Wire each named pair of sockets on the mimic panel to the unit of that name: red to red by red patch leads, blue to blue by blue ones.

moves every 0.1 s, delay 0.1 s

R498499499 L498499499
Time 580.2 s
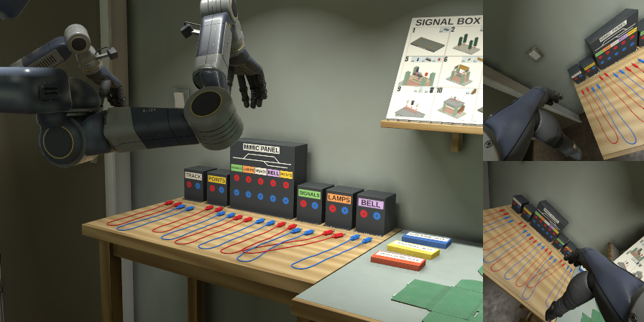C510 R493525597500600500548500587096t515488623i521606624m504606625r487607622l472604602e481525517 L399537686500600500452500412096t515512623i521394624m504394625r487393622l472396602e317523662

Rm500498500
Ri498500500m500481499r500489501l500498501
Ri496500500m500456485r500458494l502476507 L499500500
Ri495500500m502444462r502436467l506446496
Ri496500500m502457456r503447447l507438468
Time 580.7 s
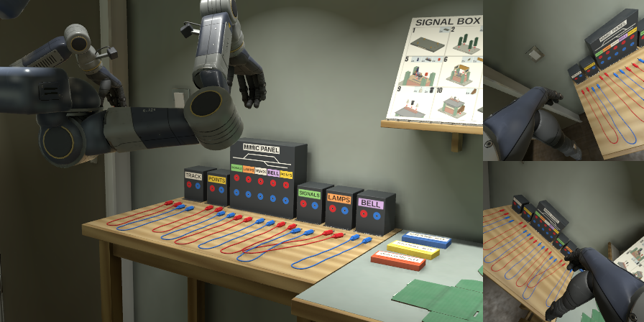C510 R493525597500600500548500587087t515488623i518605624m504574619r487580621l473591608e481525517 L399537686500600500452500412096t515512623i521394624m504394625r487393622l472396602e317523662

Rm502480467r502475452l504460454
Rl502486464
Rm500498493
Rm500500495r500500498l501500497
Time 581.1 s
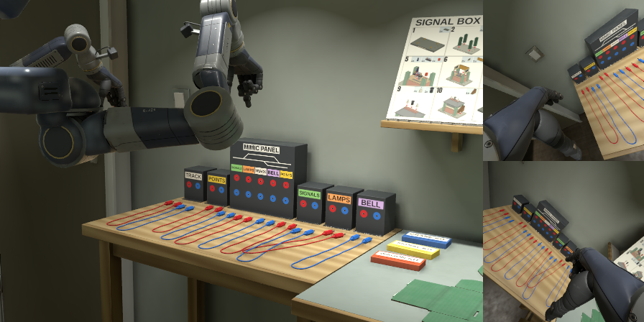C510 R493525597500600500548500587071t515488623i515605624m506543578r490540568l478538565e481525517 L399537686500600500452500412096t515512623i521394624m504394625r487393622l472396602e317523662

Rr500500499l501500498 Lm500502500
Rl501500498 Li498500500m500519499r500511501l500502501
Li496500500m500544485r500542494l502524507
Rl500500498 Li495500500m501556462r502564467l506554496
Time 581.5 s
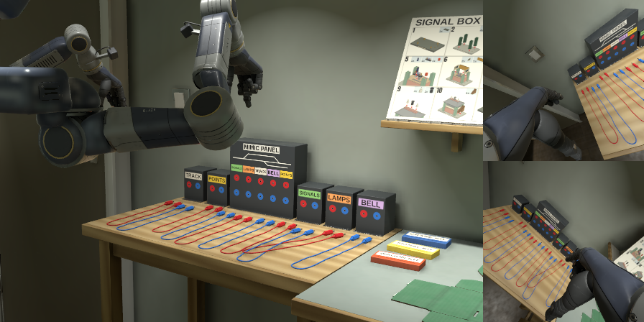C510 R493525597500600500548500587072t515488623i515605624m506543574r490540567l479538562e481525517 L399537686500600500452500412096t515512623i520394624m504405625r488399622l472397603e317523662

Lm502543456r503553448l507562468
Li498500500m502520467r502525452l504540454
Rl500501499 Lm501505486l502514464
Lm501502493
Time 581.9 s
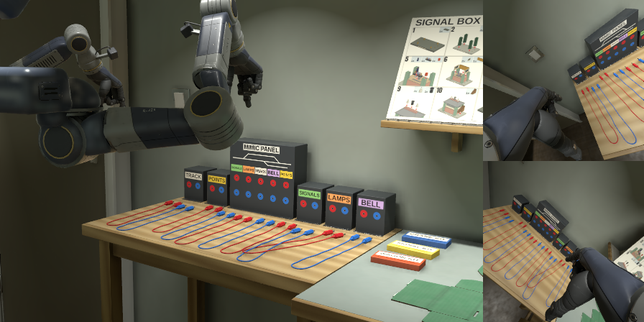C510 R493525597500600500548500587072t515488623i515605624m506543574r490540566l479538561e481525517 L399537686500600500452500412071t515512623i516396624m506456580r490460571l478462570e317523662

Lm500500495r500500498l501500497
Re503506507 Lr500500499l501500498
Re506514516 Ll501500498
Re508521525
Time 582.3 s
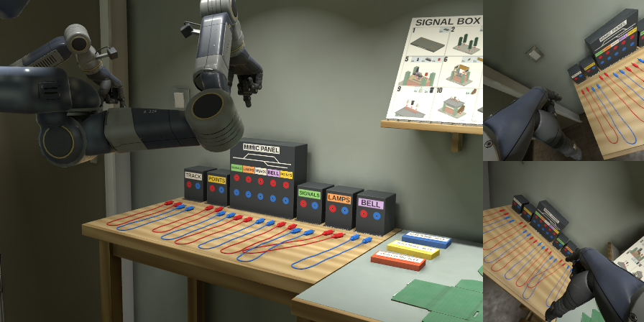C510 R493525597500600500548500587072t515488623i515605624m506543574r490540566l478539560e482527518 L399537686500600500452500412072t515512623i516395624m506457574r490460567l479462563e317523662

Re507521527 Ll500500498
Re504514520
hold
Ll500499499
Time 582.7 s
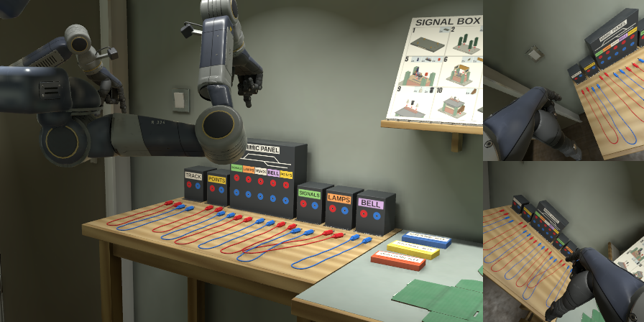C510 R493525598500600500548500587072t515488623i515605624m506543574r490540566l478539560e485535527 L399537687500600500452500412072t515512623i516395624m506457574r490460566l479462561e317523662

hold
hold
hold
B504498503
B512494511
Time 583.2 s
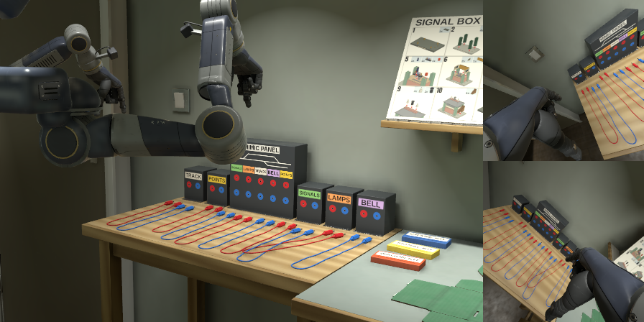C510 R493525597500600500548500587072t515488623i515605624m506543574r490540566l478539560e485535527 L399537686500600500452500412072t515512623i516395624m506457574r490460566l478461560e317523662

R500500501 B523489520
B533484528
B541481535
B547478540
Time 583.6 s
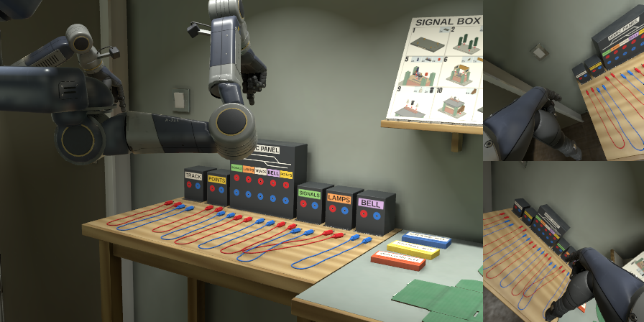C510 R497524610500600500543500590072t515488623i515605624m506543574r490540566l478539560e494535541 L398537694500600500457500410072t515512623i516395624m506457574r490460566l478461560e319524665

B550477542
B550477542
B547479541
B542481537
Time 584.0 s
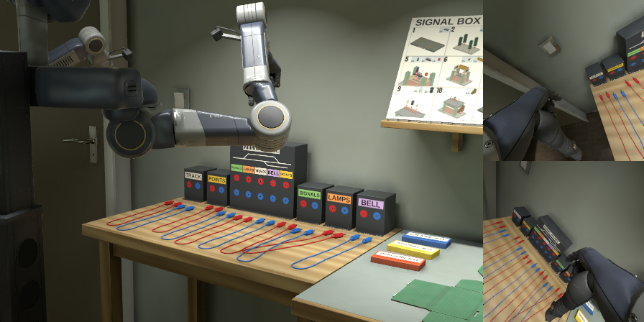C510 R508525644500600500532500595072t515488623i515605624m506543574r490540566l478539560e512535573 L399537714500600500468500405072t515512623i516395624m506457574r490460566l478461560e323523675

B535484531
B526487523
B516492514
hold
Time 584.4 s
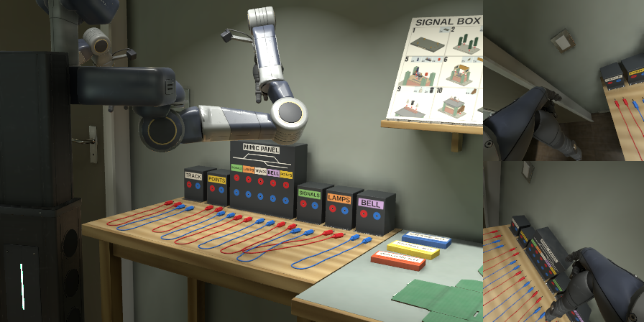C510 R512525669500600499522501598072t515488623i515605624m506543574r490540566l478539560e523534599 L396537729500600499478499402072t515512623i516395624m506457574r490460566l478461560e324523681

hold
hold
hold
hold
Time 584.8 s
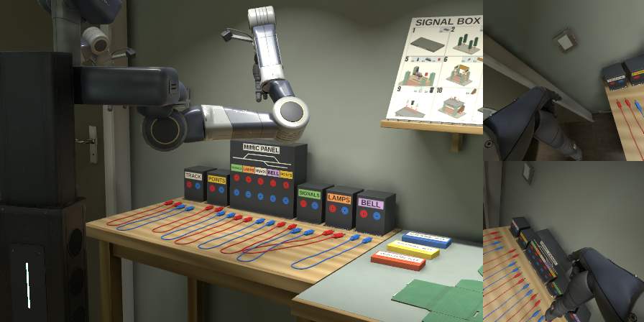C510 R511524670500600500521500598072t515488623i515605624m506543574r490540566l478539560e523534601 L395536728500600500479500402072t515512623i516395624m506457574r490460566l478461560e324523682

hold
hold
hold
hold
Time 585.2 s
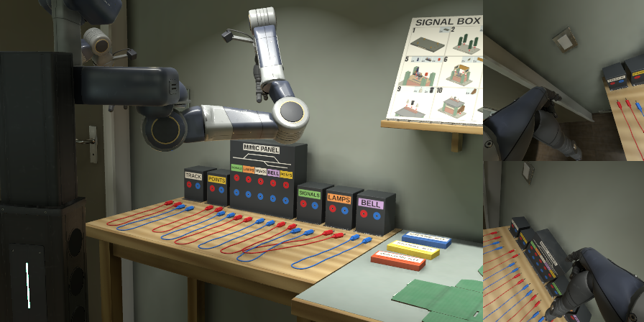C510 R512525671500600500521500598072t515488623i515605624m506543574r490540566l478539560e523534601 L396537730500600500479499402072t515512623i516395624m506457574r490460566l478461560e324523682

hold
hold
Re501491489
Re502483477
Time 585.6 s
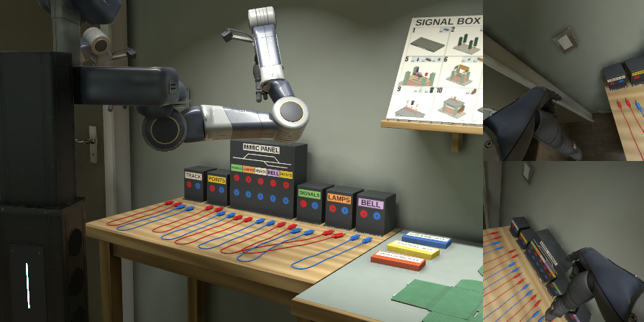C510 R512525671500600500521500598072t515488623i515605624m506543574r490540566l478539560e523534601 L396537729500600500479500402072t515512623i516395624m506457574r490460566l478461560e324523682

Re500478476
Re499481479
hold
hold
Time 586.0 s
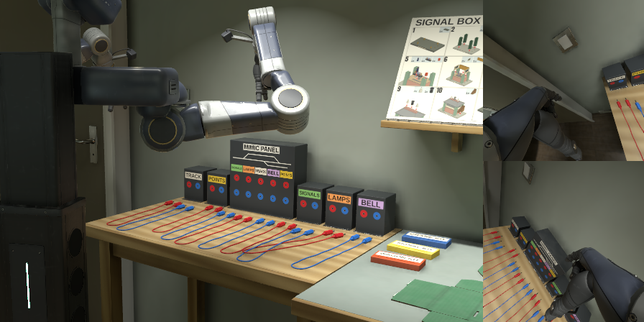C510 R512525671500600500521500598072t515488623i515605624m506543574r490540566l478539560e524526591 L396537729500600500479500402072t515512623i516395624m506457574r490460566l478461560e324523682

hold
hold
hold
R492501498501506500500t500505501i500489501 L485507494500495498500t500495501i500505501
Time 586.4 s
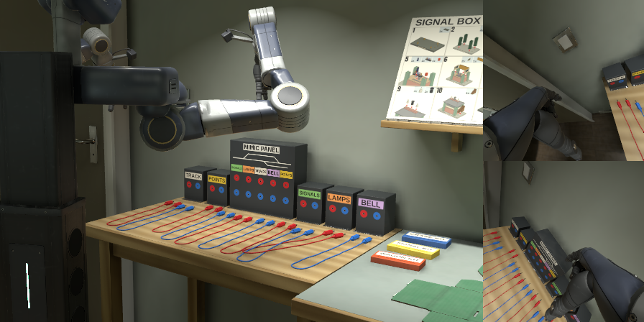C510 R512525671500600500521500598072t515488623i515605624m506543574r490540566l478539560e524526591 L396537729500600500479500402072t515512623i516395624m506457574r490460566l478461560e324523682

R484503498502512501500t500512501i500483499 L471516491500490496500t500488501i500511501
R479503498503515501500i500484497 L462522489499488495500i500511501
R477505499503517501500t500511499i500486487e500502510 L458524488499486495500t500488499i499514494
R479510501503518501500t500510493i501488484e500503513 L457524487500485495500t500490494i500513488e465521482
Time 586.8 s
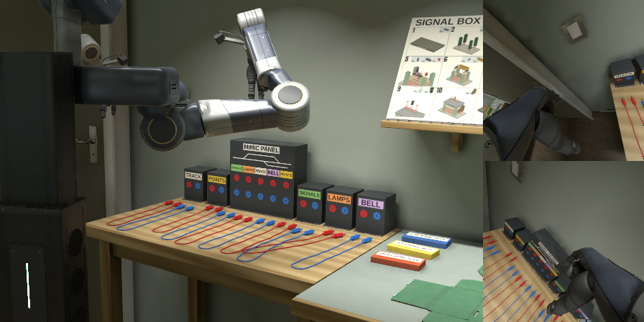C510 R506526671499600503536498593053t515498624i515589623m506543574r490540566l478539560e523525590 L386543726505600500491500400057t515502624i516405625m506457574r490460566l478461560e315530679

R481516503503518502500t500513486i501490487 L459525487500485495500t500487486i501514483e466521479
R483522504503518501500t500512484i501491494 L459525487500485496500t500489484i501511488
R484528506503518501500t501512488i501491499 L459524487500486496500t501490488i501510494
R485533508503518501500t501512494i500495500 L458524487501486495500t501488494i501510499
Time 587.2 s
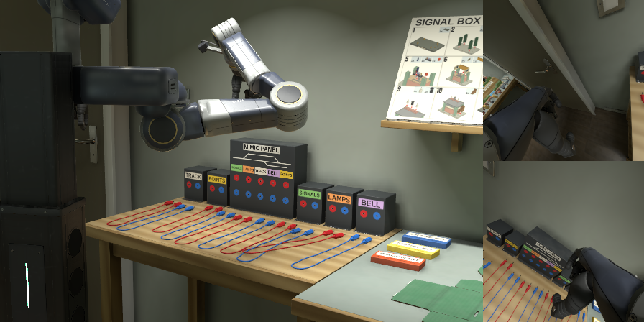C510 R498533673499600508560494580032t516513612i516575608m506543574r490540566l478539560e523526595 L368554721512599502514500401033t516487613i516422609m506457574r490460566l478461560e299540670

R485535509504518500500t501510498i500496500 L458525487501485495500t501490498i501506500e473526467
R485535509504518500500t500502499i501496499r500500499 L458525487501485496500t500497499i500501499e476525465
R486535509503518500500t500508497i502487494m500500498r500500497l501500498 L459524487502485496500t500495498i501507497m500500499r500500498l501500499e480527463
R486536509503518499500t500499500i500499500m500500501r501500500l501500500 L460525487502486496500t500502500i500502500m500500501r500500499e483527460
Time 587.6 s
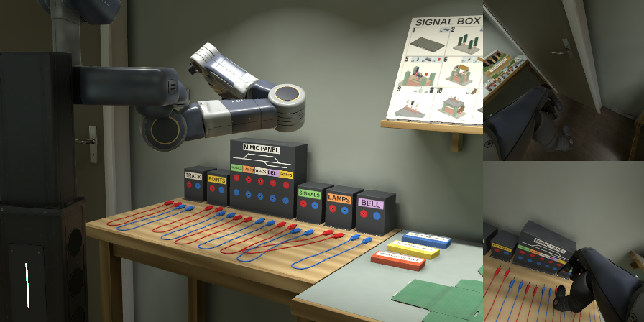C510 R492549677501599513580491560017t517524606i517568608m506543574r490540566l478539560e523527603 L349566716519598507536500407018t517476607i517431608m506457574r490460566l478461560e287552655

R486537509504518499500t501502500m500500501r500500501e491499531 L459525488502486496500t501498500m500500501
R487540511504517499500l500500501e488494531 L459524488503485496500t501494499i501505499m500500499
R489544513503517499500e484487533 L461523487503485496500t502483494i503515492m500500497r500500497l500500498
R491547514503516499500e481486534 L466520489502488497500t500499500i500498500m500499500r500500501l500500501
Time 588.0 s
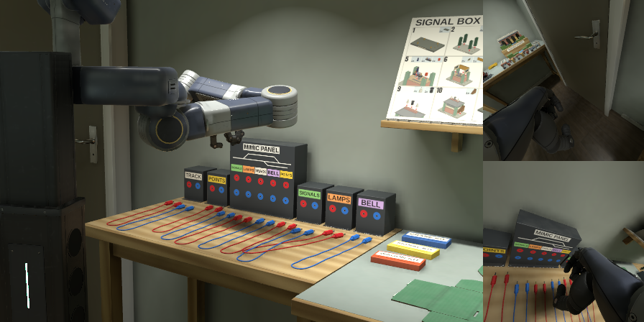C510 R486566682507598517592487536014t517526606i517567607m506543574r490540566l479539560e519527616 L331577712523596516556500417014t517475606i517434608m506457574r490460565l479461559e281565636

R494548514503515499500e478488534 L473516491502491498500m500500501l500500501
R496549514502514499500e476495535 L485509494501495499500m500500502
R497548514502513499500e478512534 L496502498500498500500
R497549513502512499500e483528529
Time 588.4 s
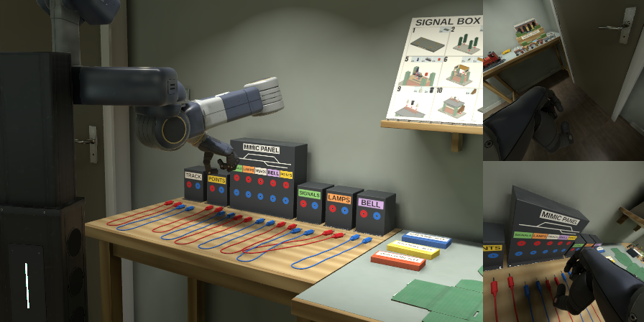C510 R483588689513597519598484513014t517526606i517567608m506543574r490540566l479539560e509522632 L319584708525594522567500426013t517472606i518433607m506456574r490460566l479461560e281573623

R497548511502511499500e483533525
R498540507501508500500e488528516
R498530503501504500500e492522510
R499516500
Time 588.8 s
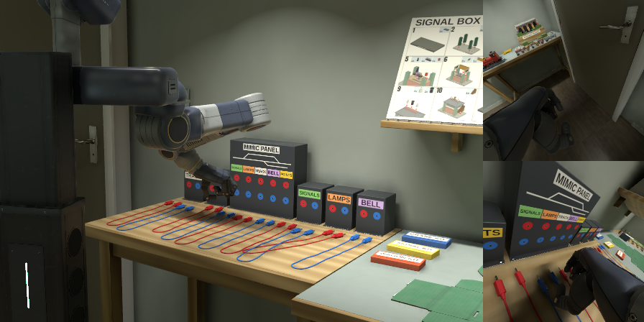C510 R482608695518597518598483497014t517526606i517567608m506543574r490540566l479539560e502535643 L319584709524595522568500426014t517473606i517432607m506457574r490460566l479461560e281572624

hold
hold
hold
hold
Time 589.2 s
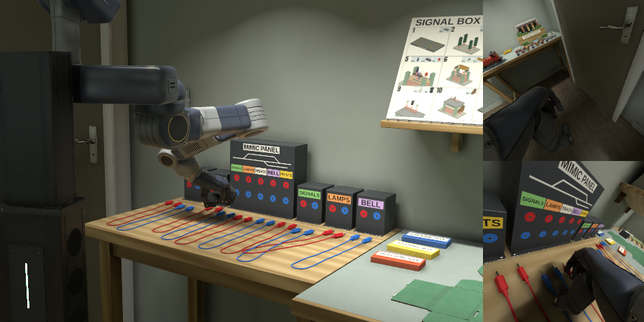C510 R481612695518597519598483496014t517526606i517567608m506543574r490540566l479539560e501538644 L319584709524595522568500426014t517473606i517432607m506457574r490460566l479461560e281572623

hold
R501499498 L501499498
hold
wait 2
R500505507
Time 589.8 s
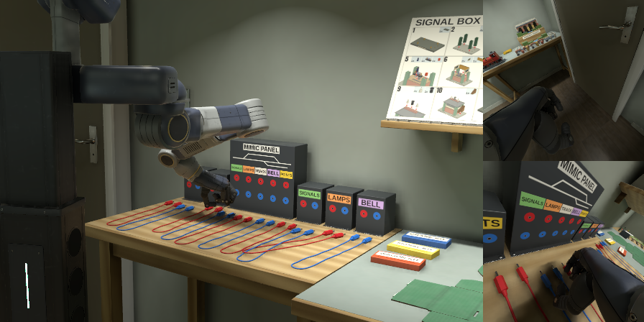C510 R482612695518597519598483496014t517526606i517567608m506543574r490540566l479539560e502538644 L319584709524595522568500426014t517473606i517432607m506457574r490460566l479461560e281572623

R500511514
R500516514499500500500
R500518511
R500516505e492509506
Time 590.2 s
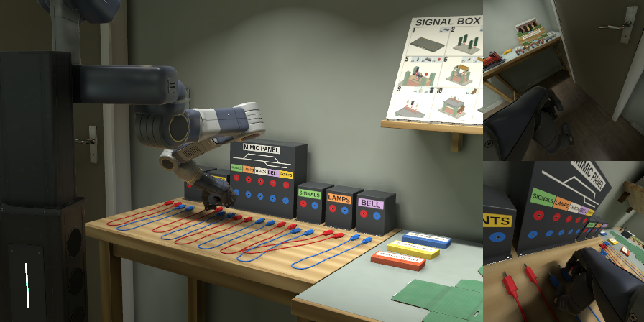C510 R482617700518597518598483496014t517526606i517567608m506543574r490540566l479539560e499541646 L319584709524595522568500426014t517473606i517432607m506457574r490460566l479461560e281572623

R500512501e495504504
R500506499e497505502
Rt500500501e498505501
R501504499
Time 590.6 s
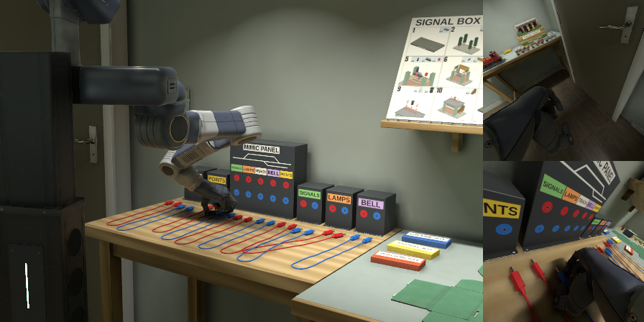C510 R481621701518597518598483496014t517527606i517567608m506543574r490540566l479539560e497543647 L319584708524595522568500426014t517473606i517432607m506457574r490460566l479461560e281572623

hold
Rt500503501i500496500
R501503499t500504501i500495500
R501501499
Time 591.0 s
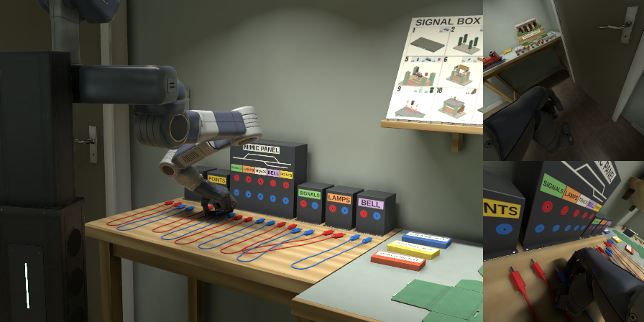C510 R481621701517597518599484496013t517527606i517567608m506543574r490540566l479539560e497543647 L319584708524595522568500426014t517473606i517432607m506457574r490460566l479461560e281572623

R502501499500501499500t500504500i500495500
Ri501495500
Ri501495500
Rt501504500i501495500
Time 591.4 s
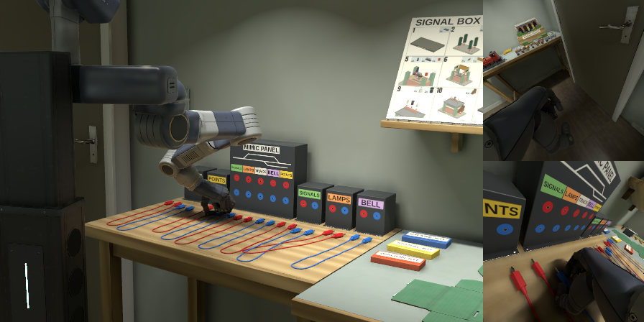C510 R481621702517597518599484495008t517529607i518561608m506543574r490540566l479539560e497543647 L319584709524595522568500426014t517473606i517432607m506457574r490460566l479461560e281572623

Ri500495500
Rt500505500i500495500
Rt501506497i501494496m500500499r500500499l500500499
Rt502518490i504483488m500500497r500500497l500500498
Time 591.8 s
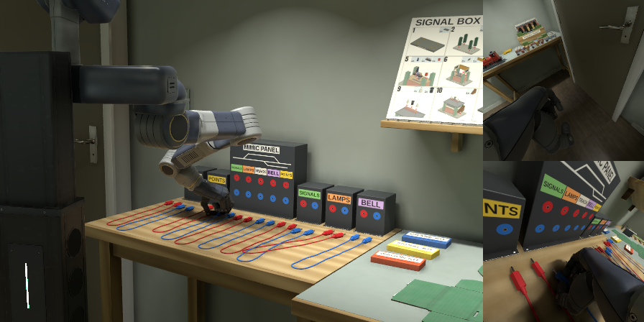C510 R481621702517597518598483495004t517531607i518557609m506543574r490540566l479539560e497543647 L319584708524595522568500426014t517473606i517432607m506457574r490460566l479461560e281572623

Rt504528482i506475479l501500497
R502501498m500500497r500500497
Rt504527482i506475479m500500497r500500497l501501497
Rt504527481i506474478m500500497r500500497
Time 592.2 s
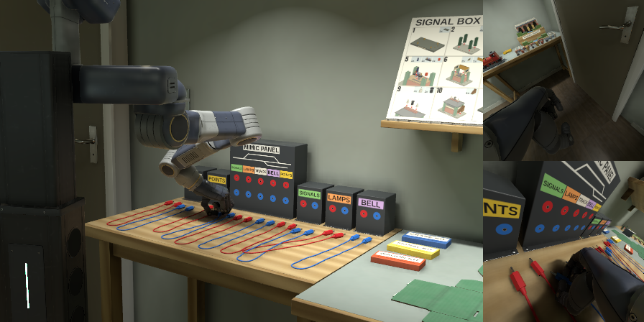C510 R481621702518597518598483495000t518534606i519556608m506543571r490540563l479539557e497544647 L319584709524595522568500426014t517473606i517432607m506457574r490460566l479461560e281572623

Rt504528481i507473477m500500497r500500497l501500498
Rt504528480i507472476m500500497r500500497l500500498
hold
Rm500500497r500501497l500500498
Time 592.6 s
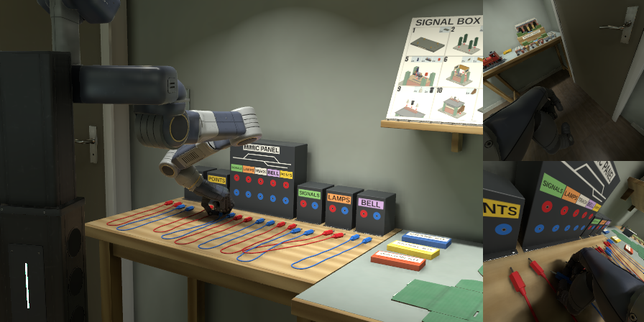C510 R482621701518597518598483495000t518536605i518557609m506543568r490540560l479540554e497544647 L319584709524595522568500426014t517473606i517432607m506457574r490460566l479461560e281572623

hold
Ri507471475m500501497l500501498
R501498498
R501485498500501501500r500501499
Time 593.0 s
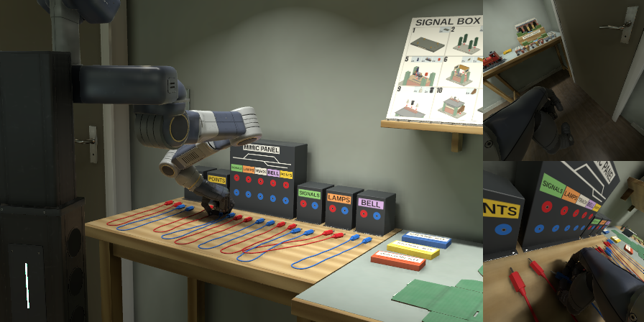C510 R482621701518597518598483495000t518536605i518557610m506544564r490541557l478540552e497544647 L319584709524595522568500426014t517473606i517432607m506457574r490460566l479461560e281572623

R502471498500502503500t504526482i507472476m500501499l500501499e507482496
R503470497501506507500t503522485i506474480m500501498r500501498
R504477495502510511500t502519489i505478484l500501498
R506486495502511512500t502515492i504481488m500501498r500501498
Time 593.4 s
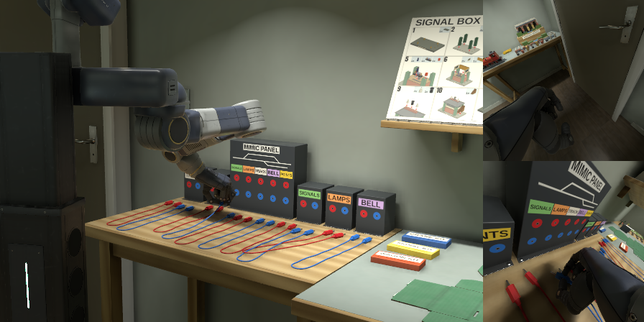C510 R482611701512598518599490488000t518536606i518557610m506545562r490542556l478541551e500538645 L319584709524595522568500426014t517473606i517432607m506457574r490460566l479461560e281573624

R506493495502511512500t502514492i504483488r499502499l500501499
R506496496503511512500i504483489m500500501
R506496496504511512500
R505495495505511512500e512501486
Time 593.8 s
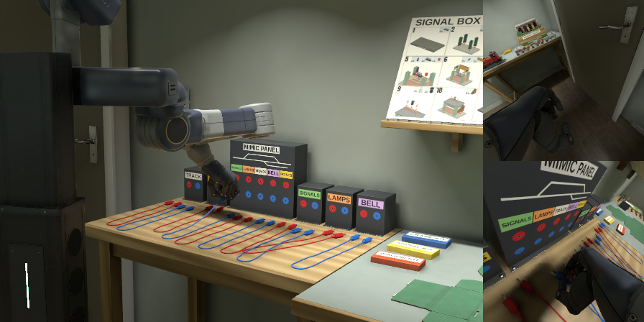C510 R484608699497598522595510472001t518535607i518556610m506546561r490543555l478543550e506539638 L320584709524595522568500426014t517473606i517432607m506457574r490460566l479461560e281572624

R505495495505511512500r500500501l501499501
R506495495505511512500
R506496495505511511500
R507497498506511511500
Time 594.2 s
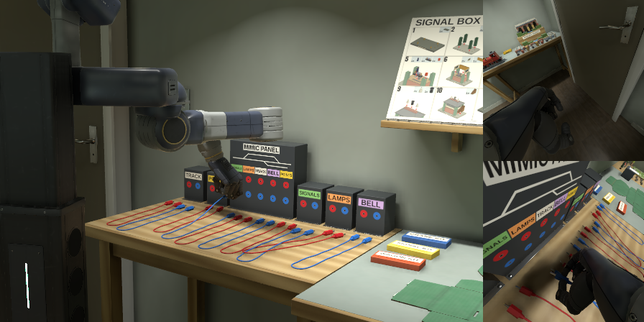C510 R486605698484594531586529457001t518535607i518556610m506545562r490543556l478542550e512540631 L319584709524595522568500426014t517473606i517432607m506457574r490460566l479461560e281573624

R509498502506511510500
R513501509505508507500
R514504514503504504500
R509503510
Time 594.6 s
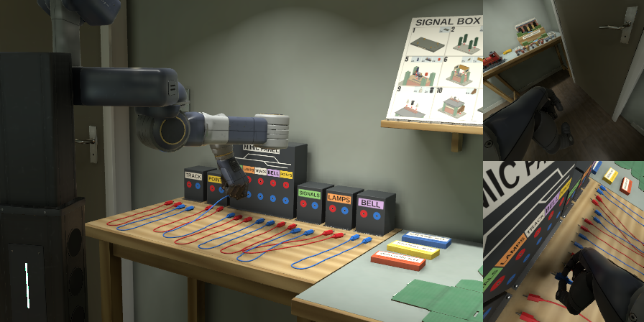C510 R490605701477588541574543449001t518535607i518556610m506545562r490543556l478542550e515544625 L320584708524595522568500426014t517473606i517432607m506457574r490460566l479461560e281573624

hold
hold
hold
hold
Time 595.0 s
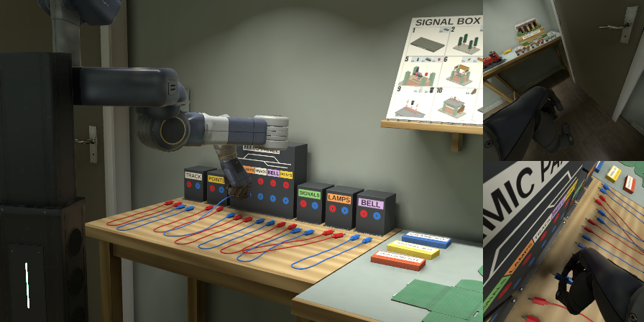C510 R492606703477588541574544449001t518535607i518556610m506545562r490543556l478542550e515545626 L320584709524595522568500426014t517473606i517432607m506457574r490460566l479461560e281572624

hold
L500499499
hold
R502499502
R505499507501501500500
R508500511501502499500e496496507
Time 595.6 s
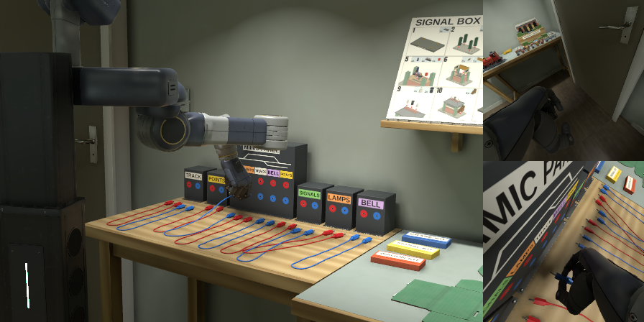C510 R492606704477588542574544449001t518535607i518556610m506545562r490543556l478542550e515545626 L319584708524595522568500426014t517473606i517432607m506457574r490460566l479461560e281572624

R509501512501502499500
R508502511
R506506508
R505507506
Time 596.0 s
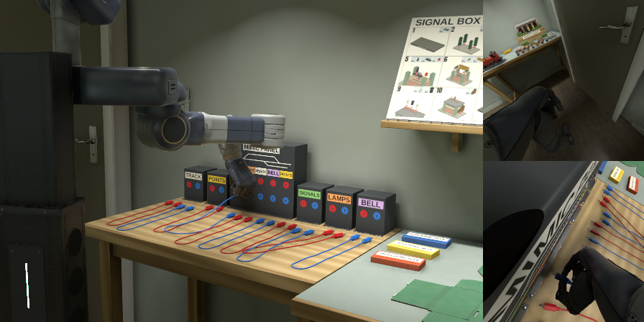C510 R496607709479588543573544448001t518535607i518556610m506545562r490543556l478542550e513544629 L319584709524595522568500426014t517473606i517432607m506457574r490460566l479461560e281572624

R504504505
R504501504
R503499503
R503499503
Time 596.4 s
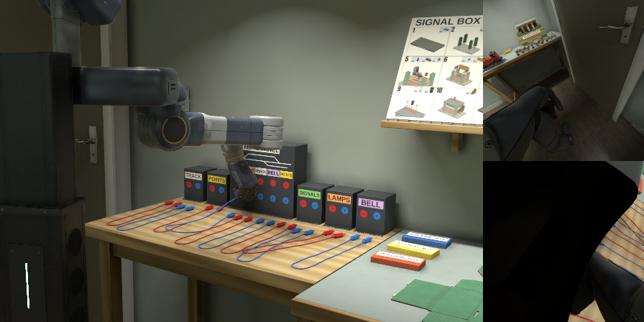C510 R498609712479588543573544448001t518535607i518556610m506545562r490543556l478542550e512546630 L319584708524595522568500426014t517473606i517432607m506457574r490460566l479461560e281572624

R504499504
R503499503
Rt502517489
Rt503520487i505480486
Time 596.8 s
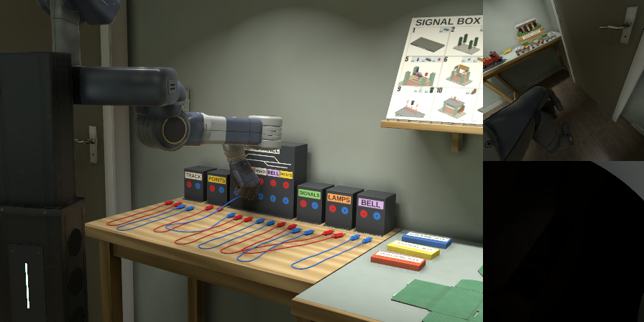C510 R499609713479588543573544448001t517535607i518556610m506545562r490543556l478542550e511546631 L319584708524595522568500426014t517473606i517432607m506457574r490460566l479461560e281572624

Rt503523485i505478484
Rt504525482i506476480
Rt505527480i507474478
Rt505529477i507472475
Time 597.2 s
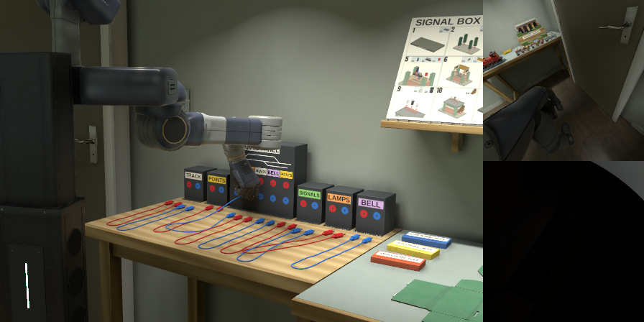C510 R499609713479588543573544448000t517535606i518556610m506545562r490543556l478542550e511546631 L319584708524595522568500426014t517473606i517432607m506457574r490460566l479461560e281572624

hold
hold
hold
hold
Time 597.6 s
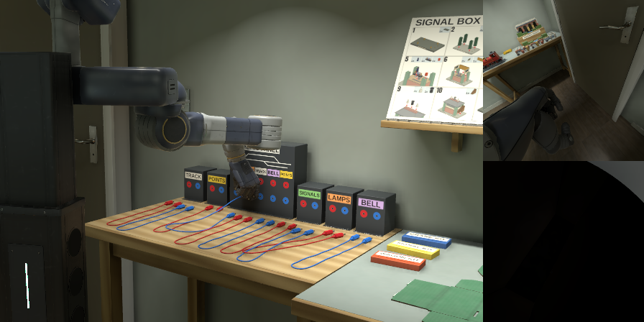C510 R499609713479588543573544448000t517536606i518557610m506545562r490543556l478542550e511546631 L319584708524595522568500426014t517473606i517432607m506457574r490460566l479461560e281572624

hold
R503500503500502500500
R505499505499503500500
R506499506498503500500
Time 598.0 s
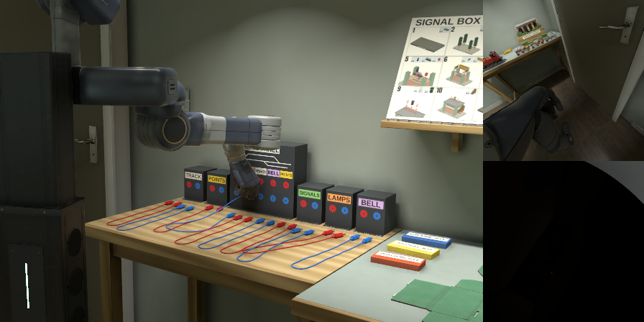C510 R499609714479588543572544446000t517537606i518557610m506545562r490543556l478542550e511546632 L319584708524595522568500426014t517473606i517432607m506457574r490460566l479461560e281572624

R507500507498503500500
R508500508498504500500
R508500508498505499500t507526479i508470474
R507500505
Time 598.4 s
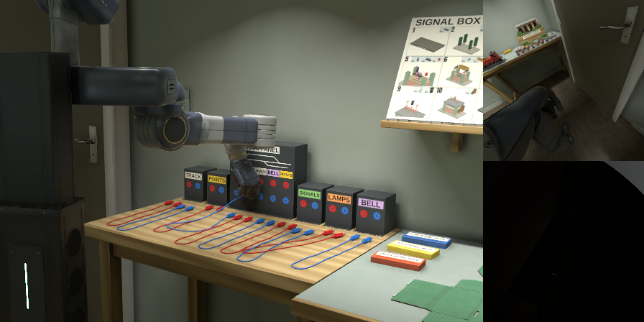C510 R500609715481589541569542441000t515537605i518558610m506545562r490543556l478542550e508546636 L319584708524595522568500426014t517473606i517432607m506457574r490460566l479461560e281572624

R507499504
R508499504502499500500
R508499505503497500500
R507499503503496499500
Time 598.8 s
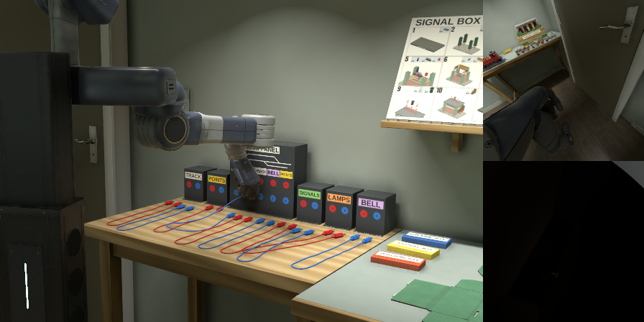C510 R500609716481589541569542441000t515537605i518558610m506545562r490543556l478542550e507546636 L319584708524595522568500426014t517473606i517432607m506457574r490460566l479461560e281572624

R505499501503496499500
R504499500503497500500e505497494
R503499499502497500500e504496495
hold
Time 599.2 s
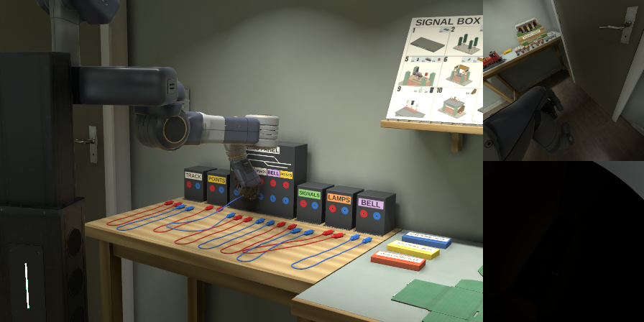C510 R500609715479588543572543446000t516537606i518558610m506545562r490543556l478542550e509545634 L319584709524595522568500426014t517473606i517432607m506457574r490460566l479461560e281572624

R504499500501499500500
hold
hold
R501499497
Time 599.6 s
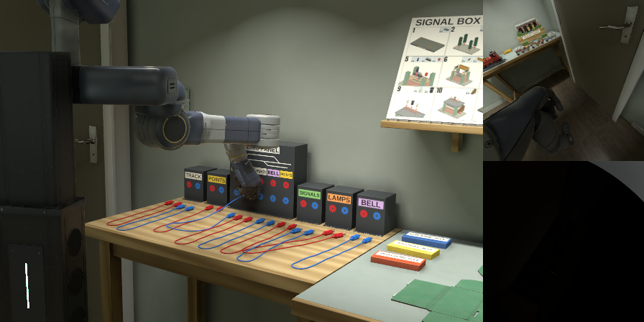C510 R500609715479588543573544447000t516537606i518557610m506545562r490543556l478542550e510545633 L319584708524595522568500426014t517473606i517432607m506457574r490460566l479461560e281572623

R499499494
hold
R499499495
R499499495
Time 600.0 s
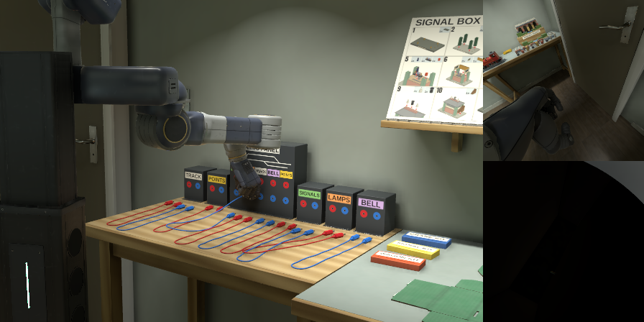C510 R500609715479587544573544448000t518537606i518557610m506545562r490543556l478542550e511545632 L320584709524595522568500426014t517473606i517432607m506457574r490460566l479461560e281572623

hold
Rt503521485i506475481
R500499497t501508496i502490495
R500499496t500499500i500501500
R497497491t500498500i500503500
R492493484t500497499i499504500
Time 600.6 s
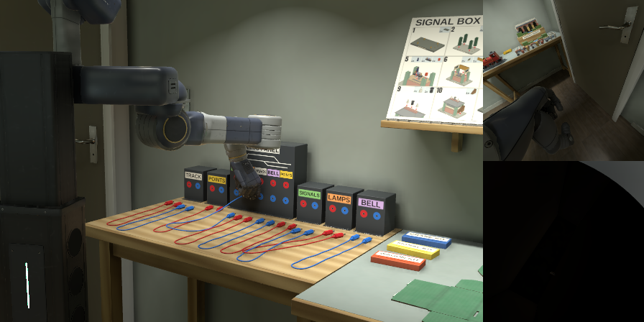C510 R500608714479587544573544448001t518535607i519557610m506545562r490543556l478542550e511545632 L320584708524595522568500426014t517473606i517432607m506457574r490460566l479461560e281572623

R487486478t500496499i499505500
R484481477t500493500i499508498m500499505r500498504l500499504e507489491
R485481480t500495501i500506498m500499506l500499503
R488483485i500503498m500500506r500498507l501498506
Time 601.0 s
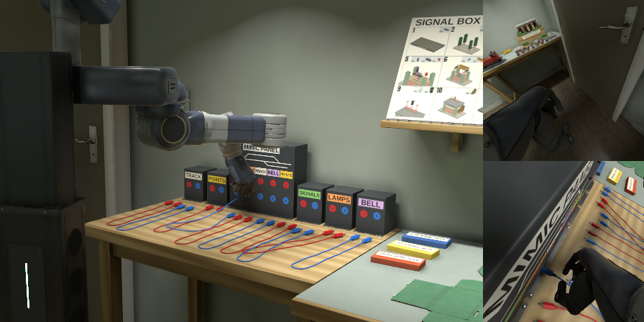C510 R495603706479587544573544448008t518531606i517563610m506545563r490543556l478541551e514543627 L320584708524595522568500426014t517473606i517432607m506457574r490460566l479461560e281572623

R493490492m500500506r500500504l500499503
R498497497m500500505r500500504
Rm500499505r500500502l500500502
Rt499500500r500500502
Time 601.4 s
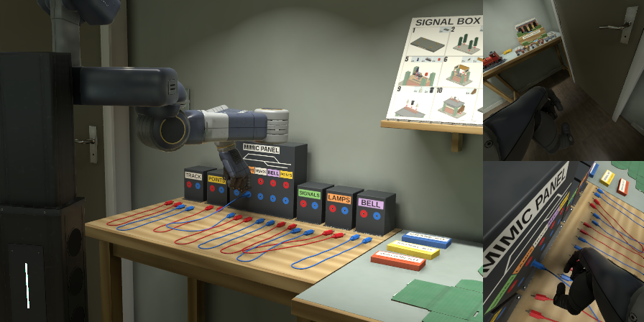C510 R491599702479587544573544448012t518528607i517566608m506544571r490541563l478540556e515541625 L319584708524595522568500426014t517473606i517432607m506457574r490460566l479461560e281572624

R500500498499499499500t499498500i500502500r500500502
R499501496497496496500l501500502
R498503494495492493500r500499501
R498504492494489491500r500499501
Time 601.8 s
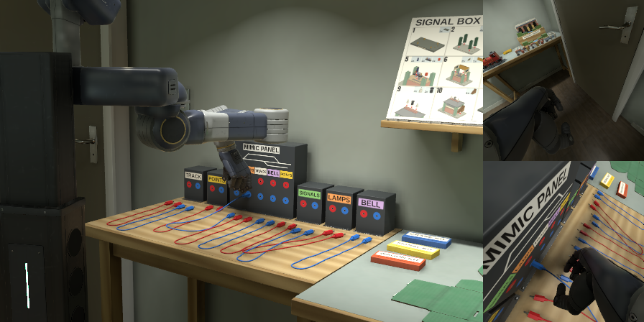C510 R491599702480589541576541449014t517527607i517567608m506544574r490541565l478539558e515540626 L320584708524595522568500426014t517473606i517432607m506457574r490460566l479461560e281572624

R498504490494487490500
R497504490494487489500
R497505490494487488500e494490509
R498505490495487487500
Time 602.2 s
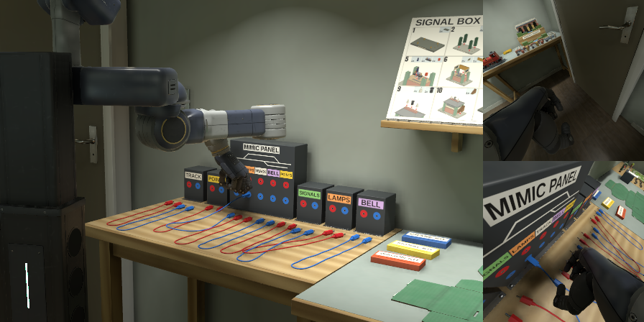C510 R491601698487595529589524461015t517526607i517568608m506544574r490540566l479539559e513538629 L319584708524595522568500426014t517473606i517432607m506457574r490460566l479461560e281572624

R498505490495487487500
R497505490496488488500
R497505490497488488500
R498507489497487487500
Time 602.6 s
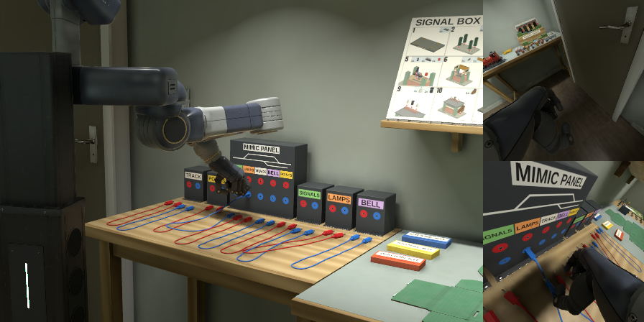C510 R490604694501598520598503479015t517526607i517568608m506544574r490540566l479539559e511534632 L319584709524595522568500426014t517473606i517432607m506457574r490460566l479461560e281572624

R498510490498488488500
R498516493499491491500e493503509
R499520495499495494500e493508509
R499514497500498497500e497506505
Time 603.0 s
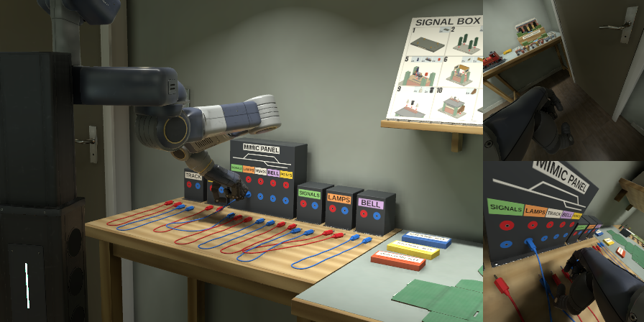C510 R489609690515597518599485496015t517526607i517568608m506544574r490540566l479539559e509534635 L319584708524595522568500426014t517473606i517432607m506457574r490460566l479461560e281572624

hold
R501500498500500500500
hold
hold
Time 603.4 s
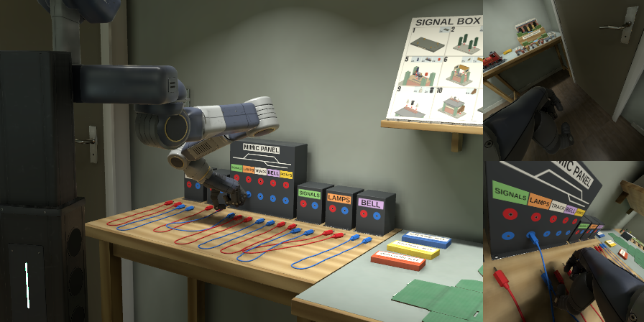C510 R489613689517597519598483498015t517526607i517568608m506544574r490540566l479539559e508536637 L319584709524595522568500426014t517473606i517432607m506457574r490460566l479461560e281572623

hold
R500504508500502500500
R500510516500503500500
R500514516500503500500
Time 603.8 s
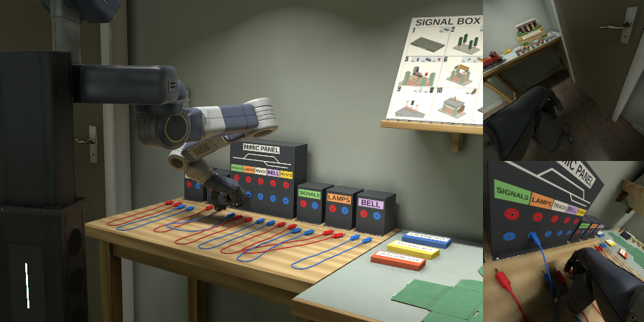C510 R489614692518597518598483496015t517526607i517568608m506544574r490540566l479539559e507537637 L319584708524595522568500426014t517473606i517432607m506457574r490460566l479461560e281572623

R501516512501503500500
R501515506
R500511501
R500506499
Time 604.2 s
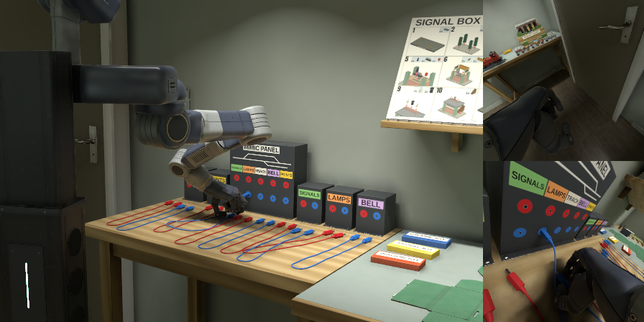C510 R490621696518597518598483493015t517526607i517568608m506544574r490540566l479539559e504542641 L319584709524595522568500426014t517473606i517432607m506457574r490460566l479461560e281572623

hold
hold
hold
Rt500505500i500495500
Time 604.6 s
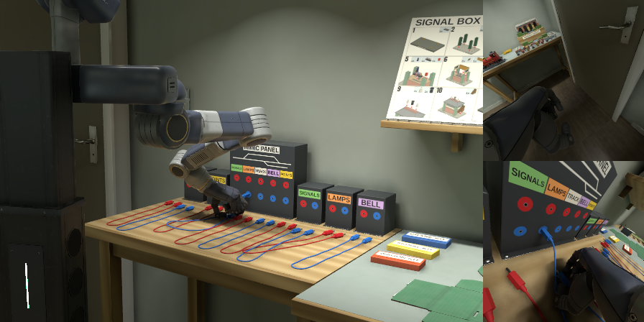C510 R490621696518597518598483493014t517527606i517568608m506544574r490540566l479539559e504543641 L319584708524595522568500426014t517473606i517432607m506457574r490460566l479461560e281572623

hold
Ri500495500
Ri501494500
Ri501494500
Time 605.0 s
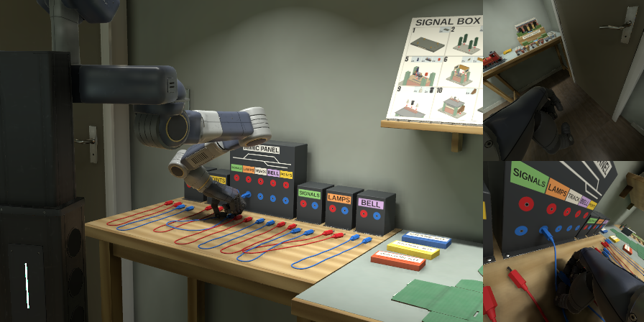C510 R489621697518597518598483493009t517529607i518563608m506544574r490540566l479539559e504543641 L319584708524595522568500426014t517473606i517432607m506457574r490460566l479461560e281572623

Rt500501500i501494500
Rt500498500i501494500
Ri500494500
Rt500501500i500499499
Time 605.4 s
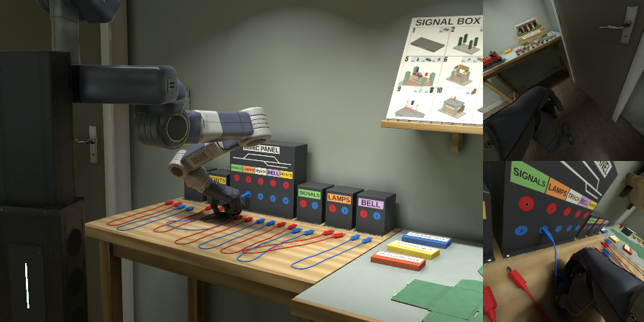C510 R489621697518597518598483493006t517529606i519556609m506544574r490540566l479539559e503543641 L319584708524595522568500426014t517473606i517432607m506457574r490460566l479461560e281572623

Rt501509498i501495496m500500499r500500499l500500499
Rt501507498i501497497m500500498r500500498l500500498
hold
Rt500505498i501495498m500500498r500501498
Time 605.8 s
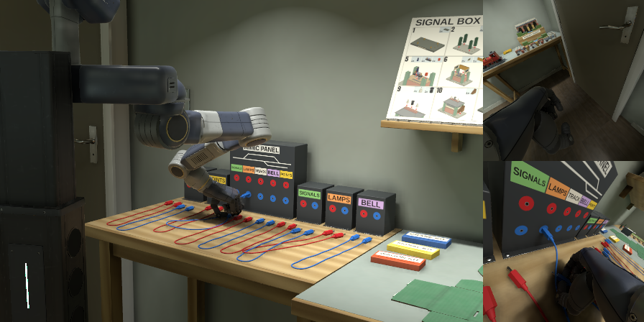C510 R489621697518597518598483493002t518532606i519556608m506544573r490540565l478539558e503543641 L319584708524595522568500426014t517473606i517432607m506457574r490460566l479461560e281572623

Rt500505498i501494497
Rt500505498i501493496m500500498r500501498l501500499
Rt500506498i501491496
hold
R504493497t501507497i502490495l500500499e502492499
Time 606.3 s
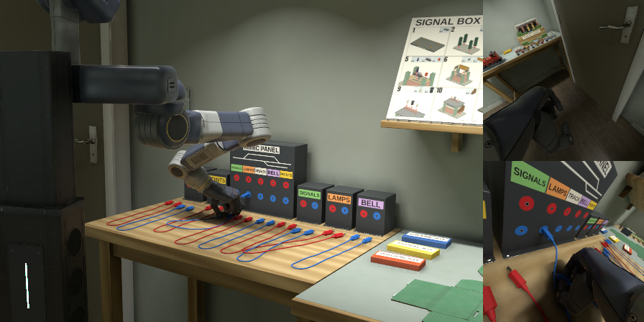C510 R489621697518597518598483493001t518534606i518556609m506544570r490541562l479539557e503543641 L319584708524595522568500426014t517473606i517432607m506457574r490460566l479461560e281572623

R507477494500501500500t501508496i502489494m500500499e506481496
R516469488500504501500t501510495i503488493r500500499
R529474478500507501500
R538483471500508502500t501511494i503487492
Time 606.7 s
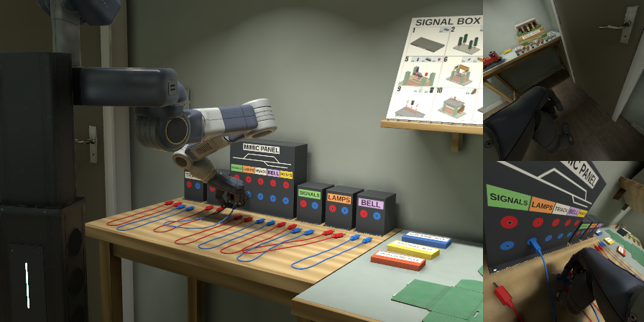C510 R495612693518597517598483489001t518534606i518555609m506544569r490541562l479539556e507537638 L319584709524595522568500426014t517473606i517432607m506457574r490460566l479461560e281572624

R542491468500509502500m500500499r500500499l500501499e523489464
R543495468501510502500t501512493i503486491m500500497r500501498l500501498e520488464
R542496469501510502500t501513493r500500497e517491464
R542496468500509501500i503485490m500500497r500501497l500501498e515491462
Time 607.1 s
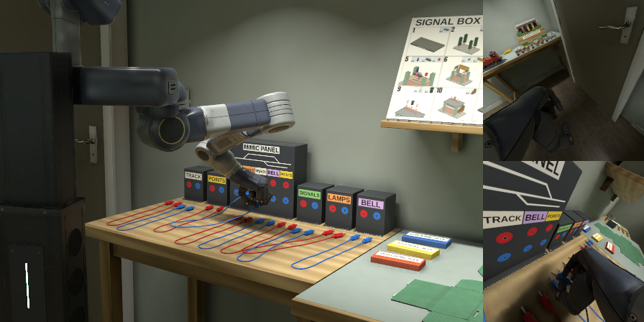C510 R513608679518597516596487475001t518534606i519555609m506544567r490541560l478540555e517532622 L320583708524595522568500426014t517473606i517432607m506457574r490460566l479461560e281572624

R542496468500509501500t501514493m500500497l500501498e512494463
R543495469501510501500e510493462
R543495468501510501500t502514492i503484489m500501498r500501498l500501498e507494464
R542495468501509502500e505494463
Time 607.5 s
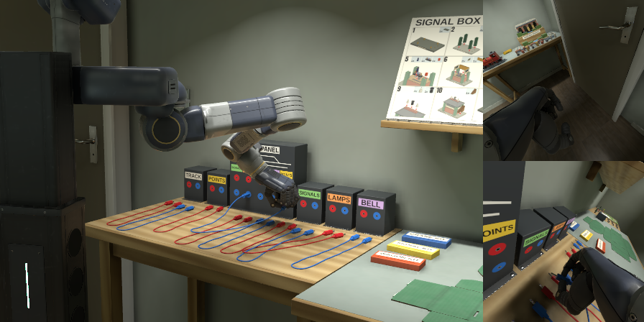C510 R532607665518597514591489461001t518534607i519555609m506544564r490542558l478541552e522528605 L320584708524595522568500426014t517473606i517432607m506457574r490460566l479461560e281572624

R542495469501509502500e502492468
R542496470501509501500
R543497474501509501500
R540499485501508501500e500501490
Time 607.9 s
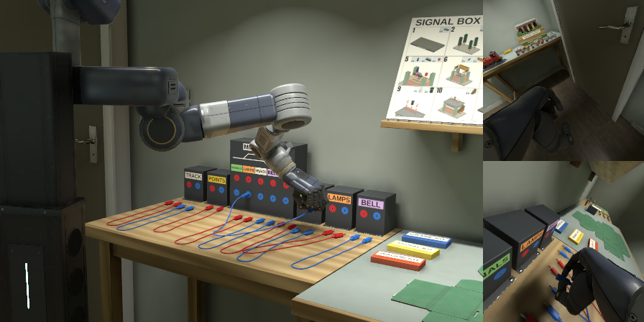C510 R551605651517598513585492449001t518534607i518555609m506545563r490543556l478542551e523526589 L320584708524595522568500426014t517473606i517432607m506457574r490460566l479461560e281572624

R531503500500505501500
R519503507500502500500m500500499r499501499
R507501505
hold
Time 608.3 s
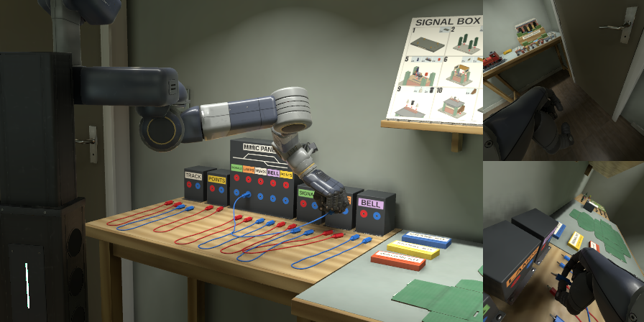C510 R563606651516598512582494443001t518534607i518555609m506545563r490543556l478542551e524527588 L320584709524595522568500426014t517473606i517432607m506457574r490460566l479461560e281572624

hold
hold
hold
hold
R499500500
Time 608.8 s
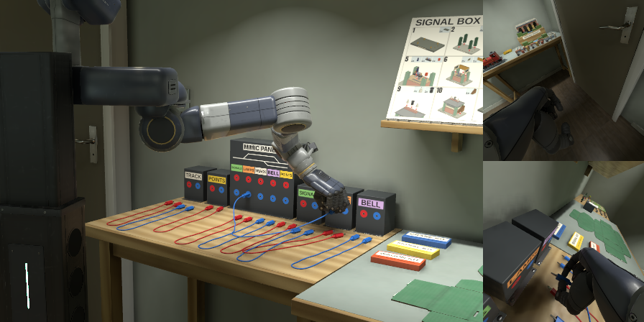C510 R563606651517598512582493443001t518534607i518555609m506545563r489543556l478542551e524527588 L320584708524595522568500426014t517473606i517432607m506457574r490460566l479461560e281572624

hold
hold
hold
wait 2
R504499505
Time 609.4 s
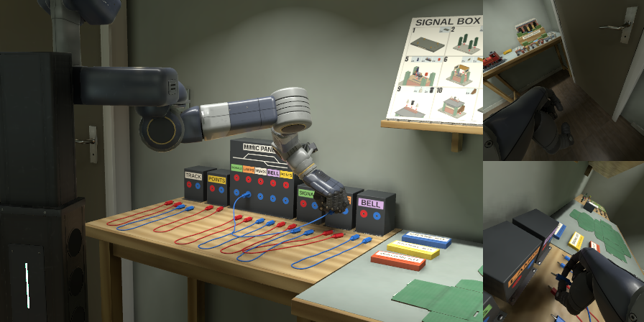C510 R562606651517598512582493443001t518534607i518555609m506545563r489543556l478542551e524528588 L320584708524595522568500426014t517473606i517432607m506457574r490460566l479461560e281572624

R508499511500501500500
R509500513
R509502512
R508505509
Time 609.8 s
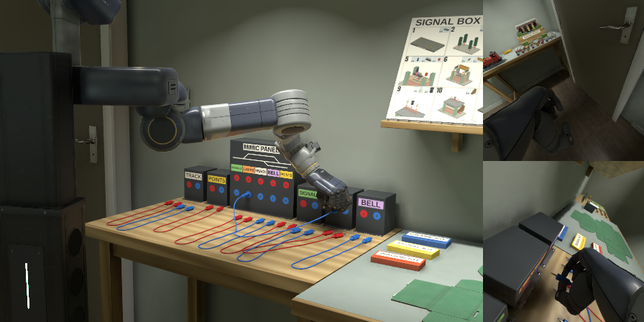C510 R565606655517598512581493442001t518534607i518555609m506545563r489543556l478542551e524529592 L320584708524595522568500426014t517473606i517432607m506457574r490460566l479461560e281572624

R506507507
R504505505
R503502504
R503499504
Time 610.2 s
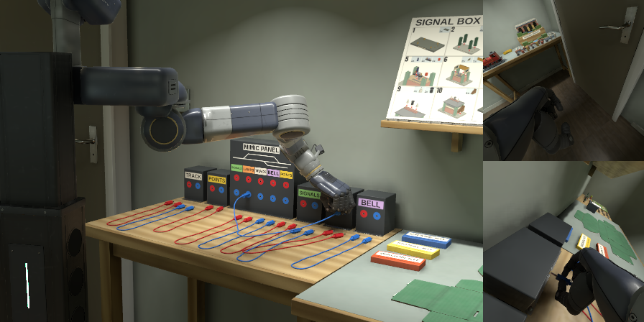C510 R569609659517598512581493442001t518534607i518555609m506545563r489543556l478542551e524532596 L320584708524595522568500426014t517473606i517432607m506457574r490460566l479461560e281572624

R502499504
R503499504
R503499504e499499508
hold
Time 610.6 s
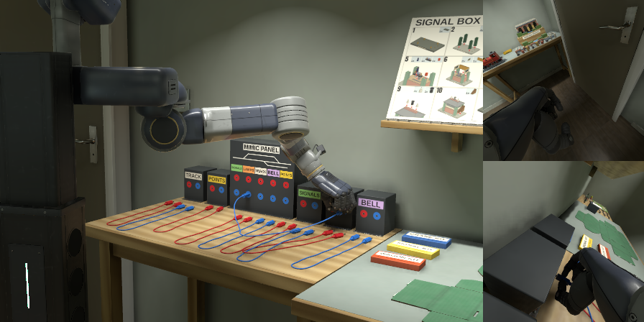C510 R570609661517598512581493442001t518534607i518555609m506545563r489543556l478542551e524533598 L320584708524595522568500426014t517473606i517432607m506457574r490460566l479461560e281572624

R501499501500500500500t502518489i504482487
Rt502517490
Rt502516491i504483489
Rt501514492i503485490
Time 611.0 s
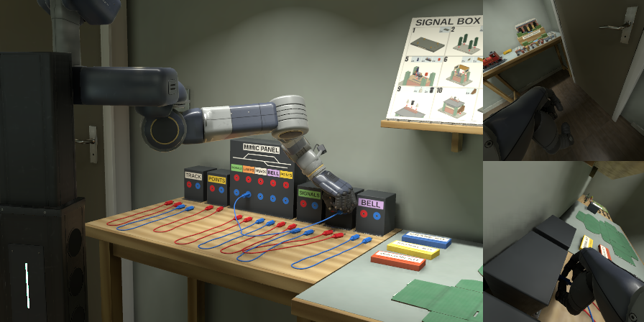C510 R570609661517598512581493442001t518534607i519555609m506545563r489543556l478542551e524533600 L320584708524595522568500426014t517473606i517432607m506457574r490460566l479461560e281572624

hold
hold
hold
R501499502500502499500
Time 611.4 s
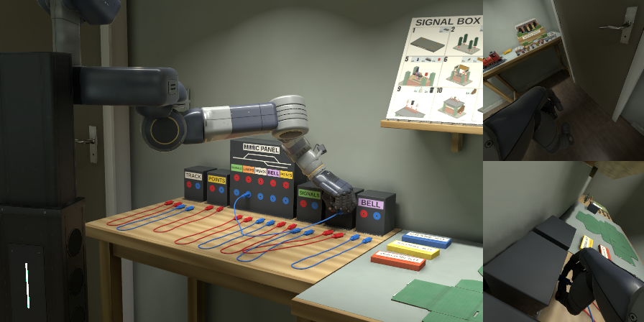C510 R571609661517598512581493442001t518534607i519555610m506545562r489543556l478542551e524533600 L320584708524595522568500426014t517473606i517432607m506457574r490460566l479461560e281572624

R503499505499503499500
R505500507499503499500t502517490i504482487
R505500508500504499500t504520487i505479484
R505500507500504499500t504523485i505477481
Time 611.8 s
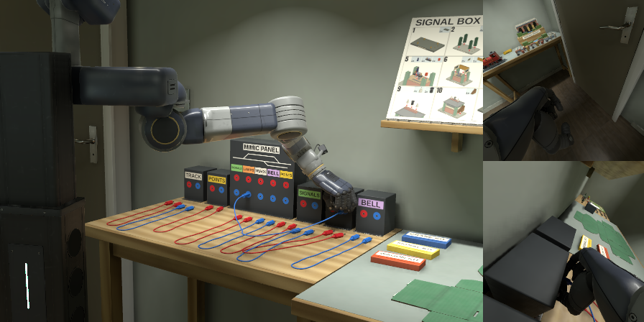C510 R571609663518598510579492440001t516534607i519555610m506545562r489543556l478542551e523534603 L319584708524595522568500426014t517473606i517432607m506457574r490460566l479461560e281572624

R505500506500504498500t505525483i506475479
R505499506500504498500t506527480i507473475
Rt506528480i507472474
R506499506501498500500
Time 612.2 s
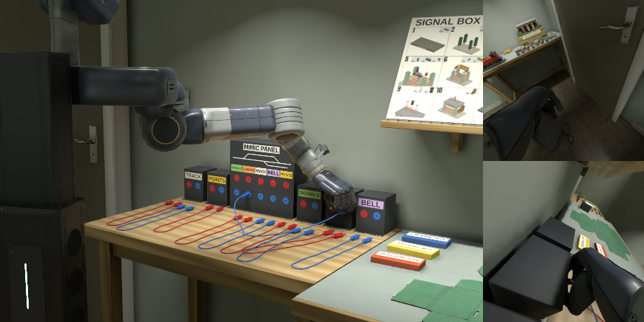C510 R572609663520598508575490435000t515535606i518556610m506545562r489543556l478542551e522535607 L319584708524595522568500426014t517473606i517432607m506457574r490460566l479461560e281572624

R506499505501495501500
R505499503501494501500
R503499501501495501500
R502499500501496501500
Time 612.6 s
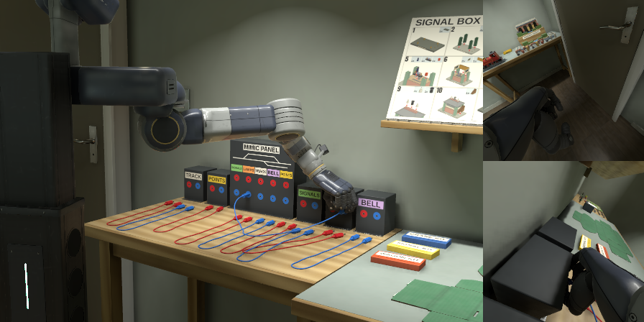C510 R572609664519598510578491438000t514536606i518556610m506545562r489543556l478542551e523535605 L319584708524595522568500426014t517473606i517432607m506457574r490460566l479461560e281572624

R501499500501496501500
R501499500
hold
hold
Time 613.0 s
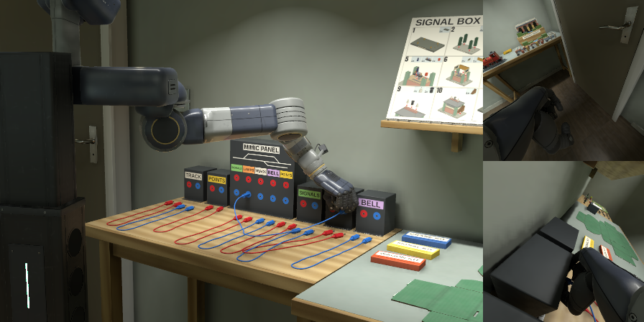C510 R572609664517598512581493442000t515536606i518556610m506545562r489543556l478542551e523534602 L320584708524595522568500426014t517473606i517432607m506457574r490460566l479461560e281572624

Rt503515491i503483488
Rt500500499i500499500
Rt500498500i500502500
Rt499497500i499503500
Rt500496500i499504500
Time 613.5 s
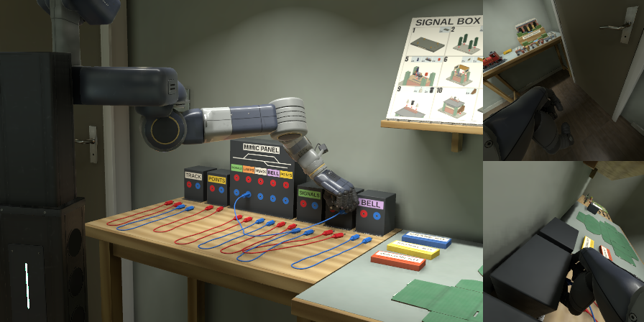C510 R572608664517598512581493442002t515534606i519557610m506545562r489543556l478542551e523534602 L319584708524595522568500426014t517473606i517432607m506457574r490460566l479461560e281572624

Rt501493500i499509499m500499503r500499502l500499501
Rt502495500i499508498m500499507r500498505l501498505
Rt502498500m500498507r500499504l500499503
Ri500501499m500499507r500498506l501498505
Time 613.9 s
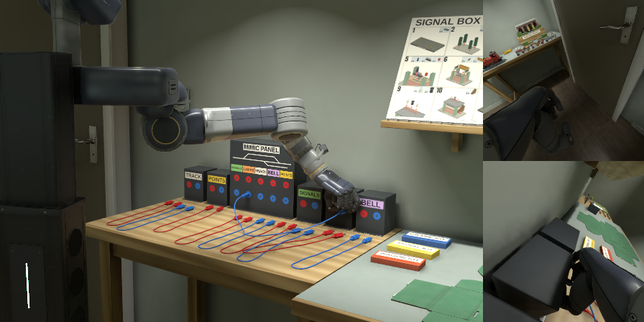C510 R572609664517598512581493442012t516527606i517565609m506544567r490542559l478541554e523534602 L320584708524595522568500426014t517473606i517432607m506457574r490460566l479461560e281572624

Rt501501500i500500499m500500505r500499505l500500503
R497498496m500501504
R492494489t501500500l501500502e501491492
R486488481r500500502l501500501
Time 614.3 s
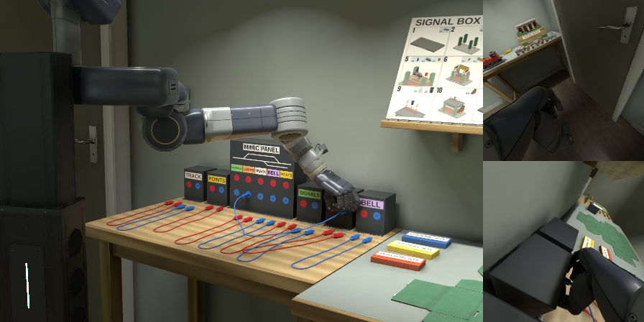C510 R571608663517598512581493442011t517528606i517566608m506543573r490541564l478540557e523534601 L320584709524595522568500426014t517473606i517432607m506457574r490460566l479461560e281572624

R482482474
R482480474l500499501
R485482478e498483479
R490488486
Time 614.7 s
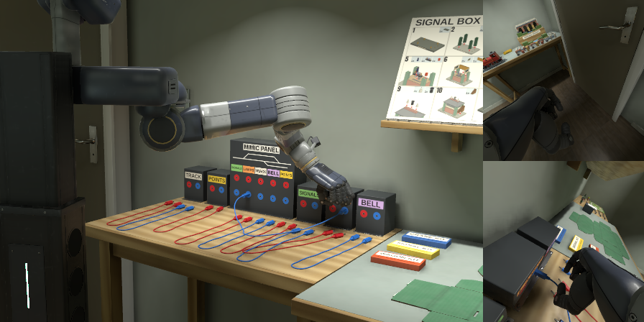C510 R564601653517598512581493442012t517528606i517566608m506544574r490540566l478539559e524527591 L320584708524595522568500426014t517473606i517432607m506457574r490460566l479461560e281572623

R496494494
R499498498
hold
hold
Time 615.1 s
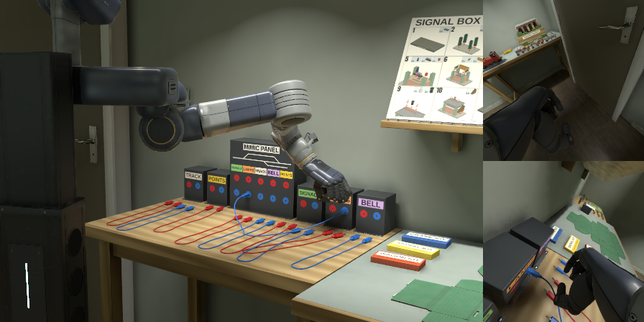C510 R562599650517598512581493442012t517528606i517566608m506544574r490540566l478539559e523523587 L320584709524595522568500426014t517473606i517432607m506457574r490460566l479461560e281572624

R485501506500496500500t500498500i500501500
R470503513499492499500
R461504517499490498500i500501500e500499513
R458504519499489498500e499497518
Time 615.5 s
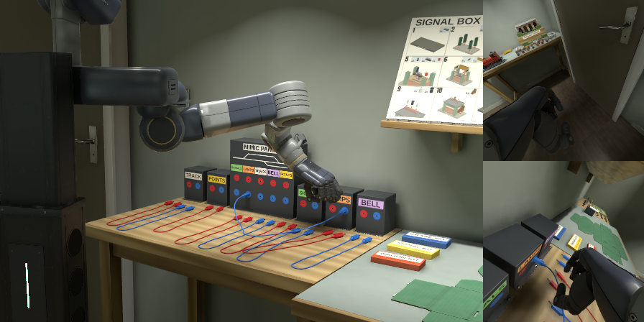C510 R554600654517598512585492449013t517527606i517567608m506544574r490540566l478539559e523524589 L320584708524595522568500426014t517473606i517432607m506457574r490460566l479461560e281572624

R456504519499488499500e499500519
R456504519499488499500e499503520
R456504520500488499500e497504526
R456504520500488498500e496504528
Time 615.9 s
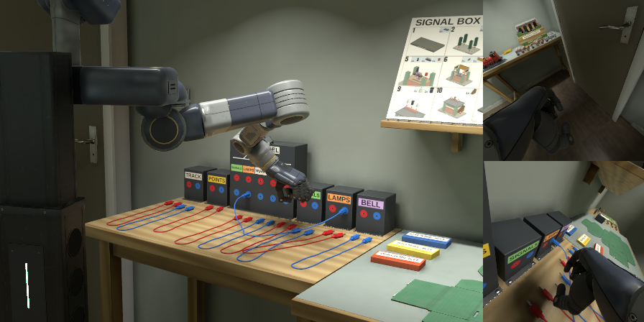C510 R534602664517598514593489465014t517526606i517567608m506544574r490540566l478539559e523524597 L320584708524595522568500426014t517473606i517432607m506457574r490460566l479461560e281572624

R456505519499488498500e495506530
R457505519499488499500e493507531
R457504519500488499500e490507533
R457505519500488498500e489508533
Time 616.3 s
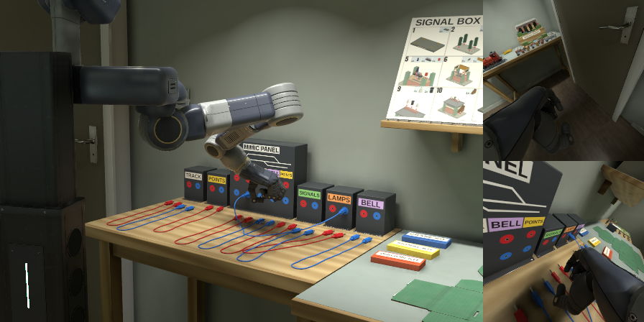C510 R515604673517597516598486483014t517526606i517567608m506544574r490540566l478539559e521526610 L320584709524595522568500426014t517473606i517432607m506457574r490460566l479461560e281572624

R458507518500489498500e487510534
R461510517500490499500e486510532
R473515512500492499500
R485519506
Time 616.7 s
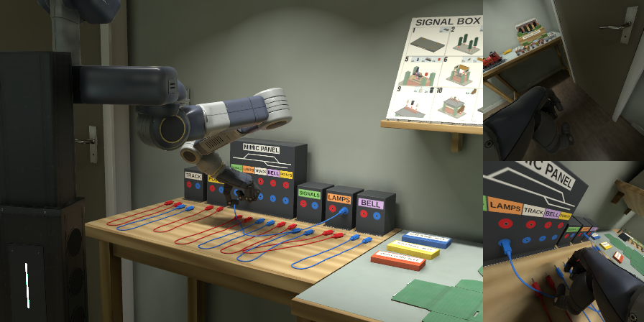C510 R497608682517597519599483499014t517526606i517567608m506544574r490540566l478539559e515530625 L319584709524595522568500426014t517473606i517432607m506457574r490460566l479461560e281572623

R494513502501498500500
hold
hold
hold
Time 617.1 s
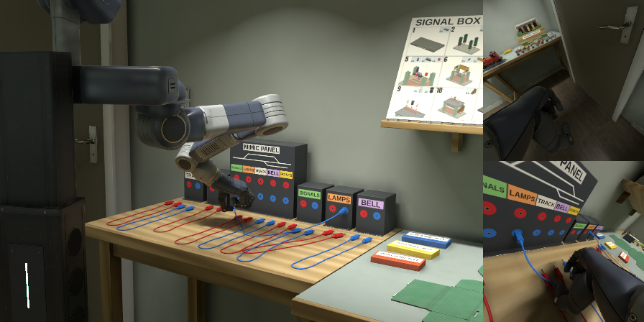C510 R495612683517597520598483502014t517526606i517567608m506544574r490540566l478539559e513534629 L320584708524595522568500426014t517473606i517432607m506457574r490460566l479461560e281572623

hold
hold
R501499499
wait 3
R500505507500505500500
R500510514499510500500
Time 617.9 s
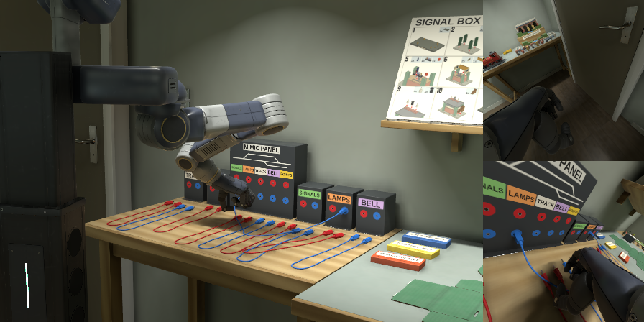C510 R495612683517597520598483502014t517526606i517567608m506544574r490540566l478539559e513534629 L319584708524595522568500426014t517473606i517432607m506457574r490460566l479461560e281572623

R499514515499510500500
R499516512500507500500
R500515506501504500500e493509509
R501511501
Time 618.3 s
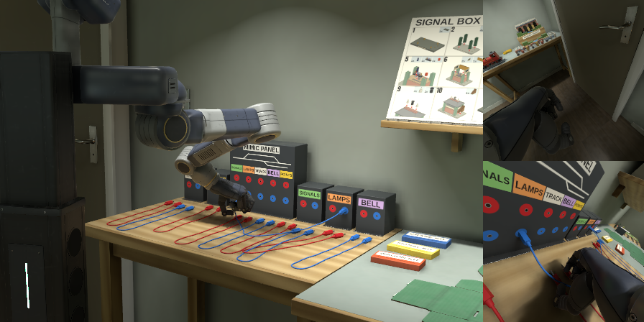C510 R495618689519597516598483489014t517526606i517567608m506544574r490540566l478539559e509541635 L319584709524595522568500426014t517473606i517432607m506457574r490460566l479461560e281572623

R500505499
hold
hold
hold
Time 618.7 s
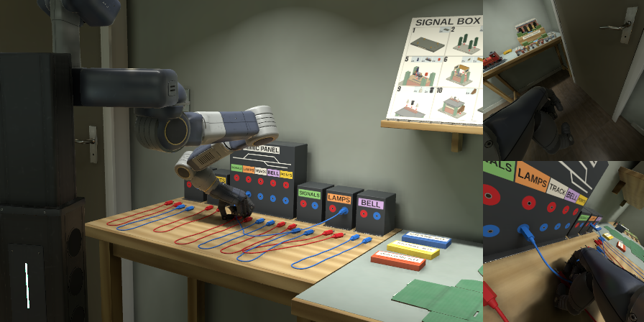C510 R495621690519597517598483488013t518527606i517567608m506544574r490540566l478539559e508542637 L319584708524595522568500426014t517473606i517432607m506457574r490460566l479461560e281573624

Rt500504500i501495500
hold
R501501499
Rt500503500i500495500
Ri500495500
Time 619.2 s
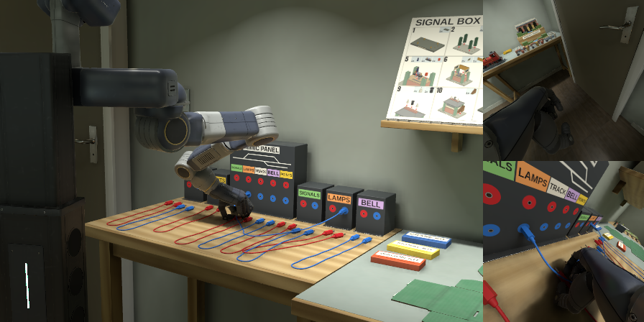C510 R495621690519597517598483488008t518530606i518563608m506544574r490540566l478539559e508542637 L319584708524595522568500426014t517473606i517432607m506457574r490460566l479461560e281573624

Rt500502500i500495500
Rt500503500i501495500
Rt500504498i501495497
Rt501515492i503486490m500500498r500500497l501501498
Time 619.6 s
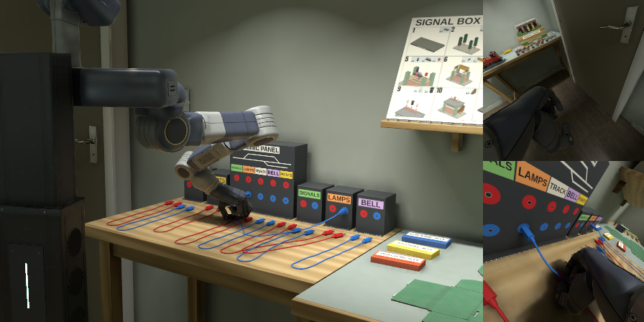C510 R495621690519597517598483488004t518532606i518558609m507544574r490540566l478539559e508542637 L319584708524595522568500426014t517473606i517432607m506457574r490460566l479461560e281573624

Rt503524485i505478482m500500497
Rt504527482i506475480m500500497l501501497
Rt503525484i505476482m500500497r500500497
Rt503522487i505478485m500500497l501500498
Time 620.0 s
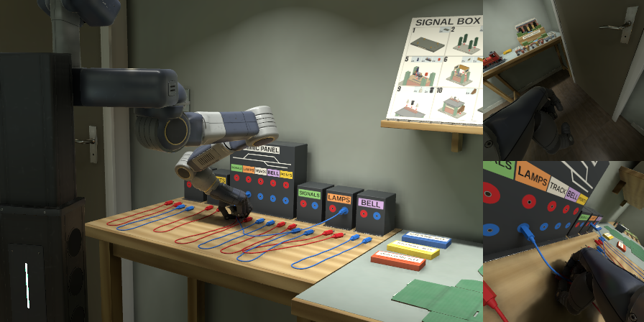C510 R495621690519597517598483488001t518535605i519557607m507544571r490540564l479540557e508542637 L319584709524595522568500426014t517473606i517432607m506457574r490460566l479461560e281573624

Rt502518490i504481488m500500497r500500497l500500498
R500500499t501515492i503484490m500500497r500500497l500500498
Rt502518490i504481488m500500497l500500498
Rt503521487i505479485m500500497r500501497l500501498
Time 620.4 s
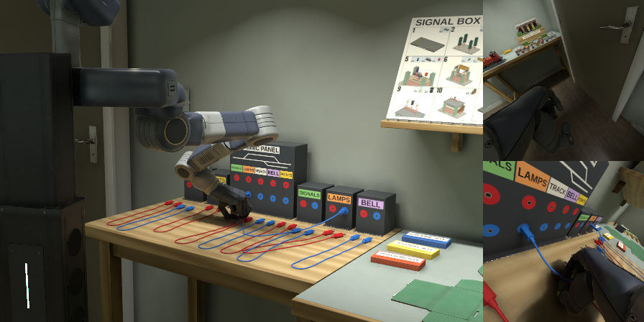C510 R495621690519597517598483488000t518535606i519557608m507544568r490540560l479540554e508542637 L319584708524595522568500426014t517473606i517432607m506457574r490460566l479461560e281573624

Rt502518489i504481487m500500497l500501498
Rt503521487i505478484m500500497r500501497l500501498
R500491499500501501500t503525483i506475480m500501498r500501498
R500474500500502503500t504527481i507473478l500501499
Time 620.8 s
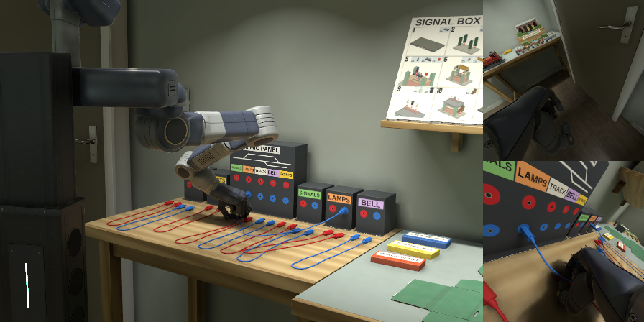C510 R495621690519597517598483488000t518535606i518557609m507544564r490541557l478541552e508542637 L319584708524595522568500426014t517473606i517432607m506457574r490460566l479461560e281573624

R499464501501504506500t503524484i506476481m500501499r500501499l500501499e506482492
R496466503502508510500t503520487i505479484m500501498r500501498l500501498e506484492
R495473504503511513500t502516491i504482488e506491492
R496480504504511514500t502515492i504484490r500501499l500500499
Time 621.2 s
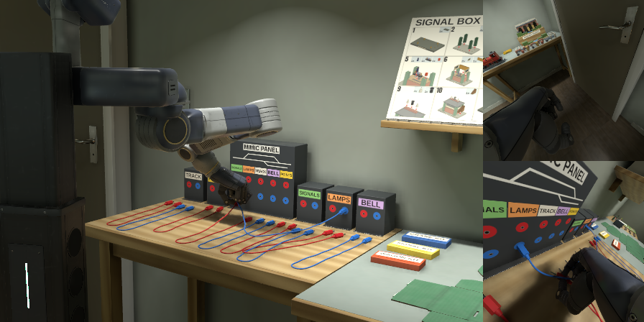C510 R494608690511598517598492480000t518536606i518556609m507545562r490542556l478542550e510536633 L319584708524595522568500426014t517473606i517432607m506457574r490460566l479461560e281572624

R496484504505511514500l500500501
R495485504505511514500t502516490i504482488m500500501
R495485504506512514500t502519488i504480486r499500501l501500501
R495485504507512513500t503522486i505478483
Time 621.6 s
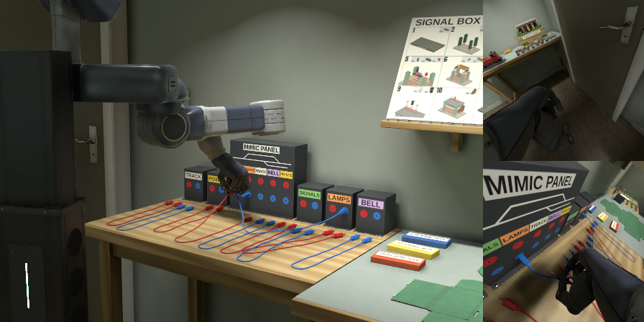C510 R491600693494597524592515464001t518535607i518556609m507546561r490543555l477542550e513536629 L319584709524595522568500426014t517473606i517432607m506457574r490460566l479461560e281572623

R496485505507511513500t503525483i506476480e505501492 Le499500501
R498486507507511513500t504527480i506474477
R503490512506509510500t504529478i507472475
R509497518505506506500
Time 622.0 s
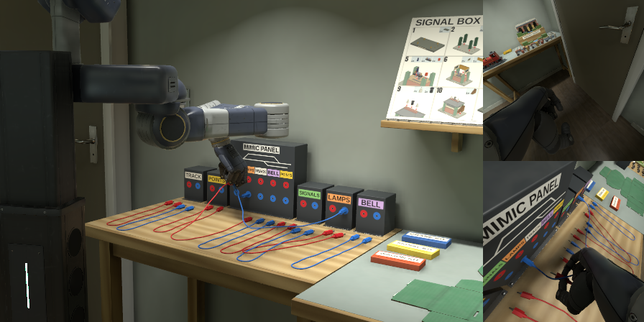C510 R489594696480591536579537451000t517535606i518556610m507546562r489543556l478542551e516537625 L319584708524595522568500426014t517473606i517432607m506457574r490460566l479461560e281572623

R510501516503503503500
Ri508471474
R501499500
hold
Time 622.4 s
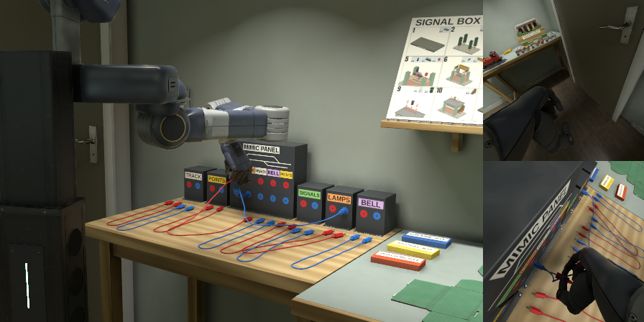C510 R492593703477588542574544448000t517536606i518557610m507546562r489543556l478542551e515539626 L320584709524595522568500426014t517473606i517432607m506457574r490460566l479461560e281572623

R500499499
hold
hold
hold
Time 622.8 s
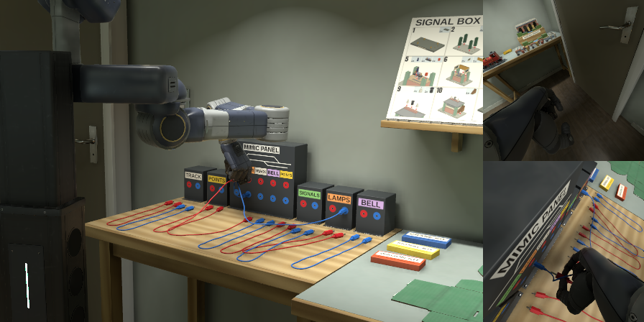C510 R492593703477588542574544449000t517537606i518557610m507546562r489543556l478542551e515539626 L319584708524595522568500426014t517473606i517432607m506457574r490460566l479461560e281572623

hold
hold
hold
hold
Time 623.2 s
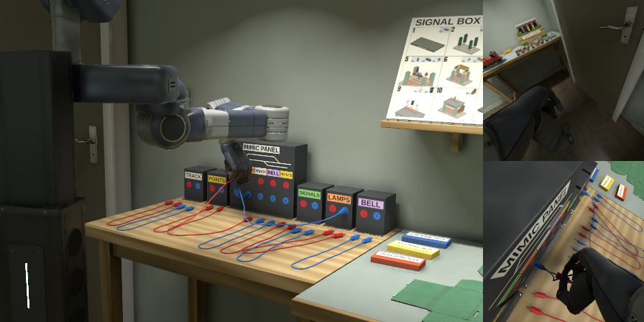C510 R492593703477588542574544449000t517537606i518557610m507546562r489543556l478542551e515539626 L319584708524595522568500426014t517473606i517432607m506457574r490460566l479461560e281572623

hold
hold
R503499505500501501500
R507499511500502501500
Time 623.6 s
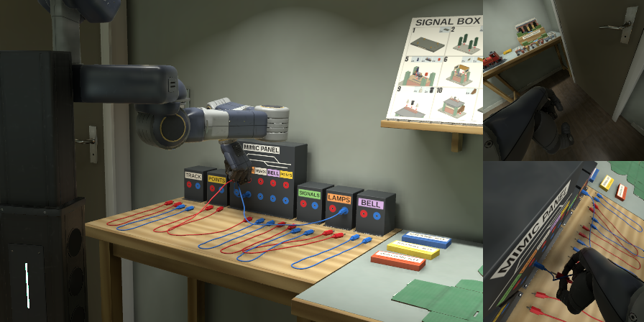C510 R492593703477588542574544449000t517537606i518557610m507546562r489543556l478542551e515539626 L319584708524595522568500426014t517473606i517432607m506457574r490460566l479461560e281572623

R508500513500502500500
R508501513500502500500
R507504510e495498509
R506507507
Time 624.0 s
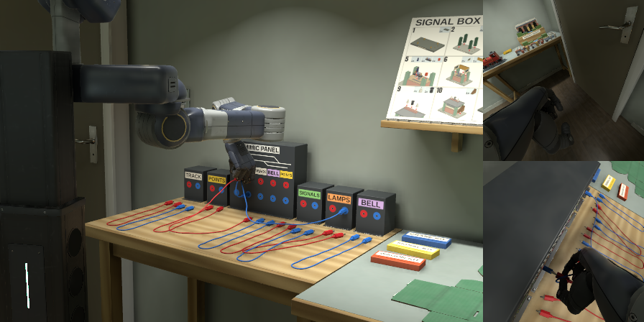C510 R496594709477588542572544446000t517537606i518558610m507546562r489543556l478542551e513539629 L319584709524595522568500426014t517473606i517432607m506457574r490460566l479461560e281572623

R505505505
R504502504
R504500504
R503499504
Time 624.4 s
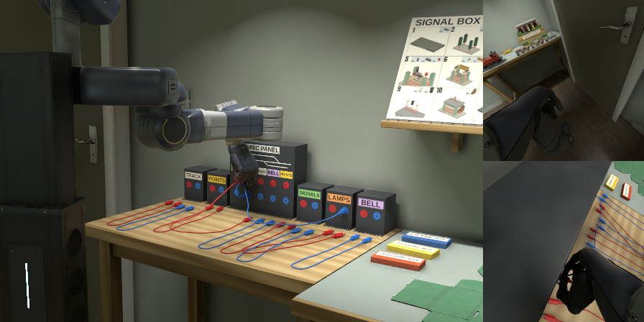C510 R498596712477588542572544446000t517537606i518558610m507546562r489543556l478542551e512539631 L320584708524595522568500426014t517473606i517432607m506457574r490460566l479461560e281572624

R503499504
R503499503
R502499502
hold
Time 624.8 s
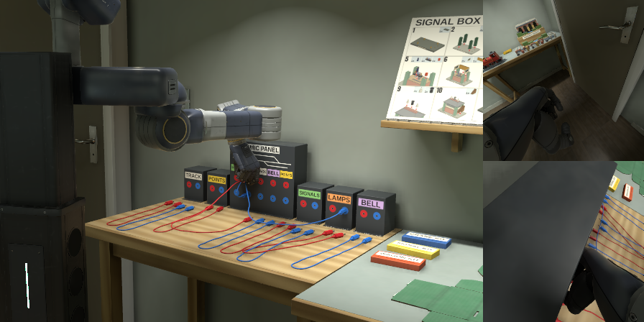C510 R499596714477588542572544446000t517537606i518558610m507546562r489543556l478542551e511539632 L319584708524595522568500426014t517473606i517432607m506457574r490460566l479461560e281572624

hold
hold
hold
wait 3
R502499502499501500500
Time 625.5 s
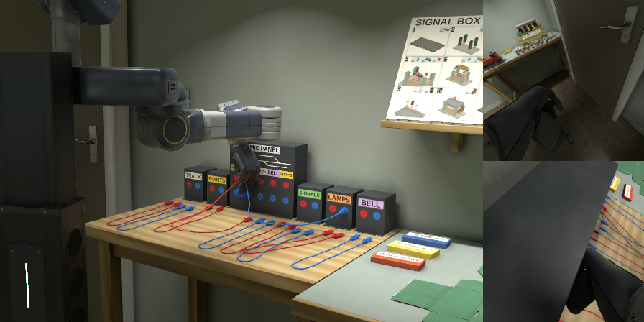C510 R499596714478588542572544446000t517537606i518558610m507546562r489543556l478542551e511539632 L319584708524595522568500426014t517473606i517432607m506457574r490460566l479461560e281572624

R504499504498503500500
R506499506499503500500
R507500508499503500500
R507500508498503500500
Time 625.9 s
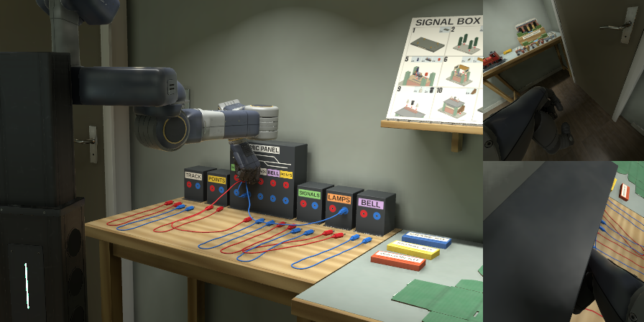C510 R500596715478589541570543443000t515538605i518559610m507546562r489543556l478542551e509539635 L319584708524595522568500426014t517473606i517432607m506457574r490460566l479461560e281572624

R507500508498504499500
R506499505499503499500
R507498505
R507498505501499500500
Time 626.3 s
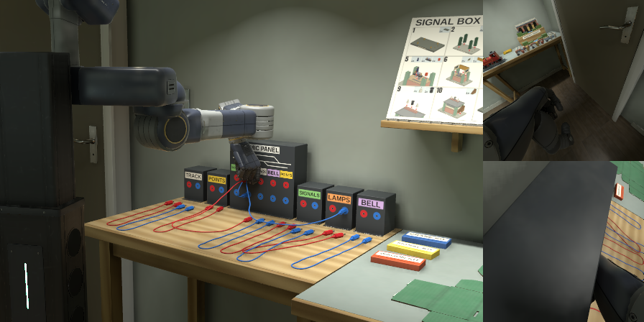C510 R500596716480590539567541438000t514539605i518559610m507546562r489543556l478542551e507539638 L319584708524595522568500426014t517473606i517432607m506457574r490460566l479461560e281572624

R507499505503497500500
R506499503504496500500
R505499501503496500500
R504499500502496499500
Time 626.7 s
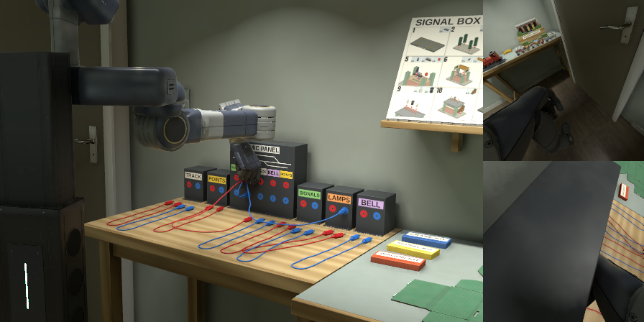C510 R500596716479589541569543443000t514539605i518559610m507546562r489543556l478542551e508540636 L319584708524595522568500426014t517473606i517432607m506457574r490460566l479461560e281572624

R503499499502497499500
R502499500502498500500
hold
R503499501
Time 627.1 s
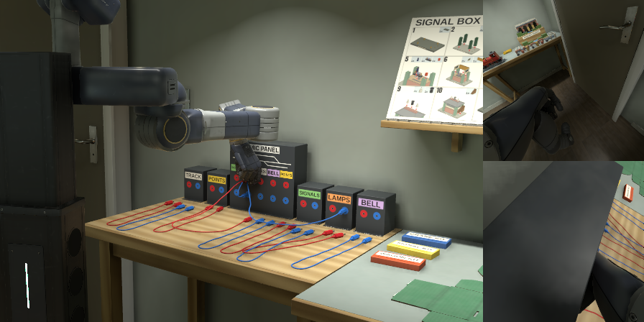C510 R500596716478588542571544446000t514539605i518559610m507546562r489543556l478542551e510540634 L319584709524595522568500426014t517473606i517432607m506457574r490460566l479461560e281572624

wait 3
Rt507523483i508471476m500499501r500500501l501499501
Rt505512493i504483487m500499505r500499504
Rt504497500i501499495m500497508r501498509l501498504
Rt503490501i500506497m500499507r500499506l501498505
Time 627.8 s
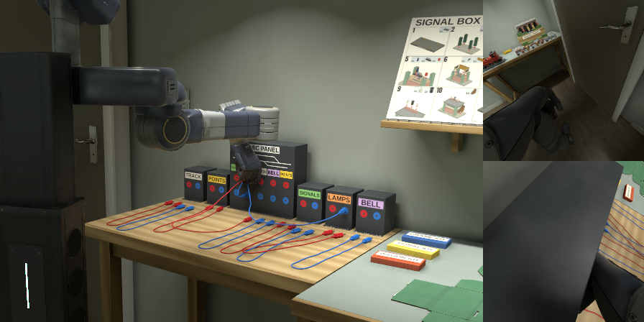C510 R500596716478588542571544446000t515538605i518559610m507545563r490542557l478542551e510540634 L319584708524595522568500426014t517473606i517432607m506457574r490460566l479461560e281572624

Rt503489501i500508497m500500506
Rt501489501i499507499m500501505r500500502l500499502
Rt500496501i499503501r500500502l500500502
Rt499500500i500500501
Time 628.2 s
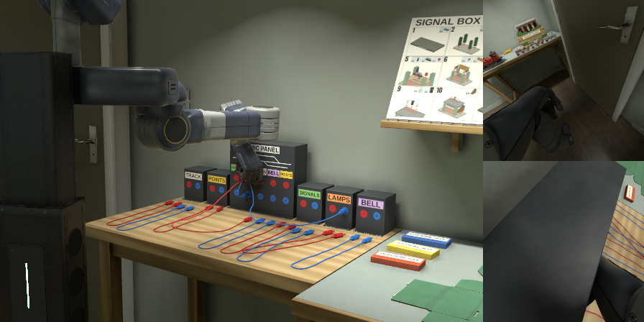C510 R501596717478588542572544446012t518528606i518566607m507544572r490541563l479539556e510540634 L320584709524595522568500426014t517473606i517432607m506457574r490460566l479461560e281572624

R498498494t499502500r500500501l500500502
R494495486i500499500r500499501l500500502e506495492
R489489480t500501500
R484483475
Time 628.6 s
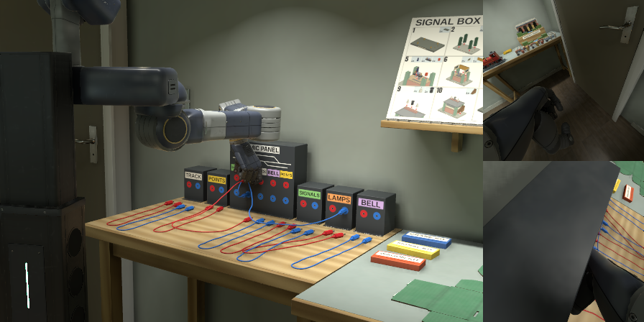C510 R500595714478588542572544446012t517528606i518566608m507544574r490541565l478539558e511539632 L320584709524595522568500426014t517473606i517432607m506457574r490460566l479461560e281572623

R481481475
R483481479
R489487486
hold
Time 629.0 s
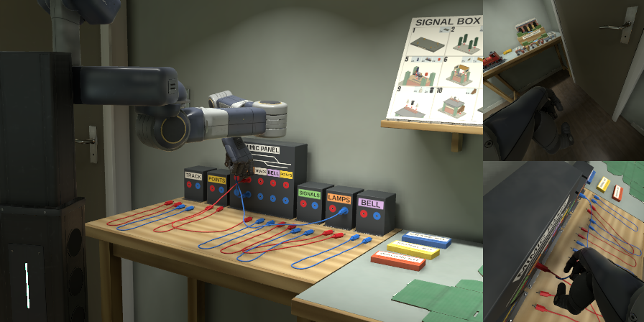C510 R492587704478588542572544446012t517528607i517566608m507544574r490540566l478539559e514536627 L319584708524595522568500426014t517473606i517432607m506457574r490460566l479461560e281572623

R500499499
hold
R500499499
R501502495498498498500t500498500i500502500e500497500
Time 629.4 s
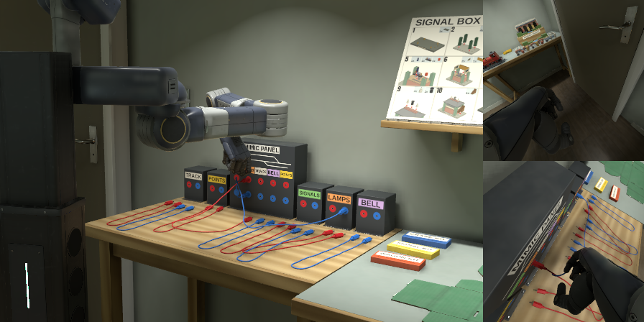C510 R491586703478588542572544446012t517528607i517566608m507544574r490540566l478539559e514536627 L320584709524595522568500426014t517473606i517432607m506457574r490460566l479461560e281572623

R503506490496494495500e501495498
R506511485495491492500
R507513482494489489500
R507514481493489488500
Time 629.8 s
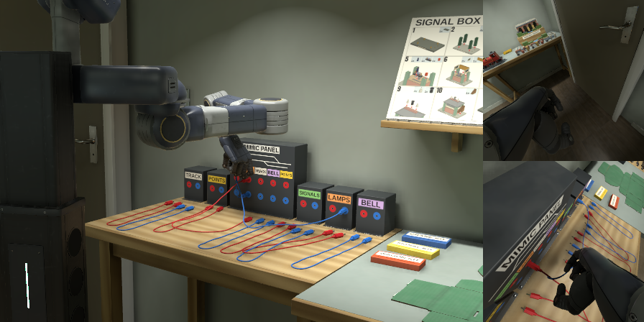C510 R493589699481591536579536450014t517527606i517568608m507544574r490540566l478539559e515534626 L319584708524595522568500426014t517473606i517432607m506457574r490460566l479461560e281572623

R507514481494489488500
R507514481494488488500
R507514481495488488500e501495497
R507514481496489487500
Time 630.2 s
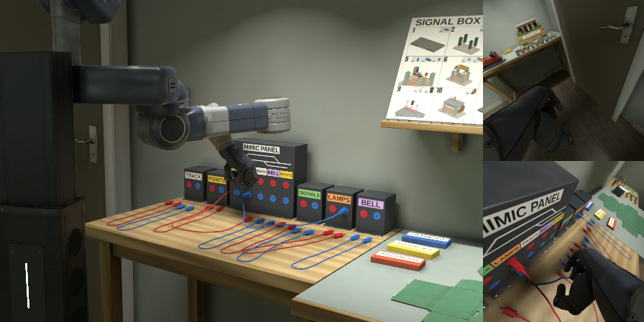C510 R496596690493597524591516463014t517527607i517568608m507544574r490540566l478539559e516533624 L319584708524595522568500426014t517473606i517432607m506457574r490460566l479461560e281572623

R508514481496489487500
R508516481496489487500
R507518481497489487500
R505521484498491489500e499502503
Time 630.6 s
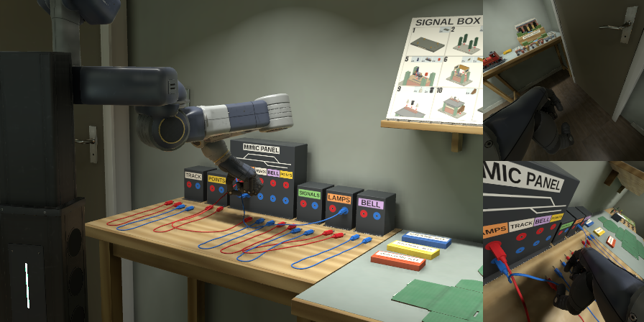C510 R500602682509598518598495479014t517527607i517568608m507544574r490540566l478539559e517532622 L319584708524595522568500426014t517473606i517432607m506457574r490460566l479461560e281572623

R504524489499494493500
R502519494500497496500
R500509497500499499500
hold
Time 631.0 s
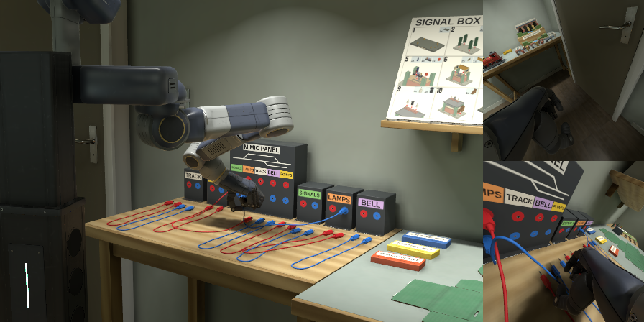C510 R502612677519597517598483490014t517527607i517568608m507544574r490540566l478539559e516535623 L319584708524595522568500426014t517473606i517432607m506457574r490460566l479461560e281572623

hold
R502508511500499500500
R503516522500498500500
R502520517e492510514
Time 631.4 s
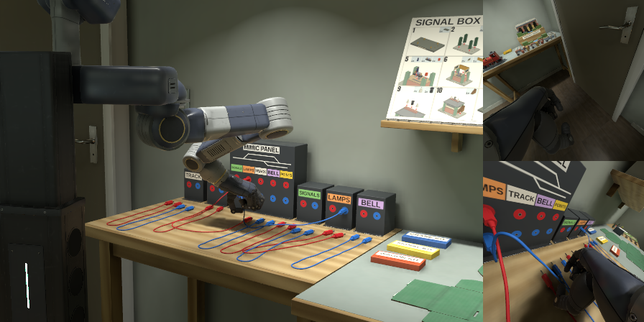C510 R502614679519597517598483490014t517527607i517568608m507544574r490540566l478539559e516536625 L319584708524595522568500426014t517473606i517432607m506457574r490460566l479461560e281572623

R501519507e494510509
R500511501
hold
hold
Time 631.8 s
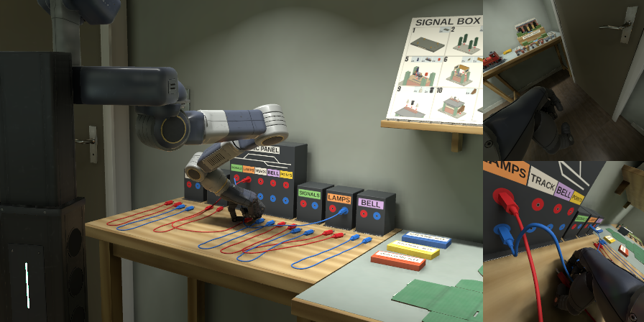C510 R503621684518597517598483492014t517527606i517568608m507544574r490540566l478539559e514541628 L319584709524595522568500426014t517473606i517432607m506457574r490460566l479461560e281572623

hold
Rt500503500i500496500
Rt500504500i500495500
hold
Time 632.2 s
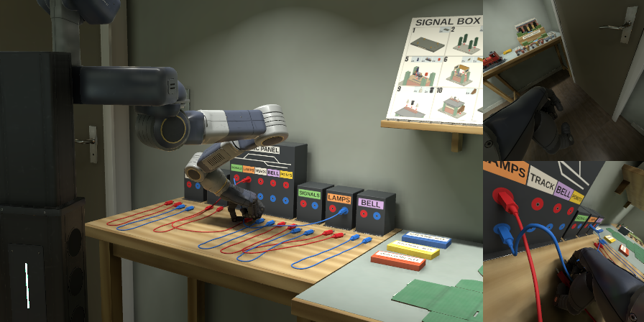C510 R503621684518597517598483492012t518528606i517566608m507544574r490540566l478539559e514541628 L319584708524595522568500426014t517473606i517432607m506457574r490460566l479461560e281572623

Ri501495500
Rt500502500i501495500
Rt500502500i501495500
Rt500503500i501495500
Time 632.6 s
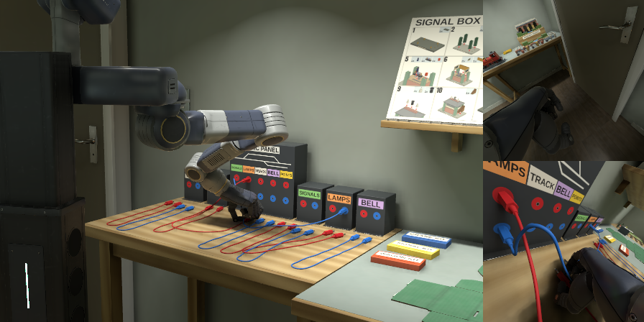C510 R503621684518597517598483492006t518531606i518560608m507544574r490540566l478539559e514541628 L319584708524595522568500426014t517473606i517432607m506457574r490460566l479461560e281572623

Rt499503500i500495500
Rt500504498i500495497
Rt502516492i503484490m500500498r500500498l501500498
Rt504526483i506476481m500500497r500500497
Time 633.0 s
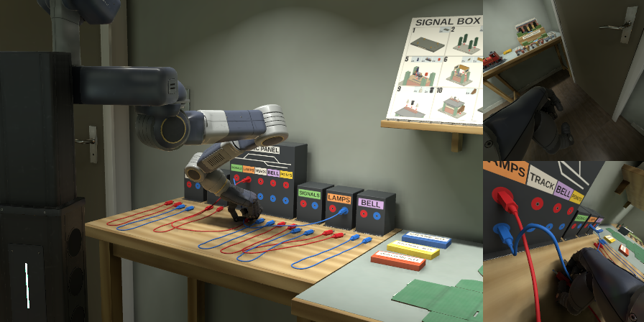C510 R503621684518597517598483492002t518533606i518557608m507544574r490540566l478539559e514541628 L319584708524595522568500426014t517473606i517432607m506457574r490460566l479461560e281572623

Rm500500497l501500497
Rt504526483i506476481m500500497r500500497
Rt504526482i506475480m500500497r500500497l500500498
Rt503523485i505477483m500500497l500500498
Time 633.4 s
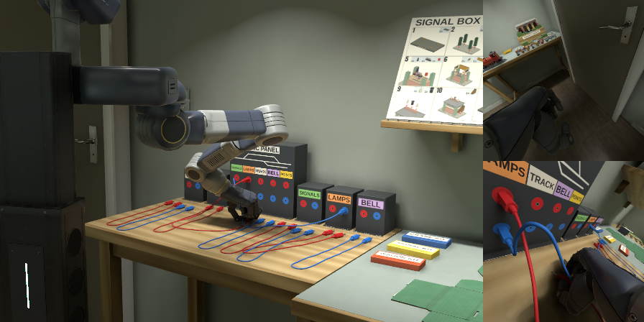C510 R503621684518597517598483492000t518535606i519557608m507544570r490540562l479539556e514541628 L319584708524595522568500426014t517473606i517432607m506457574r490460566l479461560e281572623

Rt502520488i504480486m500500497r500500497l500501498
Rt501516492i503483490m500500497l501501498
Rt502517490i504482488m500500497r500501497l500501498
Rt503518489i504481487m500500497r500501497l500501498
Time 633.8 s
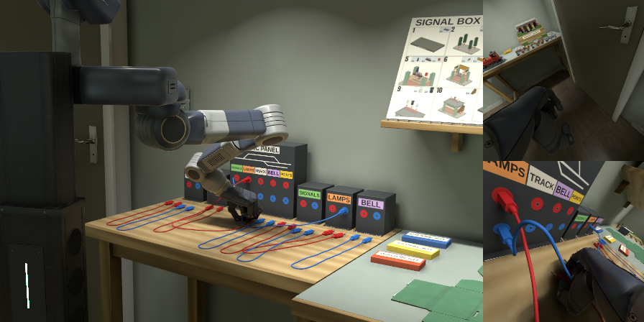C510 R503621684518597517598483492000t518535606i519557609m507544566r490540559l479540554e514541628 L319584708524595522568500426014t517473606i517432607m506457574r490460566l479461560e281572623

Rt503521487i505478484m500500497l500500498
R501498499t504524484i506476481m500501498r500501498l500501498
R503485497t504526482i506474479
R508471494500502499500m500501499r500501499
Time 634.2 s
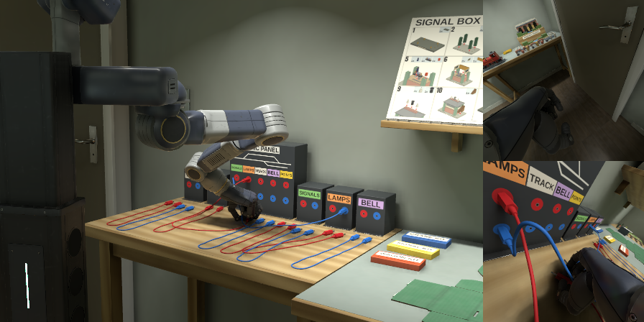C510 R503620684518597517598483492000t517535606i518556609m507545563r490541557l478541551e514541628 L319584709524595522568500426014t517473606i517432607m506457574r490460566l479461560e281572623

R520470485500506499500t503522485i505477482m500501498r499501499l500501499e508480484
R532477477500510499500t502518489i504480486r499501498e512481475
R538485473501513500500t502514492i503484489e513488470
R541492471500513500500r500502499e510492472
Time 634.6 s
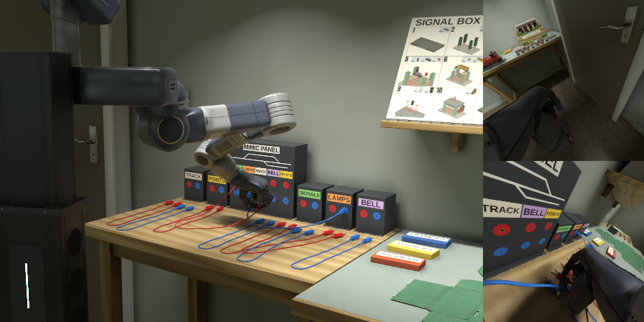C510 R513609677521596515596482481001t517536606i519556610m507546561r490542555l478542550e518533620 L319584708524595522568500426014t517473606i517432607m506457574r490460566l479461560e281572623

R542494471500513499500t502515492m500500501r500501500e509493472
R541494471500513498500e507494474
R540494471499513499500e506495474
R540494472499513499500e505495474
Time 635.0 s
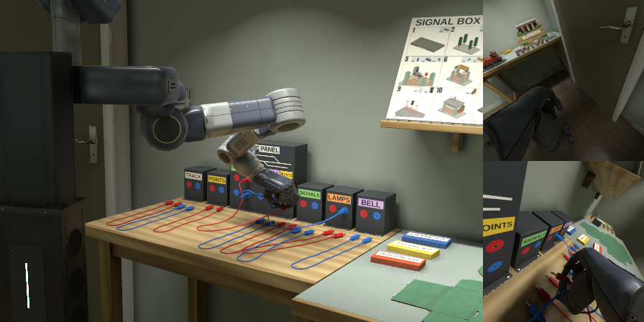C510 R532606664525596510590480462001t517535606i519556609m507546562r490543555l478543550e522529607 L320584708524595522568500426014t517473606i517432607m506457574r490460566l479461560e281572623

R542495475500513499500e503496479
R541497481500512499500e502498485
R534500495500508499500e501503498
R524503506500504499500e500506508
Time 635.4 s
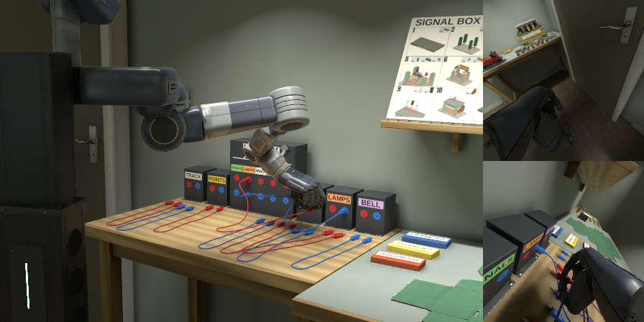C510 R550605654527596505581480446001t517535606i519556609m507546562r490543555l478543550e523528597 L320584708524595522568500426014t517473606i517432607m506457574r490460566l479461560e281572624

R512502507e499504509
hold
hold
R499499499
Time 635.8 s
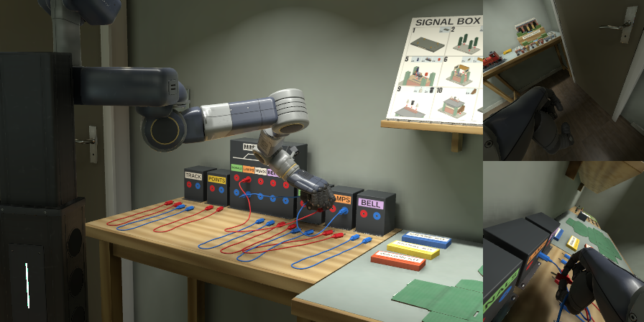C510 R555606656528596504580479444001t517535606i519556609m507546562r490543555l478543550e523529599 L320584709524595522568500426014t517473606i517432607m506457574r490460566l479461560e281572624

hold
R500500500
R504500505500501500500
R507500511
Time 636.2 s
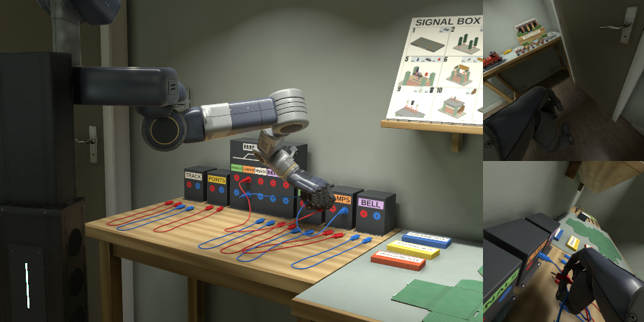C510 R555606657528596504580479444001t517535606i519556609m507546562r490543555l478543550e523529599 L320584708524595522568500426014t517473606i517432607m506457574r490460566l479461560e281572624

R508501513501501500500
R508502513
R507506510501501499500
R505508507
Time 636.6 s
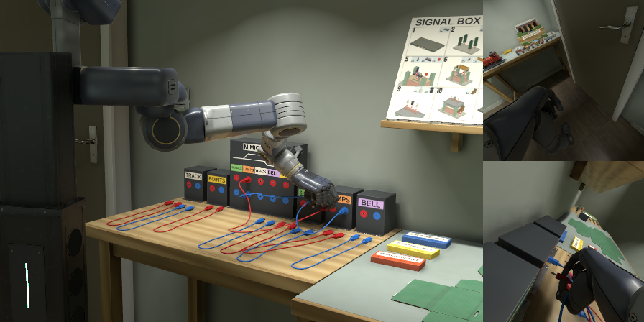C510 R559607663528596505579479443001t517535606i519556609m507546562r490543555l478543550e523532604 L320584709524595522568500426014t517473606i517432607m506457574r490460566l479461560e281572624

R504505505
R503501504
R503500504
R503499504
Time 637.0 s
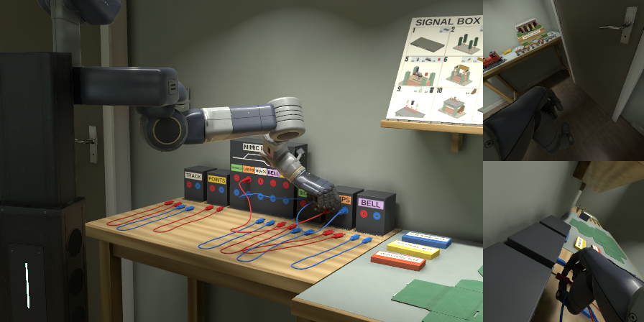C510 R561609665529596505579479442001t517535606i519556609m507546562r490543555l478543550e522534607 L320584708524595522568500426014t517473606i517432607m506457574r490460566l479461560e281572624

R503499504e498497506
R503499503e498497506
R502499502e499500503
Rt503518490i504481487r500500501l500499501
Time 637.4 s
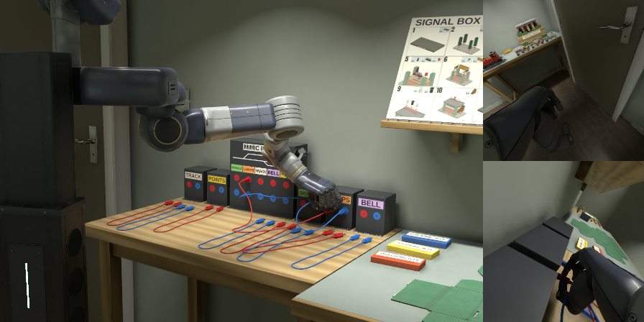C510 R562609667529596505579479442001t517535606i519557610m507546562r490543555l478543550e522534609 L320584708524595522568500426014t517473606i517432607m506457574r490460566l479461560e281572624

Rt503520487i504479484
Rt504523485i505476482
Rt504525482i506474479
R501500500t505529478i507472474l501500500
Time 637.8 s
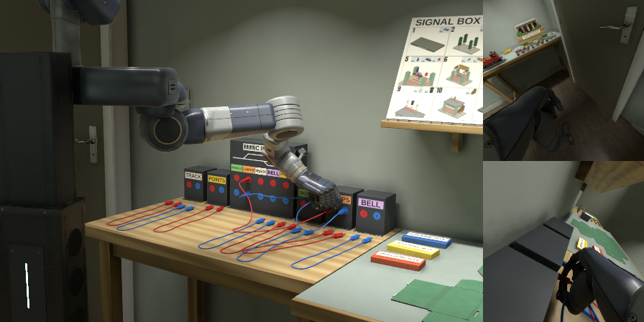C510 R562609667529596505579479442001t517535606i519556610m507546562r490543556l478542551e522534609 L320584708524595522568500426014t517473606i517432607m506457574r490460566l479461560e281572624

R502500502500501500500
R504499505500503499500m500499500
R505499506500503499500t505526482i507473477
R506499507500503498500t506528479i507471473
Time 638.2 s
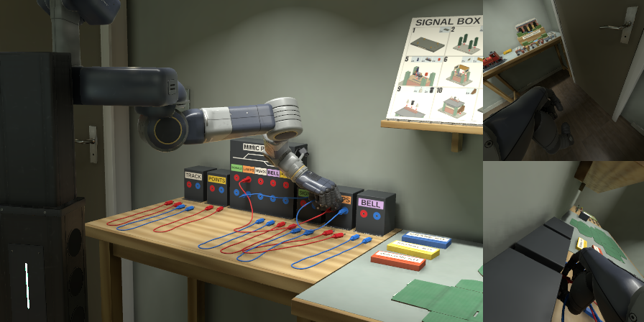C510 R563609668530595504577478440000t515537605i518558610m507545562r490543556l478542551e521535611 L319584708524595522568500426014t517473606i517432607m506457574r490460566l479461560e281572624

R507500507501504498500
R506500506501504498500i508470473
R506499504500503498500
R506499504
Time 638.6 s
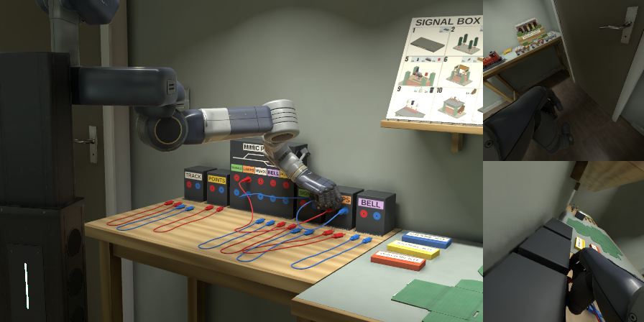C510 R563609669532595502573477436000t514537605i518558610m507545562r490543556l478542551e520537615 L319584708524595522568500426014t517473606i517432607m506457574r490460566l479461560e281572624

R507499505501498500500
R507499504501496502500
R506499502501495502500
R504499501501495501500
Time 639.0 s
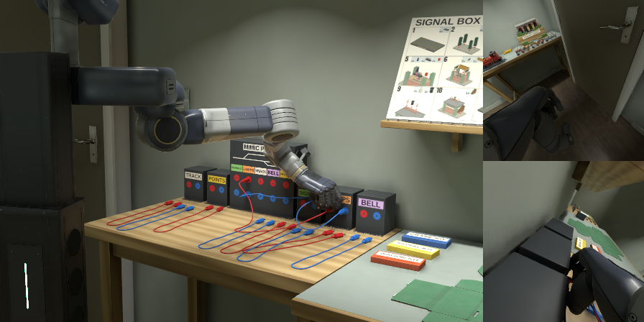C510 R563609670530595503575478438000t514537605i518558610m507545562r490543556l478542551e520537615 L319584708524595522568500426014t517473606i517432607m506457574r490460566l479461560e281572624

R503499500500495501500
R502499499500496501500
hold
hold
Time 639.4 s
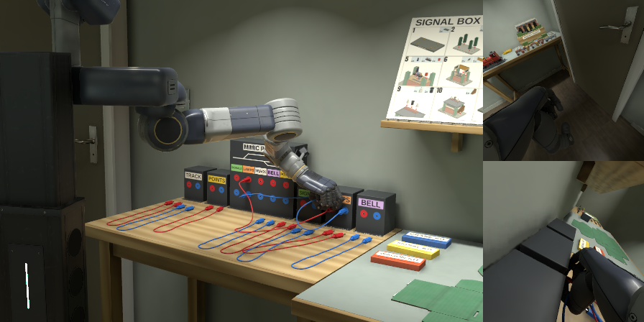C510 R563609669529596505579479442000t515537605i518558610m507545562r490543556l478542551e521535612 L319584709524595522568500426014t517473606i517432607m506457574r490460566l479461560e281572624

hold
R503500500t507525482i507472476m500500501r500500501l500500501
Rt505513492i504484487m500499505r500499502l500500503
Rt503498500i500501496m499501508r500499505l501498506
Rt502491502i499508497m499499510r500498505l501498507
Rt503490503i499509498m500499508r500499504
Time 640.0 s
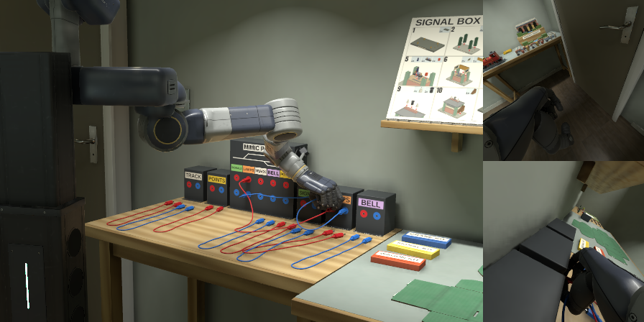C510 R563609669529596505579479442000t515536605i518558609m507544567r490542558l478541553e521535611 L319584708524595522568500426014t517473606i517432607m506457574r490460566l479461560e281572624

Rt502490503i499508500m500499504l500499503
Rt501497500i500502501m500500502r500500502
Rt500501499r500500502l500500501
R496497495r500500502
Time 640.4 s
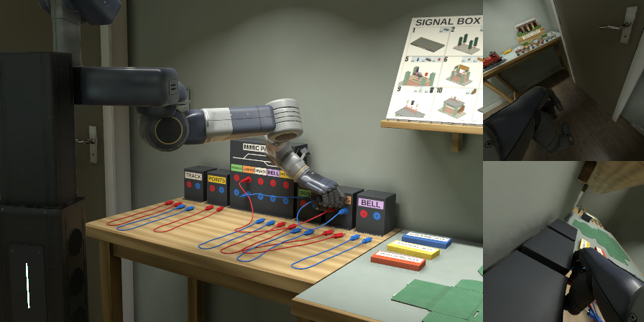C510 R564609670529596505579479442014t518526608i517567607m506543574r490541563l478539559e521535611 L320584709524595522568500426014t517473606i517432607m506457574r490460566l479461560e281572624

R491494489i500499500r500500502
R486488482e503485486
R483482475
R483480474r500499501
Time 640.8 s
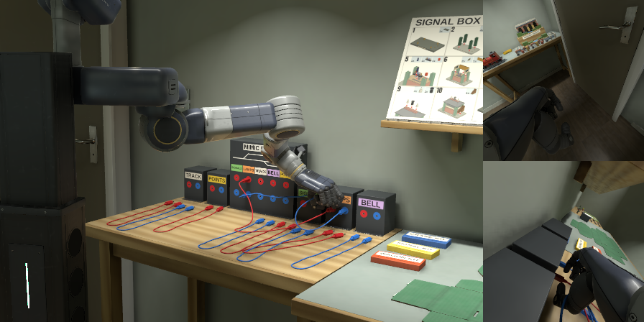C510 R561606666529596505579479442012t518528607i518566608m506544574r490541565l478539559e522532607 L320584709524595522568500426014t517473606i517432607m506457574r490460566l479461560e281572624

R486482478
R490488485
hold
R499499499
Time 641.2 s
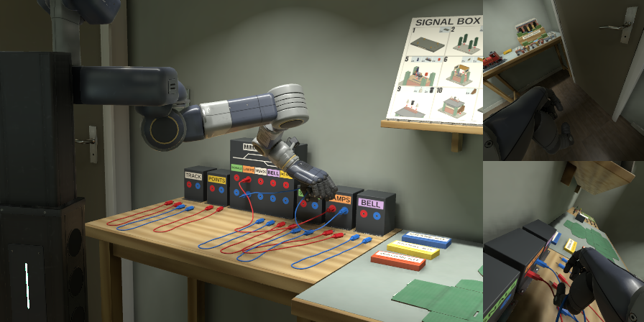C510 R554599656529595505579479442012t518528607i518566608m506544574r490540566l478539559e523526598 L320584708524595522568500426014t517473606i517432607m506457574r490460566l479461560e281572623

Rt500501499
hold
hold
hold
R486500507500498501500t499497501i499502500
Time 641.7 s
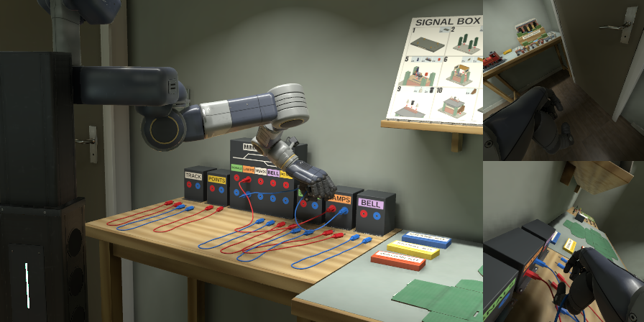C510 R554599656529596505579479442011t518529606i518566608m506544574r490540566l478539559e523526598 L320584708524595522568500426014t517473606i517432607m506457574r490460566l479461560e281572623

R471501515500496501500e497499517
R461502520500494500500
R457502522500494500500t500499500
R455503522500494501500e494506527
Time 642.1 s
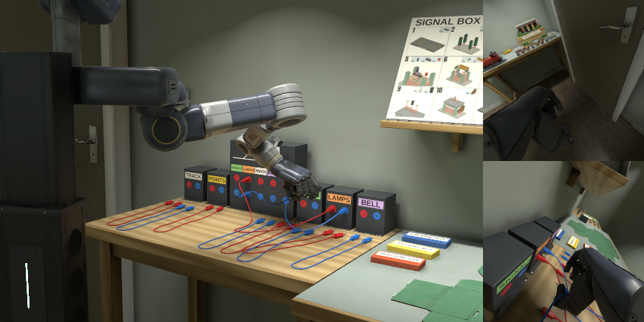C510 R541600664528596507583479448014t517526607i517568608m506544574r490540566l478539559e522526604 L320584708524595522568500426014t517473606i517432607m506457574r490460566l479461560e281572624

R456503522500493501500e491504530
R456502522500493501500e489508532
R456502523500494501500e487509533
R456503523500494500500e486508532
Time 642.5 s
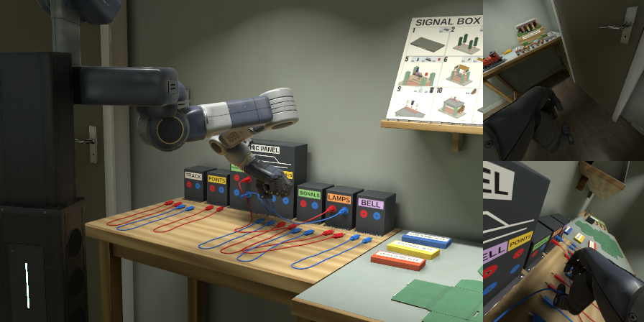C510 R521601674526596509588480457014t517526607i517568608m506544574r490540566l478539559e519529617 L320584708524595522568500426014t517473606i517432607m506457574r490460566l479461560e281572624

R456503523500493501500e483507532
R456502522500493501500e481506531
R457502522500494500500e478507532
R457502522500494501500e476508531
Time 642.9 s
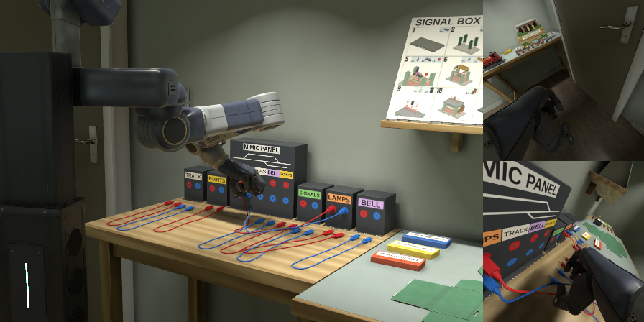C510 R502602685524596512592481466014t517526607i517568608m506544574r490540566l478539559e511532632 L319584709524595522568500426014t517473606i517432607m506457574r490460566l479461560e281572624

R456503522500493501500e475509529
R456503523501493501500e472508528
R457503523501494501500e468507528
R457502522500494500500e468508525
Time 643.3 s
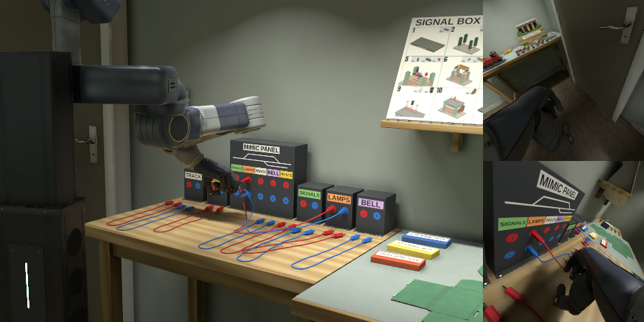C510 R482604696522596514595482475014t517526607i517568608m506544574r490540566l478539559e500535645 L319584708524595522568500426014t517473606i517432607m506457574r490460566l479461560e281572623

R457502522500493500500e466506523
R457503522500493501500e464504520
R457502522500494501500e463504518
R458504522500494501500e462507516
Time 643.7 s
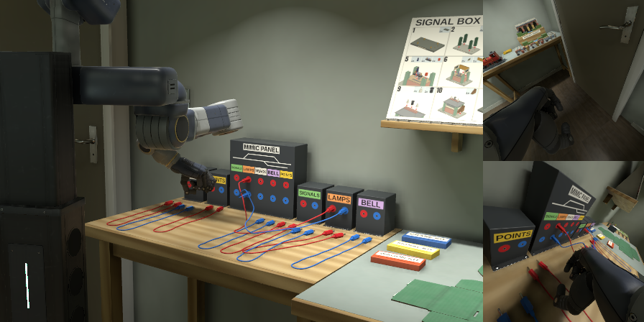C510 R463605707520597516597482484014t517526607i517568608m506544574r490540566l478539559e484538656 L319584709524595522568500426014t517473606i517432607m506457574r490460566l479461560e281572623

R461509520501494501500e463508513
R472515514501495501500
R485517507
R495512502500499500500
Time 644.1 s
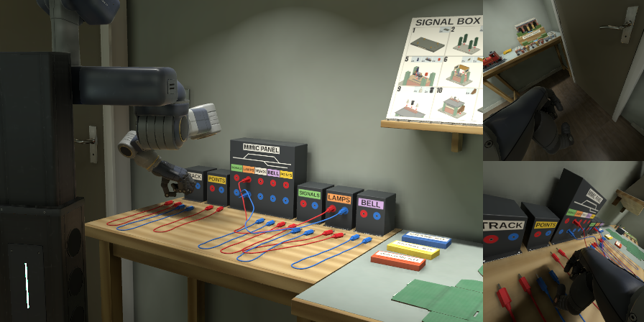C510 R447610715518597517598483492014t517526607i517568608m506544574r490540566l478539559e469542662 L319584709524595522568500426014t517473606i517432607m506457574r490460566l479461560e281572623

hold
hold
hold
R502504507
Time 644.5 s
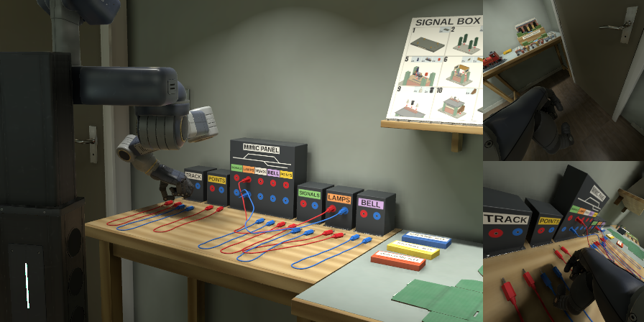C510 R447612716518597517598483492014t517526607i517568608m506544574r490540566l478539559e467544662 L319584708524595522568500426014t517473606i517432607m506457574r490460566l479461560e281572624

R503510514501499500500
R502514515
R502515512
R502515506
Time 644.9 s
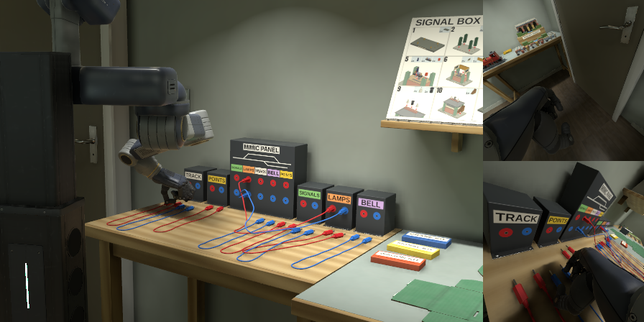C510 R447617722518597518598483493014t517526607i517568608m506544574r490540566l478539559e464547663 L319584709524595522568500426014t517473606i517432607m506457574r490460566l479461560e281572623

R501512501
R501506499
hold
hold
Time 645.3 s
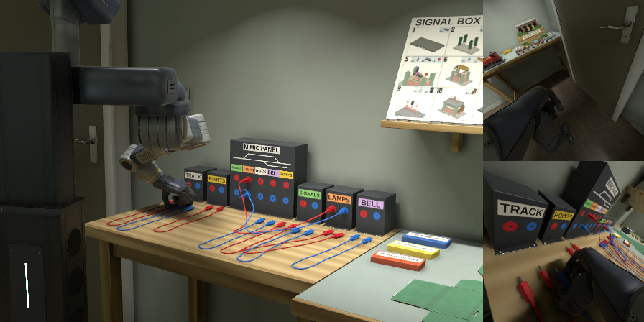C510 R448621723518597518598483493014t517526606i517568608m506544574r490540566l478539559e461550663 L319584708524595522568500426014t517473606i517432607m506457574r490460566l479461560e281572623

hold
Rt501505500i501494500
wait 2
Ri500494500
Rt500503500i501494500
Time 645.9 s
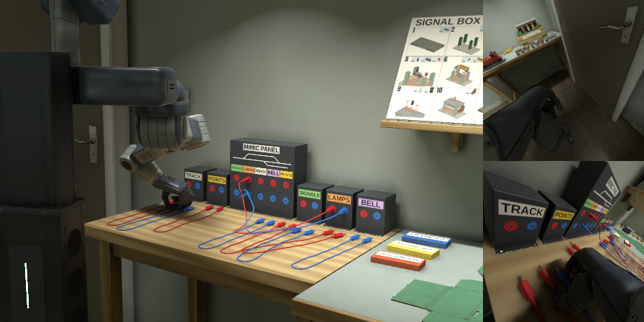C510 R447621723518597518598483493009t518529607i518563608m506544574r490540566l478539559e461550663 L319584708524595522568500426014t517473606i517432607m506457574r490460566l479461560e281572624

hold
Rt500504499i501494499
Rt500505498i501494497m500500499
Rt502516492i503484490m500500497r500501498l501500498
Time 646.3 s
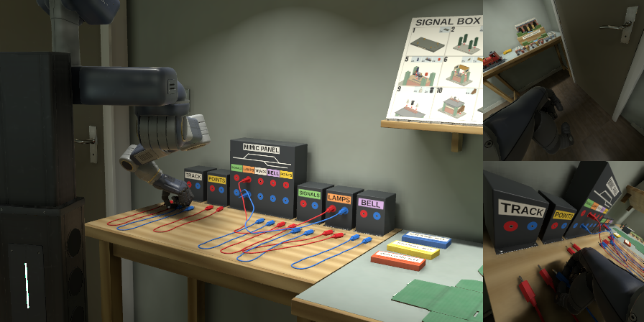C510 R447621723518597518598483493005t518531607i519557609m506544574r490540566l478539559e461550663 L319584709524595522568500426014t517473606i517432607m506457574r490460566l479461560e281572624

Rt503526484i505476481r500500497
Rt504528481i506474478m500500497l501500497
Rt504528481m500500497r500500497
Rt504528480m500500497r500500497l501500498
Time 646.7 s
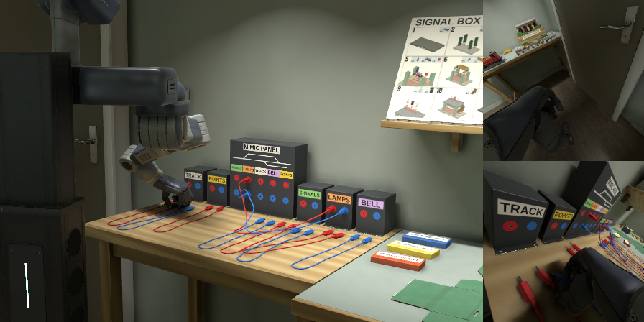C510 R448621723518597518598483493001t518534606i519555608m506544571r490540564l479539557e461550663 L319584709524595522568500426014t517473606i517432607m506457574r490460566l479461560e281572624

Rt503525483i506475480m500500497r500500497l501500498
Rt503523485i506475481m500500497r500500497l500500498
Rt503526482i506473478m500500497l500500498
Rt504528479i507471475m500500497r500501497l500500498
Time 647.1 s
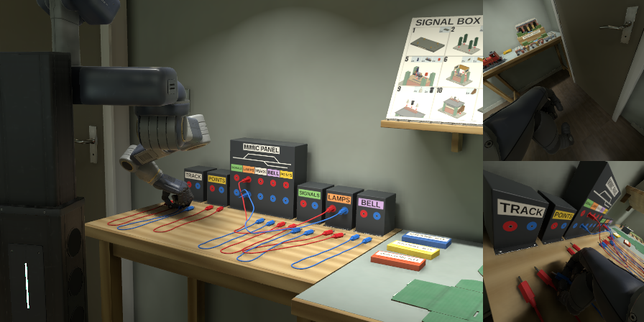C510 R448621723518597518598483493000t518535606i519556609m506544568r490540560l479540555e461550663 L319584708524595522568500426014t517473606i517432607m506457574r490460566l479461560e281572624

Rm500500497l500501498
Ri507471474l500501498
Rm500501498r499501498
hold
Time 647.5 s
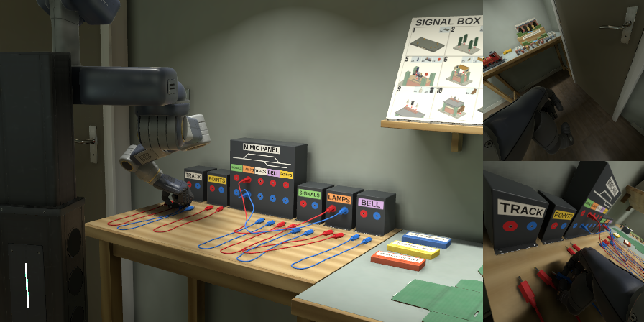C510 R448621723518597518598483493000t517536606i519557610m506544564r490541558l479540552e461550663 L319584709524595522568500426014t517473606i517432607m506457574r490460566l479461560e281572624

hold
Rr500502499l500501499
R502491497500500501500
R503474494500501501500e509483501
R507464486501503504500e523476498
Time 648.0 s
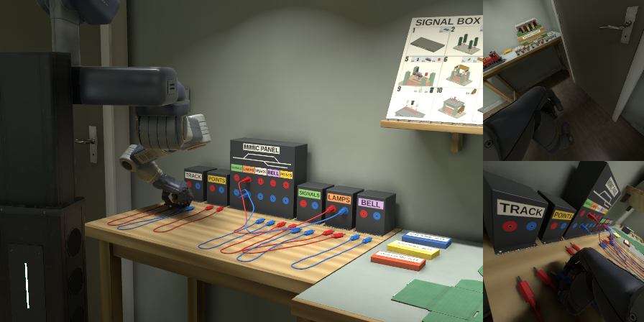C510 R448620722518597518598483493000t517536606i519557610m506545563r490543556l478541551e462549663 L319584709524595522568500426014t517473606i517432607m506457574r490460566l479461560e281572624

R512464471501506508500e539478492
R521471462501510511500e549485485
R528479460502511513500e554490478
R533486463503512514500
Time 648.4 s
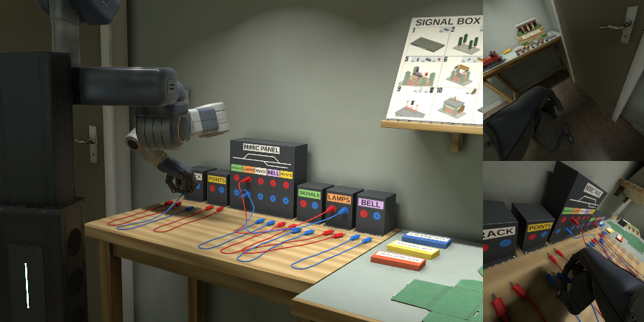C510 R452605712509598519599494484000t517536606i519557610m506545563r490543556l478542551e478540659 L319584708524595522568500426014t517473606i517432607m506457574r490460566l479461560e281572624

R537491467503513514500
R539494471504512513500
R540495474505512513500e545502457
R543498477505512513500e541504452
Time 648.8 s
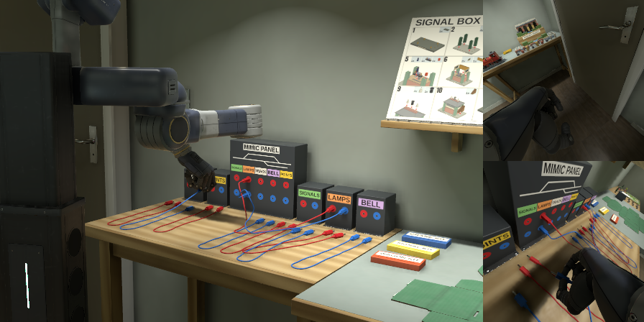C510 R467601697493597525593515467000t517536606i519557610m506545563r490543556l478542551e502540643 L319584709524595522568500426014t517473606i517432607m506457574r490460566l479461560e281572624

R546502482506512513500e535508450
R549507490506512512500e527511453
R550511499506510510500e519512460
R543511507505508507500
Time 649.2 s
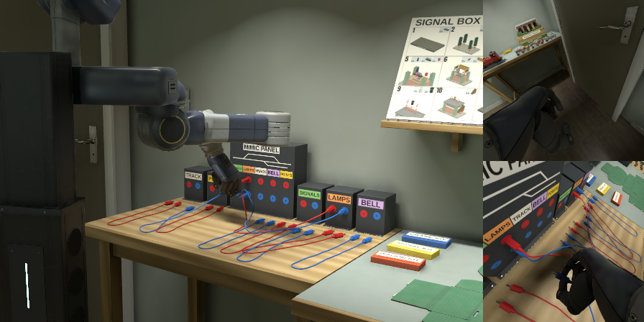C510 R487602690480591536581536453000t517536606i519557610m506545563r490543556l478542551e517543621 L319584708524595522568500426014t517473606i517432607m506457574r490460566l479461560e281572623

R532509514
R518506514501502501500
R506503507
hold
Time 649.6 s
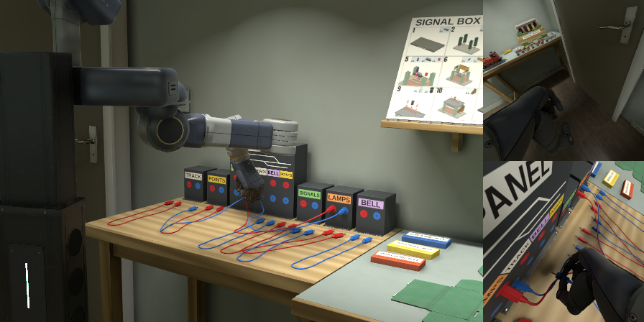C510 R501606695477588542574544449000t517536606i519557610m506545563r490543556l478542551e519547616 L320584709524595522568500426014t517473606i517432607m506457574r490460566l479461560e281572624

R500499498
hold
hold
R503499505501501499500
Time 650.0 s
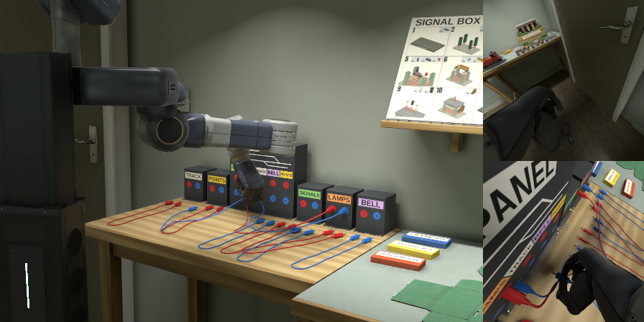C510 R502606696477588542574544449000t517536606i519557610m506545563r490543556l478542551e519547616 L319584708524595522568500426014t517473606i517432607m506457574r490460566l479461560e281572624

R507498511502501499500
R508499513502501499500
R507501513502502499500
R506505510
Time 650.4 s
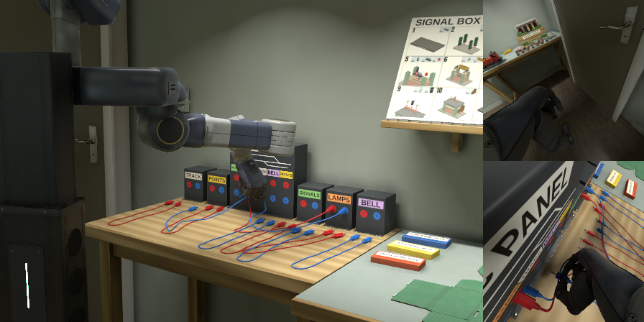C510 R504606700479587544574544449000t517536606i519557610m506545563r490543556l478542551e518547618 L320584708524595522568500426014t517473606i517432607m506457574r490460566l479461560e281572624

R505508507e497500506
R505506505500500499500
R504501504
R503499503
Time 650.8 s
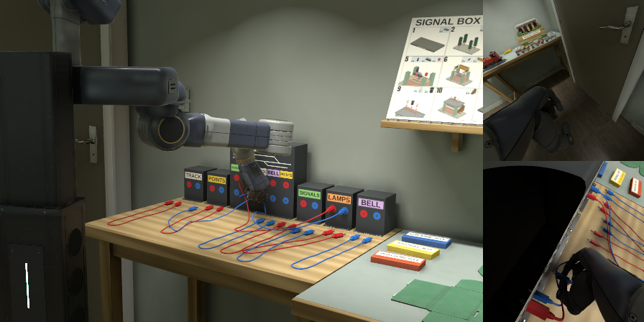C510 R507608704480587545573544448000t517536606i519557610m506545563r490543556l478542551e517547621 L320584709524595522568500426014t517473606i517432607m506457574r490460566l479461560e281572623

R503499504
R503499504
R504499504
hold
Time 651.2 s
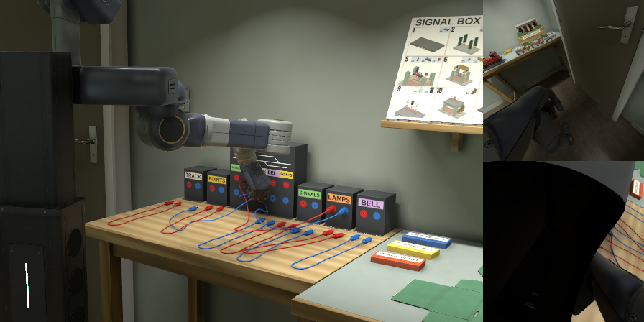C510 R508608705480587545574544448000t517536606i518557610m506545563r490543556l478542551e516547622 L319584708524595522568500426014t517473606i517432607m506457574r490460566l479461560e281572623

hold
hold
hold
R503499503
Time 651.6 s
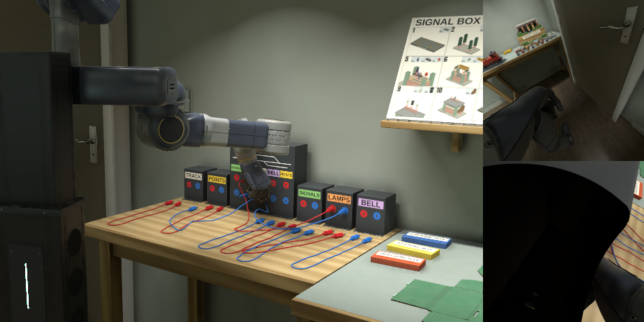C510 R508608706480587545573543448000t515537605i518558610m506545563r490543556l478542551e516547622 L319584708524595522568500426014t517473606i517432607m506457574r490460566l479461560e281572624

hold
hold
hold
R496500494
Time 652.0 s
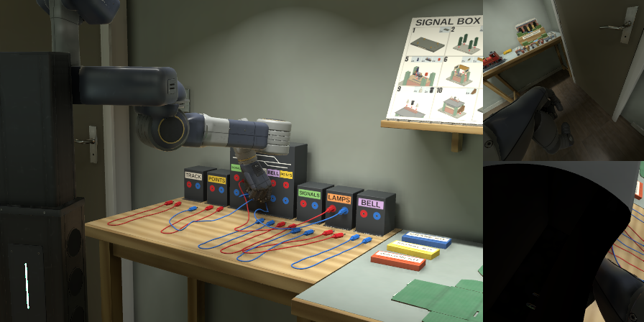C510 R508608706480587545573543448000t515537605i518558610m506545563r490543556l478542551e516547622 L319584708524595522568500426014t517473606i517432607m506457574r490460566l479461560e281572624

R490500485500499501500
R487501479498498502500
R488500479497497502500e505499489
R493500486
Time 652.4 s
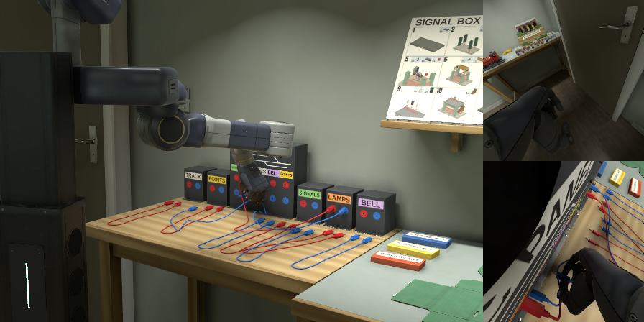C510 R505609701479587544574544449000t516537605i518558610m506545563r490543556l478542551e518548619 L320584709524595522568500426014t517473606i517432607m506457574r490460566l479461560e281572624

R498499495
hold
hold
hold
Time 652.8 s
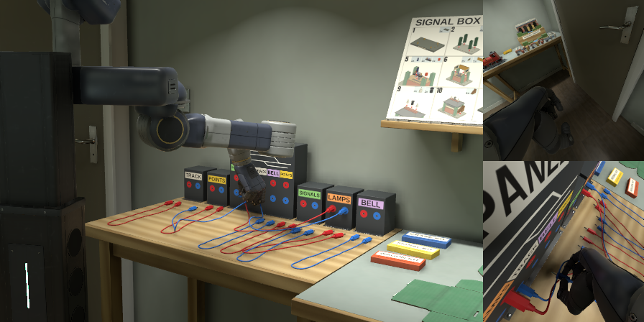C510 R503609698477588542574544449000t516537605i518558610m506545563r490543556l478542551e519548617 L319584708524595522568500426014t517473606i517432607m506457574r490460566l479461560e281572623

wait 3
R500500499
hold
R502499502500501500500
R505498508499504501500
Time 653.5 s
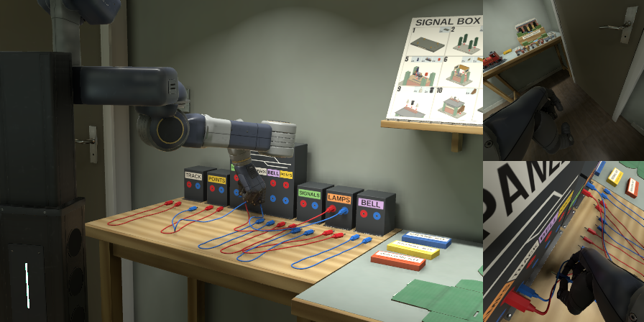C510 R503609698477588542574544449000t516537605i518558610m506545563r490543556l478542551e519548617 L320584708524595522568500426014t517473606i517432607m506457574r490460566l479461560e281572623

R507498512499505501500
R508499513
R507499511500502500500
R505498507
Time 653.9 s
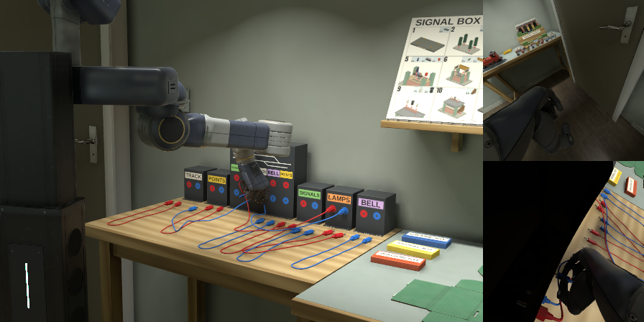C510 R506609703478588542571544445000t516537605i518558610m506545563r490543556l478542551e517548621 L320584709524595522568500426014t517473606i517432607m506457574r490460566l479461560e281572623

R504499504
R504499504
R503500504
R503500504
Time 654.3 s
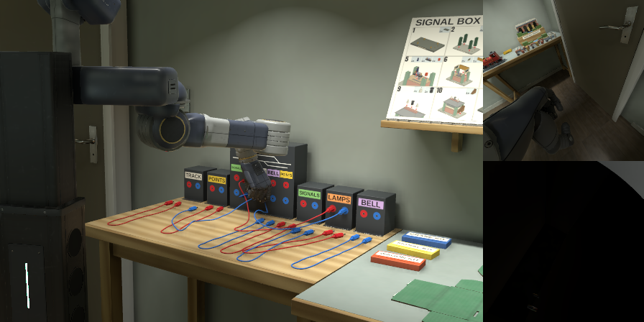C510 R508608706479588542570544444000t516537605i518558610m506545563r490543556l478542551e515548624 L320584708524595522568500426014t517473606i517432607m506457574r490460566l479461560e281572623

R503499503
hold
hold
hold
hold
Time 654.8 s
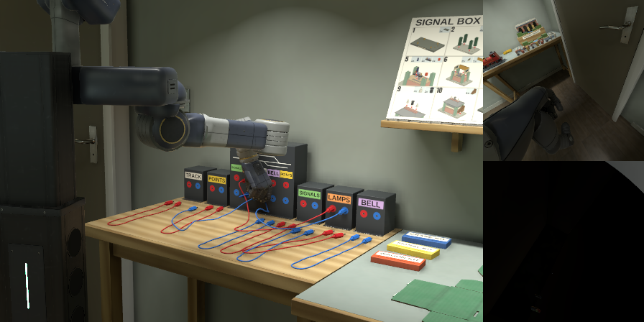C510 R509608706479588542570544444000t516537605i518558610m506545563r490543556l478542551e515548625 L319584708524595522568500426014t517473606i517432607m506457574r490460566l479461560e281572624

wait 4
R504499504500501500500
R506499506499502500500
R506500507499502500500
R507500508499502500500e495495509
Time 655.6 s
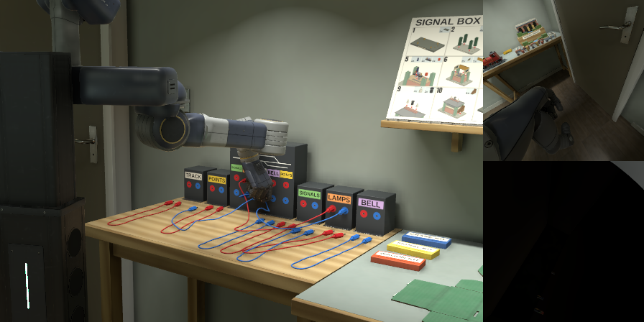C510 R509608707479589541569543442000t515537605i518558610m506545563r490543556l478542551e514548626 L319584708524595522568500426014t517473606i517432607m506457574r490460566l479461560e281572624

R507500509499503500500
R507500509499503499500
R508499508499503499500
hold
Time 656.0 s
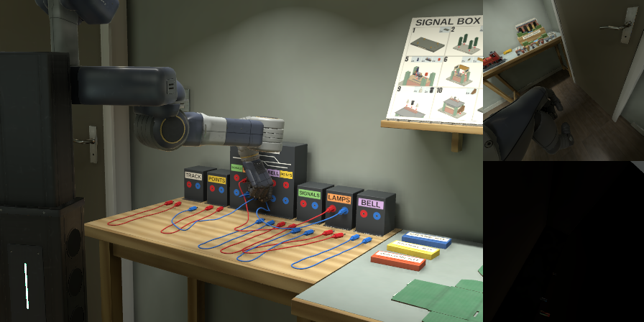C510 R510609708480590540567542439000t513538604i518559610m506545563r490543556l478542551e512547629 L319584708524595522568500426014t517473606i517432607m506457574r490460566l479461560e281572624

R507498505502499500500
R507499505503497500500
R506499504503496499500
R504499502503496499500
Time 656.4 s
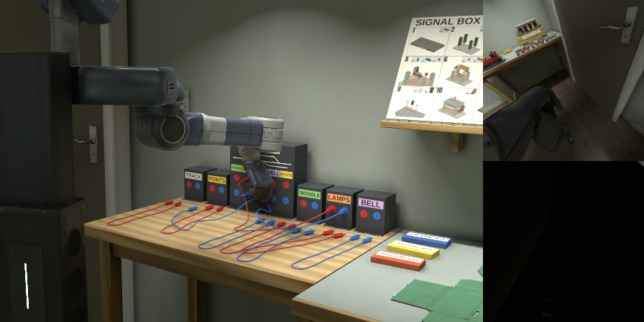C510 R510609709480589540567542439000t513538604i518559610m506545563r490543556l478542551e512547629 L319584708524595522568500426014t517473606i517432607m506457574r490460566l479461560e281572624

R503499501503497500500
R502499500502498500500
hold
hold
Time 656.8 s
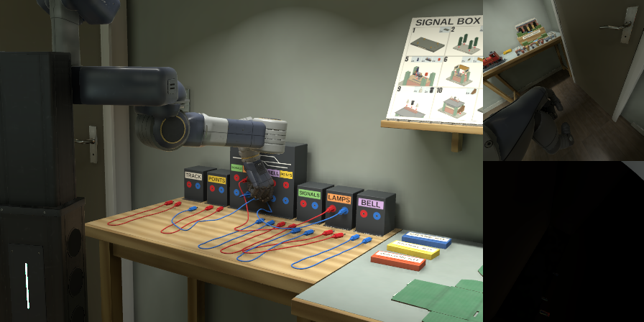C510 R510609709479588542570544443000t514538604i518559610m506545563r490543556l478542551e514547627 L319584709524595522568500426014t517473606i517432607m506457574r490460566l479461560e281572624

hold
R501499498
R499499496
R499499496500499500500
hold
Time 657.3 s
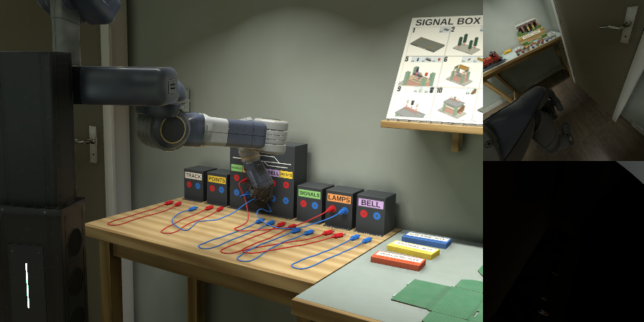C510 R510609709479588543570544444000t515538605i518559610m506545563r490543556l478542551e514547626 L320584709524595522568500426014t517473606i517432607m506457574r490460566l479461560e281572624

hold
R500499498t506523484i507471475r500500501l500500501
R500498498t504512493i504483487m500499505r500500503l501499503
R497496491t502497500i500500496m500500506r500498507l501498507
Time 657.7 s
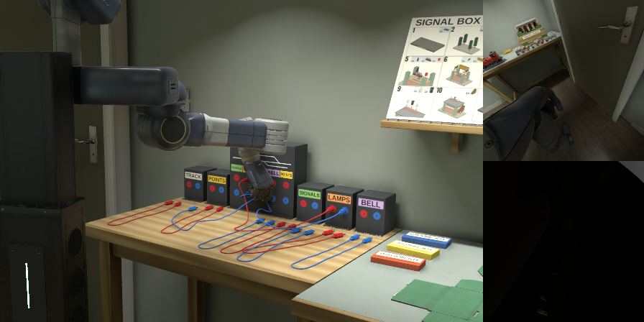C510 R510609709478588542570544444000t515538605i518558610m506545563r490543556l478542551e514547626 L319584709524595522568500426014t517473606i517432608m506457574r490460566l479461560e281572623

R492492483t502491502i499507497m500498508r500497508l500498504
R486485476t500490502i499509498m500500503r500498506e508492487
R483478475t500492502m500500502r500499503l500500502
R483480478t500498500i500503500m500500502r500500502
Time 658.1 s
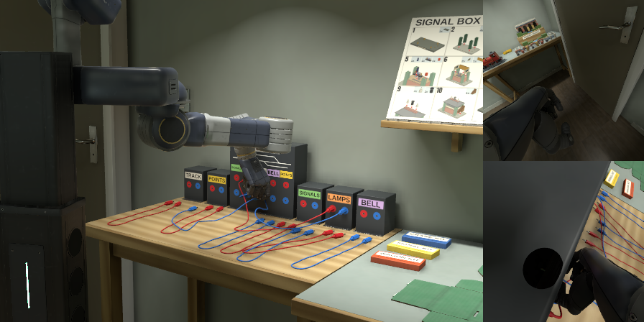C510 R506604701479588542570544444010t518529607i518565608m506543570r490540564l478539556e517546621 L320584708524595522568500426014t517473606i517432607m506457574r490460566l479461560e281572623

R486484484i500499500m500500504
R493491492i500499500l500500502
hold
hold
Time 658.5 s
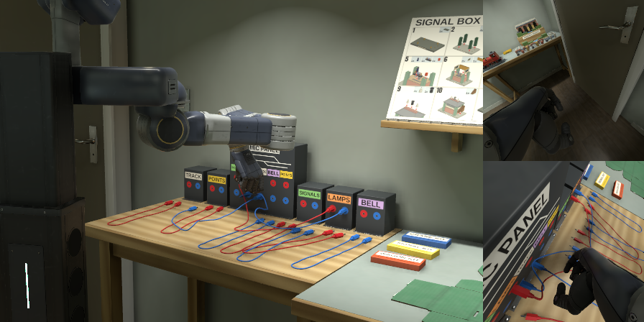C510 R501598696479588542570544444011t518528607i517566608m506543574r490540566l478539559e519543617 L320584709524595522568500426014t517473606i517432607m506457574r490460566l479461560e281572624

Rl501500501
R500499498500498499500t500498500i500502500
R503495491499492496500
R507491483498485493500
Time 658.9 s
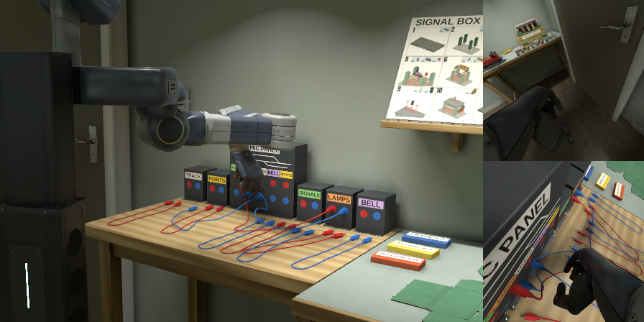C510 R501598695479589541572543446012t518528607i517567608m506543574r490540566l479539560e519543617 L319584708524595522568500426014t517473606i517432607m506457574r490460566l479461560e281572624

R510488478498479491500e508484479
R512487475498476489500e509481472
R511487474499475489500e508483468
R511487475501475489500
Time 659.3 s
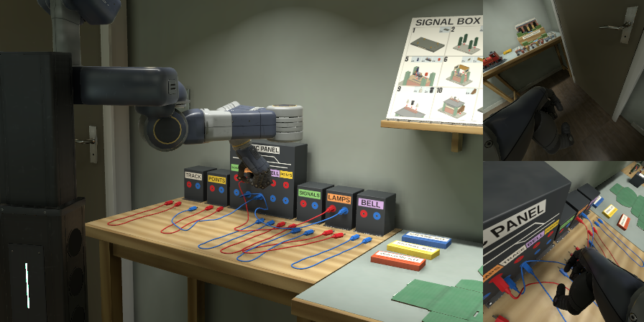C510 R506593685480593532591529472014t518526607i517568608m506543574r490540566l479539560e522537608 L320584708524595522568500426014t517473606i517432607m506457574r490460566l479461560e281572623

R511487475502475489500
R511487475503476489500
R511487476504476490500e499491449
R510488476505476490500e494493447
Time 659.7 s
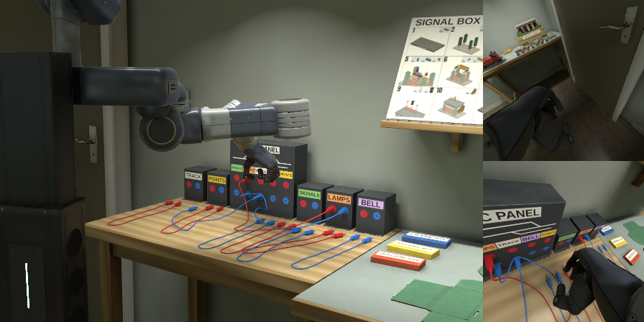C510 R510588674485595528599513509014t518526607i517568608m506543574r490540566l479539560e524532589 L320584708524595522568500426014t517473606i517432607m506457574r490460566l479461560e281572624

R509490479505479492500e491498450
R507491483504483494500
R504494490502491496500
R501498497501497499500
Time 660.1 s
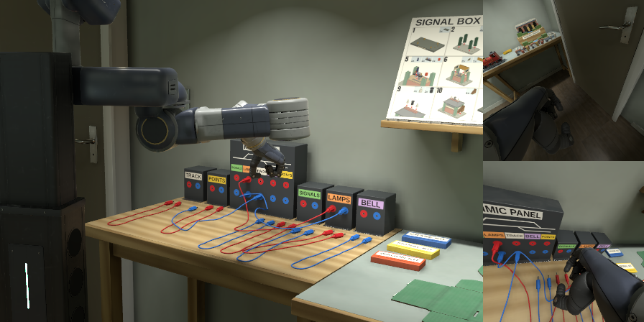C510 R514584666488595530593500538014t518526607i517568608m506543574r490540566l479539560e521530567 L320584708524595522568500426014t517473606i517432607m506457574r490460566l479461560e281572624

hold
hold
hold
B500493494
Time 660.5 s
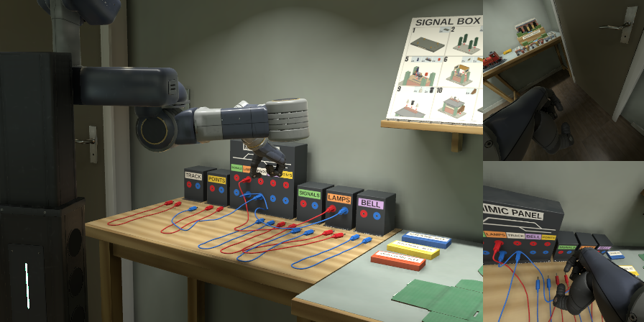C510 R514584666487595530592500539014t518526607i517568608m506543574r490540566l479539560e520531565 L320584709524595522568500426014t517473606i517432607m506457574r490460566l479461560e281572624

B499482483
B498470470
B496459460
B495450452
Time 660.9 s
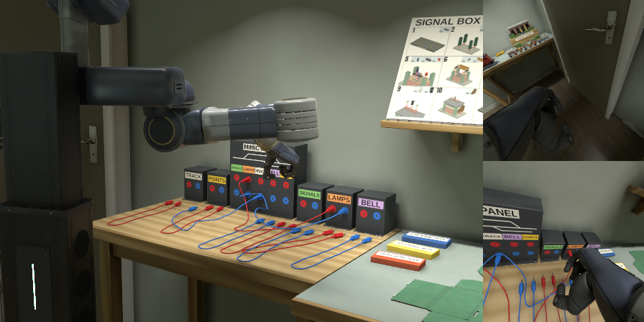C510 R528583656490595530594499533014t518526607i517568608m506543574r490540566l479539560e526531557 L336584711526595520563499422014t517473606i517432608m506457574r490460566l479461560e290572627

B495444446
B494440442
B494440441
B494442443
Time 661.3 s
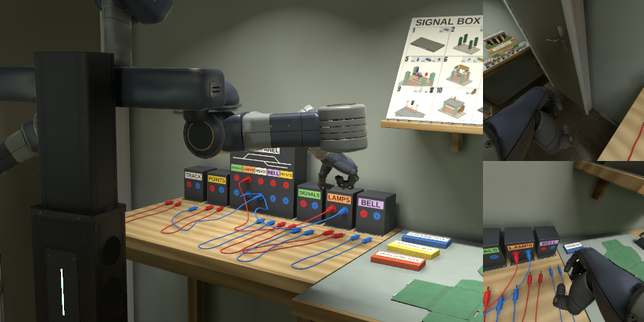C510 R563584623495595532599500516014t518526607i517568608m506543574r490540566l479539560e543531527 L384584710528595515549500413014t517473606i517432608m506457574r490460566l479461560e322572635

B494447448
B495454455
B497464464
B498474475
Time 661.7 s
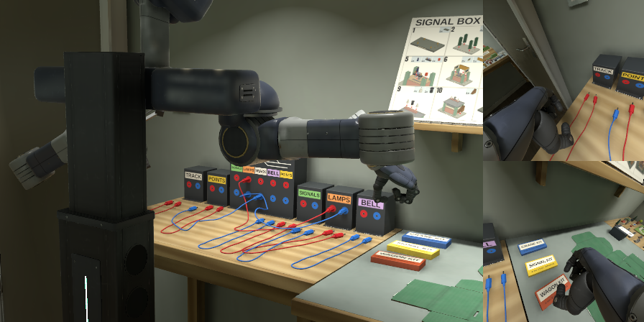C510 R590584588499594533600500501014t518526607i517568608m506543574r490540566l479539560e555531495 L426583701530595511535500406014t517473606i517432608m506457574r490460566l479461560e354572638

L496502502500500499500 B499486487
hold
hold
hold
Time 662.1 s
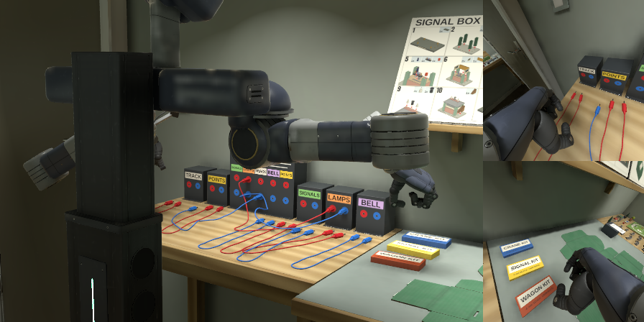C510 R594584580501595533600500498014t518526607i517568608m506543574r490540566l479539560e558531485 L434584699531595510531500405014t517473606i517432608m506457574r490460566l479461560e364573637

hold
L502498498
hold
hold
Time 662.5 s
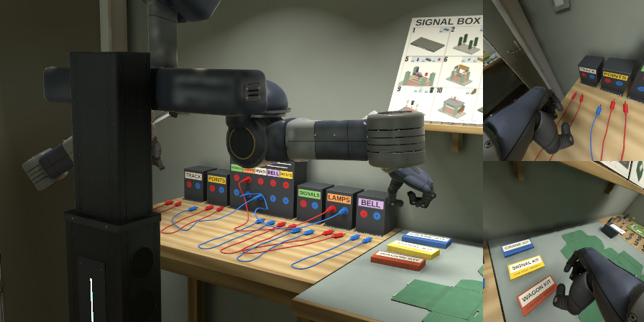C510 R594584580501595532600500497014t518526607i517568608m506543574r490540566l479539560e557531486 L434584699531594510531500405014t517473606i517432608m506457574r490460566l479461560e364572638

hold
hold
Le496492500
L500499499e488478500
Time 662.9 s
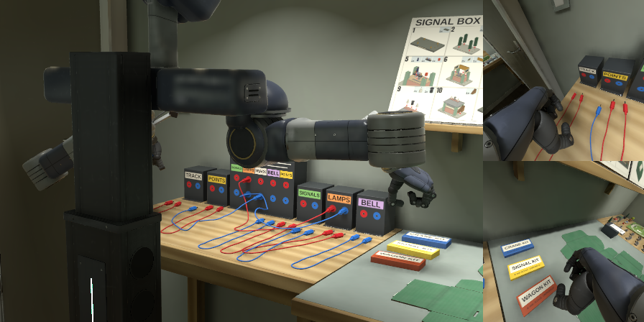C510 R594584580501595532600500497014t518526607i517568608m506543574r490540566l479539560e557531486 L434584699531594510531500405014t517473606i517432608m506457574r490460566l479461560e364572638

Le483467500
Le484463500
Le487462500
Le489461499
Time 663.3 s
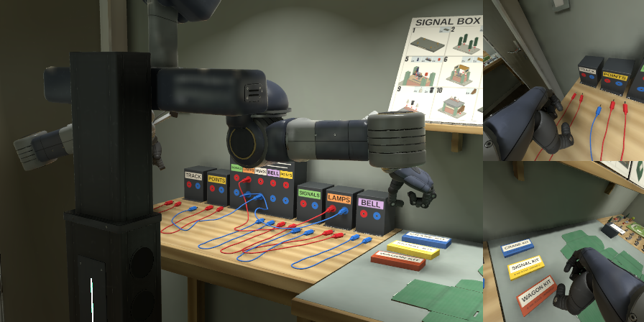C510 R594584580501595532600500497014t518526607i517568608m506543574r490540566l479539560e557531486 L434584699531595510531500405014t517473606i517432608m506457574r490460566l479461560e358560638

Le492460499
Le493459498
Le498459499
Le501458499
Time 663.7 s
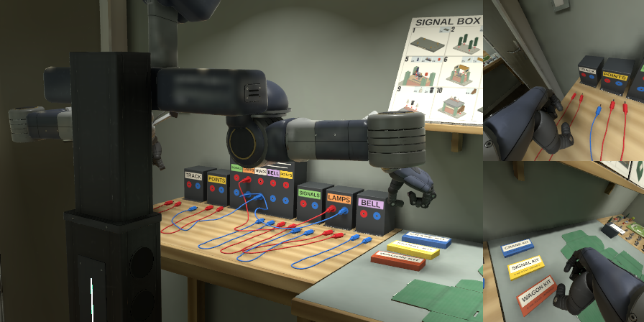C510 R594584580501595532600500497014t518526607i517568608m506543574r490540566l479539560e557531486 L434584699531595510531500405014t517473606i517432608m506457574r490460566l479461560e354542637

Le502462498
hold
Le501494500
hold
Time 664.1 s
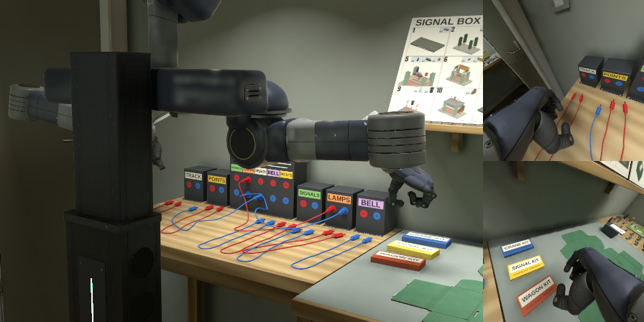C510 R594584580501595532600500497014t518526607i517568608m506543574r490540566l479539560e557531486 L434584699531594510531500405014t517473606i517432608m506457574r490460566l479461560e355527637

hold
L500501500500499500500
L505507502501495502500
L511513505502489503500
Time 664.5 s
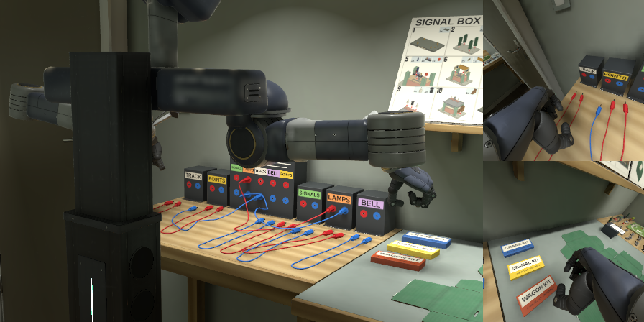C510 R594584580501595532600500497014t518526607i517568608m506543574r490540566l479539560e557531486 L434584699531595511533500406014t517473606i517432608m506457574r490460566l479461560e355527637

L515517508502485504500
L517518510502484505500e537506544
L518519510502483506500e544508544
L517519509502483506500e547512539
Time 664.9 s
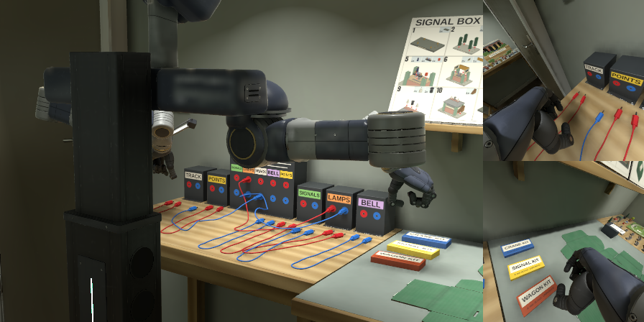C510 R594584580501595532600500497014t518526607i517568608m506543574r490540566l479539560e558531486 L441592704521596519553506415014t517473606i517432608m506457574r490460566l479461560e367530653

L517519509502483506500e546516533
L517520509501483506500e547517528
Re501501501 L517521508500483506500e548517523
L515523508500484505500e545518517
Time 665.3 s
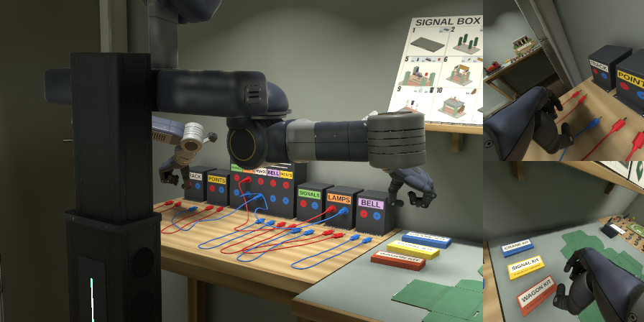C510 R594583580501595532600500497014t518526607i517568608m506543574r490540566l479539560e557531486 L449601708506597525572513432014t517473606i517432608m506457574r490460566l479461560e388536668

L511526506500488504500
L506526503500493502500
L501516501
hold
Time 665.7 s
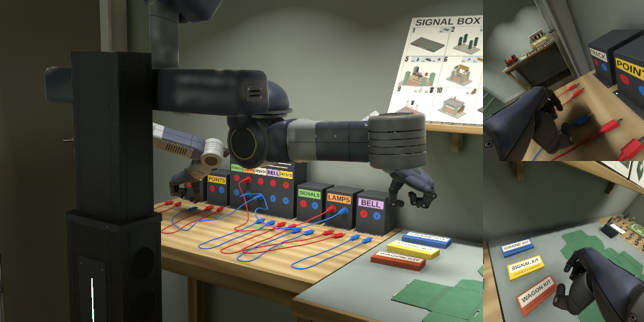C510 R594584580501595532600500497014t518526607i517568608m506543574r490540566l479539560e557531485 L453612711497597525581517445014t517473606i517432608m506457574r490460566l479461560e403545673

L499499499500500500500
hold
L501500501
L504504507
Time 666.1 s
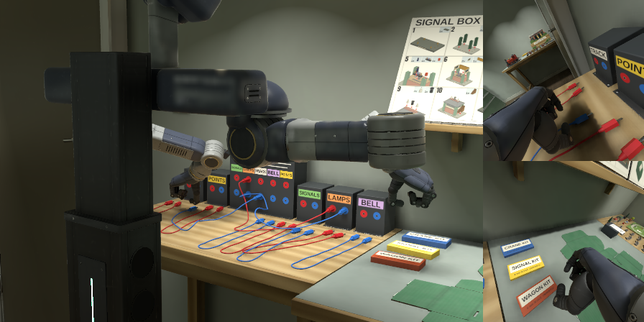C510 R594584580501595532600500497014t518526607i517568608m506543574r490540566l479539560e557531485 L453613711497597525582517445014t517473606i517432608m506457574r490460566l479461560e403546673

L508509512
L509513513
L508514511501500500500e516505502
L504514506e511505501
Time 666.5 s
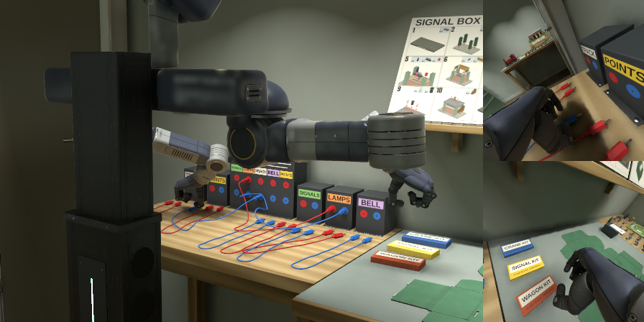C510 R594584580501595532600500497014t518526607i517568608m506543574r490540566l479539560e557531485 L456617716497597525582517445014t517473606i517432608m506457574r490460566l479461560e407548673

L500512501
L499506499
hold
hold
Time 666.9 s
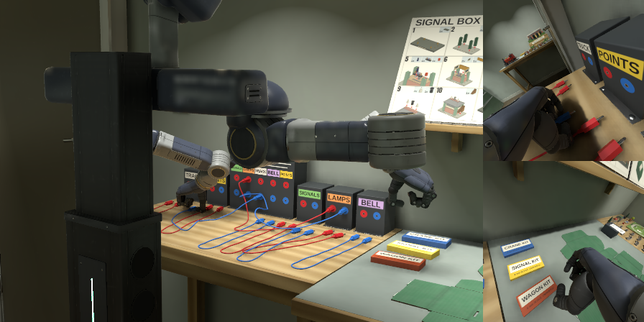C510 R594584580501595533600500497014t518526607i517568608m506543574r490540566l479539560e557531485 L457621717497597526582517445014t517473606i517432608m506457574r490460566l479461560e410550674

hold
Lt500495500i500505500
L499501499
hold
Li501505500
Li501505500
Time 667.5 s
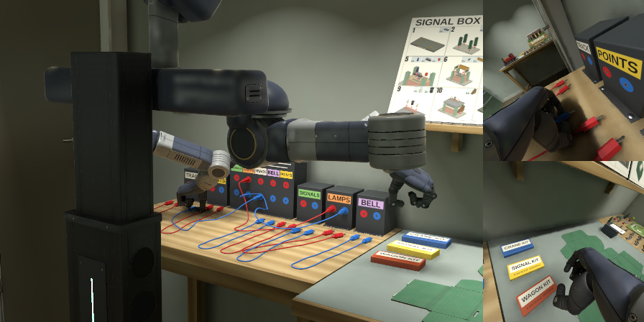C510 R594584580501595533600500497014t518526607i517568608m506543574r490540566l479539560e557531485 L458621717497597526582517445009t518470606i518436608m506457574r490460566l479461560e410550673

Lt500498500i501505500
Lt500497500i500505500
Lt500496500i500505500
Lt500496500i500505500
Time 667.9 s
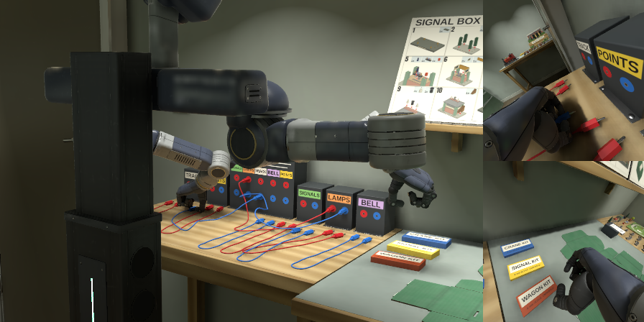C510 R594584580501595532600500497014t518526607i517568608m506543574r490540566l479539560e557531485 L457621717497597526582517445004t518468606i519442608m506457574r490460566l479461560e410550673

Lt500500499i500501500
Lt501489494i502511493m500500499r500500498l500500499
Lt503478487i505520485m500500497r500500497l501500497
Lt504471480i507526477
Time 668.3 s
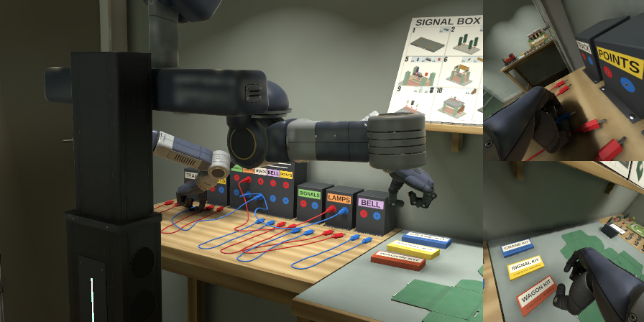C510 R594584580501595532600500497014t518526607i517568608m506543574r490540566l479539560e557531485 L457621717497597526582517445002t518467606i518444608m506457574r490460566l479461560e410550673

Lm500500497r500500497
Lt503473481i507527477m500500497r500500497l501500497
Li507528476m500500497
Lm500500497r500500497
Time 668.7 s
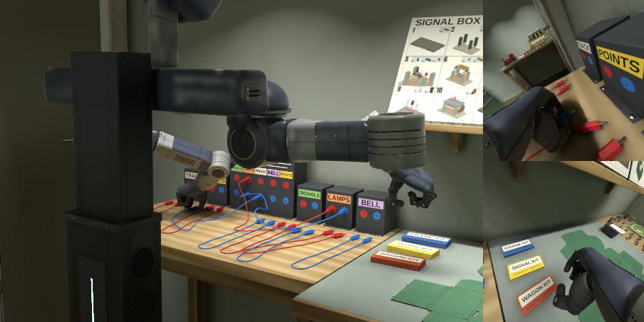C510 R594584580501595532600500497014t518526607i517568608m506543574r490540566l479539560e557531485 L457621717497597526582518445000t519464605i518443609m506457570r490460562l479461556e410550673

Lt503473480m500500497r500499497l500500498
hold
Li507529475m500500497r500499497l500499498
hold
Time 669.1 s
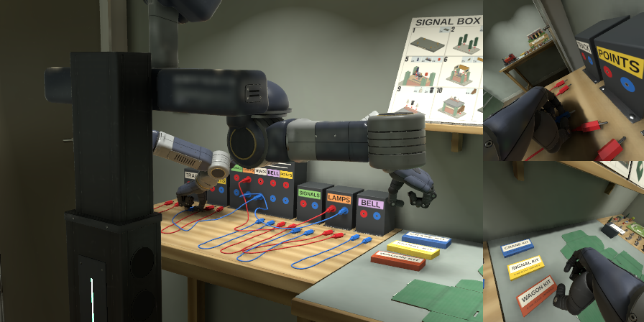C510 R594584580501595532600500497014t518526607i517568608m506543574r490540566l479539560e557531485 L457621717497597526582518445000t519463606i518442609m506456567r490459559l479461553e410550673

hold
Lm500499498r500499499l500499499
L499498500
L498486501499500499500
L496472502498500498500m500499499r499499499l500499499
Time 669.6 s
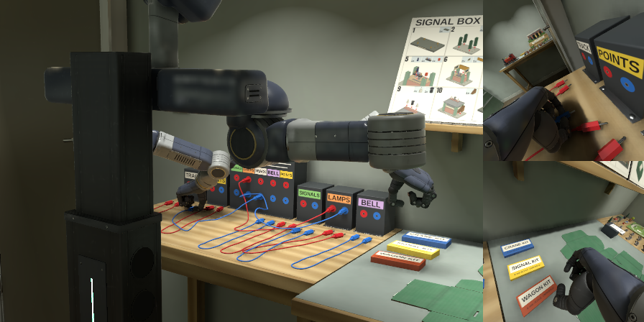C510 R594584580501595532600500497014t518526607i517568608m506543574r490540566l479539560e557531485 L457621717497597526582517445000t519463606i518442610m506456563r490458557l479459552e410550673

L491469506496501493500
L486475511493502489500e468485494
L484483513492503487500e468490492
L484490513492502486500e471496491
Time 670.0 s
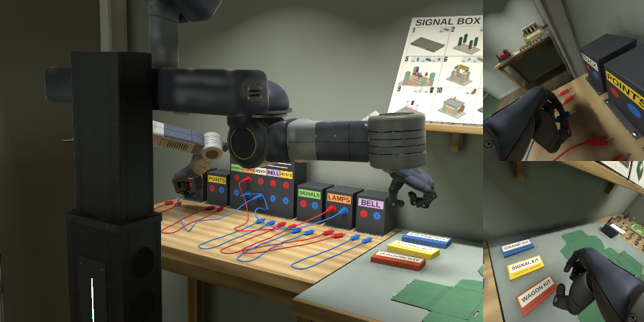C510 R594584580501595533600500497014t518526607i517568608m506543574r490540566l479539560e557531485 L454610719506598519582506443000t518463606i518442610m506455562r490458556l478458551e400544672

L484493513491502486500e473500490
L485492514491502487500e477503490
L487494517492502487500e485504493
L491496519493502488500
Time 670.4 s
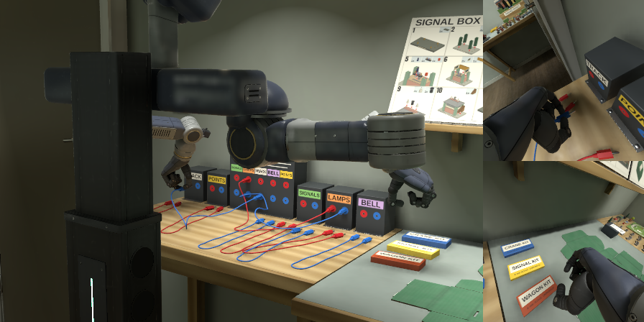C510 R594584580501595532600500498014t518526607i517568608m506543574r490540566l479539560e557531485 L448606725527596505579481441000t518463606i518442610m506455562r490458556l478458551e388543668

L498499520495501492500
L505503519497501496500
L506503511
L502500503
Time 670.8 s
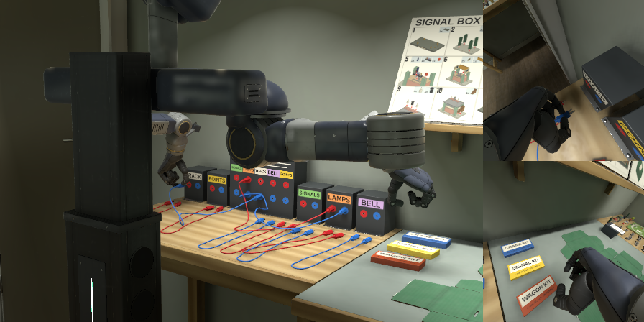C510 R594583580501595532600500497014t518526607i517568608m506543574r490540566l479539560e557531485 L448605734539592496574466442000t518463606i518442610m506455562r490458556l478458551e389546668

hold
hold
hold
hold
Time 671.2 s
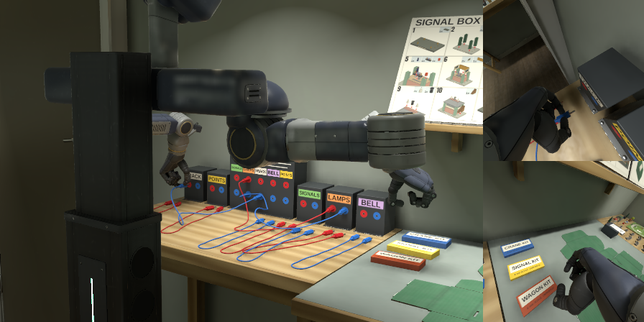C510 R594584580501595532600500497014t518526607i517568608m506543574r490540566l479539560e557531485 L449606735539592496574466442000t518463606i518442610m506455562r490458556l478458551e390546669

hold
L500500499
hold
hold
L502499503500499499500
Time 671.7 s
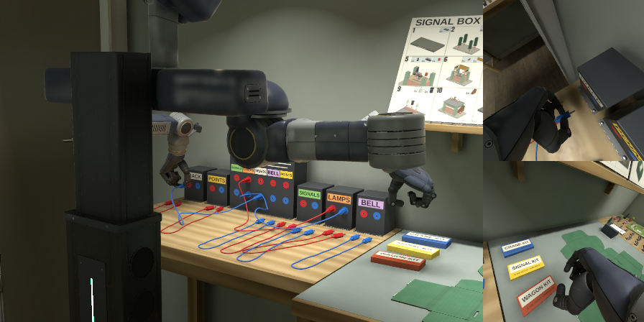C510 R594584580501595532600500497014t518526607i517568608m506543574r490540566l479539560e557531485 L449606735539592496574466442000t518463606i518442610m506455562r490458556l478458551e390546669

L507499508
L509501512501498499500
L510502513
L509504511
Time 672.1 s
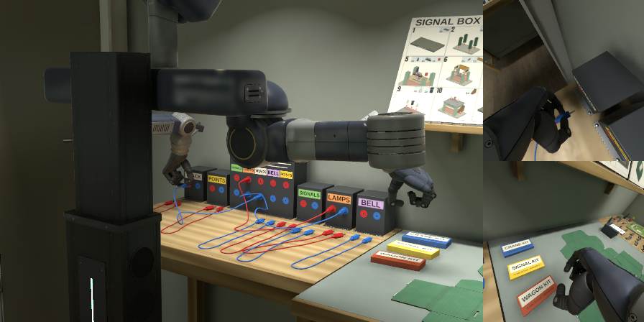C510 R594584580501595532600500497014t518526607i517568608m506543574r490540566l479539560e557531485 L452606738540592497575466443000t518463606i518442610m506455562r490458556l478458551e394546670

L506507508500499500500e515500505
L504506506
L503502505
L503500504
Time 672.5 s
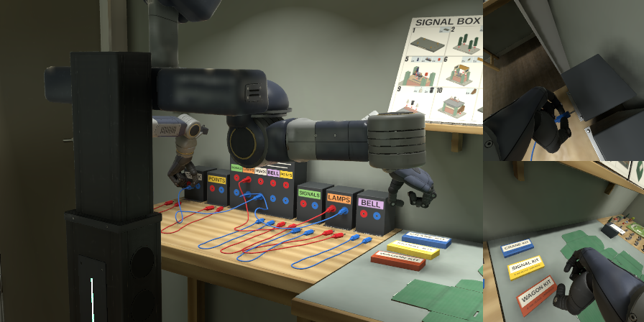C510 R594584580501595532600500497014t518526607i517568608m506543574r490540566l479539560e557531485 L455609743540592497575466444000t518463606i518442610m506455562r490458556l478458551e400547672

L503499504
L503499504
L503499504
hold
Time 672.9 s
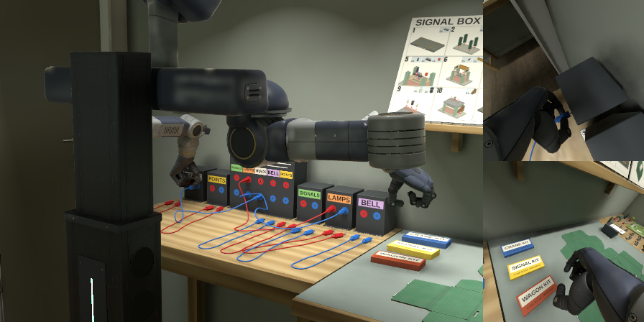C510 R594584580501595532600500497014t518526607i517568608m506543574r490540566l479539560e557531485 L456609745540592497575466444000t518463606i518442610m506455562r490458556l478458551e403547673

L501500501
L501500501
hold
hold
hold
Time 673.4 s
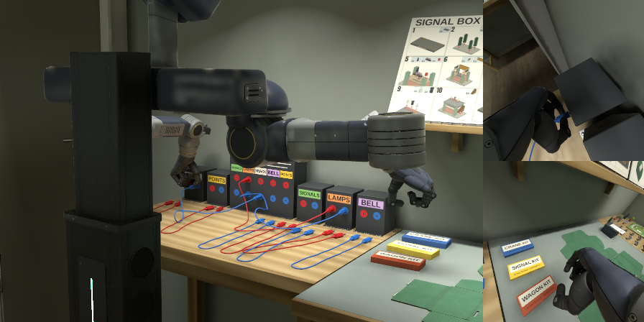C510 R594584580501595532600500498014t518526607i517568608m506543574r490540566l479539560e557531485 L457609745540592498575466444000t518463606i518442610m506455562r490458556l478458551e404547673

L501500501
L503500503500499500500
L505499506500497501500
L505500507500497501500
L506499508500497501500
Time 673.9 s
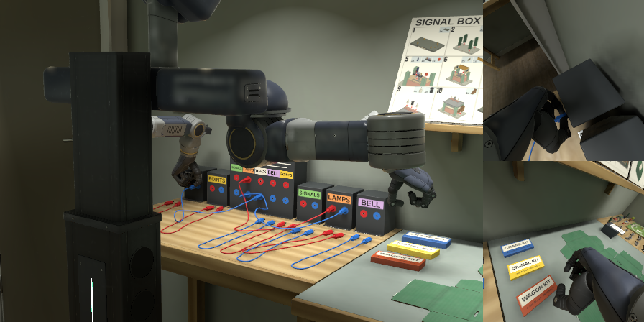C510 R594583580501595533600500497014t518526607i517568608m506543574r490540566l479539560e557531485 L458609746539592498577466446000t517463606i518442610m506455562r490458556l478458551e406547673

L506500508500497502500i508530473r500499500
L506500508500496502500
L505500508
L503499506
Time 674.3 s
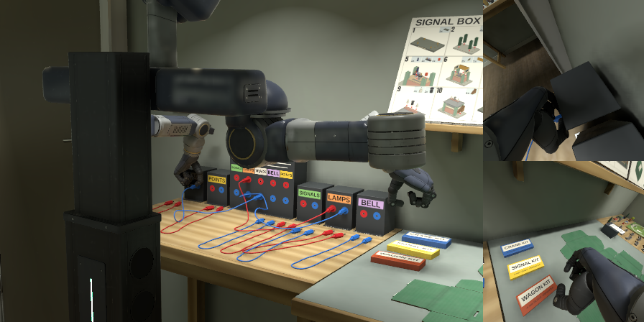C510 R594583580501595533600500498014t518526607i517568608m506543574r490540566l479539560e558531486 L459609748537593500581468450000t514462605i518441610m506455562r490457556l478458551e412547674

L503499506501501499500
L503500506502504498500
L502500505502505497500
L501500503501505497500
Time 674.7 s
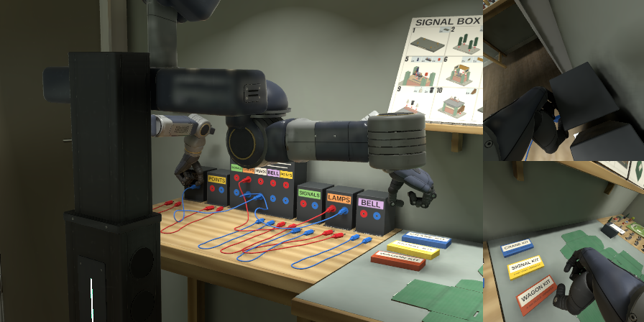C510 R594583580501595533600500498014t518526607i517568608m506543574r490540566l479539560e558531486 L459609748537593499580468449000t514462605i518441610m506455562r490457556l478458551e411547674

L500500501501504498500
L500500500501504498500
hold
hold
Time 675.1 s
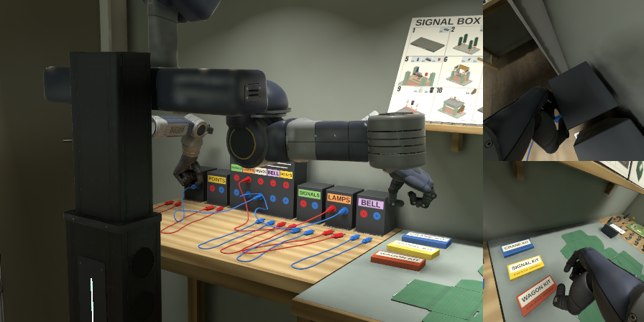C510 R594584580501595532600500497014t518526607i517568608m506543574r490540566l479539560e558531486 L459609748540592499576466444000t515462605i518441610m506455562r490457556l478458551e407547674

L501500501500501500500
hold
hold
Lt503485492i504518489
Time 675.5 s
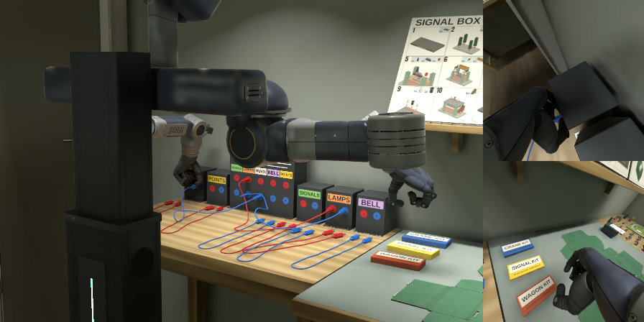C510 R594584580501595533600500497014t518526607i517568608m506543574r490540566l479539560e557531486 L459609748540592498575466444000t515462605i518441610m506455562r490457556l478458551e407547673

Lt499500500i500501500
Lt500501500i500499500
Lt500503500i500497500
Lt501504499i500496499
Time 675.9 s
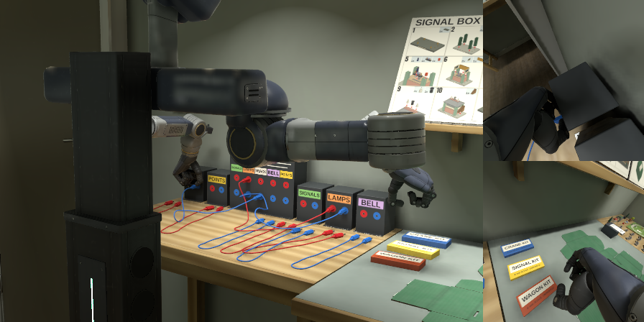C510 R594584580501595532600500497014t518526607i517568608m506543574r490540566l479539560e557531486 L459609748540592498575466444001t515464606i518441610m506455562r490457556l478458551e407547673

L500500499t501508501i499491499m500501503r500501502l500501501
Lt501506501i499493498m500501506r500500504l501503503
Lt501504501i499497499r500501505l501502505
Lt501501500i500501499m500500506r500501503
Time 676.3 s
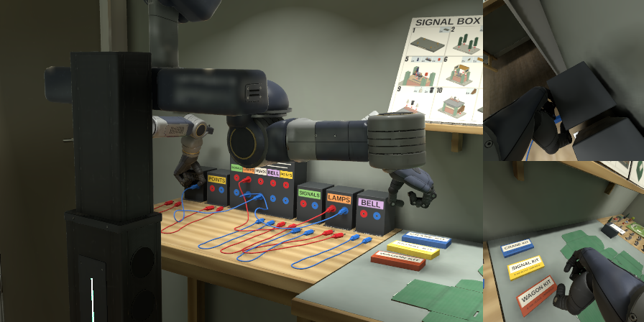C510 R594584580501595532600500497014t518526607i517568608m506543574r490540566l479539560e557531485 L459609748540591498575466443012t516471606i517433609m506456566r490458559l478460553e407547673

Lt501501500m500500506r500503504l500500502
L496498496r500502503l500499503
L490495489m500501503r500502503
L484489481r500500502l500500503e474493495
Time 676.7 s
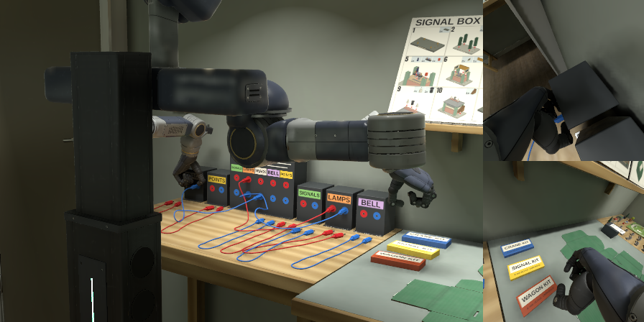C510 R594584580501595532600500497014t518526607i517568608m506543574r490540566l479539560e557531485 L458608747540592498575466443012t517472606i517434608m506456573r490460563l478460557e406547673

L481482475m500500501r500500502e469489493
L482479475e470489491
L486482478
L491487485l501500501
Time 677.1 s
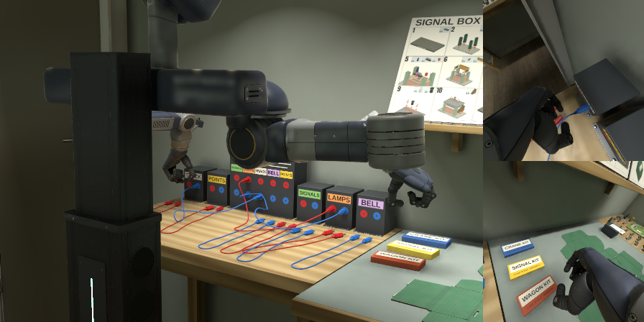C510 R594584580501595533600500498014t518526607i517568608m506543574r490540566l479539560e557531485 L450601737540592499575466443012t517472606i517434608m506456574r490460565l478461559e393544670

L496494493
hold
hold
hold
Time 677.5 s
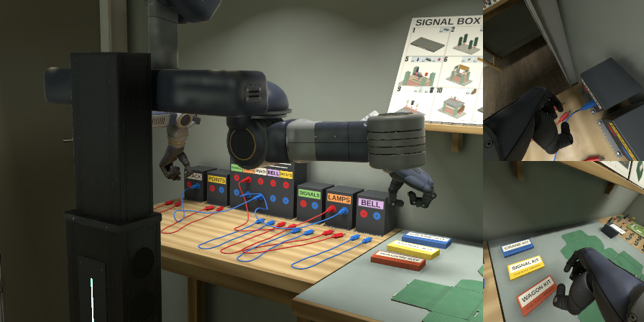C510 R594584580501595532600500497014t518526607i517568608m506543574r490540566l479539560e557531485 L449599734540592498575466444012t517472606i517434608m506456574r490460566l479460560e389542668

L504501495502504503500t500502500i500498499
L508503491504509506500
L511504488506511507500
L512504487507512508500
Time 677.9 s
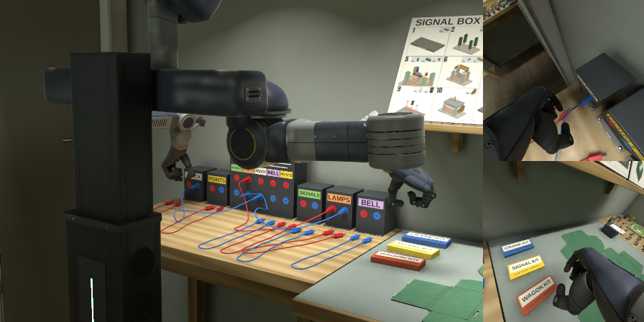C510 R594584580501595532600500497014t518526607i517568608m506543574r490540566l479539560e557531485 L451600732535594499572473436014t517473606i517432607m506456574r490460566l479460560e389542669

L513504487507513509500
L513504487508513508500e504494502
L512505486508513507500
L512505486508512507500
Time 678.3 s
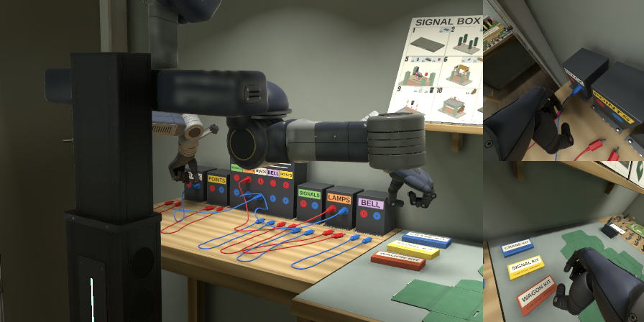C510 R594584580501595532600500497014t518526607i517568608m506543574r490540566l479539560e557531485 L456602727523597504560490420014t517474606i517432607m506456574r490460566l479460560e390541669

L512505486509512507500
L512505486509513506500
L512507487509512505500
L511511488509511505500e505502502
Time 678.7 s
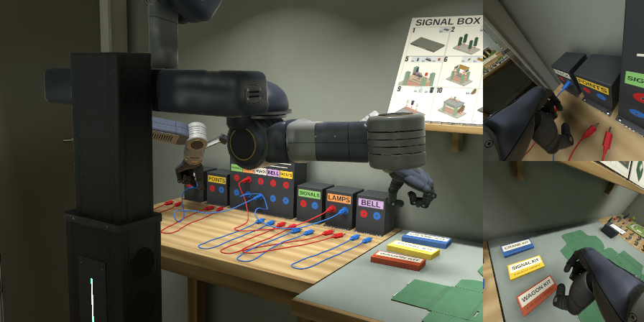C510 R594584580501595532600500497014t518526607i517568608m506543574r490540566l479539560e557531485 L462605721515598514543507410015t517474606i517432607m506456574r490460566l479460560e391540669

L508516491507509503500e506504502
L505519494504505502500
L502513496502502501500
L500504499
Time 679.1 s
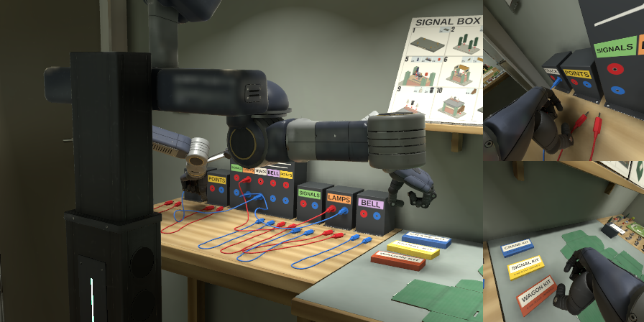C510 R594584580501595532600500497014t518526607i517568608m506543574r490540566l479539560e557531485 L465612718512597521533517407015t517474606i517432607m506456574r490460566l479460560e393542670

hold
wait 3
L498500500
hold
hold
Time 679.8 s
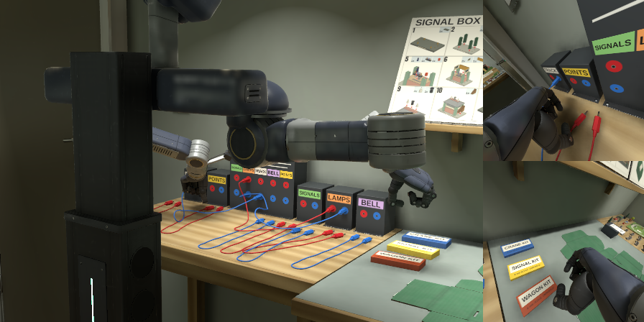C510 R594584580501595532600500497014t518526607i517568608m506543574r490540566l479539560e557531485 L465612718512597522533517407015t517474606i517432607m506456574r490460566l479460560e393543670

L499499500
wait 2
L510508502
L519516505501499500500
L516520503
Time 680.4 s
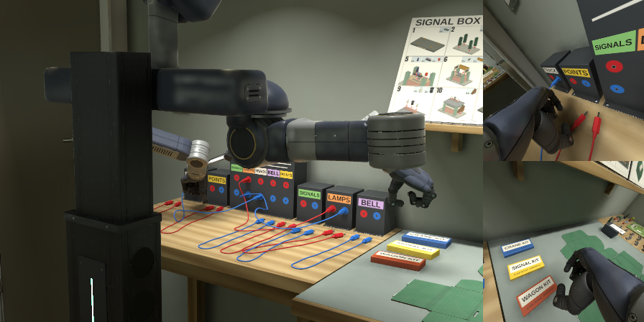C510 R594583580501595533600500497014t518526607i517568608m506543574r490540566l479539560e557531485 L466614719512597522533517407015t517474606i517432607m506456574r490460566l479460560e395545671

L507519501e511509502
L501511500
hold
hold
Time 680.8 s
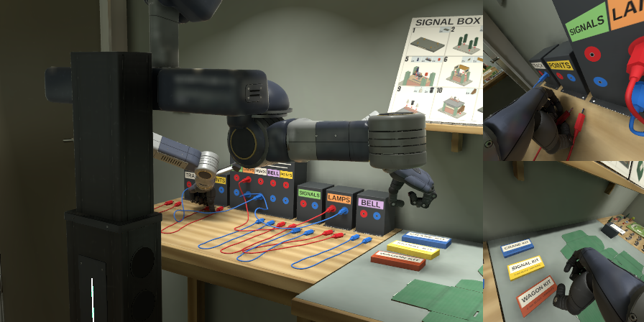C510 R594584580501595532600500497014t518526607i517568608m506543574r490540566l479539560e557531485 L471621720512597523533518407014t517473606i517432607m506456574r490460566l479460560e401549672

hold
Lt500496501i500504501
hold
Li501505500
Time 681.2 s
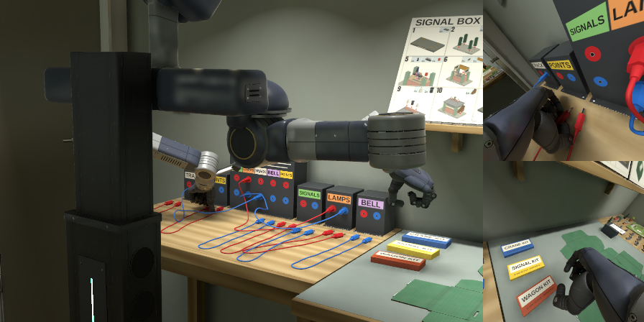C510 R594584580501595532600500497014t518526607i517568608m506543574r490540566l479539560e557531485 L471621720512597523533517407012t517472606i517434608m506456574r490460566l479460560e401549672

Lt501497500i501505500
Lt500498500i500505500
Lt500498500i500505500
Lt500498500i501505500
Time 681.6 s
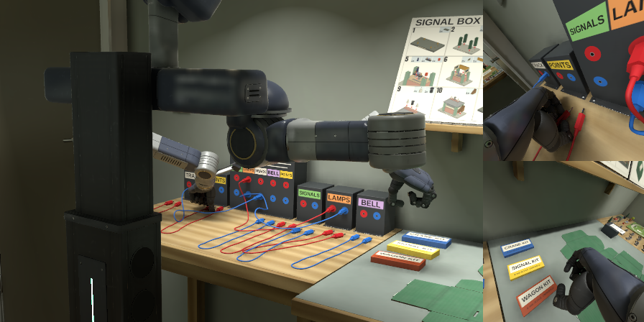C510 R594584580501595532600500497014t518526607i517568608m506543574r490540566l479539560e557531485 L471621720512597523533518407006t518469607i518439608m506456574r490460566l479460560e401549672

Lt500497500i501506500
Lt500497498i501505497
Lt502485492i503514490m500500497r500499498l500500498
Lt503476484i505522481r500500497
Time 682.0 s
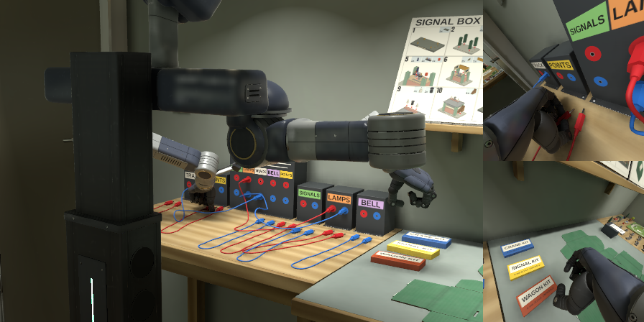C510 R594584580501595532600500497014t518526607i517568608m506543574r490540566l479539560e557531485 L471621720512597523533518407002t517467606i519443608m506456574r490460566l479460560e401549672

Lt504474482i506523481m500500497l501500497
Lt504473481i506525480m500500497r500500497
Lt503476484i505523483m500500497r500500497l501499498
Lt503480488i505520487m500500497l500500498
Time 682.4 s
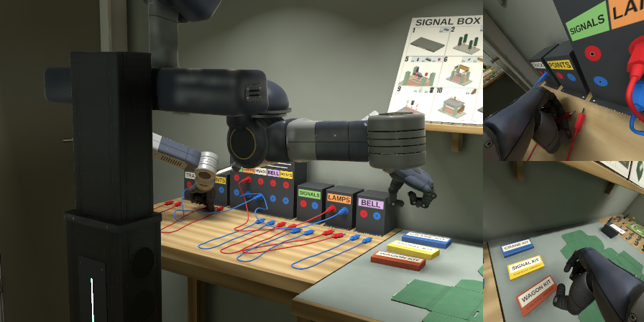C510 R594584580501595532600500497014t518526607i517568608m506543574r490540566l479539560e557531485 L471621720512597523533518407000t518465606i519443608m507456570r490460562l479460557e401549672

Lt502485491i503517489m500500497r500500497l500500498
Lt502488493i503514491m500500497l500500498
Lm500500497r500499497l500499498
hold
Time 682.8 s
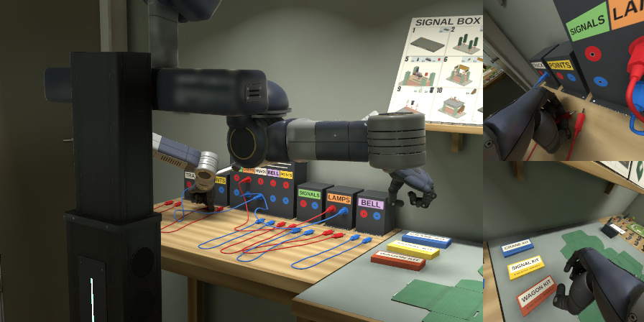C510 R594584580501595532600500497014t518526607i517568608m506543574r490540566l479539560e557531485 L471621720512597523533518407000t518465606i519443608m507456566r490460559l479460554e401549672

Lm500500497r500499498l500499498
L498498500
L496483501499499499500
L491468503498496499500m500499499r500499499l500499499
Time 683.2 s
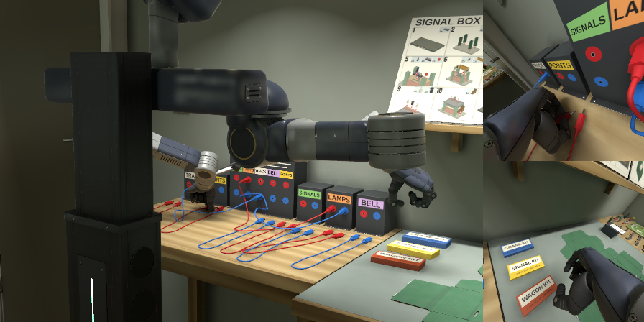C510 R594584580501595532600500497014t518526607i517568608m506543574r490540566l479539560e557531485 L471620720512597522534517407000t518465606i518444608m507456563r490459557l478459552e401549672

L479469507496491498500e487482498
L468477512493487496500e482488495
L464485515492484495500r499498499e482493494
L463491516492484495500e485498494
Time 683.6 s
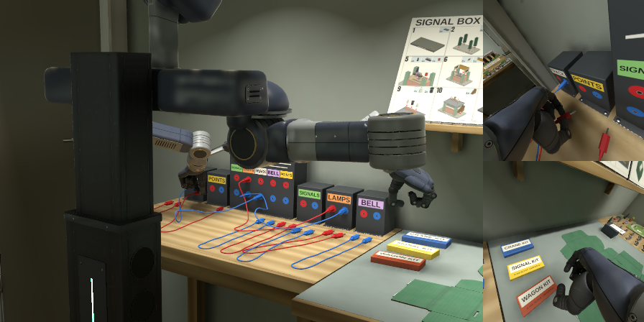C510 R594583580501595533600500498014t518526607i517568608m506543574r490540566l479539560e557531485 L461608724513598517548508413001t518465606i518444608m507455562r490458556l478458551e394543671

L463494515493484494500e484501493
L463494515494484494500e485499493
L465494517494484494500e491499496
L470495519494485494500e496502498
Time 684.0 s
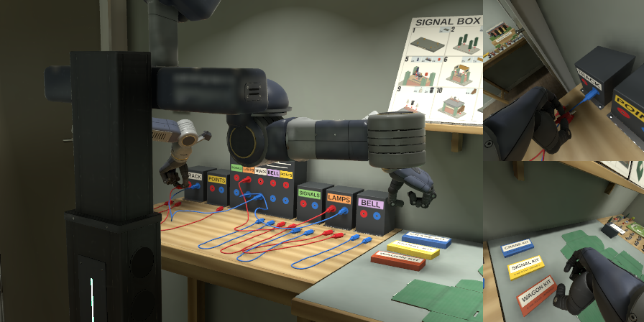C510 R594584580501595532600500497014t518526607i517568608m506543574r490540566l479539560e557531485 L445605731519598510569494427001t518465606i518444608m507455562r490457556l478458551e387542668

L485499521496489495500e505504502
L498502522498494497500e515502507
L503503514e513502506
hold
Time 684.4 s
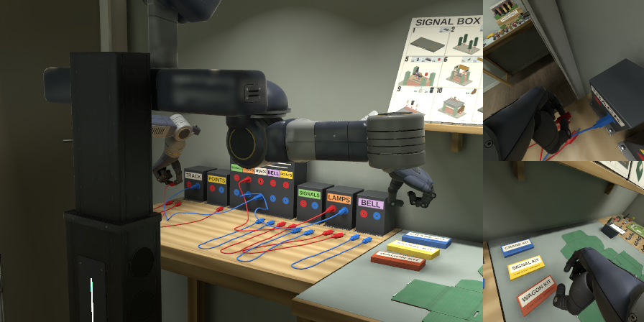C510 R594584580501595532600500497014t518526607i517568608m506543574r490540566l479539560e557531485 L440606741524597507577486438001t518465606i518444608m507455562r490457556l478458551e389543668

L500499499t502486493i503515490
hold
L500499500
L503500505500499500500t502486492
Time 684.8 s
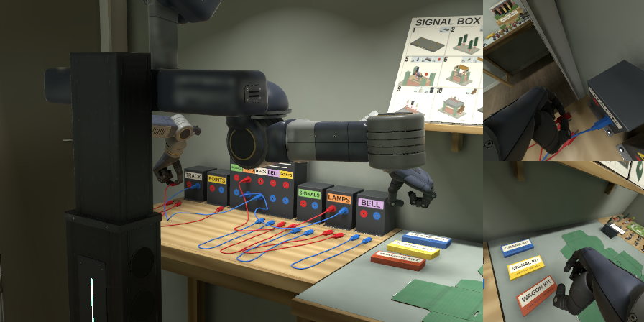C510 R594583580501595532600500497014t518526607i517568608m506543574r490540566l479539560e557531485 L440606741524597508577486438001t518465606i519444608m507455562r490457556l478458551e390543669

L507500511t502488493i502514490
L509501513
L509502512
L507505509501500501500
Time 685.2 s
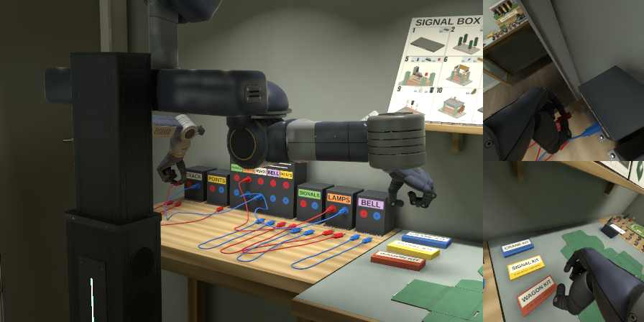C510 R594584580501595532600500497014t518526607i517568608m506543574r490540566l479539560e557531485 L444606746523597507578486439001t518465606i519444608m507455562r490457556l478458551e395544671

L505507507
L503505505
L503502504
L503499504
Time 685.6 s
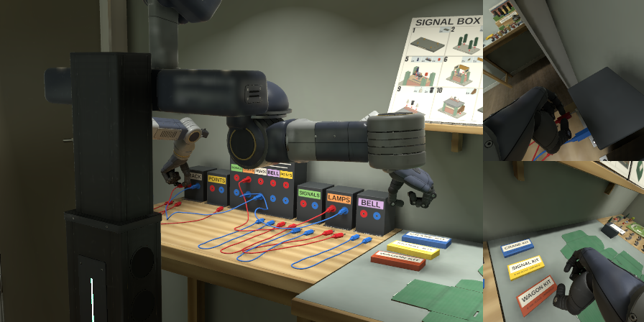C510 R594584580501595532600500497014t518526607i517568608m506543574r490540566l479539560e557531485 L446609749523597508578487439001t518465606i519444608m507455562r490457556l478458551e400546672

L503499504
L503499504
L503499504
Lt503486493i503515490
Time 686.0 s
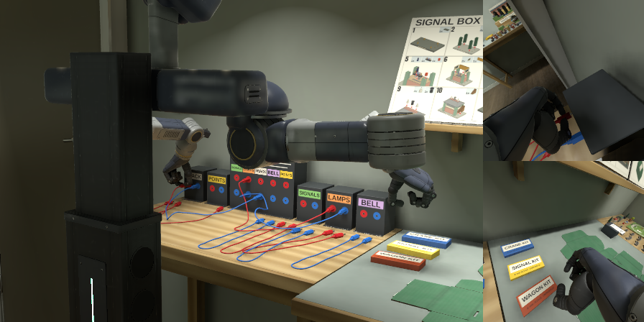C510 R594584580501595532600500497014t518526607i517568608m506543574r490540566l479539560e557531485 L447609751522597508578487439001t518465606i519444608m507455562r490457556l478458551e403546673

Lt503483490i503517487
Lt504480488i504519485
Lt504477486i505521483
Lt505475483i506523480
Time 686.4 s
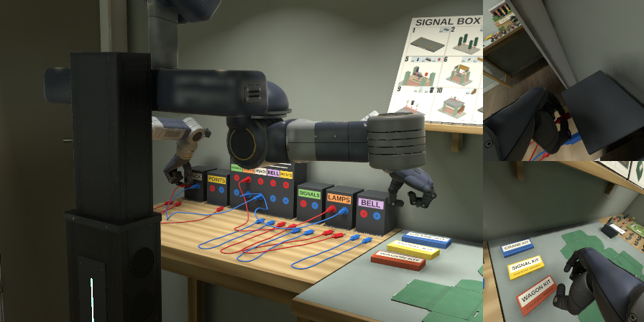C510 R594584580501595532600500497014t518526607i517568608m506543574r490540566l479539560e557531485 L448609751522597508578487439001t517465606i519444608m507455562r490457556l478458551e404546673

Lt505473481i506525478
L500499501
L501499503500498500500
L503499506500496500500
L505499508501496501500
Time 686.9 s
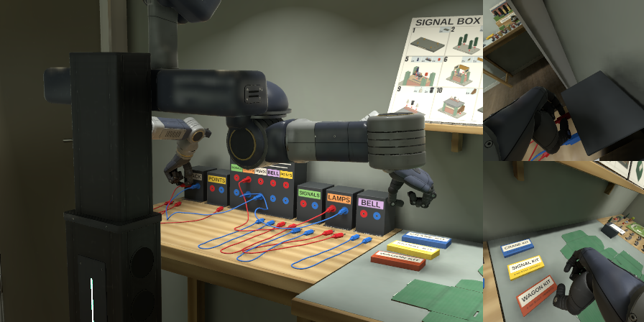C510 R594583580501595533600500497014t518526607i517568608m506543574r490540566l479539560e557531485 L448609752522597508579487440001t517465606i519444608m507455562r490457556l478458551e405546673

L505499508501496501500
L505499509501496501500
L505499508501495501500t506474480
L504498507501496501500
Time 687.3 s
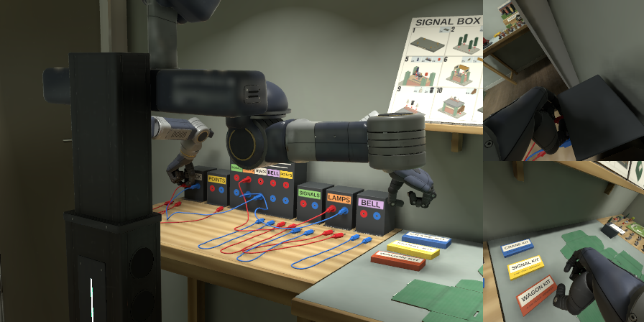C510 R594583580501595533600500498014t518526607i517568608m506543574r490540566l479539560e558531486 L449609754520597510583489445000t514465606i519443609m507455562r490457556l478458551e411547674

L502497506
L502497506501502500500
L502498506500505499500
L501498505500506498500e496497500
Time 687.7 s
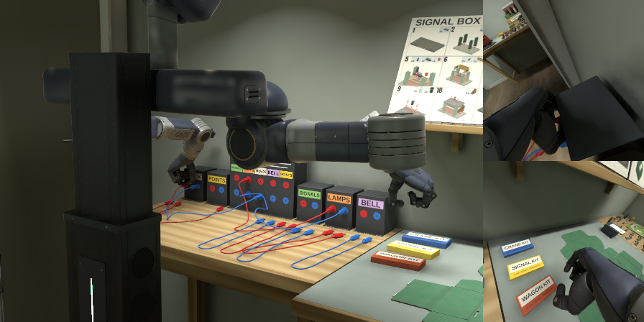C510 R594584580501595533600500498014t518526607i517568608m506543574r490540566l479539560e558531486 L450609754519598510583489446000t514464606i518443609m507455562r490457556l478458551e413547674

L499498503501505497500e491496500
L499498501500505498500
L498498500500504499500
hold
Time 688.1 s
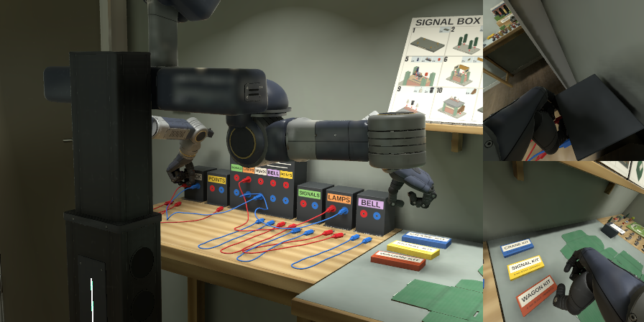C510 R594584580501595532600500497014t518526607i517568608m506543574r490540566l479539560e558531486 L450609754522597508579487440000t514464606i519443609m507455562r490457556l478458551e409546674

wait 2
Lt504485491i503515490
Lt500501500i500501500
Lt500502500i500499500
Lt500503500i500497500
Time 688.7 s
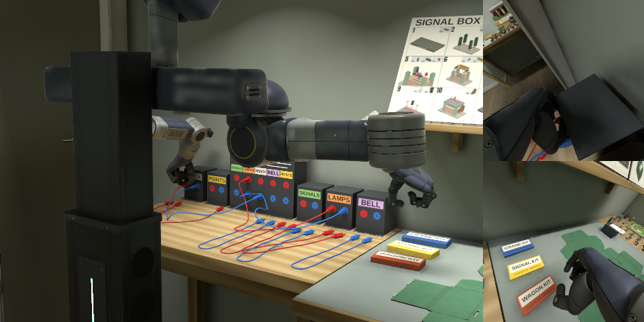C510 R594584580501595532600500497014t518526607i517568608m506543574r490540566l479539560e557531485 L450609754523597508579487440000t515465606i518443609m507455562r490457556l478458551e408546674

Lt500504500i500496500
Lt501507500i499491500m500501503r500501502l500501501
Lt502506500i499493499m500502507r501503503l501502505
Lt502503500m500502508r500501505l500502503
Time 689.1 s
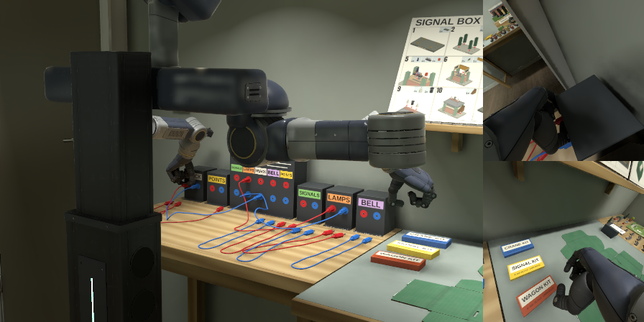C510 R594584580501595532600500497014t518526607i517568608m506543574r490540566l479539560e557531485 L450609754523597508578487439008t514470606i518439609m507455563r490457556l478458551e408546674

Lt502500500m500501507r500501503l501502505
Lm500499505r500499505l500500503
L497498496t501499500r500501505
L492494489i500501500m500499502r500501505l500500502
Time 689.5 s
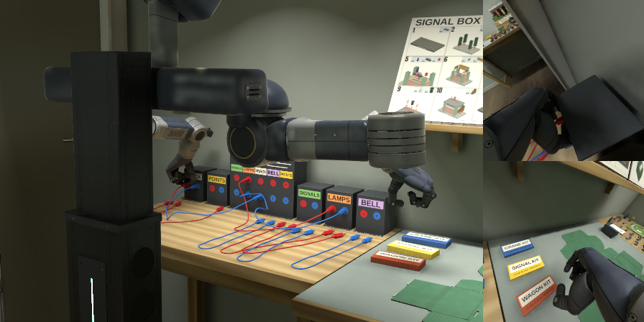C510 R594584580501595532600500497014t518526607i517568608m506543574r490540566l479539560e557531485 L449609754523597508578487439012t517472606i518434608m507457572r490459561l478461556e408546674

L486489482
L482483476
L482480475l501500501e471487492
L485482478
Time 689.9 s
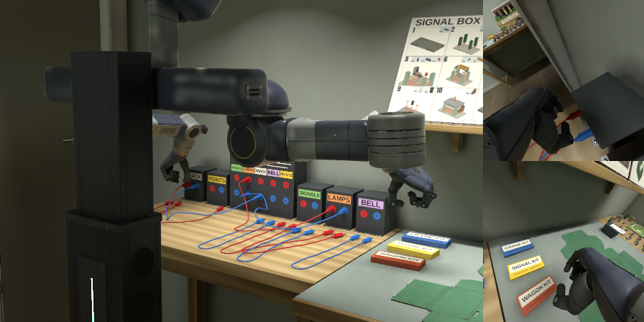C510 R594584580501595532600500497014t518526607i517568608m506543574r490540566l479539560e557531485 L444604747523597509578487439011t517472606i518435608m507456574r490460566l478460558e397544671

L491488485
L496494494
hold
hold
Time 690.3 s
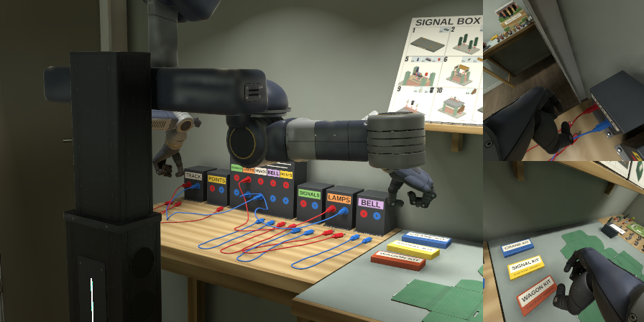C510 R594584580501595532600500498014t518526607i517568608m506543574r490540566l479539560e557531485 L440599741523597509578487439011t517472606i518435608m507456574r490460566l479460559e389540669

hold
hold
hold
L500499498
hold
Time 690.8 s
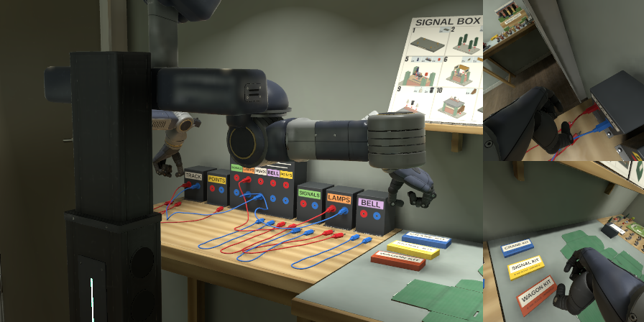C510 R594584580501595532600500497014t518526607i517568608m506543574r490540566l479539560e557531485 L440599741523597508578487439011t517472606i518435608m507456574r490460566l479460559e389540669

hold
hold
L513502488502502502500t500502500i500498500
L527505477504503505500e510499504
L536507470505504507500e520499508
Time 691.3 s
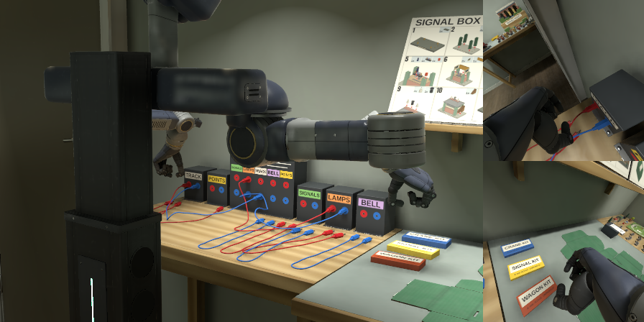C510 R594583580501595532600500497014t518526607i517568608m506543574r490540566l479539560e557531485 L442599739522597509578489438012t517472606i518434608m507456574r490460566l479460559e390540669

L539507467506504508500e525500509
L541508465506505508500e532501510
L540508466506505508500e535504509
L539510467506504507500e540506508
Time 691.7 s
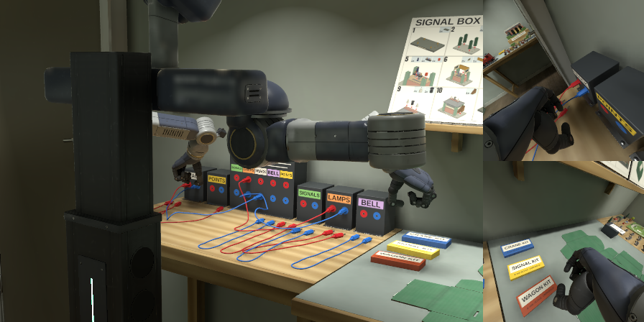C510 R594584580501595532600500497014t518526607i517568608m506543574r490540566l479539560e557531485 L459603725511598517574503433014t517473606i518433608m507456574r490460566l479460559e400540673

L536513470505504506500
L525518478504503505500
L514520487503501503500
L505514494
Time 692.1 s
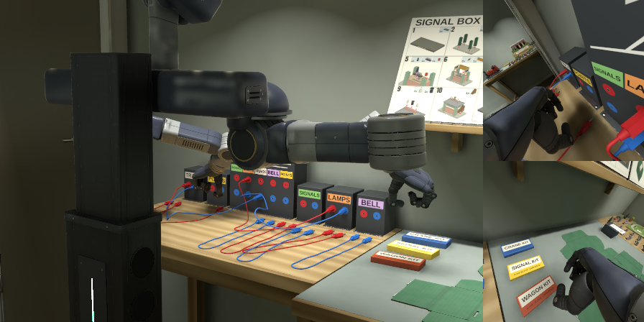C510 R594584580501595532600500497014t518526607i517568608m506543574r490540566l479539560e557531485 L473609713503597525569516430014t517473606i518433608m507456574r490460566l479460559e416544675

hold
hold
hold
hold
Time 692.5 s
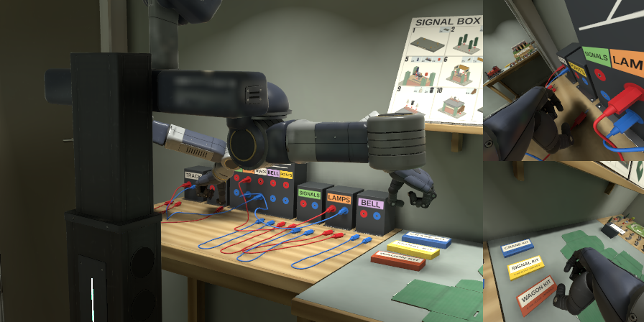C510 R594584580501595532600500497014t518526607i517568608m506543574r490540566l479539560e557531485 L475612711502597526569517430014t517473606i518433608m507456574r490460566l479460559e418546675

hold
L499499501
hold
L499500500
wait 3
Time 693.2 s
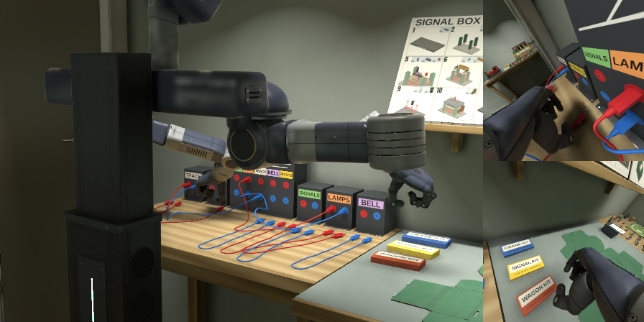C510 R594584580501595532600500497014t518526607i517568608m506543574r490540566l479539560e557531485 L475612711502597526569517430014t517473606i518433608m507456574r490460566l479460559e418546675

L507508508500501500500
L513516515500502500500e518506499
L511520511
L505519505
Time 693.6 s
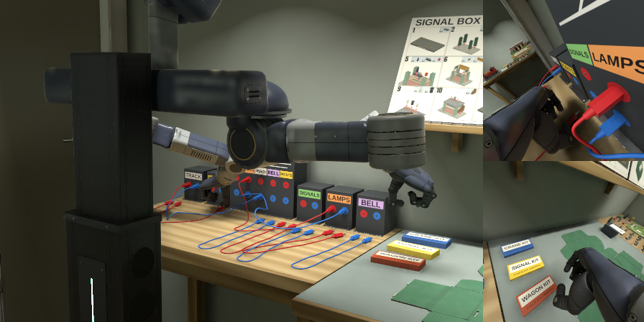C510 R594583580501595532600500497014t518526607i517568608m506543574r490540566l479539560e557531485 L479617716502597526568518429014t517473606i518433608m507456574r490460566l479460559e422548674

L500512501
hold
hold
hold
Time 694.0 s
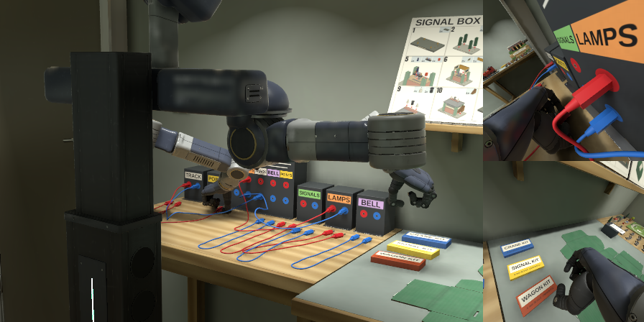C510 R594584580501595533600500497014t518526607i517568608m506543574r490540566l479539560e557531485 L480621716502597526568517428014t518473606i518433608m507456574r490460566l479460559e424551674

Lt500496501i500504500
Li500505500
Lt500496500i500505500
Lt500497500i501505500
Li501505500
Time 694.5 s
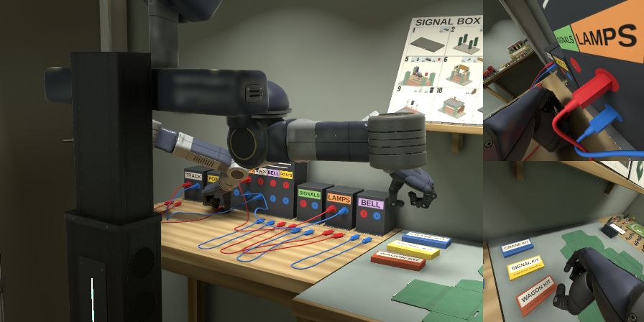C510 R594584580501595533600500497014t518526607i517568608m506543574r490540566l479539560e557531485 L480621716502597525568517428008t518470606i518438608m507456574r490460566l479460559e424551674

Lt500498500i501505500
Lt500497500i501505500
Lt500501500i500501499
Lt501490495i502510493m500500499r500500498l500500499
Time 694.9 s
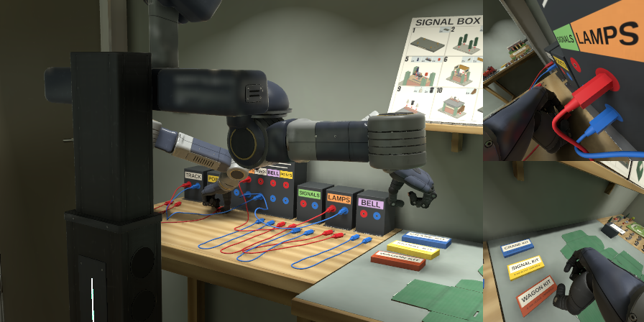C510 R594584580501595533600500497014t518526607i517568608m506543574r490540566l479539560e557531485 L480621716502597526568517428004t518468606i519442609m507456574r490460566l479460559e424551674

Lt502480488i504519485m500500497r500500497l500500497
Lt504473482i506524481
Li505523481m500500497r500500497
Li506524482m500500497r500500497l501499498
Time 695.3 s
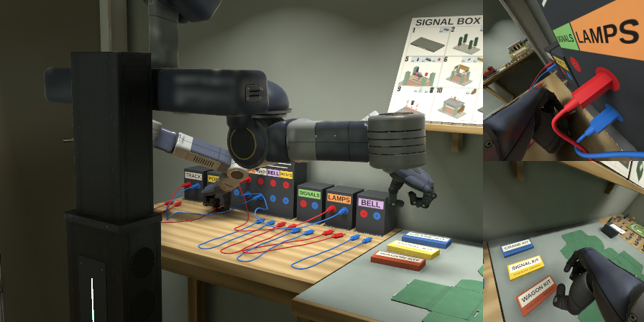C510 R594584580501595532600500497014t518526607i517568608m506543574r490540566l479539560e557531485 L479621716502597526568517428001t518466606i519443607m507456571r490460563l479460556e424551674

Lt503478486i505521485m500500497l501499498
Lt502483489i504518488m500500497r500500497l501499498
L499498500t501487492i503515491m500500497l500500498
L500485499t501488493i503513492m500500497r500499497l500500498
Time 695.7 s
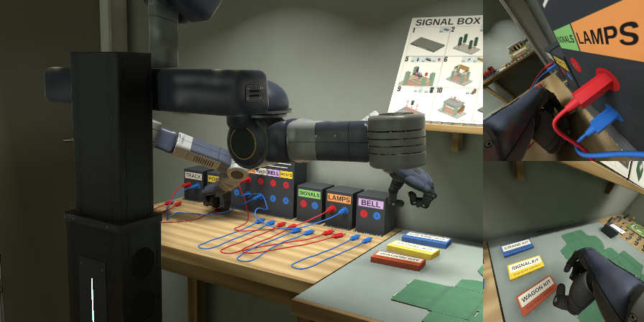C510 R594584580501595532600500497014t518526607i517568608m506543574r490540566l479539560e557531485 L480621716502597526568517428000t518465606i519443608m507456568r490460560l479459554e424551674

L501469497m500500497l500500498
L503459493499499499500e498479502
L507457487498498499500i503513492m500499498r500499498l500499498e504476502
L512460480498497498500
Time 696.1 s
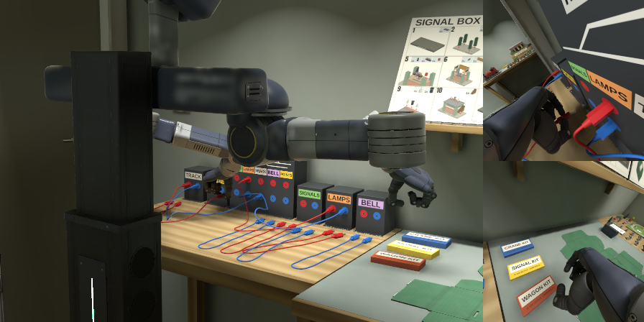C510 R594583580501595532600500497014t518526607i517568608m506543574r490540566l479539560e557531485 L481607714503597525569516429001t518465606i518444608m507456564r490459558l479459552e423545674

L517464473498496498500t501486492i503514491
L520468470498495498500t502483490i504517489m500500499r499499499e520483498
L521476467498494497500t502481487i504519486r499498499e525473496
L523488467498494497500t503478485i505521484e531473493
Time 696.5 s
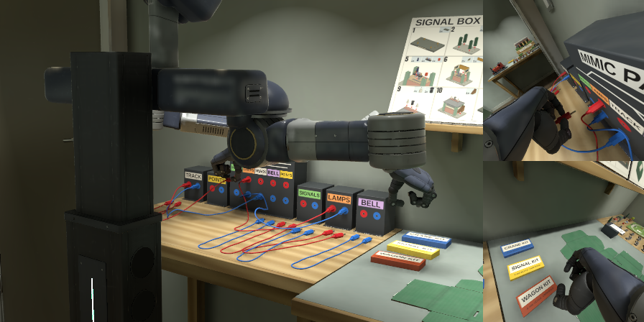C510 R594583580501595532600500497014t518526607i517568608m506543574r490540566l479539560e557531485 L489592702505597522573511433001t518465606i519444608m507455563r490458556l478458551e429537674

L525499472497495497500t503477484i505522483e531484492
L523505491498497498500e525495493
L517507509499498499500t502480486i504520485
L508505510t502484490i504517489m500499499r500499499l500499499
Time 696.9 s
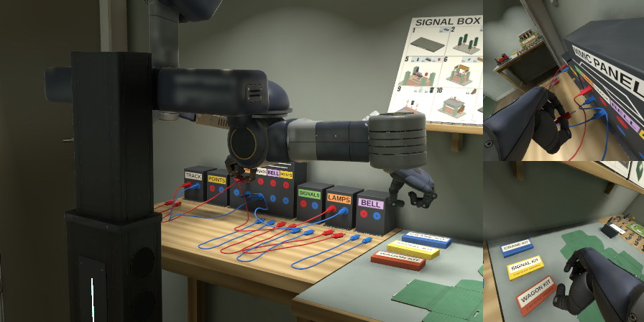C510 R594584580501595533600500497014t518526607i517568608m506543574r490540566l479539560e557531485 L500592694507598520578507438001t518465606i519444608m507455563r490457556l478458551e441529671

Lt501488493i502513492
hold
Ll500500501
Lm500501501r500500501
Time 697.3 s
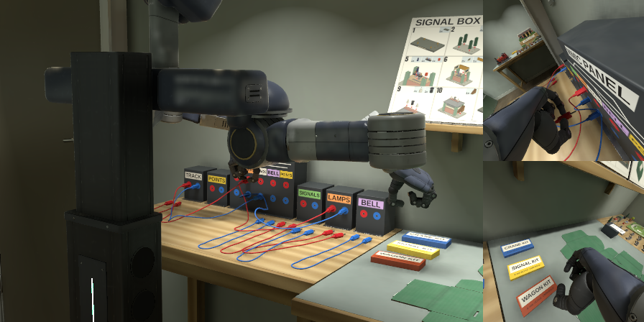C510 R594584580501595532600500497014t518526607i517568608m506543574r490540566l479539560e557531485 L501593696507598519578507438001t518465606i521444608m507454562r490456555l478457550e443531670

hold
hold
hold
hold
Lt502491496i499511493l501501500
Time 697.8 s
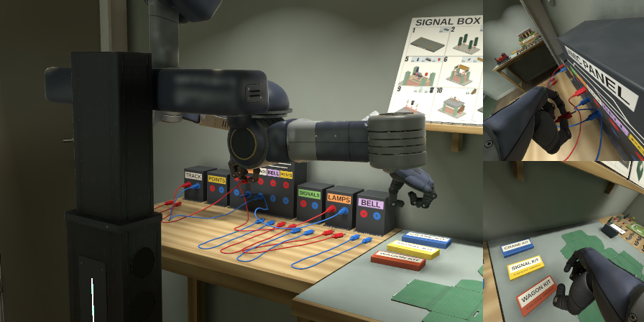C510 R594584580501595532600500497014t518526607i517568608m506543574r490540566l479539560e557531485 L501593696507598519578507438001t518465606i522443609m507455563r490456556l478457551e443531670

Lt502494497i499509494
Lt502495498i500507495
Lt501496498i501506497
Lt501497498i501505497
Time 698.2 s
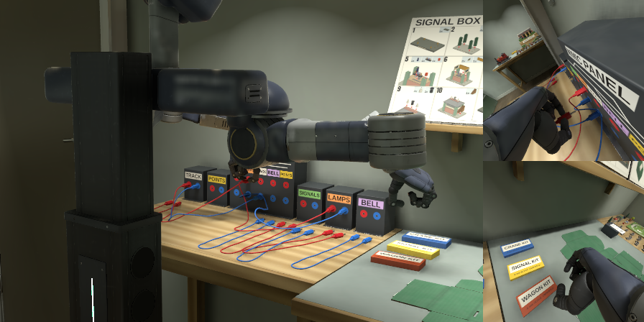C510 R594584580501595533600500497014t518526607i517568608m506543574r490540566l479539560e557531485 L501593696507598519578507438001t518466606i519444608m507455563r490456556l478458551e443531671

Li500504497
Lt501498499r500501500
Li500503498m500500501r500501501l500500501
Lt500497498i500504498m500500502
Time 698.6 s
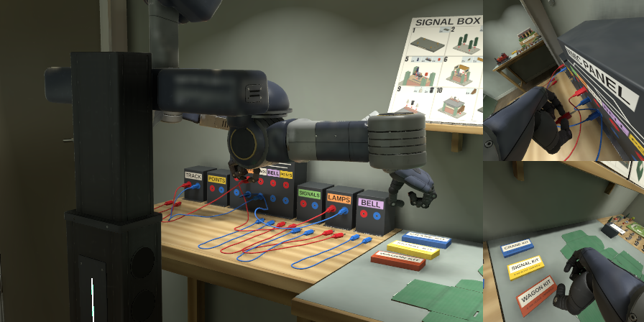C510 R594584580501595533600500497014t518526607i517568608m506543574r490540566l479539560e557531485 L501593696507598519578507438002t519466606i519443608m507455563r490457556l478458551e443531671

Lt500495497i501506497m500500501
hold
Lt500494497i501507497m500500499r500500499l501500499
hold
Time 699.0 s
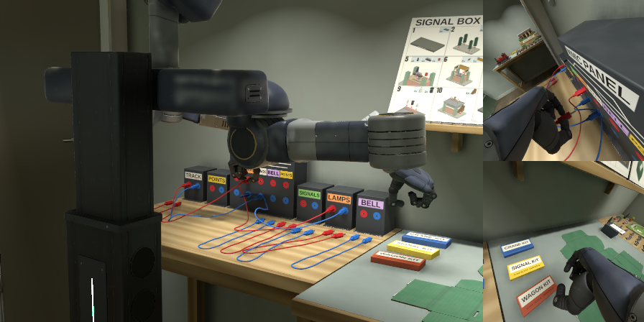C510 R594584580501595533600500497014t518526607i517568608m506543574r490540566l479539560e557531485 L501593696507598519578507438002t518466606i519444608m507455564r490457557l478458552e443531671

hold
hold
L503500506501502499500
L507501511502503498500
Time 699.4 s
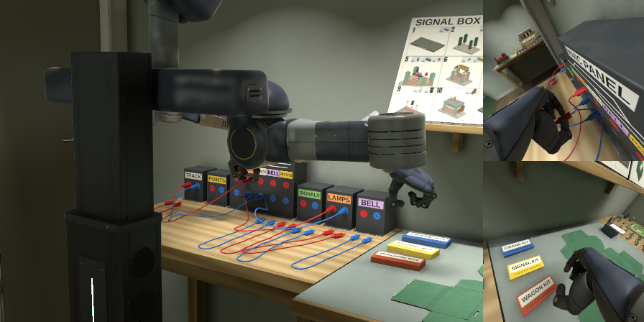C510 R594584580501595533600500497014t518526607i517568608m506543574r490540566l479539560e557531485 L501593696507598519578507438001t518466606i518444608m507455563r490457556l478458551e443531671

L508501513502503498500
L508502513502502498500
L506506511
L505508508500501500500
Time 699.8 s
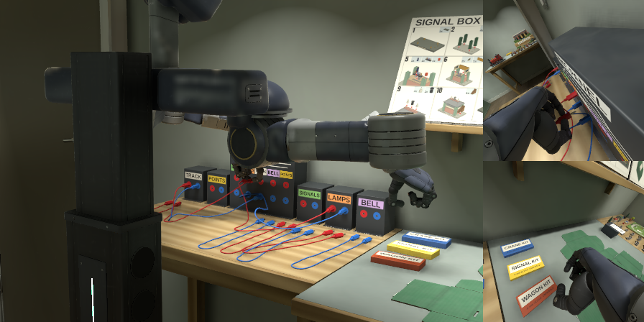C510 R594584580501595532600500497014t518526607i517568608m506543574r490540566l479539560e557531485 L505594701510597522576507435001t518466606i518444608m507455563r490457556l478458551e445532670

L503506506
L502501505
L502499504501500499500
L502499504e506497498
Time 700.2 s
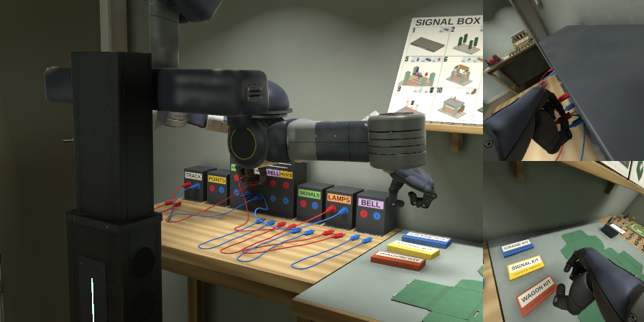C510 R594584580501595532600500497014t518526607i517568608m506543574r490540566l479539560e557531485 L507597705510597522575507435001t518466606i518444608m507455563r490457556l478458551e447534669

L502500504e506499498
L502499505e506500498
Lt501493497i502508496e504502499
Lt502492496i502509495
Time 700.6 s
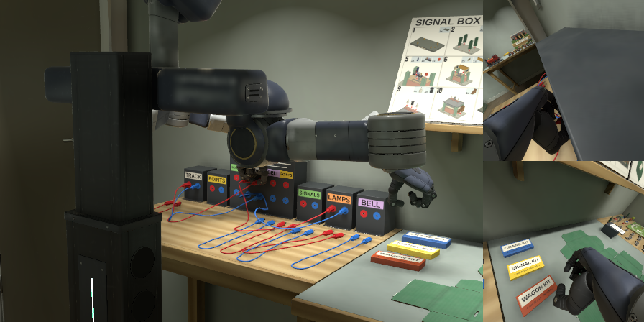C510 R594584580501595533600500497014t518526607i517568608m506543574r490540566l479539560e557531485 L509597706511597522576507435001t518466606i518444608m507455563r490457556l478458551e448533669

Lt501490495i502511494
Lt502489494i502512492
L501499501500500500500t502485492i503515490
L502499503500498500500t504476484i506522482m500500501r500500501l500500501
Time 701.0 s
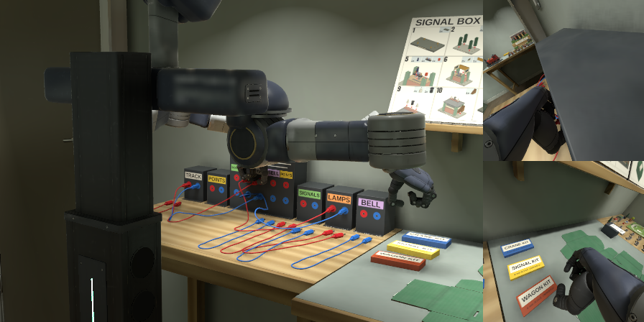C510 R594584580501595533600500498014t518526607i517568608m506543574r490540566l479539560e557531485 L509597707511597522576507435001t517466606i518444608m507455563r490457556l478458551e448533669

L504499506501496500500t505472480i507526478
L504500507501496501500t505471479i507527477m499500500r500499500
L504499508502496501500m500500499
L505500509502495500500l500500499
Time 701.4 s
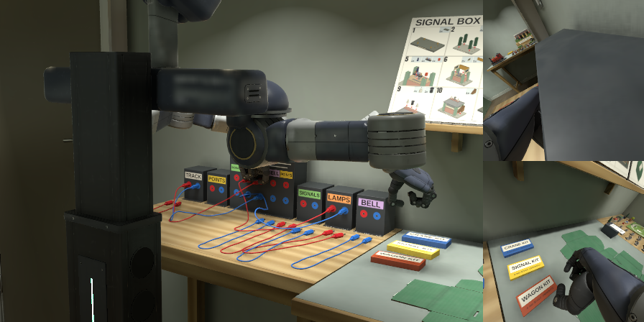C510 R594584580501595533600500497014t518526607i517568608m506543574r490540566l479539560e557531485 L510597708508597523578508438000t517465606i518444608m507455564r490457557l478458552e452534667

L505500510502494500500i507528476
L503500508501495501500
L502499507
L502499508500502499500
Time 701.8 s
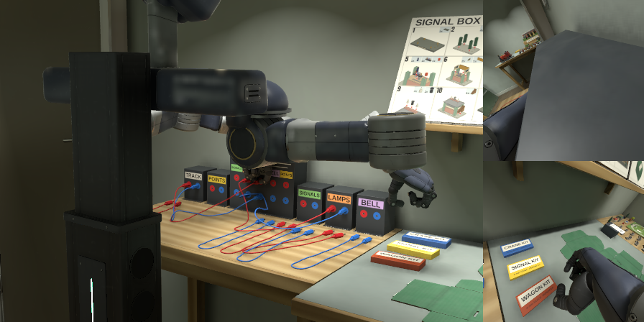C510 R594584580501595533600500497014t518526607i517568608m506543574r490540566l479539560e558531486 L511596709505597525583510444000t515464606i518443609m507455563r490457556l478458551e457536665

L502500508500505498500
L500500506499506498500
L499499504499506498500
L498499503499506499500
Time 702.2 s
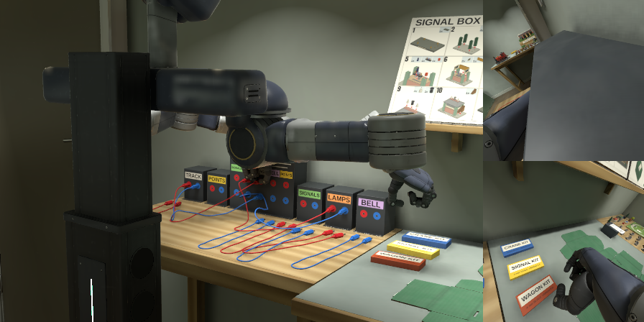C510 R594583580501594533600500497014t518526607i517568608m506543574r490540566l479539560e558531486 L511596709508597524579508440000t515464606i518443609m507455563r490457556l478458551e454536666

L498500502499505499500
hold
hold
hold
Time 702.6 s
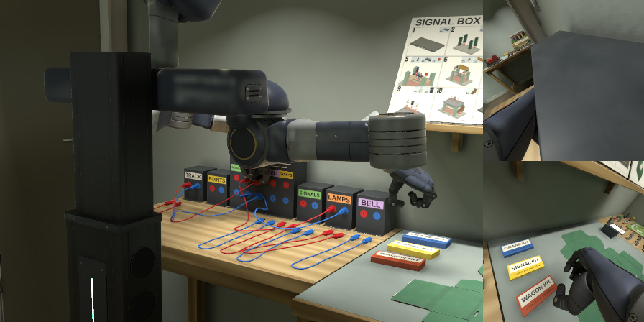C510 R594584580501595533600500497014t518526607i517568608m506543574r490540566l479539560e558531486 L511596709511597522576507435000t516464606i518443609m507455563r490457556l478458551e450535668

Lt504478485i505523483
Lt502492496i502509496
Lt500501500i500499500
Lt500502500i500498500
Lt500503500i499496500
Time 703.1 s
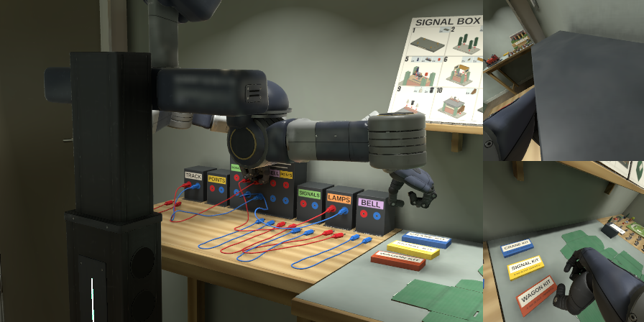C510 R594584580501595533600500497014t518526607i517568608m506543574r490540566l479539560e557531486 L511596709511597522576507435001t516465607i519443609m507455563r490457556l478458551e450535668

Lt500504500i499495500
Lt501509501i499491499m500501505r500502504l501501504
Lt501507501i499494499m500502507r500501504l500501503
Lt501502500m500502508r500501505l501502506
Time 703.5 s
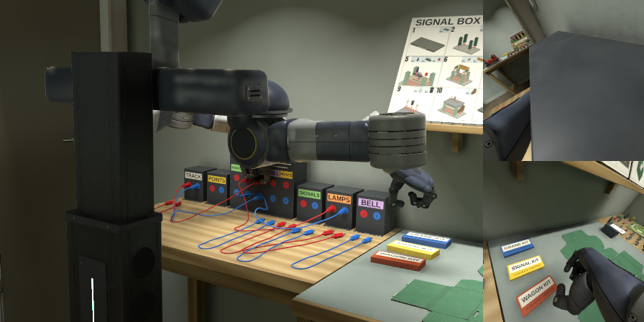C510 R594584580501595532600500497014t518526607i517568608m506543574r490540566l479539560e557531485 L511597709511597522575507435008t516470607i518438609m507456564r490457557l478459551e450535668

Lm499500506r500500502l500501503
L498498498m499499504r500503504l500500503
L494496492i500501499m500499503r500502504l500500502e497493501
L488492486
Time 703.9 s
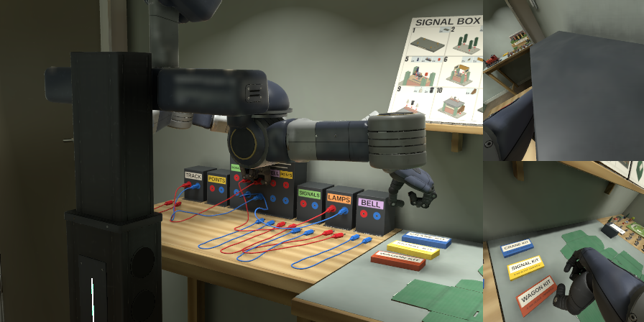C510 R594584580501595533600500497014t518526607i517568608m506543574r490540566l479539560e557531485 L511596709511597522575507435012t517472607i517434608m506457572r490459562l478460556e450534668

L483485480m500500501l501500502
L481481475r500500501
L482481477
L486484482l500501501
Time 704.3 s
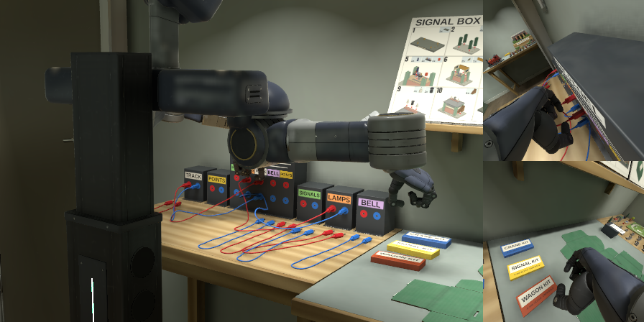C510 R594584580501595533600500498014t518526607i517568608m506543574r490540566l479539560e557531485 L505591701511597522575507435011t517472607i517435608m506457574r490460565l479460559e443529670

L492491491
L496497497
hold
L499500500
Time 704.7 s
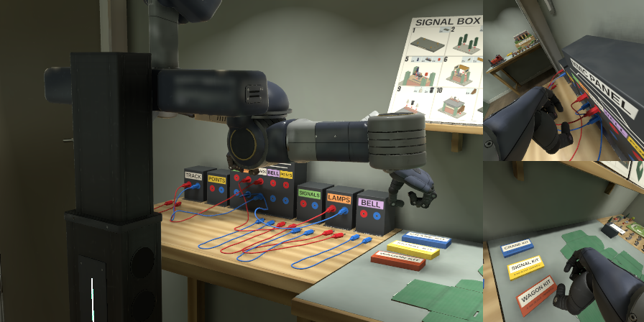C510 R594584580501595532600500497014t518526607i517568608m506543574r490540566l479539560e557531485 L501586696511597522575506435011t517472607i517435607m506457574r490460566l478461560e440527671

L500501499
L506507491501496500500e515503496
L513515483502492499500
L519520477502489498500
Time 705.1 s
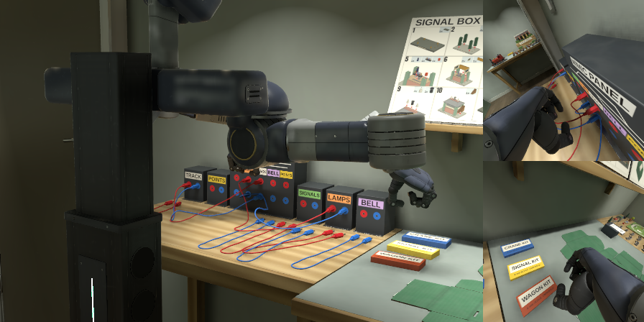C510 R594584580501595532600500497014t518526607i517568608m506543574r490540566l479539560e557531485 L502588694510597523577507437011t517472607i517435607m506457574r490460566l478461560e442528670

L522524474502487497500
L522526474502487497500
L519528477502489498500e533520482
L513530488502493499500
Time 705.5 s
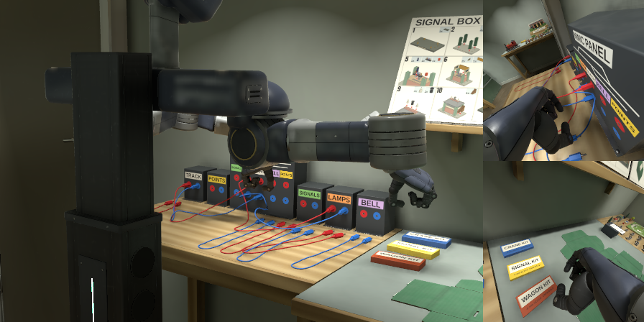C510 R594584580501595532600500497014t518526607i517568608m506543574r490540566l479539560e557531485 L512598684509596528588506452011t517472607i517435607m506457574r490460566l478461560e457537665

L507531498501497499500
L503526503500499499500
L501518504
L500509502
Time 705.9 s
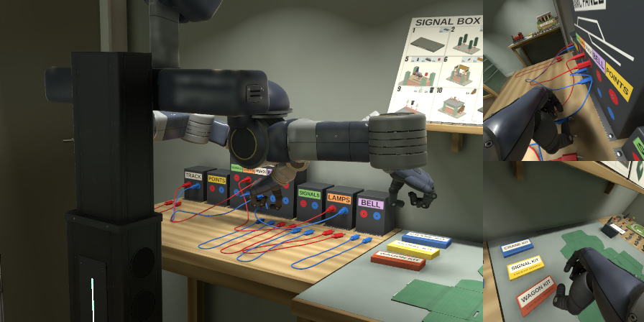C510 R594584580501595533600500497014t518526607i517568608m506543574r490540566l479539560e557531485 L516611681508595530591506459011t517472607i517435607m506457574r490460566l478461560e464545660

L499502500
hold
hold
L499501500496500502500
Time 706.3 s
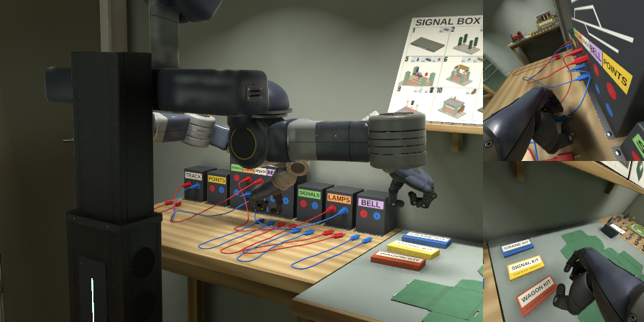C510 R594584580501595533600500497014t518526607i517568608m506543574r490540566l479539560e557531485 L517614682508595530591505458011t517472607i517435607m506457574r490460566l478461560e464547659

L499502501491499504500
L499502500488499505500
L499502500488500505500
L499502500491500504500
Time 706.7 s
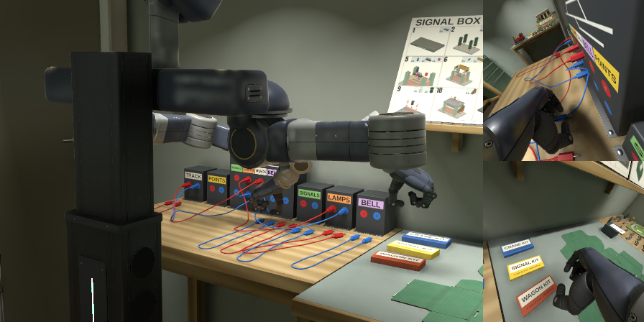C510 R594584580501595532600500497014t518526607i517568608m506543574r490540566l479539560e557531485 L516615682503598519591506459011t517472607i517435607m506457574r490460566l478461560e466547658

L499501500493499502500
L498500500496499501500
hold
hold
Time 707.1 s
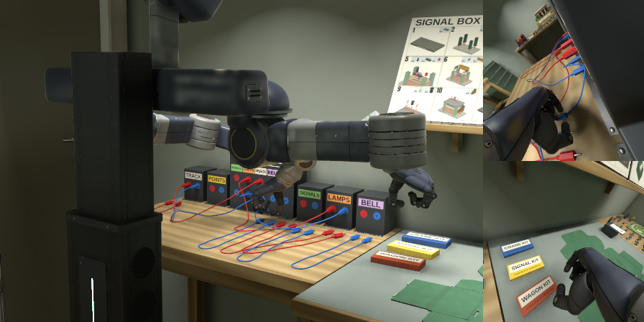C510 R594584580501595533600500497014t518526607i517568608m506543574r490540566l479539560e557531485 L516616681498600508591505459011t517472607i517435607m506457574r490460566l478461560e468548656

Lt501496499i501504500
Lt501495499i501505500
Lt501495500
Lt500497500i500505500
Li500505500
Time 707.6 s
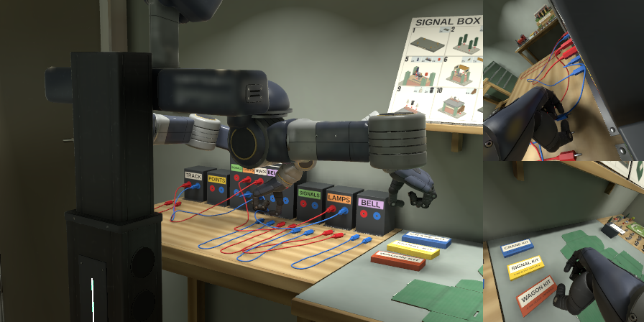C510 R594584580501595533600500497014t518526607i517568608m506543574r490540566l479539560e557531485 L516616681498600508591505459005t518468606i518439608m506457574r490460566l478461560e468548656

Lt500499500i500505500
Lt500498500i501505500
Lt500497500i501505500
Lt500497500i501505500
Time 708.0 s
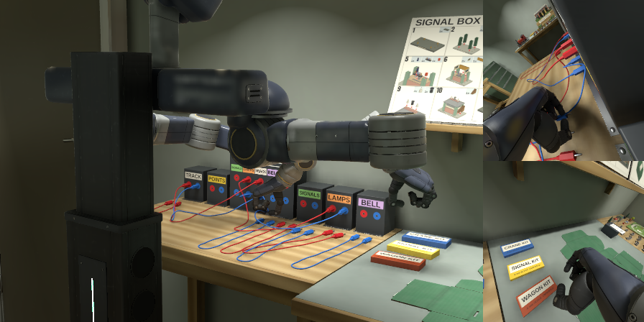C510 R594584580501595533600500497014t518526607i517568608m506543574r490540566l479539560e557531485 L516616681498600508591505459000t518466606i519444608m506457574r490460566l478461560e468548656

Lt500497500i500505499
Lt500497500i500505499
Lt500496500
Lt500495499i501504498
Lt500494497i501506496
Lt503483489i504516488m500500498r500499498l501499498
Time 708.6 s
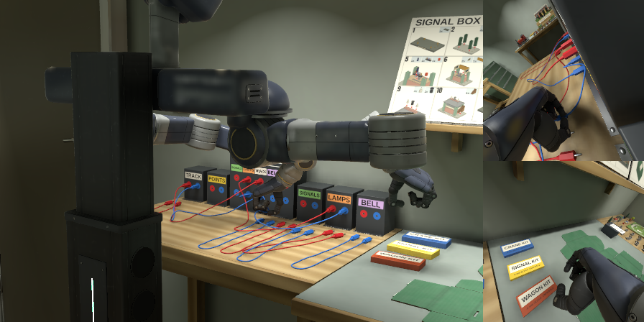C510 R594584580501595533600500497014t518526607i517568608m506543574r490540566l479539560e557531485 L516616681498600508591505459000t517462607i519448609m506457574r490460566l478461560e468548656

L499498500t504474480i506524479m500500497r500500497
L499489500t505473478i507525476m500500497l501500497e502491500
L499480500t505474479i506523478m500500497r500500497l501500497
L498475500m500500497r500500497
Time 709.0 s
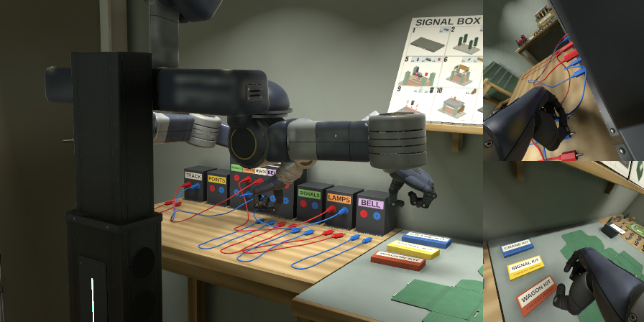C510 R594584580501595532600500497014t518526607i517568608m506543574r490540566l479539560e557531485 L517613682498600508591505459000t518459605i520452607m506457571r490460563l479461557e468547656

L498473499500501500500t505474479m500500497r500500497l500500498
L498473499501501500500i506524477m500500497r500500497l500500498
L498473499502502498500m500500497l500500498
Re501500500 L498473498504504496500m500500497r500499497l500499498e491482507
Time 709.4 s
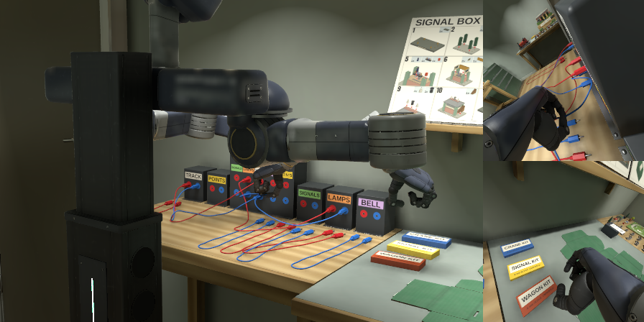C510 R594584580501595533600500497014t518526607i517568608m506543574r490540566l479539560e557531485 L516601681499600509590505458000t517459605i520451607m506457567r491460560l479461554e467541658

L498473498505505495500m500500497l500499498e490477507
L498473497505506495500m500499498e490472505
L497474497505506495500m500499498r499499499l500499498e489472504
L497476498505505495500m500499499e490474502
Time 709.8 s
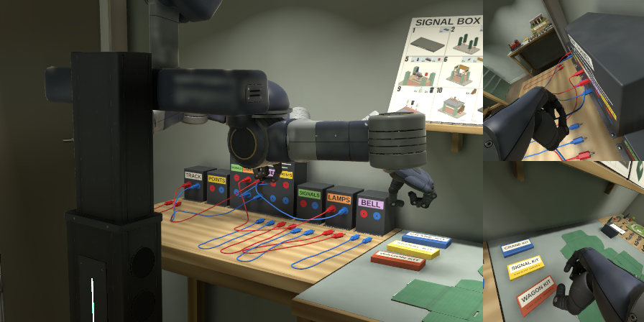C510 R594584580501595532600500497014t518526607i517568608m506543574r490540566l479539560e557531485 L516589681507598517587502451000t516458605i520451607m506456564r491459557l479459552e461531661

L498481498503504496500m500499499r499499499l500499499e493476499
L498489499501502498500r500499499
Lr500498499
hold
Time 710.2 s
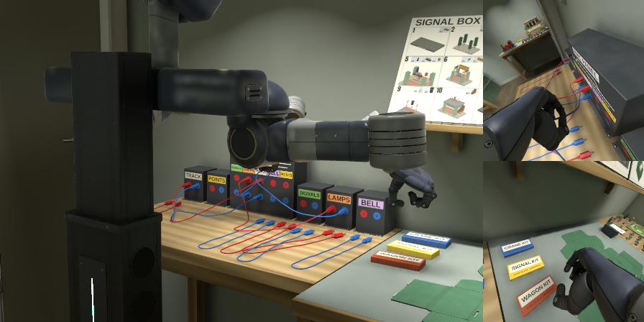C510 R594584580501595533600500497014t518526607i517568608m506543574r490540566l479539560e557531485 L516583680513597520585500447000t516458605i520451607m506455563r490458556l478458551e458521662

hold
hold
L492507492499500501500e499495499
L485516485498500501500e496495501
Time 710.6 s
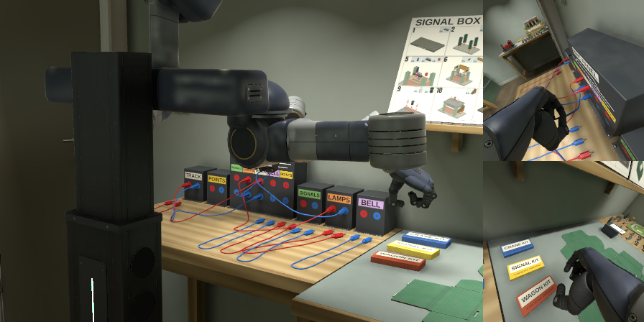C510 R594584580501595532600500497014t518526607i517568608m506543574r490540566l479539560e557531485 L516583680512597520585500447000t516458605i520451607m506455563r490457556l478458551e458521662

L481520481497500501500e495499503
L480523479496499502500e495498502
L480525479497499503500e499502501
L480526480497500503500e499509503
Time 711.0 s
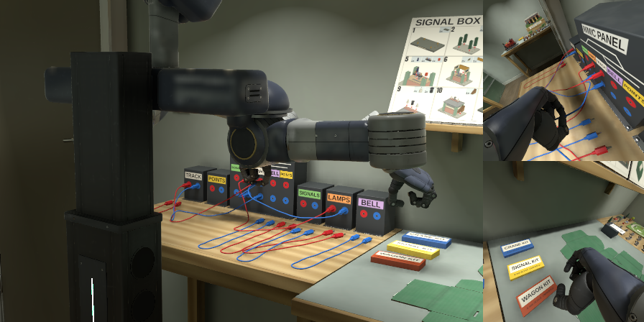C510 R594584580501595533600500497014t518526607i517568608m506543574r490540566l479539560e557531485 L508593671509598516585500447000t516458605i520451607m506455563r490457556l478458551e455519663

L482529482497500503500e500514504
L483531484497499503500e502516503
L485532485498499503500
L487531487499500504500
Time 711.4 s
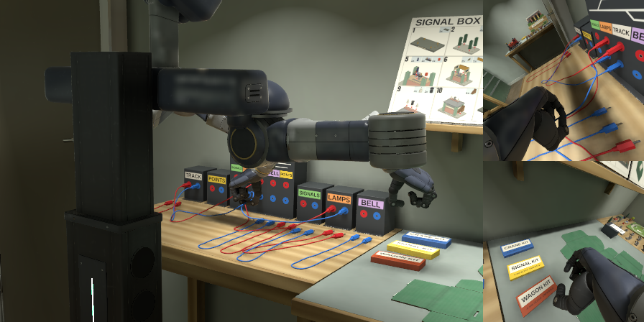C510 R594584580501595532600500497014t518526607i517568608m506543574r490540566l479539560e557531485 L500606664505599512585502448000t516458605i520451607m506455563r490457556l478458551e455524664

L490526490499500503500
L492520493499500502500
L495511496
hold
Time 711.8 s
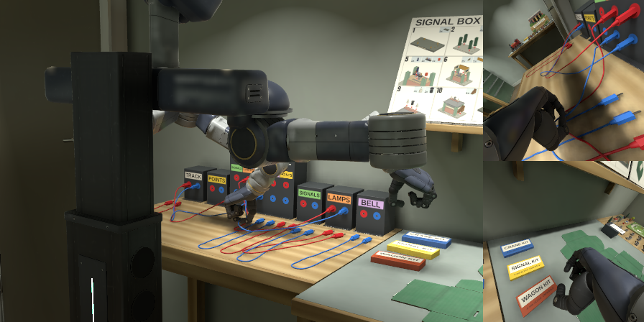C510 R594584580501595533600500497014t518526607i517568608m506543574r490540566l479539560e557531485 L496617660500599511585505448000t516458605i520451607m506455563r490457556l478458551e457532664

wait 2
Lt505478483i505521480m500500501r500500501l500500501
Lt503493494i502504493m500500502r500501502l501501503
Lt501513502i498482500m500501506r500501505l501502507
Lt500522503i497474501m500501510r500502505l500502505
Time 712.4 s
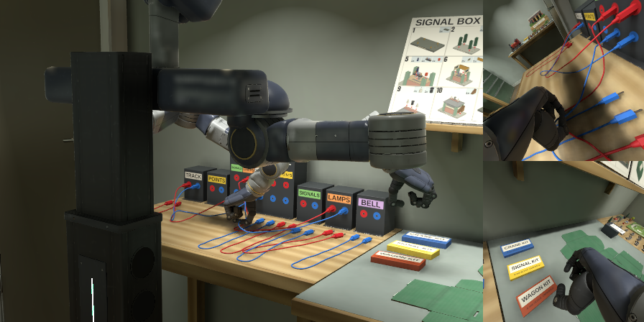C510 R594584580501595532600500497014t518526607i517568608m506543574r490540566l479539560e557531485 L496617660500599511585505448000t516458604i519450606m506455564r490458557l478459553e457533664

Lt499525504i496472501l500501503
Lt499516502i498485501m500500506r500500502l500500502
Lt500506499i500497500r500500502
Lt500500499r500500502
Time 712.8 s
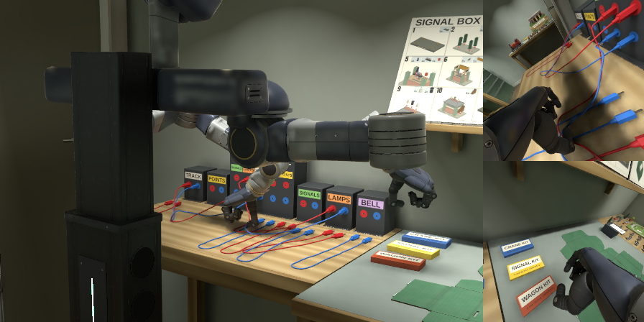C510 R594584580501595533600500497014t518526607i517568608m506543574r490540566l479539560e557531485 L496617660500599511585505448028t516482608i516422607m506456574r490459562l478461557e457533664

Lt500499499i500502500r500500502l500500502
Lr500500502e498510502
Le495518504
L495496502501500502500r500501501
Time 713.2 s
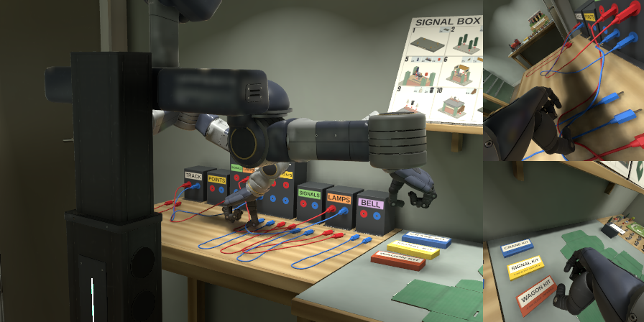C510 R594584580501595533600500497014t518526607i517568608m506543574r490540566l479539560e557531485 L496617659500599511585505447026t516482607i516425608m506456574r490459565l478461559e457534665

L490488506505500507500r500501501e507486495
L488477509508500508500e510473492
L490467509508500505500e499477498
L492464510509502502500e493485502
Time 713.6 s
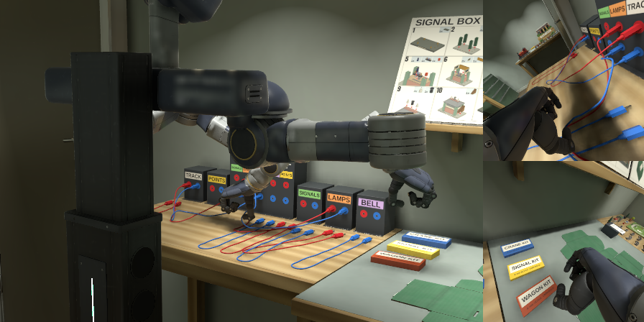C510 R594584580501595533600500498014t518526607i517568608m506543574r490540566l479539560e557531485 L493610663492598519584517448026t516481607i516425608m506456574r490460566l478460560e458530664

L494466516511503500500e493483501
L498471523512504499500e494480499
L503478528513506497500e497479496
L505484531514508496500e497482496
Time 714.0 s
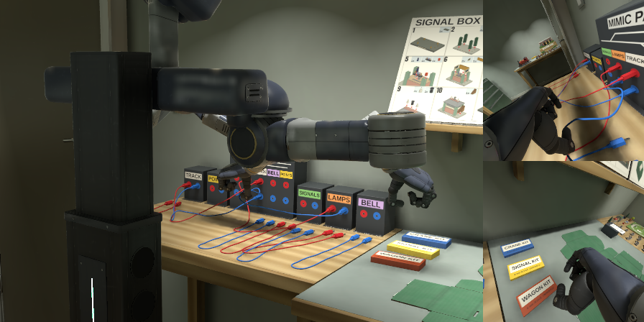C510 R594584580501595533600500498014t518526607i517568608m506543574r490540566l479539560e557531485 L492596672494593535581525447026t516481607i516425608m506456574r490460566l478460560e455522664

L506485532515508495500e496487498
L506487533513507495500e493497503
L508492535510506496500e493503505
L509497534506504497500e497504503
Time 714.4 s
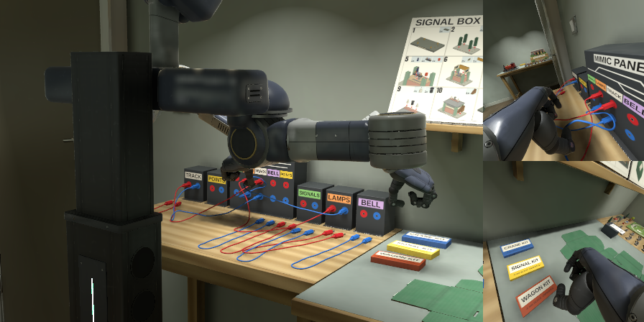C510 R594584580501595533600500497014t518526607i517568608m506543574r490540566l479539560e557531485 L496590687506585553577530444026t516482607i516425608m506456574r490460566l478460560e452517664

L508500527
L506501518501500500500
L502500508501500500500
hold
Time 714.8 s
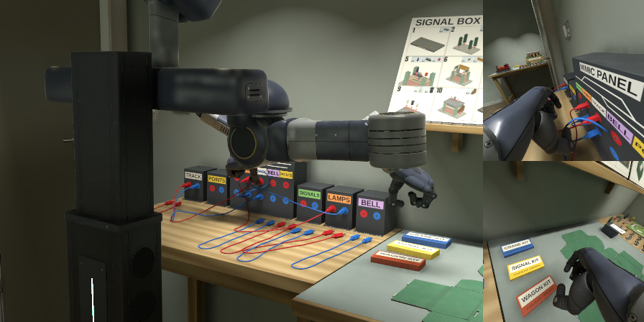C510 R594584580501595532600500497014t518526607i517568608m506543574r490540566l479539560e557531485 L500590698508582556576531443026t516482607i516425608m506456574r490460566l478460560e452518665

hold
hold
hold
L494502487497500501500
L489505474494501502500
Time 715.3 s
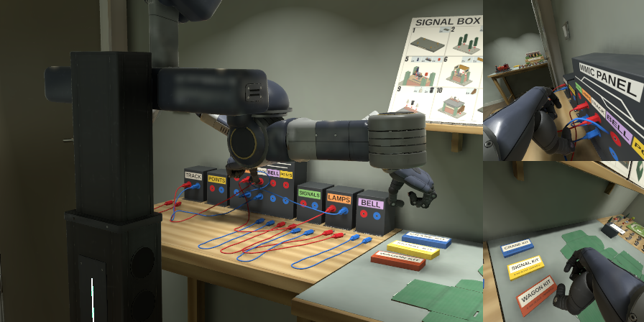C510 R594584580501595533600500497014t518526607i517568608m506543574r490540566l479539560e557531485 L500590697508583556576531443026t516482607i516425608m506456574r490460566l478460560e451518665

L486508467493502502500e498498500
L486510465493502503500
L491515465492501503500
L496520467492501503500
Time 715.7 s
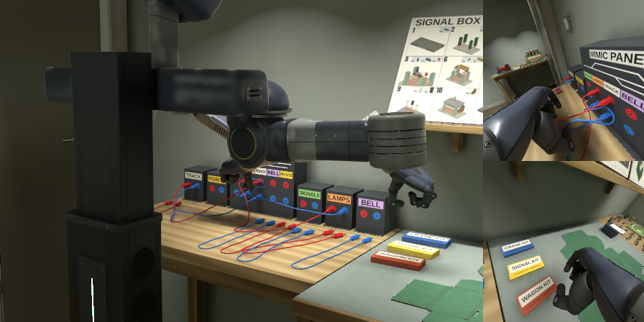C510 R594584580501595533600500497014t518526607i517568608m506543574r490540566l479539560e557531485 L495593684506587548574529439026t516482607i516425608m506456574r490460566l478460560e450518665

L501525469492502504500e514515497
L504526472493502504500
L504522477494501503500
L502517483496501502500
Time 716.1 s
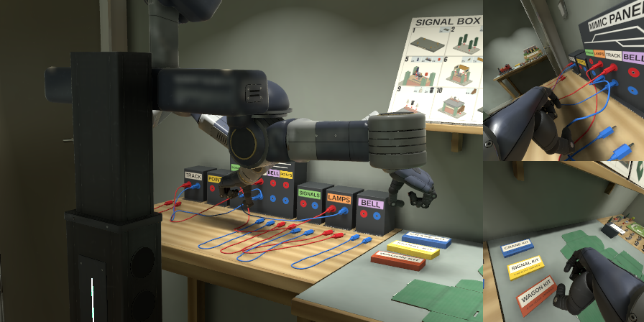C510 R594584580501595532600500497014t518526607i517568608m506543574r490540566l479539560e557531485 L495604670502593538571525434026t516482607i516425608m506456574r490460566l478460560e456525664

L500509490498501501500
hold
L499500500
hold
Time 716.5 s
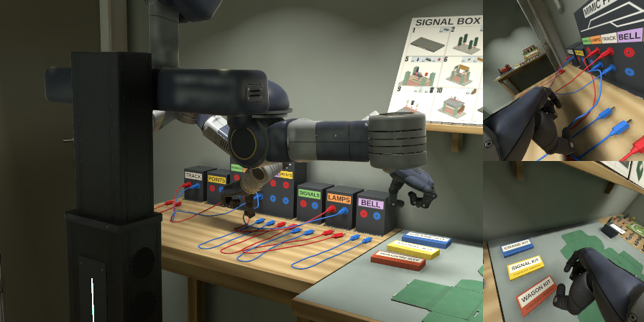C510 R594584580501595533600500497014t518526607i517568608m506543574r490540566l479539560e557531485 L495609665500594534569524432026t516482607i516425608m506456574r490460566l478460560e459529663

Lt499504502i499496502
L500499500t499509510i499488514
L502499500t499515516i499483517
L505498500t501516515
L506497500i500492505
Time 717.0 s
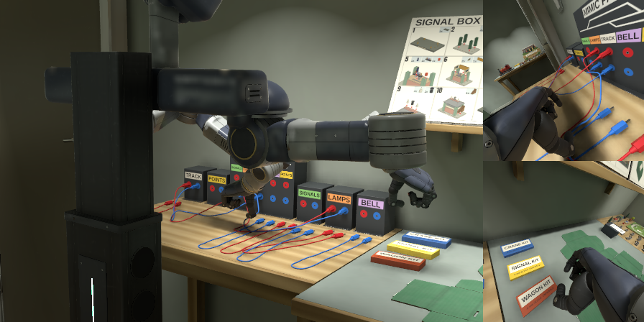C510 R594584580501595532600500497014t518526607i517568608m506543574r490540566l479539560e557531485 L496609665500594534569524432041t515490616i515412620m506456574r490460566l478460560e459529663

L506496500t501506502
L506494500t499502500
L506487501e501491498
L507478503t499501500e499485498
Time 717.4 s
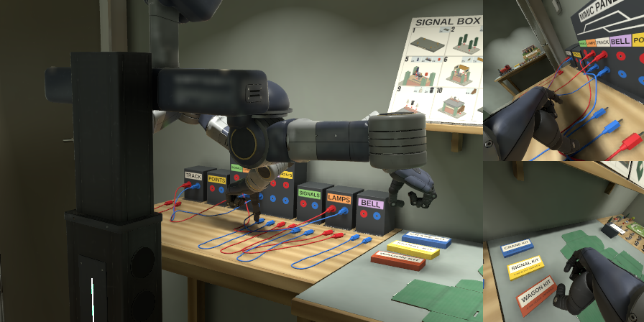C510 R594584580501595533600500497014t518526607i517568608m506543574r490540566l479539560e557531485 L499607665500594534569524432056t516501624i515404625m506456574r490460566l478460560e461529662

L505472504502501499500e497481498
L502470504503503499500
L500471504504504499500
L498474504505503498500
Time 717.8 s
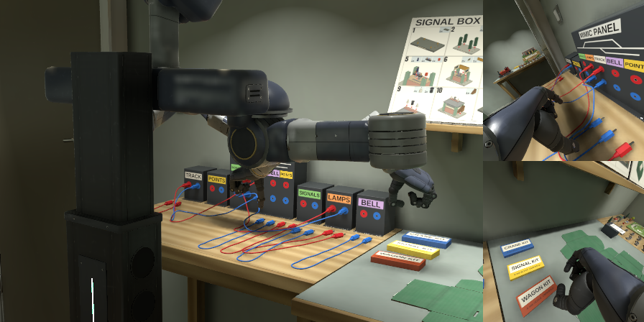C510 R594584580501595533600500497014t518526607i517568608m506543574r490540566l479539560e557531485 L502596667502593536568525431057t515502624i515404625m506456574r490460566l478460560e460521661

L498485502
L499495500
hold
hold
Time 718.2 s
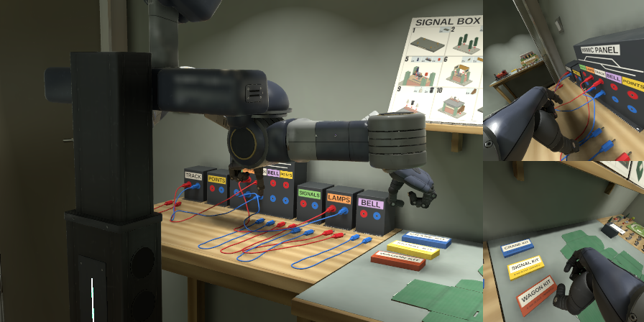C510 R594584580501595533600500497014t518526607i517568608m506543574r490540566l479539560e557531485 L502589668505592540567527430057t515502624i515404625m506456574r490460566l478460560e458517661

L497499512504500498500t500495500i500504500
L496499524508499496500t500491497i500511493e495497502
L495499529510498495500t500488490i500512490e495497502
L496498530510498494500t500487484i501512483e494499503
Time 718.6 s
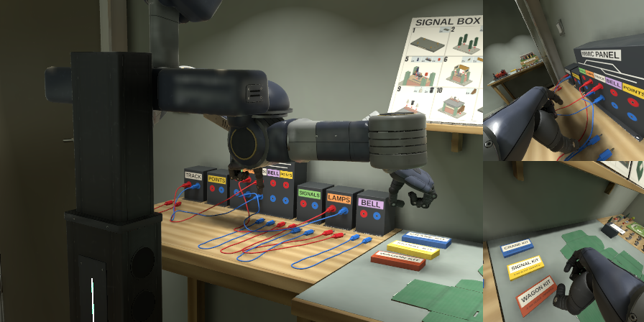C510 R594584580501595533600500497014t518526607i517568608m506543574r490540566l479539560e557531485 L502588674507589545568529433050t515498624i515410625m506456574r490460566l478460560e456517661

L496498529510499495500t501491485i502510487e494501504
L496498529510499495500t502489490i502510492e496502503
L497501529510499496500t501489496i501510498e496506504
L498504528508499496500t501489499i500505500e496513506
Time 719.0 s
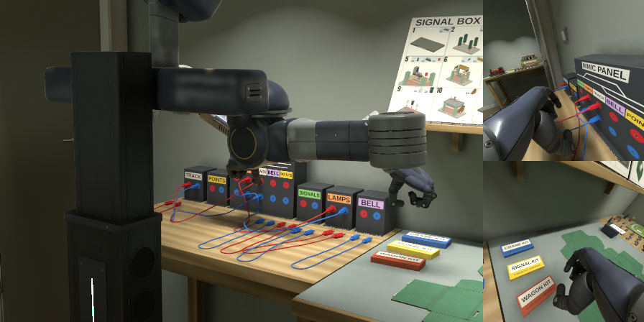C510 R594584580501595532600500497014t518526607i517568608m506543574r490540566l479539560e557531485 L501588688512580558572533439028t516484608i517425608m506456574r490460566l478460560e454517663

L502510526506499497500t500492500i500505500
L506516523t500499500i500501500e501522505
L508518519t500500498i501508497m500500499r500500499l501500499e501526505
L507517516501500500500t500503500i500503500m500501500r500500501l501500500e501527504
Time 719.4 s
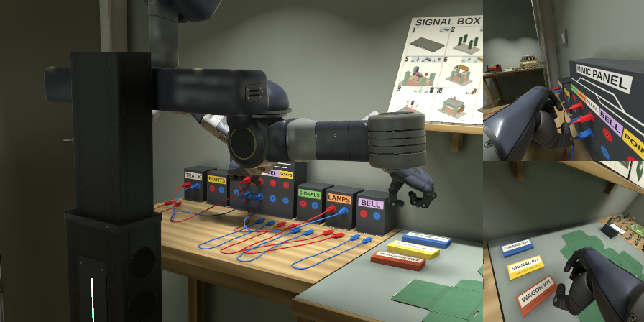C510 R594584580501595532600500497014t518526607i517568608m506543574r490540566l479539560e557531485 L503592700515574565574536443014t517473607i517432608m506456574r490460566l478460560e453524665

L505516508t500498500e500526503
L503515501t501490497i501508497m500500499r500500499l500500499e503518500
L503515499t501498500i500499500m500499500r499500500l500501500e505513498
L504515500t501494498i501506498m500500499r500500499l500500499e504517499
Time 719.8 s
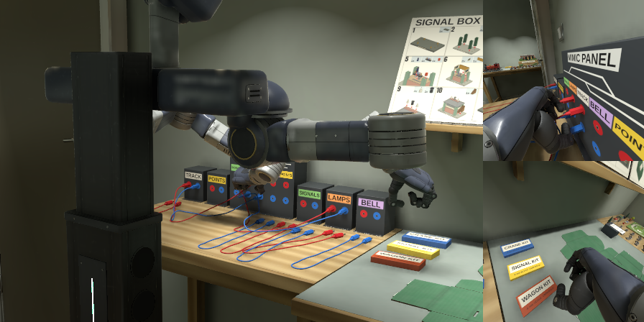C510 R594584580501595532600500497014t518526607i517568608m506543574r490540566l479539560e557531485 L506599704514574566574536443010t517472606i518436607m506457574r490460566l479460559e454534666

Re501501500 L504514503t500504502i499495503m500500501r500500501l500500501e500520500
L503513507
L503512509m499500502
L503510508i500498500e502512498
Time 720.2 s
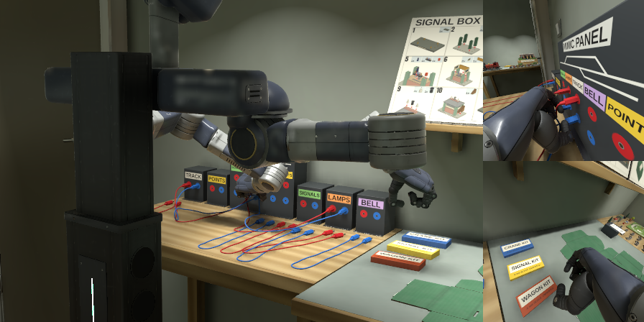C510 R594584580501595533600500498014t518526607i517568608m506543574r490540566l479539560e557531485 L508606705514574566574536443009t518470606i518436608m507457573r490460566l479461560e455541666

L501506505e500510499
hold
hold
hold
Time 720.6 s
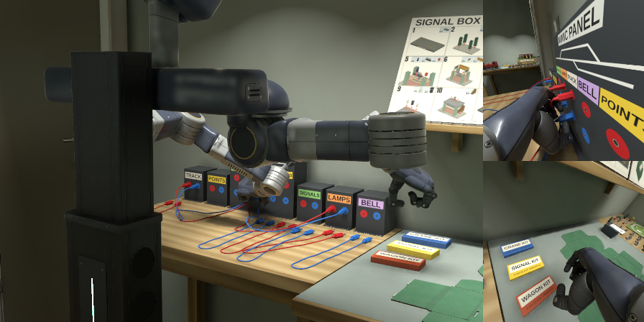C510 R594584580501595532600500497014t518526607i517568608m506543574r490540566l479539560e557531485 L509609708514574566574537443011t518472606i518434608m506457574r490460566l478461560e456545665

L499500501t500496500i500504500m501500501
L500500501t500495500i500505500m501500500
L500500501
Li501505500
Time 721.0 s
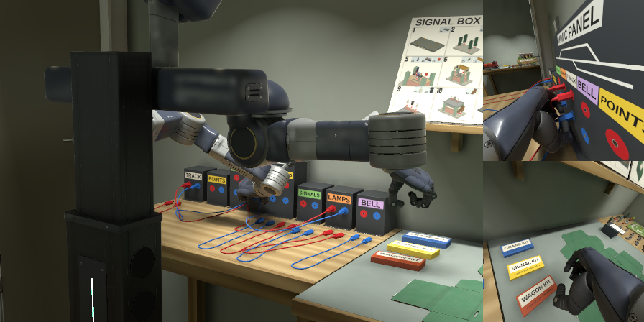C510 R594584580501595533600500497014t518526607i517568608m506543574r490540566l479539560e557531485 L510609708514574566574536443006t518468606i518438608m507457574r490460566l478461560e456545665

Li501505500
Lt500499500i501505500
Lt500498500i500505500
Lt500501500i500501500
Lt501489494i502511493m500500499r500500498l500500498
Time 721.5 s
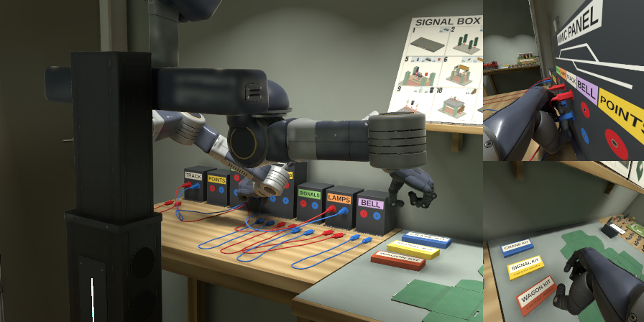C510 R594584580501595533600500497014t518526607i517568608m506543574r490540566l479539560e557531485 L510609708514574566574536443002t517467607i518443609m507457574r490460566l478461560e456545665

Lt503478486i505520485m500500497r500500497
Lt504471479i506526478l501500497
L500500502500499499500m500500497r500500497
L501500504500497498500m500500497r500500497l501499497
L503500506501496498500m500500497
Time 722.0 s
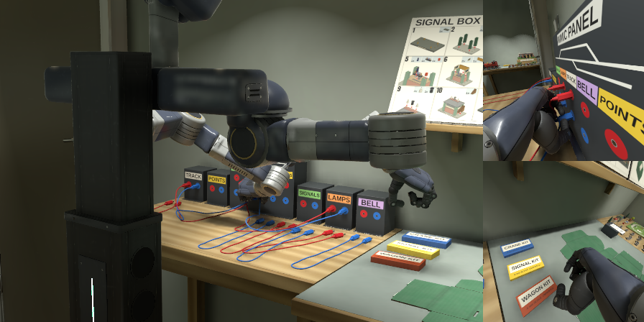C510 R594584580501595533600500497014t518526607i517568608m506543574r490540566l479539560e557531485 L510609708514574566574536444001t517466607i519443608m507457571r490460563l479461557e456545665

L504500508502496498500t505471478m500500497r500500497l500500498
L504500509501497499500i506528478m500500497r500500497l500500498
L503499507501498499500
L502499506501500499500m500500497r500499497l500499498
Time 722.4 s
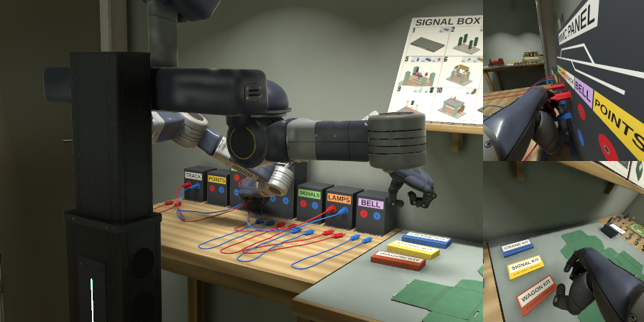C510 R594584580501595533600500498014t518526607i517568608m506543574r490540566l479539560e558531486 L510609709512573567578535448000t516465607i519442608m507456567r490460560l479460554e458547663

L502499506500502500500
L501499505500503501500
L500499503500504501500m500499498r500499499l500499498
L499499502500504501500
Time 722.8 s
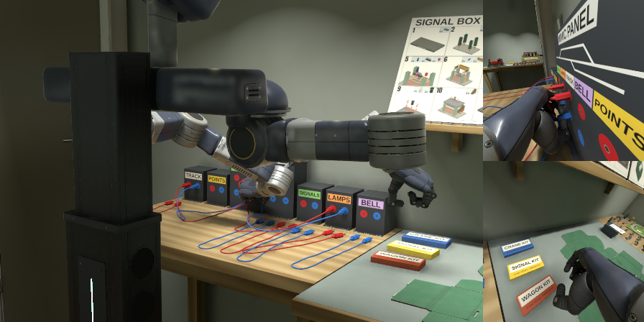C510 R594584580501595533600500498014t518526607i517568608m506543574r490540566l479539560e558531486 L510609709513573567577535447000t516465607i519443608m507456564r490459557l478459552e458547664

L499499502499503501500
L499499502r499498499
L499499501500501500500
hold
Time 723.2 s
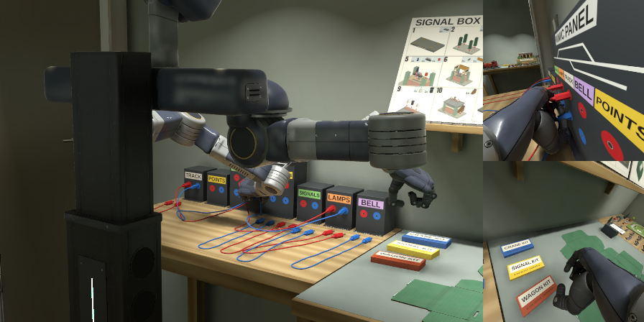C510 R594584580501595533600500497014t518526607i517568608m506543574r490540566l479539560e557531486 L510609709514574566574536443001t516465607i519443608m507455563r490458556l478458551e456546665

hold
hold
L498498499t504478485i505521485m500500502r500501502l500501501
L495492494t502493495i501506495m500501506r500501503l501502505
L492485488t501505500i499494499m500503509r500502508l500501506
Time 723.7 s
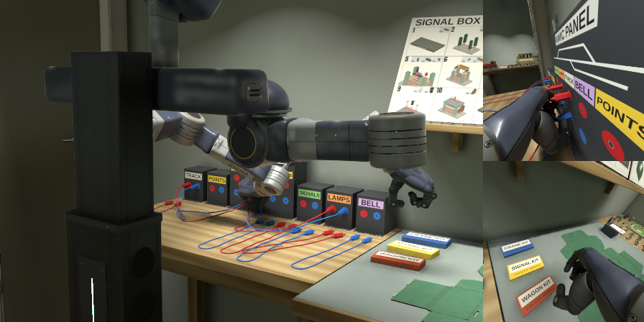C510 R594584580501595532600500497014t518526607i517568608m506543574r490540566l479539560e557531485 L510608709515574566574536443001t517465607i518443609m507455564r490458557l478459551e456545665

L489476486t500507500i499491499m500501507r500501505l501502507e493484505
L487470488t499508501i499490500e491478506
L488472491t499504500i499495501m499500503r500500502l501501503
L490474493t500500499i500499500m499499503r500500502
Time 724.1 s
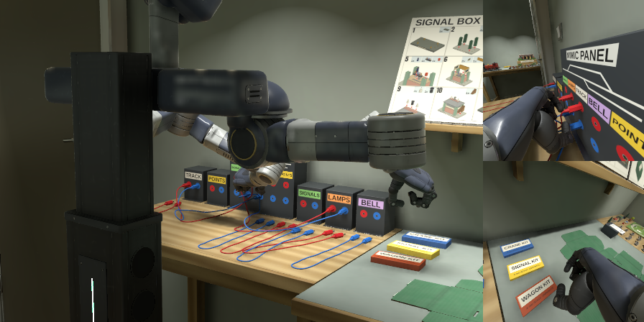C510 R594583580501595533600500497014t518526607i517568608m506543574r490540566l479539560e557531485 L506598703515574566574536443011t517472608i518435607m507457572r490459563l479461558e452539667

L491477490497499500500r500500502
L491478486494497500500i500501500m500499501r500500502
L491482485490496500500e492487502
L492487486486495501500r500501501e494488501
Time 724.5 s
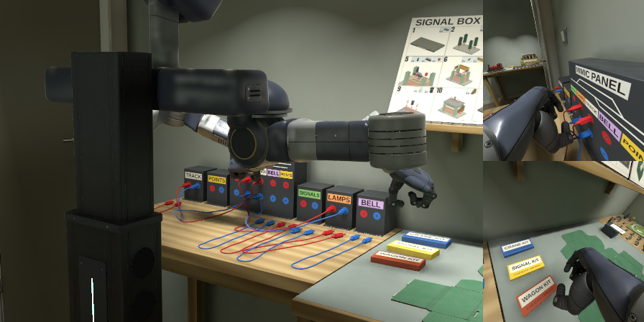C510 R594584580501595532600500498014t518526607i517568608m506543574r490540566l479539560e557531485 L502589698513578561575532442011t518471606i518434608m506456574r490459565l479461559e447532669

L493490487485496501500
L494492489487496500500
L496495494492498500500
hold
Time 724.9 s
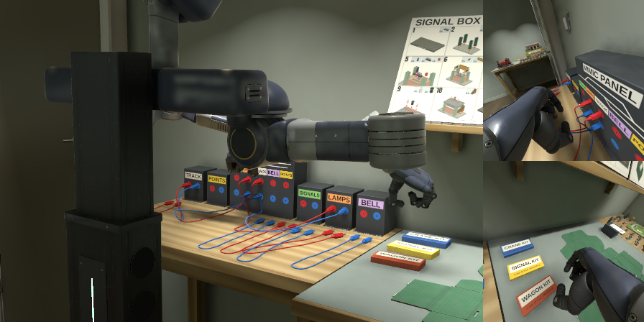C510 R594584580501595533600500497014t518526607i517568608m506543574r490540566l479539560e557531485 L500585692509589545578521442010t518471606i517435608m506456574r490460566l479461559e444528670

hold
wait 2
L498500500
L497500500
hold
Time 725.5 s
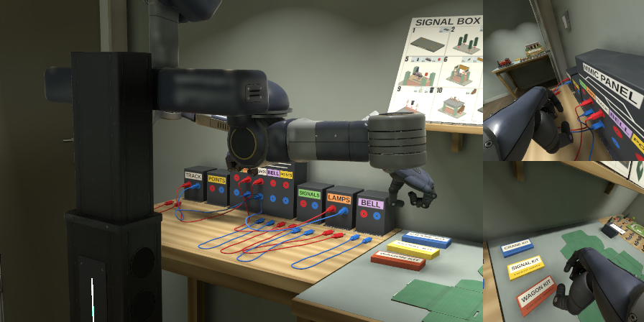C510 R594584580501595533600500497014t518526607i517568608m506543574r490540566l479539560e557531485 L500585692509589544578521441010t518471606i517435608m506456574r490460566l479461559e444528670

L498500500
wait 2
L505505493499505501500t500503500i500498500
L512511485497511502500
L517515479496515502500
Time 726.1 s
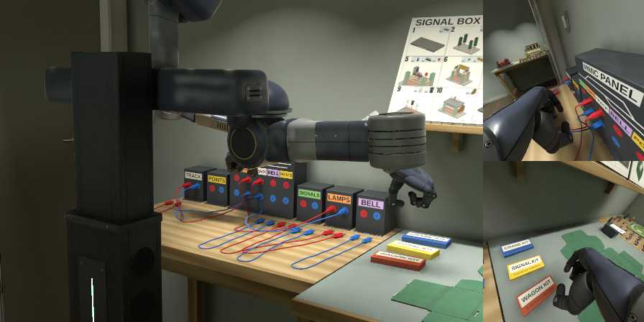C510 R594584580501595532600500497014t518526607i517568608m506543574r490540566l479539560e557531485 L500586691510590543576521439011t518471606i517434608m506456574r490460566l479461559e444529670

L521517476496516503500e512504496
L525519471496516504500e521505492
L530518467495515504500e526509489
L532516465496512504500e531511485
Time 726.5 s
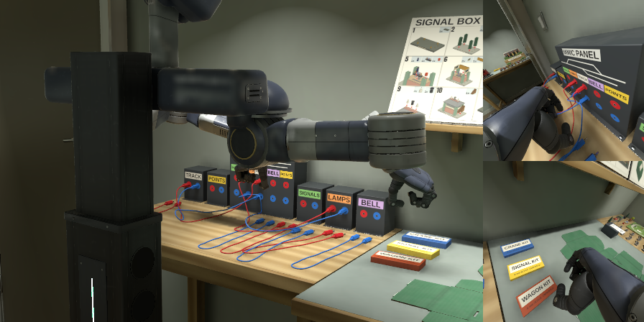C510 R594584580501595532600500497014t518526607i517568608m506543574r490540566l479539560e557531485 L510594680514593535558520421014t518474606i517433608m506456574r490460566l479461559e450531668

L532515464497509503500e534511481
L532514463497507503500e534511478
L532514463497506503500e534513475
L532514465498505502500e532513472
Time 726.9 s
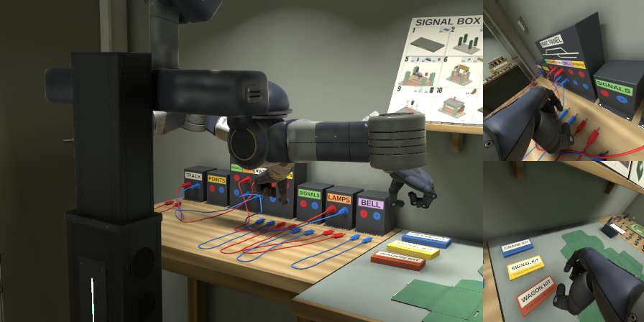C510 R594584580501595532600500497014t518526607i517568608m506543574r490540566l479539560e557531485 L525601664513595527545519413014t518474606i517433608m506456574r490460566l479461559e465536659

L529517467498504502500e529513471
L520520476498503502500
L511521486499502501500
L504513494
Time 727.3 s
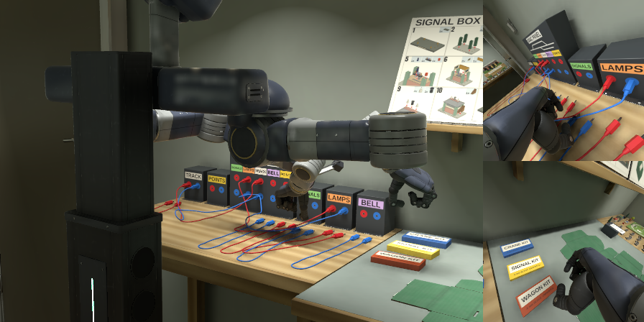C510 R594584580501595533600500497014t518526607i517568608m506543574r490540566l479539560e557531485 L537609650511597524538518409014t518474606i517433608m506456574r490460566l479461559e477542647

hold
L499499500
hold
L501500500
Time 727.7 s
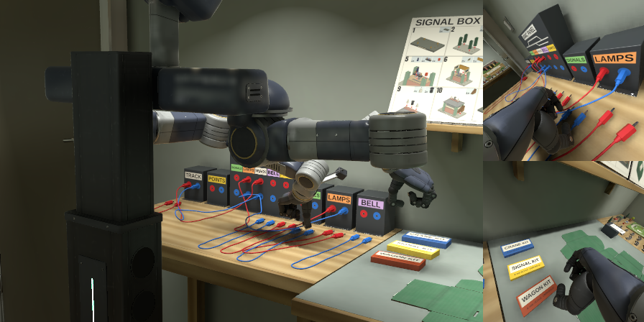C510 R594584580501595532600500498014t518526607i517568608m506543574r490540566l479539560e557531486 L539613648511597523538518409014t518474606i517433608m506456574r490460566l479461559e478545645

L509507504
L516515508500501499500
L512519506
L505518503
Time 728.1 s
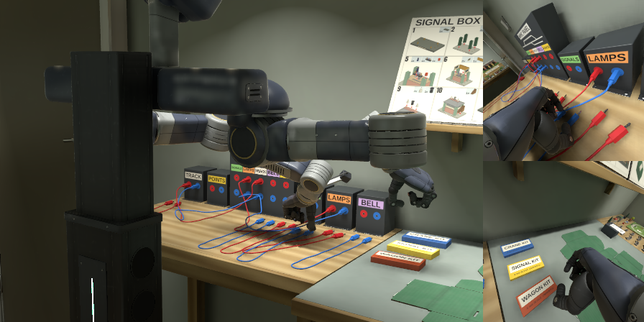C510 R594584580501595533600500497014t518526607i517568608m506543574r490540566l479539560e557531485 L543616650511597523537517409014t518474606i517433608m506456574r490460566l479461559e480547642

L500511501
hold
hold
hold
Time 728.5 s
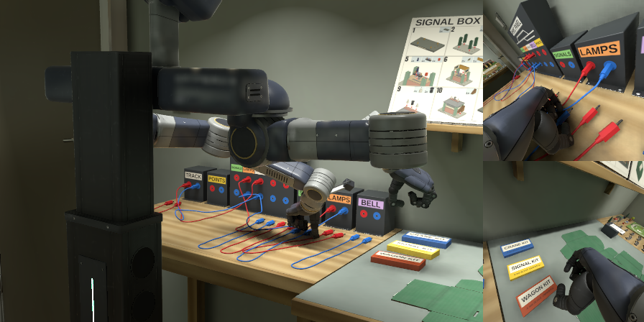C510 R594584580501595533600500497014t518526607i517568608m506543574r490540566l479539560e557531485 L545621651512597523537517409014t517474606i518433608m506456574r490460566l479461559e481550641

hold
Lt500496500i500504500
Lt500495500i500505500
Li500505500
L498501500i500505500
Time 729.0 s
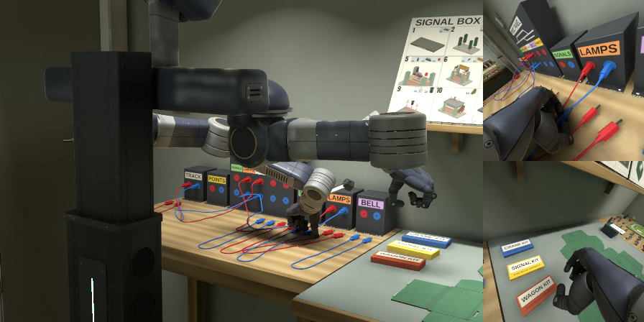C510 R594584580501595533600500497014t518526607i517568608m506543574r490540566l479539560e557531486 L545621651512597523537517409010t518471607i518436608m506456574r490460566l479461559e481550641

Li501505500
Lt500498500i501505500
Lt500497500i501505500
Lt500496500i500505500
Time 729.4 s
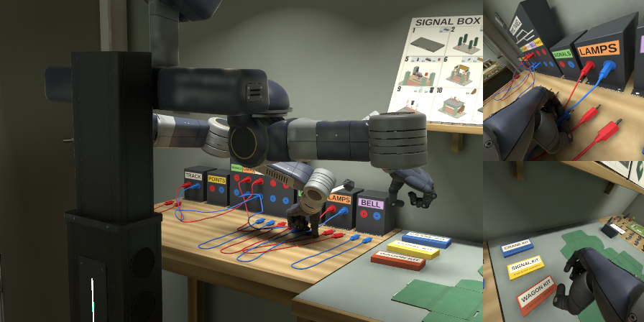C510 R594584580501595533600500497014t518526607i517568608m506543574r490540566l479539560e557531486 L545621650512597523537517409005t518469606i519441608m506456574r490460566l479461559e481550640

Lt500501500i500505500
Lt501494497i501506496m500500499
Lt502482491i504516489m500500497r500499498l500499498
Lt504472483i506523481r500500497l501500497
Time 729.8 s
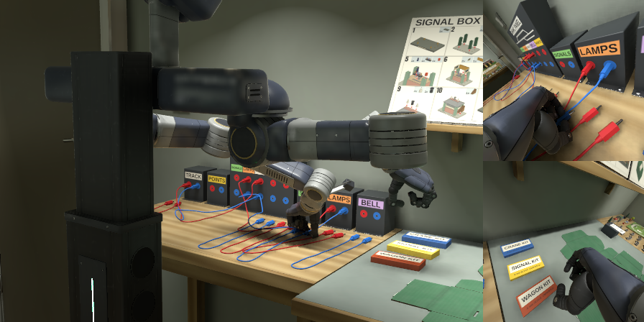C510 R594584580501595533600500497014t518526607i517568608m506543574r490540566l479539560e557531486 L545621651512597523537517409002t518468606i519445608m506456574r490460566l479461559e481550640

Lt504471481i506525479m500500497
Lt504472480i507526478m500500497r500500497l501500497
Lt504472479m500500497r500500497
Li507527477m500500497l500500498
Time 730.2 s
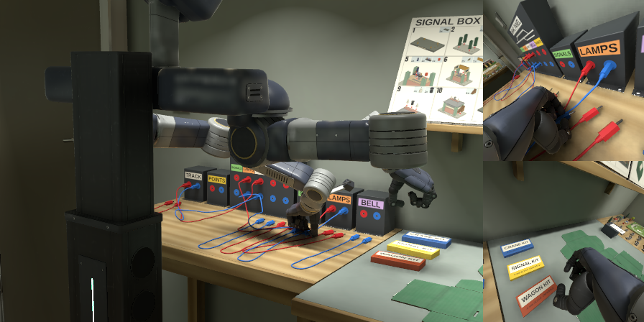C510 R594584580501595533600500497014t518526607i517568608m506543574r490540566l479539560e557531486 L545621651512597523537517409000t518465606i519444609m506456570r490460562l479461556e481550640

Lt504472479i507528476m500500497r500500497l500500498
hold
Lm500500497r500499497l500499498
hold
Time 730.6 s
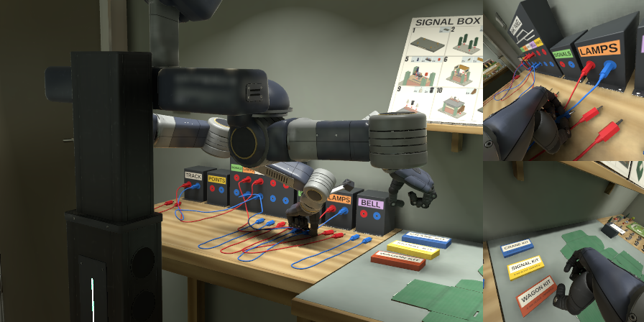C510 R594584580501595533600500497014t518526607i517568608m506543574r490540566l479539560e557531486 L545621651512597523537517409000t518464606i518443609m506456567r490460559l479461554e481550640

Lm500500497r500499498l500499498
hold
hold
Li507529474m500499499r500499499l500499499
hold
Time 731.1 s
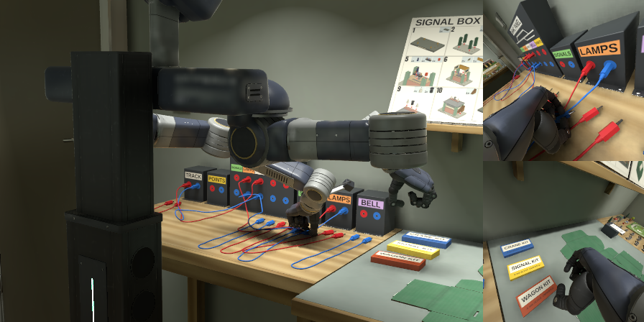C510 R594584580501595533600500497014t518526607i517568608m506543574r490540566l479539560e557531486 L545621651512597523537517409000t518464606i518443610m506456563r490459557l478459551e481550640

hold
Lr499498499
hold
hold
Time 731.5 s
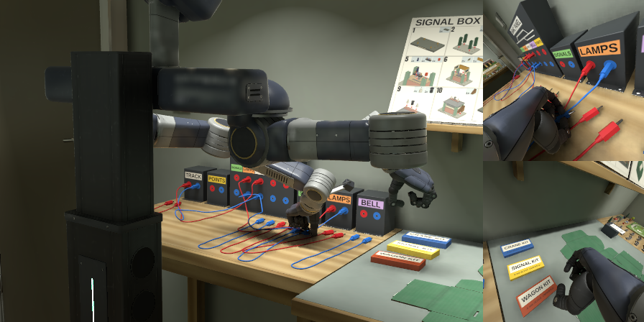C510 R594584580501595533600500497014t518526607i517568608m506543574r490540566l479539560e557531486 L545621651512597523537517409000t518463605i519443610m506455563r490458556l478458551e481550640

L498483501498499500500e498488505
L497467502495497498500e495480512
L495468505492494495500e490482517
L493479506489491494500e487488517
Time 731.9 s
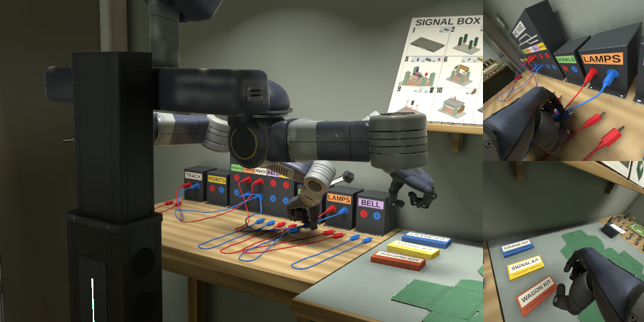C510 R594584580501595533600500498014t518526607i517568608m506543574r490540566l479539560e557531486 L545614651512597520539514409000t518463605i519443610m506455563r490457556l478458551e480546643

L493488507487490493500
L493493507487490492500
L493495507487490491500
L493495507488490490500
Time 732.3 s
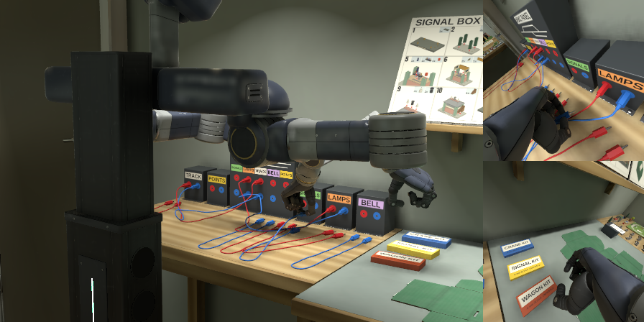C510 R594584580501595532600500498014t518526607i517568608m506543574r490540566l479539560e557531485 L542608653521598504552493415000t518463605i518442610m506455563r490457556l478458551e473543651

L493496507488490490500
L493496507488490490500
L492495507489490490500
L493495507490490489500e479505514
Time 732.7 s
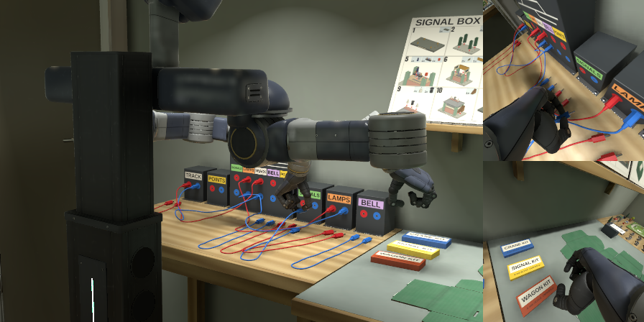C510 R594584580501595533600500497014t518526607i517568608m506543574r490540566l479539560e557531485 L540606656536593491562469428000t518463605i518442610m506455563r490457556l478458551e464545659

L495496509490490489500e477506513
L497498513491490489500e481509510
L503502517493493492500e489507505
L508504520496496495500
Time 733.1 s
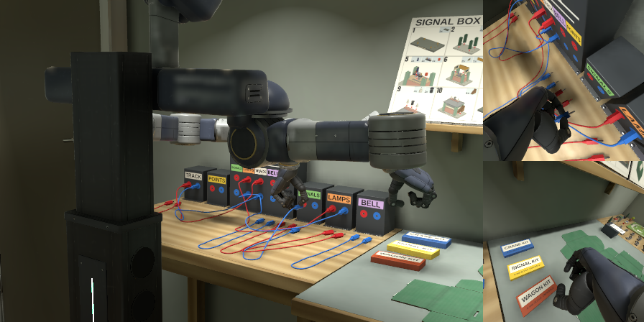C510 R594584580501595533600500498014t518526607i517568608m506543574r490540566l479539560e557531485 L539604660552584484565449444000t518463605i518442610m506455563r490457556l478458551e455548665

L506502513
L502500503
hold
L498499500
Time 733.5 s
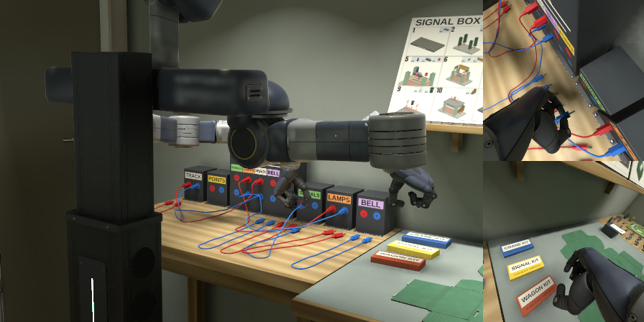C510 R594584580501595532600500497014t518526607i517568608m506543574r490540566l479539560e557531485 L543606666557581483565444448000t518463605i518442610m506455563r490457556l478458551e454549665

hold
hold
hold
hold
hold
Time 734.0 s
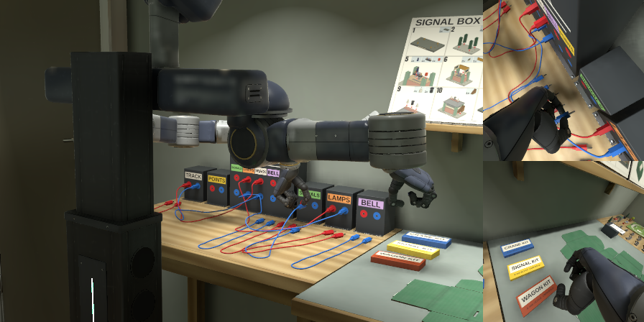C510 R594584580501595532600500497014t518526607i517568608m506543574r490540566l479539560e557531485 L542606666557581483565444448000t518463605i518442610m506455563r490457556l478458551e454549665

L503499505500499500500
L507500511499497501500
L509500513499497501500
L509501513500498500500
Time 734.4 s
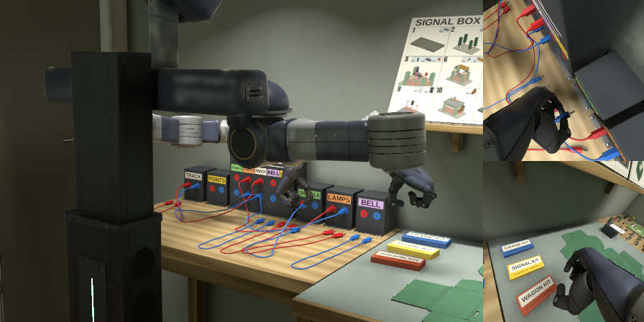C510 R594584580501595532600500497014t518526607i517568608m506543574r490540566l479539560e557531485 L545606669556581484567444451000t518463605i518442610m506455563r490457556l478458551e457549664

L507505510500499500500
L505508508
L503506506
L502501505
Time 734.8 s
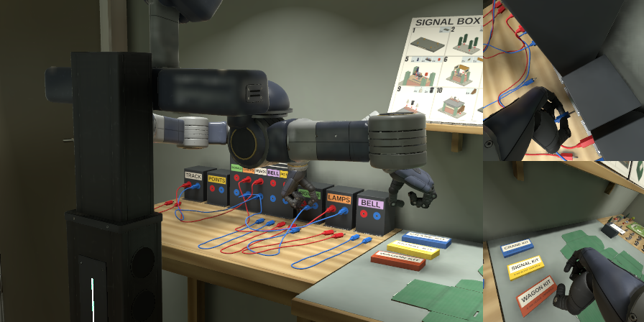C510 R594584580501595533600500497014t518526607i517568608m506543574r490540566l479539560e557531485 L549608673556581484567444452000t518463605i518442610m506455563r490457556l478458551e461550661

L502499504
L502499504
L502499504
L502499504
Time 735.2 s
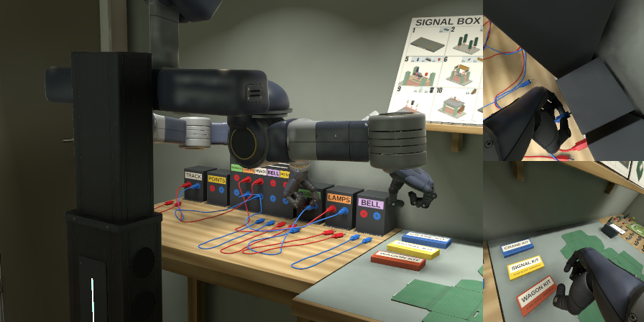C510 R594584580501595533600500497014t518526607i517568608m506543574r490540566l479539560e557531485 L550609675556581484567444452000t518463605i518442610m506455563r490457556l478458551e463550660

L500500503
hold
L499500502
hold
hold
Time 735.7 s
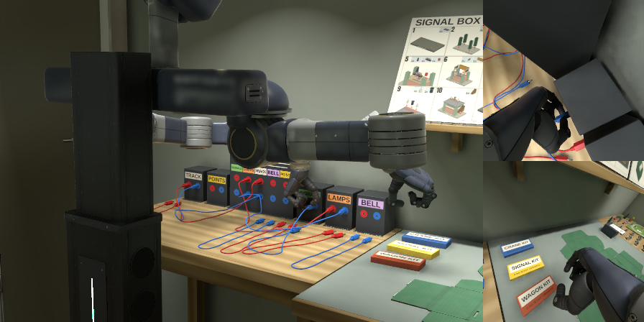C510 R594584580501595533600500497014t518526607i517568608m506543574r490540566l479539560e557531485 L551608676556581484567444451000t518463605i518442610m506455563r490457556l478458551e463550659

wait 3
L501500505500498501500
L503499507499497501500
L504499508499497502500
L504500510
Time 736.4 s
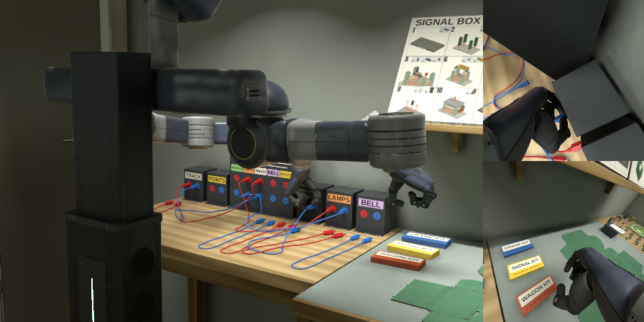C510 R594584580501595533600500497014t518526607i517568608m506543574r490540566l479539560e557531485 L551608677555582485569445453000t517463605i518442610m506455563r490457556l478458551e466549658

L505500510500497501500
L505500510499496502500t507474482i508531473
L502500507499497502500
L501499507
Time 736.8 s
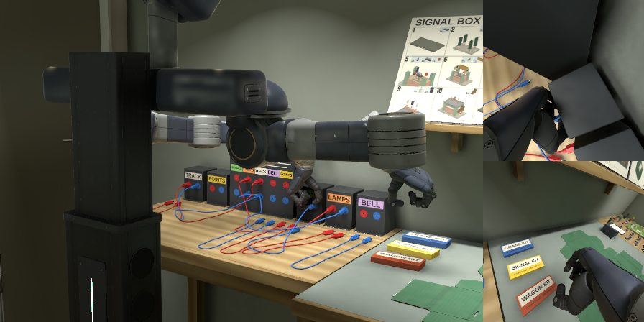C510 R594583580501595533600500498014t518526607i517568608m506543574r490540566l479539560e558531486 L553608678553583486573446457000t515462604i518441610m506455563r490457556l478458551e471548653

L501500508501501499500
L501500508502503497500
L500501507502503497500
L499501505502503497500
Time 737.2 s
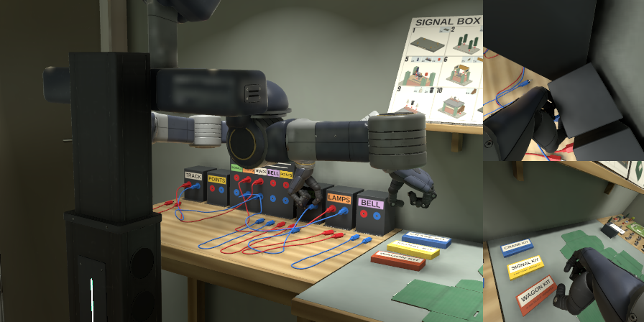C510 R594583580501595533600500497014t518526607i517568608m506543574r490540566l479539560e558531486 L553608678554583485572446456000t515461605i518440610m506455563r490457556l478458551e470548654

L498501503501503498500e491497507
L497501502501503498500
hold
L499500503
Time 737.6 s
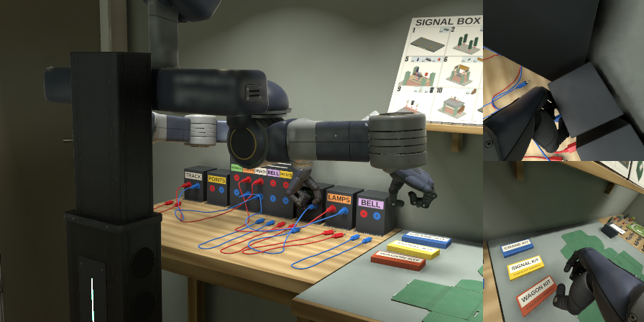C510 R594584580501595533600500497014t518526607i517568608m506543574r490540566l479539560e558531486 L553608678556581485568444452000t516462605i518441610m506455563r490457556l478458551e466548658

Lt506475480
hold
hold
L497500500
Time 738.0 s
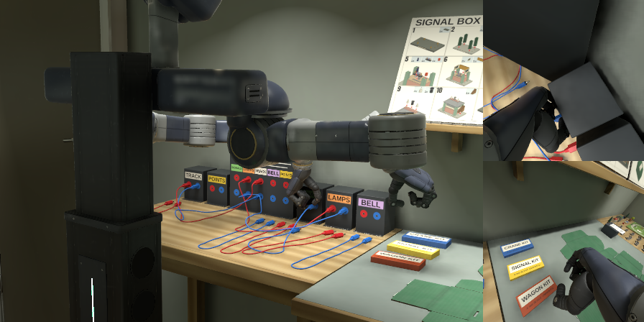C510 R594584580501595533600500497014t518526607i517568608m506543574r490540566l479539560e557531486 L553608678556581484568444452000t516462605i518441610m506455563r490457556l478458551e466548658

L495500497
L495500497
hold
L495500498
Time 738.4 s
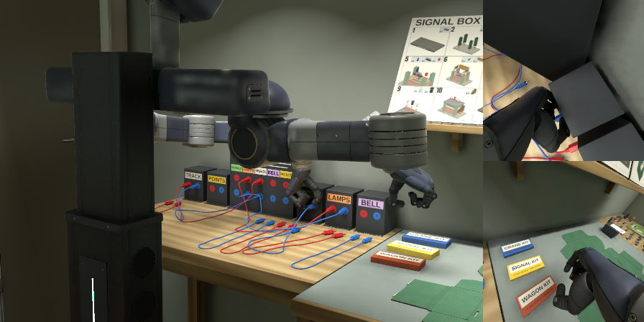C510 R594584580501595532600500497014t518526607i517568608m506543574r490540566l479539560e557531485 L552608678557581485567444452000t517462605i518441610m506455563r490457556l478458551e465548659

hold
Lt503480486i505526482
L497500499t501492496i502510495
Lt500501500i500499500
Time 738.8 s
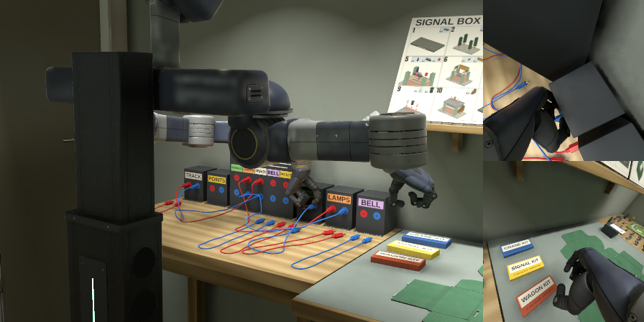C510 R594584580501595533600500497014t518526607i517568608m506543574r490540566l479539560e557531485 L552608678556581485567444452000t517462606i518441610m506455563r490457556l478458551e465548659

L492497494t500502500i499497500
L486493487t500503499i499495500
L482486480t499504500i499495499
L482481476t500507500i499494498m500501505r500502504l501501504
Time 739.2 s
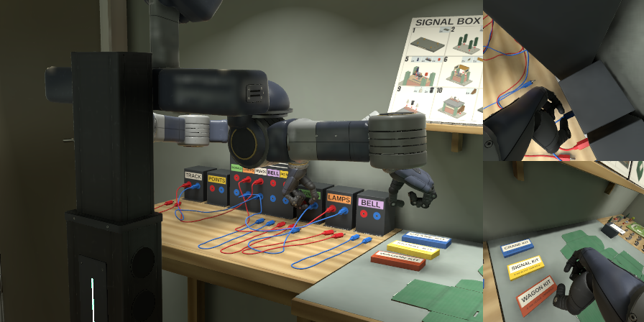C510 R594584580501595532600500498014t518526607i517568608m506543574r490540566l479539560e557531485 L548606674556581485567444452003t517465606i518438610m506455563r490457556l478458551e461548661

L485480477i500496498m500501506r500501503l500501503
L489483482i500499499m500500506r500502507l501502506
L493490490m500500506r500501504l500501503
Lt500501501m500500506r500500504l500500503
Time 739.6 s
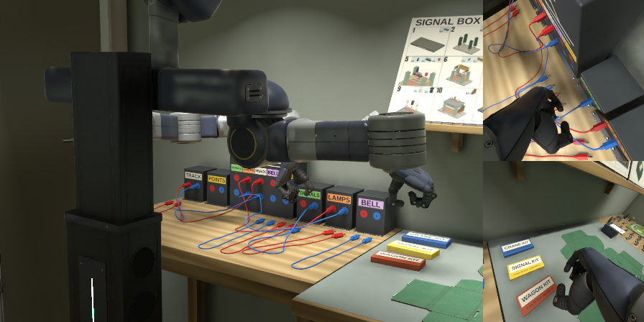C510 R594584580501595533600500497014t518526607i517568608m506543574r490540566l479539560e557531485 L543599665556581485567444452011t517471606i517434608m506456569r490459561l478460555e456546665

Lr500500502l500500502
Lr500500502
Li500500499r500500502
Lr500500502l501500501
L499499499l501500501
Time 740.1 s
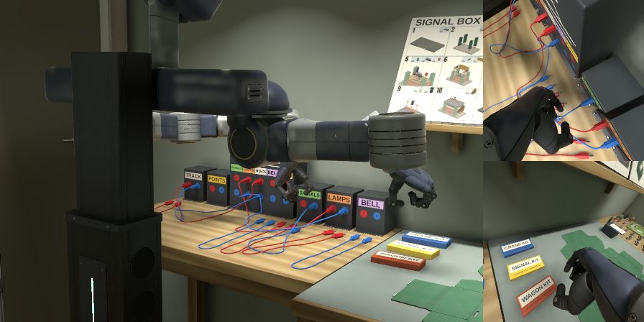C510 R594584580501595533600500497014t518526607i517568608m506543574r490540566l479539560e557531485 L542599665556581485567444452011t517472607i518434608m506456574r490459565l478460558e455546665

L500499499r500501501
hold
Ll500500501
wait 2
Le499491501
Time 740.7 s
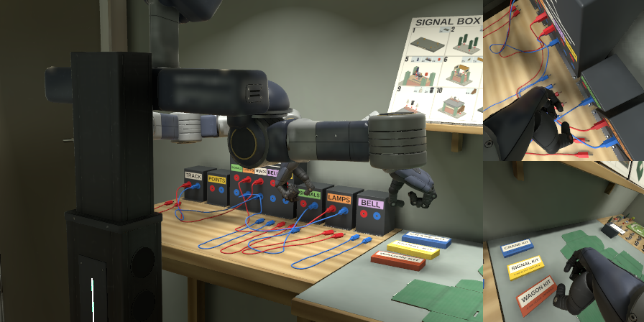C510 R594584580501595533600500497014t518526607i517568608m506543574r490540566l479539560e557531485 L543598665556581484567444452012t517472607i518434607m506456574r490460566l478461560e456546665

Le501483501
Le501478501
L498499499e502477499
Le503476498
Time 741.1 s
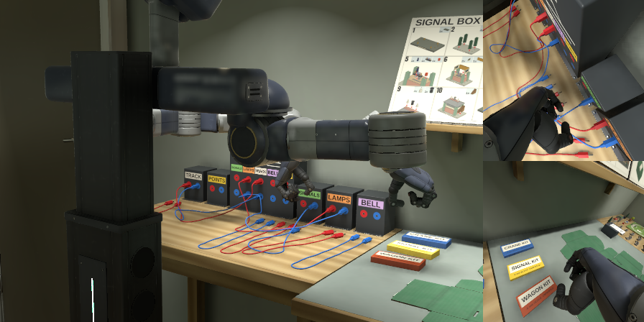C510 R594584580501595533600500497014t518526607i517568608m506543574r490540566l479539560e557531485 L543599665556581485567444452012t517472607i518434607m506456574r490460566l478461560e456540665

Le502481498
hold
hold
hold
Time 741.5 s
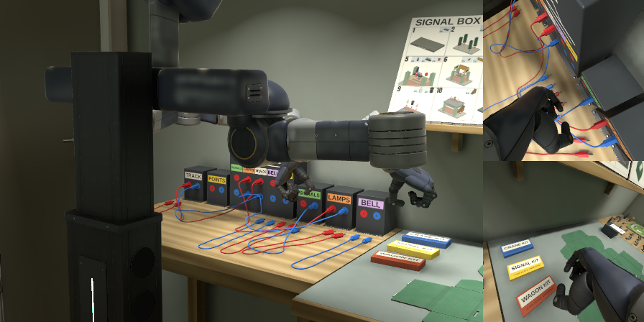C510 R594584580501595532600500497014t518526607i517568608m506543574r490540566l479539560e557531485 L543598665556581485567444452012t517472607i518434607m506456574r490460566l478461560e456532665

hold
L496501496503501504500t500502500i500498500
L493503491506503509500
L492504488508504512500
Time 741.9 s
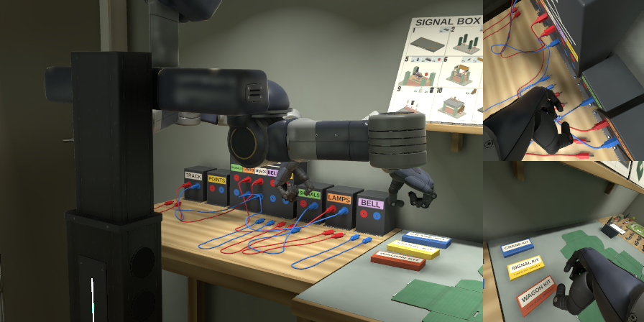C510 R594584580501595532600500497014t518526607i517568608m506543574r490540566l479539560e557531485 L542599664554583486569447450012t517472607i518434607m506456574r490460566l478461560e457532664

L492504487510504513500
L491504487510504513500e521494484
L491504487510504513500
L491505487511504513500
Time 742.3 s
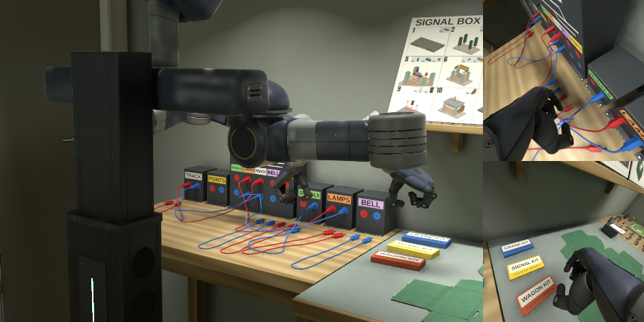C510 R594584580501595533600500497014t518526607i517568608m506543574r490540566l479539560e557531485 L538601659537593495573468440014t517474607i518432607m506456574r490460566l478461560e465530659

L491506487511505512500
L491505487510505512500
L490505486511504512500
L491507487511504512500
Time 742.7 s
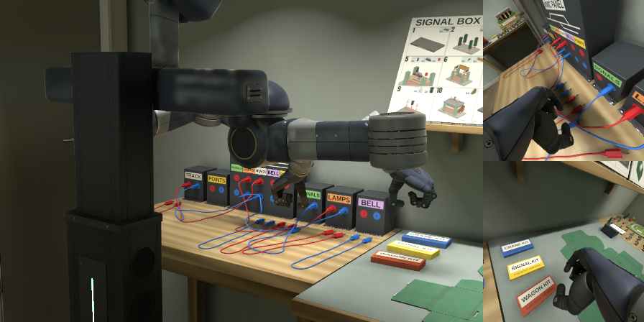C510 R594584580501595533600500497014t518526607i517568608m506543574r490540566l479539560e557531485 L534604654518598509572493431014t517474607i518432607m506456574r490460566l478461560e473531651

L491510488510504511500e518507479
L493516491508502508500
L495519494505501505500
L497513497502501502500
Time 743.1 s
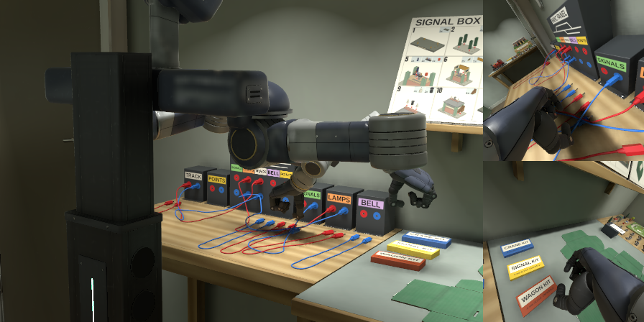C510 R594584580501595533600500497014t518526607i517568608m506543574r490540566l479539560e557531485 L530609650504597524568515428014t517474607i518432607m506456574r490460566l478461560e481534643

hold
hold
hold
L492501504499497498500t500498500i500503500
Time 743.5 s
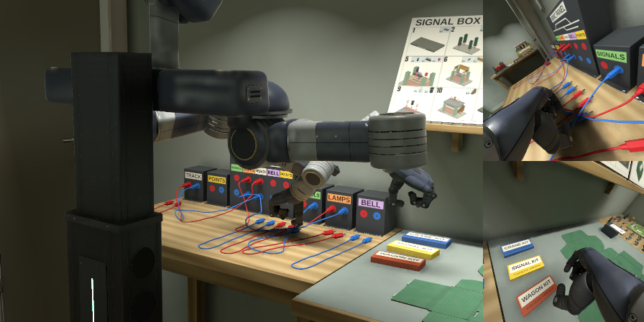C510 R594584580501595532600500497014t518526607i517568608m506543574r490540566l479539560e557531486 L530612649502597525567517428014t517474607i518432607m506456574r490460566l478461560e482537641

L486504507497494497500t500494498i500505498m500500499r500500499l501500499
L486508507496495496500t500498500i500502500m500500501r501500500l501500500
L489512505496497496500t501494498i501505498m500500499r500500499l500500499
L496513500497498496500t501502500i500499501m500500501r500500501l500501500
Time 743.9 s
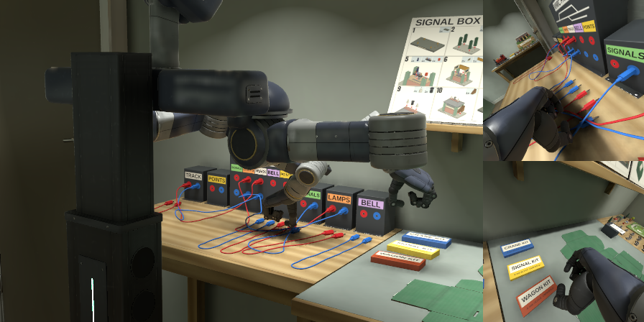C510 R594584580501595532600500497014t518526607i517568608m506543574r490540566l479539560e557531485 L525615652505598521572511432009t517470606i518435607m506456574r490460566l479461559e478537646

L503512496498499497500t501497498i501505498m500500499r500500499l500500499e502504497
L509508492498500498500t499503501i499498501m500500501r500500501l500500501
L511504490t499502501
L511503498499500498500
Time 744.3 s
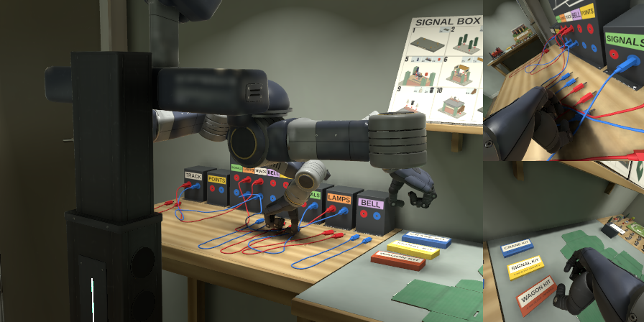C510 R594584580501595532600500497014t518526607i517568608m506543574r490540566l479539560e557531485 L528620649509598518573506432007t518469605i518437606m506456574r490460566l479461559e478539646

L510503507
L509502511
L509500511501500501500
L507500508505500505500
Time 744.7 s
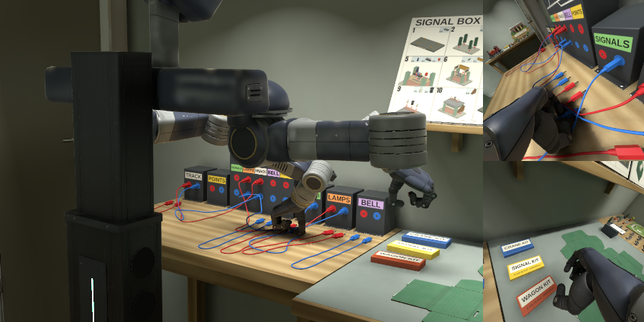C510 R594584580501595532600500497014t518526607i517568608m506543574r490540566l479539560e557531486 L533621652510598517574505433010t517471606i518435607m506456574r490460566l478461560e480542643

L503500504508500509500
L500500500506500507500
hold
Lt501501501
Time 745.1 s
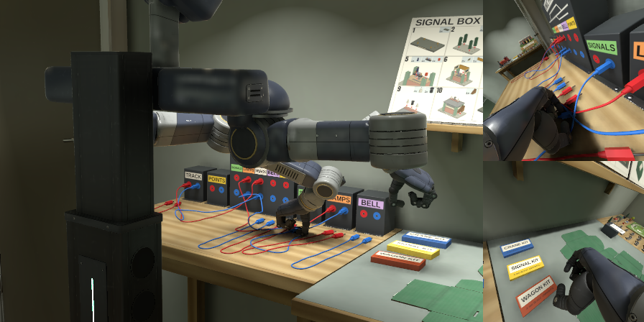C510 R594584580501595533600500497014t518526607i517568608m506543574r490540566l479539560e557531485 L534621654500597525573517434010t517471606i518435607m506456574r490460566l478461560e485545635

hold
hold
hold
L499500502500503500500
L499500503500505500500
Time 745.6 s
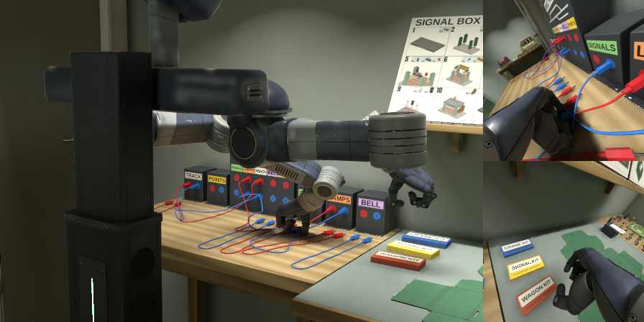C510 R594584580501595533600500497014t518526607i517568608m506543574r490540566l479539560e557531486 L534621654500597525573517434010t517471606i518435607m506456574r490460566l478461560e485546635

L499500504501505500500
L499501504501505500500
Lt501501500
hold
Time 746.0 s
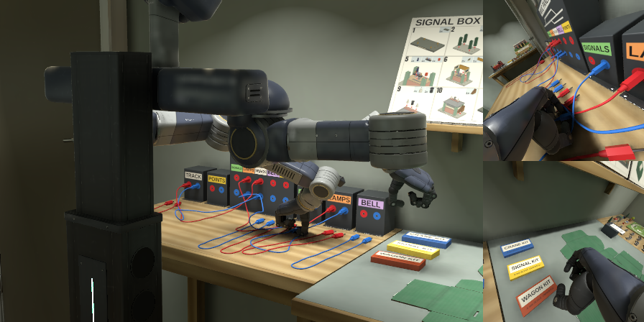C510 R594584580501595533600500497014t518526607i517568608m506543574r490540566l479539560e557531486 L535621655502597526567518428011t517471606i518435607m506456574r490460566l478461560e484544637

hold
Lt501495500i501504500
hold
Lt500495500i500504500
Li500504501
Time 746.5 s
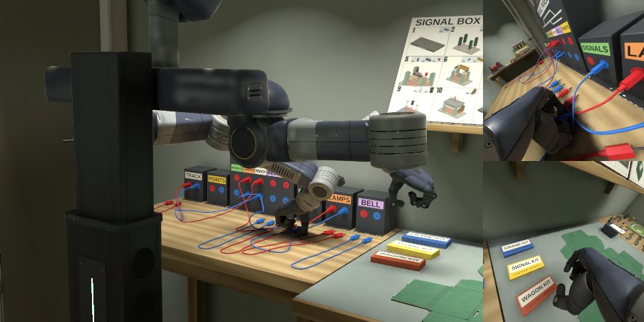C510 R594584580501595533600500497014t518526607i517568608m506543574r490540566l479539560e557531486 L535621655503597526567518428008t518470606i518438607m506456574r490460566l478461560e484544638

Li500504501
Lt500497500i501505500
Lt500497500i501506500
Li500501499
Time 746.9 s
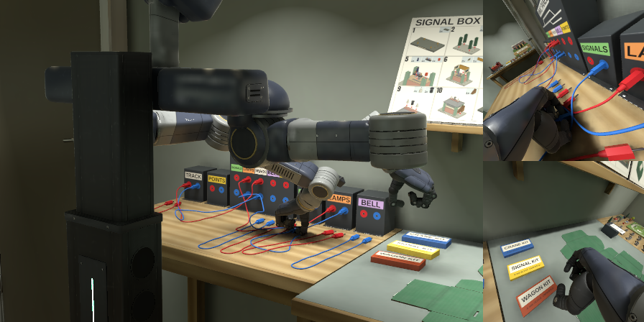C510 R594584580501595533600500497014t518526607i517568608m506543574r490540566l479539560e557531486 L535621655502597526567518428003t517467607i518442608m506456574r490460566l478461560e484544638

Lt501496498i501505497m500500499r500500499l501500499
Lt501495497i501506496m500500498r500500498l501500498
Lt501494497i501507497m500500497r500500497
Li501508496m500500497l500500498
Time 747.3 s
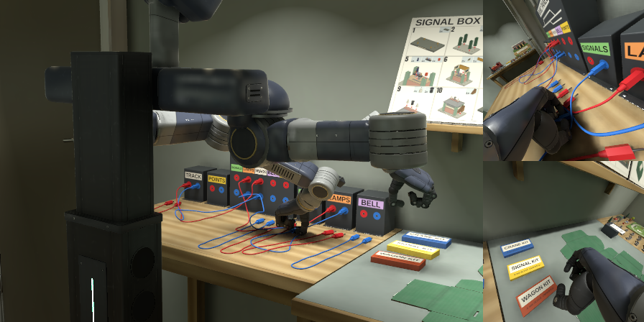C510 R594584580501595533600500497014t518526607i517568608m506543574r490540566l479539560e557531486 L535621655502597526567518428002t518466606i519443608m506456574r490460566l479461559e484544638

Lt500493497r500499498l500500498
Li502509495m500500498
Lt501492497r500499498
hold
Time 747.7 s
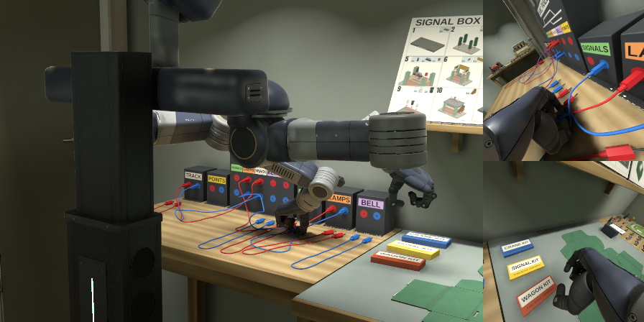C510 R594584580501595533600500497014t518526607i517568608m506543574r490540566l479539560e557531486 L535621655502597526567518428001t518466606i518443609m506456571r490459563l479461557e484544638

Lt501491496i502511494m500500499l500499499
hold
Lt501489495i502512493
hold
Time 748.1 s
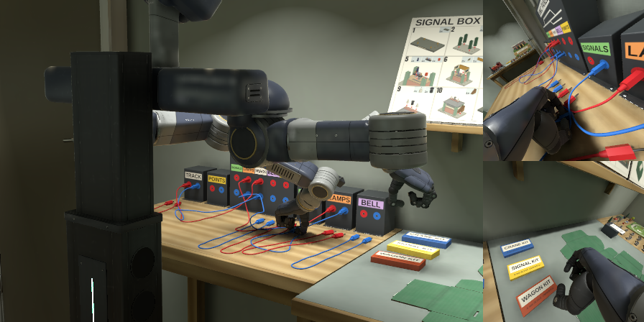C510 R594584580501595533600500497014t518526607i517568608m506543574r490540566l479539560e557531486 L535621655502597526567518428001t518465606i520443609m507456569r490459562l479460556e484544638

Lt501488494i501513492m500500499r500500499
hold
Lt501487493i501514491l500500499
hold
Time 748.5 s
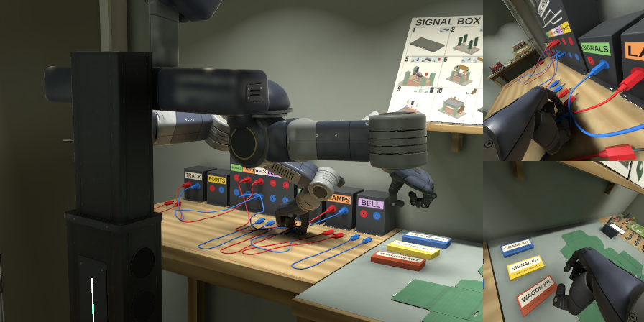C510 R594584580501595533600500497014t518526607i517568608m506543574r490540566l479539560e557531486 L535621655502597526567518428000t518465606i520443609m507456569r490459561l479460556e484544638

Lt501486493i502515490m500500499
hold
Lt501485492i503516489r500500499
hold
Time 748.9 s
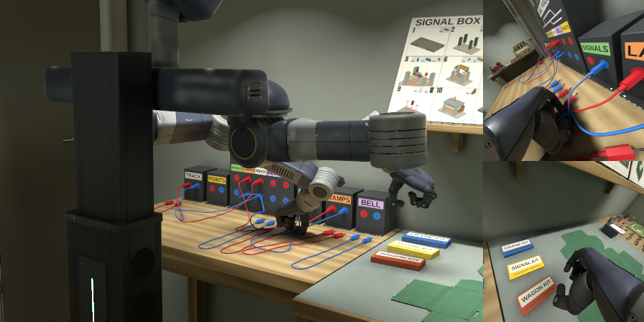C510 R594584580501595533600500497014t518526607i517568608m506543574r490540566l479539560e557531486 L535621655502597526567518428000t518465605i519443609m507456568r490459561l478460555e484544638

Lt501484491i502518488
hold
Lt501483491i503519487m500500499l500500499
Lt501482490i503519486r500499499
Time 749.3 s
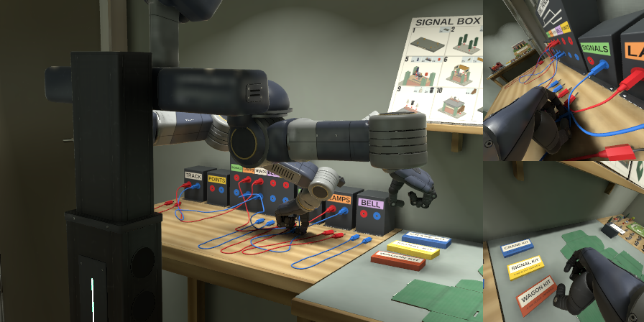C510 R594584580501595533600500497014t518526607i517568608m506543574r490540566l479539560e557531486 L535621655502597526567518428000t518465605i519443609m507456567r490459560l478460555e484544638

hold
Lt502481489i504520485
hold
L492498492t502480488i504521484m500500499l501499499e499494502
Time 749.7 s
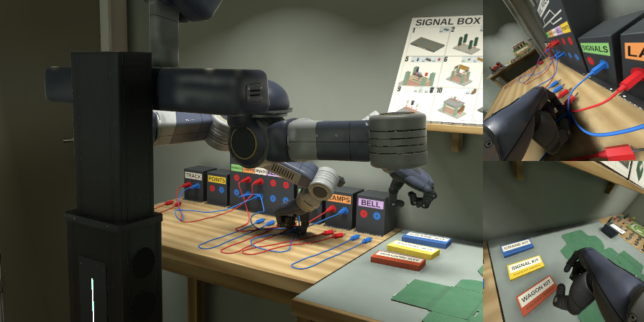C510 R594584580501595533600500497014t518526607i517568608m506543574r490540566l479539560e557531486 L535621655502597526567518428000t518465605i519443609m507456567r490458559l478460554e484544638

L482495481e496487507
L476483479t502479487i505522483r499500499e491482514
L474469484499500499500e488476518
L474463498498499498500t502478486i505523482m500499499
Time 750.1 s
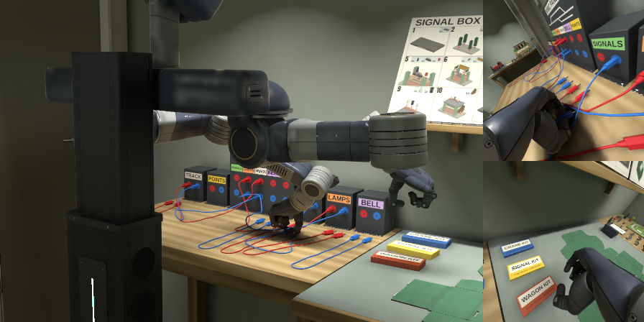C510 R594584580501595533600500498014t518526607i517568608m506543574r490540566l479539560e557531485 L529618649503597526567518427000t518464606i519443609m507456566r490458559l479459553e482539641

L473463514496498496500
L471469527494498494500t503477485i506524481r500500499
L469477534493497493500e454477535
L468484537492497492500t503476484i506525479l500500499e450480531
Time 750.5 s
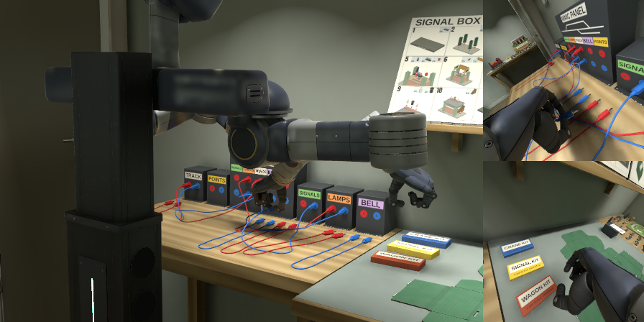C510 R594584580501595533600500498014t518526607i517568608m506543574r490540566l479539560e557531485 L517603654509598521569509428000t518464606i518443610m507455565r490458558l479459553e469527655

L467489538491497491500e445484528
L467493539491497491500t503475483i506526478m500500499r500499499e442490524
L467496540492496491500e442493518
L466499540493496491500t504474482i507527477e443497513
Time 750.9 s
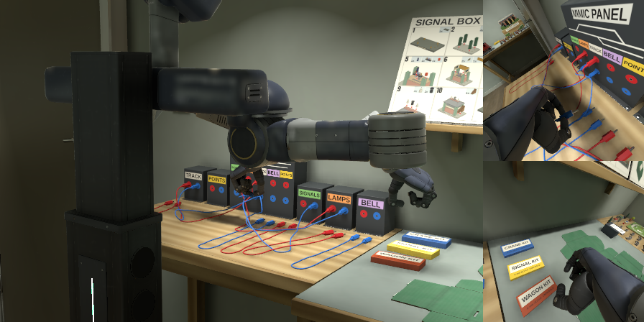C510 R594584580501595533600500498014t518526607i517568608m506543574r490540566l479539560e557531485 L504598671521598508572491431000t518464606i518443610m507455565r490458557l478459552e444520668

L466500540493497490500e442501509
L467503539492497490500t504474480i507528475m500500499r500500499e444506505
L466507539492497490500e449510501
L470511539493497491500e457513499
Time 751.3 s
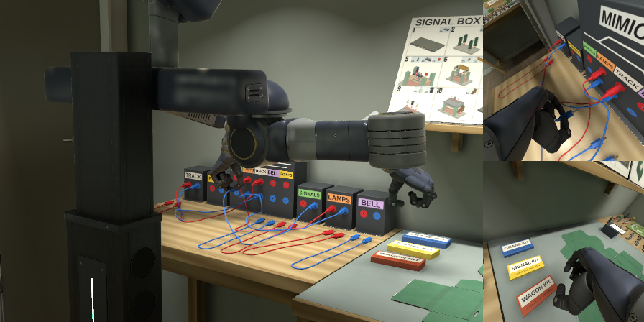C510 R594584580501595533600500497014t518526607i517568608m506543574r490540566l479539560e557531485 L490598688534594498573472437000t518464606i518443610m507455564r490457557l478459552e419520673

L475515539494497492500e468517499
L487515535496497494500
L500512528498498497500
L505506517
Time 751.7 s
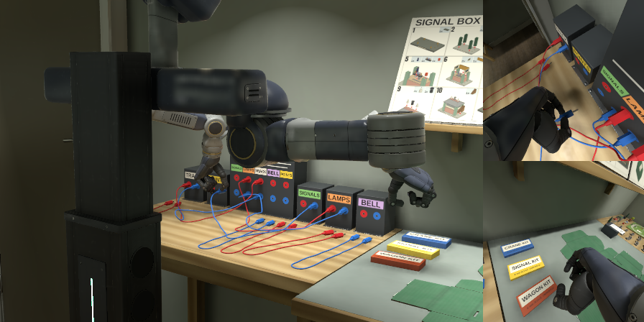C510 R594583580501595532600500497014t518526607i517568608m506543574r490540566l479539560e557531485 L481604705546588491571457444000t519463606i518443610m507455563r490457556l478459552e405527673

L503501506
hold
L499499499501500499500
Lt503473480i508529474l500499499
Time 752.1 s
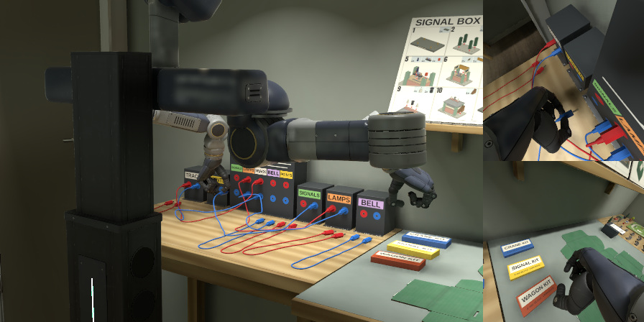C510 R594584580501595532600500497014t518526607i517568608m506543574r490540566l479539560e557531485 L483606710546588490571456445000t519463606i518443610m507455563r490457556l478459552e407529673

L499500499
hold
hold
hold
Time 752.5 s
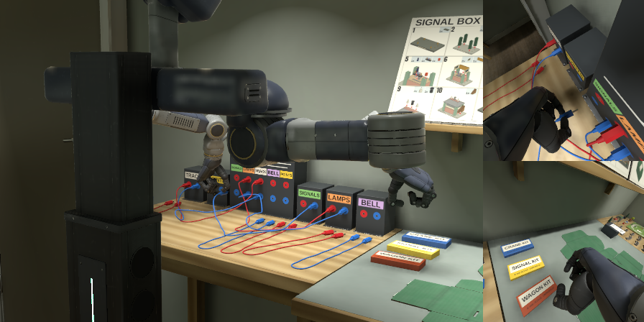C510 R594584580501595532600500497014t518526607i517568608m506543574r490540566l479539560e557531485 L483606710547588491570456444000t519463606i518442610m507455563r490457556l478458551e406529673

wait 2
L505499507500499500500
L511500513500498500500
L512506513
L509509511500499500500
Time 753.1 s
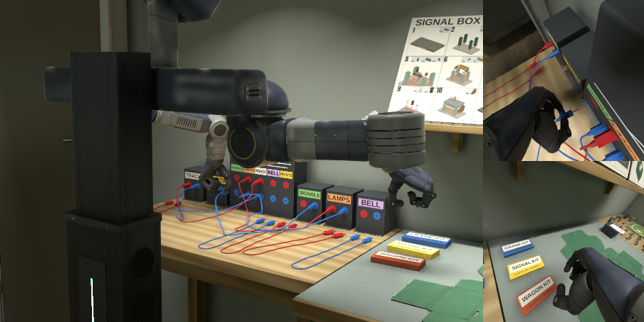C510 R594584580501595532600500497014t518526607i517568608m506543574r490540566l479539560e557531485 L485606713547588491571456445000t519463606i518442610m507455563r490457556l478458551e410531674

L505506508e510504501
L503502505e509501501
L502499504e505500500
L503499504
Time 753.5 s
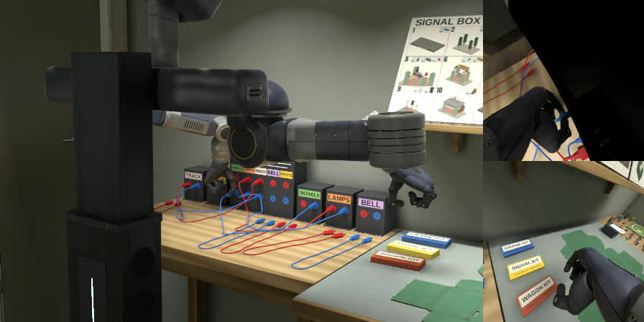C510 R594584580501595532600500497014t518526607i517568608m506543574r490540566l479539560e557531485 L488609717547588492572456446000t519463606i518442610m507455563r490457556l478458551e414533675

L503499504
L502499504
L501500503
hold
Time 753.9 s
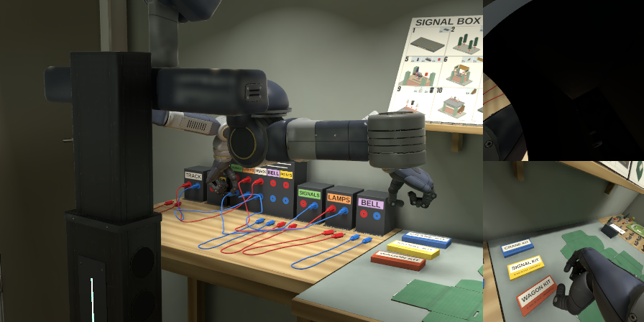C510 R594584580501595533600500497014t518526607i517568608m506543574r490540566l479539560e557531485 L490609718547588492572456446000t518463606i518442610m507455563r490457556l478458551e416533675

hold
hold
hold
hold
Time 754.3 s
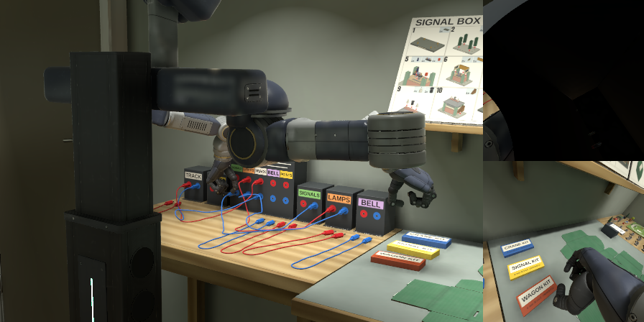C510 R594584580501595533600500498014t518526607i517568608m506543574r490540566l479539560e557531485 L490609719547588492572456446000t518463606i518442610m507455563r490457556l478458551e417533675

hold
L502500503500499500500
L504500506499497501500
L505500507499497502500
L505500508500497501500
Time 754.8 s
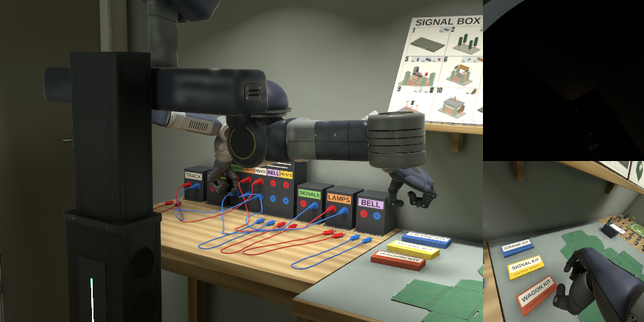C510 R594584580501595533600500497014t518526607i517568608m506543574r490540566l479539560e557531485 L490609720547588492573456448000t517463606i518442610m507455563r490457556l478458551e419534675

L505500508500496501500
L505500509500496502500
L505500508500497502500
L504499508
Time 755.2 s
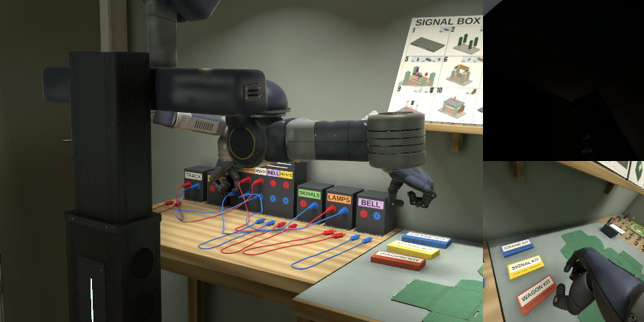C510 R594583580501595533600500498014t518526607i517568608m506543574r490540566l479539560e558531486 L491609721544589494577458452000t513462605i518441610m507455563r490457556l478458551e423535675

L502500506500502499500
L501500505501504497500
L501500504502504497500
L500500502502504497500
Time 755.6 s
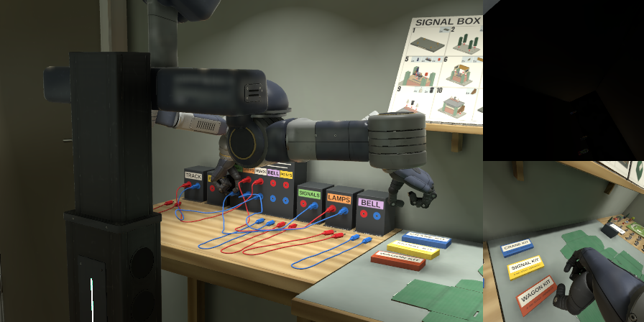C510 R594584580501595533600500497014t518526607i517568608m506543574r490540566l479539560e558531486 L492609721545589493576458451000t514462605i518441610m507455563r490457556l478458551e423535675

L499500501501504497500
L498500500500504498500
hold
hold
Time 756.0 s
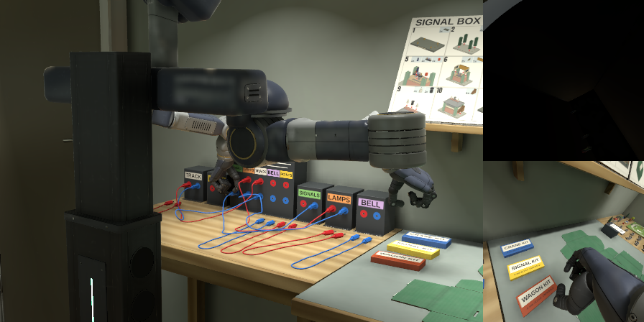C510 R594584580501595532600500497014t518526607i517568608m506543574r490540566l479539560e558531486 L492609721547588492572456447000t515462605i518441610m507455563r490457556l478458551e420535675

hold
Lt503486491i504518489
Lt499500500i500501500
Lt500501500i500498500
Lt500502500i500497500
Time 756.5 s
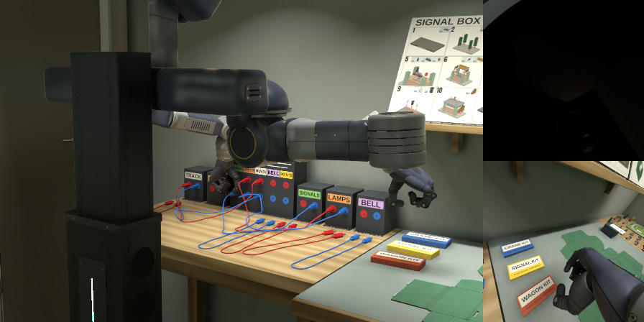C510 R594584580501595533600500497014t518526607i517568608m506543574r490540566l479539560e557531485 L492609721547588491572456447000t515463606i518442610m507455563r490457556l478458551e419535675

Lt500503500i499496500
Lt501508501i499492499m500501503r500501502l500501501
Lt501509502i499494498m500500506r500501504l501503503
Lt502505500i500497498m500500506l500502504
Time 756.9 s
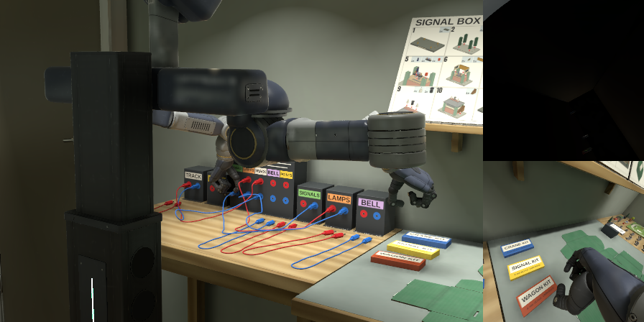C510 R594584580501595532600500497014t518526607i517568608m506543574r490540566l479539560e557531485 L492609721547588491572456446006t515467606i517437610m507455563r490458556l478458551e419535675

Lt502501500m500500506r500501507l501502506
Lm500501505r500501505
L496498496m500501504r500501505l501500504
L491495490r500500502e489493499
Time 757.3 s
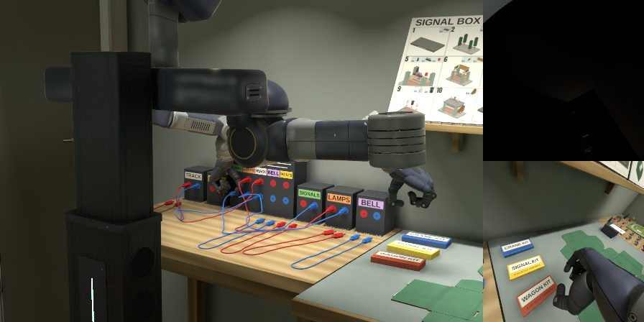C510 R594584580501595532600500497014t518526607i517568608m506543574r490540566l479539560e557531485 L492609721547588491572456446012t517472606i517434608m507456571r490459563l478461557e419535675

L486489484m500500502r500500502l500500502e482488498
L483483479e479485497
L484480478e480484496
L487481480e484486496
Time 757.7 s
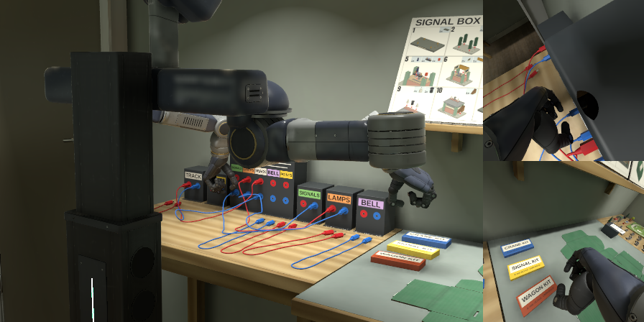C510 R594584580501595532600500498014t518526607i517568608m506543574r490540566l479539560e557531485 L487604715547588492572456446011t517471606i517434608m507457574r490459566l478461559e412530674

L491487486e490490497
L496495494
hold
hold
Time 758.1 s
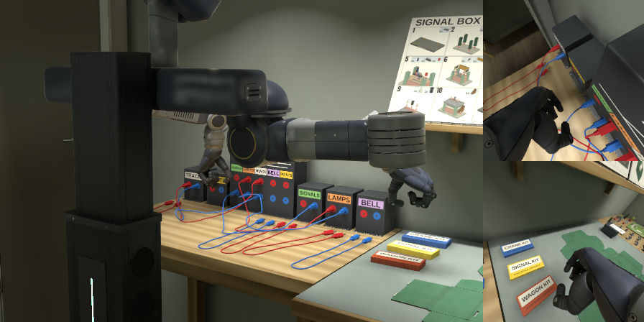C510 R594584580501595532600500497014t518526607i517568608m506543574r490540566l479539560e557531485 L483599709547588492572456446011t517471606i517434608m507457574r490459566l478461560e406525673

hold
L511493487503504503500t500502500i500499499
L523488475506508507500
L532487467508511510500e536484500
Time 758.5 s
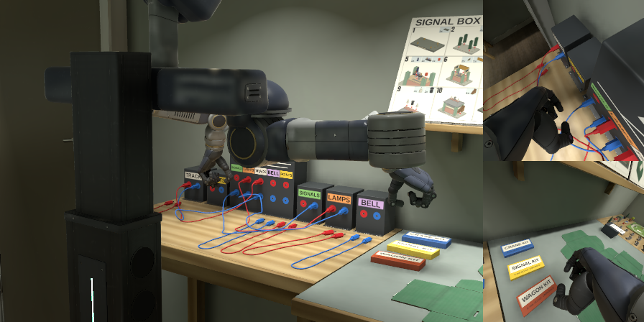C510 R594584580501595532600500497014t518526607i517568608m506543574r490540566l479539560e557531485 L484598707546589492571458444011t517472606i517434608m507457574r490459566l478461560e408524673

L535490464509512511500i500499500e544485498
L536496464510512510500e547492497
L535501464510512509500e549496494
L534504464510512509500e551499491
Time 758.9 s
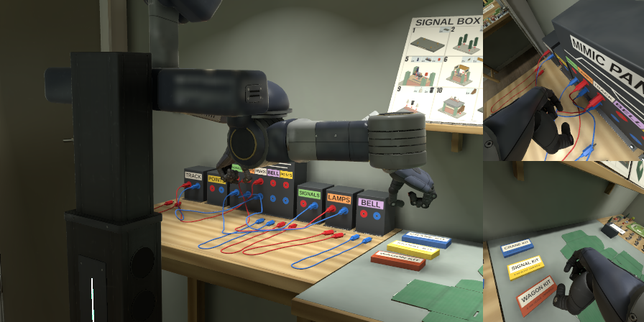C510 R594584580501595532600500497014t518526607i517568608m506543574r490540566l479539560e557531485 L499594692530595498565478427014t517473606i517433607m507457575r490459566l478461560e426519672

L534506463511512509500e553503487
L535509463511512508500e553506483
L535513464511512507500e553511479
L533520466511512507500e551517476
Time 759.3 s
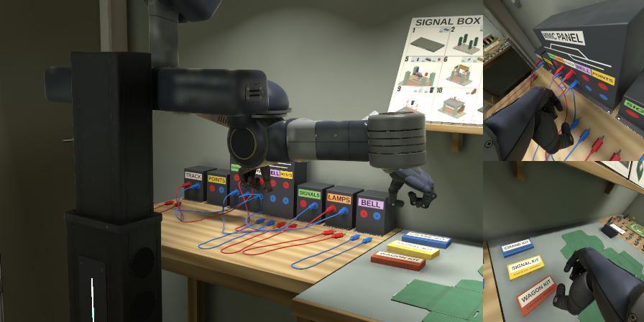C510 R594584580501595532600500497014t518526607i517568608m506543574r490540566l479539560e557531485 L514597676518598510552499414014t517473606i517432607m507457575r490459566l478461560e449519666

L529527469511510506500e545523475
L519529479507507503500e533524480
L509526489504504501500e518518488
L502515496
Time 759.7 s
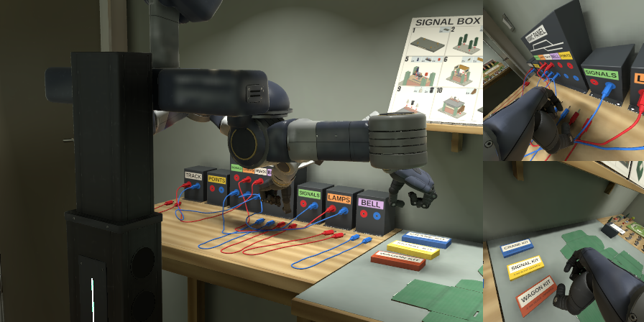C510 R594584580501595533600500497014t518526607i517568608m506543574r490540566l479539560e557531485 L527608664511597522538516409014t517473606i517432607m507457575r490459566l478461560e468528656

hold
hold
hold
L503501503500493500500
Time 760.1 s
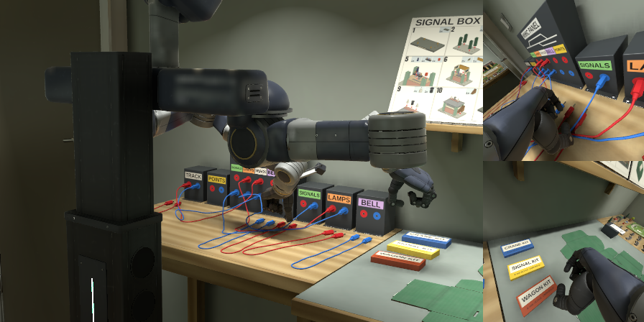C510 R594584580501595532600500498014t518526607i517568608m506543574r490540566l479539560e557531485 L528612663512597523537518409014t517473606i517432607m507457575r490459566l478461560e470531654

L506502506499486500500
L506506506499486501500
L506509506500490501500
L508511504500494500500
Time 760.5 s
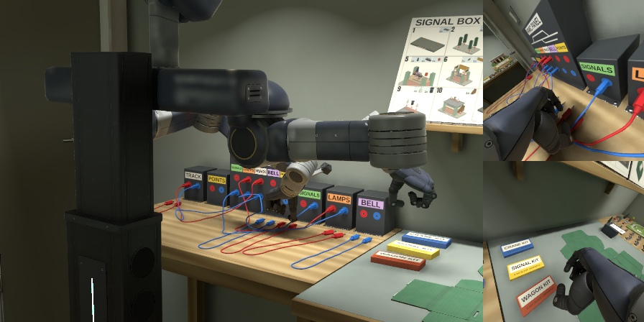C510 R594584580501595532600500497014t518526607i517568608m506543574r490540566l479539560e557531485 L530614665507597524550517415014t517473606i517432607m507457575r490459566l478461560e474535651

L509512502500498499500
L508513500
L506512499
L502508498
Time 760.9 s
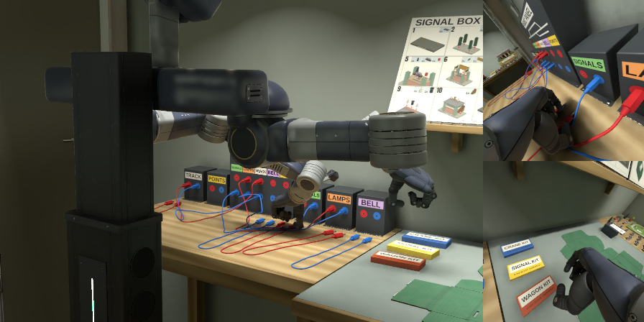C510 R594584580501595533600500497014t518526607i517568608m506543574r490540566l479539560e557531485 L534619666506597524554517418014t517473606i517432607m507457575r490459566l478461560e478541647

hold
Lt500502501
Lt500503501
Lt500498501i500504500
Lt500497501
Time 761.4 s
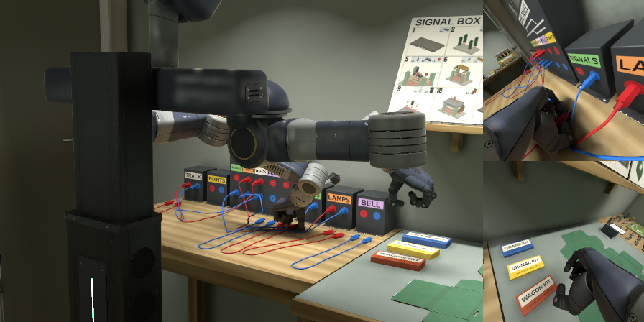C510 R594584580501595533600500497014t518526607i517568608m506543574r490540566l479539560e557531486 L535621666507597524554517418013t517472605i517432607m507457575r490459566l478461560e478543646

Li500505500
Lt500497501i500505501
Li500505500
Li501505500
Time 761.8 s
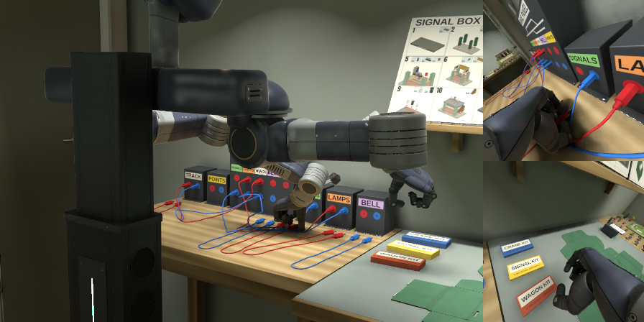C510 R594584580501595533600500497014t518526607i517568608m506543574r490540566l479539560e557531486 L535621665507597524554517418008t517470606i518437608m507457575r490459566l478461560e478543646

Lt501497500i501506499
Lt500497500
Lt500496500i500505500
Lt500496499i500504498m500500499r500500499
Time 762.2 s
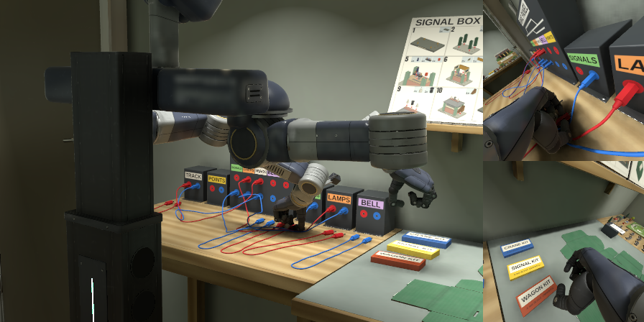C510 R594584580501595533600500497014t518526607i517568608m506543574r490540566l479539560e557531486 L535621665507597524554517418003t518468606i519443608m507457575r490459566l478461560e479543646

Lt500495498i501505497m500500498r500500498l501500498
Lt500494498i501506496m500500497r500500497
Li501507497
Lt501494498i502508496m500500498r500500498l500499498
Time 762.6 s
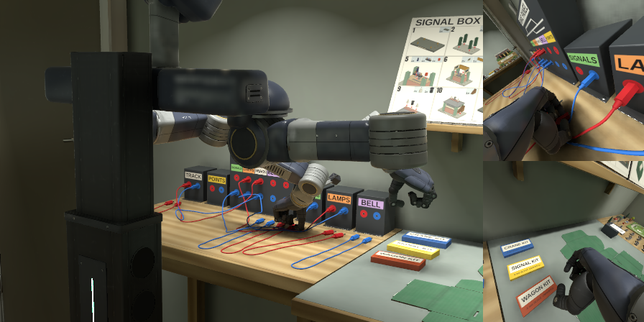C510 R594584580501595533600500497014t518526607i517568608m506543574r490540566l479539560e557531486 L535621666507597524554517418001t518466606i518443608m507457573r490459565l479461558e479543645

Lt501493497m500500498
Lt501492497i502509495
hold
Lt500491496i501511494r500500499l500500499
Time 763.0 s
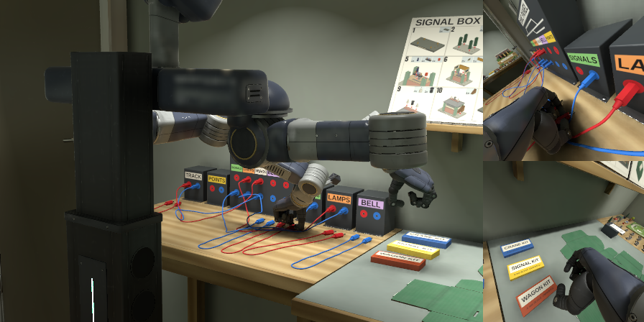C510 R594584580501595533600500497014t518526607i517568608m506543574r490540566l479539560e557531486 L535621666507597524554517418001t518466606i519444609m507457570r490459563l479460556e479543645

L497498501
L495484501t501489495i502512493m500500499e497486504
L492468498498499499500e493475509
L485461490495496495500t501488494i503513492r500499499e484470517
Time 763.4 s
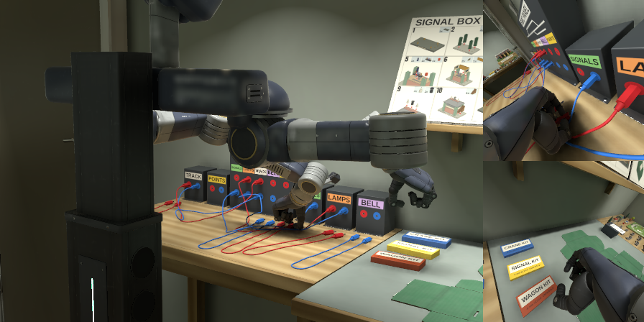C510 R594584580501595532600500497014t518526607i517568608m506543574r490540566l479539560e557531486 L535619666507597524554517418001t517466606i518444609m507457570r490459562l478460556e478540646

L479463483491494492500
L480472484489493491500t501486493i503514491m500500499
L485482489488492490500
L490490495487491489500t502485492i504515490r500500499l500500499
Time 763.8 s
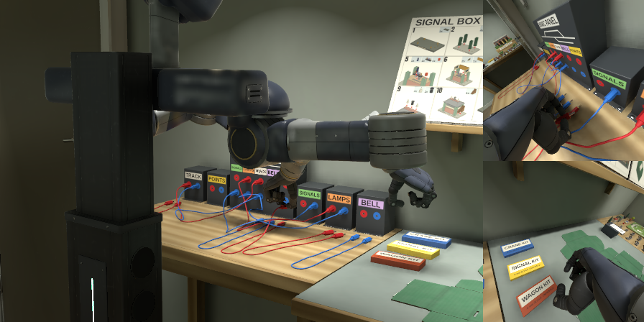C510 R594584580501595533600500498014t518526607i517568608m506543574r490540566l479539560e557531485 L528604660515598514561501421000t517466606i518444609m507457569r490459561l478460555e469529655

L493493499487492489500i504516489
L496497503488492488500e477500515
L500501508489492488500t502484491i504517488m500499499
L507507517490492488500
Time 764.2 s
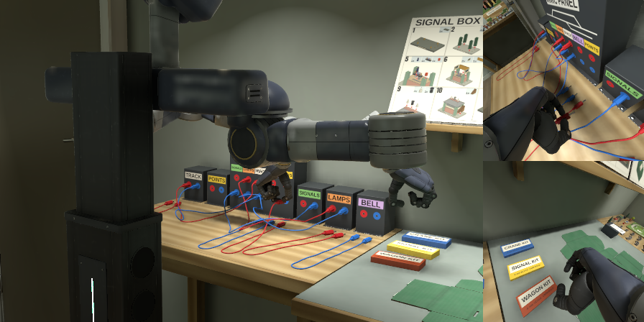C510 R594584580501595532600500498014t518526607i517568608m506543574r490540566l479539560e557531485 L526601659531595498569476432000t517466606i518444609m507457568r490459560l478460555e458528663

L513512526491493489500t502482490i504518487r500500499l501499499
L515512528494495493500
L514509523498498496500e506509498
L509504512t502481489i504519486m500500499
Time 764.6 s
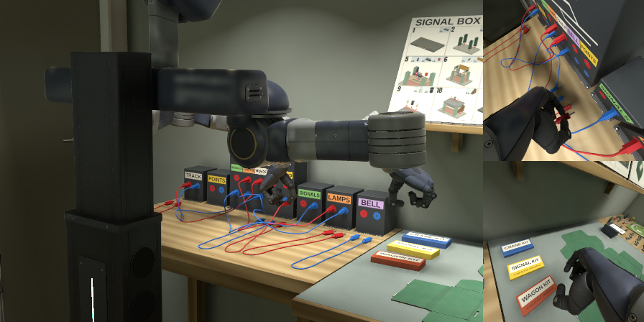C510 R594584580501595532600500497014t518526607i517568608m506543574r490540566l479539560e557531485 L532605668545589490571457444000t517465606i519444609m507456567r490459560l479459554e453534667

L502501503t503481488i505520485
hold
L497499500t503480487i505521484r499499499
hold
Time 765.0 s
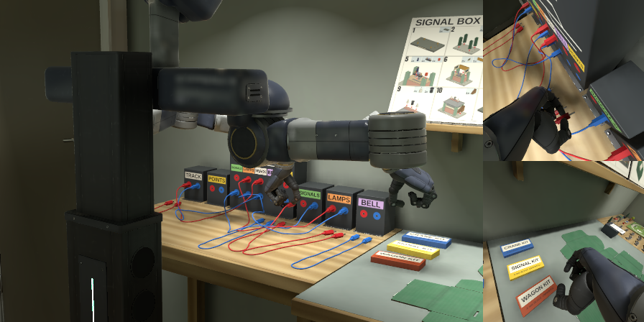C510 R594584580501595533600500497014t518526607i517568608m506543574r490540566l479539560e557531485 L535606671547588490570456444000t518465606i518444609m507456566r490459559l479459554e454535666

Lt502479486i505522483m500500499l500500499
hold
Lt503478486i506523482r500500499
hold
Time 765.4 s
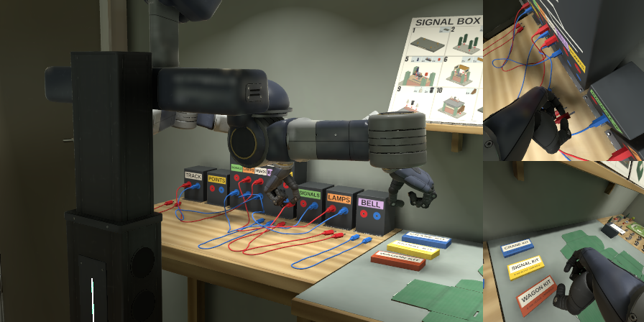C510 R594584580501595532600500497014t518526607i517568608m506543574r490540566l479539560e557531485 L534606672547588490570456444000t517465606i519444610m507456566r490458559l478459553e454535666

Lt504477484i506524480m500500499
hold
hold
Lt503475483i506525479r500499499l500499499
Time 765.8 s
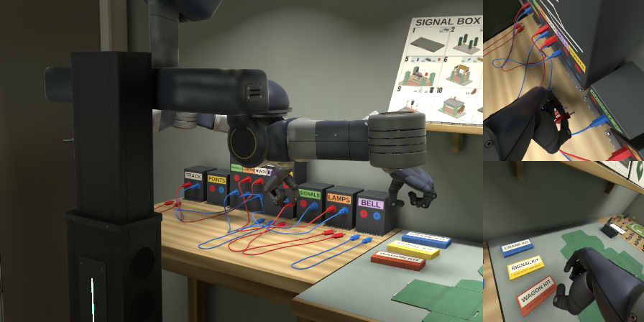C510 R594584580501595533600500497014t518526607i517568608m506543574r490540566l479539560e557531485 L534606671547588490570456444000t518465606i518444610m507456565r490458558l478459553e454535666

hold
L499499501500499500500t503475482i506526477m500500499
L503499506
L506500511500498500500t504474481i507527476r500500499
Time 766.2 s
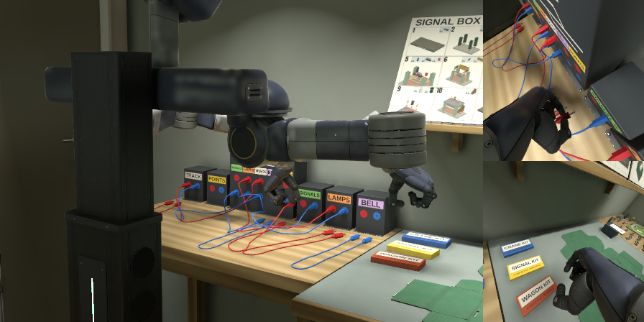C510 R594584580501595533600500497014t518526607i517568608m506543574r490540566l479539560e557531485 L534606672547588490570456444000t518465606i519444610m507456565r490457557l478458552e454535666

L507501514500497500500
L508501514t504473480i507527475
L506505511500499500500
L504508508t504473479i508528474m500499499l500500499
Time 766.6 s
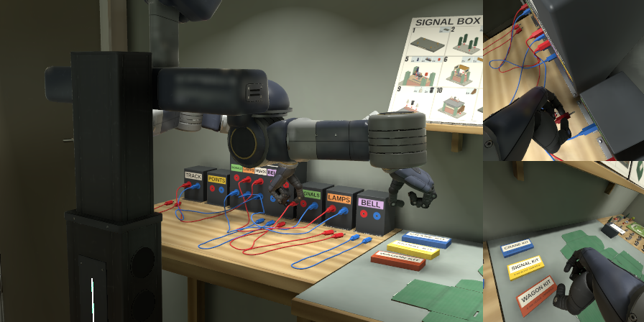C510 R594584580501595532600500497014t518526607i517568608m506543574r490540566l479539560e557531485 L538606678547588491572456446000t518464606i518444610m507456564r490457557l478458552e458537664

L503506506
L503501505
L502499505
L502499504
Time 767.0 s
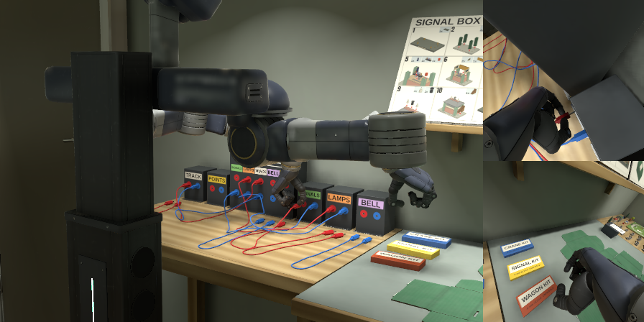C510 R594584580501595532600500497014t518526607i517568608m506543574r490540566l479539560e557531485 L540609681547588491573456447000t518464606i518443610m507455563r490458556l478458551e460539663

L502499504
L502499505
L502499505501499499500
hold
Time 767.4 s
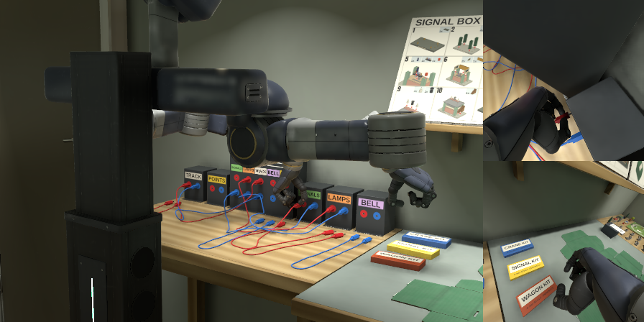C510 R594583580501595533600500497014t518526607i517568608m506543574r490540566l479539560e557531485 L541609682546588491573456447000t517464606i518443610m507455563r490458556l478458551e462539662

hold
hold
Lt505474481r500499499
hold
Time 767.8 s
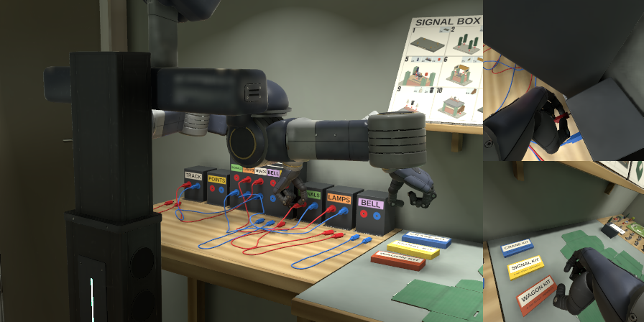C510 R594584580501595533600500498014t518526607i517568608m506543574r490540566l479539560e557531486 L541609682547588492573456447000t516463605i518442610m507455563r490458556l478458551e462539662

hold
hold
hold
hold
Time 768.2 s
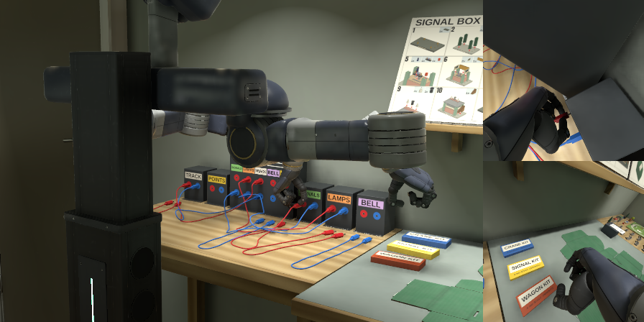C510 R594584580501595533600500497014t518526607i517568608m506543574r490540566l479539560e557531486 L541609682547588492573456447000t516463605i518442610m507455563r490457556l478458551e462539662

L496499497e496495503
L491499491
L488500486500501500500
L487499484500502500500
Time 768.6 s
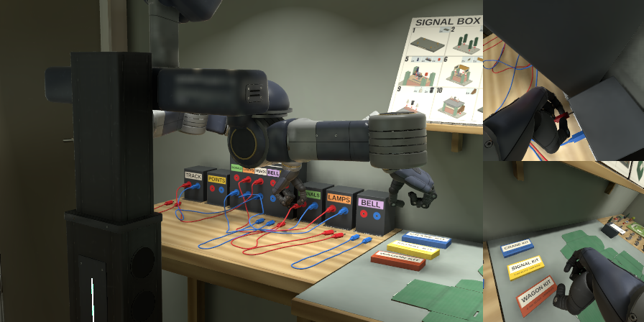C510 R594584580501595532600500497014t518526607i517568608m506543574r490540566l479539560e557531486 L540609680547588492573456447000t516463605i518442610m507455563r490457556l478458551e460538663

L488498485500502500500t505475482i508530472
L490499487500502500500
L494500493
hold
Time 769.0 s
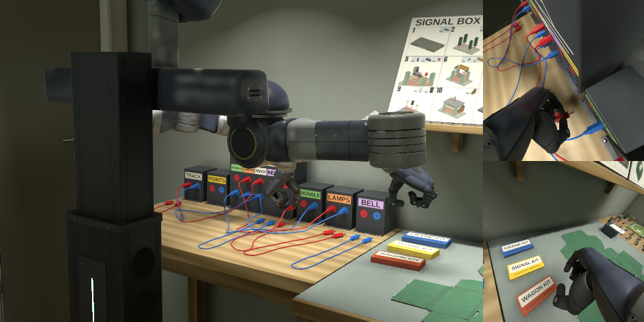C510 R594584580501595533600500497014t518526607i517568608m506543574r490540566l479539560e557531485 L536609674547588492571456445000t517463605i518442610m507455563r490457556l478458551e455537666

L499500499499500500500
hold
hold
L498499500
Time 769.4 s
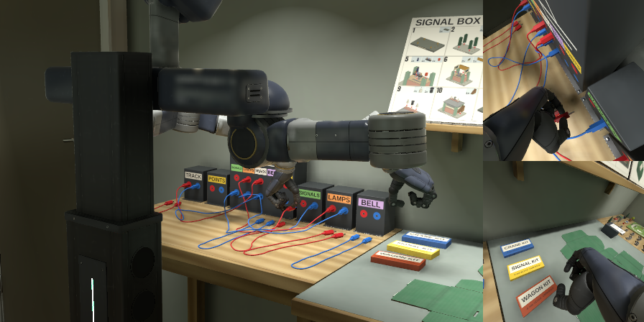C510 R594584580501595533600500497014t518526607i517568608m506543574r490540566l479539560e557531485 L535609674547588491571456445000t517463605i518442610m507455563r490457556l478458551e455537666

hold
L500499501
L504499505500499500500
L509498510500498500500
L510498512500498500500e514500492
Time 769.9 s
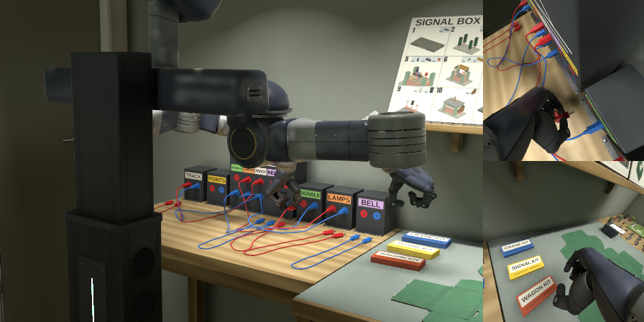C510 R594584580501595532600500497014t518526607i517568608m506543574r490540566l479539560e557531485 L537609675547588491572456446000t517463605i518442610m507455563r490457556l478458551e456538665

L509499512
L506499510t505475483i508530471
L503499506
L502499505
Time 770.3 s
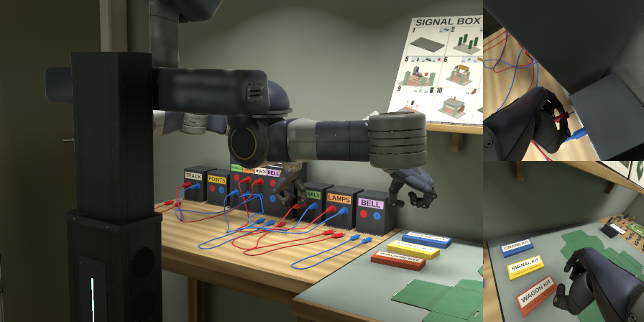C510 R594584580501595533600500497014t518526607i517568608m506543574r490540566l479539560e557531485 L541609680547588492572456447000t517463606i518442610m507455563r490457556l478458551e460538662

L502499504
L502499504
L502499504
hold
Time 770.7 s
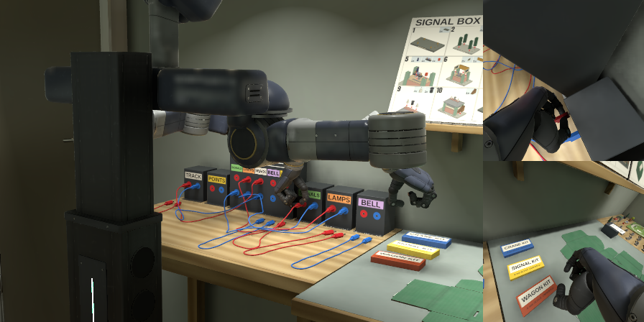C510 R594584580501595533600500497014t518526607i517568608m506543574r490540566l479539560e557531485 L542608682547588492572456447000t518463606i518442610m507455563r490457556l478458551e462539661

hold
hold
hold
hold
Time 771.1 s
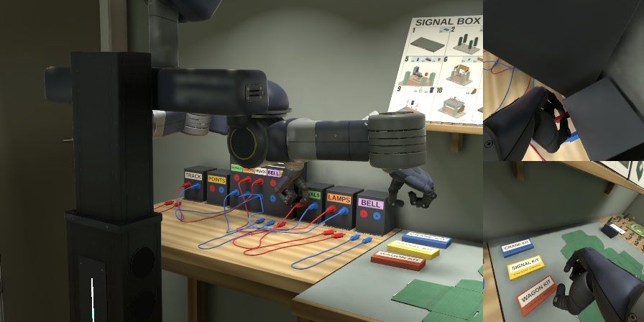C510 R594584580501595533600500498014t518526607i517568608m506543574r490540566l479539560e557531485 L543609682547588492572456447000t518463606i518442610m507455563r490457556l478458551e463539661

hold
hold
hold
L499500501
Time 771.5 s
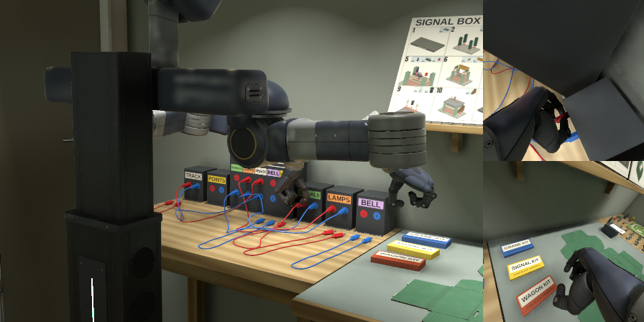C510 R594584580501595533600500497014t518526607i517568608m506543574r490540566l479539560e557531485 L543609682547588492572456447000t518463606i518442609m507455563r490457556l478458551e463539661

hold
L499499501500499500500
L501499503500498501500
L503500505500498501500
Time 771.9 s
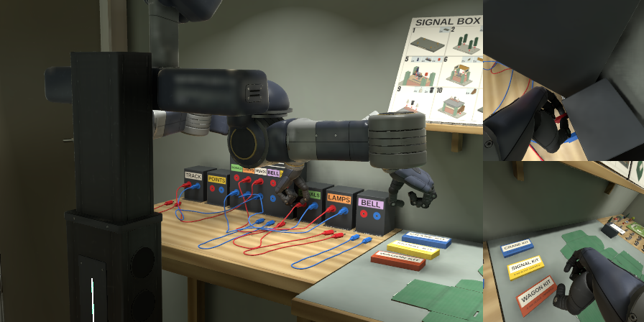C510 R594584580501595533600500497014t518526607i517568608m506543574r490540566l479539560e557531485 L543609683547588492573456447000t518463606i518443609m507455563r490457556l478458551e463539661

L504499507500497501500
L505499509499497501500
L506500509499497501500
L505500509500496501500
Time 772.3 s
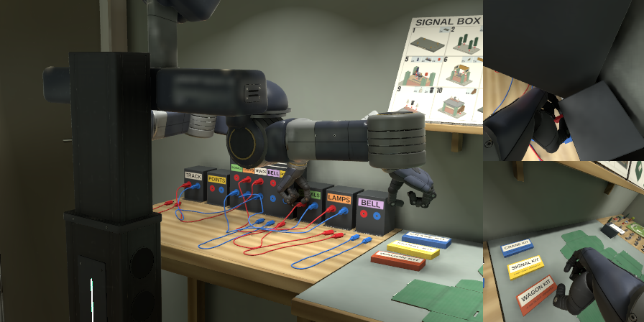C510 R594583580501595533600500497014t518526607i517568608m506543574r490540566l479539560e557531486 L544609684545589493576457451000t516463606i518442609m507455563r490457556l478458551e467540658

L503499507500497501500
Lt506475481i507530475
L502499508501501499500
L502499508502503497500
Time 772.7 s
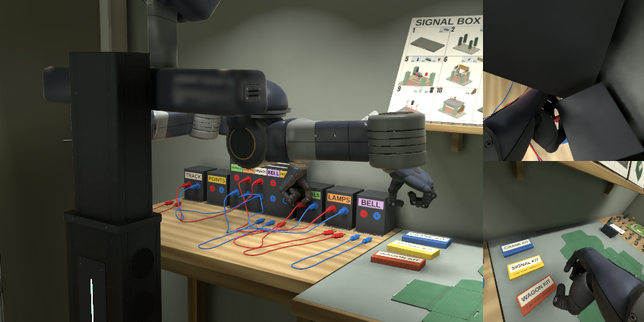C510 R594583580501595533600500498014t518526607i517568608m506543574r490540566l479539560e558531486 L545609684544590493578459454000t515462605i518441610m507455563r490457556l478458551e470541655

L501499506502504497500
L500499504501504497500
L499499502501504498500
L498499501501503498500
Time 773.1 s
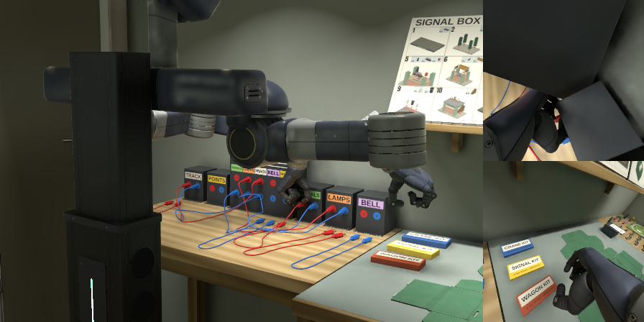C510 R594584580501595533600500497014t518526607i517568608m506543574r490540566l479539560e558531486 L545609684546588492574456449000t515462605i518441610m507455563r490457556l478458551e467540658

hold
L499499502
hold
hold
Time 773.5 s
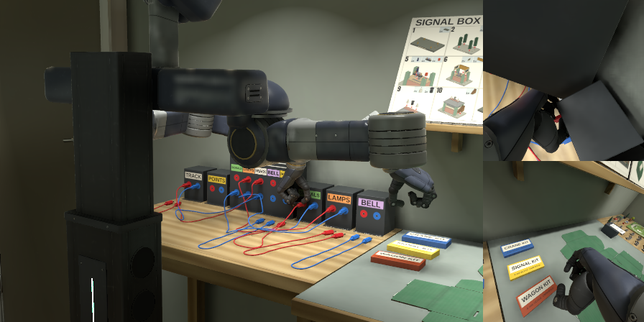C510 R594584580501595533600500497014t518526607i517568608m506543574r490540566l479539560e557531486 L544609684547588492573456448000t516462605i518441610m507455563r490457556l478458551e465540660

hold
L497499499
L495499496
hold
hold
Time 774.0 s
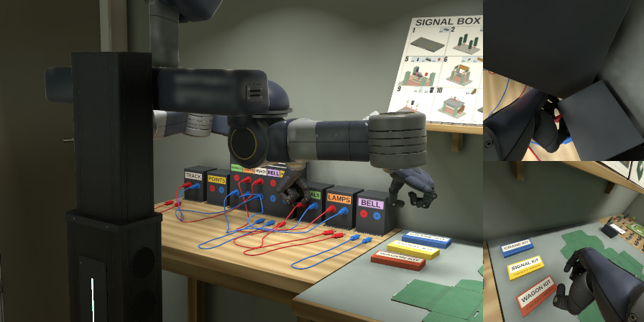C510 R594584580501595532600500497014t518526607i517568608m506543574r490540566l479539560e557531485 L544609684548588492573456447000t517462606i519441610m507455563r490457556l478458551e464540660

L496499497
hold
hold
hold
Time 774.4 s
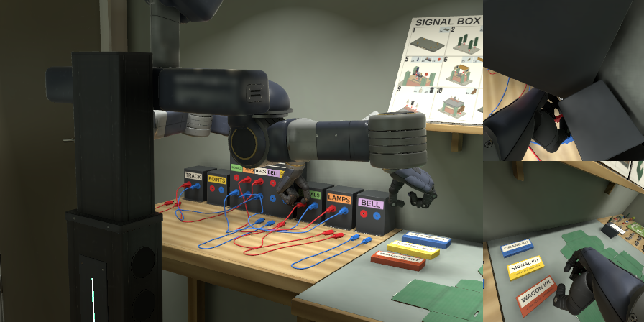C510 R594584580501595532600500497014t518526607i517568608m506543574r490540566l479539560e557531485 L544609684548588492572456447000t517462606i519441610m507455563r490457556l478458551e463540661

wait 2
L498499499t502483489i504521487
Lt500497498i500504498
L493496493t500501500i500499500e497494503
L486493486t500502500i500497500e488491508
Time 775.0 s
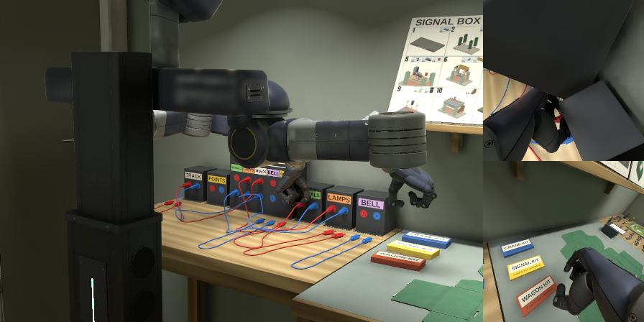C510 R594584580501595532600500497014t518526607i517568608m506543574r490540566l479539560e557531485 L544608684548588492573456447000t517463606i518442610m507455563r490457556l478458551e463540660

L482486479t500503499i500496499e485487510
L481479476t500506500i500494499m500501502r500501501l500501501
L483480477t500508502i499494499m500501505r500501502
L488484482t500506501i499497499m499500506r500502506l501502505
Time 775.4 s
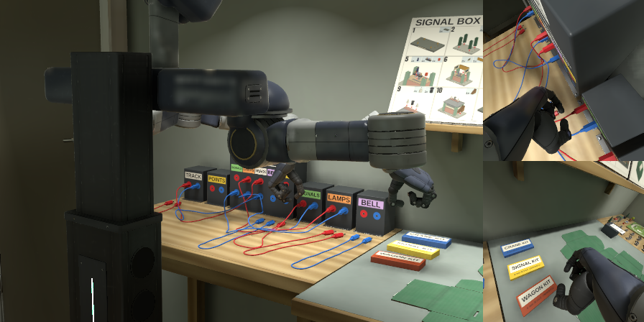C510 R594584580501595533600500498014t518526607i517568608m506543574r490540566l479539560e557531485 L536602675548588492572456447007t517467606i518436609m507455564r490457556l478459551e456534665

L494491490m499500506r500501504l501501504
L497497497m499500506r500502507l501501506
Lm500501505r500501505
Ll501501504
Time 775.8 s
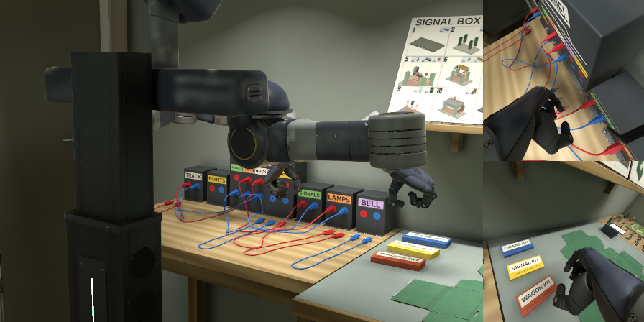C510 R594584580501595532600500497014t518526607i517568608m506543574r490540566l479539560e557531485 L534599671548588492573456447012t517472607i517434608m506456572r490460563l478460557e454531666

L498499499500501501500t500502499i500498499r500500502l500500502
L496500499503504504500m500500501
L494503498505508507500t500502500
L491504497507510509500
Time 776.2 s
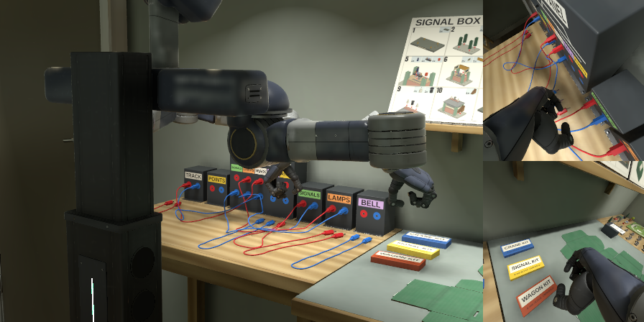C510 R594584580501595533600500497014t518526607i517568608m506543574r490540566l479539560e557531485 L533599671543590493572461443014t517473606i517432608m506456574r490460566l478461559e454531666

L490504497508512510500
L490505497509512510500e507495495
L489505497509512509500e507493495
L489505497510512509500
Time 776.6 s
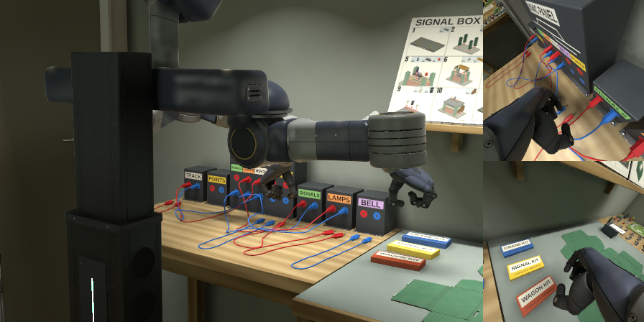C510 R594584580501595532600500497014t518526607i517568608m506543574r490540566l479539560e557531485 L529602670529596498565479427015t517474606i517432607m506456574r490460566l478461559e457529664

L490504497511512509500
L490504497511512508500
L490505497511512507500
L489507497511511507500
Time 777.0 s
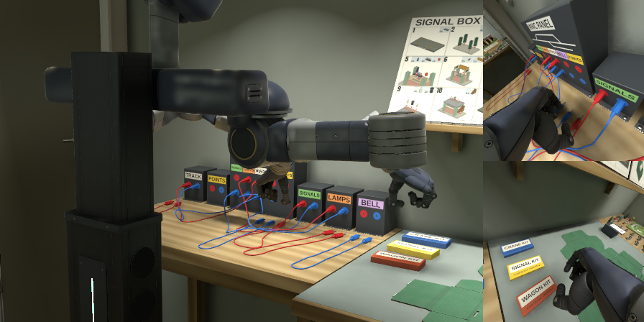C510 R594584580501595533600500497014t518526607i517568608m506543574r490540566l479539560e557531485 L524604669517598510551500414015t517474606i517432607m506456574r490460566l478461559e460527662

L490510497510510506500
L492517497508508504500e508503495
L494520498505506503500
L497513499
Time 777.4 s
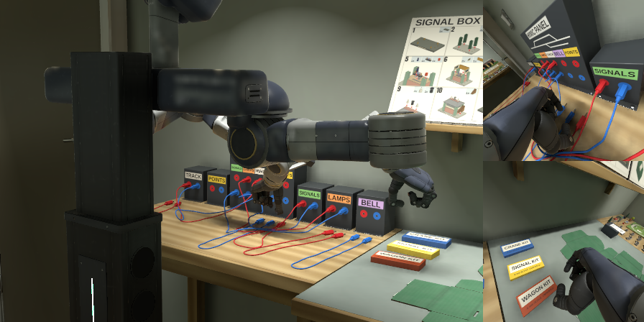C510 R594584580501595533600500497014t518526607i517568608m506543574r490540566l479539560e557531485 L521610669511597522537516409015t517474606i517432607m506456574r490460566l478461559e463527660

L498504500501500500500
hold
hold
L503501503500494499500
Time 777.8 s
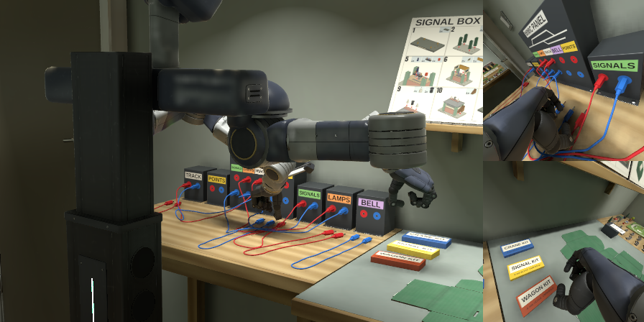C510 R594584580501595532600500497014t518526607i517568608m506543574r490540566l479539560e557531485 L520612669511597523536518409015t517474606i517432607m506456574r490460566l478461559e464529660

L506504506500488499500
L506509506500489500500
L505512505500493500500
L505512504500496500500
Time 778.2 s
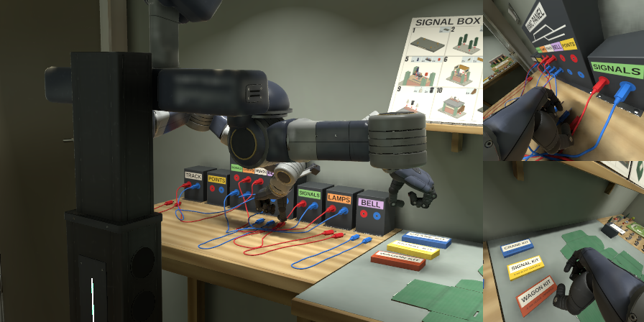C510 R594584580501595532600500497014t518526607i517568608m506543574r490540566l479539560e557531485 L523615671508597524549518414015t517474606i517432607m506456574r490460566l478461559e467534657

L507512501
L507511498
L505509497
L502505498
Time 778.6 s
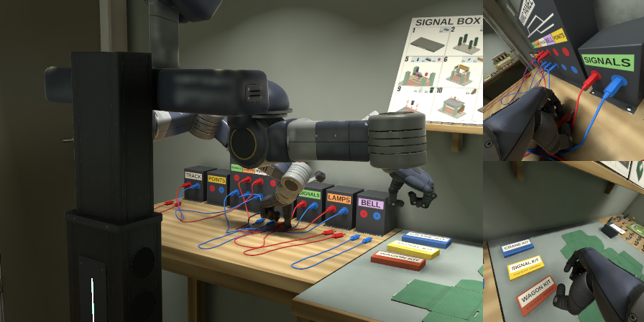C510 R594584580501595533600500497014t518526607i517568608m506543574r490540566l479539560e557531485 L526621671507597524551518416015t517474606i517432607m506456574r490460566l478461559e471539654

hold
hold
Lt500497500i500504500
Li500505500
Lt500496500
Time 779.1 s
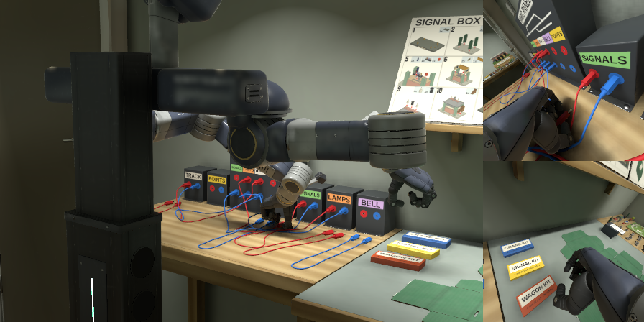C510 R594584580501595533600500497014t518526607i517568608m506543574r490540566l479539560e557531485 L527621671508597524551517416013t517472606i517433607m506456574r490460566l478461559e471540654

Lt500497501i500505500
Li500505500
hold
Lt500497500i501505500
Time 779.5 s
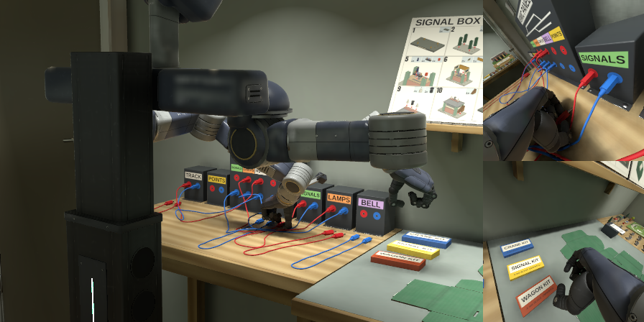C510 R594584580501595533600500497014t518526607i517568608m506543574r490540566l479539560e557531485 L527621671508597524550517415007t517469606i518439608m506456574r490460566l478461559e471540654

Lt500497500i501505500
Lt500497500i501505500
Lt501496498i501505497
Lt502484491i503516489m500500497r500500498l501500498
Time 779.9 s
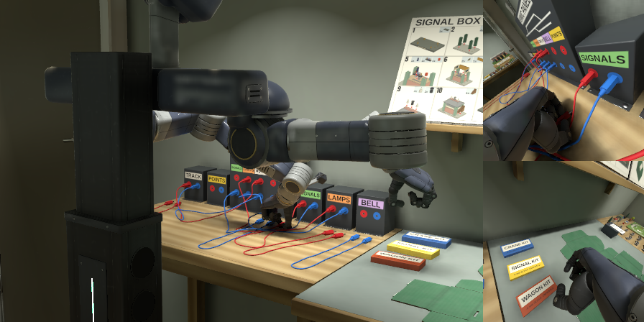C510 R594584580501595533600500497014t518526607i517568608m506543574r490540566l479539560e557531485 L527621671508597524551517415003t518467607i519442609m506456574r490460566l478461559e471540654

Lt503474482i505524480r500500497
Lt504472481i506526479m500500497l501500497
Lm500500497r500500497
Lt504473481i506527478m500500497r500500497l501500498
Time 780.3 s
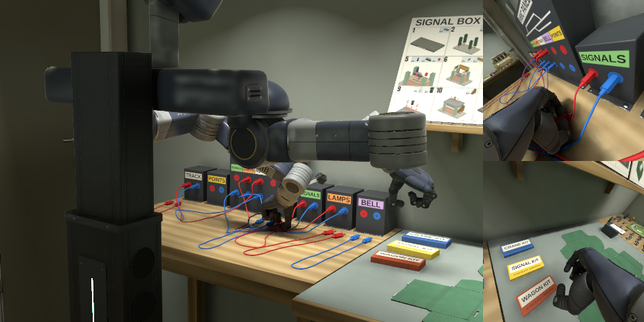C510 R594584580501595533600500497014t518526607i517568608m506543574r490540566l479539560e557531485 L527621671507597524551517416000t518465605i519443608m506456571r490460563l479461557e471540654

Li507528477m500500497l500500498
Li507528476m500500497r500500497l500500498
hold
L499500500t503473480i507529475m500500497r500499497l500499498
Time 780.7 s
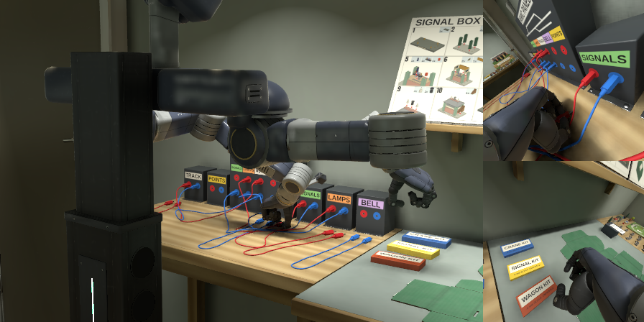C510 R594584580501595533600500497014t518526607i517568608m506543574r490540566l479539560e557531485 L527621671507597525551518416000t519463605i518442609m506456568r490460560l479461555e471540654

hold
Lm500500497l500499498
Lm500499498r499499498l500499498
hold
hold
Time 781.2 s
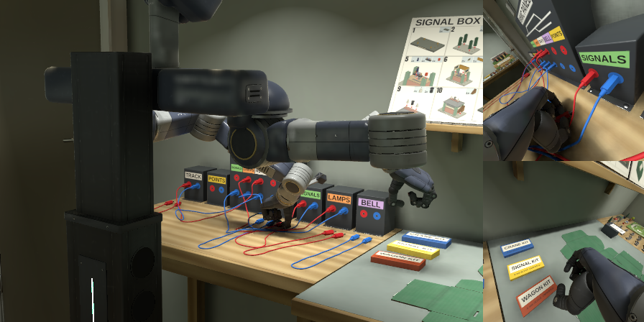C510 R594584580501595533600500497014t518526607i517568608m506543574r490540566l479539560e557531485 L527621671507597525551518416000t519463605i518442609m506456563r490459556l478459551e471540654

L490495488m500499499r500498499e499493502
L481488477499500499500e495486505
L479474483498499498500e488479510
L479464495496498497500e479473515
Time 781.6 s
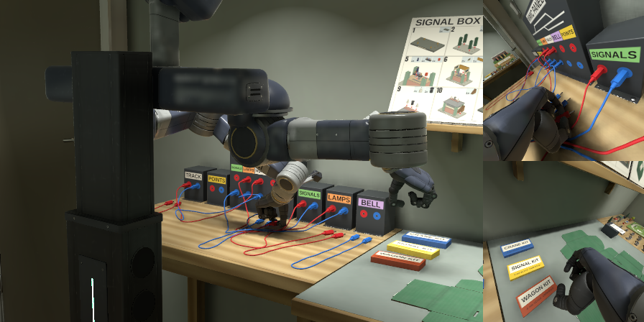C510 R594584580501595532600500497014t518526607i517568608m506543574r490540566l479539560e557531485 L522618665508597523551516415000t519463606i518442610m506455562r490457556l478459551e470537655

L475468511493496495500
L470477524489493492500
L468484530487492491500
L468486530488493490500e446488520
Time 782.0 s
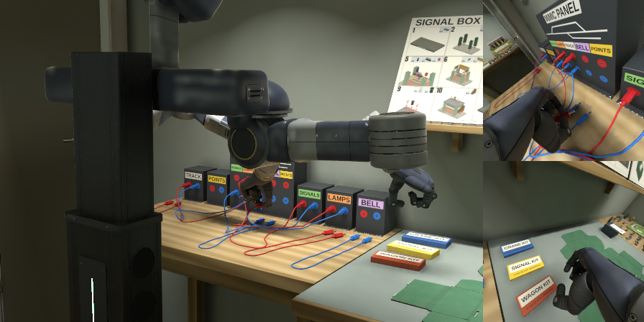C510 R594584580501595533600500498014t518526607i517568608m506543574r490540566l479539560e557531485 L511605671516598512558500419000t519463606i518442610m506455562r490457556l478459551e455527665

L468487529488493490500e444489515
L468487529488493490500e444495511
L468488529489493490500e445497506
L468488530490493489500e446500502
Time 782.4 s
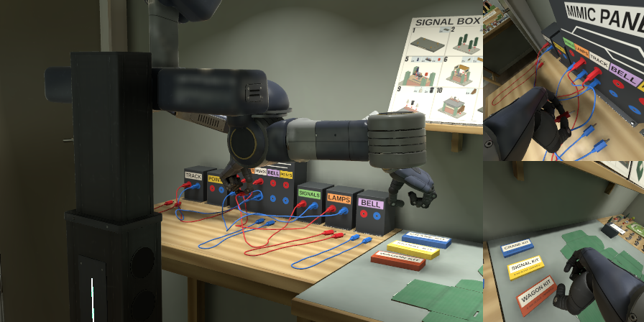C510 R594584580501595533600500497014t518526607i517568608m506543574r490540566l479539560e557531485 L498600684530595497565477428000t519463606i518442610m506455562r490457556l478459551e429522673

L468488530490492488500e449505499
L469488530490492488500e453507496
L471490531490493488500e460508494
L476491533491494489500
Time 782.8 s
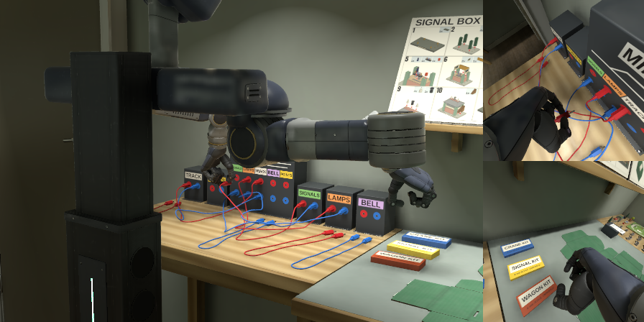C510 R594584580501595533600500497014t518526607i517568608m506543574r490540566l479539560e557531485 L485594697548587487566454441000t519463606i518442610m506455562r490457556l478459551e406524672

L490496530495496493500
L502502524498497497500
L505503513499499499500
hold
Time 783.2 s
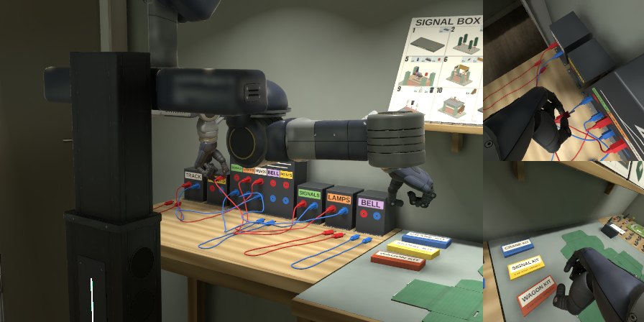C510 R594584580501595532600500497014t518526607i517568608m506543574r490540566l479539560e557531485 L483593709556581483565444449000t519463606i518442610m506455562r490457556l478459551e400528672

hold
hold
L503498505
L509499511
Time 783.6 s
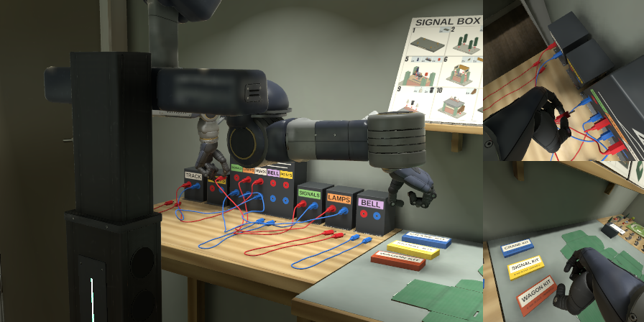C510 R594583580501595533600500497014t518526607i517568608m506543574r490540566l479539560e557531485 L483593710556581483565444448000t519463606i518442610m506455562r490457556l478459551e400529672

L511500513501500500500
L510501512
L507504510e514502503
L505507507
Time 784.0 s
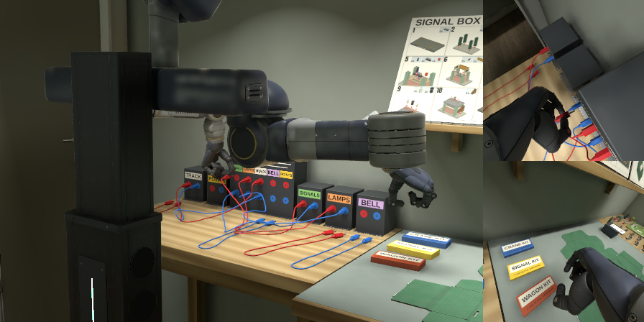C510 R594584580501595532600500497014t518526607i517568608m506543574r490540566l479539560e557531485 L488594715556581483565444448000t519463606i518442610m506455562r490457556l478459551e406530673

L504505506
L503502505
L502500504
L502499503
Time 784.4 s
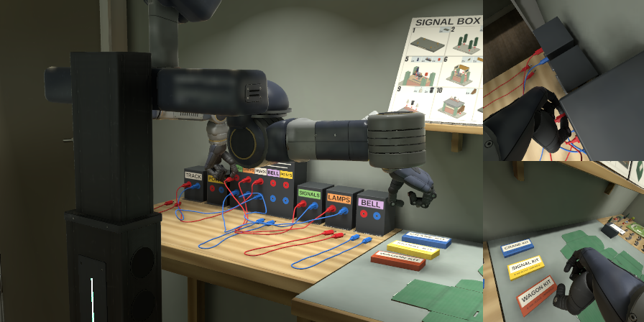C510 R594584580501595532600500497014t518526607i517568608m506543574r490540566l479539560e557531485 L490596718556581484565444448000t519463606i518442610m506455562r490457556l478459551e410531674

L502499504
L502499504
hold
L501499502
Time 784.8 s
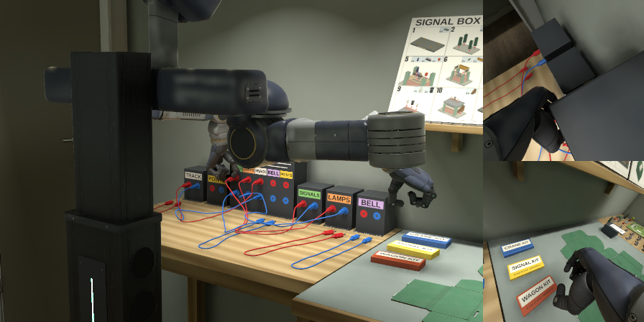C510 R594584580501595533600500497014t518526607i517568608m506543574r490540566l479539560e557531485 L491596720556581483565444448000t518463606i518442610m506455562r490457556l478459551e412532674

L501499501
hold
hold
hold
L502499503500499500500
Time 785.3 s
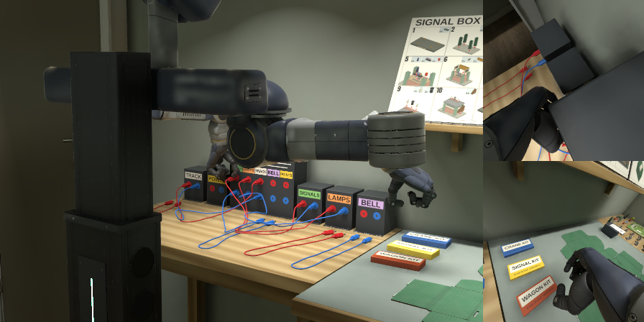C510 R594584580501595532600500498014t518526607i517568608m506543574r490540566l479539560e557531485 L491596720556581484565444448000t518462606i518442610m506455562r490457556l478459551e412532674

L504499506499497501500
L505499508499497502500
L505499508500497502500
L505499509500496502500
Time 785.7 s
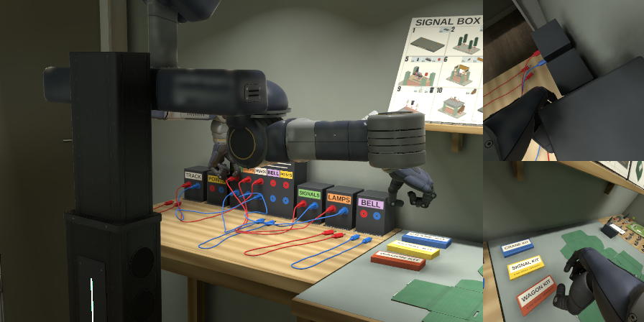C510 R594583580501595533600500497014t518526607i517568608m506543574r490540566l479539560e557531486 L492596721555582484568445451000t516462605i518441610m506455562r490457556l478459551e416532675

L505500509499496502500
L504500508499497502500
L504499508500498501500
L502499507501501499500
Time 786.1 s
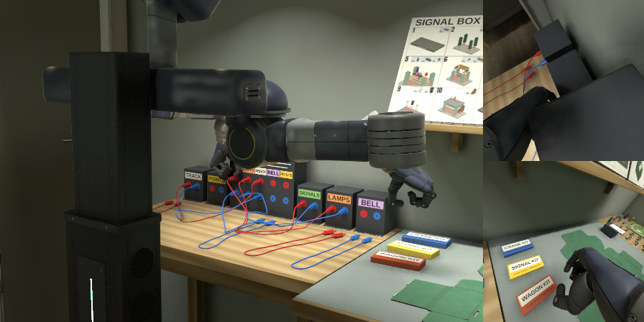C510 R594584580501595533600500497014t518526607i517568608m506543574r490540566l479539560e558531486 L493596723553584486572447456000t514462605i518441610m506455562r490457556l478459551e421532675

L501499506503504497500
L500499504503505496500
L499499503502505496500
L499499501501504497500e491498499
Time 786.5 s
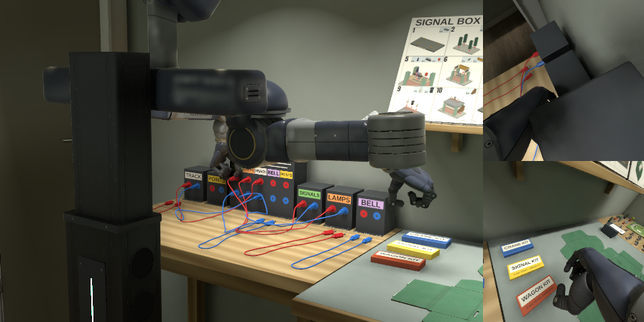C510 R594584580501595533600500497014t518526607i517568608m506543574r490540566l479539560e558531486 L493596723555582485568446451000t514462605i518441610m506455562r490457556l478459551e419533675

L498499500501503497500
hold
hold
hold
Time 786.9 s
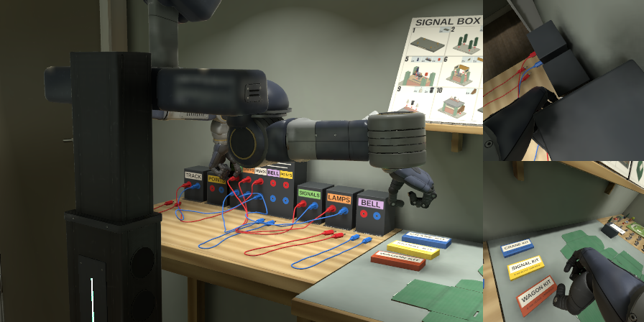C510 R594584580501595532600500497014t518526607i517568608m506543574r490540566l479539560e557531486 L493596722557581484565444449000t515462606i518441610m506455562r490457556l478459551e415532675

Lt503485491i503518489
Lt499500500i500501500
Lt500501500i500498500
Lt500503500i499497500
Lt500504499i499496499
Lt501508502i499492499m500501503r500501502l500501502
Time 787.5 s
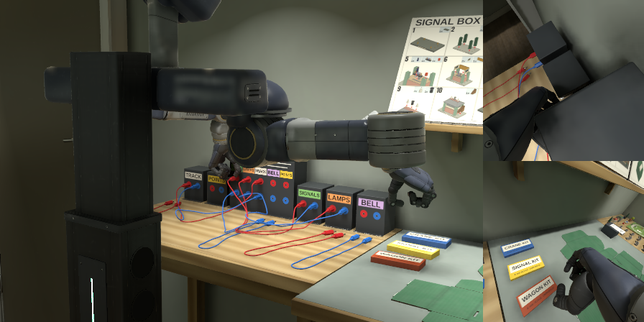C510 R594584580501595532600500497014t518526607i517568608m506543574r490540566l479539560e557531485 L493596723557581484565444449002t515464606i518440610m506455562r490457556l478459551e415532675

Lt501507501i499494498m500502507r500503503l501503503
Li500497499m500502507r500501505l500502505
Lt501502499m500501507r500501503
Lm500500505r500499505l500500502
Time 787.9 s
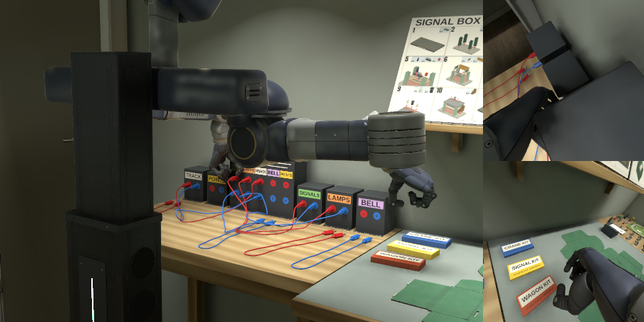C510 R594584580501595532600500497014t518526607i517568608m506543574r490540566l479539560e557531485 L493596723557581484565444448012t516471607i517433608m506457568r490459559l479461554e415532675

L495498496t501500500m500500504r500501505l501500502
L489495490i500501499r500501505
L484489482l501500502
L481483476l500500502e476485495
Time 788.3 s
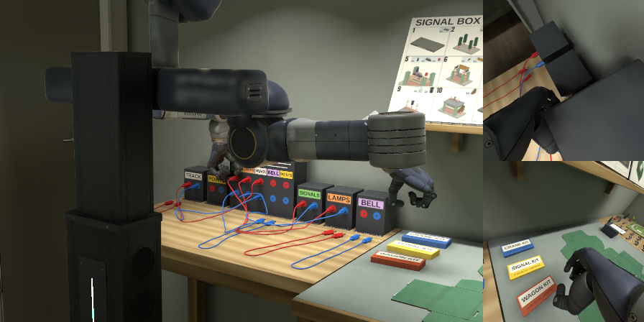C510 R594584580501595532600500497014t518526607i517568608m506543574r490540566l479539560e557531485 L491595721557581484565444448012t517472606i518434608m506457573r490460565l479461557e412532674

L483480474
L486481477
L491487484l500500501
L496495493
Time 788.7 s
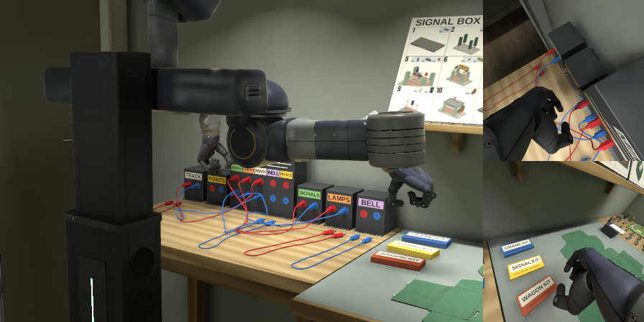C510 R594584580501595533600500497014t518526607i517568608m506543574r490540566l479539560e557531485 L484587711557581484565444448011t517472607i518434608m506457574r490460566l478461559e401525672

L499499499500501500500
hold
hold
L488499496503503503500t500502500i500498500e493501498
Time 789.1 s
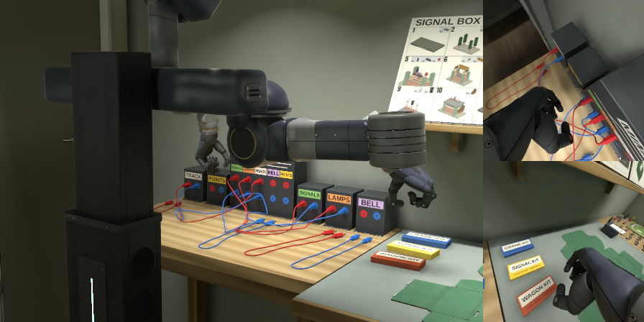C510 R594584580501595532600500497014t518526607i517568608m506543574r490540566l479539560e557531485 L483586709557581484565444448011t517472607i518434608m506457574r490460566l478461560e400525671

L477498493506507506500e483503495
L469497492508509506500e476503492
L466498492509511507500e472507490
L466497491510511507500e470503487
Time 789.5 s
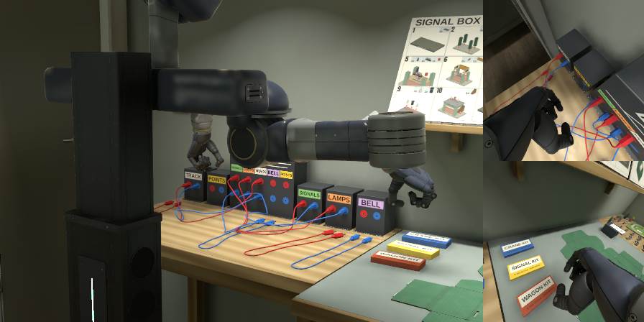C510 R594584580501595532600500497014t518526607i517568608m506543574r490540566l479539560e557531485 L474585707550586486563453438014t517473607i518433608m506457574r490460566l478461560e393525669

L466498491510511506500
L466498491511511506500
L466498491511511506500
L466497491511511505500
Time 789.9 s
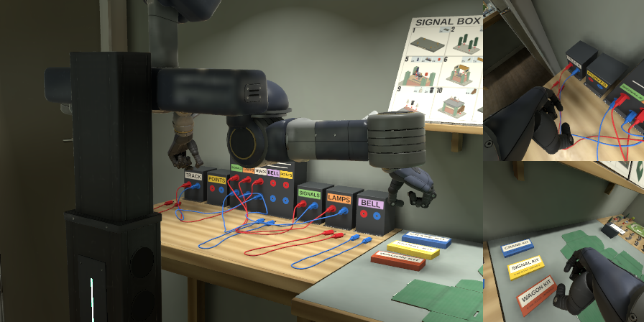C510 R594584580501595532600500497014t518526607i517568608m506543574r490540566l479539560e557531485 L459585704539592493555470422014t517473607i518432608m506457574r490460566l478461560e379525662

L466498491511511504500e467495470
L466498492511511503500e468495466
L468498492511510503500
L472498492509509502500
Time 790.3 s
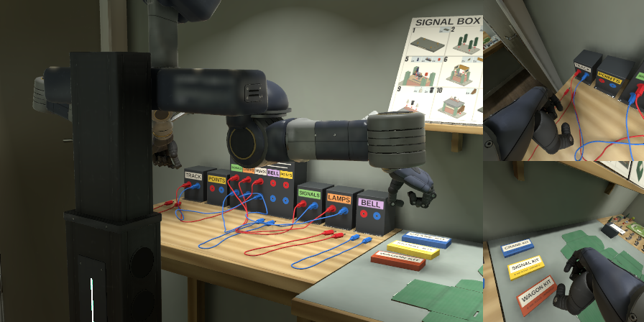C510 R594584580501595532600500498014t518526607i517568608m506543574r490540566l479539560e557531485 L443584701533595503541488410014t517473607i518432608m506457574r490460566l478461560e364523649

L478499494507507502500
L488499496504504501500
hold
hold
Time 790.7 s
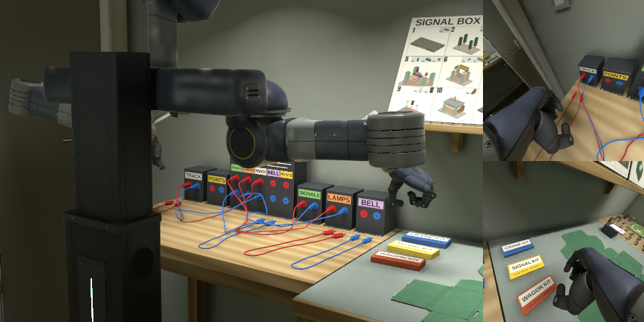C510 R594583580501595533600500497014t518526607i517568608m506543574r490540566l479539560e557531486 L434584699531595510531500405014t517473607i518432608m506457574r490460566l478461560e355524637

L500500500500500500500
B500501500
B500508500
B500521500
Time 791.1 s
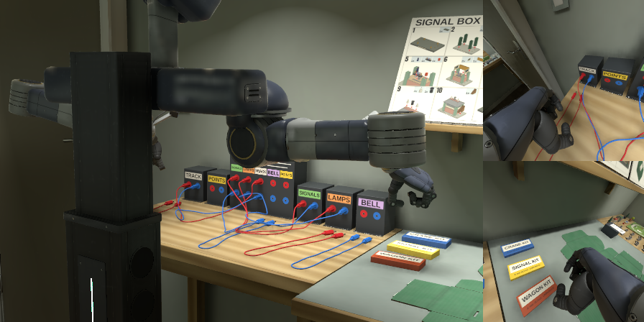C510 R594584580501595532600500497014t518526607i517568608m506543574r490540566l479539560e557531486 L434584699531595510531500405014t517473607i518432608m506457574r490460566l478461560e355524637

B500536501
B500547501
B500554501
B500555501
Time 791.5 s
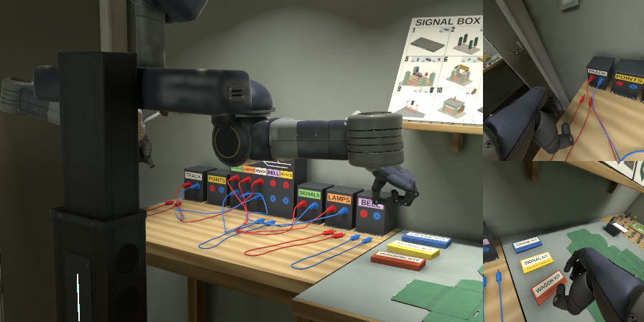C510 R583584589500594533600500498014t518526607i517568608m506543574r490540566l479539560e546531495 L423583707530595510532500405014t517473607i518432608m506457574r490460566l478461560e343525645

B500551501
B500542501
B500530501
B500516501
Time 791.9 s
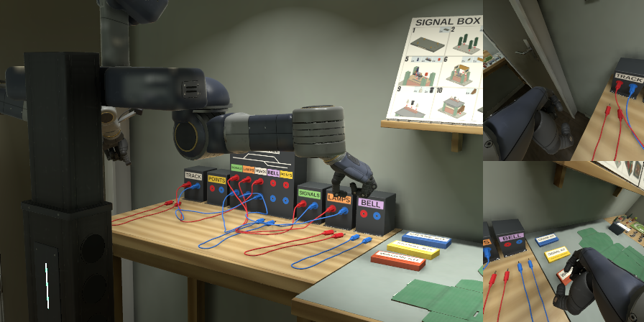C510 R563583603501595532600500498014t518526607i517568608m506543574r490540566l479539560e528531508 L403584722531595510532499405014t517473607i518432608m506457574r490460566l478461560e325524658

hold
hold
hold
hold
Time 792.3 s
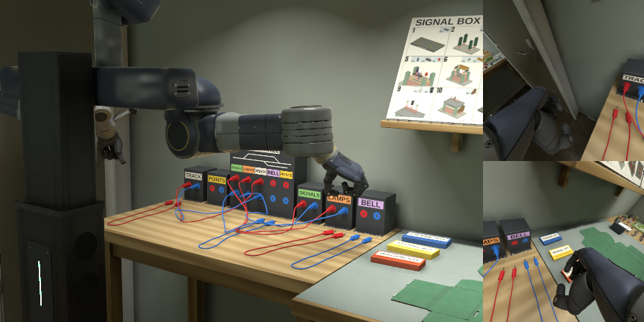C510 R561584605501595532600500498014t518526607i517568608m506543574r490540566l479539560e525531510 L400584723531595510532500405014t517473607i518432608m506457574r490460566l478461560e322524661

hold
hold
hold
hold
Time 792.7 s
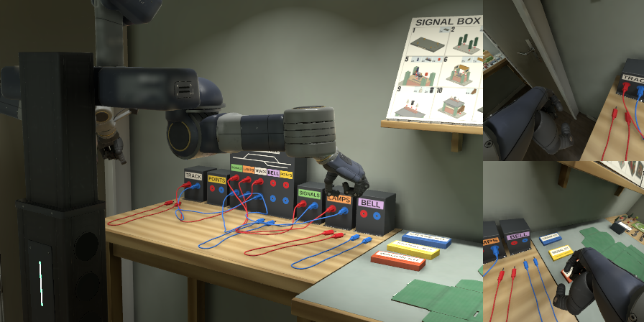C510 R561583606501595532600500498014t518526607i517568608m506543574r490540566l479539560e525531511 L400584723531595510532500405014t517473607i518432608m506457574r490460566l478461560e322524660

hold
R502498506499505499500
R503497514498511498500
R505500519497515497500
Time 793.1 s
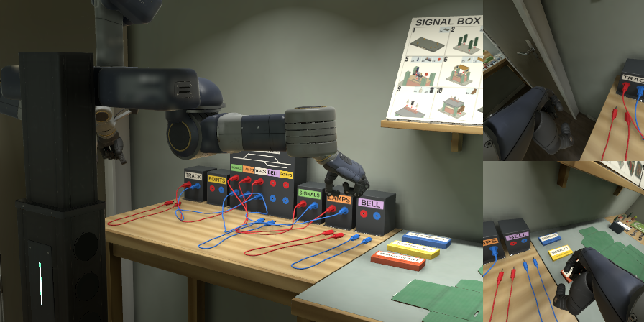C510 R561583606502595532600500495014t518526607i517568608m506543574r490540566l479539560e527530513 L400584723531595510532500405014t517473607i518432608m506457574r490460566l478461560e322524660

R506504521496516496500
R506507521496517497500e526498552
R505511520496517497500e521499554
R505515520496517497500
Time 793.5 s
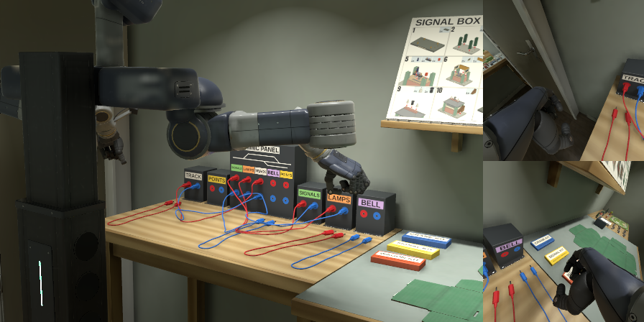C510 R565585615513596525596494471014t518526607i517568608m506543574r490540566l479539560e539529533 L400584723531595510532500405014t517473607i518432608m506457574r490460566l478461560e322524661

R505518520495517497500
R505522520495516498500
R506526521496516498500
R506532520496516498500e499522550
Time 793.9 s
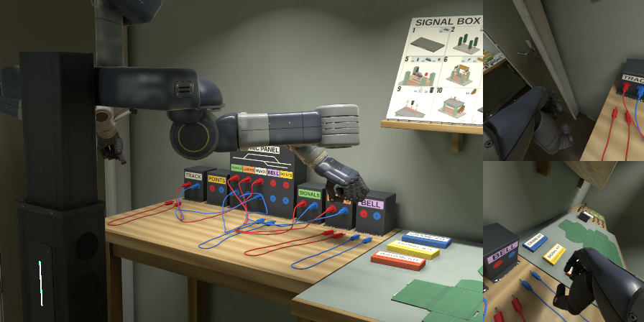C510 R568593624522597513585488449014t518526607i517568608m506543574r490540566l479539560e545534556 L400584723531595510532500405014t517473607i518432608m506457574r490460566l478461560e322524660

R505537517496514499500e496522545
R503534511497510500500
R501528505499505500500
R500515500
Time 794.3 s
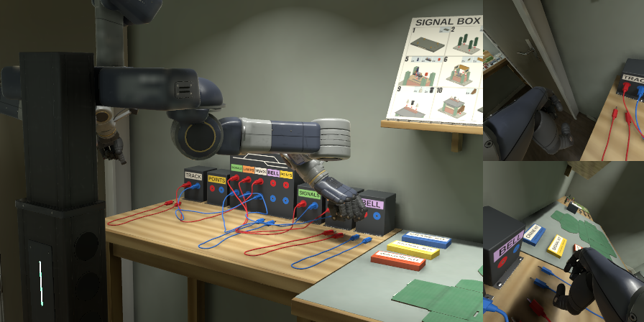C510 R570609632525597502572483433014t518526607i517568608m506543574r490540566l479539560e544544574 L400584724531595510532500405014t517473607i518432608m506457574r490460566l478461560e322524660

R500504499
hold
hold
R505502506
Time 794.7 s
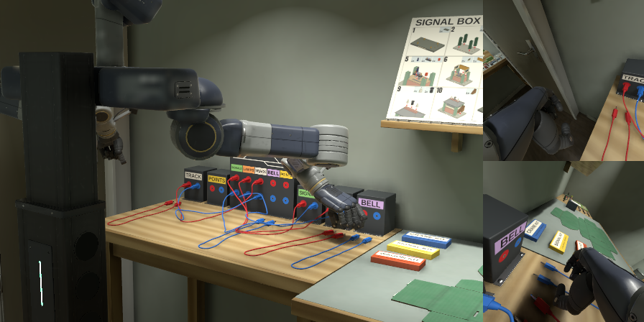C510 R570613632525597502571483432014t518526607i517568608m506543574r490540566l479539560e544546576 L400584723531595510532500405014t517473607i518432608m506457574r490460566l478461560e321524660

R511504512
R513504514
R513504515500499499500
R512505514e495501516
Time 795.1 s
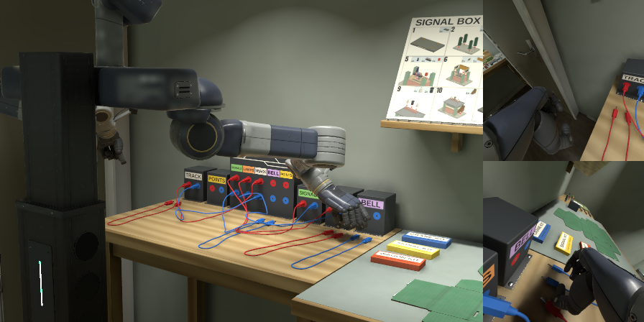C510 R574614637525597502571483432014t518526607i517568608m506543574r490540566l479539560e543548580 L400584723531595510532500405014t517473607i518432608m506457574r490460566l478461560e322524660

R512506513e495500515
R509510510
R504514505
R497511496500499500500
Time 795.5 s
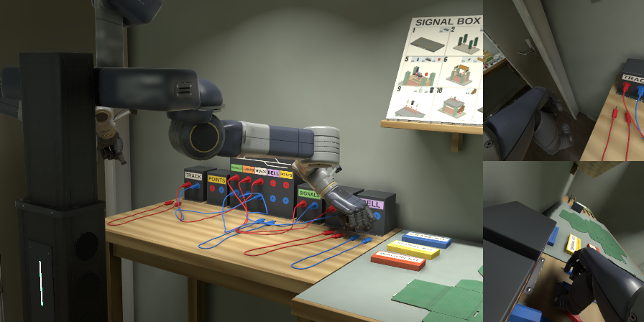C510 R580618643526597502572482433014t518526607i517568608m506543574r490540566l479539560e541549586 L400584723531595510532500405014t517473607i518432608m506457574r490460566l478461560e322525660

R491506488
R488502485
R488500486t499500500
R493501491
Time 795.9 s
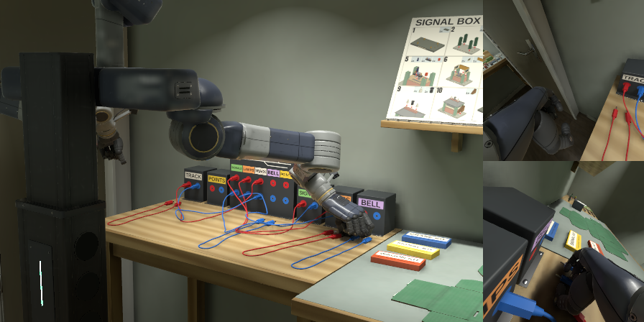C510 R576621639526597502572482433014t518527606i517568608m506543574r490540566l479539560e542551582 L400584723531595510532500405014t517473607i518432608m506457574r490460566l478461560e321524660

hold
hold
Rt499504500i500496500
Rt500505500i501495500
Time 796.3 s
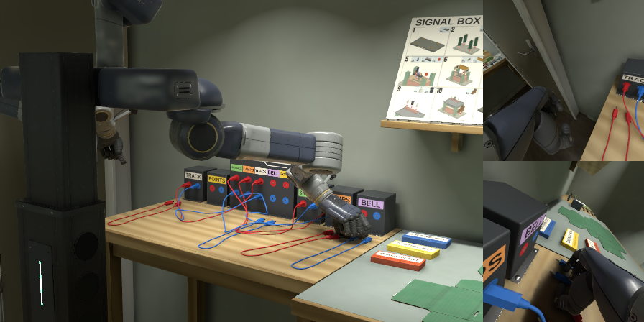C510 R575621637526597502572482433014t518527606i517568608m506543574r490540566l479539560e542551581 L400584723531595510532500405014t517473607i518432608m506457574r490460566l478461560e322525660

Rt500504500
R500501499i500495500
Rt500502500i500495500
Ri500495500
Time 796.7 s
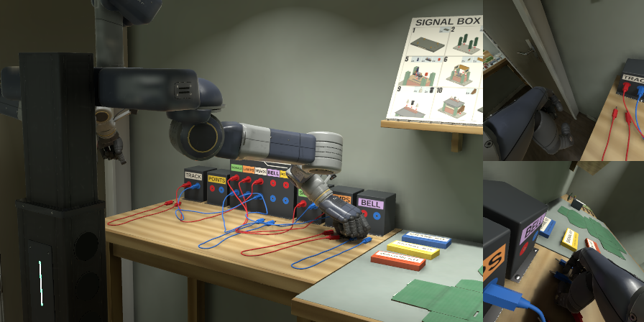C510 R575621637525597502572483433007t518531606i518563608m506543574r490540566l479539560e542551581 L400584723531595510532500405014t517473607i518432608m506457574r490460566l478461560e322525660

Rt500503500i501495500
Rt500503500i501495500
Rt500503500i500497500
Rt500503499i500496498l500500499
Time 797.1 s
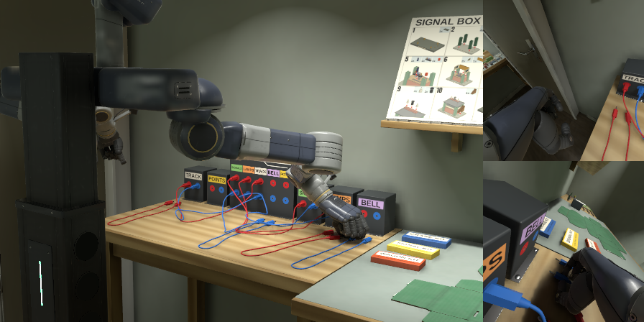C510 R575621637525597502572482433002t518533606i519557608m506543574r490540566l479539560e542552581 L400584723531595510532500405014t517473607i518432608m506457574r490460566l478461560e322525660

Rt500502498m500500499r500500499
Rt500504498i501495497m500500498r500500498l500500498
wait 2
R497483500501500500500t500505498i501493497m500500498r500501498l500500499e502488498
R492466503502500501500e503481499
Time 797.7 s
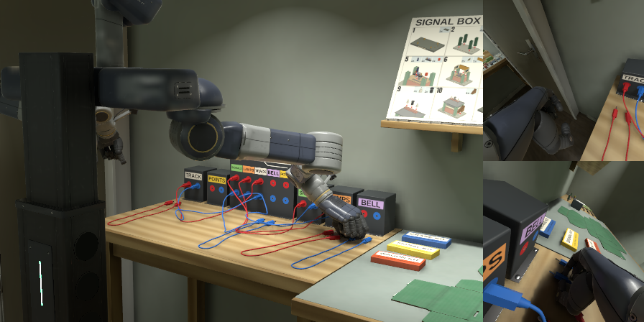C510 R575621637525597502572483433001t518534606i518557608m506544572r490540564l479539558e542552581 L400584723531595510532500405014t517473607i518432608m506457574r490460566l478461560e322525660

R482462511504499503500t501507497i502492496m500500498l500500499e502482501
R471467518505498506500e500486505
R463474523506498508500t501509496i502491495r500500499l500500499e498491509
R459481525507498508500e496497513
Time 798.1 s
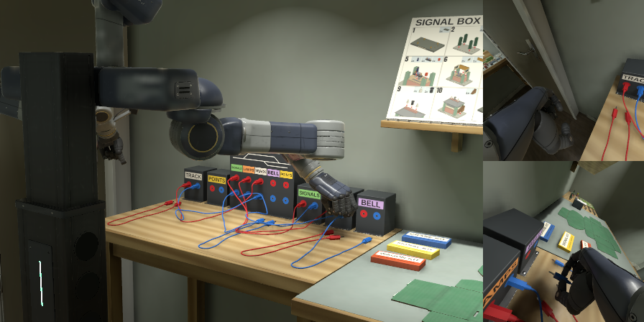C510 R565605644519598509574492434001t518534606i520556609m506544570r490541563l479539557e543544581 L400584723531595510532500405014t517473607i518432608m506457574r490460566l478461560e322524660

R458487526508497508500t501510495i501490494m500500499e495500515
R458491526508497509500i501489493m500500498r500500499l500501498e494504516
R457494526507497509500t501511495m500500497r500501498e492507519
R457496526507497509500t501511494i502488492m500500497r500500497l501501498e491506520
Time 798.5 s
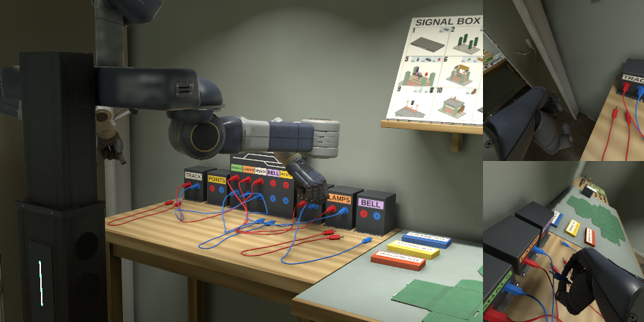C510 R546600657506598521577509437001t518534606i518556609m506544569r490541561l478540555e541544588 L400584723531595510532500405014t517473607i518432608m506457574r490460566l478461560e322524660

R457497526508498509500t501512494m500500497r500500497l500501498e491506518
R457498526508498509500t501513493r499501498l500501498e489508520
R457502526507497509500i501487491m500501498r499501498l500501498e488509520
R458506527507497510500e487510519
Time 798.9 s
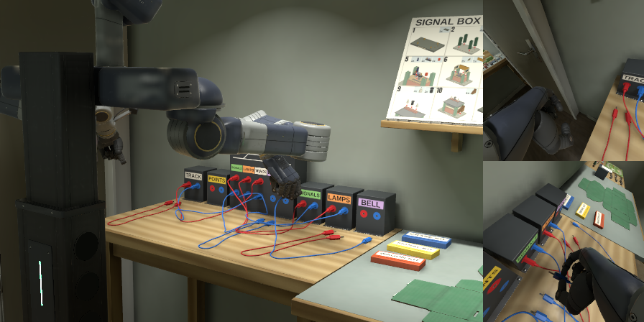C510 R526599670492594532577526442000t518534606i521556609m507544565r490542558l478541553e537547596 L400584723531595510532500405014t517473607i518432608m506457574r490460566l478461560e322524660

R461510528508498510500t501514492i501486490m500501498r500501498l500500499e486511519
R467513528507498508500t502515492i503485490l500500499
R484512528504498505500
R500509524502499503500
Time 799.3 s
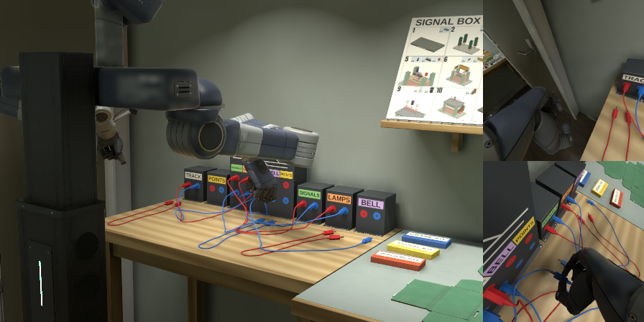C510 R510604683479589541575541448001t518534606i519556609m507545563r490543556l478542552e530551605 L400584723531595510532500405014t517473607i518432608m506457574r490460566l478461560e322524660

R504505513t502516490i504484488
Rt502515491i503485489
R501499499501500500500
Rt501514493i503486491m500500499
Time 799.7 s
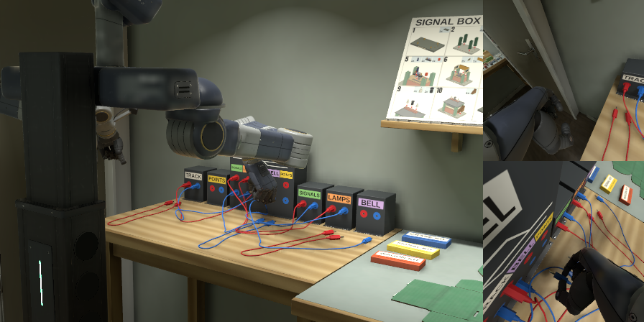C510 R511606689477588541574543449001t518534606i518556609m507545563r490543556l478542551e527553609 L400584723531595510532500405014t517473607i518432608m506457574r490460566l478461560e322524660

hold
Ri503486490
hold
hold
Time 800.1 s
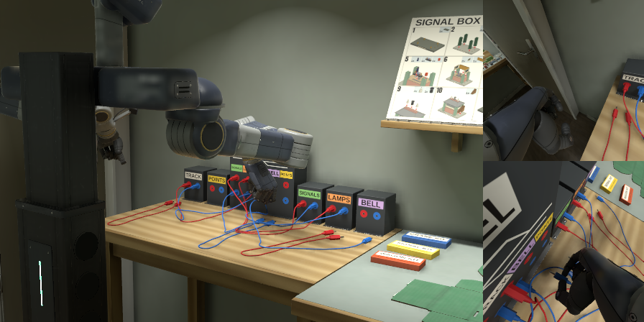C510 R511606689477588542574543449001t518534606i519556609m507545562r490543556l478542551e527553609 L400584723531595510532500405014t517473607i518432608m506457574r490460566l478461560e321524660

hold
hold
R504499503501500500500
R508500508
R510501510
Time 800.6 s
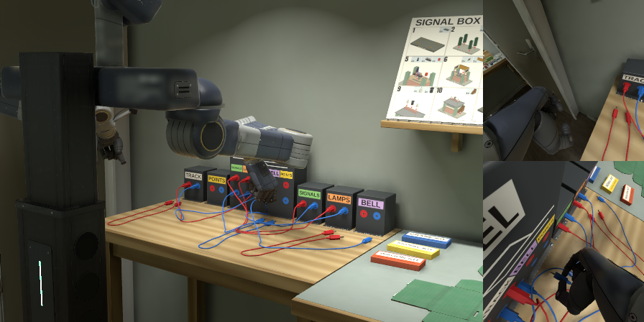C510 R512606690477588542574544449001t518534606i518556609m507545562r490543556l478542551e527553609 L400584723531595510532500405014t517473607i518432608m506457574r490460566l478461560e321524660

R510502510501499500500
R507505508
R505507505
R504505504e497498503
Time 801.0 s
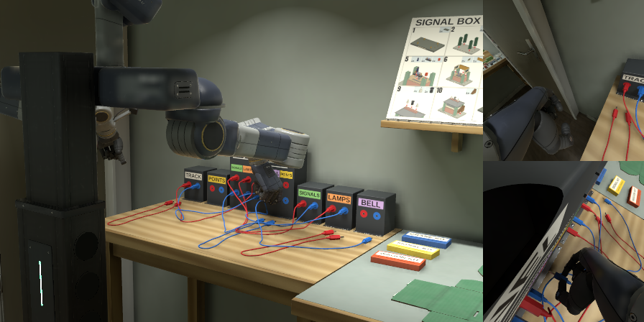C510 R516608695477587543575544450001t518534606i518556609m507545562r490543556l478542551e525553611 L400584723531595510532500405014t517473607i518432608m506457574r490460566l478461560e322524660

R504501504
R504499504
R504499503
R503499503
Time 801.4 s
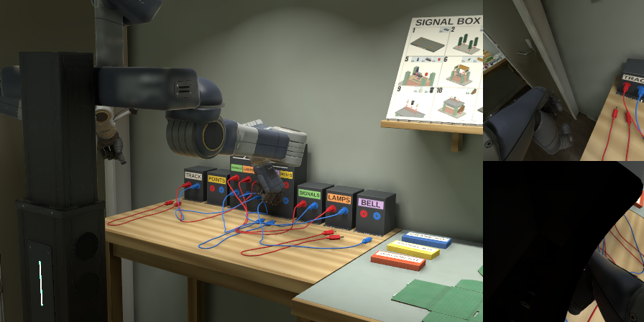C510 R517609697477587543575544450001t518534606i518556609m507545562r490543556l478542551e524552613 L400584723531595510532500405014t517473607i518432608m506457574r490460566l478461560e321524660

R503499503
R503499502
Rt502517491i504483488
Rt503519488i505481485
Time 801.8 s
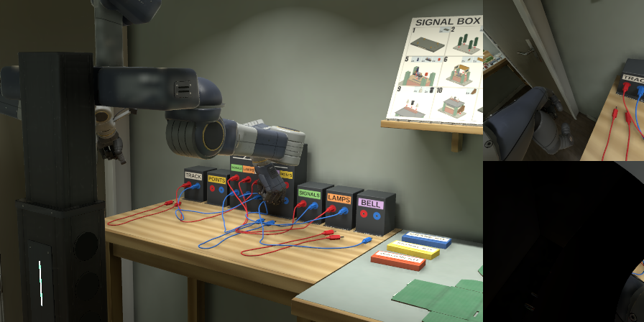C510 R518609698477587543575544450001t517535606i518556609m507545562r490543556l478542551e523552614 L400584723531595510532500405014t517473607i518432608m506457574r490460566l478461560e321524660

Rt503522486i505479483
Rt504524483i506477480
Rt504527481i506475478
Rt505528480i507474477
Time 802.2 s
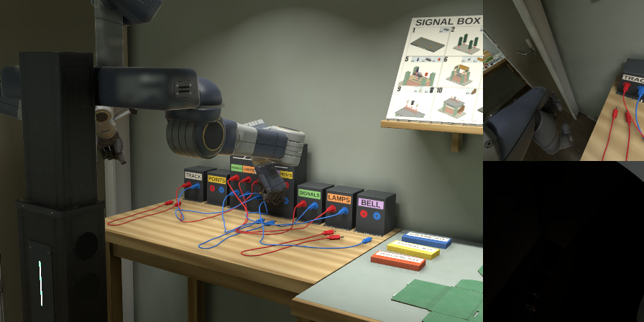C510 R518609699477587543575544450001t518535606i519556609m507545562r490543556l478542551e523552614 L400584723531595510532499405014t517473607i518432608m506457574r490460566l478461560e322524660

Rt504526482i506475479l500500499
Rt503522485i505478482m500501499r500501499
Rt502518489i504481486m500501498r500501498l500501498
Rt502514492i503485490
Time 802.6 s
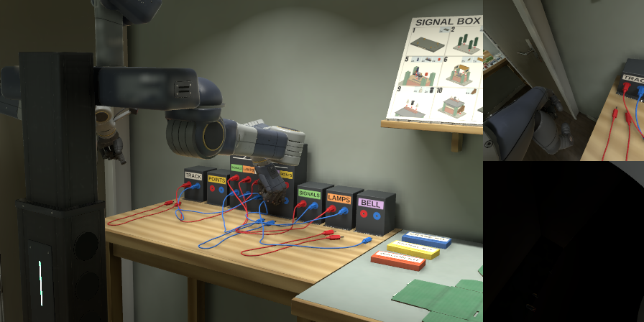C510 R518609699477587543575544450001t518535607i519556609m507545562r490543556l478542551e523552614 L400584723531595510532500405014t517473607i518432608m506457574r490460566l478461560e322524660

Rt502513492i503486490m499500500
R501499501500501500500t502515491i503484489m500500501r500500501l501500501
R503499504499503500500t502514492i503485490
R506499506498504500500t502515491i503484489
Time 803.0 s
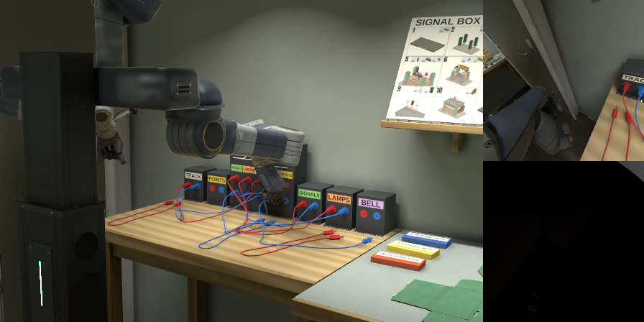C510 R519609699477588543574544449001t517535607i519556609m506546561r490544555l478543550e523552614 L400584723531595510532500405014t517473607i518432608m506457574r490460566l478461560e322524660

R507499507498504500500t503518489i504481486m500499501
R507499507498504500500t505521486i505479483l500499500
R506500507498504500500t506524484i505477480
R505500505498504500500t507526482i506475478
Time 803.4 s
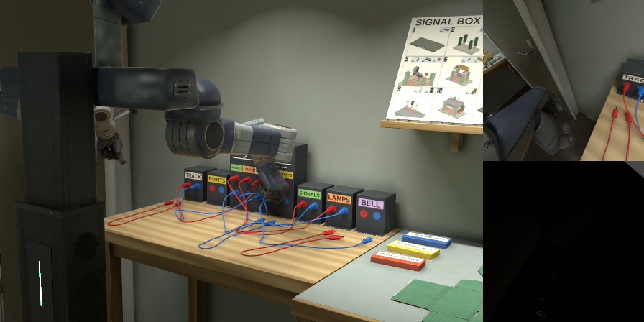C510 R520609701480589540571542443001t515535606i519556609m506545562r490544556l478542550e519551618 L400584723531595510532500405014t517473607i518432608m506457574r490460566l478461560e322524660

R505498503499503500500t508527481i507473476
R505498503501500500500
R506499503503497500500i507473475
R505499502504495500500
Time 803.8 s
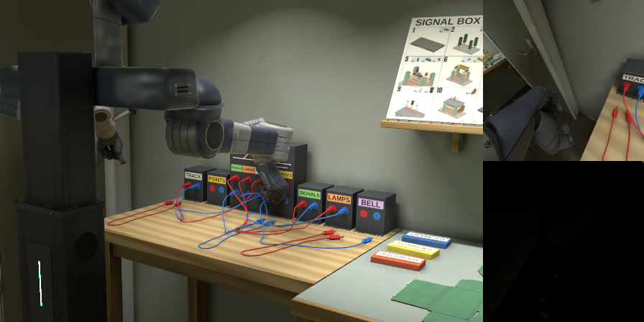C510 R520609701480590540570542442000t514536606i518557609m506545562r490544556l478542550e517550620 L400584723531595510532500405014t517473607i518432608m506457574r490460566l478461560e322524660

R504499501504495500500t507527480i507473476
R503499499503496500500
R501499498502497500500
R501499498501498500500
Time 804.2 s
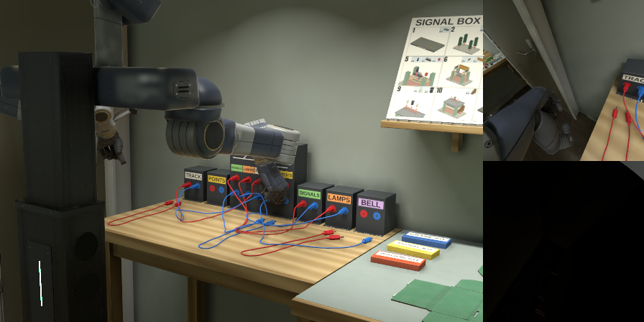C510 R520609701477588543573544448000t515535606i518557609m506545562r490544556l478542550e520551617 L400584723531595510532500405014t517473607i518432608m506457574r490460566l478461560e322524661

hold
R502499499501499500500
hold
hold
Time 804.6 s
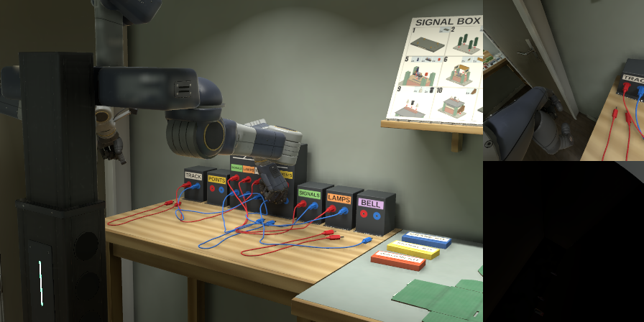C510 R520609701477587543574545450000t515536606i519557609m506545562r490544556l478542550e521552615 L400584723531595510532500405014t517473607i518432608m506457574r490460566l478461560e322524660

hold
R501499499t504519488i504480486
Rt501505498i501495498
Rt500499500i500501500
Rt500497500i500503500
Rt500496500i499504500
Rt500495500i499507500m500500501r500499501l500500501
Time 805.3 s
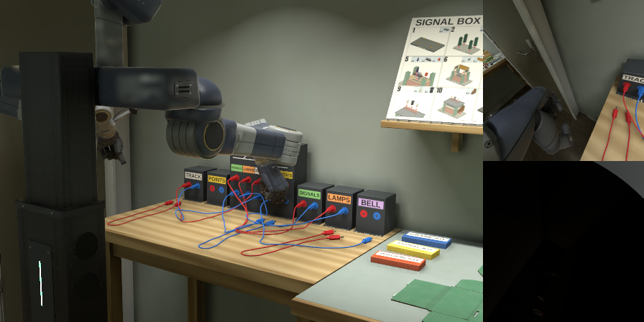C510 R520609701477587543574545450003t515533606i519558609m506545562r490544556l478542550e522552615 L400584723531595510532500405014t517473607i518432608m506457574r490460566l478461560e322524660

Rt501494501i499508499m500499506r500498503l501499503
Rt502497500i500505499r500496505l501497504
Ri500502499m500500506r500498506l500499504
Rm500500506r500499504l500499503
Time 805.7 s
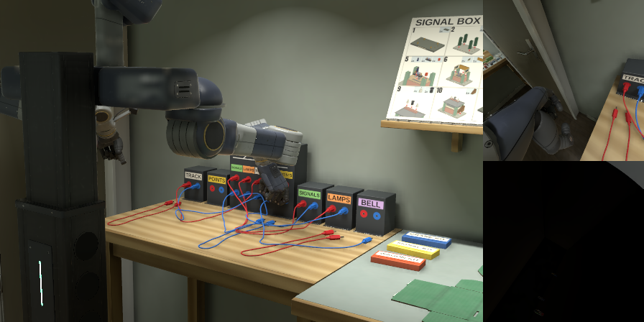C510 R520609701477587543574545450012t516528607i518566608m506544568r490540559l478540554e522552615 L400584723531595510532500405014t517473607i518432608m506457574r490460566l478461560e321524660

R499499496m500500505
R496496489m500500504r500500502l501500502
R491491482m500500502r500500502e511496491
R486485477r500500502l501500502
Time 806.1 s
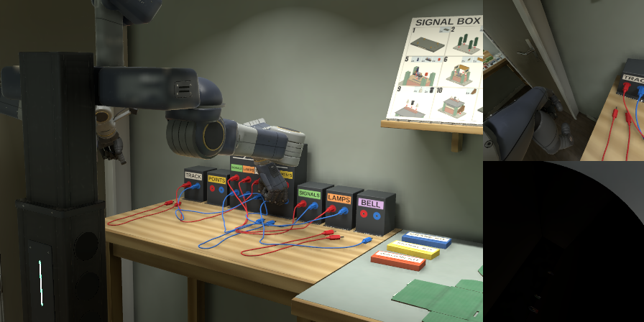C510 R519608698477587543574545450012t517528607i518566608m506544573r490540563l478539556e523552614 L400584724531595510532499405014t517473607i518432608m506457574r490460566l478461560e321524660

R484480476r500500502l500500502
R485481479r500500502
R488485485l500500502
R494492492
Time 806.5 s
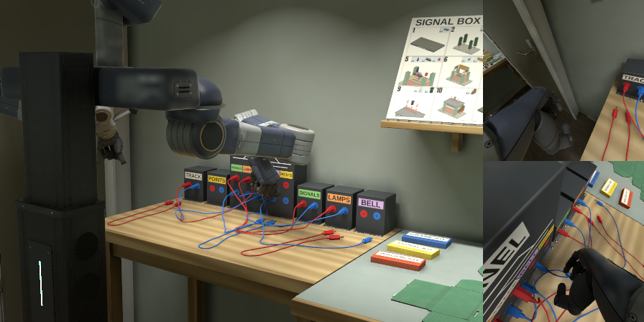C510 R512600689477587544574545450011t517528607i518566608m506544574r490540566l478539559e528550608 L400584723531595510532500405014t517473607i518432608m506457574r490460566l478461560e321524660

hold
hold
R512501488498501497500t500499500i499501500
R525502476495502494500t500498500i499502500e511497486
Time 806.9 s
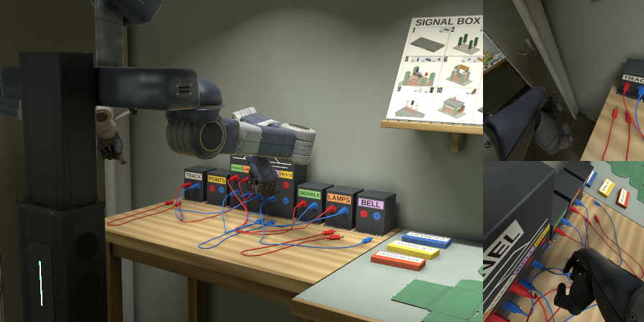C510 R513599686479588542575542449012t517528607i518566608m506544574r490540566l479539560e530550607 L400584724531595510532499405014t517473607i518432608m506457574r490460566l478461560e322524660

R533503469494502493500e514495482
R536502467494503493500e515496478
R537503466494503492500e514496478
R537504466493503492500e513496477
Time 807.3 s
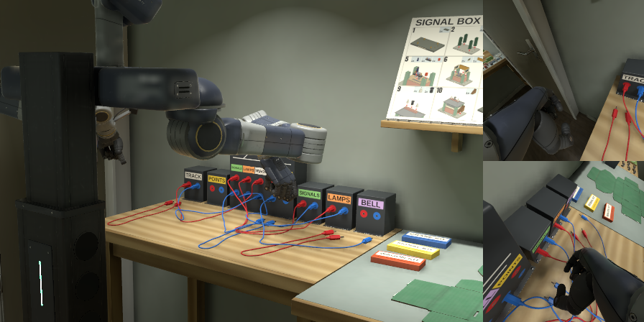C510 R527600674489593536576531443014t517526607i517567608m506544574r490540566l479539560e535548600 L400584723531595510532500405014t517473607i518432608m506457574r490460566l478461560e321524660

R537504466493503492500e511496479
R537503466493503492500e510496479
R537503466493503492500e509496479
R537503466493503493500e508495480
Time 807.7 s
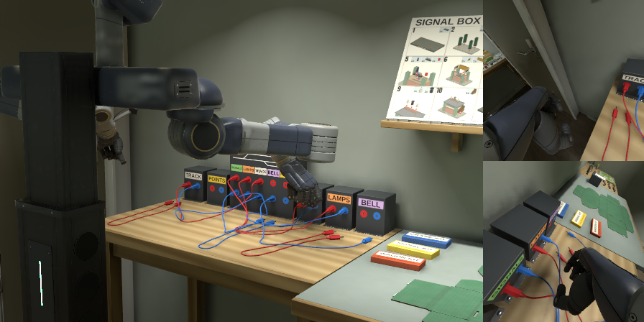C510 R544603659502597525577515437014t517526607i517568608m506544574r490540566l479539560e540546589 L400584723531595510532499405014t517473607i518432608m506457574r490460566l478461560e321524660

R537503466493503493500e507496480
R536504466493503492500e506496481
R536504466493503492500e505496482
R537503466493504493500e504496484
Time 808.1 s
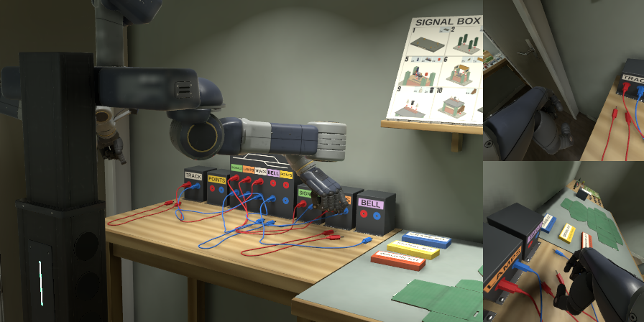C510 R560604643514598514574499433014t517526607i517568608m506544574r490540566l479539560e543544579 L400584723531595510532500405014t517473607i518432608m506457574r490460566l478461560e321524660

R536505467492504493500e503497485
R533509469493503493500e502501487
R524515478495502495500e501504491
R514519487497501497500
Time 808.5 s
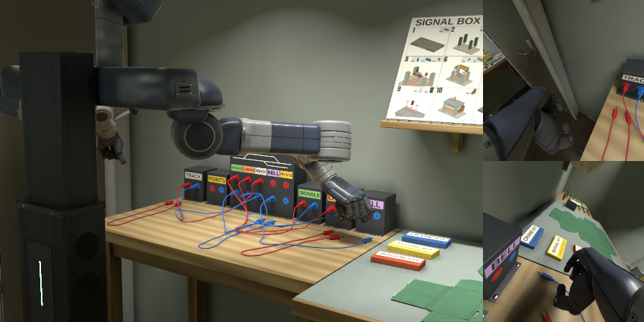C510 R576608629524597503570485430014t517526607i517568608m506544574r490540566l479539560e545543572 L400584723531595510532500405014t517473607i518432608m506457574r490460566l478461560e322524660

R505513494
hold
R499499499
hold
R501501501
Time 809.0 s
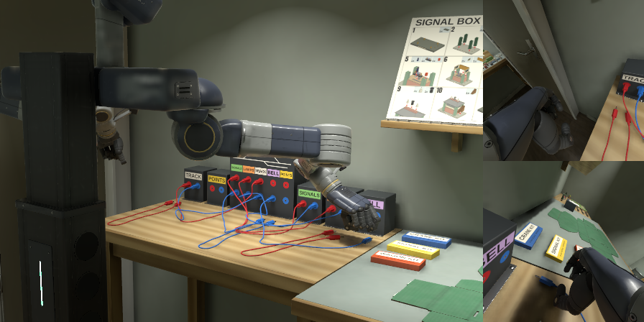C510 R578612627525597501570483430014t517526607i517568608m506544574r490540566l479539560e545546571 L400584723531595510532500405014t517473607i518432608m506457574r490460566l478461560e322524660

R507508508
R512516514501499500500
R509520511
R504518505500499499500
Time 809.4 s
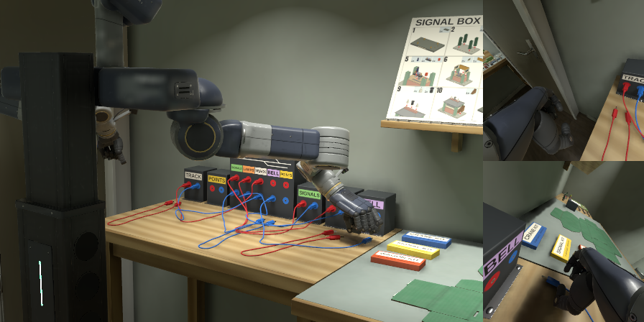C510 R581616630525597502570483431014t517526607i517568608m506544574r490540566l479539560e544548574 L400584723531595510532500405014t517473607i518432608m506457574r490460566l478461560e322524660

R501511501
hold
hold
R500501498
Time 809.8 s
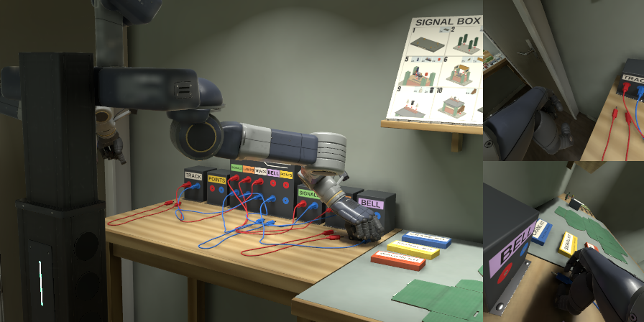C510 R582621632526597502571482431014t517526606i517568608m506544574r490540566l479539560e543551576 L400584723531595510532500405014t517473607i518432608m506457574r490460566l478461560e322524660

Rt501504500i501495499
Rt501505500
Ri501494499
Rt500503500i501495500
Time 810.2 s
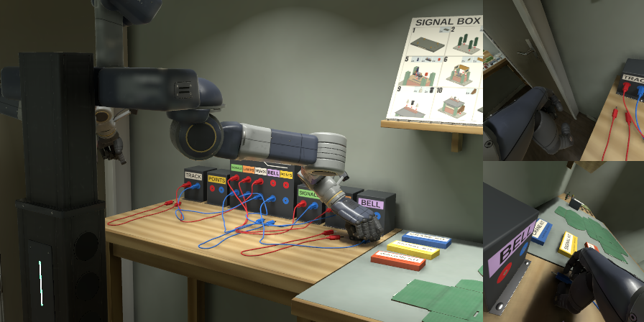C510 R582621632526597502571483431009t518529606i518564608m506544574r490540566l479539560e543551576 L400584723531595510532500405014t517473607i518432608m506457574r490460566l478461560e322524660

Ri500495500
Rt499502500i500496500
Rt499503500i500495500
Rt500504500i501495500
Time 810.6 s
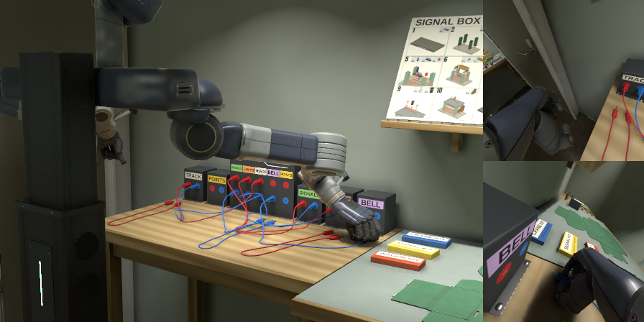C510 R582621632526597502571483431004t518532606i518558608m506544574r490540566l479539560e543551576 L400584723531595510532500405014t517473607i518432608m506457574r490460566l478461560e322524660

Rt500504500i500500501
Rt501503498i501497498m500500499r500500499l500500499
Rt501504498i501495497r500500498
Rt500503498m500500498l500500498
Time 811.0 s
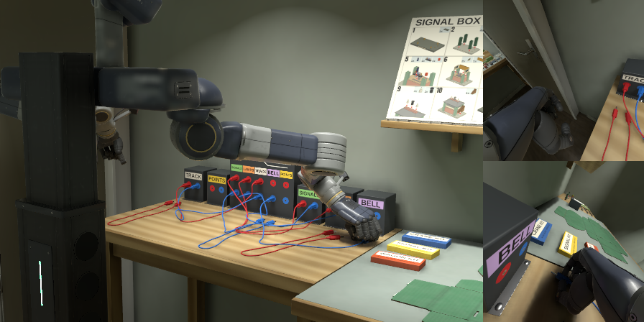C510 R582621631526597502570482431001t518534606i519557608m506544574r490540566l478539559e543551576 L400584723531595510532500405014t517473607i518432608m506457574r490460566l478461560e322524660

Rt500504498m500500498r500500498
Ri501494497m500500498l501500498
Rt500505498
Ri501493496m500500499r500501499
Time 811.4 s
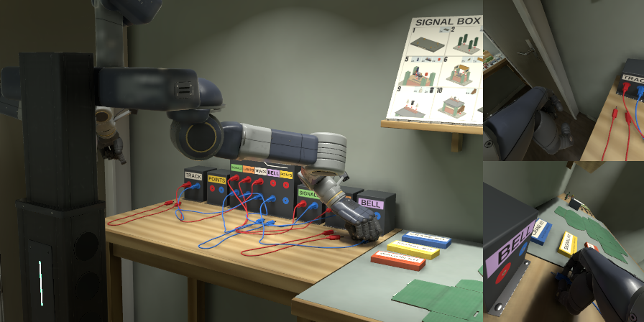C510 R582621631526597502570482431001t518534605i519557608m506544571r490540563l479539557e543551576 L400584723531595510532500405014t517473607i518432608m506457574r490460566l478461560e322524660

hold
Rt500506497i501491495m500500499r500501499
R500492499e501492500
R499478499501499501500t501508497i502490495m500500499r500500499l500500499e503485496
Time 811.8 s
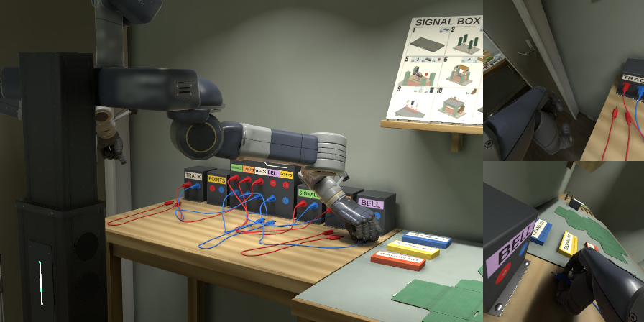C510 R582621631526597502571482431001t518534606i518557608m506544570r490541563l479539557e543551576 L400584723531595510532500405014t517473607i518432608m506457574r490460566l478461560e322524660

R497468498503497503500i502490494m500500498r500500498l500501498e505481486
R494467496506494506500t500509496i502489493m500500497r500500497e506481476
R494474496508492509500m500500497l500501498
R496483498508491510500t501510495i503488492m500500497r499501498l500501498
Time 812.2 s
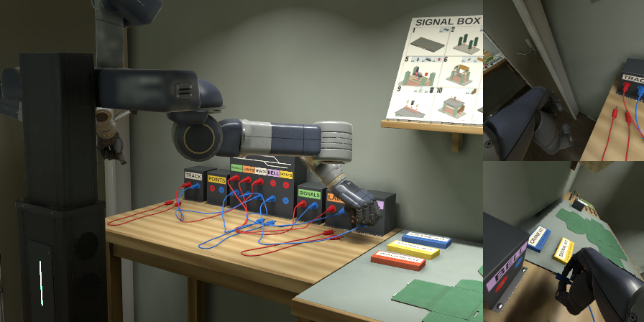C510 R581608631519598510576492435001t518534606i518556608m507544568r490541560l479540555e545544570 L400584723531595510532500405014t517473607i518432608m506457574r490460566l478461560e322525660

R500491505507493508500t501511495r499501498
R507498513504496505500t501512494m500501498l500501498
R509502514502498502500i503487491m500501498r500501498
hold
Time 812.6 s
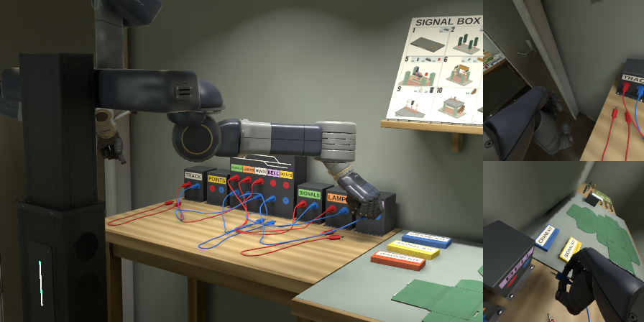C510 R582605635508598519581505442001t518534606i518556608m507544565r490542558l478542553e546542564 L400584723531595510532500405014t517473607i518432608m506457574r490460566l478461560e322525660

hold
R499499498
hold
Rt501513493i503486490m500500499r500501499l500500499
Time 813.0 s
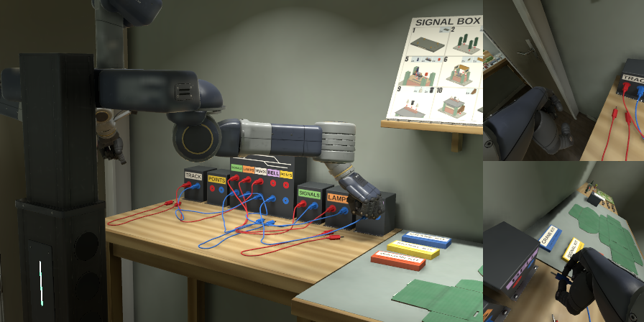C510 R582606636508598520582505442001t518534606i518556608m507545564r490542557l478542552e546543565 L400584723531595510532500405014t517473607i518432608m506457574r490460566l478461560e322525660

hold
hold
hold
hold
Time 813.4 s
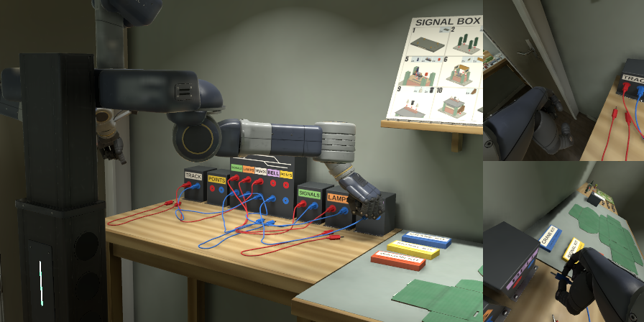C510 R582606636508598520582505442001t518535606i519556608m507545563r490543556l478542551e546543565 L400584723531595510532500405014t517473607i518432608m506457574r490460566l478461560e322525660

hold
R504500505
R508501511500500501500
R509502513499501501500
R509503512
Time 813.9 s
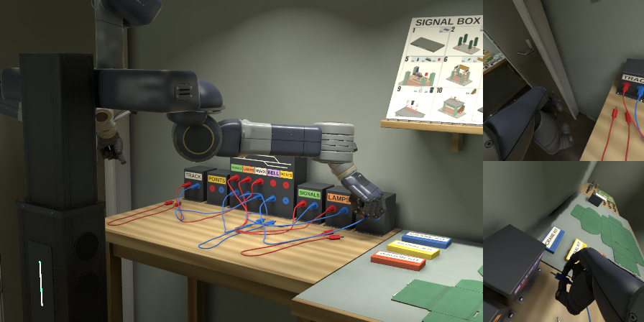C510 R585606639507598519581506442001t518535606i519556608m507545563r490543556l478542551e545543568 L400584723531595510532500405014t517473607i518432608m506457574r490460566l478461560e322525660

R507506509
R505508506
R504505505
R504501504
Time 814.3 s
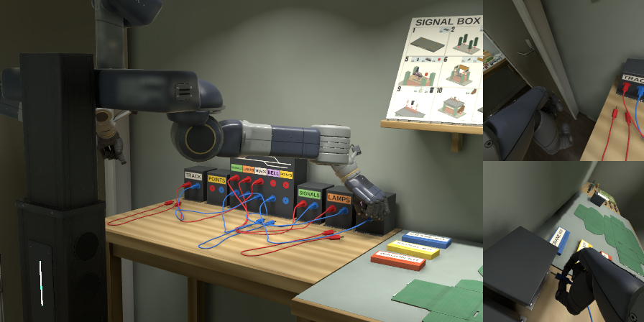C510 R588609643507598519581505442001t518535606i519556608m507545563r490543556l478542551e545546574 L400584723531595510532500405014t517473607i518432608m506457574r490460566l478461560e322525660

R503499504
R502499504
R503499504
R503499504
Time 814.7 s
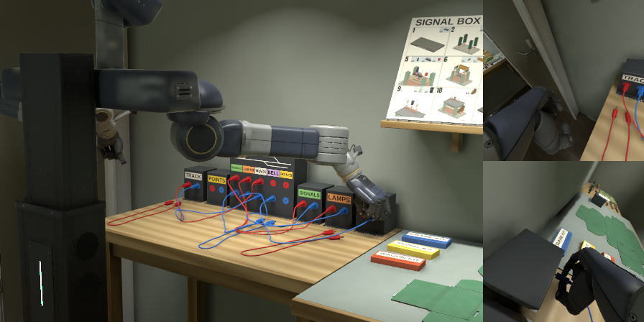C510 R589609646507598518581505441001t518535606i519556608m507545563r490543556l478542551e544546576 L400584723531595510532500405014t517473607i518432608m506457574r490460566l478461560e322525660

Rt501512494
R501500501t502515492i503483487
Rt502518490i504481485
Rt503521488i505479482
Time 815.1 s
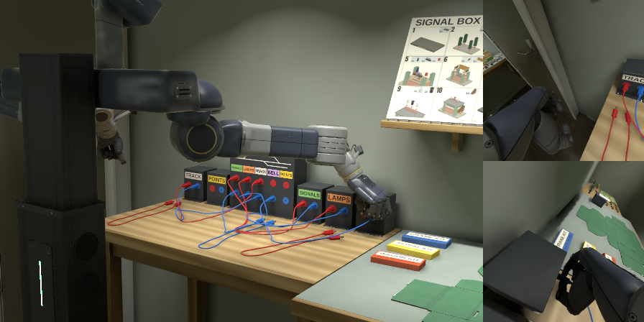C510 R590609646507598519581505441001t518535606i519556608m507545563r490543556l478542551e544546578 L400584723531595510532500405014t517473607i518432608m506457574r490460566l478461560e322525660

R500499500t503523486i505477480
Rt504526482i506474476
R502500502500502500500t504527482i507474476
R504500505499503499500e497497515
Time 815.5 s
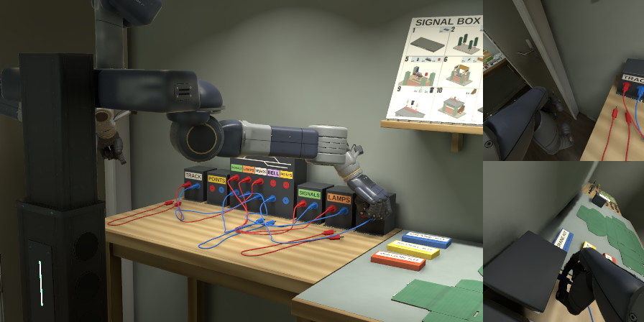C510 R590609647507598519581505441001t517535606i519557608m507545563r490543556l478542551e544546578 L400584723531595510532500405014t517473607i518432608m506457574r490460566l478461560e322525660

R505500507499503499500
R506499508500503499500
R506500508500504499500
R505500506499505499500
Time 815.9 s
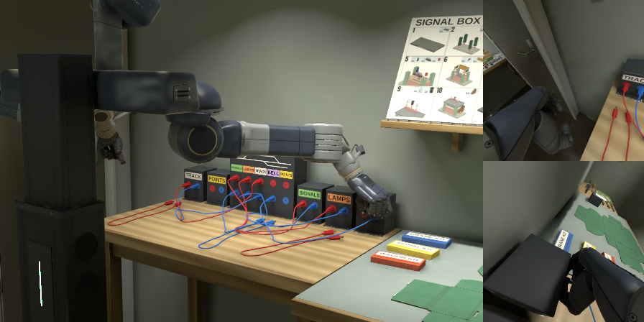C510 R591609648509598517578503437000t515536605i518557609m507545563r490543556l478542551e542546583 L400584723531595510532500405014t517473607i518432608m506457574r490460566l478461560e322525660

R505500506t507526481i507474477
R506499505500501499500
R506500505501498500500
R506500505502496500500
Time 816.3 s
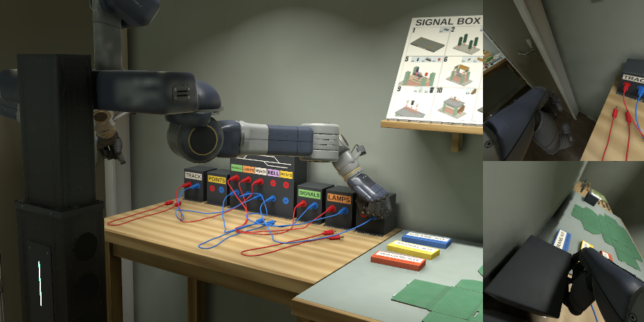C510 R591609649510598515575502434000t514536605i518557609m507545563r490543556l478542551e541546586 L400584723531595510532500405014t517473607i518432608m506457574r490460566l478461560e322525660

R505500503502495501500
R504500502502495501500
R502500501501496501500
R501500500501496501500
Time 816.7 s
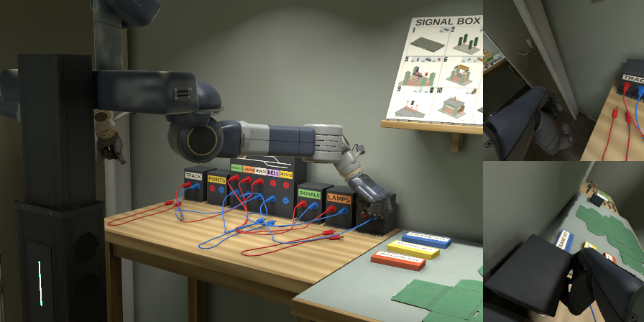C510 R591609649508598518579505439000t515536605i518557609m507545563r490543556l478542551e542546583 L400584723531595510532500405014t517473607i518432608m506457574r490460566l478461560e322525660

hold
R502500501500499500500
hold
hold
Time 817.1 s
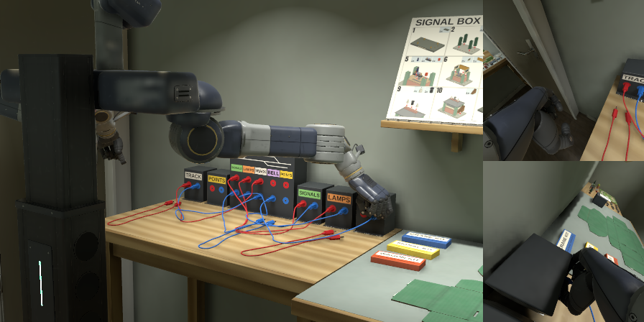C510 R591609649507598519581505441000t515536605i518557609m507545563r490543556l478542551e543546581 L400584723531595510532500405014t517473607i518432608m506457574r490460566l478461560e322525660

hold
Rt503515492i503484490
Rt500500501i500499500
Rt500498500i500501500
Rt500497500i499503500
Rt500496500i499504500
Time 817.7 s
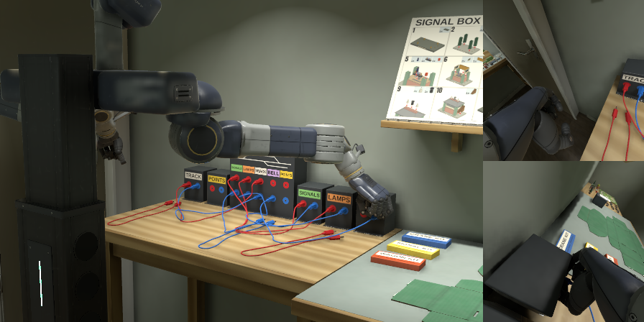C510 R592609649507598519581505441001t515535606i518557609m507545563r490543556l478542551e543546581 L400584723531595510532500405014t517473607i518432608m506457574r490460566l478461560e322525660

Rt501493500i499509499m500499503r500499502l500499501
Rt501493501m500499506r500498506l500500503
Rt502497500i500504499r500499504l501498504
Rm500500506r500497504l501498506
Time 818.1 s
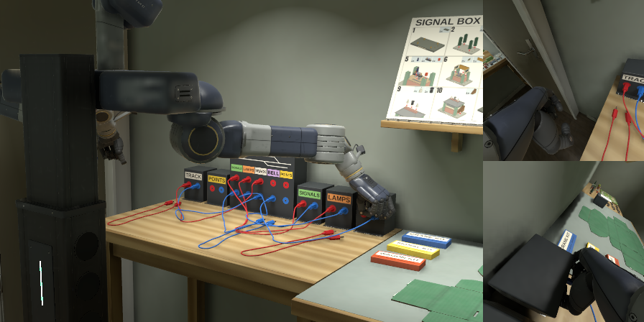C510 R592609649507598519581505441012t515528606i517565608m507544566r490542558l478541552e543546581 L400584723531595510532500405014t517473607i518432608m506457574r490460566l478461560e322525660

Ri500499500m500500505r500498504
R497498495t501501500m500500505r500499505l500499504
R492494488
R487488481
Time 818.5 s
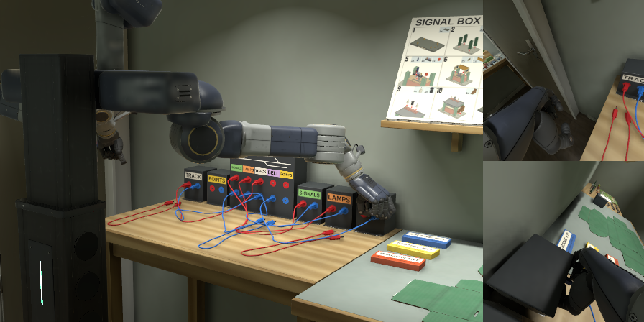C510 R591609649507598519581505441012t517528606i518566608m507544573r490540564l478539558e543546580 L400584723531595510532500405014t517473607i518432608m506457574r490460566l478461560e322525660

R483482476e505489473
R483481475e505486474
R485483479
R489488486
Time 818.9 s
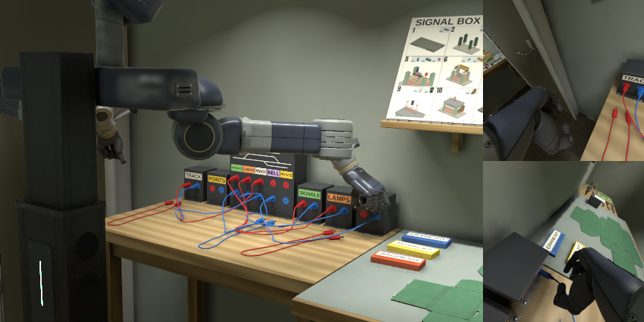C510 R585602639508598519581505441012t517528606i517566608m507544574r490540566l478539559e545541569 L400584723531595510532500405014t517473607i518432608m506457574r490460566l478461560e322525660

R496493494
hold
hold
hold
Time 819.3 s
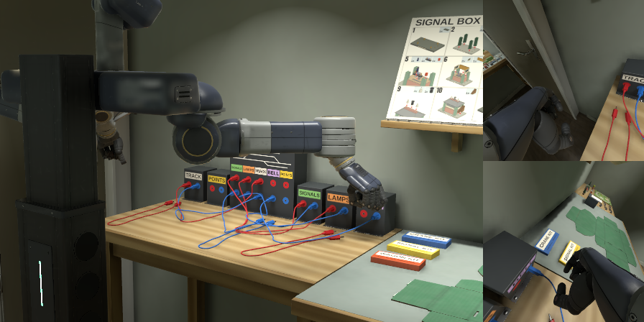C510 R582599636507598519581505441012t517528606i517566608m507544574r490540566l478539559e546540565 L400584723531595510532500405014t517473607i518432608m506457574r490460566l478461560e322525660

R492494488501494499500t500498500i500502500 L514497491501500501500
R485488477502488498500 L531494484502500503500
R483485470503485497500e497490453 L542494479503501504500e530498542
R481485468503483497500e492489449 L546498477503501504500e539505548
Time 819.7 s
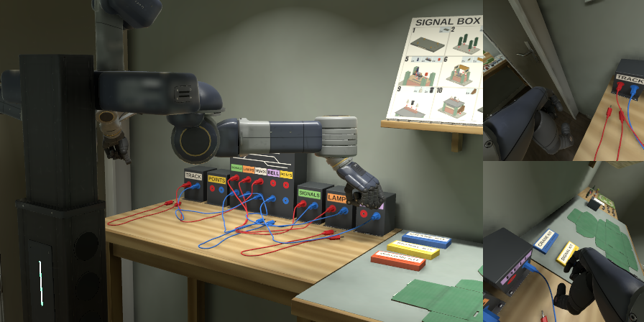C510 R579597631507598520586504449013t517527606i517567608m507544574r490540566l478539559e545539556 L407583720529595511532501405014t517473607i518432608m506457574r490460566l478461560e326524666

R479485468503482498500e487491446 L546503477502500504500e548508550
R478484468503482498500e482493445 L546507477502500504500e557509548
R478484468504483498500e477495445 L545510477503501504500e564507541
R479484469504483498500e471496447 L545512477503501504500e568507534
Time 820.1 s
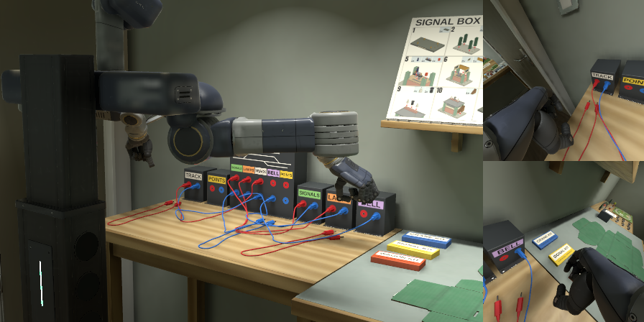C510 R570590618505596527596502474014t517526606i517568608m507544574r490540566l478539559e539534532 L427584710523596515531507405014t517473607i518432608m506457574r490460566l478461560e346527686

R482486473503485498500e470498454 L545515477503500504500e572509527
R485489478503488499500e473500464 L544519478502500503500e571512517
R491494488502493500500 L541522480502501503500e564516510
L538523481502501503500e560517503
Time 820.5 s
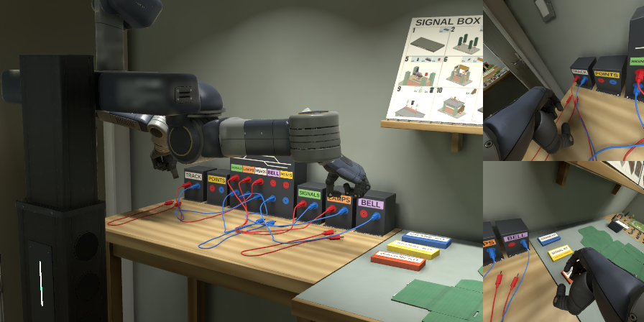C510 R562584606502595532600500496014t517526606i517568608m507544574r490540566l478539559e526533512 L446591700517597519530513406014t517473607i518432608m506457574r490460566l478461560e377531698

R499500500 L531521484502501503500e549514499
L523517488
L511509493
L502502497500500500500
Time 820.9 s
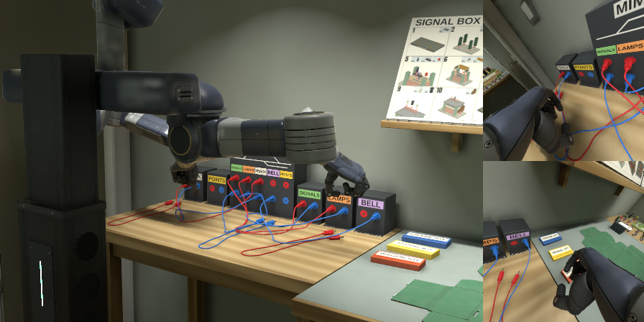C510 R561584605501594533600500498014t517526606i517568608m507544574r490540566l478539559e525533510 L461600694513597522529517406014t517473607i518432608m506457574r490460566l478461560e399538698

hold
hold
hold
hold
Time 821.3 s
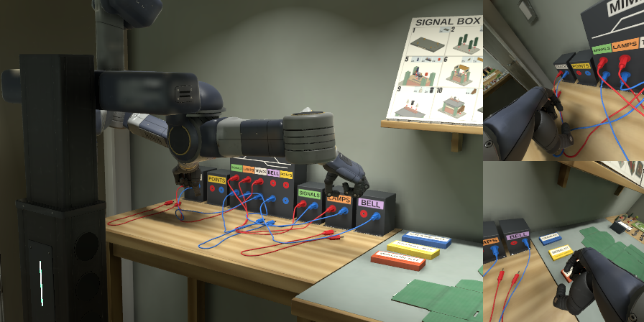C510 R561584605501594533600500498014t517526606i517568608m507544574r490540566l478539559e525533510 L462601693513597522529517406014t517473607i518432608m506457574r490460566l478461560e401538698

hold
hold
L498500501
hold
hold
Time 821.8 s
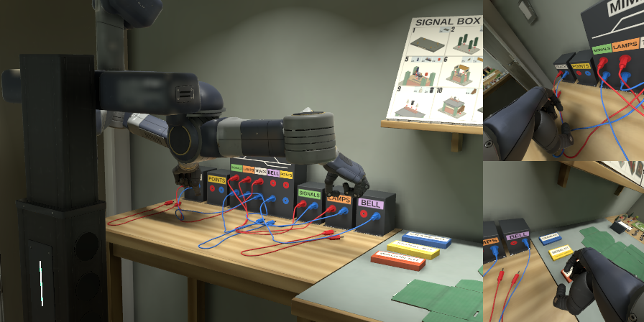C510 R561584605501594533600500498014t517526606i517568608m507544574r490540566l478539559e525533510 L461601693513597522529517406014t517473607i518432608m506457574r490460566l478461560e400538698

L499499499
B501496500
B505485500
B510471500
B514459499
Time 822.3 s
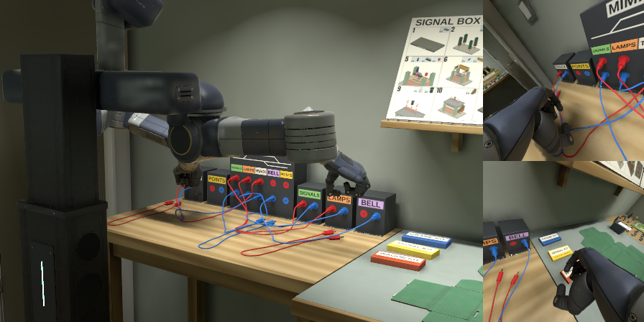C510 R562583605501594533600500498014t517526606i517568608m507544574r490540566l478539559e527533509 L463601693514597522529517406014t517473607i518432608m506457574r490460566l478461560e403538697

R506503497500500501500 B516453499
B516454499
B513461499
R494497501 B509474499
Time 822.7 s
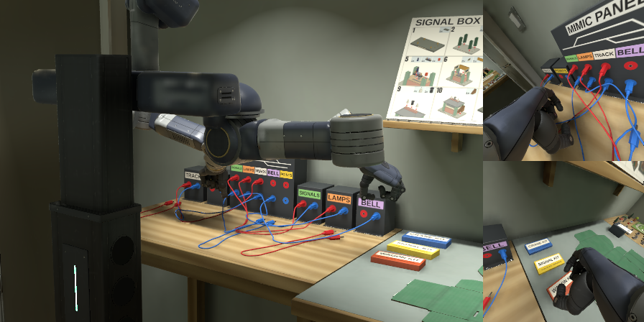C510 R584584598500595533600501498014t517526606i517568608m507544574r490540566l478539559e547533503 L485601686513597522528518406014t517473607i518432608m506457574r490460566l478461560e423538691

B504489500
hold
hold
hold
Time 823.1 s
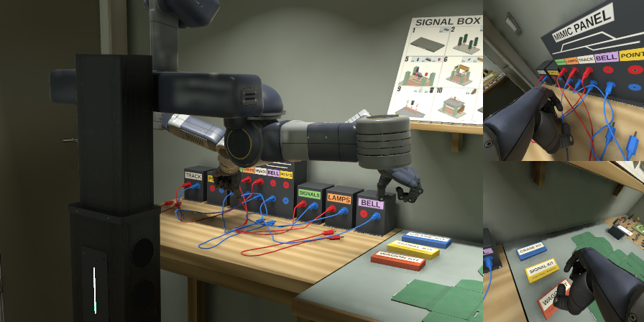C510 R590584596500595533600500498014t517526606i517568608m507544574r490540566l478539559e554533501 L491601684513597522528517406014t517473607i518432608m506457574r490460566l478461560e429538689

L503500498
hold
R500500499
hold
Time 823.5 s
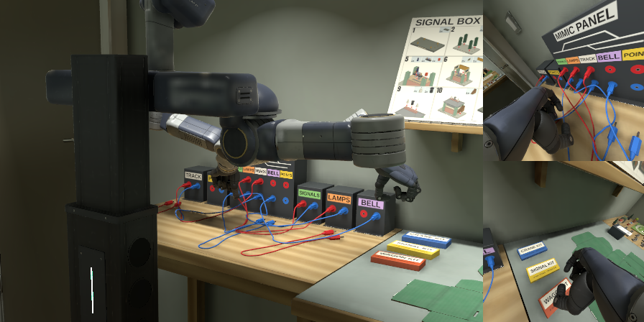C510 R590584596500595533600500497014t517526606i517568608m507544574r490540566l478539559e554533501 L491601684513597522528517406014t517473607i518432608m506457574r490460566l478461560e430538689

hold
hold
L510502494
L522506488
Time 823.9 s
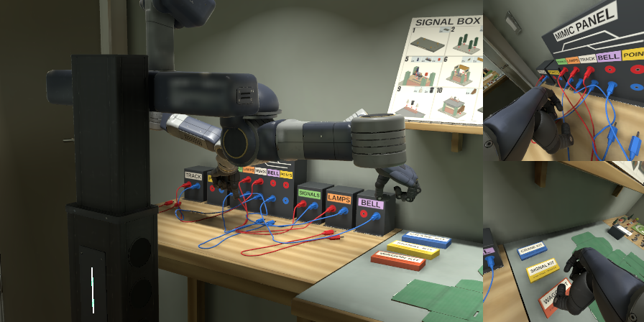C510 R590584596501595533600500497014t517526606i517568608m507544574r490540566l478539559e554533501 L491601684513597522528517406014t517473607i518432608m506457574r490460566l478461560e430538689

L529508484e535509490
L532509483e536508488
L531512483e534512486
L526515485e529513486
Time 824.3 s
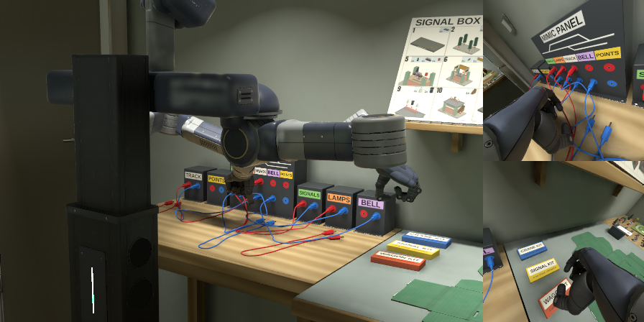C510 R590584596501595533600500497014t517526606i517568608m507544574r490540566l478539559e554533501 L503604678513597522528518406014t517473607i518432608m506457574r490460566l478461560e444542684

L517517490e519510490
L508517495
L502510499
L499503500
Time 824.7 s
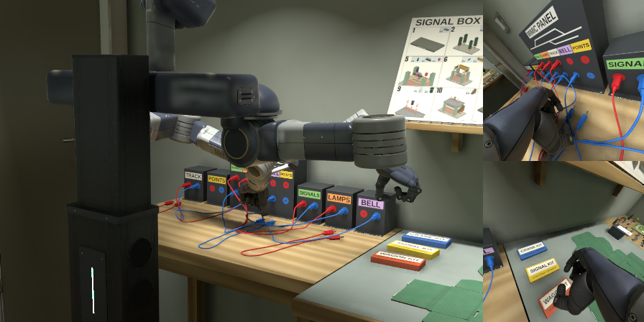C510 R590584596501595533600500497014t517526606i517568608m507544574r490540566l478539559e554533501 L512612673513597522528518406014t517473607i518432608m506457574r490460566l478461560e453547680

hold
hold
L508501502
L516504504
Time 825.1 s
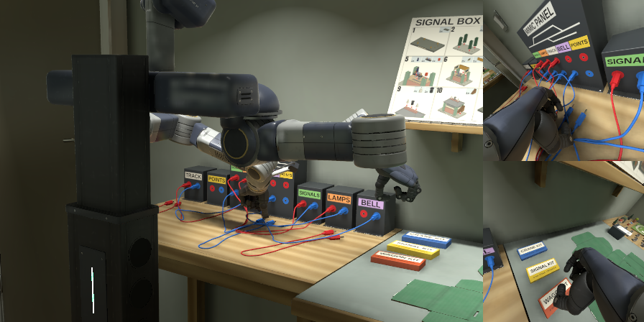C510 R590584596501595533600500498014t517526606i517568608m507544574r490540566l478539559e554533501 L512613673513597522528517406014t517473607i518432608m506457574r490460566l478461560e453548679

L514511504500499500500
L509517503
L504517502
L500514500e503505497
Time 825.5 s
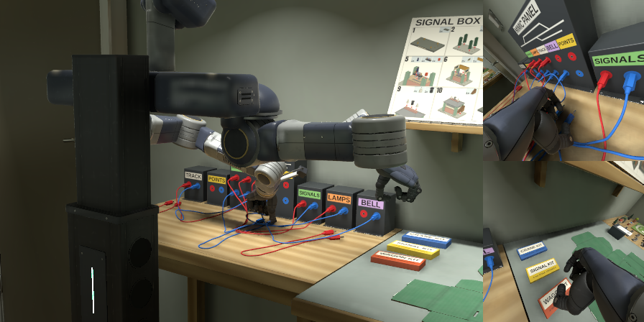C510 R590584596500595533600500497014t517526606i517568608m507544574r490540566l478539559e554533501 L518617674513597522529517406014t517473607i518432608m506457574r490460566l478461560e457551677

L499508500
hold
hold
Lt500501500
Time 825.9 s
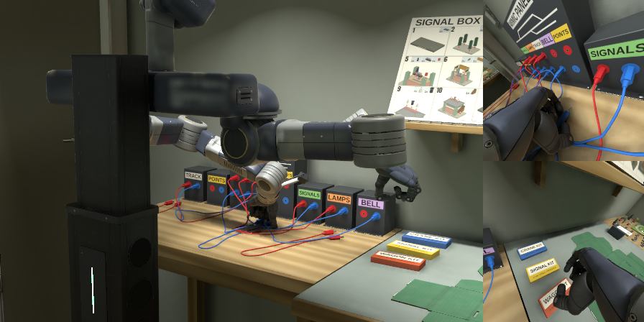C510 R590584595501595533600500498014t517526606i517568608m507544574r490540566l478539559e554533501 L519621675513597522529517406014t517473606i518432608m506457574r490460566l478461560e457552676

Lt500496500i500504500
Lt500495500i500505500
hold
Li501505500
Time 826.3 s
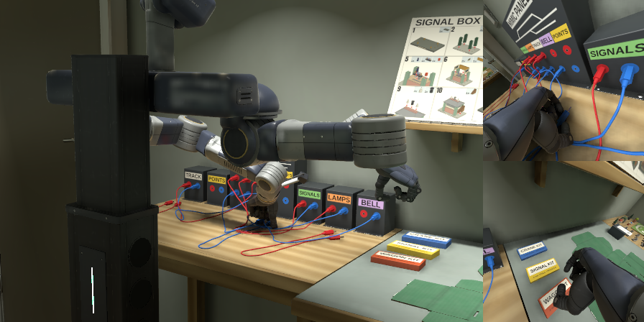C510 R590584595501595533600500498014t517526606i517568608m507544574r490540566l478539559e554533501 L519621674514597521529517406011t517472607i518436608m506457574r490460566l478461560e457552676

Li501505500
Li501505500
Li500505500
Lt500501499i500505500
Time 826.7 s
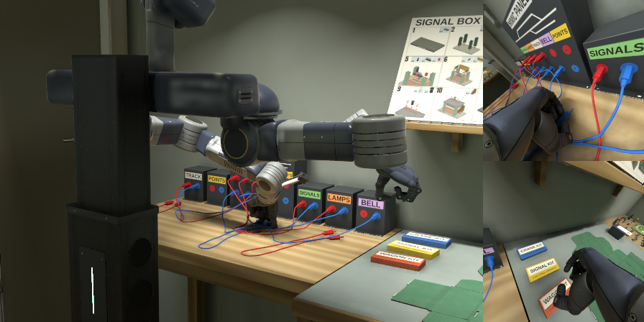C510 R590584595501595533600500497014t517526606i517568608m507544574r490540566l478539559e554533501 L519621674513597521529517406007t517471607i519441608m506457574r490460566l478461560e457552676

Li500503500
Lt501494498i501504498m500500499r500500499l501500499
Lt501493498i501503497m500500498r500500498l501499498
Lt500497500i500503500m500500501r499500500l501500500
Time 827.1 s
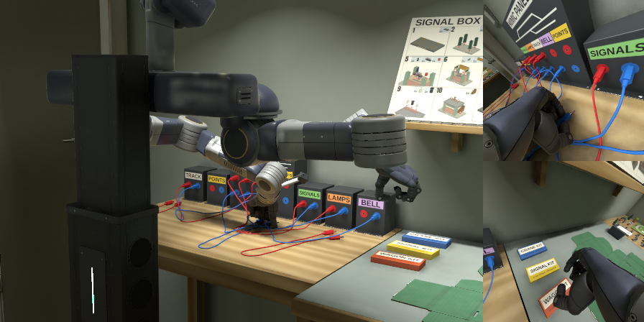C510 R590584596501595533600500498014t517526606i517568608m507544574r490540566l478539559e554533501 L519621674513597521529517406004t517470606i519445607m506457573r490460566l479461559e457552676

Lt501492497i502509496m500499500r500500499
Lt502482490i504519488m500500498r500499498l500500498
Lt504472482i506527477r500500497
Lt504472481i505528475m500500497r500500497l501500497
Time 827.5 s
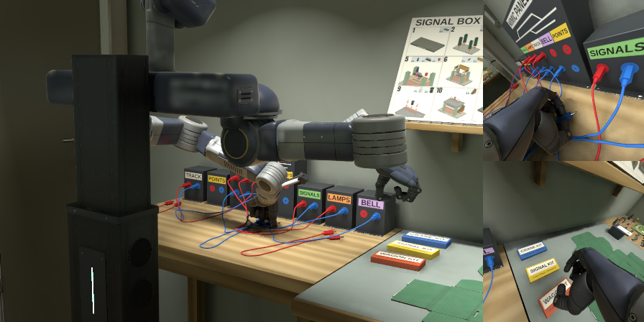C510 R590584596501595533600500497014t517526606i517568608m507544574r490540566l478539559e554533501 L519621674513597522529517406001t518466606i520445609m506456572r490460564l479461558e457552676

Lm500500497r500500497l501499498
Li507529474m500500497r500500497l501499498
Lt503473480m500500497l500500498
Lm500500497r500500497l500500498
hold
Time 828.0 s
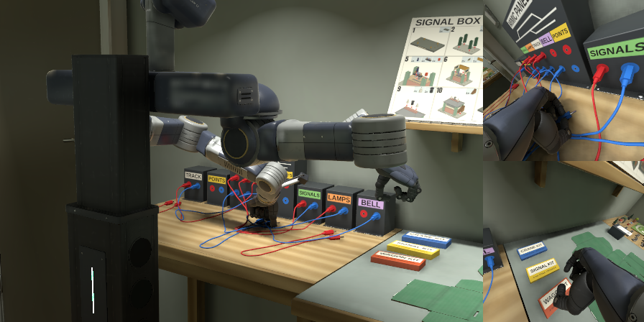C510 R590584596501595533600500498014t517526606i517568608m507544574r490540566l478539559e554533501 L519621675513597522529517406000t518465606i519444610m506456568r490460560l479460554e458552676

Lt504473480m500500497r500499497l500499498
hold
hold
Li507531473m500499498r500499499l500499499
L498494500
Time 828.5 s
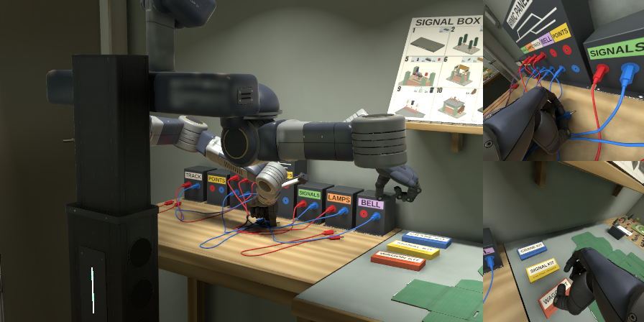C510 R590584596501595533600500498014t517526606i517568608m507544574r490540566l478539559e554533501 L519621675513597522529518406000t518464606i519443610m506456564r490459557l479459552e458552676

L499481501
L504472508499497499500i508531472r499498499
L511472519499493499500e503485500
L516478527499488499500e511487494
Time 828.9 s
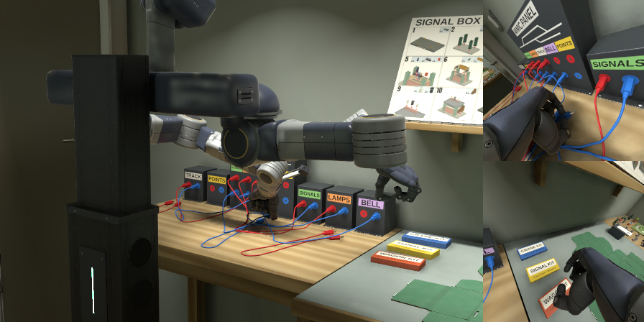C510 R590584596501595533600500498014t517526606i517568608m507544574r490540566l478539559e554533501 L520614676513597522531517406000t517464606i519443610m506455563r490458556l478459551e457549677

L515485526497482499500
L508490518497478498500
L497491504497477497500
L487491490497478497500
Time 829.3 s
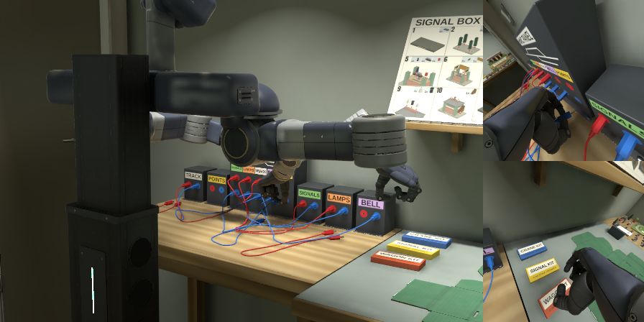C510 R590584596501595533600500497014t517526606i517568608m507544574r490540566l478539559e554533501 L526607686509597521554513417000t517464606i518443610m506455563r490457556l478458551e463547673

L479493478498481497500e502499499
L482497480499486498500e501494500
L494501497500491499500e504497497
L502503507500495500500
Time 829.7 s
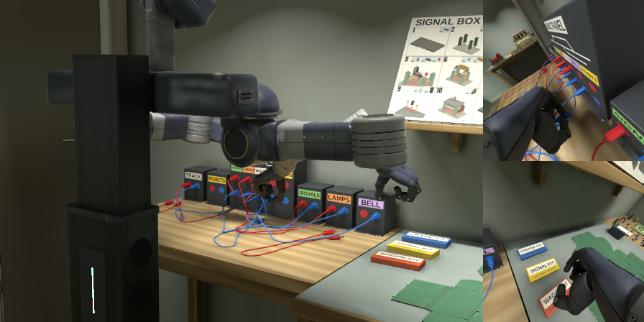C510 R590584596501595533600500498014t517526606i517568608m507544574r490540566l478539559e554533501 L519605680508598520576507435000t517464606i518443610m506455563r490457556l478458551e464546672

L502502505499498500500
hold
hold
hold
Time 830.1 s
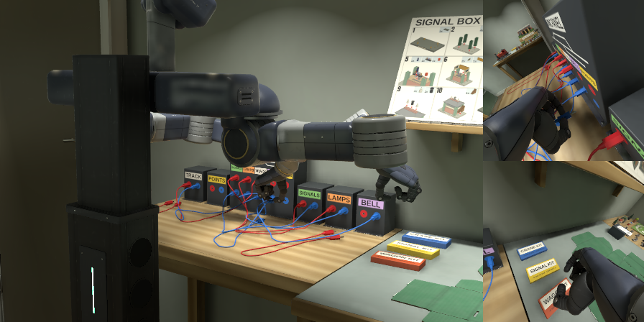C510 R590584596500595533600500498014t517526606i517568608m507544574r490540566l478539559e554533501 L521606682507598520579507439000t517464606i518443610m506455563r490457556l478458551e465546671

hold
L499500500
hold
L500500502
L505500507501499499500
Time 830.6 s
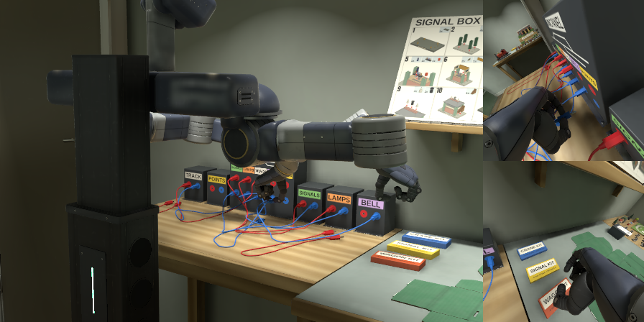C510 R590584596501595533600500498014t517526606i517568608m507544574r490540566l478539559e554533501 L521606682507598520579507439000t517464606i518443610m506455563r490457556l478458551e465547671

L508500511502498499500
L509501512501497499500
L508503511501498499500
L506507509
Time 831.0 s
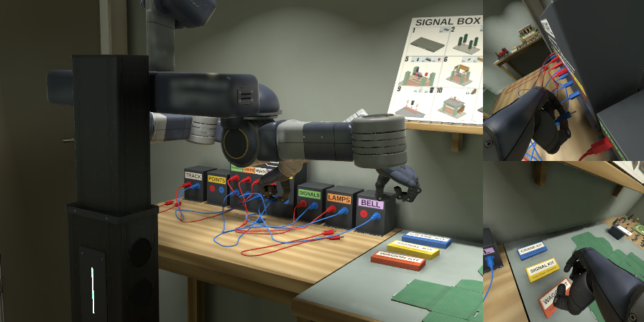C510 R590584596501595533600500497014t517526606i517568608m507544574r490540566l478539559e554533501 L524606686507597521581507441000t517464606i518443610m506455563r490457556l478458551e467547669

L504507507
L503503506
L502500505
L502499504
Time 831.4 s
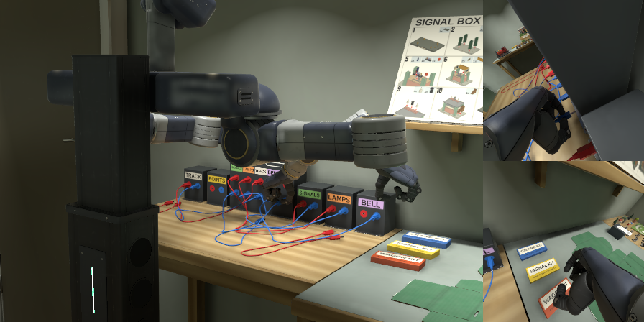C510 R590584596501595533600500497014t517526606i517568608m507544574r490540566l478539559e554533501 L527609690507597522581507442000t517464606i518443610m506455563r490457556l478458551e470548666

L502499504
L502499504
L501499504
hold
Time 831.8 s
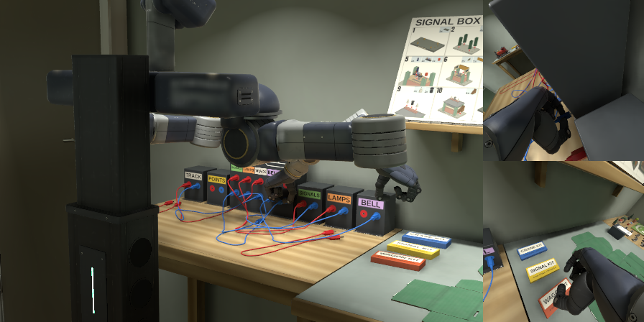C510 R590584596501595533600500498014t517526606i517568608m507544574r490540566l478539559e554533501 L528609691507597522581507442000t517464606i518443610m506455563r490457556l478458551e471548665

hold
L499500500
hold
hold
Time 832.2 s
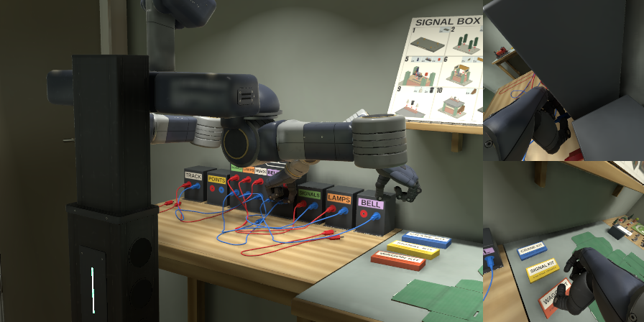C510 R590584596501595533600500498014t517526606i517568608m507544574r490540566l478539559e554533501 L529609692508597522581507442000t517464606i518443610m506455563r490457556l478458551e471548665

hold
hold
L501499502500498500500
L503499505500497501500
L504500507501497501500
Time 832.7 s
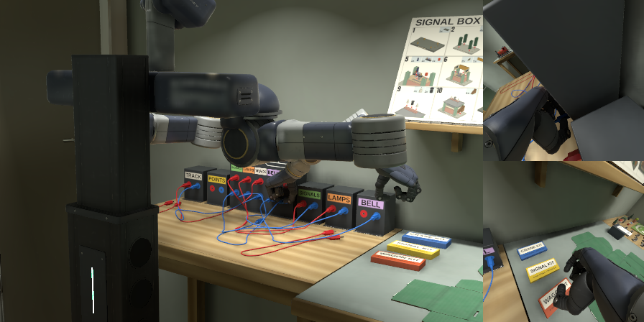C510 R590584596501595533600500498014t517526606i517568608m507544574r490540566l478539559e554533501 L529609692507597522582507443000t517464606i518443610m506455563r490457556l478458551e472548664

L505500509501497500500
L505500510501497500500
L504500508501497500500
L503499507502498500500
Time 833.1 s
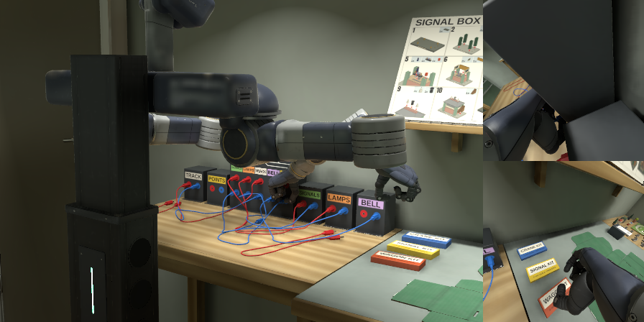C510 R590584595501594533600500498014t517526606i517568608m507544574r490540566l478539559e554533501 L530609694504597523585509447000t515462605i518442610m506455563r490457556l478458551e476549658

L503498507501499500500
L503498508500501499500
L502499508500504498500
L501499506500505498500
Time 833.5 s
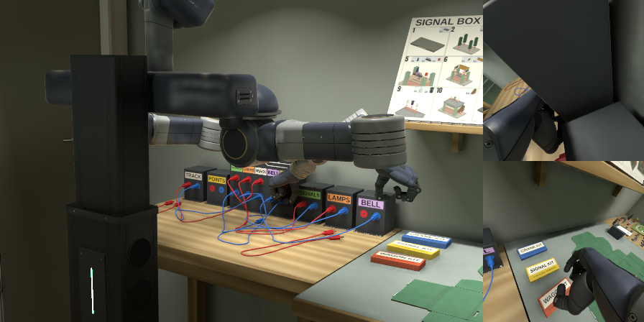C510 R590584595501594533600500498014t517526606i517568608m507544574r490540566l478539559e554533501 L531609694504597523585509448000t514462605i518441611m506455563r490457556l478458551e477550656

L500499504499504499500
L499499503499503499500
L498499501500503499500e496495507
hold
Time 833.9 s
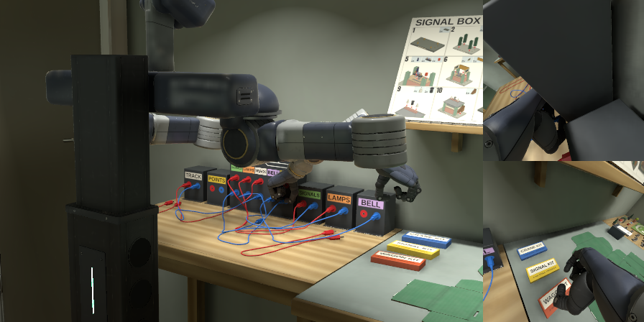C510 R590584596501595533600500497014t517526606i517568608m507544574r490540566l478539559e554533501 L531609694507597522582507443000t514462605i518442610m506455563r490457556l478458551e474549661

L499499502
hold
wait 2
Lt503486491i504520488
L500499502t500499500i500501500
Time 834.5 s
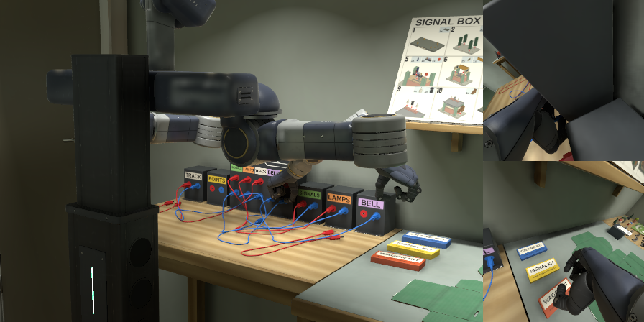C510 R590584596501595533600500497014t517526606i517568608m507544574r490540566l478539559e554533501 L530609694507597522581507442000t515462605i518442610m506455563r490457556l478458551e473548662

Lt500501500i500499500
Lt500502500i499496500
Lt501504499i500496499
Lt501508500i499492498m500501503r500501502l500501502
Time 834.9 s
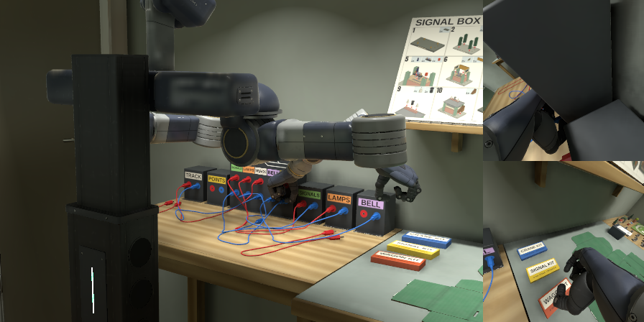C510 R590584596501595533600500498014t517526606i517568608m507544574r490540566l478539559e554533501 L531609694507597522581507442002t515464605i518440611m506455563r490457556l478458551e473548662

Lt501507502m500501506r501503503l500501504
Lt502504501i500496498m500500507r500501505l500501503
Li500500499m500500506r500501503l501501505
Lm500500506r500499505
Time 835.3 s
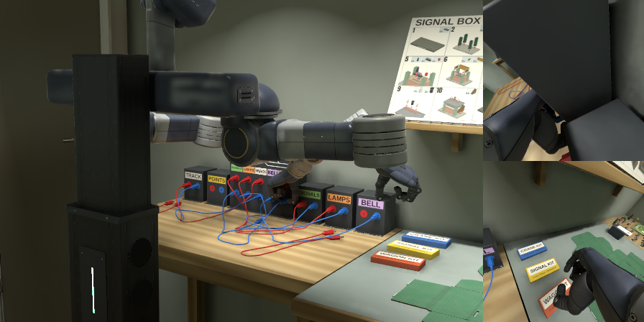C510 R590584596501595533600500497014t517526606i517568608m507544574r490540566l478539559e554533501 L531609694507597522581507442012t516471606i517433608m506456569r490459560l478460554e473548662

L496498496r500501505l501501504
L491494489i500501500r500501505
L485488482
L481482477l500500501
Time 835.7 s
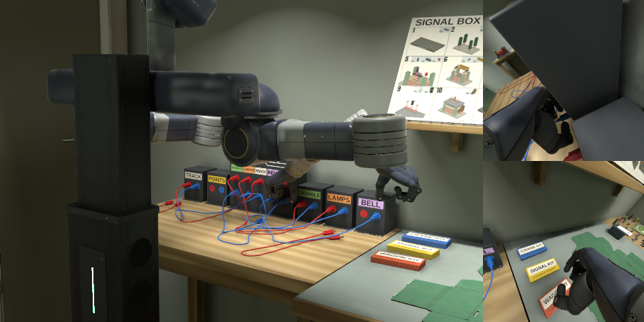C510 R590584596500595533600500498014t517526606i517568608m507544574r490540566l478539559e554533501 L529607691508597522581507442011t517471606i517434608m506457574r490460565l479461559e471547664

L481481476
L484482479e492486508
L488487486e496482505
L494495494m500500501
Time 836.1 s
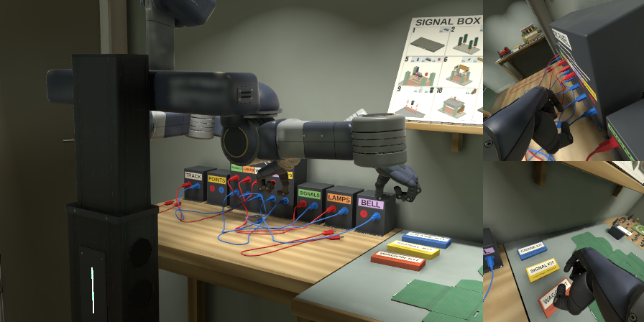C510 R590584596501595533600500498014t517526606i517568608m507544574r490540566l478539559e554533501 L521599682508597523581507442011t517471606i517434608m506456574r490460566l478461560e466543670

hold
L499499500
hold
L501501507500503501500t500502501i500498500
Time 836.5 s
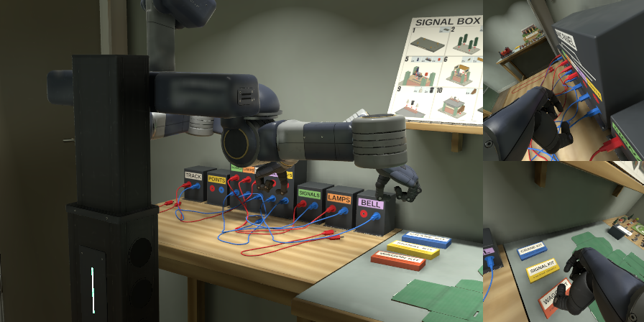C510 R590584596501595533600500497014t517526606i517568608m507544574r490540566l478539559e554533501 L521599681507597522581507442011t517471606i517434608m507457574r490460566l478461560e465541671

L506504521500507502500
L505507526501511503500t500502500
L497509519501515503500
L485510505502517503500e482498515
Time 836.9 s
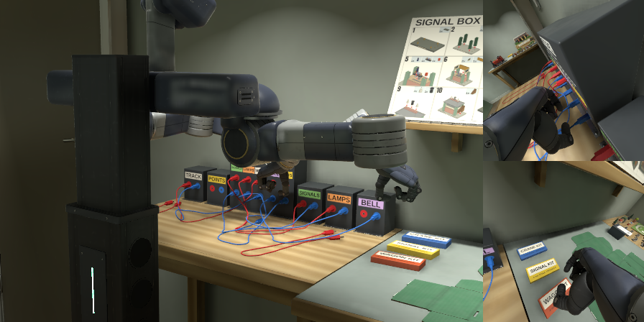C510 R590584596500595533600500497014t517526606i517568608m507544574r490540566l478539559e554533501 L523601689507597522573510432014t517473607i517432608m506457575r490460566l478461560e465541671

L474509489502516503500e478497517
L467508476502514503500e479499515
L466509469502511502500e483501511
L472513472501507501500e490505506
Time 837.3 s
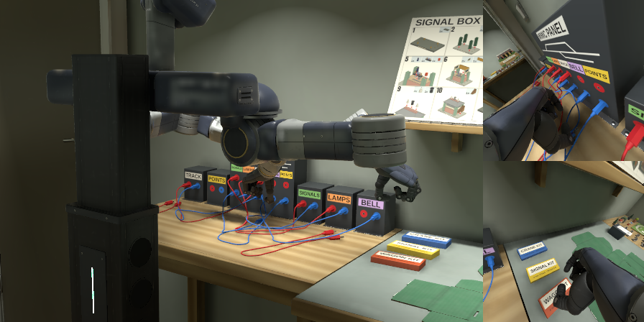C510 R590584596501595533600500498014t517526606i517568608m507544574r490540566l478539559e554533501 L511606683508597523555516418014t517473606i517432608m506457575r490460566l478461560e456540678

L482519482500504501500e496510502
L491517491
L496508497500500501500
hold
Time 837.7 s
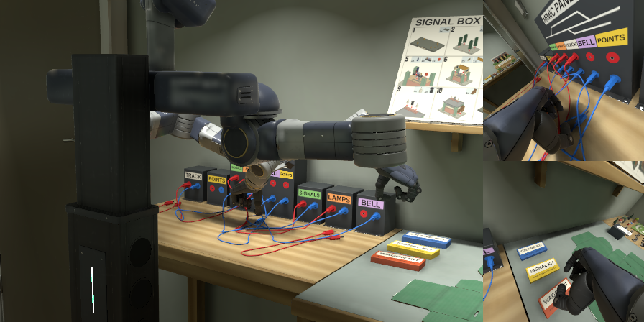C510 R590584596501595533600500498014t517526606i517568608m507544574r490540566l478539559e554533501 L505612677508597524550517415014t517473606i517432608m506457575r490460566l478461560e453543680

hold
L503501495497496497500t500496500i500505500
L506503491494492495500t500495500
L506505490494492495500i500505500
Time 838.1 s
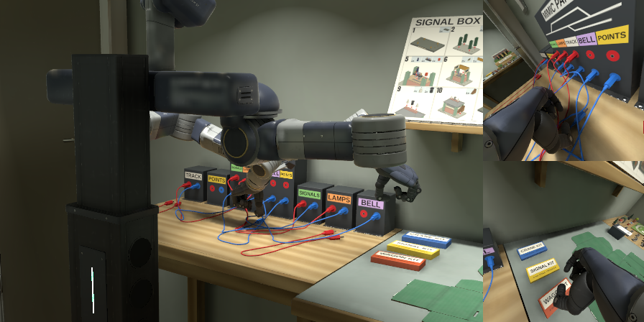C510 R590584596501595533600500497014t517526606i517568608m507544574r490540566l478539559e554533501 L506613675509597521554513417011t517472606i517434608m506457575r490460566l478461560e453544679

L505507492495493496500i500503499
L502511495
L499513498499499499500t500499500i500502500
L499513499t500500499i500503499m500500499e502506498
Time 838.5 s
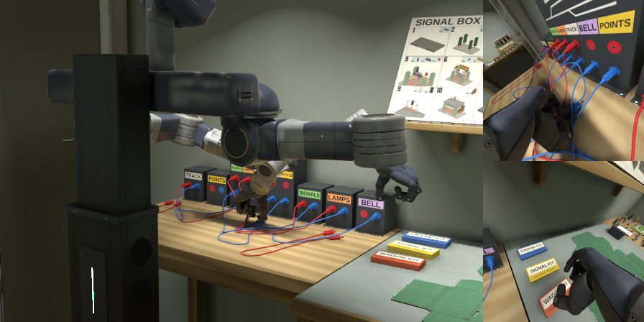C510 R590584596501595533600500497014t517526606i517568608m507544574r490540566l478539559e554533501 L508617672512598516561506421006t517468606i518438608m507457575r490460566l478461560e455549678

L499512500t501492496i502510495m500500497r500500498l500500498e503502498
L499507500t501498499i501503499m499500500r500500499l501500500e501502499
Lt500500501i499498501m500500501r500500501
Li499494503r500500501
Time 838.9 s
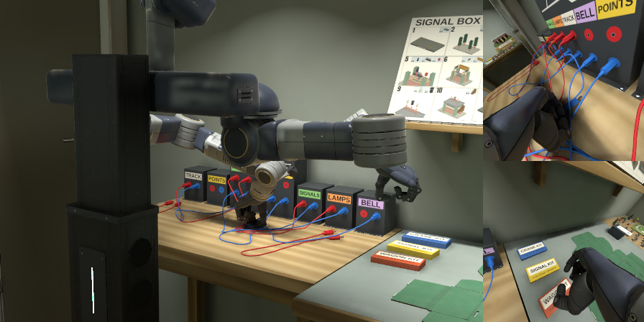C510 R590584596501595533600500498014t517526606i517568608m507544574r490540566l478539559e554533501 L508621672512598516561505421000t518464604i519444605m506457573r490460565l479461559e455551678

hold
Li500497501
Li499498501
hold
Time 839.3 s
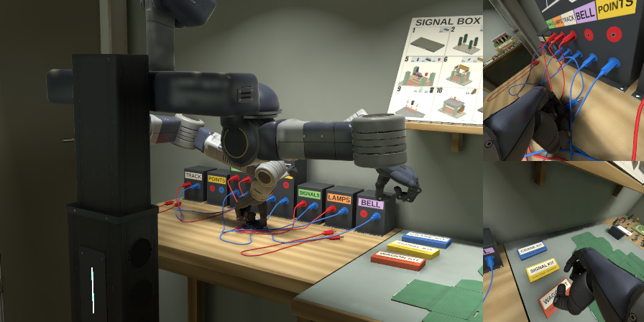C510 R590584596501595533600500497014t517526606i517568608m507544574r490540566l478539559e554533501 L508621672512598516561505421004t518466606i518439608m507457574r490460566l479461559e455551678

Lt500505500i499495500
L498500501t500505501i499494500
L498500503t500504500i499494500
L498500503t500502500i499496500
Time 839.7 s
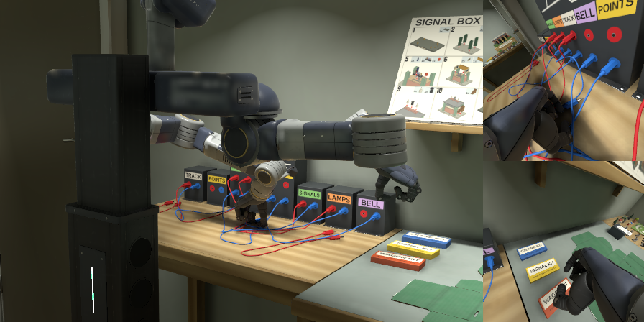C510 R590584596501595533600500497014t517526606i517568608m507544574r490540566l478539559e554533501 L508621672512598516561505421010t518470606i517434608m507457574r490460566l479461559e455551678

L498500503
L498499504
L498499504t500499500
L500500505t501495498i501505498m500500498r500500498l500500499
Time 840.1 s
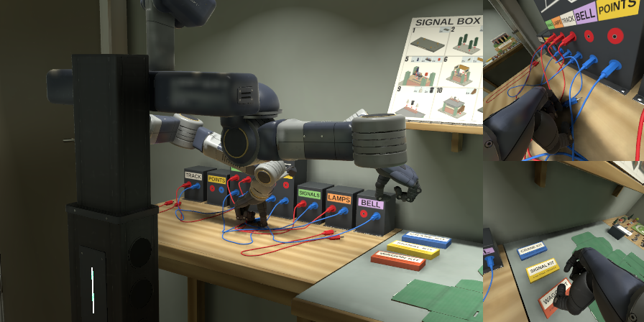C510 R590584596501595533600500498014t517526606i517568608m507544574r490540566l478539559e554533501 L508621674512598516561505421013t517472606i517432608m507457574r490460566l479461559e454550678

L503500507t501491497i502509497m500500497r500500497l500500497
L504499508t501491497i502509497m500500497
L504499508501500501500m500500497r500500497
L504500507t499507503i499495503m500500503r500500502l500500502
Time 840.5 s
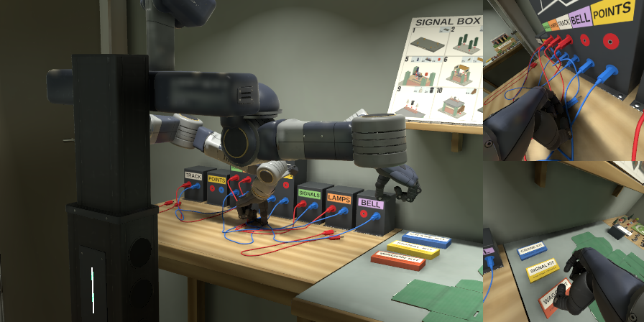C510 R590584596501595533600500498014t517526606i517568608m507544574r490540566l478539559e554533501 L510621677512598516561506421000t518463603i519440605m507457571r490460563l479461557e454550678

L503500507r500500502l500500502
L502499504
Li499497501r500500501l500500501
Lr500500501
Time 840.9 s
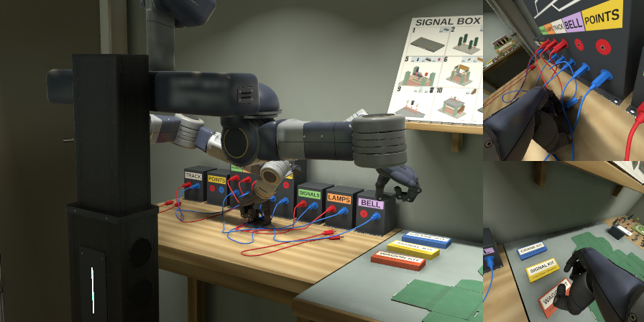C510 R590584596501595533600500497014t517526606i517568608m507544574r490540566l478539559e554533501 L511621680511598517561507421010t517471607i518435608m507457574r490460565l479461559e455550678

hold
L498500500
hold
hold
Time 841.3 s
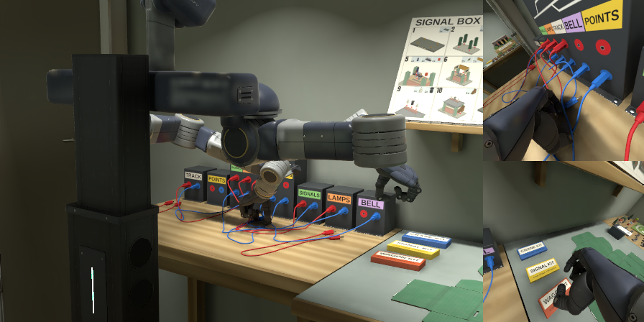C510 R590584596501595533600500498014t517526606i517568608m507544574r490540566l478539559e554533501 L511621680511598517561507421011t517471607i517434608m507457575r490460566l479461559e455550678

hold
hold
L497498501
L495497504i499500500
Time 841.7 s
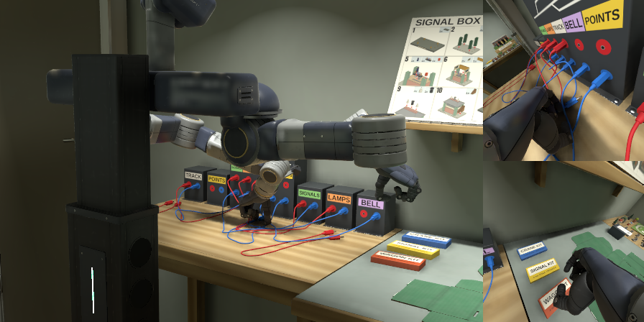C510 R590584596501595533600500497014t517526606i517568608m507544574r490540566l478539559e554533501 L511621680511598517561507421011t517471607i517434608m507457575r490460566l479461559e455550678

L493497506
L492498507i500501500e495494504
L494499507e498497502
L498499507501499500500e498499501
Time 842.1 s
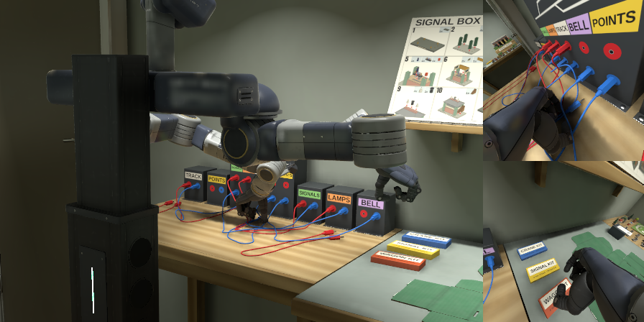C510 R590584596501595533600500498014t517526606i517568608m507544574r490540566l478539559e554533501 L509620682511598517561507421011t517472607i517434608m507457575r490460566l479461559e453549680

L502500507
L505500507501498500500
L506500506
L506500506500499501500t500500499
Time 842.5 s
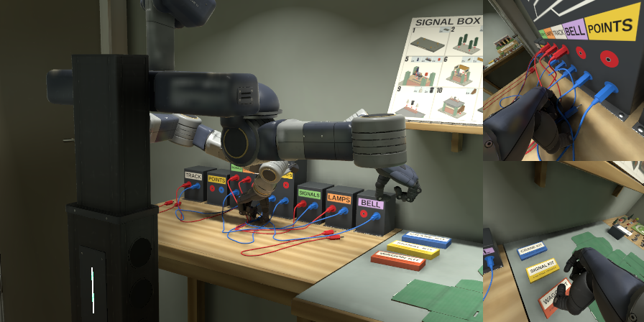C510 R590584596501595533600500497014t517526606i517568608m507544574r490540566l478539559e554533501 L510621686510598518562508422011t517472607i517435608m507457575r490460566l479461559e453549679

L505501505500499501500
L504502504501499500500t501500499
L502501503
hold
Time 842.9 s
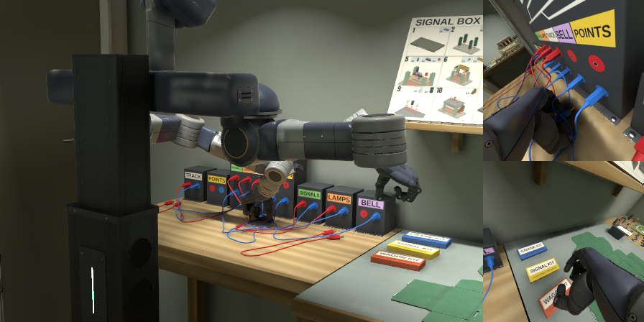C510 R590584596501595533600500497014t517526606i517568608m507544574r490540566l478539559e554533501 L513621688509598519563509423011t517472606i517435608m507457575r490460566l479461559e455550678

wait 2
Lt500500501
hold
L499500499502499501500t500495501i501505500
L499500499505499504500t500495500
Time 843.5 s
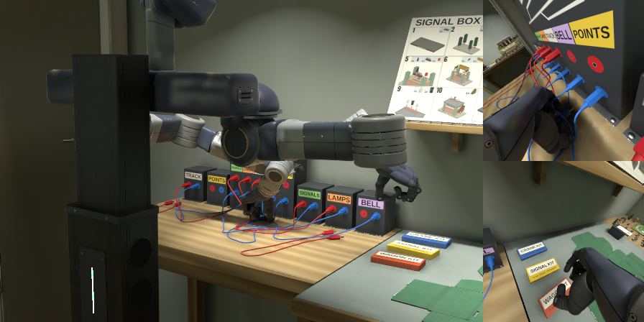C510 R590584596501595533600500498014t517526606i517568608m507544574r490540566l478539559e554533501 L513621688509598520564510423011t518472607i517435608m507457575r490460566l479461559e456550678

L499500499506500505500i501505500
Lt500497500i500505500
L498501500501500501500i500505500
Lt500498500i500505500
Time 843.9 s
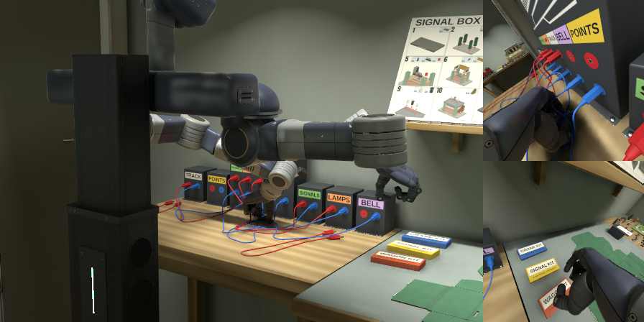C510 R590584595500595533600500497014t517526606i517568608m507544574r490540566l478539559e554533501 L513621688504597526563517424003t518467607i518441608m507457575r490460566l479461559e459550675

Lt500498498i501504498m500500499
Lt500497498i501505497m500500498r500500499l500500499
Lt500496498r500499498
Li501505498m500500498l500500498
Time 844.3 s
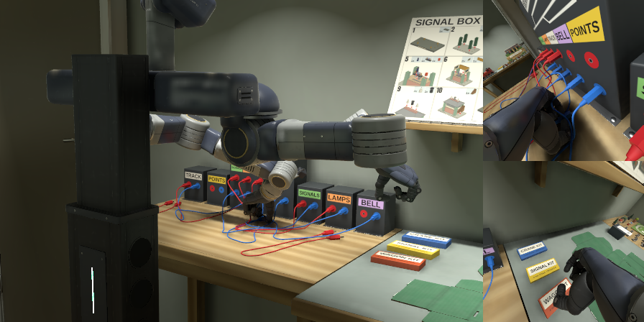C510 R590584596501595533600500498014t517526606i517568608m507544574r490540566l478539559e554533501 L513621688504596526563518424002t518466606i519443608m507456573r490460565l478461559e459550675

Lt500495498i501506497m500500498r500499498
hold
Lt500494497i501507496m500500498
hold
L497498498t501493497i502509496r500500499l501499499
L494494493
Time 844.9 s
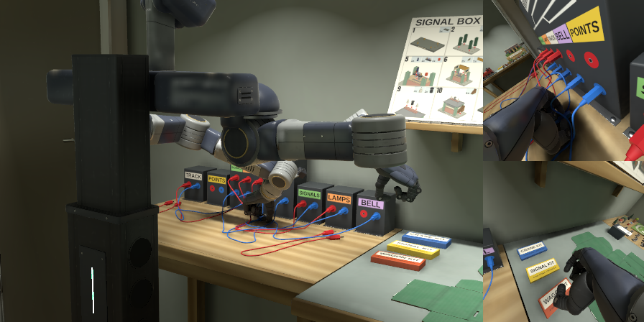C510 R590584596501595533600500498014t517526606i517568608m507544574r490540566l478539559e554533501 L513621688504596526563518424001t518466606i518443608m507456570r490459563l478461557e459550675

L492492489t501492497i502510495m500500499r500500498e499493502
L491493487t501490496i502511494m500500498l500500499
L491495486t501489495m500500497r500500497l500500498
L490496485i501512493
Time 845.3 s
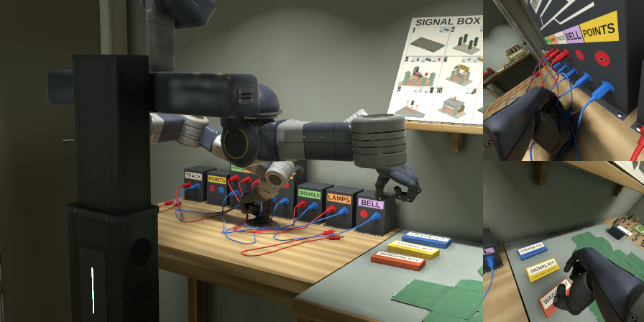C510 R590584596501595533600500498014t517526606i517568608m507544574r490540566l478539559e554533501 L510619684504596526563518424001t518466606i520444609m507456569r490459562l479460556e458548676

L490497485t501488494m500500497r500499497l500499498
L491498486t502487493i498512492l500499498
L494498489t502486493i503514491m500499498
Lt502485492m500499498r499499498l500499498
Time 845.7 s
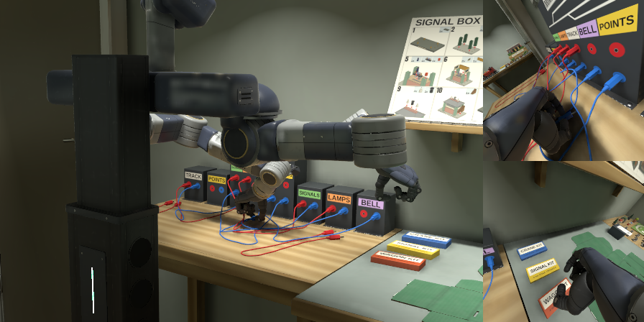C510 R590584596501595533600500498014t517526606i517568608m507544574r490540566l478539559e554533501 L506618677504596526563518424001t517466607i518444609m507456566r490458559l478459553e457549676

Li503515490
hold
hold
L497503497499498500500
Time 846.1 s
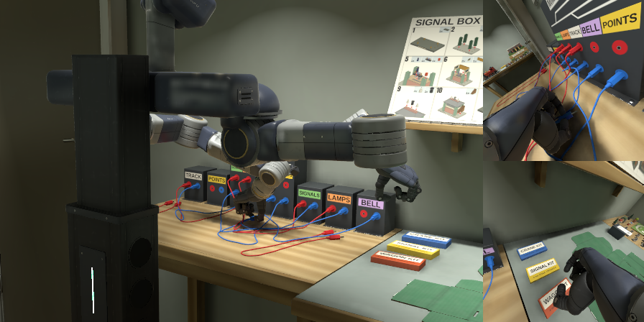C510 R590584596501595533600500498014t517526606i517568608m507544574r490540566l478539559e554533501 L506618676504597526563518424001t517465606i519444609m507455564r490457557l478458552e458549676

L495507494499496500500
L496508493500496500500
L499506492500496500500
L503503492
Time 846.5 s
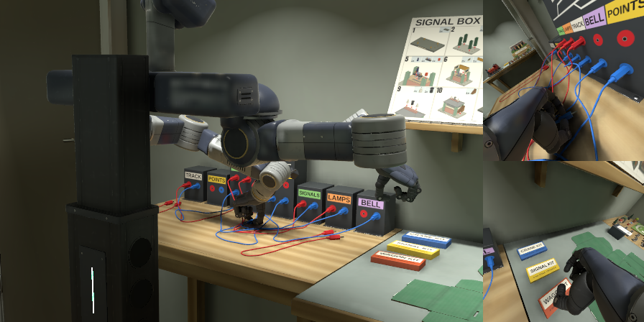C510 R590584596501595533600500498014t517526606i517568608m507544574r490540566l478539559e554533501 L505620674503597525566517427001t517465606i519444609m507455564r490457557l478458552e458552675

L506501492e508499494
L507500493t502485492m500500499r500499499l500500499e508498494
L506500493e509500493
L503500495
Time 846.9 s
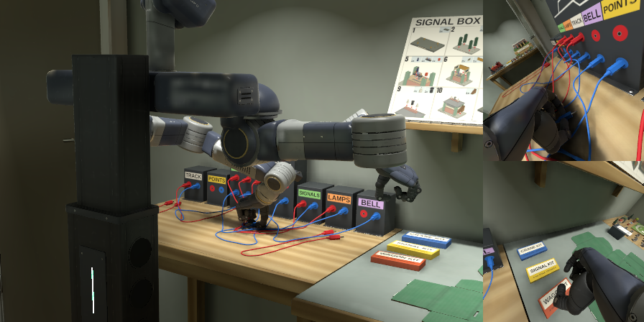C510 R590584596501595533600500497014t517526606i517568608m507544574r490540566l478539559e554533501 L507621671502597525568517428001t517465606i519444609m507455564r490457557l478458551e462553673

hold
hold
hold
hold
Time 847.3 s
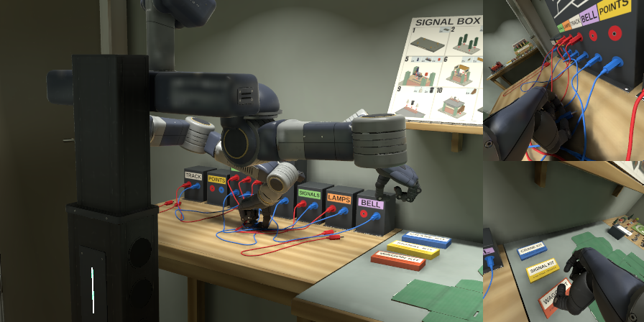C510 R590584596501595533600500498014t517526606i517568608m507544574r490540566l478539559e554533501 L509621670502597525568517429000t517465606i519444610m507455563r490457556l478458551e463553672

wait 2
Lt501491496i501510493m500500501r500501501l501501501
Lt499504502i499494498m499501506r500502503l500500503
Lt497515503i497480499m499502508r500504507l501502506
Lt497521502i497477500m500500506r500502508
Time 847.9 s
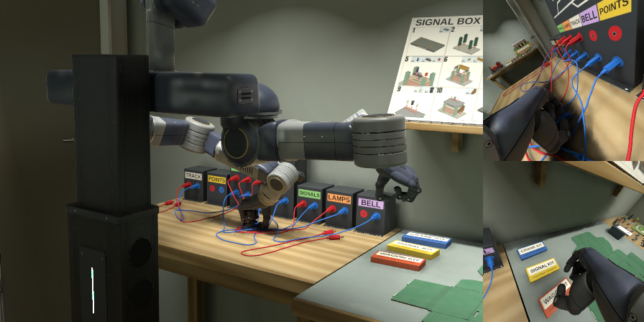C510 R590584596501595533600500497014t517526606i517568608m507544574r490540566l478539559e554533501 L509621670502597525568517428001t517465606i518443609m507456564r490458557l478459552e463553672

Lt497521501i498481501m500500506
Lt497519500i499492500l500500502
Lt498514499i500498500r500500502l500500502
Lt499511499
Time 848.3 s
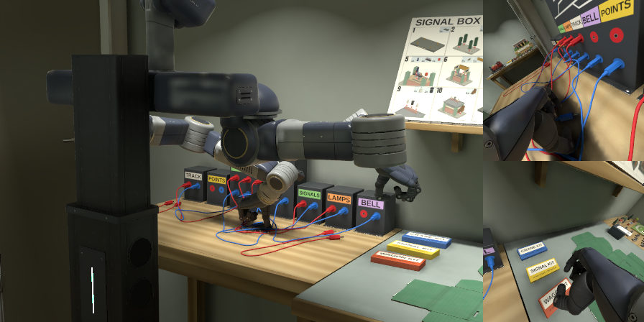C510 R590584596501595533600500498014t517526606i517568608m507544574r490540566l478539559e554533501 L508620670502597525568517429029t516483608i516420609m506457573r490460565l478460557e463552672

Lt499509498i500501500
Ll501500501
L500503498
Lt500507498
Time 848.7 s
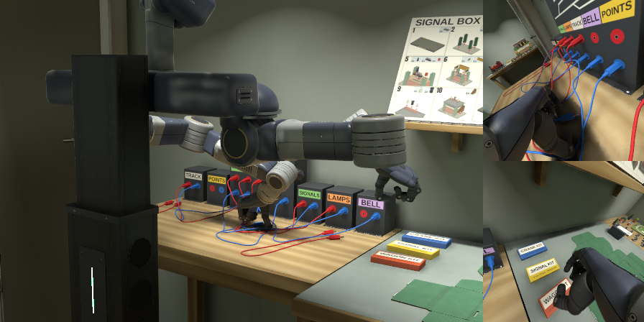C510 R590584596501595533600500498014t517526606i517568608m507544574r490540566l478539559e554533501 L508620670503597525568517429033t515487608i516421609m506457574r490460566l479460559e462552672

L500502499l500501501
L499500499
L498500500t501504499
L496500501
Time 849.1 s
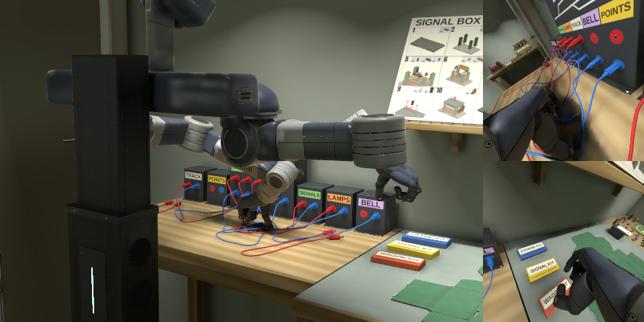C510 R590584596501595533600500497014t517526606i517568608m507544574r490540566l478539559e554533501 L508620670502597525568517428037t515491608i516421609m506457574r490460566l479461560e462552672

L495500502t501500498
L495500503t501499498
L495500503t500498498
L496499502t500498498
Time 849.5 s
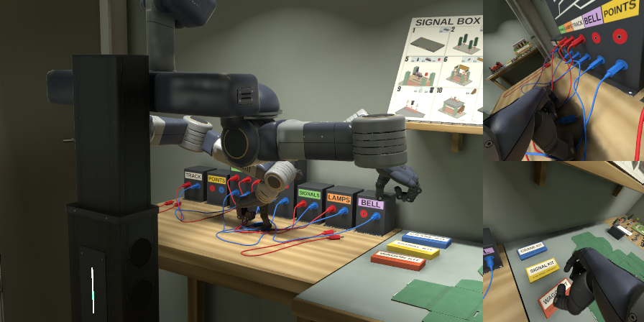C510 R590584596501595533600500497014t517526606i517568608m507544574r490540566l478539559e554533501 L507620671502597525568517428036t516489608i516421609m506457574r490460566l479461560e461552673

L497495501t500497500
L498491500e501489501
L499488500e502483501
L499487500e501485501
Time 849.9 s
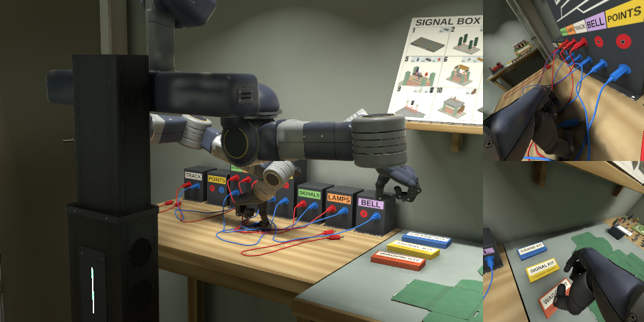C510 R590584596501595533600500498014t517526606i517568608m507544574r490540566l478539559e554533501 L506617672502597525568517428033t516486608i516421609m506457574r490460566l479461560e461550674

L499487499e500487501
L498488500e500486501
L498492500e501491500
Le500497500
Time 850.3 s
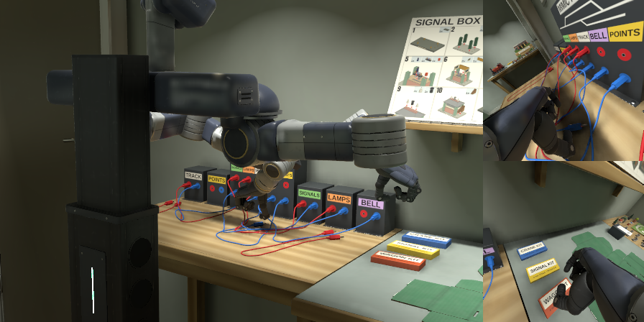C510 R590584596500595533600500498014t517526606i517568608m507544574r490540566l478539559e554533501 L506612672502597525568517428032t516486608i516421609m506457574r490460566l479461560e461543674

hold
hold
hold
hold
L501500499500505500500t501493498i501506498e502492499
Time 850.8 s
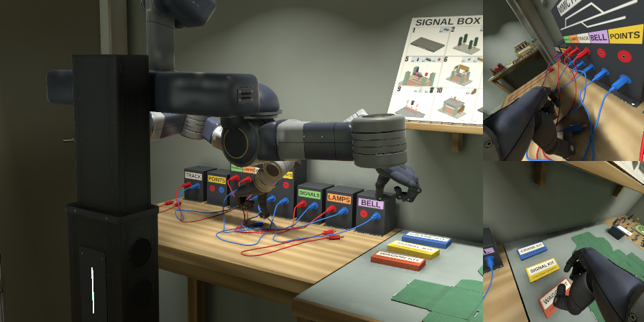C510 R590584596501595533600500497014t517526606i517568608m507544574r490540566l478539559e554533501 L506612672502597525568517428032t516486608i516421609m506457574r490460566l479461560e461543674

L503501499500510500500t501487498i501512499e504485497
L503502499500512500500i501511499
L502502499500512499500t501497500i501505500
L502502499500511499500t500501500i500503500
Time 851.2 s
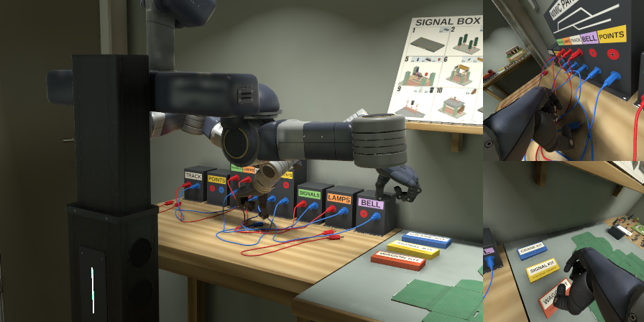C510 R590584596501595533600500498014t517526606i517568608m507544574r490540566l478539559e554533501 L508612671505597525558517421017t517476606i517431608m506457574r490460566l479461560e462538674

L502502500500511500500
L501506500t500499500e501497499
L499510500500502500500t500496500e503504498
L499512500t500495499i501505498r500500499l500500499e503508498
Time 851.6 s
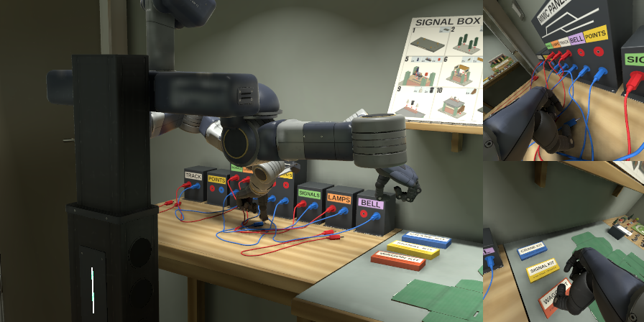C510 R590584596501595533600500498014t517526606i517568608m507544574r490540566l478539559e554533501 L509614671509597524546517413016t517476607i517433608m506457574r490460566l479461560e461537675

L499513500t500498500i500500499r500499500
L499512499t501496498i501505498m500500499r500500499
L498510499t501500500i500498501m500500501r500500501
Ll501500500
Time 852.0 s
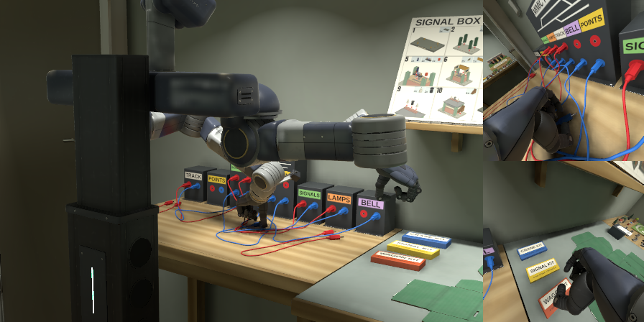C510 R590584596501595533600500497014t517526606i517568608m507544574r490540566l478539559e554533501 L509620671509597524546517413011t517472606i518435607m506457574r490460566l478461559e462541674

L499501500t500502501i499497501
hold
Lt499502501
Lt500497501i501504500
Lt500496501i501505500
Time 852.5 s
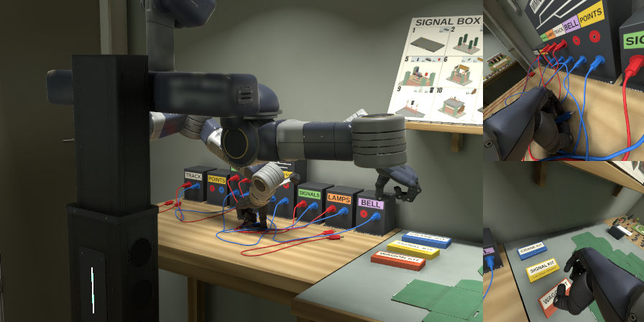C510 R590584596501595533600500498014t517526606i517568608m507544574r490540566l478539559e554533501 L509621671509597524546517413011t518472606i517434608m506457575r490460567l479461559e462542674

hold
Lt500497500i500505500
Li500505500
Lt500498500i500505500
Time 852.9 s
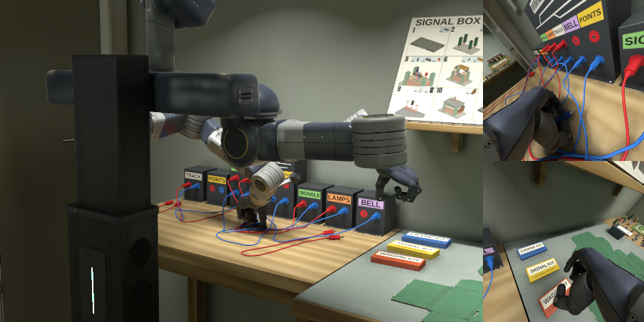C510 R590584595501595533600500497014t517526606i517568608m507544574r490540566l478539559e554533501 L509621671509597523546517413006t518468606i518439608m506457575r490460567l479461559e462542674

Lt500498500i501505500
Lt500497500i500501500
Lt500497499i501504498m500500499r500500499
Lt500497498i501505497m500500498r500500498l500499499
hold
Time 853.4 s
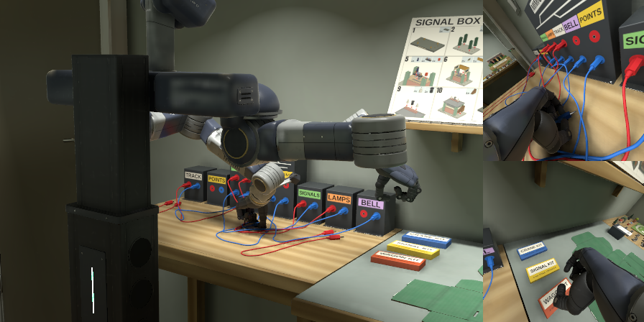C510 R590584596501595533600500498014t517526606i517568608m507544574r490540566l478539559e554533501 L509621671509597524546517413001t518466606i518442608m506457574r490460566l479461559e462542674

Lt500496498m500500498r500499498l500499498
Li501506497m500500498r500499498
Lt500495498
hold
L498497500t500493497i501508496m500500499r500500499l500500499
L496482499500500499500
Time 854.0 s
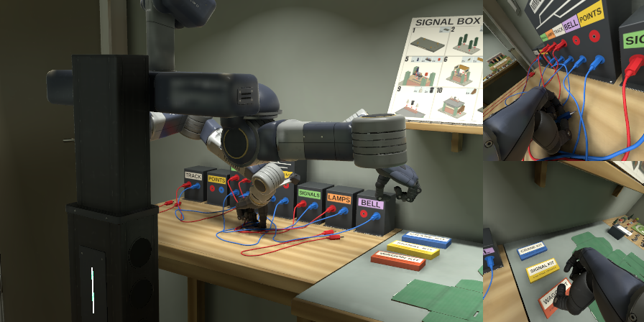C510 R590584596501595533600500498014t517526606i517568608m507544574r490540566l478539559e554533501 L509621671509597524546517413001t518466606i519443608m506457571r490459563l479460557e462542674

L491467499498499498500t501492496i502509495m500500499r500500499e487479509
L478462501494496496500e472473517
L466465505490494494500t501491496i502510494m500500499r500500499e455477524
L460474510487493492500t501490496i501511494m500500499l500500499e443484525
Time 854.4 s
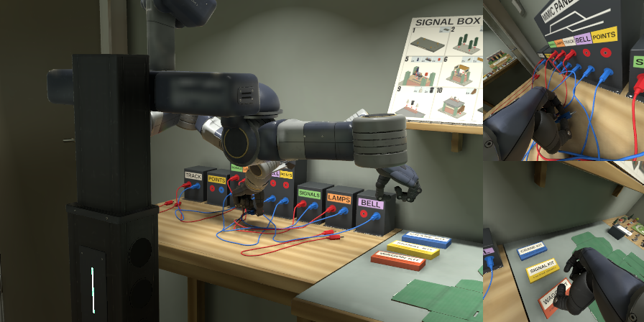C510 R590584596500595533600500498014t517526606i517568608m507544574r490540566l478539559e554533501 L505610671512597520549512414000t518465606i520443608m506457570r490459562l478460556e455534678

L460483514486493490500t501489495e436488521
L463490519487493490500i502512493m500500499r500499499e432494516
L466494523487492490500t501487494i502513492r500499499e430500510
L468496526487492489500t501487493m500499498r500499498l501499498e429503503
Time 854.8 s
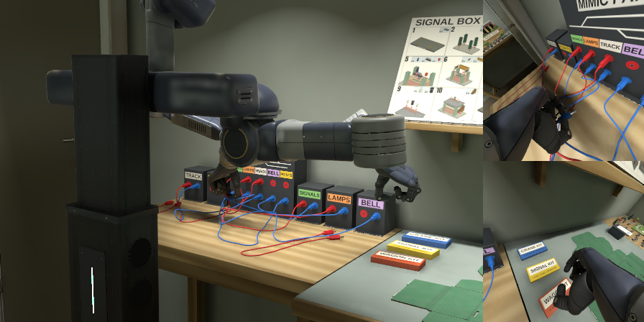C510 R590584596500595533600500498014t517526606i517568608m507544574r490540566l478539559e554533501 L489601677524597502558487419000t518466606i519444609m506457569r490459562l478460555e427529688

L469497528488492489500t501485492i503514491m500500497r500500497e433505496
L470497529488492489500m500500497r500500497l501499498e436511491
L472499531488493488500i503514491m500500497r500499497l500499498e440513486
L474503535489492487500
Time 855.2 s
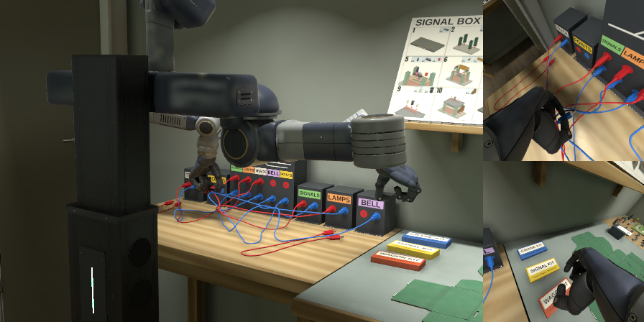C510 R590584596501595533600500497014t517526606i517568608m507544574r490540566l478539559e554533501 L476600688541591487563462432001t518466607i519444608m506456566r490459559l479459553e397531687

L478506540489492488500t501483490i503516489m500499498l500500498
L484509545490493488500t501482489l500500499
L489512547492493489500t501480488i504516489e489522494
L497512540494495493500t500479487i503517489m500500501l500500501e505516502
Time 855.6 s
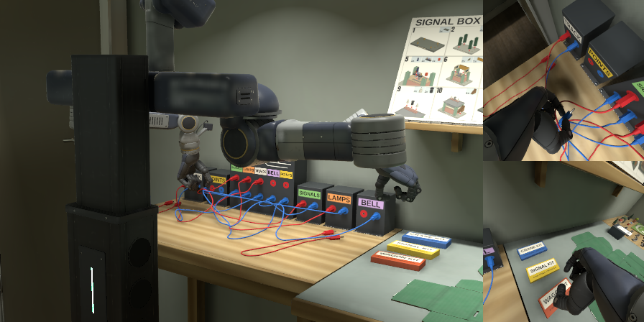C510 R590584596501595533600500497014t517526606i517568608m507544574r490540566l478539559e554533501 L469602705559578478560440447002t519467608i519445608m506455564r490458557l478459551e380541681

L505509530497498497500i504517488r499500501e514509507
L507505515t501478486i504518487m500500502
Lt502478486m500500501
Lt502479486m500500499r500500499
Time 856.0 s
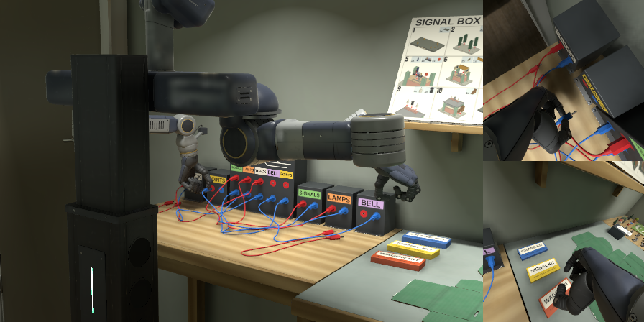C510 R590584596501595532600500498014t517526606i517568608m507544574r490540566l478539559e554533501 L470606719565572476558433454001t518466608i519445609m506456565r490458558l478459552e383545682

Lt501483490i503515490r500499498l500500499
Lm500499498
hold
L501500499
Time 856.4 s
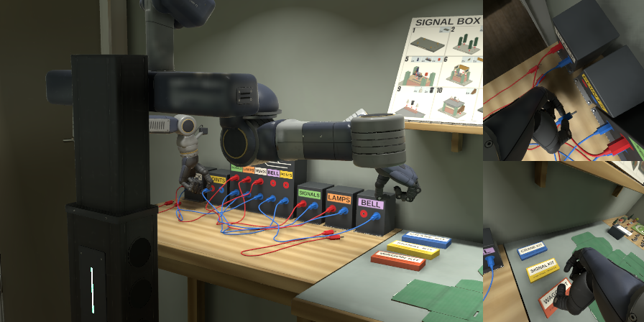C510 R590584596501595533600500498014t517526606i517568608m507544574r490540566l478539559e554533501 L470606719565572477558433454001t518466608i519445609m506455564r490457556l478458552e383545682

hold
hold
hold
hold
hold
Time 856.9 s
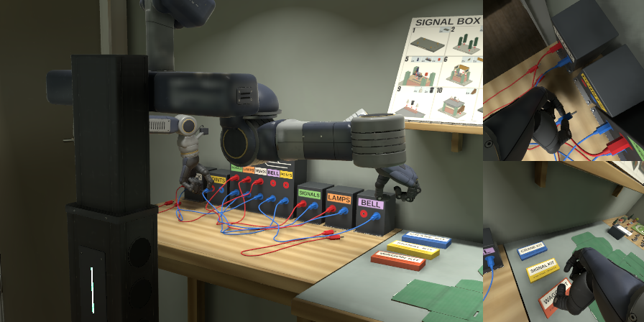C510 R590584596501595533600500497014t517526606i517568608m507544574r490540566l478539559e554533501 L470606719565572477558433454001t518466608i519445609m506455563r490457556l478459551e383545683

L503499506
L506500511
L507501513500501500500
L507502513
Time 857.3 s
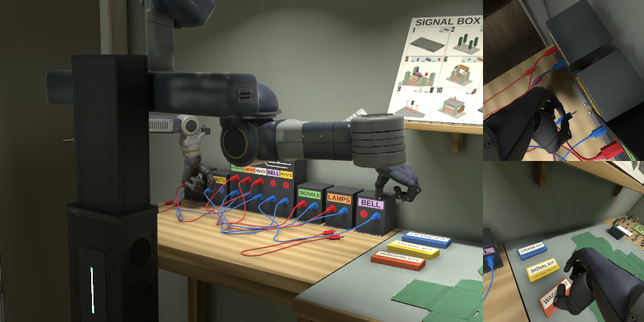C510 R590584596501595533600500497014t517526606i517568608m507544574r490540566l478539559e554533501 L472606722565572476558433453001t518466608i519445609m506455563r490457556l478459551e385546684

L506505511
L505508507
L503506505
L503501504
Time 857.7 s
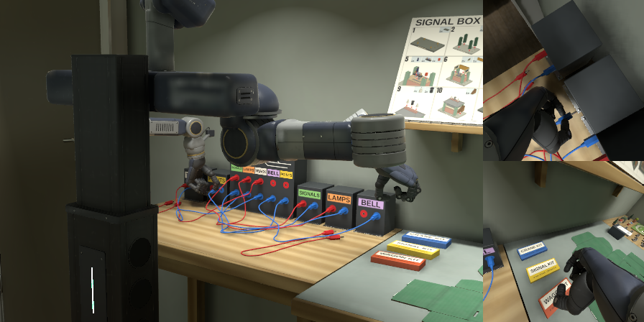C510 R590584596501595533600500497014t517526606i517568608m507544574r490540566l478539559e554533501 L475609726565572476557433453001t518466608i519445609m506455563r490457556l478459551e390548685

L503499504
L502499504
L503499504
L503499504
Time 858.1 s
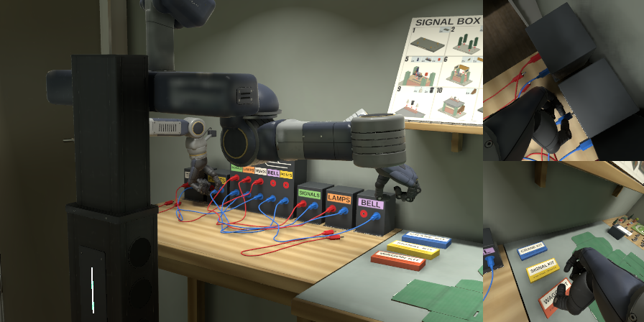C510 R590584596501595533600500497014t517526606i517568608m507544574r490540566l478539559e554533501 L477609728565572476558433453001t518466608i519445609m506455563r490457556l478459551e392548686

L501499503
Lt503481488i504517487
Lt503478486i504520485
Lt504475483i505522482
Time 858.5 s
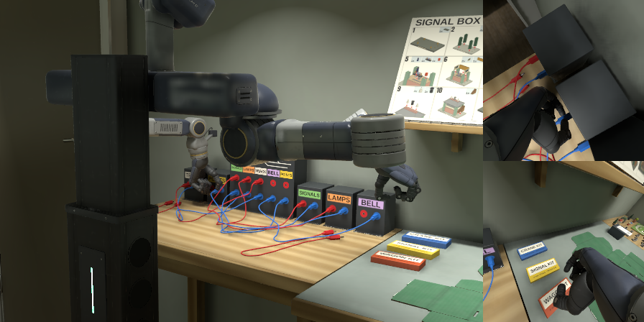C510 R590584596501595533600500498014t517526606i517568608m507544574r490540566l478539559e554533501 L477609729565572476558433453001t517466608i519445609m506455563r490457556l478459551e394548686

Lt504473481i506524480
Lt505471478i507526477
Lt505470477i507527475
Lt504473481i506524479m500500499r500500499l500499499
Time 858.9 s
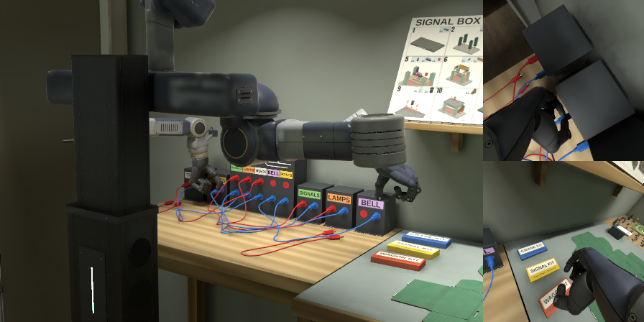C510 R590584596501595533600500497014t517526606i517568608m507544574r490540566l478539559e554533501 L478609730565572476557433453001t517465607i518445609m506455563r490457556l478459551e394548686

Lt503478485i505521483m500499497r500499498l500499498
Lt503482489i504518487
Lt502484490i503515489m500500499
Lm500501501l501500500
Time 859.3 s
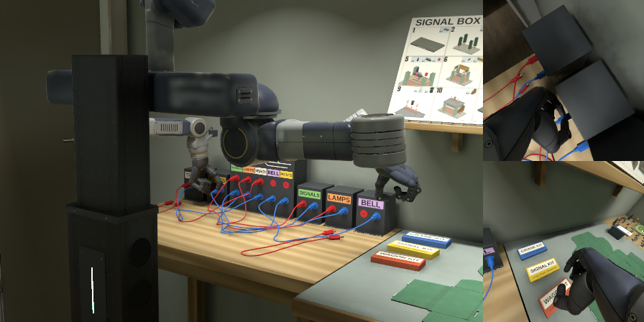C510 R590584596501595533600500497014t517526606i517568608m507544574r490540566l478539559e554533501 L478609730565572476557433453001t518465608i519445609m506454560r490456554l477457549e394548686

hold
L501499501500499501500t502484491r500500501l501501501
L503499504499498502500t502481489i503518487m500500501e511493504
L504499507499497502500t503479486i504520484e513495504
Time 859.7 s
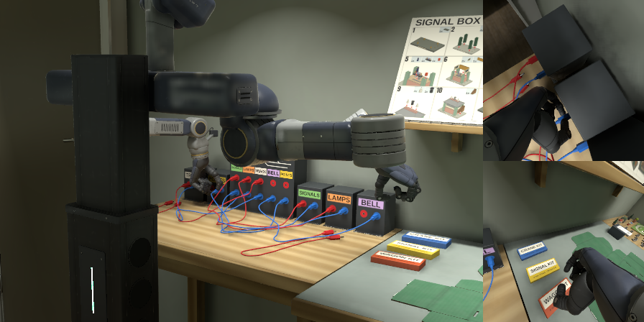C510 R590584596501595533600500498014t517526606i517568608m507544574r490540566l478539559e554533501 L478609730564573476559434454001t517465607i519444609m506455562r490456555l478458550e394548687

L505499508499497502500t504476484i505523481e514497504
L506499508499497502500t506474481i506525478
L505499508499496503500t507472479i507527476
L504499507499496503500t508471478i508527474
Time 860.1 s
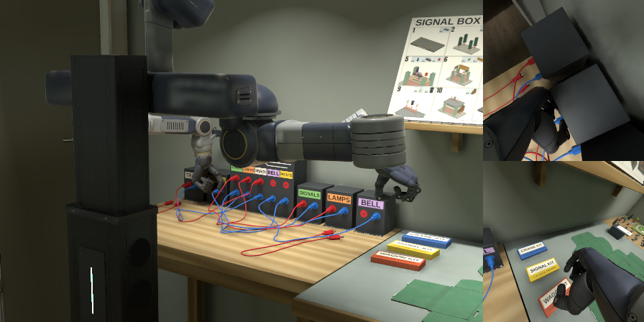C510 R590584595501594533600500498014t517526606i517568608m507544574r490540566l478539559e554533501 L479609732562575477563435458001t515465607i518444609m506455562r490456555l478458550e399546688

L502499507499497501500t507471477i507527475
L502499507500500499500
L502500507502503497500
L501500506503503496500
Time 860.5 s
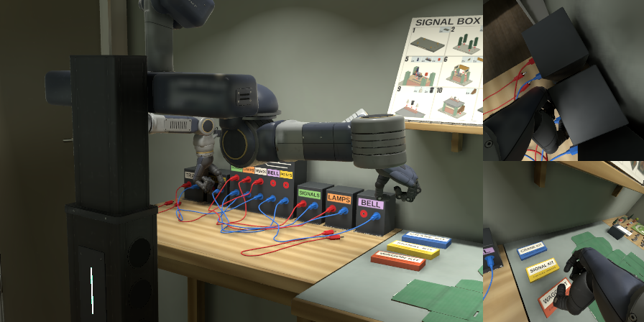C510 R590584595501594533600500498014t517526606i517568608m507544574r490540566l478539559e554533501 L479609732561576477565436459000t514464607i518443610m506455562r490456555l478458550e402546689

L500500504503503496500
L499500503502504496500
L499500501501504497500
L499500501501502498500
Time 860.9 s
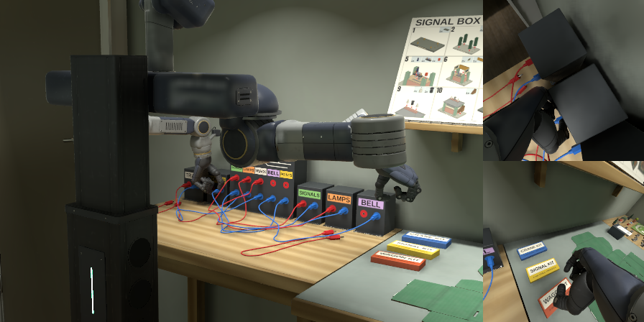C510 R590584595501595533600500497014t517526606i517568608m507544574r490540566l478539559e554533501 L479609732564573476559434454000t514464607i518444610m506455562r490456555l478458550e398547688

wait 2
Lt505478485i505522484
Lt501493496i501507496
Lt500501500i500499500
Lt500502500i500498500
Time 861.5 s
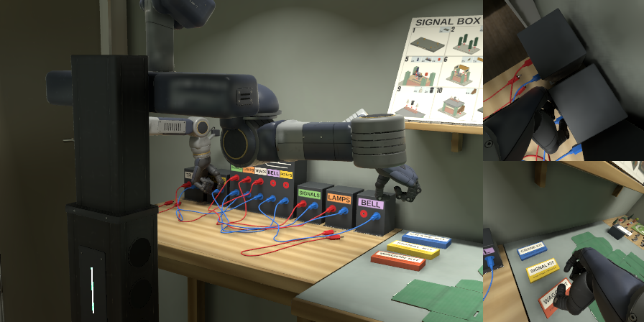C510 R590584596501595533600500497014t517526606i517568608m507544574r490540566l478539559e554533501 L479609732564573476558433454000t514464607i518444610m506455562r490456555l478458550e397547687

Lt501503500i500496500
Lt501504500i500494500m500500501
Lt502509501i499491499m500501505r500501502l500501503
Lt502507500i499494499m500501506r500502504l501503504
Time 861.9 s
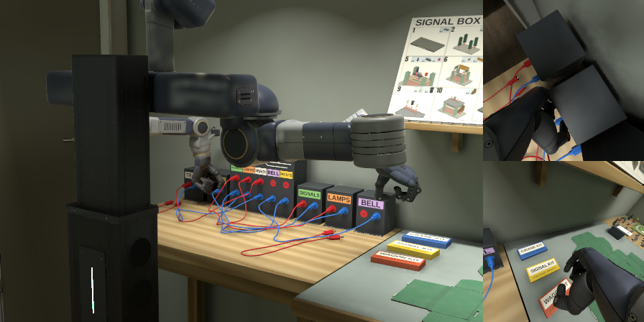C510 R590584596501595533600500497014t517526606i517568608m507544574r490540566l478539559e554533501 L479609732564573476558433453006t515468607i518440610m506455562r490456555l478458550e397547687

Lt502502499i499497499m500500506r500502505l501502506
Li500500499m500500506r500503505l500501503
L498499498m500501505r500501506l500500502
L492497493m500501504r500501505l500500502
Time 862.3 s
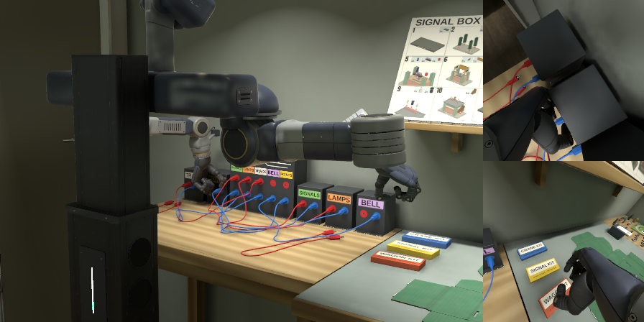C510 R590584596501595533600500497014t517526606i517568608m507544574r490540566l478539559e554533501 L479609732564573476558433453013t517473607i517434608m506455570r490459561l479461556e397547687

L486492486
L482485479
L482480475m500500501l501500502e475489491
L485480476e480488492
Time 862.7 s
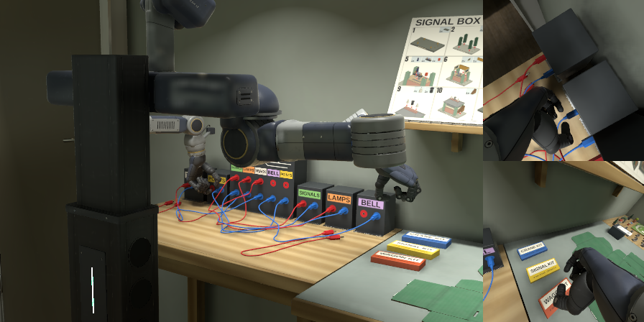C510 R590584596501595533600500498014t517526606i517568608m507544574r490540566l478539559e554533501 L474605727565573476558433453012t517472606i518435608m506456573r490460566l478461558e389546685

L490484481e486490494
L495491490l500500501
hold
hold
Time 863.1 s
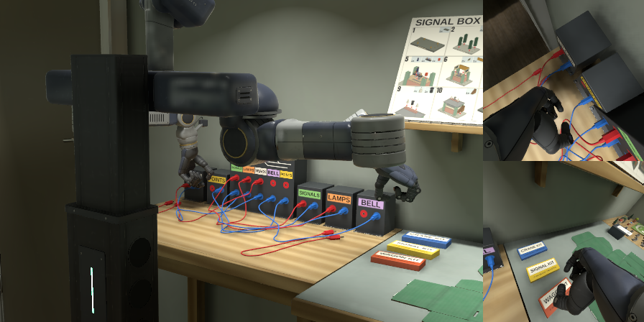C510 R590584596501595533600500498014t517526606i517568608m507544574r490540566l478539559e554533501 L469599719564573476558433453012t517472606i518435608m506457574r490460566l479461559e382542682

hold
R499497506499505499500 L490496498504504503500t500502500i499498500
R499494514499510498500 L481492496508507507500
R499496520498513498500 L476490496510509509500i500498500
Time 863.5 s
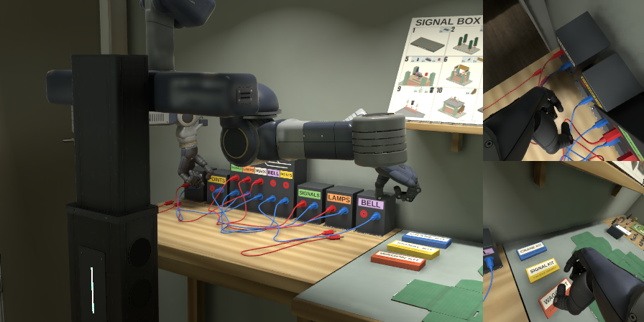C510 R590583597502595532600500494014t517526606i517568608m507544574r490540566l478539559e556533503 L468598719563574476558435450012t517472606i518434608m506457574r490460566l478461560e381541682

R499500522497515498500 L474489495511510509500
R498505523497516498500e526494553 L472488495512511508500
R498509523498516498500 L472488495512511508500e481482485
R498513523497516498500 L473488495513510508500e480481483
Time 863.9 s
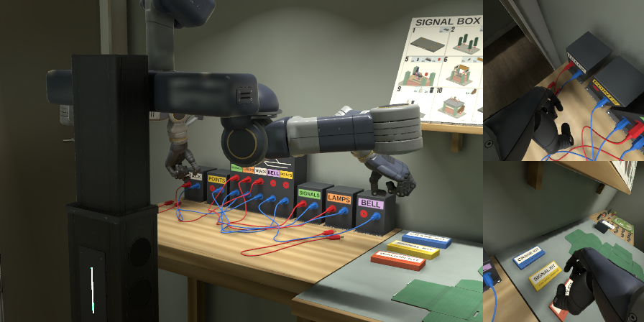C510 R590584606511596527596496473014t517526606i517568608m507544574r490540566l478539559e568530522 L456594717549585482556453432015t517474606i517432608m506456574r490460566l478461560e374534677

R499518522497516498500 L473489494513510507500
R499523522497515498500 L473489494513511506500
R499526521497514498500 L473488495514511505500
R498525517498512499500 L474489495514511504500
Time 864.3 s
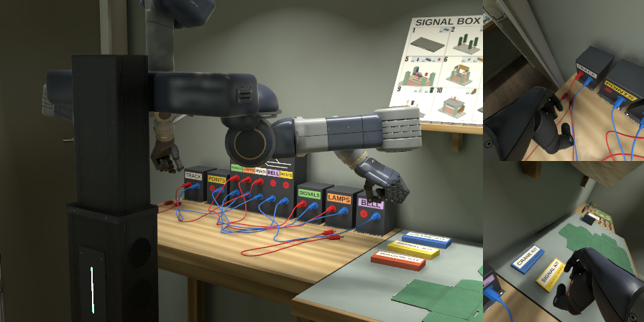C510 R591592617520596519587492451014t517526606i517568608m507544574r490540566l478539559e574534545 L444589716537593493548474416015t517474606i517432608m506456574r490460566l478461560e364528668

R499521512498509499500 L474489495513510504500
R500511506499505500500 L477490495512509503500e480496470
R499503501 L482492495510508502500
L490496496
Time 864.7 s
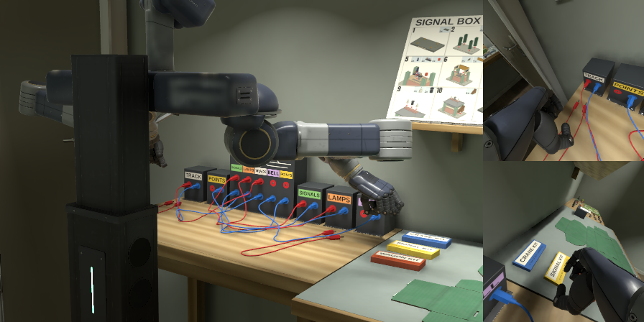C510 R591601622523596513579489439014t517526606i517568608m507544574r490540566l478539559e575541558 L432585715532595507535495406015t517474606i517432608m506456574r490460566l478461560e353526655

L497498498501501500500
hold
L501500500
hold
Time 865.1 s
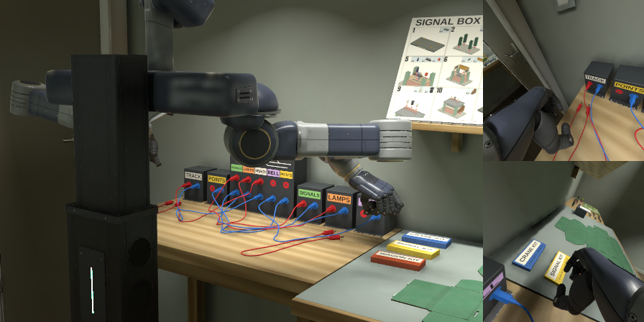C510 R590601622523596513579490439014t517526606i517568608m507544574r490540566l478539559e575541558 L430584714531595510531500405015t517474606i517432608m506456574r490460566l478461560e351526650

hold
R500499498
L499499499
R500499499
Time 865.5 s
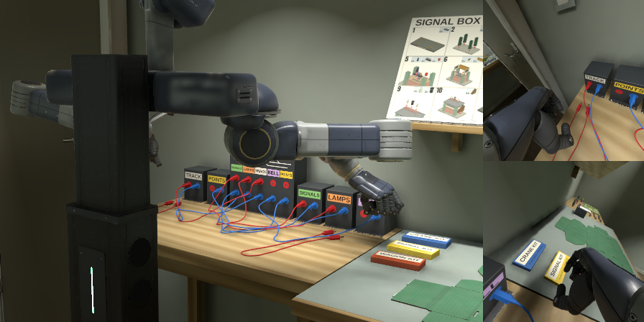C510 R590601622523596513579490439014t517526606i517568608m507544574r490540566l478539559e575541558 L430584714531594510531499405015t517474606i517432608m506456574r490460566l478461560e351526651

R500499499 L499500499
R500499499
hold
B499504500
L500499499 B496514500
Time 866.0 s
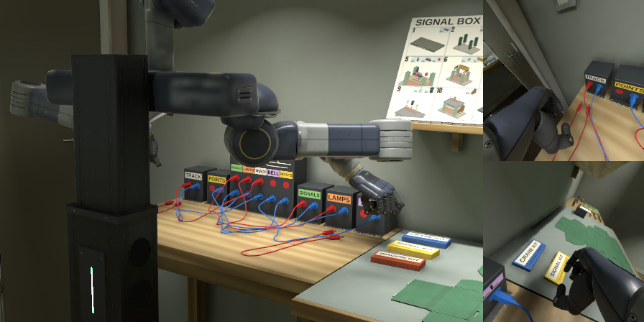C510 R591600622523596513579490439014t517526606i517568608m507544574r490540566l478539559e575541558 L430584714531594510531499405015t517474606i517432608m506456574r490460566l478461560e351526650

B493528500
B489541500
B487550501
B486554501
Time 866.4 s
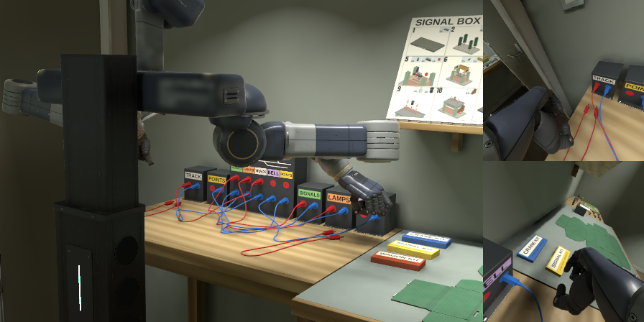C510 R581601626522597514579490439014t517526606i517568608m507544574r490540566l478539559e564541562 L420583718531595510531500405015t517474606i517432608m506456574r490460566l478461560e340526654

B486552501
B488545500
B491534500
B495521500
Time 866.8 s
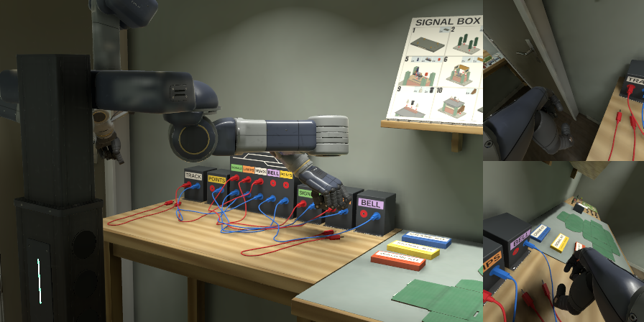C510 R557600636523596513579489439014t517526606i517568608m507544574r490540566l478539559e542541571 L396584728532594510531499405015t517474606i517432608m506456574r490460566l478461560e318526663

hold
hold
hold
hold
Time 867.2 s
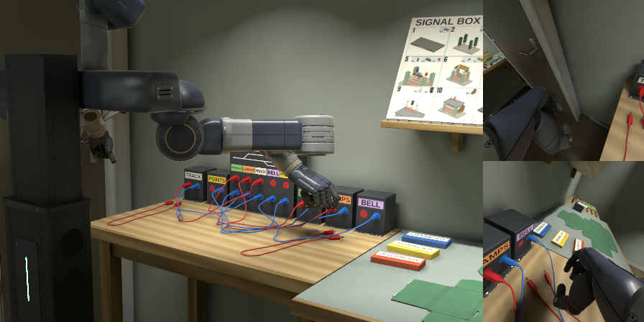C510 R553600638523596513579490439014t517526606i517568608m507544574r490540566l478539559e537541573 L392584729531594510531499405015t517474606i517432608m506456574r490460566l478461560e313526666

hold
hold
hold
hold
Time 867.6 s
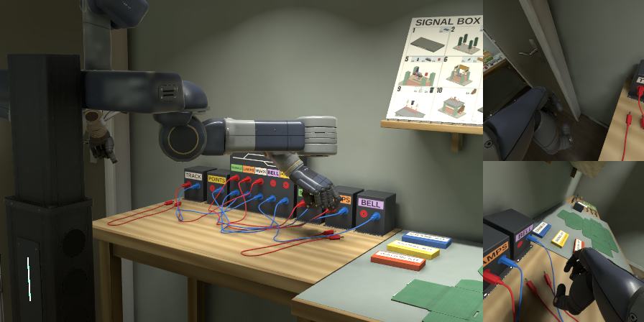C510 R553600638523596513579490439014t517526606i517568608m507544574r490540566l478539559e537541573 L392584729531594510531499405015t517474606i517432608m506456574r490460566l478461560e313526665

hold
hold
R499502503499506500500
R499505508498512499500
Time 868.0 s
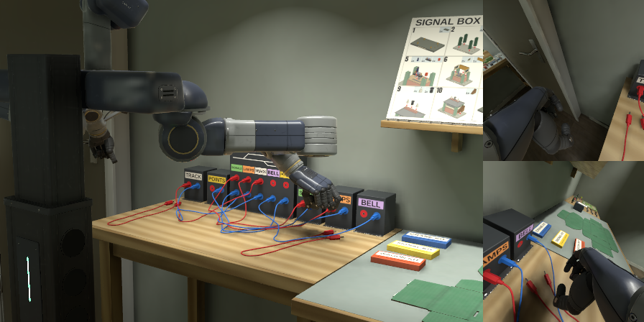C510 R553601638523596513579490439014t517526606i517568608m507544574r490540566l478539559e537541573 L392584729531595510531499405015t517474606i517432608m506456574r490460566l478461560e313526665

R499507512497516499500e494505534
R499509513496517500500e491498539
R500510512496518500500e489495538
R500512511497517500500e487499537
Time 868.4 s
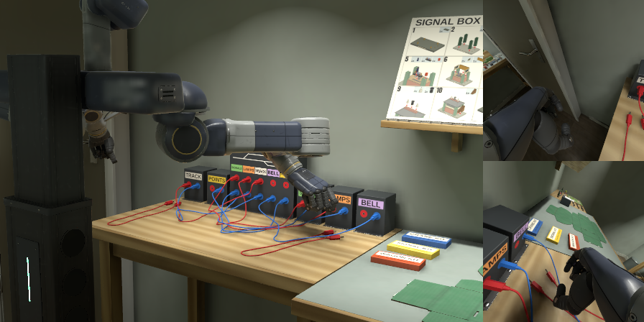C510 R553604642525597504564486424014t517526606i517568608m507544574r490540566l478539559e535542587 L392584729531595510531499405015t517474606i517432608m506456574r490460566l478461560e313526665

R500517508497512500500e489509526
R500521504498507500500e491514519
R500514501500504500500
R500504499
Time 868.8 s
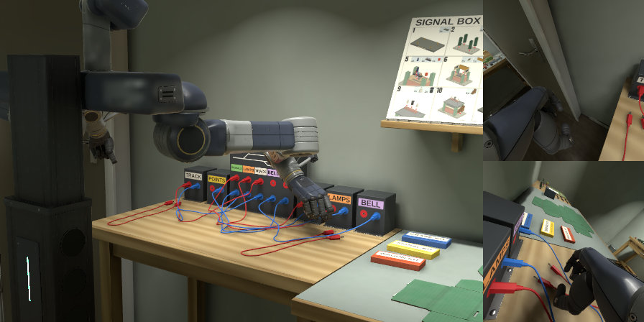C510 R553611646525597494548482414014t517526606i517568608m507544574r490540566l478539559e530545599 L392584729531594510531499405015t517474606i517432608m506456574r490460566l478461560e313526665

R499501498500500500500
hold
R500500499500499500500i500499499
R503503501500494500500t500504499i500496498m500500499r500500499
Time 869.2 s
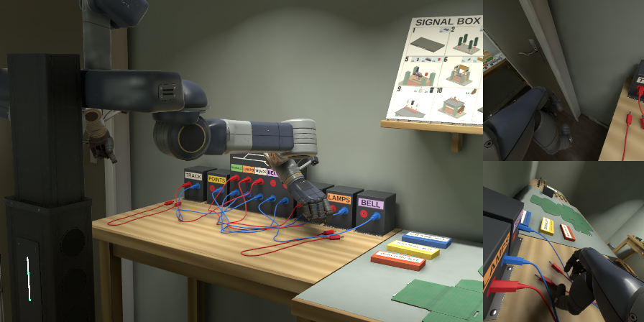C510 R553613646525597494547482413014t517526606i517568608m507544574r490540566l478539559e530546600 L392584729531594510531499405015t517474606i517432608m506456574r490460566l478461560e313526665

R505506502500488500500t500501500i500499500m499500500r500499500
R506508502500485500500t500505499i500495499m500500499r500500499l501501499
R506508503500485500500t500499501i500501501m500500501r500500501l501500500
R506508503500485500500
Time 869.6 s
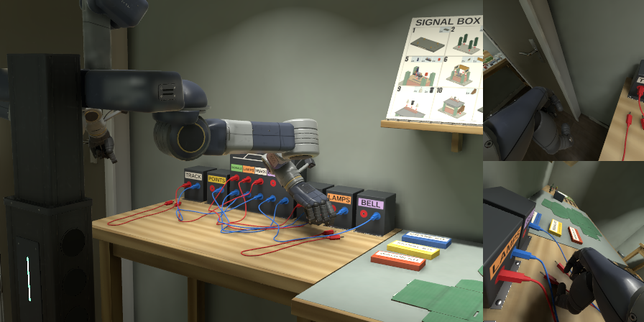C510 R555615647526597497559482421011t517528606i518565607m506544574r490540566l478539559e531546598 L392584729531594510531499405015t517474606i517432608m506456574r490460566l478461560e313526665

R506509503501486500500m500500501l500500501
R507511502501491500500e502501496
R507511502500496500500e499502502
R504506502500498500500
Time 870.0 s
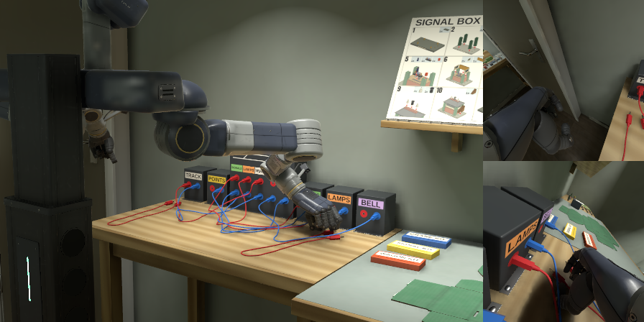C510 R558620649525597503573483434012t517528606i518566608m506544575r490540566l479539560e532546595 L392584729531594510531499405015t517474606i517432608m506456574r490460566l478461560e313526665

hold
R500501499
hold
Rt500504500i500496500
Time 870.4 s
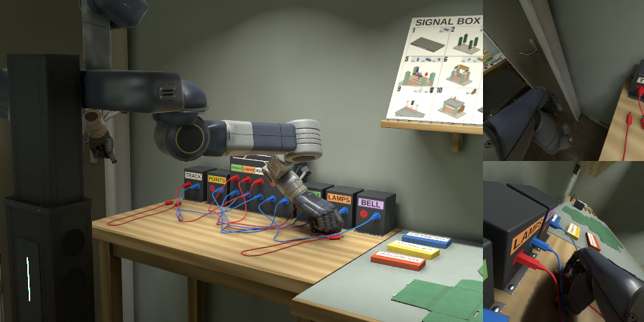C510 R559621650525597503575483436012t517528606i518566608m506544575r490540566l479539560e532546595 L392584729531594510531499405015t517474606i517432608m506456574r490460566l478461560e313526665

Ri500495500
hold
Rt500503500i500495500
Ri500495500
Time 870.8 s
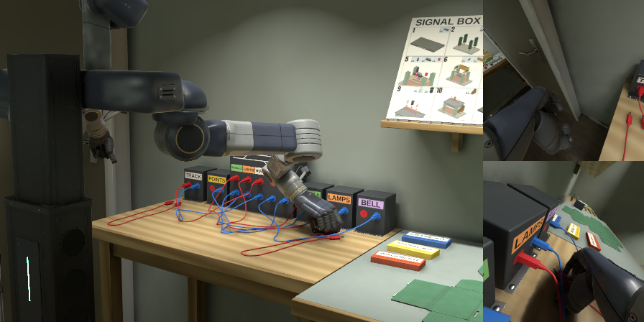C510 R559621650525597503575483436007t517531606i518562608m506544574r490540566l479539560e532546595 L392584729531594510531499405015t517474606i517432608m506456574r490460566l478461560e313526665

Rt500502500i500495500
Rt500503500i500497500
Rt501504498i501494497m500500499r500500499l500500499
Rt502516491i503484489m500500497r500500497l500500498
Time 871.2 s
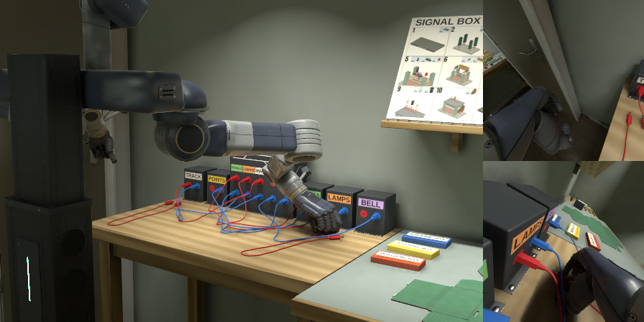C510 R559621650525597503574483436003t517533606i518558608m506544574r490540566l479539560e532546595 L392584729531594510531499405015t517474606i517432608m506456574r490460566l478461560e313526665

Rt504525483i506475481l501500497
Rt504527482i506474479m500500497r500500497
Rm500500497r500500497l501501497
Rt504527481i506473477m500500497r500500497
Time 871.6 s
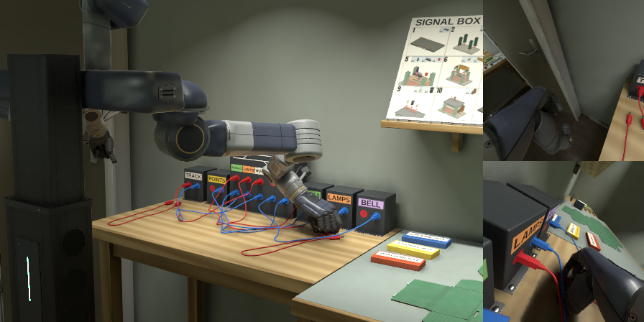C510 R559621650525597503574482435000t518536605i519557609m507544571r490540563l479539557e532546595 L392584729531594510531499405015t517474606i517432608m506456574r490460566l478461560e313526665

Rm500500497r500500497l500500498
Rm500500497r500500497l500500498
hold
Ri507472476m500500497r500501497l500501498
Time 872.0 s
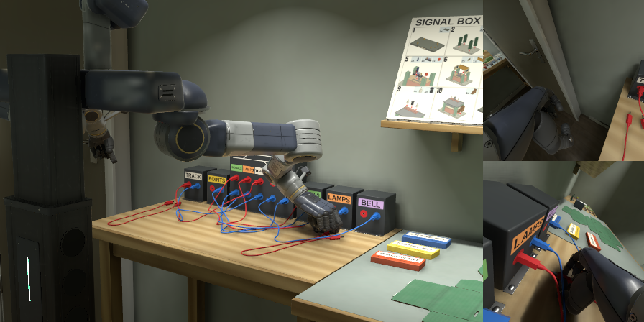C510 R559621650525597503574482435000t517537605i519558609m507544567r490540560l479540554e532546595 L392584729531594510531499405015t517474606i517432608m506456574r490460566l478461560e313526665

hold
Rt505526481i507471476m500500497l500501498
hold
Rm500501498r499501499l500501499
hold
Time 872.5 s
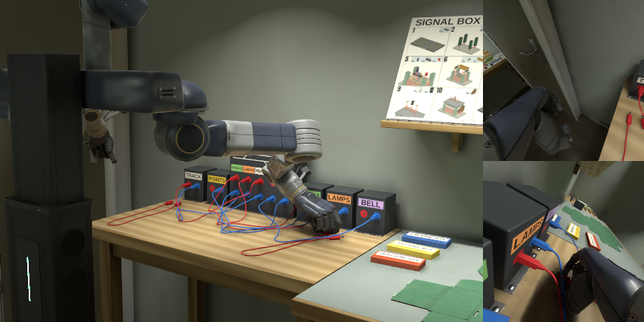C510 R559621650525597503574482435000t518537605i518558609m507544563r490541557l478541551e532546595 L392584729531594510531499405015t517474606i517432608m506456574r490460566l478461560e313526665

hold
R498485490t504527480i507471475r500502499
R496470480
R496462473e509474473 Le500500501
R497461469500498500500e508472469
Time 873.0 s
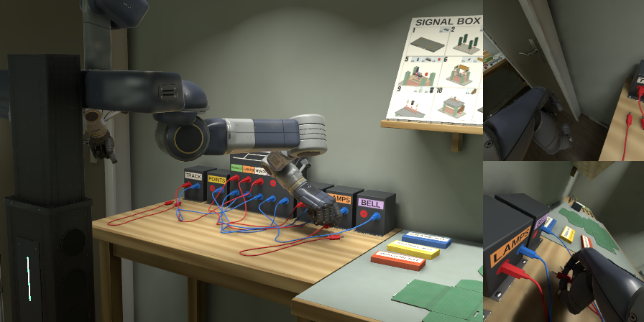C510 R558613645525597503574483436000t517537605i518558610m507545563r490543556l478542551e534543590 L392584729531594510531499405015t517474606i517432608m506456574r490460566l478461560e313526665

R506466467499495499500e506473465
R518477471498493498500e504480465
R529495492499494498500e501493487
R535510514499496499500e500507508
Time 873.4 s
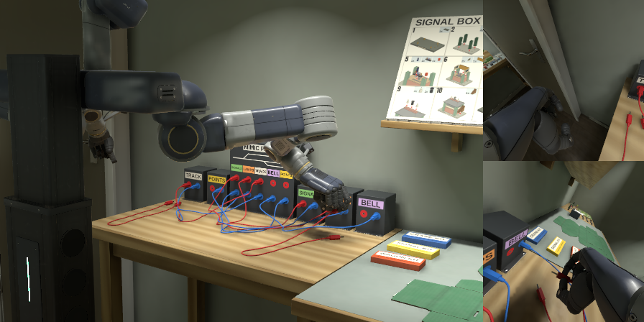C510 R563600632527596504579480442000t517537605i518558610m507545563r490543556l478542551e536531575 L392584729531594510531499405015t517474606i517432608m506456574r490460566l478461560e313526665

R530513524e498511521
R521510523500499499500
R510505513
R502500503
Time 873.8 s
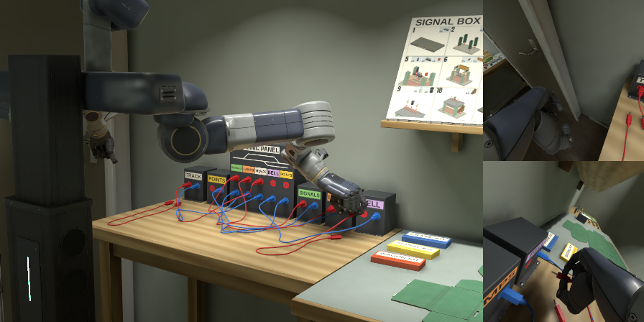C510 R575606642528596504580479444000t517537605i518558610m507545563r490543556l478542551e536535581 L392584730531595510531499405015t517474606i517432608m506456574r490460566l478461560e313526665

hold
hold
hold
hold
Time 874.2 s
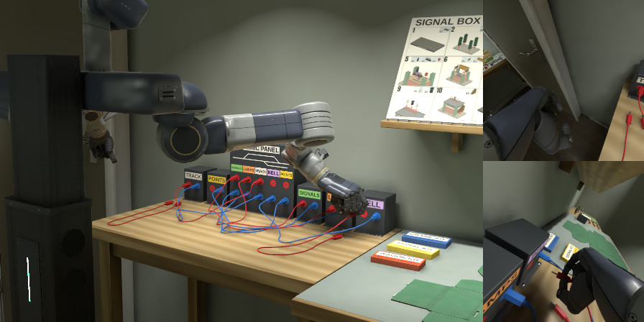C510 R575605642528596504580479444000t517538605i518558610m507545563r490543556l478542551e536535582 L392584729531594510531500405015t517474606i517432608m506456574r490460566l478461560e313526665

R500500500
R499501500
R499500499
hold
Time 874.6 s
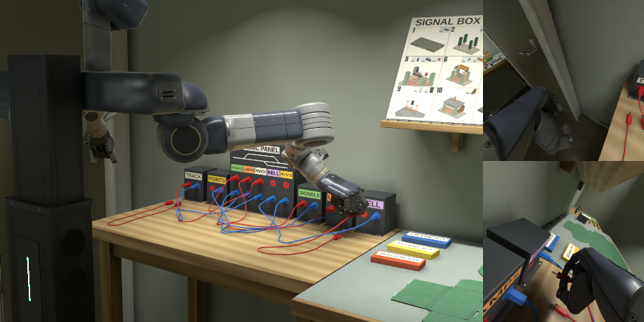C510 R574606642528596504580479444000t517538605i518558610m507545563r490543556l478542551e536535582 L392584729531594510531499405015t517474606i517432608m506456574r490460566l478461560e313526665

R500499499
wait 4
R503500505500501500500
R507500511501502500500
R509501513501502500500
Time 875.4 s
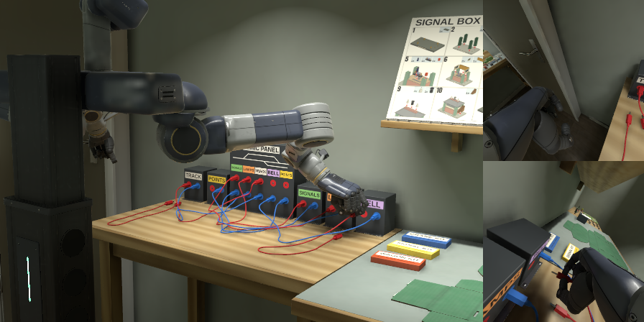C510 R575606643528596504580479444000t517538605i518558610m507545563r490543556l478542551e535536583 L392584729531594510531499405015t517474606i517432608m506456574r490460566l478461560e313526665

R508503512501501500500
R506506510
R505508507
R504506505e497502509
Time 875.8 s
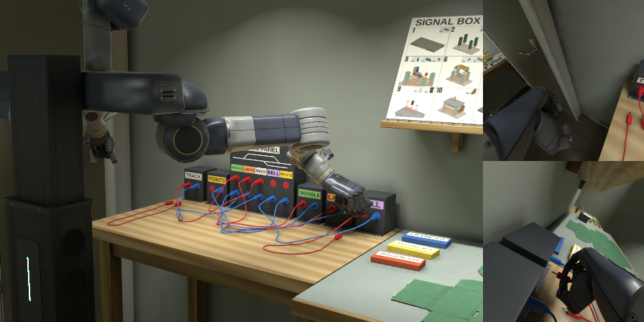C510 R579608649528596505579480442000t517538605i518558610m507545563r490543556l478542551e534539588 L392584729531595510531499405015t517474606i517432608m506456574r490460566l478461560e313526665

R504501504
R503499504
R503500503
R503499504
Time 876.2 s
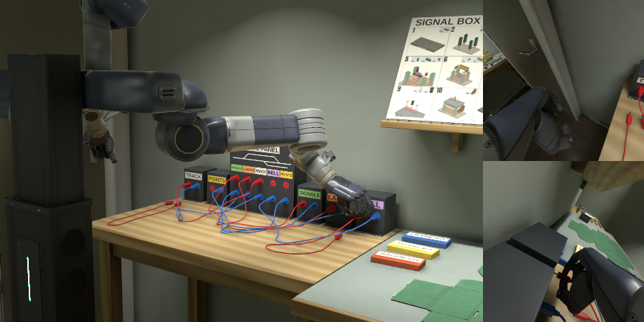C510 R581609651528596505579480442000t517538605i518558610m507545563r490543556l478542551e533540592 L392584729531594510531499405015t517474606i517432608m506456574r490460566l478461560e313526665

R503499504
R502500503500500500500
R501500501
hold
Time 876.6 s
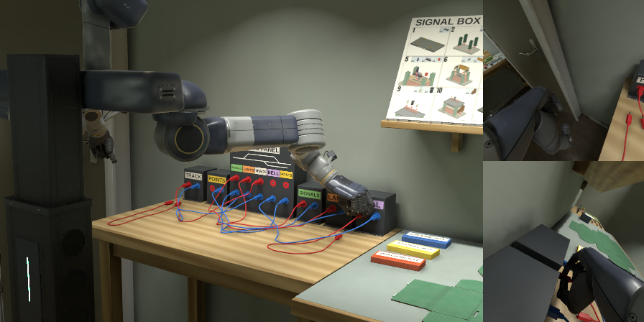C510 R582609653528596505579480442000t517538605i518559610m507545563r490543556l478542551e533540593 L392584729531594510531499405015t517474606i517432608m506456574r490460566l478461560e313526665

hold
hold
hold
hold
R502500502500502500500
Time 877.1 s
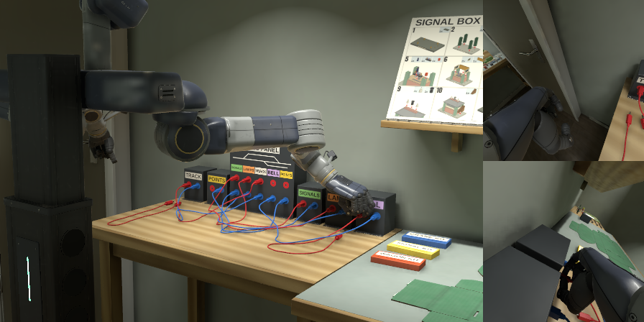C510 R582609653528596505579480442000t517538605i518559610m507545563r490543556l478542551e533540593 L392584729531594510531499405015t517474606i517432608m506456574r490460566l478461560e313526665

R503500505500503499500
R505500506500503498500
R506500507500503499500
R506500507500503499500
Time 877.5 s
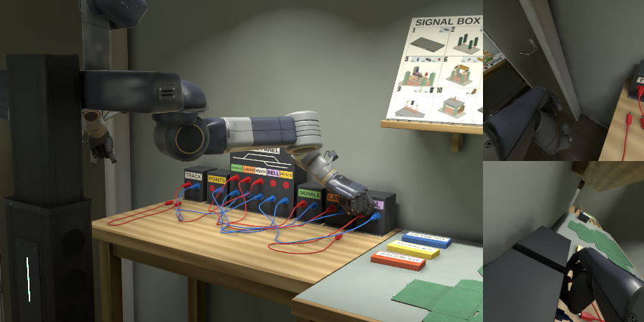C510 R583609654530595504576479439000t516538605i518559610m507545563r490543556l478542551e531542596 L392584729531594510531499405015t517474606i517432608m506456574r490460566l478461560e313526665

R505500506500504498500
Rt507525482i508470474
R506499505501501499500
R506499505501498500500
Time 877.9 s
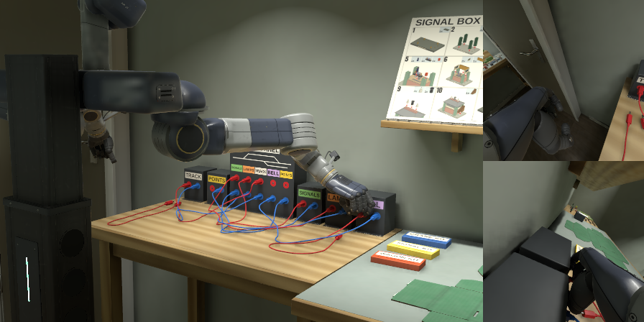C510 R583609655531595501573477435000t514538605i518559610m507545563r490543556l478542551e530543600 L391584729531594510531499405015t517474606i517432608m506456574r490460566l478461560e313526666

R506499505500495501500
R505499504500495501500
R504499502500495501500
R503500501500495502500
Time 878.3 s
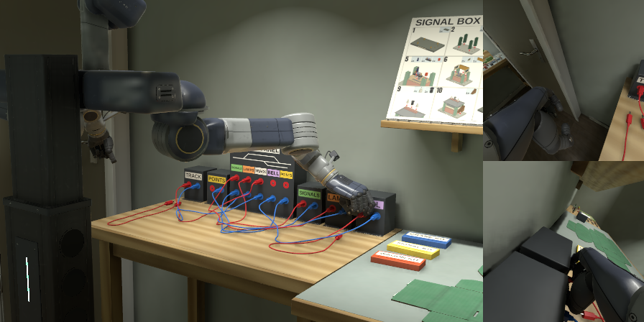C510 R583609655530595503575478438000t514538605i518559610m507545563r490543556l478542551e530543599 L391584729531594510531499405015t517474606i517432608m506456574r490460566l478461560e313526666

R502500500
R502500501501498501500
hold
R502500502500499500500
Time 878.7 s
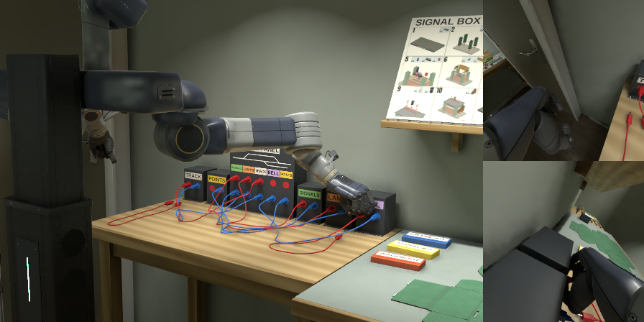C510 R583609655528596504578480441000t515538605i518559610m507545563r490543556l478542551e532542596 L392584729531594510531499405015t517474606i517432608m506456574r490460566l478461560e313526666

hold
hold
Rt504514492i504482489
Rt500499500i500499500
Rt500499500i500501500
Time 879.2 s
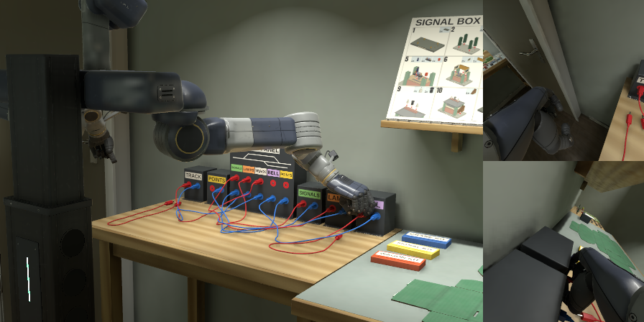C510 R583609655529596504578479441000t515538605i518559610m507545563r490543556l478542551e532542596 L392584729531594510531499405015t517474606i517432608m506456574r490460566l478461560e313526666

Rt500497500i500503500
Rt500497500i499504500
Rt500492501i499508499m500499503r500499502l500499501
Rt501493502i499507498m500499506r500500504l500500503
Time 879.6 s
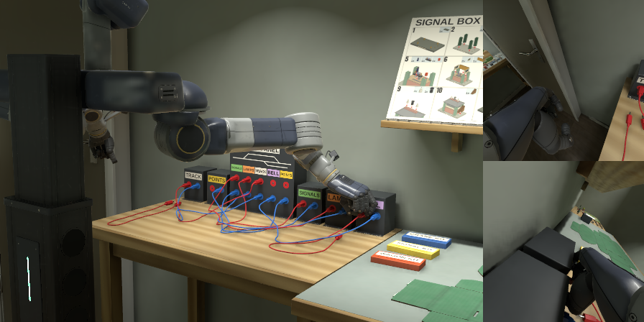C510 R584609656528596505579480442003t515535605i518562610m507545563r490543556l478542551e532542596 L392584729531595510531499405015t517474606i517432608m506456574r490460566l478461560e313526665

Rt502495501i500503498r500499504l500499503
Ri500499499m500500506r500497504l501498506
Rt502500500m500500506r500497504
R497497495t501500500r500499504l500500503
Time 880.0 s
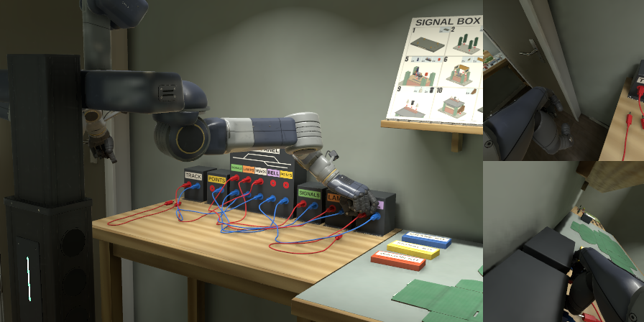C510 R584609656528596505579480442012t516529606i517567608m507544569r490542560l478540555e532542596 L392584729531594510531499405015t517474606i517432608m506456574r490460566l478461560e313526665

R491494488r500500504l500500502e505492489
R486489481r500500502e506486483
R483483475m500500501r500500502
R483480474
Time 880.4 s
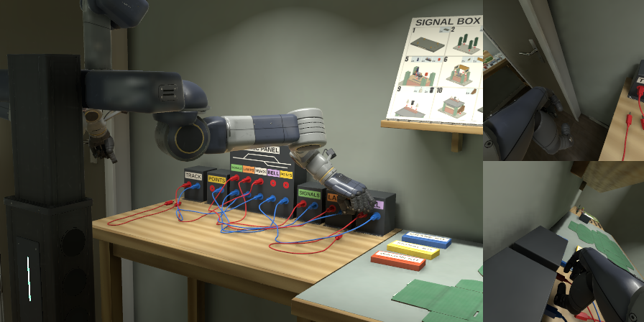C510 R580607651529596505579480442011t517529606i517566608m507543574r490540565l478540559e533538591 L392584729531594510531499405015t517474606i517432608m506456574r490460566l478461560e313526665

R486482477l501500501
R490488485
R496494493
hold
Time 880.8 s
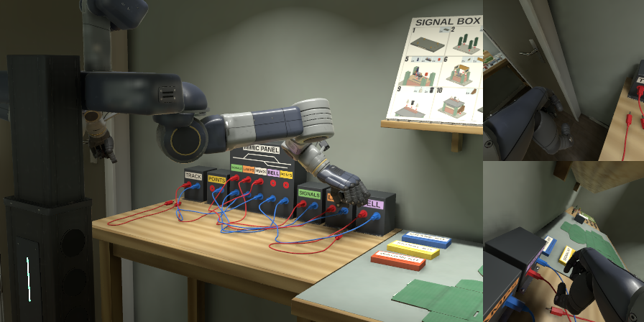C510 R574599642529596505579479442011t517529606i517566608m507543574r490540566l479539560e536533581 L392584729531594510531499405015t517474606i517432608m506456574r490460566l478461560e313526665

hold
R499500500
R491503500500498501500t500499500
R478508500500494501500e501500497
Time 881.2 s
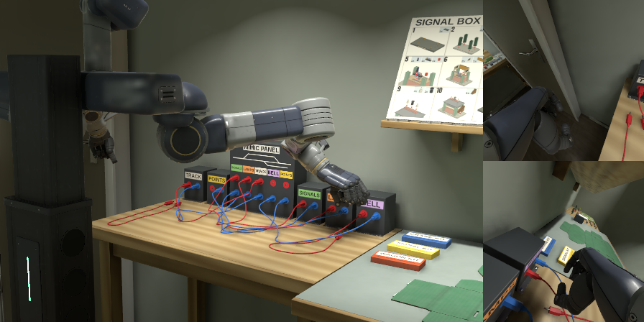C510 R574599642528596505579480442011t517529606i517566608m507543574r490540566l479539560e536532581 L392584729531595510531499405015t517474606i517432608m506456574r490460566l478461560e313526665

R469513500500491502500e501501497
R465517500500490502500t500499500e501503497
R472520499500492502500e501510499
R486521499500496501500e501511501
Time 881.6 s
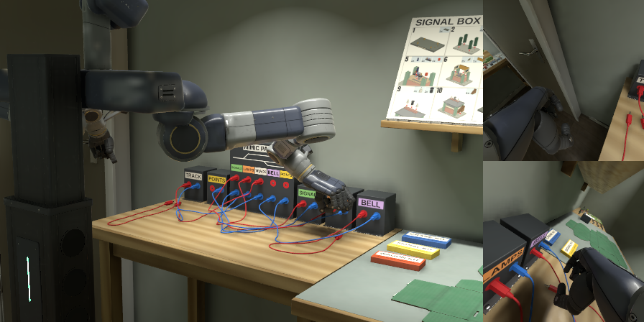C510 R562605643525596508586482452012t517528606i517566608m507543574r490540566l479539560e536533580 L392584729531594510531499405015t517474606i517432608m506456574r490460566l478461560e313526665

R495517499e500508503
R499508500
R500501499
hold
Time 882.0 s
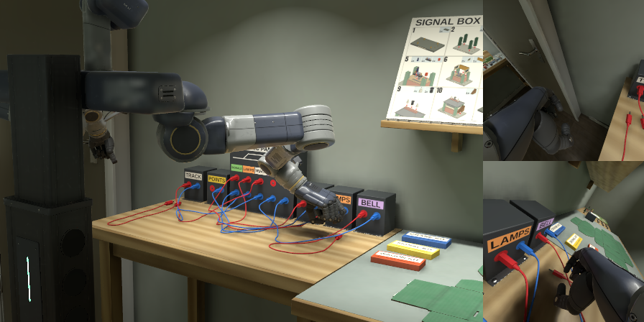C510 R558612643524597509587482455012t517527606i517566608m507543574r490540566l479539560e536537581 L392584729531594510531499405015t517474606i517432608m506456574r490460566l478461560e313526665

hold
hold
R500508500
R501517501
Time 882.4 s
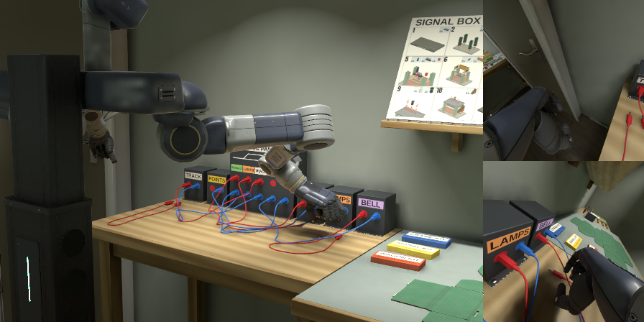C510 R558611643524597509587482455012t517527606i517566608m507543574r490540566l479539560e536537581 L392584729531594510531499405015t517474606i517432608m506456574r490460566l478461560e313526665

R503519501501501500500
R505517499
R511510495e500504499
R516503492e501499494
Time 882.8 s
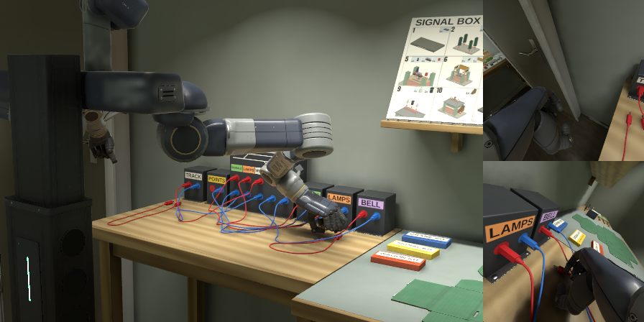C510 R559619643524597509587483454012t517527606i517566608m507543574r490540566l479539560e536542582 L392584729531595510531499405015t517474606i517432608m506456574r490460566l478461560e313526665

R514503492i500501500e502498493
R509505494e501502496 Le501504501
R506505496i499503502
R503504498500500501500i499505503
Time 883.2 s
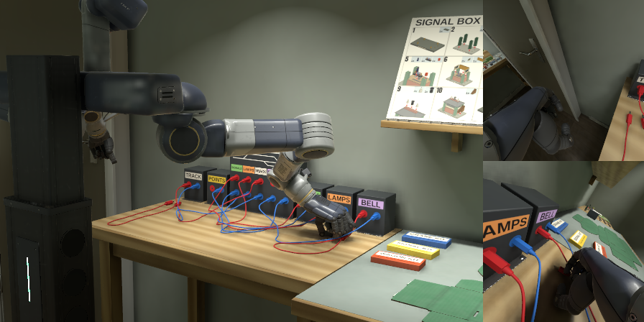C510 R564620641525596509587482454011t517527606i518563605m507543574r490540566l479539560e536542579 L391584729531594510531499405015t517474606i517432608m506456574r490460566l478461560e313527665

Ri499505504
Ri498506505
hold
R501501498i498507505
R503498497i498507505
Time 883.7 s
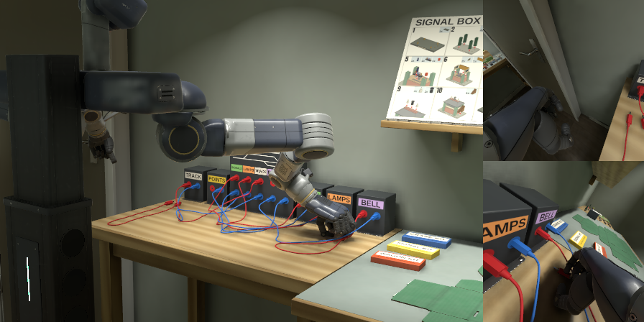C510 R565620641524597509587482454011t517527606i518564605m507543574r490540566l479539560e536542579 L391584729531594510531499405015t517474606i517432608m506456574r490460566l478461560e313526665

R506499495500501501500i498507505
R507501494
R506502495500501501500
R505502495i500499500
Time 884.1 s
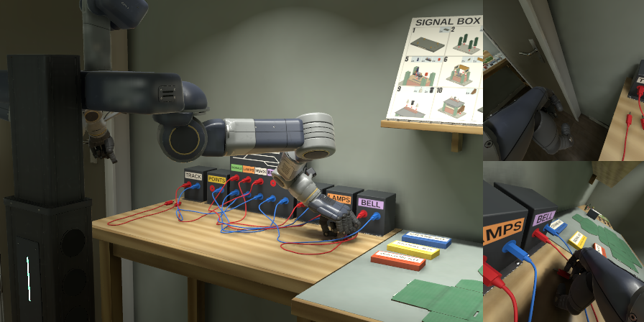C510 R567620639524597509587483453015t517527606i516571611m507543574r490540566l479539560e537541578 L392584729531595510531499405015t517474606i517432608m506456574r490460566l478461560e313526665

R502504497i500498499
R500506499i500497498
R499505500i500497498
Ri501498498
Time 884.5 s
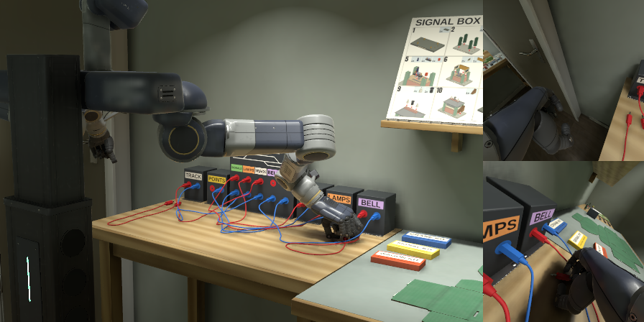C510 R568621638523597509587483453014t517528605i517569610m507543574r490540566l479539560e537542577 L392584729531594510531499405015t517474606i517432608m506456574r490460566l478461560e313526665

R500505499i500498498
Ri500499499
Rt501501502i501495500
Rt501503502
Ri501495500
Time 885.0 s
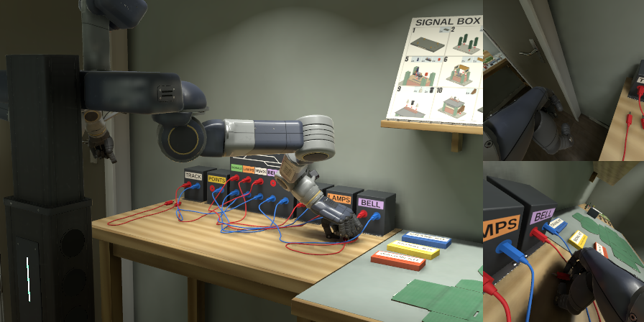C510 R568622638523597509587484453011t517529605i517566608m507543574r490540566l479539560e537543577 L392584729531594510531499405015t517474606i517432608m506456574r490460566l478461560e313526665

Rt500503501i500494499
Ri500495500
Rt500502501i500495500
Rt500503501i500495500
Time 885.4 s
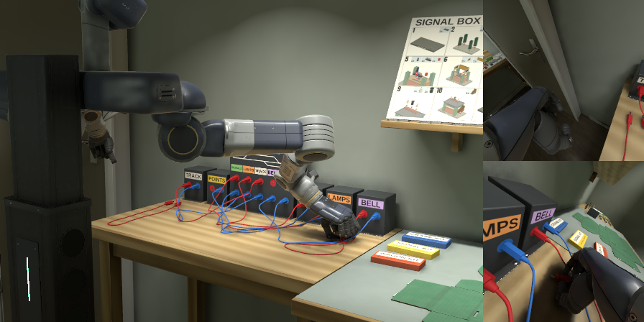C510 R568622639523597509587484453005t517532605i518559608m507543574r490540566l479539560e537543577 L391584729531594510531499405015t517474606i517432608m506456574r490460566l478461560e313526665

Rt501503500i501496498
Rt501504499i501495497m500500498r500500499l500500499
Rt500505499i501494497r500500498l500500498
Rt500505499i501493497m500500497r500500497l500500497
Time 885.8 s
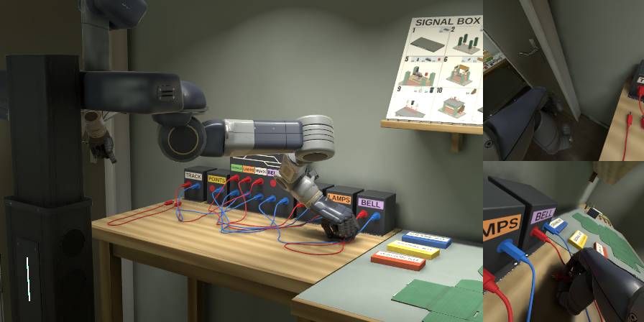C510 R568622639523597509587484453002t518533605i518558608m507543574r490540566l479539560e537543577 L391584729531594510531499405015t517474606i517432608m506456574r490460566l478461560e313526665

hold
Rt500506498i501492496m500500498r500501498
R500501498
R498487498t501507497i502490495m500500499l500500499e501491501
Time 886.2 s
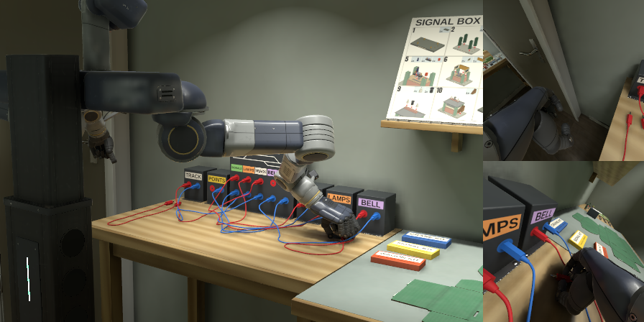C510 R568622639523597509587484453002t518534605i518558608m507544571r490540563l479539557e537543577 L391584729531594510531499405015t517474606i517432608m506456574r490460566l478461560e313526665

R493472500500501501500e500480499
R483463507502501503500t501509496i502490495m500500499r500500499
R474464514504501505500t500510495i502489494m500500497r500500498l500501498
R467474521505501508500r500500497e498493510
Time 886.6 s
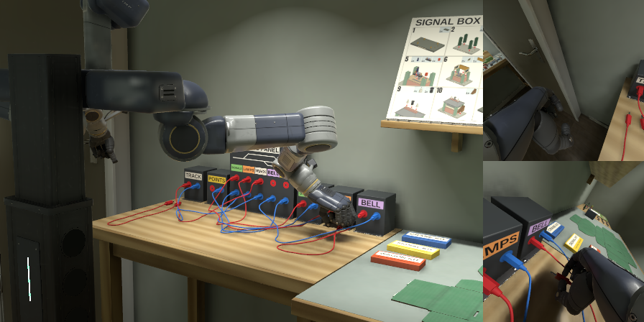C510 R565612640521597510586486452001t518534606i519556608m507544570r490541562l479539556e537536576 L392584729531595510531499405015t517474606i517432608m506456574r490460566l478461560e313526665

R463484526505502510500t500511494i502488493m500500497e497497517
R462488527506502510500t501512494m500501498r500501498l500500499e496502521
R462489527506502510500i502487492m500501498l500501498e496503519
R462490526506502510500t501513493m500501498r500501498e495505521
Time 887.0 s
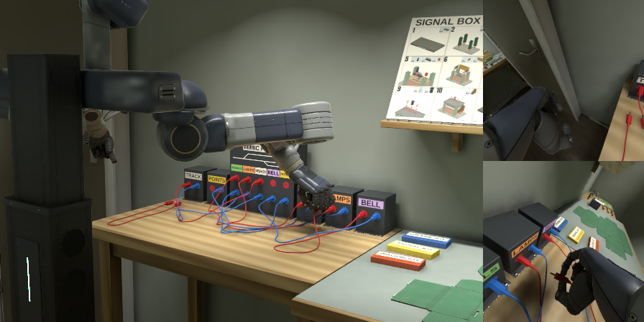C510 R549603651509598518586502449001t518534606i524555608m507544566r490541559l478540554e536534582 L392584729531594510531499405015t517474606i517432608m506456574r490460566l478461560e313526665

R462490526507502510500t502514492m500500498e495505519
R462490527507502510500i502487491m500500498r499501498l500500499e494505520
R462490527507502510500e493505521
R462490527507502510500e492504521
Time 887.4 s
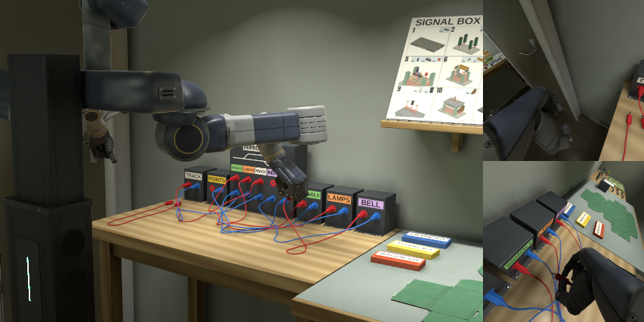C510 R531598664495596527583520447001t518534607i519556608m507544564r490542557l478541552e533536591 L392584729531594510531499405015t517474606i517432608m506456574r490460566l478461560e313526665

R462490527507502510500e491503521
R465491529507502510500e490504521
R471493530506502509500
R486497528505501506500t502516491i502485490m500501499r500500499l501501499
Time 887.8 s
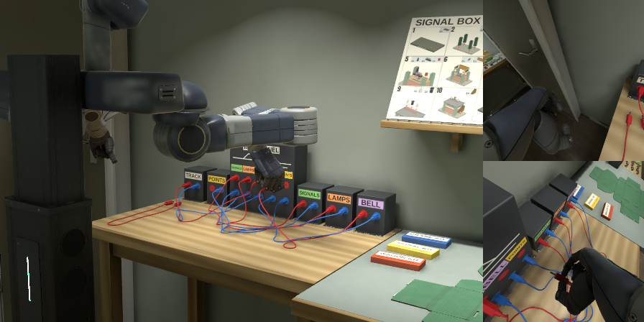C510 R514594678482591538577537448001t518534607i520556609m507545563r489543557l478541552e529538601 L392584729531594510531499405015t517474606i517432608m506456574r490460566l478461560e313526665

R500502524503500503500t502515491
R504503513t502514492i502487491r500501499
hold
hold
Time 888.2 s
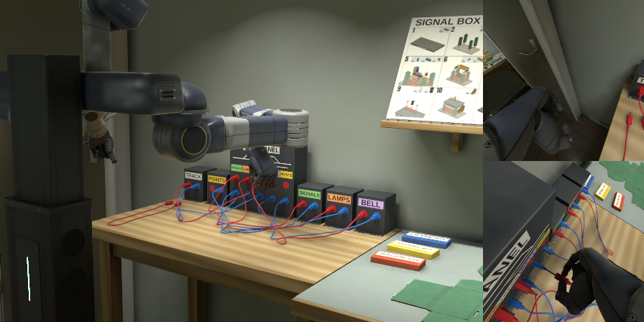C510 R511594689477588541574544449001t518534607i519556608m507546563r490543556l478542551e526540608 L392584730531595510531499405015t517474606i517432608m506456574r490460566l478461560e313526665

hold
hold
R501499499
hold
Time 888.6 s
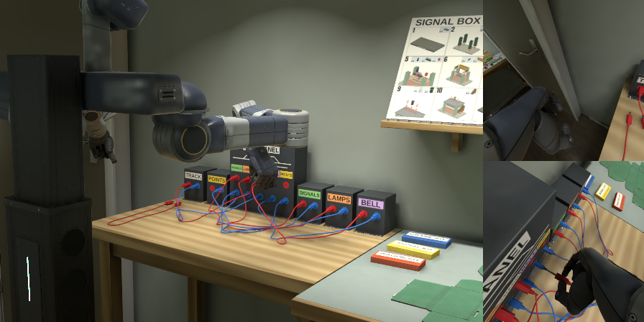C510 R511594689477588542574544449002t518534607i519556608m507546563r490543556l478542551e526540608 L392584729531594510531499405015t517474606i517432608m506456574r490460566l478461560e313526665

hold
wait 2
R504499504
R508498510
R509499512
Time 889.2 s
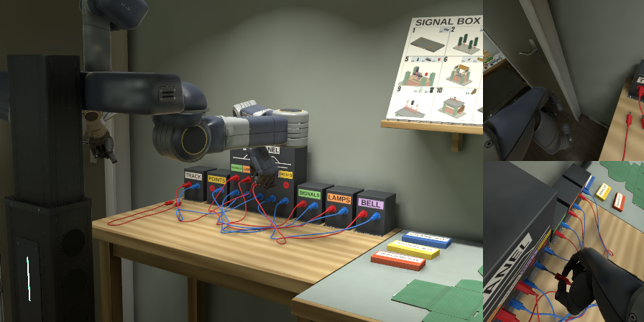C510 R512594690477588542574544449002t518534607i519556608m507546563r490543556l478542551e525540608 L392584729531594510531499405015t517474606i517432608m506456574r490460566l478461560e313526665

R509501511e495497506
R507505508
R505507506501500500500
R504506504
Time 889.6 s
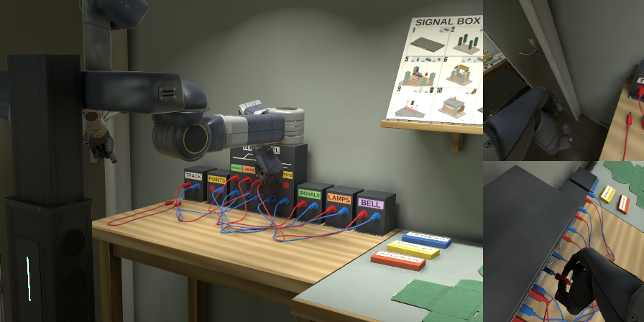C510 R516595695477588542574544449002t518534607i519556608m507546563r490543556l478542551e523539612 L392584729531594510531499405015t517474606i517432608m506456574r490460566l478461560e313526665

R505501504
R504499503
R503499503
R503500503
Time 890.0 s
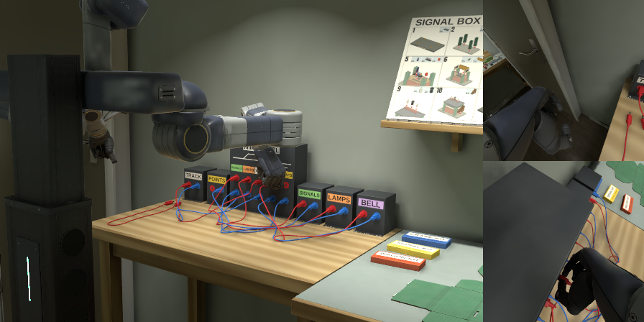C510 R518596697477588542574544449002t518534607i519556608m507546563r490543556l478542551e522540613 L392584729531594510531499405015t517474606i517432608m506456574r490460566l478461560e313526665

R504500503
R503499502
Rt502517489i503485490
Rt503520487i504482488
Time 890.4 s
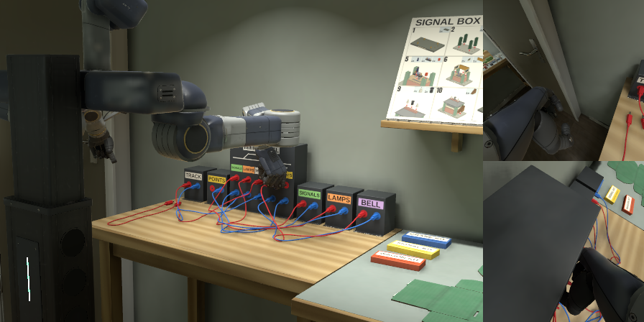C510 R518596699476588542574544449002t518534607i519556608m507546563r490543556l478542551e521541614 L392584729531594510531499405015t517474606i517432608m506456574r490460566l478461560e313526665

Rt504523485i505480485
Rt504525482i505477482
Rt504527480i506476480
R502499500500501500500t505528478i507475478
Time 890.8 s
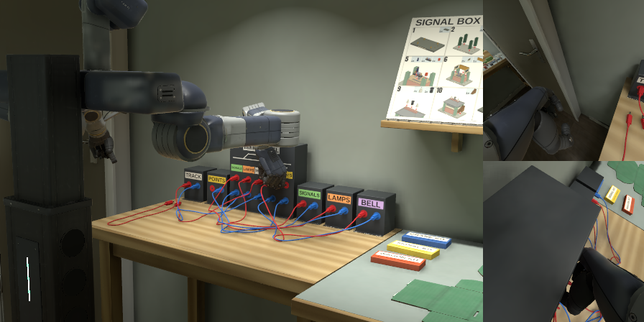C510 R518596699477588542574544449001t518534607i519556608m507546563r490543556l478542551e521541614 L392584729531594510531499405015t517474606i517432608m506456574r490460566l478461560e313526665

R504499503499502500500
R506499505499503500500
R506500506498504500500
R508500507499504500500
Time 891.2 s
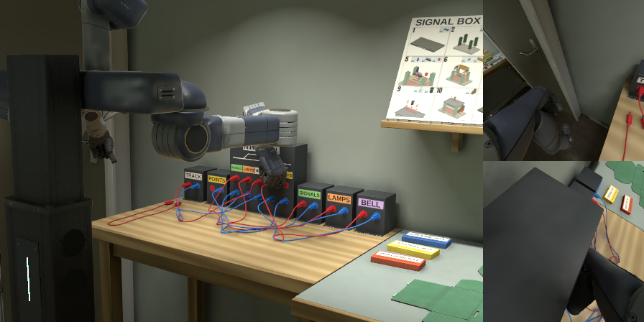C510 R519596700477588541573544447001t518535606i518556609m507546563r490543556l478542551e520541616 L391584729531594510531499405015t517474606i517432608m506456574r490460566l478461560e313526665

R509500508499504499500
R509500508498505499500t505527480i507473477
R509500507498504500500
R507499504
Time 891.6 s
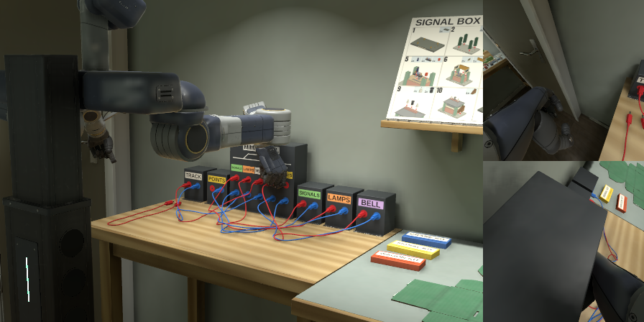C510 R520596701480590540570542441000t516536606i518557609m507546563r490543556l478542551e516540620 L391584729531594510531499405015t517474606i517432608m506456574r490460566l478461560e313526666

R507499504502499499500
R507500504503497499500
R506500502504496500500
R505500501503496500500
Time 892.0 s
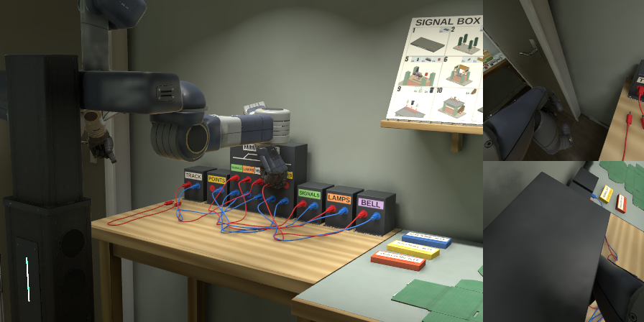C510 R520596702479589540570542443000t515537606i518557609m507546563r490543556l478542551e516541620 L391584729531594510531499405015t517474606i517432608m506456574r490460566l478461560e313526666

R504500499502496500500
R503500498502497500500
R503500498502498500500
R503499499
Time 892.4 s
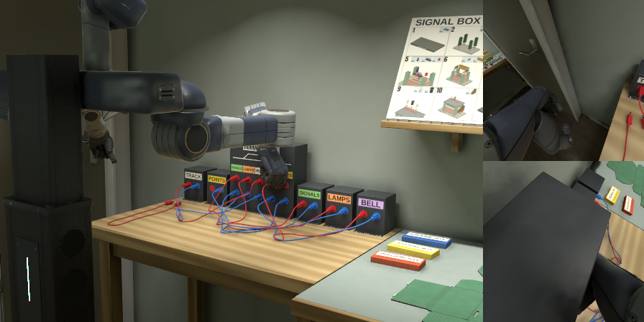C510 R520596701477588542573544448000t516536606i518557609m507546563r490543556l478542551e519541617 L392584729531594510531499405015t517474606i517432608m506456574r490460566l478461560e313526666

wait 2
Rt504521486i505478483
Rt501508496i501491495
Rt500499500i500501500
Rt500498500i500502500
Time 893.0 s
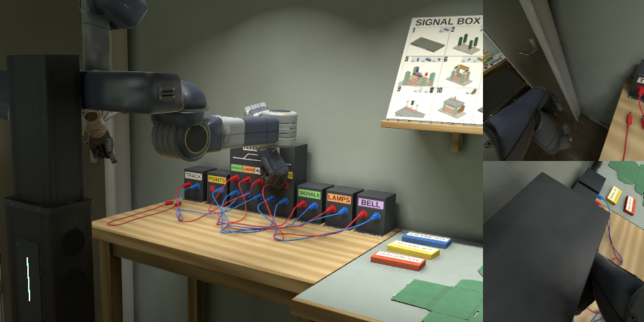C510 R520596701477588542574544449001t516535606i518557609m507546563r490543556l478542551e520541616 L392584729531594510531499405015t517474606i517432608m506456574r490460566l478461560e313526665

R502500500t500497500i499504500
Rt500496500i499505500
Rt501491501i499508499m500499505r500498503l500498502
Rm500499506r500499503l501497504
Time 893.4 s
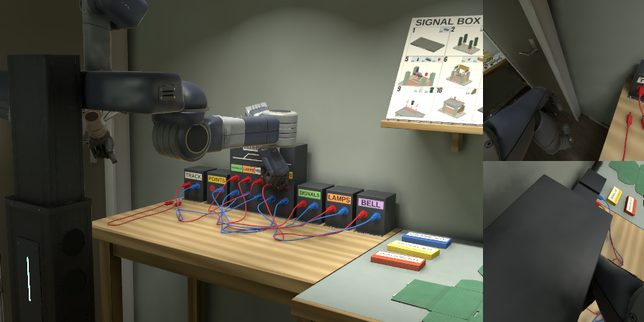C510 R521596702477588542574544449007t516532606i518561609m507546563r490543556l478542551e520541616 L392584730531595510531499405015t517474606i517432608m506456574r490460566l478461560e313526665

Rt502497500i500503499r500499505l500499504
Rt501502499m499500506r500499503l500499503
R499499497m499500505r500497504
R496496490m500499505r500498504l500500502e505496495
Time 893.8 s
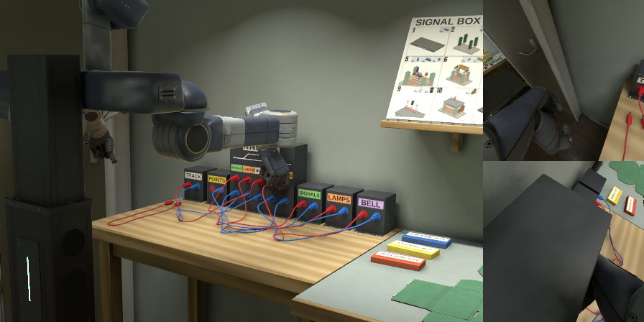C510 R521596701477588542574544449013t517527606i517566608m506544570r490541561l478540555e520541616 L392584729531594510531499405015t517474606i517432608m506456574r490460566l478461560e313526665

R492492483l501500502e509495489
R487486477e510491488
R483481475r500500502l501500502
R484480478
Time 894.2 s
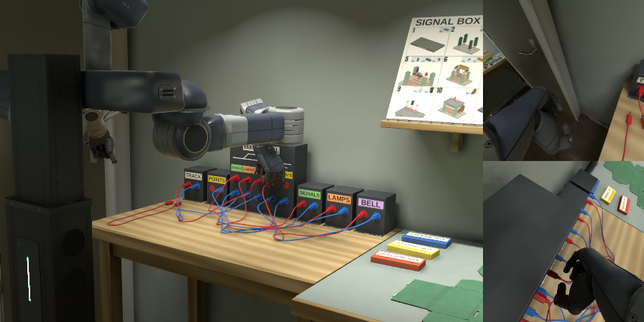C510 R516592694477587543574544449011t517529606i518566608m507543574r490540564l479540557e523538611 L392584729531594510531499405015t517474606i517432608m506456574r490460566l478461560e313526665

R487483483l500500502
R492490490r500501501
hold
hold
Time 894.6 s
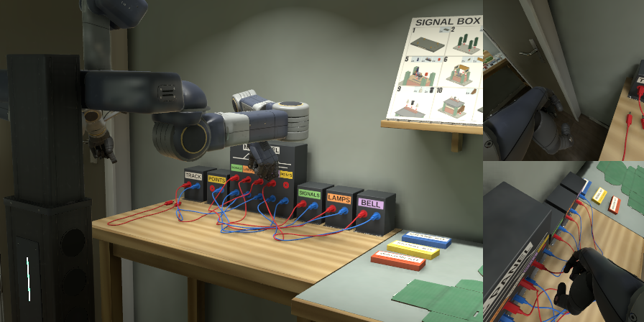C510 R511586688477588543574544449011t517529606i518566608m507543574r490540566l478540559e526536607 L392584729531594510531499405015t517474606i517432608m506456574r490460566l478461560e313526665

hold
R508499484499497498500t500498501i500502500 L514507500502500502500
R517498467498494495500 L530516502503500504500
R524498458498492493500e518493463 L540522504504499506500e537508552
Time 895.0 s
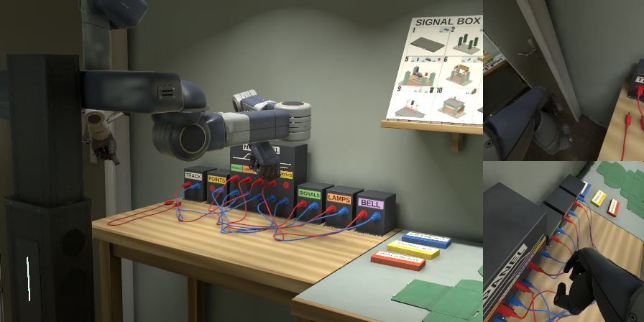C510 R513586684478589541576542451012t517528606i518566608m507543574r490540567l478540559e527536605 L396587730530595511531501405015t517474606i517432608m506456574r490460566l478461560e314527668

R526499455498491493500t500499500e517491457 L544524505504499507500e546511554
R525498453498490493500e515493454 L545524505504499507500e553515550
R524497453498490492500e512494452 L543525505504499506500e555517542
R524497453498491492500e508494450 L541527504505499506500e555519535
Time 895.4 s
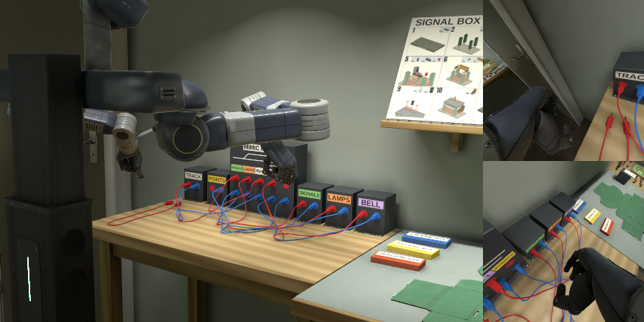C510 R524586664483592535587531462014t517527607i518568608m507543574r490540567l478540559e535533586 L415598733520597517532510406015t517474606i517432608m506456574r490460566l478461560e334532690

R524498453499491492500e504495448 L537528503504499505500e553520527
R525498453499490492500e500495444 L526527502503500504500
R525498453500490492500e495496440 L514524501
R524498453500490492500e489498441 L505514500
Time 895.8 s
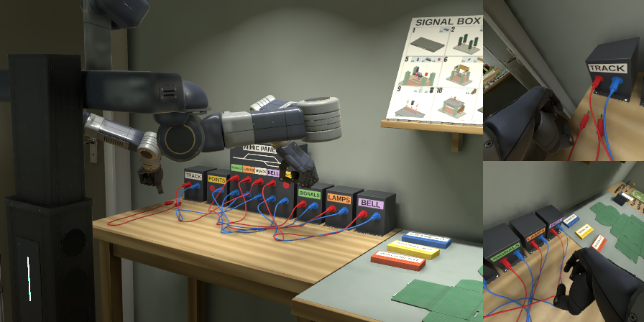C510 R536585643489594532595519475014t517527607i518568608m507543574r490540567l478540559e536530562 L428610735513597522532517407015t517474606i517432608m506456574r490460566l478461560e355540702

R523497453500490492500e483500440 L500503499500500500500
R524497453501491492500e476502438
R524498454501491492500
R521499460501492493500
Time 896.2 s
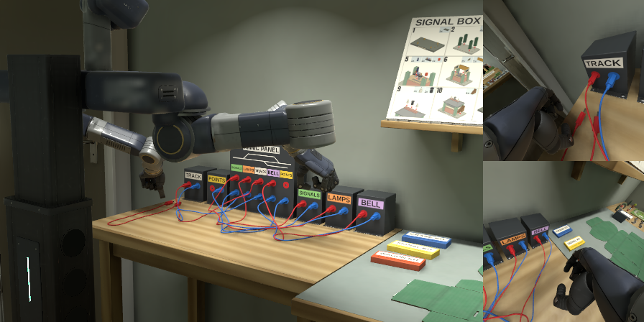C510 R547584622496595531599507489014t517527607i518568608m507543574r490540567l478540559e528530534 L429612735512597522532517407015t517474606i517432608m506456574r490460566l478461560e357542702

R517498468501493494500
R509498482e484502480
Re496497495
R500500500
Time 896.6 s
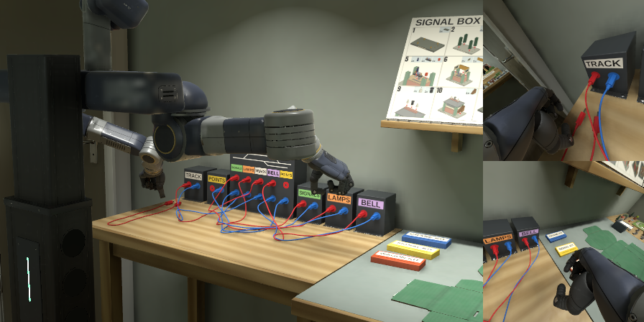C510 R553584611500595532600501498014t517527607i518568608m507543574r490540567l478540559e517533516 L429612734512597522532518407015t517474606i517432608m506456574r490460566l478461560e357542702

hold
L501501499
L508509501500499500500
L515518504500498500500
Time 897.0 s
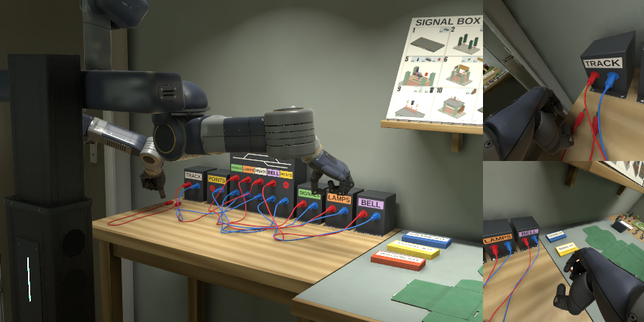C510 R553584611500595532600501498014t517527607i518568608m507543574r490540567l478540559e517532517 L430613735512597522532517407015t517474606i517432608m506456574r490460566l478461560e358543702

L514521505
L510518505
L504510502
L500502500
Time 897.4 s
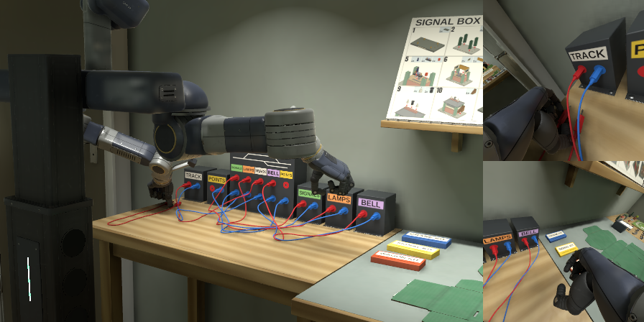C510 R553584611500595532600501498014t517527607i518568608m507543574r490540567l478540559e517532517 L436621737512597522533517407014t516474606i517432608m506456574r490460566l478461560e365549703

hold
hold
Lt501497501i500504500
Lt501496501i500505500
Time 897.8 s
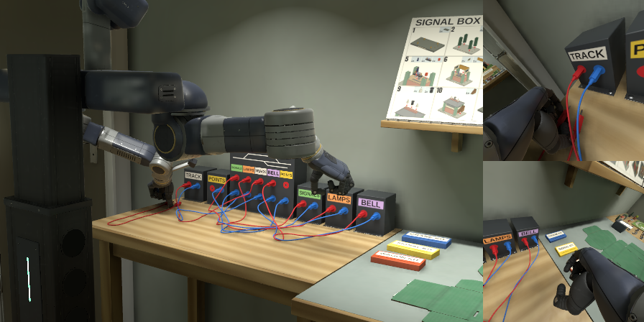C510 R553584611500595532600501498014t517527607i518568608m507543574r490540567l478540559e517532517 L436621737512597522533517407014t517473606i517432608m506456574r490460566l478461560e365550703

hold
Li501505500
Lt500498500i501505500
Lt500498500i501505500
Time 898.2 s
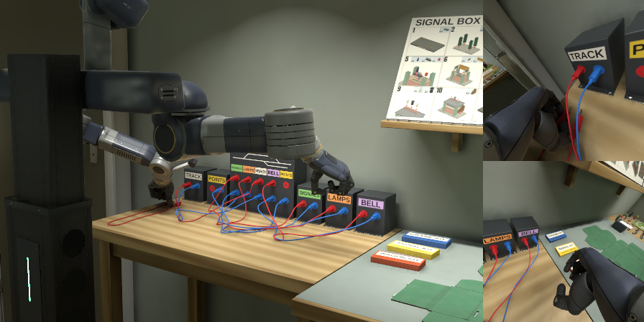C510 R553584611500595532600501498014t517527607i518568608m507543574r490540567l478540559e517532517 L436621737512597522533517407008t517470606i518438608m506456574r490460566l478461560e365550703

Lt500497500i500505500
Li500503500
Lt501491496i502510494m500500499r500500499l500500499
Lt502480489i504519486m500500497r500500497l501500497
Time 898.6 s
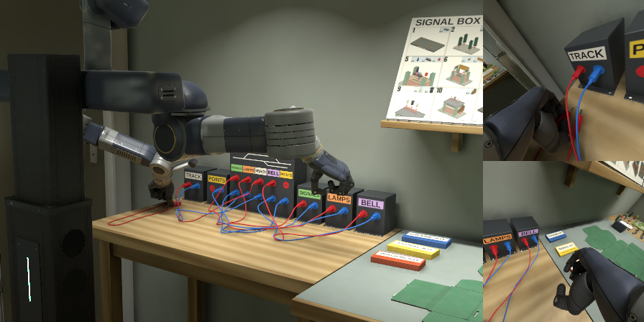C510 R553584611500595532600501497014t517527607i518568608m507543574r490540567l478540559e517532517 L436621737512597522533517407004t518468606i518442609m506456574r490460566l478461560e365550703

Lt504473482i506524478
Lt504477485i505522482m500500497r500500497
Lt504475484i506525481m500500497r500500497l501499497
Lt503478487i505522484m500500497
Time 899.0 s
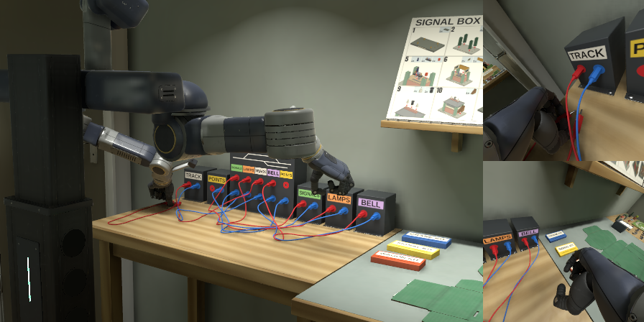C510 R553584611500595532600501498014t517527607i518568608m507543574r490540567l478540559e517532517 L436622737512597522533517407000t518465605i519443608m507456571r490460563l479461557e365550703

Lt503480489i505521485m500500497r500500497
Lt503478486i506523481m500500497r500500497l500500498
Lt503476483i506525478m500500497l500500498
L498498499t504475482i507526477m500500497r500499497l500500498
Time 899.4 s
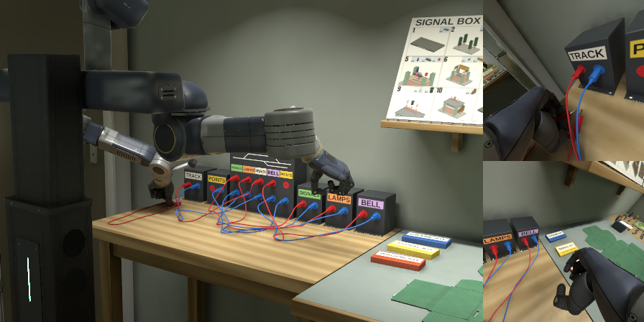C510 R553584611500595532600501498014t517527607i518568608m507543574r490540567l478540559e517532517 L436621737512597523533517407000t518464605i518443609m507456567r490460559l479460554e365550703

L493488494m500500497l500499498e495491500
L488475489500499499500t503477484i506525478e488484499
L492465487499498499500t503480488i506523482m500499497r500499498e491482499
L501462487497496499500t502484491i504519486l500499498e502483501
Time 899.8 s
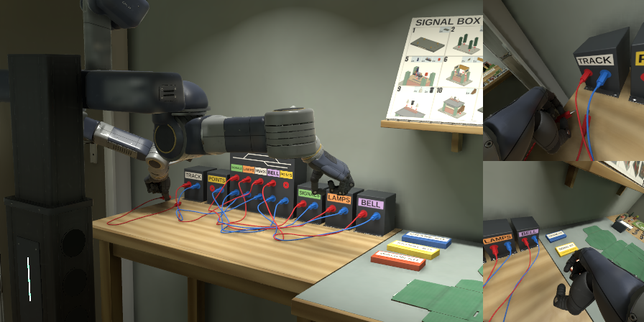C510 R553584611500595532600501498014t517527607i518568608m507543574r490540567l478540559e517532517 L433614734512597522535517408000t518464605i518443609m507456564r490459557l479459551e362546703

L511474488494492497500t502485492i504518487l500499499e514492503
L518488489492488496500t503482489i505521484m500499500r499498499e522503504
L520495491492487495500i505520484e524506504
L520498490492487495500t502487492i504517488m500499499l500499500
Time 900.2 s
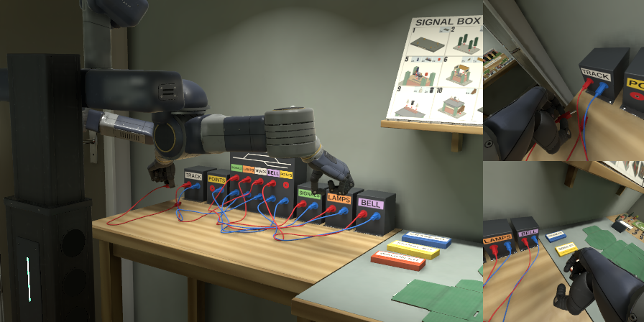C510 R553584611500595532600501497014t517527607i518568608m507543574r490540567l478540559e517532517 L438604728514598515548506412000t518465606i519443609m507455562r490458555l478458550e366542704

L519498490492487494500t502488493i504515489
L518498490492487493500t501489494i503514490m500501500
L518500490492487493500t502486492i504517488m500501501l500501500
L520500491493487493500t501489494i503514490
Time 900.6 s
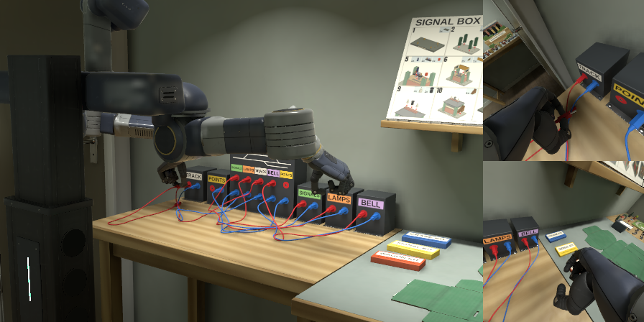C510 R553584611500595532600501497014t517527607i518568608m507543574r490540567l478540559e517532517 L448604724522597506564491424001t518465606i519443608m507455561r490457555l478457550e376547705

L522501495494487493500e522507498
L522502499495488493500t501487493i503515489e521504498
L520504507496492495500r500500501l501500501
L516504512498496497500t502484492i503518487
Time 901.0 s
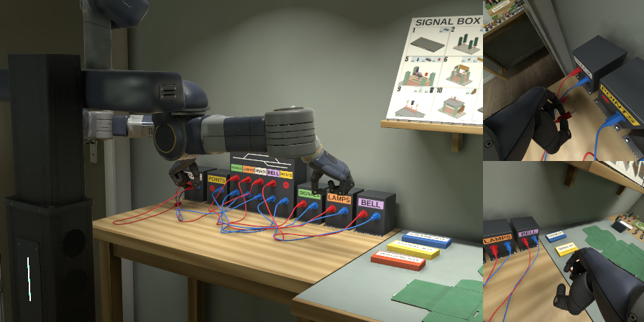C510 R553584611500595532600501498014t517527607i518568608m507543574r490540567l478540559e517532517 L458605722530595502576478439001t517465606i519443608m507455562r490457555l478458550e385550704

L509502509t502488494i503515490l501500500
Lt502489494i503514490
R498499499 Li503514490
L498499500
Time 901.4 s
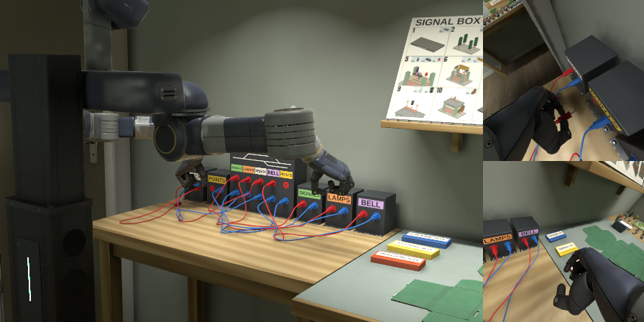C510 R553584611500595532600501498014t517527607i518568608m507543574r490540567l478540559e517532516 L462606725532595502577476441001t518465606i518444608m507455562r490457556l478458551e389551703

hold
hold
hold
hold
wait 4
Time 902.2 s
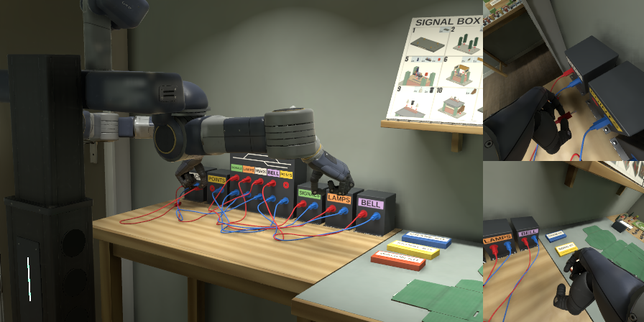C510 R553584611500595532600501498014t517527607i518568608m507543574r490540567l478540559e517532516 L462606725532595502577476440001t518466606i518444608m507455562r490457556l478458550e389551703

hold
hold
L502499505
L506500511
L508501513499501500500
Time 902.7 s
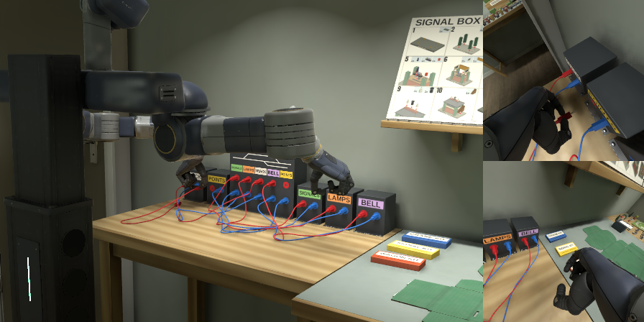C510 R553584611500595532600501498014t517527607i518568608m507543574r490540567l478540559e517532516 L463606727532595502577476440001t518466606i519444608m507455562r490457556l478458550e390551703

L508502512
L505505510
L503508507501500500500
L503506505
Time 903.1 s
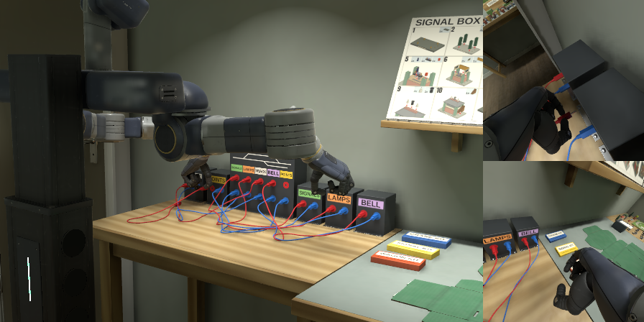C510 R553584611500595532600501497014t517527607i518568608m507543574r490540567l478540559e517532516 L466608732531595501576475440001t518466606i519444608m507455562r490457556l478458550e394551702

L503501505
L502499505500500500500
L502499504
L502499504e505497499
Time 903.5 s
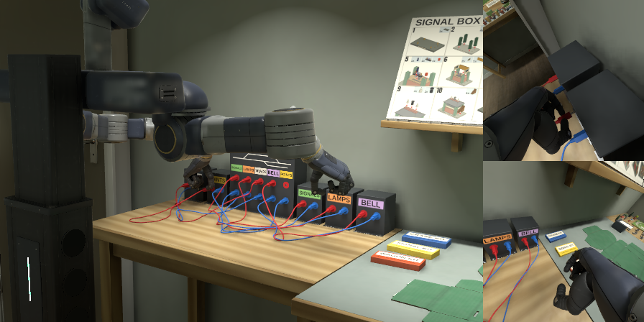C510 R553584611500595532600501498014t517527607i518568608m507543574r490540567l478540559e516532516 L468609734531595501576476440001t518466606i519444608m507455562r490457556l478458550e396552702

L502499504e505496499
L500500503t501486492i503515490
hold
L499500501t502483491i504517488
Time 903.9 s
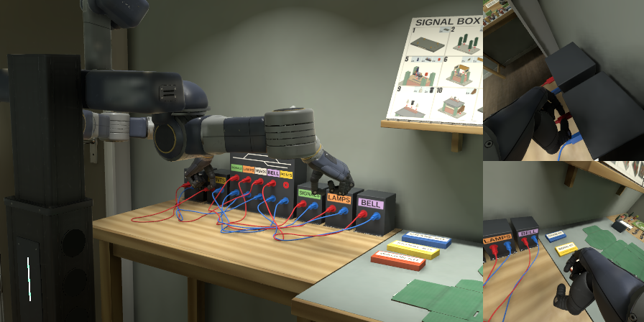C510 R553584611500595532600501498014t517527607i518568608m507543574r490540567l478540559e516532516 L469609736531595501576476440001t518466606i519444608m507455562r490457556l478458550e398550701

Lt502481488i504519485
L499499500t503478486i505522483
Lt504476483i506523480
Lt504476484i506523481
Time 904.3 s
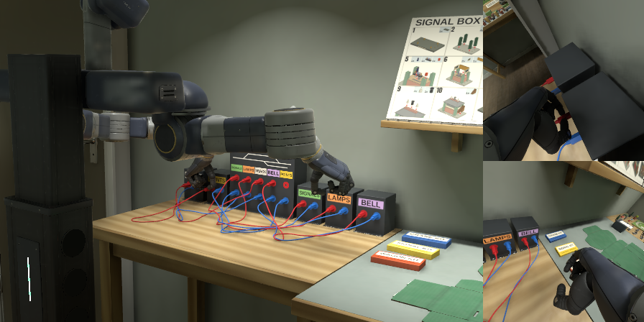C510 R553584611500595532600501498014t517527607i518568608m507543574r490540567l478540559e517532516 L469609736531595501576476440001t517466606i519444608m507455562r490457556l478458550e398550701

Lt503480487i505520485m500499499r500499498l500499499
Lt502483490i504517488
Lt503480487i505519485r500500499
Lt502484490i504516488
Lt502486492i503514491l500500501
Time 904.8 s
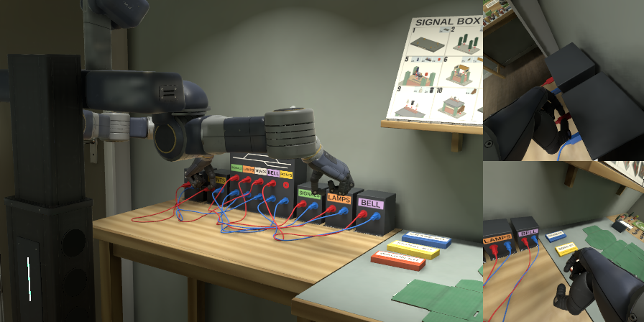C510 R553584611500595532600501498014t517527607i518568608m507543574r490540567l478540559e517532516 L469609736531595501576476440001t517466607i519444608m507454561r490457555l478457549e398550701

L500500502500499500500t502483489i504516488m500500501
L502500505500497501500t502486492i503514491
L503499507500496501500t502485491i503515489
L504499508500496501500t503482489i504518487r500500501
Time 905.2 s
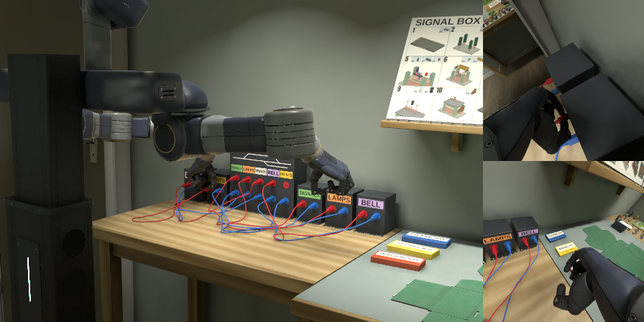C510 R553584611500595532600501498014t517527607i518568608m507543574r490540567l478540559e517532516 L470609737530595502578477442002t517466606i519444608m507454562r490457555l477457550e400550701

L504500508500496502500t504479486i505520484
L503500507500495502500t505477484i505523481m500501500
L503499507501496501500t506475482i506525479l501501500
L502498507501497500500t507474481i507526477
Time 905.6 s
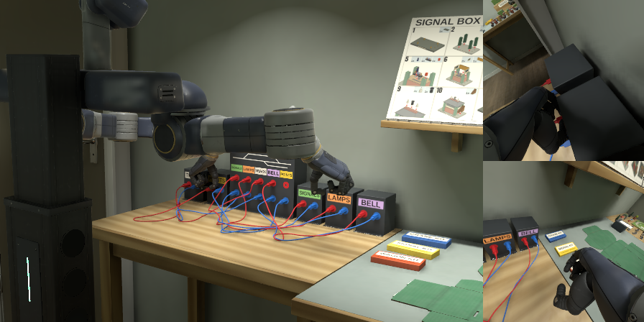C510 R553584610500595532600501498014t517527607i518568608m507543574r490540567l478540559e517532517 L471609738527596503582479447001t515465606i518444609m507455562r490457556l477457550e405550699

L502499507500500499500
L502499508500504498500t507474480
L501499506501505497500
L499499504501505497500
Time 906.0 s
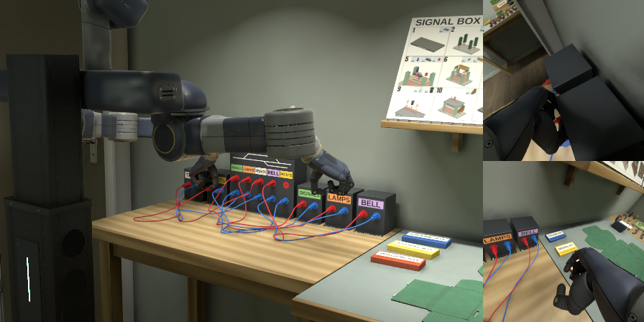C510 R553584610500595532600501498014t517527607i518568608m507543574r490540567l478540559e517532517 L471609738528596503580478445000t514464606i518443609m507455562r490457556l478458550e405550699

L498499503500504498500
L498499502500504498500
hold
hold
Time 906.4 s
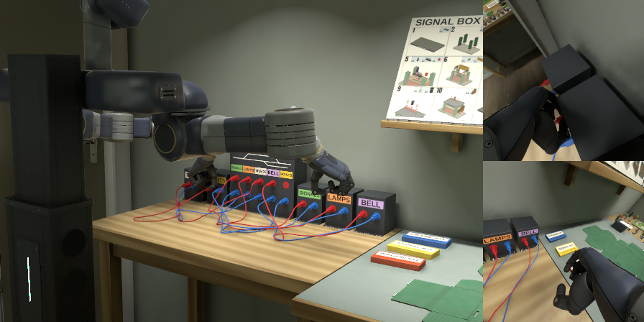C510 R553584611500595532600501498014t517527607i518568608m507543574r490540567l478540559e517532517 L471609738531595501576476440000t515464606i518443609m507455562r490457556l478458550e401551701

R498499500500500499500
R499499500
hold
hold
Lt506477483i506523481
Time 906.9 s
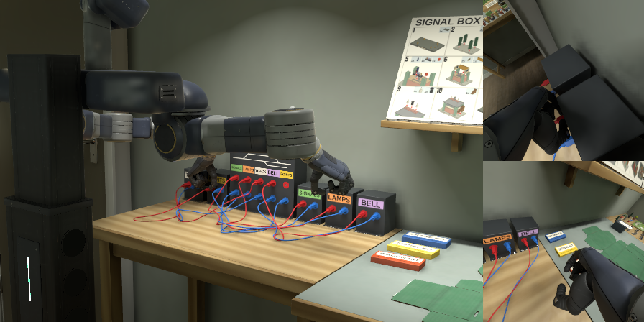C510 R553584611501595532600500498014t517527607i518568608m507543574r490540567l478540559e517532517 L471609738531595501576476440000t515464606i518443609m507455562r490457556l478458550e400551701

Lt502489494i502511493
Lt500501500i500499500
Lt500502500i500498500
Lt500503500i500497500
Lt500504500i499496500
Lt501508501i499492499m500501504r500501504l501502502
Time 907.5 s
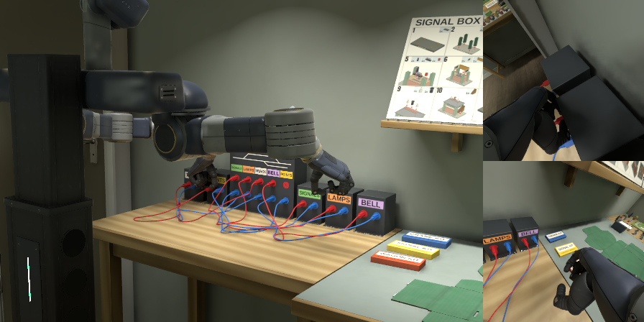C510 R553584611501595532600500498014t517527607i518568608m507543574r490540567l478540559e517532516 L471609738531595501576476440003t515467606i518442609m507455562r490457556l478458550e400551701

Lt502507500m500501506l501502505
Lt502503500r500502507l500501504
Lt502499500i500499500m500500506r500500504l500501506
Lt501498500m500500506r500499503
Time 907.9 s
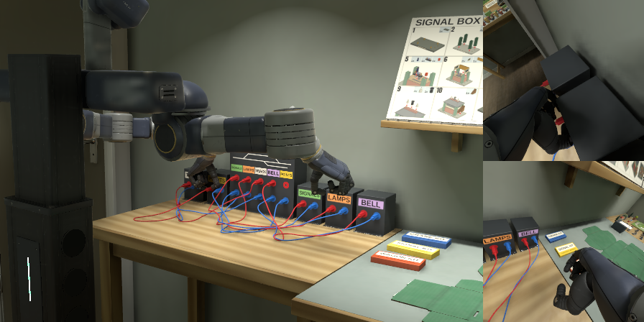C510 R553584611501595532600500498014t517527607i518568608m507543574r490540567l478540559e516532516 L471609738531595501576476440014t516474607i517434608m507456567r490458560l479460554e400551701

L494497494m500500505r500500502l501501504
L488493487m500500503e486497504
L484487481e481495505
L482482476r500501501e481493505
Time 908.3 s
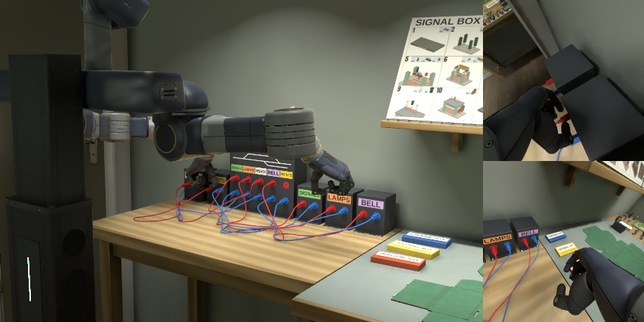C510 R553584611501595532600500498014t517527607i518568608m507543574r490540567l478540559e516532516 L468608736531595501576476440012t517472607i517434608m507456573r490458564l479461559e397550702

L483481477
L486483481r500501501
L492489488r500501501
Lr500500501
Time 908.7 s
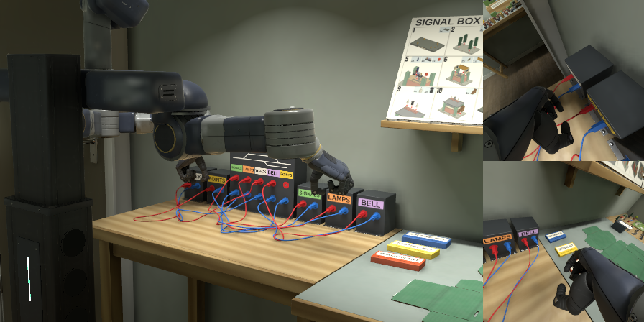C510 R553584611501595532600500498014t517527607i518568608m507543574r490540567l478540559e517532516 L461600726531595502576476440012t517472607i517434608m507456574r490459565l479461559e389548704

hold
hold
L489500500502496503500t500501500i500499500
L479500500504492507500
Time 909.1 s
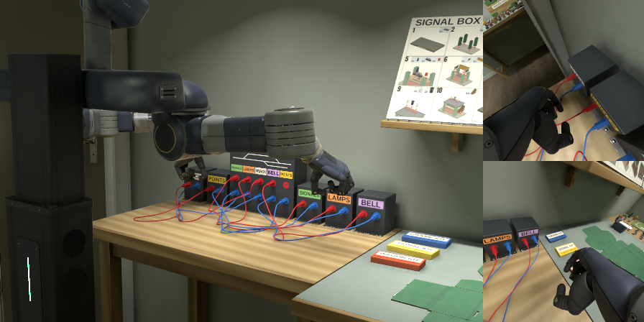C510 R553584611501595532600500498014t517527607i518568608m507543574r490540567l478540559e517532516 L461599725531595501576476440012t517472607i517434608m507456574r490460566l479461559e389547704

L473500501506490509500e498491501
L470500501506488510500e501484501
L469500501505487511500e503479501
Re501502501 L469501501505488512500e504476500
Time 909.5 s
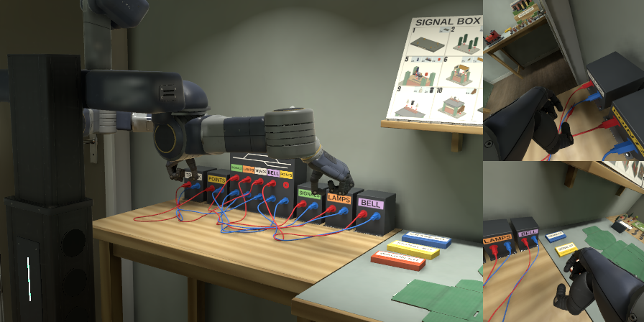C510 R553584611501595532600500497014t517527607i518568608m507543574r490540567l478540559e517532516 L450599726518598513587491451013t517473607i517433608m507456574r490460566l479461559e388544704

L469501502504488512500e505479499
L470502502503488511500e507480498
L473513502503490510500e510486497
L477524502502492508500e510496498
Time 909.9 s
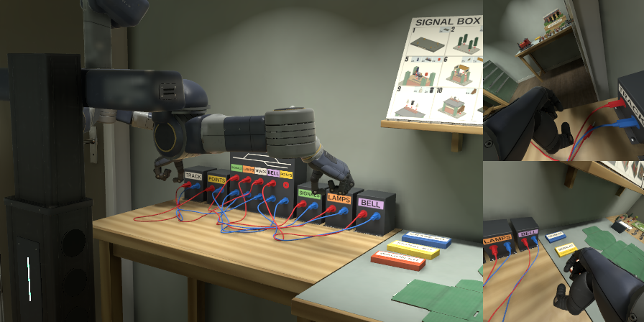C510 R553584611501595532600500498014t517527607i518568608m507543574r490540567l478540559e517532516 L436600728497598521594510468013t517473607i517433608m507456574r490460566l479461559e389534704

L485526501e508502499
L492523500500499501500e507504499
L496514499
hold
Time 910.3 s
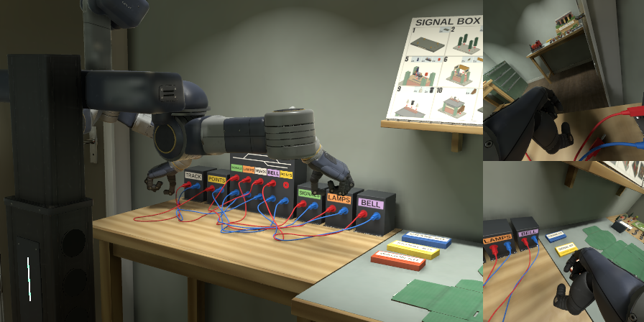C510 R553584611501595532600500498014t517527607i518568608m507543574r490540567l478540559e517533516 L429611729488597523595517475013t517473607i517433608m507456574r490460566l479461559e393533703

hold
hold
L499500500
hold
L502503501t500501500i500499500
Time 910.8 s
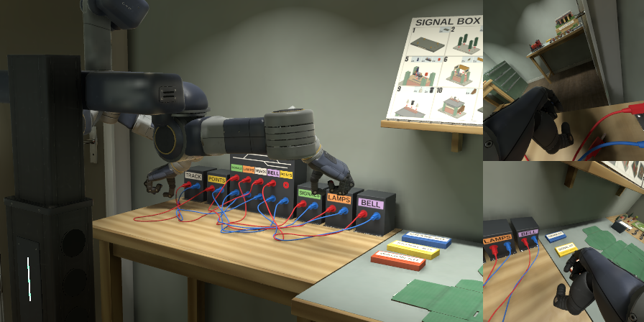C510 R553584611501595532600500498014t517527607i518568608m507543574r490540567l478540559e516533516 L428612729488597522595517475013t517473607i517433608m507456574r490460566l479461559e393534703

L507510504
L512512506500499500500
L516509506
L518504506
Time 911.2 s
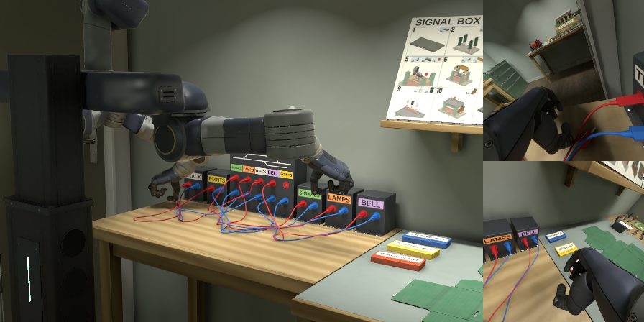C510 R553584611501595532600500498014t517527607i518568608m507543574r490540567l478540559e517533516 L433616731488597522595517476014t517473606i517432608m507456574r490460566l479461559e396537702

L519501505
L519500504
L518502503
L513507502
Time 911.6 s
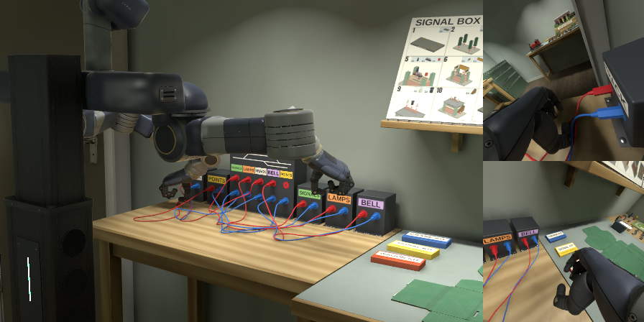C510 R553584611501595532600500498014t517527607i518568608m507543574r490540567l478540559e516533516 L442617733488597522595517476014t517473606i517432608m507456574r490460566l479461559e405541700

L504512501
L499512500e505504497
L498506499e503500498
Le501500499
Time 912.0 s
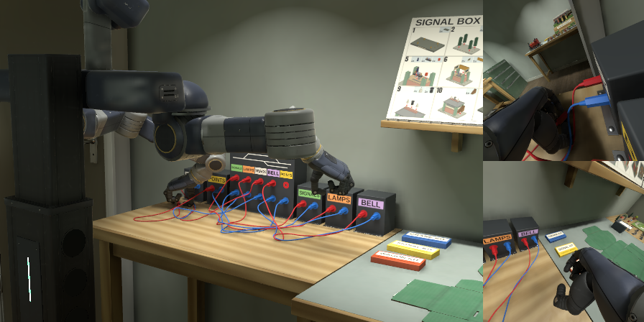C510 R553584611501595532600500498014t517527607i518568608m507543574r490540567l478540559e517532516 L444621733488597522595517476014t517473606i517432608m507456574r490460566l479461559e409544698

hold
hold
Lt499496501i500505500
Lt500496501
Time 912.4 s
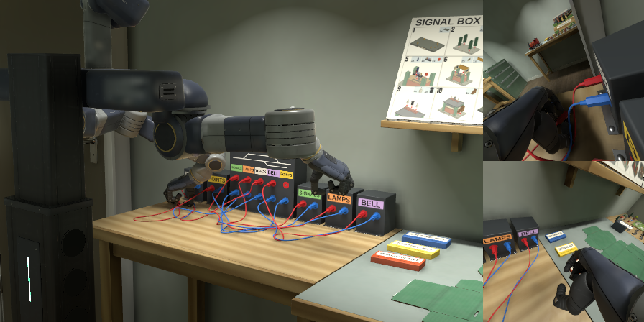C510 R553584611501595532600500498014t517527607i518568608m507543574r490540567l478540559e517532516 L444621733488597522596517476013t518473606i517432608m507456574r490460566l479461559e409544698

Li501505500
Lt500498500i501505500
Lt500498500i501505500
Li500505500
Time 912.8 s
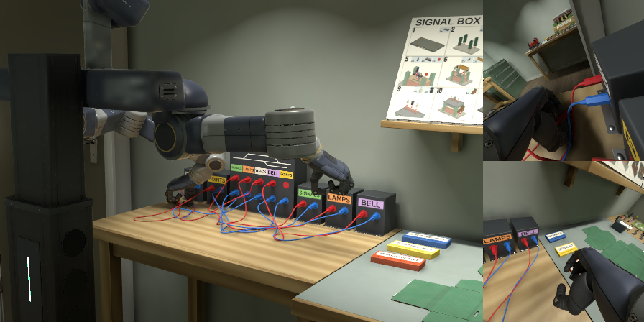C510 R553584611501595532600500498014t517527607i518568608m507543574r490540567l478540559e517532516 L444621733489597522596517476006t518469606i518439608m507456574r490460566l479461559e409544698

Lt499497500i500505500
Lt500501500i500501499
Lt501489495i502511493m500500499r500500499l500499499
Lt503478487i505521485m500500497r500500497l500500498
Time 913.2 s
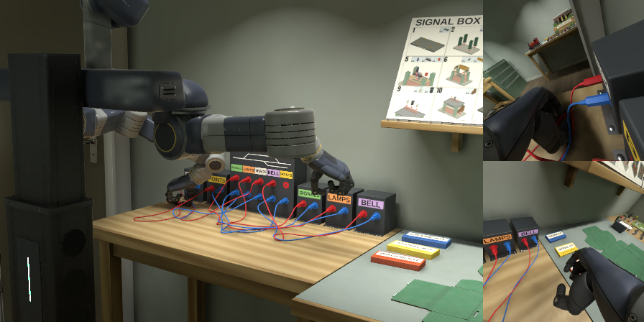C510 R553584611501595532600500498014t517527607i518568608m507543574r490540567l478540559e517532516 L444621733488597522596517476004t518468606i518442608m507456574r490460566l479461559e409544698

Lt504472481i506526479l501500497
Lt504473482i506525480m500500497r500500497l501500497
Lt504473481i506526479m500500497r500500497
Lt503476484i505524482m500500497r500500497l500500498
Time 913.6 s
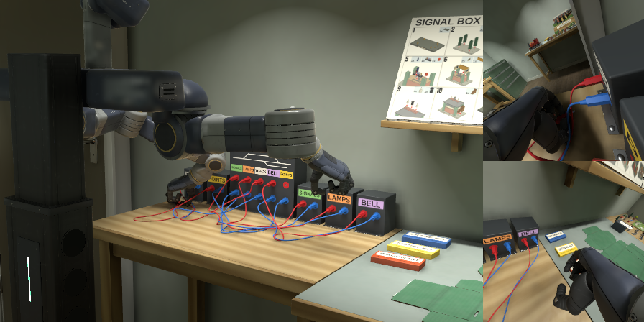C510 R553584611501595532600500498014t517527607i518568608m507543574r490540567l478540559e517532516 L444621733488597522595517476000t518465606i519443608m507456570r490460563l479461556e409544698

Lt503478486i505523483m500500497r500500497l500500498
Lt504475483i506526480m500500497r500500497l500500498
Lt504473480i506528476m500500497l500499498
Li507528476m500500497r500499497l500499498
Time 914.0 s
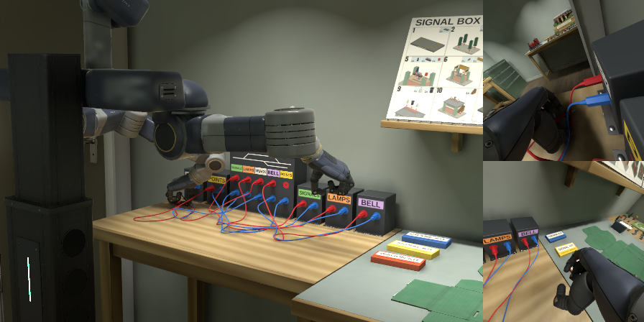C510 R553584611501595532600500498014t517527607i518568608m507543574r490540567l478540559e517532516 L444621733488597522595517476000t518464606i518443609m507456566r491460559l479461554e409544698

Lm500500497
Li507529475m500499498l500499499
Lr499499499l500499499
hold
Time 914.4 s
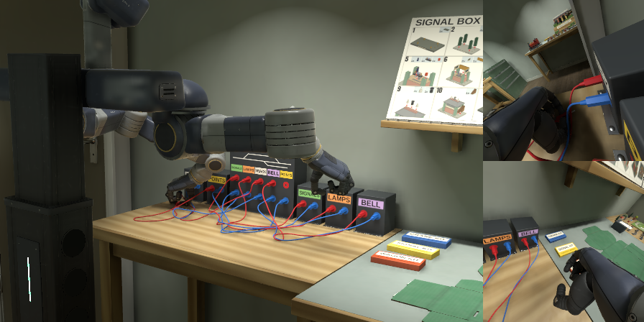C510 R553584611501595532600500498014t517527607i518568608m507543574r490540567l478540559e517532516 L444621733488597522595517476000t517463605i518442609m507456563r491459557l479459552e409544698

hold
Lr500498499l500499499
L490497497
L476490492
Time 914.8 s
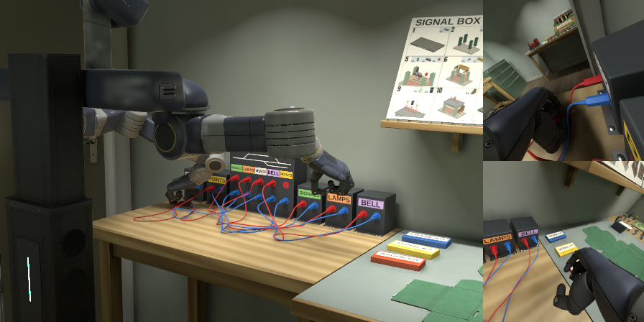C510 R553584611501595532600500498014t517527607i518568608m507543574r490540567l478540559e517532516 L444621733488597522595517476000t517463605i518442610m507455563r490457556l478458551e409544698

L469477490
L473463490t504476483i507528477m500499499
L489456487500502499500t505474480i508530474e483471503
L509458481500506499500e502465495
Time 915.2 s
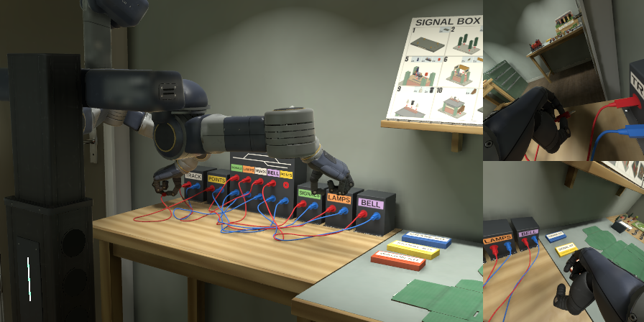C510 R553584611501595532600500498014t517527607i518568608m507543574r490540567l478540559e517532516 L433609729489597523595517475000t518463605i518442610m507455563r490457556l478458550e397536702

L525468475499509498500e517468490
L535479471499511498500t503475481i507529476e527473486
L539487468499512497500t501479485i506526480m500500499r500500499e530484486
L540490468499512497500t501482489i505522485m500500498r499499498l500499499e527493487
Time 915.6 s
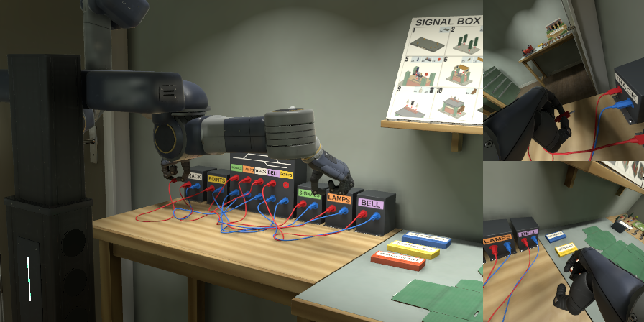C510 R553584611501595532600500498014t517527607i518568608m507543574r490540567l478540559e517532516 L445597717495597523591514461000t519463606i518442610m507454562r490457556l478458550e402521699

L539490468499512497500t500486492i504519488e526497487
L538490469498512497500t500487492i503517489m499500500e525498487
L534491472498511497500m500500501r500500501l500501501e522499488
L528493477499509497500e518500489
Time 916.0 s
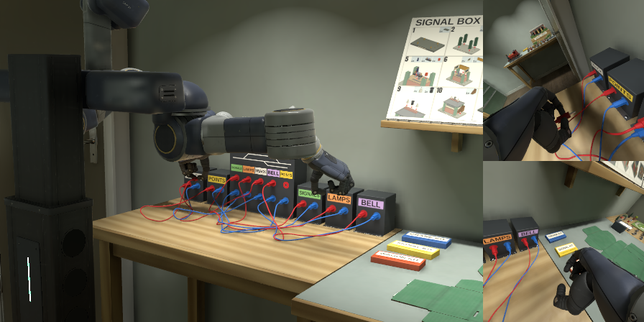C510 R553584611501595532600500498014t517527607i518568608m507543574r490540567l478540559e517532516 L463593703503598521583509445000t519464606i519443610m506454561r489456554l478457549e413519692

L518495485499506498500
L507497494
L500499499
hold
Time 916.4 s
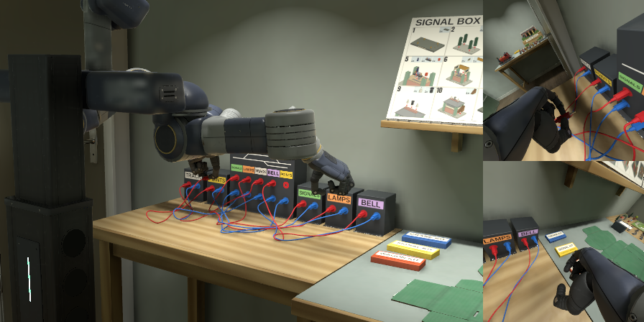C510 R553584611501595532600500498014t517527607i518568608m507543574r490540567l478540559e517532516 L470591697507598520579507439000t519464606i520443610m507454561r490456555l477458551e418519689

hold
hold
hold
L497500501
hold
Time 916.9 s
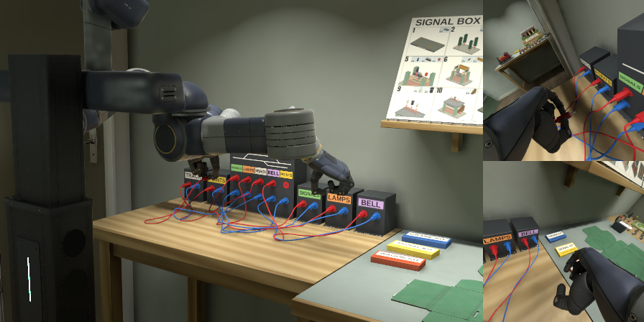C510 R553584611501595532600500498014t517527607i518568608m507543574r490540567l478540559e517532516 L470591697507598519579507439000t519464606i520443610m507454561r490456555l477458551e418519689

hold
hold
hold
B501494500
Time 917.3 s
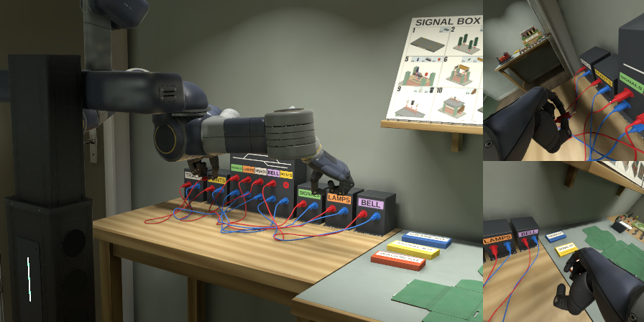C510 R553584611501595532600500498014t517527607i518568608m507543574r490540567l478540559e517532516 L470591698507598519579507439000t519464606i520443610m507454561r490456555l477458551e418519689

B503482500
B506470500
B508460499
B510452499
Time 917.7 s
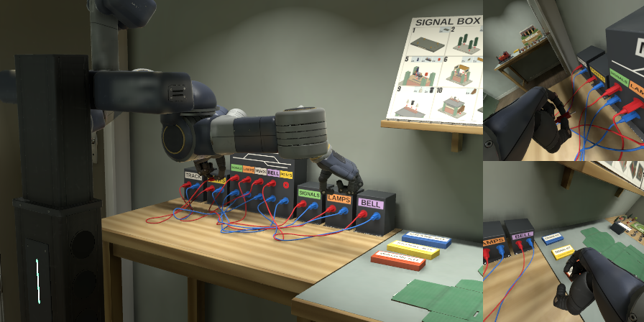C510 R560583607501595532600500497014t517527607i518568608m507543574r490540567l478540559e523532513 L477591694507598519579506439000t519464606i520443610m507454561r490456555l477458551e425519686

B510447499
L499499499 B510446499
B510448499
B510453499
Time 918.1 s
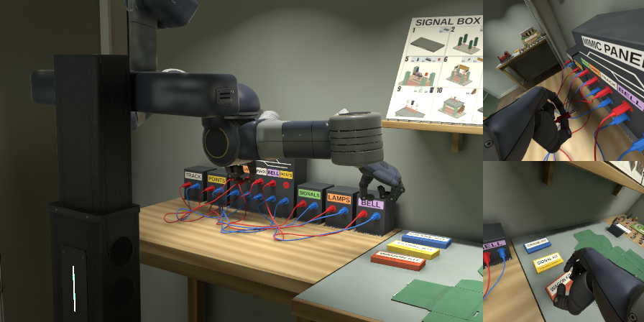C510 R584584596501595532600500497014t517527607i518568608m507543574r490540567l478540559e544532503 L501591683507598520579507439000t519464606i520443610m507454561r490456555l477458551e446519676

B508460500
B506469500
B504481500
B502493499
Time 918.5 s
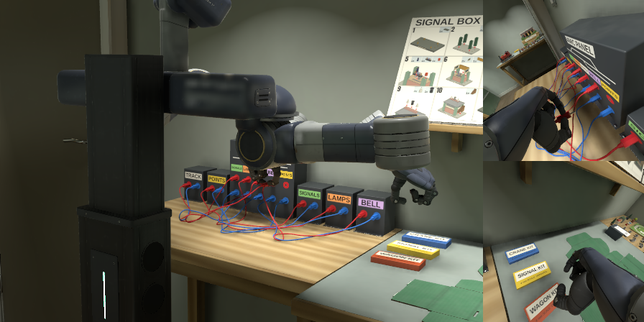C510 R599584589500595532600500497014t517527607i518568608m507543574r490540567l478540559e561532495 L516591676507598520579507439000t519464606i520443610m507454561r490456555l477458551e463519668

Lt501485491i502516490m500501501l501500500
R496498501
hold
hold
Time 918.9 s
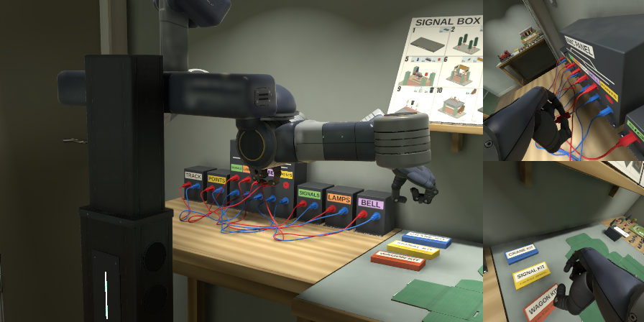C510 R598583589501595532600500497014t517527607i518568608m507543574r490540567l478540559e562532494 L516591676507598519579506439000t518464606i518443610m507455562r490456555l478458551e464519668

hold
hold
hold
hold
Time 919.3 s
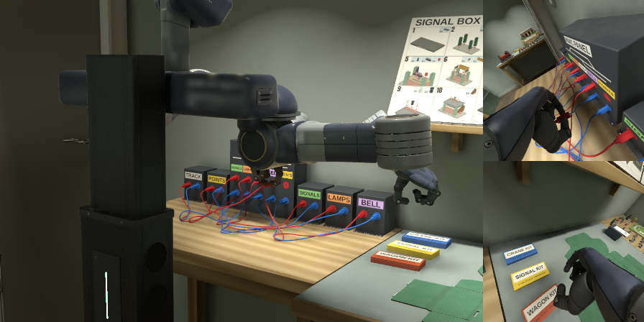C510 R599584588501595532600500497014t517527607i518568608m507543574r490540567l478540559e562532494 L517591676507598519579507438000t518464606i518443610m507455562r490456555l478458551e465519667

hold
hold
hold
hold
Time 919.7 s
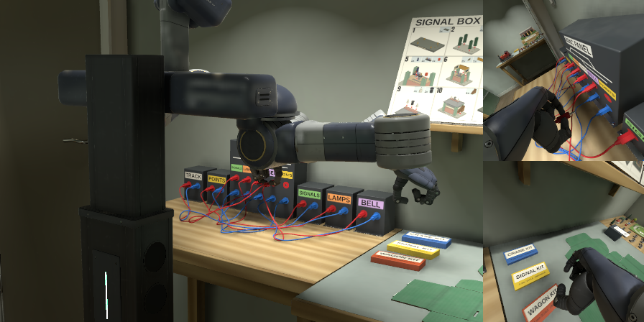C510 R599584588501595532600500497014t517527607i518568608m507543574r490540567l478540559e562532494 L517591676507598519579507439000t518464606i518443610m507455562r490456555l478458551e465519668

hold
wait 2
L503501506
L506503513
L506505514
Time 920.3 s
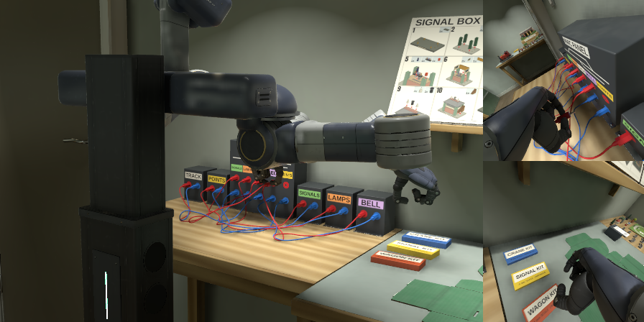C510 R599584588501595532600500497014t517527607i518568608m507543574r490540567l478540559e562532494 L518592678507598520579507439000t518464606i518443610m507455562r490456555l478458551e465519667

L505504512
L502501507
hold
hold
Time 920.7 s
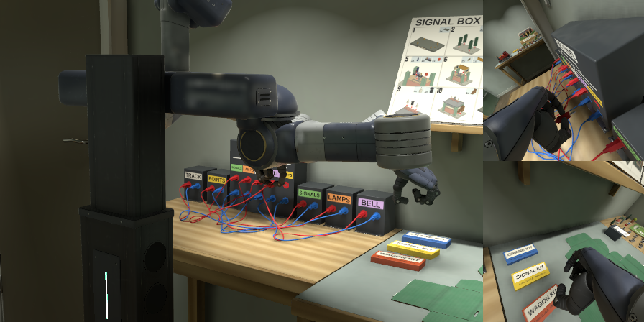C510 R599584588501595532600500497014t517527607i518568608m507543574r490540567l478540559e562532494 L520593682507598519579507438000t518464606i518443610m507455562r490456555l478458551e466522667

hold
L499500500
hold
hold
hold
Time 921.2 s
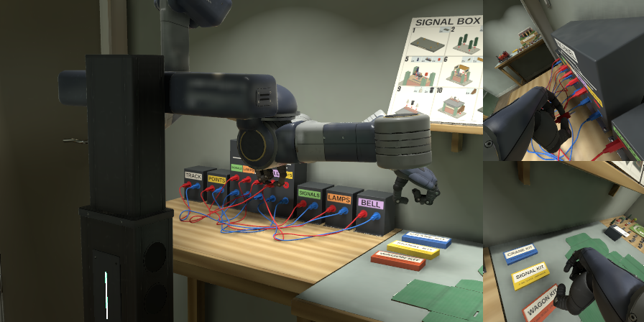C510 R599584588501595532600500497014t517527607i518568608m507543574r490540567l478540559e562532494 L520593682507598519579507439000t518464606i518443610m507455562r490456555l478458551e466522667

Lt500485490r500501500
hold
L500499501
L504499505501499499500
L508500510502499499500
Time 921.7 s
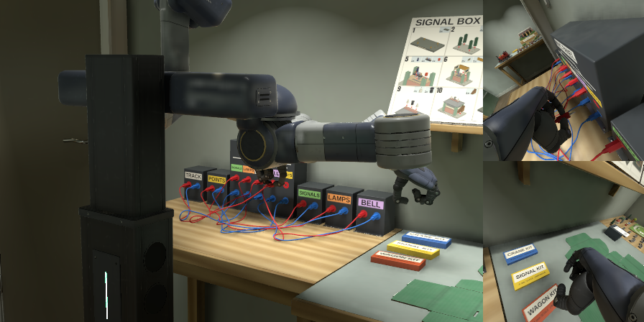C510 R599584588501595532600500497014t517527607i518568608m507543574r490540567l478540559e562532494 L521593682507598520579507439000t518464606i518443610m507455562r490457556l478458551e466522667

L509501512502499499500
L509502512501498499500e510505494
L507506510
R499499499 L505508507
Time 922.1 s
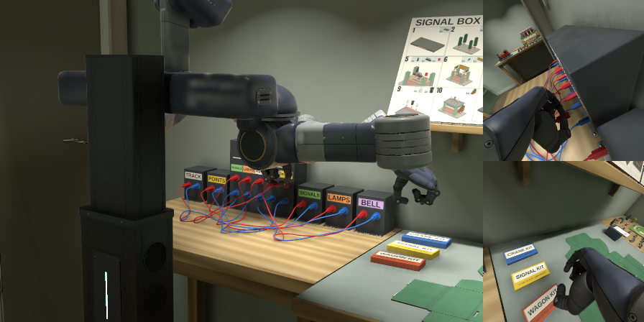C510 R599584588501595532600500497014t517527607i518568608m507543574r490540567l478540559e562532494 L525594688508597522580507441000t518464606i518443610m507455562r490457556l478458551e470524666

L503505506
L502501505
L502500504
L502499504
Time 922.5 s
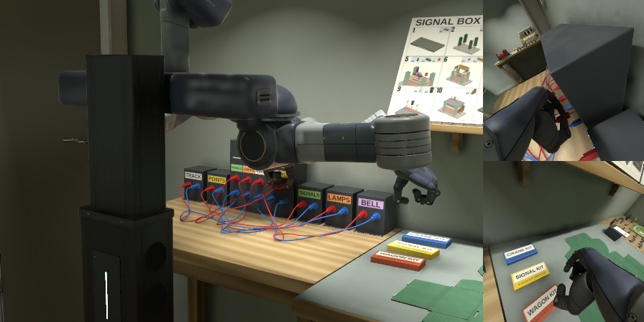C510 R599584588501595532600500497014t517527607i518568608m507543574r490540567l478540559e562532494 L527596690508597522580507441000t517464606i518443610m507455562r490457556l478458551e471526665

L502499504
L502499504
hold
Lt502483489i504519488
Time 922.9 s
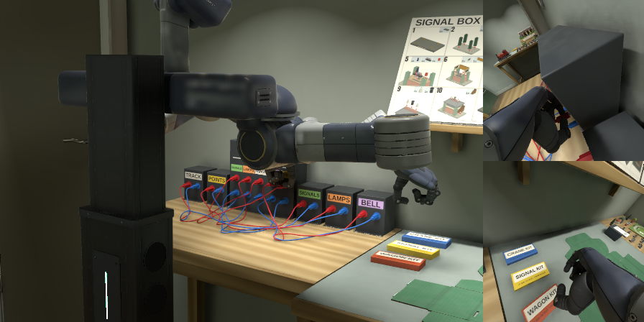C510 R599584588501595532600500497014t517527607i518568608m507543574r490540567l478540559e562533494 L529596692507597522580507441000t517464606i518443610m507455562r490457556l478458551e473527664

L500500501t503480486i505521485
Lt503478483i505524482
Lt504475480i507527478
L500499502t504472477i507529475
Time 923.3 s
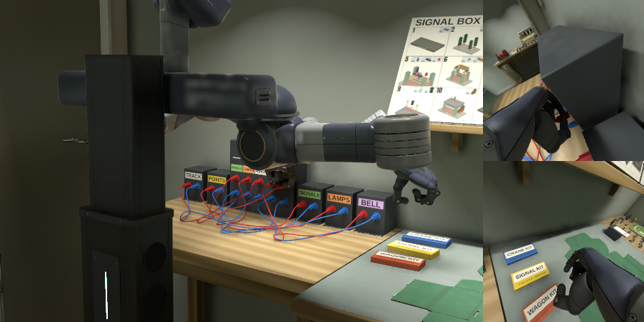C510 R599584588501595532600500497014t517527607i518568608m507543574r490540567l478540559e562533494 L529596692508597522580507441000t517463606i518442610m507455562r490457556l478458551e473527664

L502499504501499500500t504473478
L503499506501497500500
L504499508501497500500
L504500509501497501500
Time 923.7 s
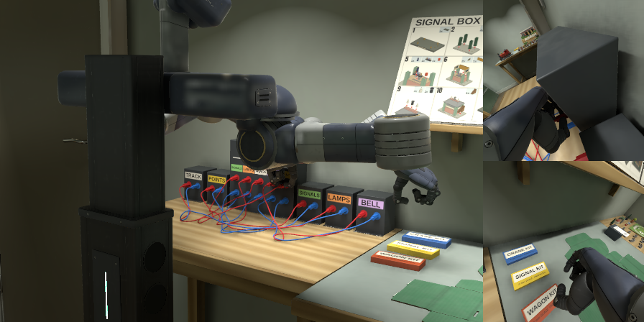C510 R599584588501595532600500497014t517527607i518568608m507543574r490540567l478540559e562533494 L530596693507597522582508443000t516462605i518441610m507455562r490457556l478458551e474528663

L504500509501496501500
L504500509502496500500
L503499509502497500500
Lt508476482i508531473
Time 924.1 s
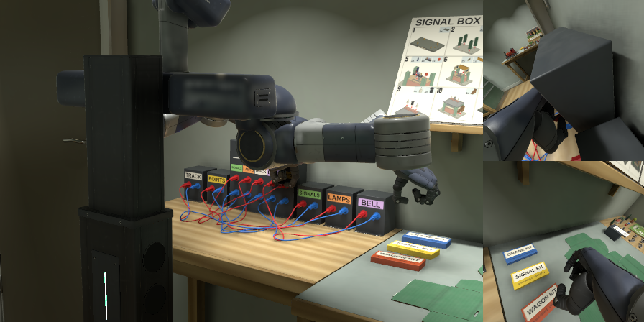C510 R599584588501595532600500497014t517527607i518568608m507543574r490540567l478540559e562533494 L531596694504597524585510447000t513461604i518440611m507455562r490457556l478458551e477531660

L502499509500502499500
L502500508499504498500
L501500507499504498500
L499499503499504499500
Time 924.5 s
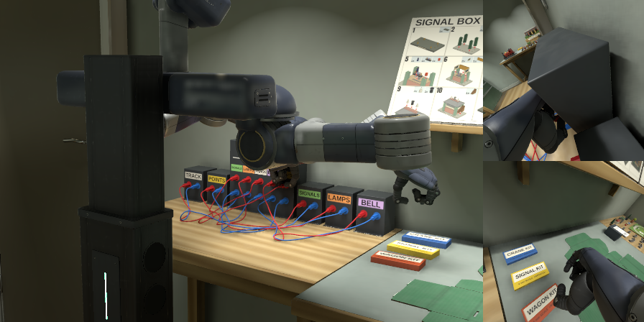C510 R599584588501595532600500497014t517527607i518568608m507543574r490540567l478540559e562533494 L531596694505597523583509445000t513461604i518441610m507455562r490457556l478458551e477531661

L498499502500504499500
L498499501500503499500
Le498495500
hold
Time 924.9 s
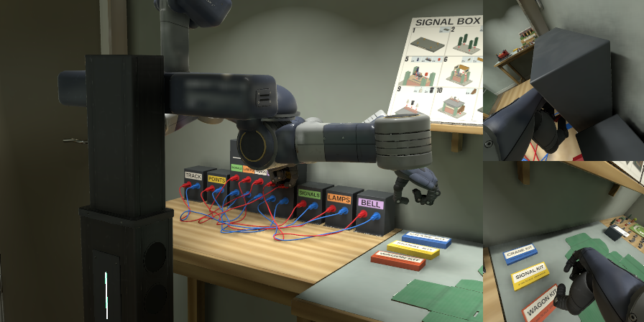C510 R599584588501595532600500497014t517527607i518568608m507543574r490540567l478540559e562533494 L531596694507597523581507441000t514462605i518441610m507455562r490457556l478458551e474529663

L499499502500501500500
hold
hold
L497499500
L495499497
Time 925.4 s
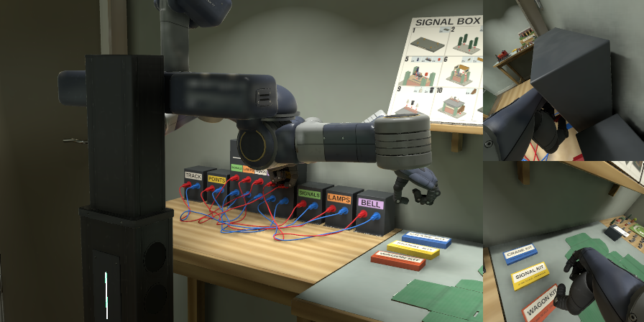C510 R599584588501595532600500497014t517527607i518568608m507543574r490540567l478540559e562532494 L531596694507597522580507441000t514462605i518441610m507455562r490457556l478458551e474528663

hold
Lt506475480
hold
hold
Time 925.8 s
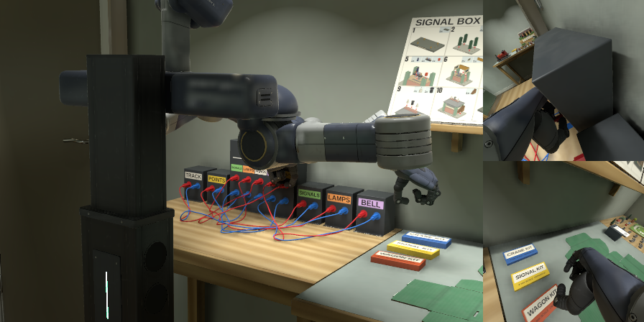C510 R599584588501595532600500497014t517527607i518568608m507543574r490540567l478540559e562532494 L530596694508597523580507441000t516462605i518441610m507455562r490457556l478458551e474528663

L497499499t504480486i505525482
Lt501492496i501510495
L493496493t500501500i500499500
L488492485t500502500i500497500
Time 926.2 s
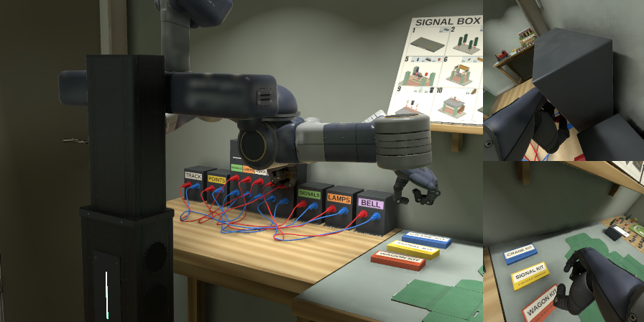C510 R599584588501595532600500497014t517527607i518568608m507543574r490540567l478540559e562532494 L530596694508597523580507441000t516463606i518442610m507455562r490457556l478458551e474528663

L483485477t499503499i500496500
L481479475t500504499i500495499m500500501r500500501e486481505
L483481478t500507500i499494498m500501505r500501502l500501501e490482502
L486485484t501506501m500502507r500502506l501502505
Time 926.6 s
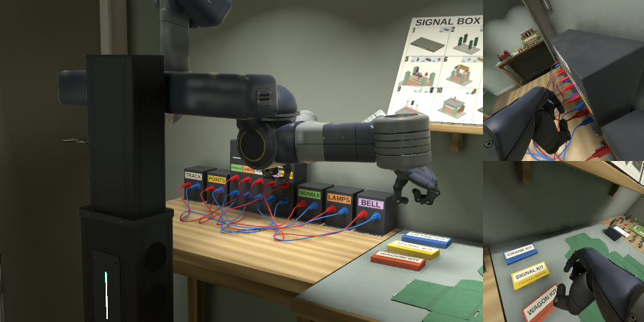C510 R599584588501595532600500497014t517527607i518568608m507543574r490540567l478540559e562532494 L523589684508597523580507440006t516467605i518437610m507455563r490457556l478458551e469521666

L492491491i499498498m500501509r500501504l501503505
Li500500499r500503505l501502506
Lm499499504r500502504
Lt501500500m499500502l500499503
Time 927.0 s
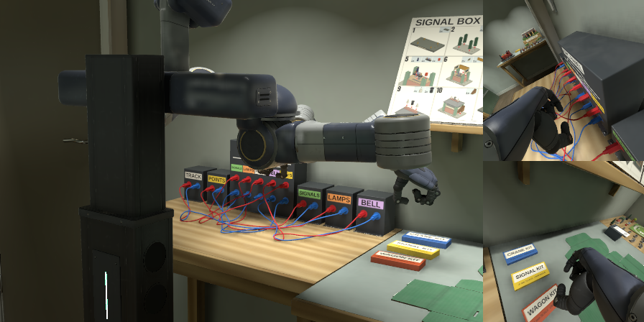C510 R599584588501595532600500497014t517527607i518568608m507543574r490540567l478540559e562532494 L521586681508597523580508441011t517471606i517434608m507457572r490460562l479461557e466518666

Lr500500502l501500502
Lm500500501r500499502
L501502503
L505507510499500500500l500500501
L508510514499501500500i500501500
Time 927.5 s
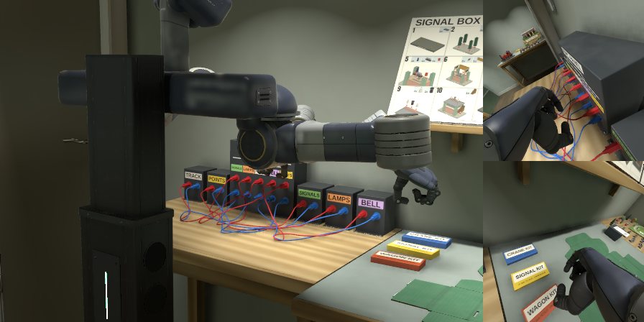C510 R599584588501595532600500497014t517527607i518568608m507543574r490540567l478540559e562532494 L521587682507597522580508441011t517471606i517434608m506457574r490460565l479461559e467518666

L509510515499501500500
L508511515499501500500
L508512514
L507512512
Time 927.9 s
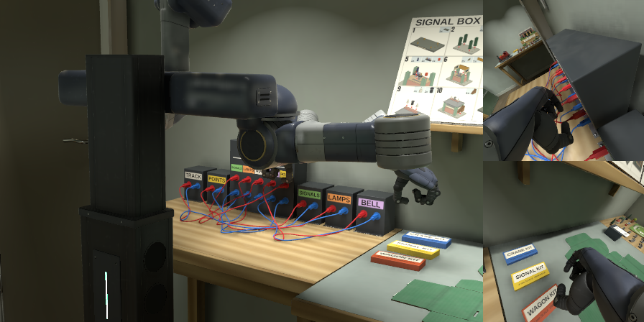C510 R599584588501595532600500497014t517527607i518568608m507543574r490540567l478540559e562532494 L525592688507598520579507440011t518471606i517434608m506457574r490460566l479461560e469523666

L505511510
L503508507
hold
hold
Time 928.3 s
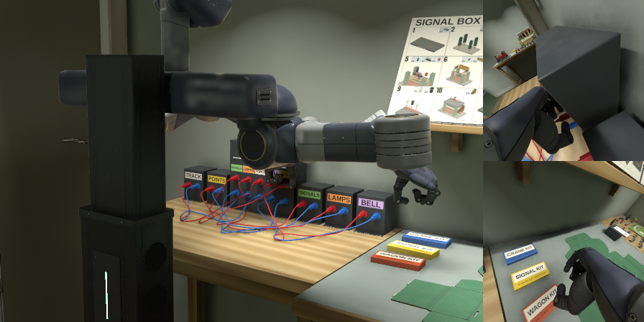C510 R599584588501595532600500497014t517527607i518568608m507543574r490540567l478540559e562532494 L529597693507598520579507439011t518471606i517434608m506457574r490460566l479461560e472528664

L498499500
hold
Lt500495500i501505500
hold
Li501505500
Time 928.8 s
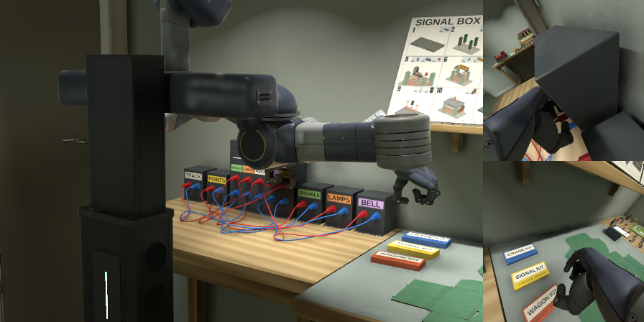C510 R599584588501595532600500497014t517527607i518568608m507543574r490540567l478540559e562532494 L529597693507598520579507439008t518469606i518437608m506457574r490460566l479461560e472528665

Li500505500
Lt500504500i500505500
Lt500504500i500505500
Lt500501500i500501499
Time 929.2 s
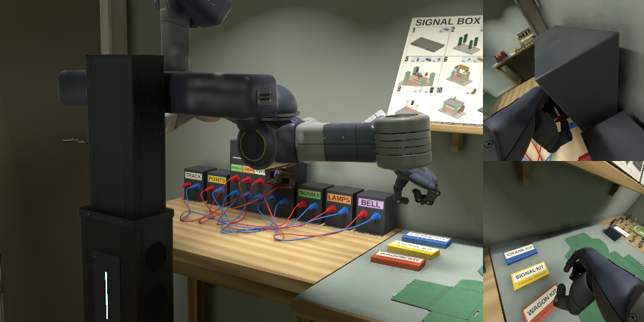C510 R599584588501595532600500497014t517527607i518568608m507543574r490540567l478540559e562532494 L529597693507598520579507439004t518469606i518442608m506457574r490460566l479461560e472528665

Lt501488495i502510493m500500499r500500499l500500498
Lt502477488i504518486m500500497r500500497l501500497
Lt504472482i506523481
Lt504474483i506524480m500500497r500500497l501499497
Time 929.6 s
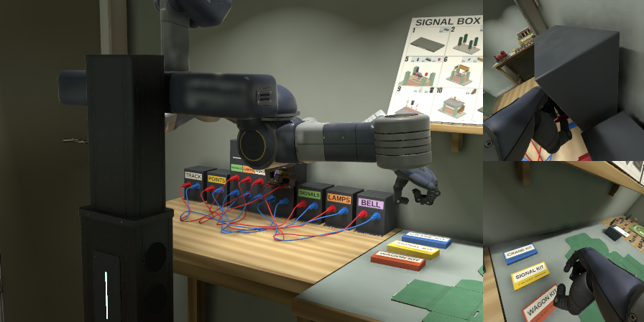C510 R599584588501595532600500497014t517527607i518568608m507543574r490540567l478540559e562532494 L529597693507598520579507439001t518465605i519443607m506457572r490460564l479461558e472528665

R498499500 Li506526479m500500497r500500497
Li507526478m500500497l501500498
Lm500500497r500500497l500500498
Li507527476m500500497l500500498
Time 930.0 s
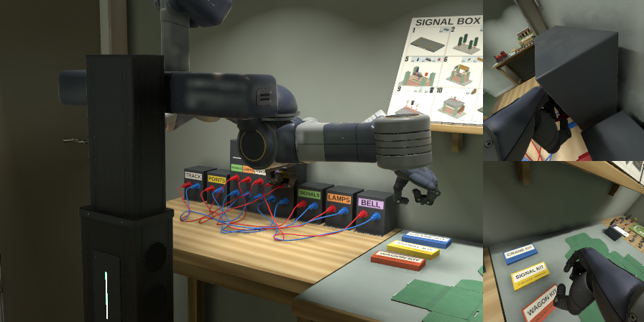C510 R599584588501595532600500497014t517527607i518568608m507543574r490540567l478540559e562532494 L529597693507598520579507439000t518464605i518443608m506457568r490460561l479460555e472528665

L498500501500499500500
L498500501500497501500m500500497r500499498l500499498e506501495
L500500503500496501500
L501500505501497500500
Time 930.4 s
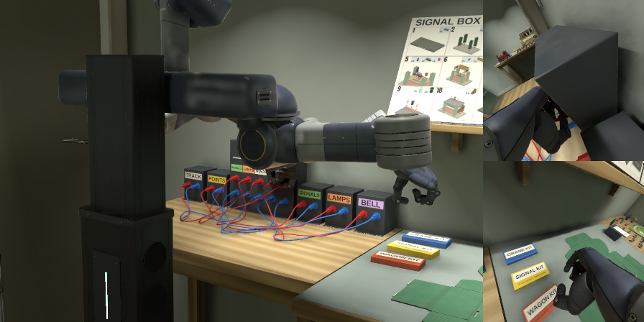C510 R599584588501595532600500497014t517527607i518568608m507543574r490540567l478540559e562532494 L529597693506598521581508441000t518464605i518442608m506456565r490460558l479460553e473528664

L502500508501496500500t504476484m500499498r500499498l500499499
L503500509501495501500
L503500508502495501500
L502499508i507528475r499498499l500499499
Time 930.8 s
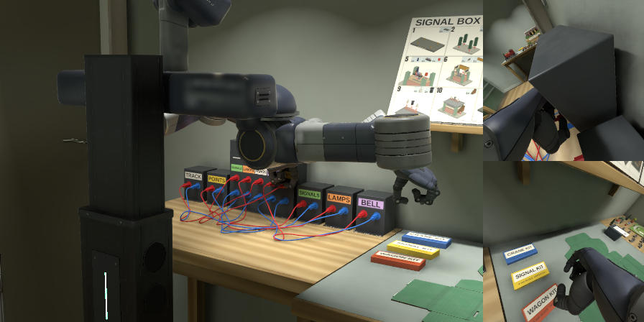C510 R599584588501595532600500497014t517527607i518568608m507543574r490540567l478540559e562532494 L530597693503598522584510446000t516463605i518442609m506456563r490459556l478459552e476530661

L501499508501500499500
L501499509500503498500t506476483i507527477m500499500
L501499508499505498500
L499499506499505499500
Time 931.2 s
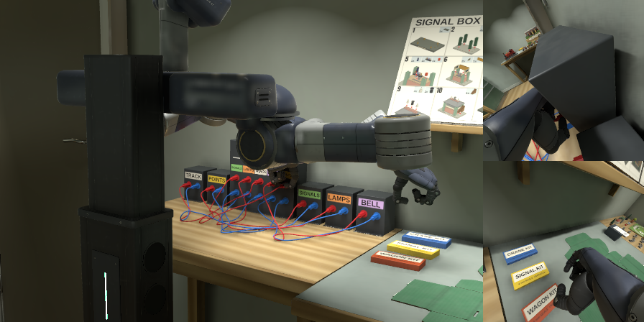C510 R599584588501595532600500497014t517527607i518568608m507543574r490540567l478540559e562532494 L530597693504597522583509445000t516463605i518442609m506455563r490457556l478458551e477530661

L498499504499504499500
L498499503499504499500
L498500502
L498500503500501499500
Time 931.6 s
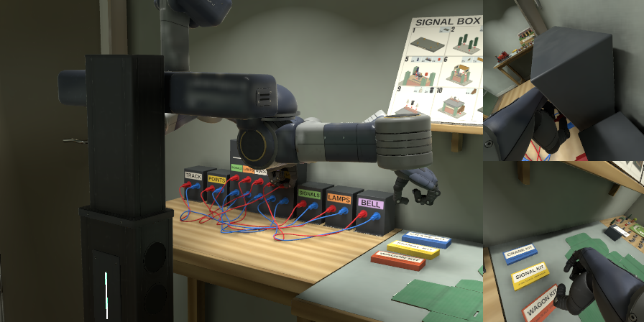C510 R599584588501595532600500497014t517527607i518568608m507543574r490540567l478540559e563532494 L530597693507598520579507440000t516463605i518442609m506455563r490457556l478458551e474528663

hold
L499500503
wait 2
Lt502486492i503516490
Lt500499500i500501500
Lt500502500i500499500
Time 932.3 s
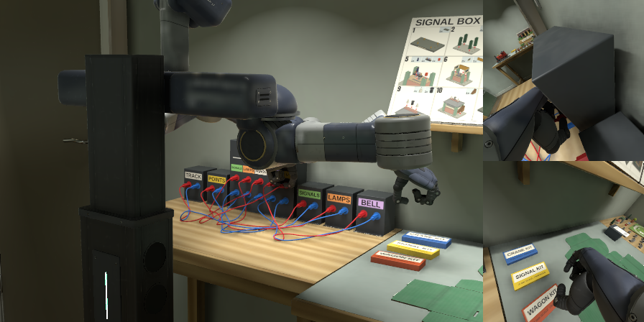C510 R599584588501595532600500497014t517527607i518568608m507543574r490540567l478540559e562532494 L529597693507598521579507440000t516463605i518442609m506455563r490457556l478458551e473528664

Lt500503500i499497500
Lt500504500i499495500
Lt501507500i499492499m500501503r500501502l500501501
Lt501508501i499494499m500501506r501503503l501502505
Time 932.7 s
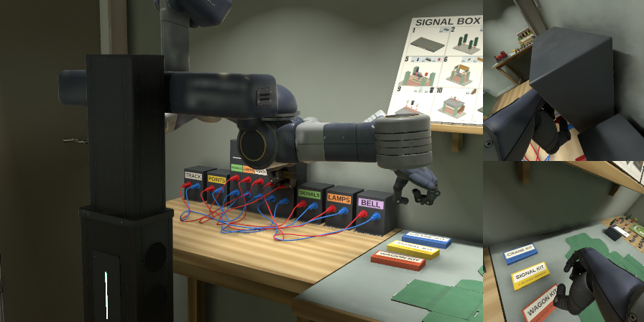C510 R599584588501595532600500497014t517527607i518568608m507543574r490540567l478540559e562532494 L530597694507598521579507440004t516466605i518440609m506455563r490457556l478458551e473528664

Lt501504501i500497499r500502506l500502503
Lt501500501m500500506r500501504l501502505
Lm500500505r500500503l500500503
L496497496m500501505r500500502
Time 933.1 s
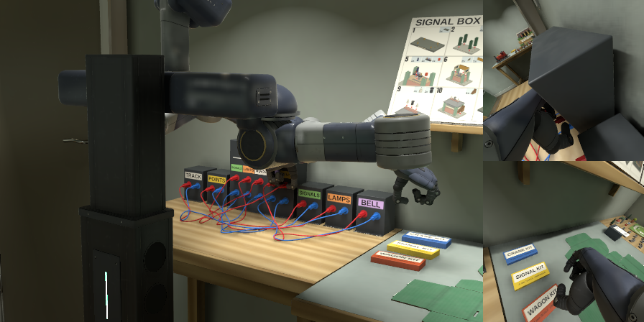C510 R599584588501595532600500497014t517527607i518568608m507543574r490540567l478540559e562532494 L530597694507598520579507440013t517473606i518434608m506456569r490460561l478460555e473528664

L491494489r500500502l500500502
L486489483r500500502e490486504
L482482478m500500501r500500502e490480503
L482480477r500500502l501500501
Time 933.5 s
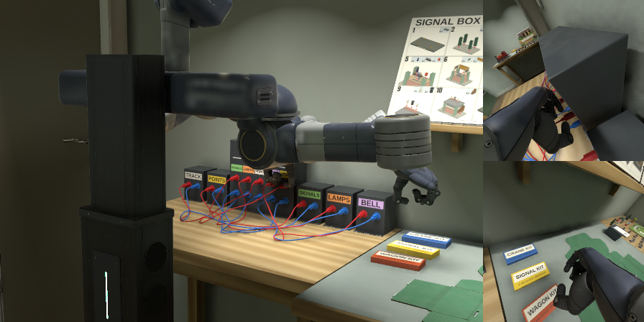C510 R599584588501595532600500497014t517527607i518568608m507543574r490540567l478540559e562532494 L527594690507598520579507439011t517472606i518434608m506457574r490460563l478460558e470525665

L485482481r500500502
L490487487
L495494495l500501501
hold
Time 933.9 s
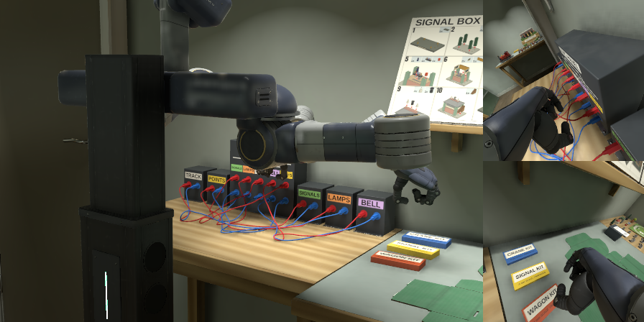C510 R599584588501595532600500497014t517527607i518568608m507543574r490540567l478540559e562532494 L520587682508598521579507439011t517471606i518434608m506457574r490460565l479460559e466518667

L498500500
hold
L504497495498500498500
L515494487495501494500
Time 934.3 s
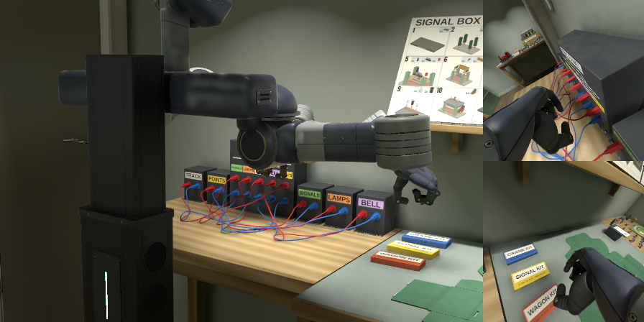C510 R599584588501595532600500497014t517527607i518568608m507543574r490540567l478540559e562532494 L520587682507598520579507439011t517471606i518434608m506457574r490460566l478461560e465518667

L522502483493501491500
L523521482493501491500e510513497
L518531485494500492500e510517498
L512530490496500495500e508518499
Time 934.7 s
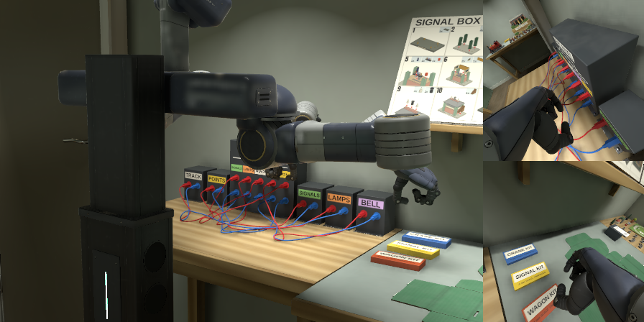C510 R599584588501595532600500497014t517527607i518568608m507543574r490540567l478540559e562532494 L529590674518598511579493439011t517471606i518434608m506457574r490460566l478461560e468521666

L506521495498501497500
L501509498
L498501499500500499500
hold
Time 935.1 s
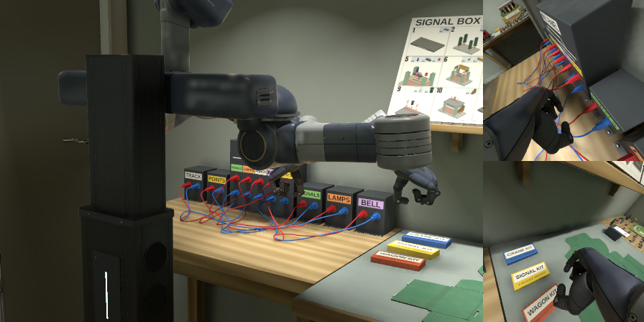C510 R599584588501595532600500497014t517527607i518568608m507543574r490540567l478540559e562532494 L533599671523597507578486439011t517471606i518434608m506457574r490460566l478461560e470526666

hold
hold
L503503507
L507508514500499500500
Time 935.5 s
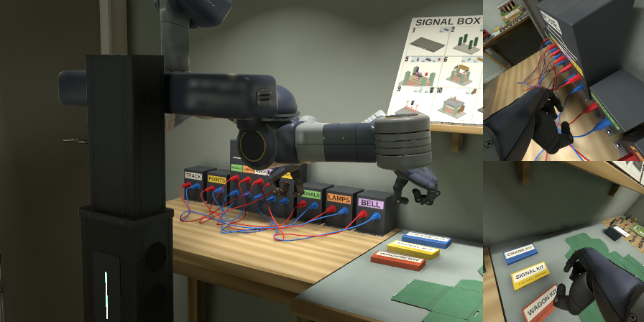C510 R599584588501595532600500497014t517527607i518568608m507543574r490540567l478540559e562532494 L534599672523597507578486439011t517471606i518434608m506457574r490460566l478461560e470526666

L509510516
L509510515501500499500
L509511514501500499500
L508511513
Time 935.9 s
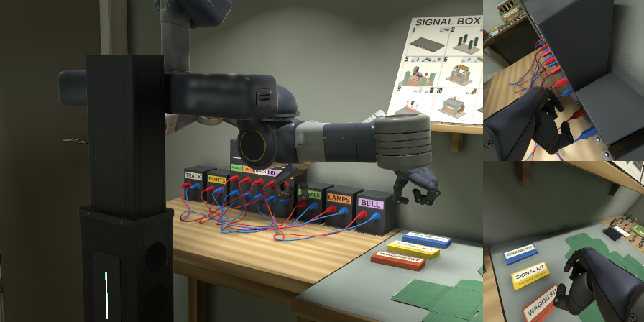C510 R599584588501595532600500497014t517527607i518568608m507543574r490540567l478540559e562533494 L538604679523597508578486439011t517471606i518434608m506457574r490460566l478461560e473531664

L508511510
L506510508
L503506504
Le503499497
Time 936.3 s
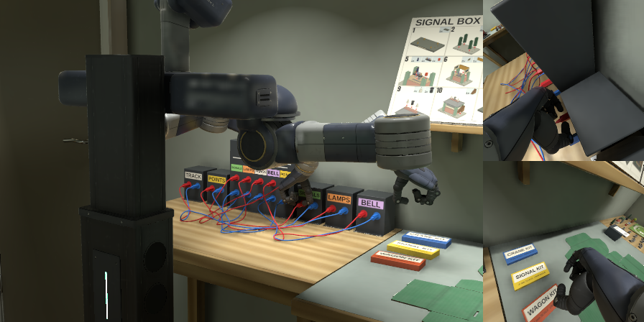C510 R599584588501595532600500497014t517527607i518568608m507543574r490540567l478540559e562532494 L542609683523597508578486440011t517471606i518434608m506457574r490460566l478461560e476536662

hold
hold
Lt500496500i500504500
Lt500495500i500505500
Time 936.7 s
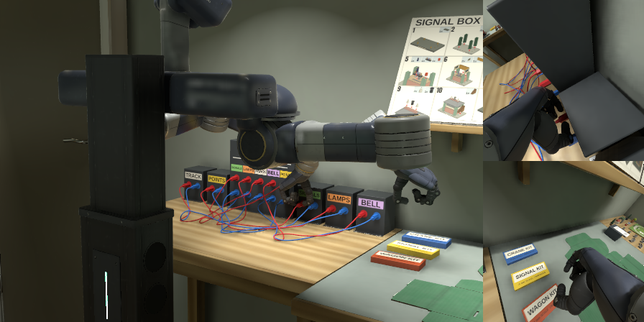C510 R599584588501595532600500497014t517527607i518568608m507543574r490540567l478540559e562532494 L542609683524597508578486439011t517471606i518434608m506457574r490460566l478461560e477535661

hold
Li501505500
Li501505500
Lt500502500i501505500
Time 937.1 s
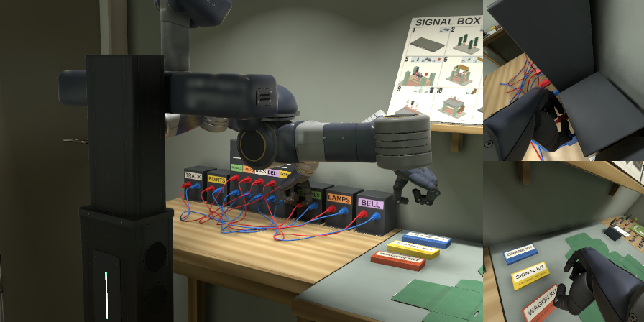C510 R599584588501595532600500497014t517527607i518568608m507543574r490540567l478540559e562532494 L542609683524597508578486439004t518467606i518440608m506457574r490460566l478461560e477535661

Lt500504500i500505500
Lt501496498i501505497
Lt502483492i503514490m500500497r500500498l501499498
Lt503473484i505521482r500500497
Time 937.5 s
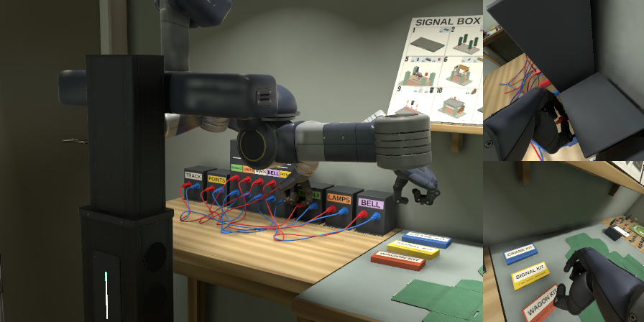C510 R599584588501595532600500497014t517527607i518568608m507543574r490540567l478540559e562532494 L542609683524597508578486440002t518468606i519444608m506457574r490460566l478461560e477535661

Lt504473481i506524479m500500497l501499497
Lt504472480i507526478m500500497r500500497
Lm500500497r500500497l500500498
Li507527477m500500497l500500498
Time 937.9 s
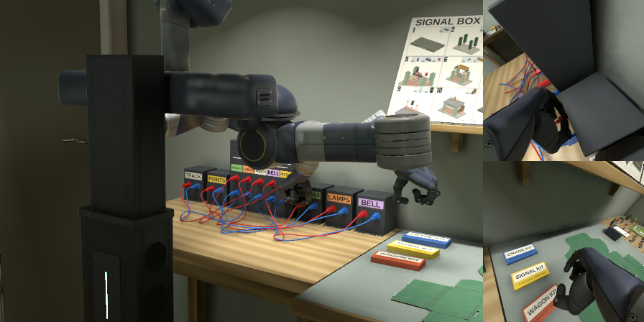C510 R599584588501595532600500497014t517527607i518568608m507543574r490540567l478540559e562532494 L542609683524597508578486439001t518465606i519443609m506457570r490460562l479460557e477535661

Lm500500497r500500497l500500498
L498500500500499500500
L498500501500498501500i507527476m500500497r500499497l500499498
L499500501500497501500
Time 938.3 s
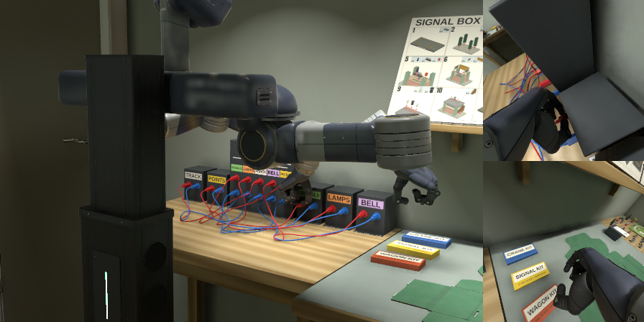C510 R599584588501595532600500497014t517527607i518568608m507543574r490540567l478540559e562532494 L542609683523597508579486440000t517465607i518443609m506456567r490460559l479460554e477535661

L501500503501496501500m500500497r500499498l500499498
L503500506500496501500
L504501508500496501500
L504501508501496501500m500499499r499499499l500499499
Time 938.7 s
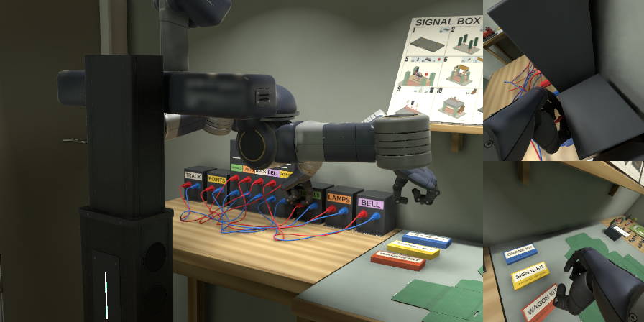C510 R599584588501595532600500497014t517527607i518568608m507543574r490540567l478540559e562532494 L542609684520597509582488445000t516464606i518442609m506456564r490459557l478459552e480537659

L503500508501497500500
L503500508501498499500
L502501506500501499500
L501501504500504498500
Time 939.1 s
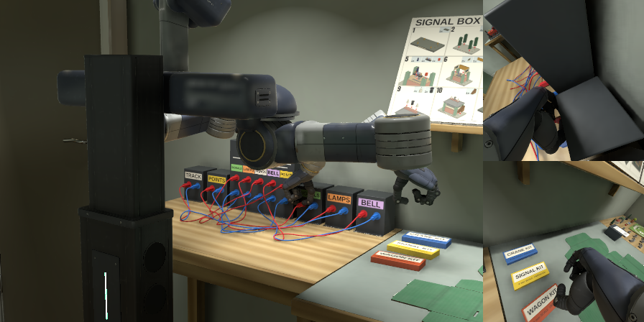C510 R599584588501595532600500497014t517527607i518568608m507543574r490540567l478540559e562532494 L543609685519598511585489448000t515464606i518442609m506456563r490458556l478458551e482539656

L500501503500505497500
L499501502500505498500
L498501500500505499500
L497501499500504499500
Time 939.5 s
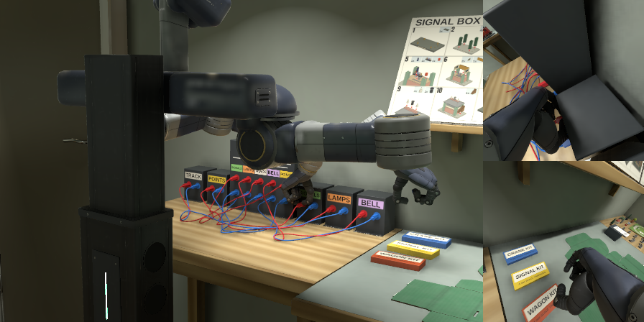C510 R599584588501595532600500497014t517527607i518568608m507543574r490540567l478540559e562532494 L543609685522597509580487442000t516464606i518442609m506456563r490458556l478458551e480537659

hold
hold
hold
Lt502485491i503516490
Lt500500499i500501500
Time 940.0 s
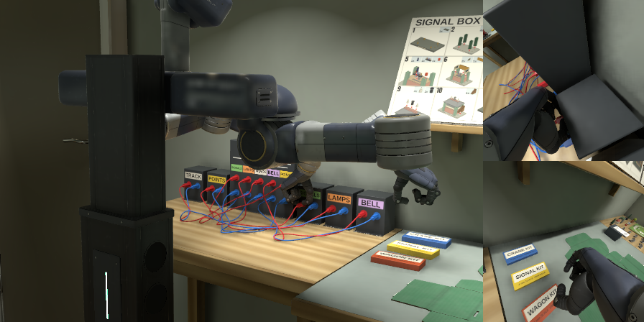C510 R599584588501595532600500497014t517527607i518568608m507543574r490540567l478540559e562532494 L543609684523597509579487440001t516465606i519442609m506456563r490458556l478458551e478536660

Lt500501500i500498500
Lt500503500i500497500
Lt500504500i500495500
Lt500508501i499492499m500501503r500500502l500501501
L499499500500500499500i499494499m500500506r500501504l501503503
L499499500t501504500i499497499m500501508l500501503
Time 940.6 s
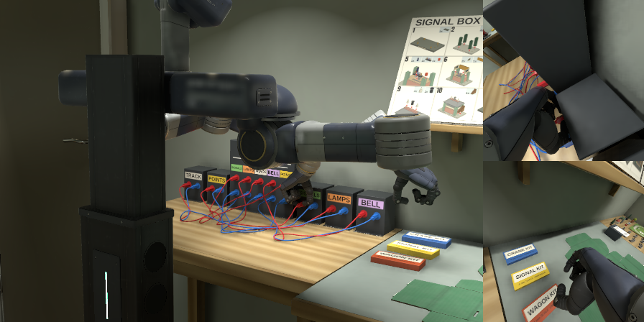C510 R599584588501595532600500497014t517527607i518568608m507543574r490540567l478540559e562532494 L543609684523597509579487440007t516469606i518437609m506456563r490458557l478458552e478536661

Lt501502500m500500506r500501506l501501506
Lm500500505l501501504
L496498496t501500500m500500503r500501505l501501504
L490494490r500500502
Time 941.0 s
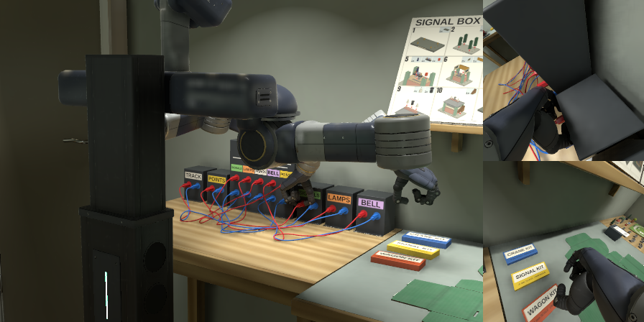C510 R599584588501595532600500497014t517527607i518568608m507543574r490540567l478540559e562532494 L543609684524597508579486440013t517473606i517434608m506456572r490459563l478460557e477536661

L485489483t500499500m500500501r500500502e491486507
L483483478m500500501l500500501e489482507
L483480477e490483506
L485481480t500499500e492486504
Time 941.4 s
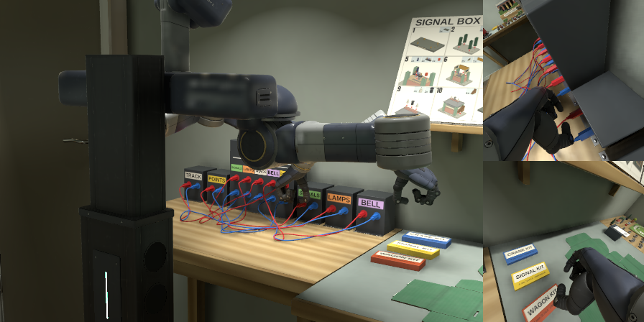C510 R599584588501595532600500497014t517527607i518568608m507543574r490540567l478540559e562533494 L538605678524597509579486440012t518473606i517434608m506457574r490460566l479461559e473531664

L490487487
L495494494
hold
hold
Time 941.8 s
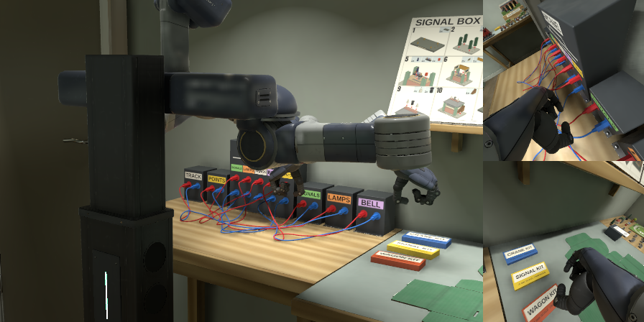C510 R599584588501595532600500497014t517527607i518568608m507543574r490540567l478540559e562533494 L534599672524597509579486440012t518472607i517434608m506457574r490460566l478461560e470526665

hold
L485493497500502500500t499508501i499492500
L470485494501504500500t498515505i498484506
L460480493502504500500t496519510i497482510
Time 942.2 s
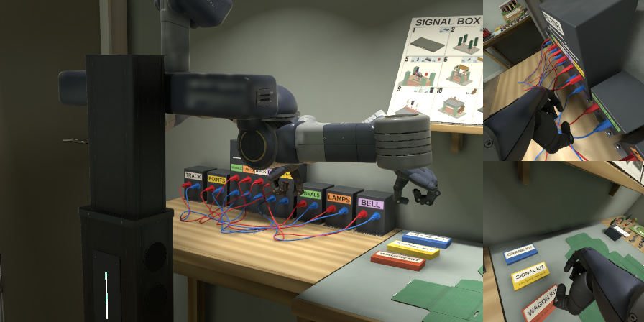C510 R599584588501595532600500497014t517527607i518568608m507543574r490540567l478540559e562533494 L531598671524597508578486439013t518473607i517433608m506457574r490460566l478461560e468525667

L456479492501505500500t497514509i498487509e467475511
L456479492501505501500t498507506
L456479492501505501500t500502502
L456479491501505501500e462493511
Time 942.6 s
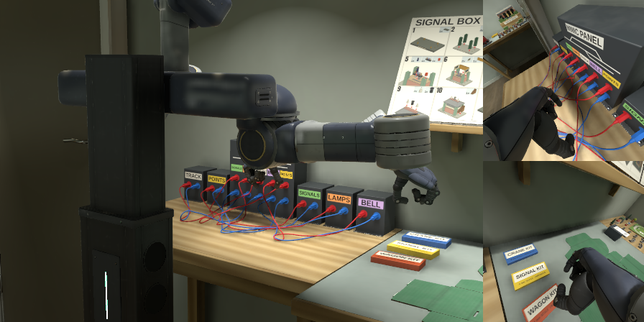C510 R599584588501595532600500497014t517527607i518568608m507543574r490540567l478540559e562532494 L513589668524597509573488433041t514492617i514414618m506457574r490460566l478461560e453514672

L458480492501505501500t501500500e463503512
L465484494501504500500e469506510
L473487495501503500500e477507507
L485493497e488506504
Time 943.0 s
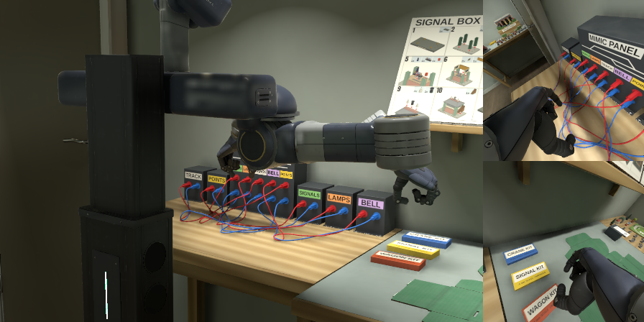C510 R599584588501595532600500497014t517527607i518568608m507543574r490540567l478540559e562532494 L496580665525596509568490427041t515492617i514414618m506457574r490460566l478461560e437513677

L495498499
hold
hold
hold
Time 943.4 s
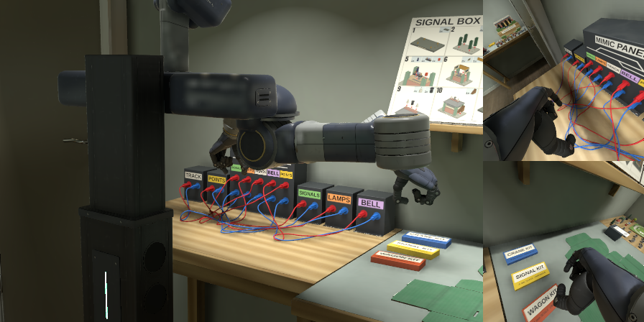C510 R599584588501595532600500497014t517527607i518568608m507543574r490540567l478540559e562533494 L492579665524597509567490427041t515492617i514414618m506457574r490460566l478461560e434514678

hold
hold
hold
hold
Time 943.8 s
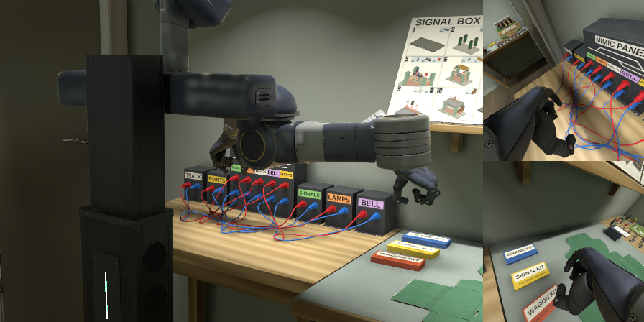C510 R599584588501595532600500497014t517527607i518568608m507543574r490540567l478540559e562533494 L492579665524597509567490427041t515492617i514414618m506457574r490460566l478461560e434514678

hold
hold
hold
hold
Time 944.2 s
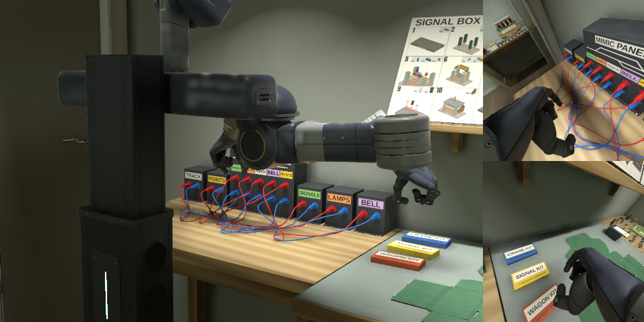C510 R599584588501595532600500497014t517527607i518568608m507543574r490540567l478540559e562533494 L492579665524597509567490427041t515492617i514414618m506457574r490460566l478461560e434514678

done
